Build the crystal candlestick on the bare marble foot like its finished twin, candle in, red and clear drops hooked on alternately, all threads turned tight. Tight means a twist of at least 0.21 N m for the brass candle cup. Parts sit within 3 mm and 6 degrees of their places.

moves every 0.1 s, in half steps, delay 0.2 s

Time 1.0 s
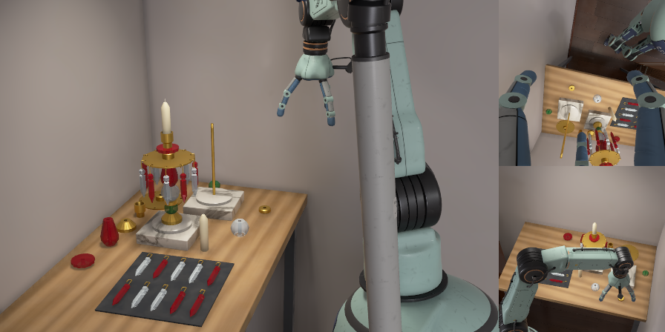C522 R540615623500600499445499417142t500418647i571541647m429541647e555535540

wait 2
B501501502
B502502503
B502503505
B503503506
B503504507
B504505509
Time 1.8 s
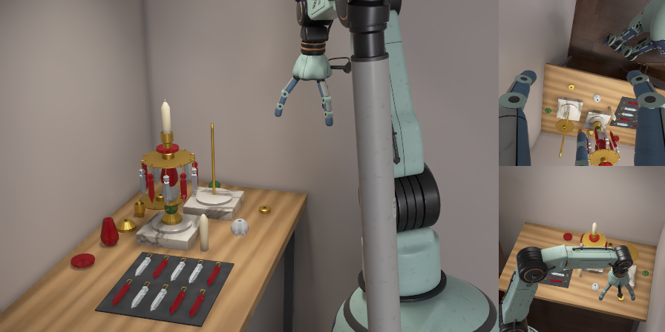C522 R538615623500600499445499416142t500418647i571541647m429541647e554535539

B505505510
B506506511
B506507512
B506507513
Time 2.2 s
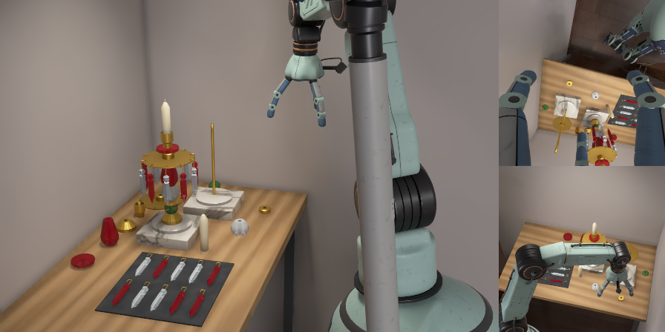C522 R533615621500600499448499415142t500418647i571541647m429541647e550535538

B506507514
B506508514
B507508515
B507508515
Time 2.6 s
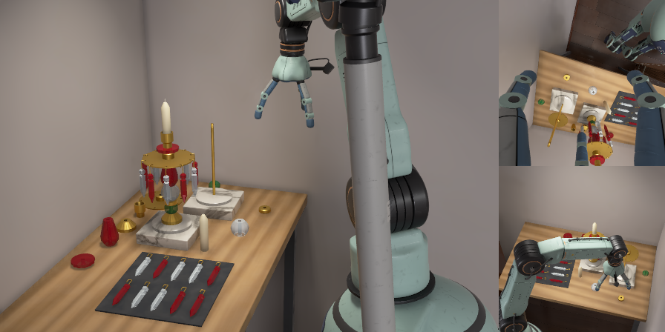C522 R525615619500600499451499413142t500418647i571541647m429541647e546535537

B507508515
B507508515
B507508515
B507508514
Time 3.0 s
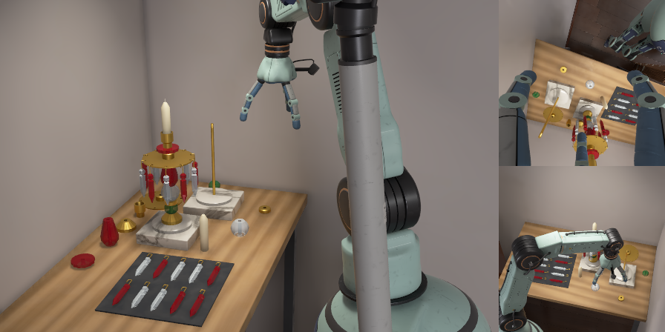C522 R515615616500600499455499411142t500418647i571541647m429541647e540535535

B506507513
B506507512
B505506511
B505506511
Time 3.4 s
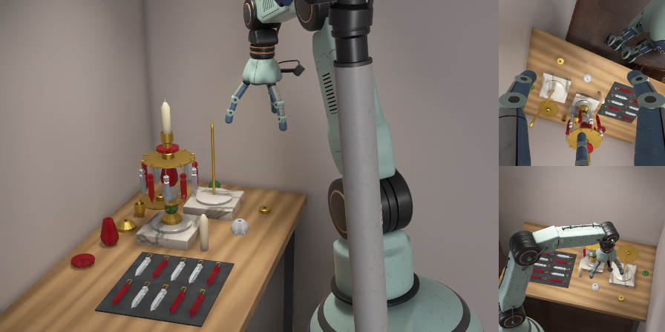C522 R507615612500600499459499409142t500418647i571541647m429541647e535535532

B505505510
B504505509
B503504507
B502503505
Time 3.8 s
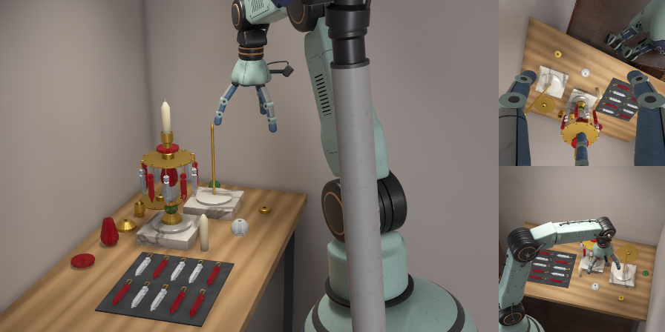C522 R501615610500600499461499408142t500418647i571541647m429541647e531535531

B502502504
hold
hold
hold
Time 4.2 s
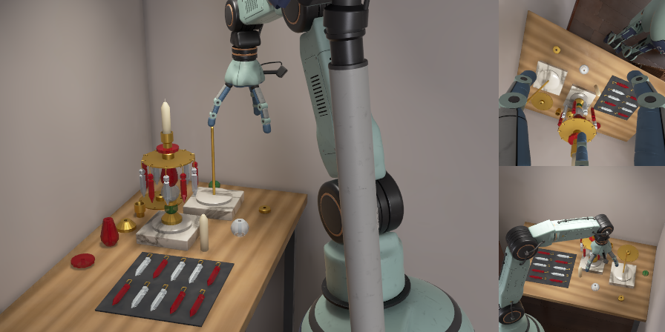C522 R497615608500600499463499407142t500418647i571541647m429541647e529535529

hold
hold
hold
hold
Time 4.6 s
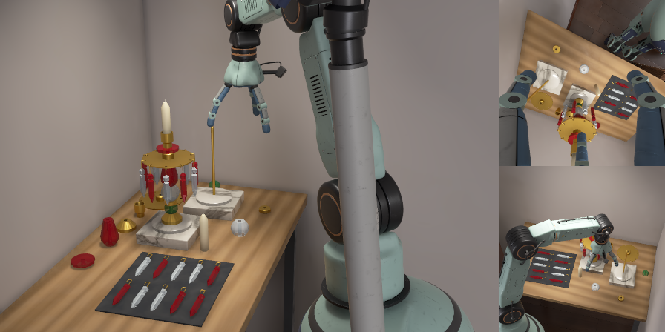C522 R497615608500600499463499407142t500418647i571541647m429541647e529535529

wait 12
R490500491500506500500t500512500i490494500m510494500
R477502478500514500500
R457502462500526500500t500511499i491495499m509495499
R440502450500536500500t500507499i491495499m509495499
R430504443500540500500t500506500i490495500m510495500
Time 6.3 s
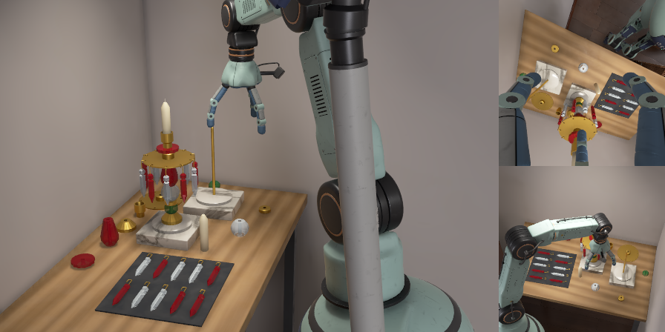C522 R494615606500600499459499409129t500428647i563536647m437536647e528534528

R424504441499544502500t500505500i490494500m510494500
R422506442499548504500t500506500i489494500m511494500
R423508445501550504500t500507500i490494500m510494500
R421512450502550507500t500508500i490494500m510494500
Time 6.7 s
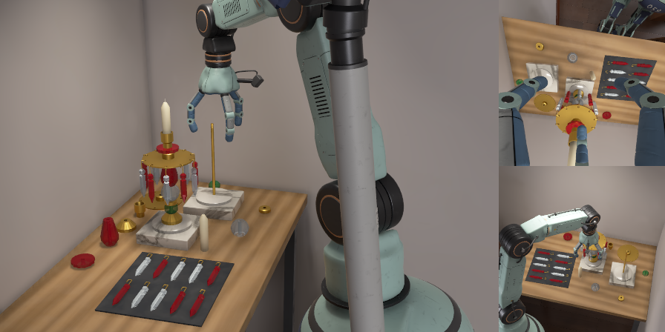C522 R480616594500600500434500425107t500436647i552530647m448530647e527533523

R420514454501552509500t500508500i490494500m510494500
R418518462501556511500t500508500i496497500m504497500
R412520473503558511500t500509500i496497500m504497500
R410524485503558509500t500510500i497498500m503498500
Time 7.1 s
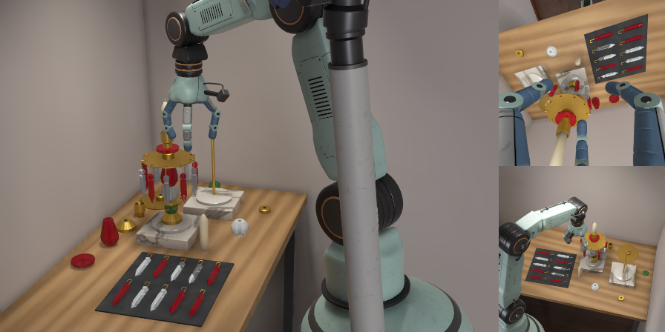C522 R463618582497600502411498454083t500445647i540523647m460523647e524534521

R409528497503556509500t500501500
R412532508502552507500t500504500i491495499m509495499
R415536518503550505500t500501500i499500500m502500500
R420544528504548501500t500506499i495498499m505498499
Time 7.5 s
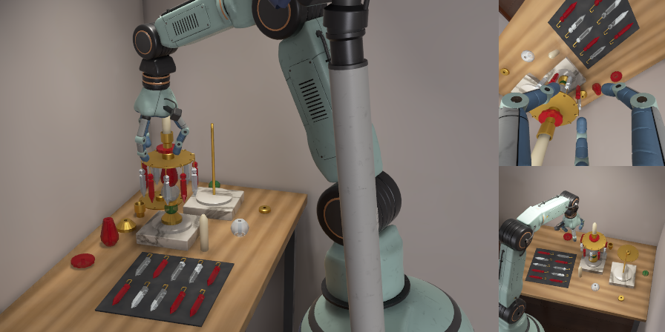C522 R444623578492599507400493495070t500455647i536521647m464521647e516537523

R425550533504548499500t500504500i503502500m497502500
R435558541503548499500
R445564548503550499500
R458570556503550499500
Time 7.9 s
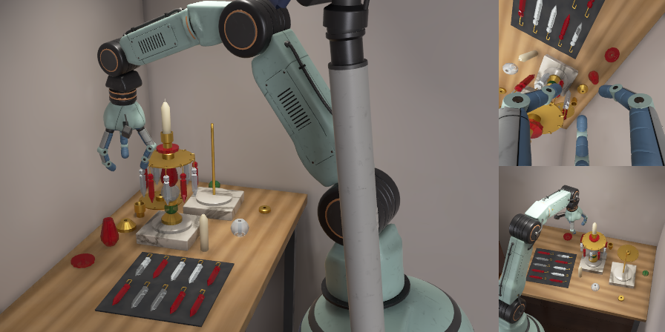C522 R427632583496599512405492531061t500458646i532519646m468519646e500547531

R470572558501550498500
R484574558498548499500
R492576558497548501500
R501578559497548503500
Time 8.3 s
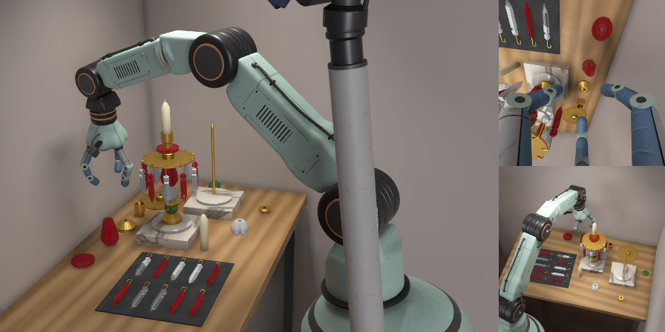C522 R417647594503599513423494564065t500459647i535520646m465520646e486564541

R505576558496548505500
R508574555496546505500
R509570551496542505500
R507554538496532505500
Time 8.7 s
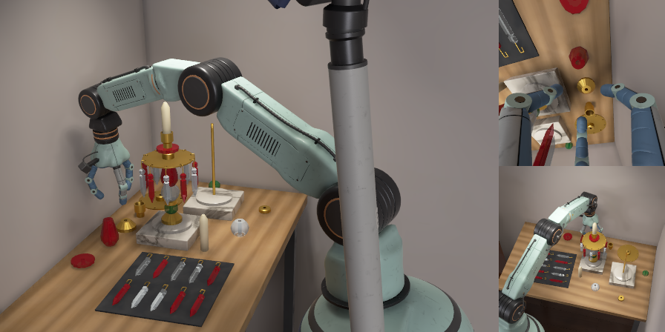C522 R416664606506600508452496587065t500459647i535520646m465520646e480581551

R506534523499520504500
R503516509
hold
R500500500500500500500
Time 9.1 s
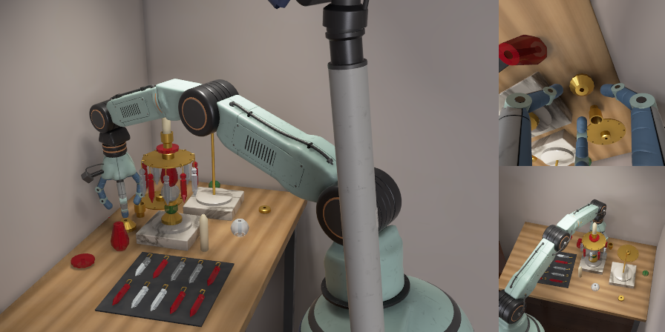C522 R417676615504600504475497597065t500459647i535520646m465520646e480592558

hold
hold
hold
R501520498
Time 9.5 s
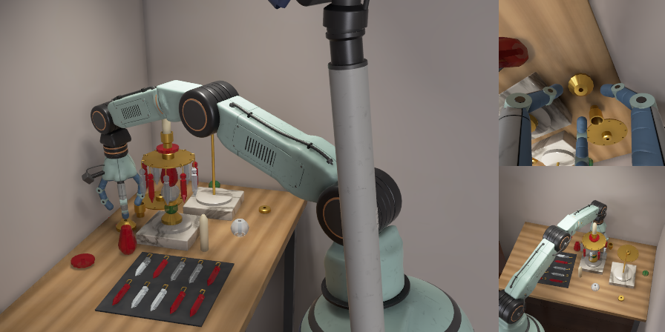C522 R418676615504600504476497597065t500459647i535520646m465520646e480593558

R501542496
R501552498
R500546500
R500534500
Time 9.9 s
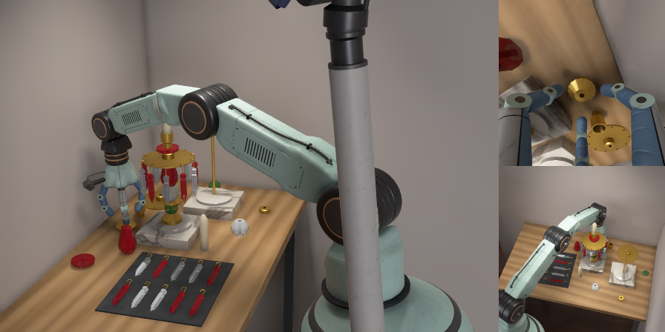C522 R418681615504600504476497597065t500459647i535520646m465520646e479594559

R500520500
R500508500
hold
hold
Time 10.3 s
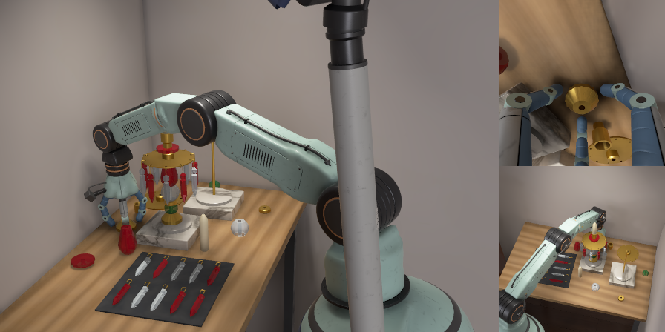C522 R418688615504600504476497597065t500459646i535520646m465520646e478598559

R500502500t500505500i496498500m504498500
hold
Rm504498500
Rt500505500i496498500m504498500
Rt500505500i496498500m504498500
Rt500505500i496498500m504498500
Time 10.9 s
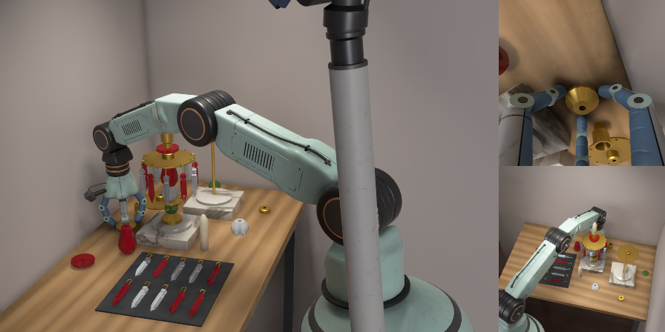C522 R418688614504600504476497597057t500463647i532518646m469518646e478598559

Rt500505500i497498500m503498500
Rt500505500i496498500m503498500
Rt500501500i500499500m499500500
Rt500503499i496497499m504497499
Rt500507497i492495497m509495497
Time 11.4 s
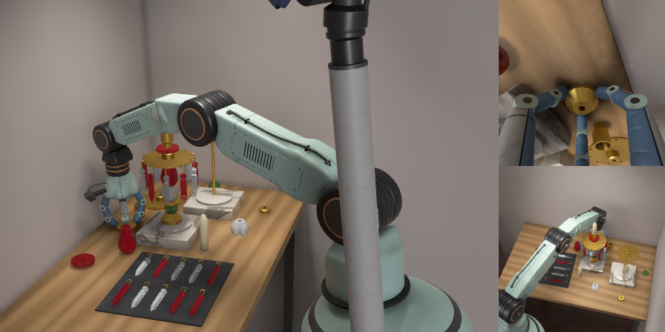C522 R418688614504600504476497597048t500468647i528517647m473516646e478598559

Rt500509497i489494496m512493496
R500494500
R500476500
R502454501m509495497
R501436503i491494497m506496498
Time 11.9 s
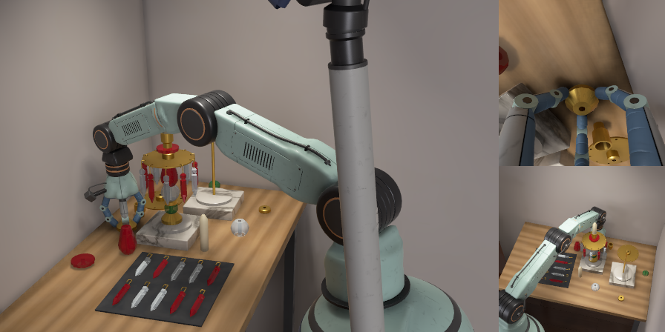C522 R418688615504600504476497597045t500469646i527516646m474515646e478598559

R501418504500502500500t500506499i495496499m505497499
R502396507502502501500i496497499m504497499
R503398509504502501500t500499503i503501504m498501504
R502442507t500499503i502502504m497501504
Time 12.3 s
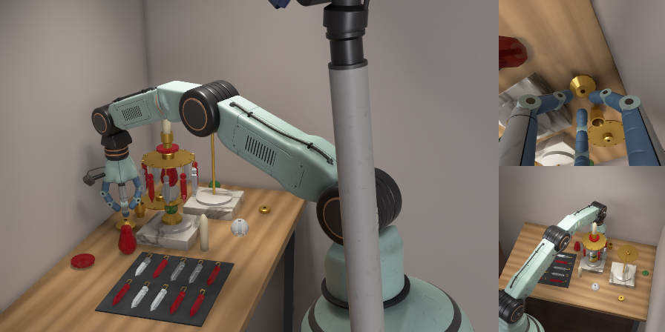C522 R418675615504600504476497597025t500477644i517510643m483510643e480591558

R501484503t500500502i502501503m499501503
Rt500504501i498499501m503498501
R500500500t500505500i496498500m504498500
Rt500505500i496498500m504497500
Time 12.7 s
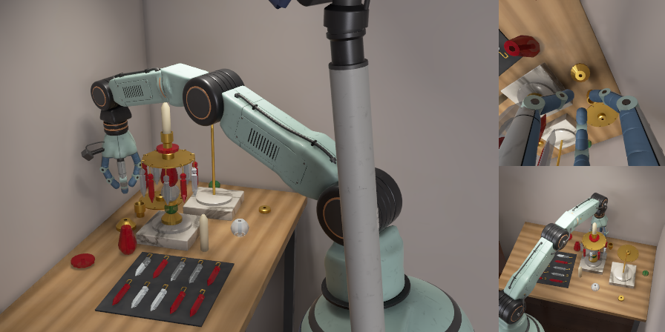C522 R418661616503600506477495597027t500478646i518511646m482510646e482586557

Rt500505500i496498500m505497500
Rt500505500i496497500
Rt500505500i496497500m505497500
Rt500505500i496497500m505497500
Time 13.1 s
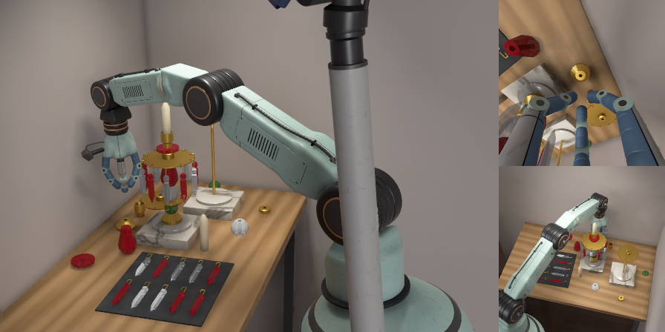C522 R418661616503600506477495597016t500484647i515509646m487508647e482586557

Rt500505500i496498500m505497500
Rt500505500i495498500m505497500
R501498498t500492500i505503500m493504500
R503486490501494496500t500485499i517510500m482511499
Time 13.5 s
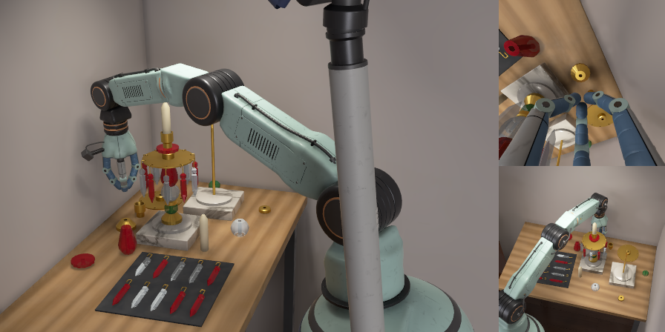C522 R418661616503600506477495597004t500490647i510506647m492504647e482586557

R503476476505484491500t500473500i527515500m472516499
R496484453511470485500t500475500
R488508438515464484500
R485550447512482489500
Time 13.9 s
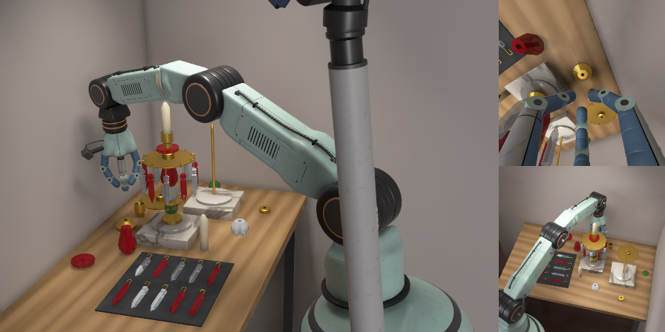C522 R419659615505600507474495596022t500481646i517510647m484510647e482583555

R491582474500508500500
R499580523486532512500
R509556559479544521500
R510534562481536521500
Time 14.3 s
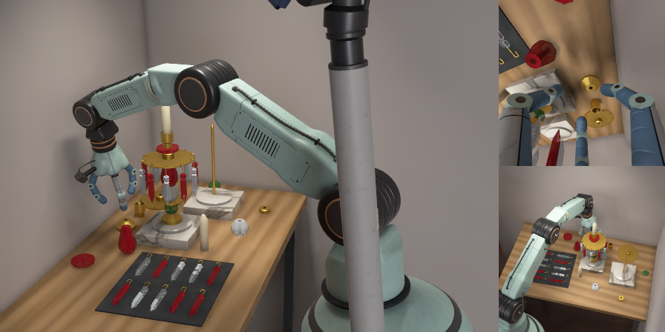C522 R417668604511598516460490591065t500460647i535520647m465520647e479580548

R507516540487522515500
R503506518
R500502506
R499500502499500502500
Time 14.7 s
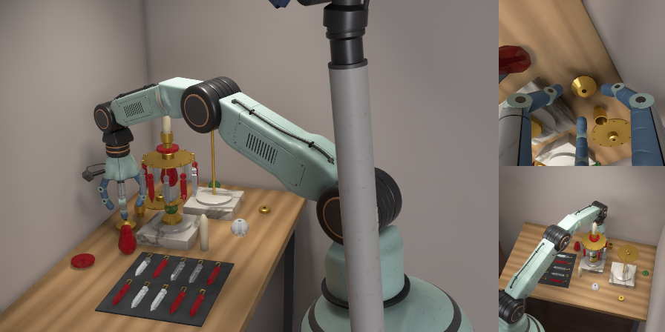C522 R418676614501600501485500599065t500460647i536520647m465520647e481591559

hold
hold
hold
R500522500
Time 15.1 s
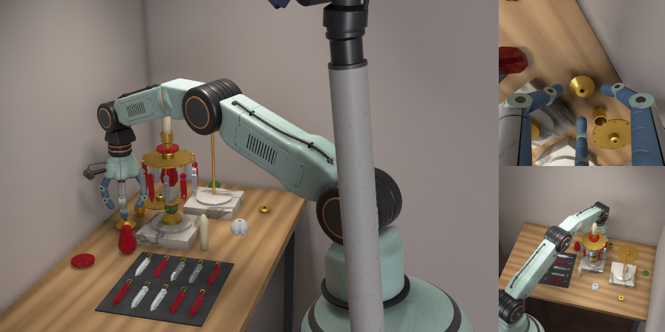C522 R418676615500600500486500599065t500460647i536520647m465520647e481592560

R500542500
R498552499501500498500
R498548499
R500538500
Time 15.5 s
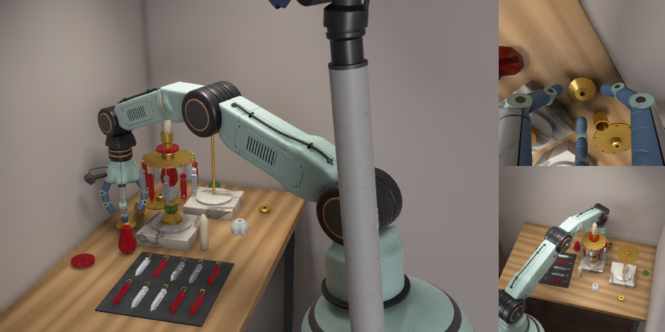C522 R418681615500600500486500599065t500460647i536520647m465520647e481594560

R502522501
hold
hold
R500504500i499500500
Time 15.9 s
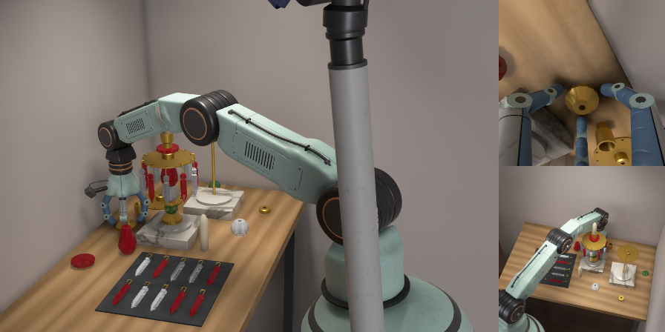C522 R418689615500600500486500599065t500460647i536520647m465520647e480598561

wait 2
Rt500505500i495498500m504498500
hold
Rt500505500m504498500
Rt500505500i496498500m504498500
Rt500505500i496497500m504498500
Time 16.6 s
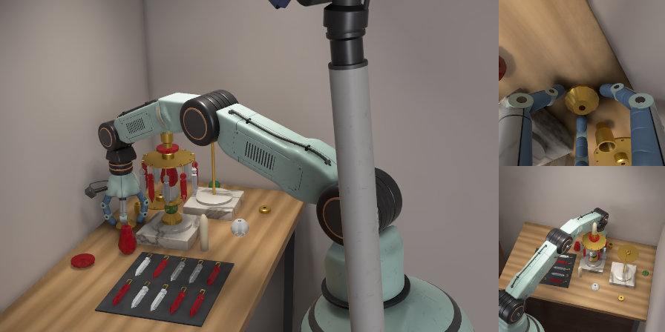C522 R418689615500600500486500599060t500462647i533519647m467519647e480598561

Rt500505500i496497500m504498500
Rt500505500i496498500m504498500
Rt500505500i496498500m504498500
Rt500503500i499500500m500499500
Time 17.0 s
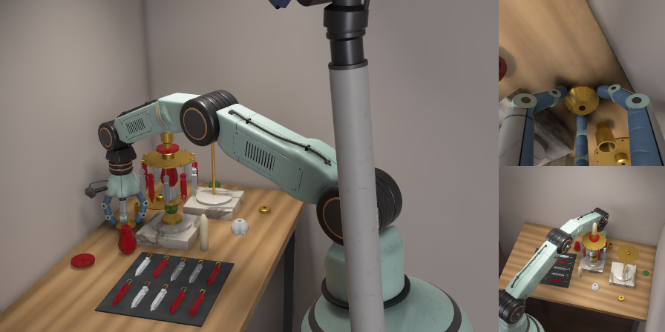C522 R418689615500600500486500599052t500466647i530518647m470517646e480598561

Rt500504499i496497499m504498499
Rt500507497i491495497m508495497
Rt500510497i488493496m512493496
R502496501t500509497
R502478501
R499454502
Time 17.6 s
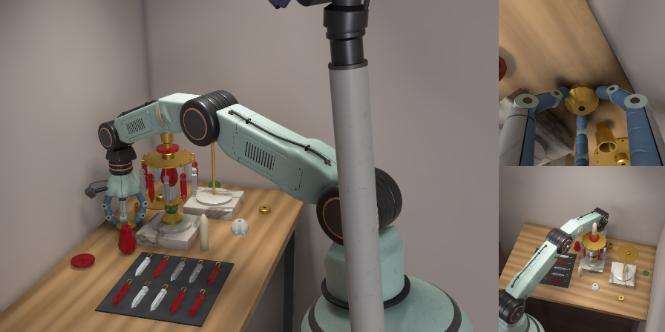C522 R418689615500600500486500599047t500469646i528516646m473516646e480598561

R501434503503498499500
R503416505503496497500
R504396508503494497500
R507384513503492499500
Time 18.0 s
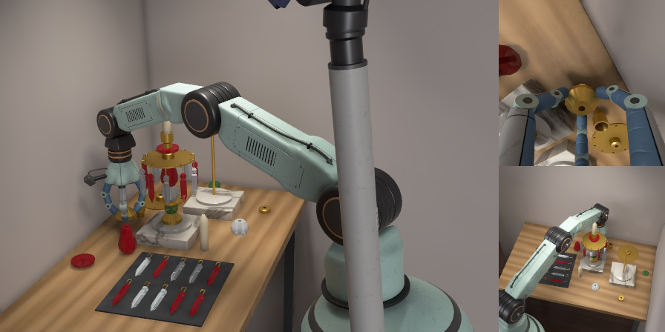C522 R418678616501600501485499599046t500469646i528516646m473516646e481594560

R509376518504492501500
R514378523505490504500
R521378527504488508500
R535388530503484509500
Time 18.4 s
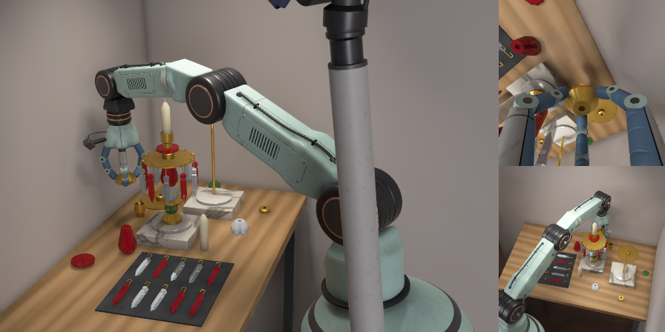C522 R419652619500600504479496598046t500469646i528516646m473516646e483586559

R553392533501478511500
R575410529499470510500
R595432523497462510500
R612458510494460506500
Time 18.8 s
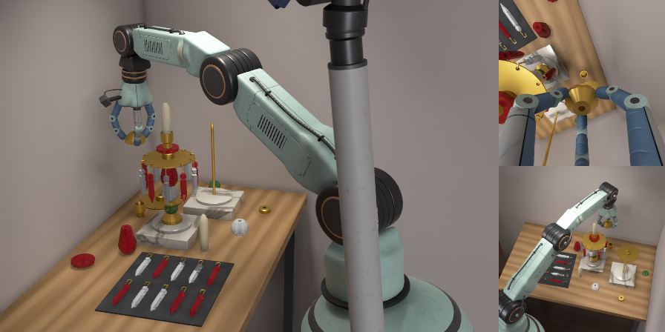C522 R428628626492600505466493594046t500469646i528516646m473516646e491576560

R619486495493460502500
R618508484494460498500
R615524479495460496500
R613542479497458495500
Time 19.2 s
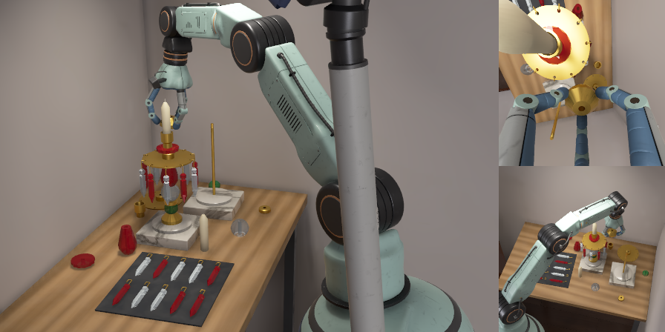C522 R452622628487599498440494580046t500469646i528516646m473516646e506559557

R608556481498456493500
R599568493500454492500
R591580509502452492500
R580588525504452493500
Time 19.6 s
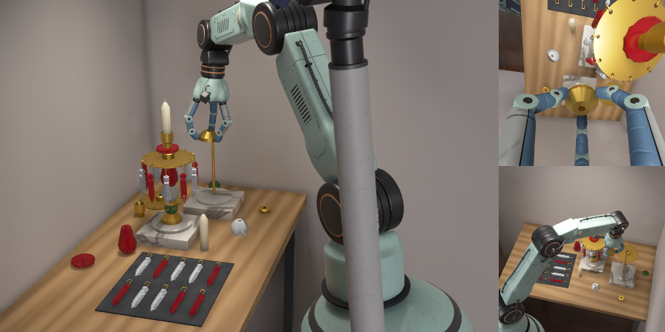C522 R476631624492599493418497557046t500469646i528516646m473516646e517549552

R566594537506454494500
R559600547508454496500
R553600552508456496500
R549600553508458496500
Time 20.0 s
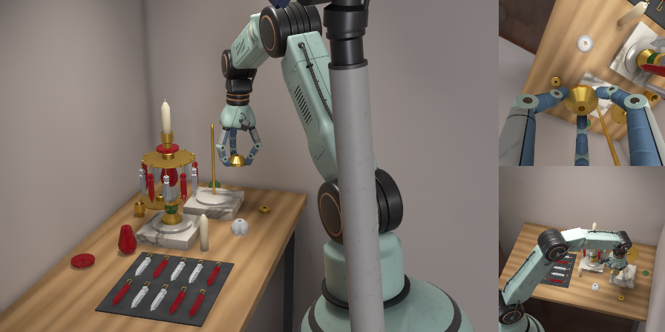C522 R491648629497600494404499529046t500469646i528516646m473516646e520552557

R545598552507460498500
R536580545504468499500
R524554530504478499500
R513530519504486499500
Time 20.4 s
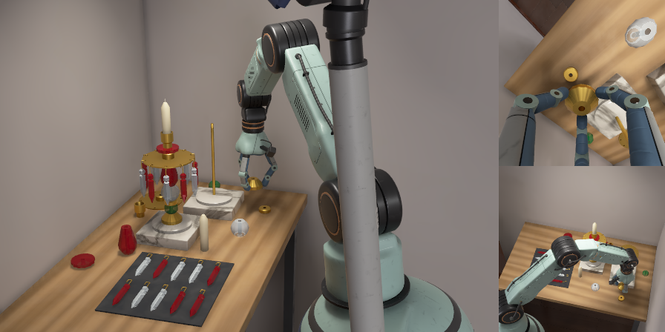C522 R502670640500600498400500497046t500469646i528516646m473516646e521563569

hold
hold
hold
hold
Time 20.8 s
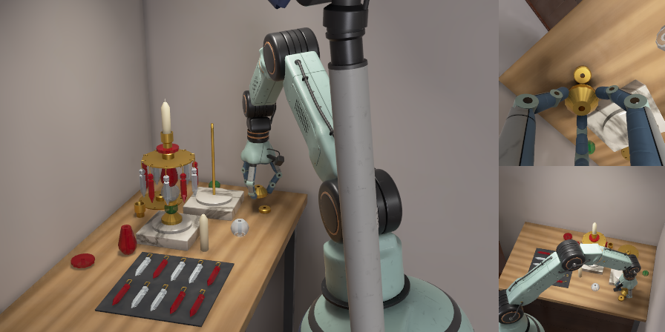C522 R506678645500600500401500486046t500469646i528516646m473516646e522568574

hold
R504504495
R508512488
R513520479502500501500
R516524476
R515524478
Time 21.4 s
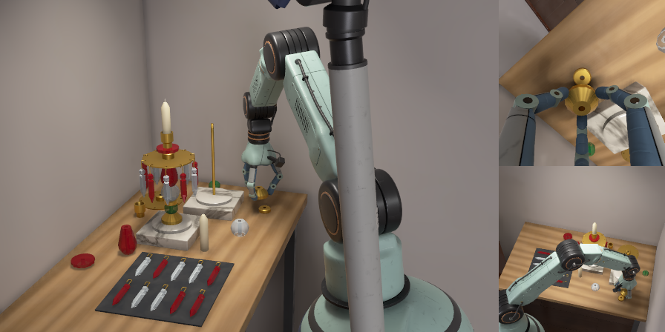C522 R506679643500600500401500486046t500469646i528516646m473516646e522567574

R512522483
R507516492
R503510499
R500506500
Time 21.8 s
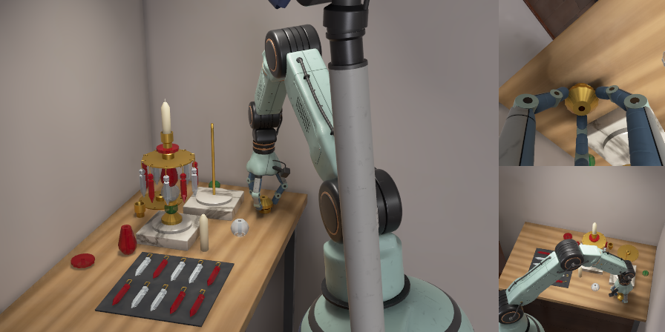C522 R509684639500600501401500486046t500469646i528516646m473516646e523566573

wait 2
Rt500504499i495497499m505497499
Rt500501500i500500501m501500500
Rt500498500i502501500m498501500
Rt500496500i504502500m497502500
Rt500489500i509505500m491505500
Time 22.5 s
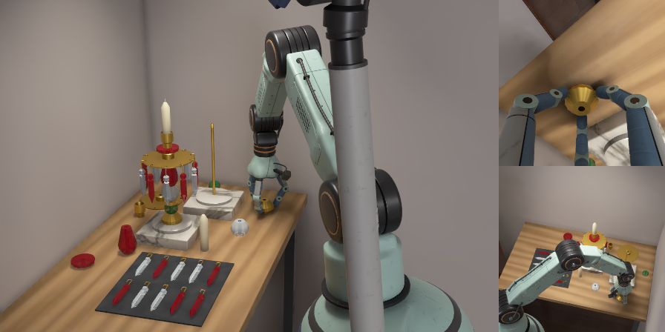C522 R510686639500600501401500486048t500468647i529517647m472516647e523566573

Rt500487500i510506500m489506500
Rt500491500i507504500m491505500
hold
hold
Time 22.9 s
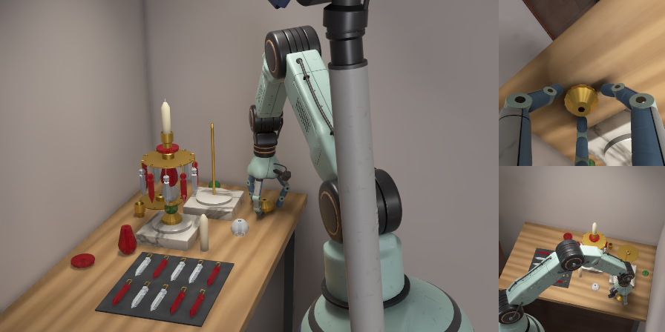C522 R510686639500600501401500486069t500457647i537521647m464521647e523567573

hold
R500488500
R500464500
R504448499500500508500
R510444501497500518500
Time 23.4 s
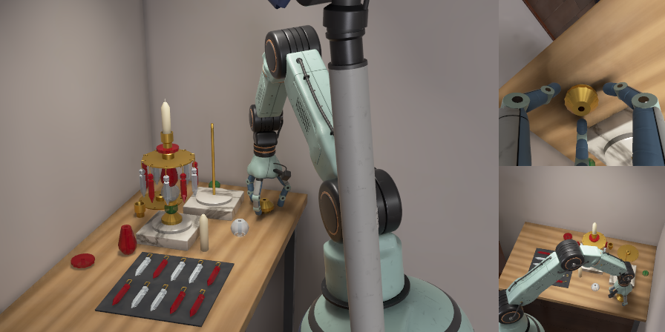C522 R510686639500600501401500486073t500455647i539522647m461523647e523566573

R520456502493500529500
R528476504491500543500
R530496503490500553500
R526510504493500556500
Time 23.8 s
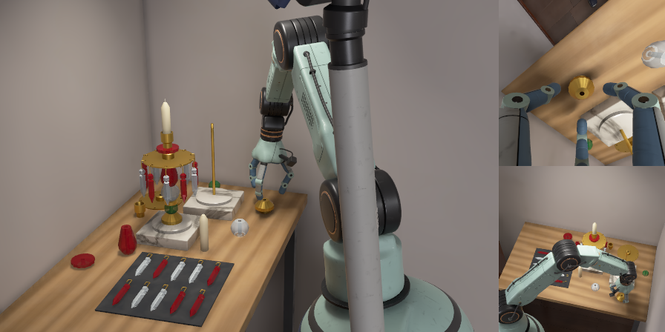C522 R511674639488599499402488486074t500455647i539522647m461523647e528561570

R516516503496500547500
R504518501498500533500
R496514499500500519500
hold
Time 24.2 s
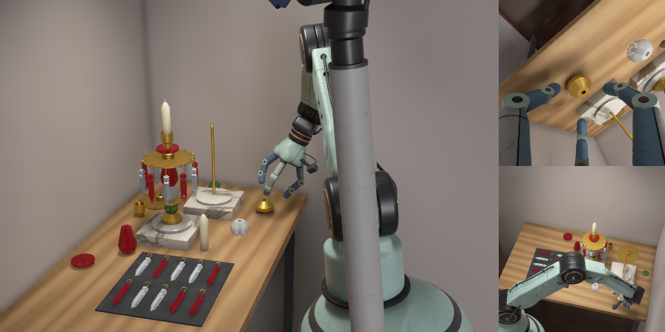C522 R516675640452588493413452488074t500455647i539522647m461523647e541565576

R501502498499500502500
R500500500
hold
hold
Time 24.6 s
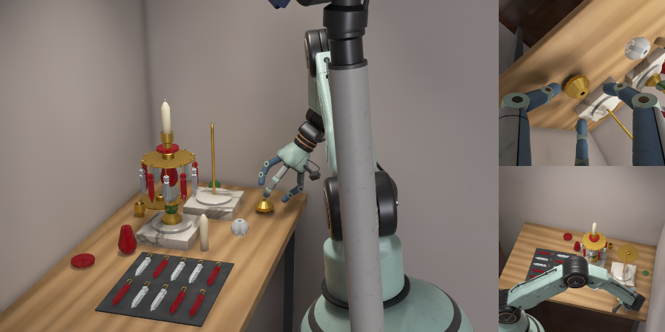C522 R515676639445583493418444488074t500455647i539522647m461523647e543568578

hold
Rt500507501
Rt500506502
Rt500511499
Rt500515496
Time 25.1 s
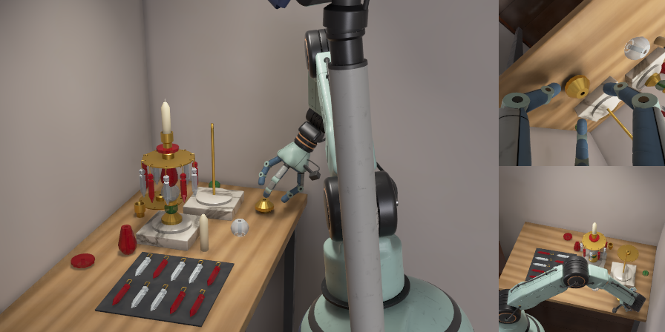C522 R515676639445583492418444488073t500456647i539522647m461523647e543568578

Rt500515496
Rt500515495
Rt500514494
Rt500514493
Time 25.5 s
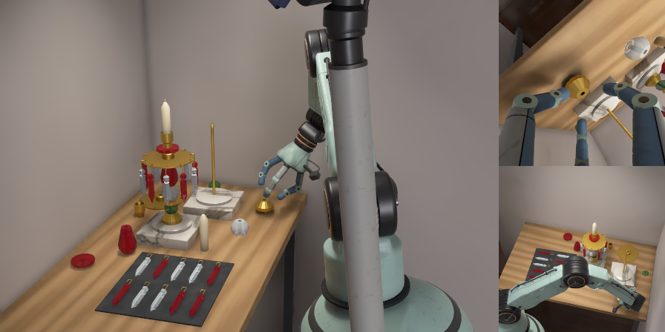C522 R515676639445583492418444488062t500473645i539522647m461523647e543568578

Rt500512493
Rt500511494
Rt500509495
Rt500508496
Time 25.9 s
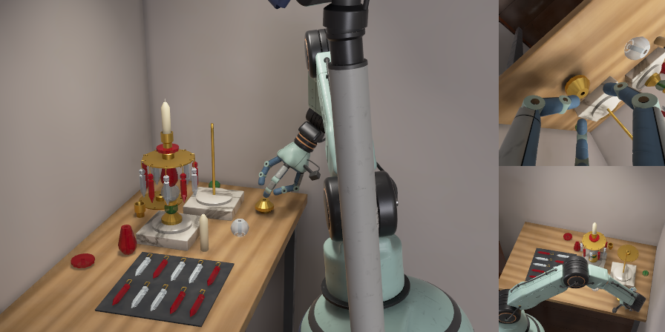C522 R515676639445583492418444488051t500490637i539522647m461523647e543568578

Rt500508496
Rt500507496
Rt500507496
Rt500507496
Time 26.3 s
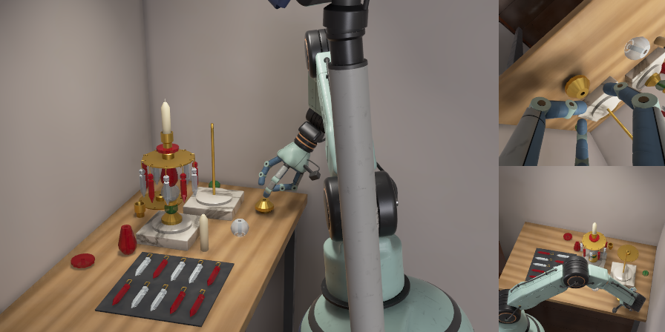C522 R515676639445583492418444488044t500500631i539522647m461523647e543568578

Rt500508493
Rt500509491
Rt500509492
Rt500508492
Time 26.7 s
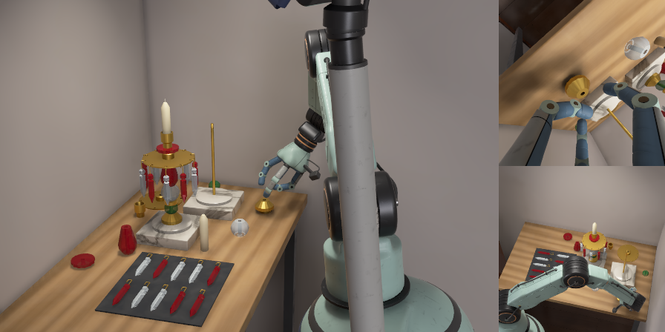C522 R515676639445583492418444488049t500508627i539522647m461523647e543568578

Rt500508492
R500504500t500507491
R500522500t500506492
R499540502
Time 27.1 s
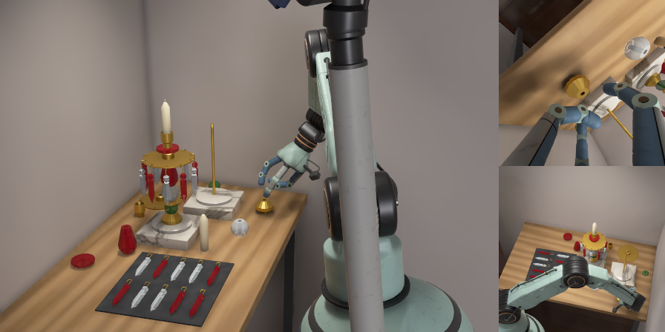C522 R515676639445583492418444488057t500520615i539522647m461523647e543568578

R499548502t500502496
R500546500t500501497
R500536500t500501497
R500522500t500501497
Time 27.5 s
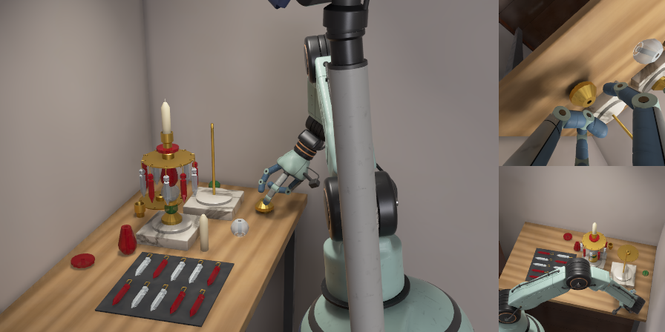C522 R515683640445583492418444488061t500526607i539522647m461523647e543572581

R500508500t500501497
R500502500t500500497
Rt500500497
Rt500500497
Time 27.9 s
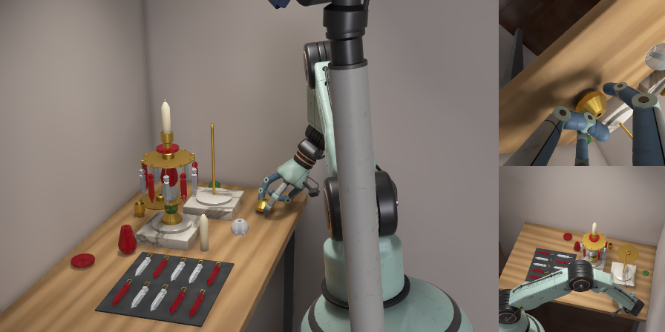C522 R515689640445583492418444488062t500527604i539522647m461523647e543575583

Rt500501499i494497500m506496500
Ri495497501m505497501
Rt500501502i495497501m505497501
Ri495497501m505497501
Ri494497500m506497500
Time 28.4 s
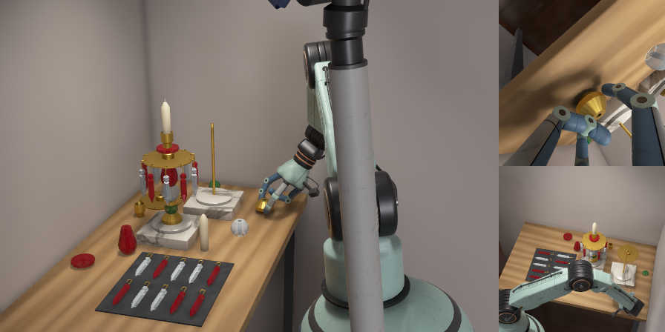C522 R515689640445583492418444488057t500528601i535520647m464521647e543575583

Ri494496500m506496500
Ri493496499m507496499
hold
hold
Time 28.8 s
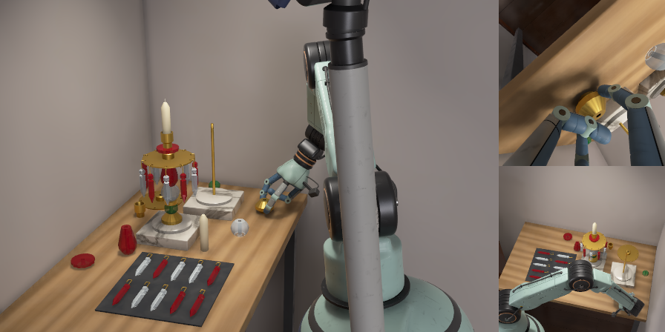C522 R515689640445583492418444488051t500529602i531517648m468518648e543575583

hold
R500486500
R500468500
R493446502500502500500
R484430504497506501500
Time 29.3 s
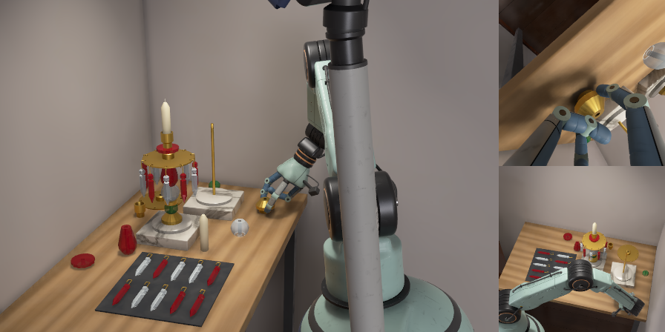C522 R515688640445583492418444488050t500529602i531516648m468516648e543574583

R473410506497510501500
R465394510499514502500
R459386510499518504500
R455382509499518504500
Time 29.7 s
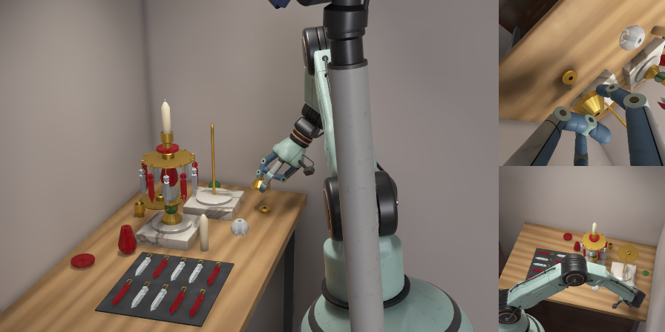C522 R511670641444583495417444493049t500529602i531515648m468516648e541566577

R453384509499518504500
R451382510501518504500
R449386509501520504500
R441392509501520503500
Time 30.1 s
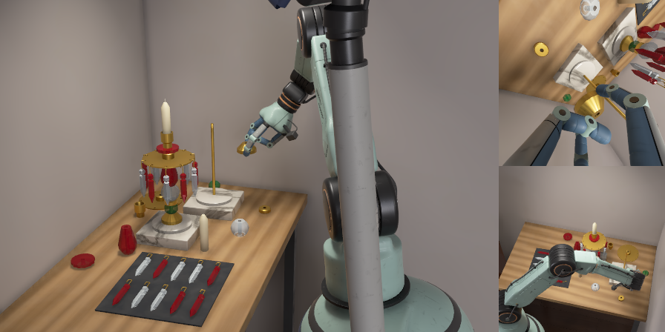C522 R501645643442582503419442505049t500529602i531515648m468516648e538554566

R424414510500522500500
R410444512501520496500
R426478510499516496500
R450500507499510496500
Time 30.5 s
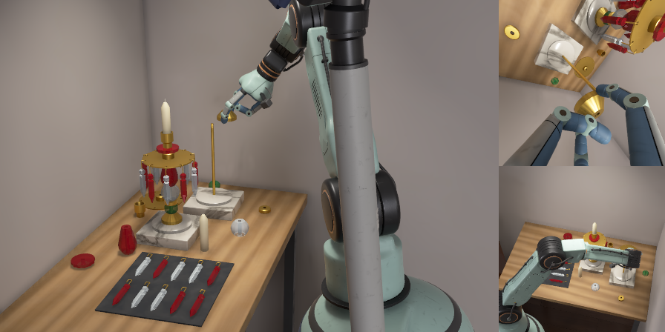C522 R489626645443581511420442516049t500529602i531515648m468516648e533547556

R478508504501506498500
R494504500
hold
hold
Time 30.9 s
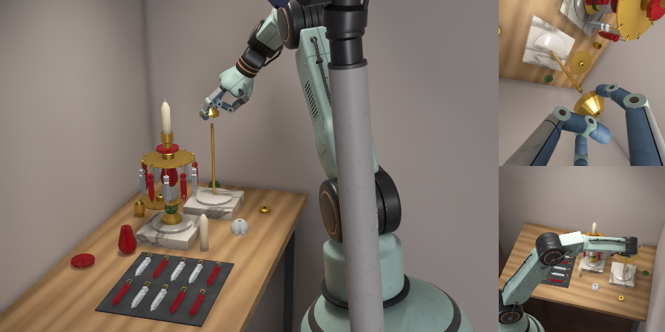C522 R477624646447583515420444523049t500529602i531515648m468516648e528547555

hold
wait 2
R506512494501500503500
R510524488
R508526488501500503500
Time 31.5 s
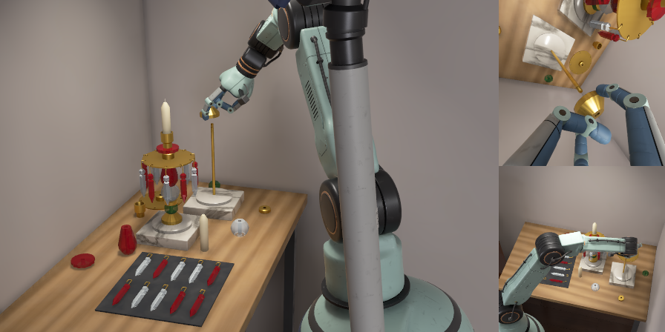C522 R477624646446583516420444523049t500529602i531515648m468516648e528547554

R504522493
R501526498
R500536500
R500552500
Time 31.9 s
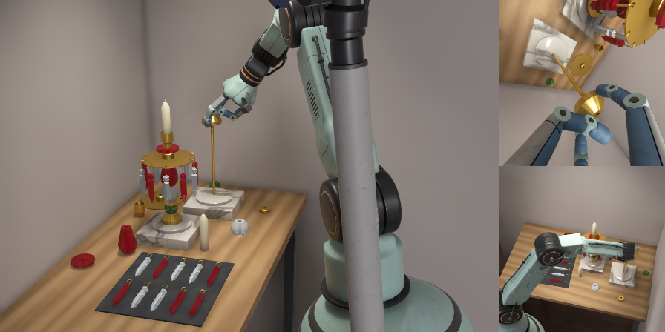C522 R479629644445582517421442522049t500529602i531515648m468516648e529546554

R500566500
R500574500
R500578500
R500578500
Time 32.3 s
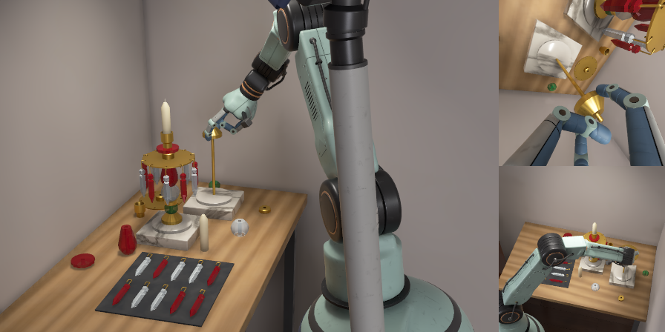C522 R479639644445582516421442522049t500529602i531515648m469516648e528549557

R500578500
R500578500
R500576500
R501578498
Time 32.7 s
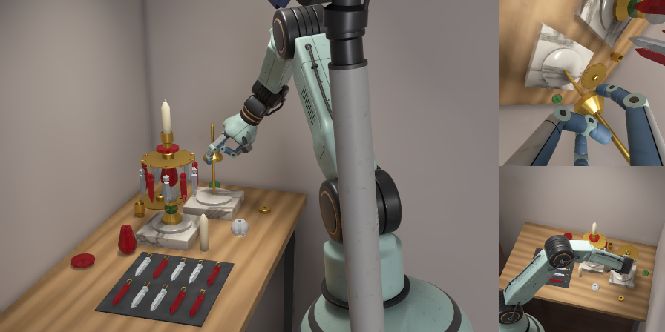C522 R479656644445582516421442523049t500529602i531515648m469516648e526555564

R500576500
R500562500
R500546500
R500528500
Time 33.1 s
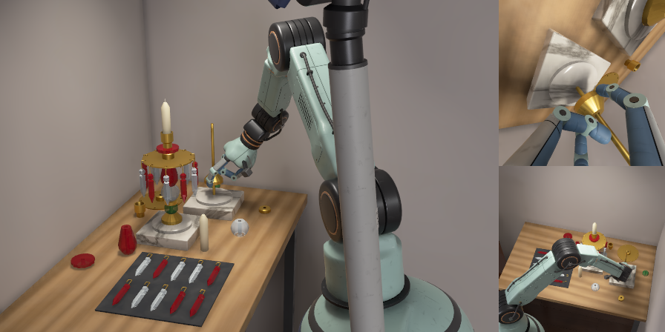C522 R479673644445582516421443523049t500529602i531515648m469516648e524563571

R500516500
R500506500
Ri495499499
R500504500500500500500
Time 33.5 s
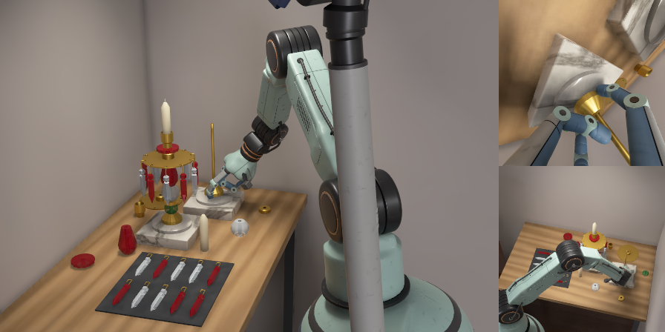C522 R479680644445582517421442522049t500529602i531516648m469516648e524567574

Ri495498499
Ri495497499
Ri506504500m494504500
Ri507504500m493504500
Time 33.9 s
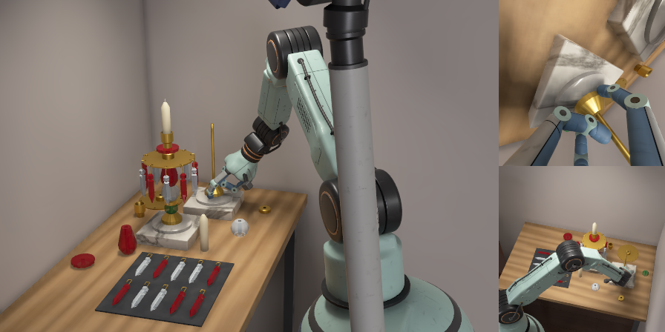C522 R479680644444581516422442522050t500529602i531517648m469516648e524567574

Ri508504501m493504501
Ri509504501m492504501
Ri509504501m495502500
Ri505502499m499501499
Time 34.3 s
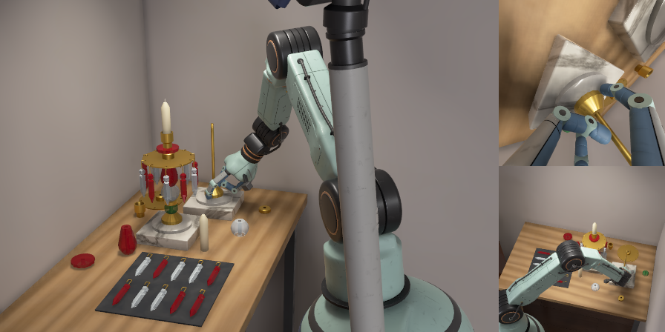C522 R479681644445582516422442522058t500529602i536520648m463519648e524567574

Ri499500499
Ri497500499m502501499
Ri497500499m501501499
Ri498500499
hold
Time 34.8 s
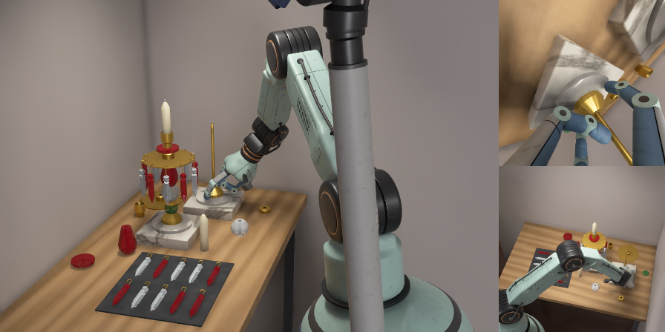C522 R479681644445582516421442522064t500529602i541523647m461522647e524567574

hold
R504494499t500489517i489494500m510495500
R511488497t500457539i499500500m500501500
R528474492t500435541i501501500
R543462484
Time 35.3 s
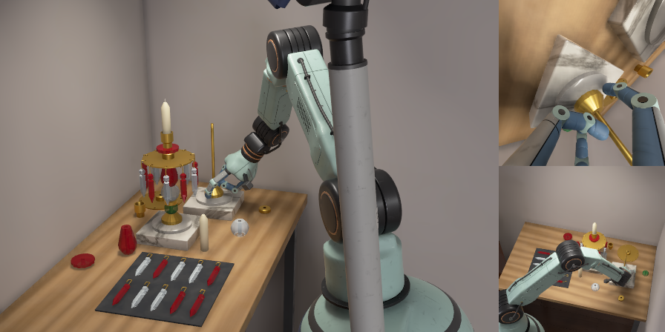C522 R479680644445582517421442522054t500523611i535520647m465520647e524567574

R550452465t500467509
R551448449t500483501m499500500
R548448431
R542452419
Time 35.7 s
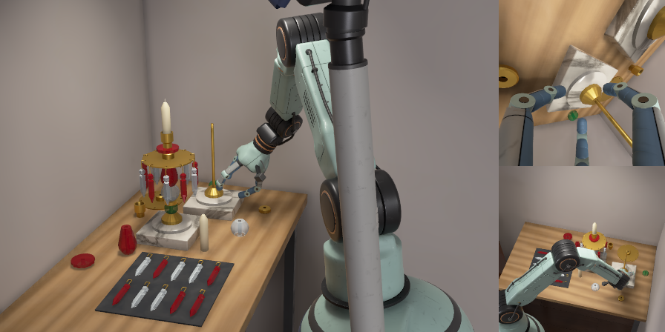C522 R489671639445581517422442522069t500462647i538522647m461523647e528559569

R530464432t500498500
R518476455
R508490480
hold
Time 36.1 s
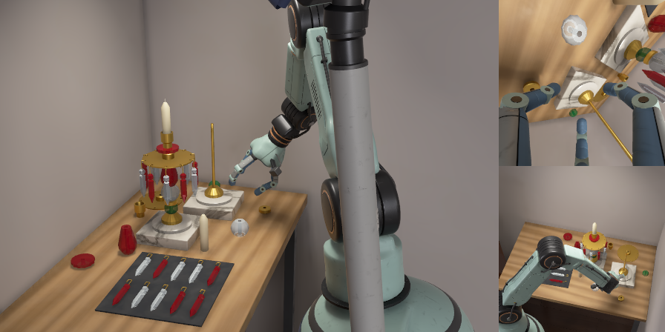C522 R497662624445581517422442522073t500455646i539523647m461522647e533547556

R500500500
hold
hold
B501496500
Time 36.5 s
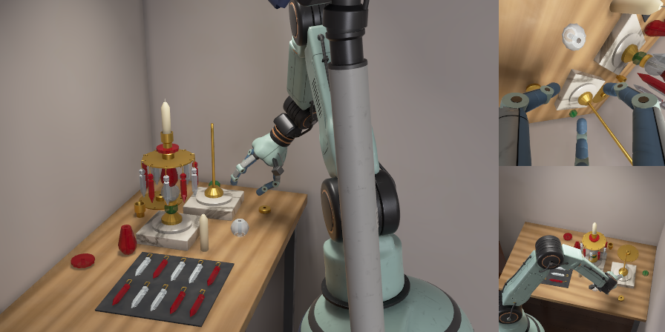C522 R498661623445582517421442522074t500455646i539523647m461522647e533545554

B504489500
B507482500
B509475500
B510470500
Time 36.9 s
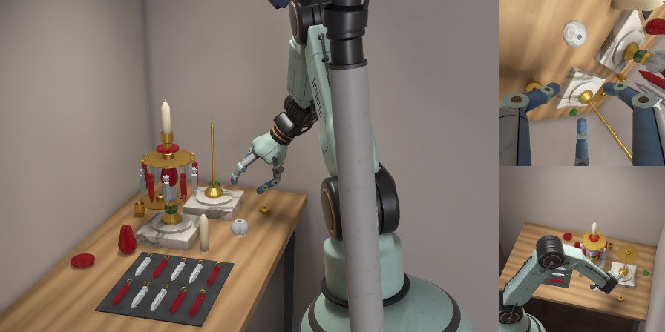C522 R498661625445582517422442522074t500455646i539523647m461522647e533545556

B511468500
B511468500
B511468500
B510471500
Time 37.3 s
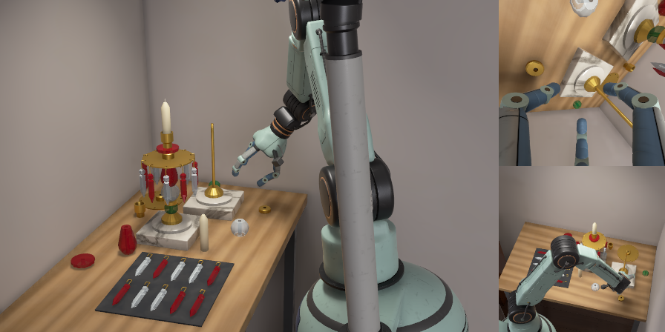C522 R498661639445582517422442522074t500455646i539523647m461522647e534545569

B509476500
B506483500
B503490500
hold
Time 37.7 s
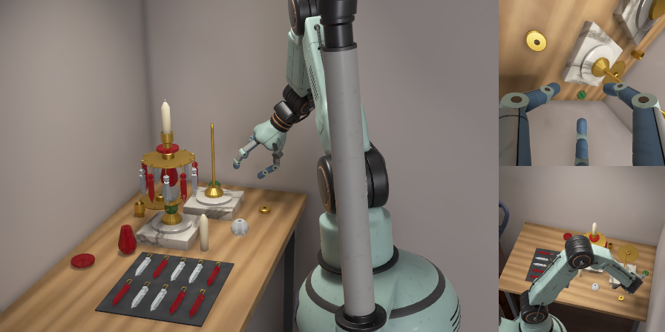C522 R499661652445582516422442523074t500455646i539523647m461522647e534545582

hold
hold
hold
hold
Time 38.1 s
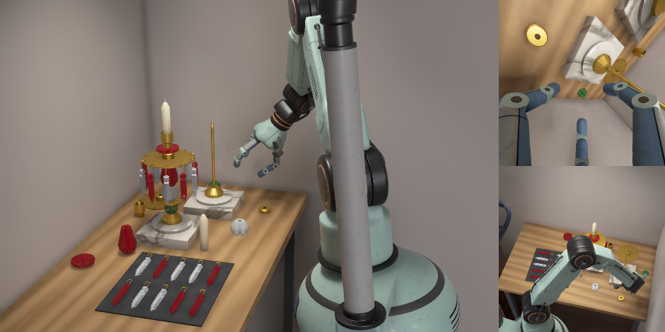C522 R499661653445582517421442522074t500455646i539523647m461522647e535545585

hold
hold
Rt500493500i496497500m505497500
Rt500491500i497498501m503498501
Ri497498502m503498502
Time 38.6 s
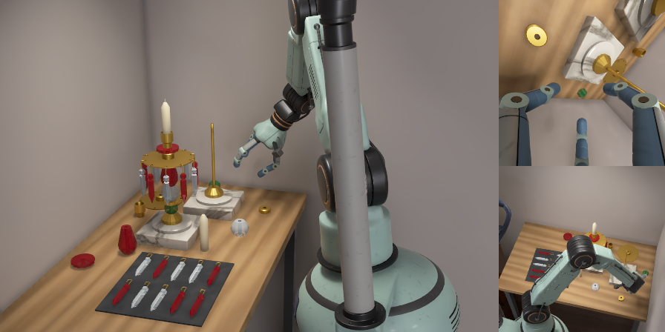C522 R499661653445582517421442522074t500455646i539523647m461522647e535545584

Ri497498501m503498501
Ri497498501m503498501
Ri497498501m504498501
Ri497498501m504498501
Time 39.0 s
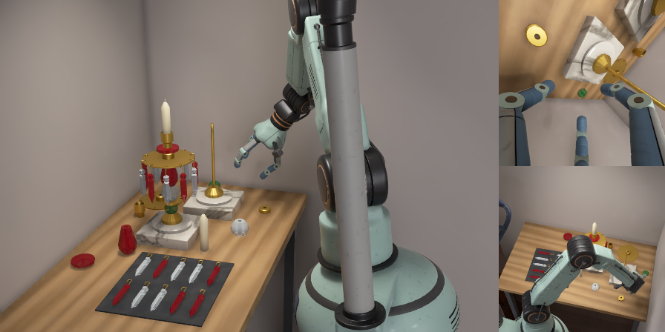C522 R499661653445582517421442522073t500446646i535520648m465520648e535545585

Ri496498501m504498501
Ri496498501m504498501
Ri496498501m504498501
Ri496498501m504498501
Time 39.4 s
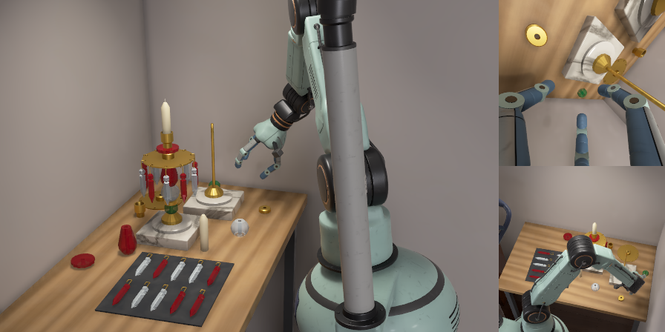C522 R499661653445582517421442522067t500446646i531518649m469518650e535545585

Ri496497500m505497500
R499498502i497498500
R494494506497502497500i497498500m504498500
R485486514494506494500i497498500m504498500
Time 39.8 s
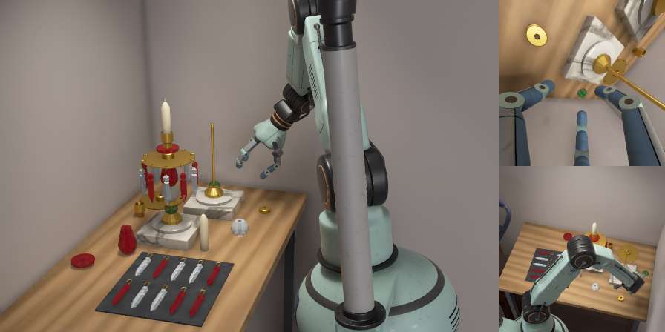C522 R499661653445582517421442522060t500446646i527515650m474515650e535545585

R472474529490514491500i496498500m504498499
R461464538485518487500m504497499
R452456542483522482500i496498499m504497499
R445452537484524478500i496498499m504498499
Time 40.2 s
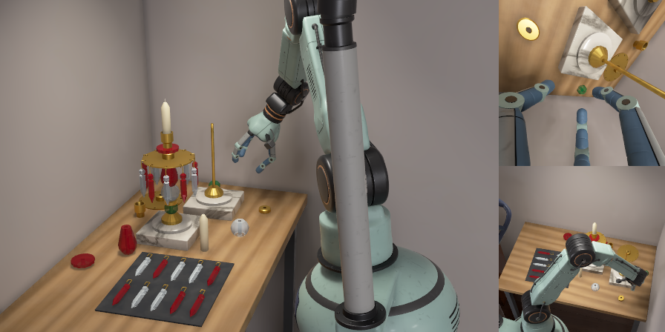C522 R495657658450585515420448531054t500446646i523513650m478513650e533545584

R435452526488526477500i496498499m504498499
R430456516492528472500i496498499m504498499
R430468510497528468500
R431484508503528463500i497498499m503498499
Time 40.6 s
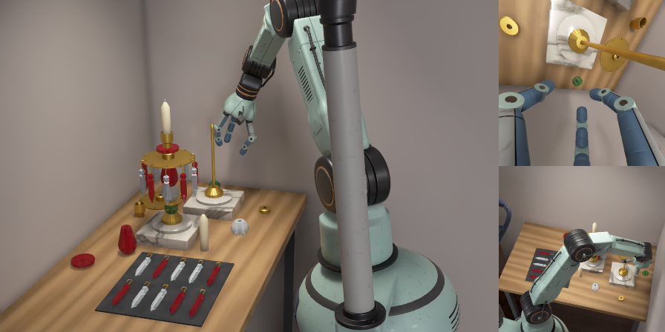C522 R483647664468594513420466550048t500446646i519511649m483510649e526547583

R441516515512526462500i497498499m503498499
R454546528519524460500m503498499
R472574542523518461500i497498499m503498499
R488592551525512466500m503498499
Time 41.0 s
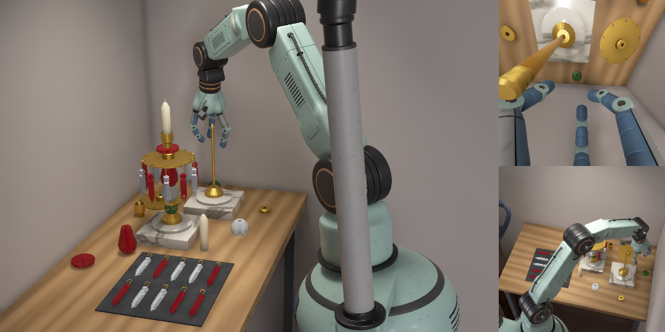C522 R470647667498598521424485564042t500446646i516509648m486508648e514552583

R501598552525508472500i497498500m503498499
R506594548524504476500i497499500m503498499
R508574536518502483500i497498499
R506546521512502489500i496498499
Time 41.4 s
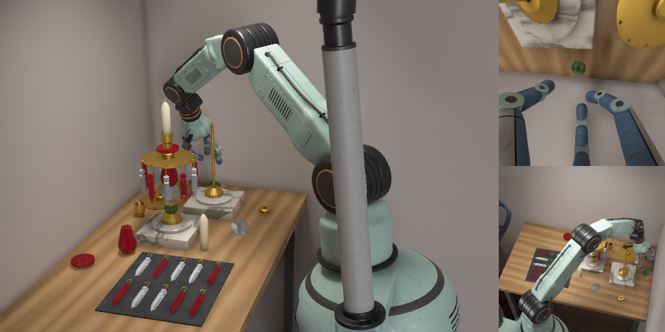C522 R468666678523590537427491568038t500446646i513507648m489506647e501568591

R505522510m501500500
hold
hold
hold
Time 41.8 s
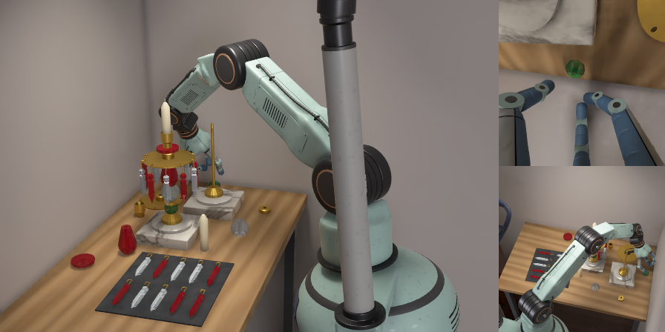C522 R469674682530585544427491568034t500446646i509505647m491505646e496578595

hold
R504522499
R507544498
R504552499
R500548500502498501500
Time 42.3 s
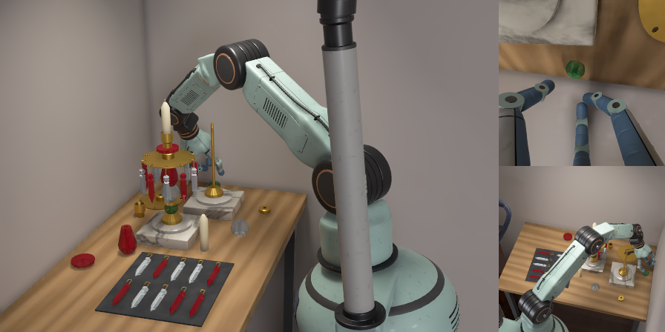C522 R469676682530585544427491568033t500446646i509505647m491505646e496578595

R500536500
R500522500
R500510500
hold
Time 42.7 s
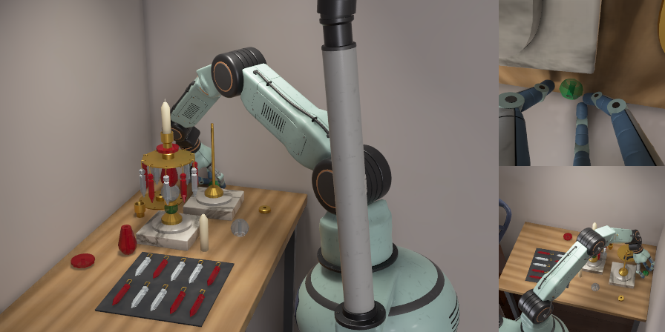C522 R470686682529585544427490567033t500446646i509505647m491505646e495583597

hold
hold
Rt500508500
hold
Rt500508500
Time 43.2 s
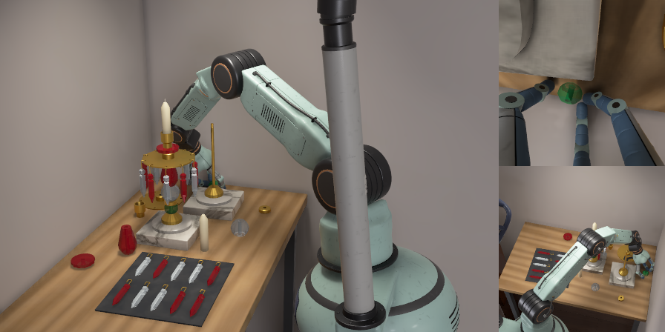C522 R470687682529585544427490567033t500446646i509505647m491505646e494584598

Rt500506500
Rt500506500
Rt500506500
Rt500506500
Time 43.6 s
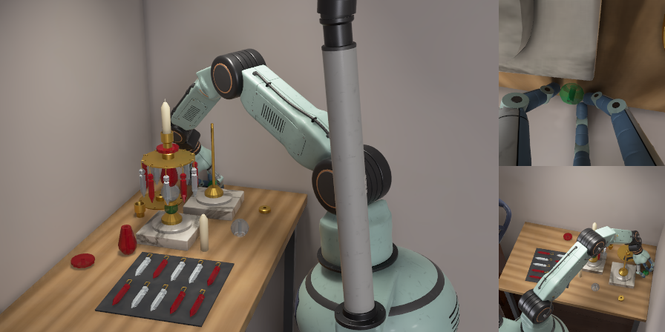C522 R470687682529585544427490567027t500456647i509505647m491505646e494584598

Rt500506500i499498499
Rt500506499
Ri499495498
Rt500505499i499494498
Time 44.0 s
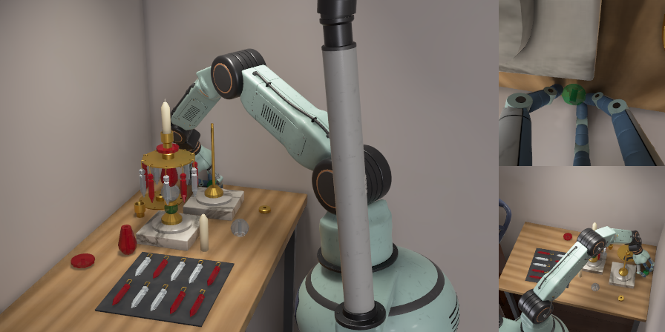C522 R470687682529585544427490567025t500460647i509507647m491505646e494584598

Ri498494497
R500498500
R500484500
R501468498500502500500
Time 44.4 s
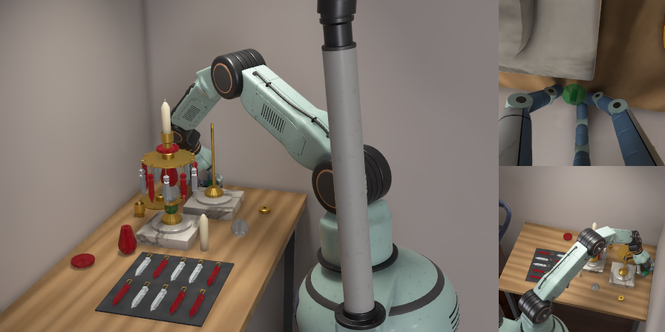C522 R470687682529585544427490567024t500460647i509506647m491505646e494584598

R500446494500506500500
R497426489500512500500
R495406484500522500500
R494392479500530500500
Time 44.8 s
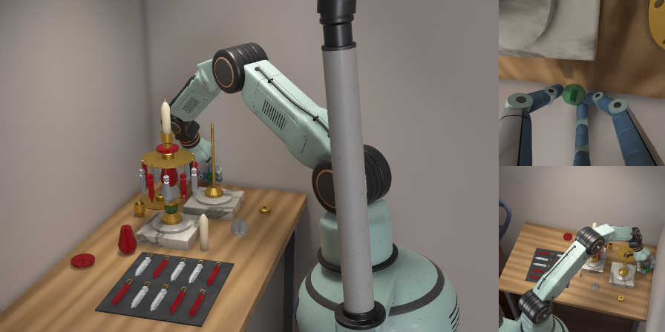C522 R470678681530585544429490570024t500460647i509506646m491505646e495580596

R496382478502536501500
R500374479501538503500
R507374477501538504500
R511374472501538504500
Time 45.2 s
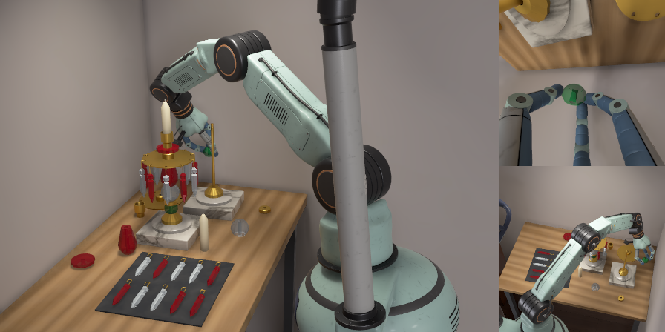C522 R469658677538585538443489582024t500460647i509506646m491505646e497572591

R513382458499540502500
R516392442500542500500
R515420423499542497500
R515446412495542496500
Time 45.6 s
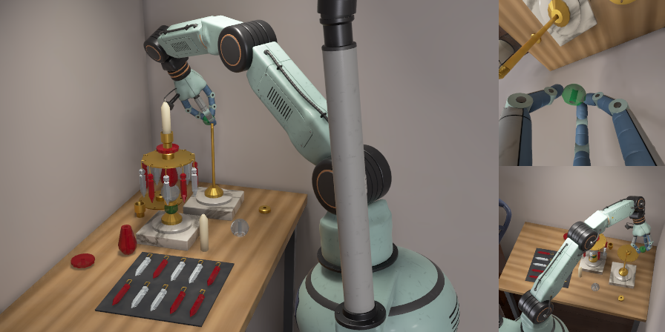C522 R471628668545586525473487595024t500460647i509506646m491505646e499566588

R511476424495534496500
R508500448495524496500
R503506476
R500504494
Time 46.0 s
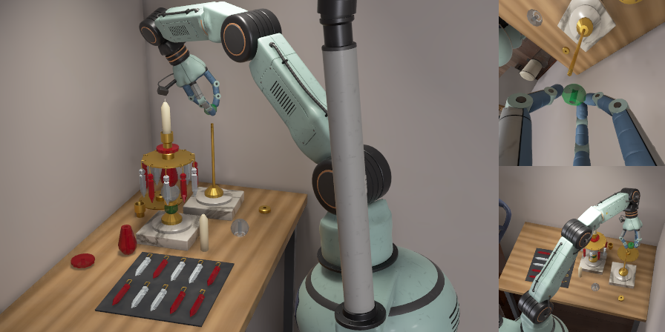C522 R474618653551586512496489599024t500460647i509506646m491505646e501559582

hold
hold
hold
hold
hold
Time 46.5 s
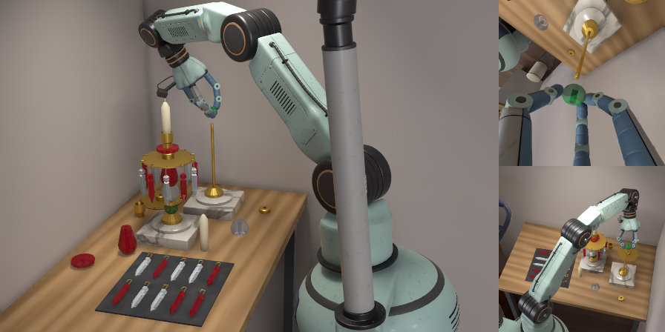C522 R475619650552585508501490600024t500460647i509506646m491505646e501559581

R503514497
R506528495503500499500
R505526497
R501520498
R500528500
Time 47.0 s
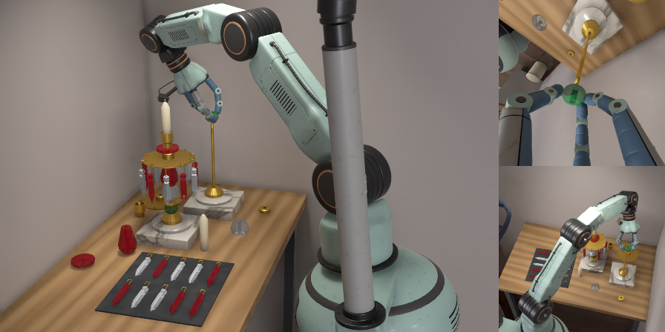C522 R476623649553585508501489599024t500460647i509506646m491505646e501558581

R500544500
R500560500
R500572500
R500580500
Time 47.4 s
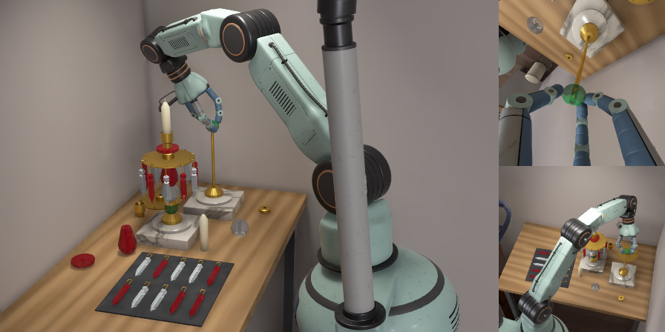C522 R476631649553585509501489599024t500460647i509506646m491505646e501559581

R500580500
R500582500
R500580500
R500580500
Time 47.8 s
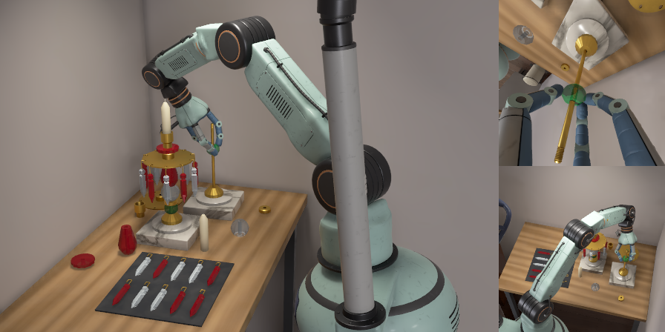C522 R476648649553584508501489599024t500460647i509506646m491505646e498563584

R502576501
R499564502
R500550500
R502532501
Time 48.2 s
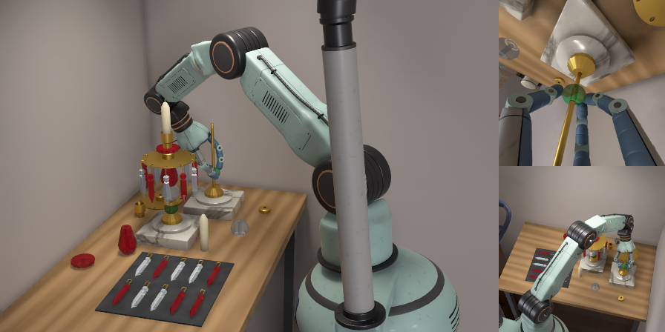C522 R476665649553584508501489599024t500460647i509506646m491505646e495569587

R502516501
R500508500
hold
hold
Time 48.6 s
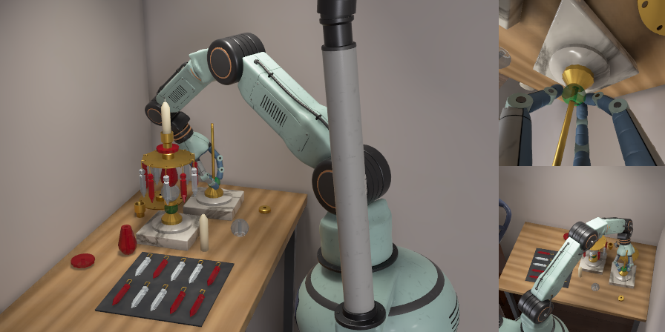C522 R476671649553585509501489599024t500460647i509506646m491505646e493573589

hold
Rt500491501i499497500m500499500
Ri499496500
Rt500491501i500495500
Rt500493500i500495500
Rt500494499i501496500
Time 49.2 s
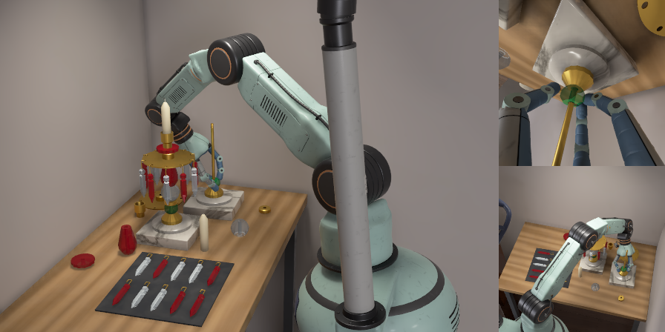C522 R476671649553585509501489599028t500453648i508505646m491505647e493573589

Ri501497500
Rt500497499i502497500
Ri502498500
Ri503498500
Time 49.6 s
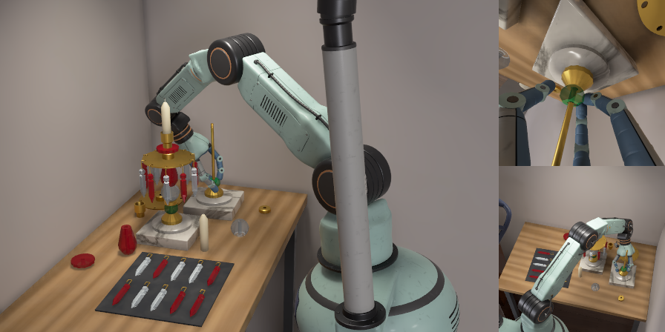C522 R476671649553585509501489599032t500446647i508504647m491504647e493573589

hold
Ri503498500
Ri502498500
Ri501498500
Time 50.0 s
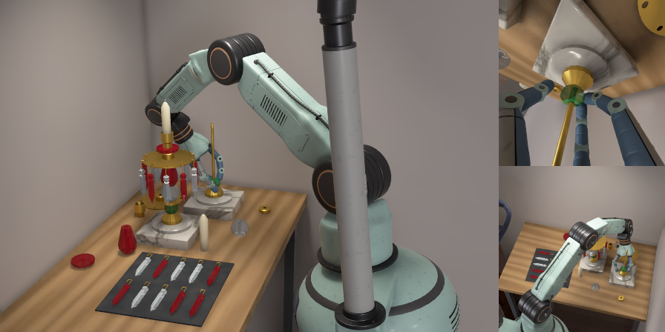C522 R476671649553585509501489599034t500445647i509505647m491504647e493573589

Ri499498500
R500500500i498498500
R497496503i497499500
R491490503
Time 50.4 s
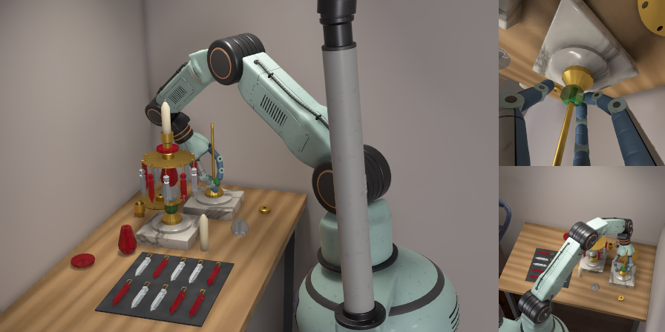C522 R476671649553585509501489599034t500445647i510505647m491504647e493573589

R481474500i497499499
R473456500i500500499
R477440501498502499500
R488428505m500501500
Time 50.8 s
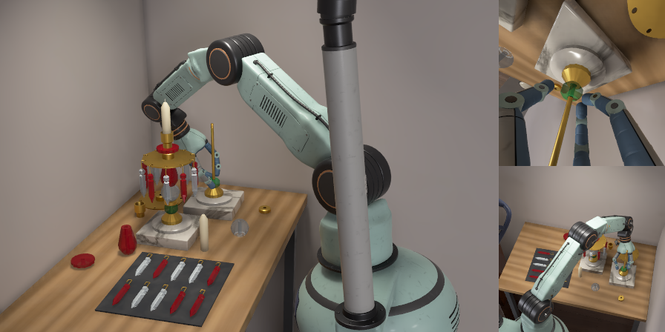C522 R473667650553585509501489599032t500445647i507504647m491504647e493573588

R514414509497504497500t500501500
R540408506497508495500
R561408500496514492500
R573414493499518491500
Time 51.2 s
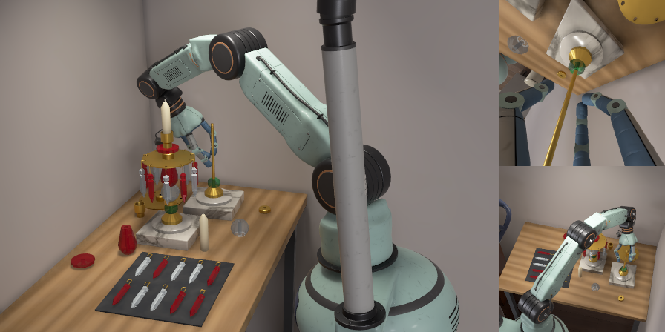C522 R473650651554584506503491600033t500445647i508504646m491505647e494570587

R583428490502528492500
R590452488504538495500
R578508497505550504500
R561560506507558513500
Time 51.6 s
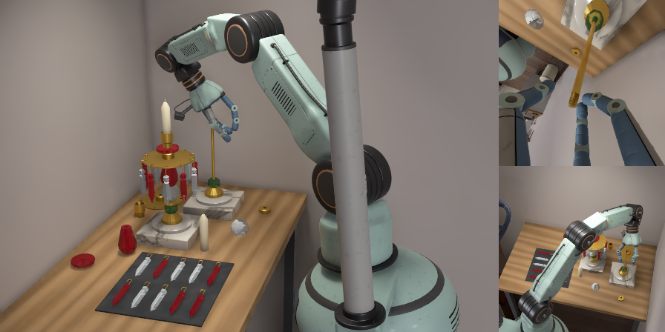C522 R487635650558582498516490598033t500446647i508504646m491505647e503560585

R550590507504558514500
R549600496499552510500
R549602484496542505500
R548600475496536501500
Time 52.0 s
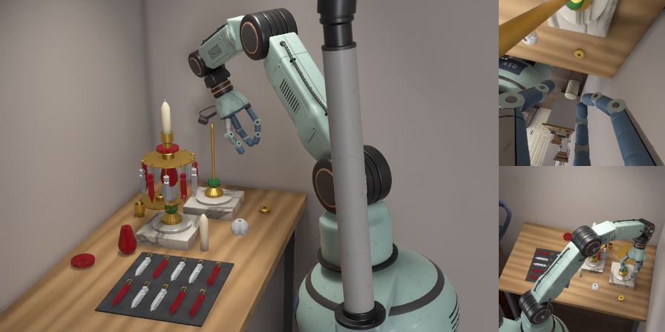C522 R502646649546586477558490581033t500446647i508504646m491505647e511560591

R542598473498532499500
R533588475499526497500
R524564482498520499500
R516540490500512500500
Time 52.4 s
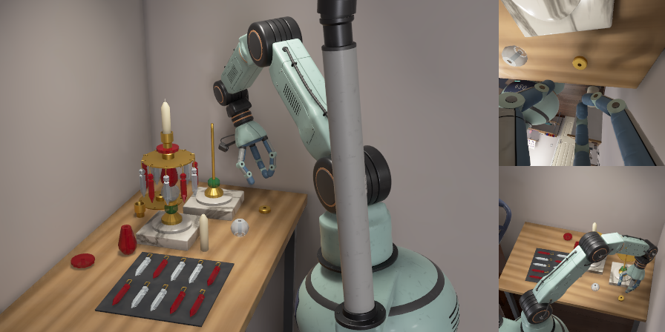C522 R512668644538585464577492563033t500446647i508504646m491505647e514566599

R508518496
hold
R500500500500500500500
R500500500
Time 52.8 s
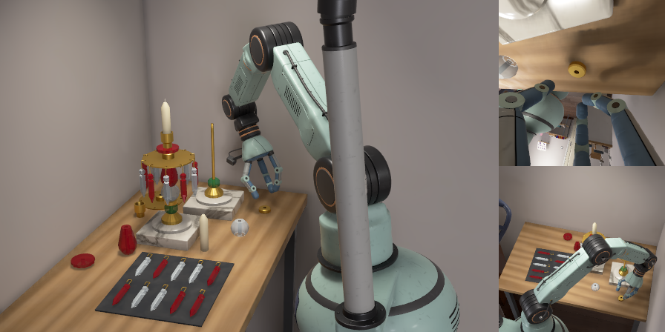C522 R515675642536585461582492557033t500446647i508504646m491505647e515569602

hold
hold
R501518498
R501538498
R499552497499500502500
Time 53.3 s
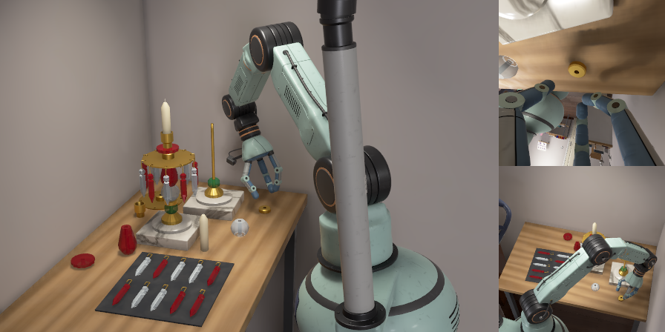C522 R515676642536585461582492557033t500446647i508504646m491505647e516569602

R498550499
R501536498
R500520500
R500508500
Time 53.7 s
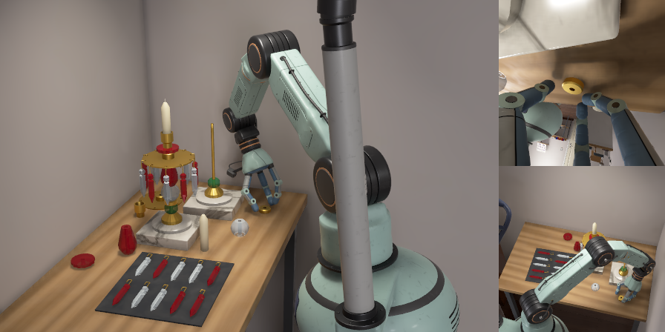C522 R515686641535585460582493557033t500446647i508504646m491505647e514574605

hold
Rt500499500
hold
Rt500508500
Rt500509500
hold
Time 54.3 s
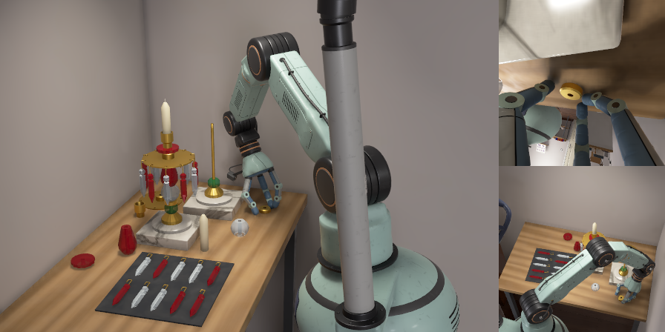C522 R515687641535585460582493557033t500446646i508504646m491505647e514576606

Rt500505500
Rt500504500
Rt500504500
Rt500505499
Rt500505499
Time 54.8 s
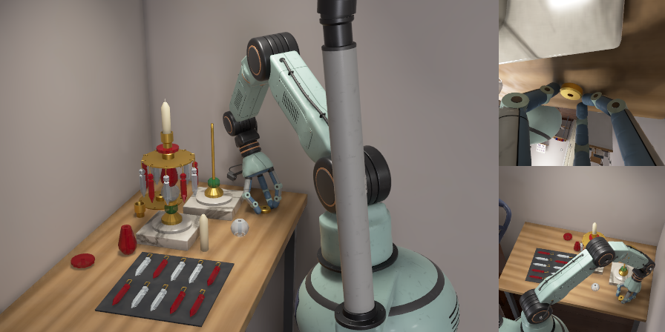C522 R515688641535585460582493557026t500455647i508504646m491505647e514576606

hold
Rt500504500i501501501
Rt500505500
Rt500505499i502500501
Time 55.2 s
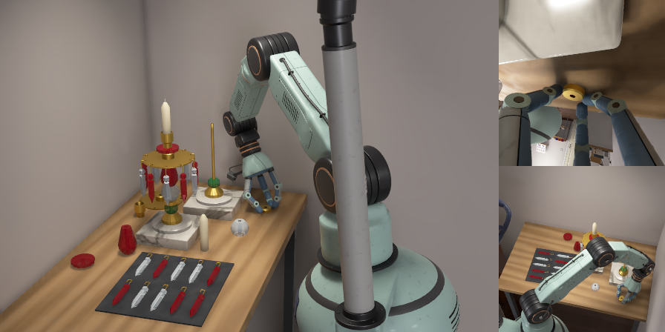C522 R515688641535585460582493557024t500460646i508505646m491505647e514576606

Rt500505499i502499501
Rt500505499i502497500
R500488500i502495500
R499474502i501495499
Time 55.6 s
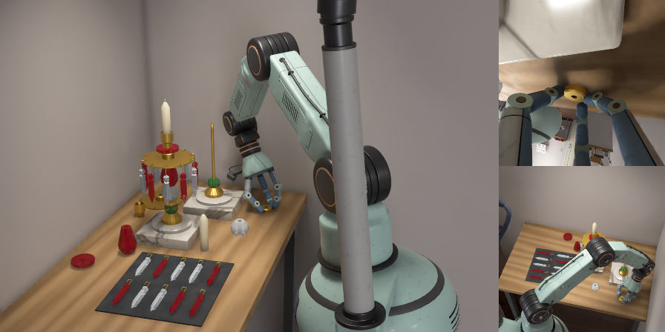C522 R515688641535585460582493557023t500463646i509507647m491505647e514576606

R495456503500498500500
R490440505500492500500
R478424510500486500500
R468412515499480502500
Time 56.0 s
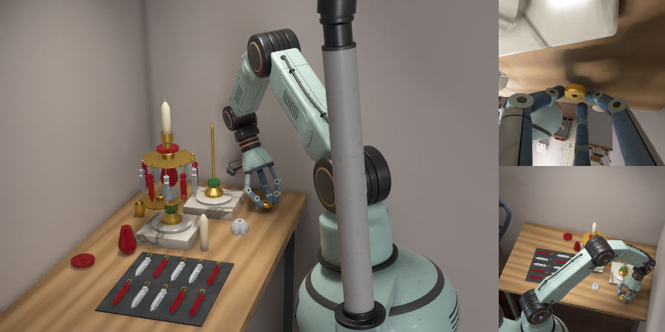C522 R514682642535585461582493557023t500464646i512506648m491505647e515573604

R462404520499476504500
R460398521499474504500
R459398517499472504500
R456396514499470502500
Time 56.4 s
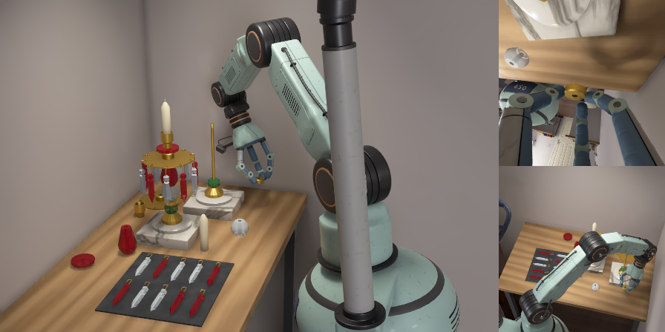C522 R508664645539586466573494568023t500464646i512506648m491505647e513565598

R453396511499468502500
R450396507501466503500
R447400502502464501500
R439406500503462499500
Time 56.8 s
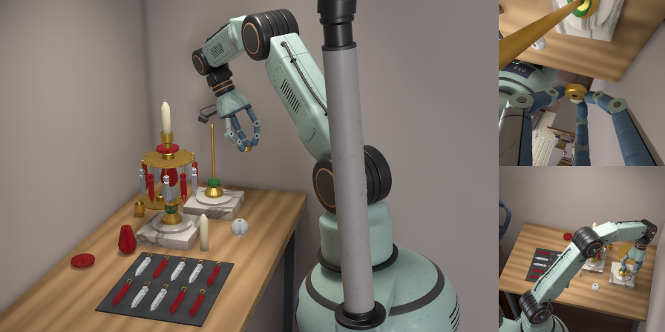C522 R500644648543586474558496581023t500464646i512506648m491505647e511560591

R429430501502458494500
R422454501502458492500
R435484501502468494500
R460504502501480496500
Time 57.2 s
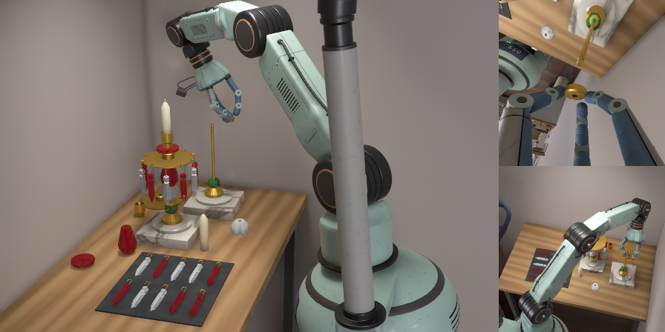C522 R486622649549587490530494595023t500464646i512506648m491505647e506558585

R482508503
R496504501501498498500
hold
hold
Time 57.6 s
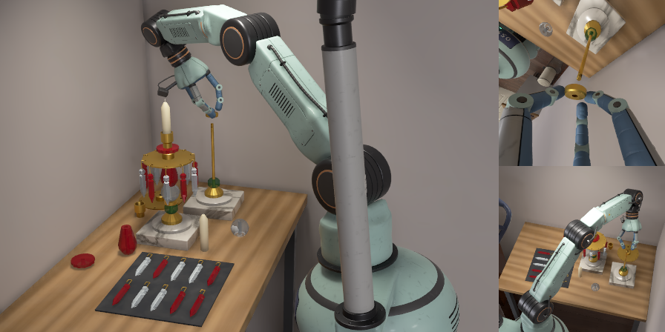C522 R476620649553585500513492599023t500464646i512506648m491505647e501562584

hold
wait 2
R499510497513500500500
R498520493523500499500
R499520491517500499500
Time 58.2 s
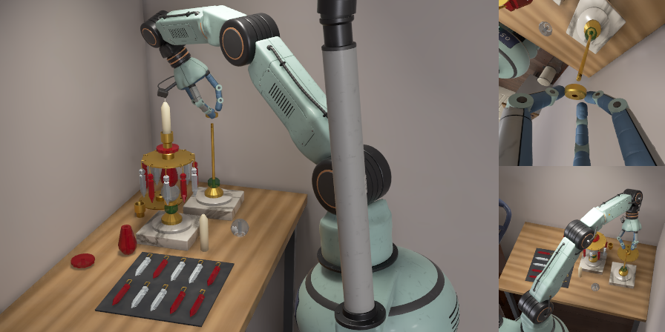C522 R476620649553585500513492599023t500464646i512506648m491505647e500562584

R501518498507500498500
R499524502
R499534502
R500550500
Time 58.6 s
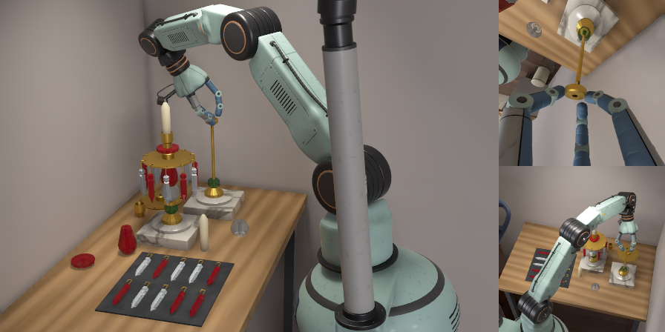C522 R476624648554584510513481597023t500464646i512506648m491505647e501558580

R500562500
R500572500
R500572500
R500574500
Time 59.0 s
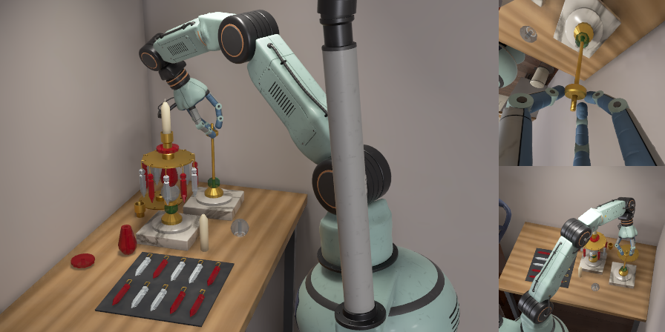C522 R476635648554583510513481597023t500464646i512506648m491505647e499560581

R500574500
R498572499
R498570499499500502500
R500556500
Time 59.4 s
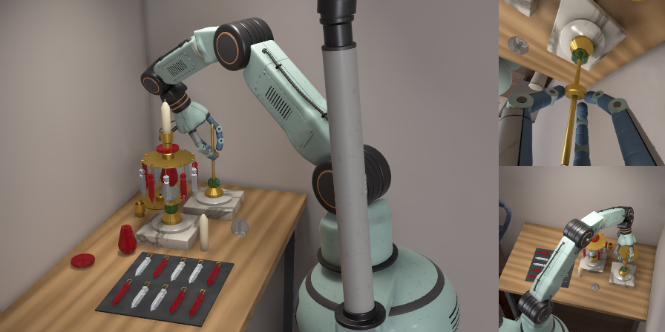C522 R476648648554583510513480597023t500464646i512506648m491505647e497565584

R500542500
R500526500
R500514500
hold
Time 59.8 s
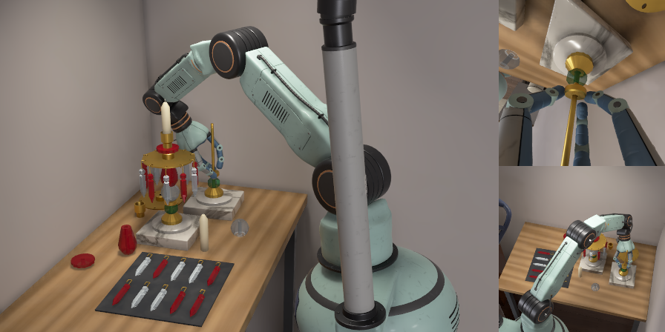C522 R476662648554584509513481597023t500464646i512506648m491505647e494569587

R500502500
hold
hold
Rt500492501i495498498
Ri494498498
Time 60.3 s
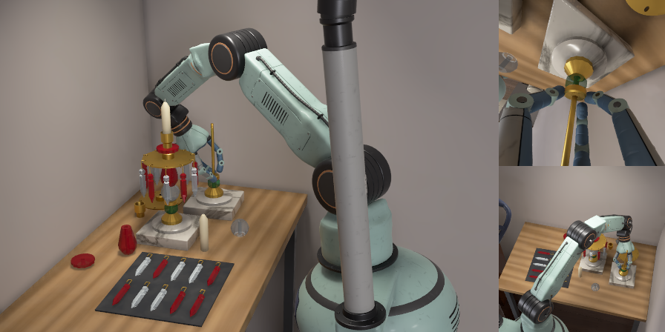C522 R476665648554584509513481597023t500464646i511506648m491505647e494570587

Rt500492501i494498497
Rt500491500i495497497
Rt500491500i497496498
Rt500491500i500495499
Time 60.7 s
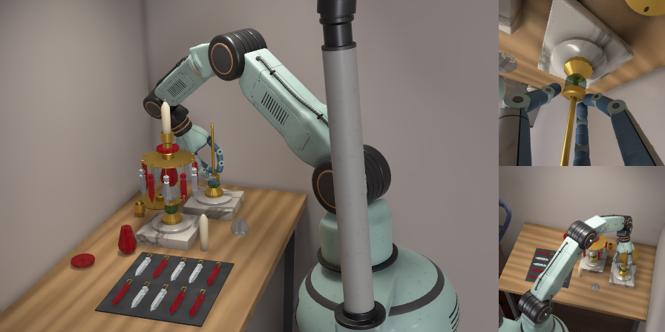C522 R476665649554584509513481597026t500455647i507506646m491505647e494570587

Rt500491500i501495500
Rt500491499i502496500
Rt500492499i503496500
Rt500494499i504497500
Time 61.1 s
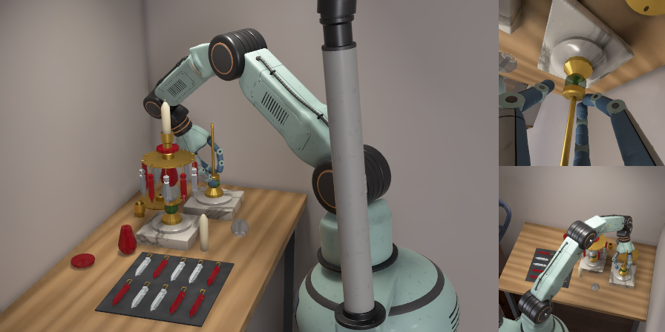C522 R476665649554584510513481597034t500444647i507505646m491505647e494570587

Rt500496500
Ri504498500
Rt500498500i502498500
Rt500498500i500497500
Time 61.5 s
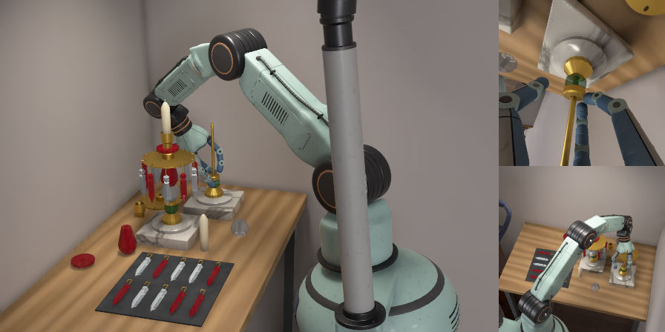C522 R476665649554584510513481597040t500437646i510505647m491505647e494570587

R498500499i498498500
R495496503t500498500i497499500
R491492503i496499499
R479480500t500498500i495499498
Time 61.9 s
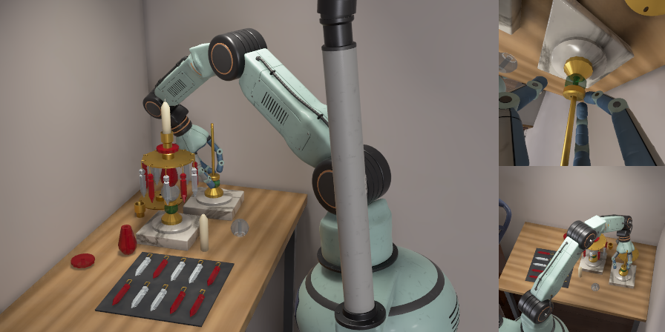C522 R476665649554584509513481597042t500435646i511505647m491505647e494570587

R465466498i498500499
R454448498501502503500t500499501i500501500
R452430500503504505500t500499501i502501501
R458410502505508510500
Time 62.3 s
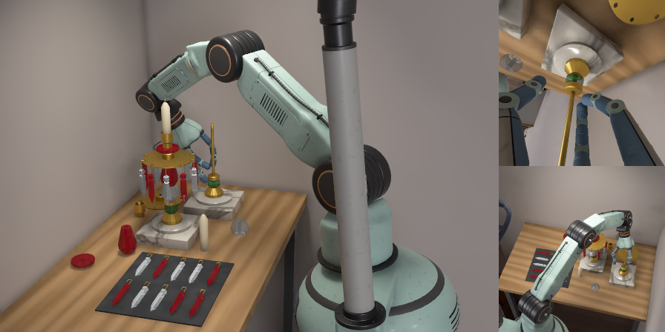C522 R470659648554584509513481597041t500433646i507504646m491505647e493571586

R469396499509512513500t500498500i501500500
R488388484506518514500t500498500
R507392464502524515500
R536418444496530513500
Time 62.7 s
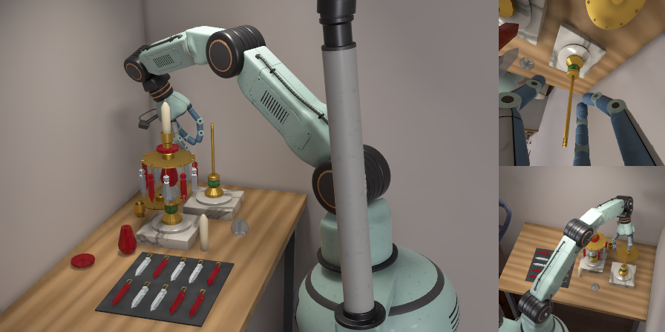C522 R462639648547588510521478595043t500431647i508505647m491505647e493568584

R564452428491536510500
R582490423488540505500
R588522427487542502500
R581550433485544500500
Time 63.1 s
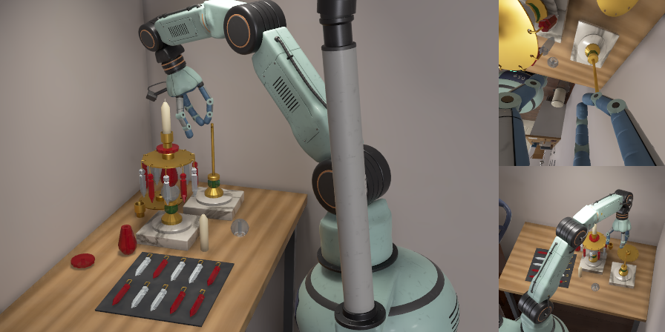C522 R471624635540592497545484588044t500430647i508505646m491505647e503554576

R574570437487546500500
R564586442489548501500
R554594448489550501500
R542602452492552500500
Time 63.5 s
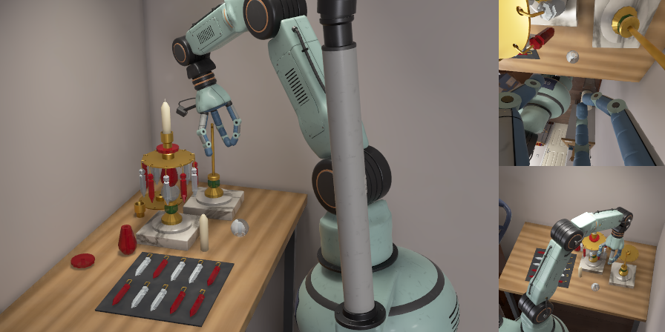C522 R488636620535591476571491570044t500430647i508505646m491505647e513545571

R534606456492554498500
R529604461494554498500
R525598468494550498500
R519574481496538499500
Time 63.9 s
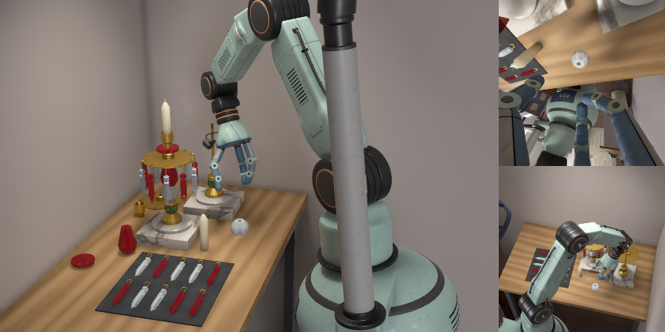C522 R497658610523588459593494537044t500430647i508505646m491505647e515547576

R511546491498526499500
R504522495498514499500
hold
R500500500
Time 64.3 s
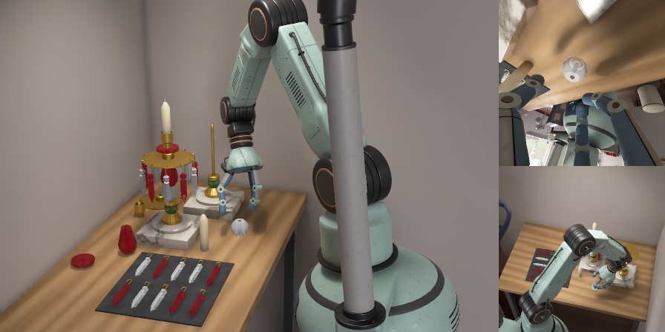C522 R500672606513587452599493514044t500430647i508505646m491505647e515552584

hold
hold
R501520496
R502540494502498501500
R501550496
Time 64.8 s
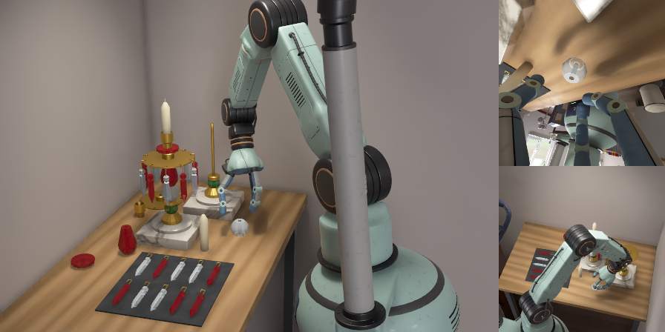C522 R500673606512586451599493512044t500430647i508505646m491505647e515552585

R500548500
R499534502
R500520500
R500510500
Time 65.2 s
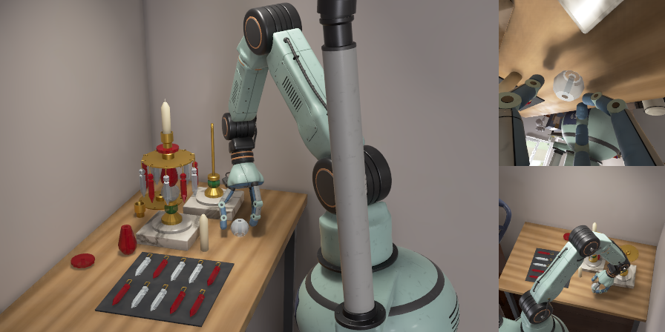C522 R500683605512587452599493513044t500430647i508505646m491505647e513557589

hold
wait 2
Rt500510502
hold
Rt500510501
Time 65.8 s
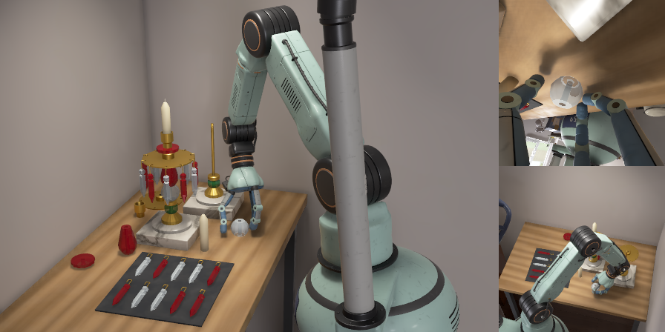C522 R500685605512587452599493513044t500430647i508505646m491505647e512558590

Rt500508500
Rt500507500
Rt500508500
Rt500510500
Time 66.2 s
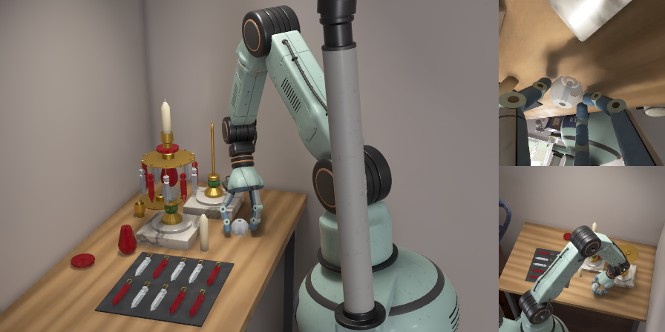C522 R500685605512587452599493513036t500441648i508505646m491505647e512558590

Rt500510500
Rt500510499i500497500
Ri500494499
Ri498493498
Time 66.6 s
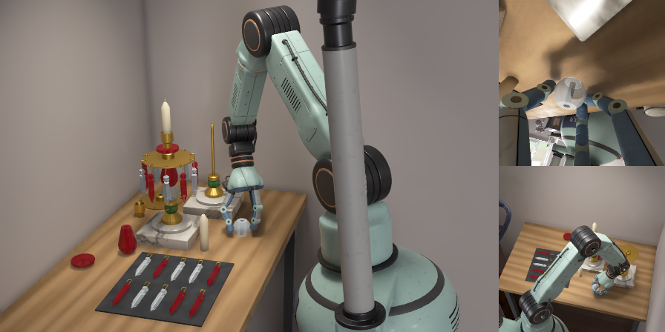C522 R500685605512587452599493513033t500448648i509508647m491505647e512558590

Rt500506498i497493497m500499500
R500498500
R500486500
R500468500
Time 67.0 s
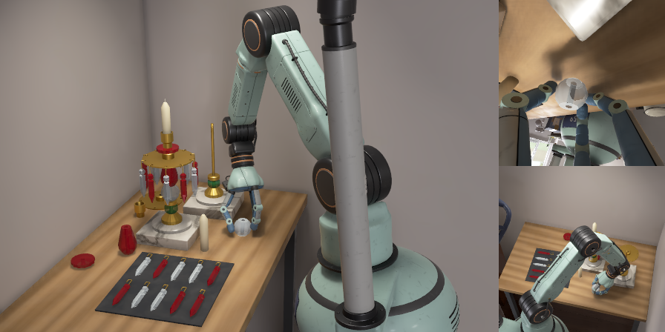C522 R500685605512587452599493513032t500450648i509508648m491506647e512558590

R499448504501492503500
R497430510501482503500
R492412520503466505500
R486402531503452505500
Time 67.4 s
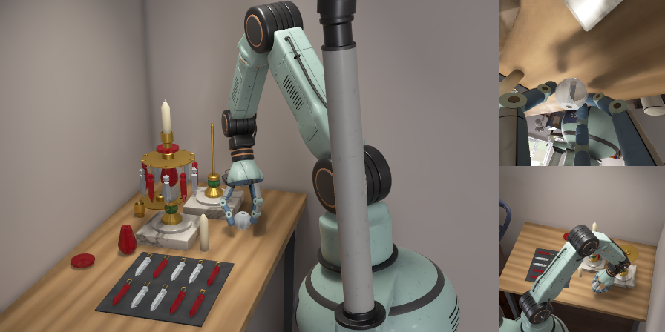C522 R500678605513587453599494515032t500450647i509508647m491505647e514555587

R483394543503446505500
R480392550501446504500
R479394554499448502500
R478396558500448500500
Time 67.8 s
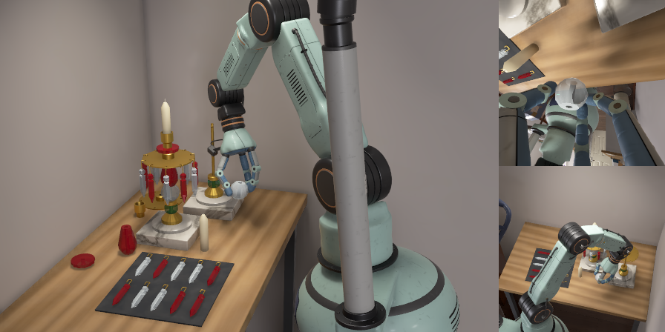C522 R498658612523589460589497545032t500450647i509508647m491505647e516547578

R472398563501446498500
R467404565501446498500
R460414569501446496500
R452424575502442494500
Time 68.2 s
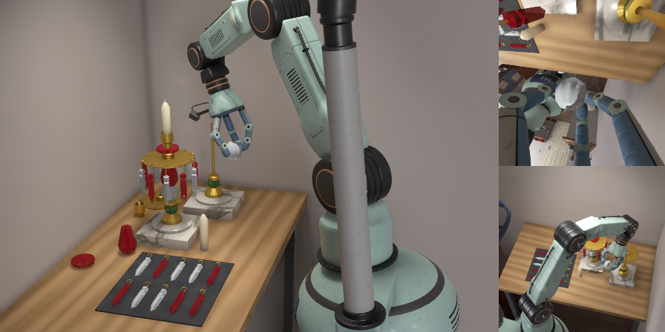C522 R493635625536589473565498576032t500450647i509508647m491505647e515546575

R446446580502444492500
R444466579503448490500
R456488562502462492500
R471502541503476497500
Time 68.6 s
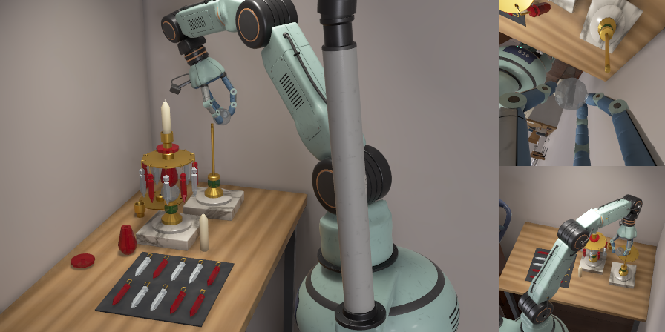C522 R485619639545589488533496594032t500450647i509508647m491505647e508553579

R485504521
hold
hold
hold
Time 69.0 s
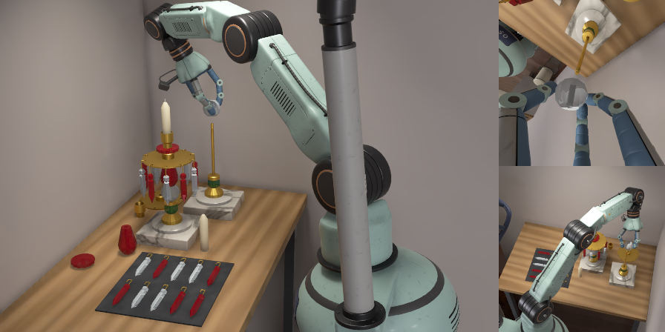C522 R476617651550587502509493599032t500450647i509508647m491505647e502560584

hold
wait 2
R501514496511500499500
R502526492519498500500
R502524492515498500500
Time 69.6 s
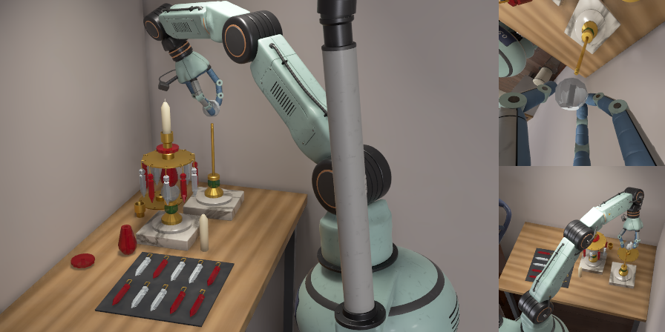C522 R476617651550587502509493599032t500450647i509508647m491505647e502560584

R501520498506500500500
R499530502
R499542502
R500558500
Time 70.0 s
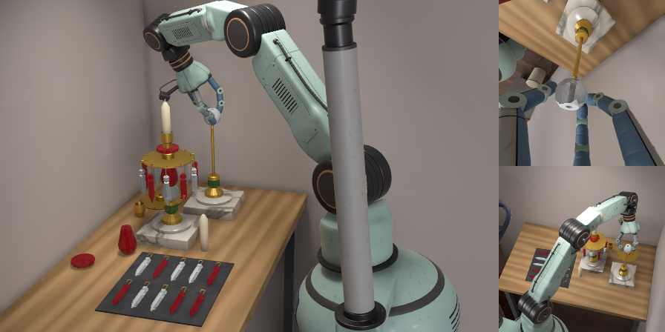C522 R476623650550586511509483598032t500450647i509508647m491505647e503556580

R500572500
R500580500
R500578500
R500580500
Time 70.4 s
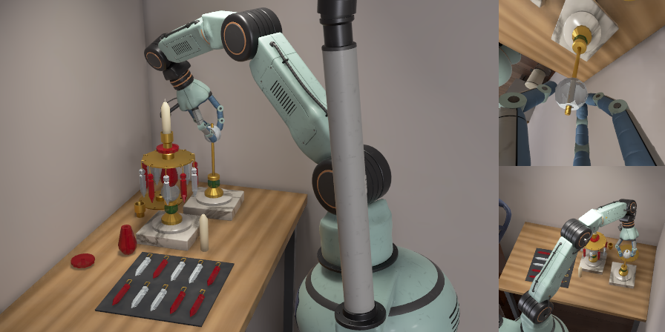C522 R476634650550586511509483598032t500450647i509508647m491505647e501558581

R500578500
R498564499
R498550499
R500532500
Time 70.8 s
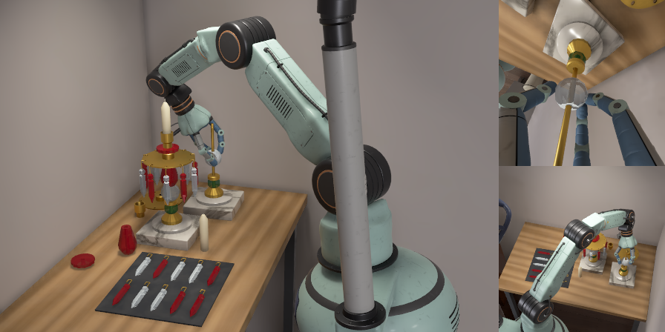C522 R476653650550586511509483598032t500450647i509508647m491505647e498563584

R500516500
R500506500
hold
R500502500
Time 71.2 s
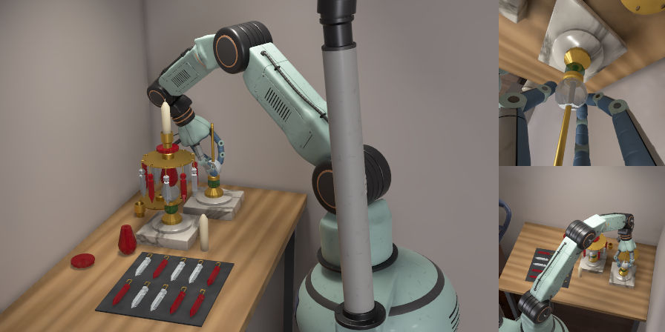C522 R476659650550586511509483598032t500450647i509508647m491505647e497566586

hold
Rt500491500i503501500m497501500
hold
Rt500491500
Rt500492499i503501500m498502500
R500500500t500495500i503501500m498502500
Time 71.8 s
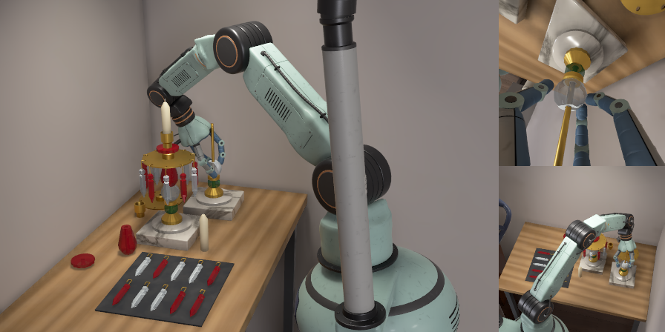C522 R476660650550586511509483598039t500443647i510509647m489506647e497566586

Rt500496500i503501500m498502500
Ri503500500m497501500
Rt500498500i503500500m497501500
Rm497502500
Ri502500500
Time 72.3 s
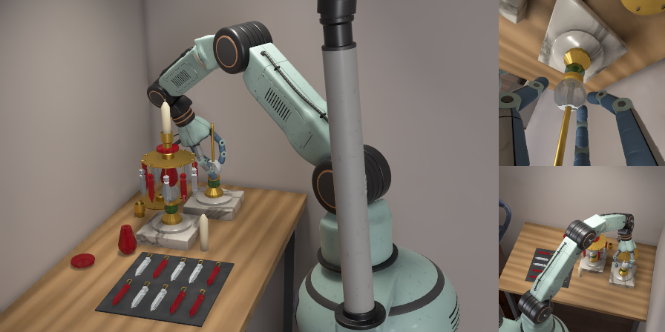C522 R476660650550586511509483598048t500436646i514509647m486508647e497566586

hold
Rm499500500
hold
Rt500513500i514508500m486508500
R496496499t500519500
R488488498t500517500
R470474495t500512500
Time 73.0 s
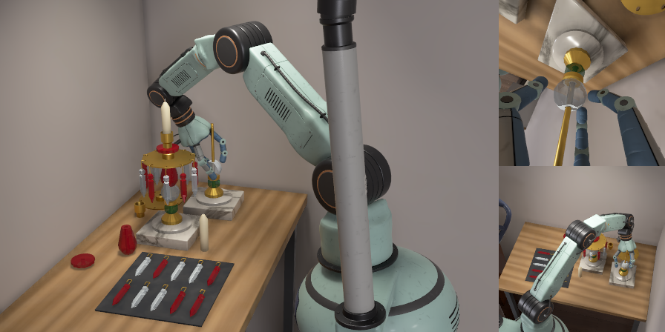C522 R476660650550586511509483598054t500437647i518511647m481511647e497566586

R456462493501500503500t500501500i494497499m506497499
R440458498501500509500t500502500i493496498m507496498
R426460502500498519500t500503499i492495497m508495497
R411468504501496532500t500505500i505503501m495503501
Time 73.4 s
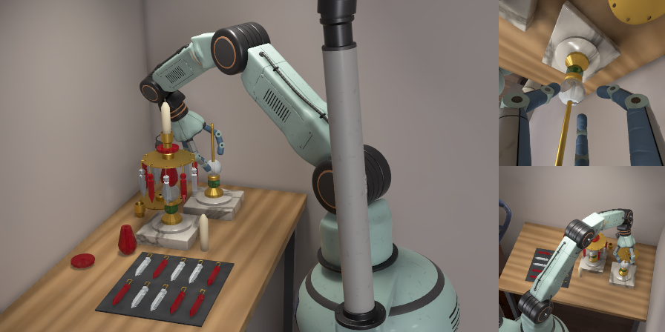C522 R471655649549586511509483598058t500455647i529517647m471517647e495566584

R399470502502496540500t500501500i506503501m494503501
R395474486501494544500t500503500i502501501m498501501
R393478467501490544500t500505500i503502500m497502500
R398482443498484539500t500505500
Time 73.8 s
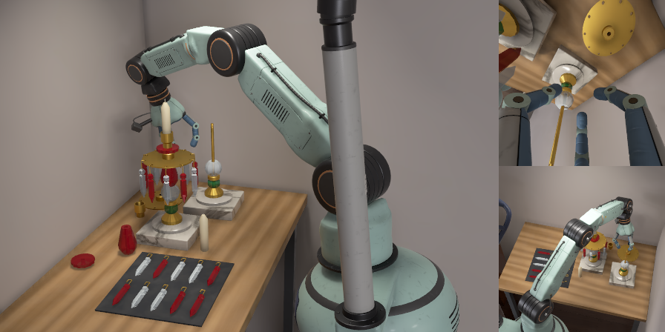C522 R451647649530595512510484598053t500458646i527515646m473516646e493567583

R410486426496480532500t500505500
R422492407497472524500t500501500i499500500m501500500
R438500397495464515500t500503499i494497499m506496499
R453510389496452507500t500501500i499499500m501499500
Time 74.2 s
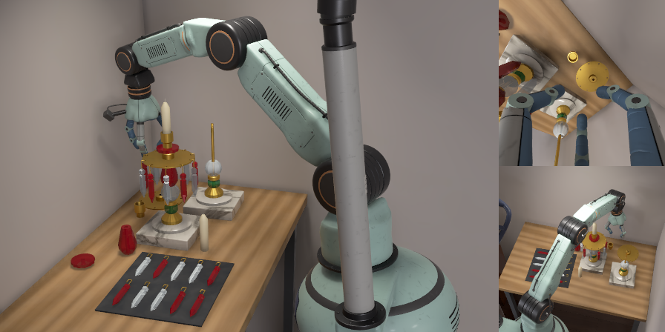C522 R429643637501599512504488599054t500463646i529517646m471517646e494561576

R468520387496440499500i502501501m498501501
R479530391496428492500t500501501i504502501
R490538396498422487500
R501546408500418487500
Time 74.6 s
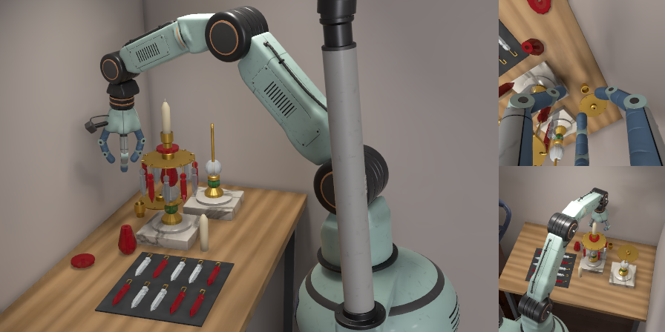C522 R419645614492599508470490595050t500464646i527516646m473516646e494555566

R512552414497412489500
R523558425495414490500
R529558440496422492500
R526546458495444496500
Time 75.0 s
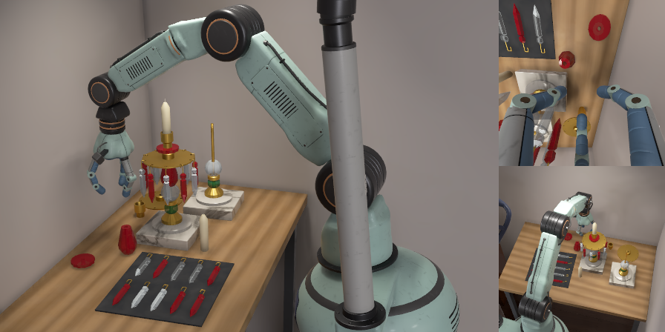C522 R419655593498600504420496559053t500465647i530517647m470517647e492553559

R520530477496466499500
R511514491498482499500
R503504497
hold
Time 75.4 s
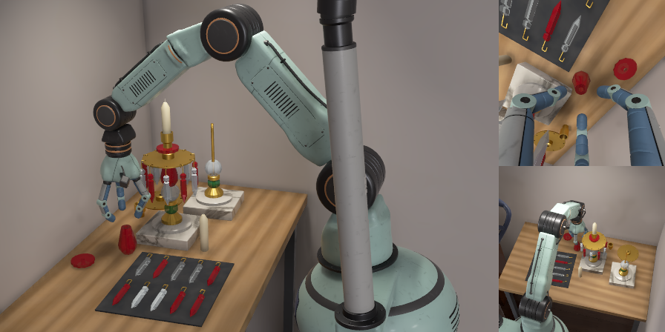C522 R425665583500600501402500520053t500465647i530517647m470517647e492553557

R500500500
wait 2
R499518504
R496536505498500499500
R497542503
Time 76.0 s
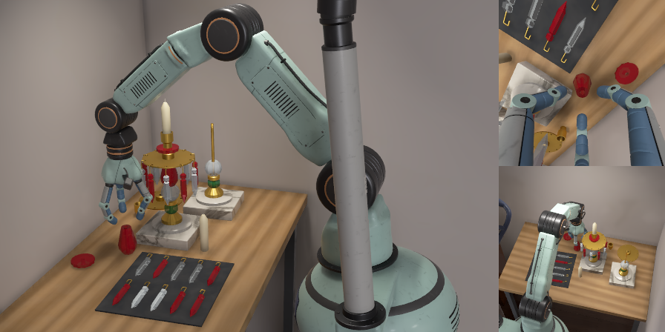C522 R425665583500600500401500517053t500465647i530517647m470517647e492553556

R497538501
R503544499
R503548499
R500544500
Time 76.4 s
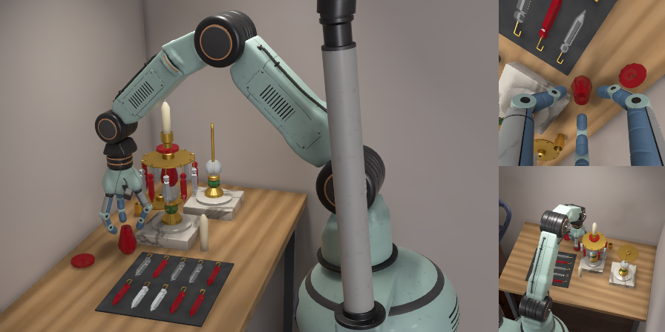C522 R425673584500600500401501517053t500465647i530517647m470517647e488557558

R497532501
R500522500
R500514500
hold
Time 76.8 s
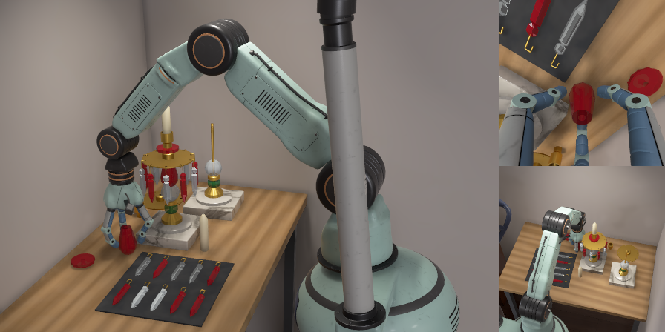C522 R425682583500600500401501517053t500465647i530517647m470517647e484561560

R500502500
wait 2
Rt500506500i495497500m505497500
hold
Rt500506500m505497500
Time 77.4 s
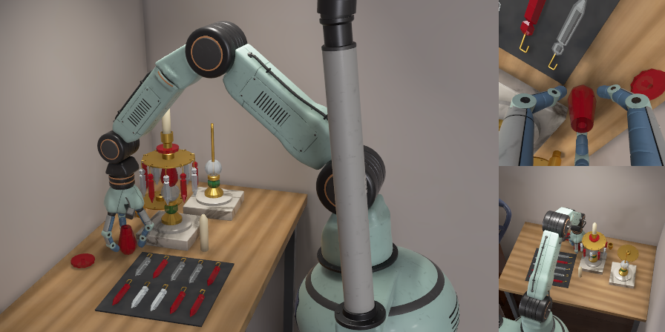C522 R425684583500600500401500517053t500465647i530517647m470517647e484562560

Rt500506500i495497500m505497500
Rt500506500i495497500m505497500
Rt500502499i499499499m501499499
Rt500504498i495497498m505497498
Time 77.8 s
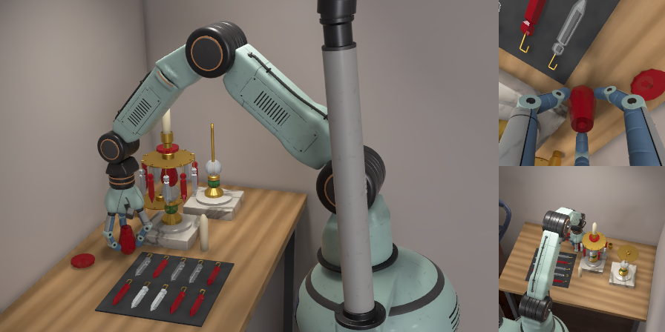C522 R425684583500600500401500517040t500472648i525515647m476514647e484562560

Rt500508497i491494496m509494496
Rt500510496i488493495m512493495
hold
R500492500
R500478500
R497458501
R491440501501498498500
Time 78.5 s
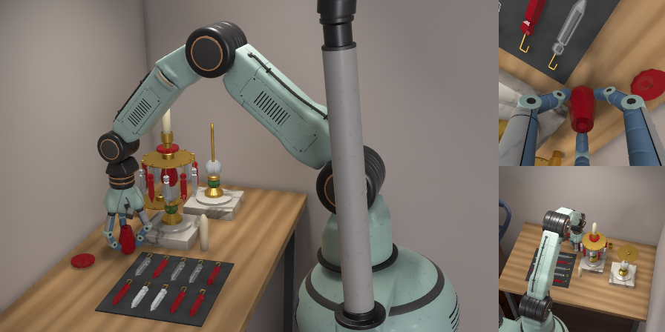C522 R425684583500600500401500517038t500473646i524514646m477514647e484562560

R482422503499494497500
R472406504499490496500
R468396509499488496500
R470388516499484497500
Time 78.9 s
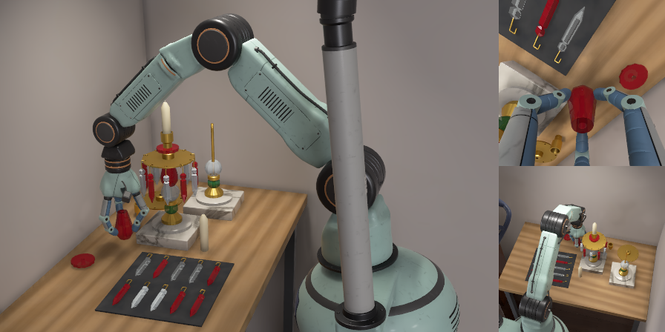C522 R423671584501600500401501515038t500473646i524514646m477514647e488557558

R481384528496482499500
R495388542494478498500
R513398559494476500500
R532410573495474503500
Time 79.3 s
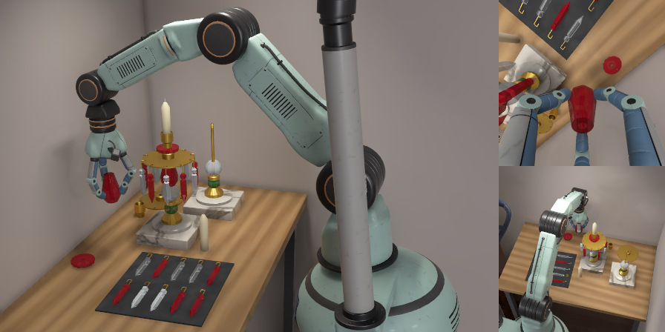C522 R417648587503600498400503503038t500473646i524514646m477514647e490554558

R548424582496476505500i490492496
R561438586496478505500
R573452588499480502500
R580464586502482501500
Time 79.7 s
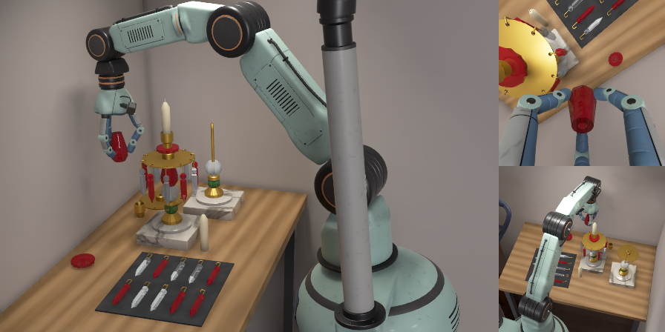C522 R421630599502600495401502487038t500473646i524514646m477514647e496552563

R583472582502486501500
R590480582503488499500
R593486579504488499500
R595488578504486499500
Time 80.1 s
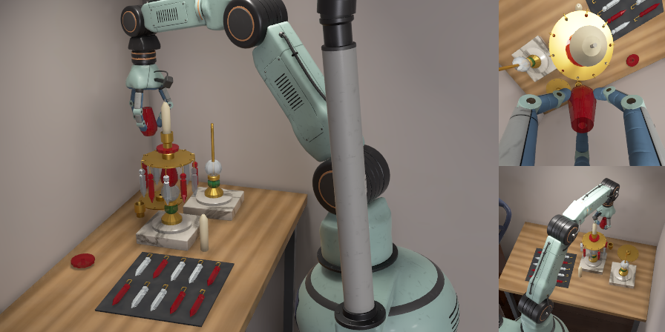C522 R439619621500600494404499472038t500473646i524514646m477514646e504548568

R595492573504486499500
R591494570506486500500
R577494557506488500500
R555496538504492499500m510492496
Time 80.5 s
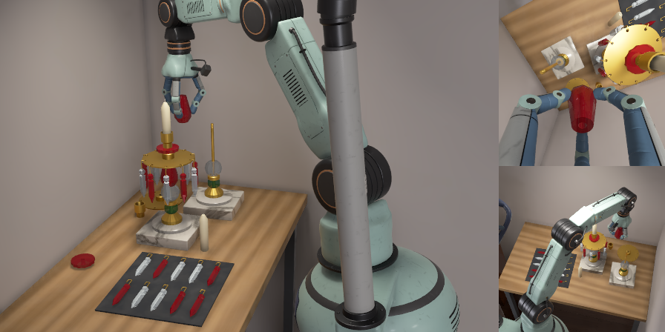C522 R459617638500600497407499462038t500473646i524514646m477514646e512546573

R530498520
hold
R499500502
hold
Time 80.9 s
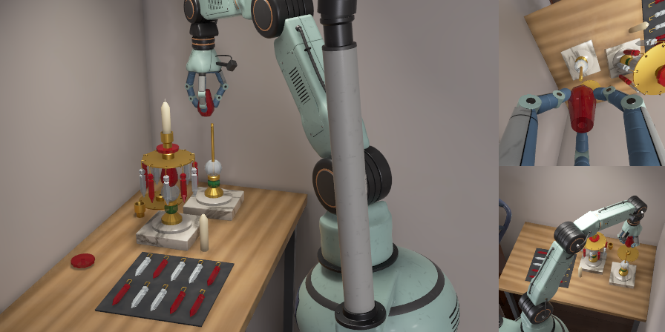C522 R471616648500600500410500456038t500473646i524514646m477513646e517545575

hold
hold
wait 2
R508506494498498499500
R514514488497498501500
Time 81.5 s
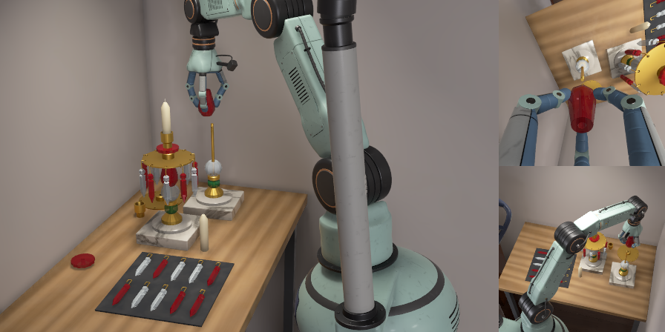C522 R471616648500600500410500457038t500473646i524514646m477513647e517545575

R517518486497500501500
R516520488
R509520492498500499500
R503522497
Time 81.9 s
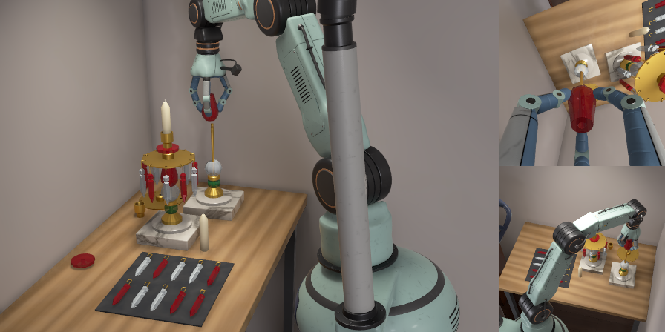C522 R474620646500600498410499456038t500473646i524514646m477513647e518544573

R500534500
R500546500
R500558500
R500568500
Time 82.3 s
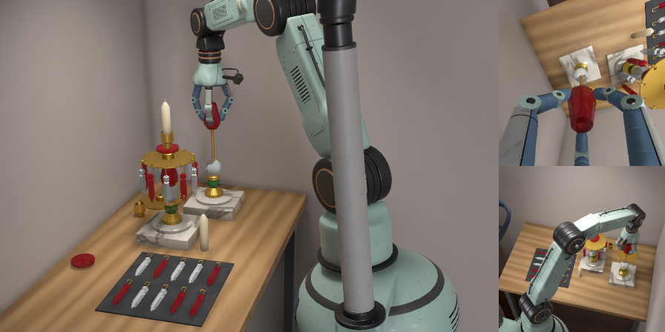C522 R475626645500600498410499456038t500473646i524514646m477513647e518544574

R500572500
R500568500
R501554498
R501538498
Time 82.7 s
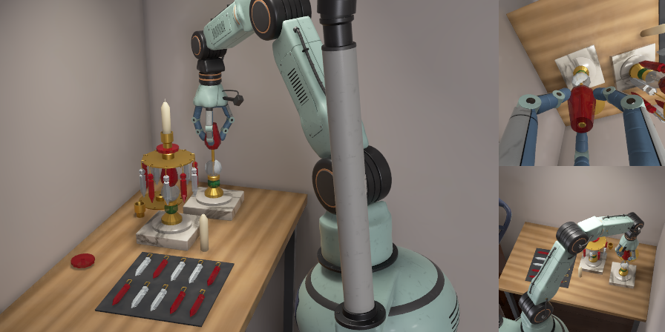C522 R475641645500600498410499456038t500473646i524514646m477513647e516547577

R500524500
R500516500
hold
hold
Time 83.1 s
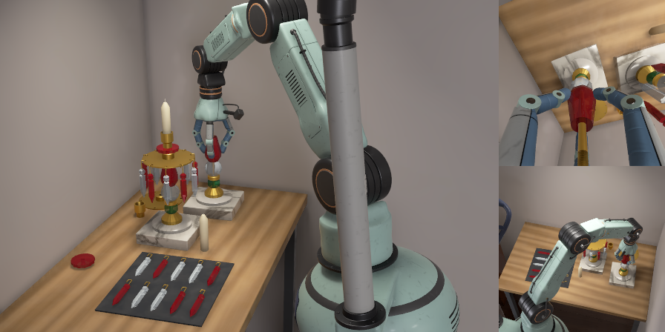C522 R475648645500600498410499456038t500473646i524514646m477513647e515549579

hold
R500502500t500505499i495496498m505496498
Rt500500501i499500500m500500501
Rt500498500i502501500m498501500
Rt500496500i504502500m496502500
Rt500496499
hold
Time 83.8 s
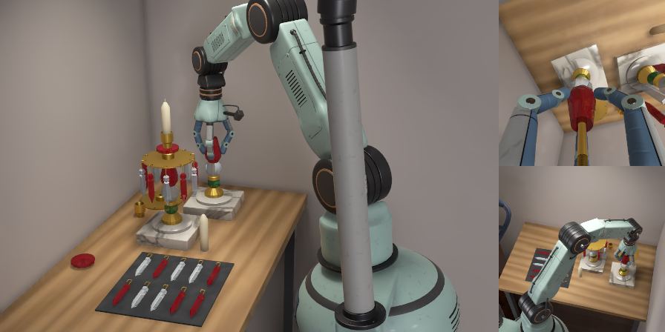C522 R475649645500600498410499456041t500471647i525515647m476514647e515549579

Rm498502500
hold
R500494500
R500482500
R500462500
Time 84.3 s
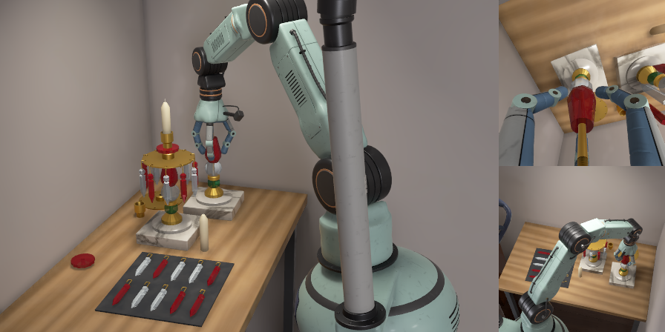C522 R475649645500600498410499456049t500467646i528516647m472516647e514549579

R500442500
R500424500
R498416499
R489420507500498500500
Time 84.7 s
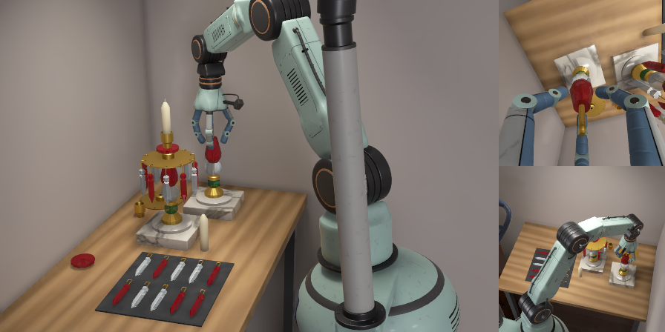C522 R475639645500600498410499456049t500467646i528516647m472517647e516547577

R474426517503492499500
R452466527502486494500
R430520531500484494500
R421566532499484496500
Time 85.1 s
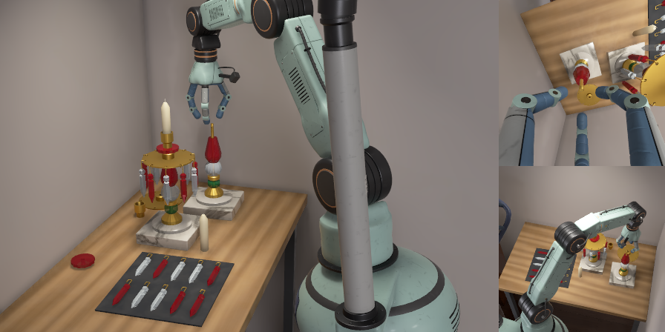C522 R471623647501600499412500452049t500467646i528516647m472517647e517545575

R425586527501484496500
R430594522501484498500
R434598517500486500500
R438602517501488503500
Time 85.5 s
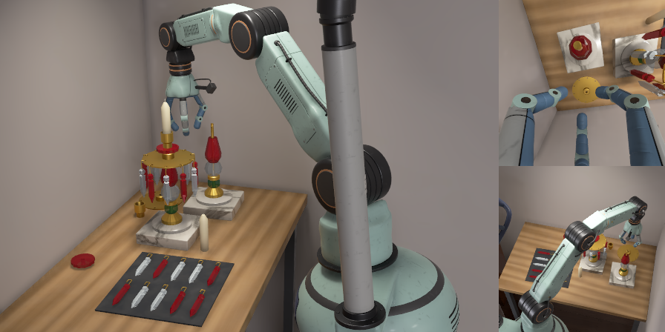C522 R455637653505600499419504442049t500467646i528516647m472517647e505558585

R444604518501488504500
R451604516501488504500
R459602512502490507500
R468584509501492509500
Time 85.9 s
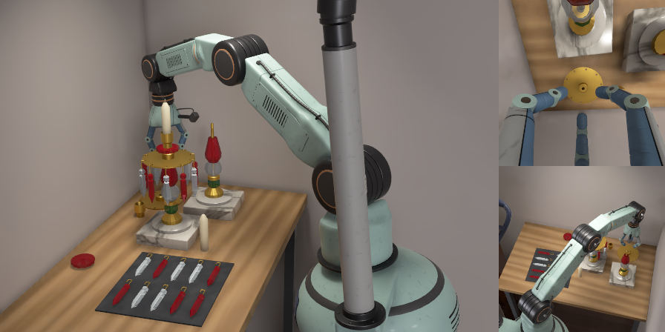C522 R442658657504600499424503434049t500467646i528516647m472517647e495574592

R479560506500494506500
R490532505
R497512501
hold
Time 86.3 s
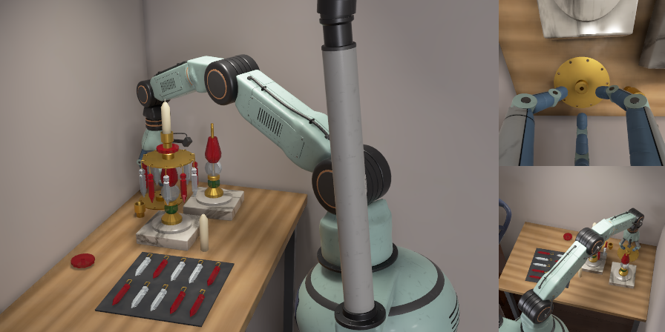C522 R436674658501600499428500431049t500467646i528516647m472517647e491587596

hold
hold
hold
R500512500t500501500i498499499m503498499
R498526499502500501500t500505499i493496498m507496498
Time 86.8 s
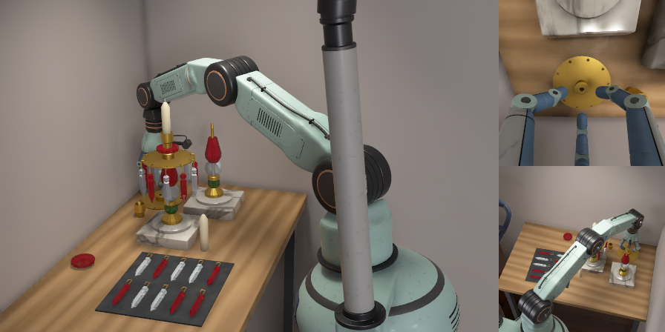C522 R435675658500600499428500431049t500467646i528516647m472517647e491587596

R498538499t500501500i498499500m502498500
R498542499t500505498i494497498m506496498
R498540499t500501500i500500501m501499500
R498532499t500505499i494497498m506497498
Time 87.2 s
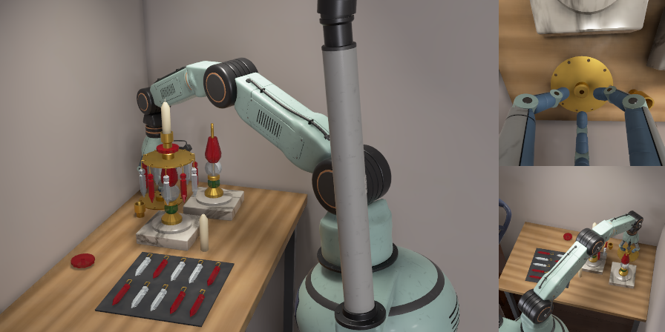C522 R435680658500600500428500431041t500470646i524514645m476514646e490589597

R500522500t500499501i500500501m500500501
R500514500t500503500i494497499m505497499
Rt500498502i504502502m495503502
Rt500499501
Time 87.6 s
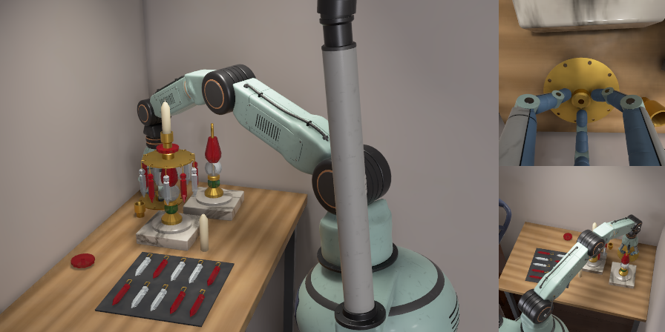C522 R435687658500600500428500431034t500473645i521512645m480512645e489593598

hold
Rt500499500
Rt500505500i496498500m504498500
hold
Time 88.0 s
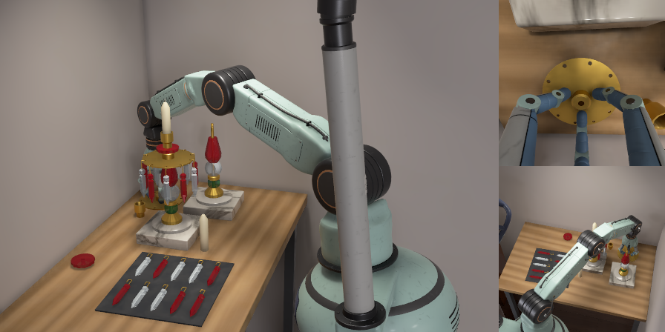C522 R435688658500600500428500431040t500472647i524514647m476514647e489593598

Rt500505500m505497500
Rt500505500i496497500m505497500
Rt500505500i496498500m504497500
Rt500501500i496498500m505497500
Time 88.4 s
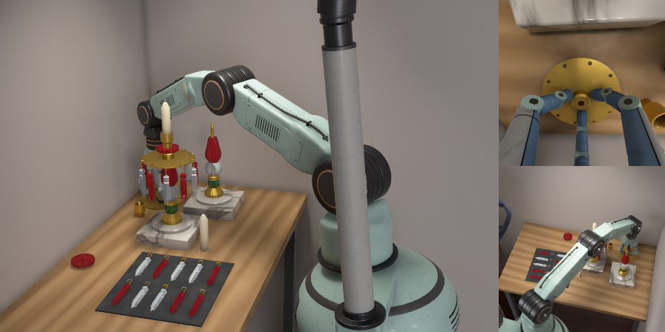C522 R435688658500600500428500431032t500476647i521512647m479512647e489593598

R500500500i495498500m505497500
Rt500504498i496497498m504498498
Rt500510496i491495495m509495495
Rt500514494i487492492m513493492
R500498500i487492493m514493493
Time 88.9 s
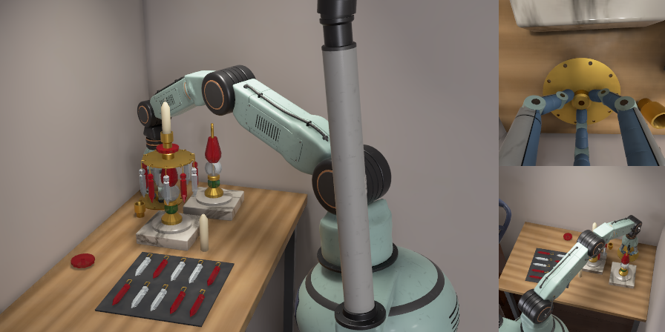C522 R435687658500600500428500431026t500478647i518510647m482510648e489593598

R500486500i487492493m513493493
R500472500
R503450499
R508432496500498500500
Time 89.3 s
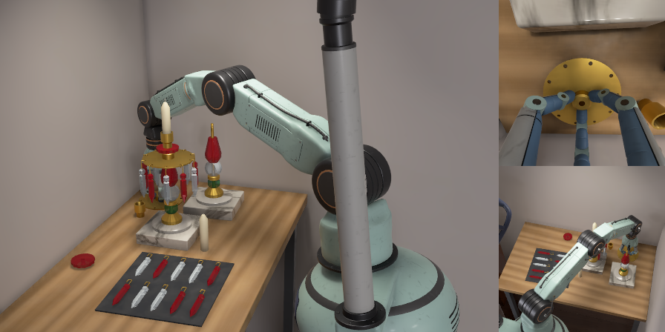C522 R435687658500600500428500431023t500480646i517510646m484509646e489593598

R513414493
R518404491499498497500
R523394488499496497500
R525388487
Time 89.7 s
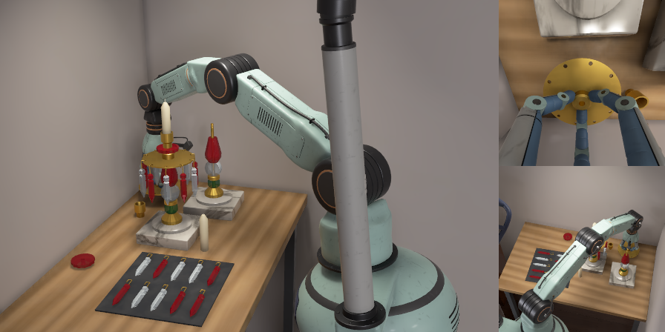C522 R436676658500600500429500430023t500480646i517510646m483509646e491584595

R528384485500496500500
R528386484502496501500
R533388483
R537392482500498500500
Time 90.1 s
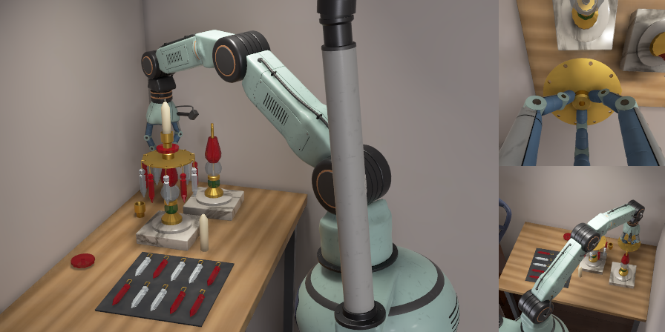C522 R442650655500600500431500428023t500480646i517510646m484509646e497570590

R546402481
R553416479500498500500
R547446483498498499500
R535474490
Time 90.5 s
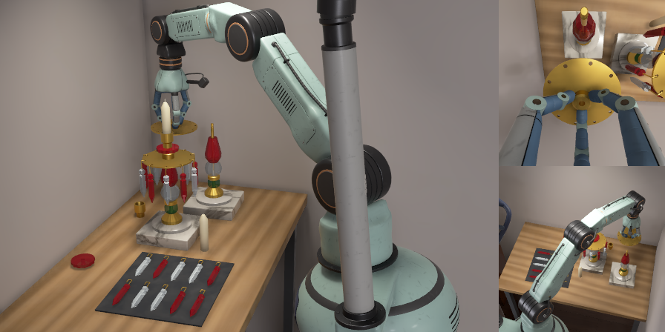C522 R450627651500600501432501427023t500480646i517510646m484509646e505558583

R518492495
hold
hold
R500498500t500511496i487491493
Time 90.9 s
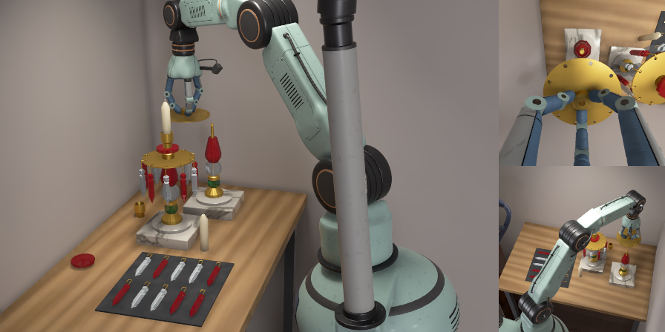C522 R458620649500600501432500426023t500480646i517510646m484509646e510551579

hold
hold
hold
R507498498
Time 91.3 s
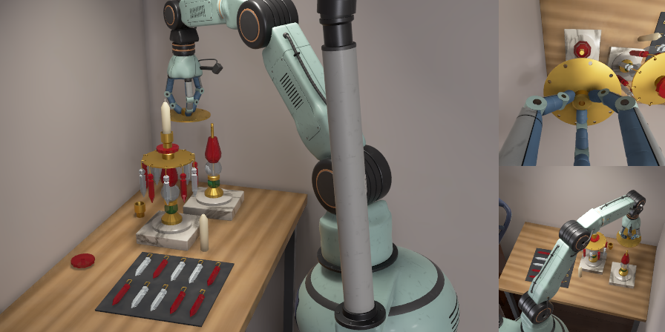C522 R458620649500600500432500426023t500480647i517510646m484509646e510551579

R518500495
R532504491
R545508489501502498500
R550508486
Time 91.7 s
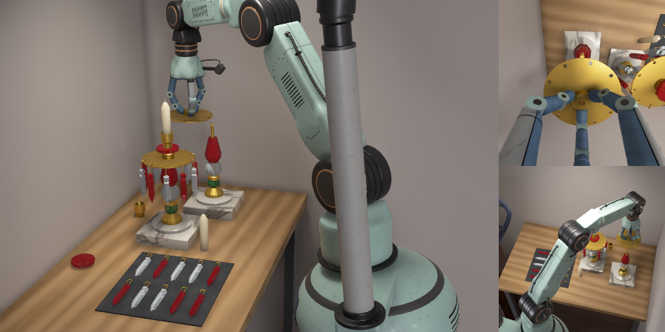C522 R460621648500600500432500426023t500480647i517510646m484509646e511550578

R552508487
R545506489501500498500
R534504492
R520508496
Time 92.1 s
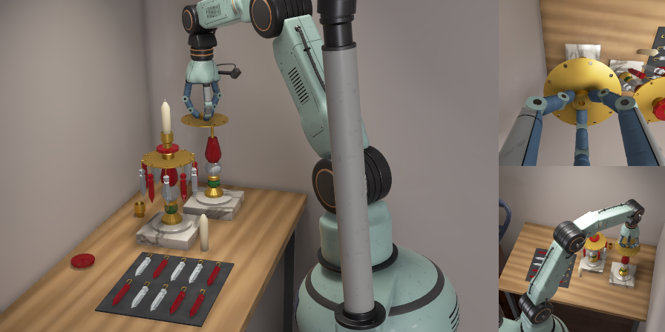C522 R471623646500600501432501427023t500480647i517510646m484509646e516545574

R507512498
R501516498
R500520500
R500536500
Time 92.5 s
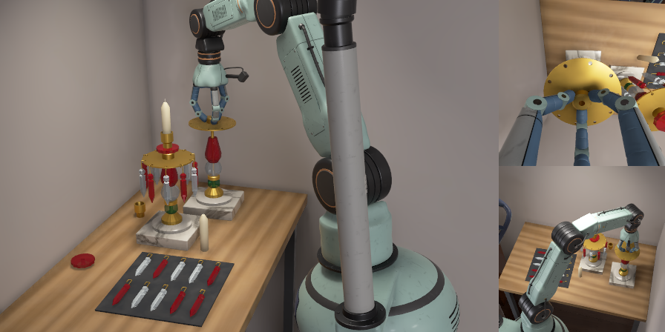C522 R475625645501600501432502427023t500480647i517510646m484509646e518543572

R501546498
R500536500
R500518500
hold
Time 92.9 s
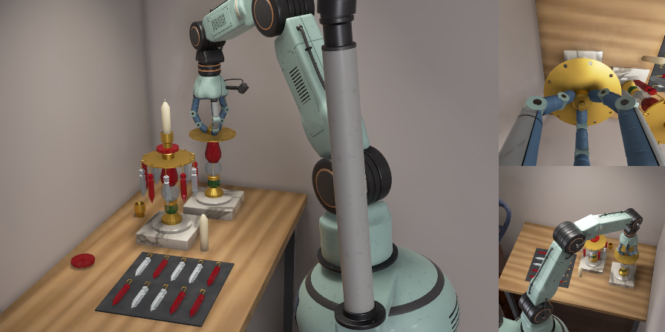C522 R475634645501600501432502427023t500480647i517510646m484509646e517544574

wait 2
R500502500t500509497i490493495m509495496
Rt500503499i497497499m503498499
Rt500499500i501501500m499501500
Rt500497500i503502500m497502500
Rt500495500i504502500m496502500
Rt500494499i506503500m494503500
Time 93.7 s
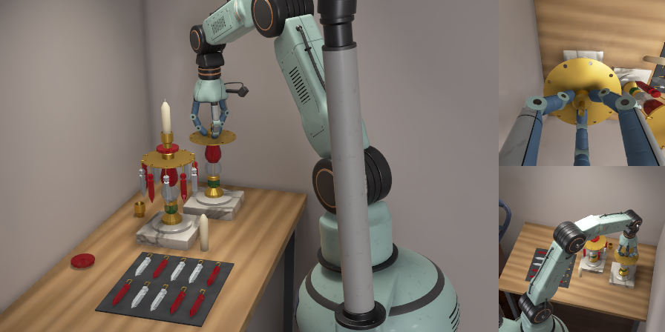C522 R475635645501600501432502427025t500479647i518510647m483510647e517545574

Ri506504500m494504500
Ri506503501m494503501
R500498500t500500501i504503501m495503501
R500482500t500501501i503502501
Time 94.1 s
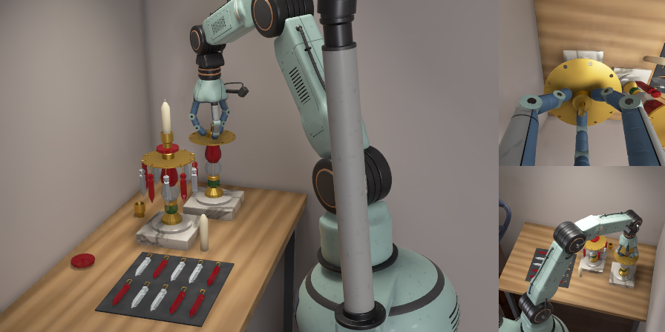C522 R475635645501600501432502427035t500473646i522513646m478512646e517545574

R501462498t500501500m499501500
R509440486i498499500m502499500
R520428470
R538434445
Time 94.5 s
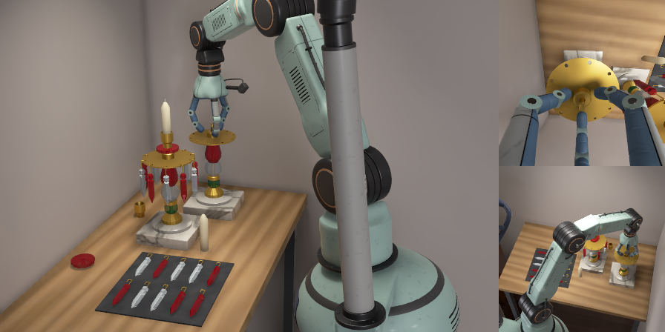C522 R475631645501600501432502427042t500473647i526515647m474515647e518544573

R550446427m501499500
R543460436
R531472455
R515488479
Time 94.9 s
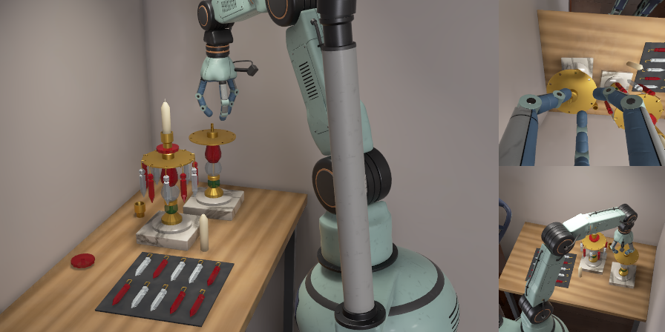C522 R482617635501600502432502427038t500473646i524514647m476514647e525536561

hold
hold
hold
B496496500
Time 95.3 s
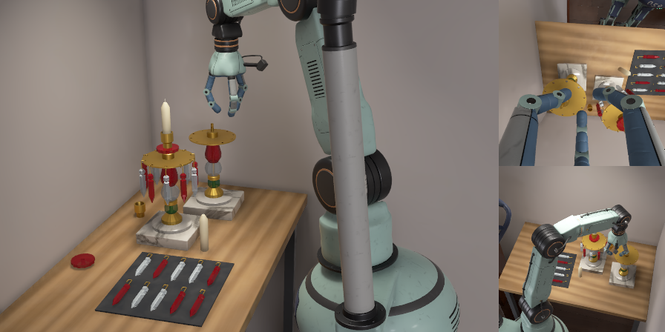C522 R486614629501600501432502427038t500473646i524514647m477513647e529533554

B489490500
B482482500
B475476501
B470471501
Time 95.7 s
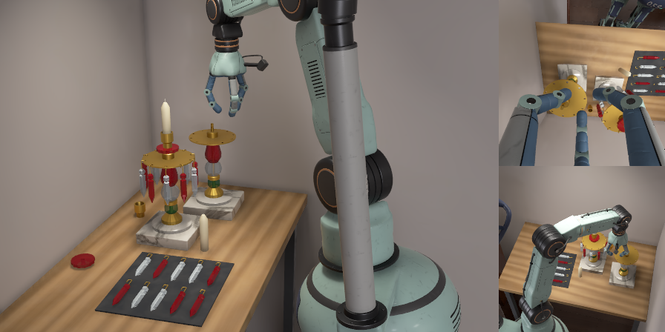C522 R488614629502600501432502427038t500473646i524514647m477513647e531533556

B467468501
B466467501
B467468501
B470470500
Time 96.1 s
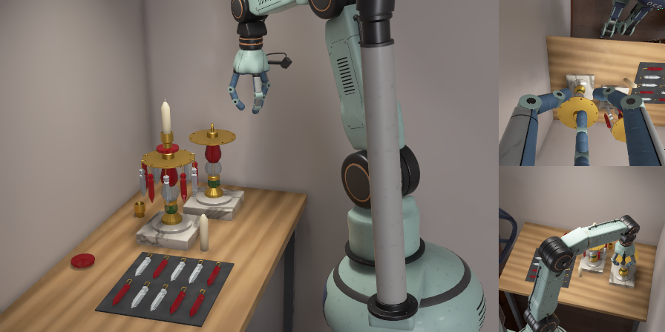C522 R504614636501600501432502427038t500473646i524514647m477513647e547534562

B474474500
B479480501
B486487501
B494494500
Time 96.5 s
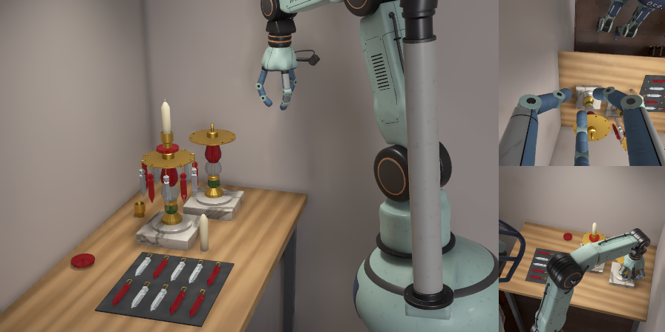C522 R522614643501600501432502427038t500473646i524514647m477513647e564534569

hold
hold
hold
hold
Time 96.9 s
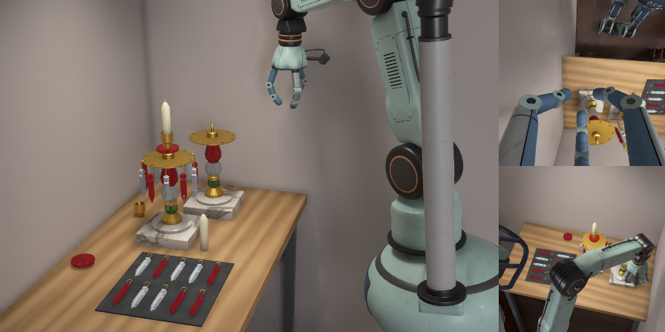C522 R526614645501600501432502427038t500473646i524514647m477513647e569534571

hold
hold
hold
R491508487500492500500t500501499i498499499m502499499
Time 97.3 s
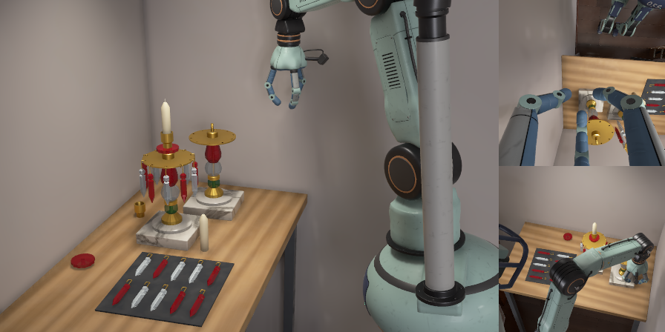C522 R526614645501600501432502427038t500473646i524514647m477513647e569534571

R482518471498482499500t500506498i491495497m509495497
R464534447499466497500t500502500i496498499m504498499
R449546428497452497500t500507498i491494496m510495496
R442554415497446497500t500497501i503501501m498501501
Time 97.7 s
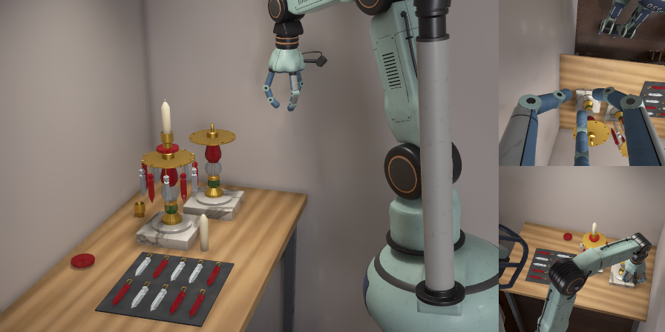C522 R524616642501600501437501423033t500475646i522513646m479512646e569533570

R442556411496442499500t500504499i495497499m505497499
R442556411496442501500t500497502i504503503m495503503
R442556409496442501500i503502502
R442558409496442499500
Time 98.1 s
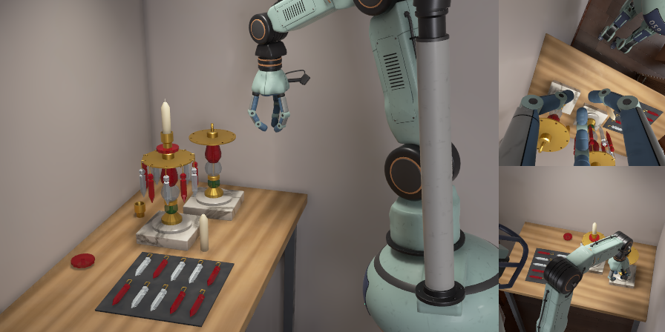C522 R513627625504600500471501404025t500477645i518510645m483510645e567533566

R442558409497440501500
R443558407497440501500
R444556409496442501500
R442558411495444503500
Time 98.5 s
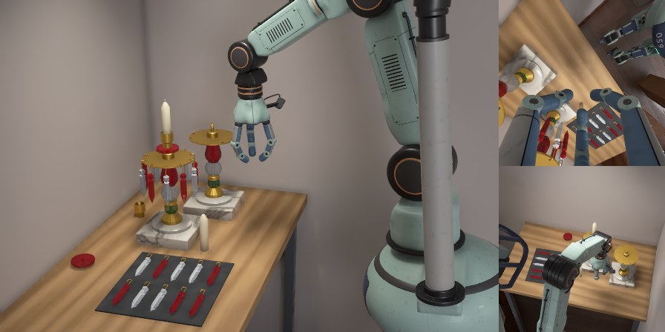C522 R501639605504600500515499401030t500476647i520512646m480512647e562534564

R442560411497442503500
R444560409497442503500
R442562409497442503500
R442562411497444503500
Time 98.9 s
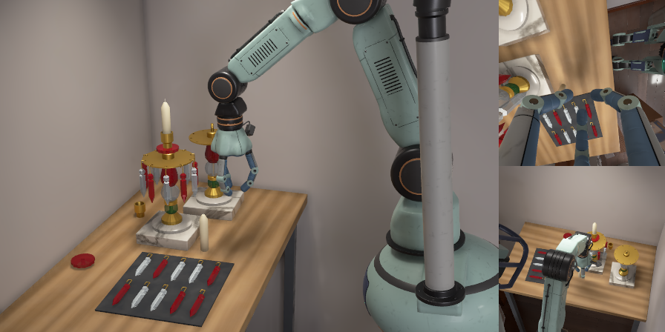C522 R489652585504600500556498417031t500476647i520512647m480512647e553537563

R444562411499444504500
R445562414499446504500
R449558421499450504500
R461542442499462504500
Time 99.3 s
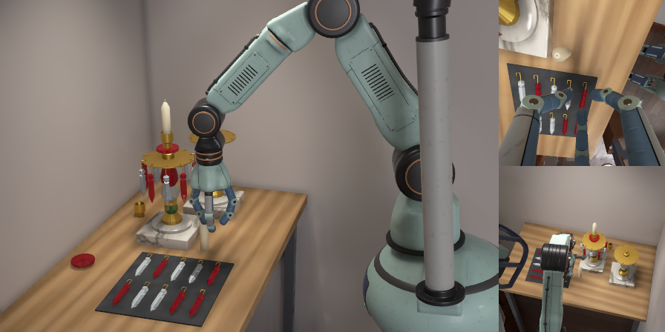C522 R478665565503600500585498448031t500476647i520512647m480512647e540544559

R475526465499476504500
R490512484
hold
R498500499499500502500
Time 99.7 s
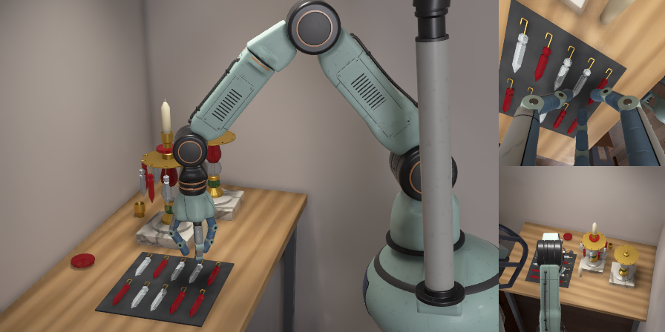C522 R470674552501600501597499475031t500476647i520512647m480512647e530550554

hold
hold
hold
R502518501
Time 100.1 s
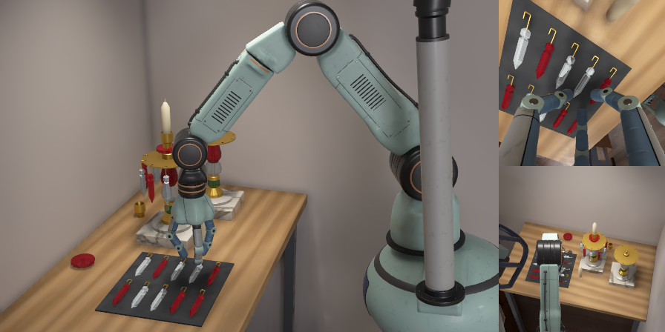C522 R469675551500600500597500476031t500476647i520512647m480512647e530550553

R503538499
R503552499
R501550498
R501538498
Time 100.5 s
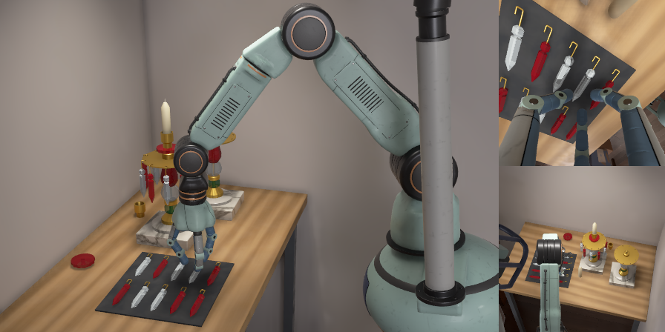C522 R469680551500600500597500476031t500476647i520512647m480512647e528552554

R500520500
R500508500
hold
hold
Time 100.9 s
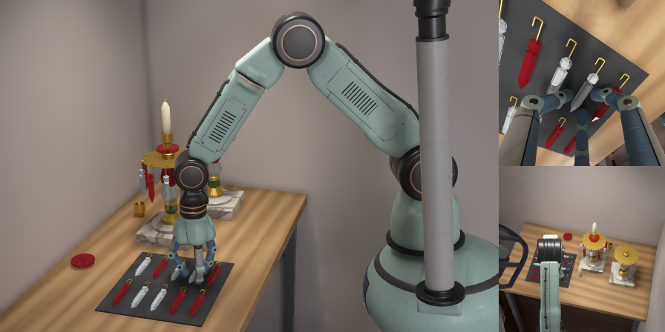C522 R470687551500600500597500476031t500476647i520512647m480512647e524556553

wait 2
Rt500505500i496498500m504497500
hold
Rt500505500i496497500m505497500
Rt500505500i496497500m505497500
Rt500505500i496497500m505497500
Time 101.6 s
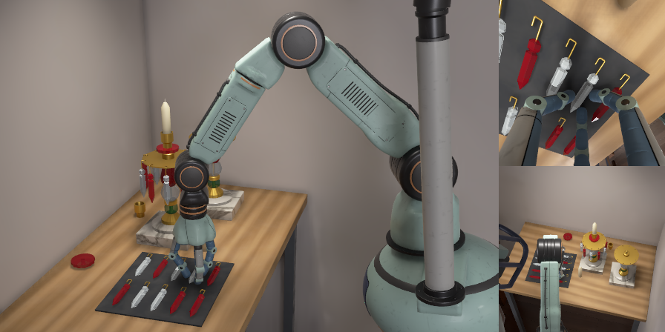C522 R470687550500600500597500476024t500480647i518510647m483510647e524556553

Rt500501500i495497500m501499500
Rt500500499i495497499m500500499
Ri494496499
R500502500i494496499
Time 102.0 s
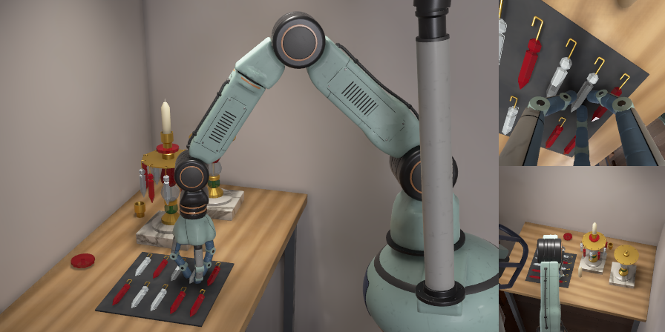C522 R470687550500600500597500476018t500482648i515509648m485509648e524556553

hold
Ri494496499
Ri494496499
Ri494496499
Ri497497498
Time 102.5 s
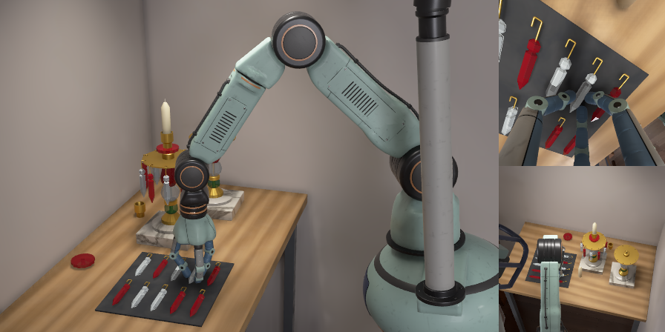C522 R470687551500600500597500476016t500481647i511507648m485509646e524556553

Rt500507497i491494494m507496497
hold
R500490500
R504466501501502498500
R514452510506502495500
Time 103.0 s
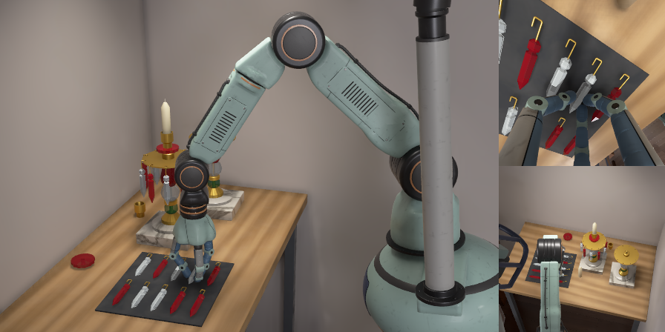C522 R470687551500600500597500476010t500482646i506506646m489507645e524556553

R528454525516502490500
R543458543528502485500
R555452559539502483500
R555448573545502483500
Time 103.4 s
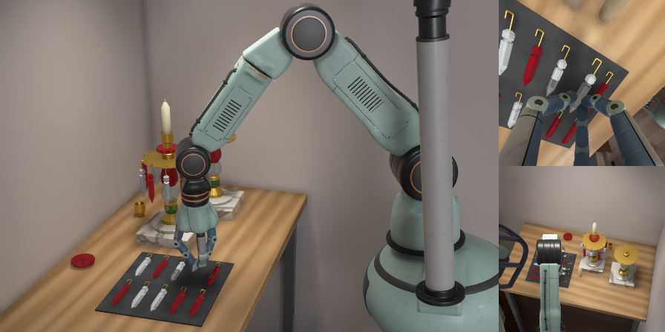C522 R473679553503600505597498475007t500483646i504505645m490506644e529552553

R549448584550500482500
R541450590553498483500
R534456592553496483500
R528460592555494486500
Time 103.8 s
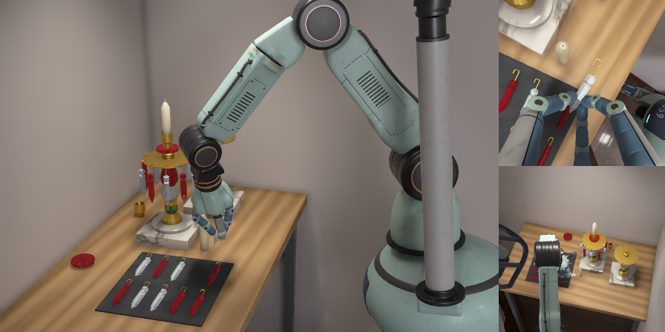C522 R484668570515592536596495473007t500483646i504505645m490506644e534547552

R525464596557494486500
R523466595557494486500
R522468597556494488500
R520468598556494488500
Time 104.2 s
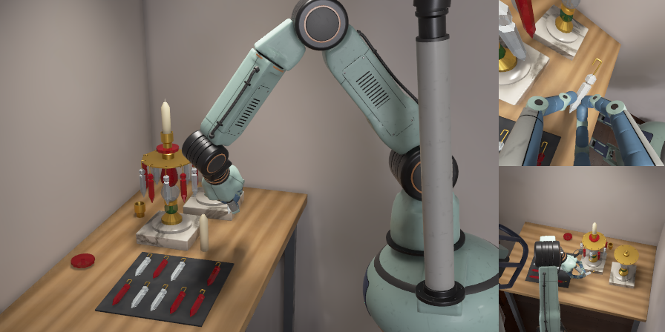C522 R490659588520573565597496474007t500483646i504505645m490506644e533548552

R520470598556494488500
R520472596555492490500
R521472594554490489500
R519476579545492491500
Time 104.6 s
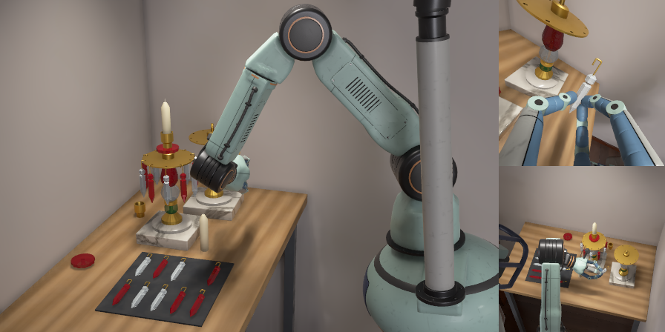C522 R494651610522540589597498477007t500483646i504505645m490506644e526554556

R514484557533494494500
R507492531520496496500
hold
hold
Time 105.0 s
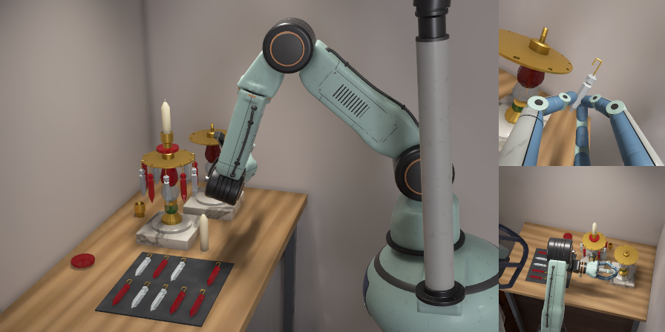C522 R498644630518504598598500482007t500483646i504505645m490506644e520562564

hold
hold
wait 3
R498506506
R495514509502500501500
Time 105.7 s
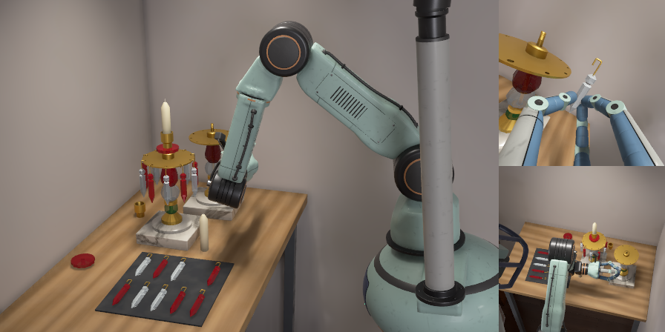C522 R498644631517500599599500483007t500483646i504505645m490506644e519563565

R491526516504498501500
R489534522504498499500
R487532521504498499500
R487522515
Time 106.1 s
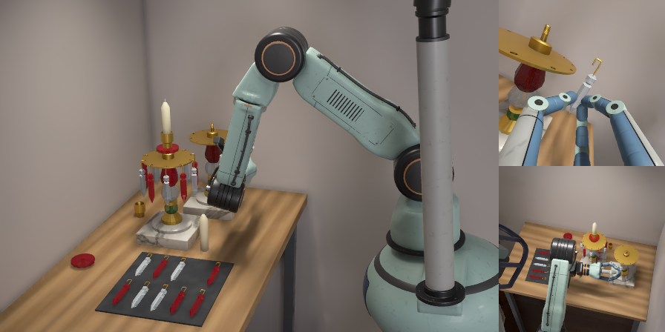C522 R496648634516498599599501484007t500483646i504505645m490506644e517566567

R485512508
R484504504
R487502500
R494504500
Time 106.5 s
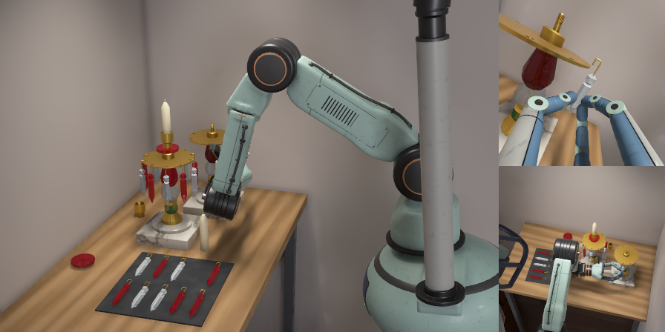C522 R493652636516497599599501484007t500483646i504505645m490506644e513572569

R498506499
R500508500
R501506503500496500500
R504504508500492500500
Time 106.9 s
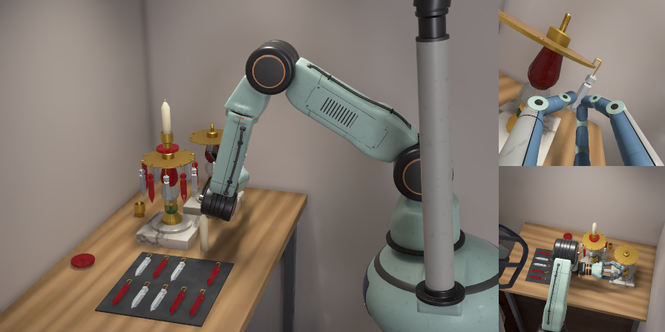C522 R492653636516497599599501484007t500483646i504505645m490506644e513573569

R509504513500486500500
R511504520500480500500
R509504524500476500500
R509502526500474500500
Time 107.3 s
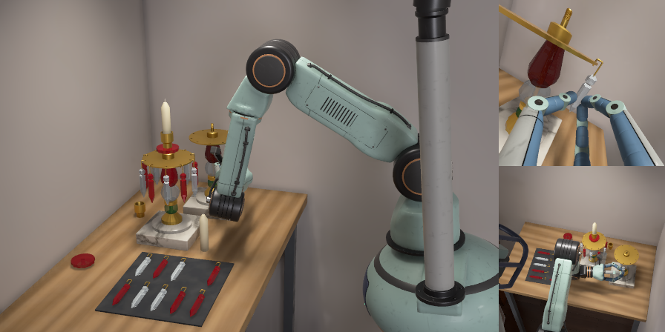C522 R493654638508497600600501492007t500483646i504505645m490506645e513573571

R509502526500472500500
R507500525500472500500
R505500525500474500500
R504500522500476500500
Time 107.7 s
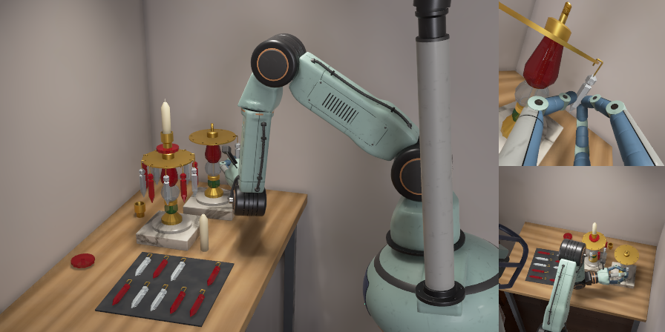C522 R494654644488497599599501512007t500483646i504505645m490506645e516571576

R502500515500482500500
R500500508
R498500499500502500500
R498500493500510500500
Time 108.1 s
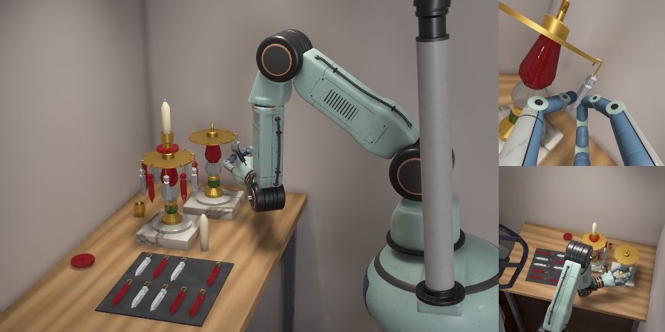C522 R494654648473497596596501527007t500483646i504505645m490506645e519570583

R499500491500512500500
R500502492500510500500
R499500496500506500500
R498500499
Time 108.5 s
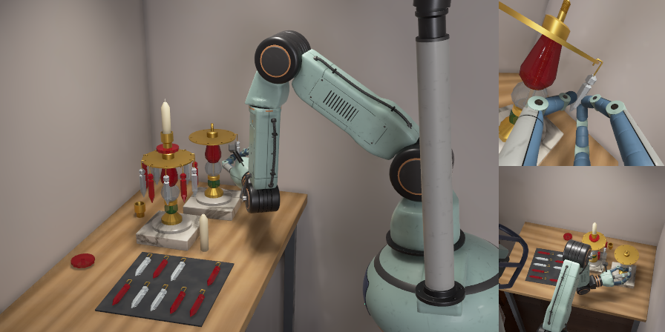C522 R494654647478497598598501522007t500483646i504505645m490506645e519570581

hold
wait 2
Rt500504498i498496498m501499499
R498500499t500500499i506500500m496502500
Rt500495501i514505502m491505502
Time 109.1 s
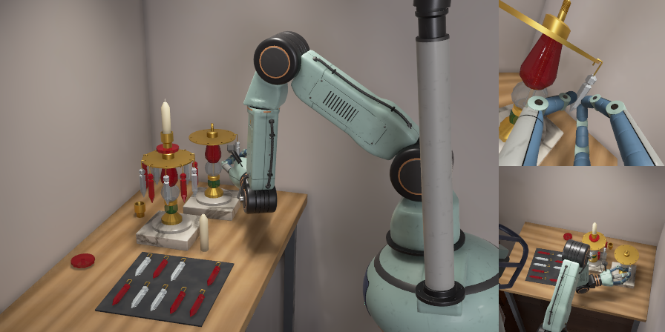C522 R494655647481497598598501519007t500483646i504505645m490506645e518571580

R498502499t500493501i516507502m489506503
R498502499i514507501m492504502
R499502497i507504500
R504502489i503501500
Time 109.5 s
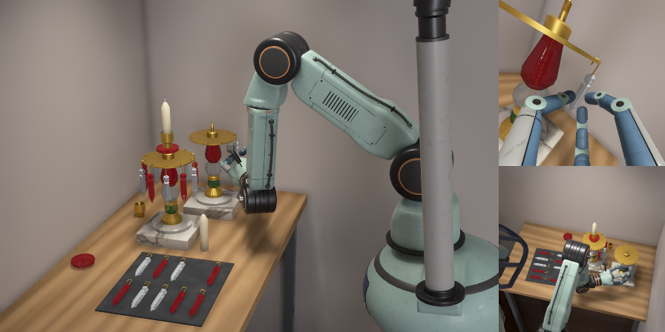C522 R494655646481497598598501519022t500479646i514509646m483510646e518571580

R508502473
R508502452496502501500
R506502435488506498500
R499504422476512497500
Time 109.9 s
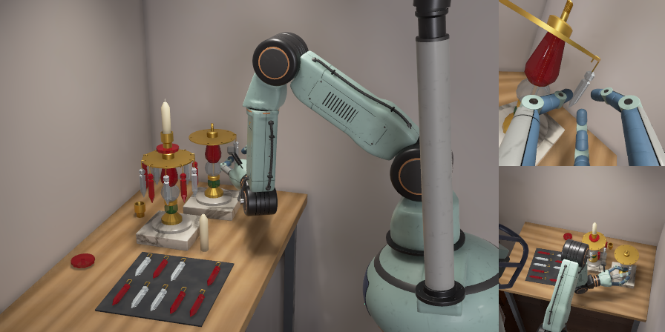C522 R494655644481497598598501519032t500476647i521512646m479512647e517571578

R492506412463518497500
R487508406457520497500
R485508401451518497500
R485508401448518499500
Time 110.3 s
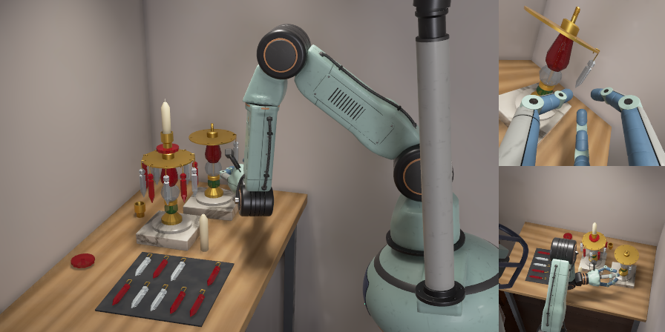C522 R495656628489513598599501511032t500476647i521512647m479512647e519563565

R484508403448516501500
R484508403445514502500
R483510405444514504500
R483512407444512506500
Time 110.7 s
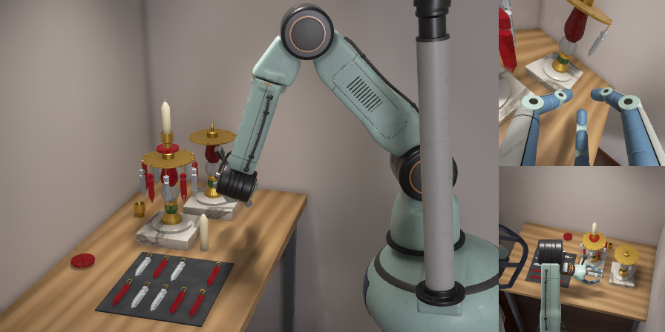C522 R493659609500543590600501499032t500476647i521512647m479512647e529551554

R482516409444512506500
R480518410444510506500
R475522411443510508500
R472528414445510510500
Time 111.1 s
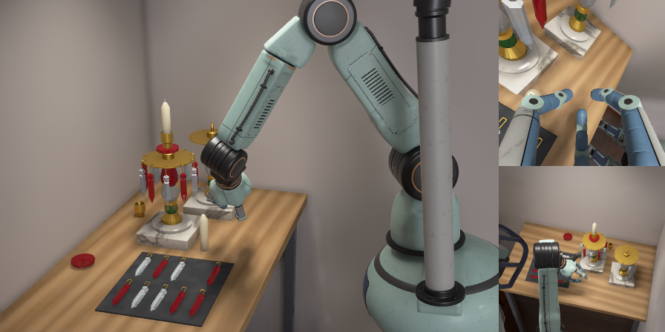C522 R491663585507578562599500489032t500476647i521512647m479512647e538544552

R471530418446510511500
R469532419448510511500
R468530427455510511500
R475524444466508508500
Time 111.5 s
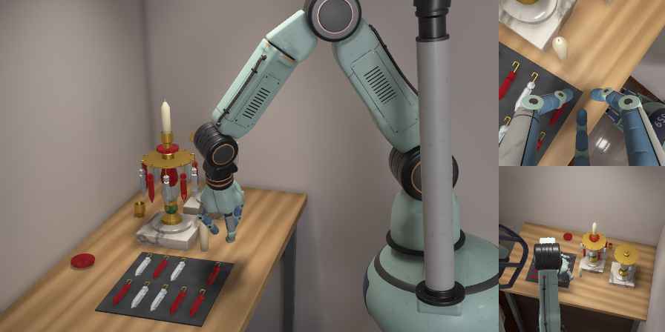C522 R486669564505596527598500481032t500476647i521512647m479512647e539543553

R485516466479506506500
R494508486488502505500
hold
R500500500
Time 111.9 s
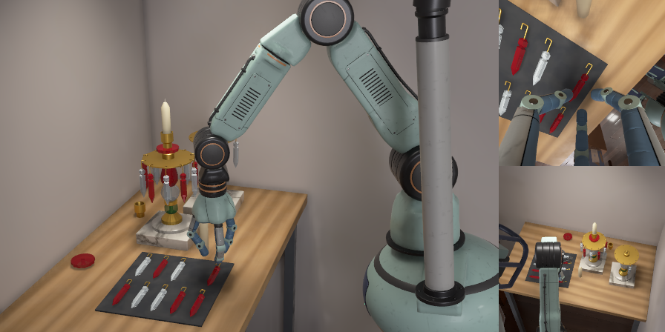C522 R481674551501600502597500476032t500476647i521512647m479512647e536545553

hold
hold
hold
R502520501500502500500
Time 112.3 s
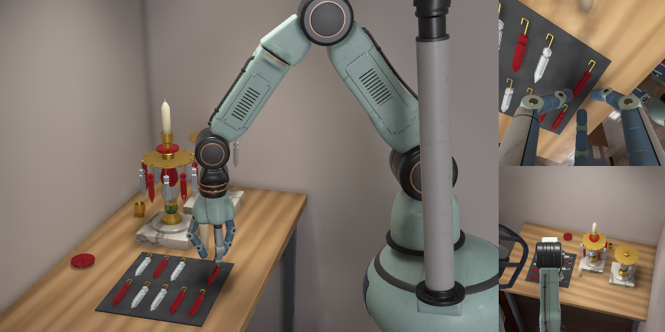C522 R481675551500600500597500476032t500476647i521512647m479512647e536545554

R503540499
R503552499
R502552501
R502538501
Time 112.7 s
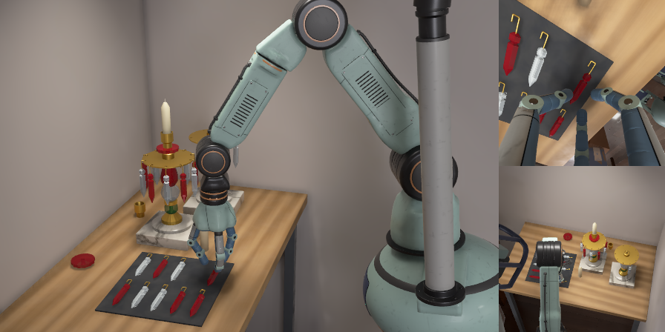C522 R481679550500600500597500475032t500476647i521512647m479512647e534547554

R500520500
R500508500
hold
hold
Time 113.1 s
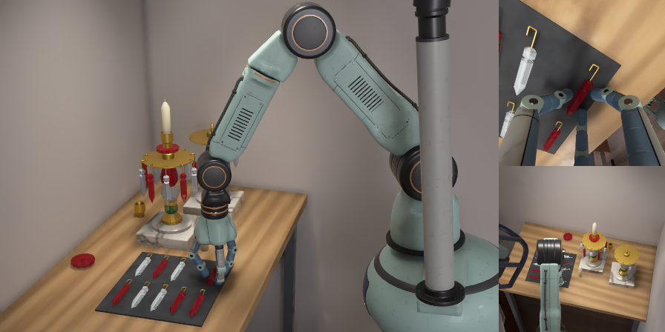C522 R481687550500600500597500475032t500476647i521512646m479512647e529552554

Ri499500500
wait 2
Rt500505500i496498500m504498500
hold
Rt500506500i496498500m504498500
Rt500506500i496498500m504498500
Rt500506500i496498500m504498500
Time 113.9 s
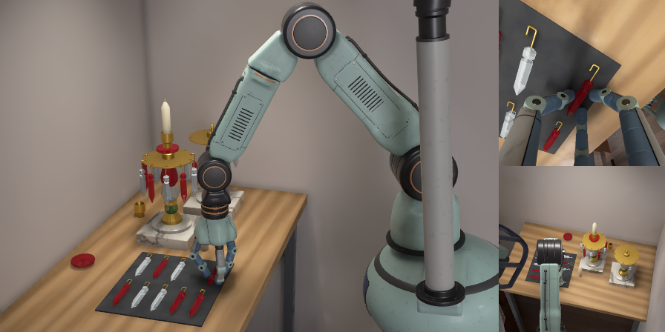C522 R481687550500600500597500475026t500479647i519511646m481511647e528552554

Rt500501500i496497500m504497500
R500502500501500498500t500500499i495497500m505497500
Ri495497499m505496499
Ri495496499m506496499
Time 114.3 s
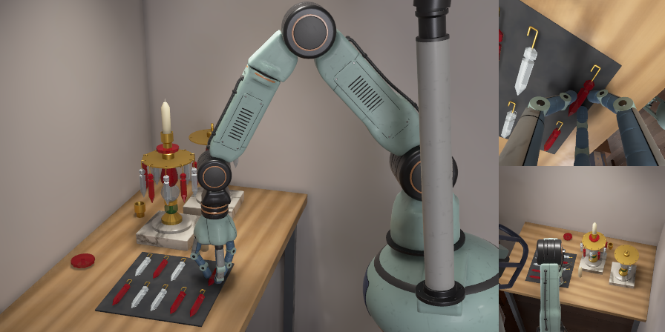C522 R481687550500600500597500475020t500482648i515509647m485509647e529552554

Ri495496499m506496499
Ri495497499
Ri495496499m505496499
Ri495496499m506496499
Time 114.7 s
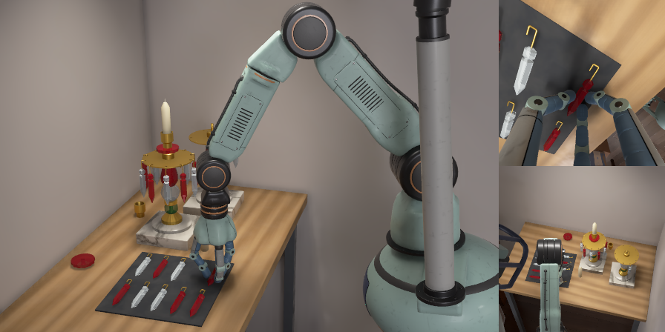C522 R481687550500600500597500475015t500480647i511507647m488507647e528552554

Ri495496499
Rt500502499i494496499m506496499
Rt500505498i495496497m505496497
Rt500508497i492494495m508495495
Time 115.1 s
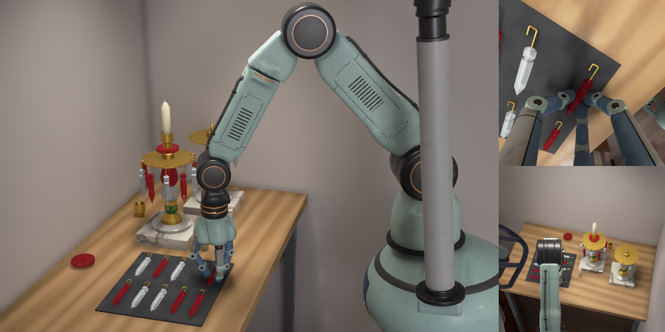C522 R481687550500600500597500475011t500479647i508506648m491506648e528552554

R500504500t500509497m508494495
R499490502
R501468503
R506454514507500498500
R514454536517498493500i493496496
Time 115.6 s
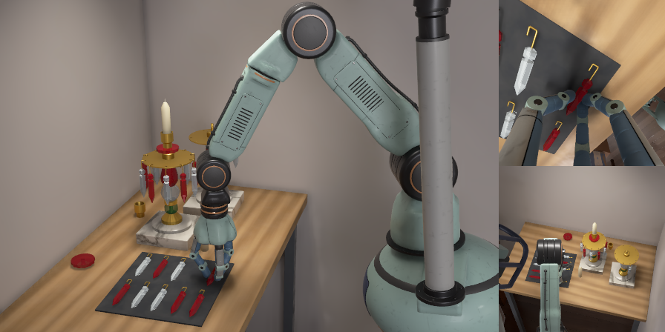C522 R481686551500600500597500475006t500481647i506504647m494504646e529551554

R520458556527496487500
R526454577537496482500
R529450589545496483500
R529450590549496484500
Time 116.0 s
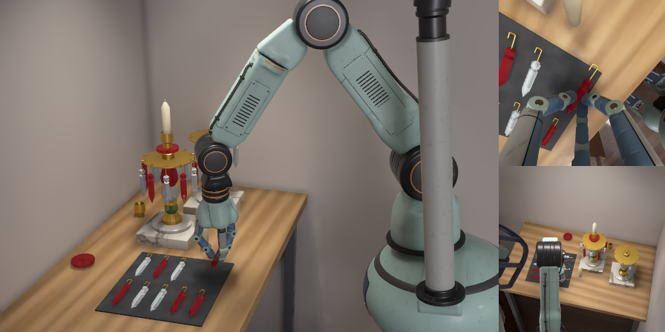C522 R484677558505599511597498476005t500482647i506504647m494504647e535547554

R526452592553496483500
R522456591553498483500
R520458592555498486500
R517462593557496486500
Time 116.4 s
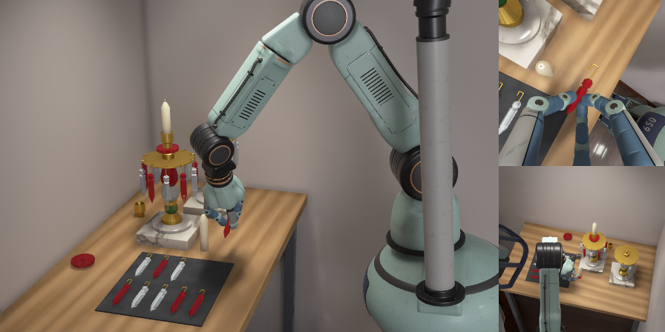C522 R490666578515589544597495478005t500482647i506504647m494504647e537545554

R518464591559496487500
R518464591558496489500
R518466591558496489500
R518468591558496489500
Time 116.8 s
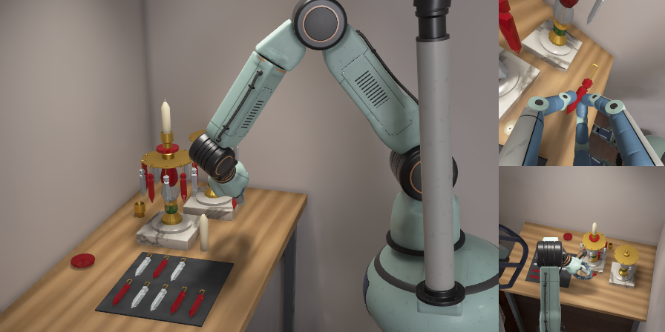C522 R493657599521563575597495478005t500482647i506504647m494504647e533548554

R516468591557494491500
R517470587555494492500
R515476572546494493500
R511484552533496495500
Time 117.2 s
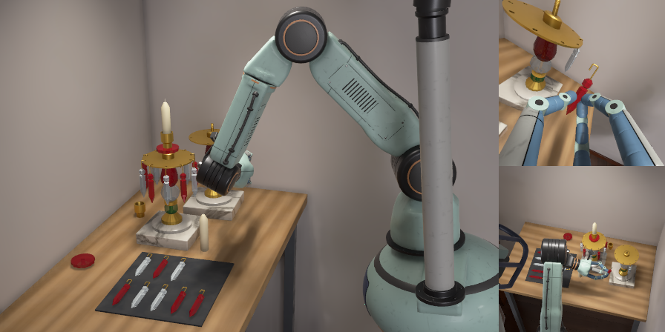C522 R496648619521526594598498479005t500482647i506504647m494504647e525556559

R508490530520496496500
R503496511509498499500
hold
hold
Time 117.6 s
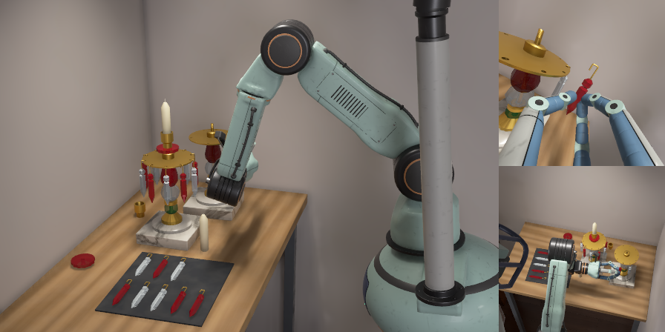C522 R499644631518501598598500482005t500482647i506504647m494504647e520562565

hold
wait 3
R497506503501500498500
R493514510
R485522516503502499500
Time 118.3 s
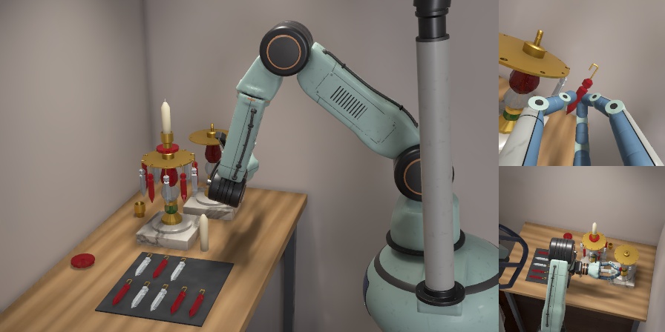C522 R499644631518500598598500482005t500482647i506504647m494504647e519563565

R482528517503502499500
R479522512501502498500
R481512509
R484504504
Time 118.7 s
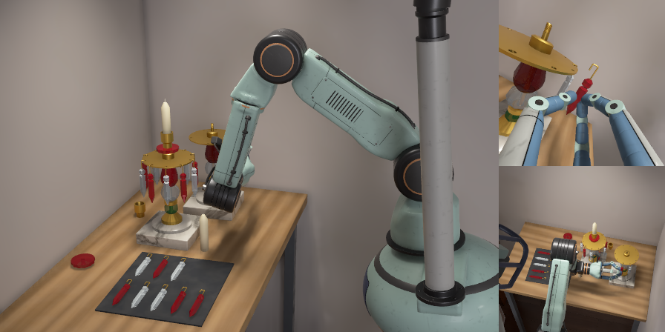C522 R496648634519499598598499481005t500482647i506504647m494504647e516568568

R487502502
R494504500
R498508499
R500508500500498500500
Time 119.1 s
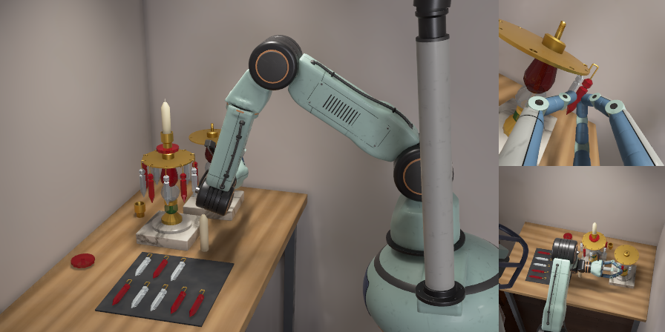C522 R492650635520499598598498480005t500482647i506504647m494504647e514571568

R501504503
R504502508500494500500
R507504513500486500500
R511506518500480500500
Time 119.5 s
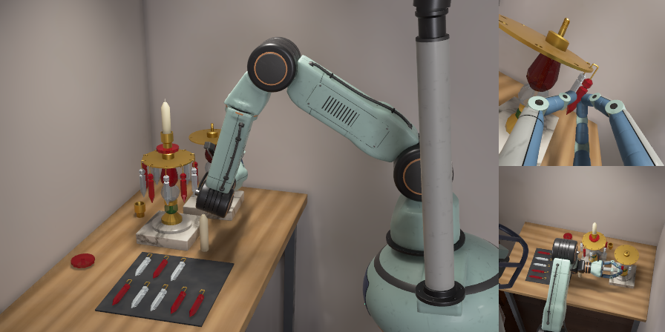C522 R492651636519499598598498481005t500482647i506504647m494504647e513572568

R514504521500476500500
R511502524500472500500
R509500526500472500500
R509500526500472500500
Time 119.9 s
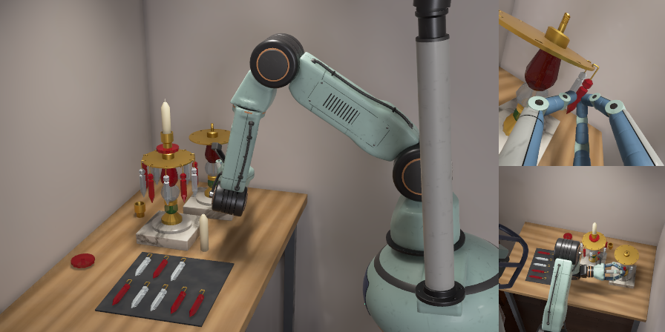C522 R494652639505498600600498495005t500482647i506504647m494504647e515570571

R507500525500472500500
R503500524500474500500
R502500521501478498500
R502500513501486498500
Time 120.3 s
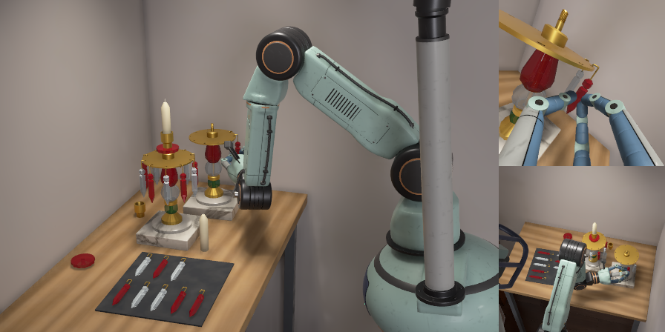C522 R494652645484498599599498516005t500482647i506504647m494504647e519567577

R500500506500494500500
R499500497500502500500
R500502494500510500500m507496496
R499502491500512500500
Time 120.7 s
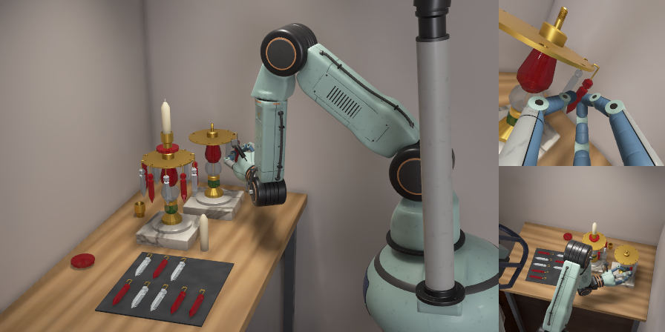C522 R494652648473498596596498527005t500482647i506504647m494504647e522567582

R498500493500510500500
R499500496500506500500
hold
hold
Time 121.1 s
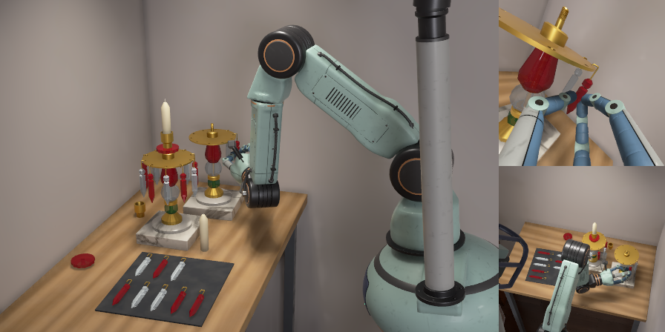C522 R494652646479498598598498521005t500482647i506504647m494504647e520567579

hold
hold
hold
Rt500505498i496497497m504497497
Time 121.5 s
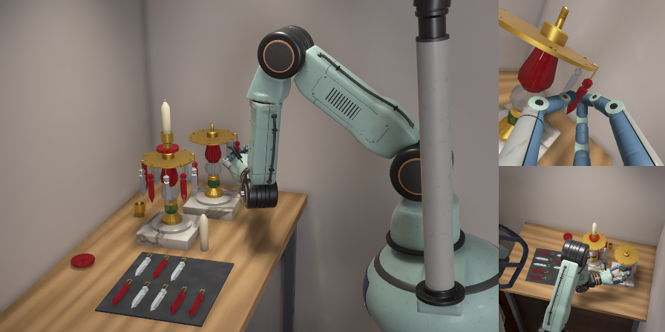C522 R494652646481498598598498519005t500482647i506504647m494504647e520567579

R498500499t500500499i504502499m496502499
Rt500495500i512506500m488507500
R496502501t500494500i514507500m486508500
Ri512506501m488506501
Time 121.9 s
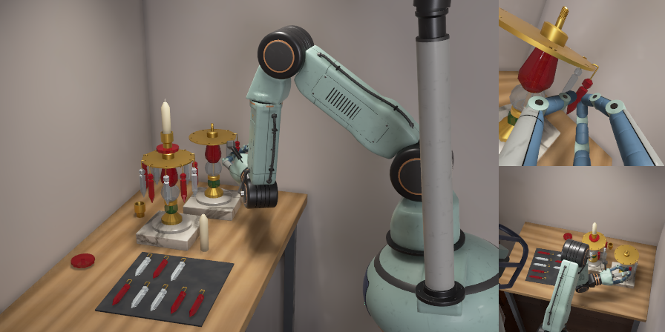C522 R494652646481498598598498519006t500482647i507505646m493504646e520567579

R499502497
R502500486
R507500471
R507500450494502500500
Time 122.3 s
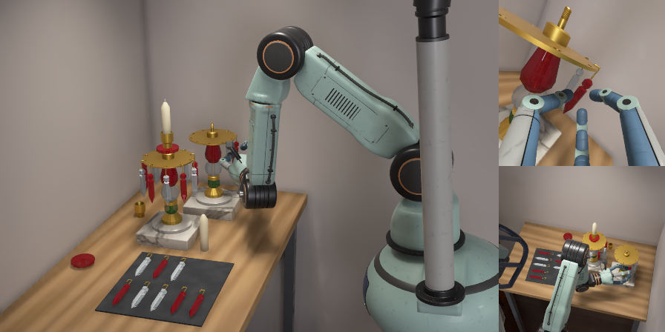C522 R494652646481498598598498519030t500476647i520511647m480512647e520568579

R504500432487504500500
R492500418477508499500
R479500406466510500500
R471500397456512501500
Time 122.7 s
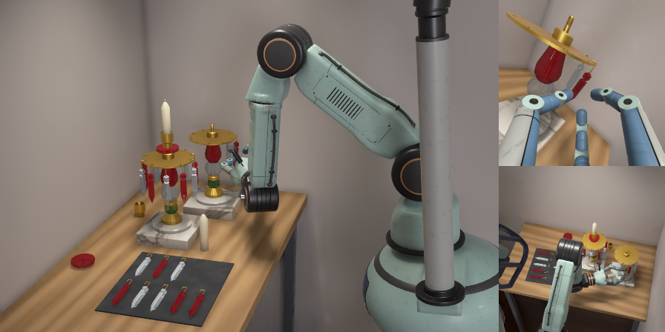C522 R495653638482501598598498518032t500476647i521512647m479512647e519565572

R468500394452512500500
R464500395451512502500
R461502396449510503500
R457504397446510504500
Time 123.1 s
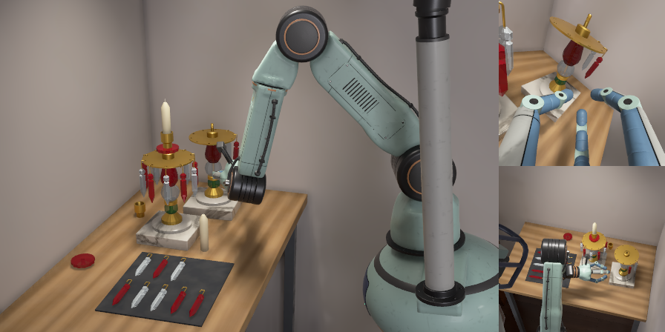C522 R491653617489527596599502511032t500476647i521512647m479512647e528553557

R455504402446510504500
R449510407446510504500
R448518413446510504500
R448526417446512504500
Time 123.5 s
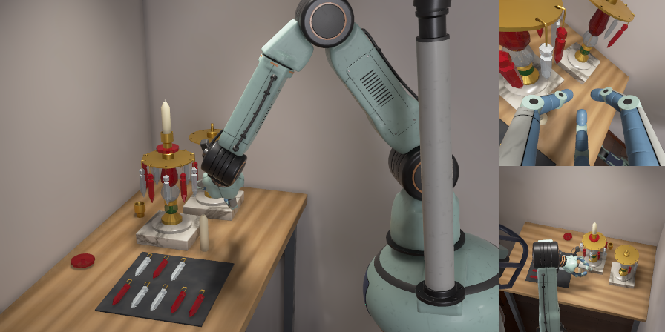C522 R483655591496564577600506500032t500476647i521512647m479512647e536545550

R447534421444512504500
R449542430444512504500
R450546438447512502500
R451550447446512504500
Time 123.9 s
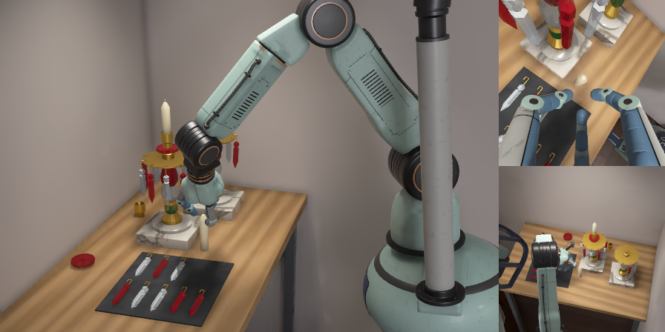C522 R473661571500588547599506490032t500476647i521512647m479512647e535546550

R456550459450514506500
R466538475463512505500
R478524489476506503500
R490512497
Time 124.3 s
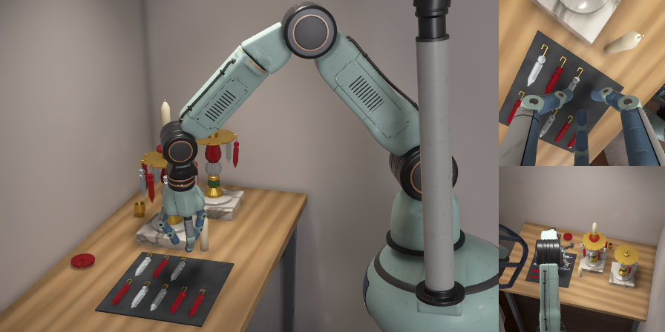C522 R463672558501599511598501479032t500476647i521512647m479512647e528552553

R498504499496502501500
R500500500
hold
hold
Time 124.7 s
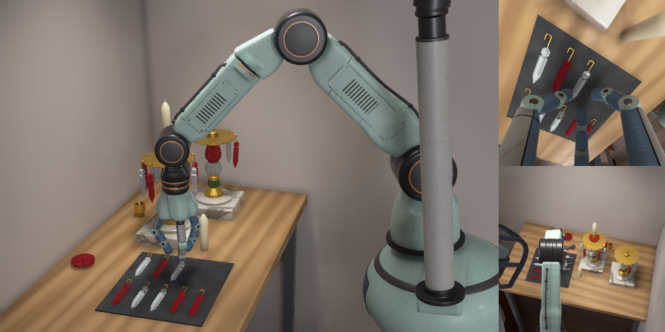C522 R460675556500600501597500476032t500476647i521512647m479512647e525555555

hold
R499520502
R500540500
R500552500
R500550500
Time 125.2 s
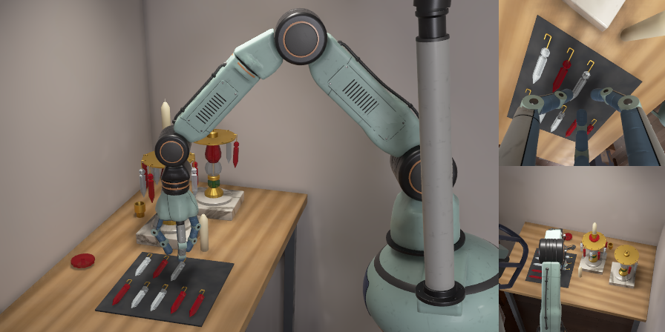C522 R460676556500600500597500475032t500476647i521512647m479512647e524556556

R500536500
R500520500
hold
hold
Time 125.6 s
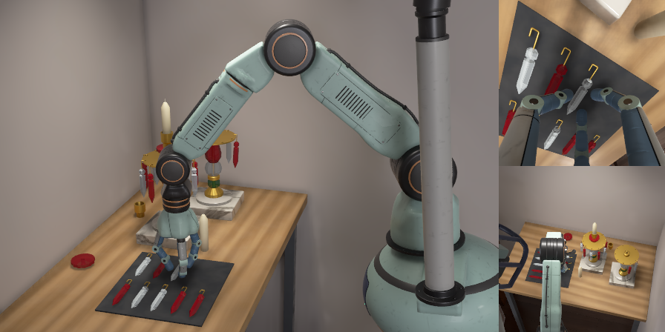C522 R460686556501600500597499475032t500476647i521512647m479512647e520561556

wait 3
Rt500505500i495498500m504498500
hold
Rt500505500i495497500m505498500
Rt500505500i495497500m505498500
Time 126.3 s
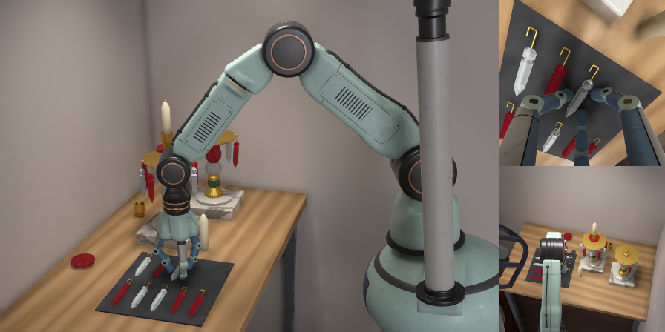C522 R460687556500600500597500475030t500477647i520512647m479512647e519561556

Rt500505500i495497500m505497500
R500502500t500500499i495497500m505497500
Ri494496499m505496499
Rt500500499i494496499m506496499
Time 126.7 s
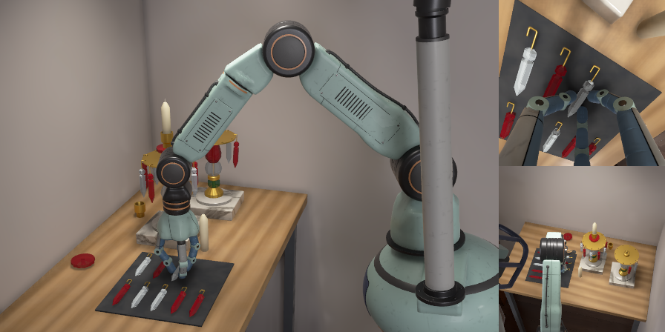C522 R460687556500600500597500475020t500482647i515509647m485510647e519561556

Rt500501500i494496499m505496499
Rt500501500m505497500
Ri494496499m505497499
Ri494496499m506496499
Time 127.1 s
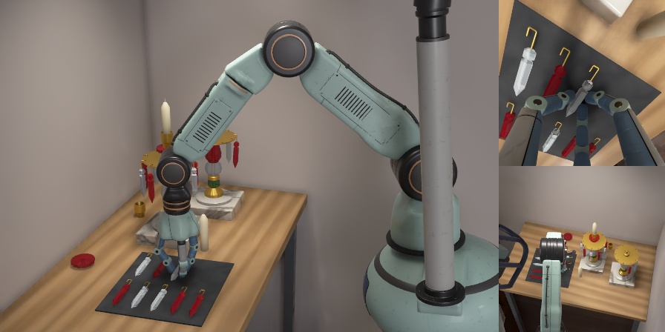C522 R460687556500600500597500475015t500480647i511507647m489507647e519561556

Ri494496499m506496499
Rt500506497i494496496m505496496
Rt500508497i492495495m507495495
Rt500509497i492494495m508495495
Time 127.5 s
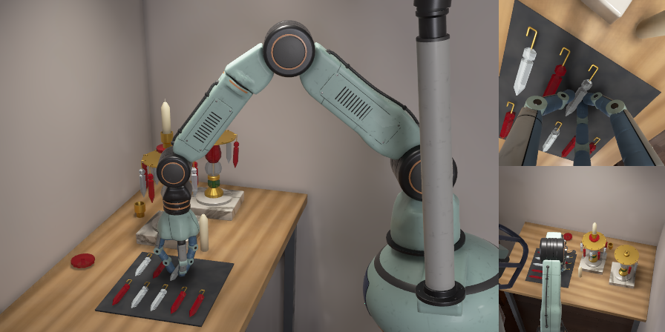C522 R460687556500600500597500475010t500479648i508505648m492505648e519561556

R500488500
R500464500502500501500
R505444506509498499500
R514438510520494496500
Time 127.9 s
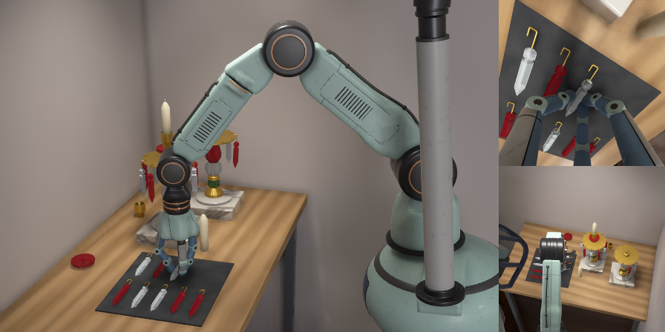C522 R460686556500600500597500475006t500481647i506504647m494504646e520561556

R523432520532490491500
R532424531543490488500
R542420547552490489500
R548426561556494488500
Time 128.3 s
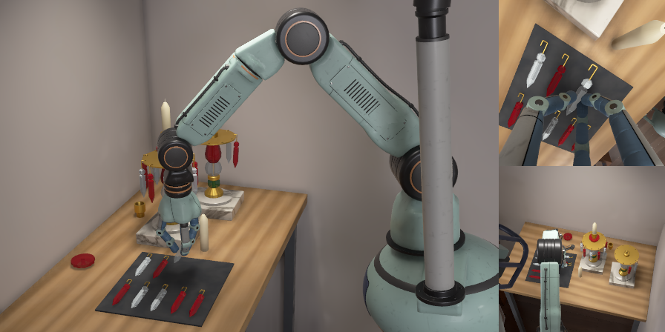C522 R462675558502599511598501478005t500482647i506504647m494504647e526554553

R553436571556496488500
R557450580554498487500
R559460587554500487500
R559468594554502487500
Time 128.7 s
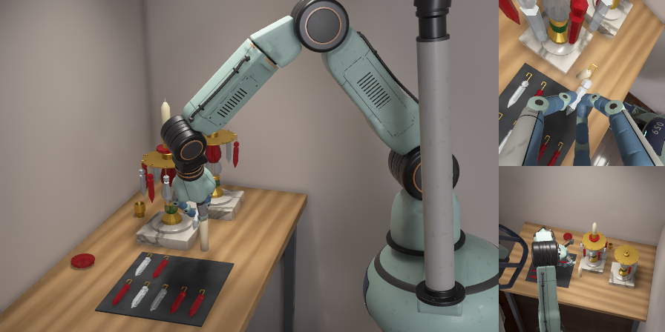C522 R473657572508586551599500485005t500482647i506504647m494504647e534547549

R555476599554502489500
R550482601554502489500
R547488605556502488500
R544490608556502488500
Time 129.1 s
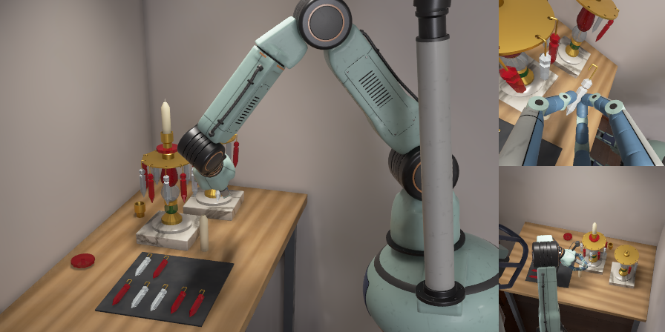C522 R485649593513560579599499484005t500482647i506504647m494504647e534547551

R540492607551500491500
R540494607551500491500
R534496592544498493500
R524500564529498494500
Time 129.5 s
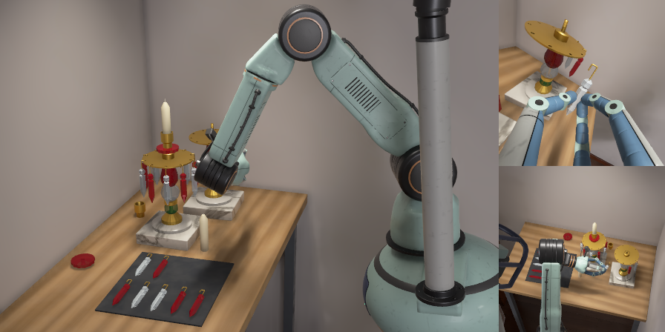C522 R493645617516524596599500483005t500482647i506504647m494504647e526554557

R516500536518500497500
R506500514
hold
hold
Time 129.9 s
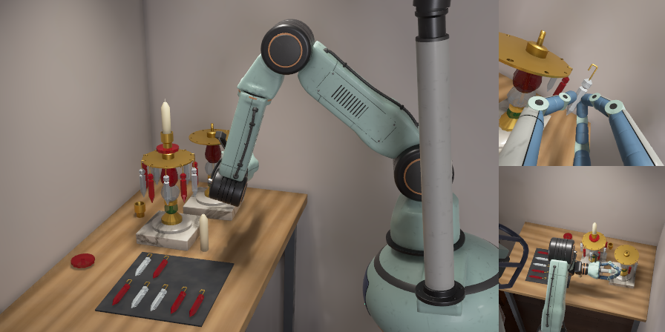C522 R498644632516501599599500484005t500482647i506504647m494504647e520562565

hold
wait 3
R497506503501500498500
R493514508503500499500
R489522515504500499500
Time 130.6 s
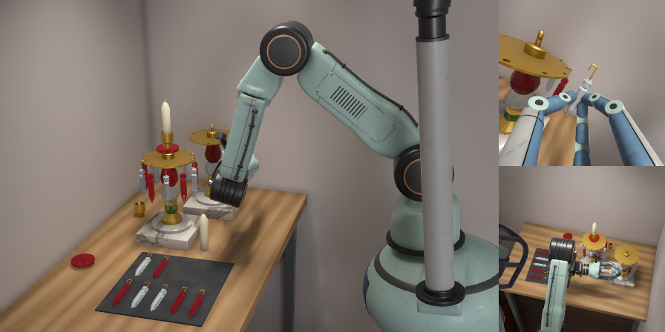C522 R498644632516500599599500484005t500482647i506504647m494504647e520563566

R483528520505500497500
R481522515
R482510509
R484504504500498500500
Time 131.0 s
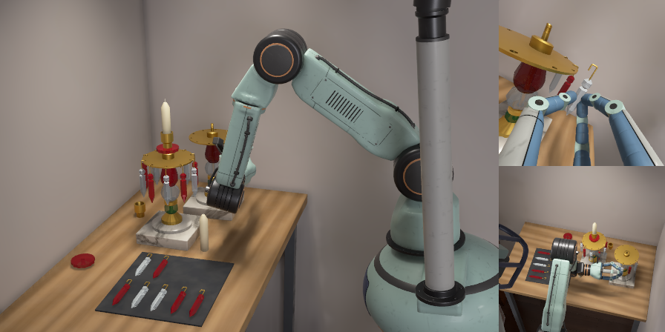C522 R496648635516497599599499484005t500482647i506504647m494504647e516568568

R487502500
R494504500
R497506501
R500508500
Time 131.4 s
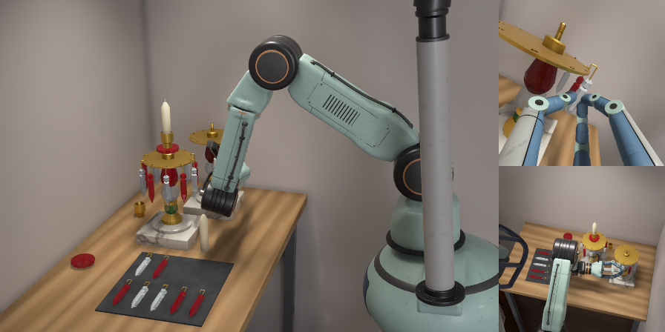C522 R493649636516497599599499484005t500482647i506504647m494504647e514571569

R502506501500498500500
R505504506500494500500
R507504513500490500500
R509504518500482500500
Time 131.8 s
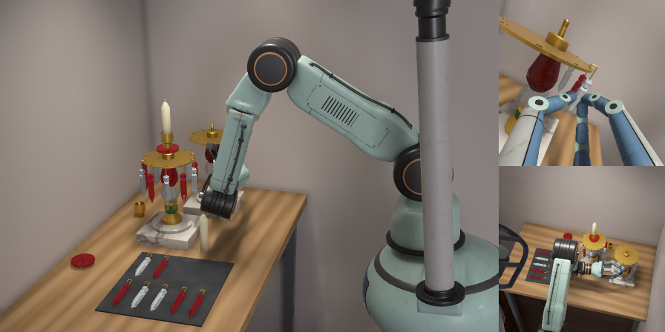C522 R492651636516497599599499484005t500482647i506504647m494504647e513572569

R511504520500476500500
R512502523500474500500
R509502526500474500500
R506500527500474500500
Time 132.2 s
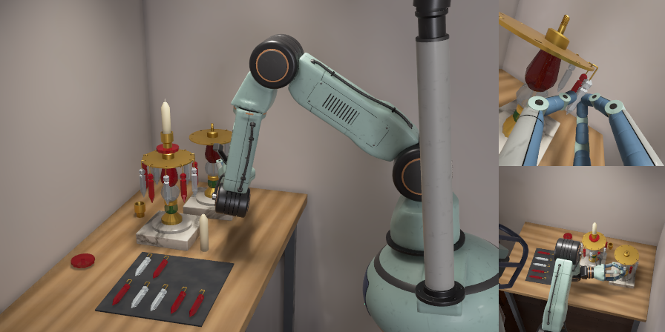C522 R493652640503496600600499497005t500482647i506504647m494504647e515570572

R505500525500474500500
R504500522500474500500
R502500520500478500500
R502500513500486500500
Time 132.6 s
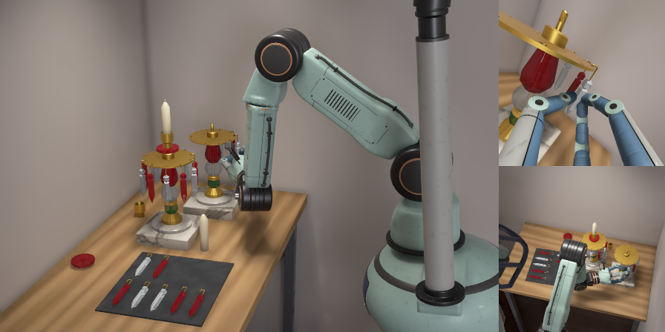C522 R494652645483496599599499516005t500482647i506504647m494504647e519568578

R500500506
R499500497500504500500
R498500493500512500500
R499500491500512500500
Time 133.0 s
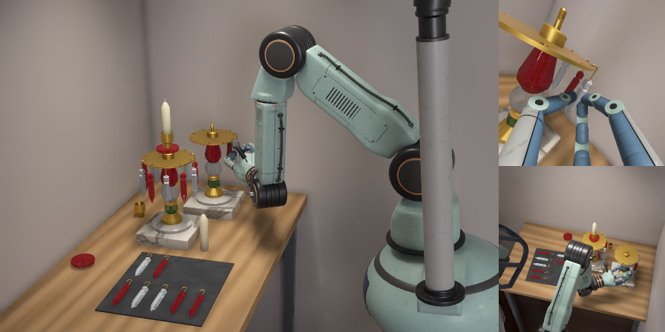C522 R494652648473496596596499527005t500482647i506504647m494504647e521568582

R500500494500510500500
R501502496
hold
R500500500
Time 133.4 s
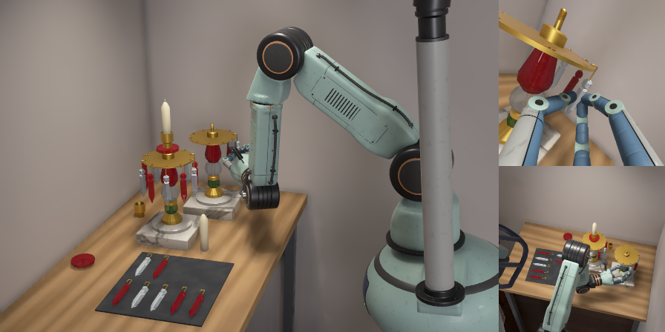C522 R494652647480496598598499520005t500482647i506504647m494504647e520568580

hold
hold
R498500499t500505498i495497496m505497496
Rt500500499i503501499m497501499
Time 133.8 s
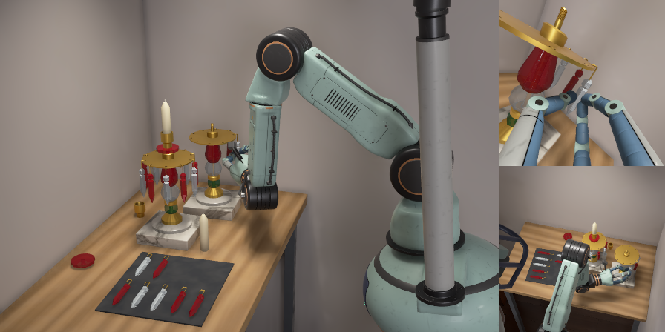C522 R494652646481496598598499519005t500482647i506504647m494504647e519569579

R498502499t500495500i512506500m488506500
R497502501t500494500i514507500m486507500
R496500501t500494501i512507501m488507501
R497500497t500497500
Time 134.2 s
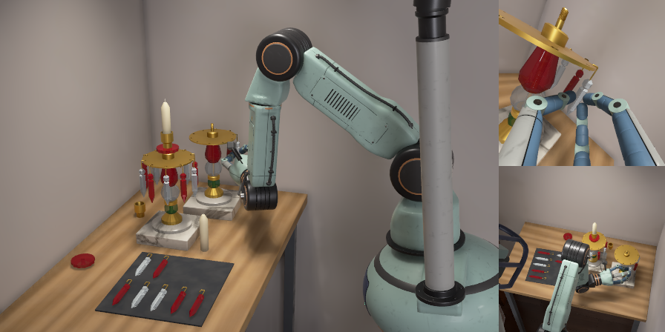C522 R494652646481496598598499519015t500480646i511507646m488507646e519569579

R502502486t500499500i503502500
R509502471m499500500
R509502450496502501500
R505504430490504499500
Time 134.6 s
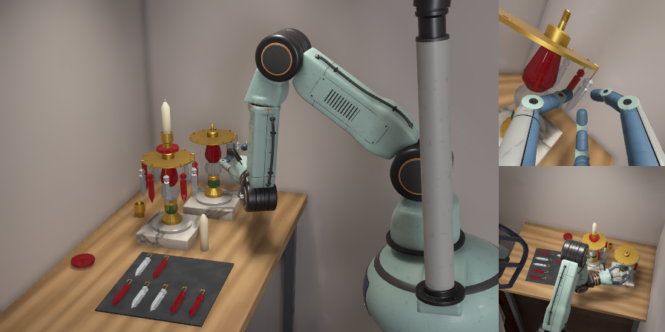C522 R494653644481496598598499519032t500476647i520512647m480512647e519569579

R496506413479510500500
R485508401469514499500
R480508389462514501500
R479510387458514502500
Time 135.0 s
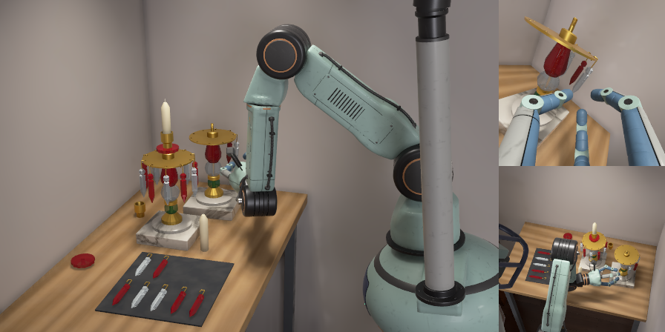C522 R495654628486508599599501514032t500476647i521512646m479512647e518565568

R477510386456514501500
R477512384453512502500
R477512386453512504500
R477512386451512504500
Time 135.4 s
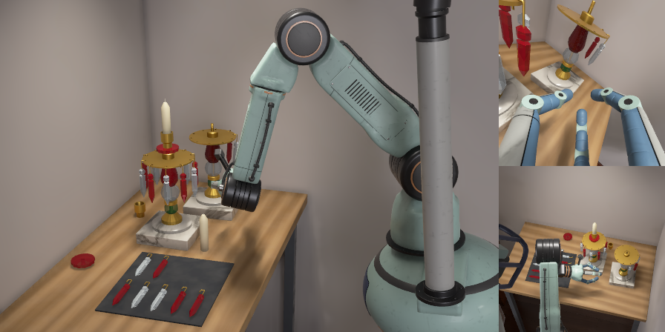C522 R491657604495537593600503504032t500476647i521512646m479512647e525554552

R475516390451510504500
R473518391451510504500
R472518393451510504500
R472520395448508505500
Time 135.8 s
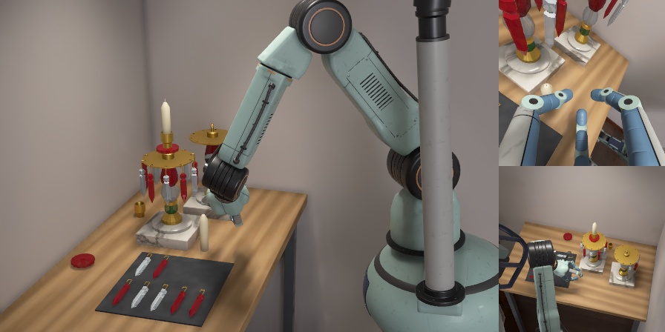C522 R487661578501566575600505495032t500476647i521512646m479512647e533548545

R470524394448508505500
R470526394448510505500
R468528394450510506500
R467528396452508506500
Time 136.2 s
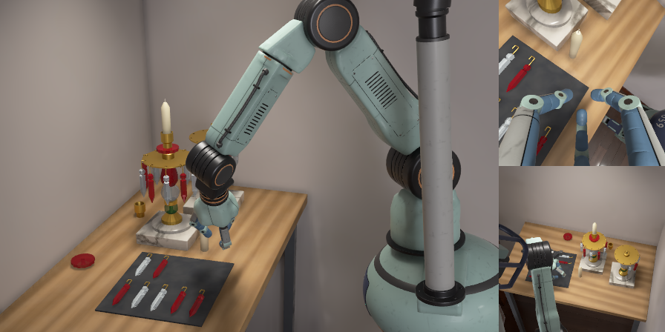C522 R483666558503586550599504487032t500476647i521512646m479512647e536546543

R468526400454508507500
R470524407456508505500
R476520428467508506500
R484514455478506504500
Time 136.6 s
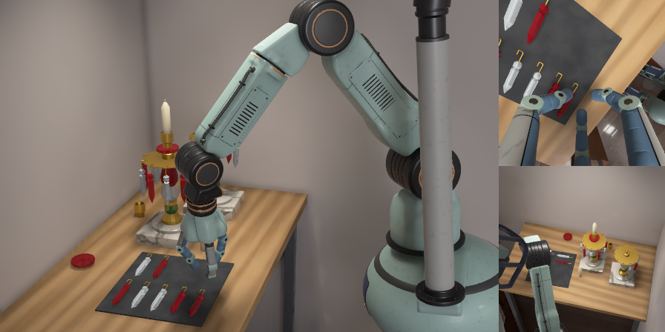C522 R476673531502599514598501479032t500476647i521512646m479512647e533548542

R492506479489502503500
hold
hold
hold
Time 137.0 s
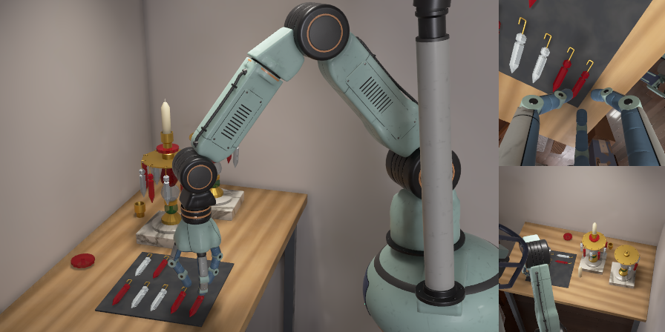C522 R474675522500600501597500476032t500476647i521512646m479512647e531550541

hold
R499520502
R498540499498502499500
R498550499
R498550499
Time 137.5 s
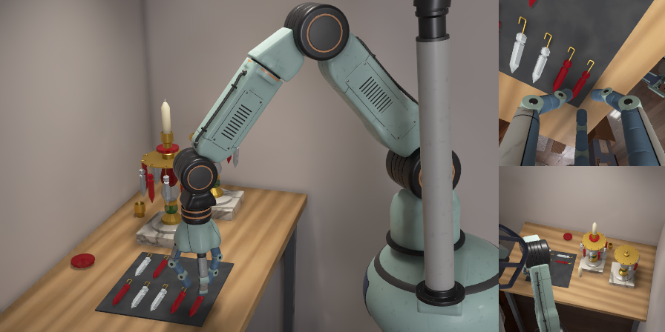C522 R474677522500600500597500476032t500476647i521512646m479512647e530551541

R500538500
R500522500
R500508500
hold
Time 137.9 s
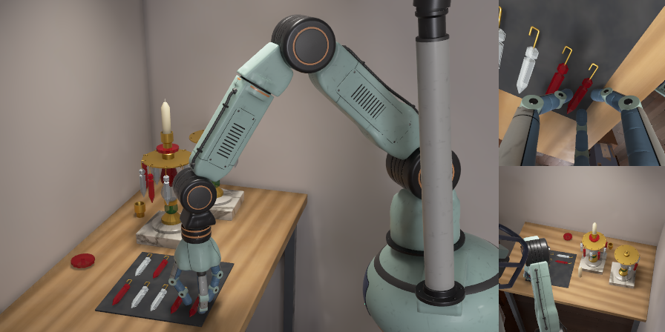C522 R474686522501600500597499475032t500476647i521512646m479512647e525556539

hold
hold
Rm500501500
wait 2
Rt500505500i496498500m504498500
hold
Rt500505500
Rt500505500i496498500m504497500
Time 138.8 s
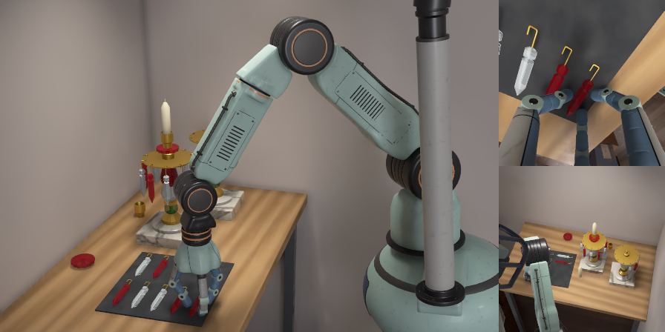C522 R474687522500600500597500475031t500476647i520512646m480512646e524556539

Rt500505500i496498500m504497500
Rt500505500i496497500m504497500
Rt500500499i496497500m505497500
Ri496497500
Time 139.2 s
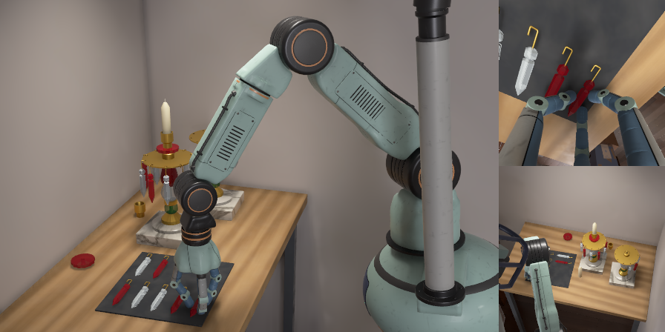C522 R473687522500600500597500475021t500482647i516510647m484509647e524556539

Rt500500499i495496499m506496499
Ri495496499m506496499
Rt500501500i495496500
Ri495497500m506496500
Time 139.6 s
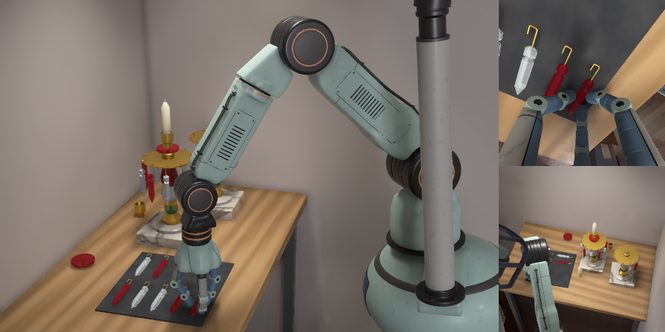C522 R474687522500600500597500475017t500480647i512508647m487508647e524556539

Ri495496499m506496499
Ri494496499m506496499
Rt500506497i494496496m506496496
Rt500509497i492495495m508495495
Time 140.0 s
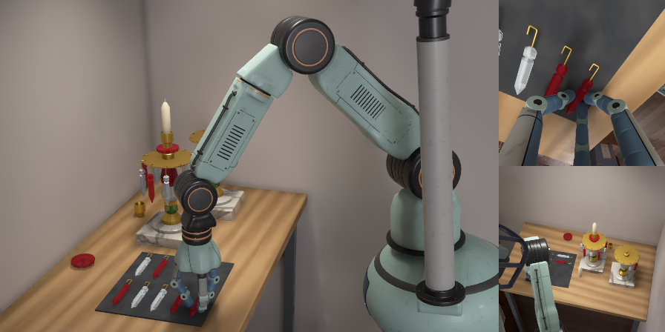C522 R474687522500600500597500475012t500479648i509506648m491506648e524556539

R499492502i492494495m508494495
R501468504502500501500
R504456520507500498500t500507497
R511462545516498495500
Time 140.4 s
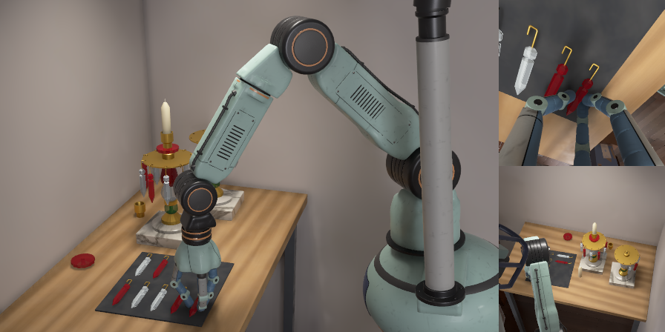C522 R474687522500600500597500475008t500480647i506505647m493505647e525556540

R517468572526498491500
R525466596535496490500
R528464607541496490500
R530464612545498489500
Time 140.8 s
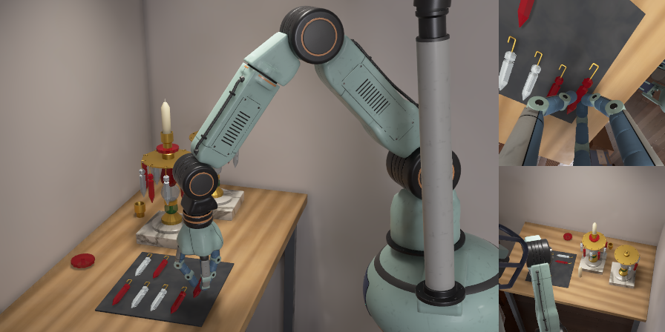C522 R476678531503599511597499476005t500482647i506504647m494504647e529551542

R530462614548498488500
R527462609547496489500
R527464609547498489500
R529464609550498488500
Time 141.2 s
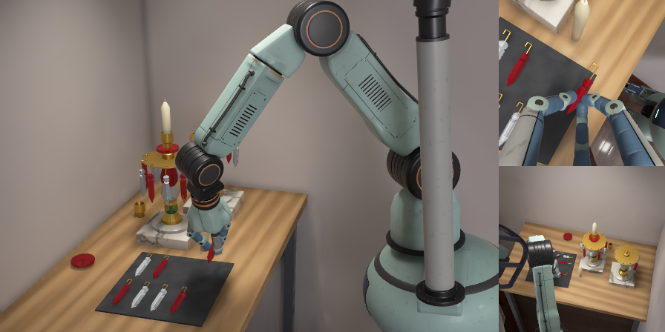C522 R482670556510591541598499478005t500482647i506504647m494504647e532549545

R528466611550498488500
R528466611550498488500
R529466609552498489500
R528466607552498489500
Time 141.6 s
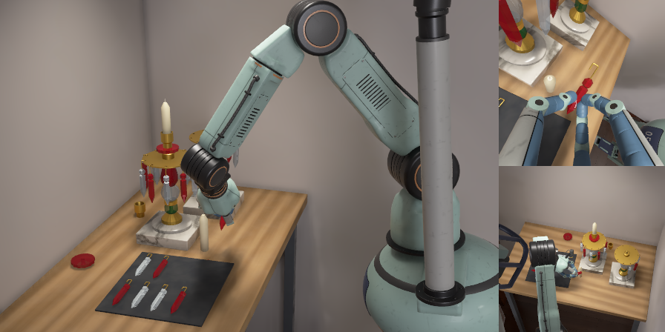C522 R487662581514571569598500480005t500482647i506504647m494504647e531549548

R528466611552498489500
R528464611550496488500
R529466609550496488500
R530466608549496490500
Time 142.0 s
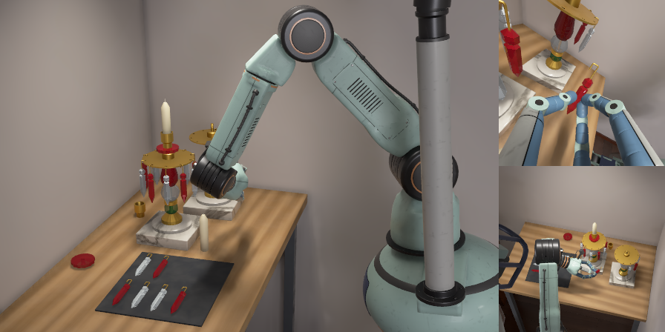C522 R492654602517545588598500481005t500482647i506504647m494504647e526554553

R523474587540496492500
R518482562529498494500
R512490535518498497500
R504496514
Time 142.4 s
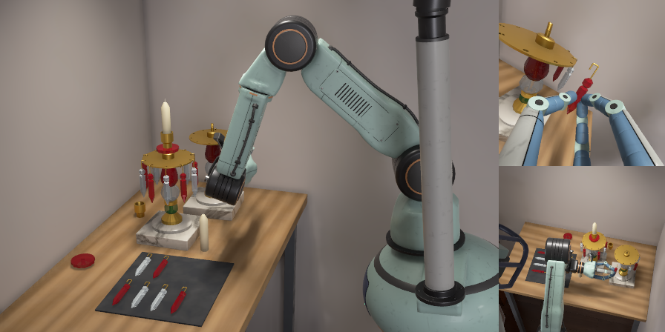C522 R497646625517511598599500483005t500482647i506504647m494504647e521560563

R501500503503500499500
hold
hold
hold
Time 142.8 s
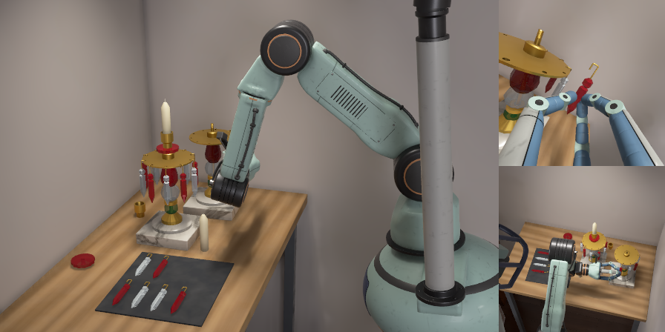C522 R499644632516500599599500484005t500483647i506504647m494504647e520562566

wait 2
R496506505
R493512510
R487522515503500499500
R482528517
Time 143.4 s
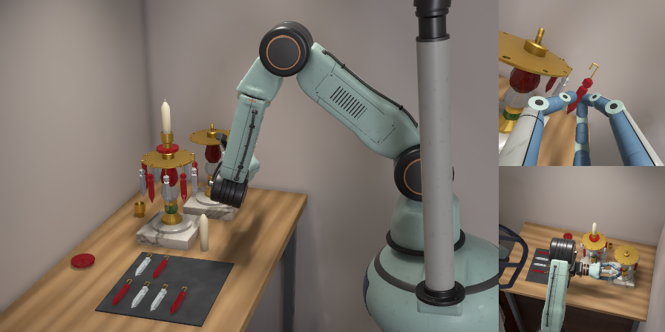C522 R498645633516500599599500484005t500483647i506504647m494504647e519563566

R481522515
R482512509500498500500
R484504504
R487502502
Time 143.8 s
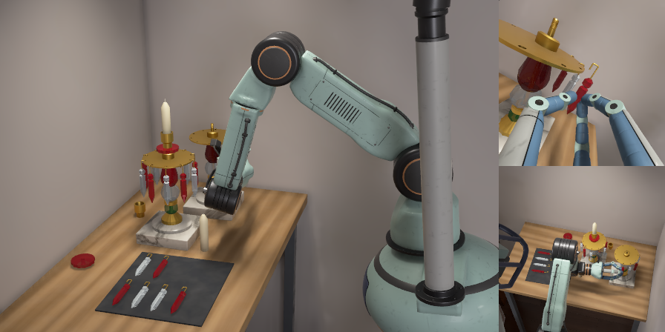C522 R495649636516499599599499484005t500483647i506504647m494504647e516569568

R491504501
R497506501
R500506500
R502506501
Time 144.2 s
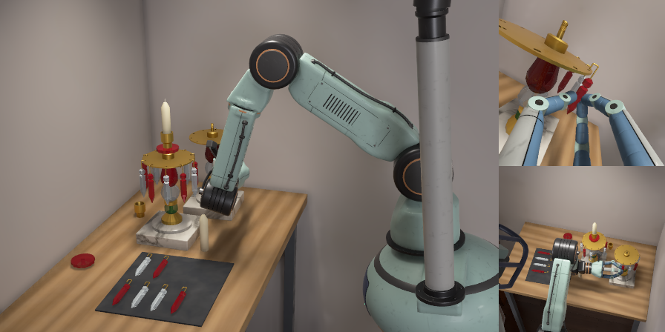C522 R492650636516499599599499484005t500483647i506504647m494504647e514570569

R503506505500494500500
R505504510500490500500
R510504516500482500500
R512504521500476500500
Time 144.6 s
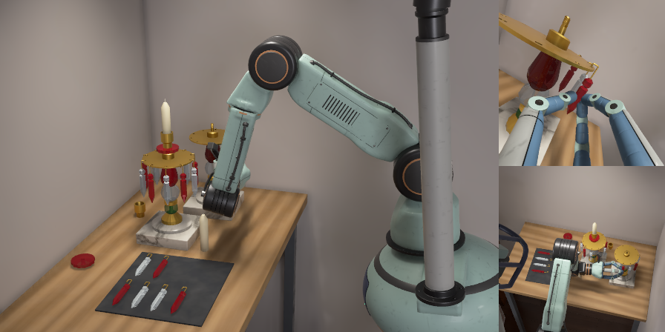C522 R492652637513499599599499487005t500483647i506504647m494504647e514571569

R511502524500474500500
R509502526500474500500
R507502525500474500500
R505500525500474500500
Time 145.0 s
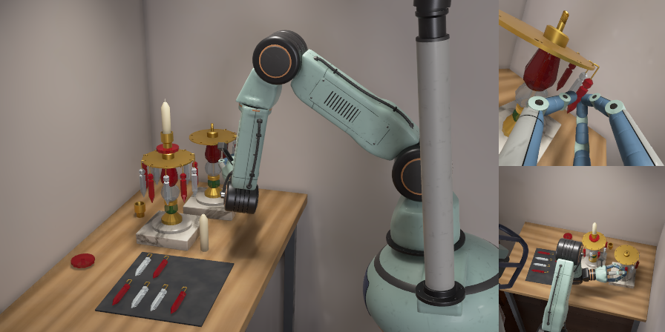C522 R494652642496499600600499504005t500483647i506504647m494504647e517569573

R504500522500476500500
R502500520500478500500
R502500513500486500500
R500500506
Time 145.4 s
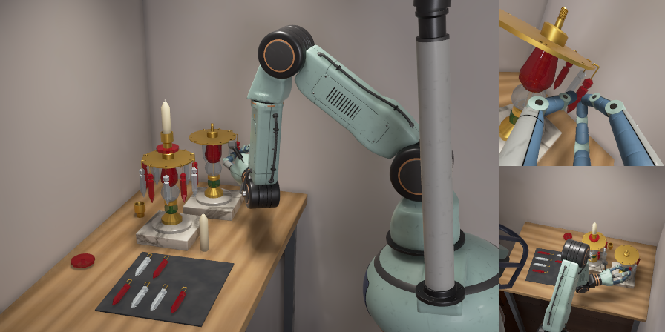C522 R494652647477499597597499523005t500483646i506504647m494504647e520567579

R498500499500504500500
R498500493500510500500
R499500491500512500500
R500500494500510500500
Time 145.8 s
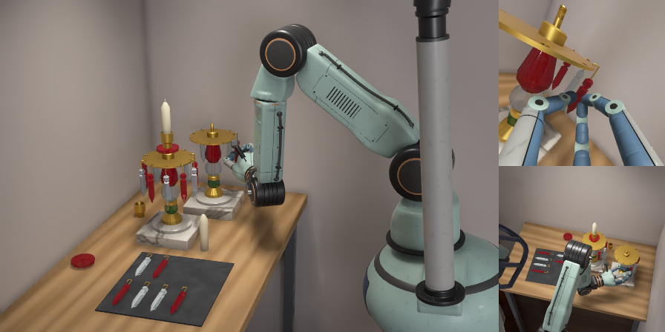C522 R494652648475499597597499525005t500483646i506504647m494504647e521567582

hold
R501500498
hold
hold
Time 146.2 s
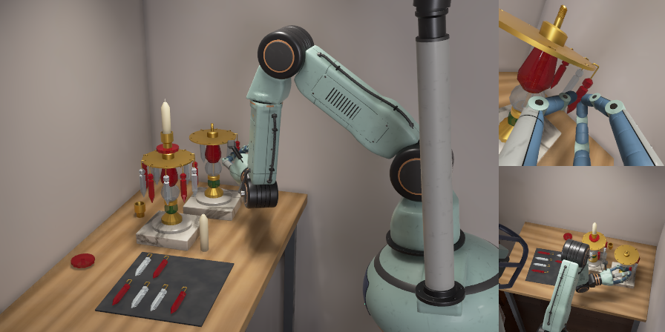C522 R494652646481499598598499519005t500483646i506504647m494504647e520567579

hold
hold
hold
R498502499t500504498i496497497m504497497
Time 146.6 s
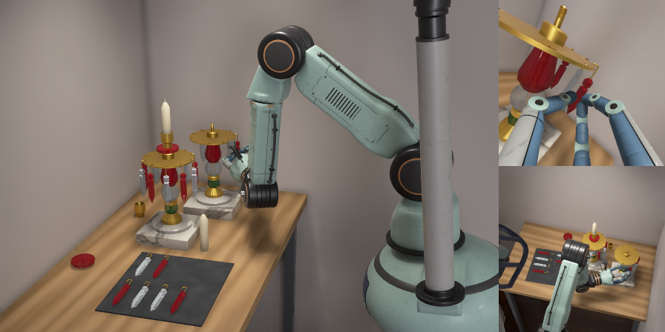C522 R494652646481499598598499519005t500483646i506504647m494504647e520567579

Rt500500499i504502499m496502499
R498500499t500495500i512507500m488507500
R497500501t500494500i514508500m486508500
R496502501i512506501
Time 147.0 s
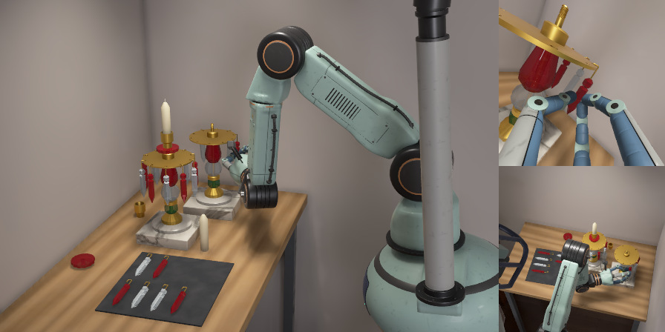C522 R494653646481499598598499519006t500482646i506504646m493504646e520568579

R497502497
R503500484
R507500471498500499500
R507500450494502498500
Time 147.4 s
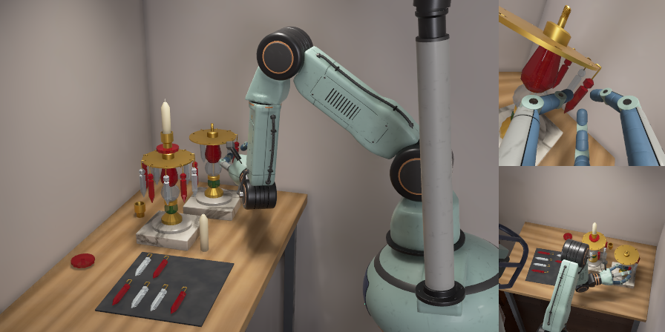C522 R494653646481499598598499519031t500476646i520512647m480512646e519568579

R504502428490504499500
R490502409479508500500
R475500398469512499500
R467500389461514498500
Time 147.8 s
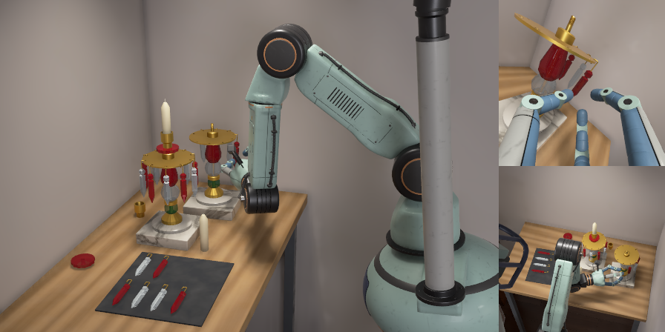C522 R495653636482503598598499518032t500476646i521512647m479512646e519565572

R464500386456512499500
R461502383454512500500
R458504386455512503500
R451506388453510504500
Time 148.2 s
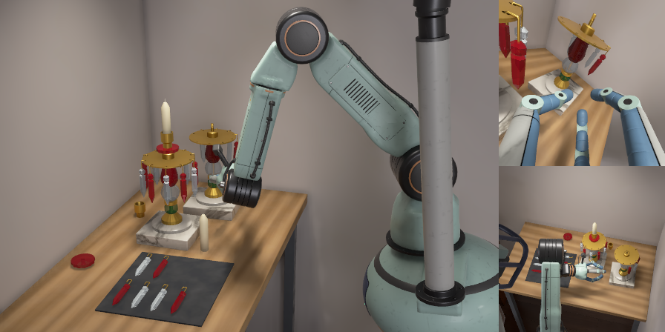C522 R489654609491532594600502508032t500476646i521512647m479512646e526554555

R448510392451510504500
R444512397453510504500
R439516399453510504500
R433522404453510504500
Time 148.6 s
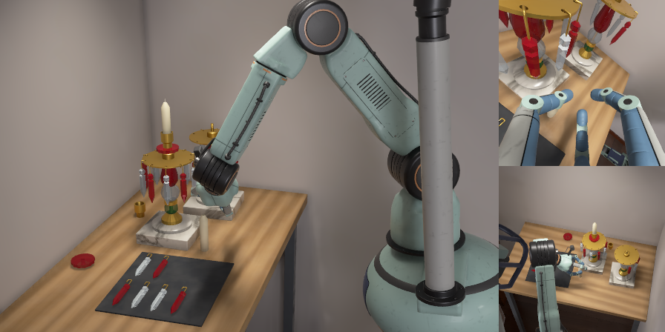C522 R480657585498562578600505499032t500476646i521512647m479512646e532549547

R430526407453512504500
R429528411453510504500
R425532410452510506500
R425534412452510506500
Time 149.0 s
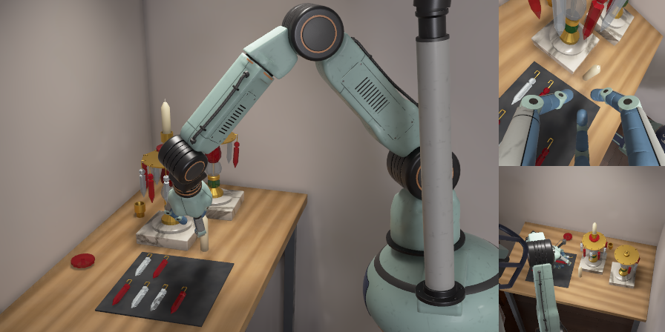C522 R467662563502585553599505489032t500476646i521512647m479512646e530551544

R425534416452510506500
R427534419454510507500
R433532425458508506500
R449526442467506506500
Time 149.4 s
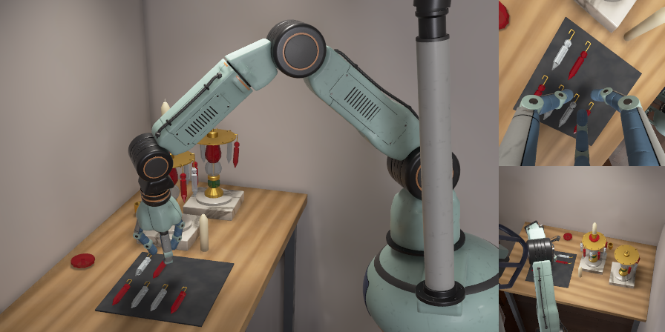C522 R452670542502598522598502480032t500476646i521512647m479512646e522559543

R465518464477504506500
R482508484487502502500
hold
hold
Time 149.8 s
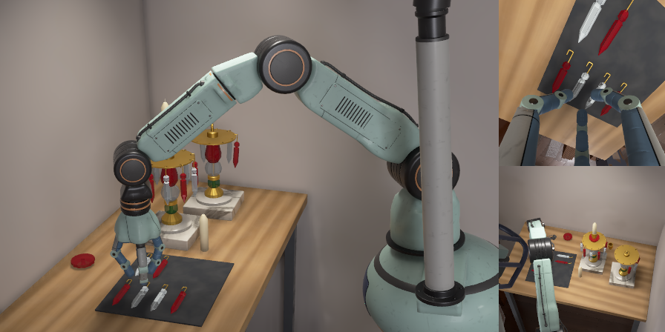C522 R442675530500600501597500476032t500476646i521512647m479512646e515566543

hold
hold
R502520501502502501500
R502540501
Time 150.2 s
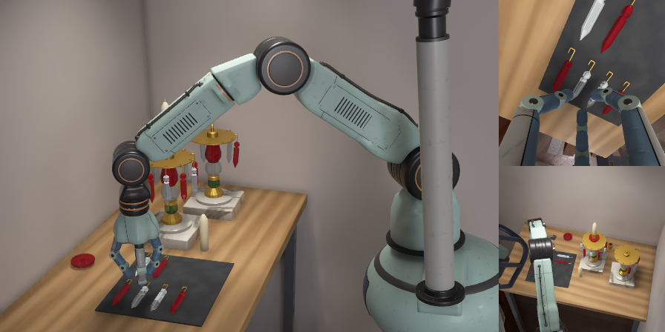C522 R442675530500600500597500476032t500476646i521512647m479512646e515567543

R500550500
R500550500
R500538500
R502522501
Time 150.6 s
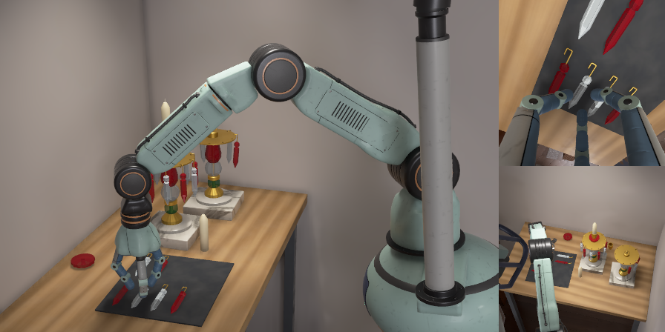C522 R442683530500600501597500475032t500476646i521512647m479512646e513570543

R500508500
hold
hold
Rt500504500i496498500m504497500
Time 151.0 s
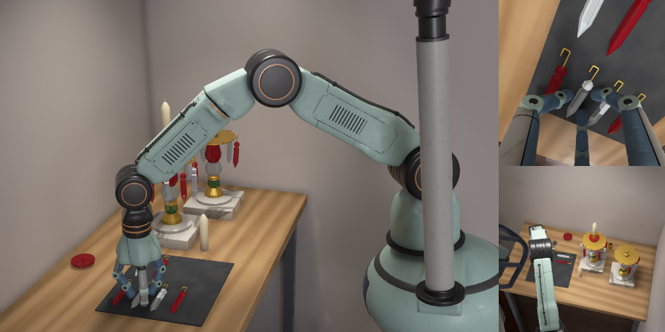C522 R442687530500600501597500475032t500476646i521512647m479512646e511573543

hold
Rt500504500i495497500
Rt500504500i495497500m504498500
Rt500504500i495497500m504498500
Rt500505500i495497500m504498500
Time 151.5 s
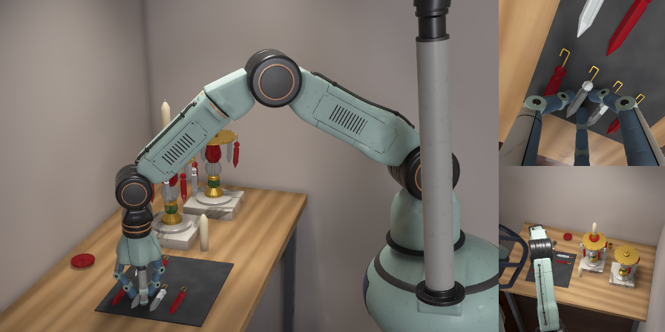C522 R442687530500600501597500475023t500480646i517510647m483510646e511573543

Rt500499500i495497500m504497500
Ri494496500m505497500
Ri494496499
Ri493496499m505497500
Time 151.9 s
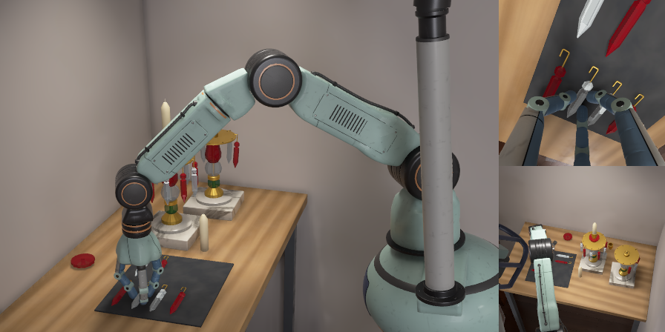C522 R442687530500600501597500475018t500482647i514508648m486509647e511572543

Ri493496499m505496500
Ri494496499m505496500
Rm506496499
Rt500508497i492494494m508495494
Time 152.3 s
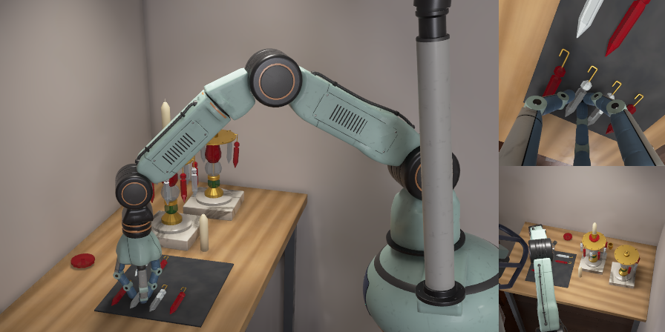C522 R442687530500600501597500475012t500479647i508506648m491506648e511572543

R500500500i492494494m508495494
R501480503t500509497i491494495m508495495
R505458506502500501500
R517452520509500497500
R531458537519498493500
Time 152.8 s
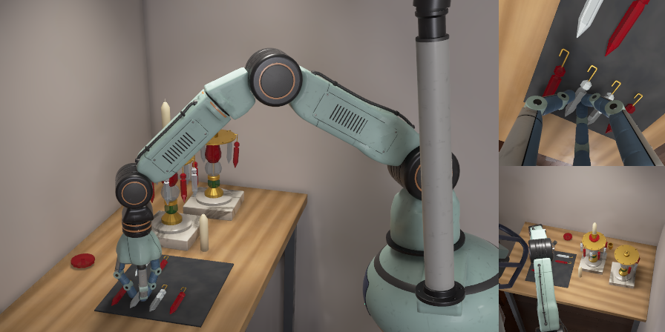C522 R443686530500600501597500475007t500480647i506504647m494504646e512571543

R545458556528498492500
R557452572535498490500
R564446578539498489500
R566446579541498490500
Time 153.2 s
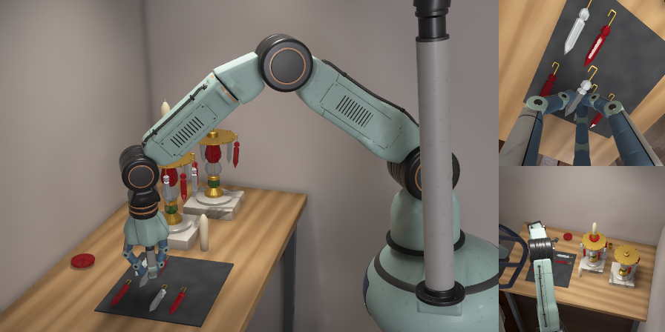C522 R448676538503599513597500476007t500480647i505504647m493504647e517564543

R566448579541498490500
R565448581543498488500
R564450585545498489500
R564454585545498491500
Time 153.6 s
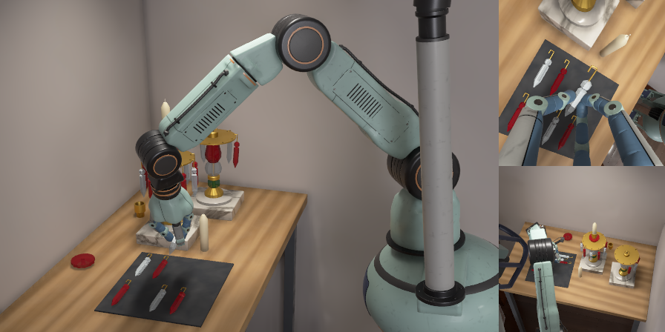C522 R462665556508591540598501478007t500480647i505504647m493504647e525555545

R561460586545500491500
R560464590545500489500
R557470593545498489500
R556476597545498489500
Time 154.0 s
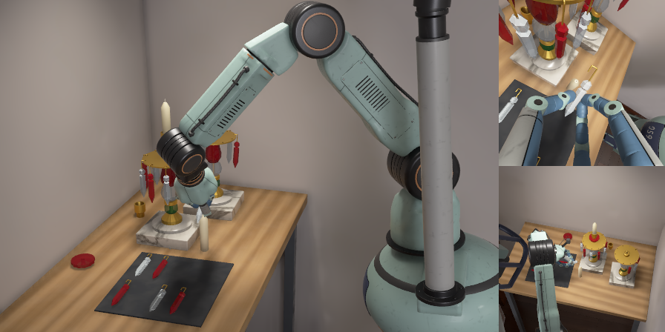C522 R475654576513573567598502480006t500480647i505504647m493504647e531550546

R553482598545500489500
R548486601546500487500
R545488604546500487500
R543492605545498489500
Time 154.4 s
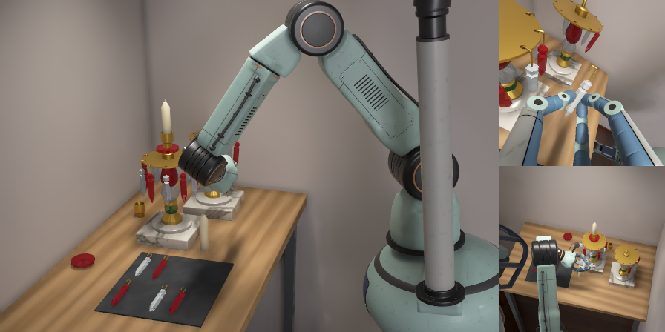C522 R487648597516547587598501481006t500480647i505504647m493504647e530550550

R540494607543498490500
R534496599538498491500
R526498573529498494500
R517500547520498496500
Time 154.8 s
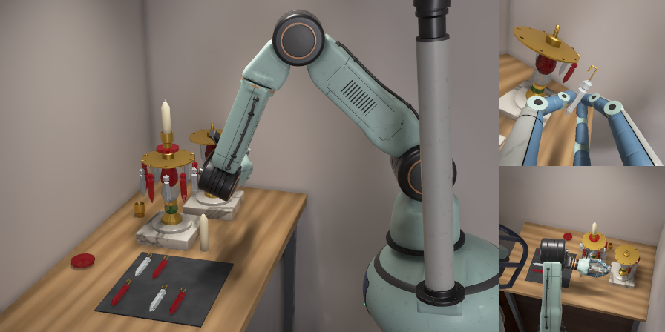C522 R496644620518516597598500482006t500480647i505504647m493504647e523557558

R508500521
R504500508504498499500
hold
hold
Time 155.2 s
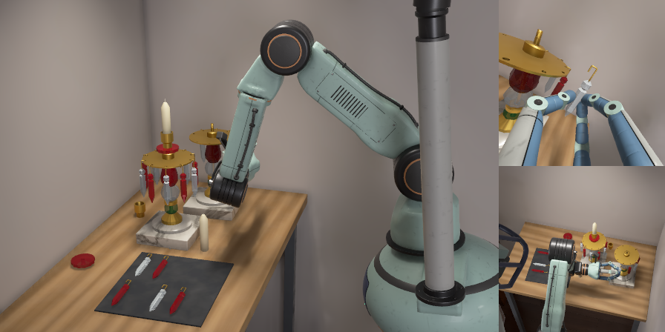C522 R499644631517500599599500483006t500480647i505504647m493504647e520562565

hold
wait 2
R496506505
R491514510501500498500
R486520519504500495500
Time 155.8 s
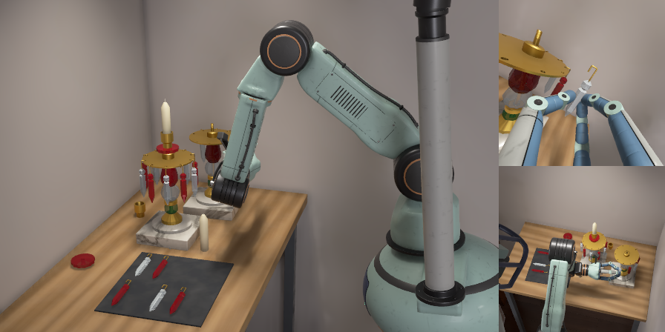C522 R499644632516500599599500484006t500480647i505504647m493504647e520563566

R483524522504500495500
R482520517503500497500
R482510511
R484504505
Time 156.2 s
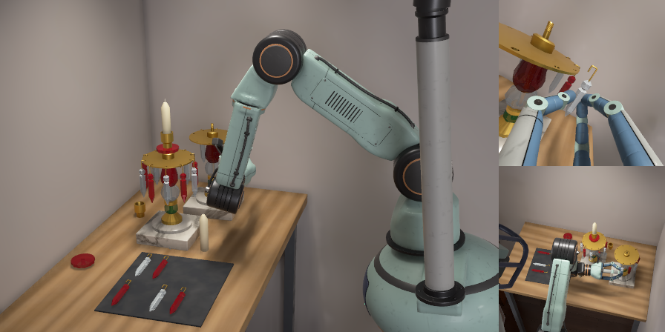C522 R496648635517497599599498483006t500480647i505504647m493504647e516568568

R487502500
R492504500
R497506501
R500508500
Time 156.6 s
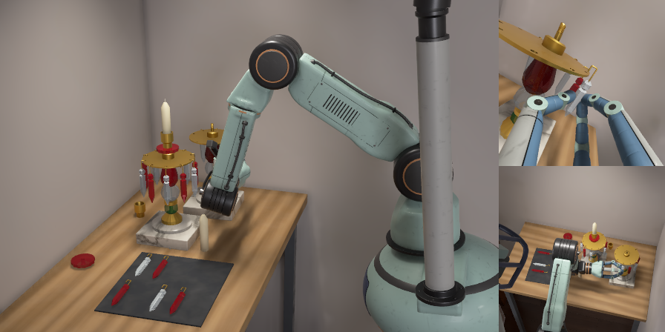C522 R493649636516497599599497483006t500480647i505504647m493504647e514570569

R502506501500498500500
R503504505500494500500
R507504513500488500500
R509504518500482500500
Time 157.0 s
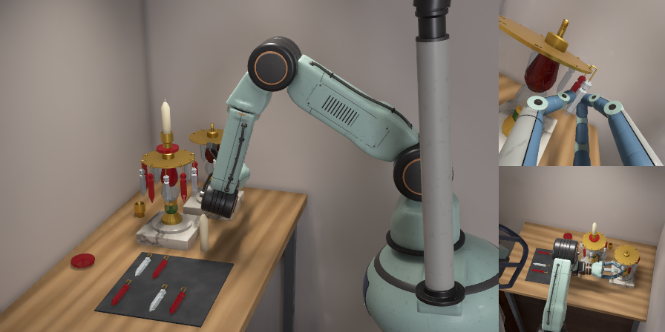C522 R493650636515496599599497485006t500480647i505504647m493504647e514571569

R511504520500478500500
R509504524500474500500
R509502526500472500500i492495495
R509500526500472500500
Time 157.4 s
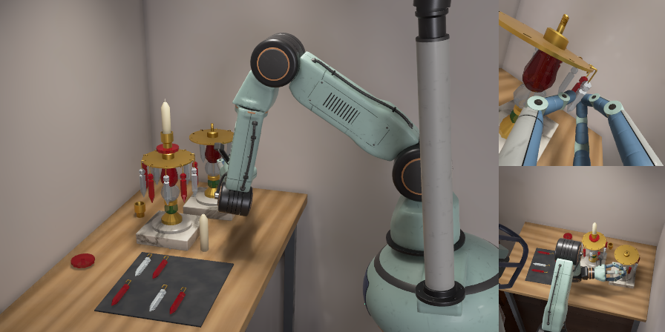C522 R494651640501496600600497499006t500481647i505504647m493504647e515570572

R507500525500474500500
R503500524500476500500
R500500519500478500500
R500500513500486500500
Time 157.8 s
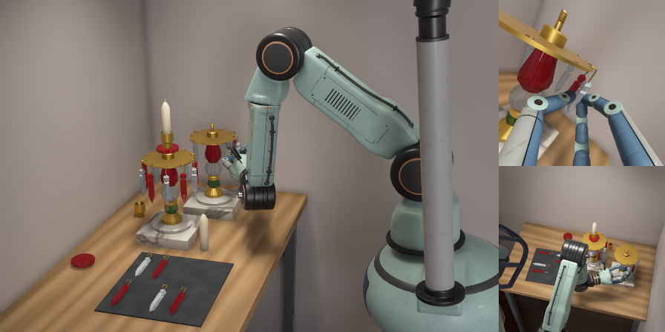C522 R495652646481496598598497518006t500481647i505504647m493504647e519568578

R500500506
R499500497500504500500
R500500494500512500500
R499500491500512500500
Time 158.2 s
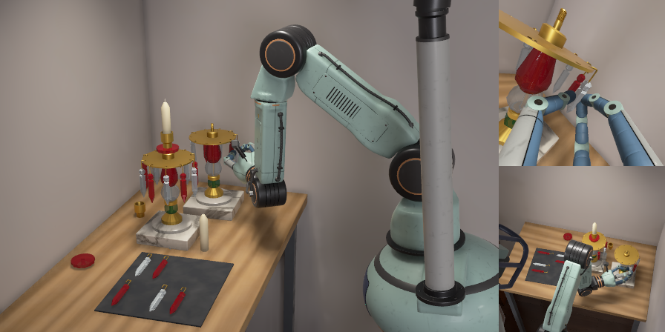C522 R494651648473496596596497527006t500481647i505504647m493504647e521568582

R498502493500510500500
hold
R501500498
hold
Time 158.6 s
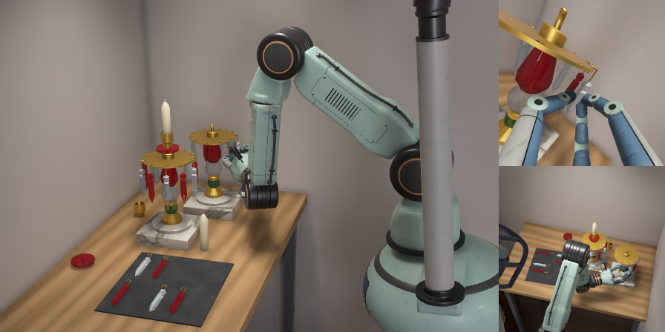C522 R494652647481496598598497519006t500481647i505504647m493504647e520568580

hold
hold
hold
hold
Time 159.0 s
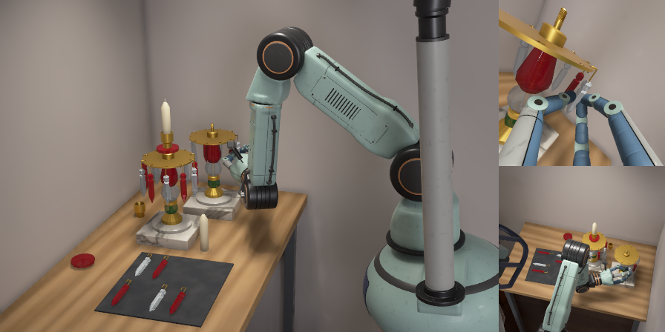C522 R495652646481496598598497519006t500481647i505504647m493504647e520568579

hold
Rt500505498i495496496m505497497
R497500501t500501498i504501498m497502498
R496502501t500496499i513506499m488507499
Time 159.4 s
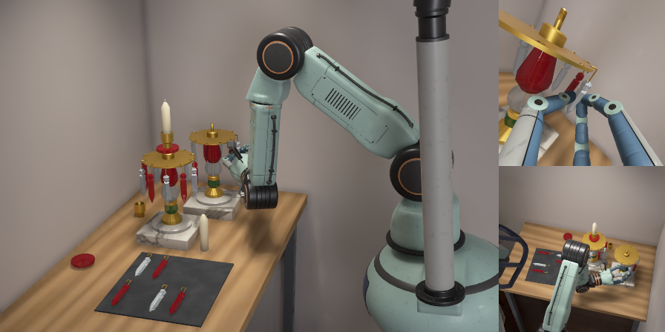C522 R495652646481496598598497519006t500481647i505504647m493504647e520568579

Rt500495500i515508500m486508500
R498502499i514507501
R499500497i507504501
R502500486
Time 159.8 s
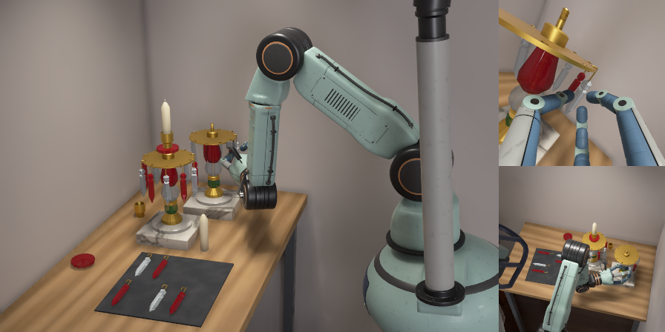C522 R494652647481496598598497519025t500477646i517510646m483510646e519569579

R507502471
R507502450496502499500
R503504430490504499500
R490504411479508502500
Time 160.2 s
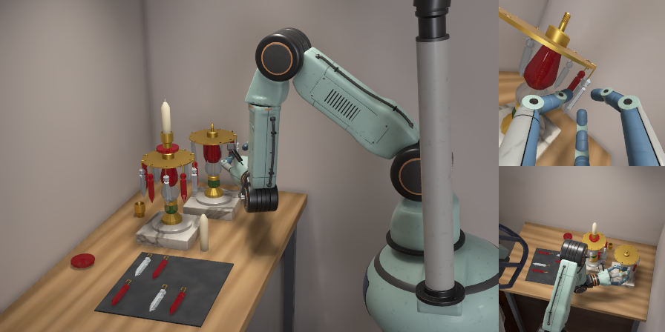C522 R495652642481497598598497518032t500476647i521512647m479512646e519568578

R476504401470512501500
R467504391464514501500
R465506389460514502500
R463506384455514505500
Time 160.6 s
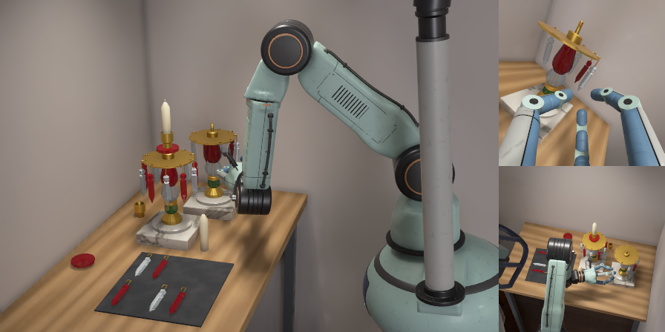C522 R493653623488513598599500512032t500476647i521512647m479512646e520562563

R463506388455512505500
R462508388453512504500
R462510392453510504500
R461512390450510506500
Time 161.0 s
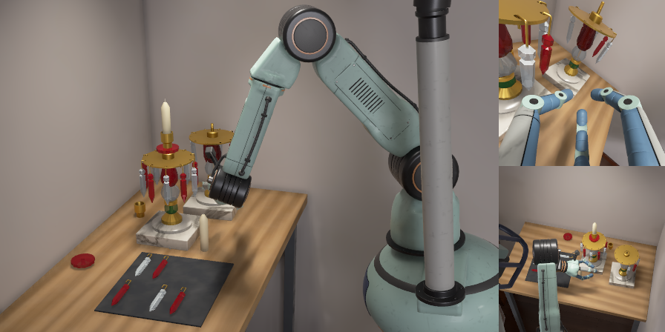C522 R486656598496543590600505502032t500476647i521512647m479512646e527552550

R460514391450510506500
R461518396448510505500
R460524398448510505500
R460528398448508505500
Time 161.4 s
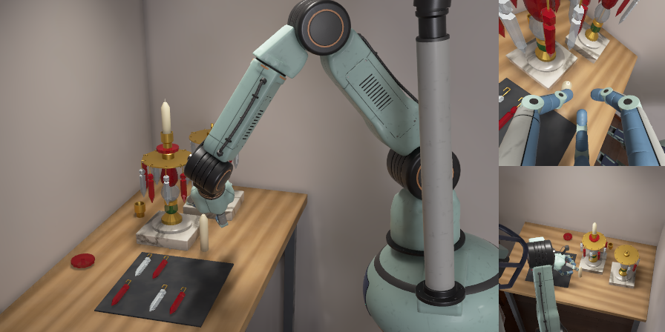C522 R479660573500572570600506493032t500476647i521512647m479512646e532548545

R462530400450508506500
R460532400448508505500
R461534402450508506500
R461534404452510506500
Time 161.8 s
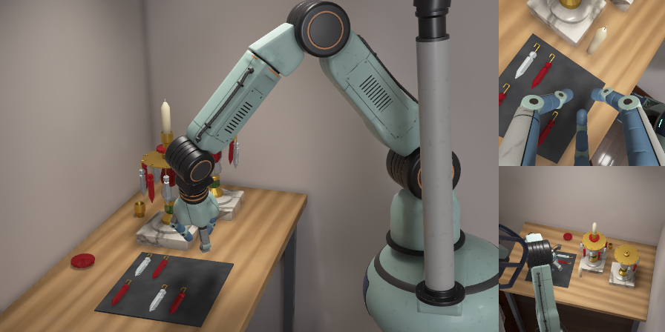C522 R472665553502590543599505485032t500476647i521512647m479512646e532549543

R465532412456510505500
R473524433465506504500
R481516459478504504500
R491508482489502503500
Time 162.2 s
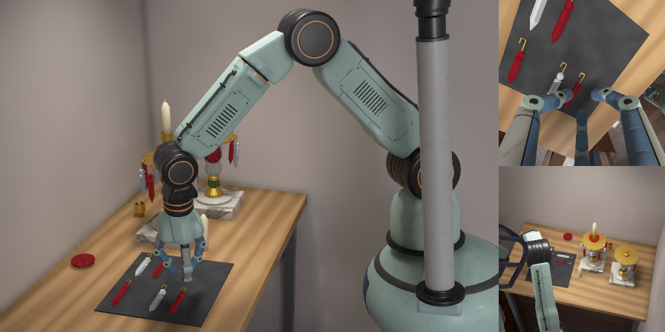C522 R465673528501600507597501477032t500476647i521512647m479512646e527553542

hold
R500500500
hold
hold
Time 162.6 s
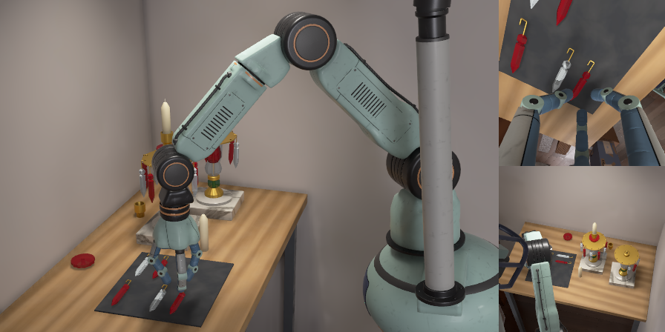C522 R463675525500600500597500476032t500476647i521512647m479512646e526554542

hold
hold
hold
hold
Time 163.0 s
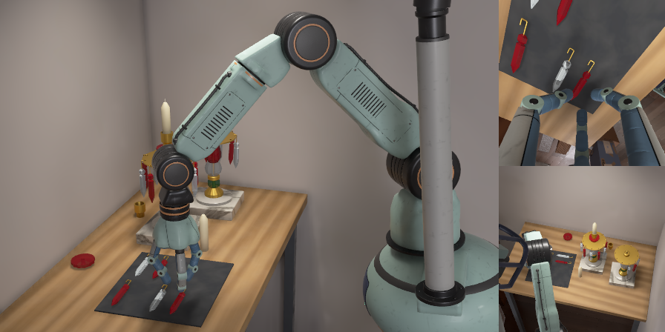C522 R463675524500600500597500476032t500476647i521512647m479512646e526554542

hold
R500504500
R500520500500502500500
R501538498
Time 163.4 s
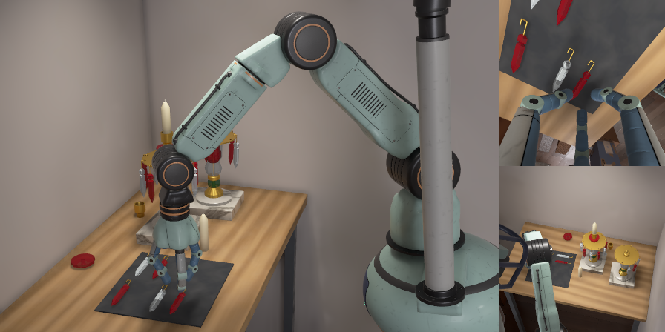C522 R463675525500600500597500476032t500476647i521512647m479512646e526554542

R501550498
R500552500
R500538500
R500522500
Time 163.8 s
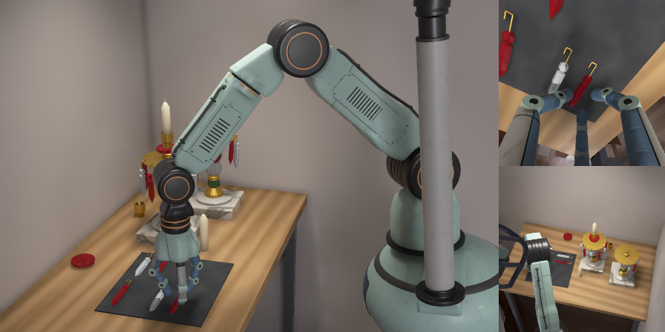C522 R463683524500600500597500475032t500476647i521512647m479512646e522558541

R500508500
hold
hold
hold
Rt500506500i496498500m504498500
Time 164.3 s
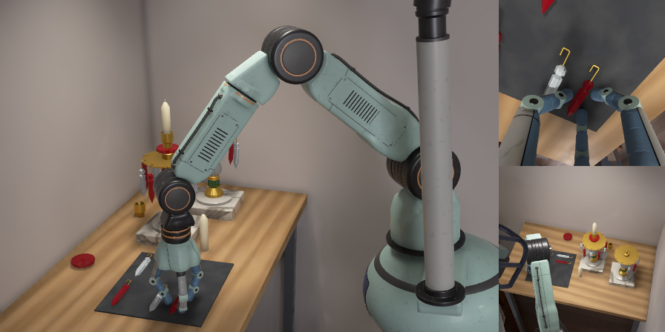C522 R463687524500600500597500475032t500476647i521512647m479512646e520561540

hold
Rt500506500i496497500m504498500
Rt500506500i496497500m504498500
Rt500506500i496497500m504497500
Rt500500499i495497500m504497500
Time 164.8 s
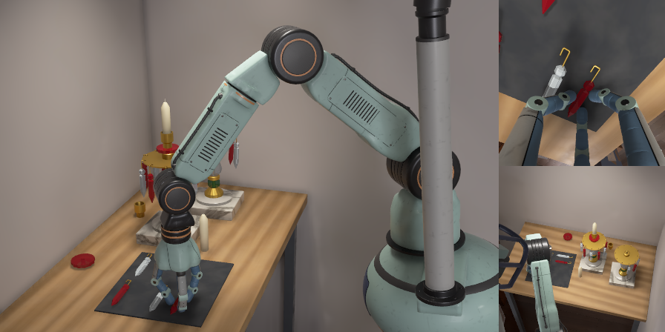C522 R463687524500600500597500475023t500481647i517510647m483510647e520561540

Ri494497500m505497500
Ri494496499m506496499
Ri494496499m506496499
Ri494496499m506496499
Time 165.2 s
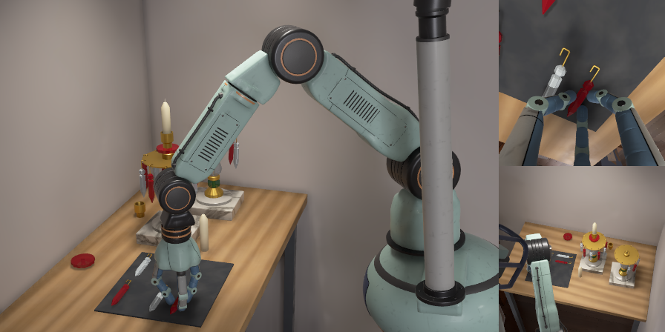C522 R463687524500600500597500475018t500481647i514508648m486509647e520561540

Ri494496499
Rt500501500i494496499m505496499
Ri494496499m506496499
Ri494496499
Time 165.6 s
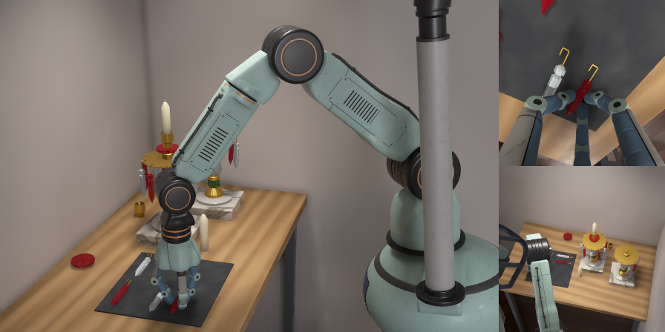C522 R463687524500600500597500475013t500480647i510506648m490506647e520561540

Rt500506497i494496496m506496496
Rt500508497i492495495m507495495
R500500500t500509497i491494495m508494495
R501478503
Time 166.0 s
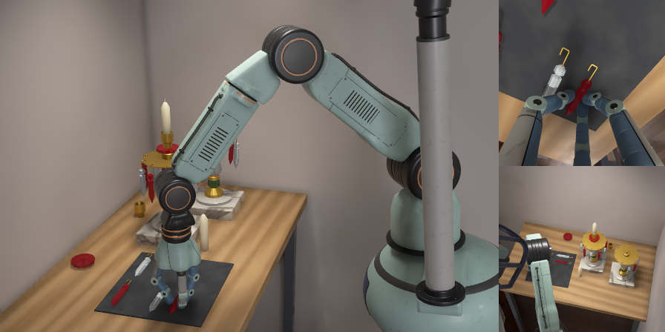C522 R463687524500600500597500475009t500479647i508505648m493505648e520561540

R504458508503500499500
R512454529509500497500i493495495
R523462553519498493500
R534462580530498490500
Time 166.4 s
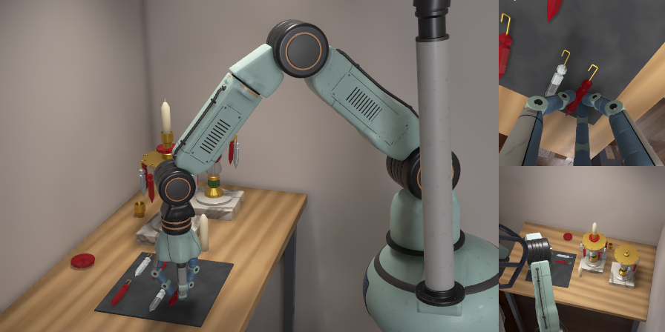C522 R463683525500600501597500475007t500480647i506505647m494505647e522558541

R541458597537496488500
R545456604541496488500
R545454606544498486500
R543456603546498487500
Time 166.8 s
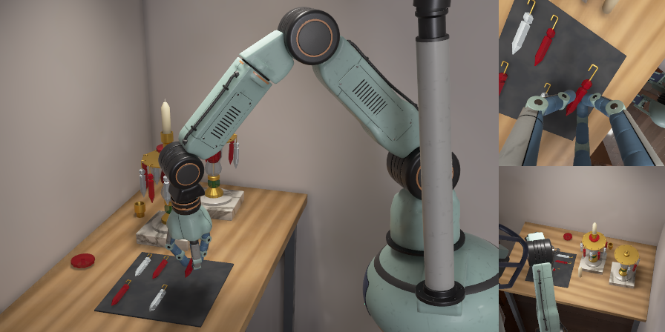C522 R471673544506597524597499477007t500480647i506505647m494504647e528553544

R543458605548498488500
R541460605550498488500
R540462607550498488500
R539466604550500488500
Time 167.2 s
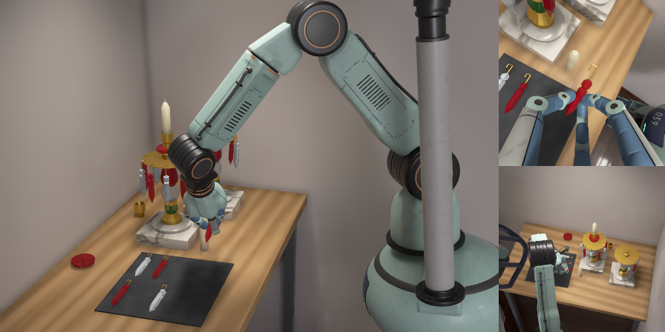C522 R479664565512586550598499478007t500480647i506504647m494504647e532549546

R536468605552500489500
R536470607552498487500
R533472609552498487500
R533474611552498489500
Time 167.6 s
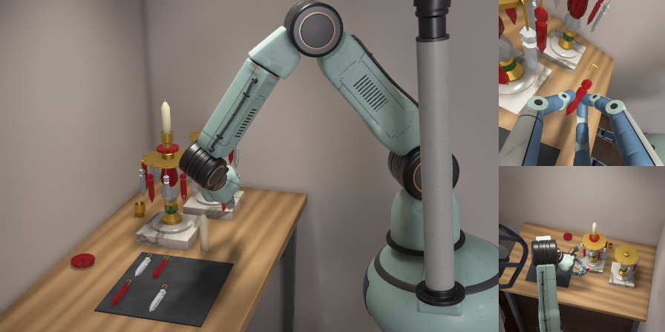C522 R488655592518557580598500478007t500480647i506504647m494504647e530550549

R533474611550498488500
R533474609550496488500
R531478602545496489500
R524484577535496494500
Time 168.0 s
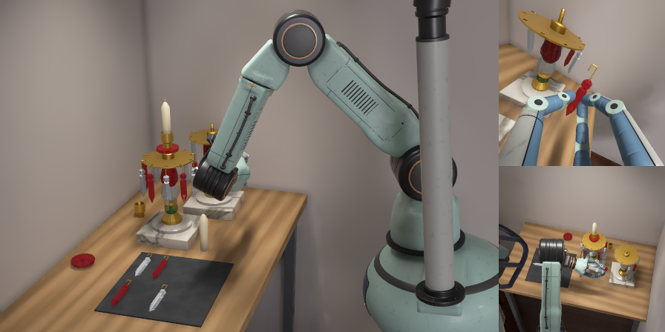C522 R494649613520528594598500479007t500480647i506504647m494504647e524556556

R516490549524498497500
R509494524
R504498508505500497500
R500500500
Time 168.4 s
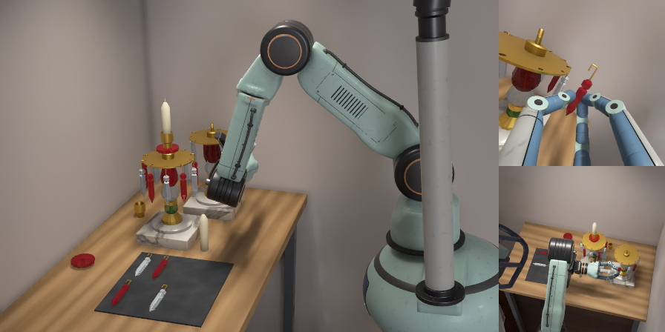C522 R499644631519501598598500481007t500480647i506504647m494504647e520562565

hold
hold
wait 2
R494506505500502500500
R487514509500506500500
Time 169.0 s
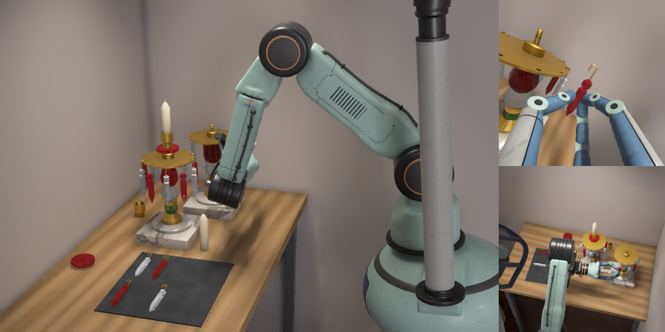C522 R499644631518500598598500482007t500480647i506504647m494504647e519563565

R479522512501512498500
R474526515501514498500
R475520513
R479510508500504500500
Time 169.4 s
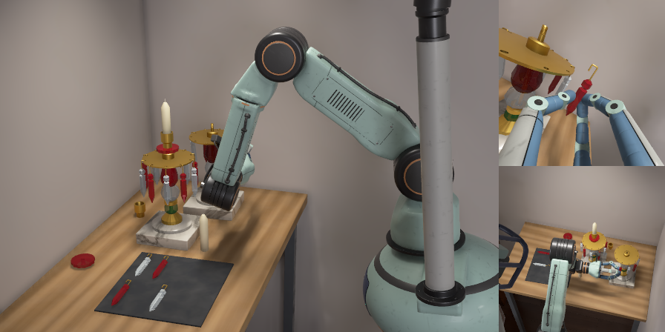C522 R497646632522500598598500478007t500480647i506504647m494504647e516567567

R484504504
R489504501
R496504501
R500508500
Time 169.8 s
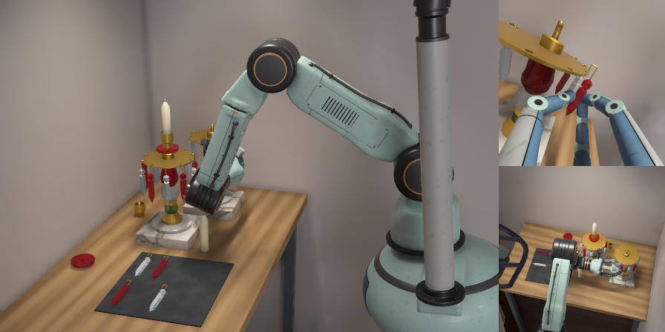C522 R492649634528499596596499472007t500480647i506504647m494504647e513572568

R502508501500498500500
R501504503500494500500
R507502511500488500500
R512504516500482500500
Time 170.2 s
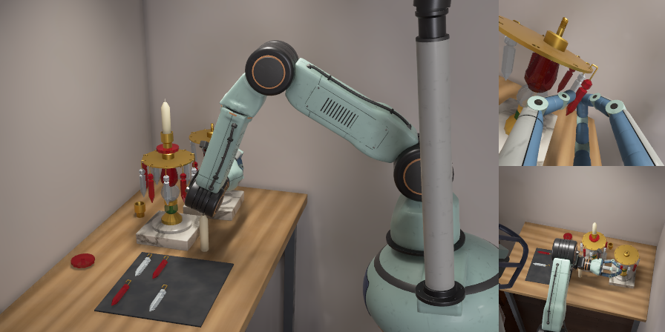C522 R491651635527499596596499473007t500480647i506504647m494504647e512573568

R514504521500476500500
R514504523500472500500
R513502525500470500500
R511500526500470500500
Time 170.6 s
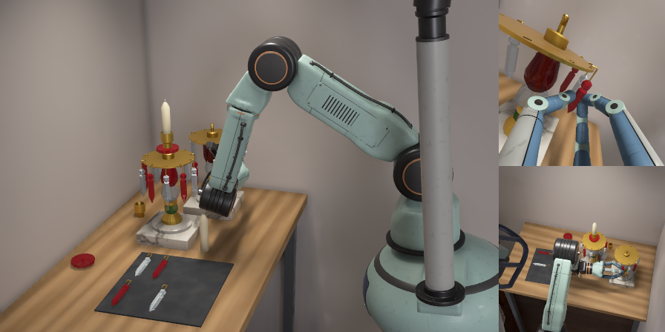C522 R493652638515499599599499485006t500481647i506504647m494504647e514571570

R509502526500470500500
R507502525500470500500
R504500526500470500500
R503500524500474500500
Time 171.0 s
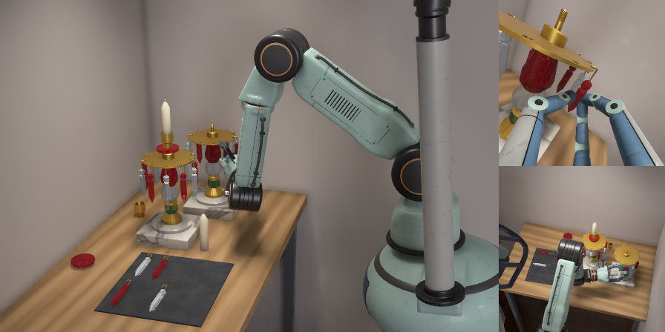C522 R494652643492499600600499508006t500481647i506504647m494504647e518568575

R501500517500482500500
R500500508500490500500
R498500499500502500500
R500500494500510500500
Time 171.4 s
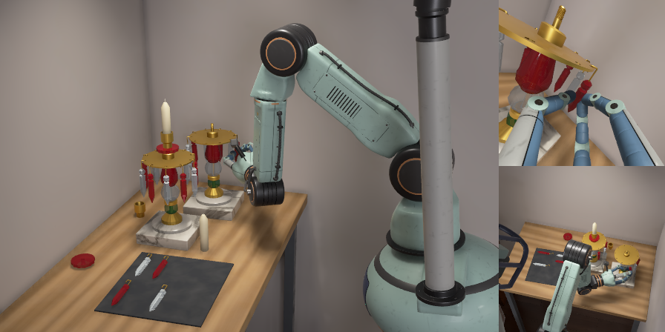C522 R494652648474499597597499526006t500481647i506504647m494504647e522567582

R499502491500512500500
R499502491500510500500
R499500496500506500500
R501500498
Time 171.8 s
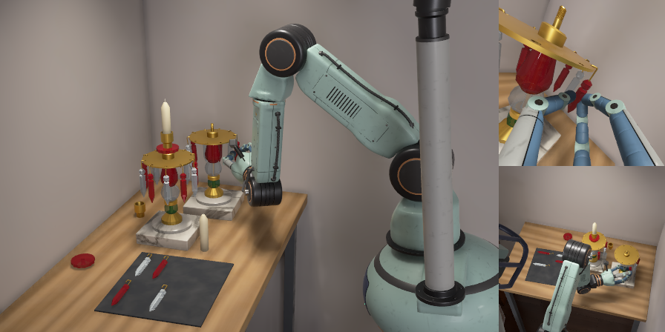C522 R494652647478499598598499522006t500481647i506504647m494504647e521567580

hold
hold
hold
hold
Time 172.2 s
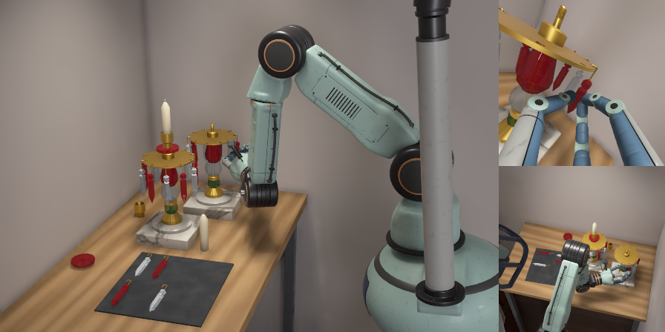C522 R494652647481499598598499519006t500481647i506504647m494504647e520567579

hold
hold
hold
hold
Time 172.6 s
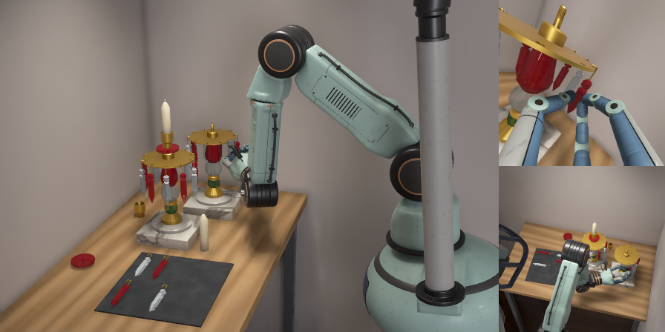C522 R494652647481499598598499519006t500481647i506504647m494504647e520567579

hold
Rt500506497i495497496m504497496
R497500501t500502499i503501499m497501499
R496502501t500497499i511506500m488506500
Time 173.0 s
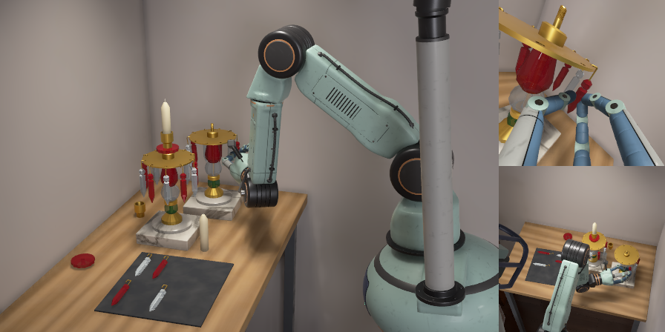C522 R494652647481499598598499519006t500481647i506504647m494504647e520567579

Rt500495500i514507501m485507501
Rt500494500i514507501m487507501
R499500497t500497500i507504500
R502500488m497502500
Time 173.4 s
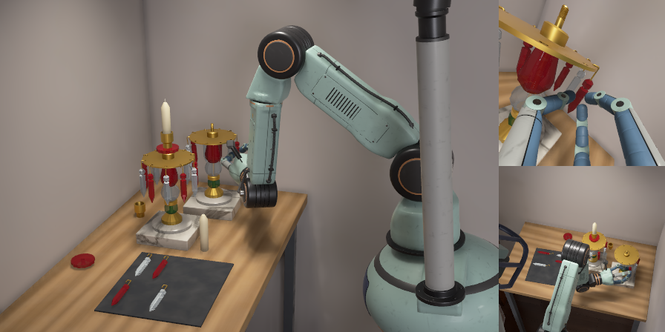C522 R494652647481499598598499519019t500479646i514508646m486508646e520568579

R506500475
R508500454496502499500
R506500435492504500500
R494498417482506497500
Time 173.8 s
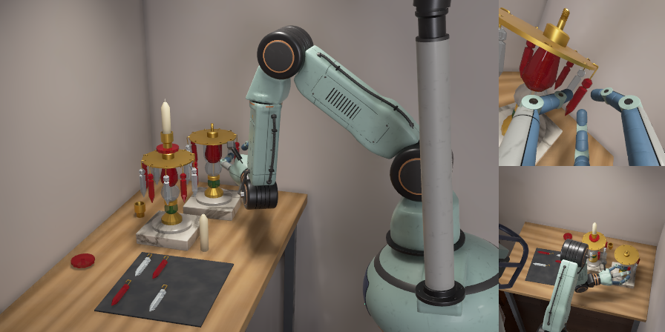C522 R494652644481499598598499519032t500476647i521512646m479512647e520567578

R483496407472508496500
R475496398466512496500
R471496397461512496500
R464496395457512497500
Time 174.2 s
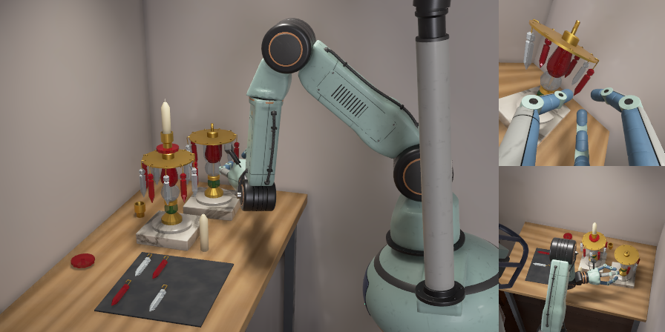C522 R494652627485512598599499516032t500476646i521512646m479512647e522560564

R459496397455512497500
R450498403454512498500
R442500409454512500500
R434504415451512502500
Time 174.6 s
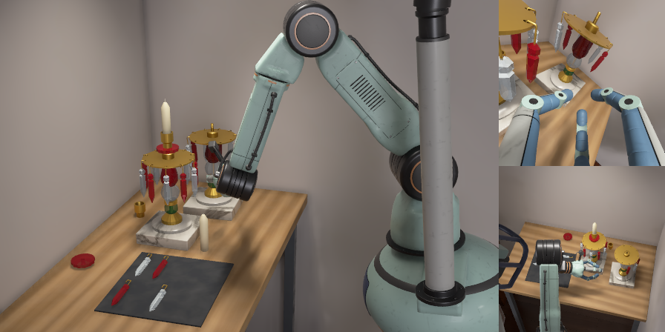C522 R488653604494540591600499507032t500476646i521512646m479512647e531550552

R428508421451510502500
R423514430451512504500
R419522437450512506500
R417532443450514506500
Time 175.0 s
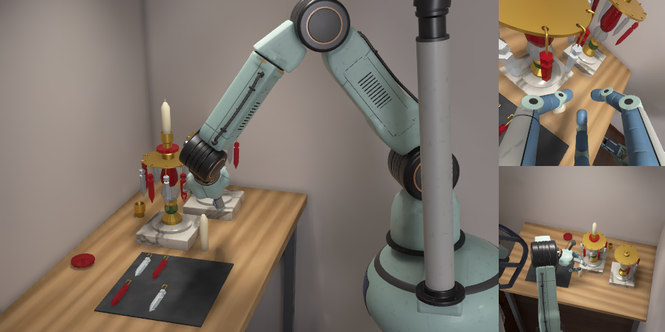C522 R477654587501566576600500499032t500476646i521512646m479512647e533548549

R417540449450514506500
R417546456450514507500
R418548460451512510500
R425548466452512512500
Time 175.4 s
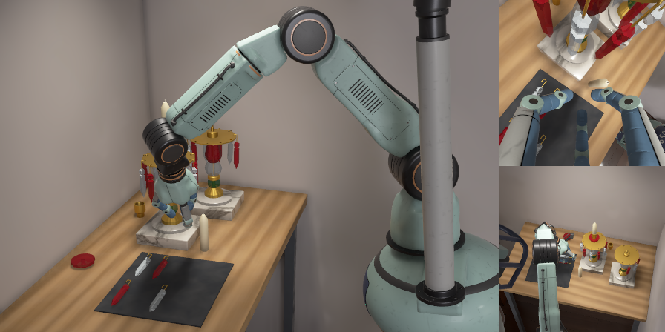C522 R459661570506590544599499488032t500476646i521512646m479512647e525554550

R432546470457512512500
R450536480466510508500
R468524490477508507500
R484512497488504505500
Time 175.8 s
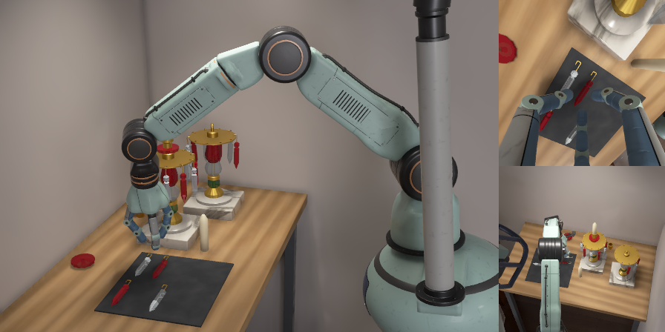C522 R443672560503599511598500479032t500476646i521512646m479512647e516565554

hold
hold
hold
hold
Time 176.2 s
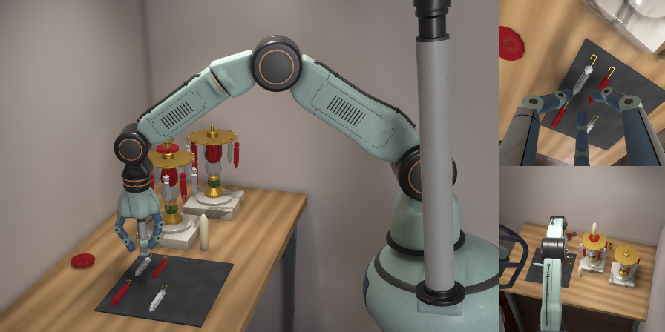C522 R439675558500600500597500476032t500476646i521512646m479512647e514568556

R499520502
R497540501
R498552499
R500550500
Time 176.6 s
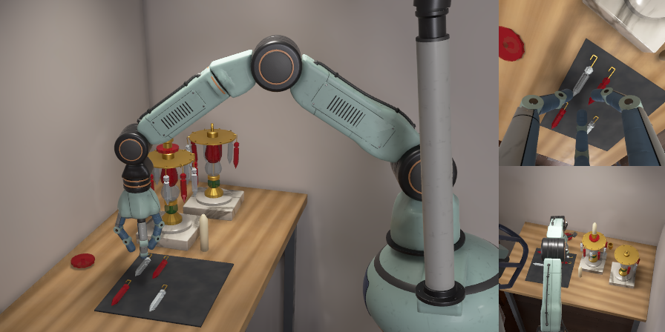C522 R439676558500600500597500476032t500476646i521512646m479512647e513569556

R500538500
R500520500
R500508500
hold
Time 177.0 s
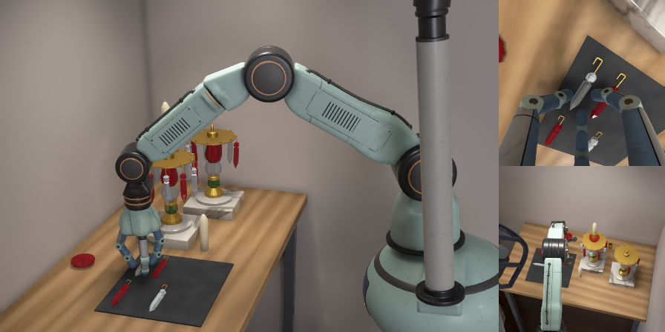C522 R438686558500600500597500476032t500476646i521512646m479512647e510574557

hold
hold
hold
hold
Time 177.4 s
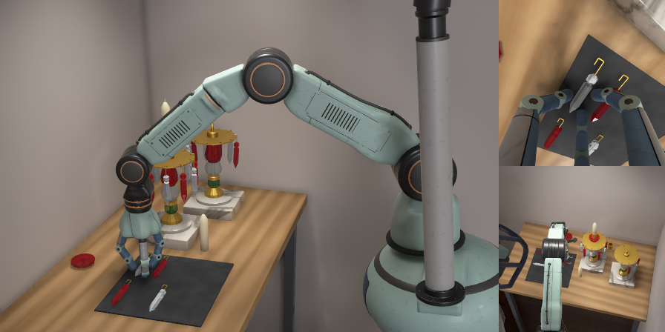C522 R438687558500600500597500476032t500476646i521512646m479512647e510575557

R500500500500502500500
Rt500505500i497498500m504498500
hold
Rt500505500i497498500m504497500
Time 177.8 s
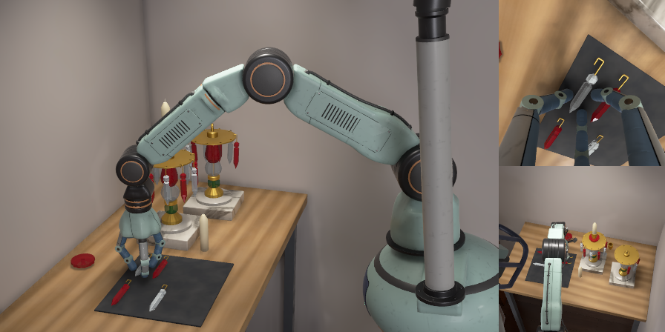C522 R438687558500600500597500475032t500476646i521512646m479512647e510575557

Rt500505500i497498500m504497500
Rt500505500i497498500m504497500
Rt500505500i497498500m505497500
Rt500499500i496498501m500500499
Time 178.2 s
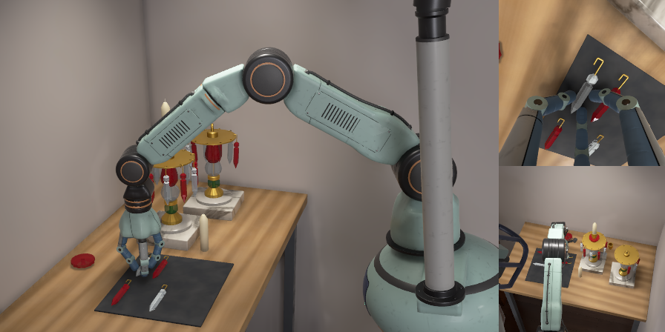C522 R438687559500600500597500475023t500482647i518510646m483510647e510575557

Ri496498500
Rt500499499i495497500m499500499
Ri494496499
hold
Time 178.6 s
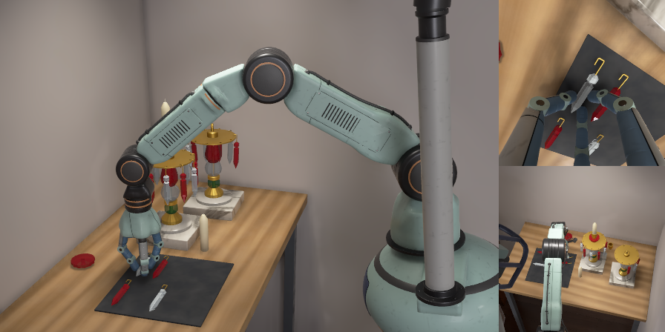C522 R438687559500600500597500475020t500482647i515509647m484510647e510575557

Ri494496499
Ri494496499
hold
Ri494496499
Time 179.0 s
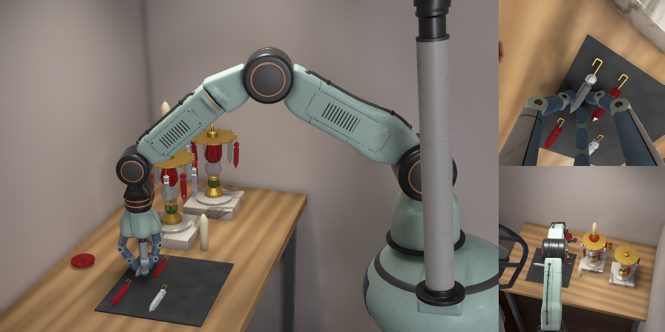C522 R438687559500600500597500475018t500481647i512508647m484509646e510575557

Ri494495499
Rt500507497i491494494m507496497
hold
R500498500i492494494
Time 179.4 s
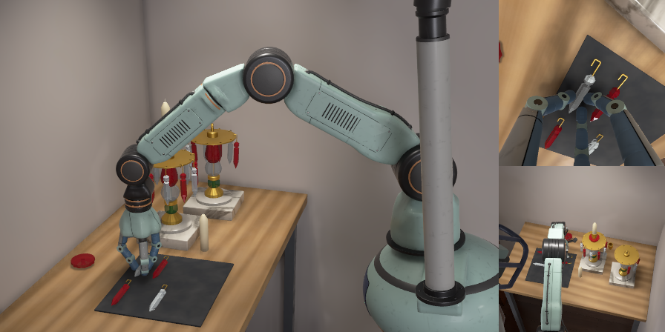C522 R439687559500600500597500475016t500480647i508506648m484509646e510575557

R503476499i495494497
R508456500504500499500t500506498
R524450505514498496500
R543452511524498491500
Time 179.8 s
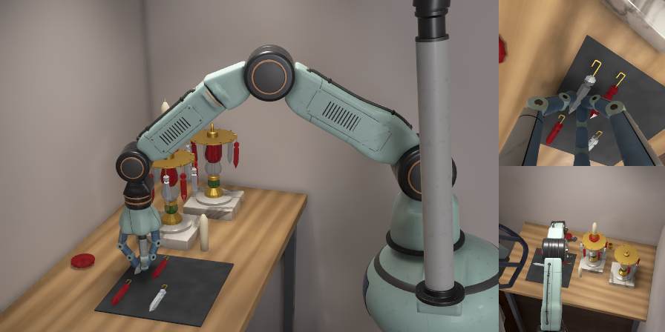C522 R439684559500600500597500475008t500483646i503505645m489506644e510573557

R564448516534500485500
R580440520541500483500
R585436529545498484500
R585436537548498486500
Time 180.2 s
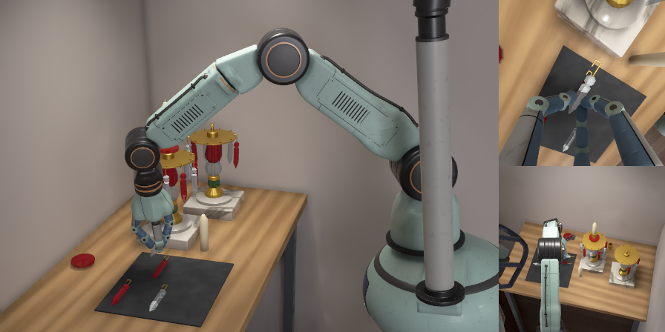C522 R450673562507598520597498476007t500483646i503505645m489506644e517564553

R582442546548500488500
R581446556548500488500
R577452564548498488500
R574458573550498488500
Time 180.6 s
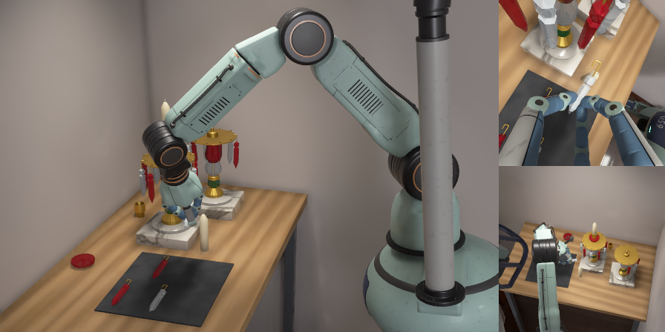C522 R468659572514585551597499476007t500483646i503505646m489506644e526554549

R567468581550498488500
R563474588550498488500
R556480595550498488500
R550484601550498486500
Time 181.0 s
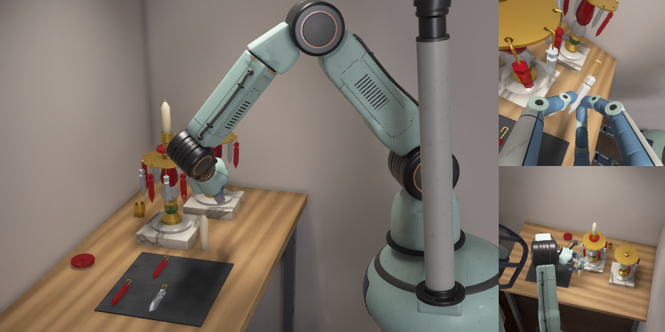C522 R483650589518561578598500478007t500483646i503505645m489506644e531549549

R545488604550498488500
R540492607547496489500
R536494605545496489500
R533494596541498490500
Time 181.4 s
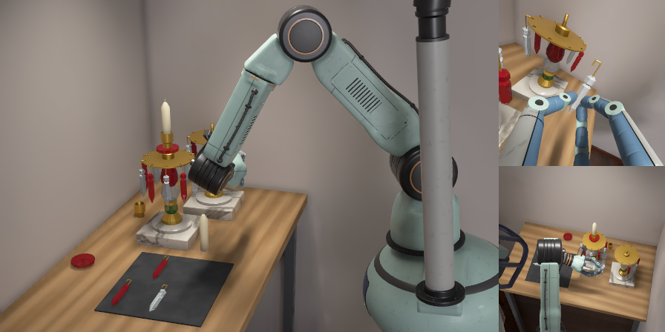C522 R493646612519528594598501480007t500483646i503505645m489506644e527553554

R522496570529498494500
R516498545518498495500
R508500521509498497500
hold
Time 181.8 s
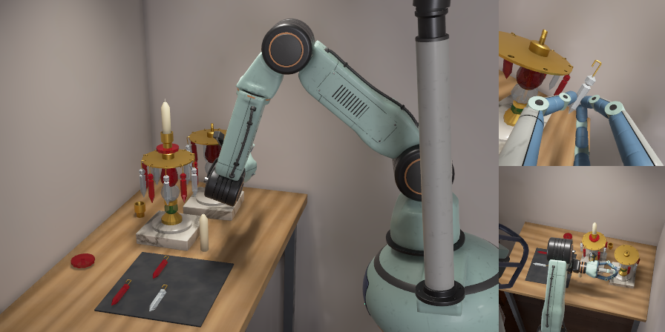C522 R498644630518503598598500482007t500483646i503505645m489506644e520561563

R500500500
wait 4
R497506503
R492514506
R486524510
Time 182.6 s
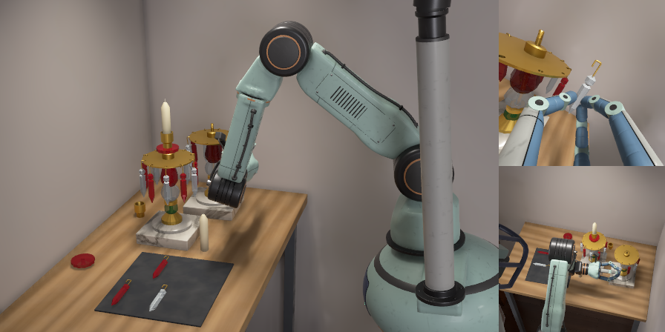C522 R498644631518500598598500482007t500483646i503505645m489506644e519563565

R482530511498500499500
R480528511
R481518507497500501500
R482508503
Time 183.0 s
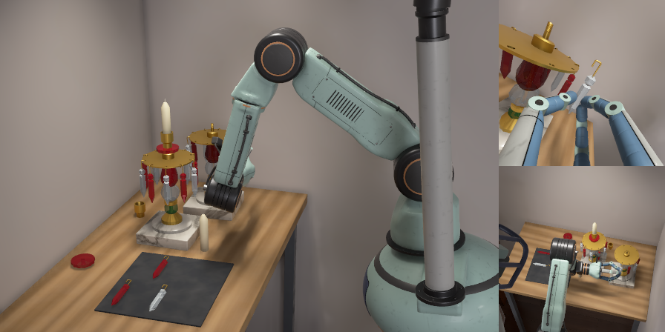C522 R496648633518501598598499482007t500483646i503505645m489506644e516567567

R485502502
R489502501
R496504501
R498508499
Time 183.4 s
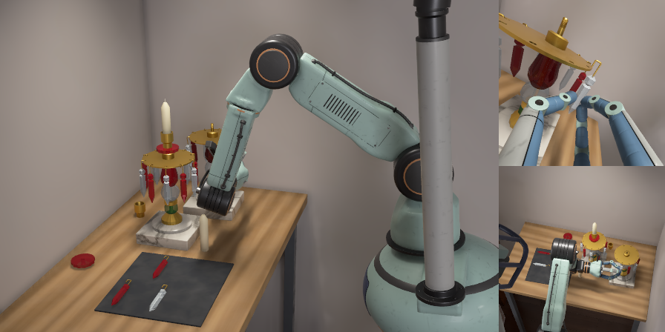C522 R492651634518502598598500482007t500483646i503505645m489506644e514570567

R500508500
R503506503500496500500
R506502508500492500500
R510502514500484500500
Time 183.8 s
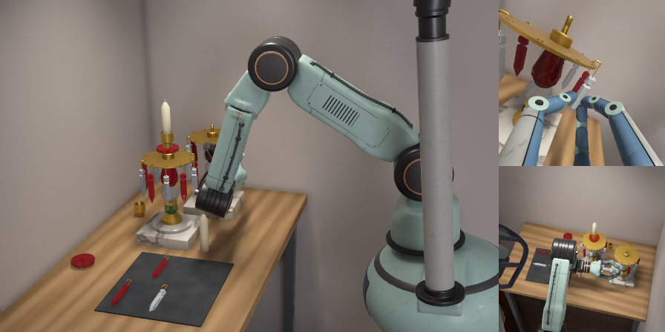C522 R491652634518502598598500482007t500483646i503505645m489506644e514571567

R513504519500478500500
R514504523500476500500
R513504525500476500500
R511502524500474500500
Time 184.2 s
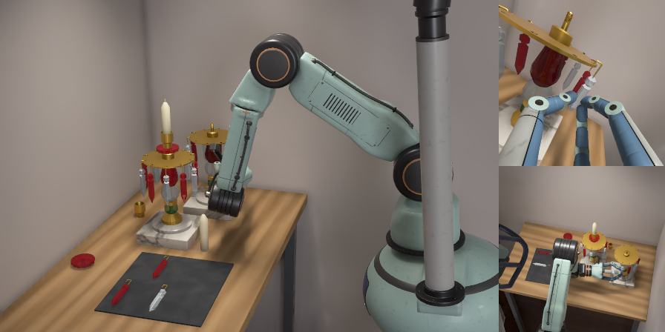C522 R493653637507502600600500493007t500483646i503505645m489507644e515570569

R509500526500474500500
R507500525500474500500
R504500526501474498500
R502500526500474500500
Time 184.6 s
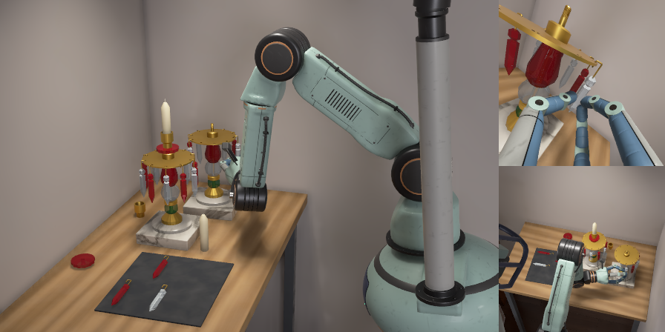C522 R494653642488501599599500512007t500483646i503505645m489507644e519567575

R502500521500478500500
R502500513500486500500
Rt500506498m503498499
R499500497500504500500t500507497i495494496m504498498
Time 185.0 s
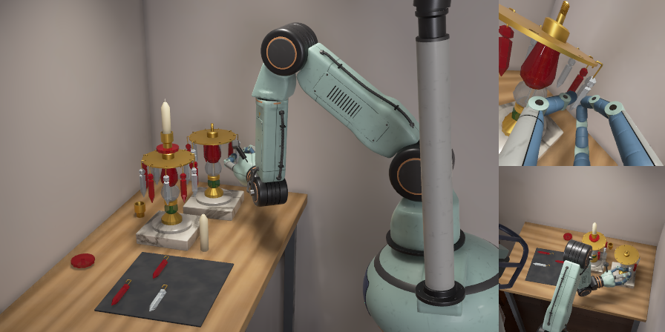C522 R494654647470502596596499530007t500483646i503505645m489506644e522566582

R498500493500510500500t500508497i494493495m505497498
R499500491500512500500t500509496i492492494m506497497
R500500494500510500500i491492493m507496496
R499502496500506500500t500510496i490491493m508495496
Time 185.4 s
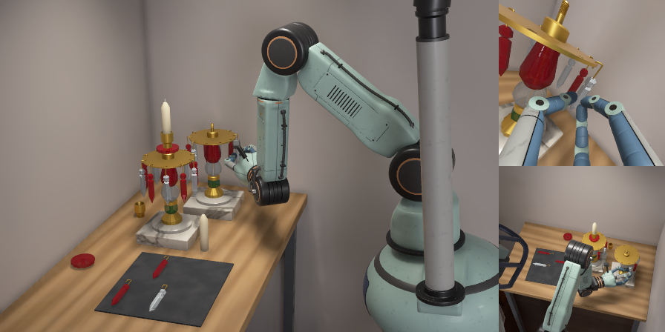C522 R494654647471502596596500529007t500483646i503505646m490506644e522566582

Rt500511495i489490491m509495495
R500500500t500512495m509494495
Rt500513494i487489490m510494494
Rt500514493i486488489m511493493
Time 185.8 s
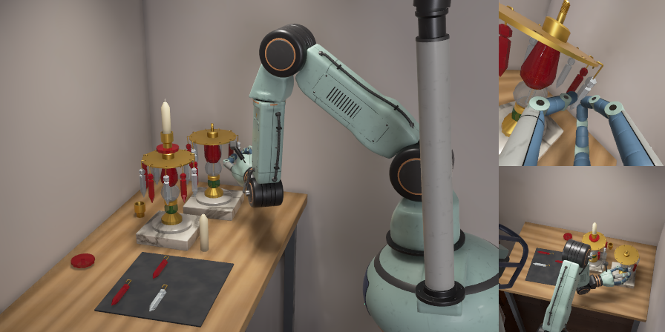C522 R494654647476501597597500524005t500484646i503505646m491506644e521567580

Rt500514493i485488488m512492493
Rt500511495i488490491m509494494
R500500500t500504498i496497497m503498498
R498500499t500499500i501501500m499501500
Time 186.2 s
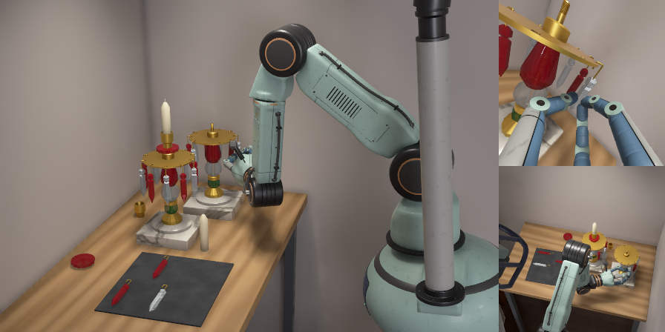C522 R494654647476502597597500524005t500485646i503505646m491506644e521567580

Rt500497500i503502500m497502500
R498502499t500495500i504502500m495503500
R496502499t500490500i515507500m492504501
R497502497t500494500i515506500m492504502
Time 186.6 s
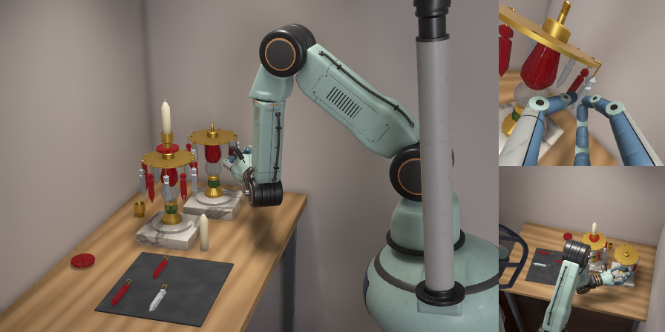C522 R494654646476501597597500524008t500483646i504506646m490507644e521567580

R502500486t500497500m494503502
R509500471i506501501m496502502
R509498450496502499500i503500501
R505498430490506499500
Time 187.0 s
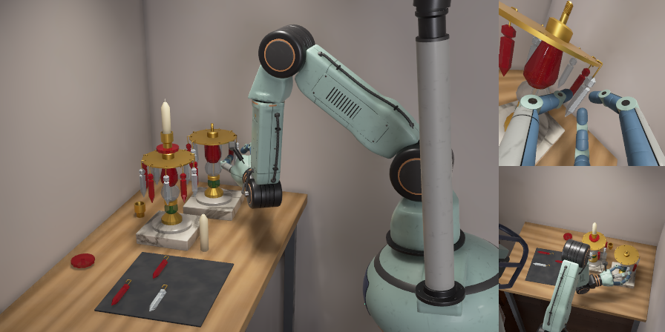C522 R494654645476502597597500524029t500475646i518512646m482511645e520567579

R489498413478510497500m499500500
R474498400468512496500
R468496394461514496500
R465496391457516497500
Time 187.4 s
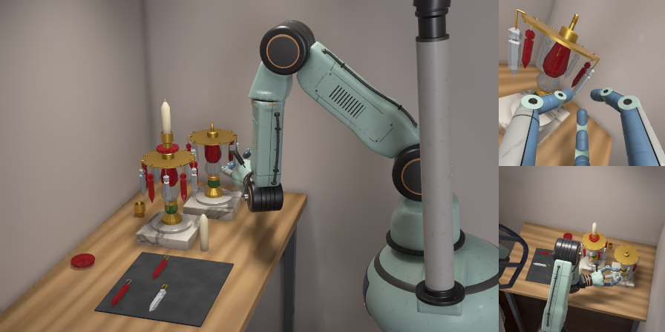C522 R495654631480510597598500520031t500476646i521512647m480512647e521562568

R461496390453514498500
R457498390452514500500
R451500395449514501500
R446504397449512501500
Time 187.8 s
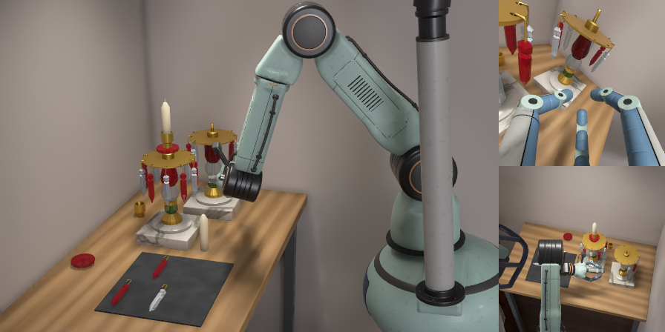C522 R488654607491539592600502510032t500476646i521512647m479512646e530550554

R442510403447512502500
R438518410447512502500
R432526420447510502500
R426534427444512504500
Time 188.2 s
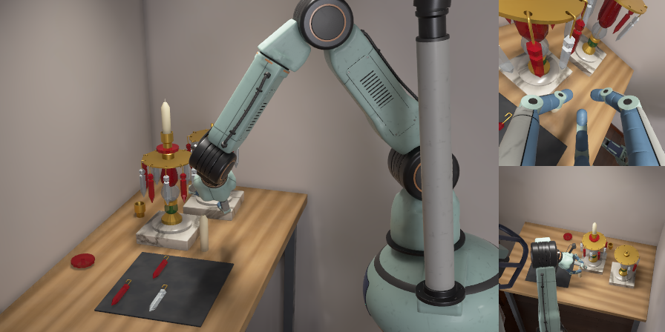C522 R480656587498566575600503500032t500476646i521512647m479512646e535546549

R425542439444514506500
R424548449443514508500
R428548463447514509500
R434546475451516510500
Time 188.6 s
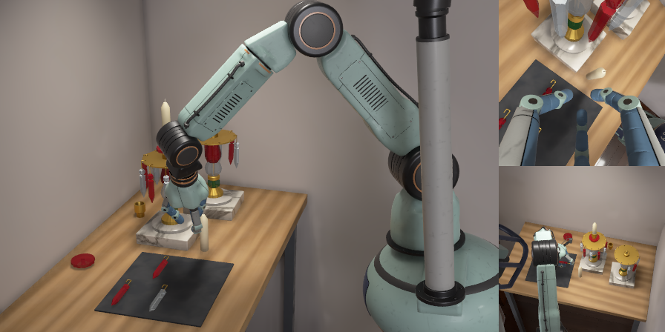C522 R464664567503592540599502488032t500476646i521512647m479512646e529551550

R450536487460512508500
R468524494473508506500
R485510500
hold
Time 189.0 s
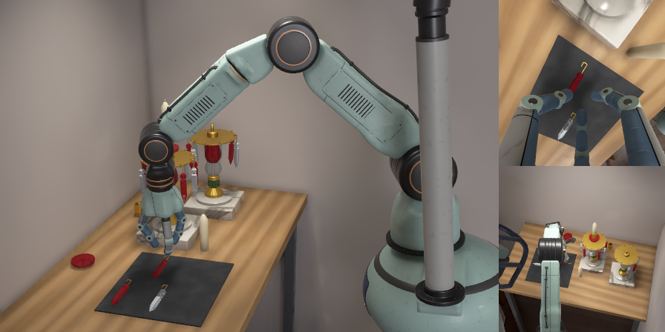C522 R451673559501600506597500478032t500476646i521512647m479512646e521559555

hold
R500502500
hold
R500500500
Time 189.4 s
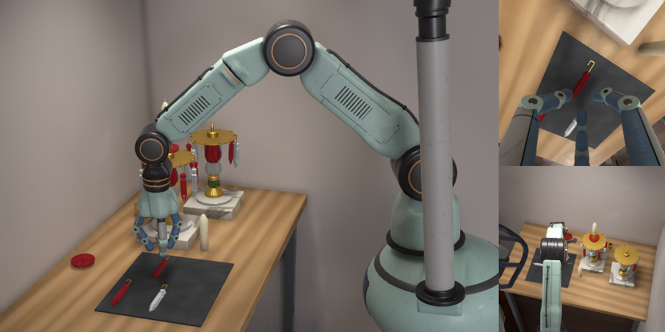C522 R449675558500600501597500476032t500476646i521512647m479512646e520561556

hold
hold
R500520500498502499500
R500540500
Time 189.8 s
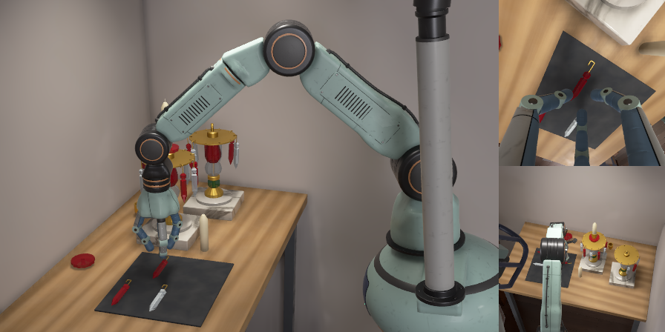C522 R449675558500600501597500476032t500476646i521512647m479512646e520561556

R502552501500502500500
R503550499
R501538498
R500522500
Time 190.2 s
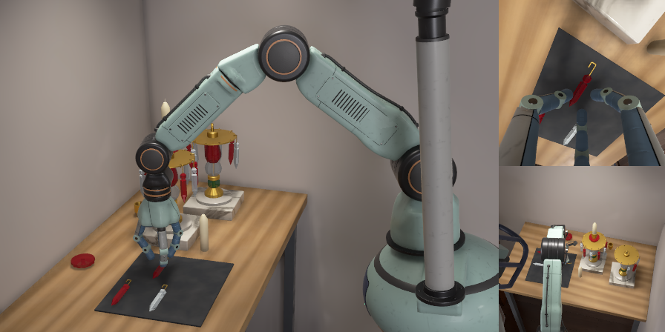C522 R449682558500600500597500475032t500476646i521512647m479512646e517564557

hold
R500502500
hold
hold
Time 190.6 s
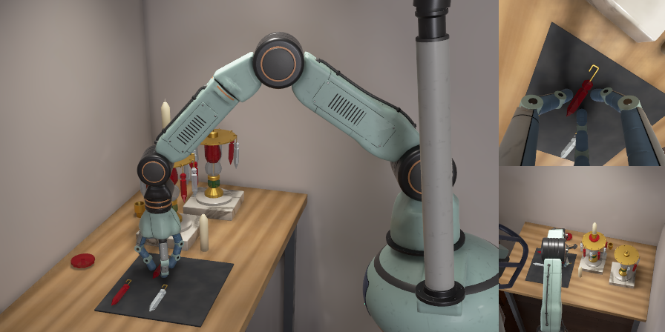C522 R450687558500600500597500474032t500476646i521512647m479512646e515567557

Rt500504500i496498500m504498500
hold
Rt500504500i496497500m504498500
Rt500504500i496497500m504498500
Rt500504500i496497500m504498500
Rt500504500i495498500m504497500
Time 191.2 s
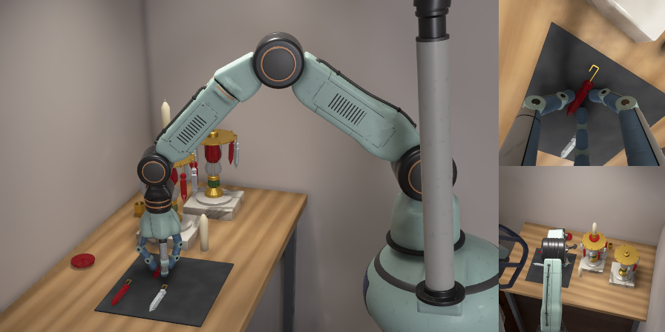C522 R450687558500600500597500474024t500479646i517510647m483510646e515567557

Rt500499500i495497500m504497500
Ri495497500m505497500
Ri494496499m505496499
Ri494496499m505496499
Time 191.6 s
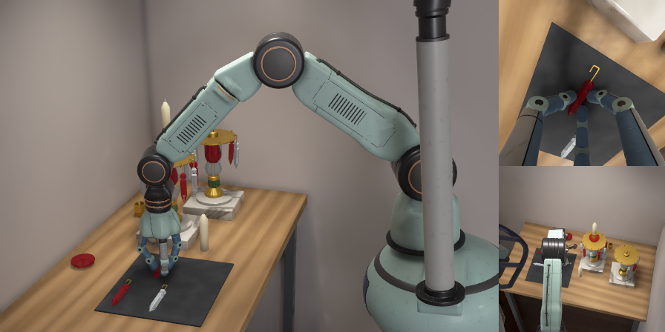C522 R450687558500600500597500474018t500481647i514509647m486509647e515567557

Ri494496499m505496499
Rm505497500
Ri494496499m505497499
Ri496497499
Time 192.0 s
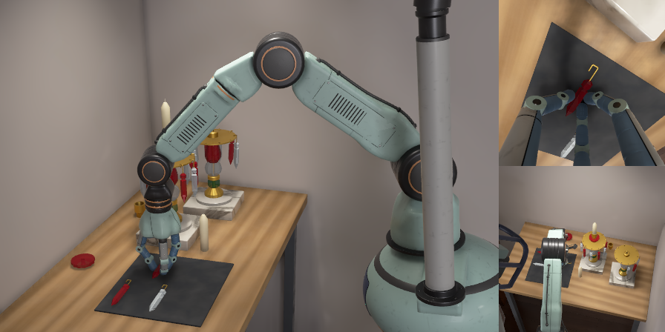C522 R450687558500600500597500474013t500479647i509506647m490506647e515567557

Rt500508497i492495495m508495495
Rt500508497
R500498500t500508497i492495495
R500478500m507495496
R504456501503500499500
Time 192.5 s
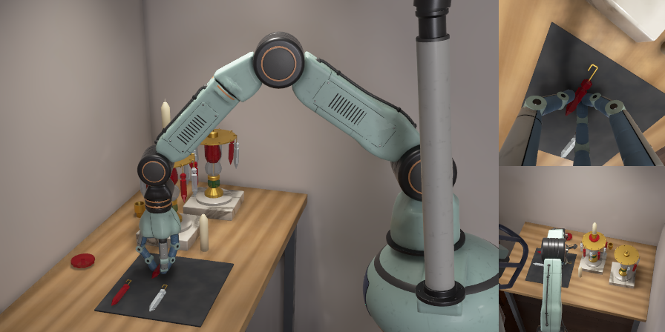C522 R450687558500600500597500474008t500479647i506505647m494505647e515567557

R520446504514496494500
R536446507526494489500
R554440515538492485500
R565432526548492481500
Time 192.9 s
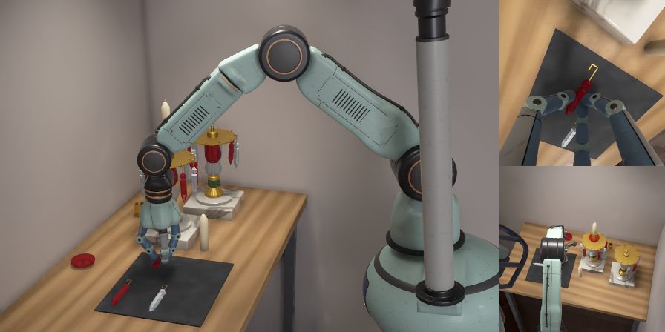C522 R451680559501600504597500476007t500480647i506504647m494504647e518562556

R570430538551494482500
R573432550551496484500
R575436563551498484500
R570446570551500484500
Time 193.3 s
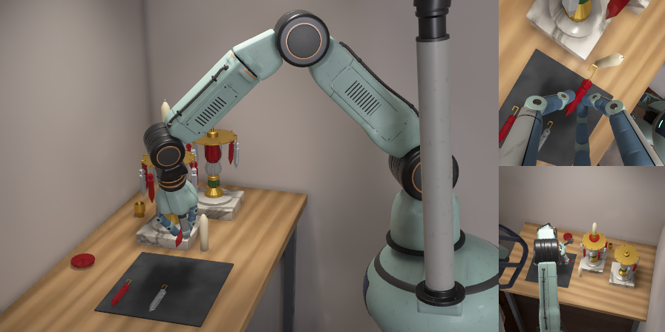C522 R464666565510593536598497480007t500480647i506504647m494504647e526554550

R568456580552502487500
R563464588554504487500
R556472595552504487500
R552478604552502487500
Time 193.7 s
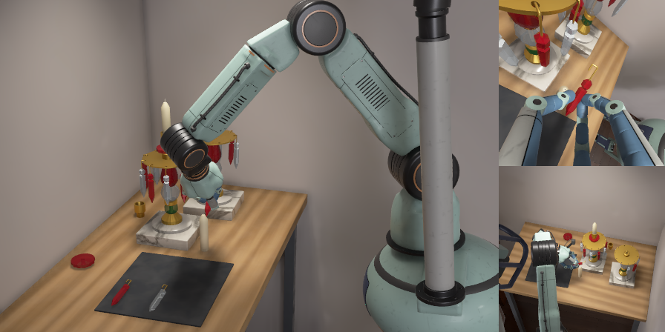C522 R480653582518572567598495479007t500480647i506504647m494504647e532549549

R542482607552502489500
R539486610552502489500
R535490609549502490500
R533492604547502491500
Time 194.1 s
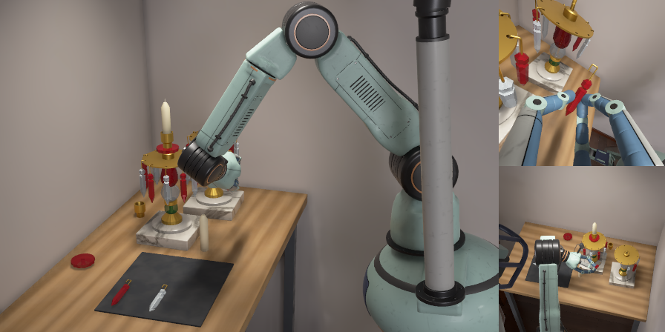C522 R490647604523541588597497476007t500480647i506504647m494504647e528552553

R524494579535500494500
R516496551523500494500
R509498526511500497500
hold
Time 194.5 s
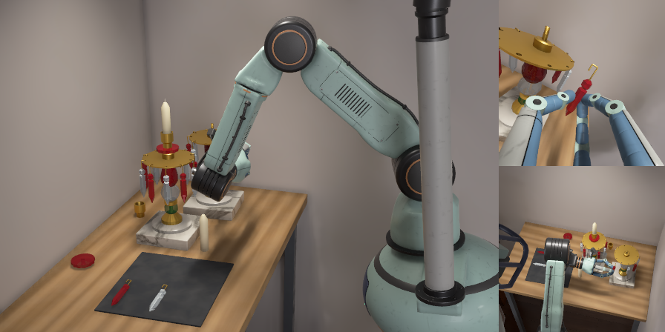C522 R496644625526511596597500474007t500480647i506504647m494504647e521560562

hold
hold
hold
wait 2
R498506506501500498500
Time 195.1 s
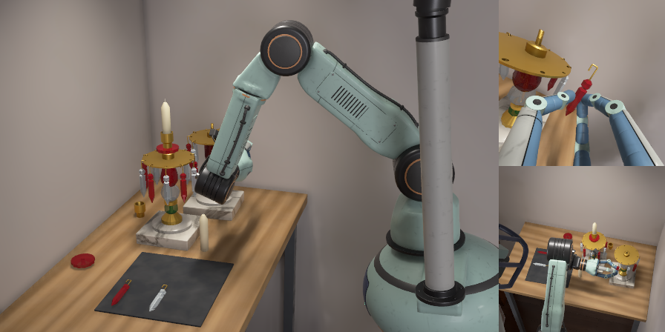C522 R497643628526506596597500474007t500480647i506504647m494504647e519562564

R495514511
R488522517503500497500
R485526521503500497500
R484522518
R483514514501500498500
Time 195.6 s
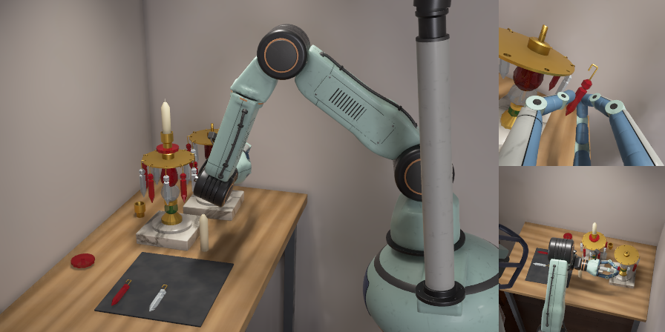C522 R496646630526504596597499474007t500480647i506504647m494504647e517565565

R485506508
R487502502
R492502500
R497506501
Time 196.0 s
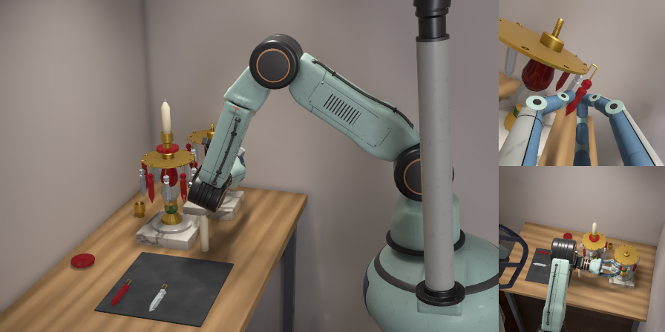C522 R492649633527503596596498473007t500480647i506504647m494504647e514570567

R500508500
R500506500
R503504503500496500500
R508504509500490500500
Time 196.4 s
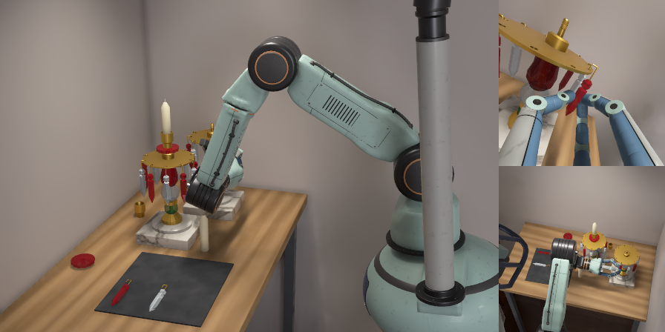C522 R491650634526503596596498474007t500480647i506504647m494504647e513571567

R512504514500484500500
R513504519500478500500
R512502521500474500500
R514502523500474500500
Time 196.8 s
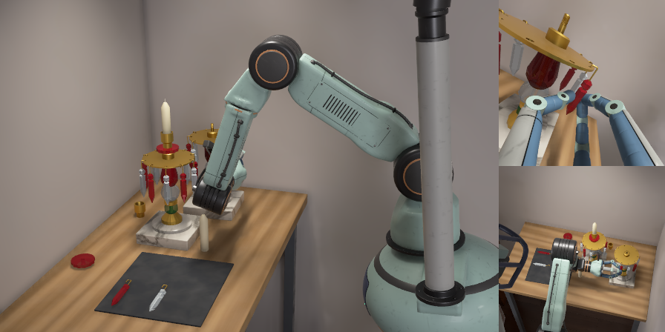C522 R492651635520503598598498480007t500480647i506504647m494504647e514570568

R511502524500474500500
R509500526500474500500
R509500526500474500500
R507500525500474500500
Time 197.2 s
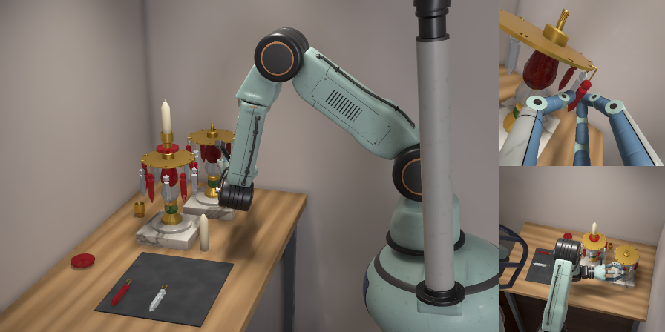C522 R494652640503503600600498497006t500481647i506504647m494504646e518567572

R504500522500476500500
R502500520500480500500
R500500513500488500500
hold
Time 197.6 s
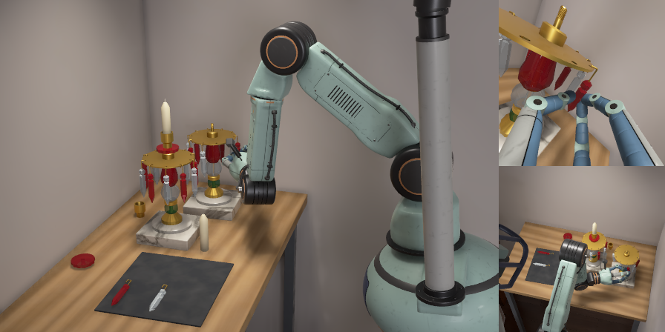C522 R495652645484503599599498516006t500481647i506504647m494504646e522565578

R501500498500504500500
R500502494500510500500
R499502491500512500500
R498500493500510500500
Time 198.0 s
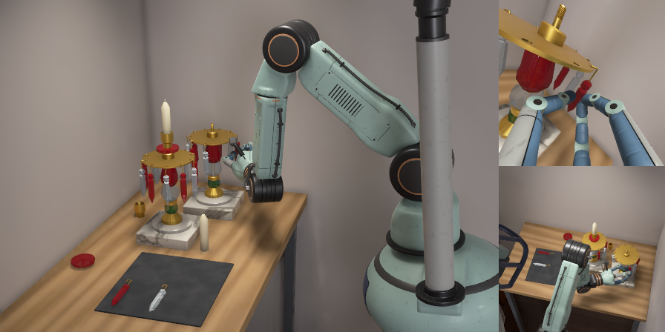C522 R495652647478503597597498522006t500481647i506504647m494504646e523565579

R499500496
hold
hold
hold
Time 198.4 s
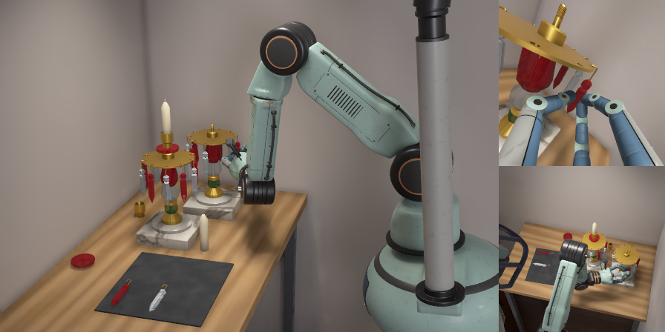C522 R495652646484503599599498516006t500481646i506504647m494504646e521565577

hold
hold
hold
hold
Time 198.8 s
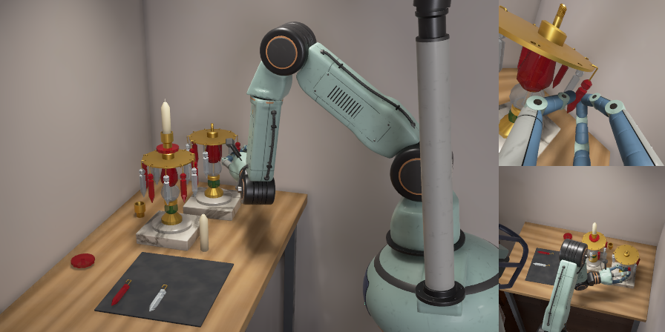C522 R495652645484503599599498516006t500481646i506504647m494504646e521565577

hold
R501500503500498500500
R500500506500492500500
R501500511500486500500
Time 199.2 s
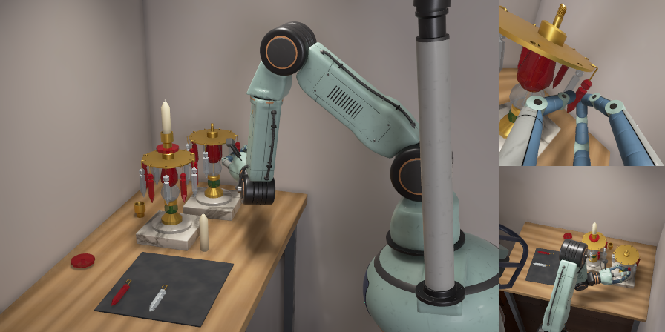C522 R495652645484503599599498516006t500481646i506504647m494504646e521565577

R502500515500480500500
R502500515500480500500
R503500511500484500500
R500500506500490500500
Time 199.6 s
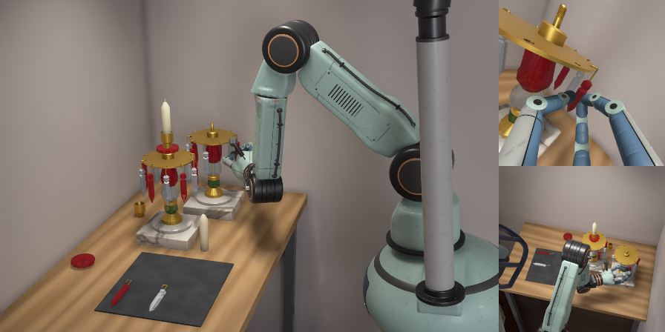C522 R495652647475503597597498525006t500481646i506504647m494504646e523565581

hold
R499500496500506500500
R500500492500512500500
R499502491500512500500
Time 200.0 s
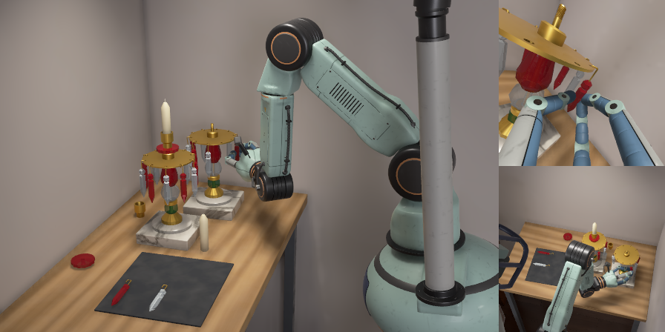C522 R494652649467503594594498533006t500481646i506504647m494504646e525564583

R500502494500508500500
R501500496500504500500
hold
hold
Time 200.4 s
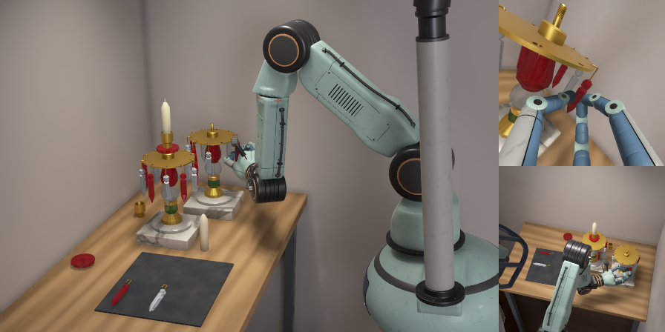C522 R495652647475503597597498525006t500481646i506504647m494503646e523565581

hold
R497500501t500505498i495497497m505497497
Rt500501499i503501499m497502499
R498502499t500497500i512506500m488507500
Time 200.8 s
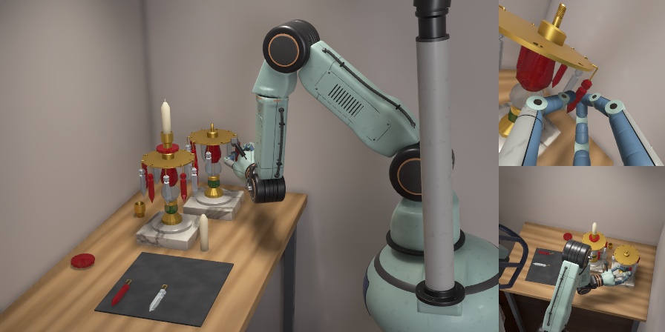C522 R495652647475503597597498525006t500481646i506504647m494503646e523565580

R496502499t500495500i514508500m486508500
Ri513507501
R499500497
R504500487i503502500
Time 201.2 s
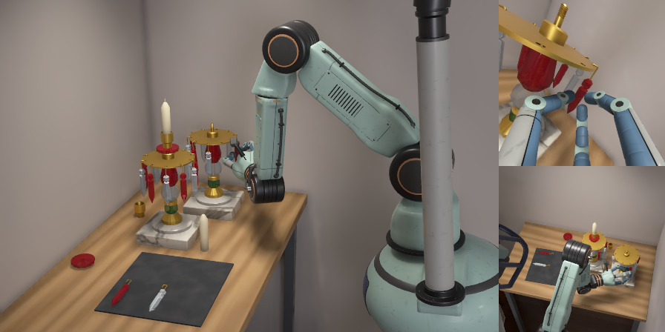C522 R494652647475503597597498525020t500479646i514508646m486508646e523565580

R509500471498502499500
R509500450496502501500
R503500430490504499500
R487502412481508500500
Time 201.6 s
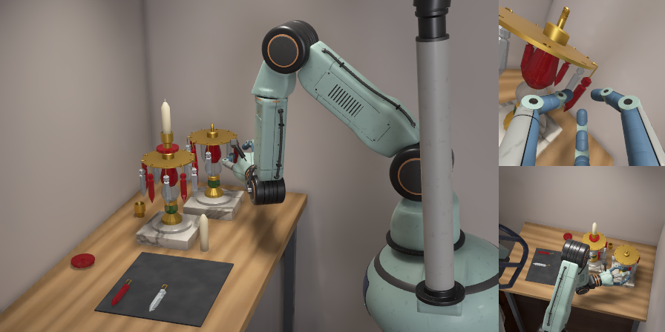C522 R495652645475503597597498525031t500476646i521512647m480512646e522564578

R474504400470512501500
R465504391464514501500
R462504388462514501500
R458506385458514502500
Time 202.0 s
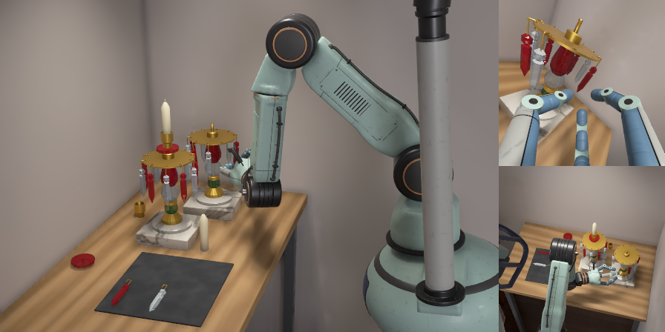C522 R494653626481516597598501520032t500476646i521512646m480512646e523558564

R456508386455514503500
R457508390455512503500
R457510390455512505500
R454514392453512504500
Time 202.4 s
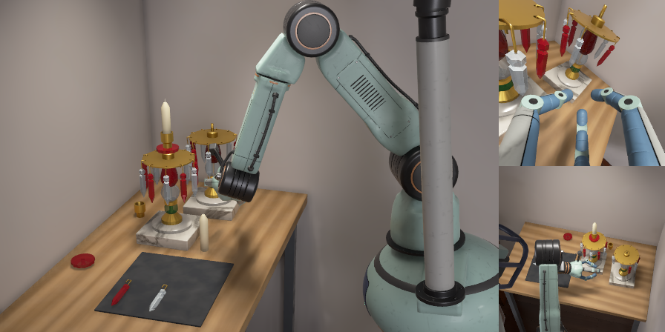C522 R486655601490544589599506508032t500476646i521512646m480512646e530550551

R452516393451510502500
R452520397451510502500
R452524399451510502500
R452528399451510502500
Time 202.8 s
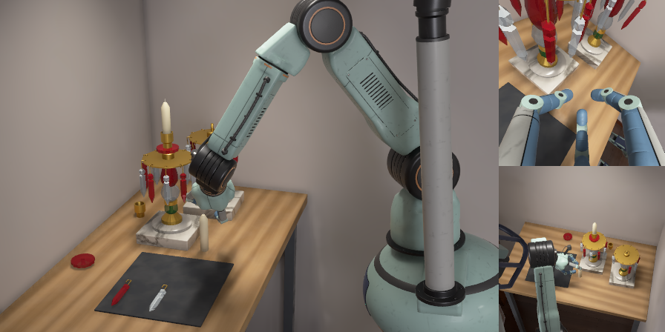C522 R478659577496571571600508497032t500476646i521512646m480512646e534547546

R449530401451512504500
R449534401451512504500
R449536402453510504500
R451536407453510504500
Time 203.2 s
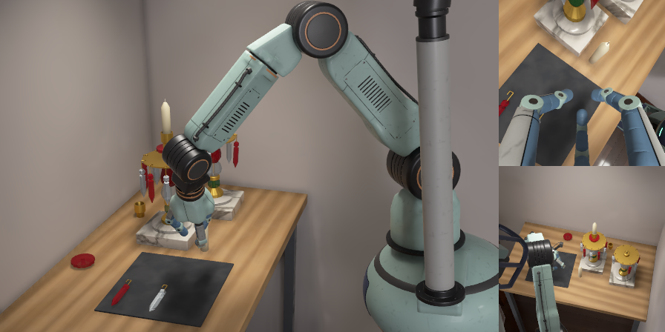C522 R468665554500591542599506487032t500476646i521512646m480512646e530550544

R454534412455510503500
R463524436465508504500
R475516459478504504500
R489508482489502503500
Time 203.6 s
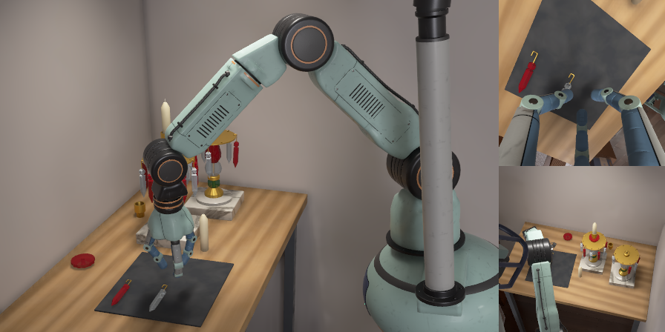C522 R459673532501599511597501478032t500476646i521512646m480512646e524556542

hold
hold
hold
hold
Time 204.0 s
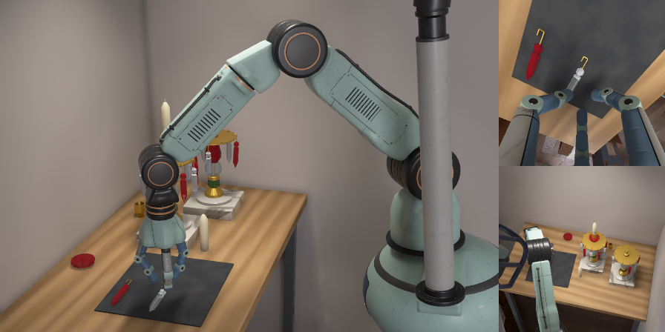C522 R456675526500600500597500476032t500476646i521512646m480512646e522558542

R505520497
R508540496501502498500
R507548498
R503544499
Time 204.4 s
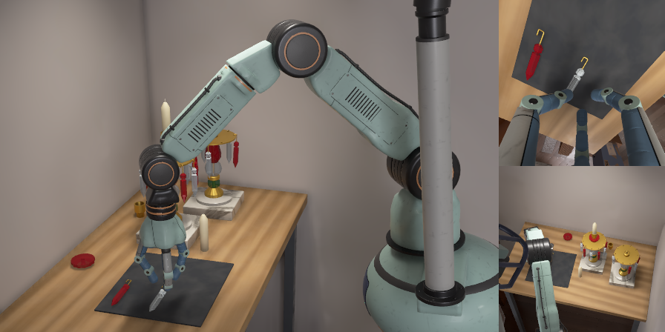C522 R456677526500600500597500476032t500476646i521512646m480512646e522559542

R500530500
R498516499
R497514501
R493512502t500497502
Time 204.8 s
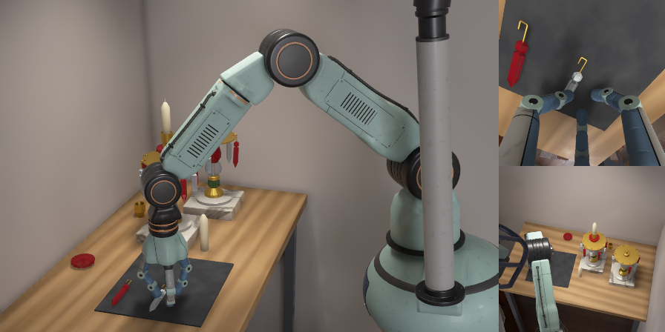C522 R457685526500600501597500475031t500478645i521512646m480512646e518562541

R486512504499500497500t500496503
R482512505t500494504
R481510507t500490505
R481510507t500487506
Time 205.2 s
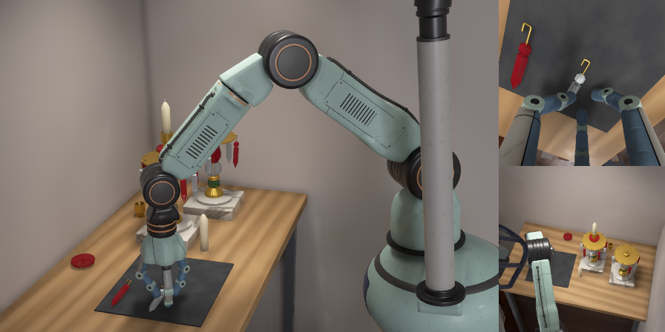C522 R455685526500600500597501475027t500483643i521512646m480512646e517564541

R486512504t500491503
R491508501t500498500
Rt500503498
Rt500503498
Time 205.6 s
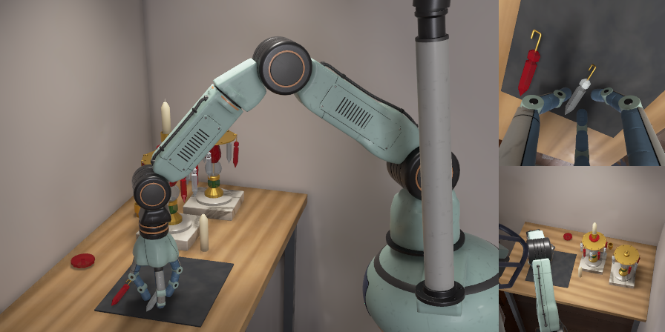C522 R451687527500600500597500475034t500472649i521512646m480512646e515567542

Rt500503498
Rt500502499
Rt500505500i496497500m504498500
hold
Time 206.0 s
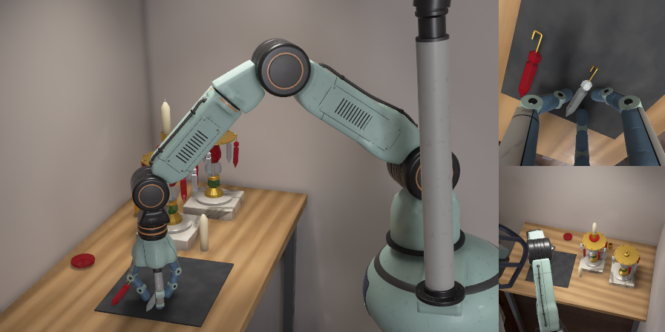C522 R451687527501600500597500475032t500476646i521512646m480512646e515567542

Rm504498500
Rt500505500i496498500m504497500
Rt500505500i496498500m504497500
Rt500505500i496498500m504497500
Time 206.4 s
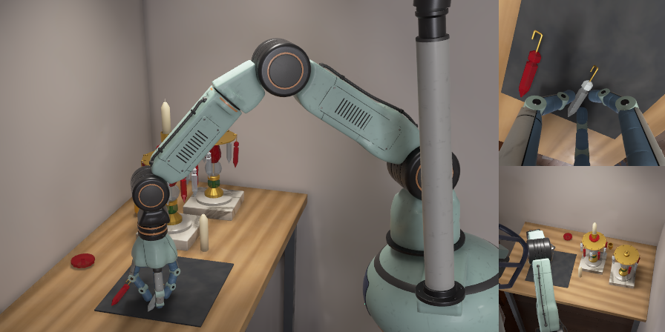C522 R451687527501600500597500475023t500480646i517510646m483510646e515567542

Rt500499500i496497500m505497500
Ri495497500
Ri495497499m506496499
Ri495496499m506496499
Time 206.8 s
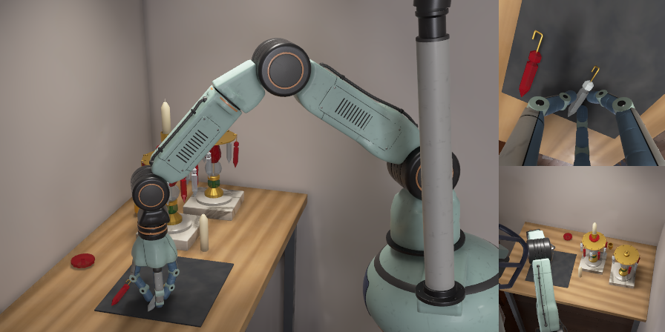C522 R451687527500600500597500475018t500481647i514509647m486509648e515567542

Ri495496499m506496499
Ri495497499m506496499
Ri495497499m506496499
Ri495496499m506496499
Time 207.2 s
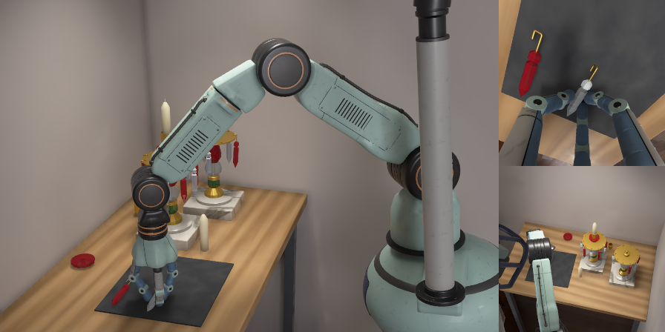C522 R451687527501600500597500475013t500479647i510506647m491507648e515567542

Rt500503499i498498499m503497498
Rt500508497i493495495m509493494
R497498501
R499478502t500509497i493495496
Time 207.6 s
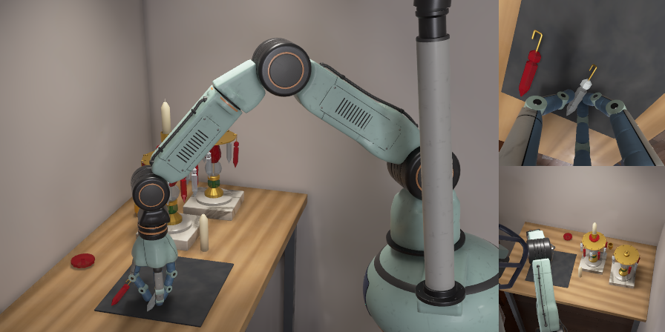C522 R451687527500600500597500475010t500479648i508505647m493506648e515567542

R502458507504500501500
R512454523512498502500
R522458543521494500500i493496496
R534456565532490499500
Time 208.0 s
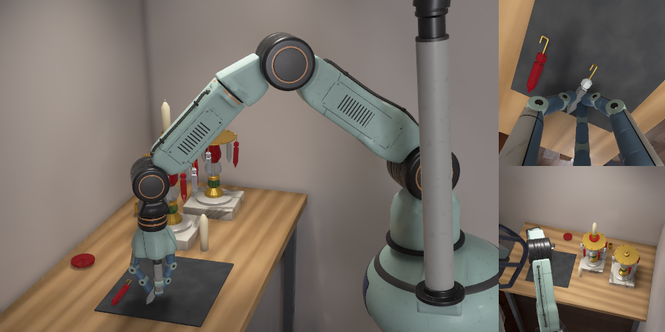C522 R451681529500600502597501475005t500482647i507504646m494504647e517564542

R542450580540488500500
R546446588544488499500
R546446589546488502500
R546448589546490502500
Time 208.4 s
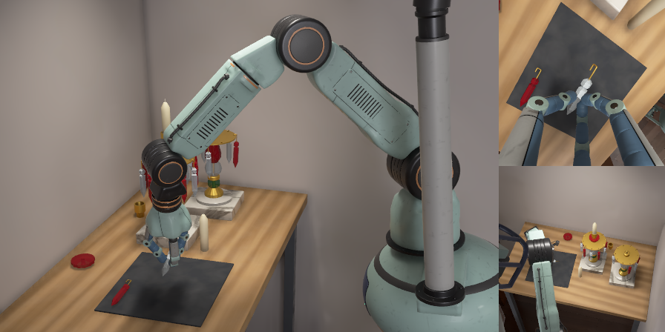C522 R459671544498597526598507483005t500482647i507504646m494504647e524556543

R547448590546490500500
R547452590546488500500
R547454592547488502500
R546458594547488502500
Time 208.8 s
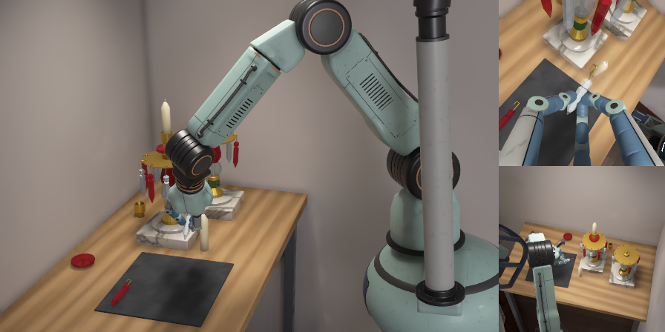C522 R468659565493583555599512495005t500482647i507504646m494504647e533548545

R548462596548488500500
R549468599548488500500
R550472601548486500500
R550476601548486500500
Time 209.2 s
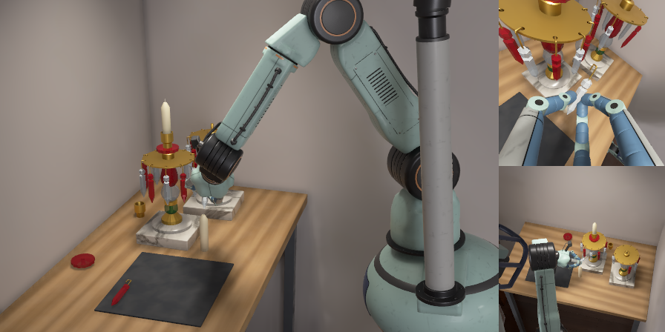C522 R477650586485560578599514508005t500482647i506504646m494504647e539544548

R548480601546486500500
R550484603547486498500
R549486605544486499500
R547488605540486500500
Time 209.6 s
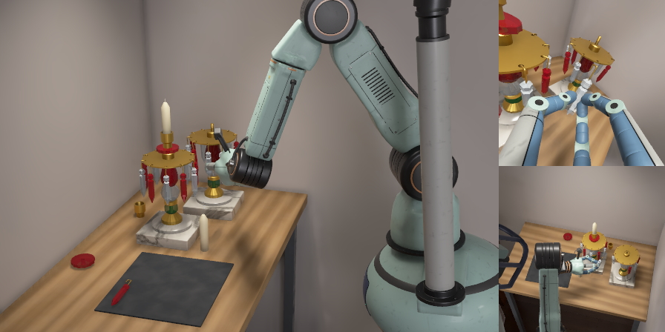C522 R487644608475531592597509523005t500482647i506504646m494504647e538544553

R542492595536486499500
R531496570527490500500
R519500546516494501500
R510500522508496500500
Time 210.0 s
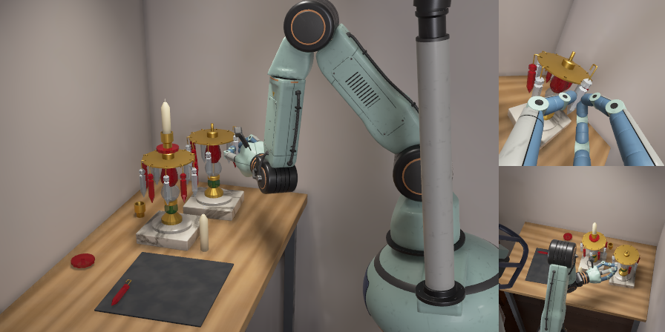C522 R495641630466505594594501534005t500482647i506504646m494504647e532551566

hold
hold
hold
hold
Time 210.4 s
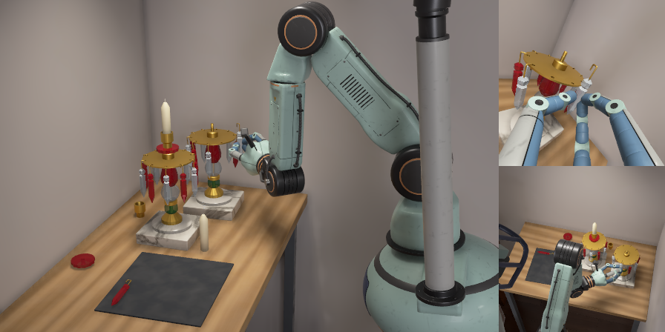C522 R497641634463500593593500537005t500482647i506504646m494504647e530554572

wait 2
R499506502500496500500
R500514506500490500500
R501526511500480500500
R501536511497472501500
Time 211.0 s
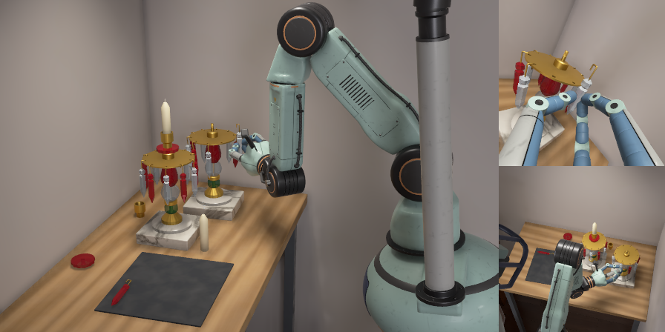C522 R497641634461500592592500539005t500482647i506504646m494504647e530555573

R499534510497474501500
R497526510498480499500
R491514508
R487504507500496500500
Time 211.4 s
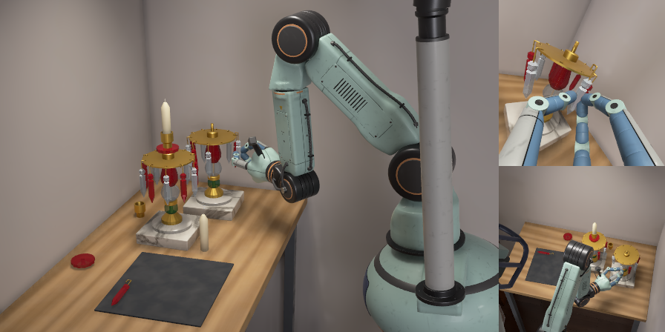C522 R496648636446501584584501554005t500482647i506504646m494504647e528560582

R488502505
R495504503
R499508502
R500510500
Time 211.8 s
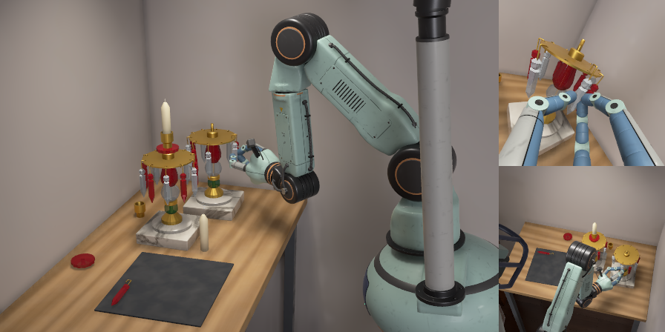C522 R494649637443501582582501557005t500482647i506504646m494504647e528562585

R500510500
R500508500
hold
hold
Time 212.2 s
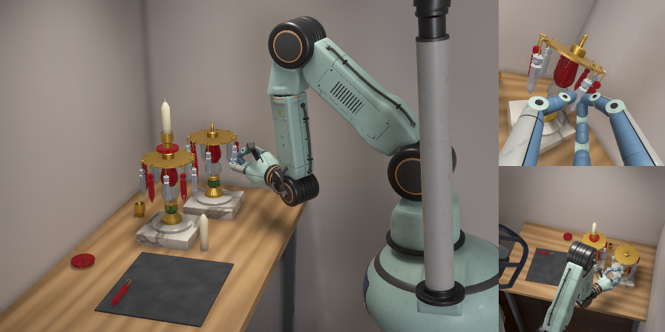C522 R494651637443501582582501557005t500482647i506504646m494504647e526564586

hold
R498502499t500505498i495497497m505496496
Rt500500499i503502499m497501499
R499500497t500496500i511507500m488506500
R499500497t500494500i514508501m486508500
R496502499m487507500
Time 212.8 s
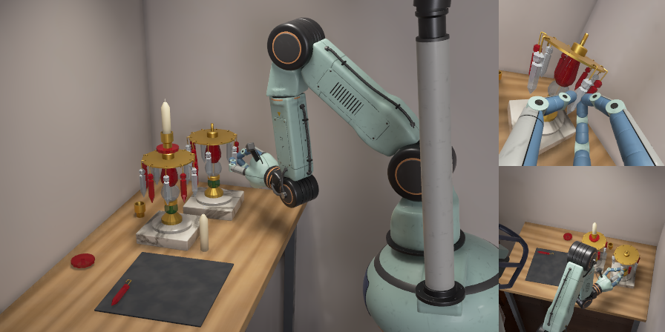C522 R493652637443501582582501557006t500482647i507504646m494504646e526564586

R499502497
R505500491500504500500i503501500m497502500
R512500481500510500500
R516500463498516499500
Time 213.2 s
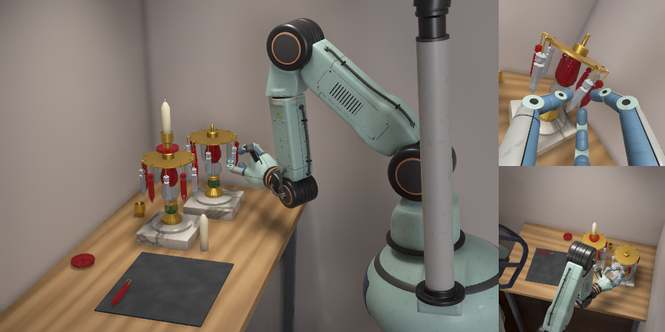C522 R493652637443501582582501557030t500476647i520512647m480512646e525565585

R515500446496522499500
R496498432490524499500
R472498422484524499500
R454496411478522497500
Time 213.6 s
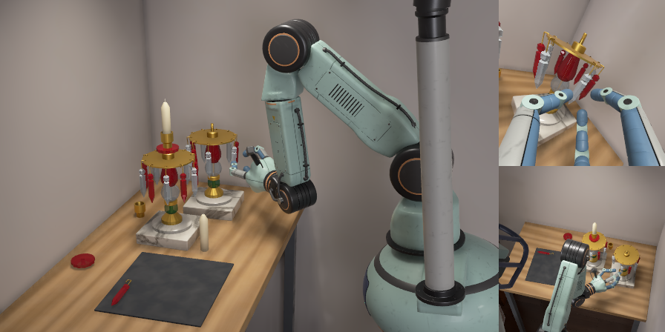C522 R496652631451502587587501549032t500476647i521512647m479512646e522564576

R446498404473522498500
R444498403469522499500
R442498403465522500500
R442500404463520499500
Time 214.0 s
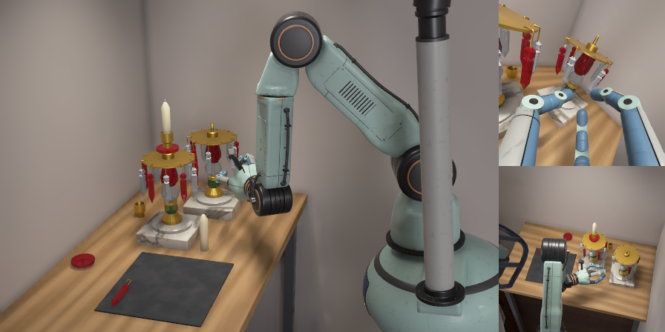C522 R490652614466514593594505534032t500476647i521512647m479512646e524556556

R440502404461518498500
R439504408458518500500
R439508414456516499500
R436516415454516498500
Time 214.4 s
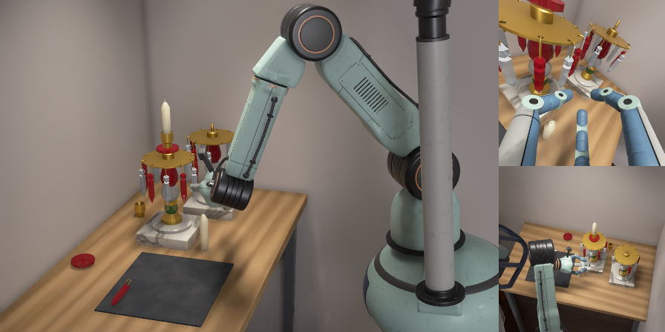C522 R477653589482542589598510515032t500476647i521512647m479512646e529551545

R437520420454514498500
R434526423452514500500
R435532427452512500500
R436536430452512500500
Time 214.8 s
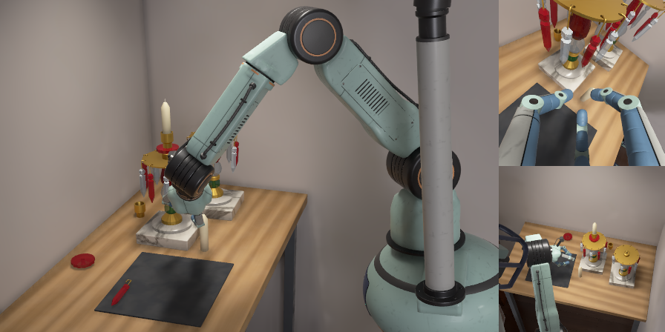C522 R464657569493569572599511499032t500476647i521512647m479512646e528552542

R433540431451512502500
R437540434451512502500
R438540435451512502500
R440540437451510502500
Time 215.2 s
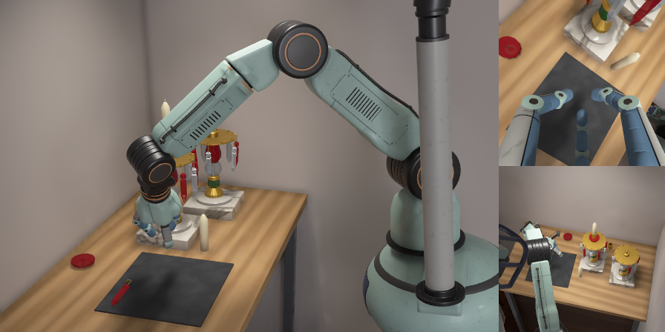C522 R450665552499590544599508487032t500476647i521512647m479512646e521559541

R446538444455510503500
R461530458466508502500
R478520476477504501500
R492510491
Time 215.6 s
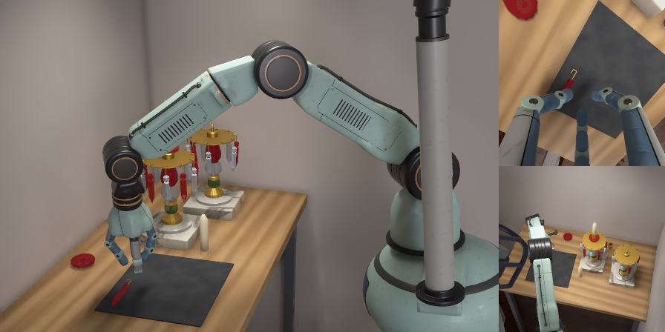C522 R437672536500599511597502478032t500476647i521512647m479512646e513570542

hold
hold
hold
hold
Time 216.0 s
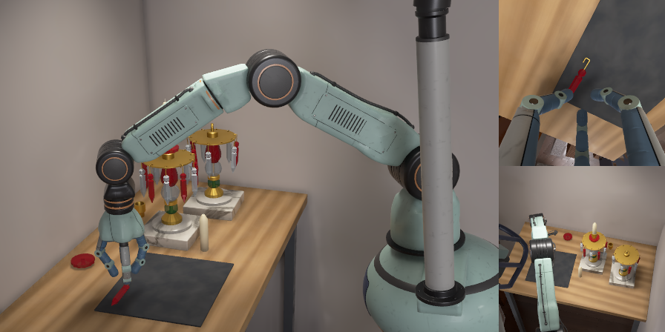C522 R434675532500600500597500476032t500476647i521512647m479512646e511573543

hold
R507520498500502500500
R514540496500504500500
R512548495
R505546497
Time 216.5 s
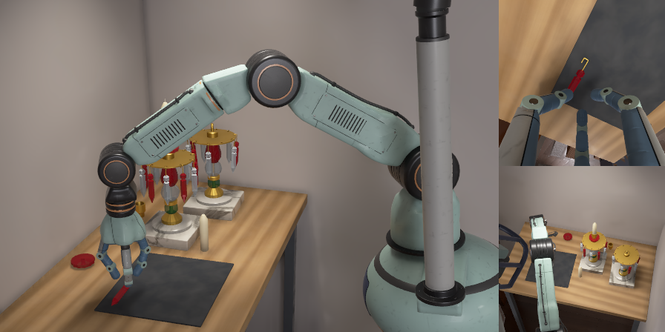C522 R435678532500600500597500475032t500476647i521512647m479512646e511573544

R501532498
R500516500
R499516502
R495514503499500497500
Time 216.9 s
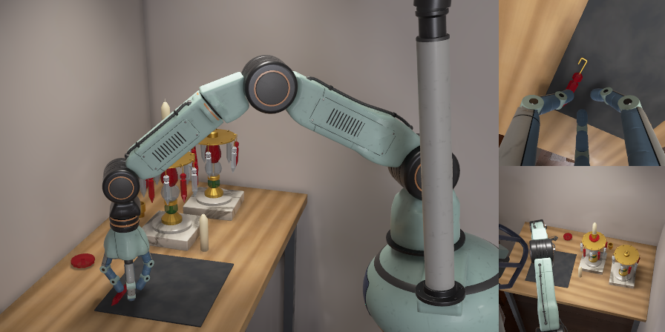C522 R436684531499600500597501474031t500477646i521512647m479512646e509576543

R488514505t500497502
R482512505t500495503
R481512507t500492504
R484512505t500491504
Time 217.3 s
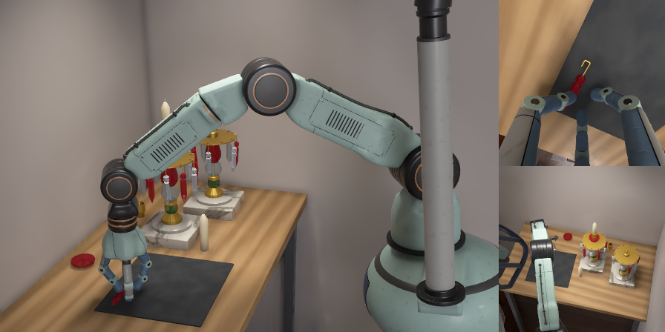C522 R434685532499600500597501474027t500483643i521512647m479512646e508577543

R486508504t500495502
R491508503t500499501
R495504503t500502499
Rt500503499
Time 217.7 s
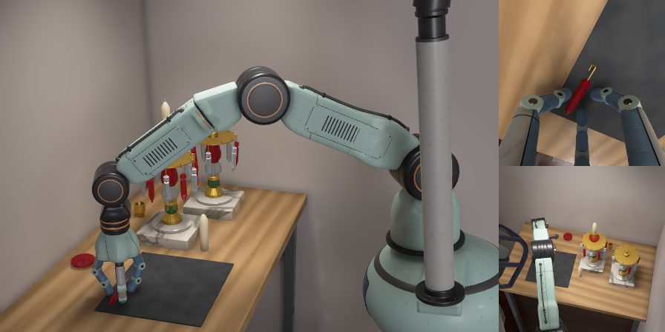C522 R431687533500600500597500474034t500473648i521512647m479512646e506581543

Rt500502499
Rt500502499
Rt500507499i495498500m503498500
Rt500506500
Rt500505500i495498500m503498500
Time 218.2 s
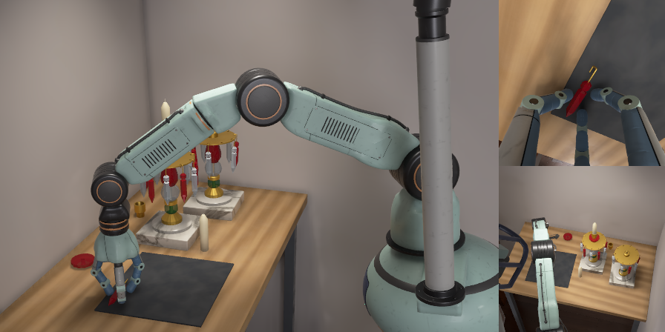C522 R430687533500600500597500474031t500476647i521512647m479512646e505582544

Rt500505500i495497500m503498500
Rt500505500i496497500m503498500
Rt500500499i495497500m504497500
Rt500499499i500499499m504497500
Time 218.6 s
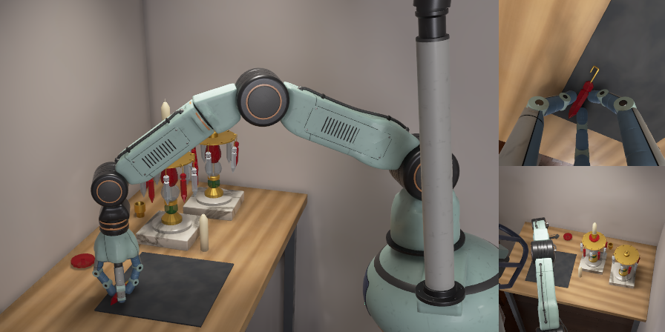C522 R430687533500600500597500474021t500483647i515509647m482511647e505582544

Rm505497500
Rm505497500
Rm505497500
Rm506496499
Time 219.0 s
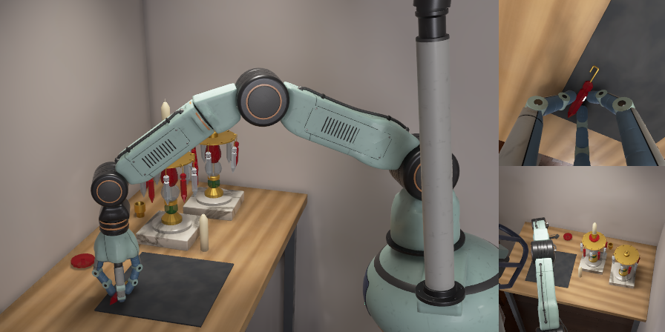C522 R430687533500600500597500474019t500481647i515509647m486509647e505582544

Rm506496499
Rm506496499
Rt500503499i497499499m504496497
Rt500509496i490494495m511492493
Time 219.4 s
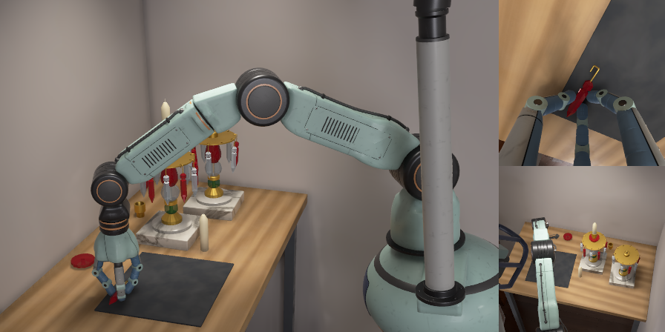C522 R430687533500600500597500474016t500481647i515508646m490507648e505582544

Rt500515493i483490490m518489487
R500496500t500517491i483490489m518487486
R500478500t500517492i489492493m514487489
R505458504503500499500
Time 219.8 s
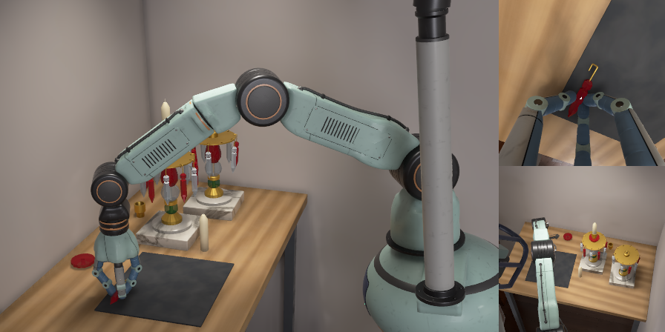C522 R430687533500600500597500474007t500482646i508506643m495506645e505582544

R518454516511498497500t500517492i491492494m512486490
R534462532520498496500
R550460547531496495500
R565452560537496495500i491491494m511485490
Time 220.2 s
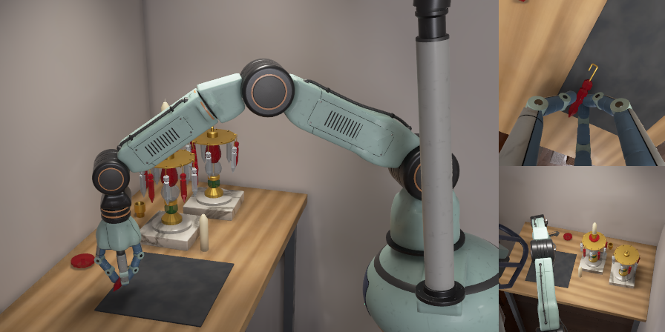C522 R433679536501600505597500475007t500482646i508506643m495506645e508578544

R572448566542494494500
R574450567544494493500m511484490
R572452566544494493500
R572450571546494493500i492491494m510483490
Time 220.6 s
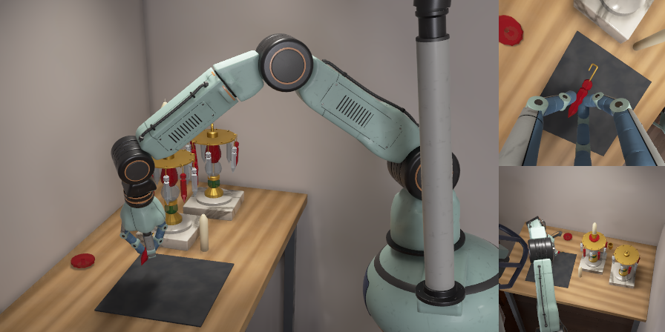C522 R446669550503595532598504479007t500482646i508505643m495506645e516565543

R572452571545494495500
R572454572545492495500
R571458574544492493500
R571462576544494493500t500518491i494491495m510483490
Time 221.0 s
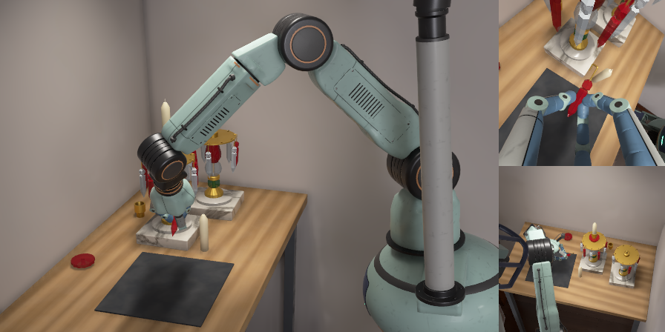C522 R462658566503579561599507486007t500482646i507505643m495505645e525555543

R569468582545492495500
R568470586544492495500
R565474589544492493500m509483490
R557478593544492493500
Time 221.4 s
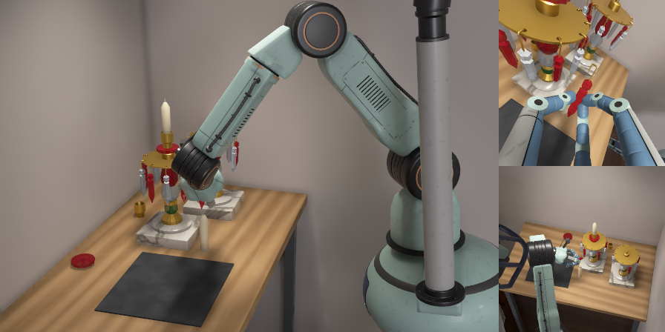C522 R476650584500556583600508495007t500482647i508505643m495505645e531550545

R547482598546492493500
R539482604546492493500t500518490i495492496m508482490
R525486602542492494500
R515488599540494493500
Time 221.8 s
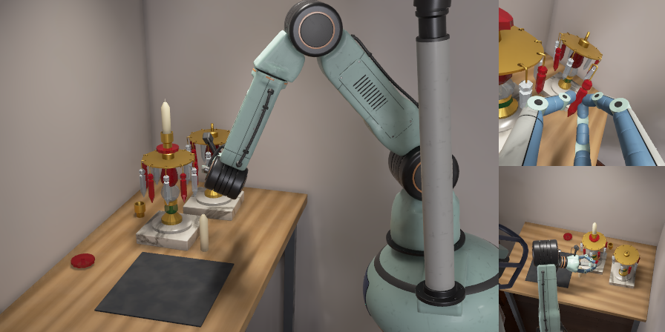C522 R487644605496527596600504503007t500482647i508505643m495505645e530550550

R506492575530496497500
R500494546520496498500t500519490i496491496m508483491
R500496521
hold
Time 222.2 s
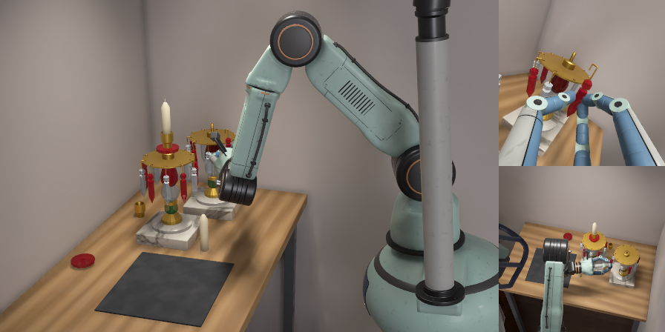C522 R489641624492503600600500508007t500481646i508504643m495504645e524557560

R502500501502500501500
hold
hold
Rt500520490i497491497
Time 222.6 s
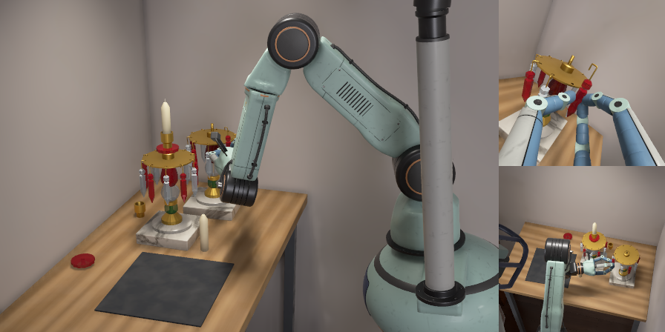C522 R489640625492500600600500508007t500481646i508504643m495504645e523558561

hold
hold
R497508501499504502500
R496518505499506504500
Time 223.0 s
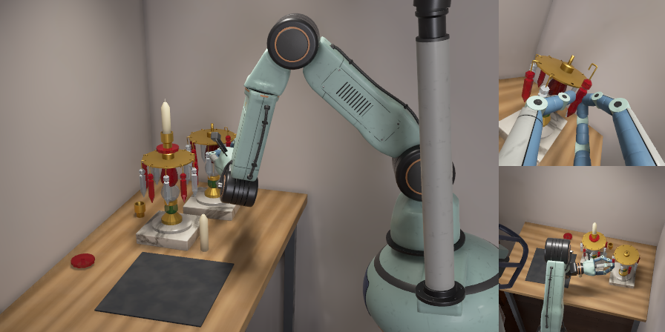C522 R489640625492500600600500508007t500481646i508504644m495504645e522558561

R494530506496510505500t500520489i498490496m507484491
R493538508496514507500
R491534510498514508500
R490524512498508506500
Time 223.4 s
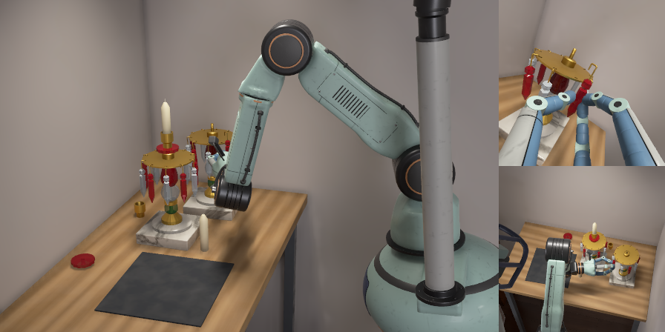C522 R488645626498501600600503502007t500481646i508504644m495504645e520562562

R490512512
R491504510
R494502506
R495504503
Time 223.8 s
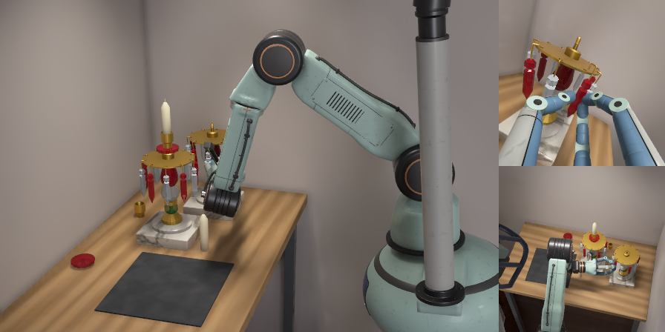C522 R486650629503502600600506497007t500481646i508504644m495504645e516567563

R497508501
R500508500500502500500
R500506500
R498504499
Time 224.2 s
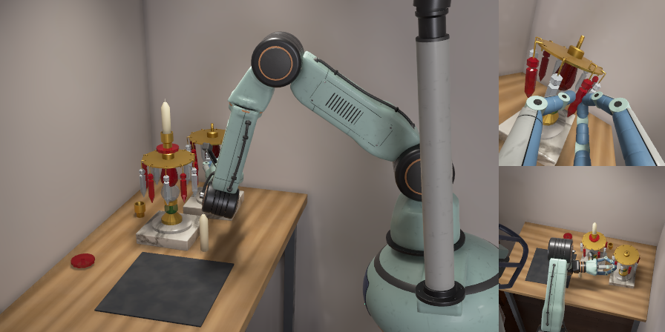C522 R485651629503502600600506497007t500481646i508504644m495504645e515568564

R496506499
R495506496
R493504496500502500500
R492500498
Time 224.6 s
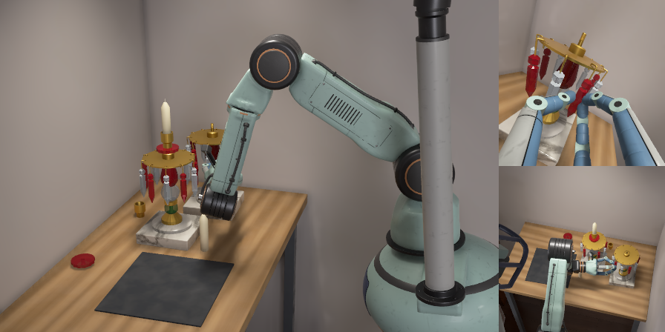C522 R485652629504502600600506496007t500481646i508504644m495504645e514569564

R496500499500504500500
R502500501500504500500
hold
hold
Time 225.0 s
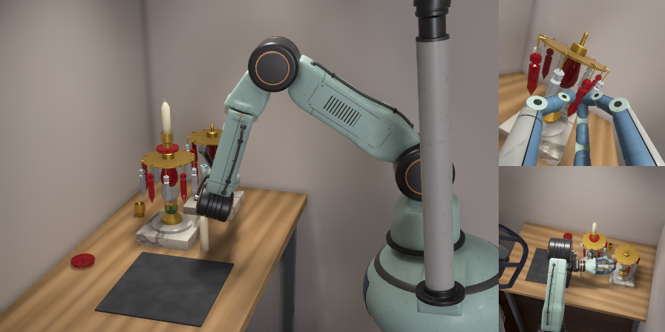C522 R484652628506502600600506494007t500481646i508504644m495504645e513570563

hold
hold
hold
hold
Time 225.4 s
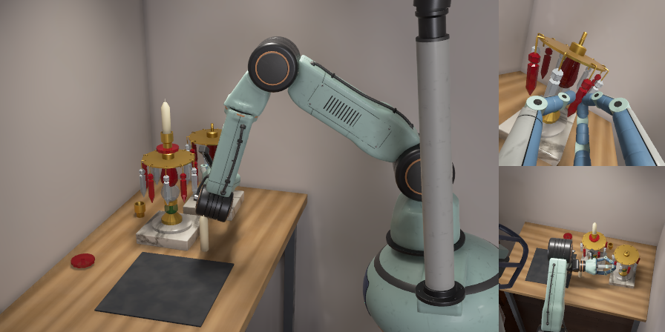C522 R484652629506502600600506493007t500481646i508504644m495504645e513570563

hold
hold
hold
hold
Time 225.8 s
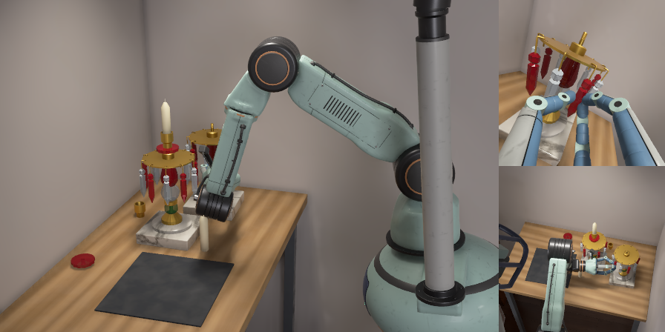C522 R484652629506502600600506493007t500481646i508504644m495504645e513570563

R498502499t500511495i499496498m504494496
Rt500501500i499500500m501500500
R497500501t500498500i502501500m498501500
R497500501t500496500i504501500m496501500
R496502501t500493499i510504501m487506500
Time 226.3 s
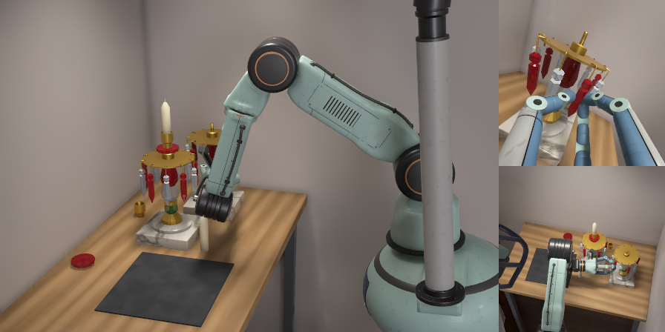C522 R484653629506502600600506493009t500480647i509505644m495506646e513571563

R497502497t500493499i512506502m485507500
R500500485500494500500t500497500i508506502m488505501
R506498473500484500500t500502501m494502501
R513490458500474500500
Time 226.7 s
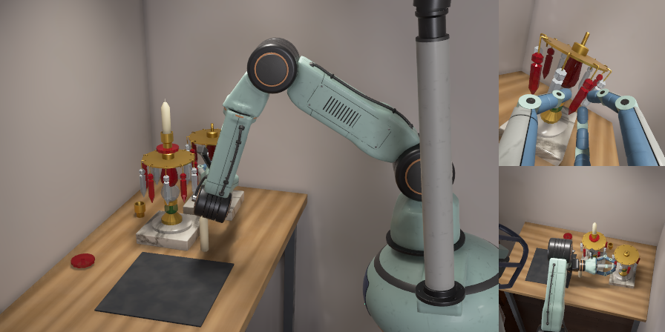C522 R483653628506502600600506493025t500474646i516508645m485510645e513571563

R521478446500472500500t500503500i501501501
R536452444500480500500
R550428453500490500500
R559414460
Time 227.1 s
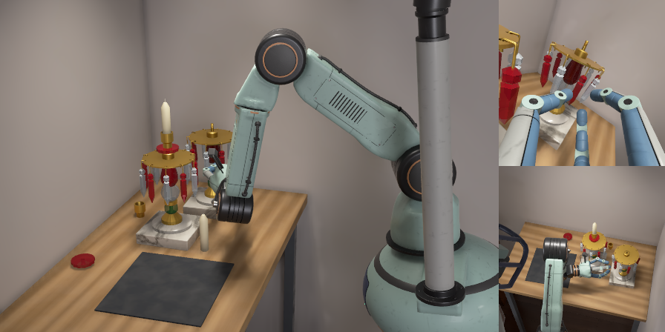C522 R486649618488503599599506512031t500476647i520512646m479512646e516565559

R560412462
R545432470
R529454480
R513478491
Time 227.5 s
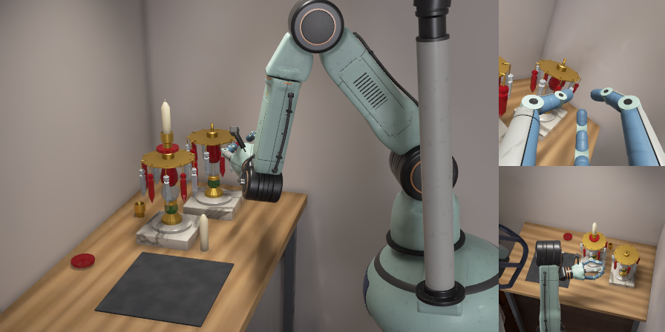C522 R498632610485503599599506515032t500476646i521512647m479512646e532549553

hold
hold
hold
hold
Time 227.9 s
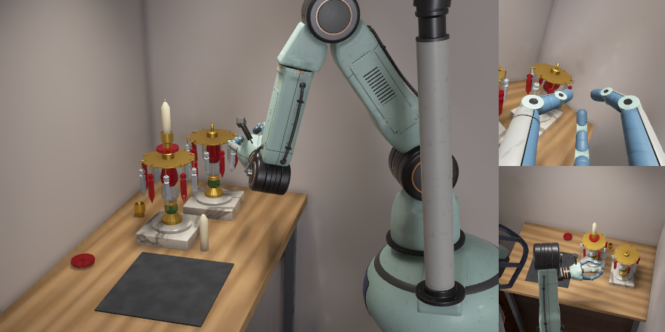C522 R501628608486503599599506514032t500476646i521512647m479512646e539544552

hold
hold
B505499500
B517496500
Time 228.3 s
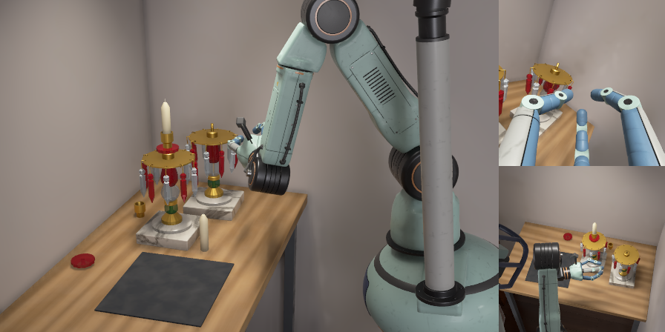C522 R501628608486502599599506514032t500476646i521512647m479512646e538544552

B532492500
B543489499
B545489499
B539491500
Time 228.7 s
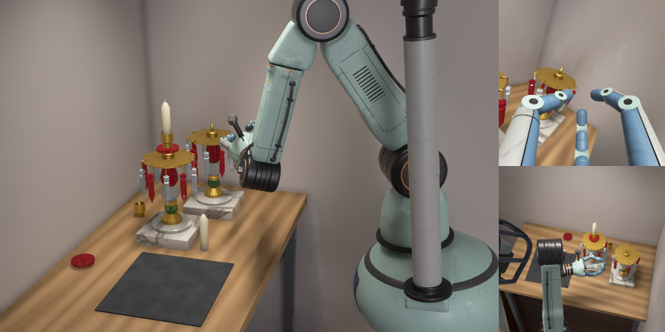C522 R496627611486502599599507514032t500476646i521512647m479512646e533544556

B525494500
R506496495
hold
hold
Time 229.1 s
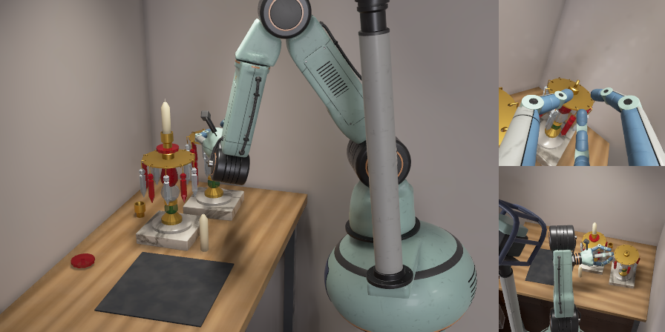C522 R480628623486503599599506514032t500476646i521512647m479512646e519544566

hold
hold
hold
hold
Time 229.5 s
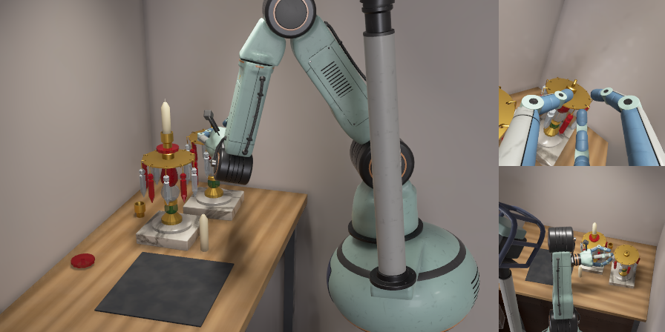C522 R482627622486502599599506514032t500476646i521512647m479512646e519544565

R495498484495504503500t500496500i503502500m497502500
R483496466488508505500t500484500i514508500m486508500
R471490437478512510500t500483500i515509500m485509500
R460488412466518515500t500487500i512507500
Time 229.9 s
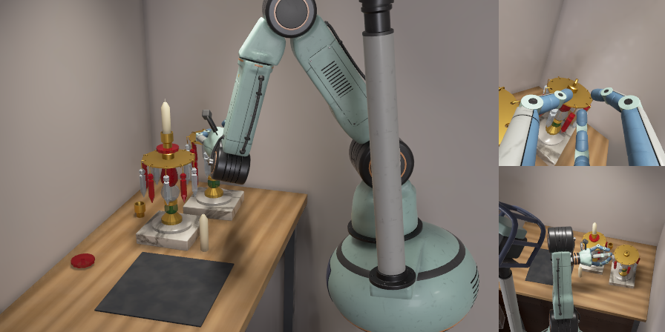C522 R481627620488505599599508512035t500474647i522513647m478513646e520544565

R452490399459522517500
R443492399457522516500
R431500403455522517500
R426508414455522517500
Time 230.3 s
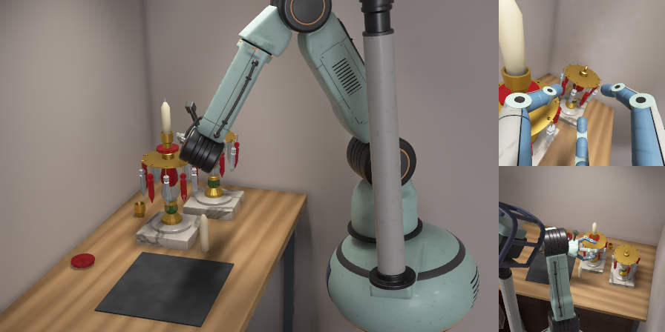C522 R473626601500529596598518495066t500458647i536521647m464521646e525541559

R416520426454524519500
R408532438454524519500
R403544453454524519500
R402554465456526520500
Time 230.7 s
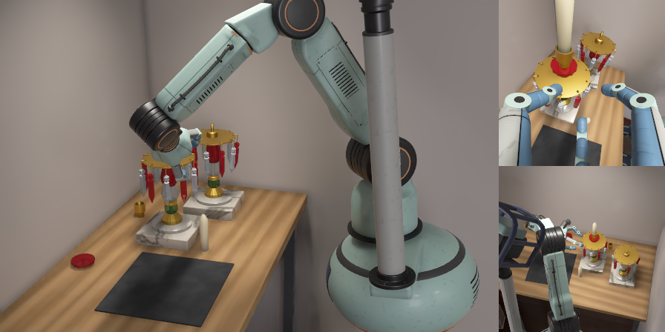C522 R457629582509559580592525471067t500458647i536521647m464521646e521543556

R402566478456526520500
R405572487459526519500
R408576492461526519500
R409580497461524519500
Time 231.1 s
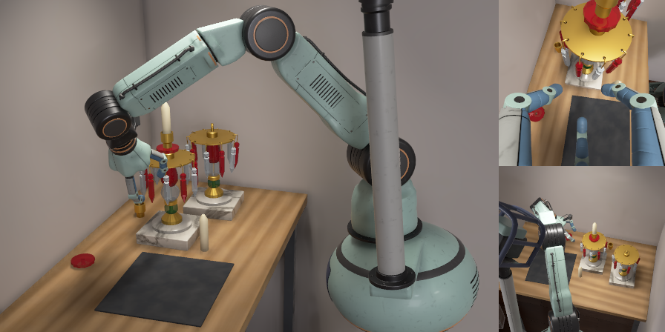C522 R439640574513581558583523449067t500458647i536521647m464521646e508553556

R410582501461524519500
R410584501461524519500
R413584503462524520500
R419580504465524518500
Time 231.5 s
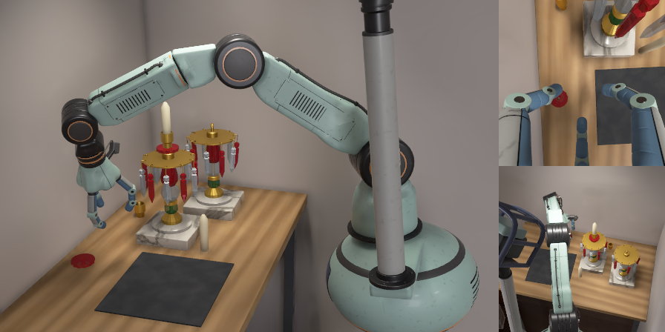C522 R417659570510596526567513427067t500458647i536521647m464521646e494568560

R442558505472518515500
R463540505482512511500
R482520505492506506500
R495508503
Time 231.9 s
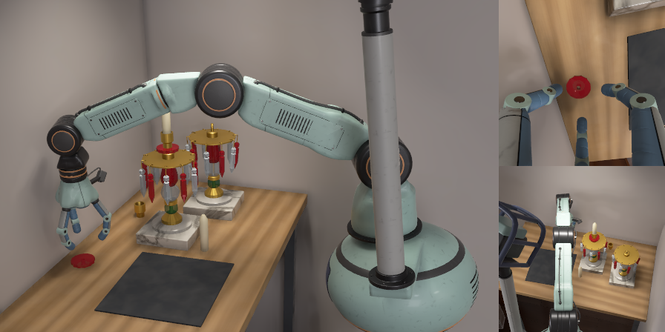C522 R402673569502600502555501416067t500458647i536521647m464521646e485585567

hold
hold
hold
R502512501
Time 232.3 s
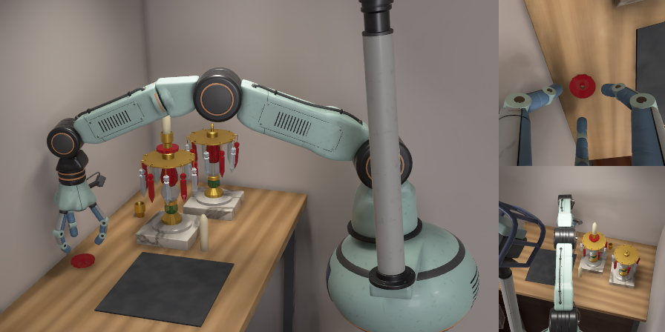C522 R401675569500600500553500415067t500458647i536521647m464521646e484588568

R502526501
R502538501
R500544500
R500540500
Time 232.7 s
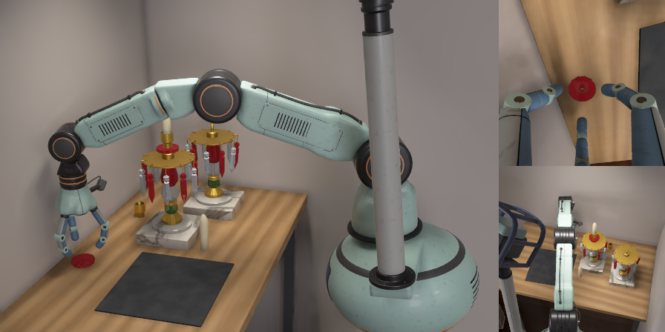C522 R401679569500600500553500415067t500458647i536521647m464521646e484588568

R500534500
R500520500
R500512500
R500506500
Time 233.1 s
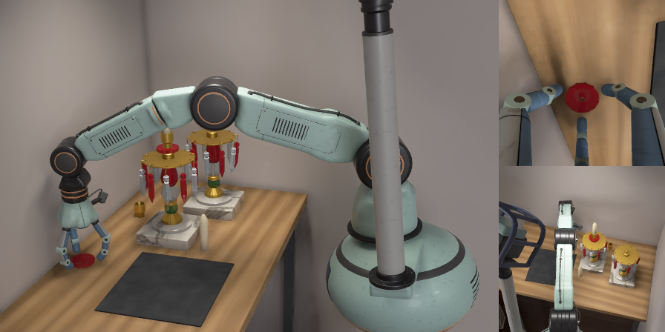C522 R401687569500600500553500415067t500458647i536521647m464521646e482592568

hold
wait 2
Rt500505500i496497500m504497500
hold
Rt500505500i496497500
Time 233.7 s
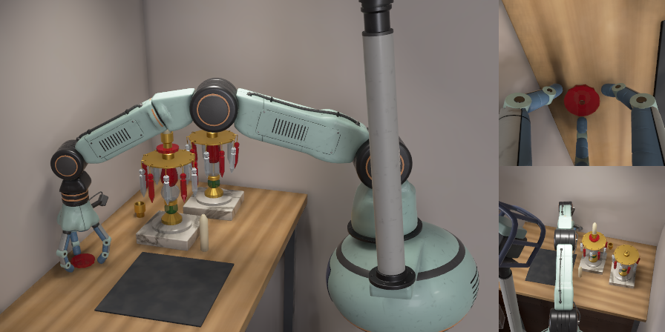C522 R401688569500600500553500415067t500458647i536521647m464521646e482593568

Rt500505500i495497500m504498500
Rt500505500i495497500m504498500
Rt500505500i495497500m504498500
Rt500505500i495497500m504498500
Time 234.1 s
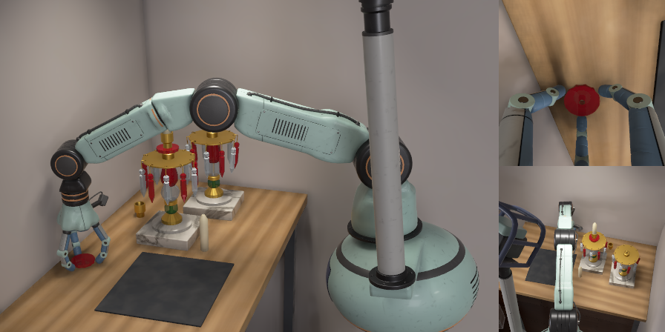C522 R401688569500600500553500415057t500464647i532518647m468518647e482593568

Rt500501500i499499500m501500500
Rt500504499i495497498m505497499
Rt500507497i490495496m509495497
Rt500510497i488493495m512493496
hold
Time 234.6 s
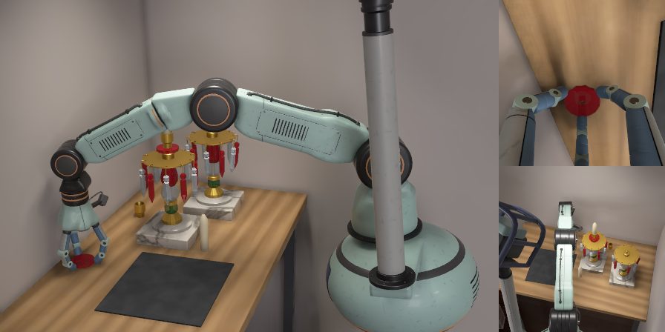C522 R401688569500600500553500415050t500467647i529516647m471517647e482593568

R500490500
R500476500
R503458505499502502500
R509442513
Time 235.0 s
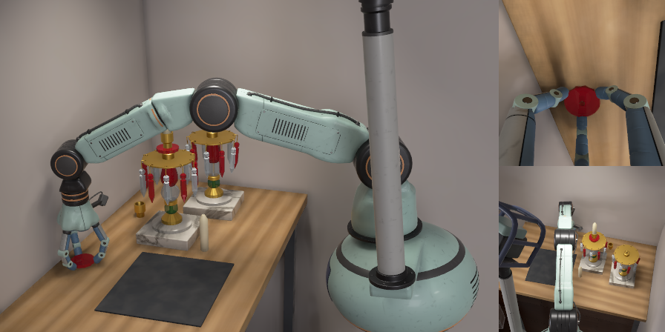C522 R401687569500600500553500415048t500469646i527516646m471517646e482593568

R515424528500506500500
R517410545502510501500
R522402559501512503500
R522398563501512504500
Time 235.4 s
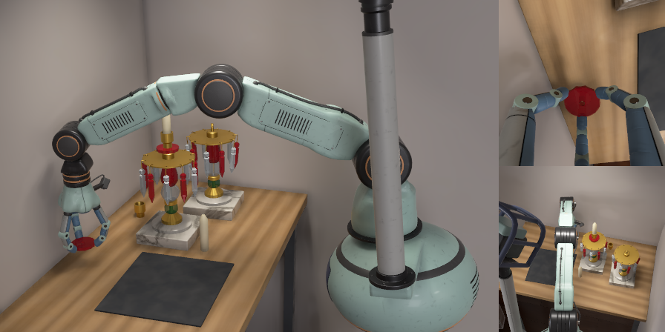C522 R402675572499600500551501414048t500469646i527516646m471517646e485584569

R525396568501514504500
R526398573499514504500
R529406574499512502500
R538408581499512502500
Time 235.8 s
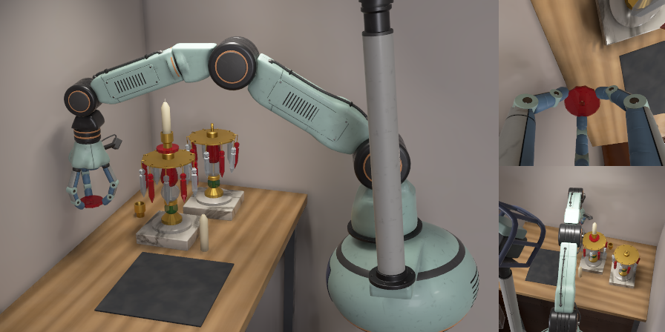C522 R407653586496600501542503410048t500469646i527516646m471517646e493571575

R550422581499514502500
R564432585500514500500
R576446584499514497500
R586460581497516497500
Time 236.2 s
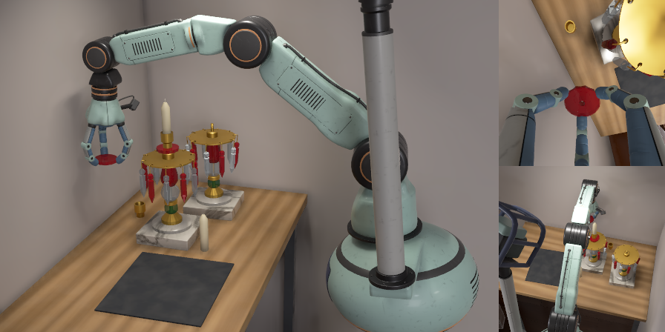C522 R414634603494600501533503406048t500469646i527516646m471517646e502561582

R596472576497516495500
R604480570500514494500
R606486564500514494500i489495497
R611488562499516496500
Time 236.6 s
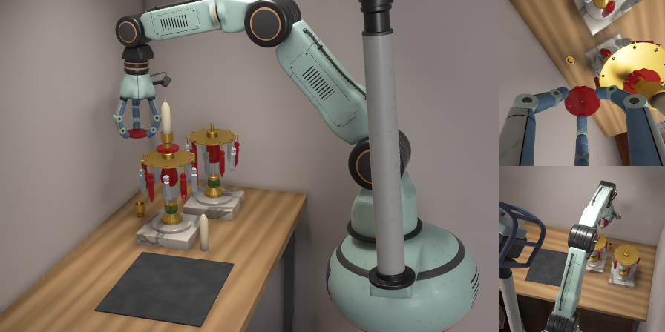C522 R433625621495600499522500403048t500469646i527516646m471517646e515551587

R610490557499516496500
R607490554501516496500
R589492544501514496500
R564494530501510496500
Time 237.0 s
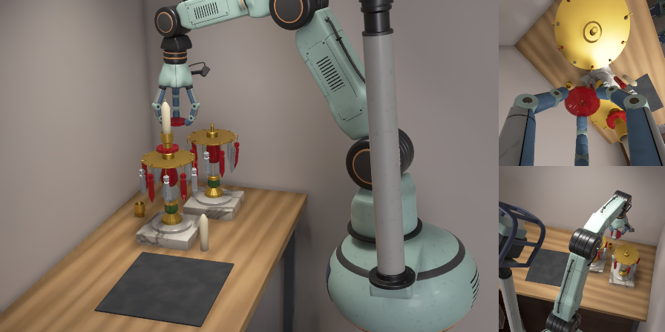C522 R456622635498600499511499401048t500469646i527516646m471517646e529542589

R535498517
hold
hold
hold
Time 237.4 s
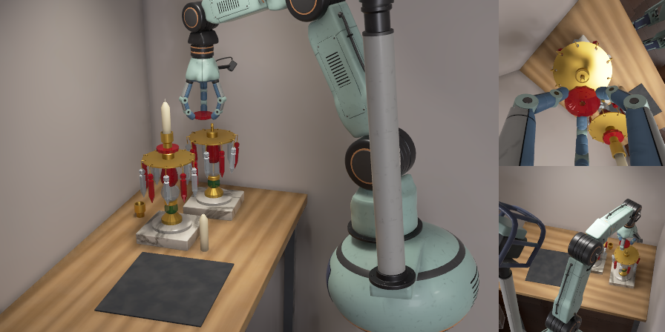C522 R470621642499600500504500400048t500469646i527516646m471517646e536539588

hold
hold
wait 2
R507504504
R516508509
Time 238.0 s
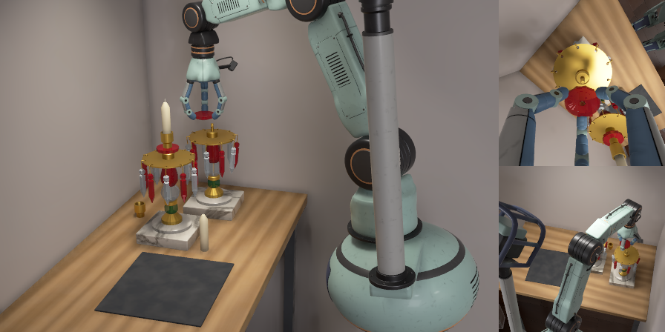C522 R470621643500600500504500400048t500469646i527516646m471517646e536539588

R523512513501500498500
R525516514
R518516510503500499500
R507514504
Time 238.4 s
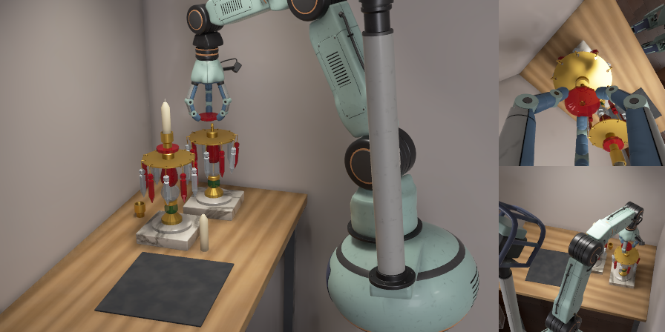C522 R473622644500600500504500400048t500469646i527516646m471517646e536539588

R502512501
R500514500
R500520500
R500526500
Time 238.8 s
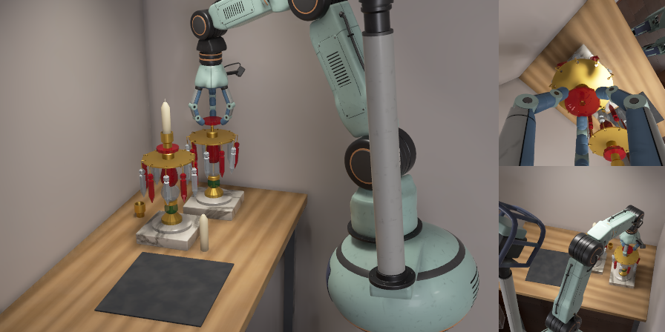C522 R476626646501600501504501400048t500469646i527516646m471517646e537539589

R500520500
R500512500
R500506500
hold
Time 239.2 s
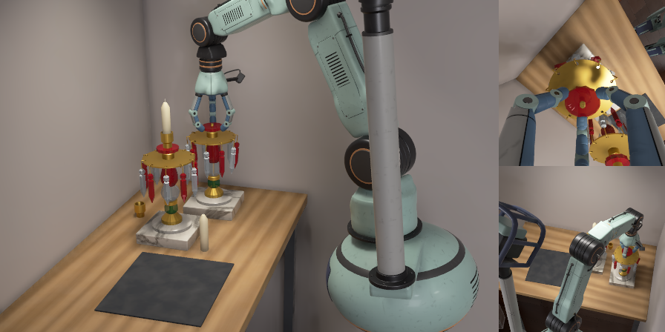C522 R476630646501600501504501400048t500469646i527516646m471517646e536539589

hold
Rt500504499i495497499m506497498
Rt500501500i499500500m501500500
Rt500498500i502501500m498501500
Rt500496500i503502500m496502500
Rt500492500i506504500m494503500
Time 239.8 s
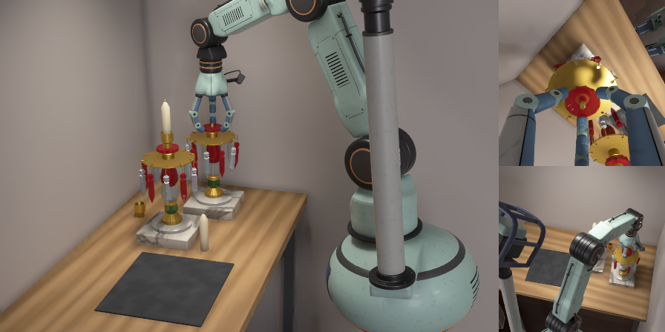C522 R476631646500600501504501400049t500469647i528517647m471517646e536539590

Rt500493500i506503500
Ri504502500m498501500
hold
R500488500
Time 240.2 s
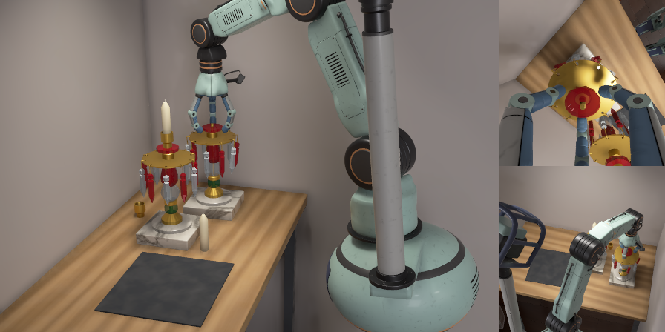C522 R476631646501600501504501400059t500463647i532519647m466519647e536539590

R498464499
R486454491497498501500
R464462481497496501500
R434482471495492503500
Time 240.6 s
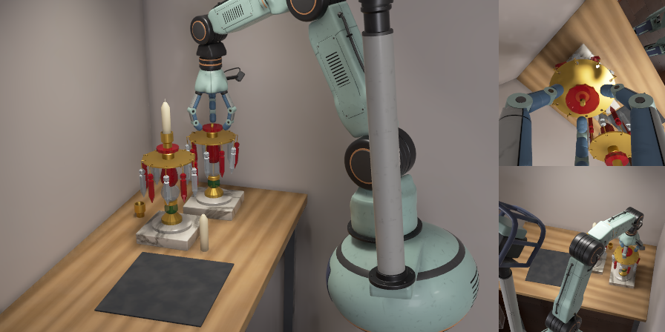C522 R475627646501600501504501400064t500460647i534520647m465520647e537539589

R406506467494488505500
R394536471492486504500
R393560480492486506500
R405578489494486506500
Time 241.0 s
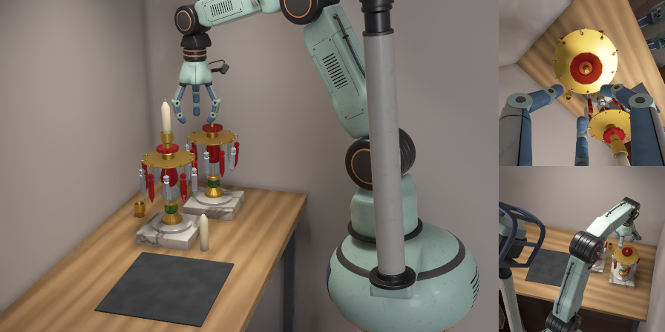C522 R462623640499600498510498400064t500460647i534520647m465520647e531542590

R418592495496484505500
R427604498498484506500
R435610499498486506500
R442612497501486504500
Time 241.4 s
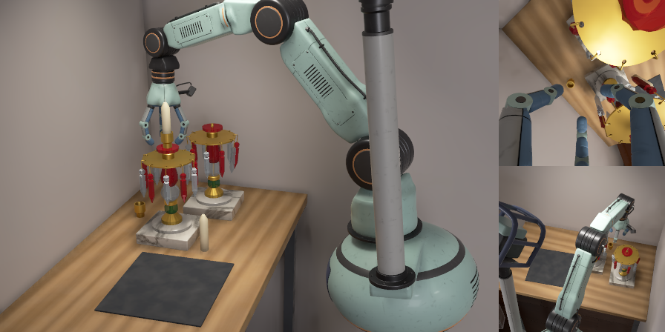C522 R442639636497600493521494402064t500460647i534520647m465520647e515554596

R448610492501488504500
R459590491501490504500
R471566493501494504500
R482536497501496504500
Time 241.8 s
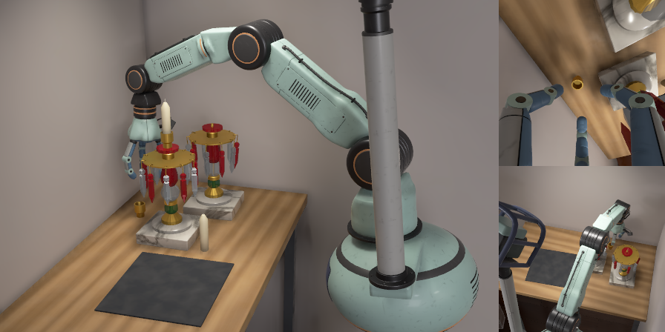C522 R429662634495600492531494405064t500460647i534520647m465520647e503569600

R494514498
hold
hold
hold
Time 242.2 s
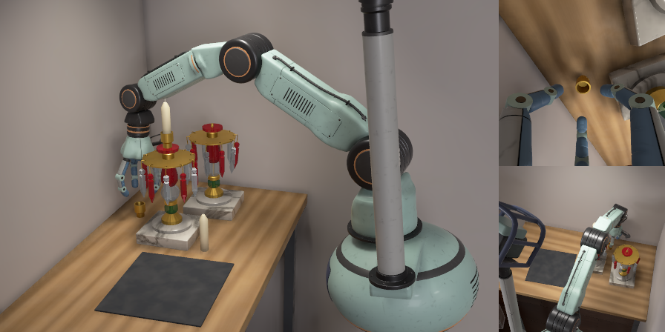C522 R424671633494599492535494406064t500460647i534520647m465520647e499575601

hold
R502520501t500511500i491494500m510494500
R503540499t500504499i495497499m504497499
R503550499t500504500i497498500m503498500
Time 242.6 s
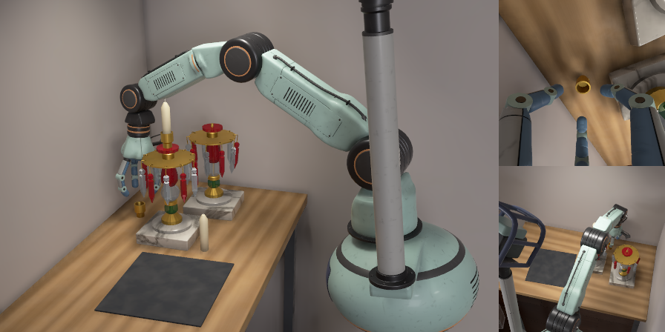C522 R424671633493599492534495406063t500460647i534520647m465520647e499575601

R501548498t500505500i496497500m504498500
R501538498t500505499i494496499m506497499
R500522500t500504500i496498500m503498500
Rt500504499i495497499m505497499
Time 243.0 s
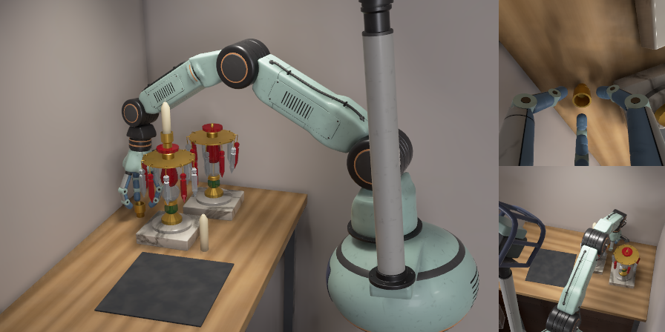C522 R425681633493599492534495406051t500467647i529517647m471517646e497579602

Rt500508498i490494497m510495497
R500500500t500502499i497498499m503499499
Rt500498501i503502501m497502501
Rt500501502i503502502m500500502
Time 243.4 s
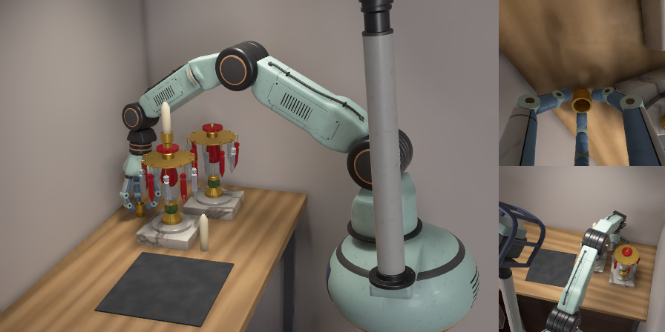C522 R425683633493599492534495406031t500475645i520511645m480512645e497580602

Rt500502502i502502502m501499502
Rt500504501i501501501
Rt500505500i501500500m504498500
Rt500506500m505497500
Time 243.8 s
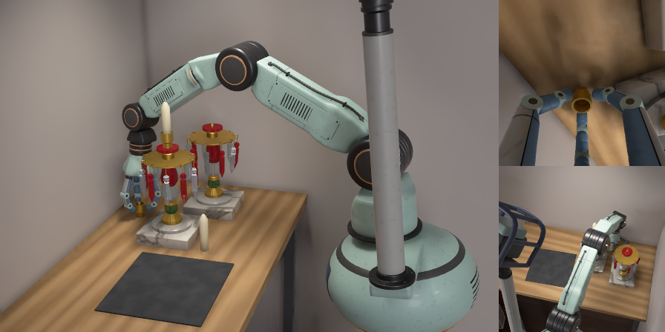C522 R425684633493599492534495406034t500476647i523514647m479512647e497580602

Rt500506500
Rt500502499i497498499m502498499
Rt500506497i491495497m507495496
Rt500509495i486492495m512491493
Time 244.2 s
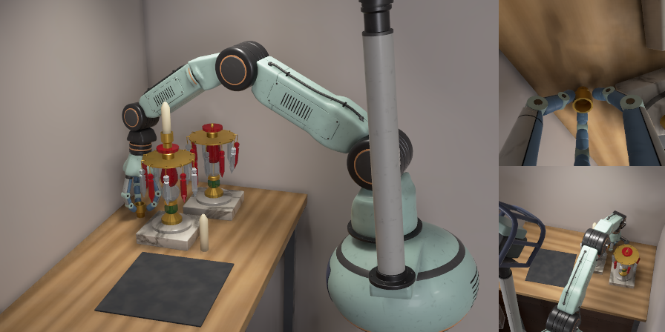C522 R425683633493599492534495406029t500480648i524513647m482512647e497580602

Rt500512494i486492494m514490492
R500498500t500508496i491495496m510493494
R500486500
R500470500m510493495
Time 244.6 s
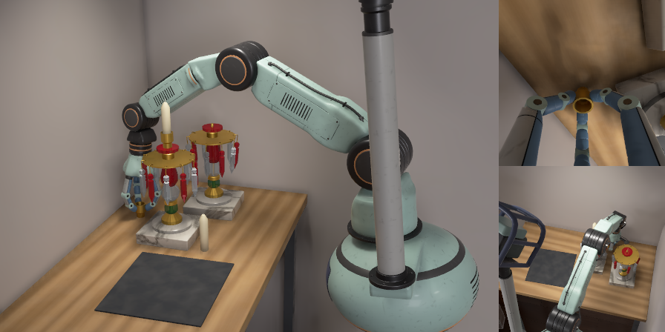C522 R425684633493599492534495406025t500481646i519511646m483511646e497580602

R506452502i492496496
R513434504t500509496i491495496m510492495
R525418508498500499500t500510495i489494495m512491494
R537406509t500512495i488494494m514490493
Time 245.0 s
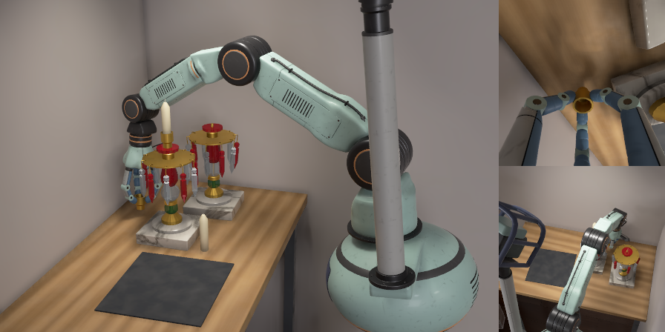C522 R425678633493599492534495406025t500481646i519511646m483510646e498577601

R543398509498500499500i487493493m514490492
R548392508i487493494
R554392508
R558394508
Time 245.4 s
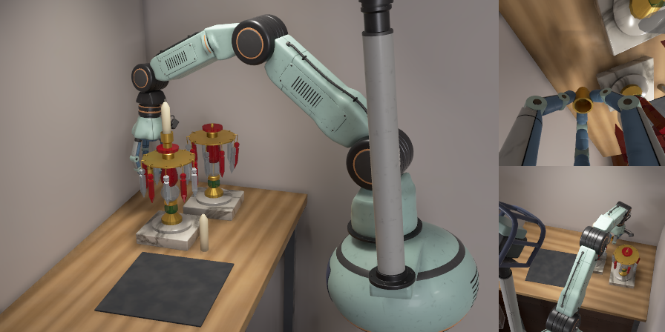C522 R433655635493599491534494406024t500481646i519511645m483510646e507564600

R565398507500500500500
R570402509499500502500
R579410514
R587422516500500500500
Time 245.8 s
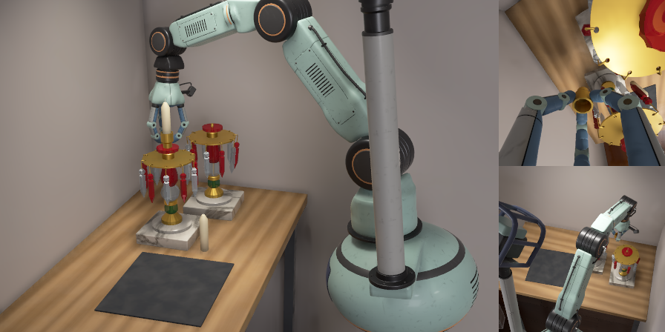C522 R444636637492599491534494406024t500481646i519511645m483510646e519551596

R592440520503500499500
R592458520501500496500
R571478516
R545492512501500496500
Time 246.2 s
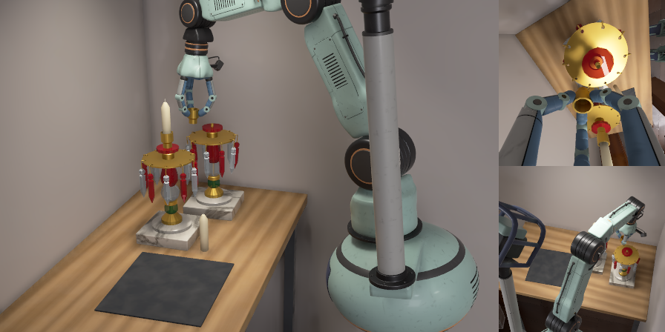C522 R465618642491599492534495406024t500481646i519511645m483510646e533541591

R521500507
hold
hold
hold
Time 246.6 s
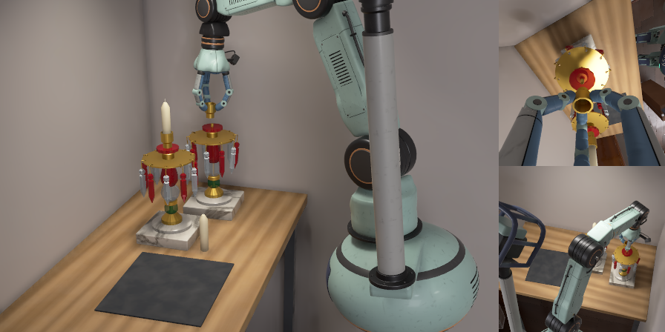C522 R474616644493599492534495406024t500481646i519511645m483510646e539538588

hold
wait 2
R505512506503500497500
R507524511508500496500
R504526508
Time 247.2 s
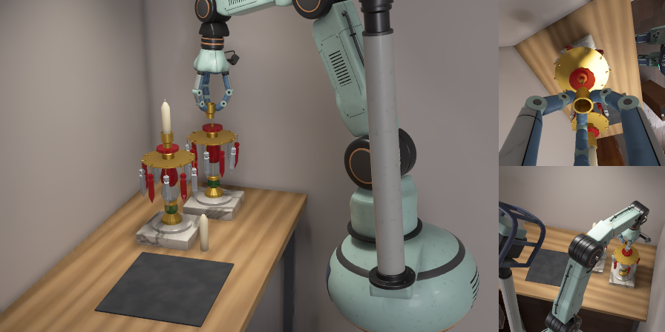C522 R474616644493600493534495406024t500481646i519511645m483510646e539538588

R501520503
R500514500
R500508500
R500504500t499512494i488493494m514489492
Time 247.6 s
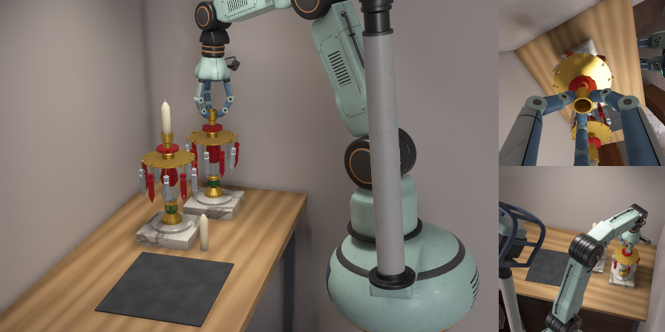C522 R475621645495600496534498406024t500481646i519511645m483510646e538538589

hold
hold
R500502500500512500500
R500502500500530500500
R502502501500554500500
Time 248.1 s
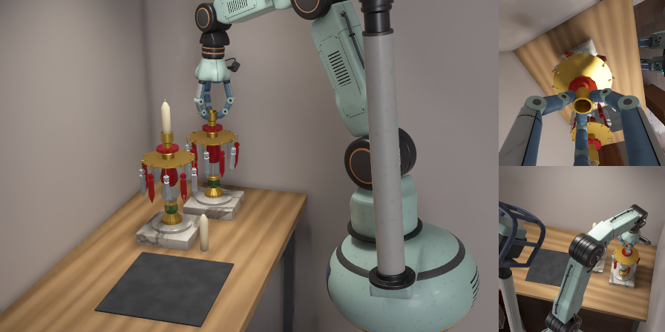C522 R475622645495600496534498406024t500481646i519511645m483509646e538538589

R502502501500576500500
R502502501500590500500
R502502501500596500500
R503502499500596500500
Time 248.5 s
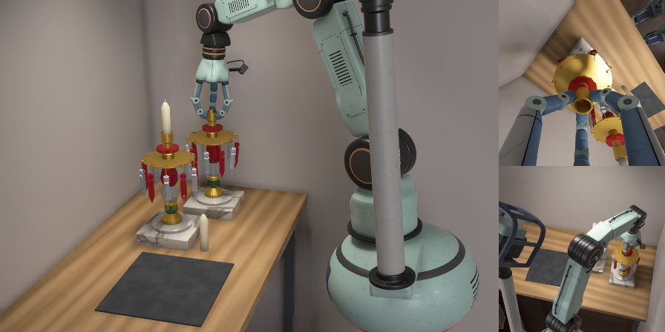C522 R475622645494600499488498401024t500481646i519511645m483510646e539537588

R501502498500596500500
R501502498500594500500
R501502498500594500500
R501502498500594500500
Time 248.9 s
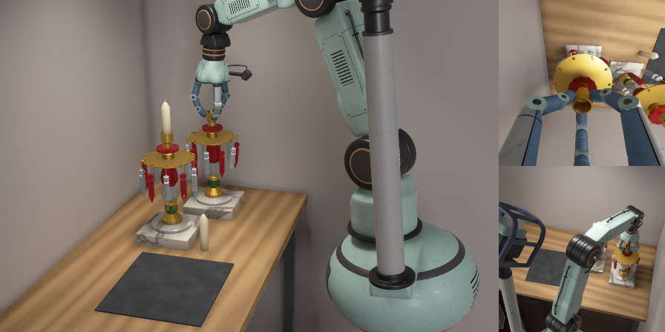C522 R475622645494600503426498432024t500481646i519511645m483509646e540537586

R501502498500596500500
R501502498500596500500t499513494i489493495
R501502498500596500500
R499502497500596500500
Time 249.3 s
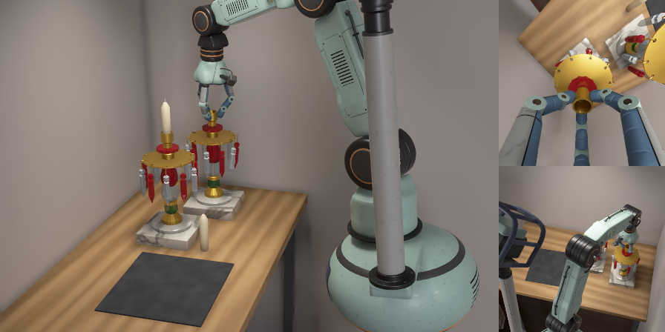C522 R475622645498600506400498497024t500481646i519511645m483510646e540537586

R499502497499596502500
R499502497499598502500
R498502499500598500500
R498502499498598499500
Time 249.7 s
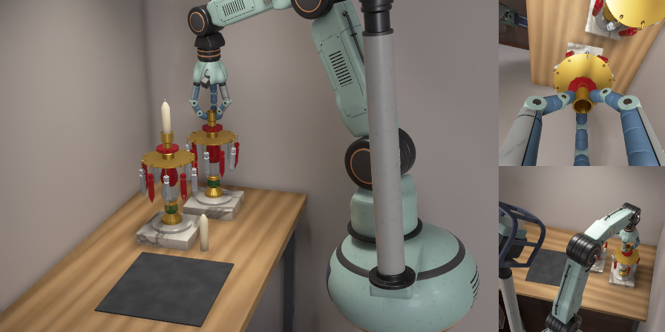C522 R475622645502600506423498563024t500481646i519510645m483510646e538537586

R498502499499598502500
R498502499499600502500
R498502499500600500500t499512495i489493495
R498502499500600500500t499513494
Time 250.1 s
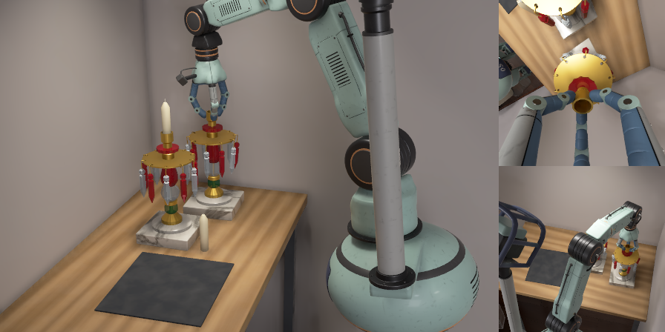C522 R475622645506600503486498599024t500481646i519510645m483510646e536539588

R497502501500600500500
R497502501499600502500
R497502501499600502500
R497502501500602500500
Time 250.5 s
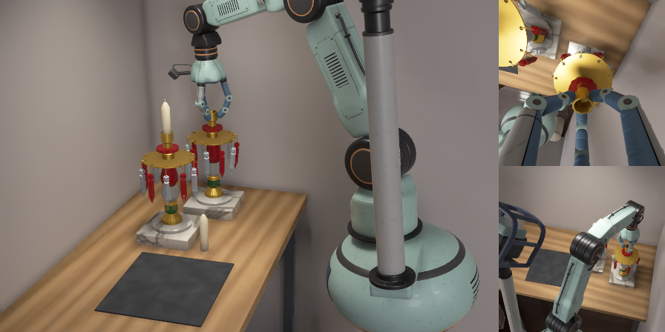C522 R475622645507600498556498583024t500481646i519510645m483510646e535540590

R497502501500600500500
R499502502500602500500
R499502502502598501500
R499502502502596501500t499512495i489494496m514488492
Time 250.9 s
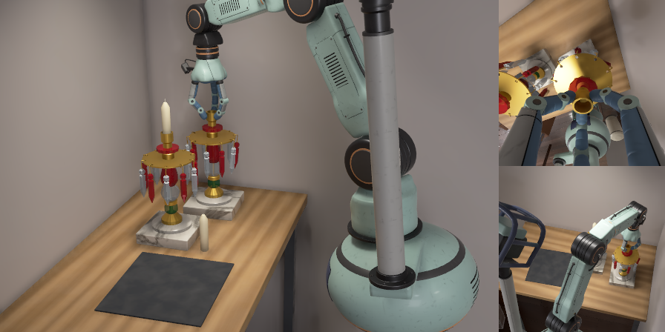C522 R475622645504600494598498522024t500481646i519510645m483510646e535540591

R499502502499588502500t499513494
R499502502499568502500
R499502502500544500500
R499502502500522500500
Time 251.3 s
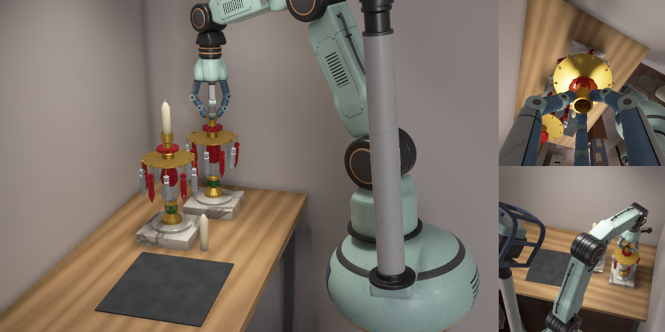C522 R475622645499600493590498456024t500481646i519510645m483510646e536540591

hold
hold
Rt499510496i492495496m511491494
Rt500503499i497498499m504497498
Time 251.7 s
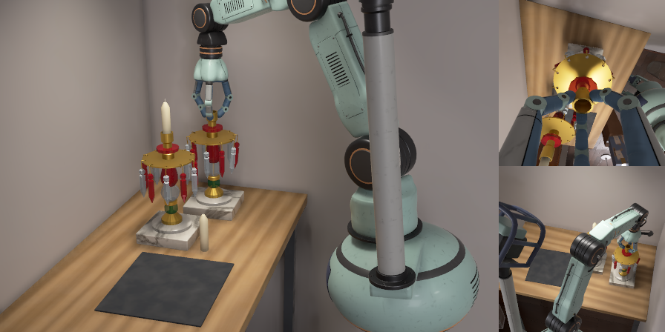C522 R475622645498600494583498444024t500481646i519511645m483510646e537539590

Rt500499500i501501500m499500500
Rt500497500i503502500m497501500
Rt500496500i503502500m497502500
Rm498501500
Ri500499500
Rt500498500i500500501m498501500
R500500500500498500500t500498500
R500500500500486500500i501501501
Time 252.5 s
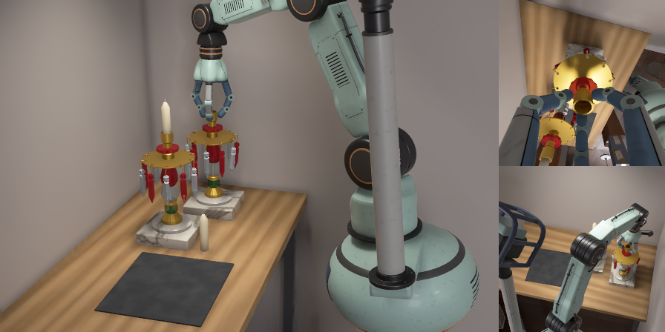C522 R475623645498600494583498444033t500476646i522513645m479512646e537539590

R500500500500468500500t500498500
R501500498500442500500m499501500
R501500498503418499500m499501501
R499500497502404501500
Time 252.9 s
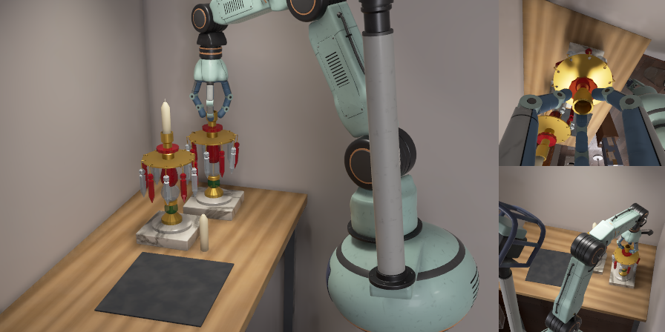C522 R475622645499600494589498454036t500474646i523513646m478513646e536539591

R499500497500398500500
R500500500500396500500
R502500501502396501500
R503500499502396501500
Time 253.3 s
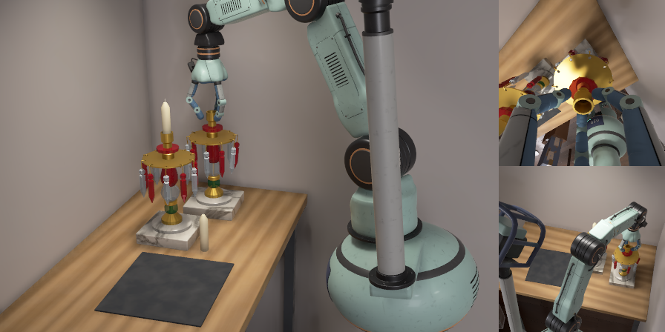C522 R475622645503600495598498519037t500473646i523513647m476514647e535540591

R503500499500398500500
R500500500500398500500
R500500500500398500500
R500500500500398500500
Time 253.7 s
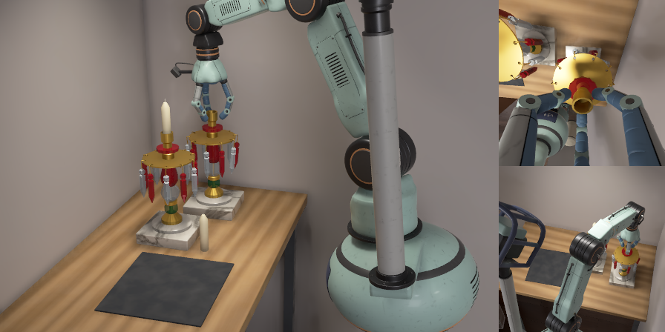C522 R475622645505600498557499582037t500473646i523513647m476514647e535539590

R500500500499398502500
R500500500499398502500
R502498501500398500500
R502498501498398499500
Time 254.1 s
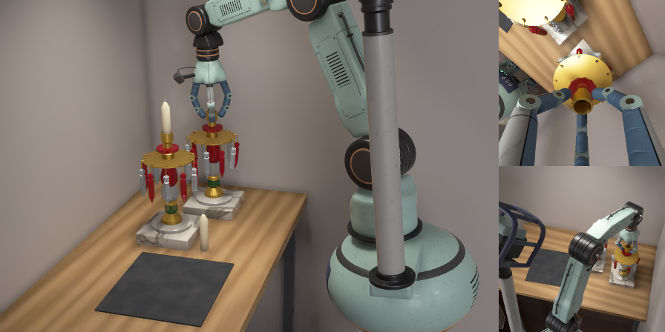C522 R475623645504600502485499599037t500473646i523513647m477514647e536539588

R500500500498400499500
R499502502500400500500
R499500502500398500500
R500500500498400499500
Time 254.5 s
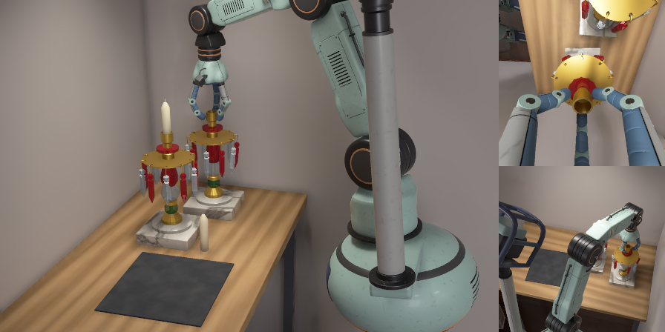C522 R475622645501600502422500562037t500473646i523513647m477514647e538538588

R500500500498400499500
R500500500499400497500
R500500500501400498500
R500500500500400500500
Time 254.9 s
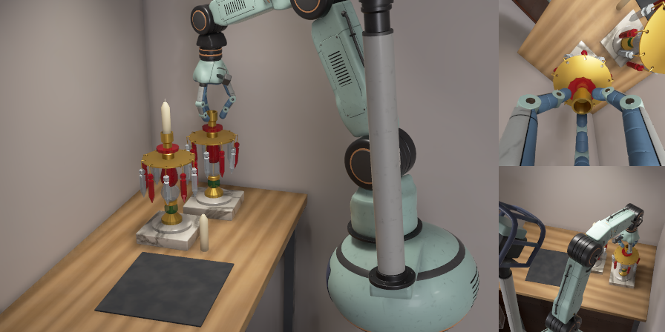C522 R475622645499600502400499492037t500473646i523513647m477514647e538538588

R500500500498400499500
R500500500499400497500
R500500500501400498500
R500500500501398498500
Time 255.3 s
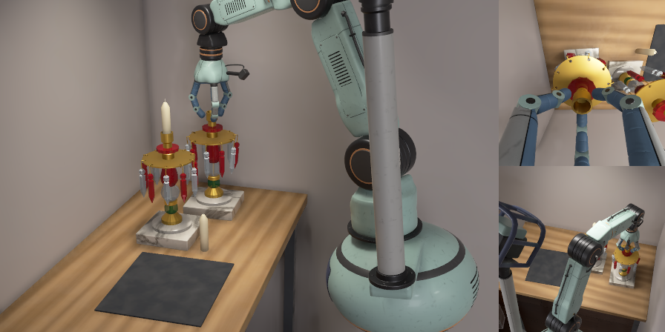C522 R475622645499600500433499426037t500473646i523513647m477514647e538538588

R500500500501398498500
R500500500501402498500
R500500500500410500500
R500500500500432500500
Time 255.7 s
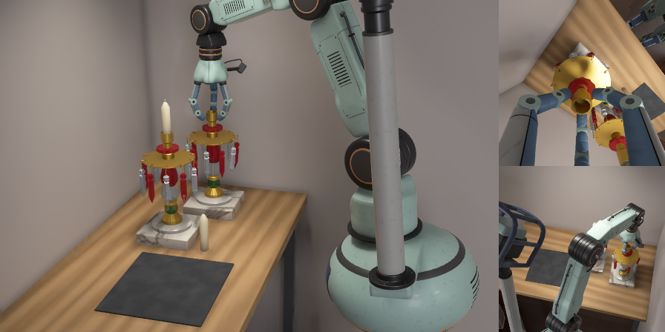C522 R475622645500600500502500400037t500473646i523513647m477514647e537538588

R500500500500456500500
R500500500500478500500
hold
hold
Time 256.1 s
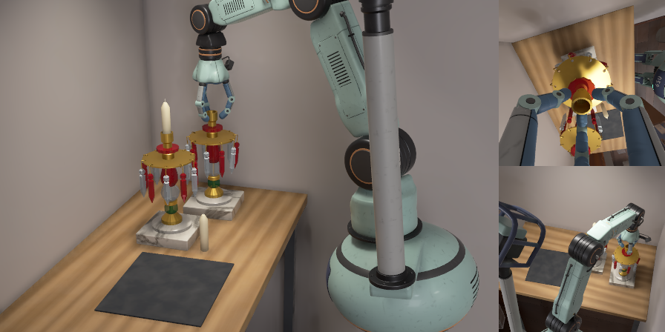C522 R475622645500600500551500414037t500473646i523513647m477514647e537538588

Rt500504500i496498500m505497500
hold
Rt500504500i495498500m505497500
Rt500504500i495498500m505497499
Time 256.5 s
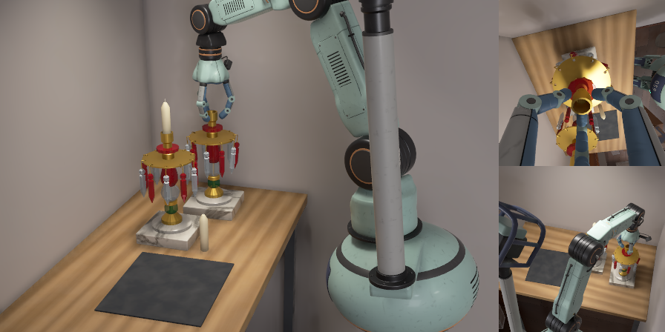C522 R475622645500600500554500416034t500475646i522512647m478512647e537538588

Rt500504500i496498500m501499499
Rt500499500i499499499m502499499
Rt500504498i493496496m508496496
Rt500508496i488493494m513492494
R500500500500502500500t500509496m513492494
R499500502500514500500t500508497
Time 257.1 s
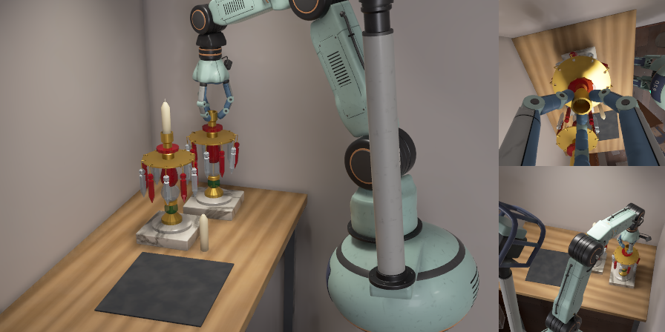C522 R475622645500600500554500416026t500478646i518510646m481511646e537538588

R499500502500530500500m512494495
R499500502500556500500
R500500500500580500500t500509497i487493494m513491494
R500500500500594500500t500508497i487494494m512491494
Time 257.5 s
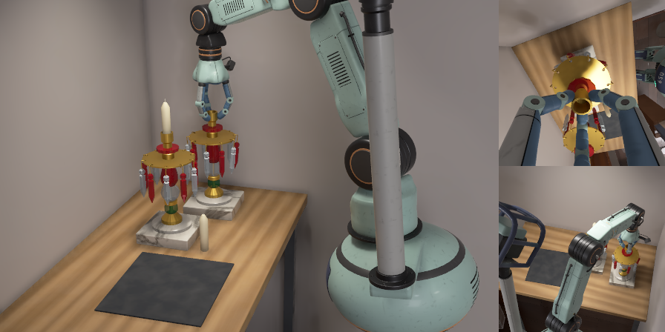C522 R475623645500600500539500408025t500479646i518510646m483511646e537538588

R500500500500598500500t500509496i485493493m513490493
R499500502500598500500t500511495i484493492m515490492
R499500502500602500500i483492491m516489491
R500500500500602500500
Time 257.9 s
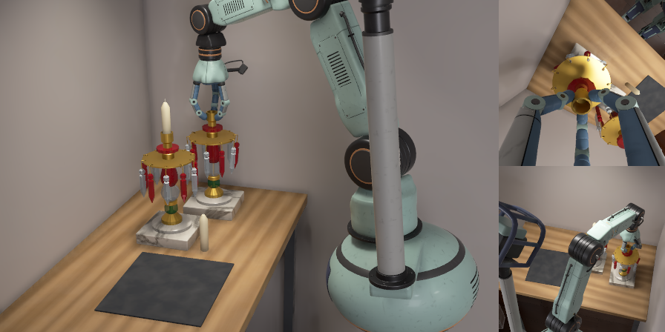C522 R475623645500600500480500402025t500479646i518510646m483511646e537538588

R500500500500600500500
R502500501500600500500
R502500501500600500500
R500500500500600500500
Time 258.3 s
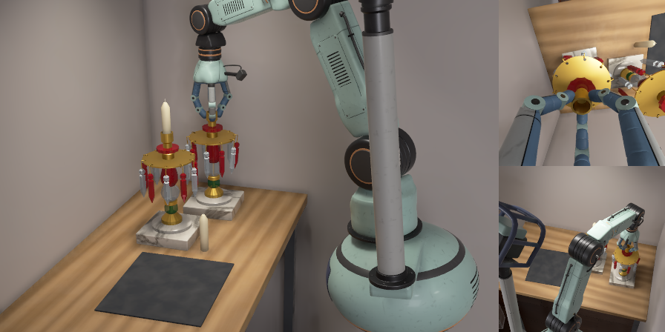C522 R475623645500600500413500450024t500479646i518510646m483510646e537538588

R500500500500600500500
R502500501500600500500
R502500501500602500500
R500500500500600500500
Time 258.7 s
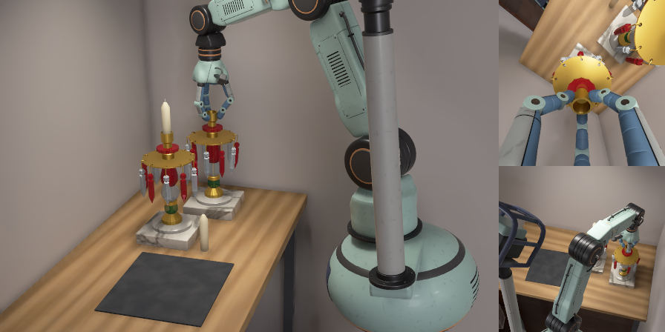C522 R475623645500600500403500522024t500479646i518510646m483510646e537538588

R500500500500600500500
R500500500501600503500
R500500500501600503500
R500500500500602500500i483493492
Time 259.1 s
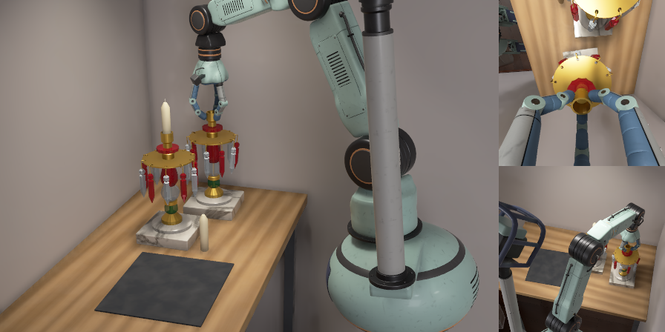C522 R475623645501600500444501583024t500479646i518510646m483510646e537539589

R500500500500600500500
R500500500500600500500
R500500500499602502500
R500500500500602500500
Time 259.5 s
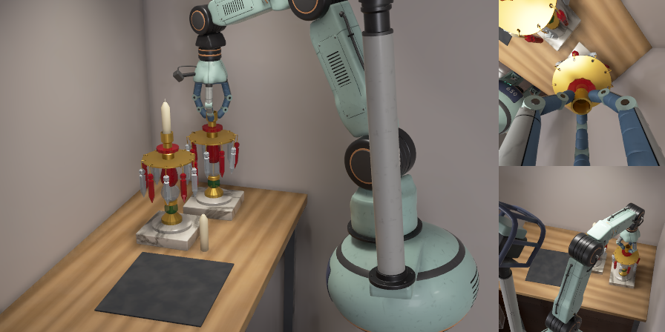C522 R475623645500600500515500599024t500479646i517510646m483510646e537538588

R500500500500600500500
R500500500500600500500
R500500500502600501500
R500500500502600501500
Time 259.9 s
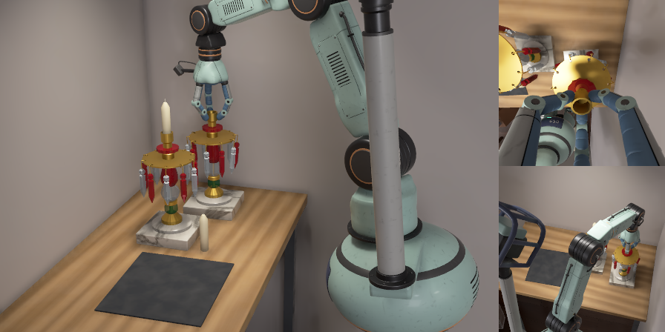C522 R475623645500600499579500562024t500479646i517510646m483510646e537539589

R500500500500600500500
R500500500500598500500
R500500500500590500500
R500500500500568500500
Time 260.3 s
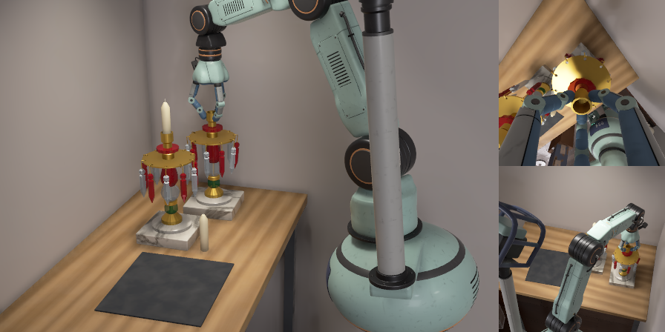C522 R475623645500600500600499491024t500479646i517510646m483510646e537538589

R500500500500542500500
R500500500502520501500t500508497i488496495m510492495
hold
R499500502500502500500
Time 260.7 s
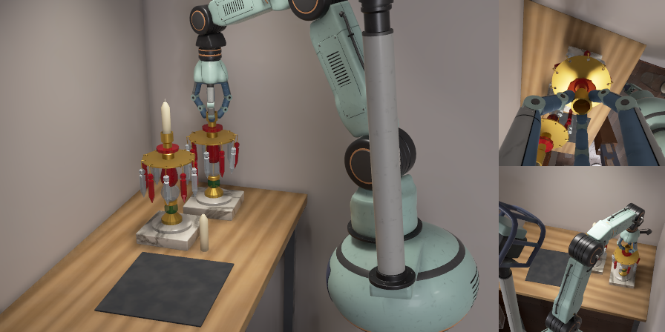C522 R475623645500600500587499451024t500479646i517510646m483510646e537538589

hold
hold
R500500500t500506498i491496496m509494496
Rt500502499i497499499m503498499
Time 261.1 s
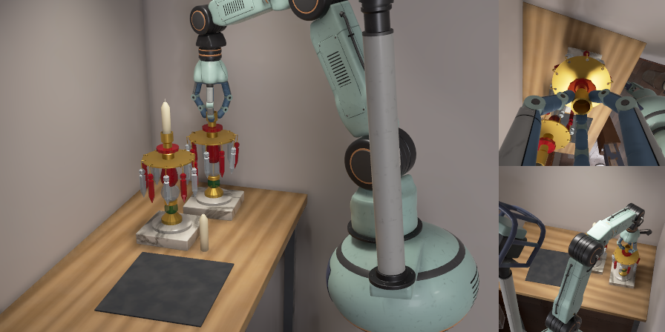C522 R475623645500600500586500448026t500479646i518511646m481510647e537538588

Rt500499500i501501500m499501500
Rt500497500i503502500m497502500
Rt500496500i504502500m496502500
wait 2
Rt500499500i502501500m499501500
R500500500500496500500t500499500
R500500500500486500500
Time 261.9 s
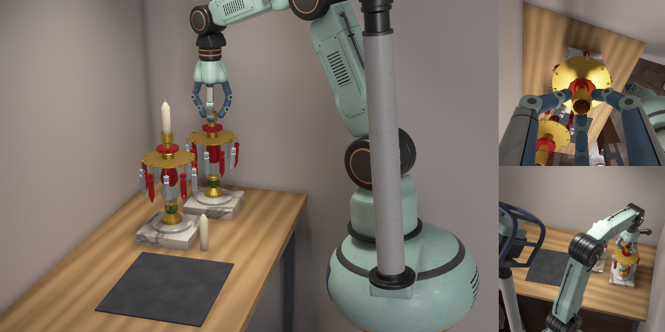C522 R475623645500600500586500448035t500474646i522513647m477513647e537538588

R500500500500470500500
R500500500500442500500
R500500500500418500500
R500500500500408500500
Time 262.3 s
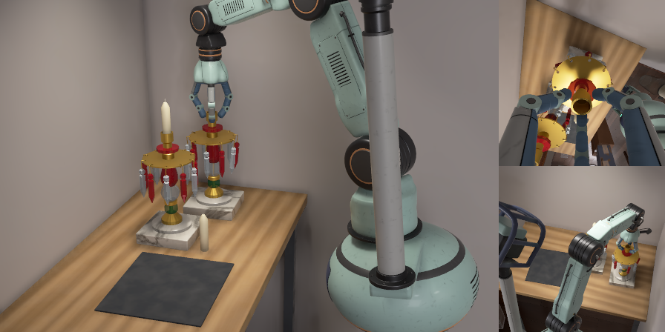C522 R475623645500600500591500458037t500474646i523514647m477513647e537538588

R500500500500400500500
R500500500500398500500
R500500500500398500500
R500500500501398498500
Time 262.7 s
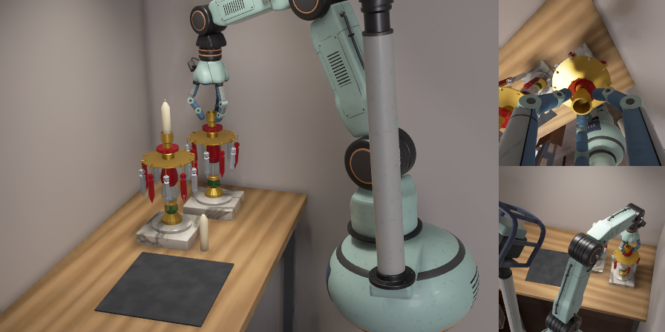C522 R475623645500600500597500523037t500474646i523514647m477513647e537538588

R500500500501400498500
R498500499500398500500
R500500500498400499500
R500500500498398499500
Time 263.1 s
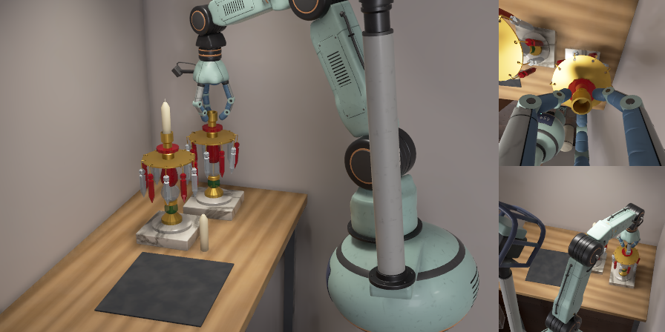C522 R475623645500600500554500584037t500474646i523514647m477513647e537538588

R499500502500400500500
R500500500500398500500
R500500500500400500500
R500500500500398500500
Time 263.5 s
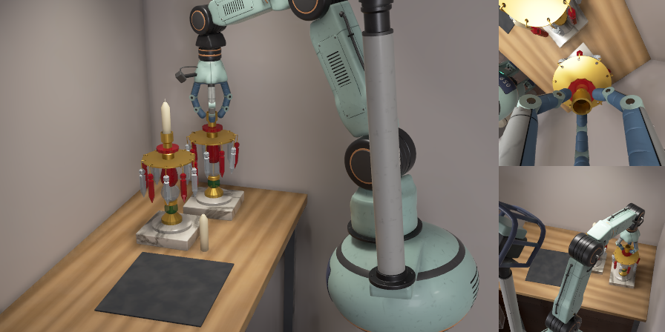C522 R475623645500600500482500598037t500474646i523514647m477513647e537538589

R500500500501398498500
R500500500501398498500
R500500500500398500500
R500500500500398500500
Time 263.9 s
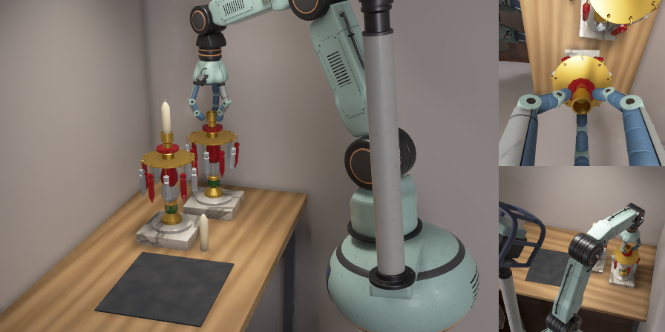C522 R475623645500600500420500559037t500474646i523514647m477513647e537538588

R500500500500398500500
R500500500500400500500
R500500500500398500500
R500500500501398498500
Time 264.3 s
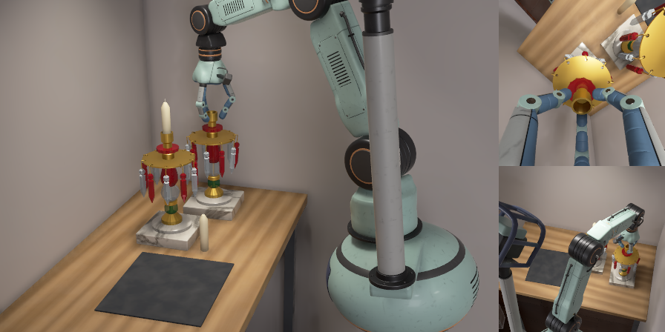C522 R475623645500600500401500488037t500474646i523514647m477513647e537538588

R500500500501400498500
R500500500500398500500
R500500500500400500500
R500500500500400500500
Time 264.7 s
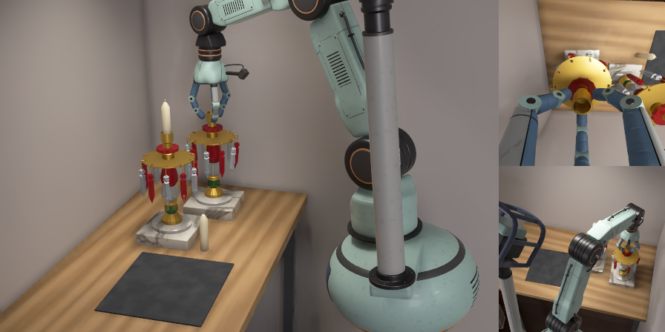C522 R475623645500600500437500423037t500474646i523514647m477513647e537538588

R500500500500398500500
R500500500500402500500
R500500500501410498500
R500500500501432498500
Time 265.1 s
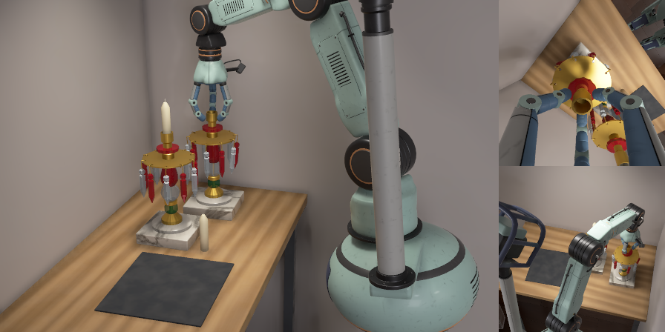C522 R475623645500600500506500400037t500474646i523514647m477513647e537538589

R500500500500456500500
R500500500499478502500
hold
hold
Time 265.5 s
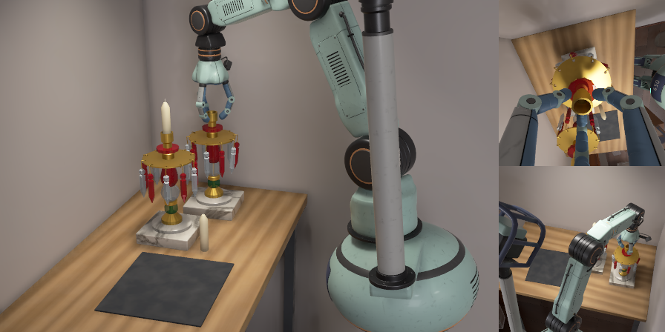C522 R475623645501600500555500417037t500474646i523514647m477513647e537539589

Rt500504500i496497500m505497499
hold
Rt500504500i496497500m505497500
Rt500504500i496497500m504498500
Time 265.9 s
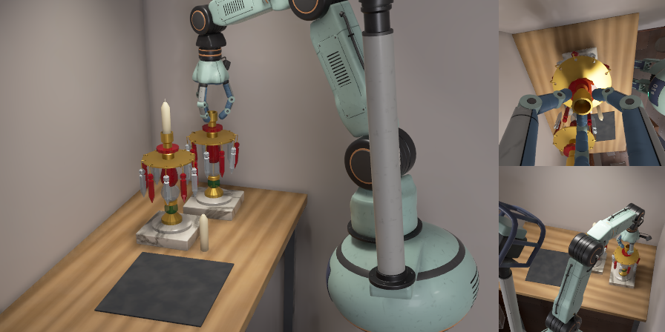C522 R475623645500600500558500418033t500475646i521513647m479512647e537538589

Rt500504500i499500500m499500500
Rt500501500i497498499m503498499
Rt500506497i490495495m510494495
Rt500508496i487492493m514492493
R500500500500502500500i488493494m513493494
R500500500500514500500
R500498500500530500500
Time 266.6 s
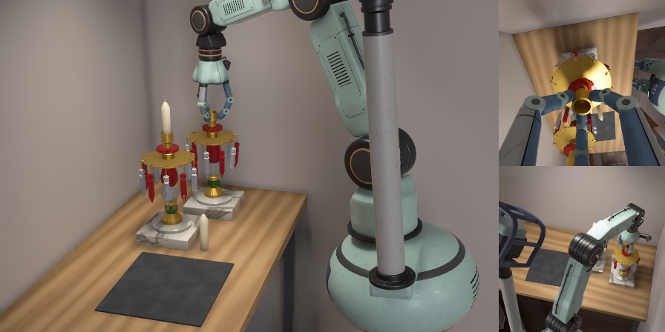C522 R475623645500600500558500418026t500479646i518511646m482510646e537538589

R500498500500556500500
R500500500500580500500i488495495m511493495
R500500500500594500500
R500500500500600500500t500509496i486494494m512492494
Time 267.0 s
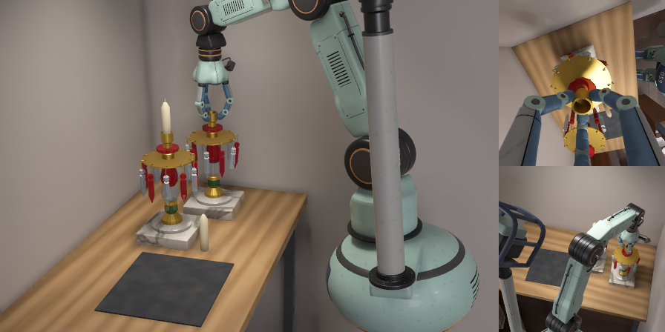C522 R475623645500600500537500407025t500479646i519510646m483511646e537538588

R500500500500602500500t500508496i487495494m511492494
R500500500500600500500t500510496i485494493m513491493
R500500500500602500500t500511495i483493492m514490492
R500498500500602500500m515490492
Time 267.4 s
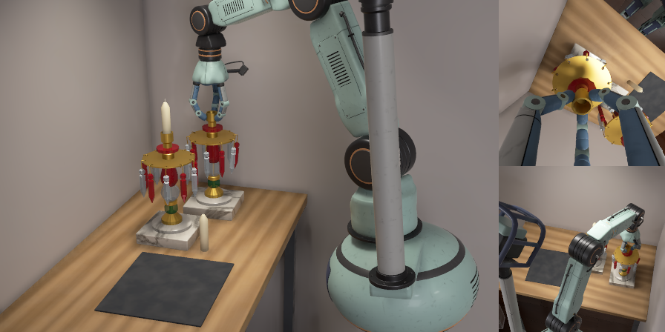C522 R475623645500600500466500406025t500479646i519510646m483511646e537538588

R500498500500604500500
R500500500500602500500i483493492
R500500500500600500500
R500498500499600502500
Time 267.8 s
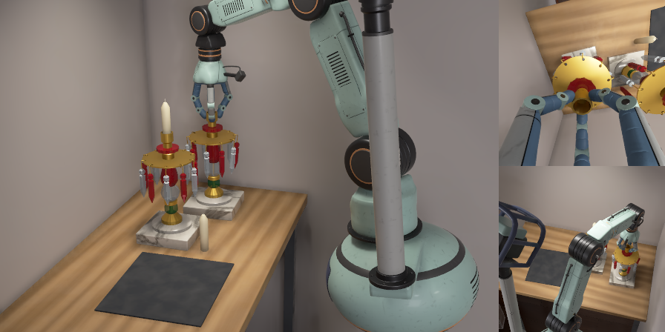C522 R475623645500600500410500456025t500479646i519510646m483510646e537538589

R500498500499602502500
R500500500500602500500
R500500500500602500500
R500498500500602500500
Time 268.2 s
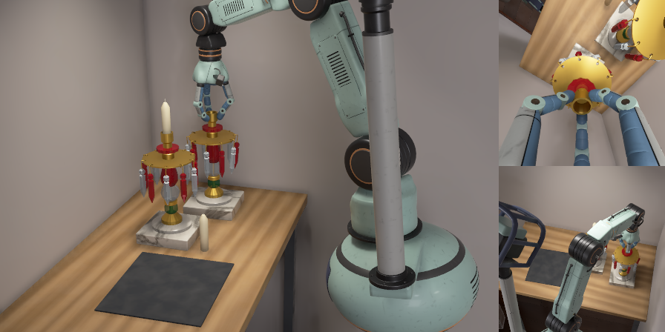C522 R475623645500600500404500529025t500479646i518510646m483510646e537538589

R500500500500602500500
R500500500500600500500
R500498500502600501500
R500500500502602501500
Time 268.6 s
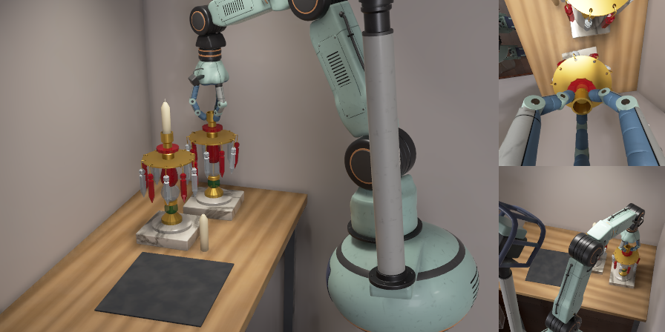C522 R475623645500600500451501587025t500479646i518510646m483510646e537539589

R500500500499602502500
R500500500499602502500
R500500500500600500500
R498500499500602500500
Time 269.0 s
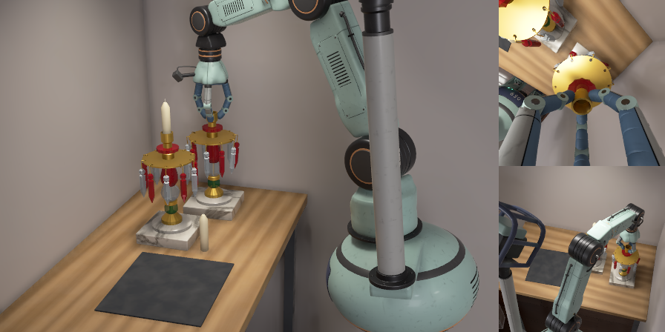C522 R475623645500600500523500597025t500479646i518510646m483510646e537538589

R499500502500604500500
R499500502500600500500
R500500500502600501500t500512495i483494492m515490492
R500500500502602501500
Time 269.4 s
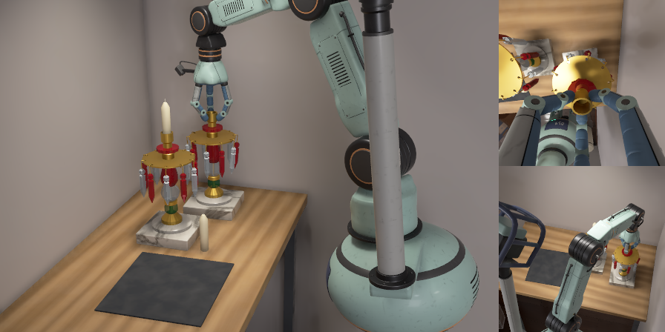C522 R475623645500600499584500554025t500479646i518510646m482510646e537539589

R500500500500598500500
R499500502500590500500
R499500502500568500500
R500500500500544500500
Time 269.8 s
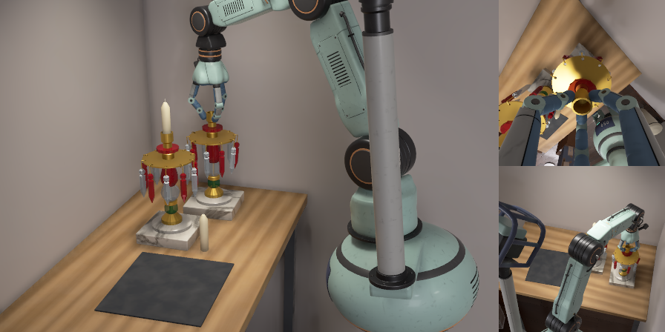C522 R475623645500600500599500483025t500479646i518510646m482510646e537538588

R500500500500522500500
hold
hold
Rt500508496i487495494m512492494
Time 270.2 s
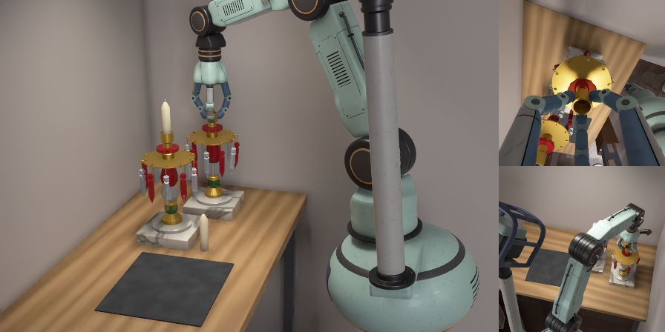C522 R475623645500600500586499449025t500480646i518511646m482510646e537539589

Rt500503499i496498498m504497498
Rt500499500i501501500m499501500
Rt500497500i503502500m497502500
Rt500496500i503502500m497502500
hold
Ri502501500m498501500
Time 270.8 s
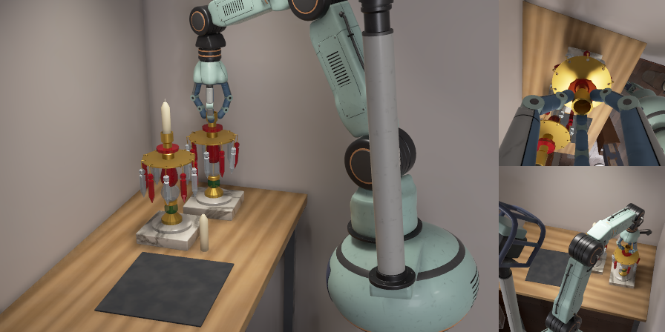C522 R475623645500600500586500449030t500477646i520512646m480511646e537539589

Rt500499500m498501500
R500500500500498500500t500499500
R500500500500486500500i501500500
R500498500500470500500
R500498500500444500500
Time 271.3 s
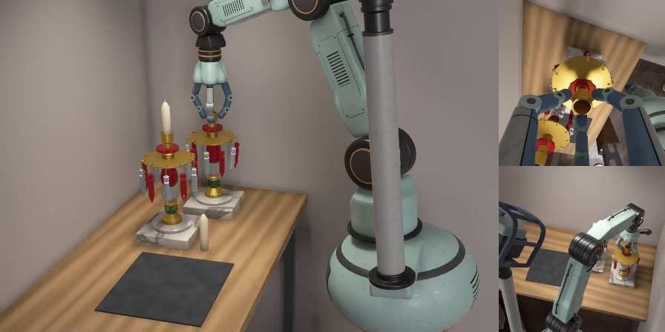C522 R475623645500600500587500451036t500474646i522513646m477513647e537539589

R500500500500420500500t500499501
R500502500500406500500
R500500500500400500500
R500500500500400500500
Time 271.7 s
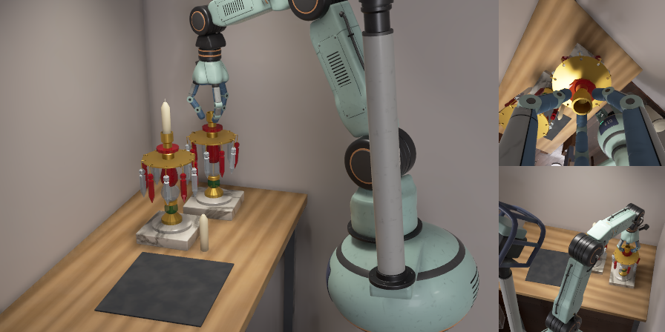C522 R475623645500600500600500496037t500473646i523513646m477513647e537538589

R500500500500398500500
R500500500500398500500
R502500501500400500500
R502500501501398498500
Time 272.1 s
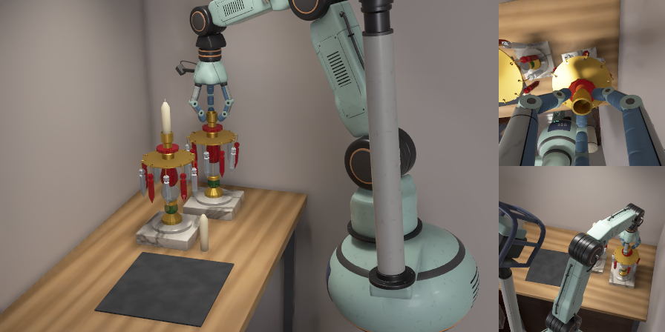C522 R475623645500600500576500565037t500473647i523513646m477513647e537538588

R500500500501398498500
R500500500498398499500
R500500500498398499500
R499500502500400500500
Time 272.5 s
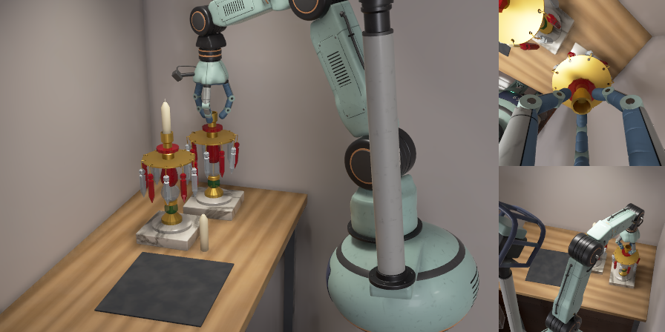C522 R475623645500600500510500599037t500473647i523513646m477513647e537538588

R500500500500398500500
R500500500500400500500
R500500500500398500500
R500500500501398498500
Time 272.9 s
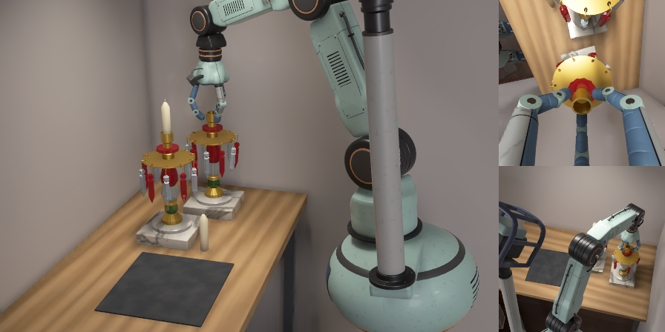C522 R475623645500600500439500580037t500473647i523513646m477513647e537538589

R500500500501398498500
R500500500500398500500
R500500500500398500500
R500500500500398500500
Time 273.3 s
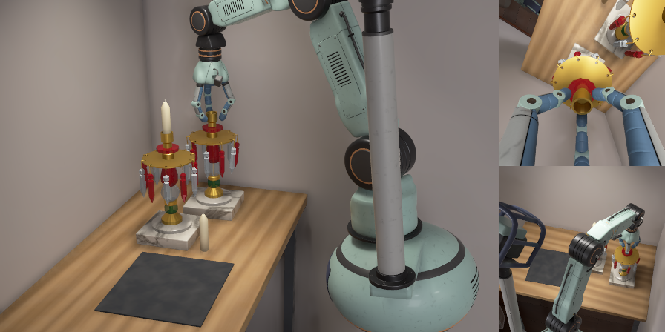C522 R475623645500600500401500517037t500473647i523513646m477513647e537538589

R500500500500398500500
R499500502501400498500
R500500500501400498500
R498500499500398500500
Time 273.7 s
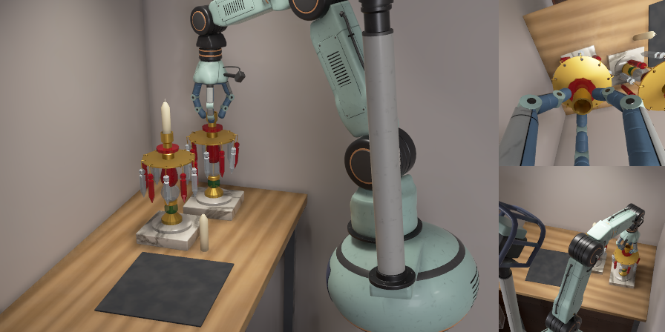C522 R475623645500600500417500444037t500473647i523513646m477513647e537538588

R500500500500398500500
R500500500500400500500
R500500500500400500500
R500500500500402500500
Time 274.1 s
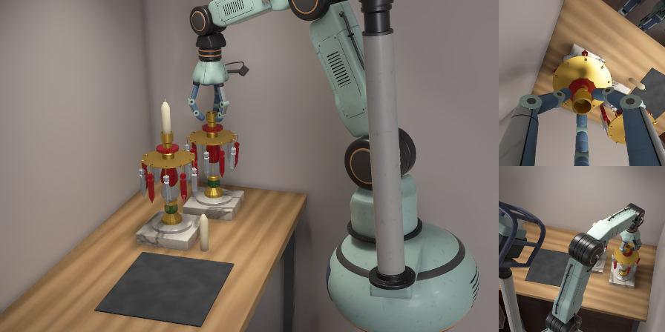C522 R475623645500600500478500402037t500473647i523513646m477513647e537538589

R500500500501408498500
R500500500500430500500
R500500500500456500500
R500500500500478500500
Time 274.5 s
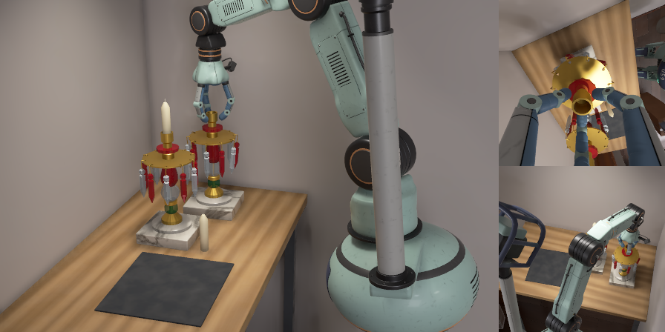C522 R475623645500600500545500411037t500473647i523513646m477513647e537539589

R500500500
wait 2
Rt500506500i496498500m504498500
hold
Rt500506500m504498500
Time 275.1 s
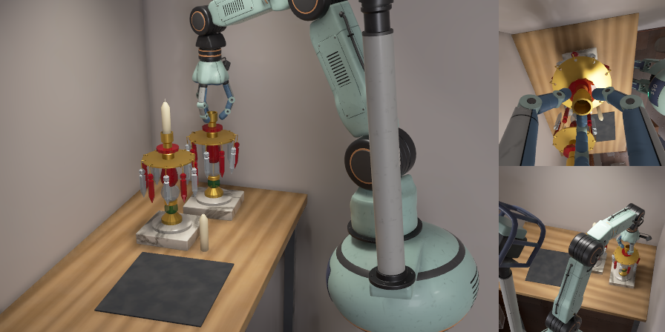C522 R475623645500600500558500418037t500473647i523513646m477513647e537539589

Rt500506500i496498500m504498500
Rt500501500i496498500m501500500
Rt500505497i494497497m506496497
Rt500510495i489493494m512493494
hold
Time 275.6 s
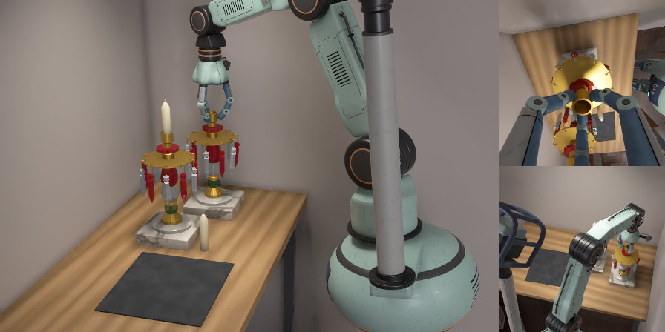C522 R475623645500600500558500418028t500479648i519511647m480512647e537539589

R500500500500508500500i490494495
R500498500500520500500
R500498500500542500500i489495495
R500500500500570500500m511493495
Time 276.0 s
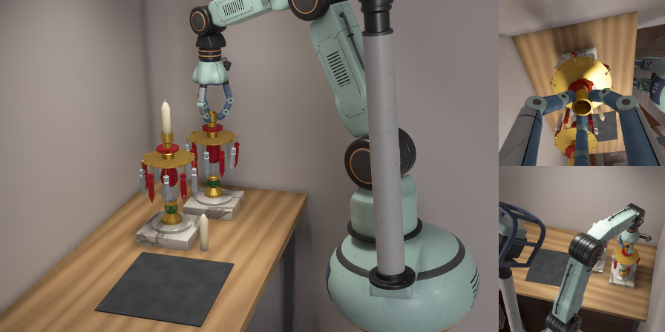C522 R475623645500600500554500416026t500480646i519510646m481511646e537539589

R500500500500590500500
R500500500500598500500i488495494m511492494
R500500500500600500500t500511495i486495493m513491493
R500498500500602500500t500512494i484494492m514490492
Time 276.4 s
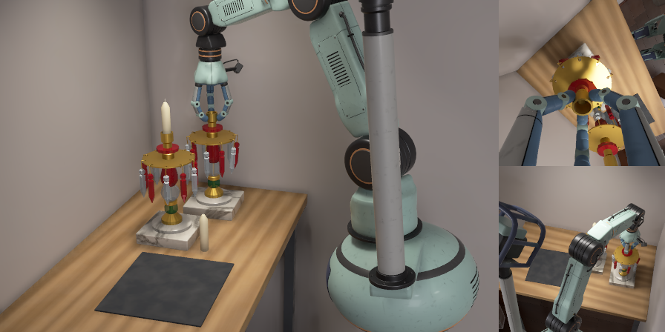C522 R475623645500600500503500400025t500480646i519510646m482511646e537539589

R500498500500600500500t500513494i483493492m515489492
R498500499502602501500
R498498499502602501500
R498498499499602502500
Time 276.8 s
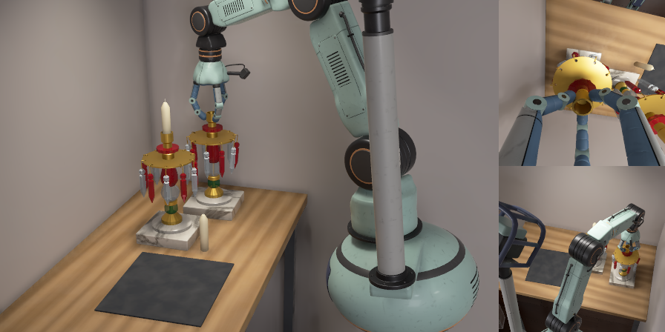C522 R475623645500600500434500425025t500481646i519510646m482511646e537539589

R497500501499602502500
R497500501500602500500
R497498501500602500500i482494492m514489492
R497498501500602500500
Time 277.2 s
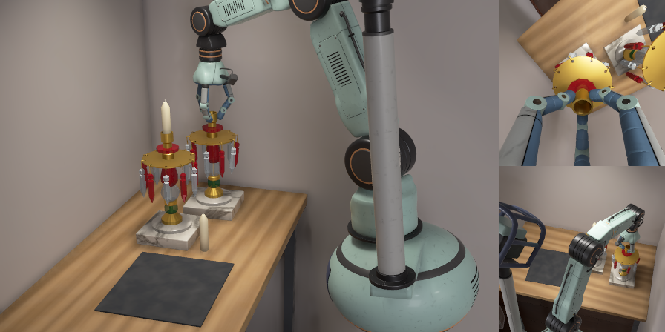C522 R475623645500600500400500491025t500480646i519509646m482511646e537538589

R499500502499602502500
R499500502501600503500
R499498502502602501500
R499500502500602500500
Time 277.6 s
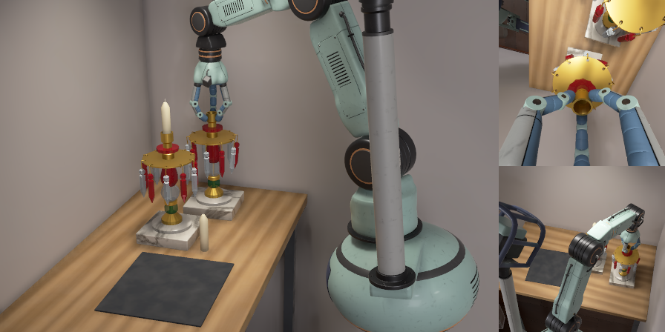C522 R475623645500600500422500562025t500480646i519510646m482510646e537539589

R499500502500604500500
R499498502500602500500
R499500502500602500500
R501500503501602503500
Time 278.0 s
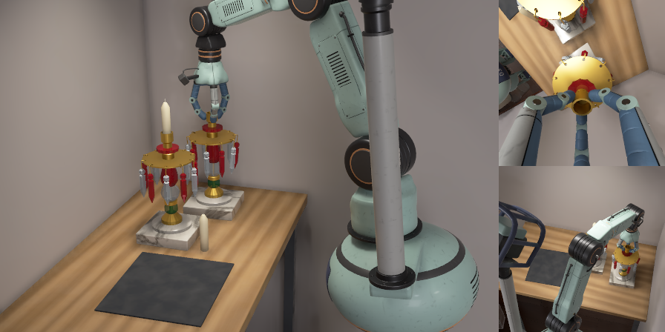C522 R475624645500600500476500597025t500480646i518510646m482510646e537539589

R501500503502602501500i484495492
R501500503500600500500
R501500503500600500500
R501500503500604500500
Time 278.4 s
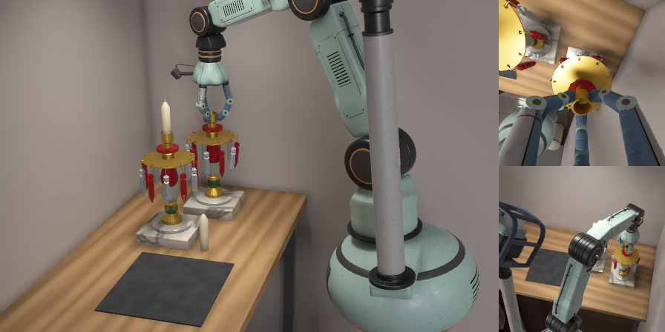C522 R475624645500600500557500582025t500480646i518510646m481510646e537538589

R502500501500604500500
R502500501502600501500
R502500501502598501500
R502500501500596500500
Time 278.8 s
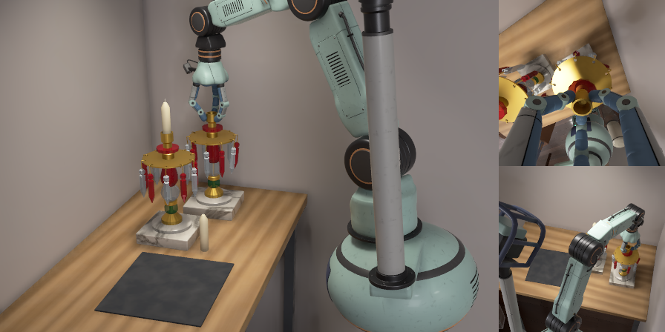C522 R475624645500600500598500520025t500480646i518510646m481510646e537539589

R502500501500582500500
R500500500500558500500
R500498500500534500500
hold
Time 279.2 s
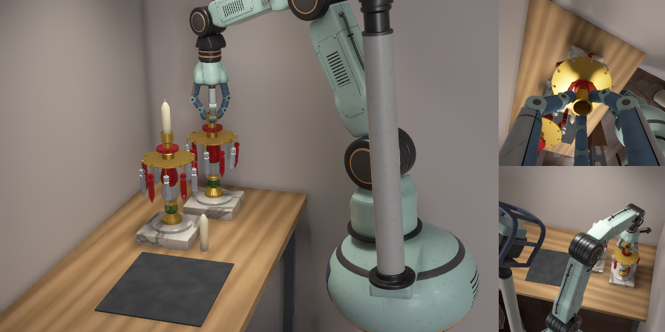C522 R475624645500600500590500457025t500480646i518510646m481510646e537539589

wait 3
Rm516491492
R501498498
hold
hold
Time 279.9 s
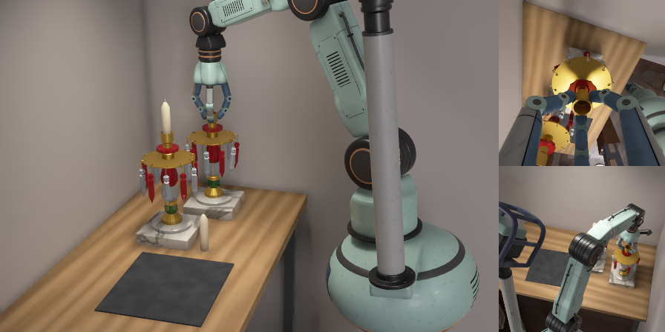C522 R475624645500600500586500449025t500480646i518511646m481510646e537539589

Rt500506498i492497497m508495497
Rt500499500i499500500m500499500
Rt500498500i502501500m498501500
Rt500496500i503502500m497502500
Ri503502499m497502499
Rm498501500
Rt500498500i501501500m499501500
Rt500498500i501501501
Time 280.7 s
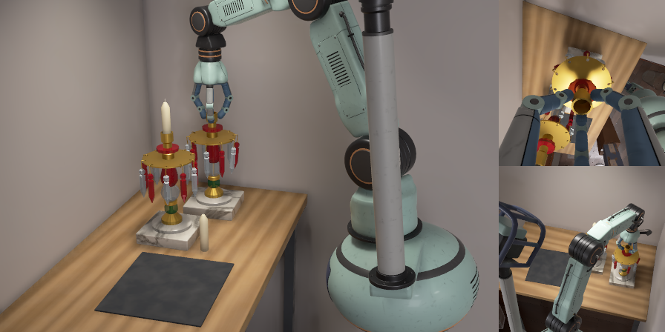C522 R475623645500600500586500449032t500476647i521512646m478512646e537538589

R502500501500492500500
R500500500500480500500m499501500
R500500500500458500500t500499500
R500500500500432500500
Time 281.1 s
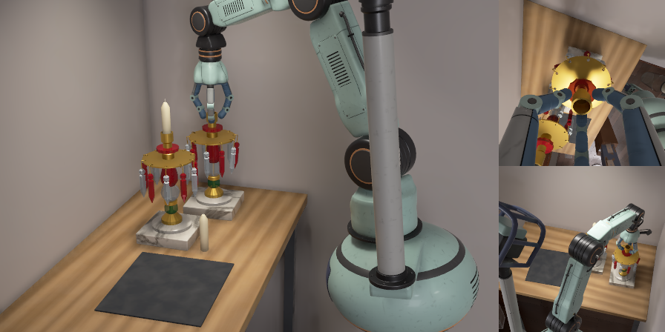C522 R475623645500600500588500453036t500474647i523513646m477513646e537538589

R500500500500412500500
R500500500500402500500
R500500500500400500500
R500500500500398500500
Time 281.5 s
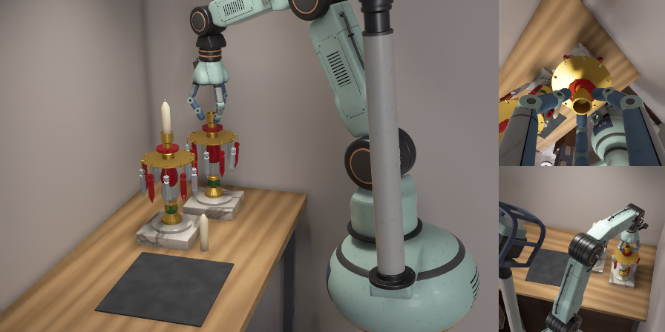C522 R475623645500600500600500504037t500473647i523513646m477513646e537538589

R500500500500400500500
R500500500500398500500
R500500500501400498500
R500500500501400498500
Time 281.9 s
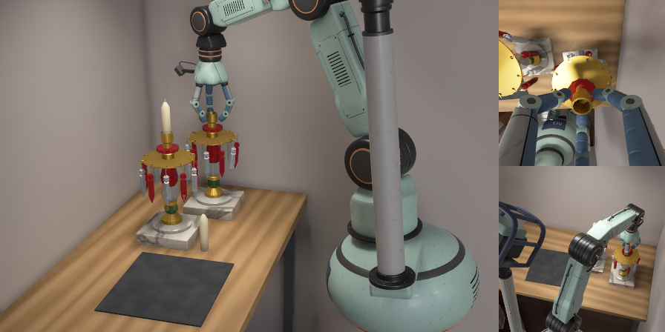C522 R475623645500600500570500572037t500473647i523513646m477513646e537538588

R500500500500400500500
R500500500498400499500
R500500500500398500500
R500500500500400500500
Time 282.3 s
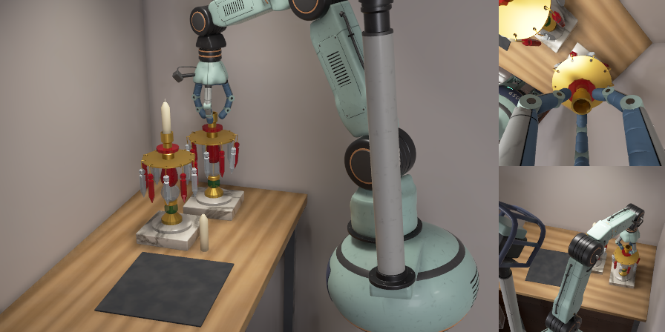C522 R475623645500600500502500600037t500473647i523513646m477513646e537538588

R500500500500400500500
R500500500501400498500
R500500500501400498500
R500500500500400500500
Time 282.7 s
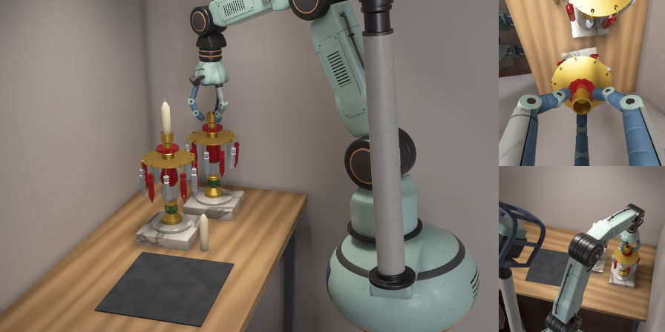C522 R475623645500600500433500574037t500473647i523513646m477513646e537538588

R500500500500398500500
R500500500501400498500
R500500500501400498500
R500500500498398499500
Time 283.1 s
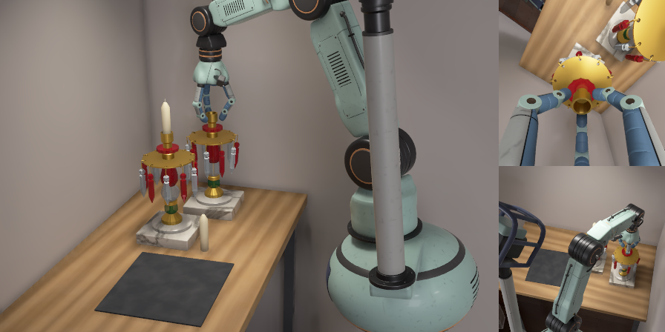C522 R475623645500600500400500509037t500473647i523513646m477513646e537538588

R500500500498398499500
R500500500500400500500
R500500500500400500500
R500500500500400500500
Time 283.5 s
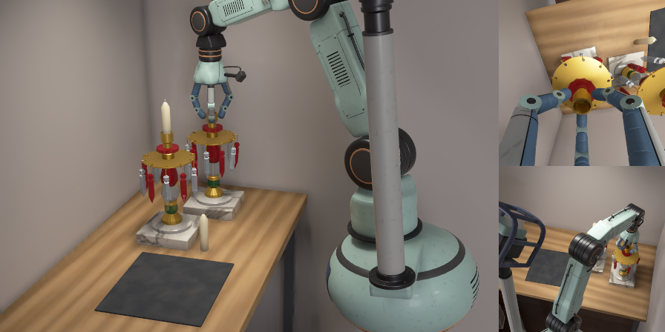C522 R475623645500600499421500438037t500473647i523513646m477513646e537539589

R500500500500400500500
R500500500500400500500
R500500500502400501500
R500500500502404501500
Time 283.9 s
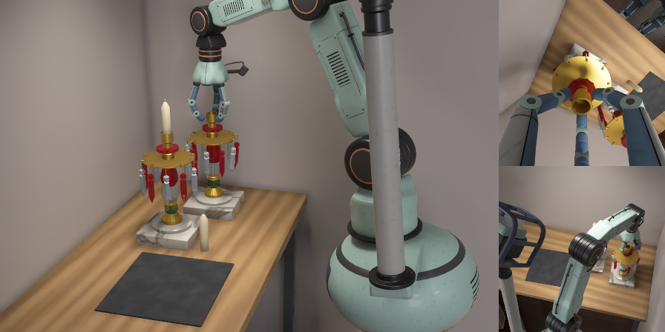C522 R475623645500600499484499401037t500473647i523513646m477513646e537539589

R500500500501420498500
R500500500501444498500
R500500500500468500500
R500500500
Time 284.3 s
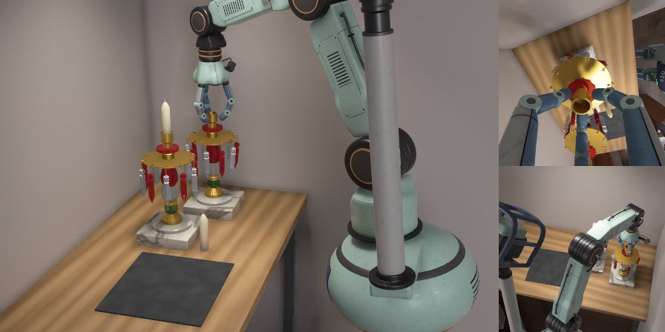C522 R475623645501600500546500411037t500473647i523513646m477513646e537538588

R500500500500498500500
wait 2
Rt500505500i496498500m504498500
hold
Rt500505500i496497500
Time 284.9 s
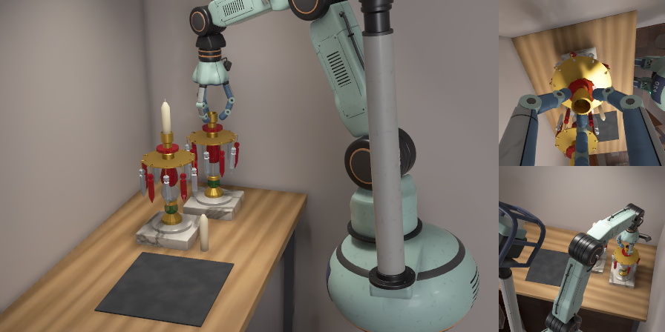C522 R475623645500600500554500416037t500473647i523513646m477513646e537538588

Rt500505500i496497500m504498500
Rt500501500i496497500m504498500
Rt500501500i499499500m501500500
Rt500512495i486492493m513492494
Rt500523488i474485483m525485484
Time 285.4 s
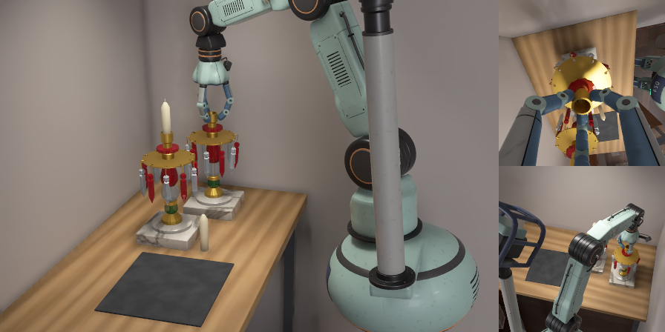C522 R475623645500600500554500416028t500478647i519511647m481511647e537538588

Rt500530482i466481474m533481475
Rt500528483
R500498500500508500500t500527484
R500498500500522500500t500522489i474484482m526485483
R500498500500544500500t500519491i477485485m523486486
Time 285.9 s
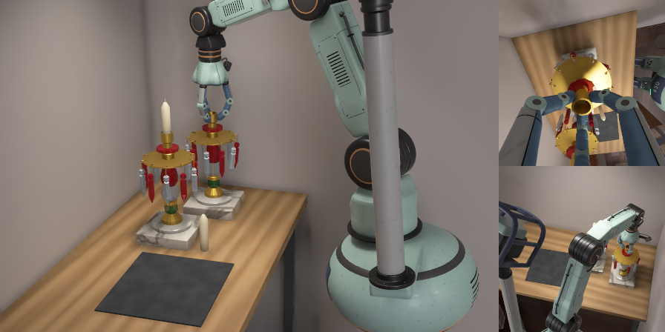C522 R475624645500600500554500416023t500481646i517511646m482510646e537538589

R500498500499570502500
R500498500499592502500t500519490
R500500500500600500500
R500500500500602500500t500522488i473484482m526485483
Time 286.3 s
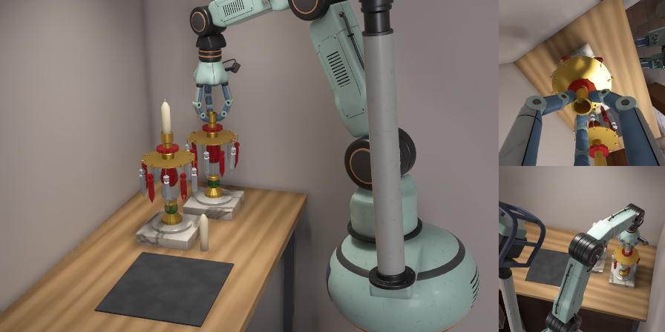C522 R475623645500600500516500401024t500480646i517510646m482510646e537539589

R500498500500604500500t500525486i470482479m529483480
R500498500500606500500t500527484i468481475m531481476
R498500499500604500500
R498500499500602500500
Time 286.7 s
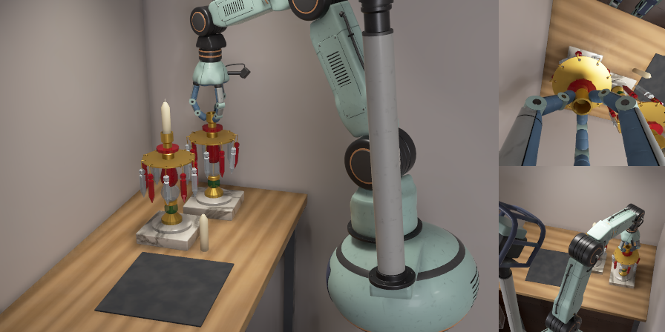C522 R475624645500600500443500418024t500480646i517510646m482510646e537538589

R500498500500604500500i468481476
R500498500500604500500t500525486i471482479m529483480
R500498500501602503500i470482477m530483478
R500498500501596503500t500520490i475485484m524486485
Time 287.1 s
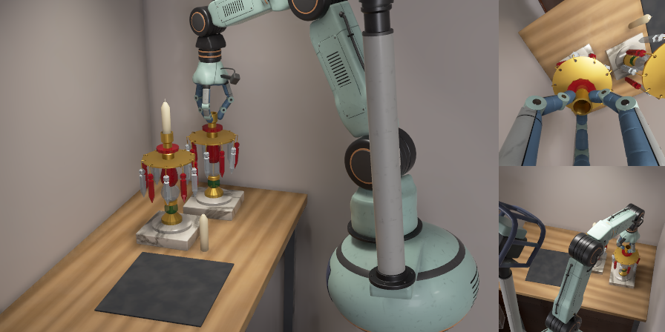C522 R475624645501600500402501480023t500481646i517510646m482510646e537539589

R500498500500584500500t500519490i477486485m522486486
R499500502500570500500
R499500502500556500500i476486485
R500498500500550500500t500523488i472486482m525484483
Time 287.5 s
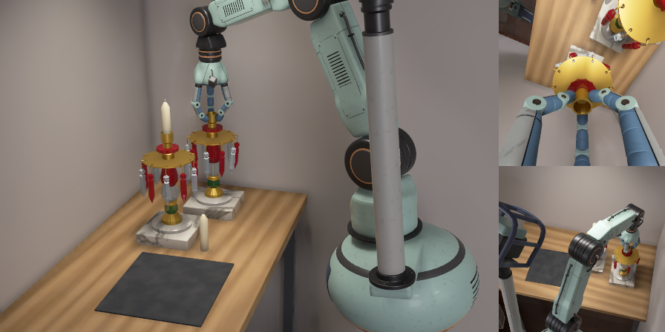C522 R475624645501600500411500546024t500480646i518509646m483511646e537538588

R500500500500548500500t500525486i468486479m527481480
R500498500499544502500t500527484i465486475m529478476
R500498500499542502500m528477477
R500498500500538500500m527477477
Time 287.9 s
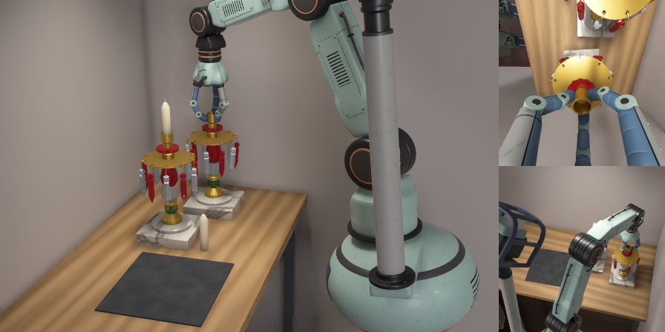C522 R475624645501600500434501575024t500480646i519507646m485513645e537539589

R498498499500534500500i464487475
R498498499502528501500
R500498500502524501500i464488475m526476477
R500498500500520500500
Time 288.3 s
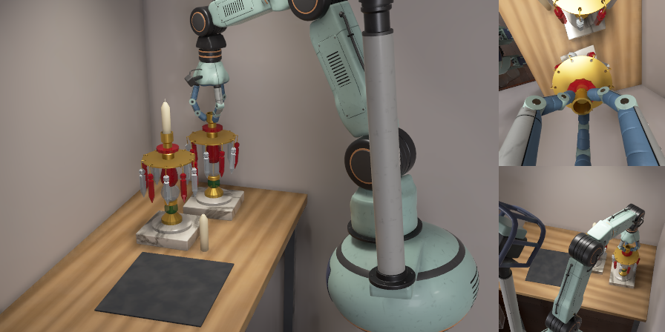C522 R475624645500600499456501590023t500480646i519507646m485513645e537539589

R500498500500520500500
R500498500500522500500i463489475m526475477
R498498499500522500500
R498498499500522500500
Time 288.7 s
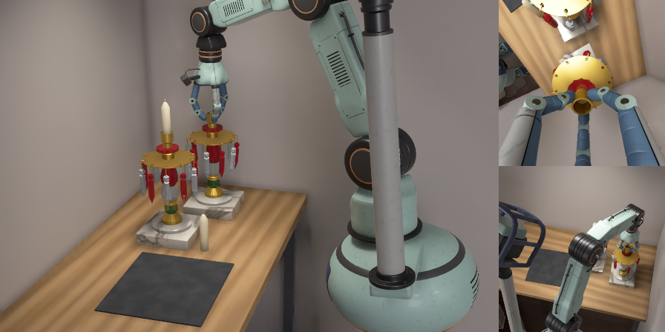C522 R475624645500600500470500595023t500481646i519507646m485513645e537538588

R500498500500522500500i463489475m526474477
R500498500500522500500
R500498500500522500500t501526485i463490475m525473477
R500498500500522500500
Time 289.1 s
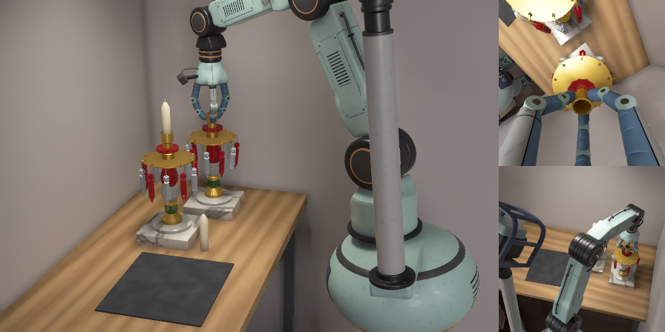C522 R475624645500600500486500599023t500481646i519507646m485512645e537538589

R500498500500522500500
R500498500500522500500
R500498500500522500500t501526485i462491475m525472476
R500498500500524500500
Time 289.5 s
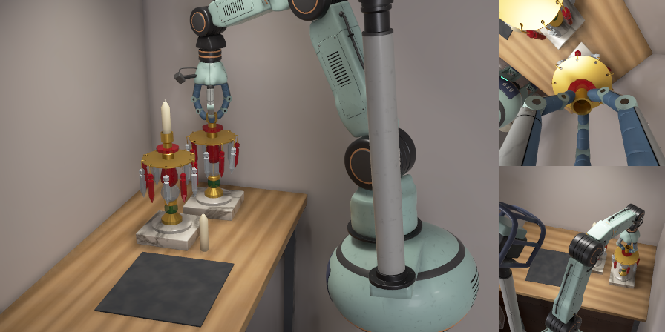C522 R475624645500600500501500600023t500481646i519507646m484512645e537539589

R500498500500524500500
R500498500502522501500
R500498500502522501500
R500498500500522500500
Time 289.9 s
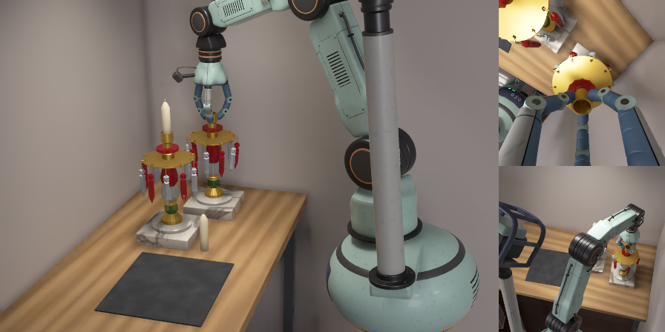C522 R475624645500600500517500599023t500481646i518508646m484511645e537539589

R499498502500522500500t501526485i462492475m525472476
R500498500500520500500
R500498500500514500500
R500498500500508500500
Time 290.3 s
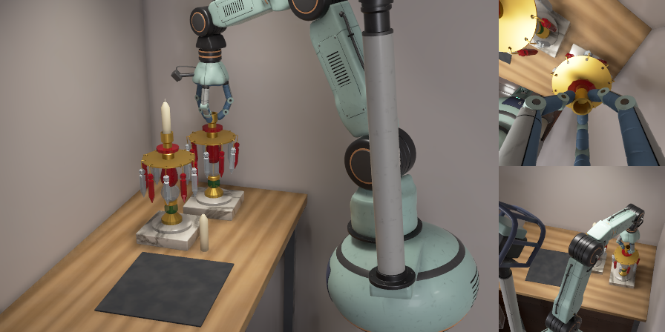C522 R475624645500600500529500596023t500480646i518508646m484511645e537538589

hold
hold
Rt501521489i471488482m523480482
Rt500507497i489497496m507492496
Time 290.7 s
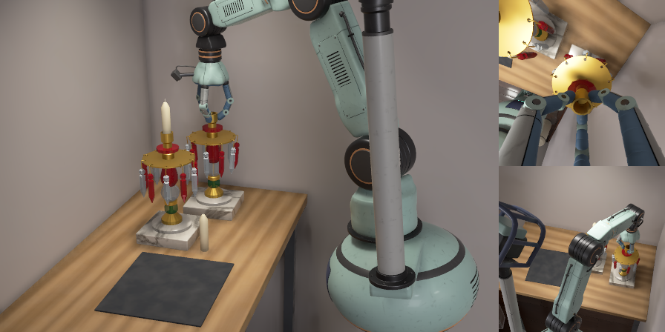C522 R475624645500600500534500594023t500481646i517510646m483510645e537538588

Rt500499500i501500500m499500500
Rt500497500i502502500m497501500
Rt500496500i503503500m496501500
hold
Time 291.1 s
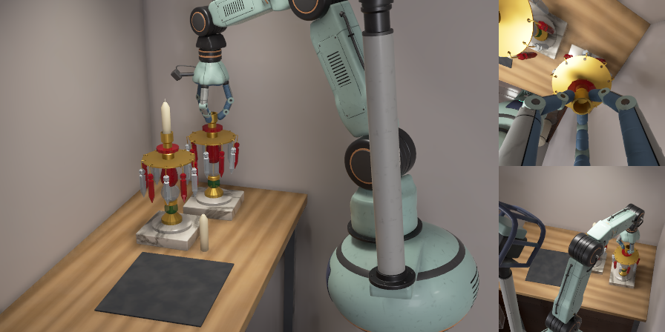C522 R475623645500600500535500594027t500479646i519510646m482512646e537538588

hold
Rt500499500i502501500m499501500
Rt500499500m498501500
Rt500498500
Ri501501500
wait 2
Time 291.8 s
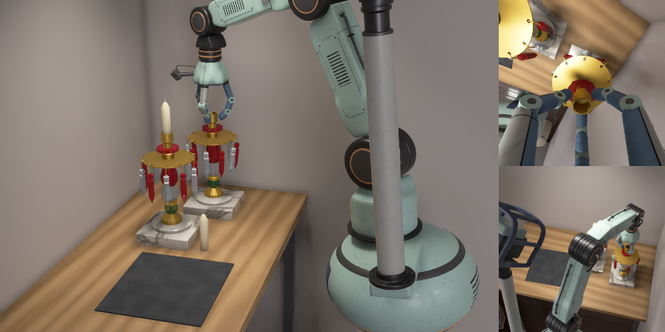C522 R475623645500600500535500594036t500474646i523513646m477513646e537538588

Rm500500501
hold
R500488500
R500466500
R500454487503494499500
R500456465504482499500
R504470434506466495500
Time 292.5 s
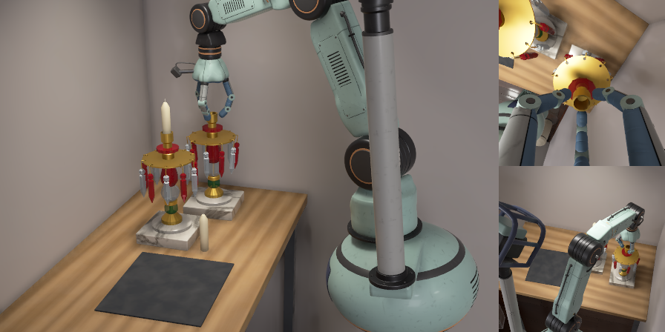C522 R475620645500600500535500594037t500473646i523513646m477513647e538538588

R508490406507452492500
R512512393507446490500
R518530386506444487500
R522542389502444486500
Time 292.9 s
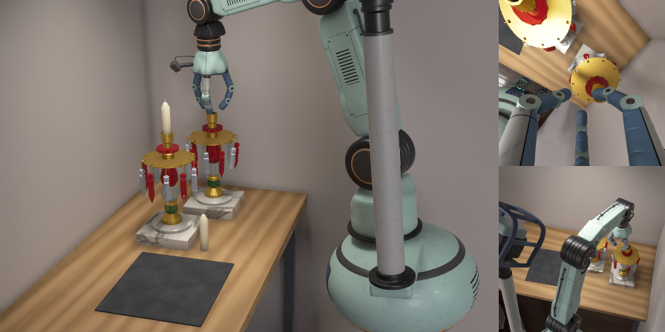C522 R476614632503600505513495599037t500473646i523513646m477513647e544534579

R520552395500444485500
R514562400500444485500
R509570404500444485500
R496582413500446485500
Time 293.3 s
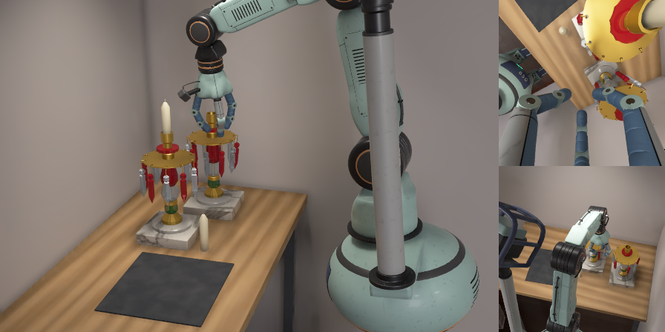C522 R481623609509599512470492595037t500473646i523513646m477513647e551531571

R478592428500448485500
R462594446500454487500
R454596461499460489500
R457582476500470492500
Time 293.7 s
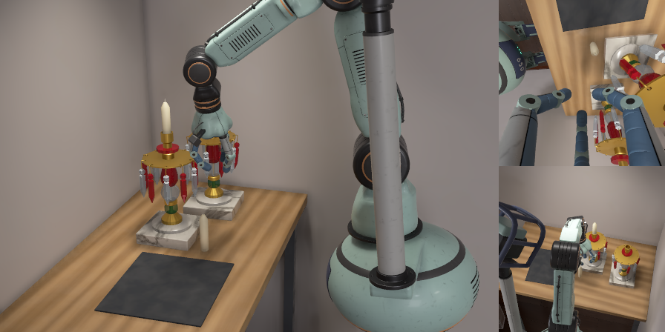C522 R481640591514597518434495575037t500473646i523513646m477513647e545532570

R469556486502480494500
R483530493501490498500
hold
R500502500
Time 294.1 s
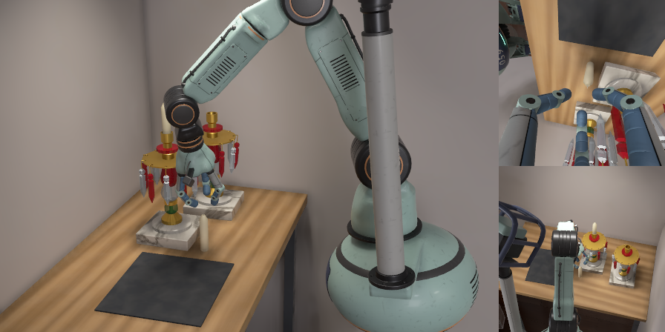C522 R473657584516596523418500557037t500473646i523513646m477513647e528539569

hold
hold
hold
R502518507500498500500t500501500i498499500m503498499
R503536511t500505498i493496497m509495496
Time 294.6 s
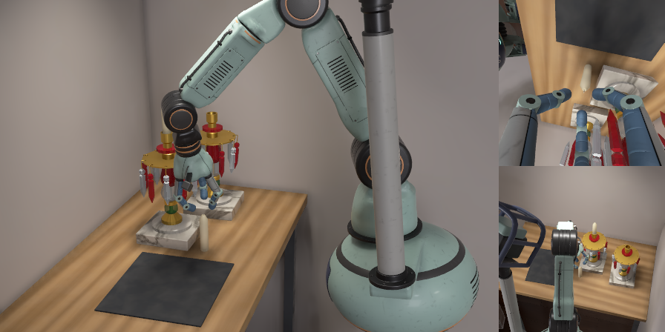C522 R472658584516596523417500556037t500473646i523513646m477513647e527540569

R500540508t500501500i497498499m503498499
R499540504t500506498i492496497m508496497
R500546500t500499501i500500501m499501501
R502550501t500505499i494497498m505497498
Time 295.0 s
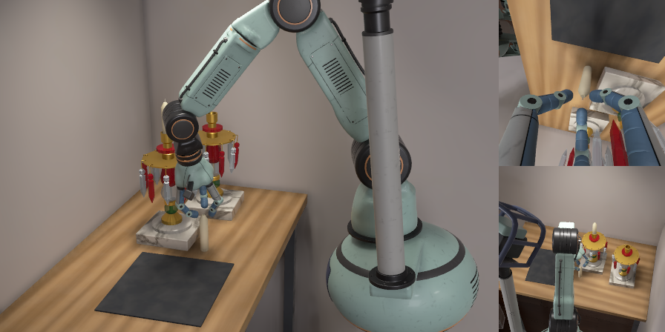C522 R472665586516596523417500555028t500476645i519511645m482510645e523542570

R500546500t500498502i505503503m494503503
R500536500t500498501i505502502m495503502
R500524500
R500514500
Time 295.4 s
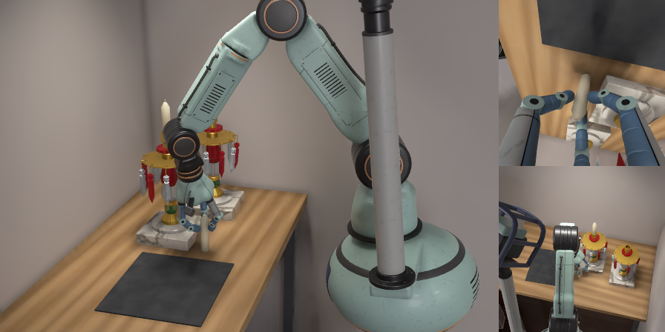C522 R472675586516596523417500556025t500478646i517510645m483510645e517546570

R500508500
hold
hold
hold
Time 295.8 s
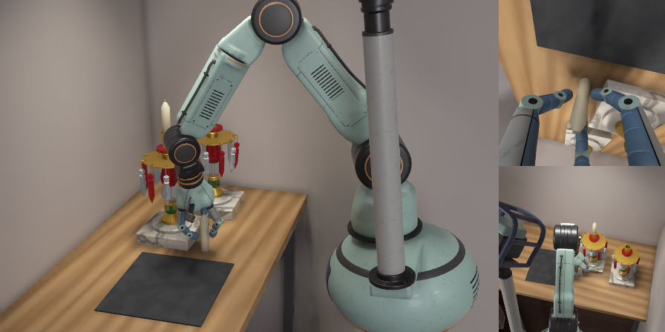C522 R472678586516596523417500555032t500476646i521512647m479512646e514548570

Rt500504500i496498500m504498500
hold
Rt500504500i495498500m504498500
Rt500504500i495498500m504497500
Rt500504500i496498500m504497500
Rt500504500i496497500m504497500
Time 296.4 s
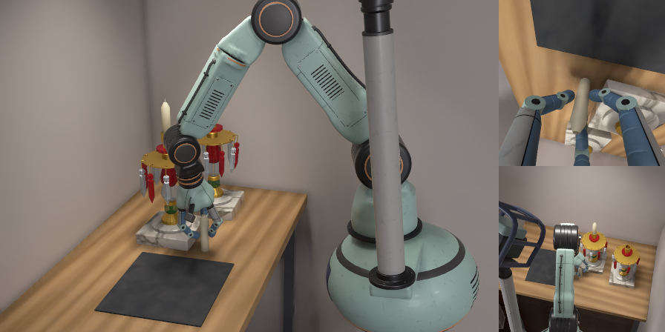C522 R472678586516596523417500556025t500479646i518510647m483510647e514548570

Rt500499500i500499500m504498500
Rt500501500i499499499m501500500
Rt500506498i492495496m506497497
Rt500511495i486492493m511494493
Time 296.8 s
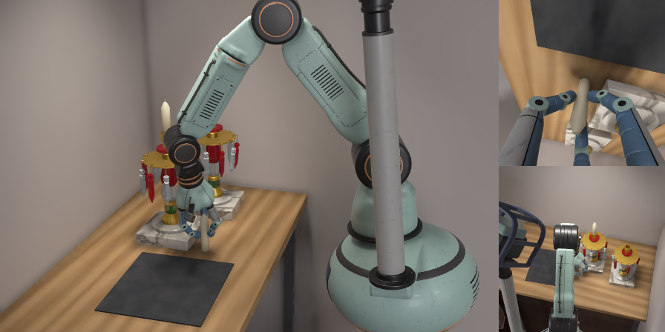C522 R472678586516596523417500556019t500481647i515509647m486508647e514548570

Ri487492493
hold
R500492500t500509496m509494495
R500478500
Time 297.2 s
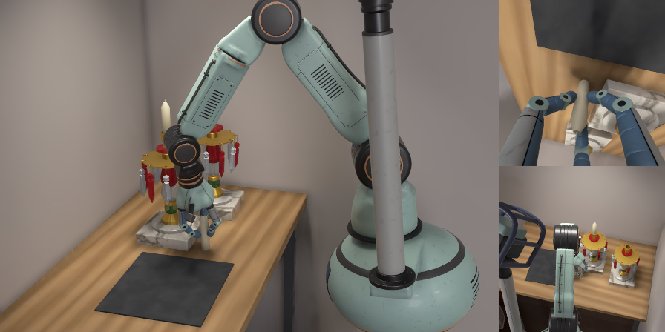C522 R472678586516596523417500556016t500483646i514509647m488507646e514548570

R504458501
R510440501502500501500
R520422504502500501500
R528406511502500501500
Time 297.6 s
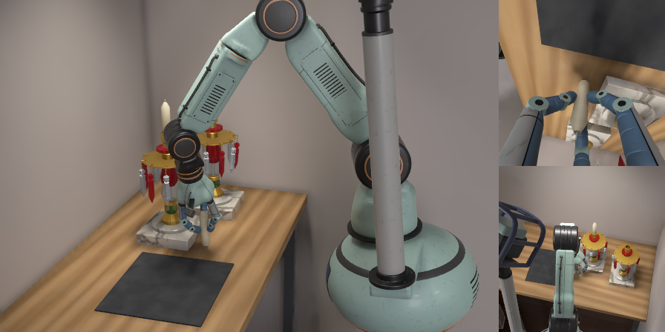C522 R473673586515596523417500556016t500483646i514509647m488507646e518545570

R533394521502502501500t500510496i488491493m510494495
R531388535502504501500t500511495i486490492m511493494
R521390546503508499500t500512494i485489491m513492493
R513390560501510498500t500513494i484489490m514492492
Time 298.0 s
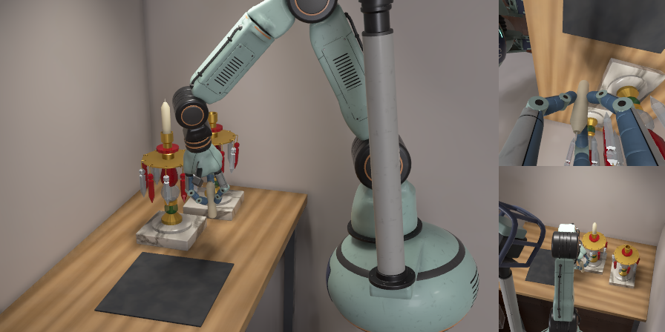C522 R478654588514596524417498556016t500483646i514509647m488507646e534536570

R505398571501512498500
R500402580501514498500
R495408584501516498500
R492412587501516498500
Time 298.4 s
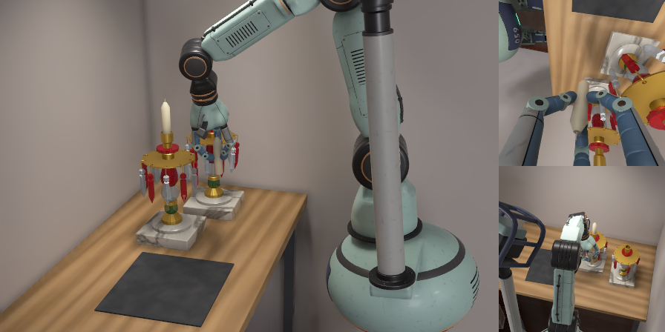C522 R481630601516596523421498561015t500483646i514509646m488507645e548532570

R489418595501516498500
R488426601501516498500
R486444607501516498500
R485466610500516500500
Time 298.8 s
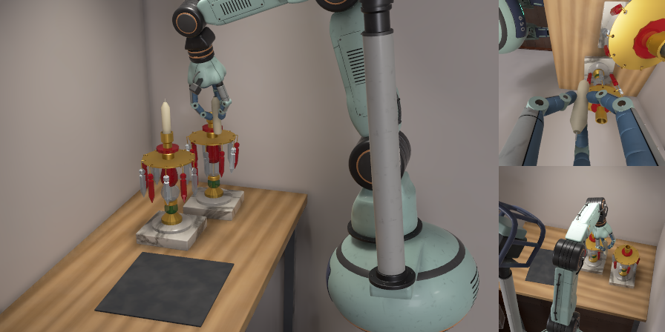C522 R479611619519596520429499570015t500483646i514509646m488507645e546532574

R486486598500512500500
R489500568503508499500m513492493
R494506538503504499500
Rt500511495i487490492m510493494
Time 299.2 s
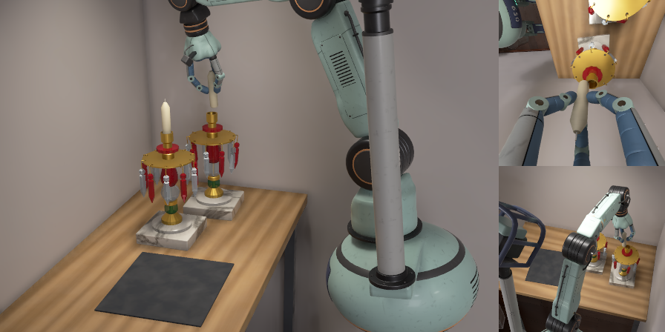C522 R476602641521596516437501577015t500483646i514509646m488507645e536538583

Rt500509496i489491494m508494496
hold
hold
hold
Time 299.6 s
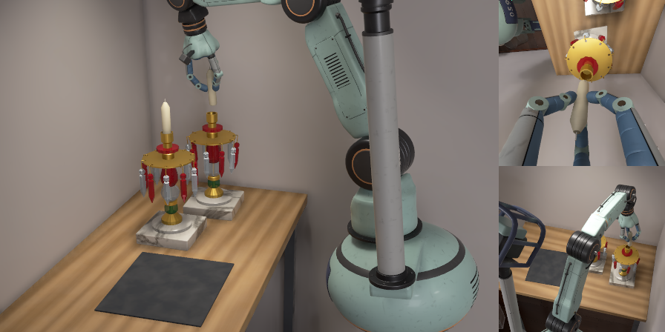C522 R475603646522596517438500579015t500483646i514508646m488507646e533539586

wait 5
R500502500
hold
hold
hold
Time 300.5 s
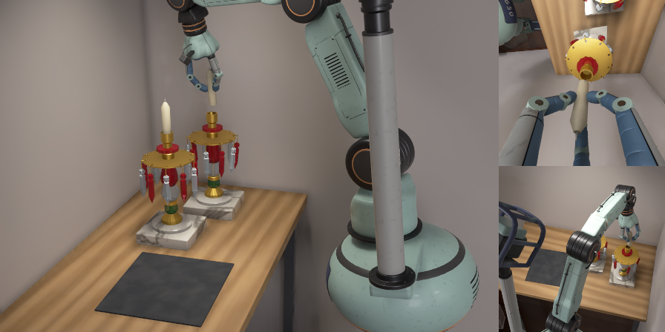C522 R475603646522596517438500578016t500483646i514508647m487507646e533539586

R499512497496500507500
R499524496490500512500
R501524498493500510500
R500520500496500505500
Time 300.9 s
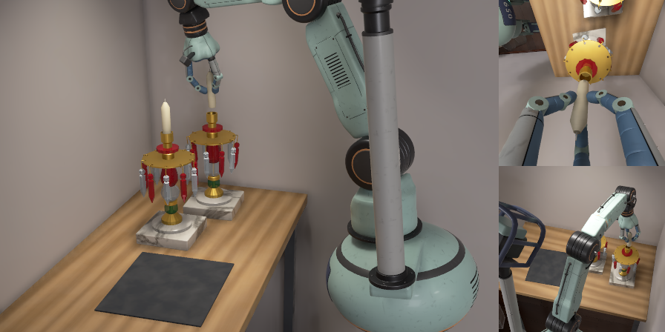C522 R475605645519597515438500578016t500483646i514508647m487507646e534539586

R499516497
R499516497
R500520500
R500524500
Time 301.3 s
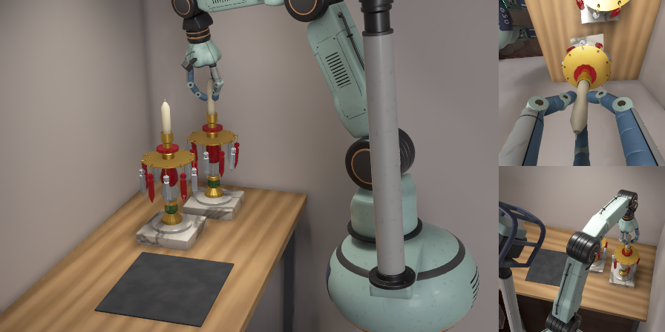C522 R475609645516598512438500578016t500483646i514508647m488507646e535539586

R500522500
R500514500
R500506500
Rt501511495i489490493
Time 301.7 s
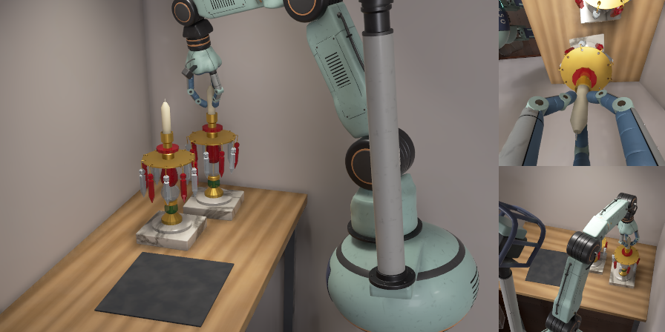C522 R475614645516598512438500578016t500483646i514508647m487507646e534539587

Rt501512494i487489492m510493494
Rt501513494i486488491m512492493
Rt500510495i489491493m510493495
Rt500503499i496497498m503498499
Rt500499500i501501500m499501500
Rt500497500i503502500m497502500
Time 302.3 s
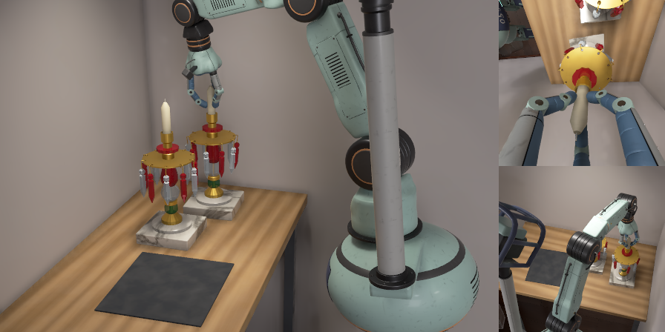C522 R475614645516598512438500578015t500483646i514508646m488507646e534539587

Rt500495500i505502500m496503500
Rt500486500i512506500m487508500
Rt500490500i510505500m489507500
hold
hold
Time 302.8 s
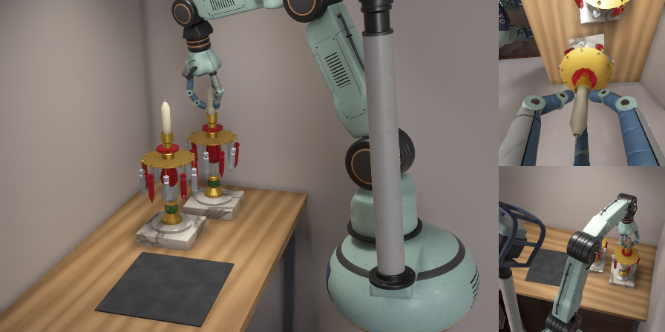C522 R475614645516598512438500578028t500476646i519511647m482510646e534539587

hold
R500498500
R500488500
R500474500
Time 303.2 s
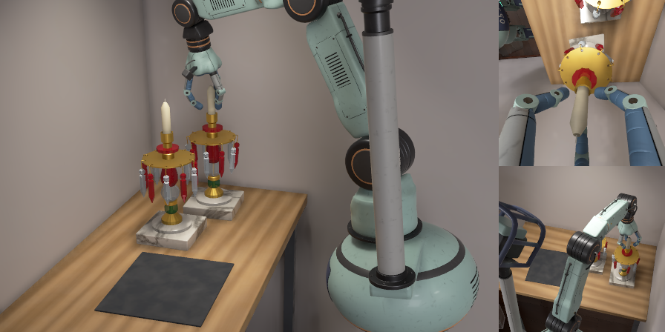C522 R475614645516598512438500578044t500470646i526515647m474515646e534539587

R500450500
R500430500
R503432499
R506442495
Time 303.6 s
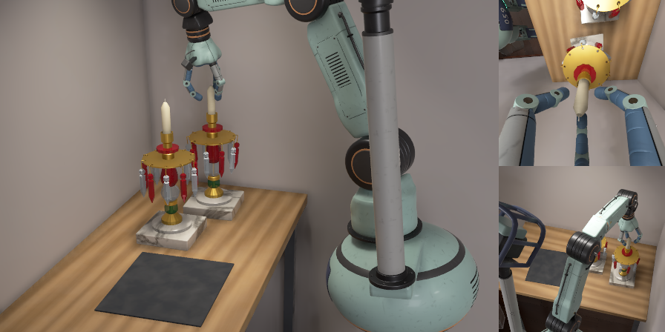C522 R475606645515598512438500578044t500470646i526515647m474515646e535539586

R520462483
R538480466
R563488446
R580490431
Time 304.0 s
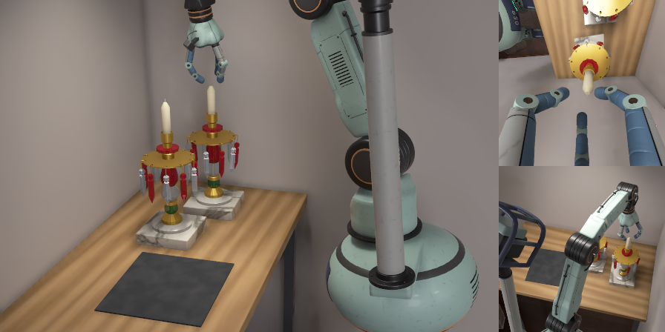C522 R478596643516598512438500578044t500470646i526515647m474515646e537537585

R586492426
R580492431
R557494451
R537496469
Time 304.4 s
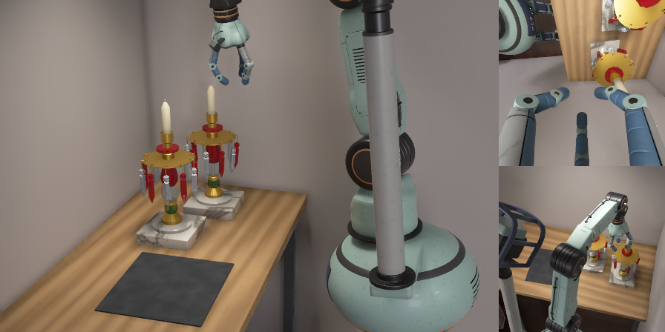C522 R495594629515598513438499578044t500470646i526515647m474515646e554530572

R515500486
R504500495
hold
hold
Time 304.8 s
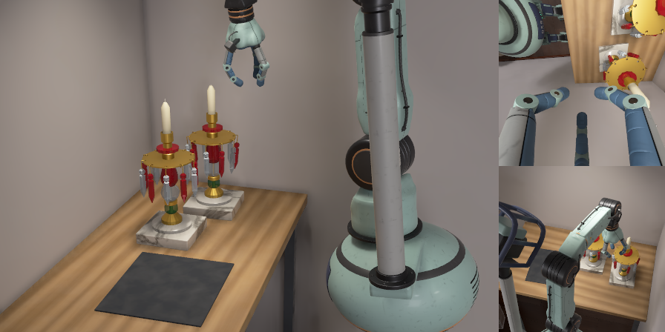C522 R502593623515598513438500578044t500470646i526515647m474515646e563529565

R496516501500492500500
R487538500502478501500
R477568499504460501500
R471592499507446504500
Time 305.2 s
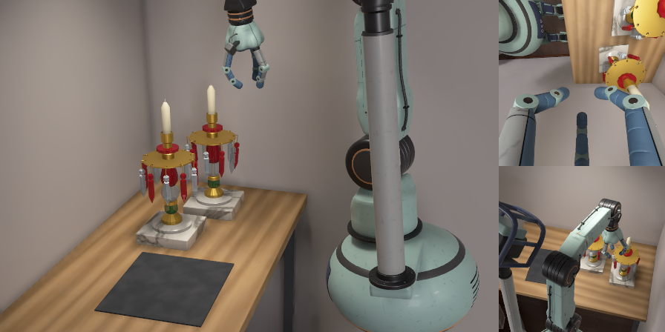C522 R501596623515598513434500576044t500470646i526515647m474515646e563529565

R467608498509438505500
R466612496511434505500
R468606496509440505500
R473596498507450504500
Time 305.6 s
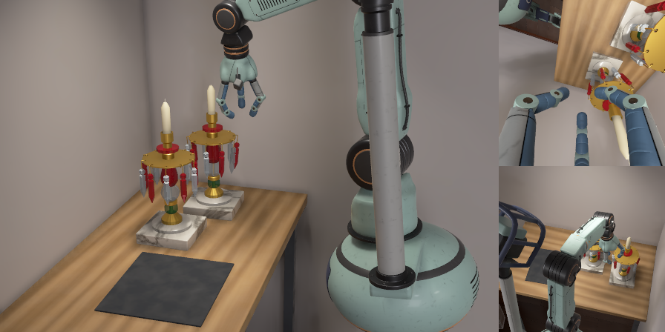C522 R495616623505597523410495543044t500470646i526515647m474515646e563529566

R484578499503468503500
R492556500501484503500
R498536499
R500522500
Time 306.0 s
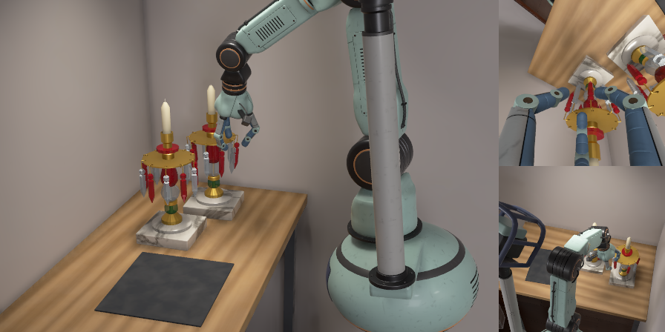C522 R490635622496596527401492514044t500470646i526515647m474515646e558529569

R500510500
hold
hold
hold
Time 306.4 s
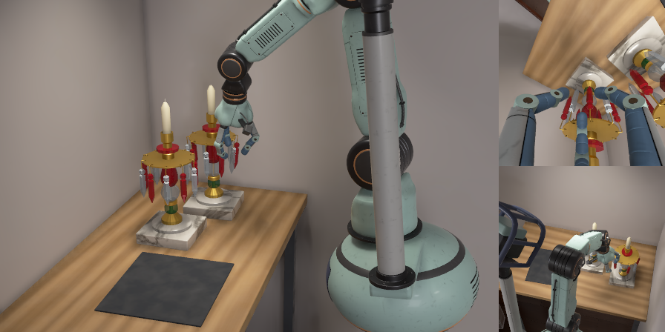C522 R489639622495596527401491513044t500470646i526515647m474515646e555530570

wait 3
R497500501
R495502503
R493502502
R491502501
R492500500
R494500498
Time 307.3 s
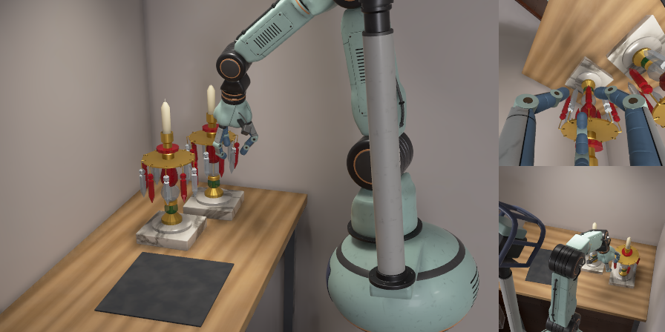C522 R488639623495596527401491513044t500470646i526515647m474515646e555530570

R497500497
hold
hold
hold
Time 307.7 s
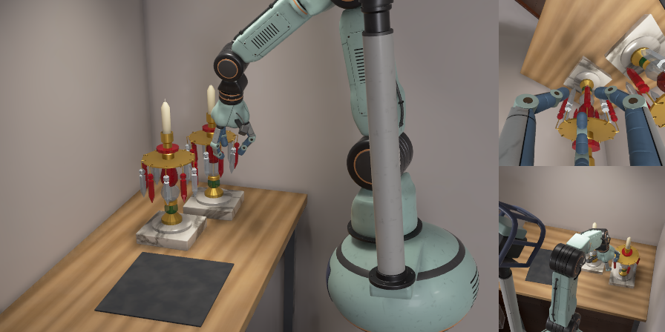C522 R487639622495596527401491512044t500470646i526515647m474515646e554530571

hold
hold
hold
hold
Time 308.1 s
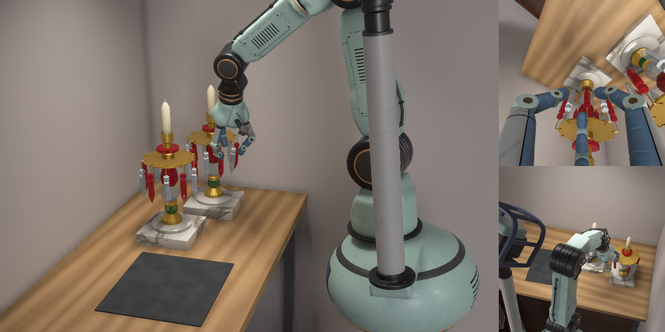C522 R487639622495596527401491513044t500470646i526515647m474515646e554530571

hold
hold
hold
R501498498
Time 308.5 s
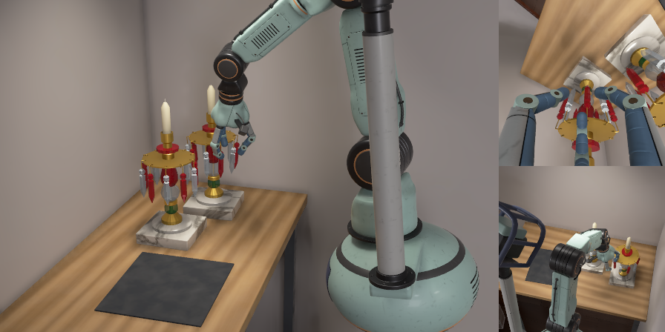C522 R487639622495596527401491513044t500470646i526515647m474515646e554530571

R504494495
R507488492
R510472495499504502500
R515460505497512503500
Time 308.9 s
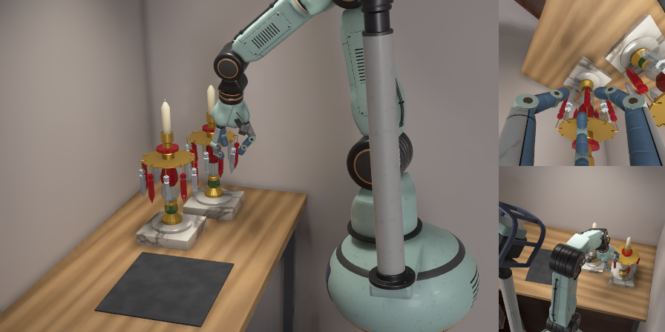C522 R487639622495596527401491513044t500470646i526515647m474515646e554530570

R527464535493530510500
R536474566490548518500
R544484589487560523500
R545490598486566525500
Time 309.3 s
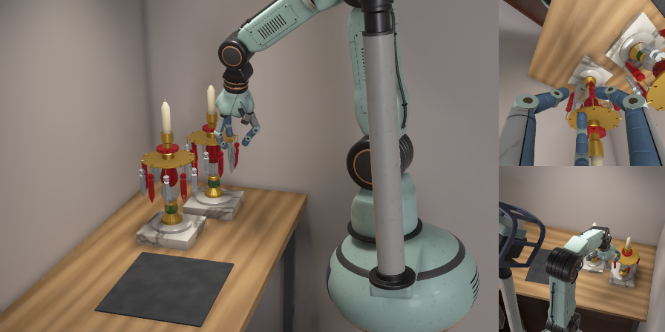C522 R490632622494597526402489519044t500470646i526515647m474515646e559529568

R535498605485570527500
R517506608485568529500
R494516594486558525500
R478524571490544520500
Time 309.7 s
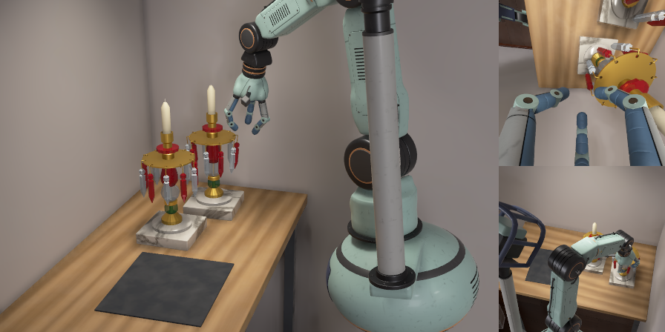C522 R499629644486597518429477567044t500470646i526515647m474515646e556530572

R479532540495524511500
R491536516498510506500
R497528503
R500518500
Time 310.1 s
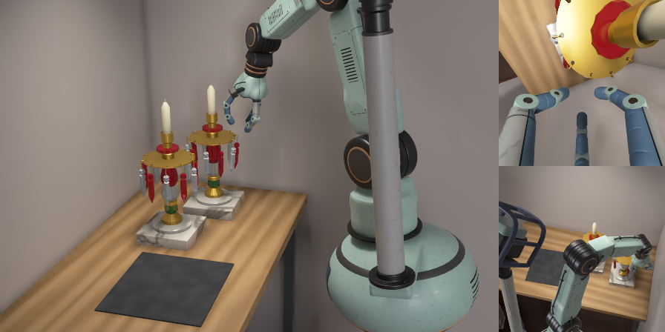C522 R496633659478596515458477587044t500470646i526515647m474515646e549533584

hold
hold
hold
hold
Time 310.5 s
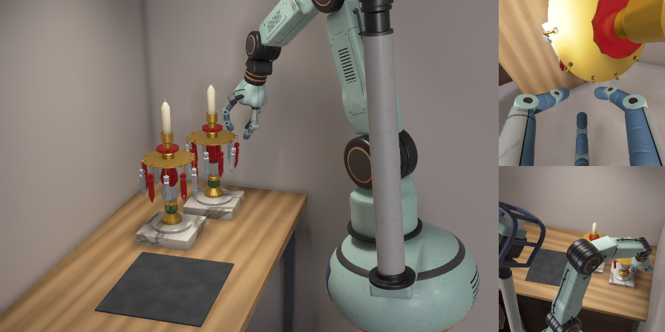C522 R495639660477596515460476589044t500470646i526515647m474515646e548534586

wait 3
R499502497
R498502493
R499502491
R501502490
R502502492
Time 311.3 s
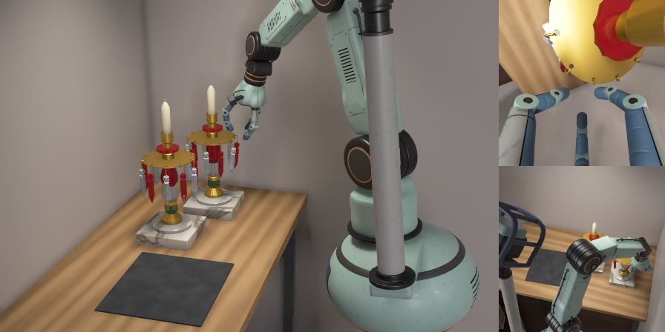C522 R495639660477596515460476588044t500470646i526515647m474515646e548534586

R504500495
hold
R503500499
R501500498
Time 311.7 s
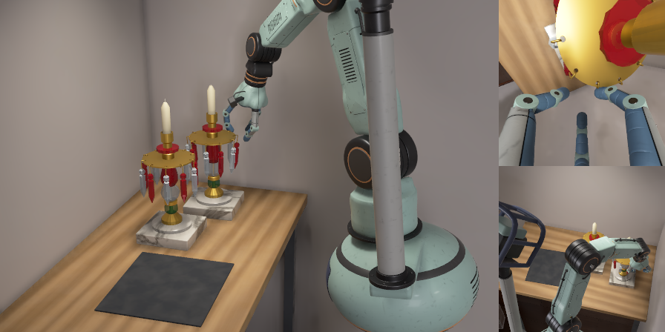C522 R495639658477596515460476588044t500470646i526515647m474515646e549534585

hold
hold
hold
hold
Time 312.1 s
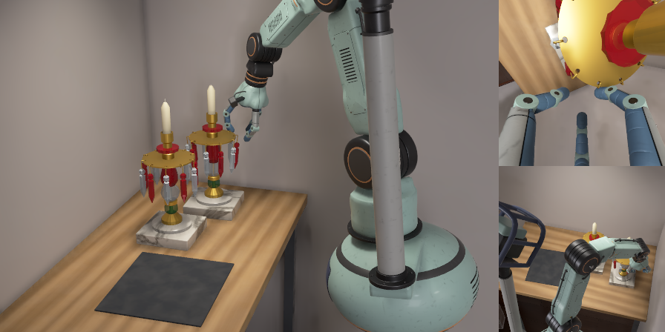C522 R496639658477596515460476588044t500470646i526515647m474515646e549534585

hold
hold
hold
R501500503
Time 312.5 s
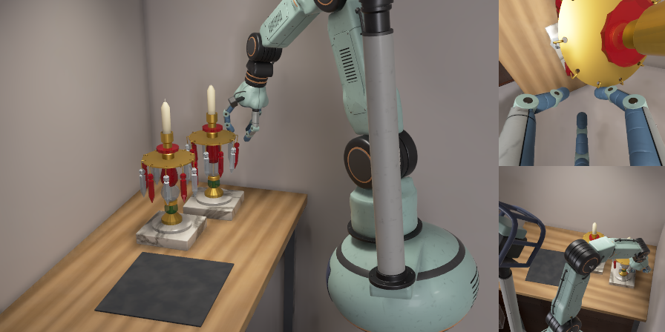C522 R496639658477596515460476588044t500470646i526515647m474515646e549534585

hold
R503496505
R504488508
R506472508498498499500
R501456509497494497500
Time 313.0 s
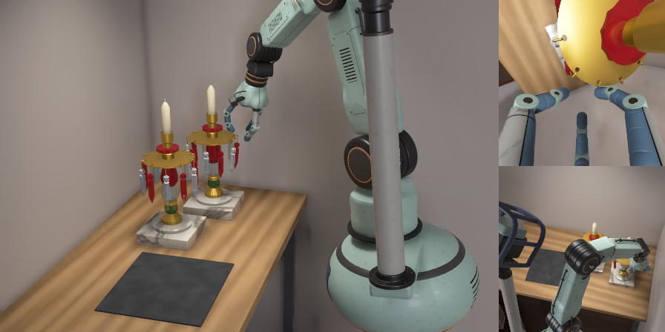C522 R496639658477596515460476588044t500470646i526515647m474515646e549534585

R482446511493484496500
R459446510488476492500
R435448515483466486500
R416456520482462484500
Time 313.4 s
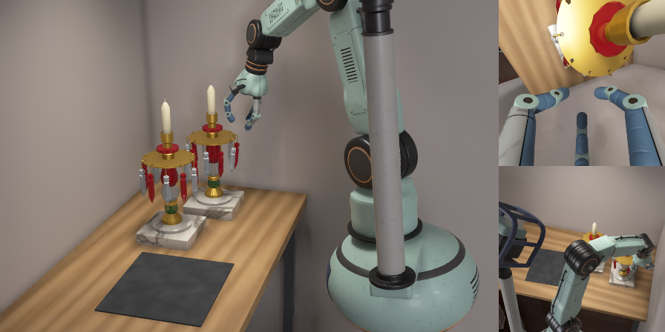C522 R495630660478597512455479587044t500470646i526515647m474515646e549534585

R404476525483462480500
R400500526488464479500
R398526519493466477500
R400542507497470476500
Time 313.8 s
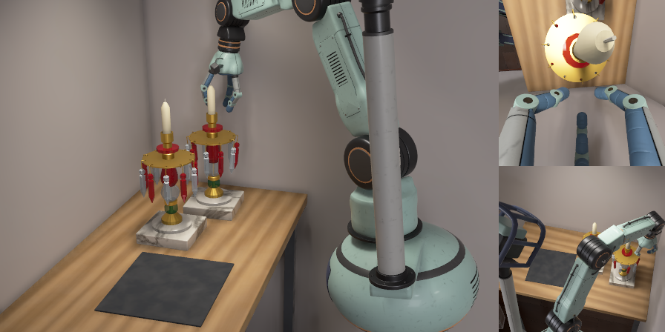C522 R479621663489599495432496573044t500470646i526515647m474515646e537542598

R416552493500476481500
R439554487500482485500
R466548489500490492500
R487540496
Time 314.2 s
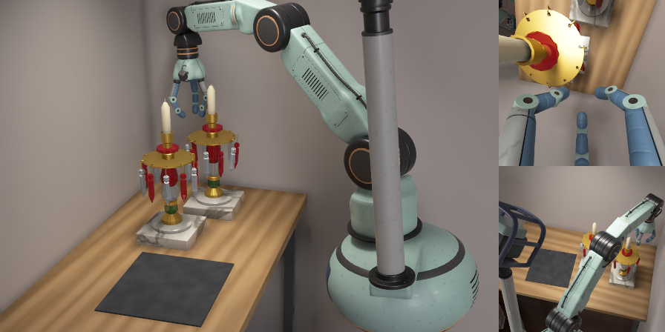C522 R459628665508599491418511556044t500470646i526515647m474515646e518561610

R496530499
R500518500
R500508500
hold
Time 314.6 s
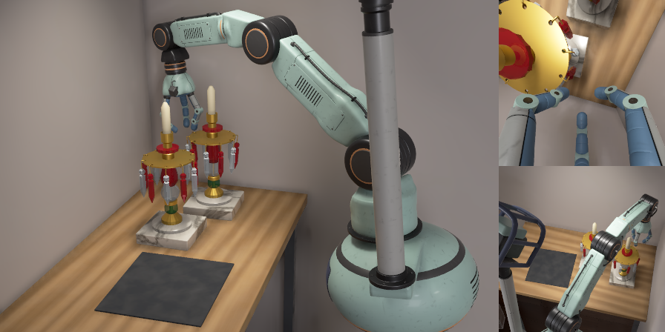C522 R455637663512599492416514552044t500470646i526515647m474515646e512567611

hold
hold
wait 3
R499500496
R500502494
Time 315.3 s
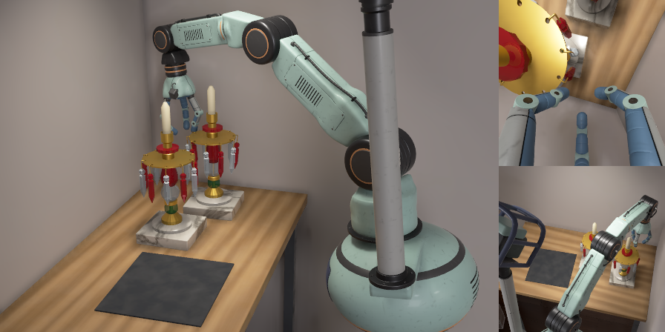C522 R455638663512599492416514553044t500470646i526515647m474515646e513567611

R498502493
R498500493
R497500495
R497500497
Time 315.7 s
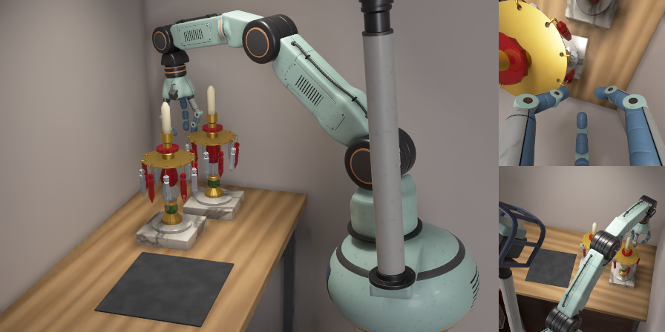C522 R454638662512599492416514553044t500470646i526515647m474515646e513566611

hold
hold
hold
hold
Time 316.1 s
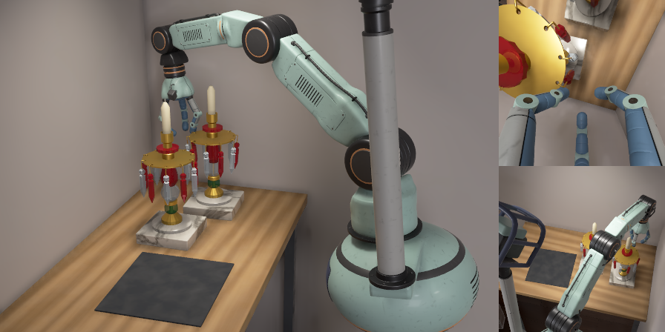C522 R454638661512599492416514553044t500470646i526515647m474515646e512566610

hold
hold
hold
R499500502
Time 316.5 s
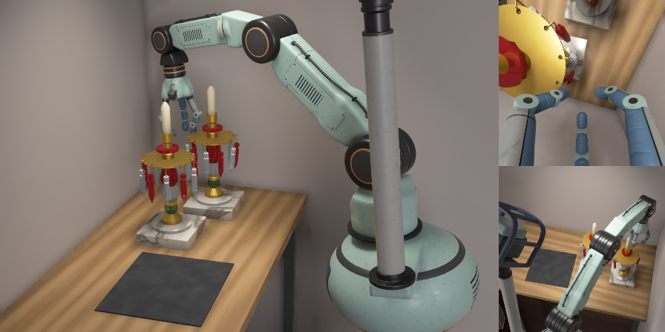C522 R454638661512599492416514553044t500470646i526515647m474515646e512566610

R499500504
R496494505
R494486506
R498468508
R505450510
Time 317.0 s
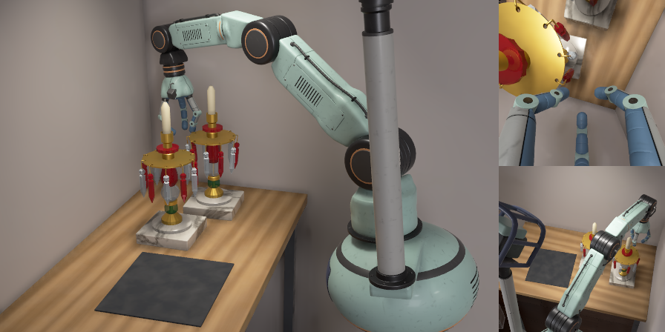C522 R454638662512599492416514553044t500470646i526515647m474515646e512567611

R530434511501500504500
R558430510500502506500
R577420507501504509500
R583414503501506509500
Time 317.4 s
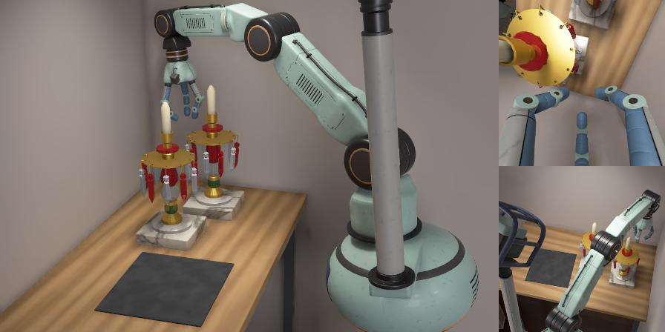C522 R457626664510599492416512553044t500470646i526515647m474515646e514565611

R588412492504506508500
R589416482504504508500
R590424465505502506500
R589436448503502503500
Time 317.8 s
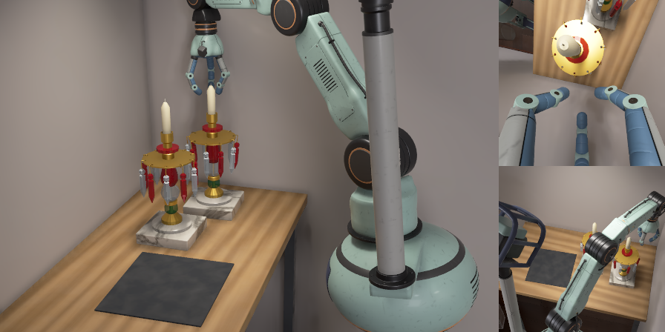C522 R475608664502600494417505556044t500470646i526515647m474515646e529549604

R584448432504500501500
R581458420504496499500
R577468413503494497500
R567476418503494497500
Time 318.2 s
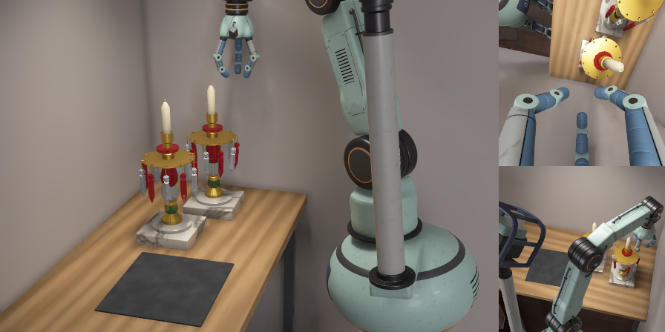C522 R494595653499600498418500557044t500470646i526515647m474515646e545535588

R551484438503494497500
R531492459
R512498481
hold
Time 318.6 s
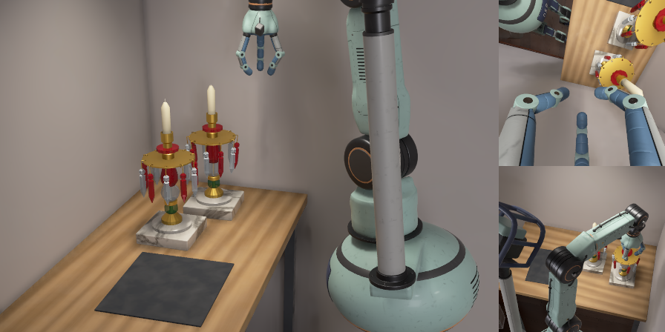C522 R508590638500600501415499553044t500470646i526515647m474515646e559529569

R499500502
hold
hold
hold
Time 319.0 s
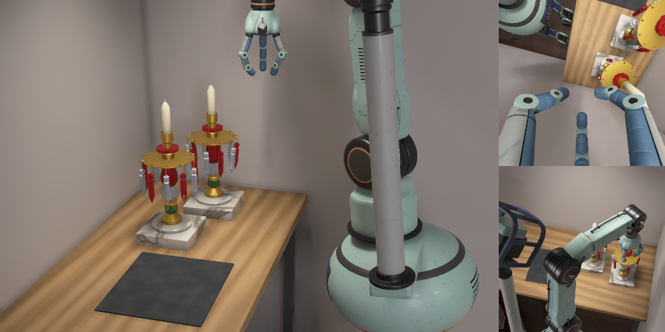C522 R509590637500600500415500553044t500470646i526515647m474515646e560529567

hold
hold
hold
hold
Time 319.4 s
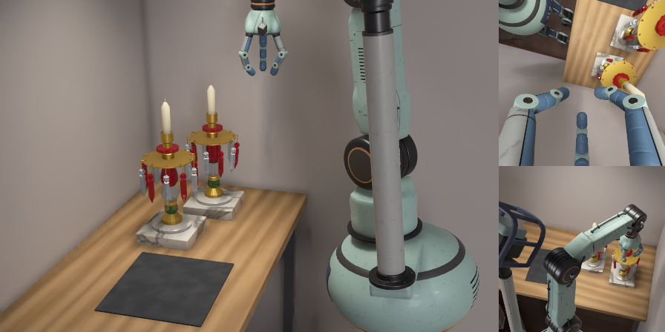C522 R509590637500600500415500553044t500470646i526515647m474515646e560529567

hold
hold
hold
hold
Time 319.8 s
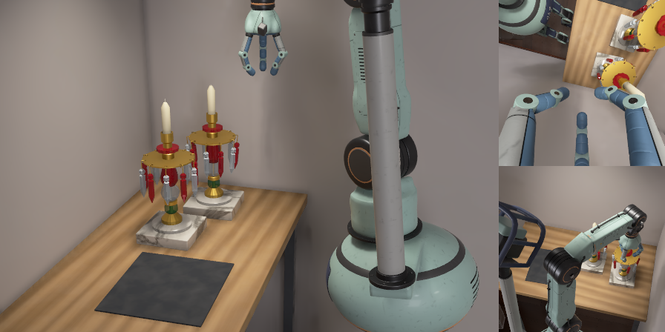C522 R509590637500600500415500553044t500470646i526515647m474515646e560529567

done
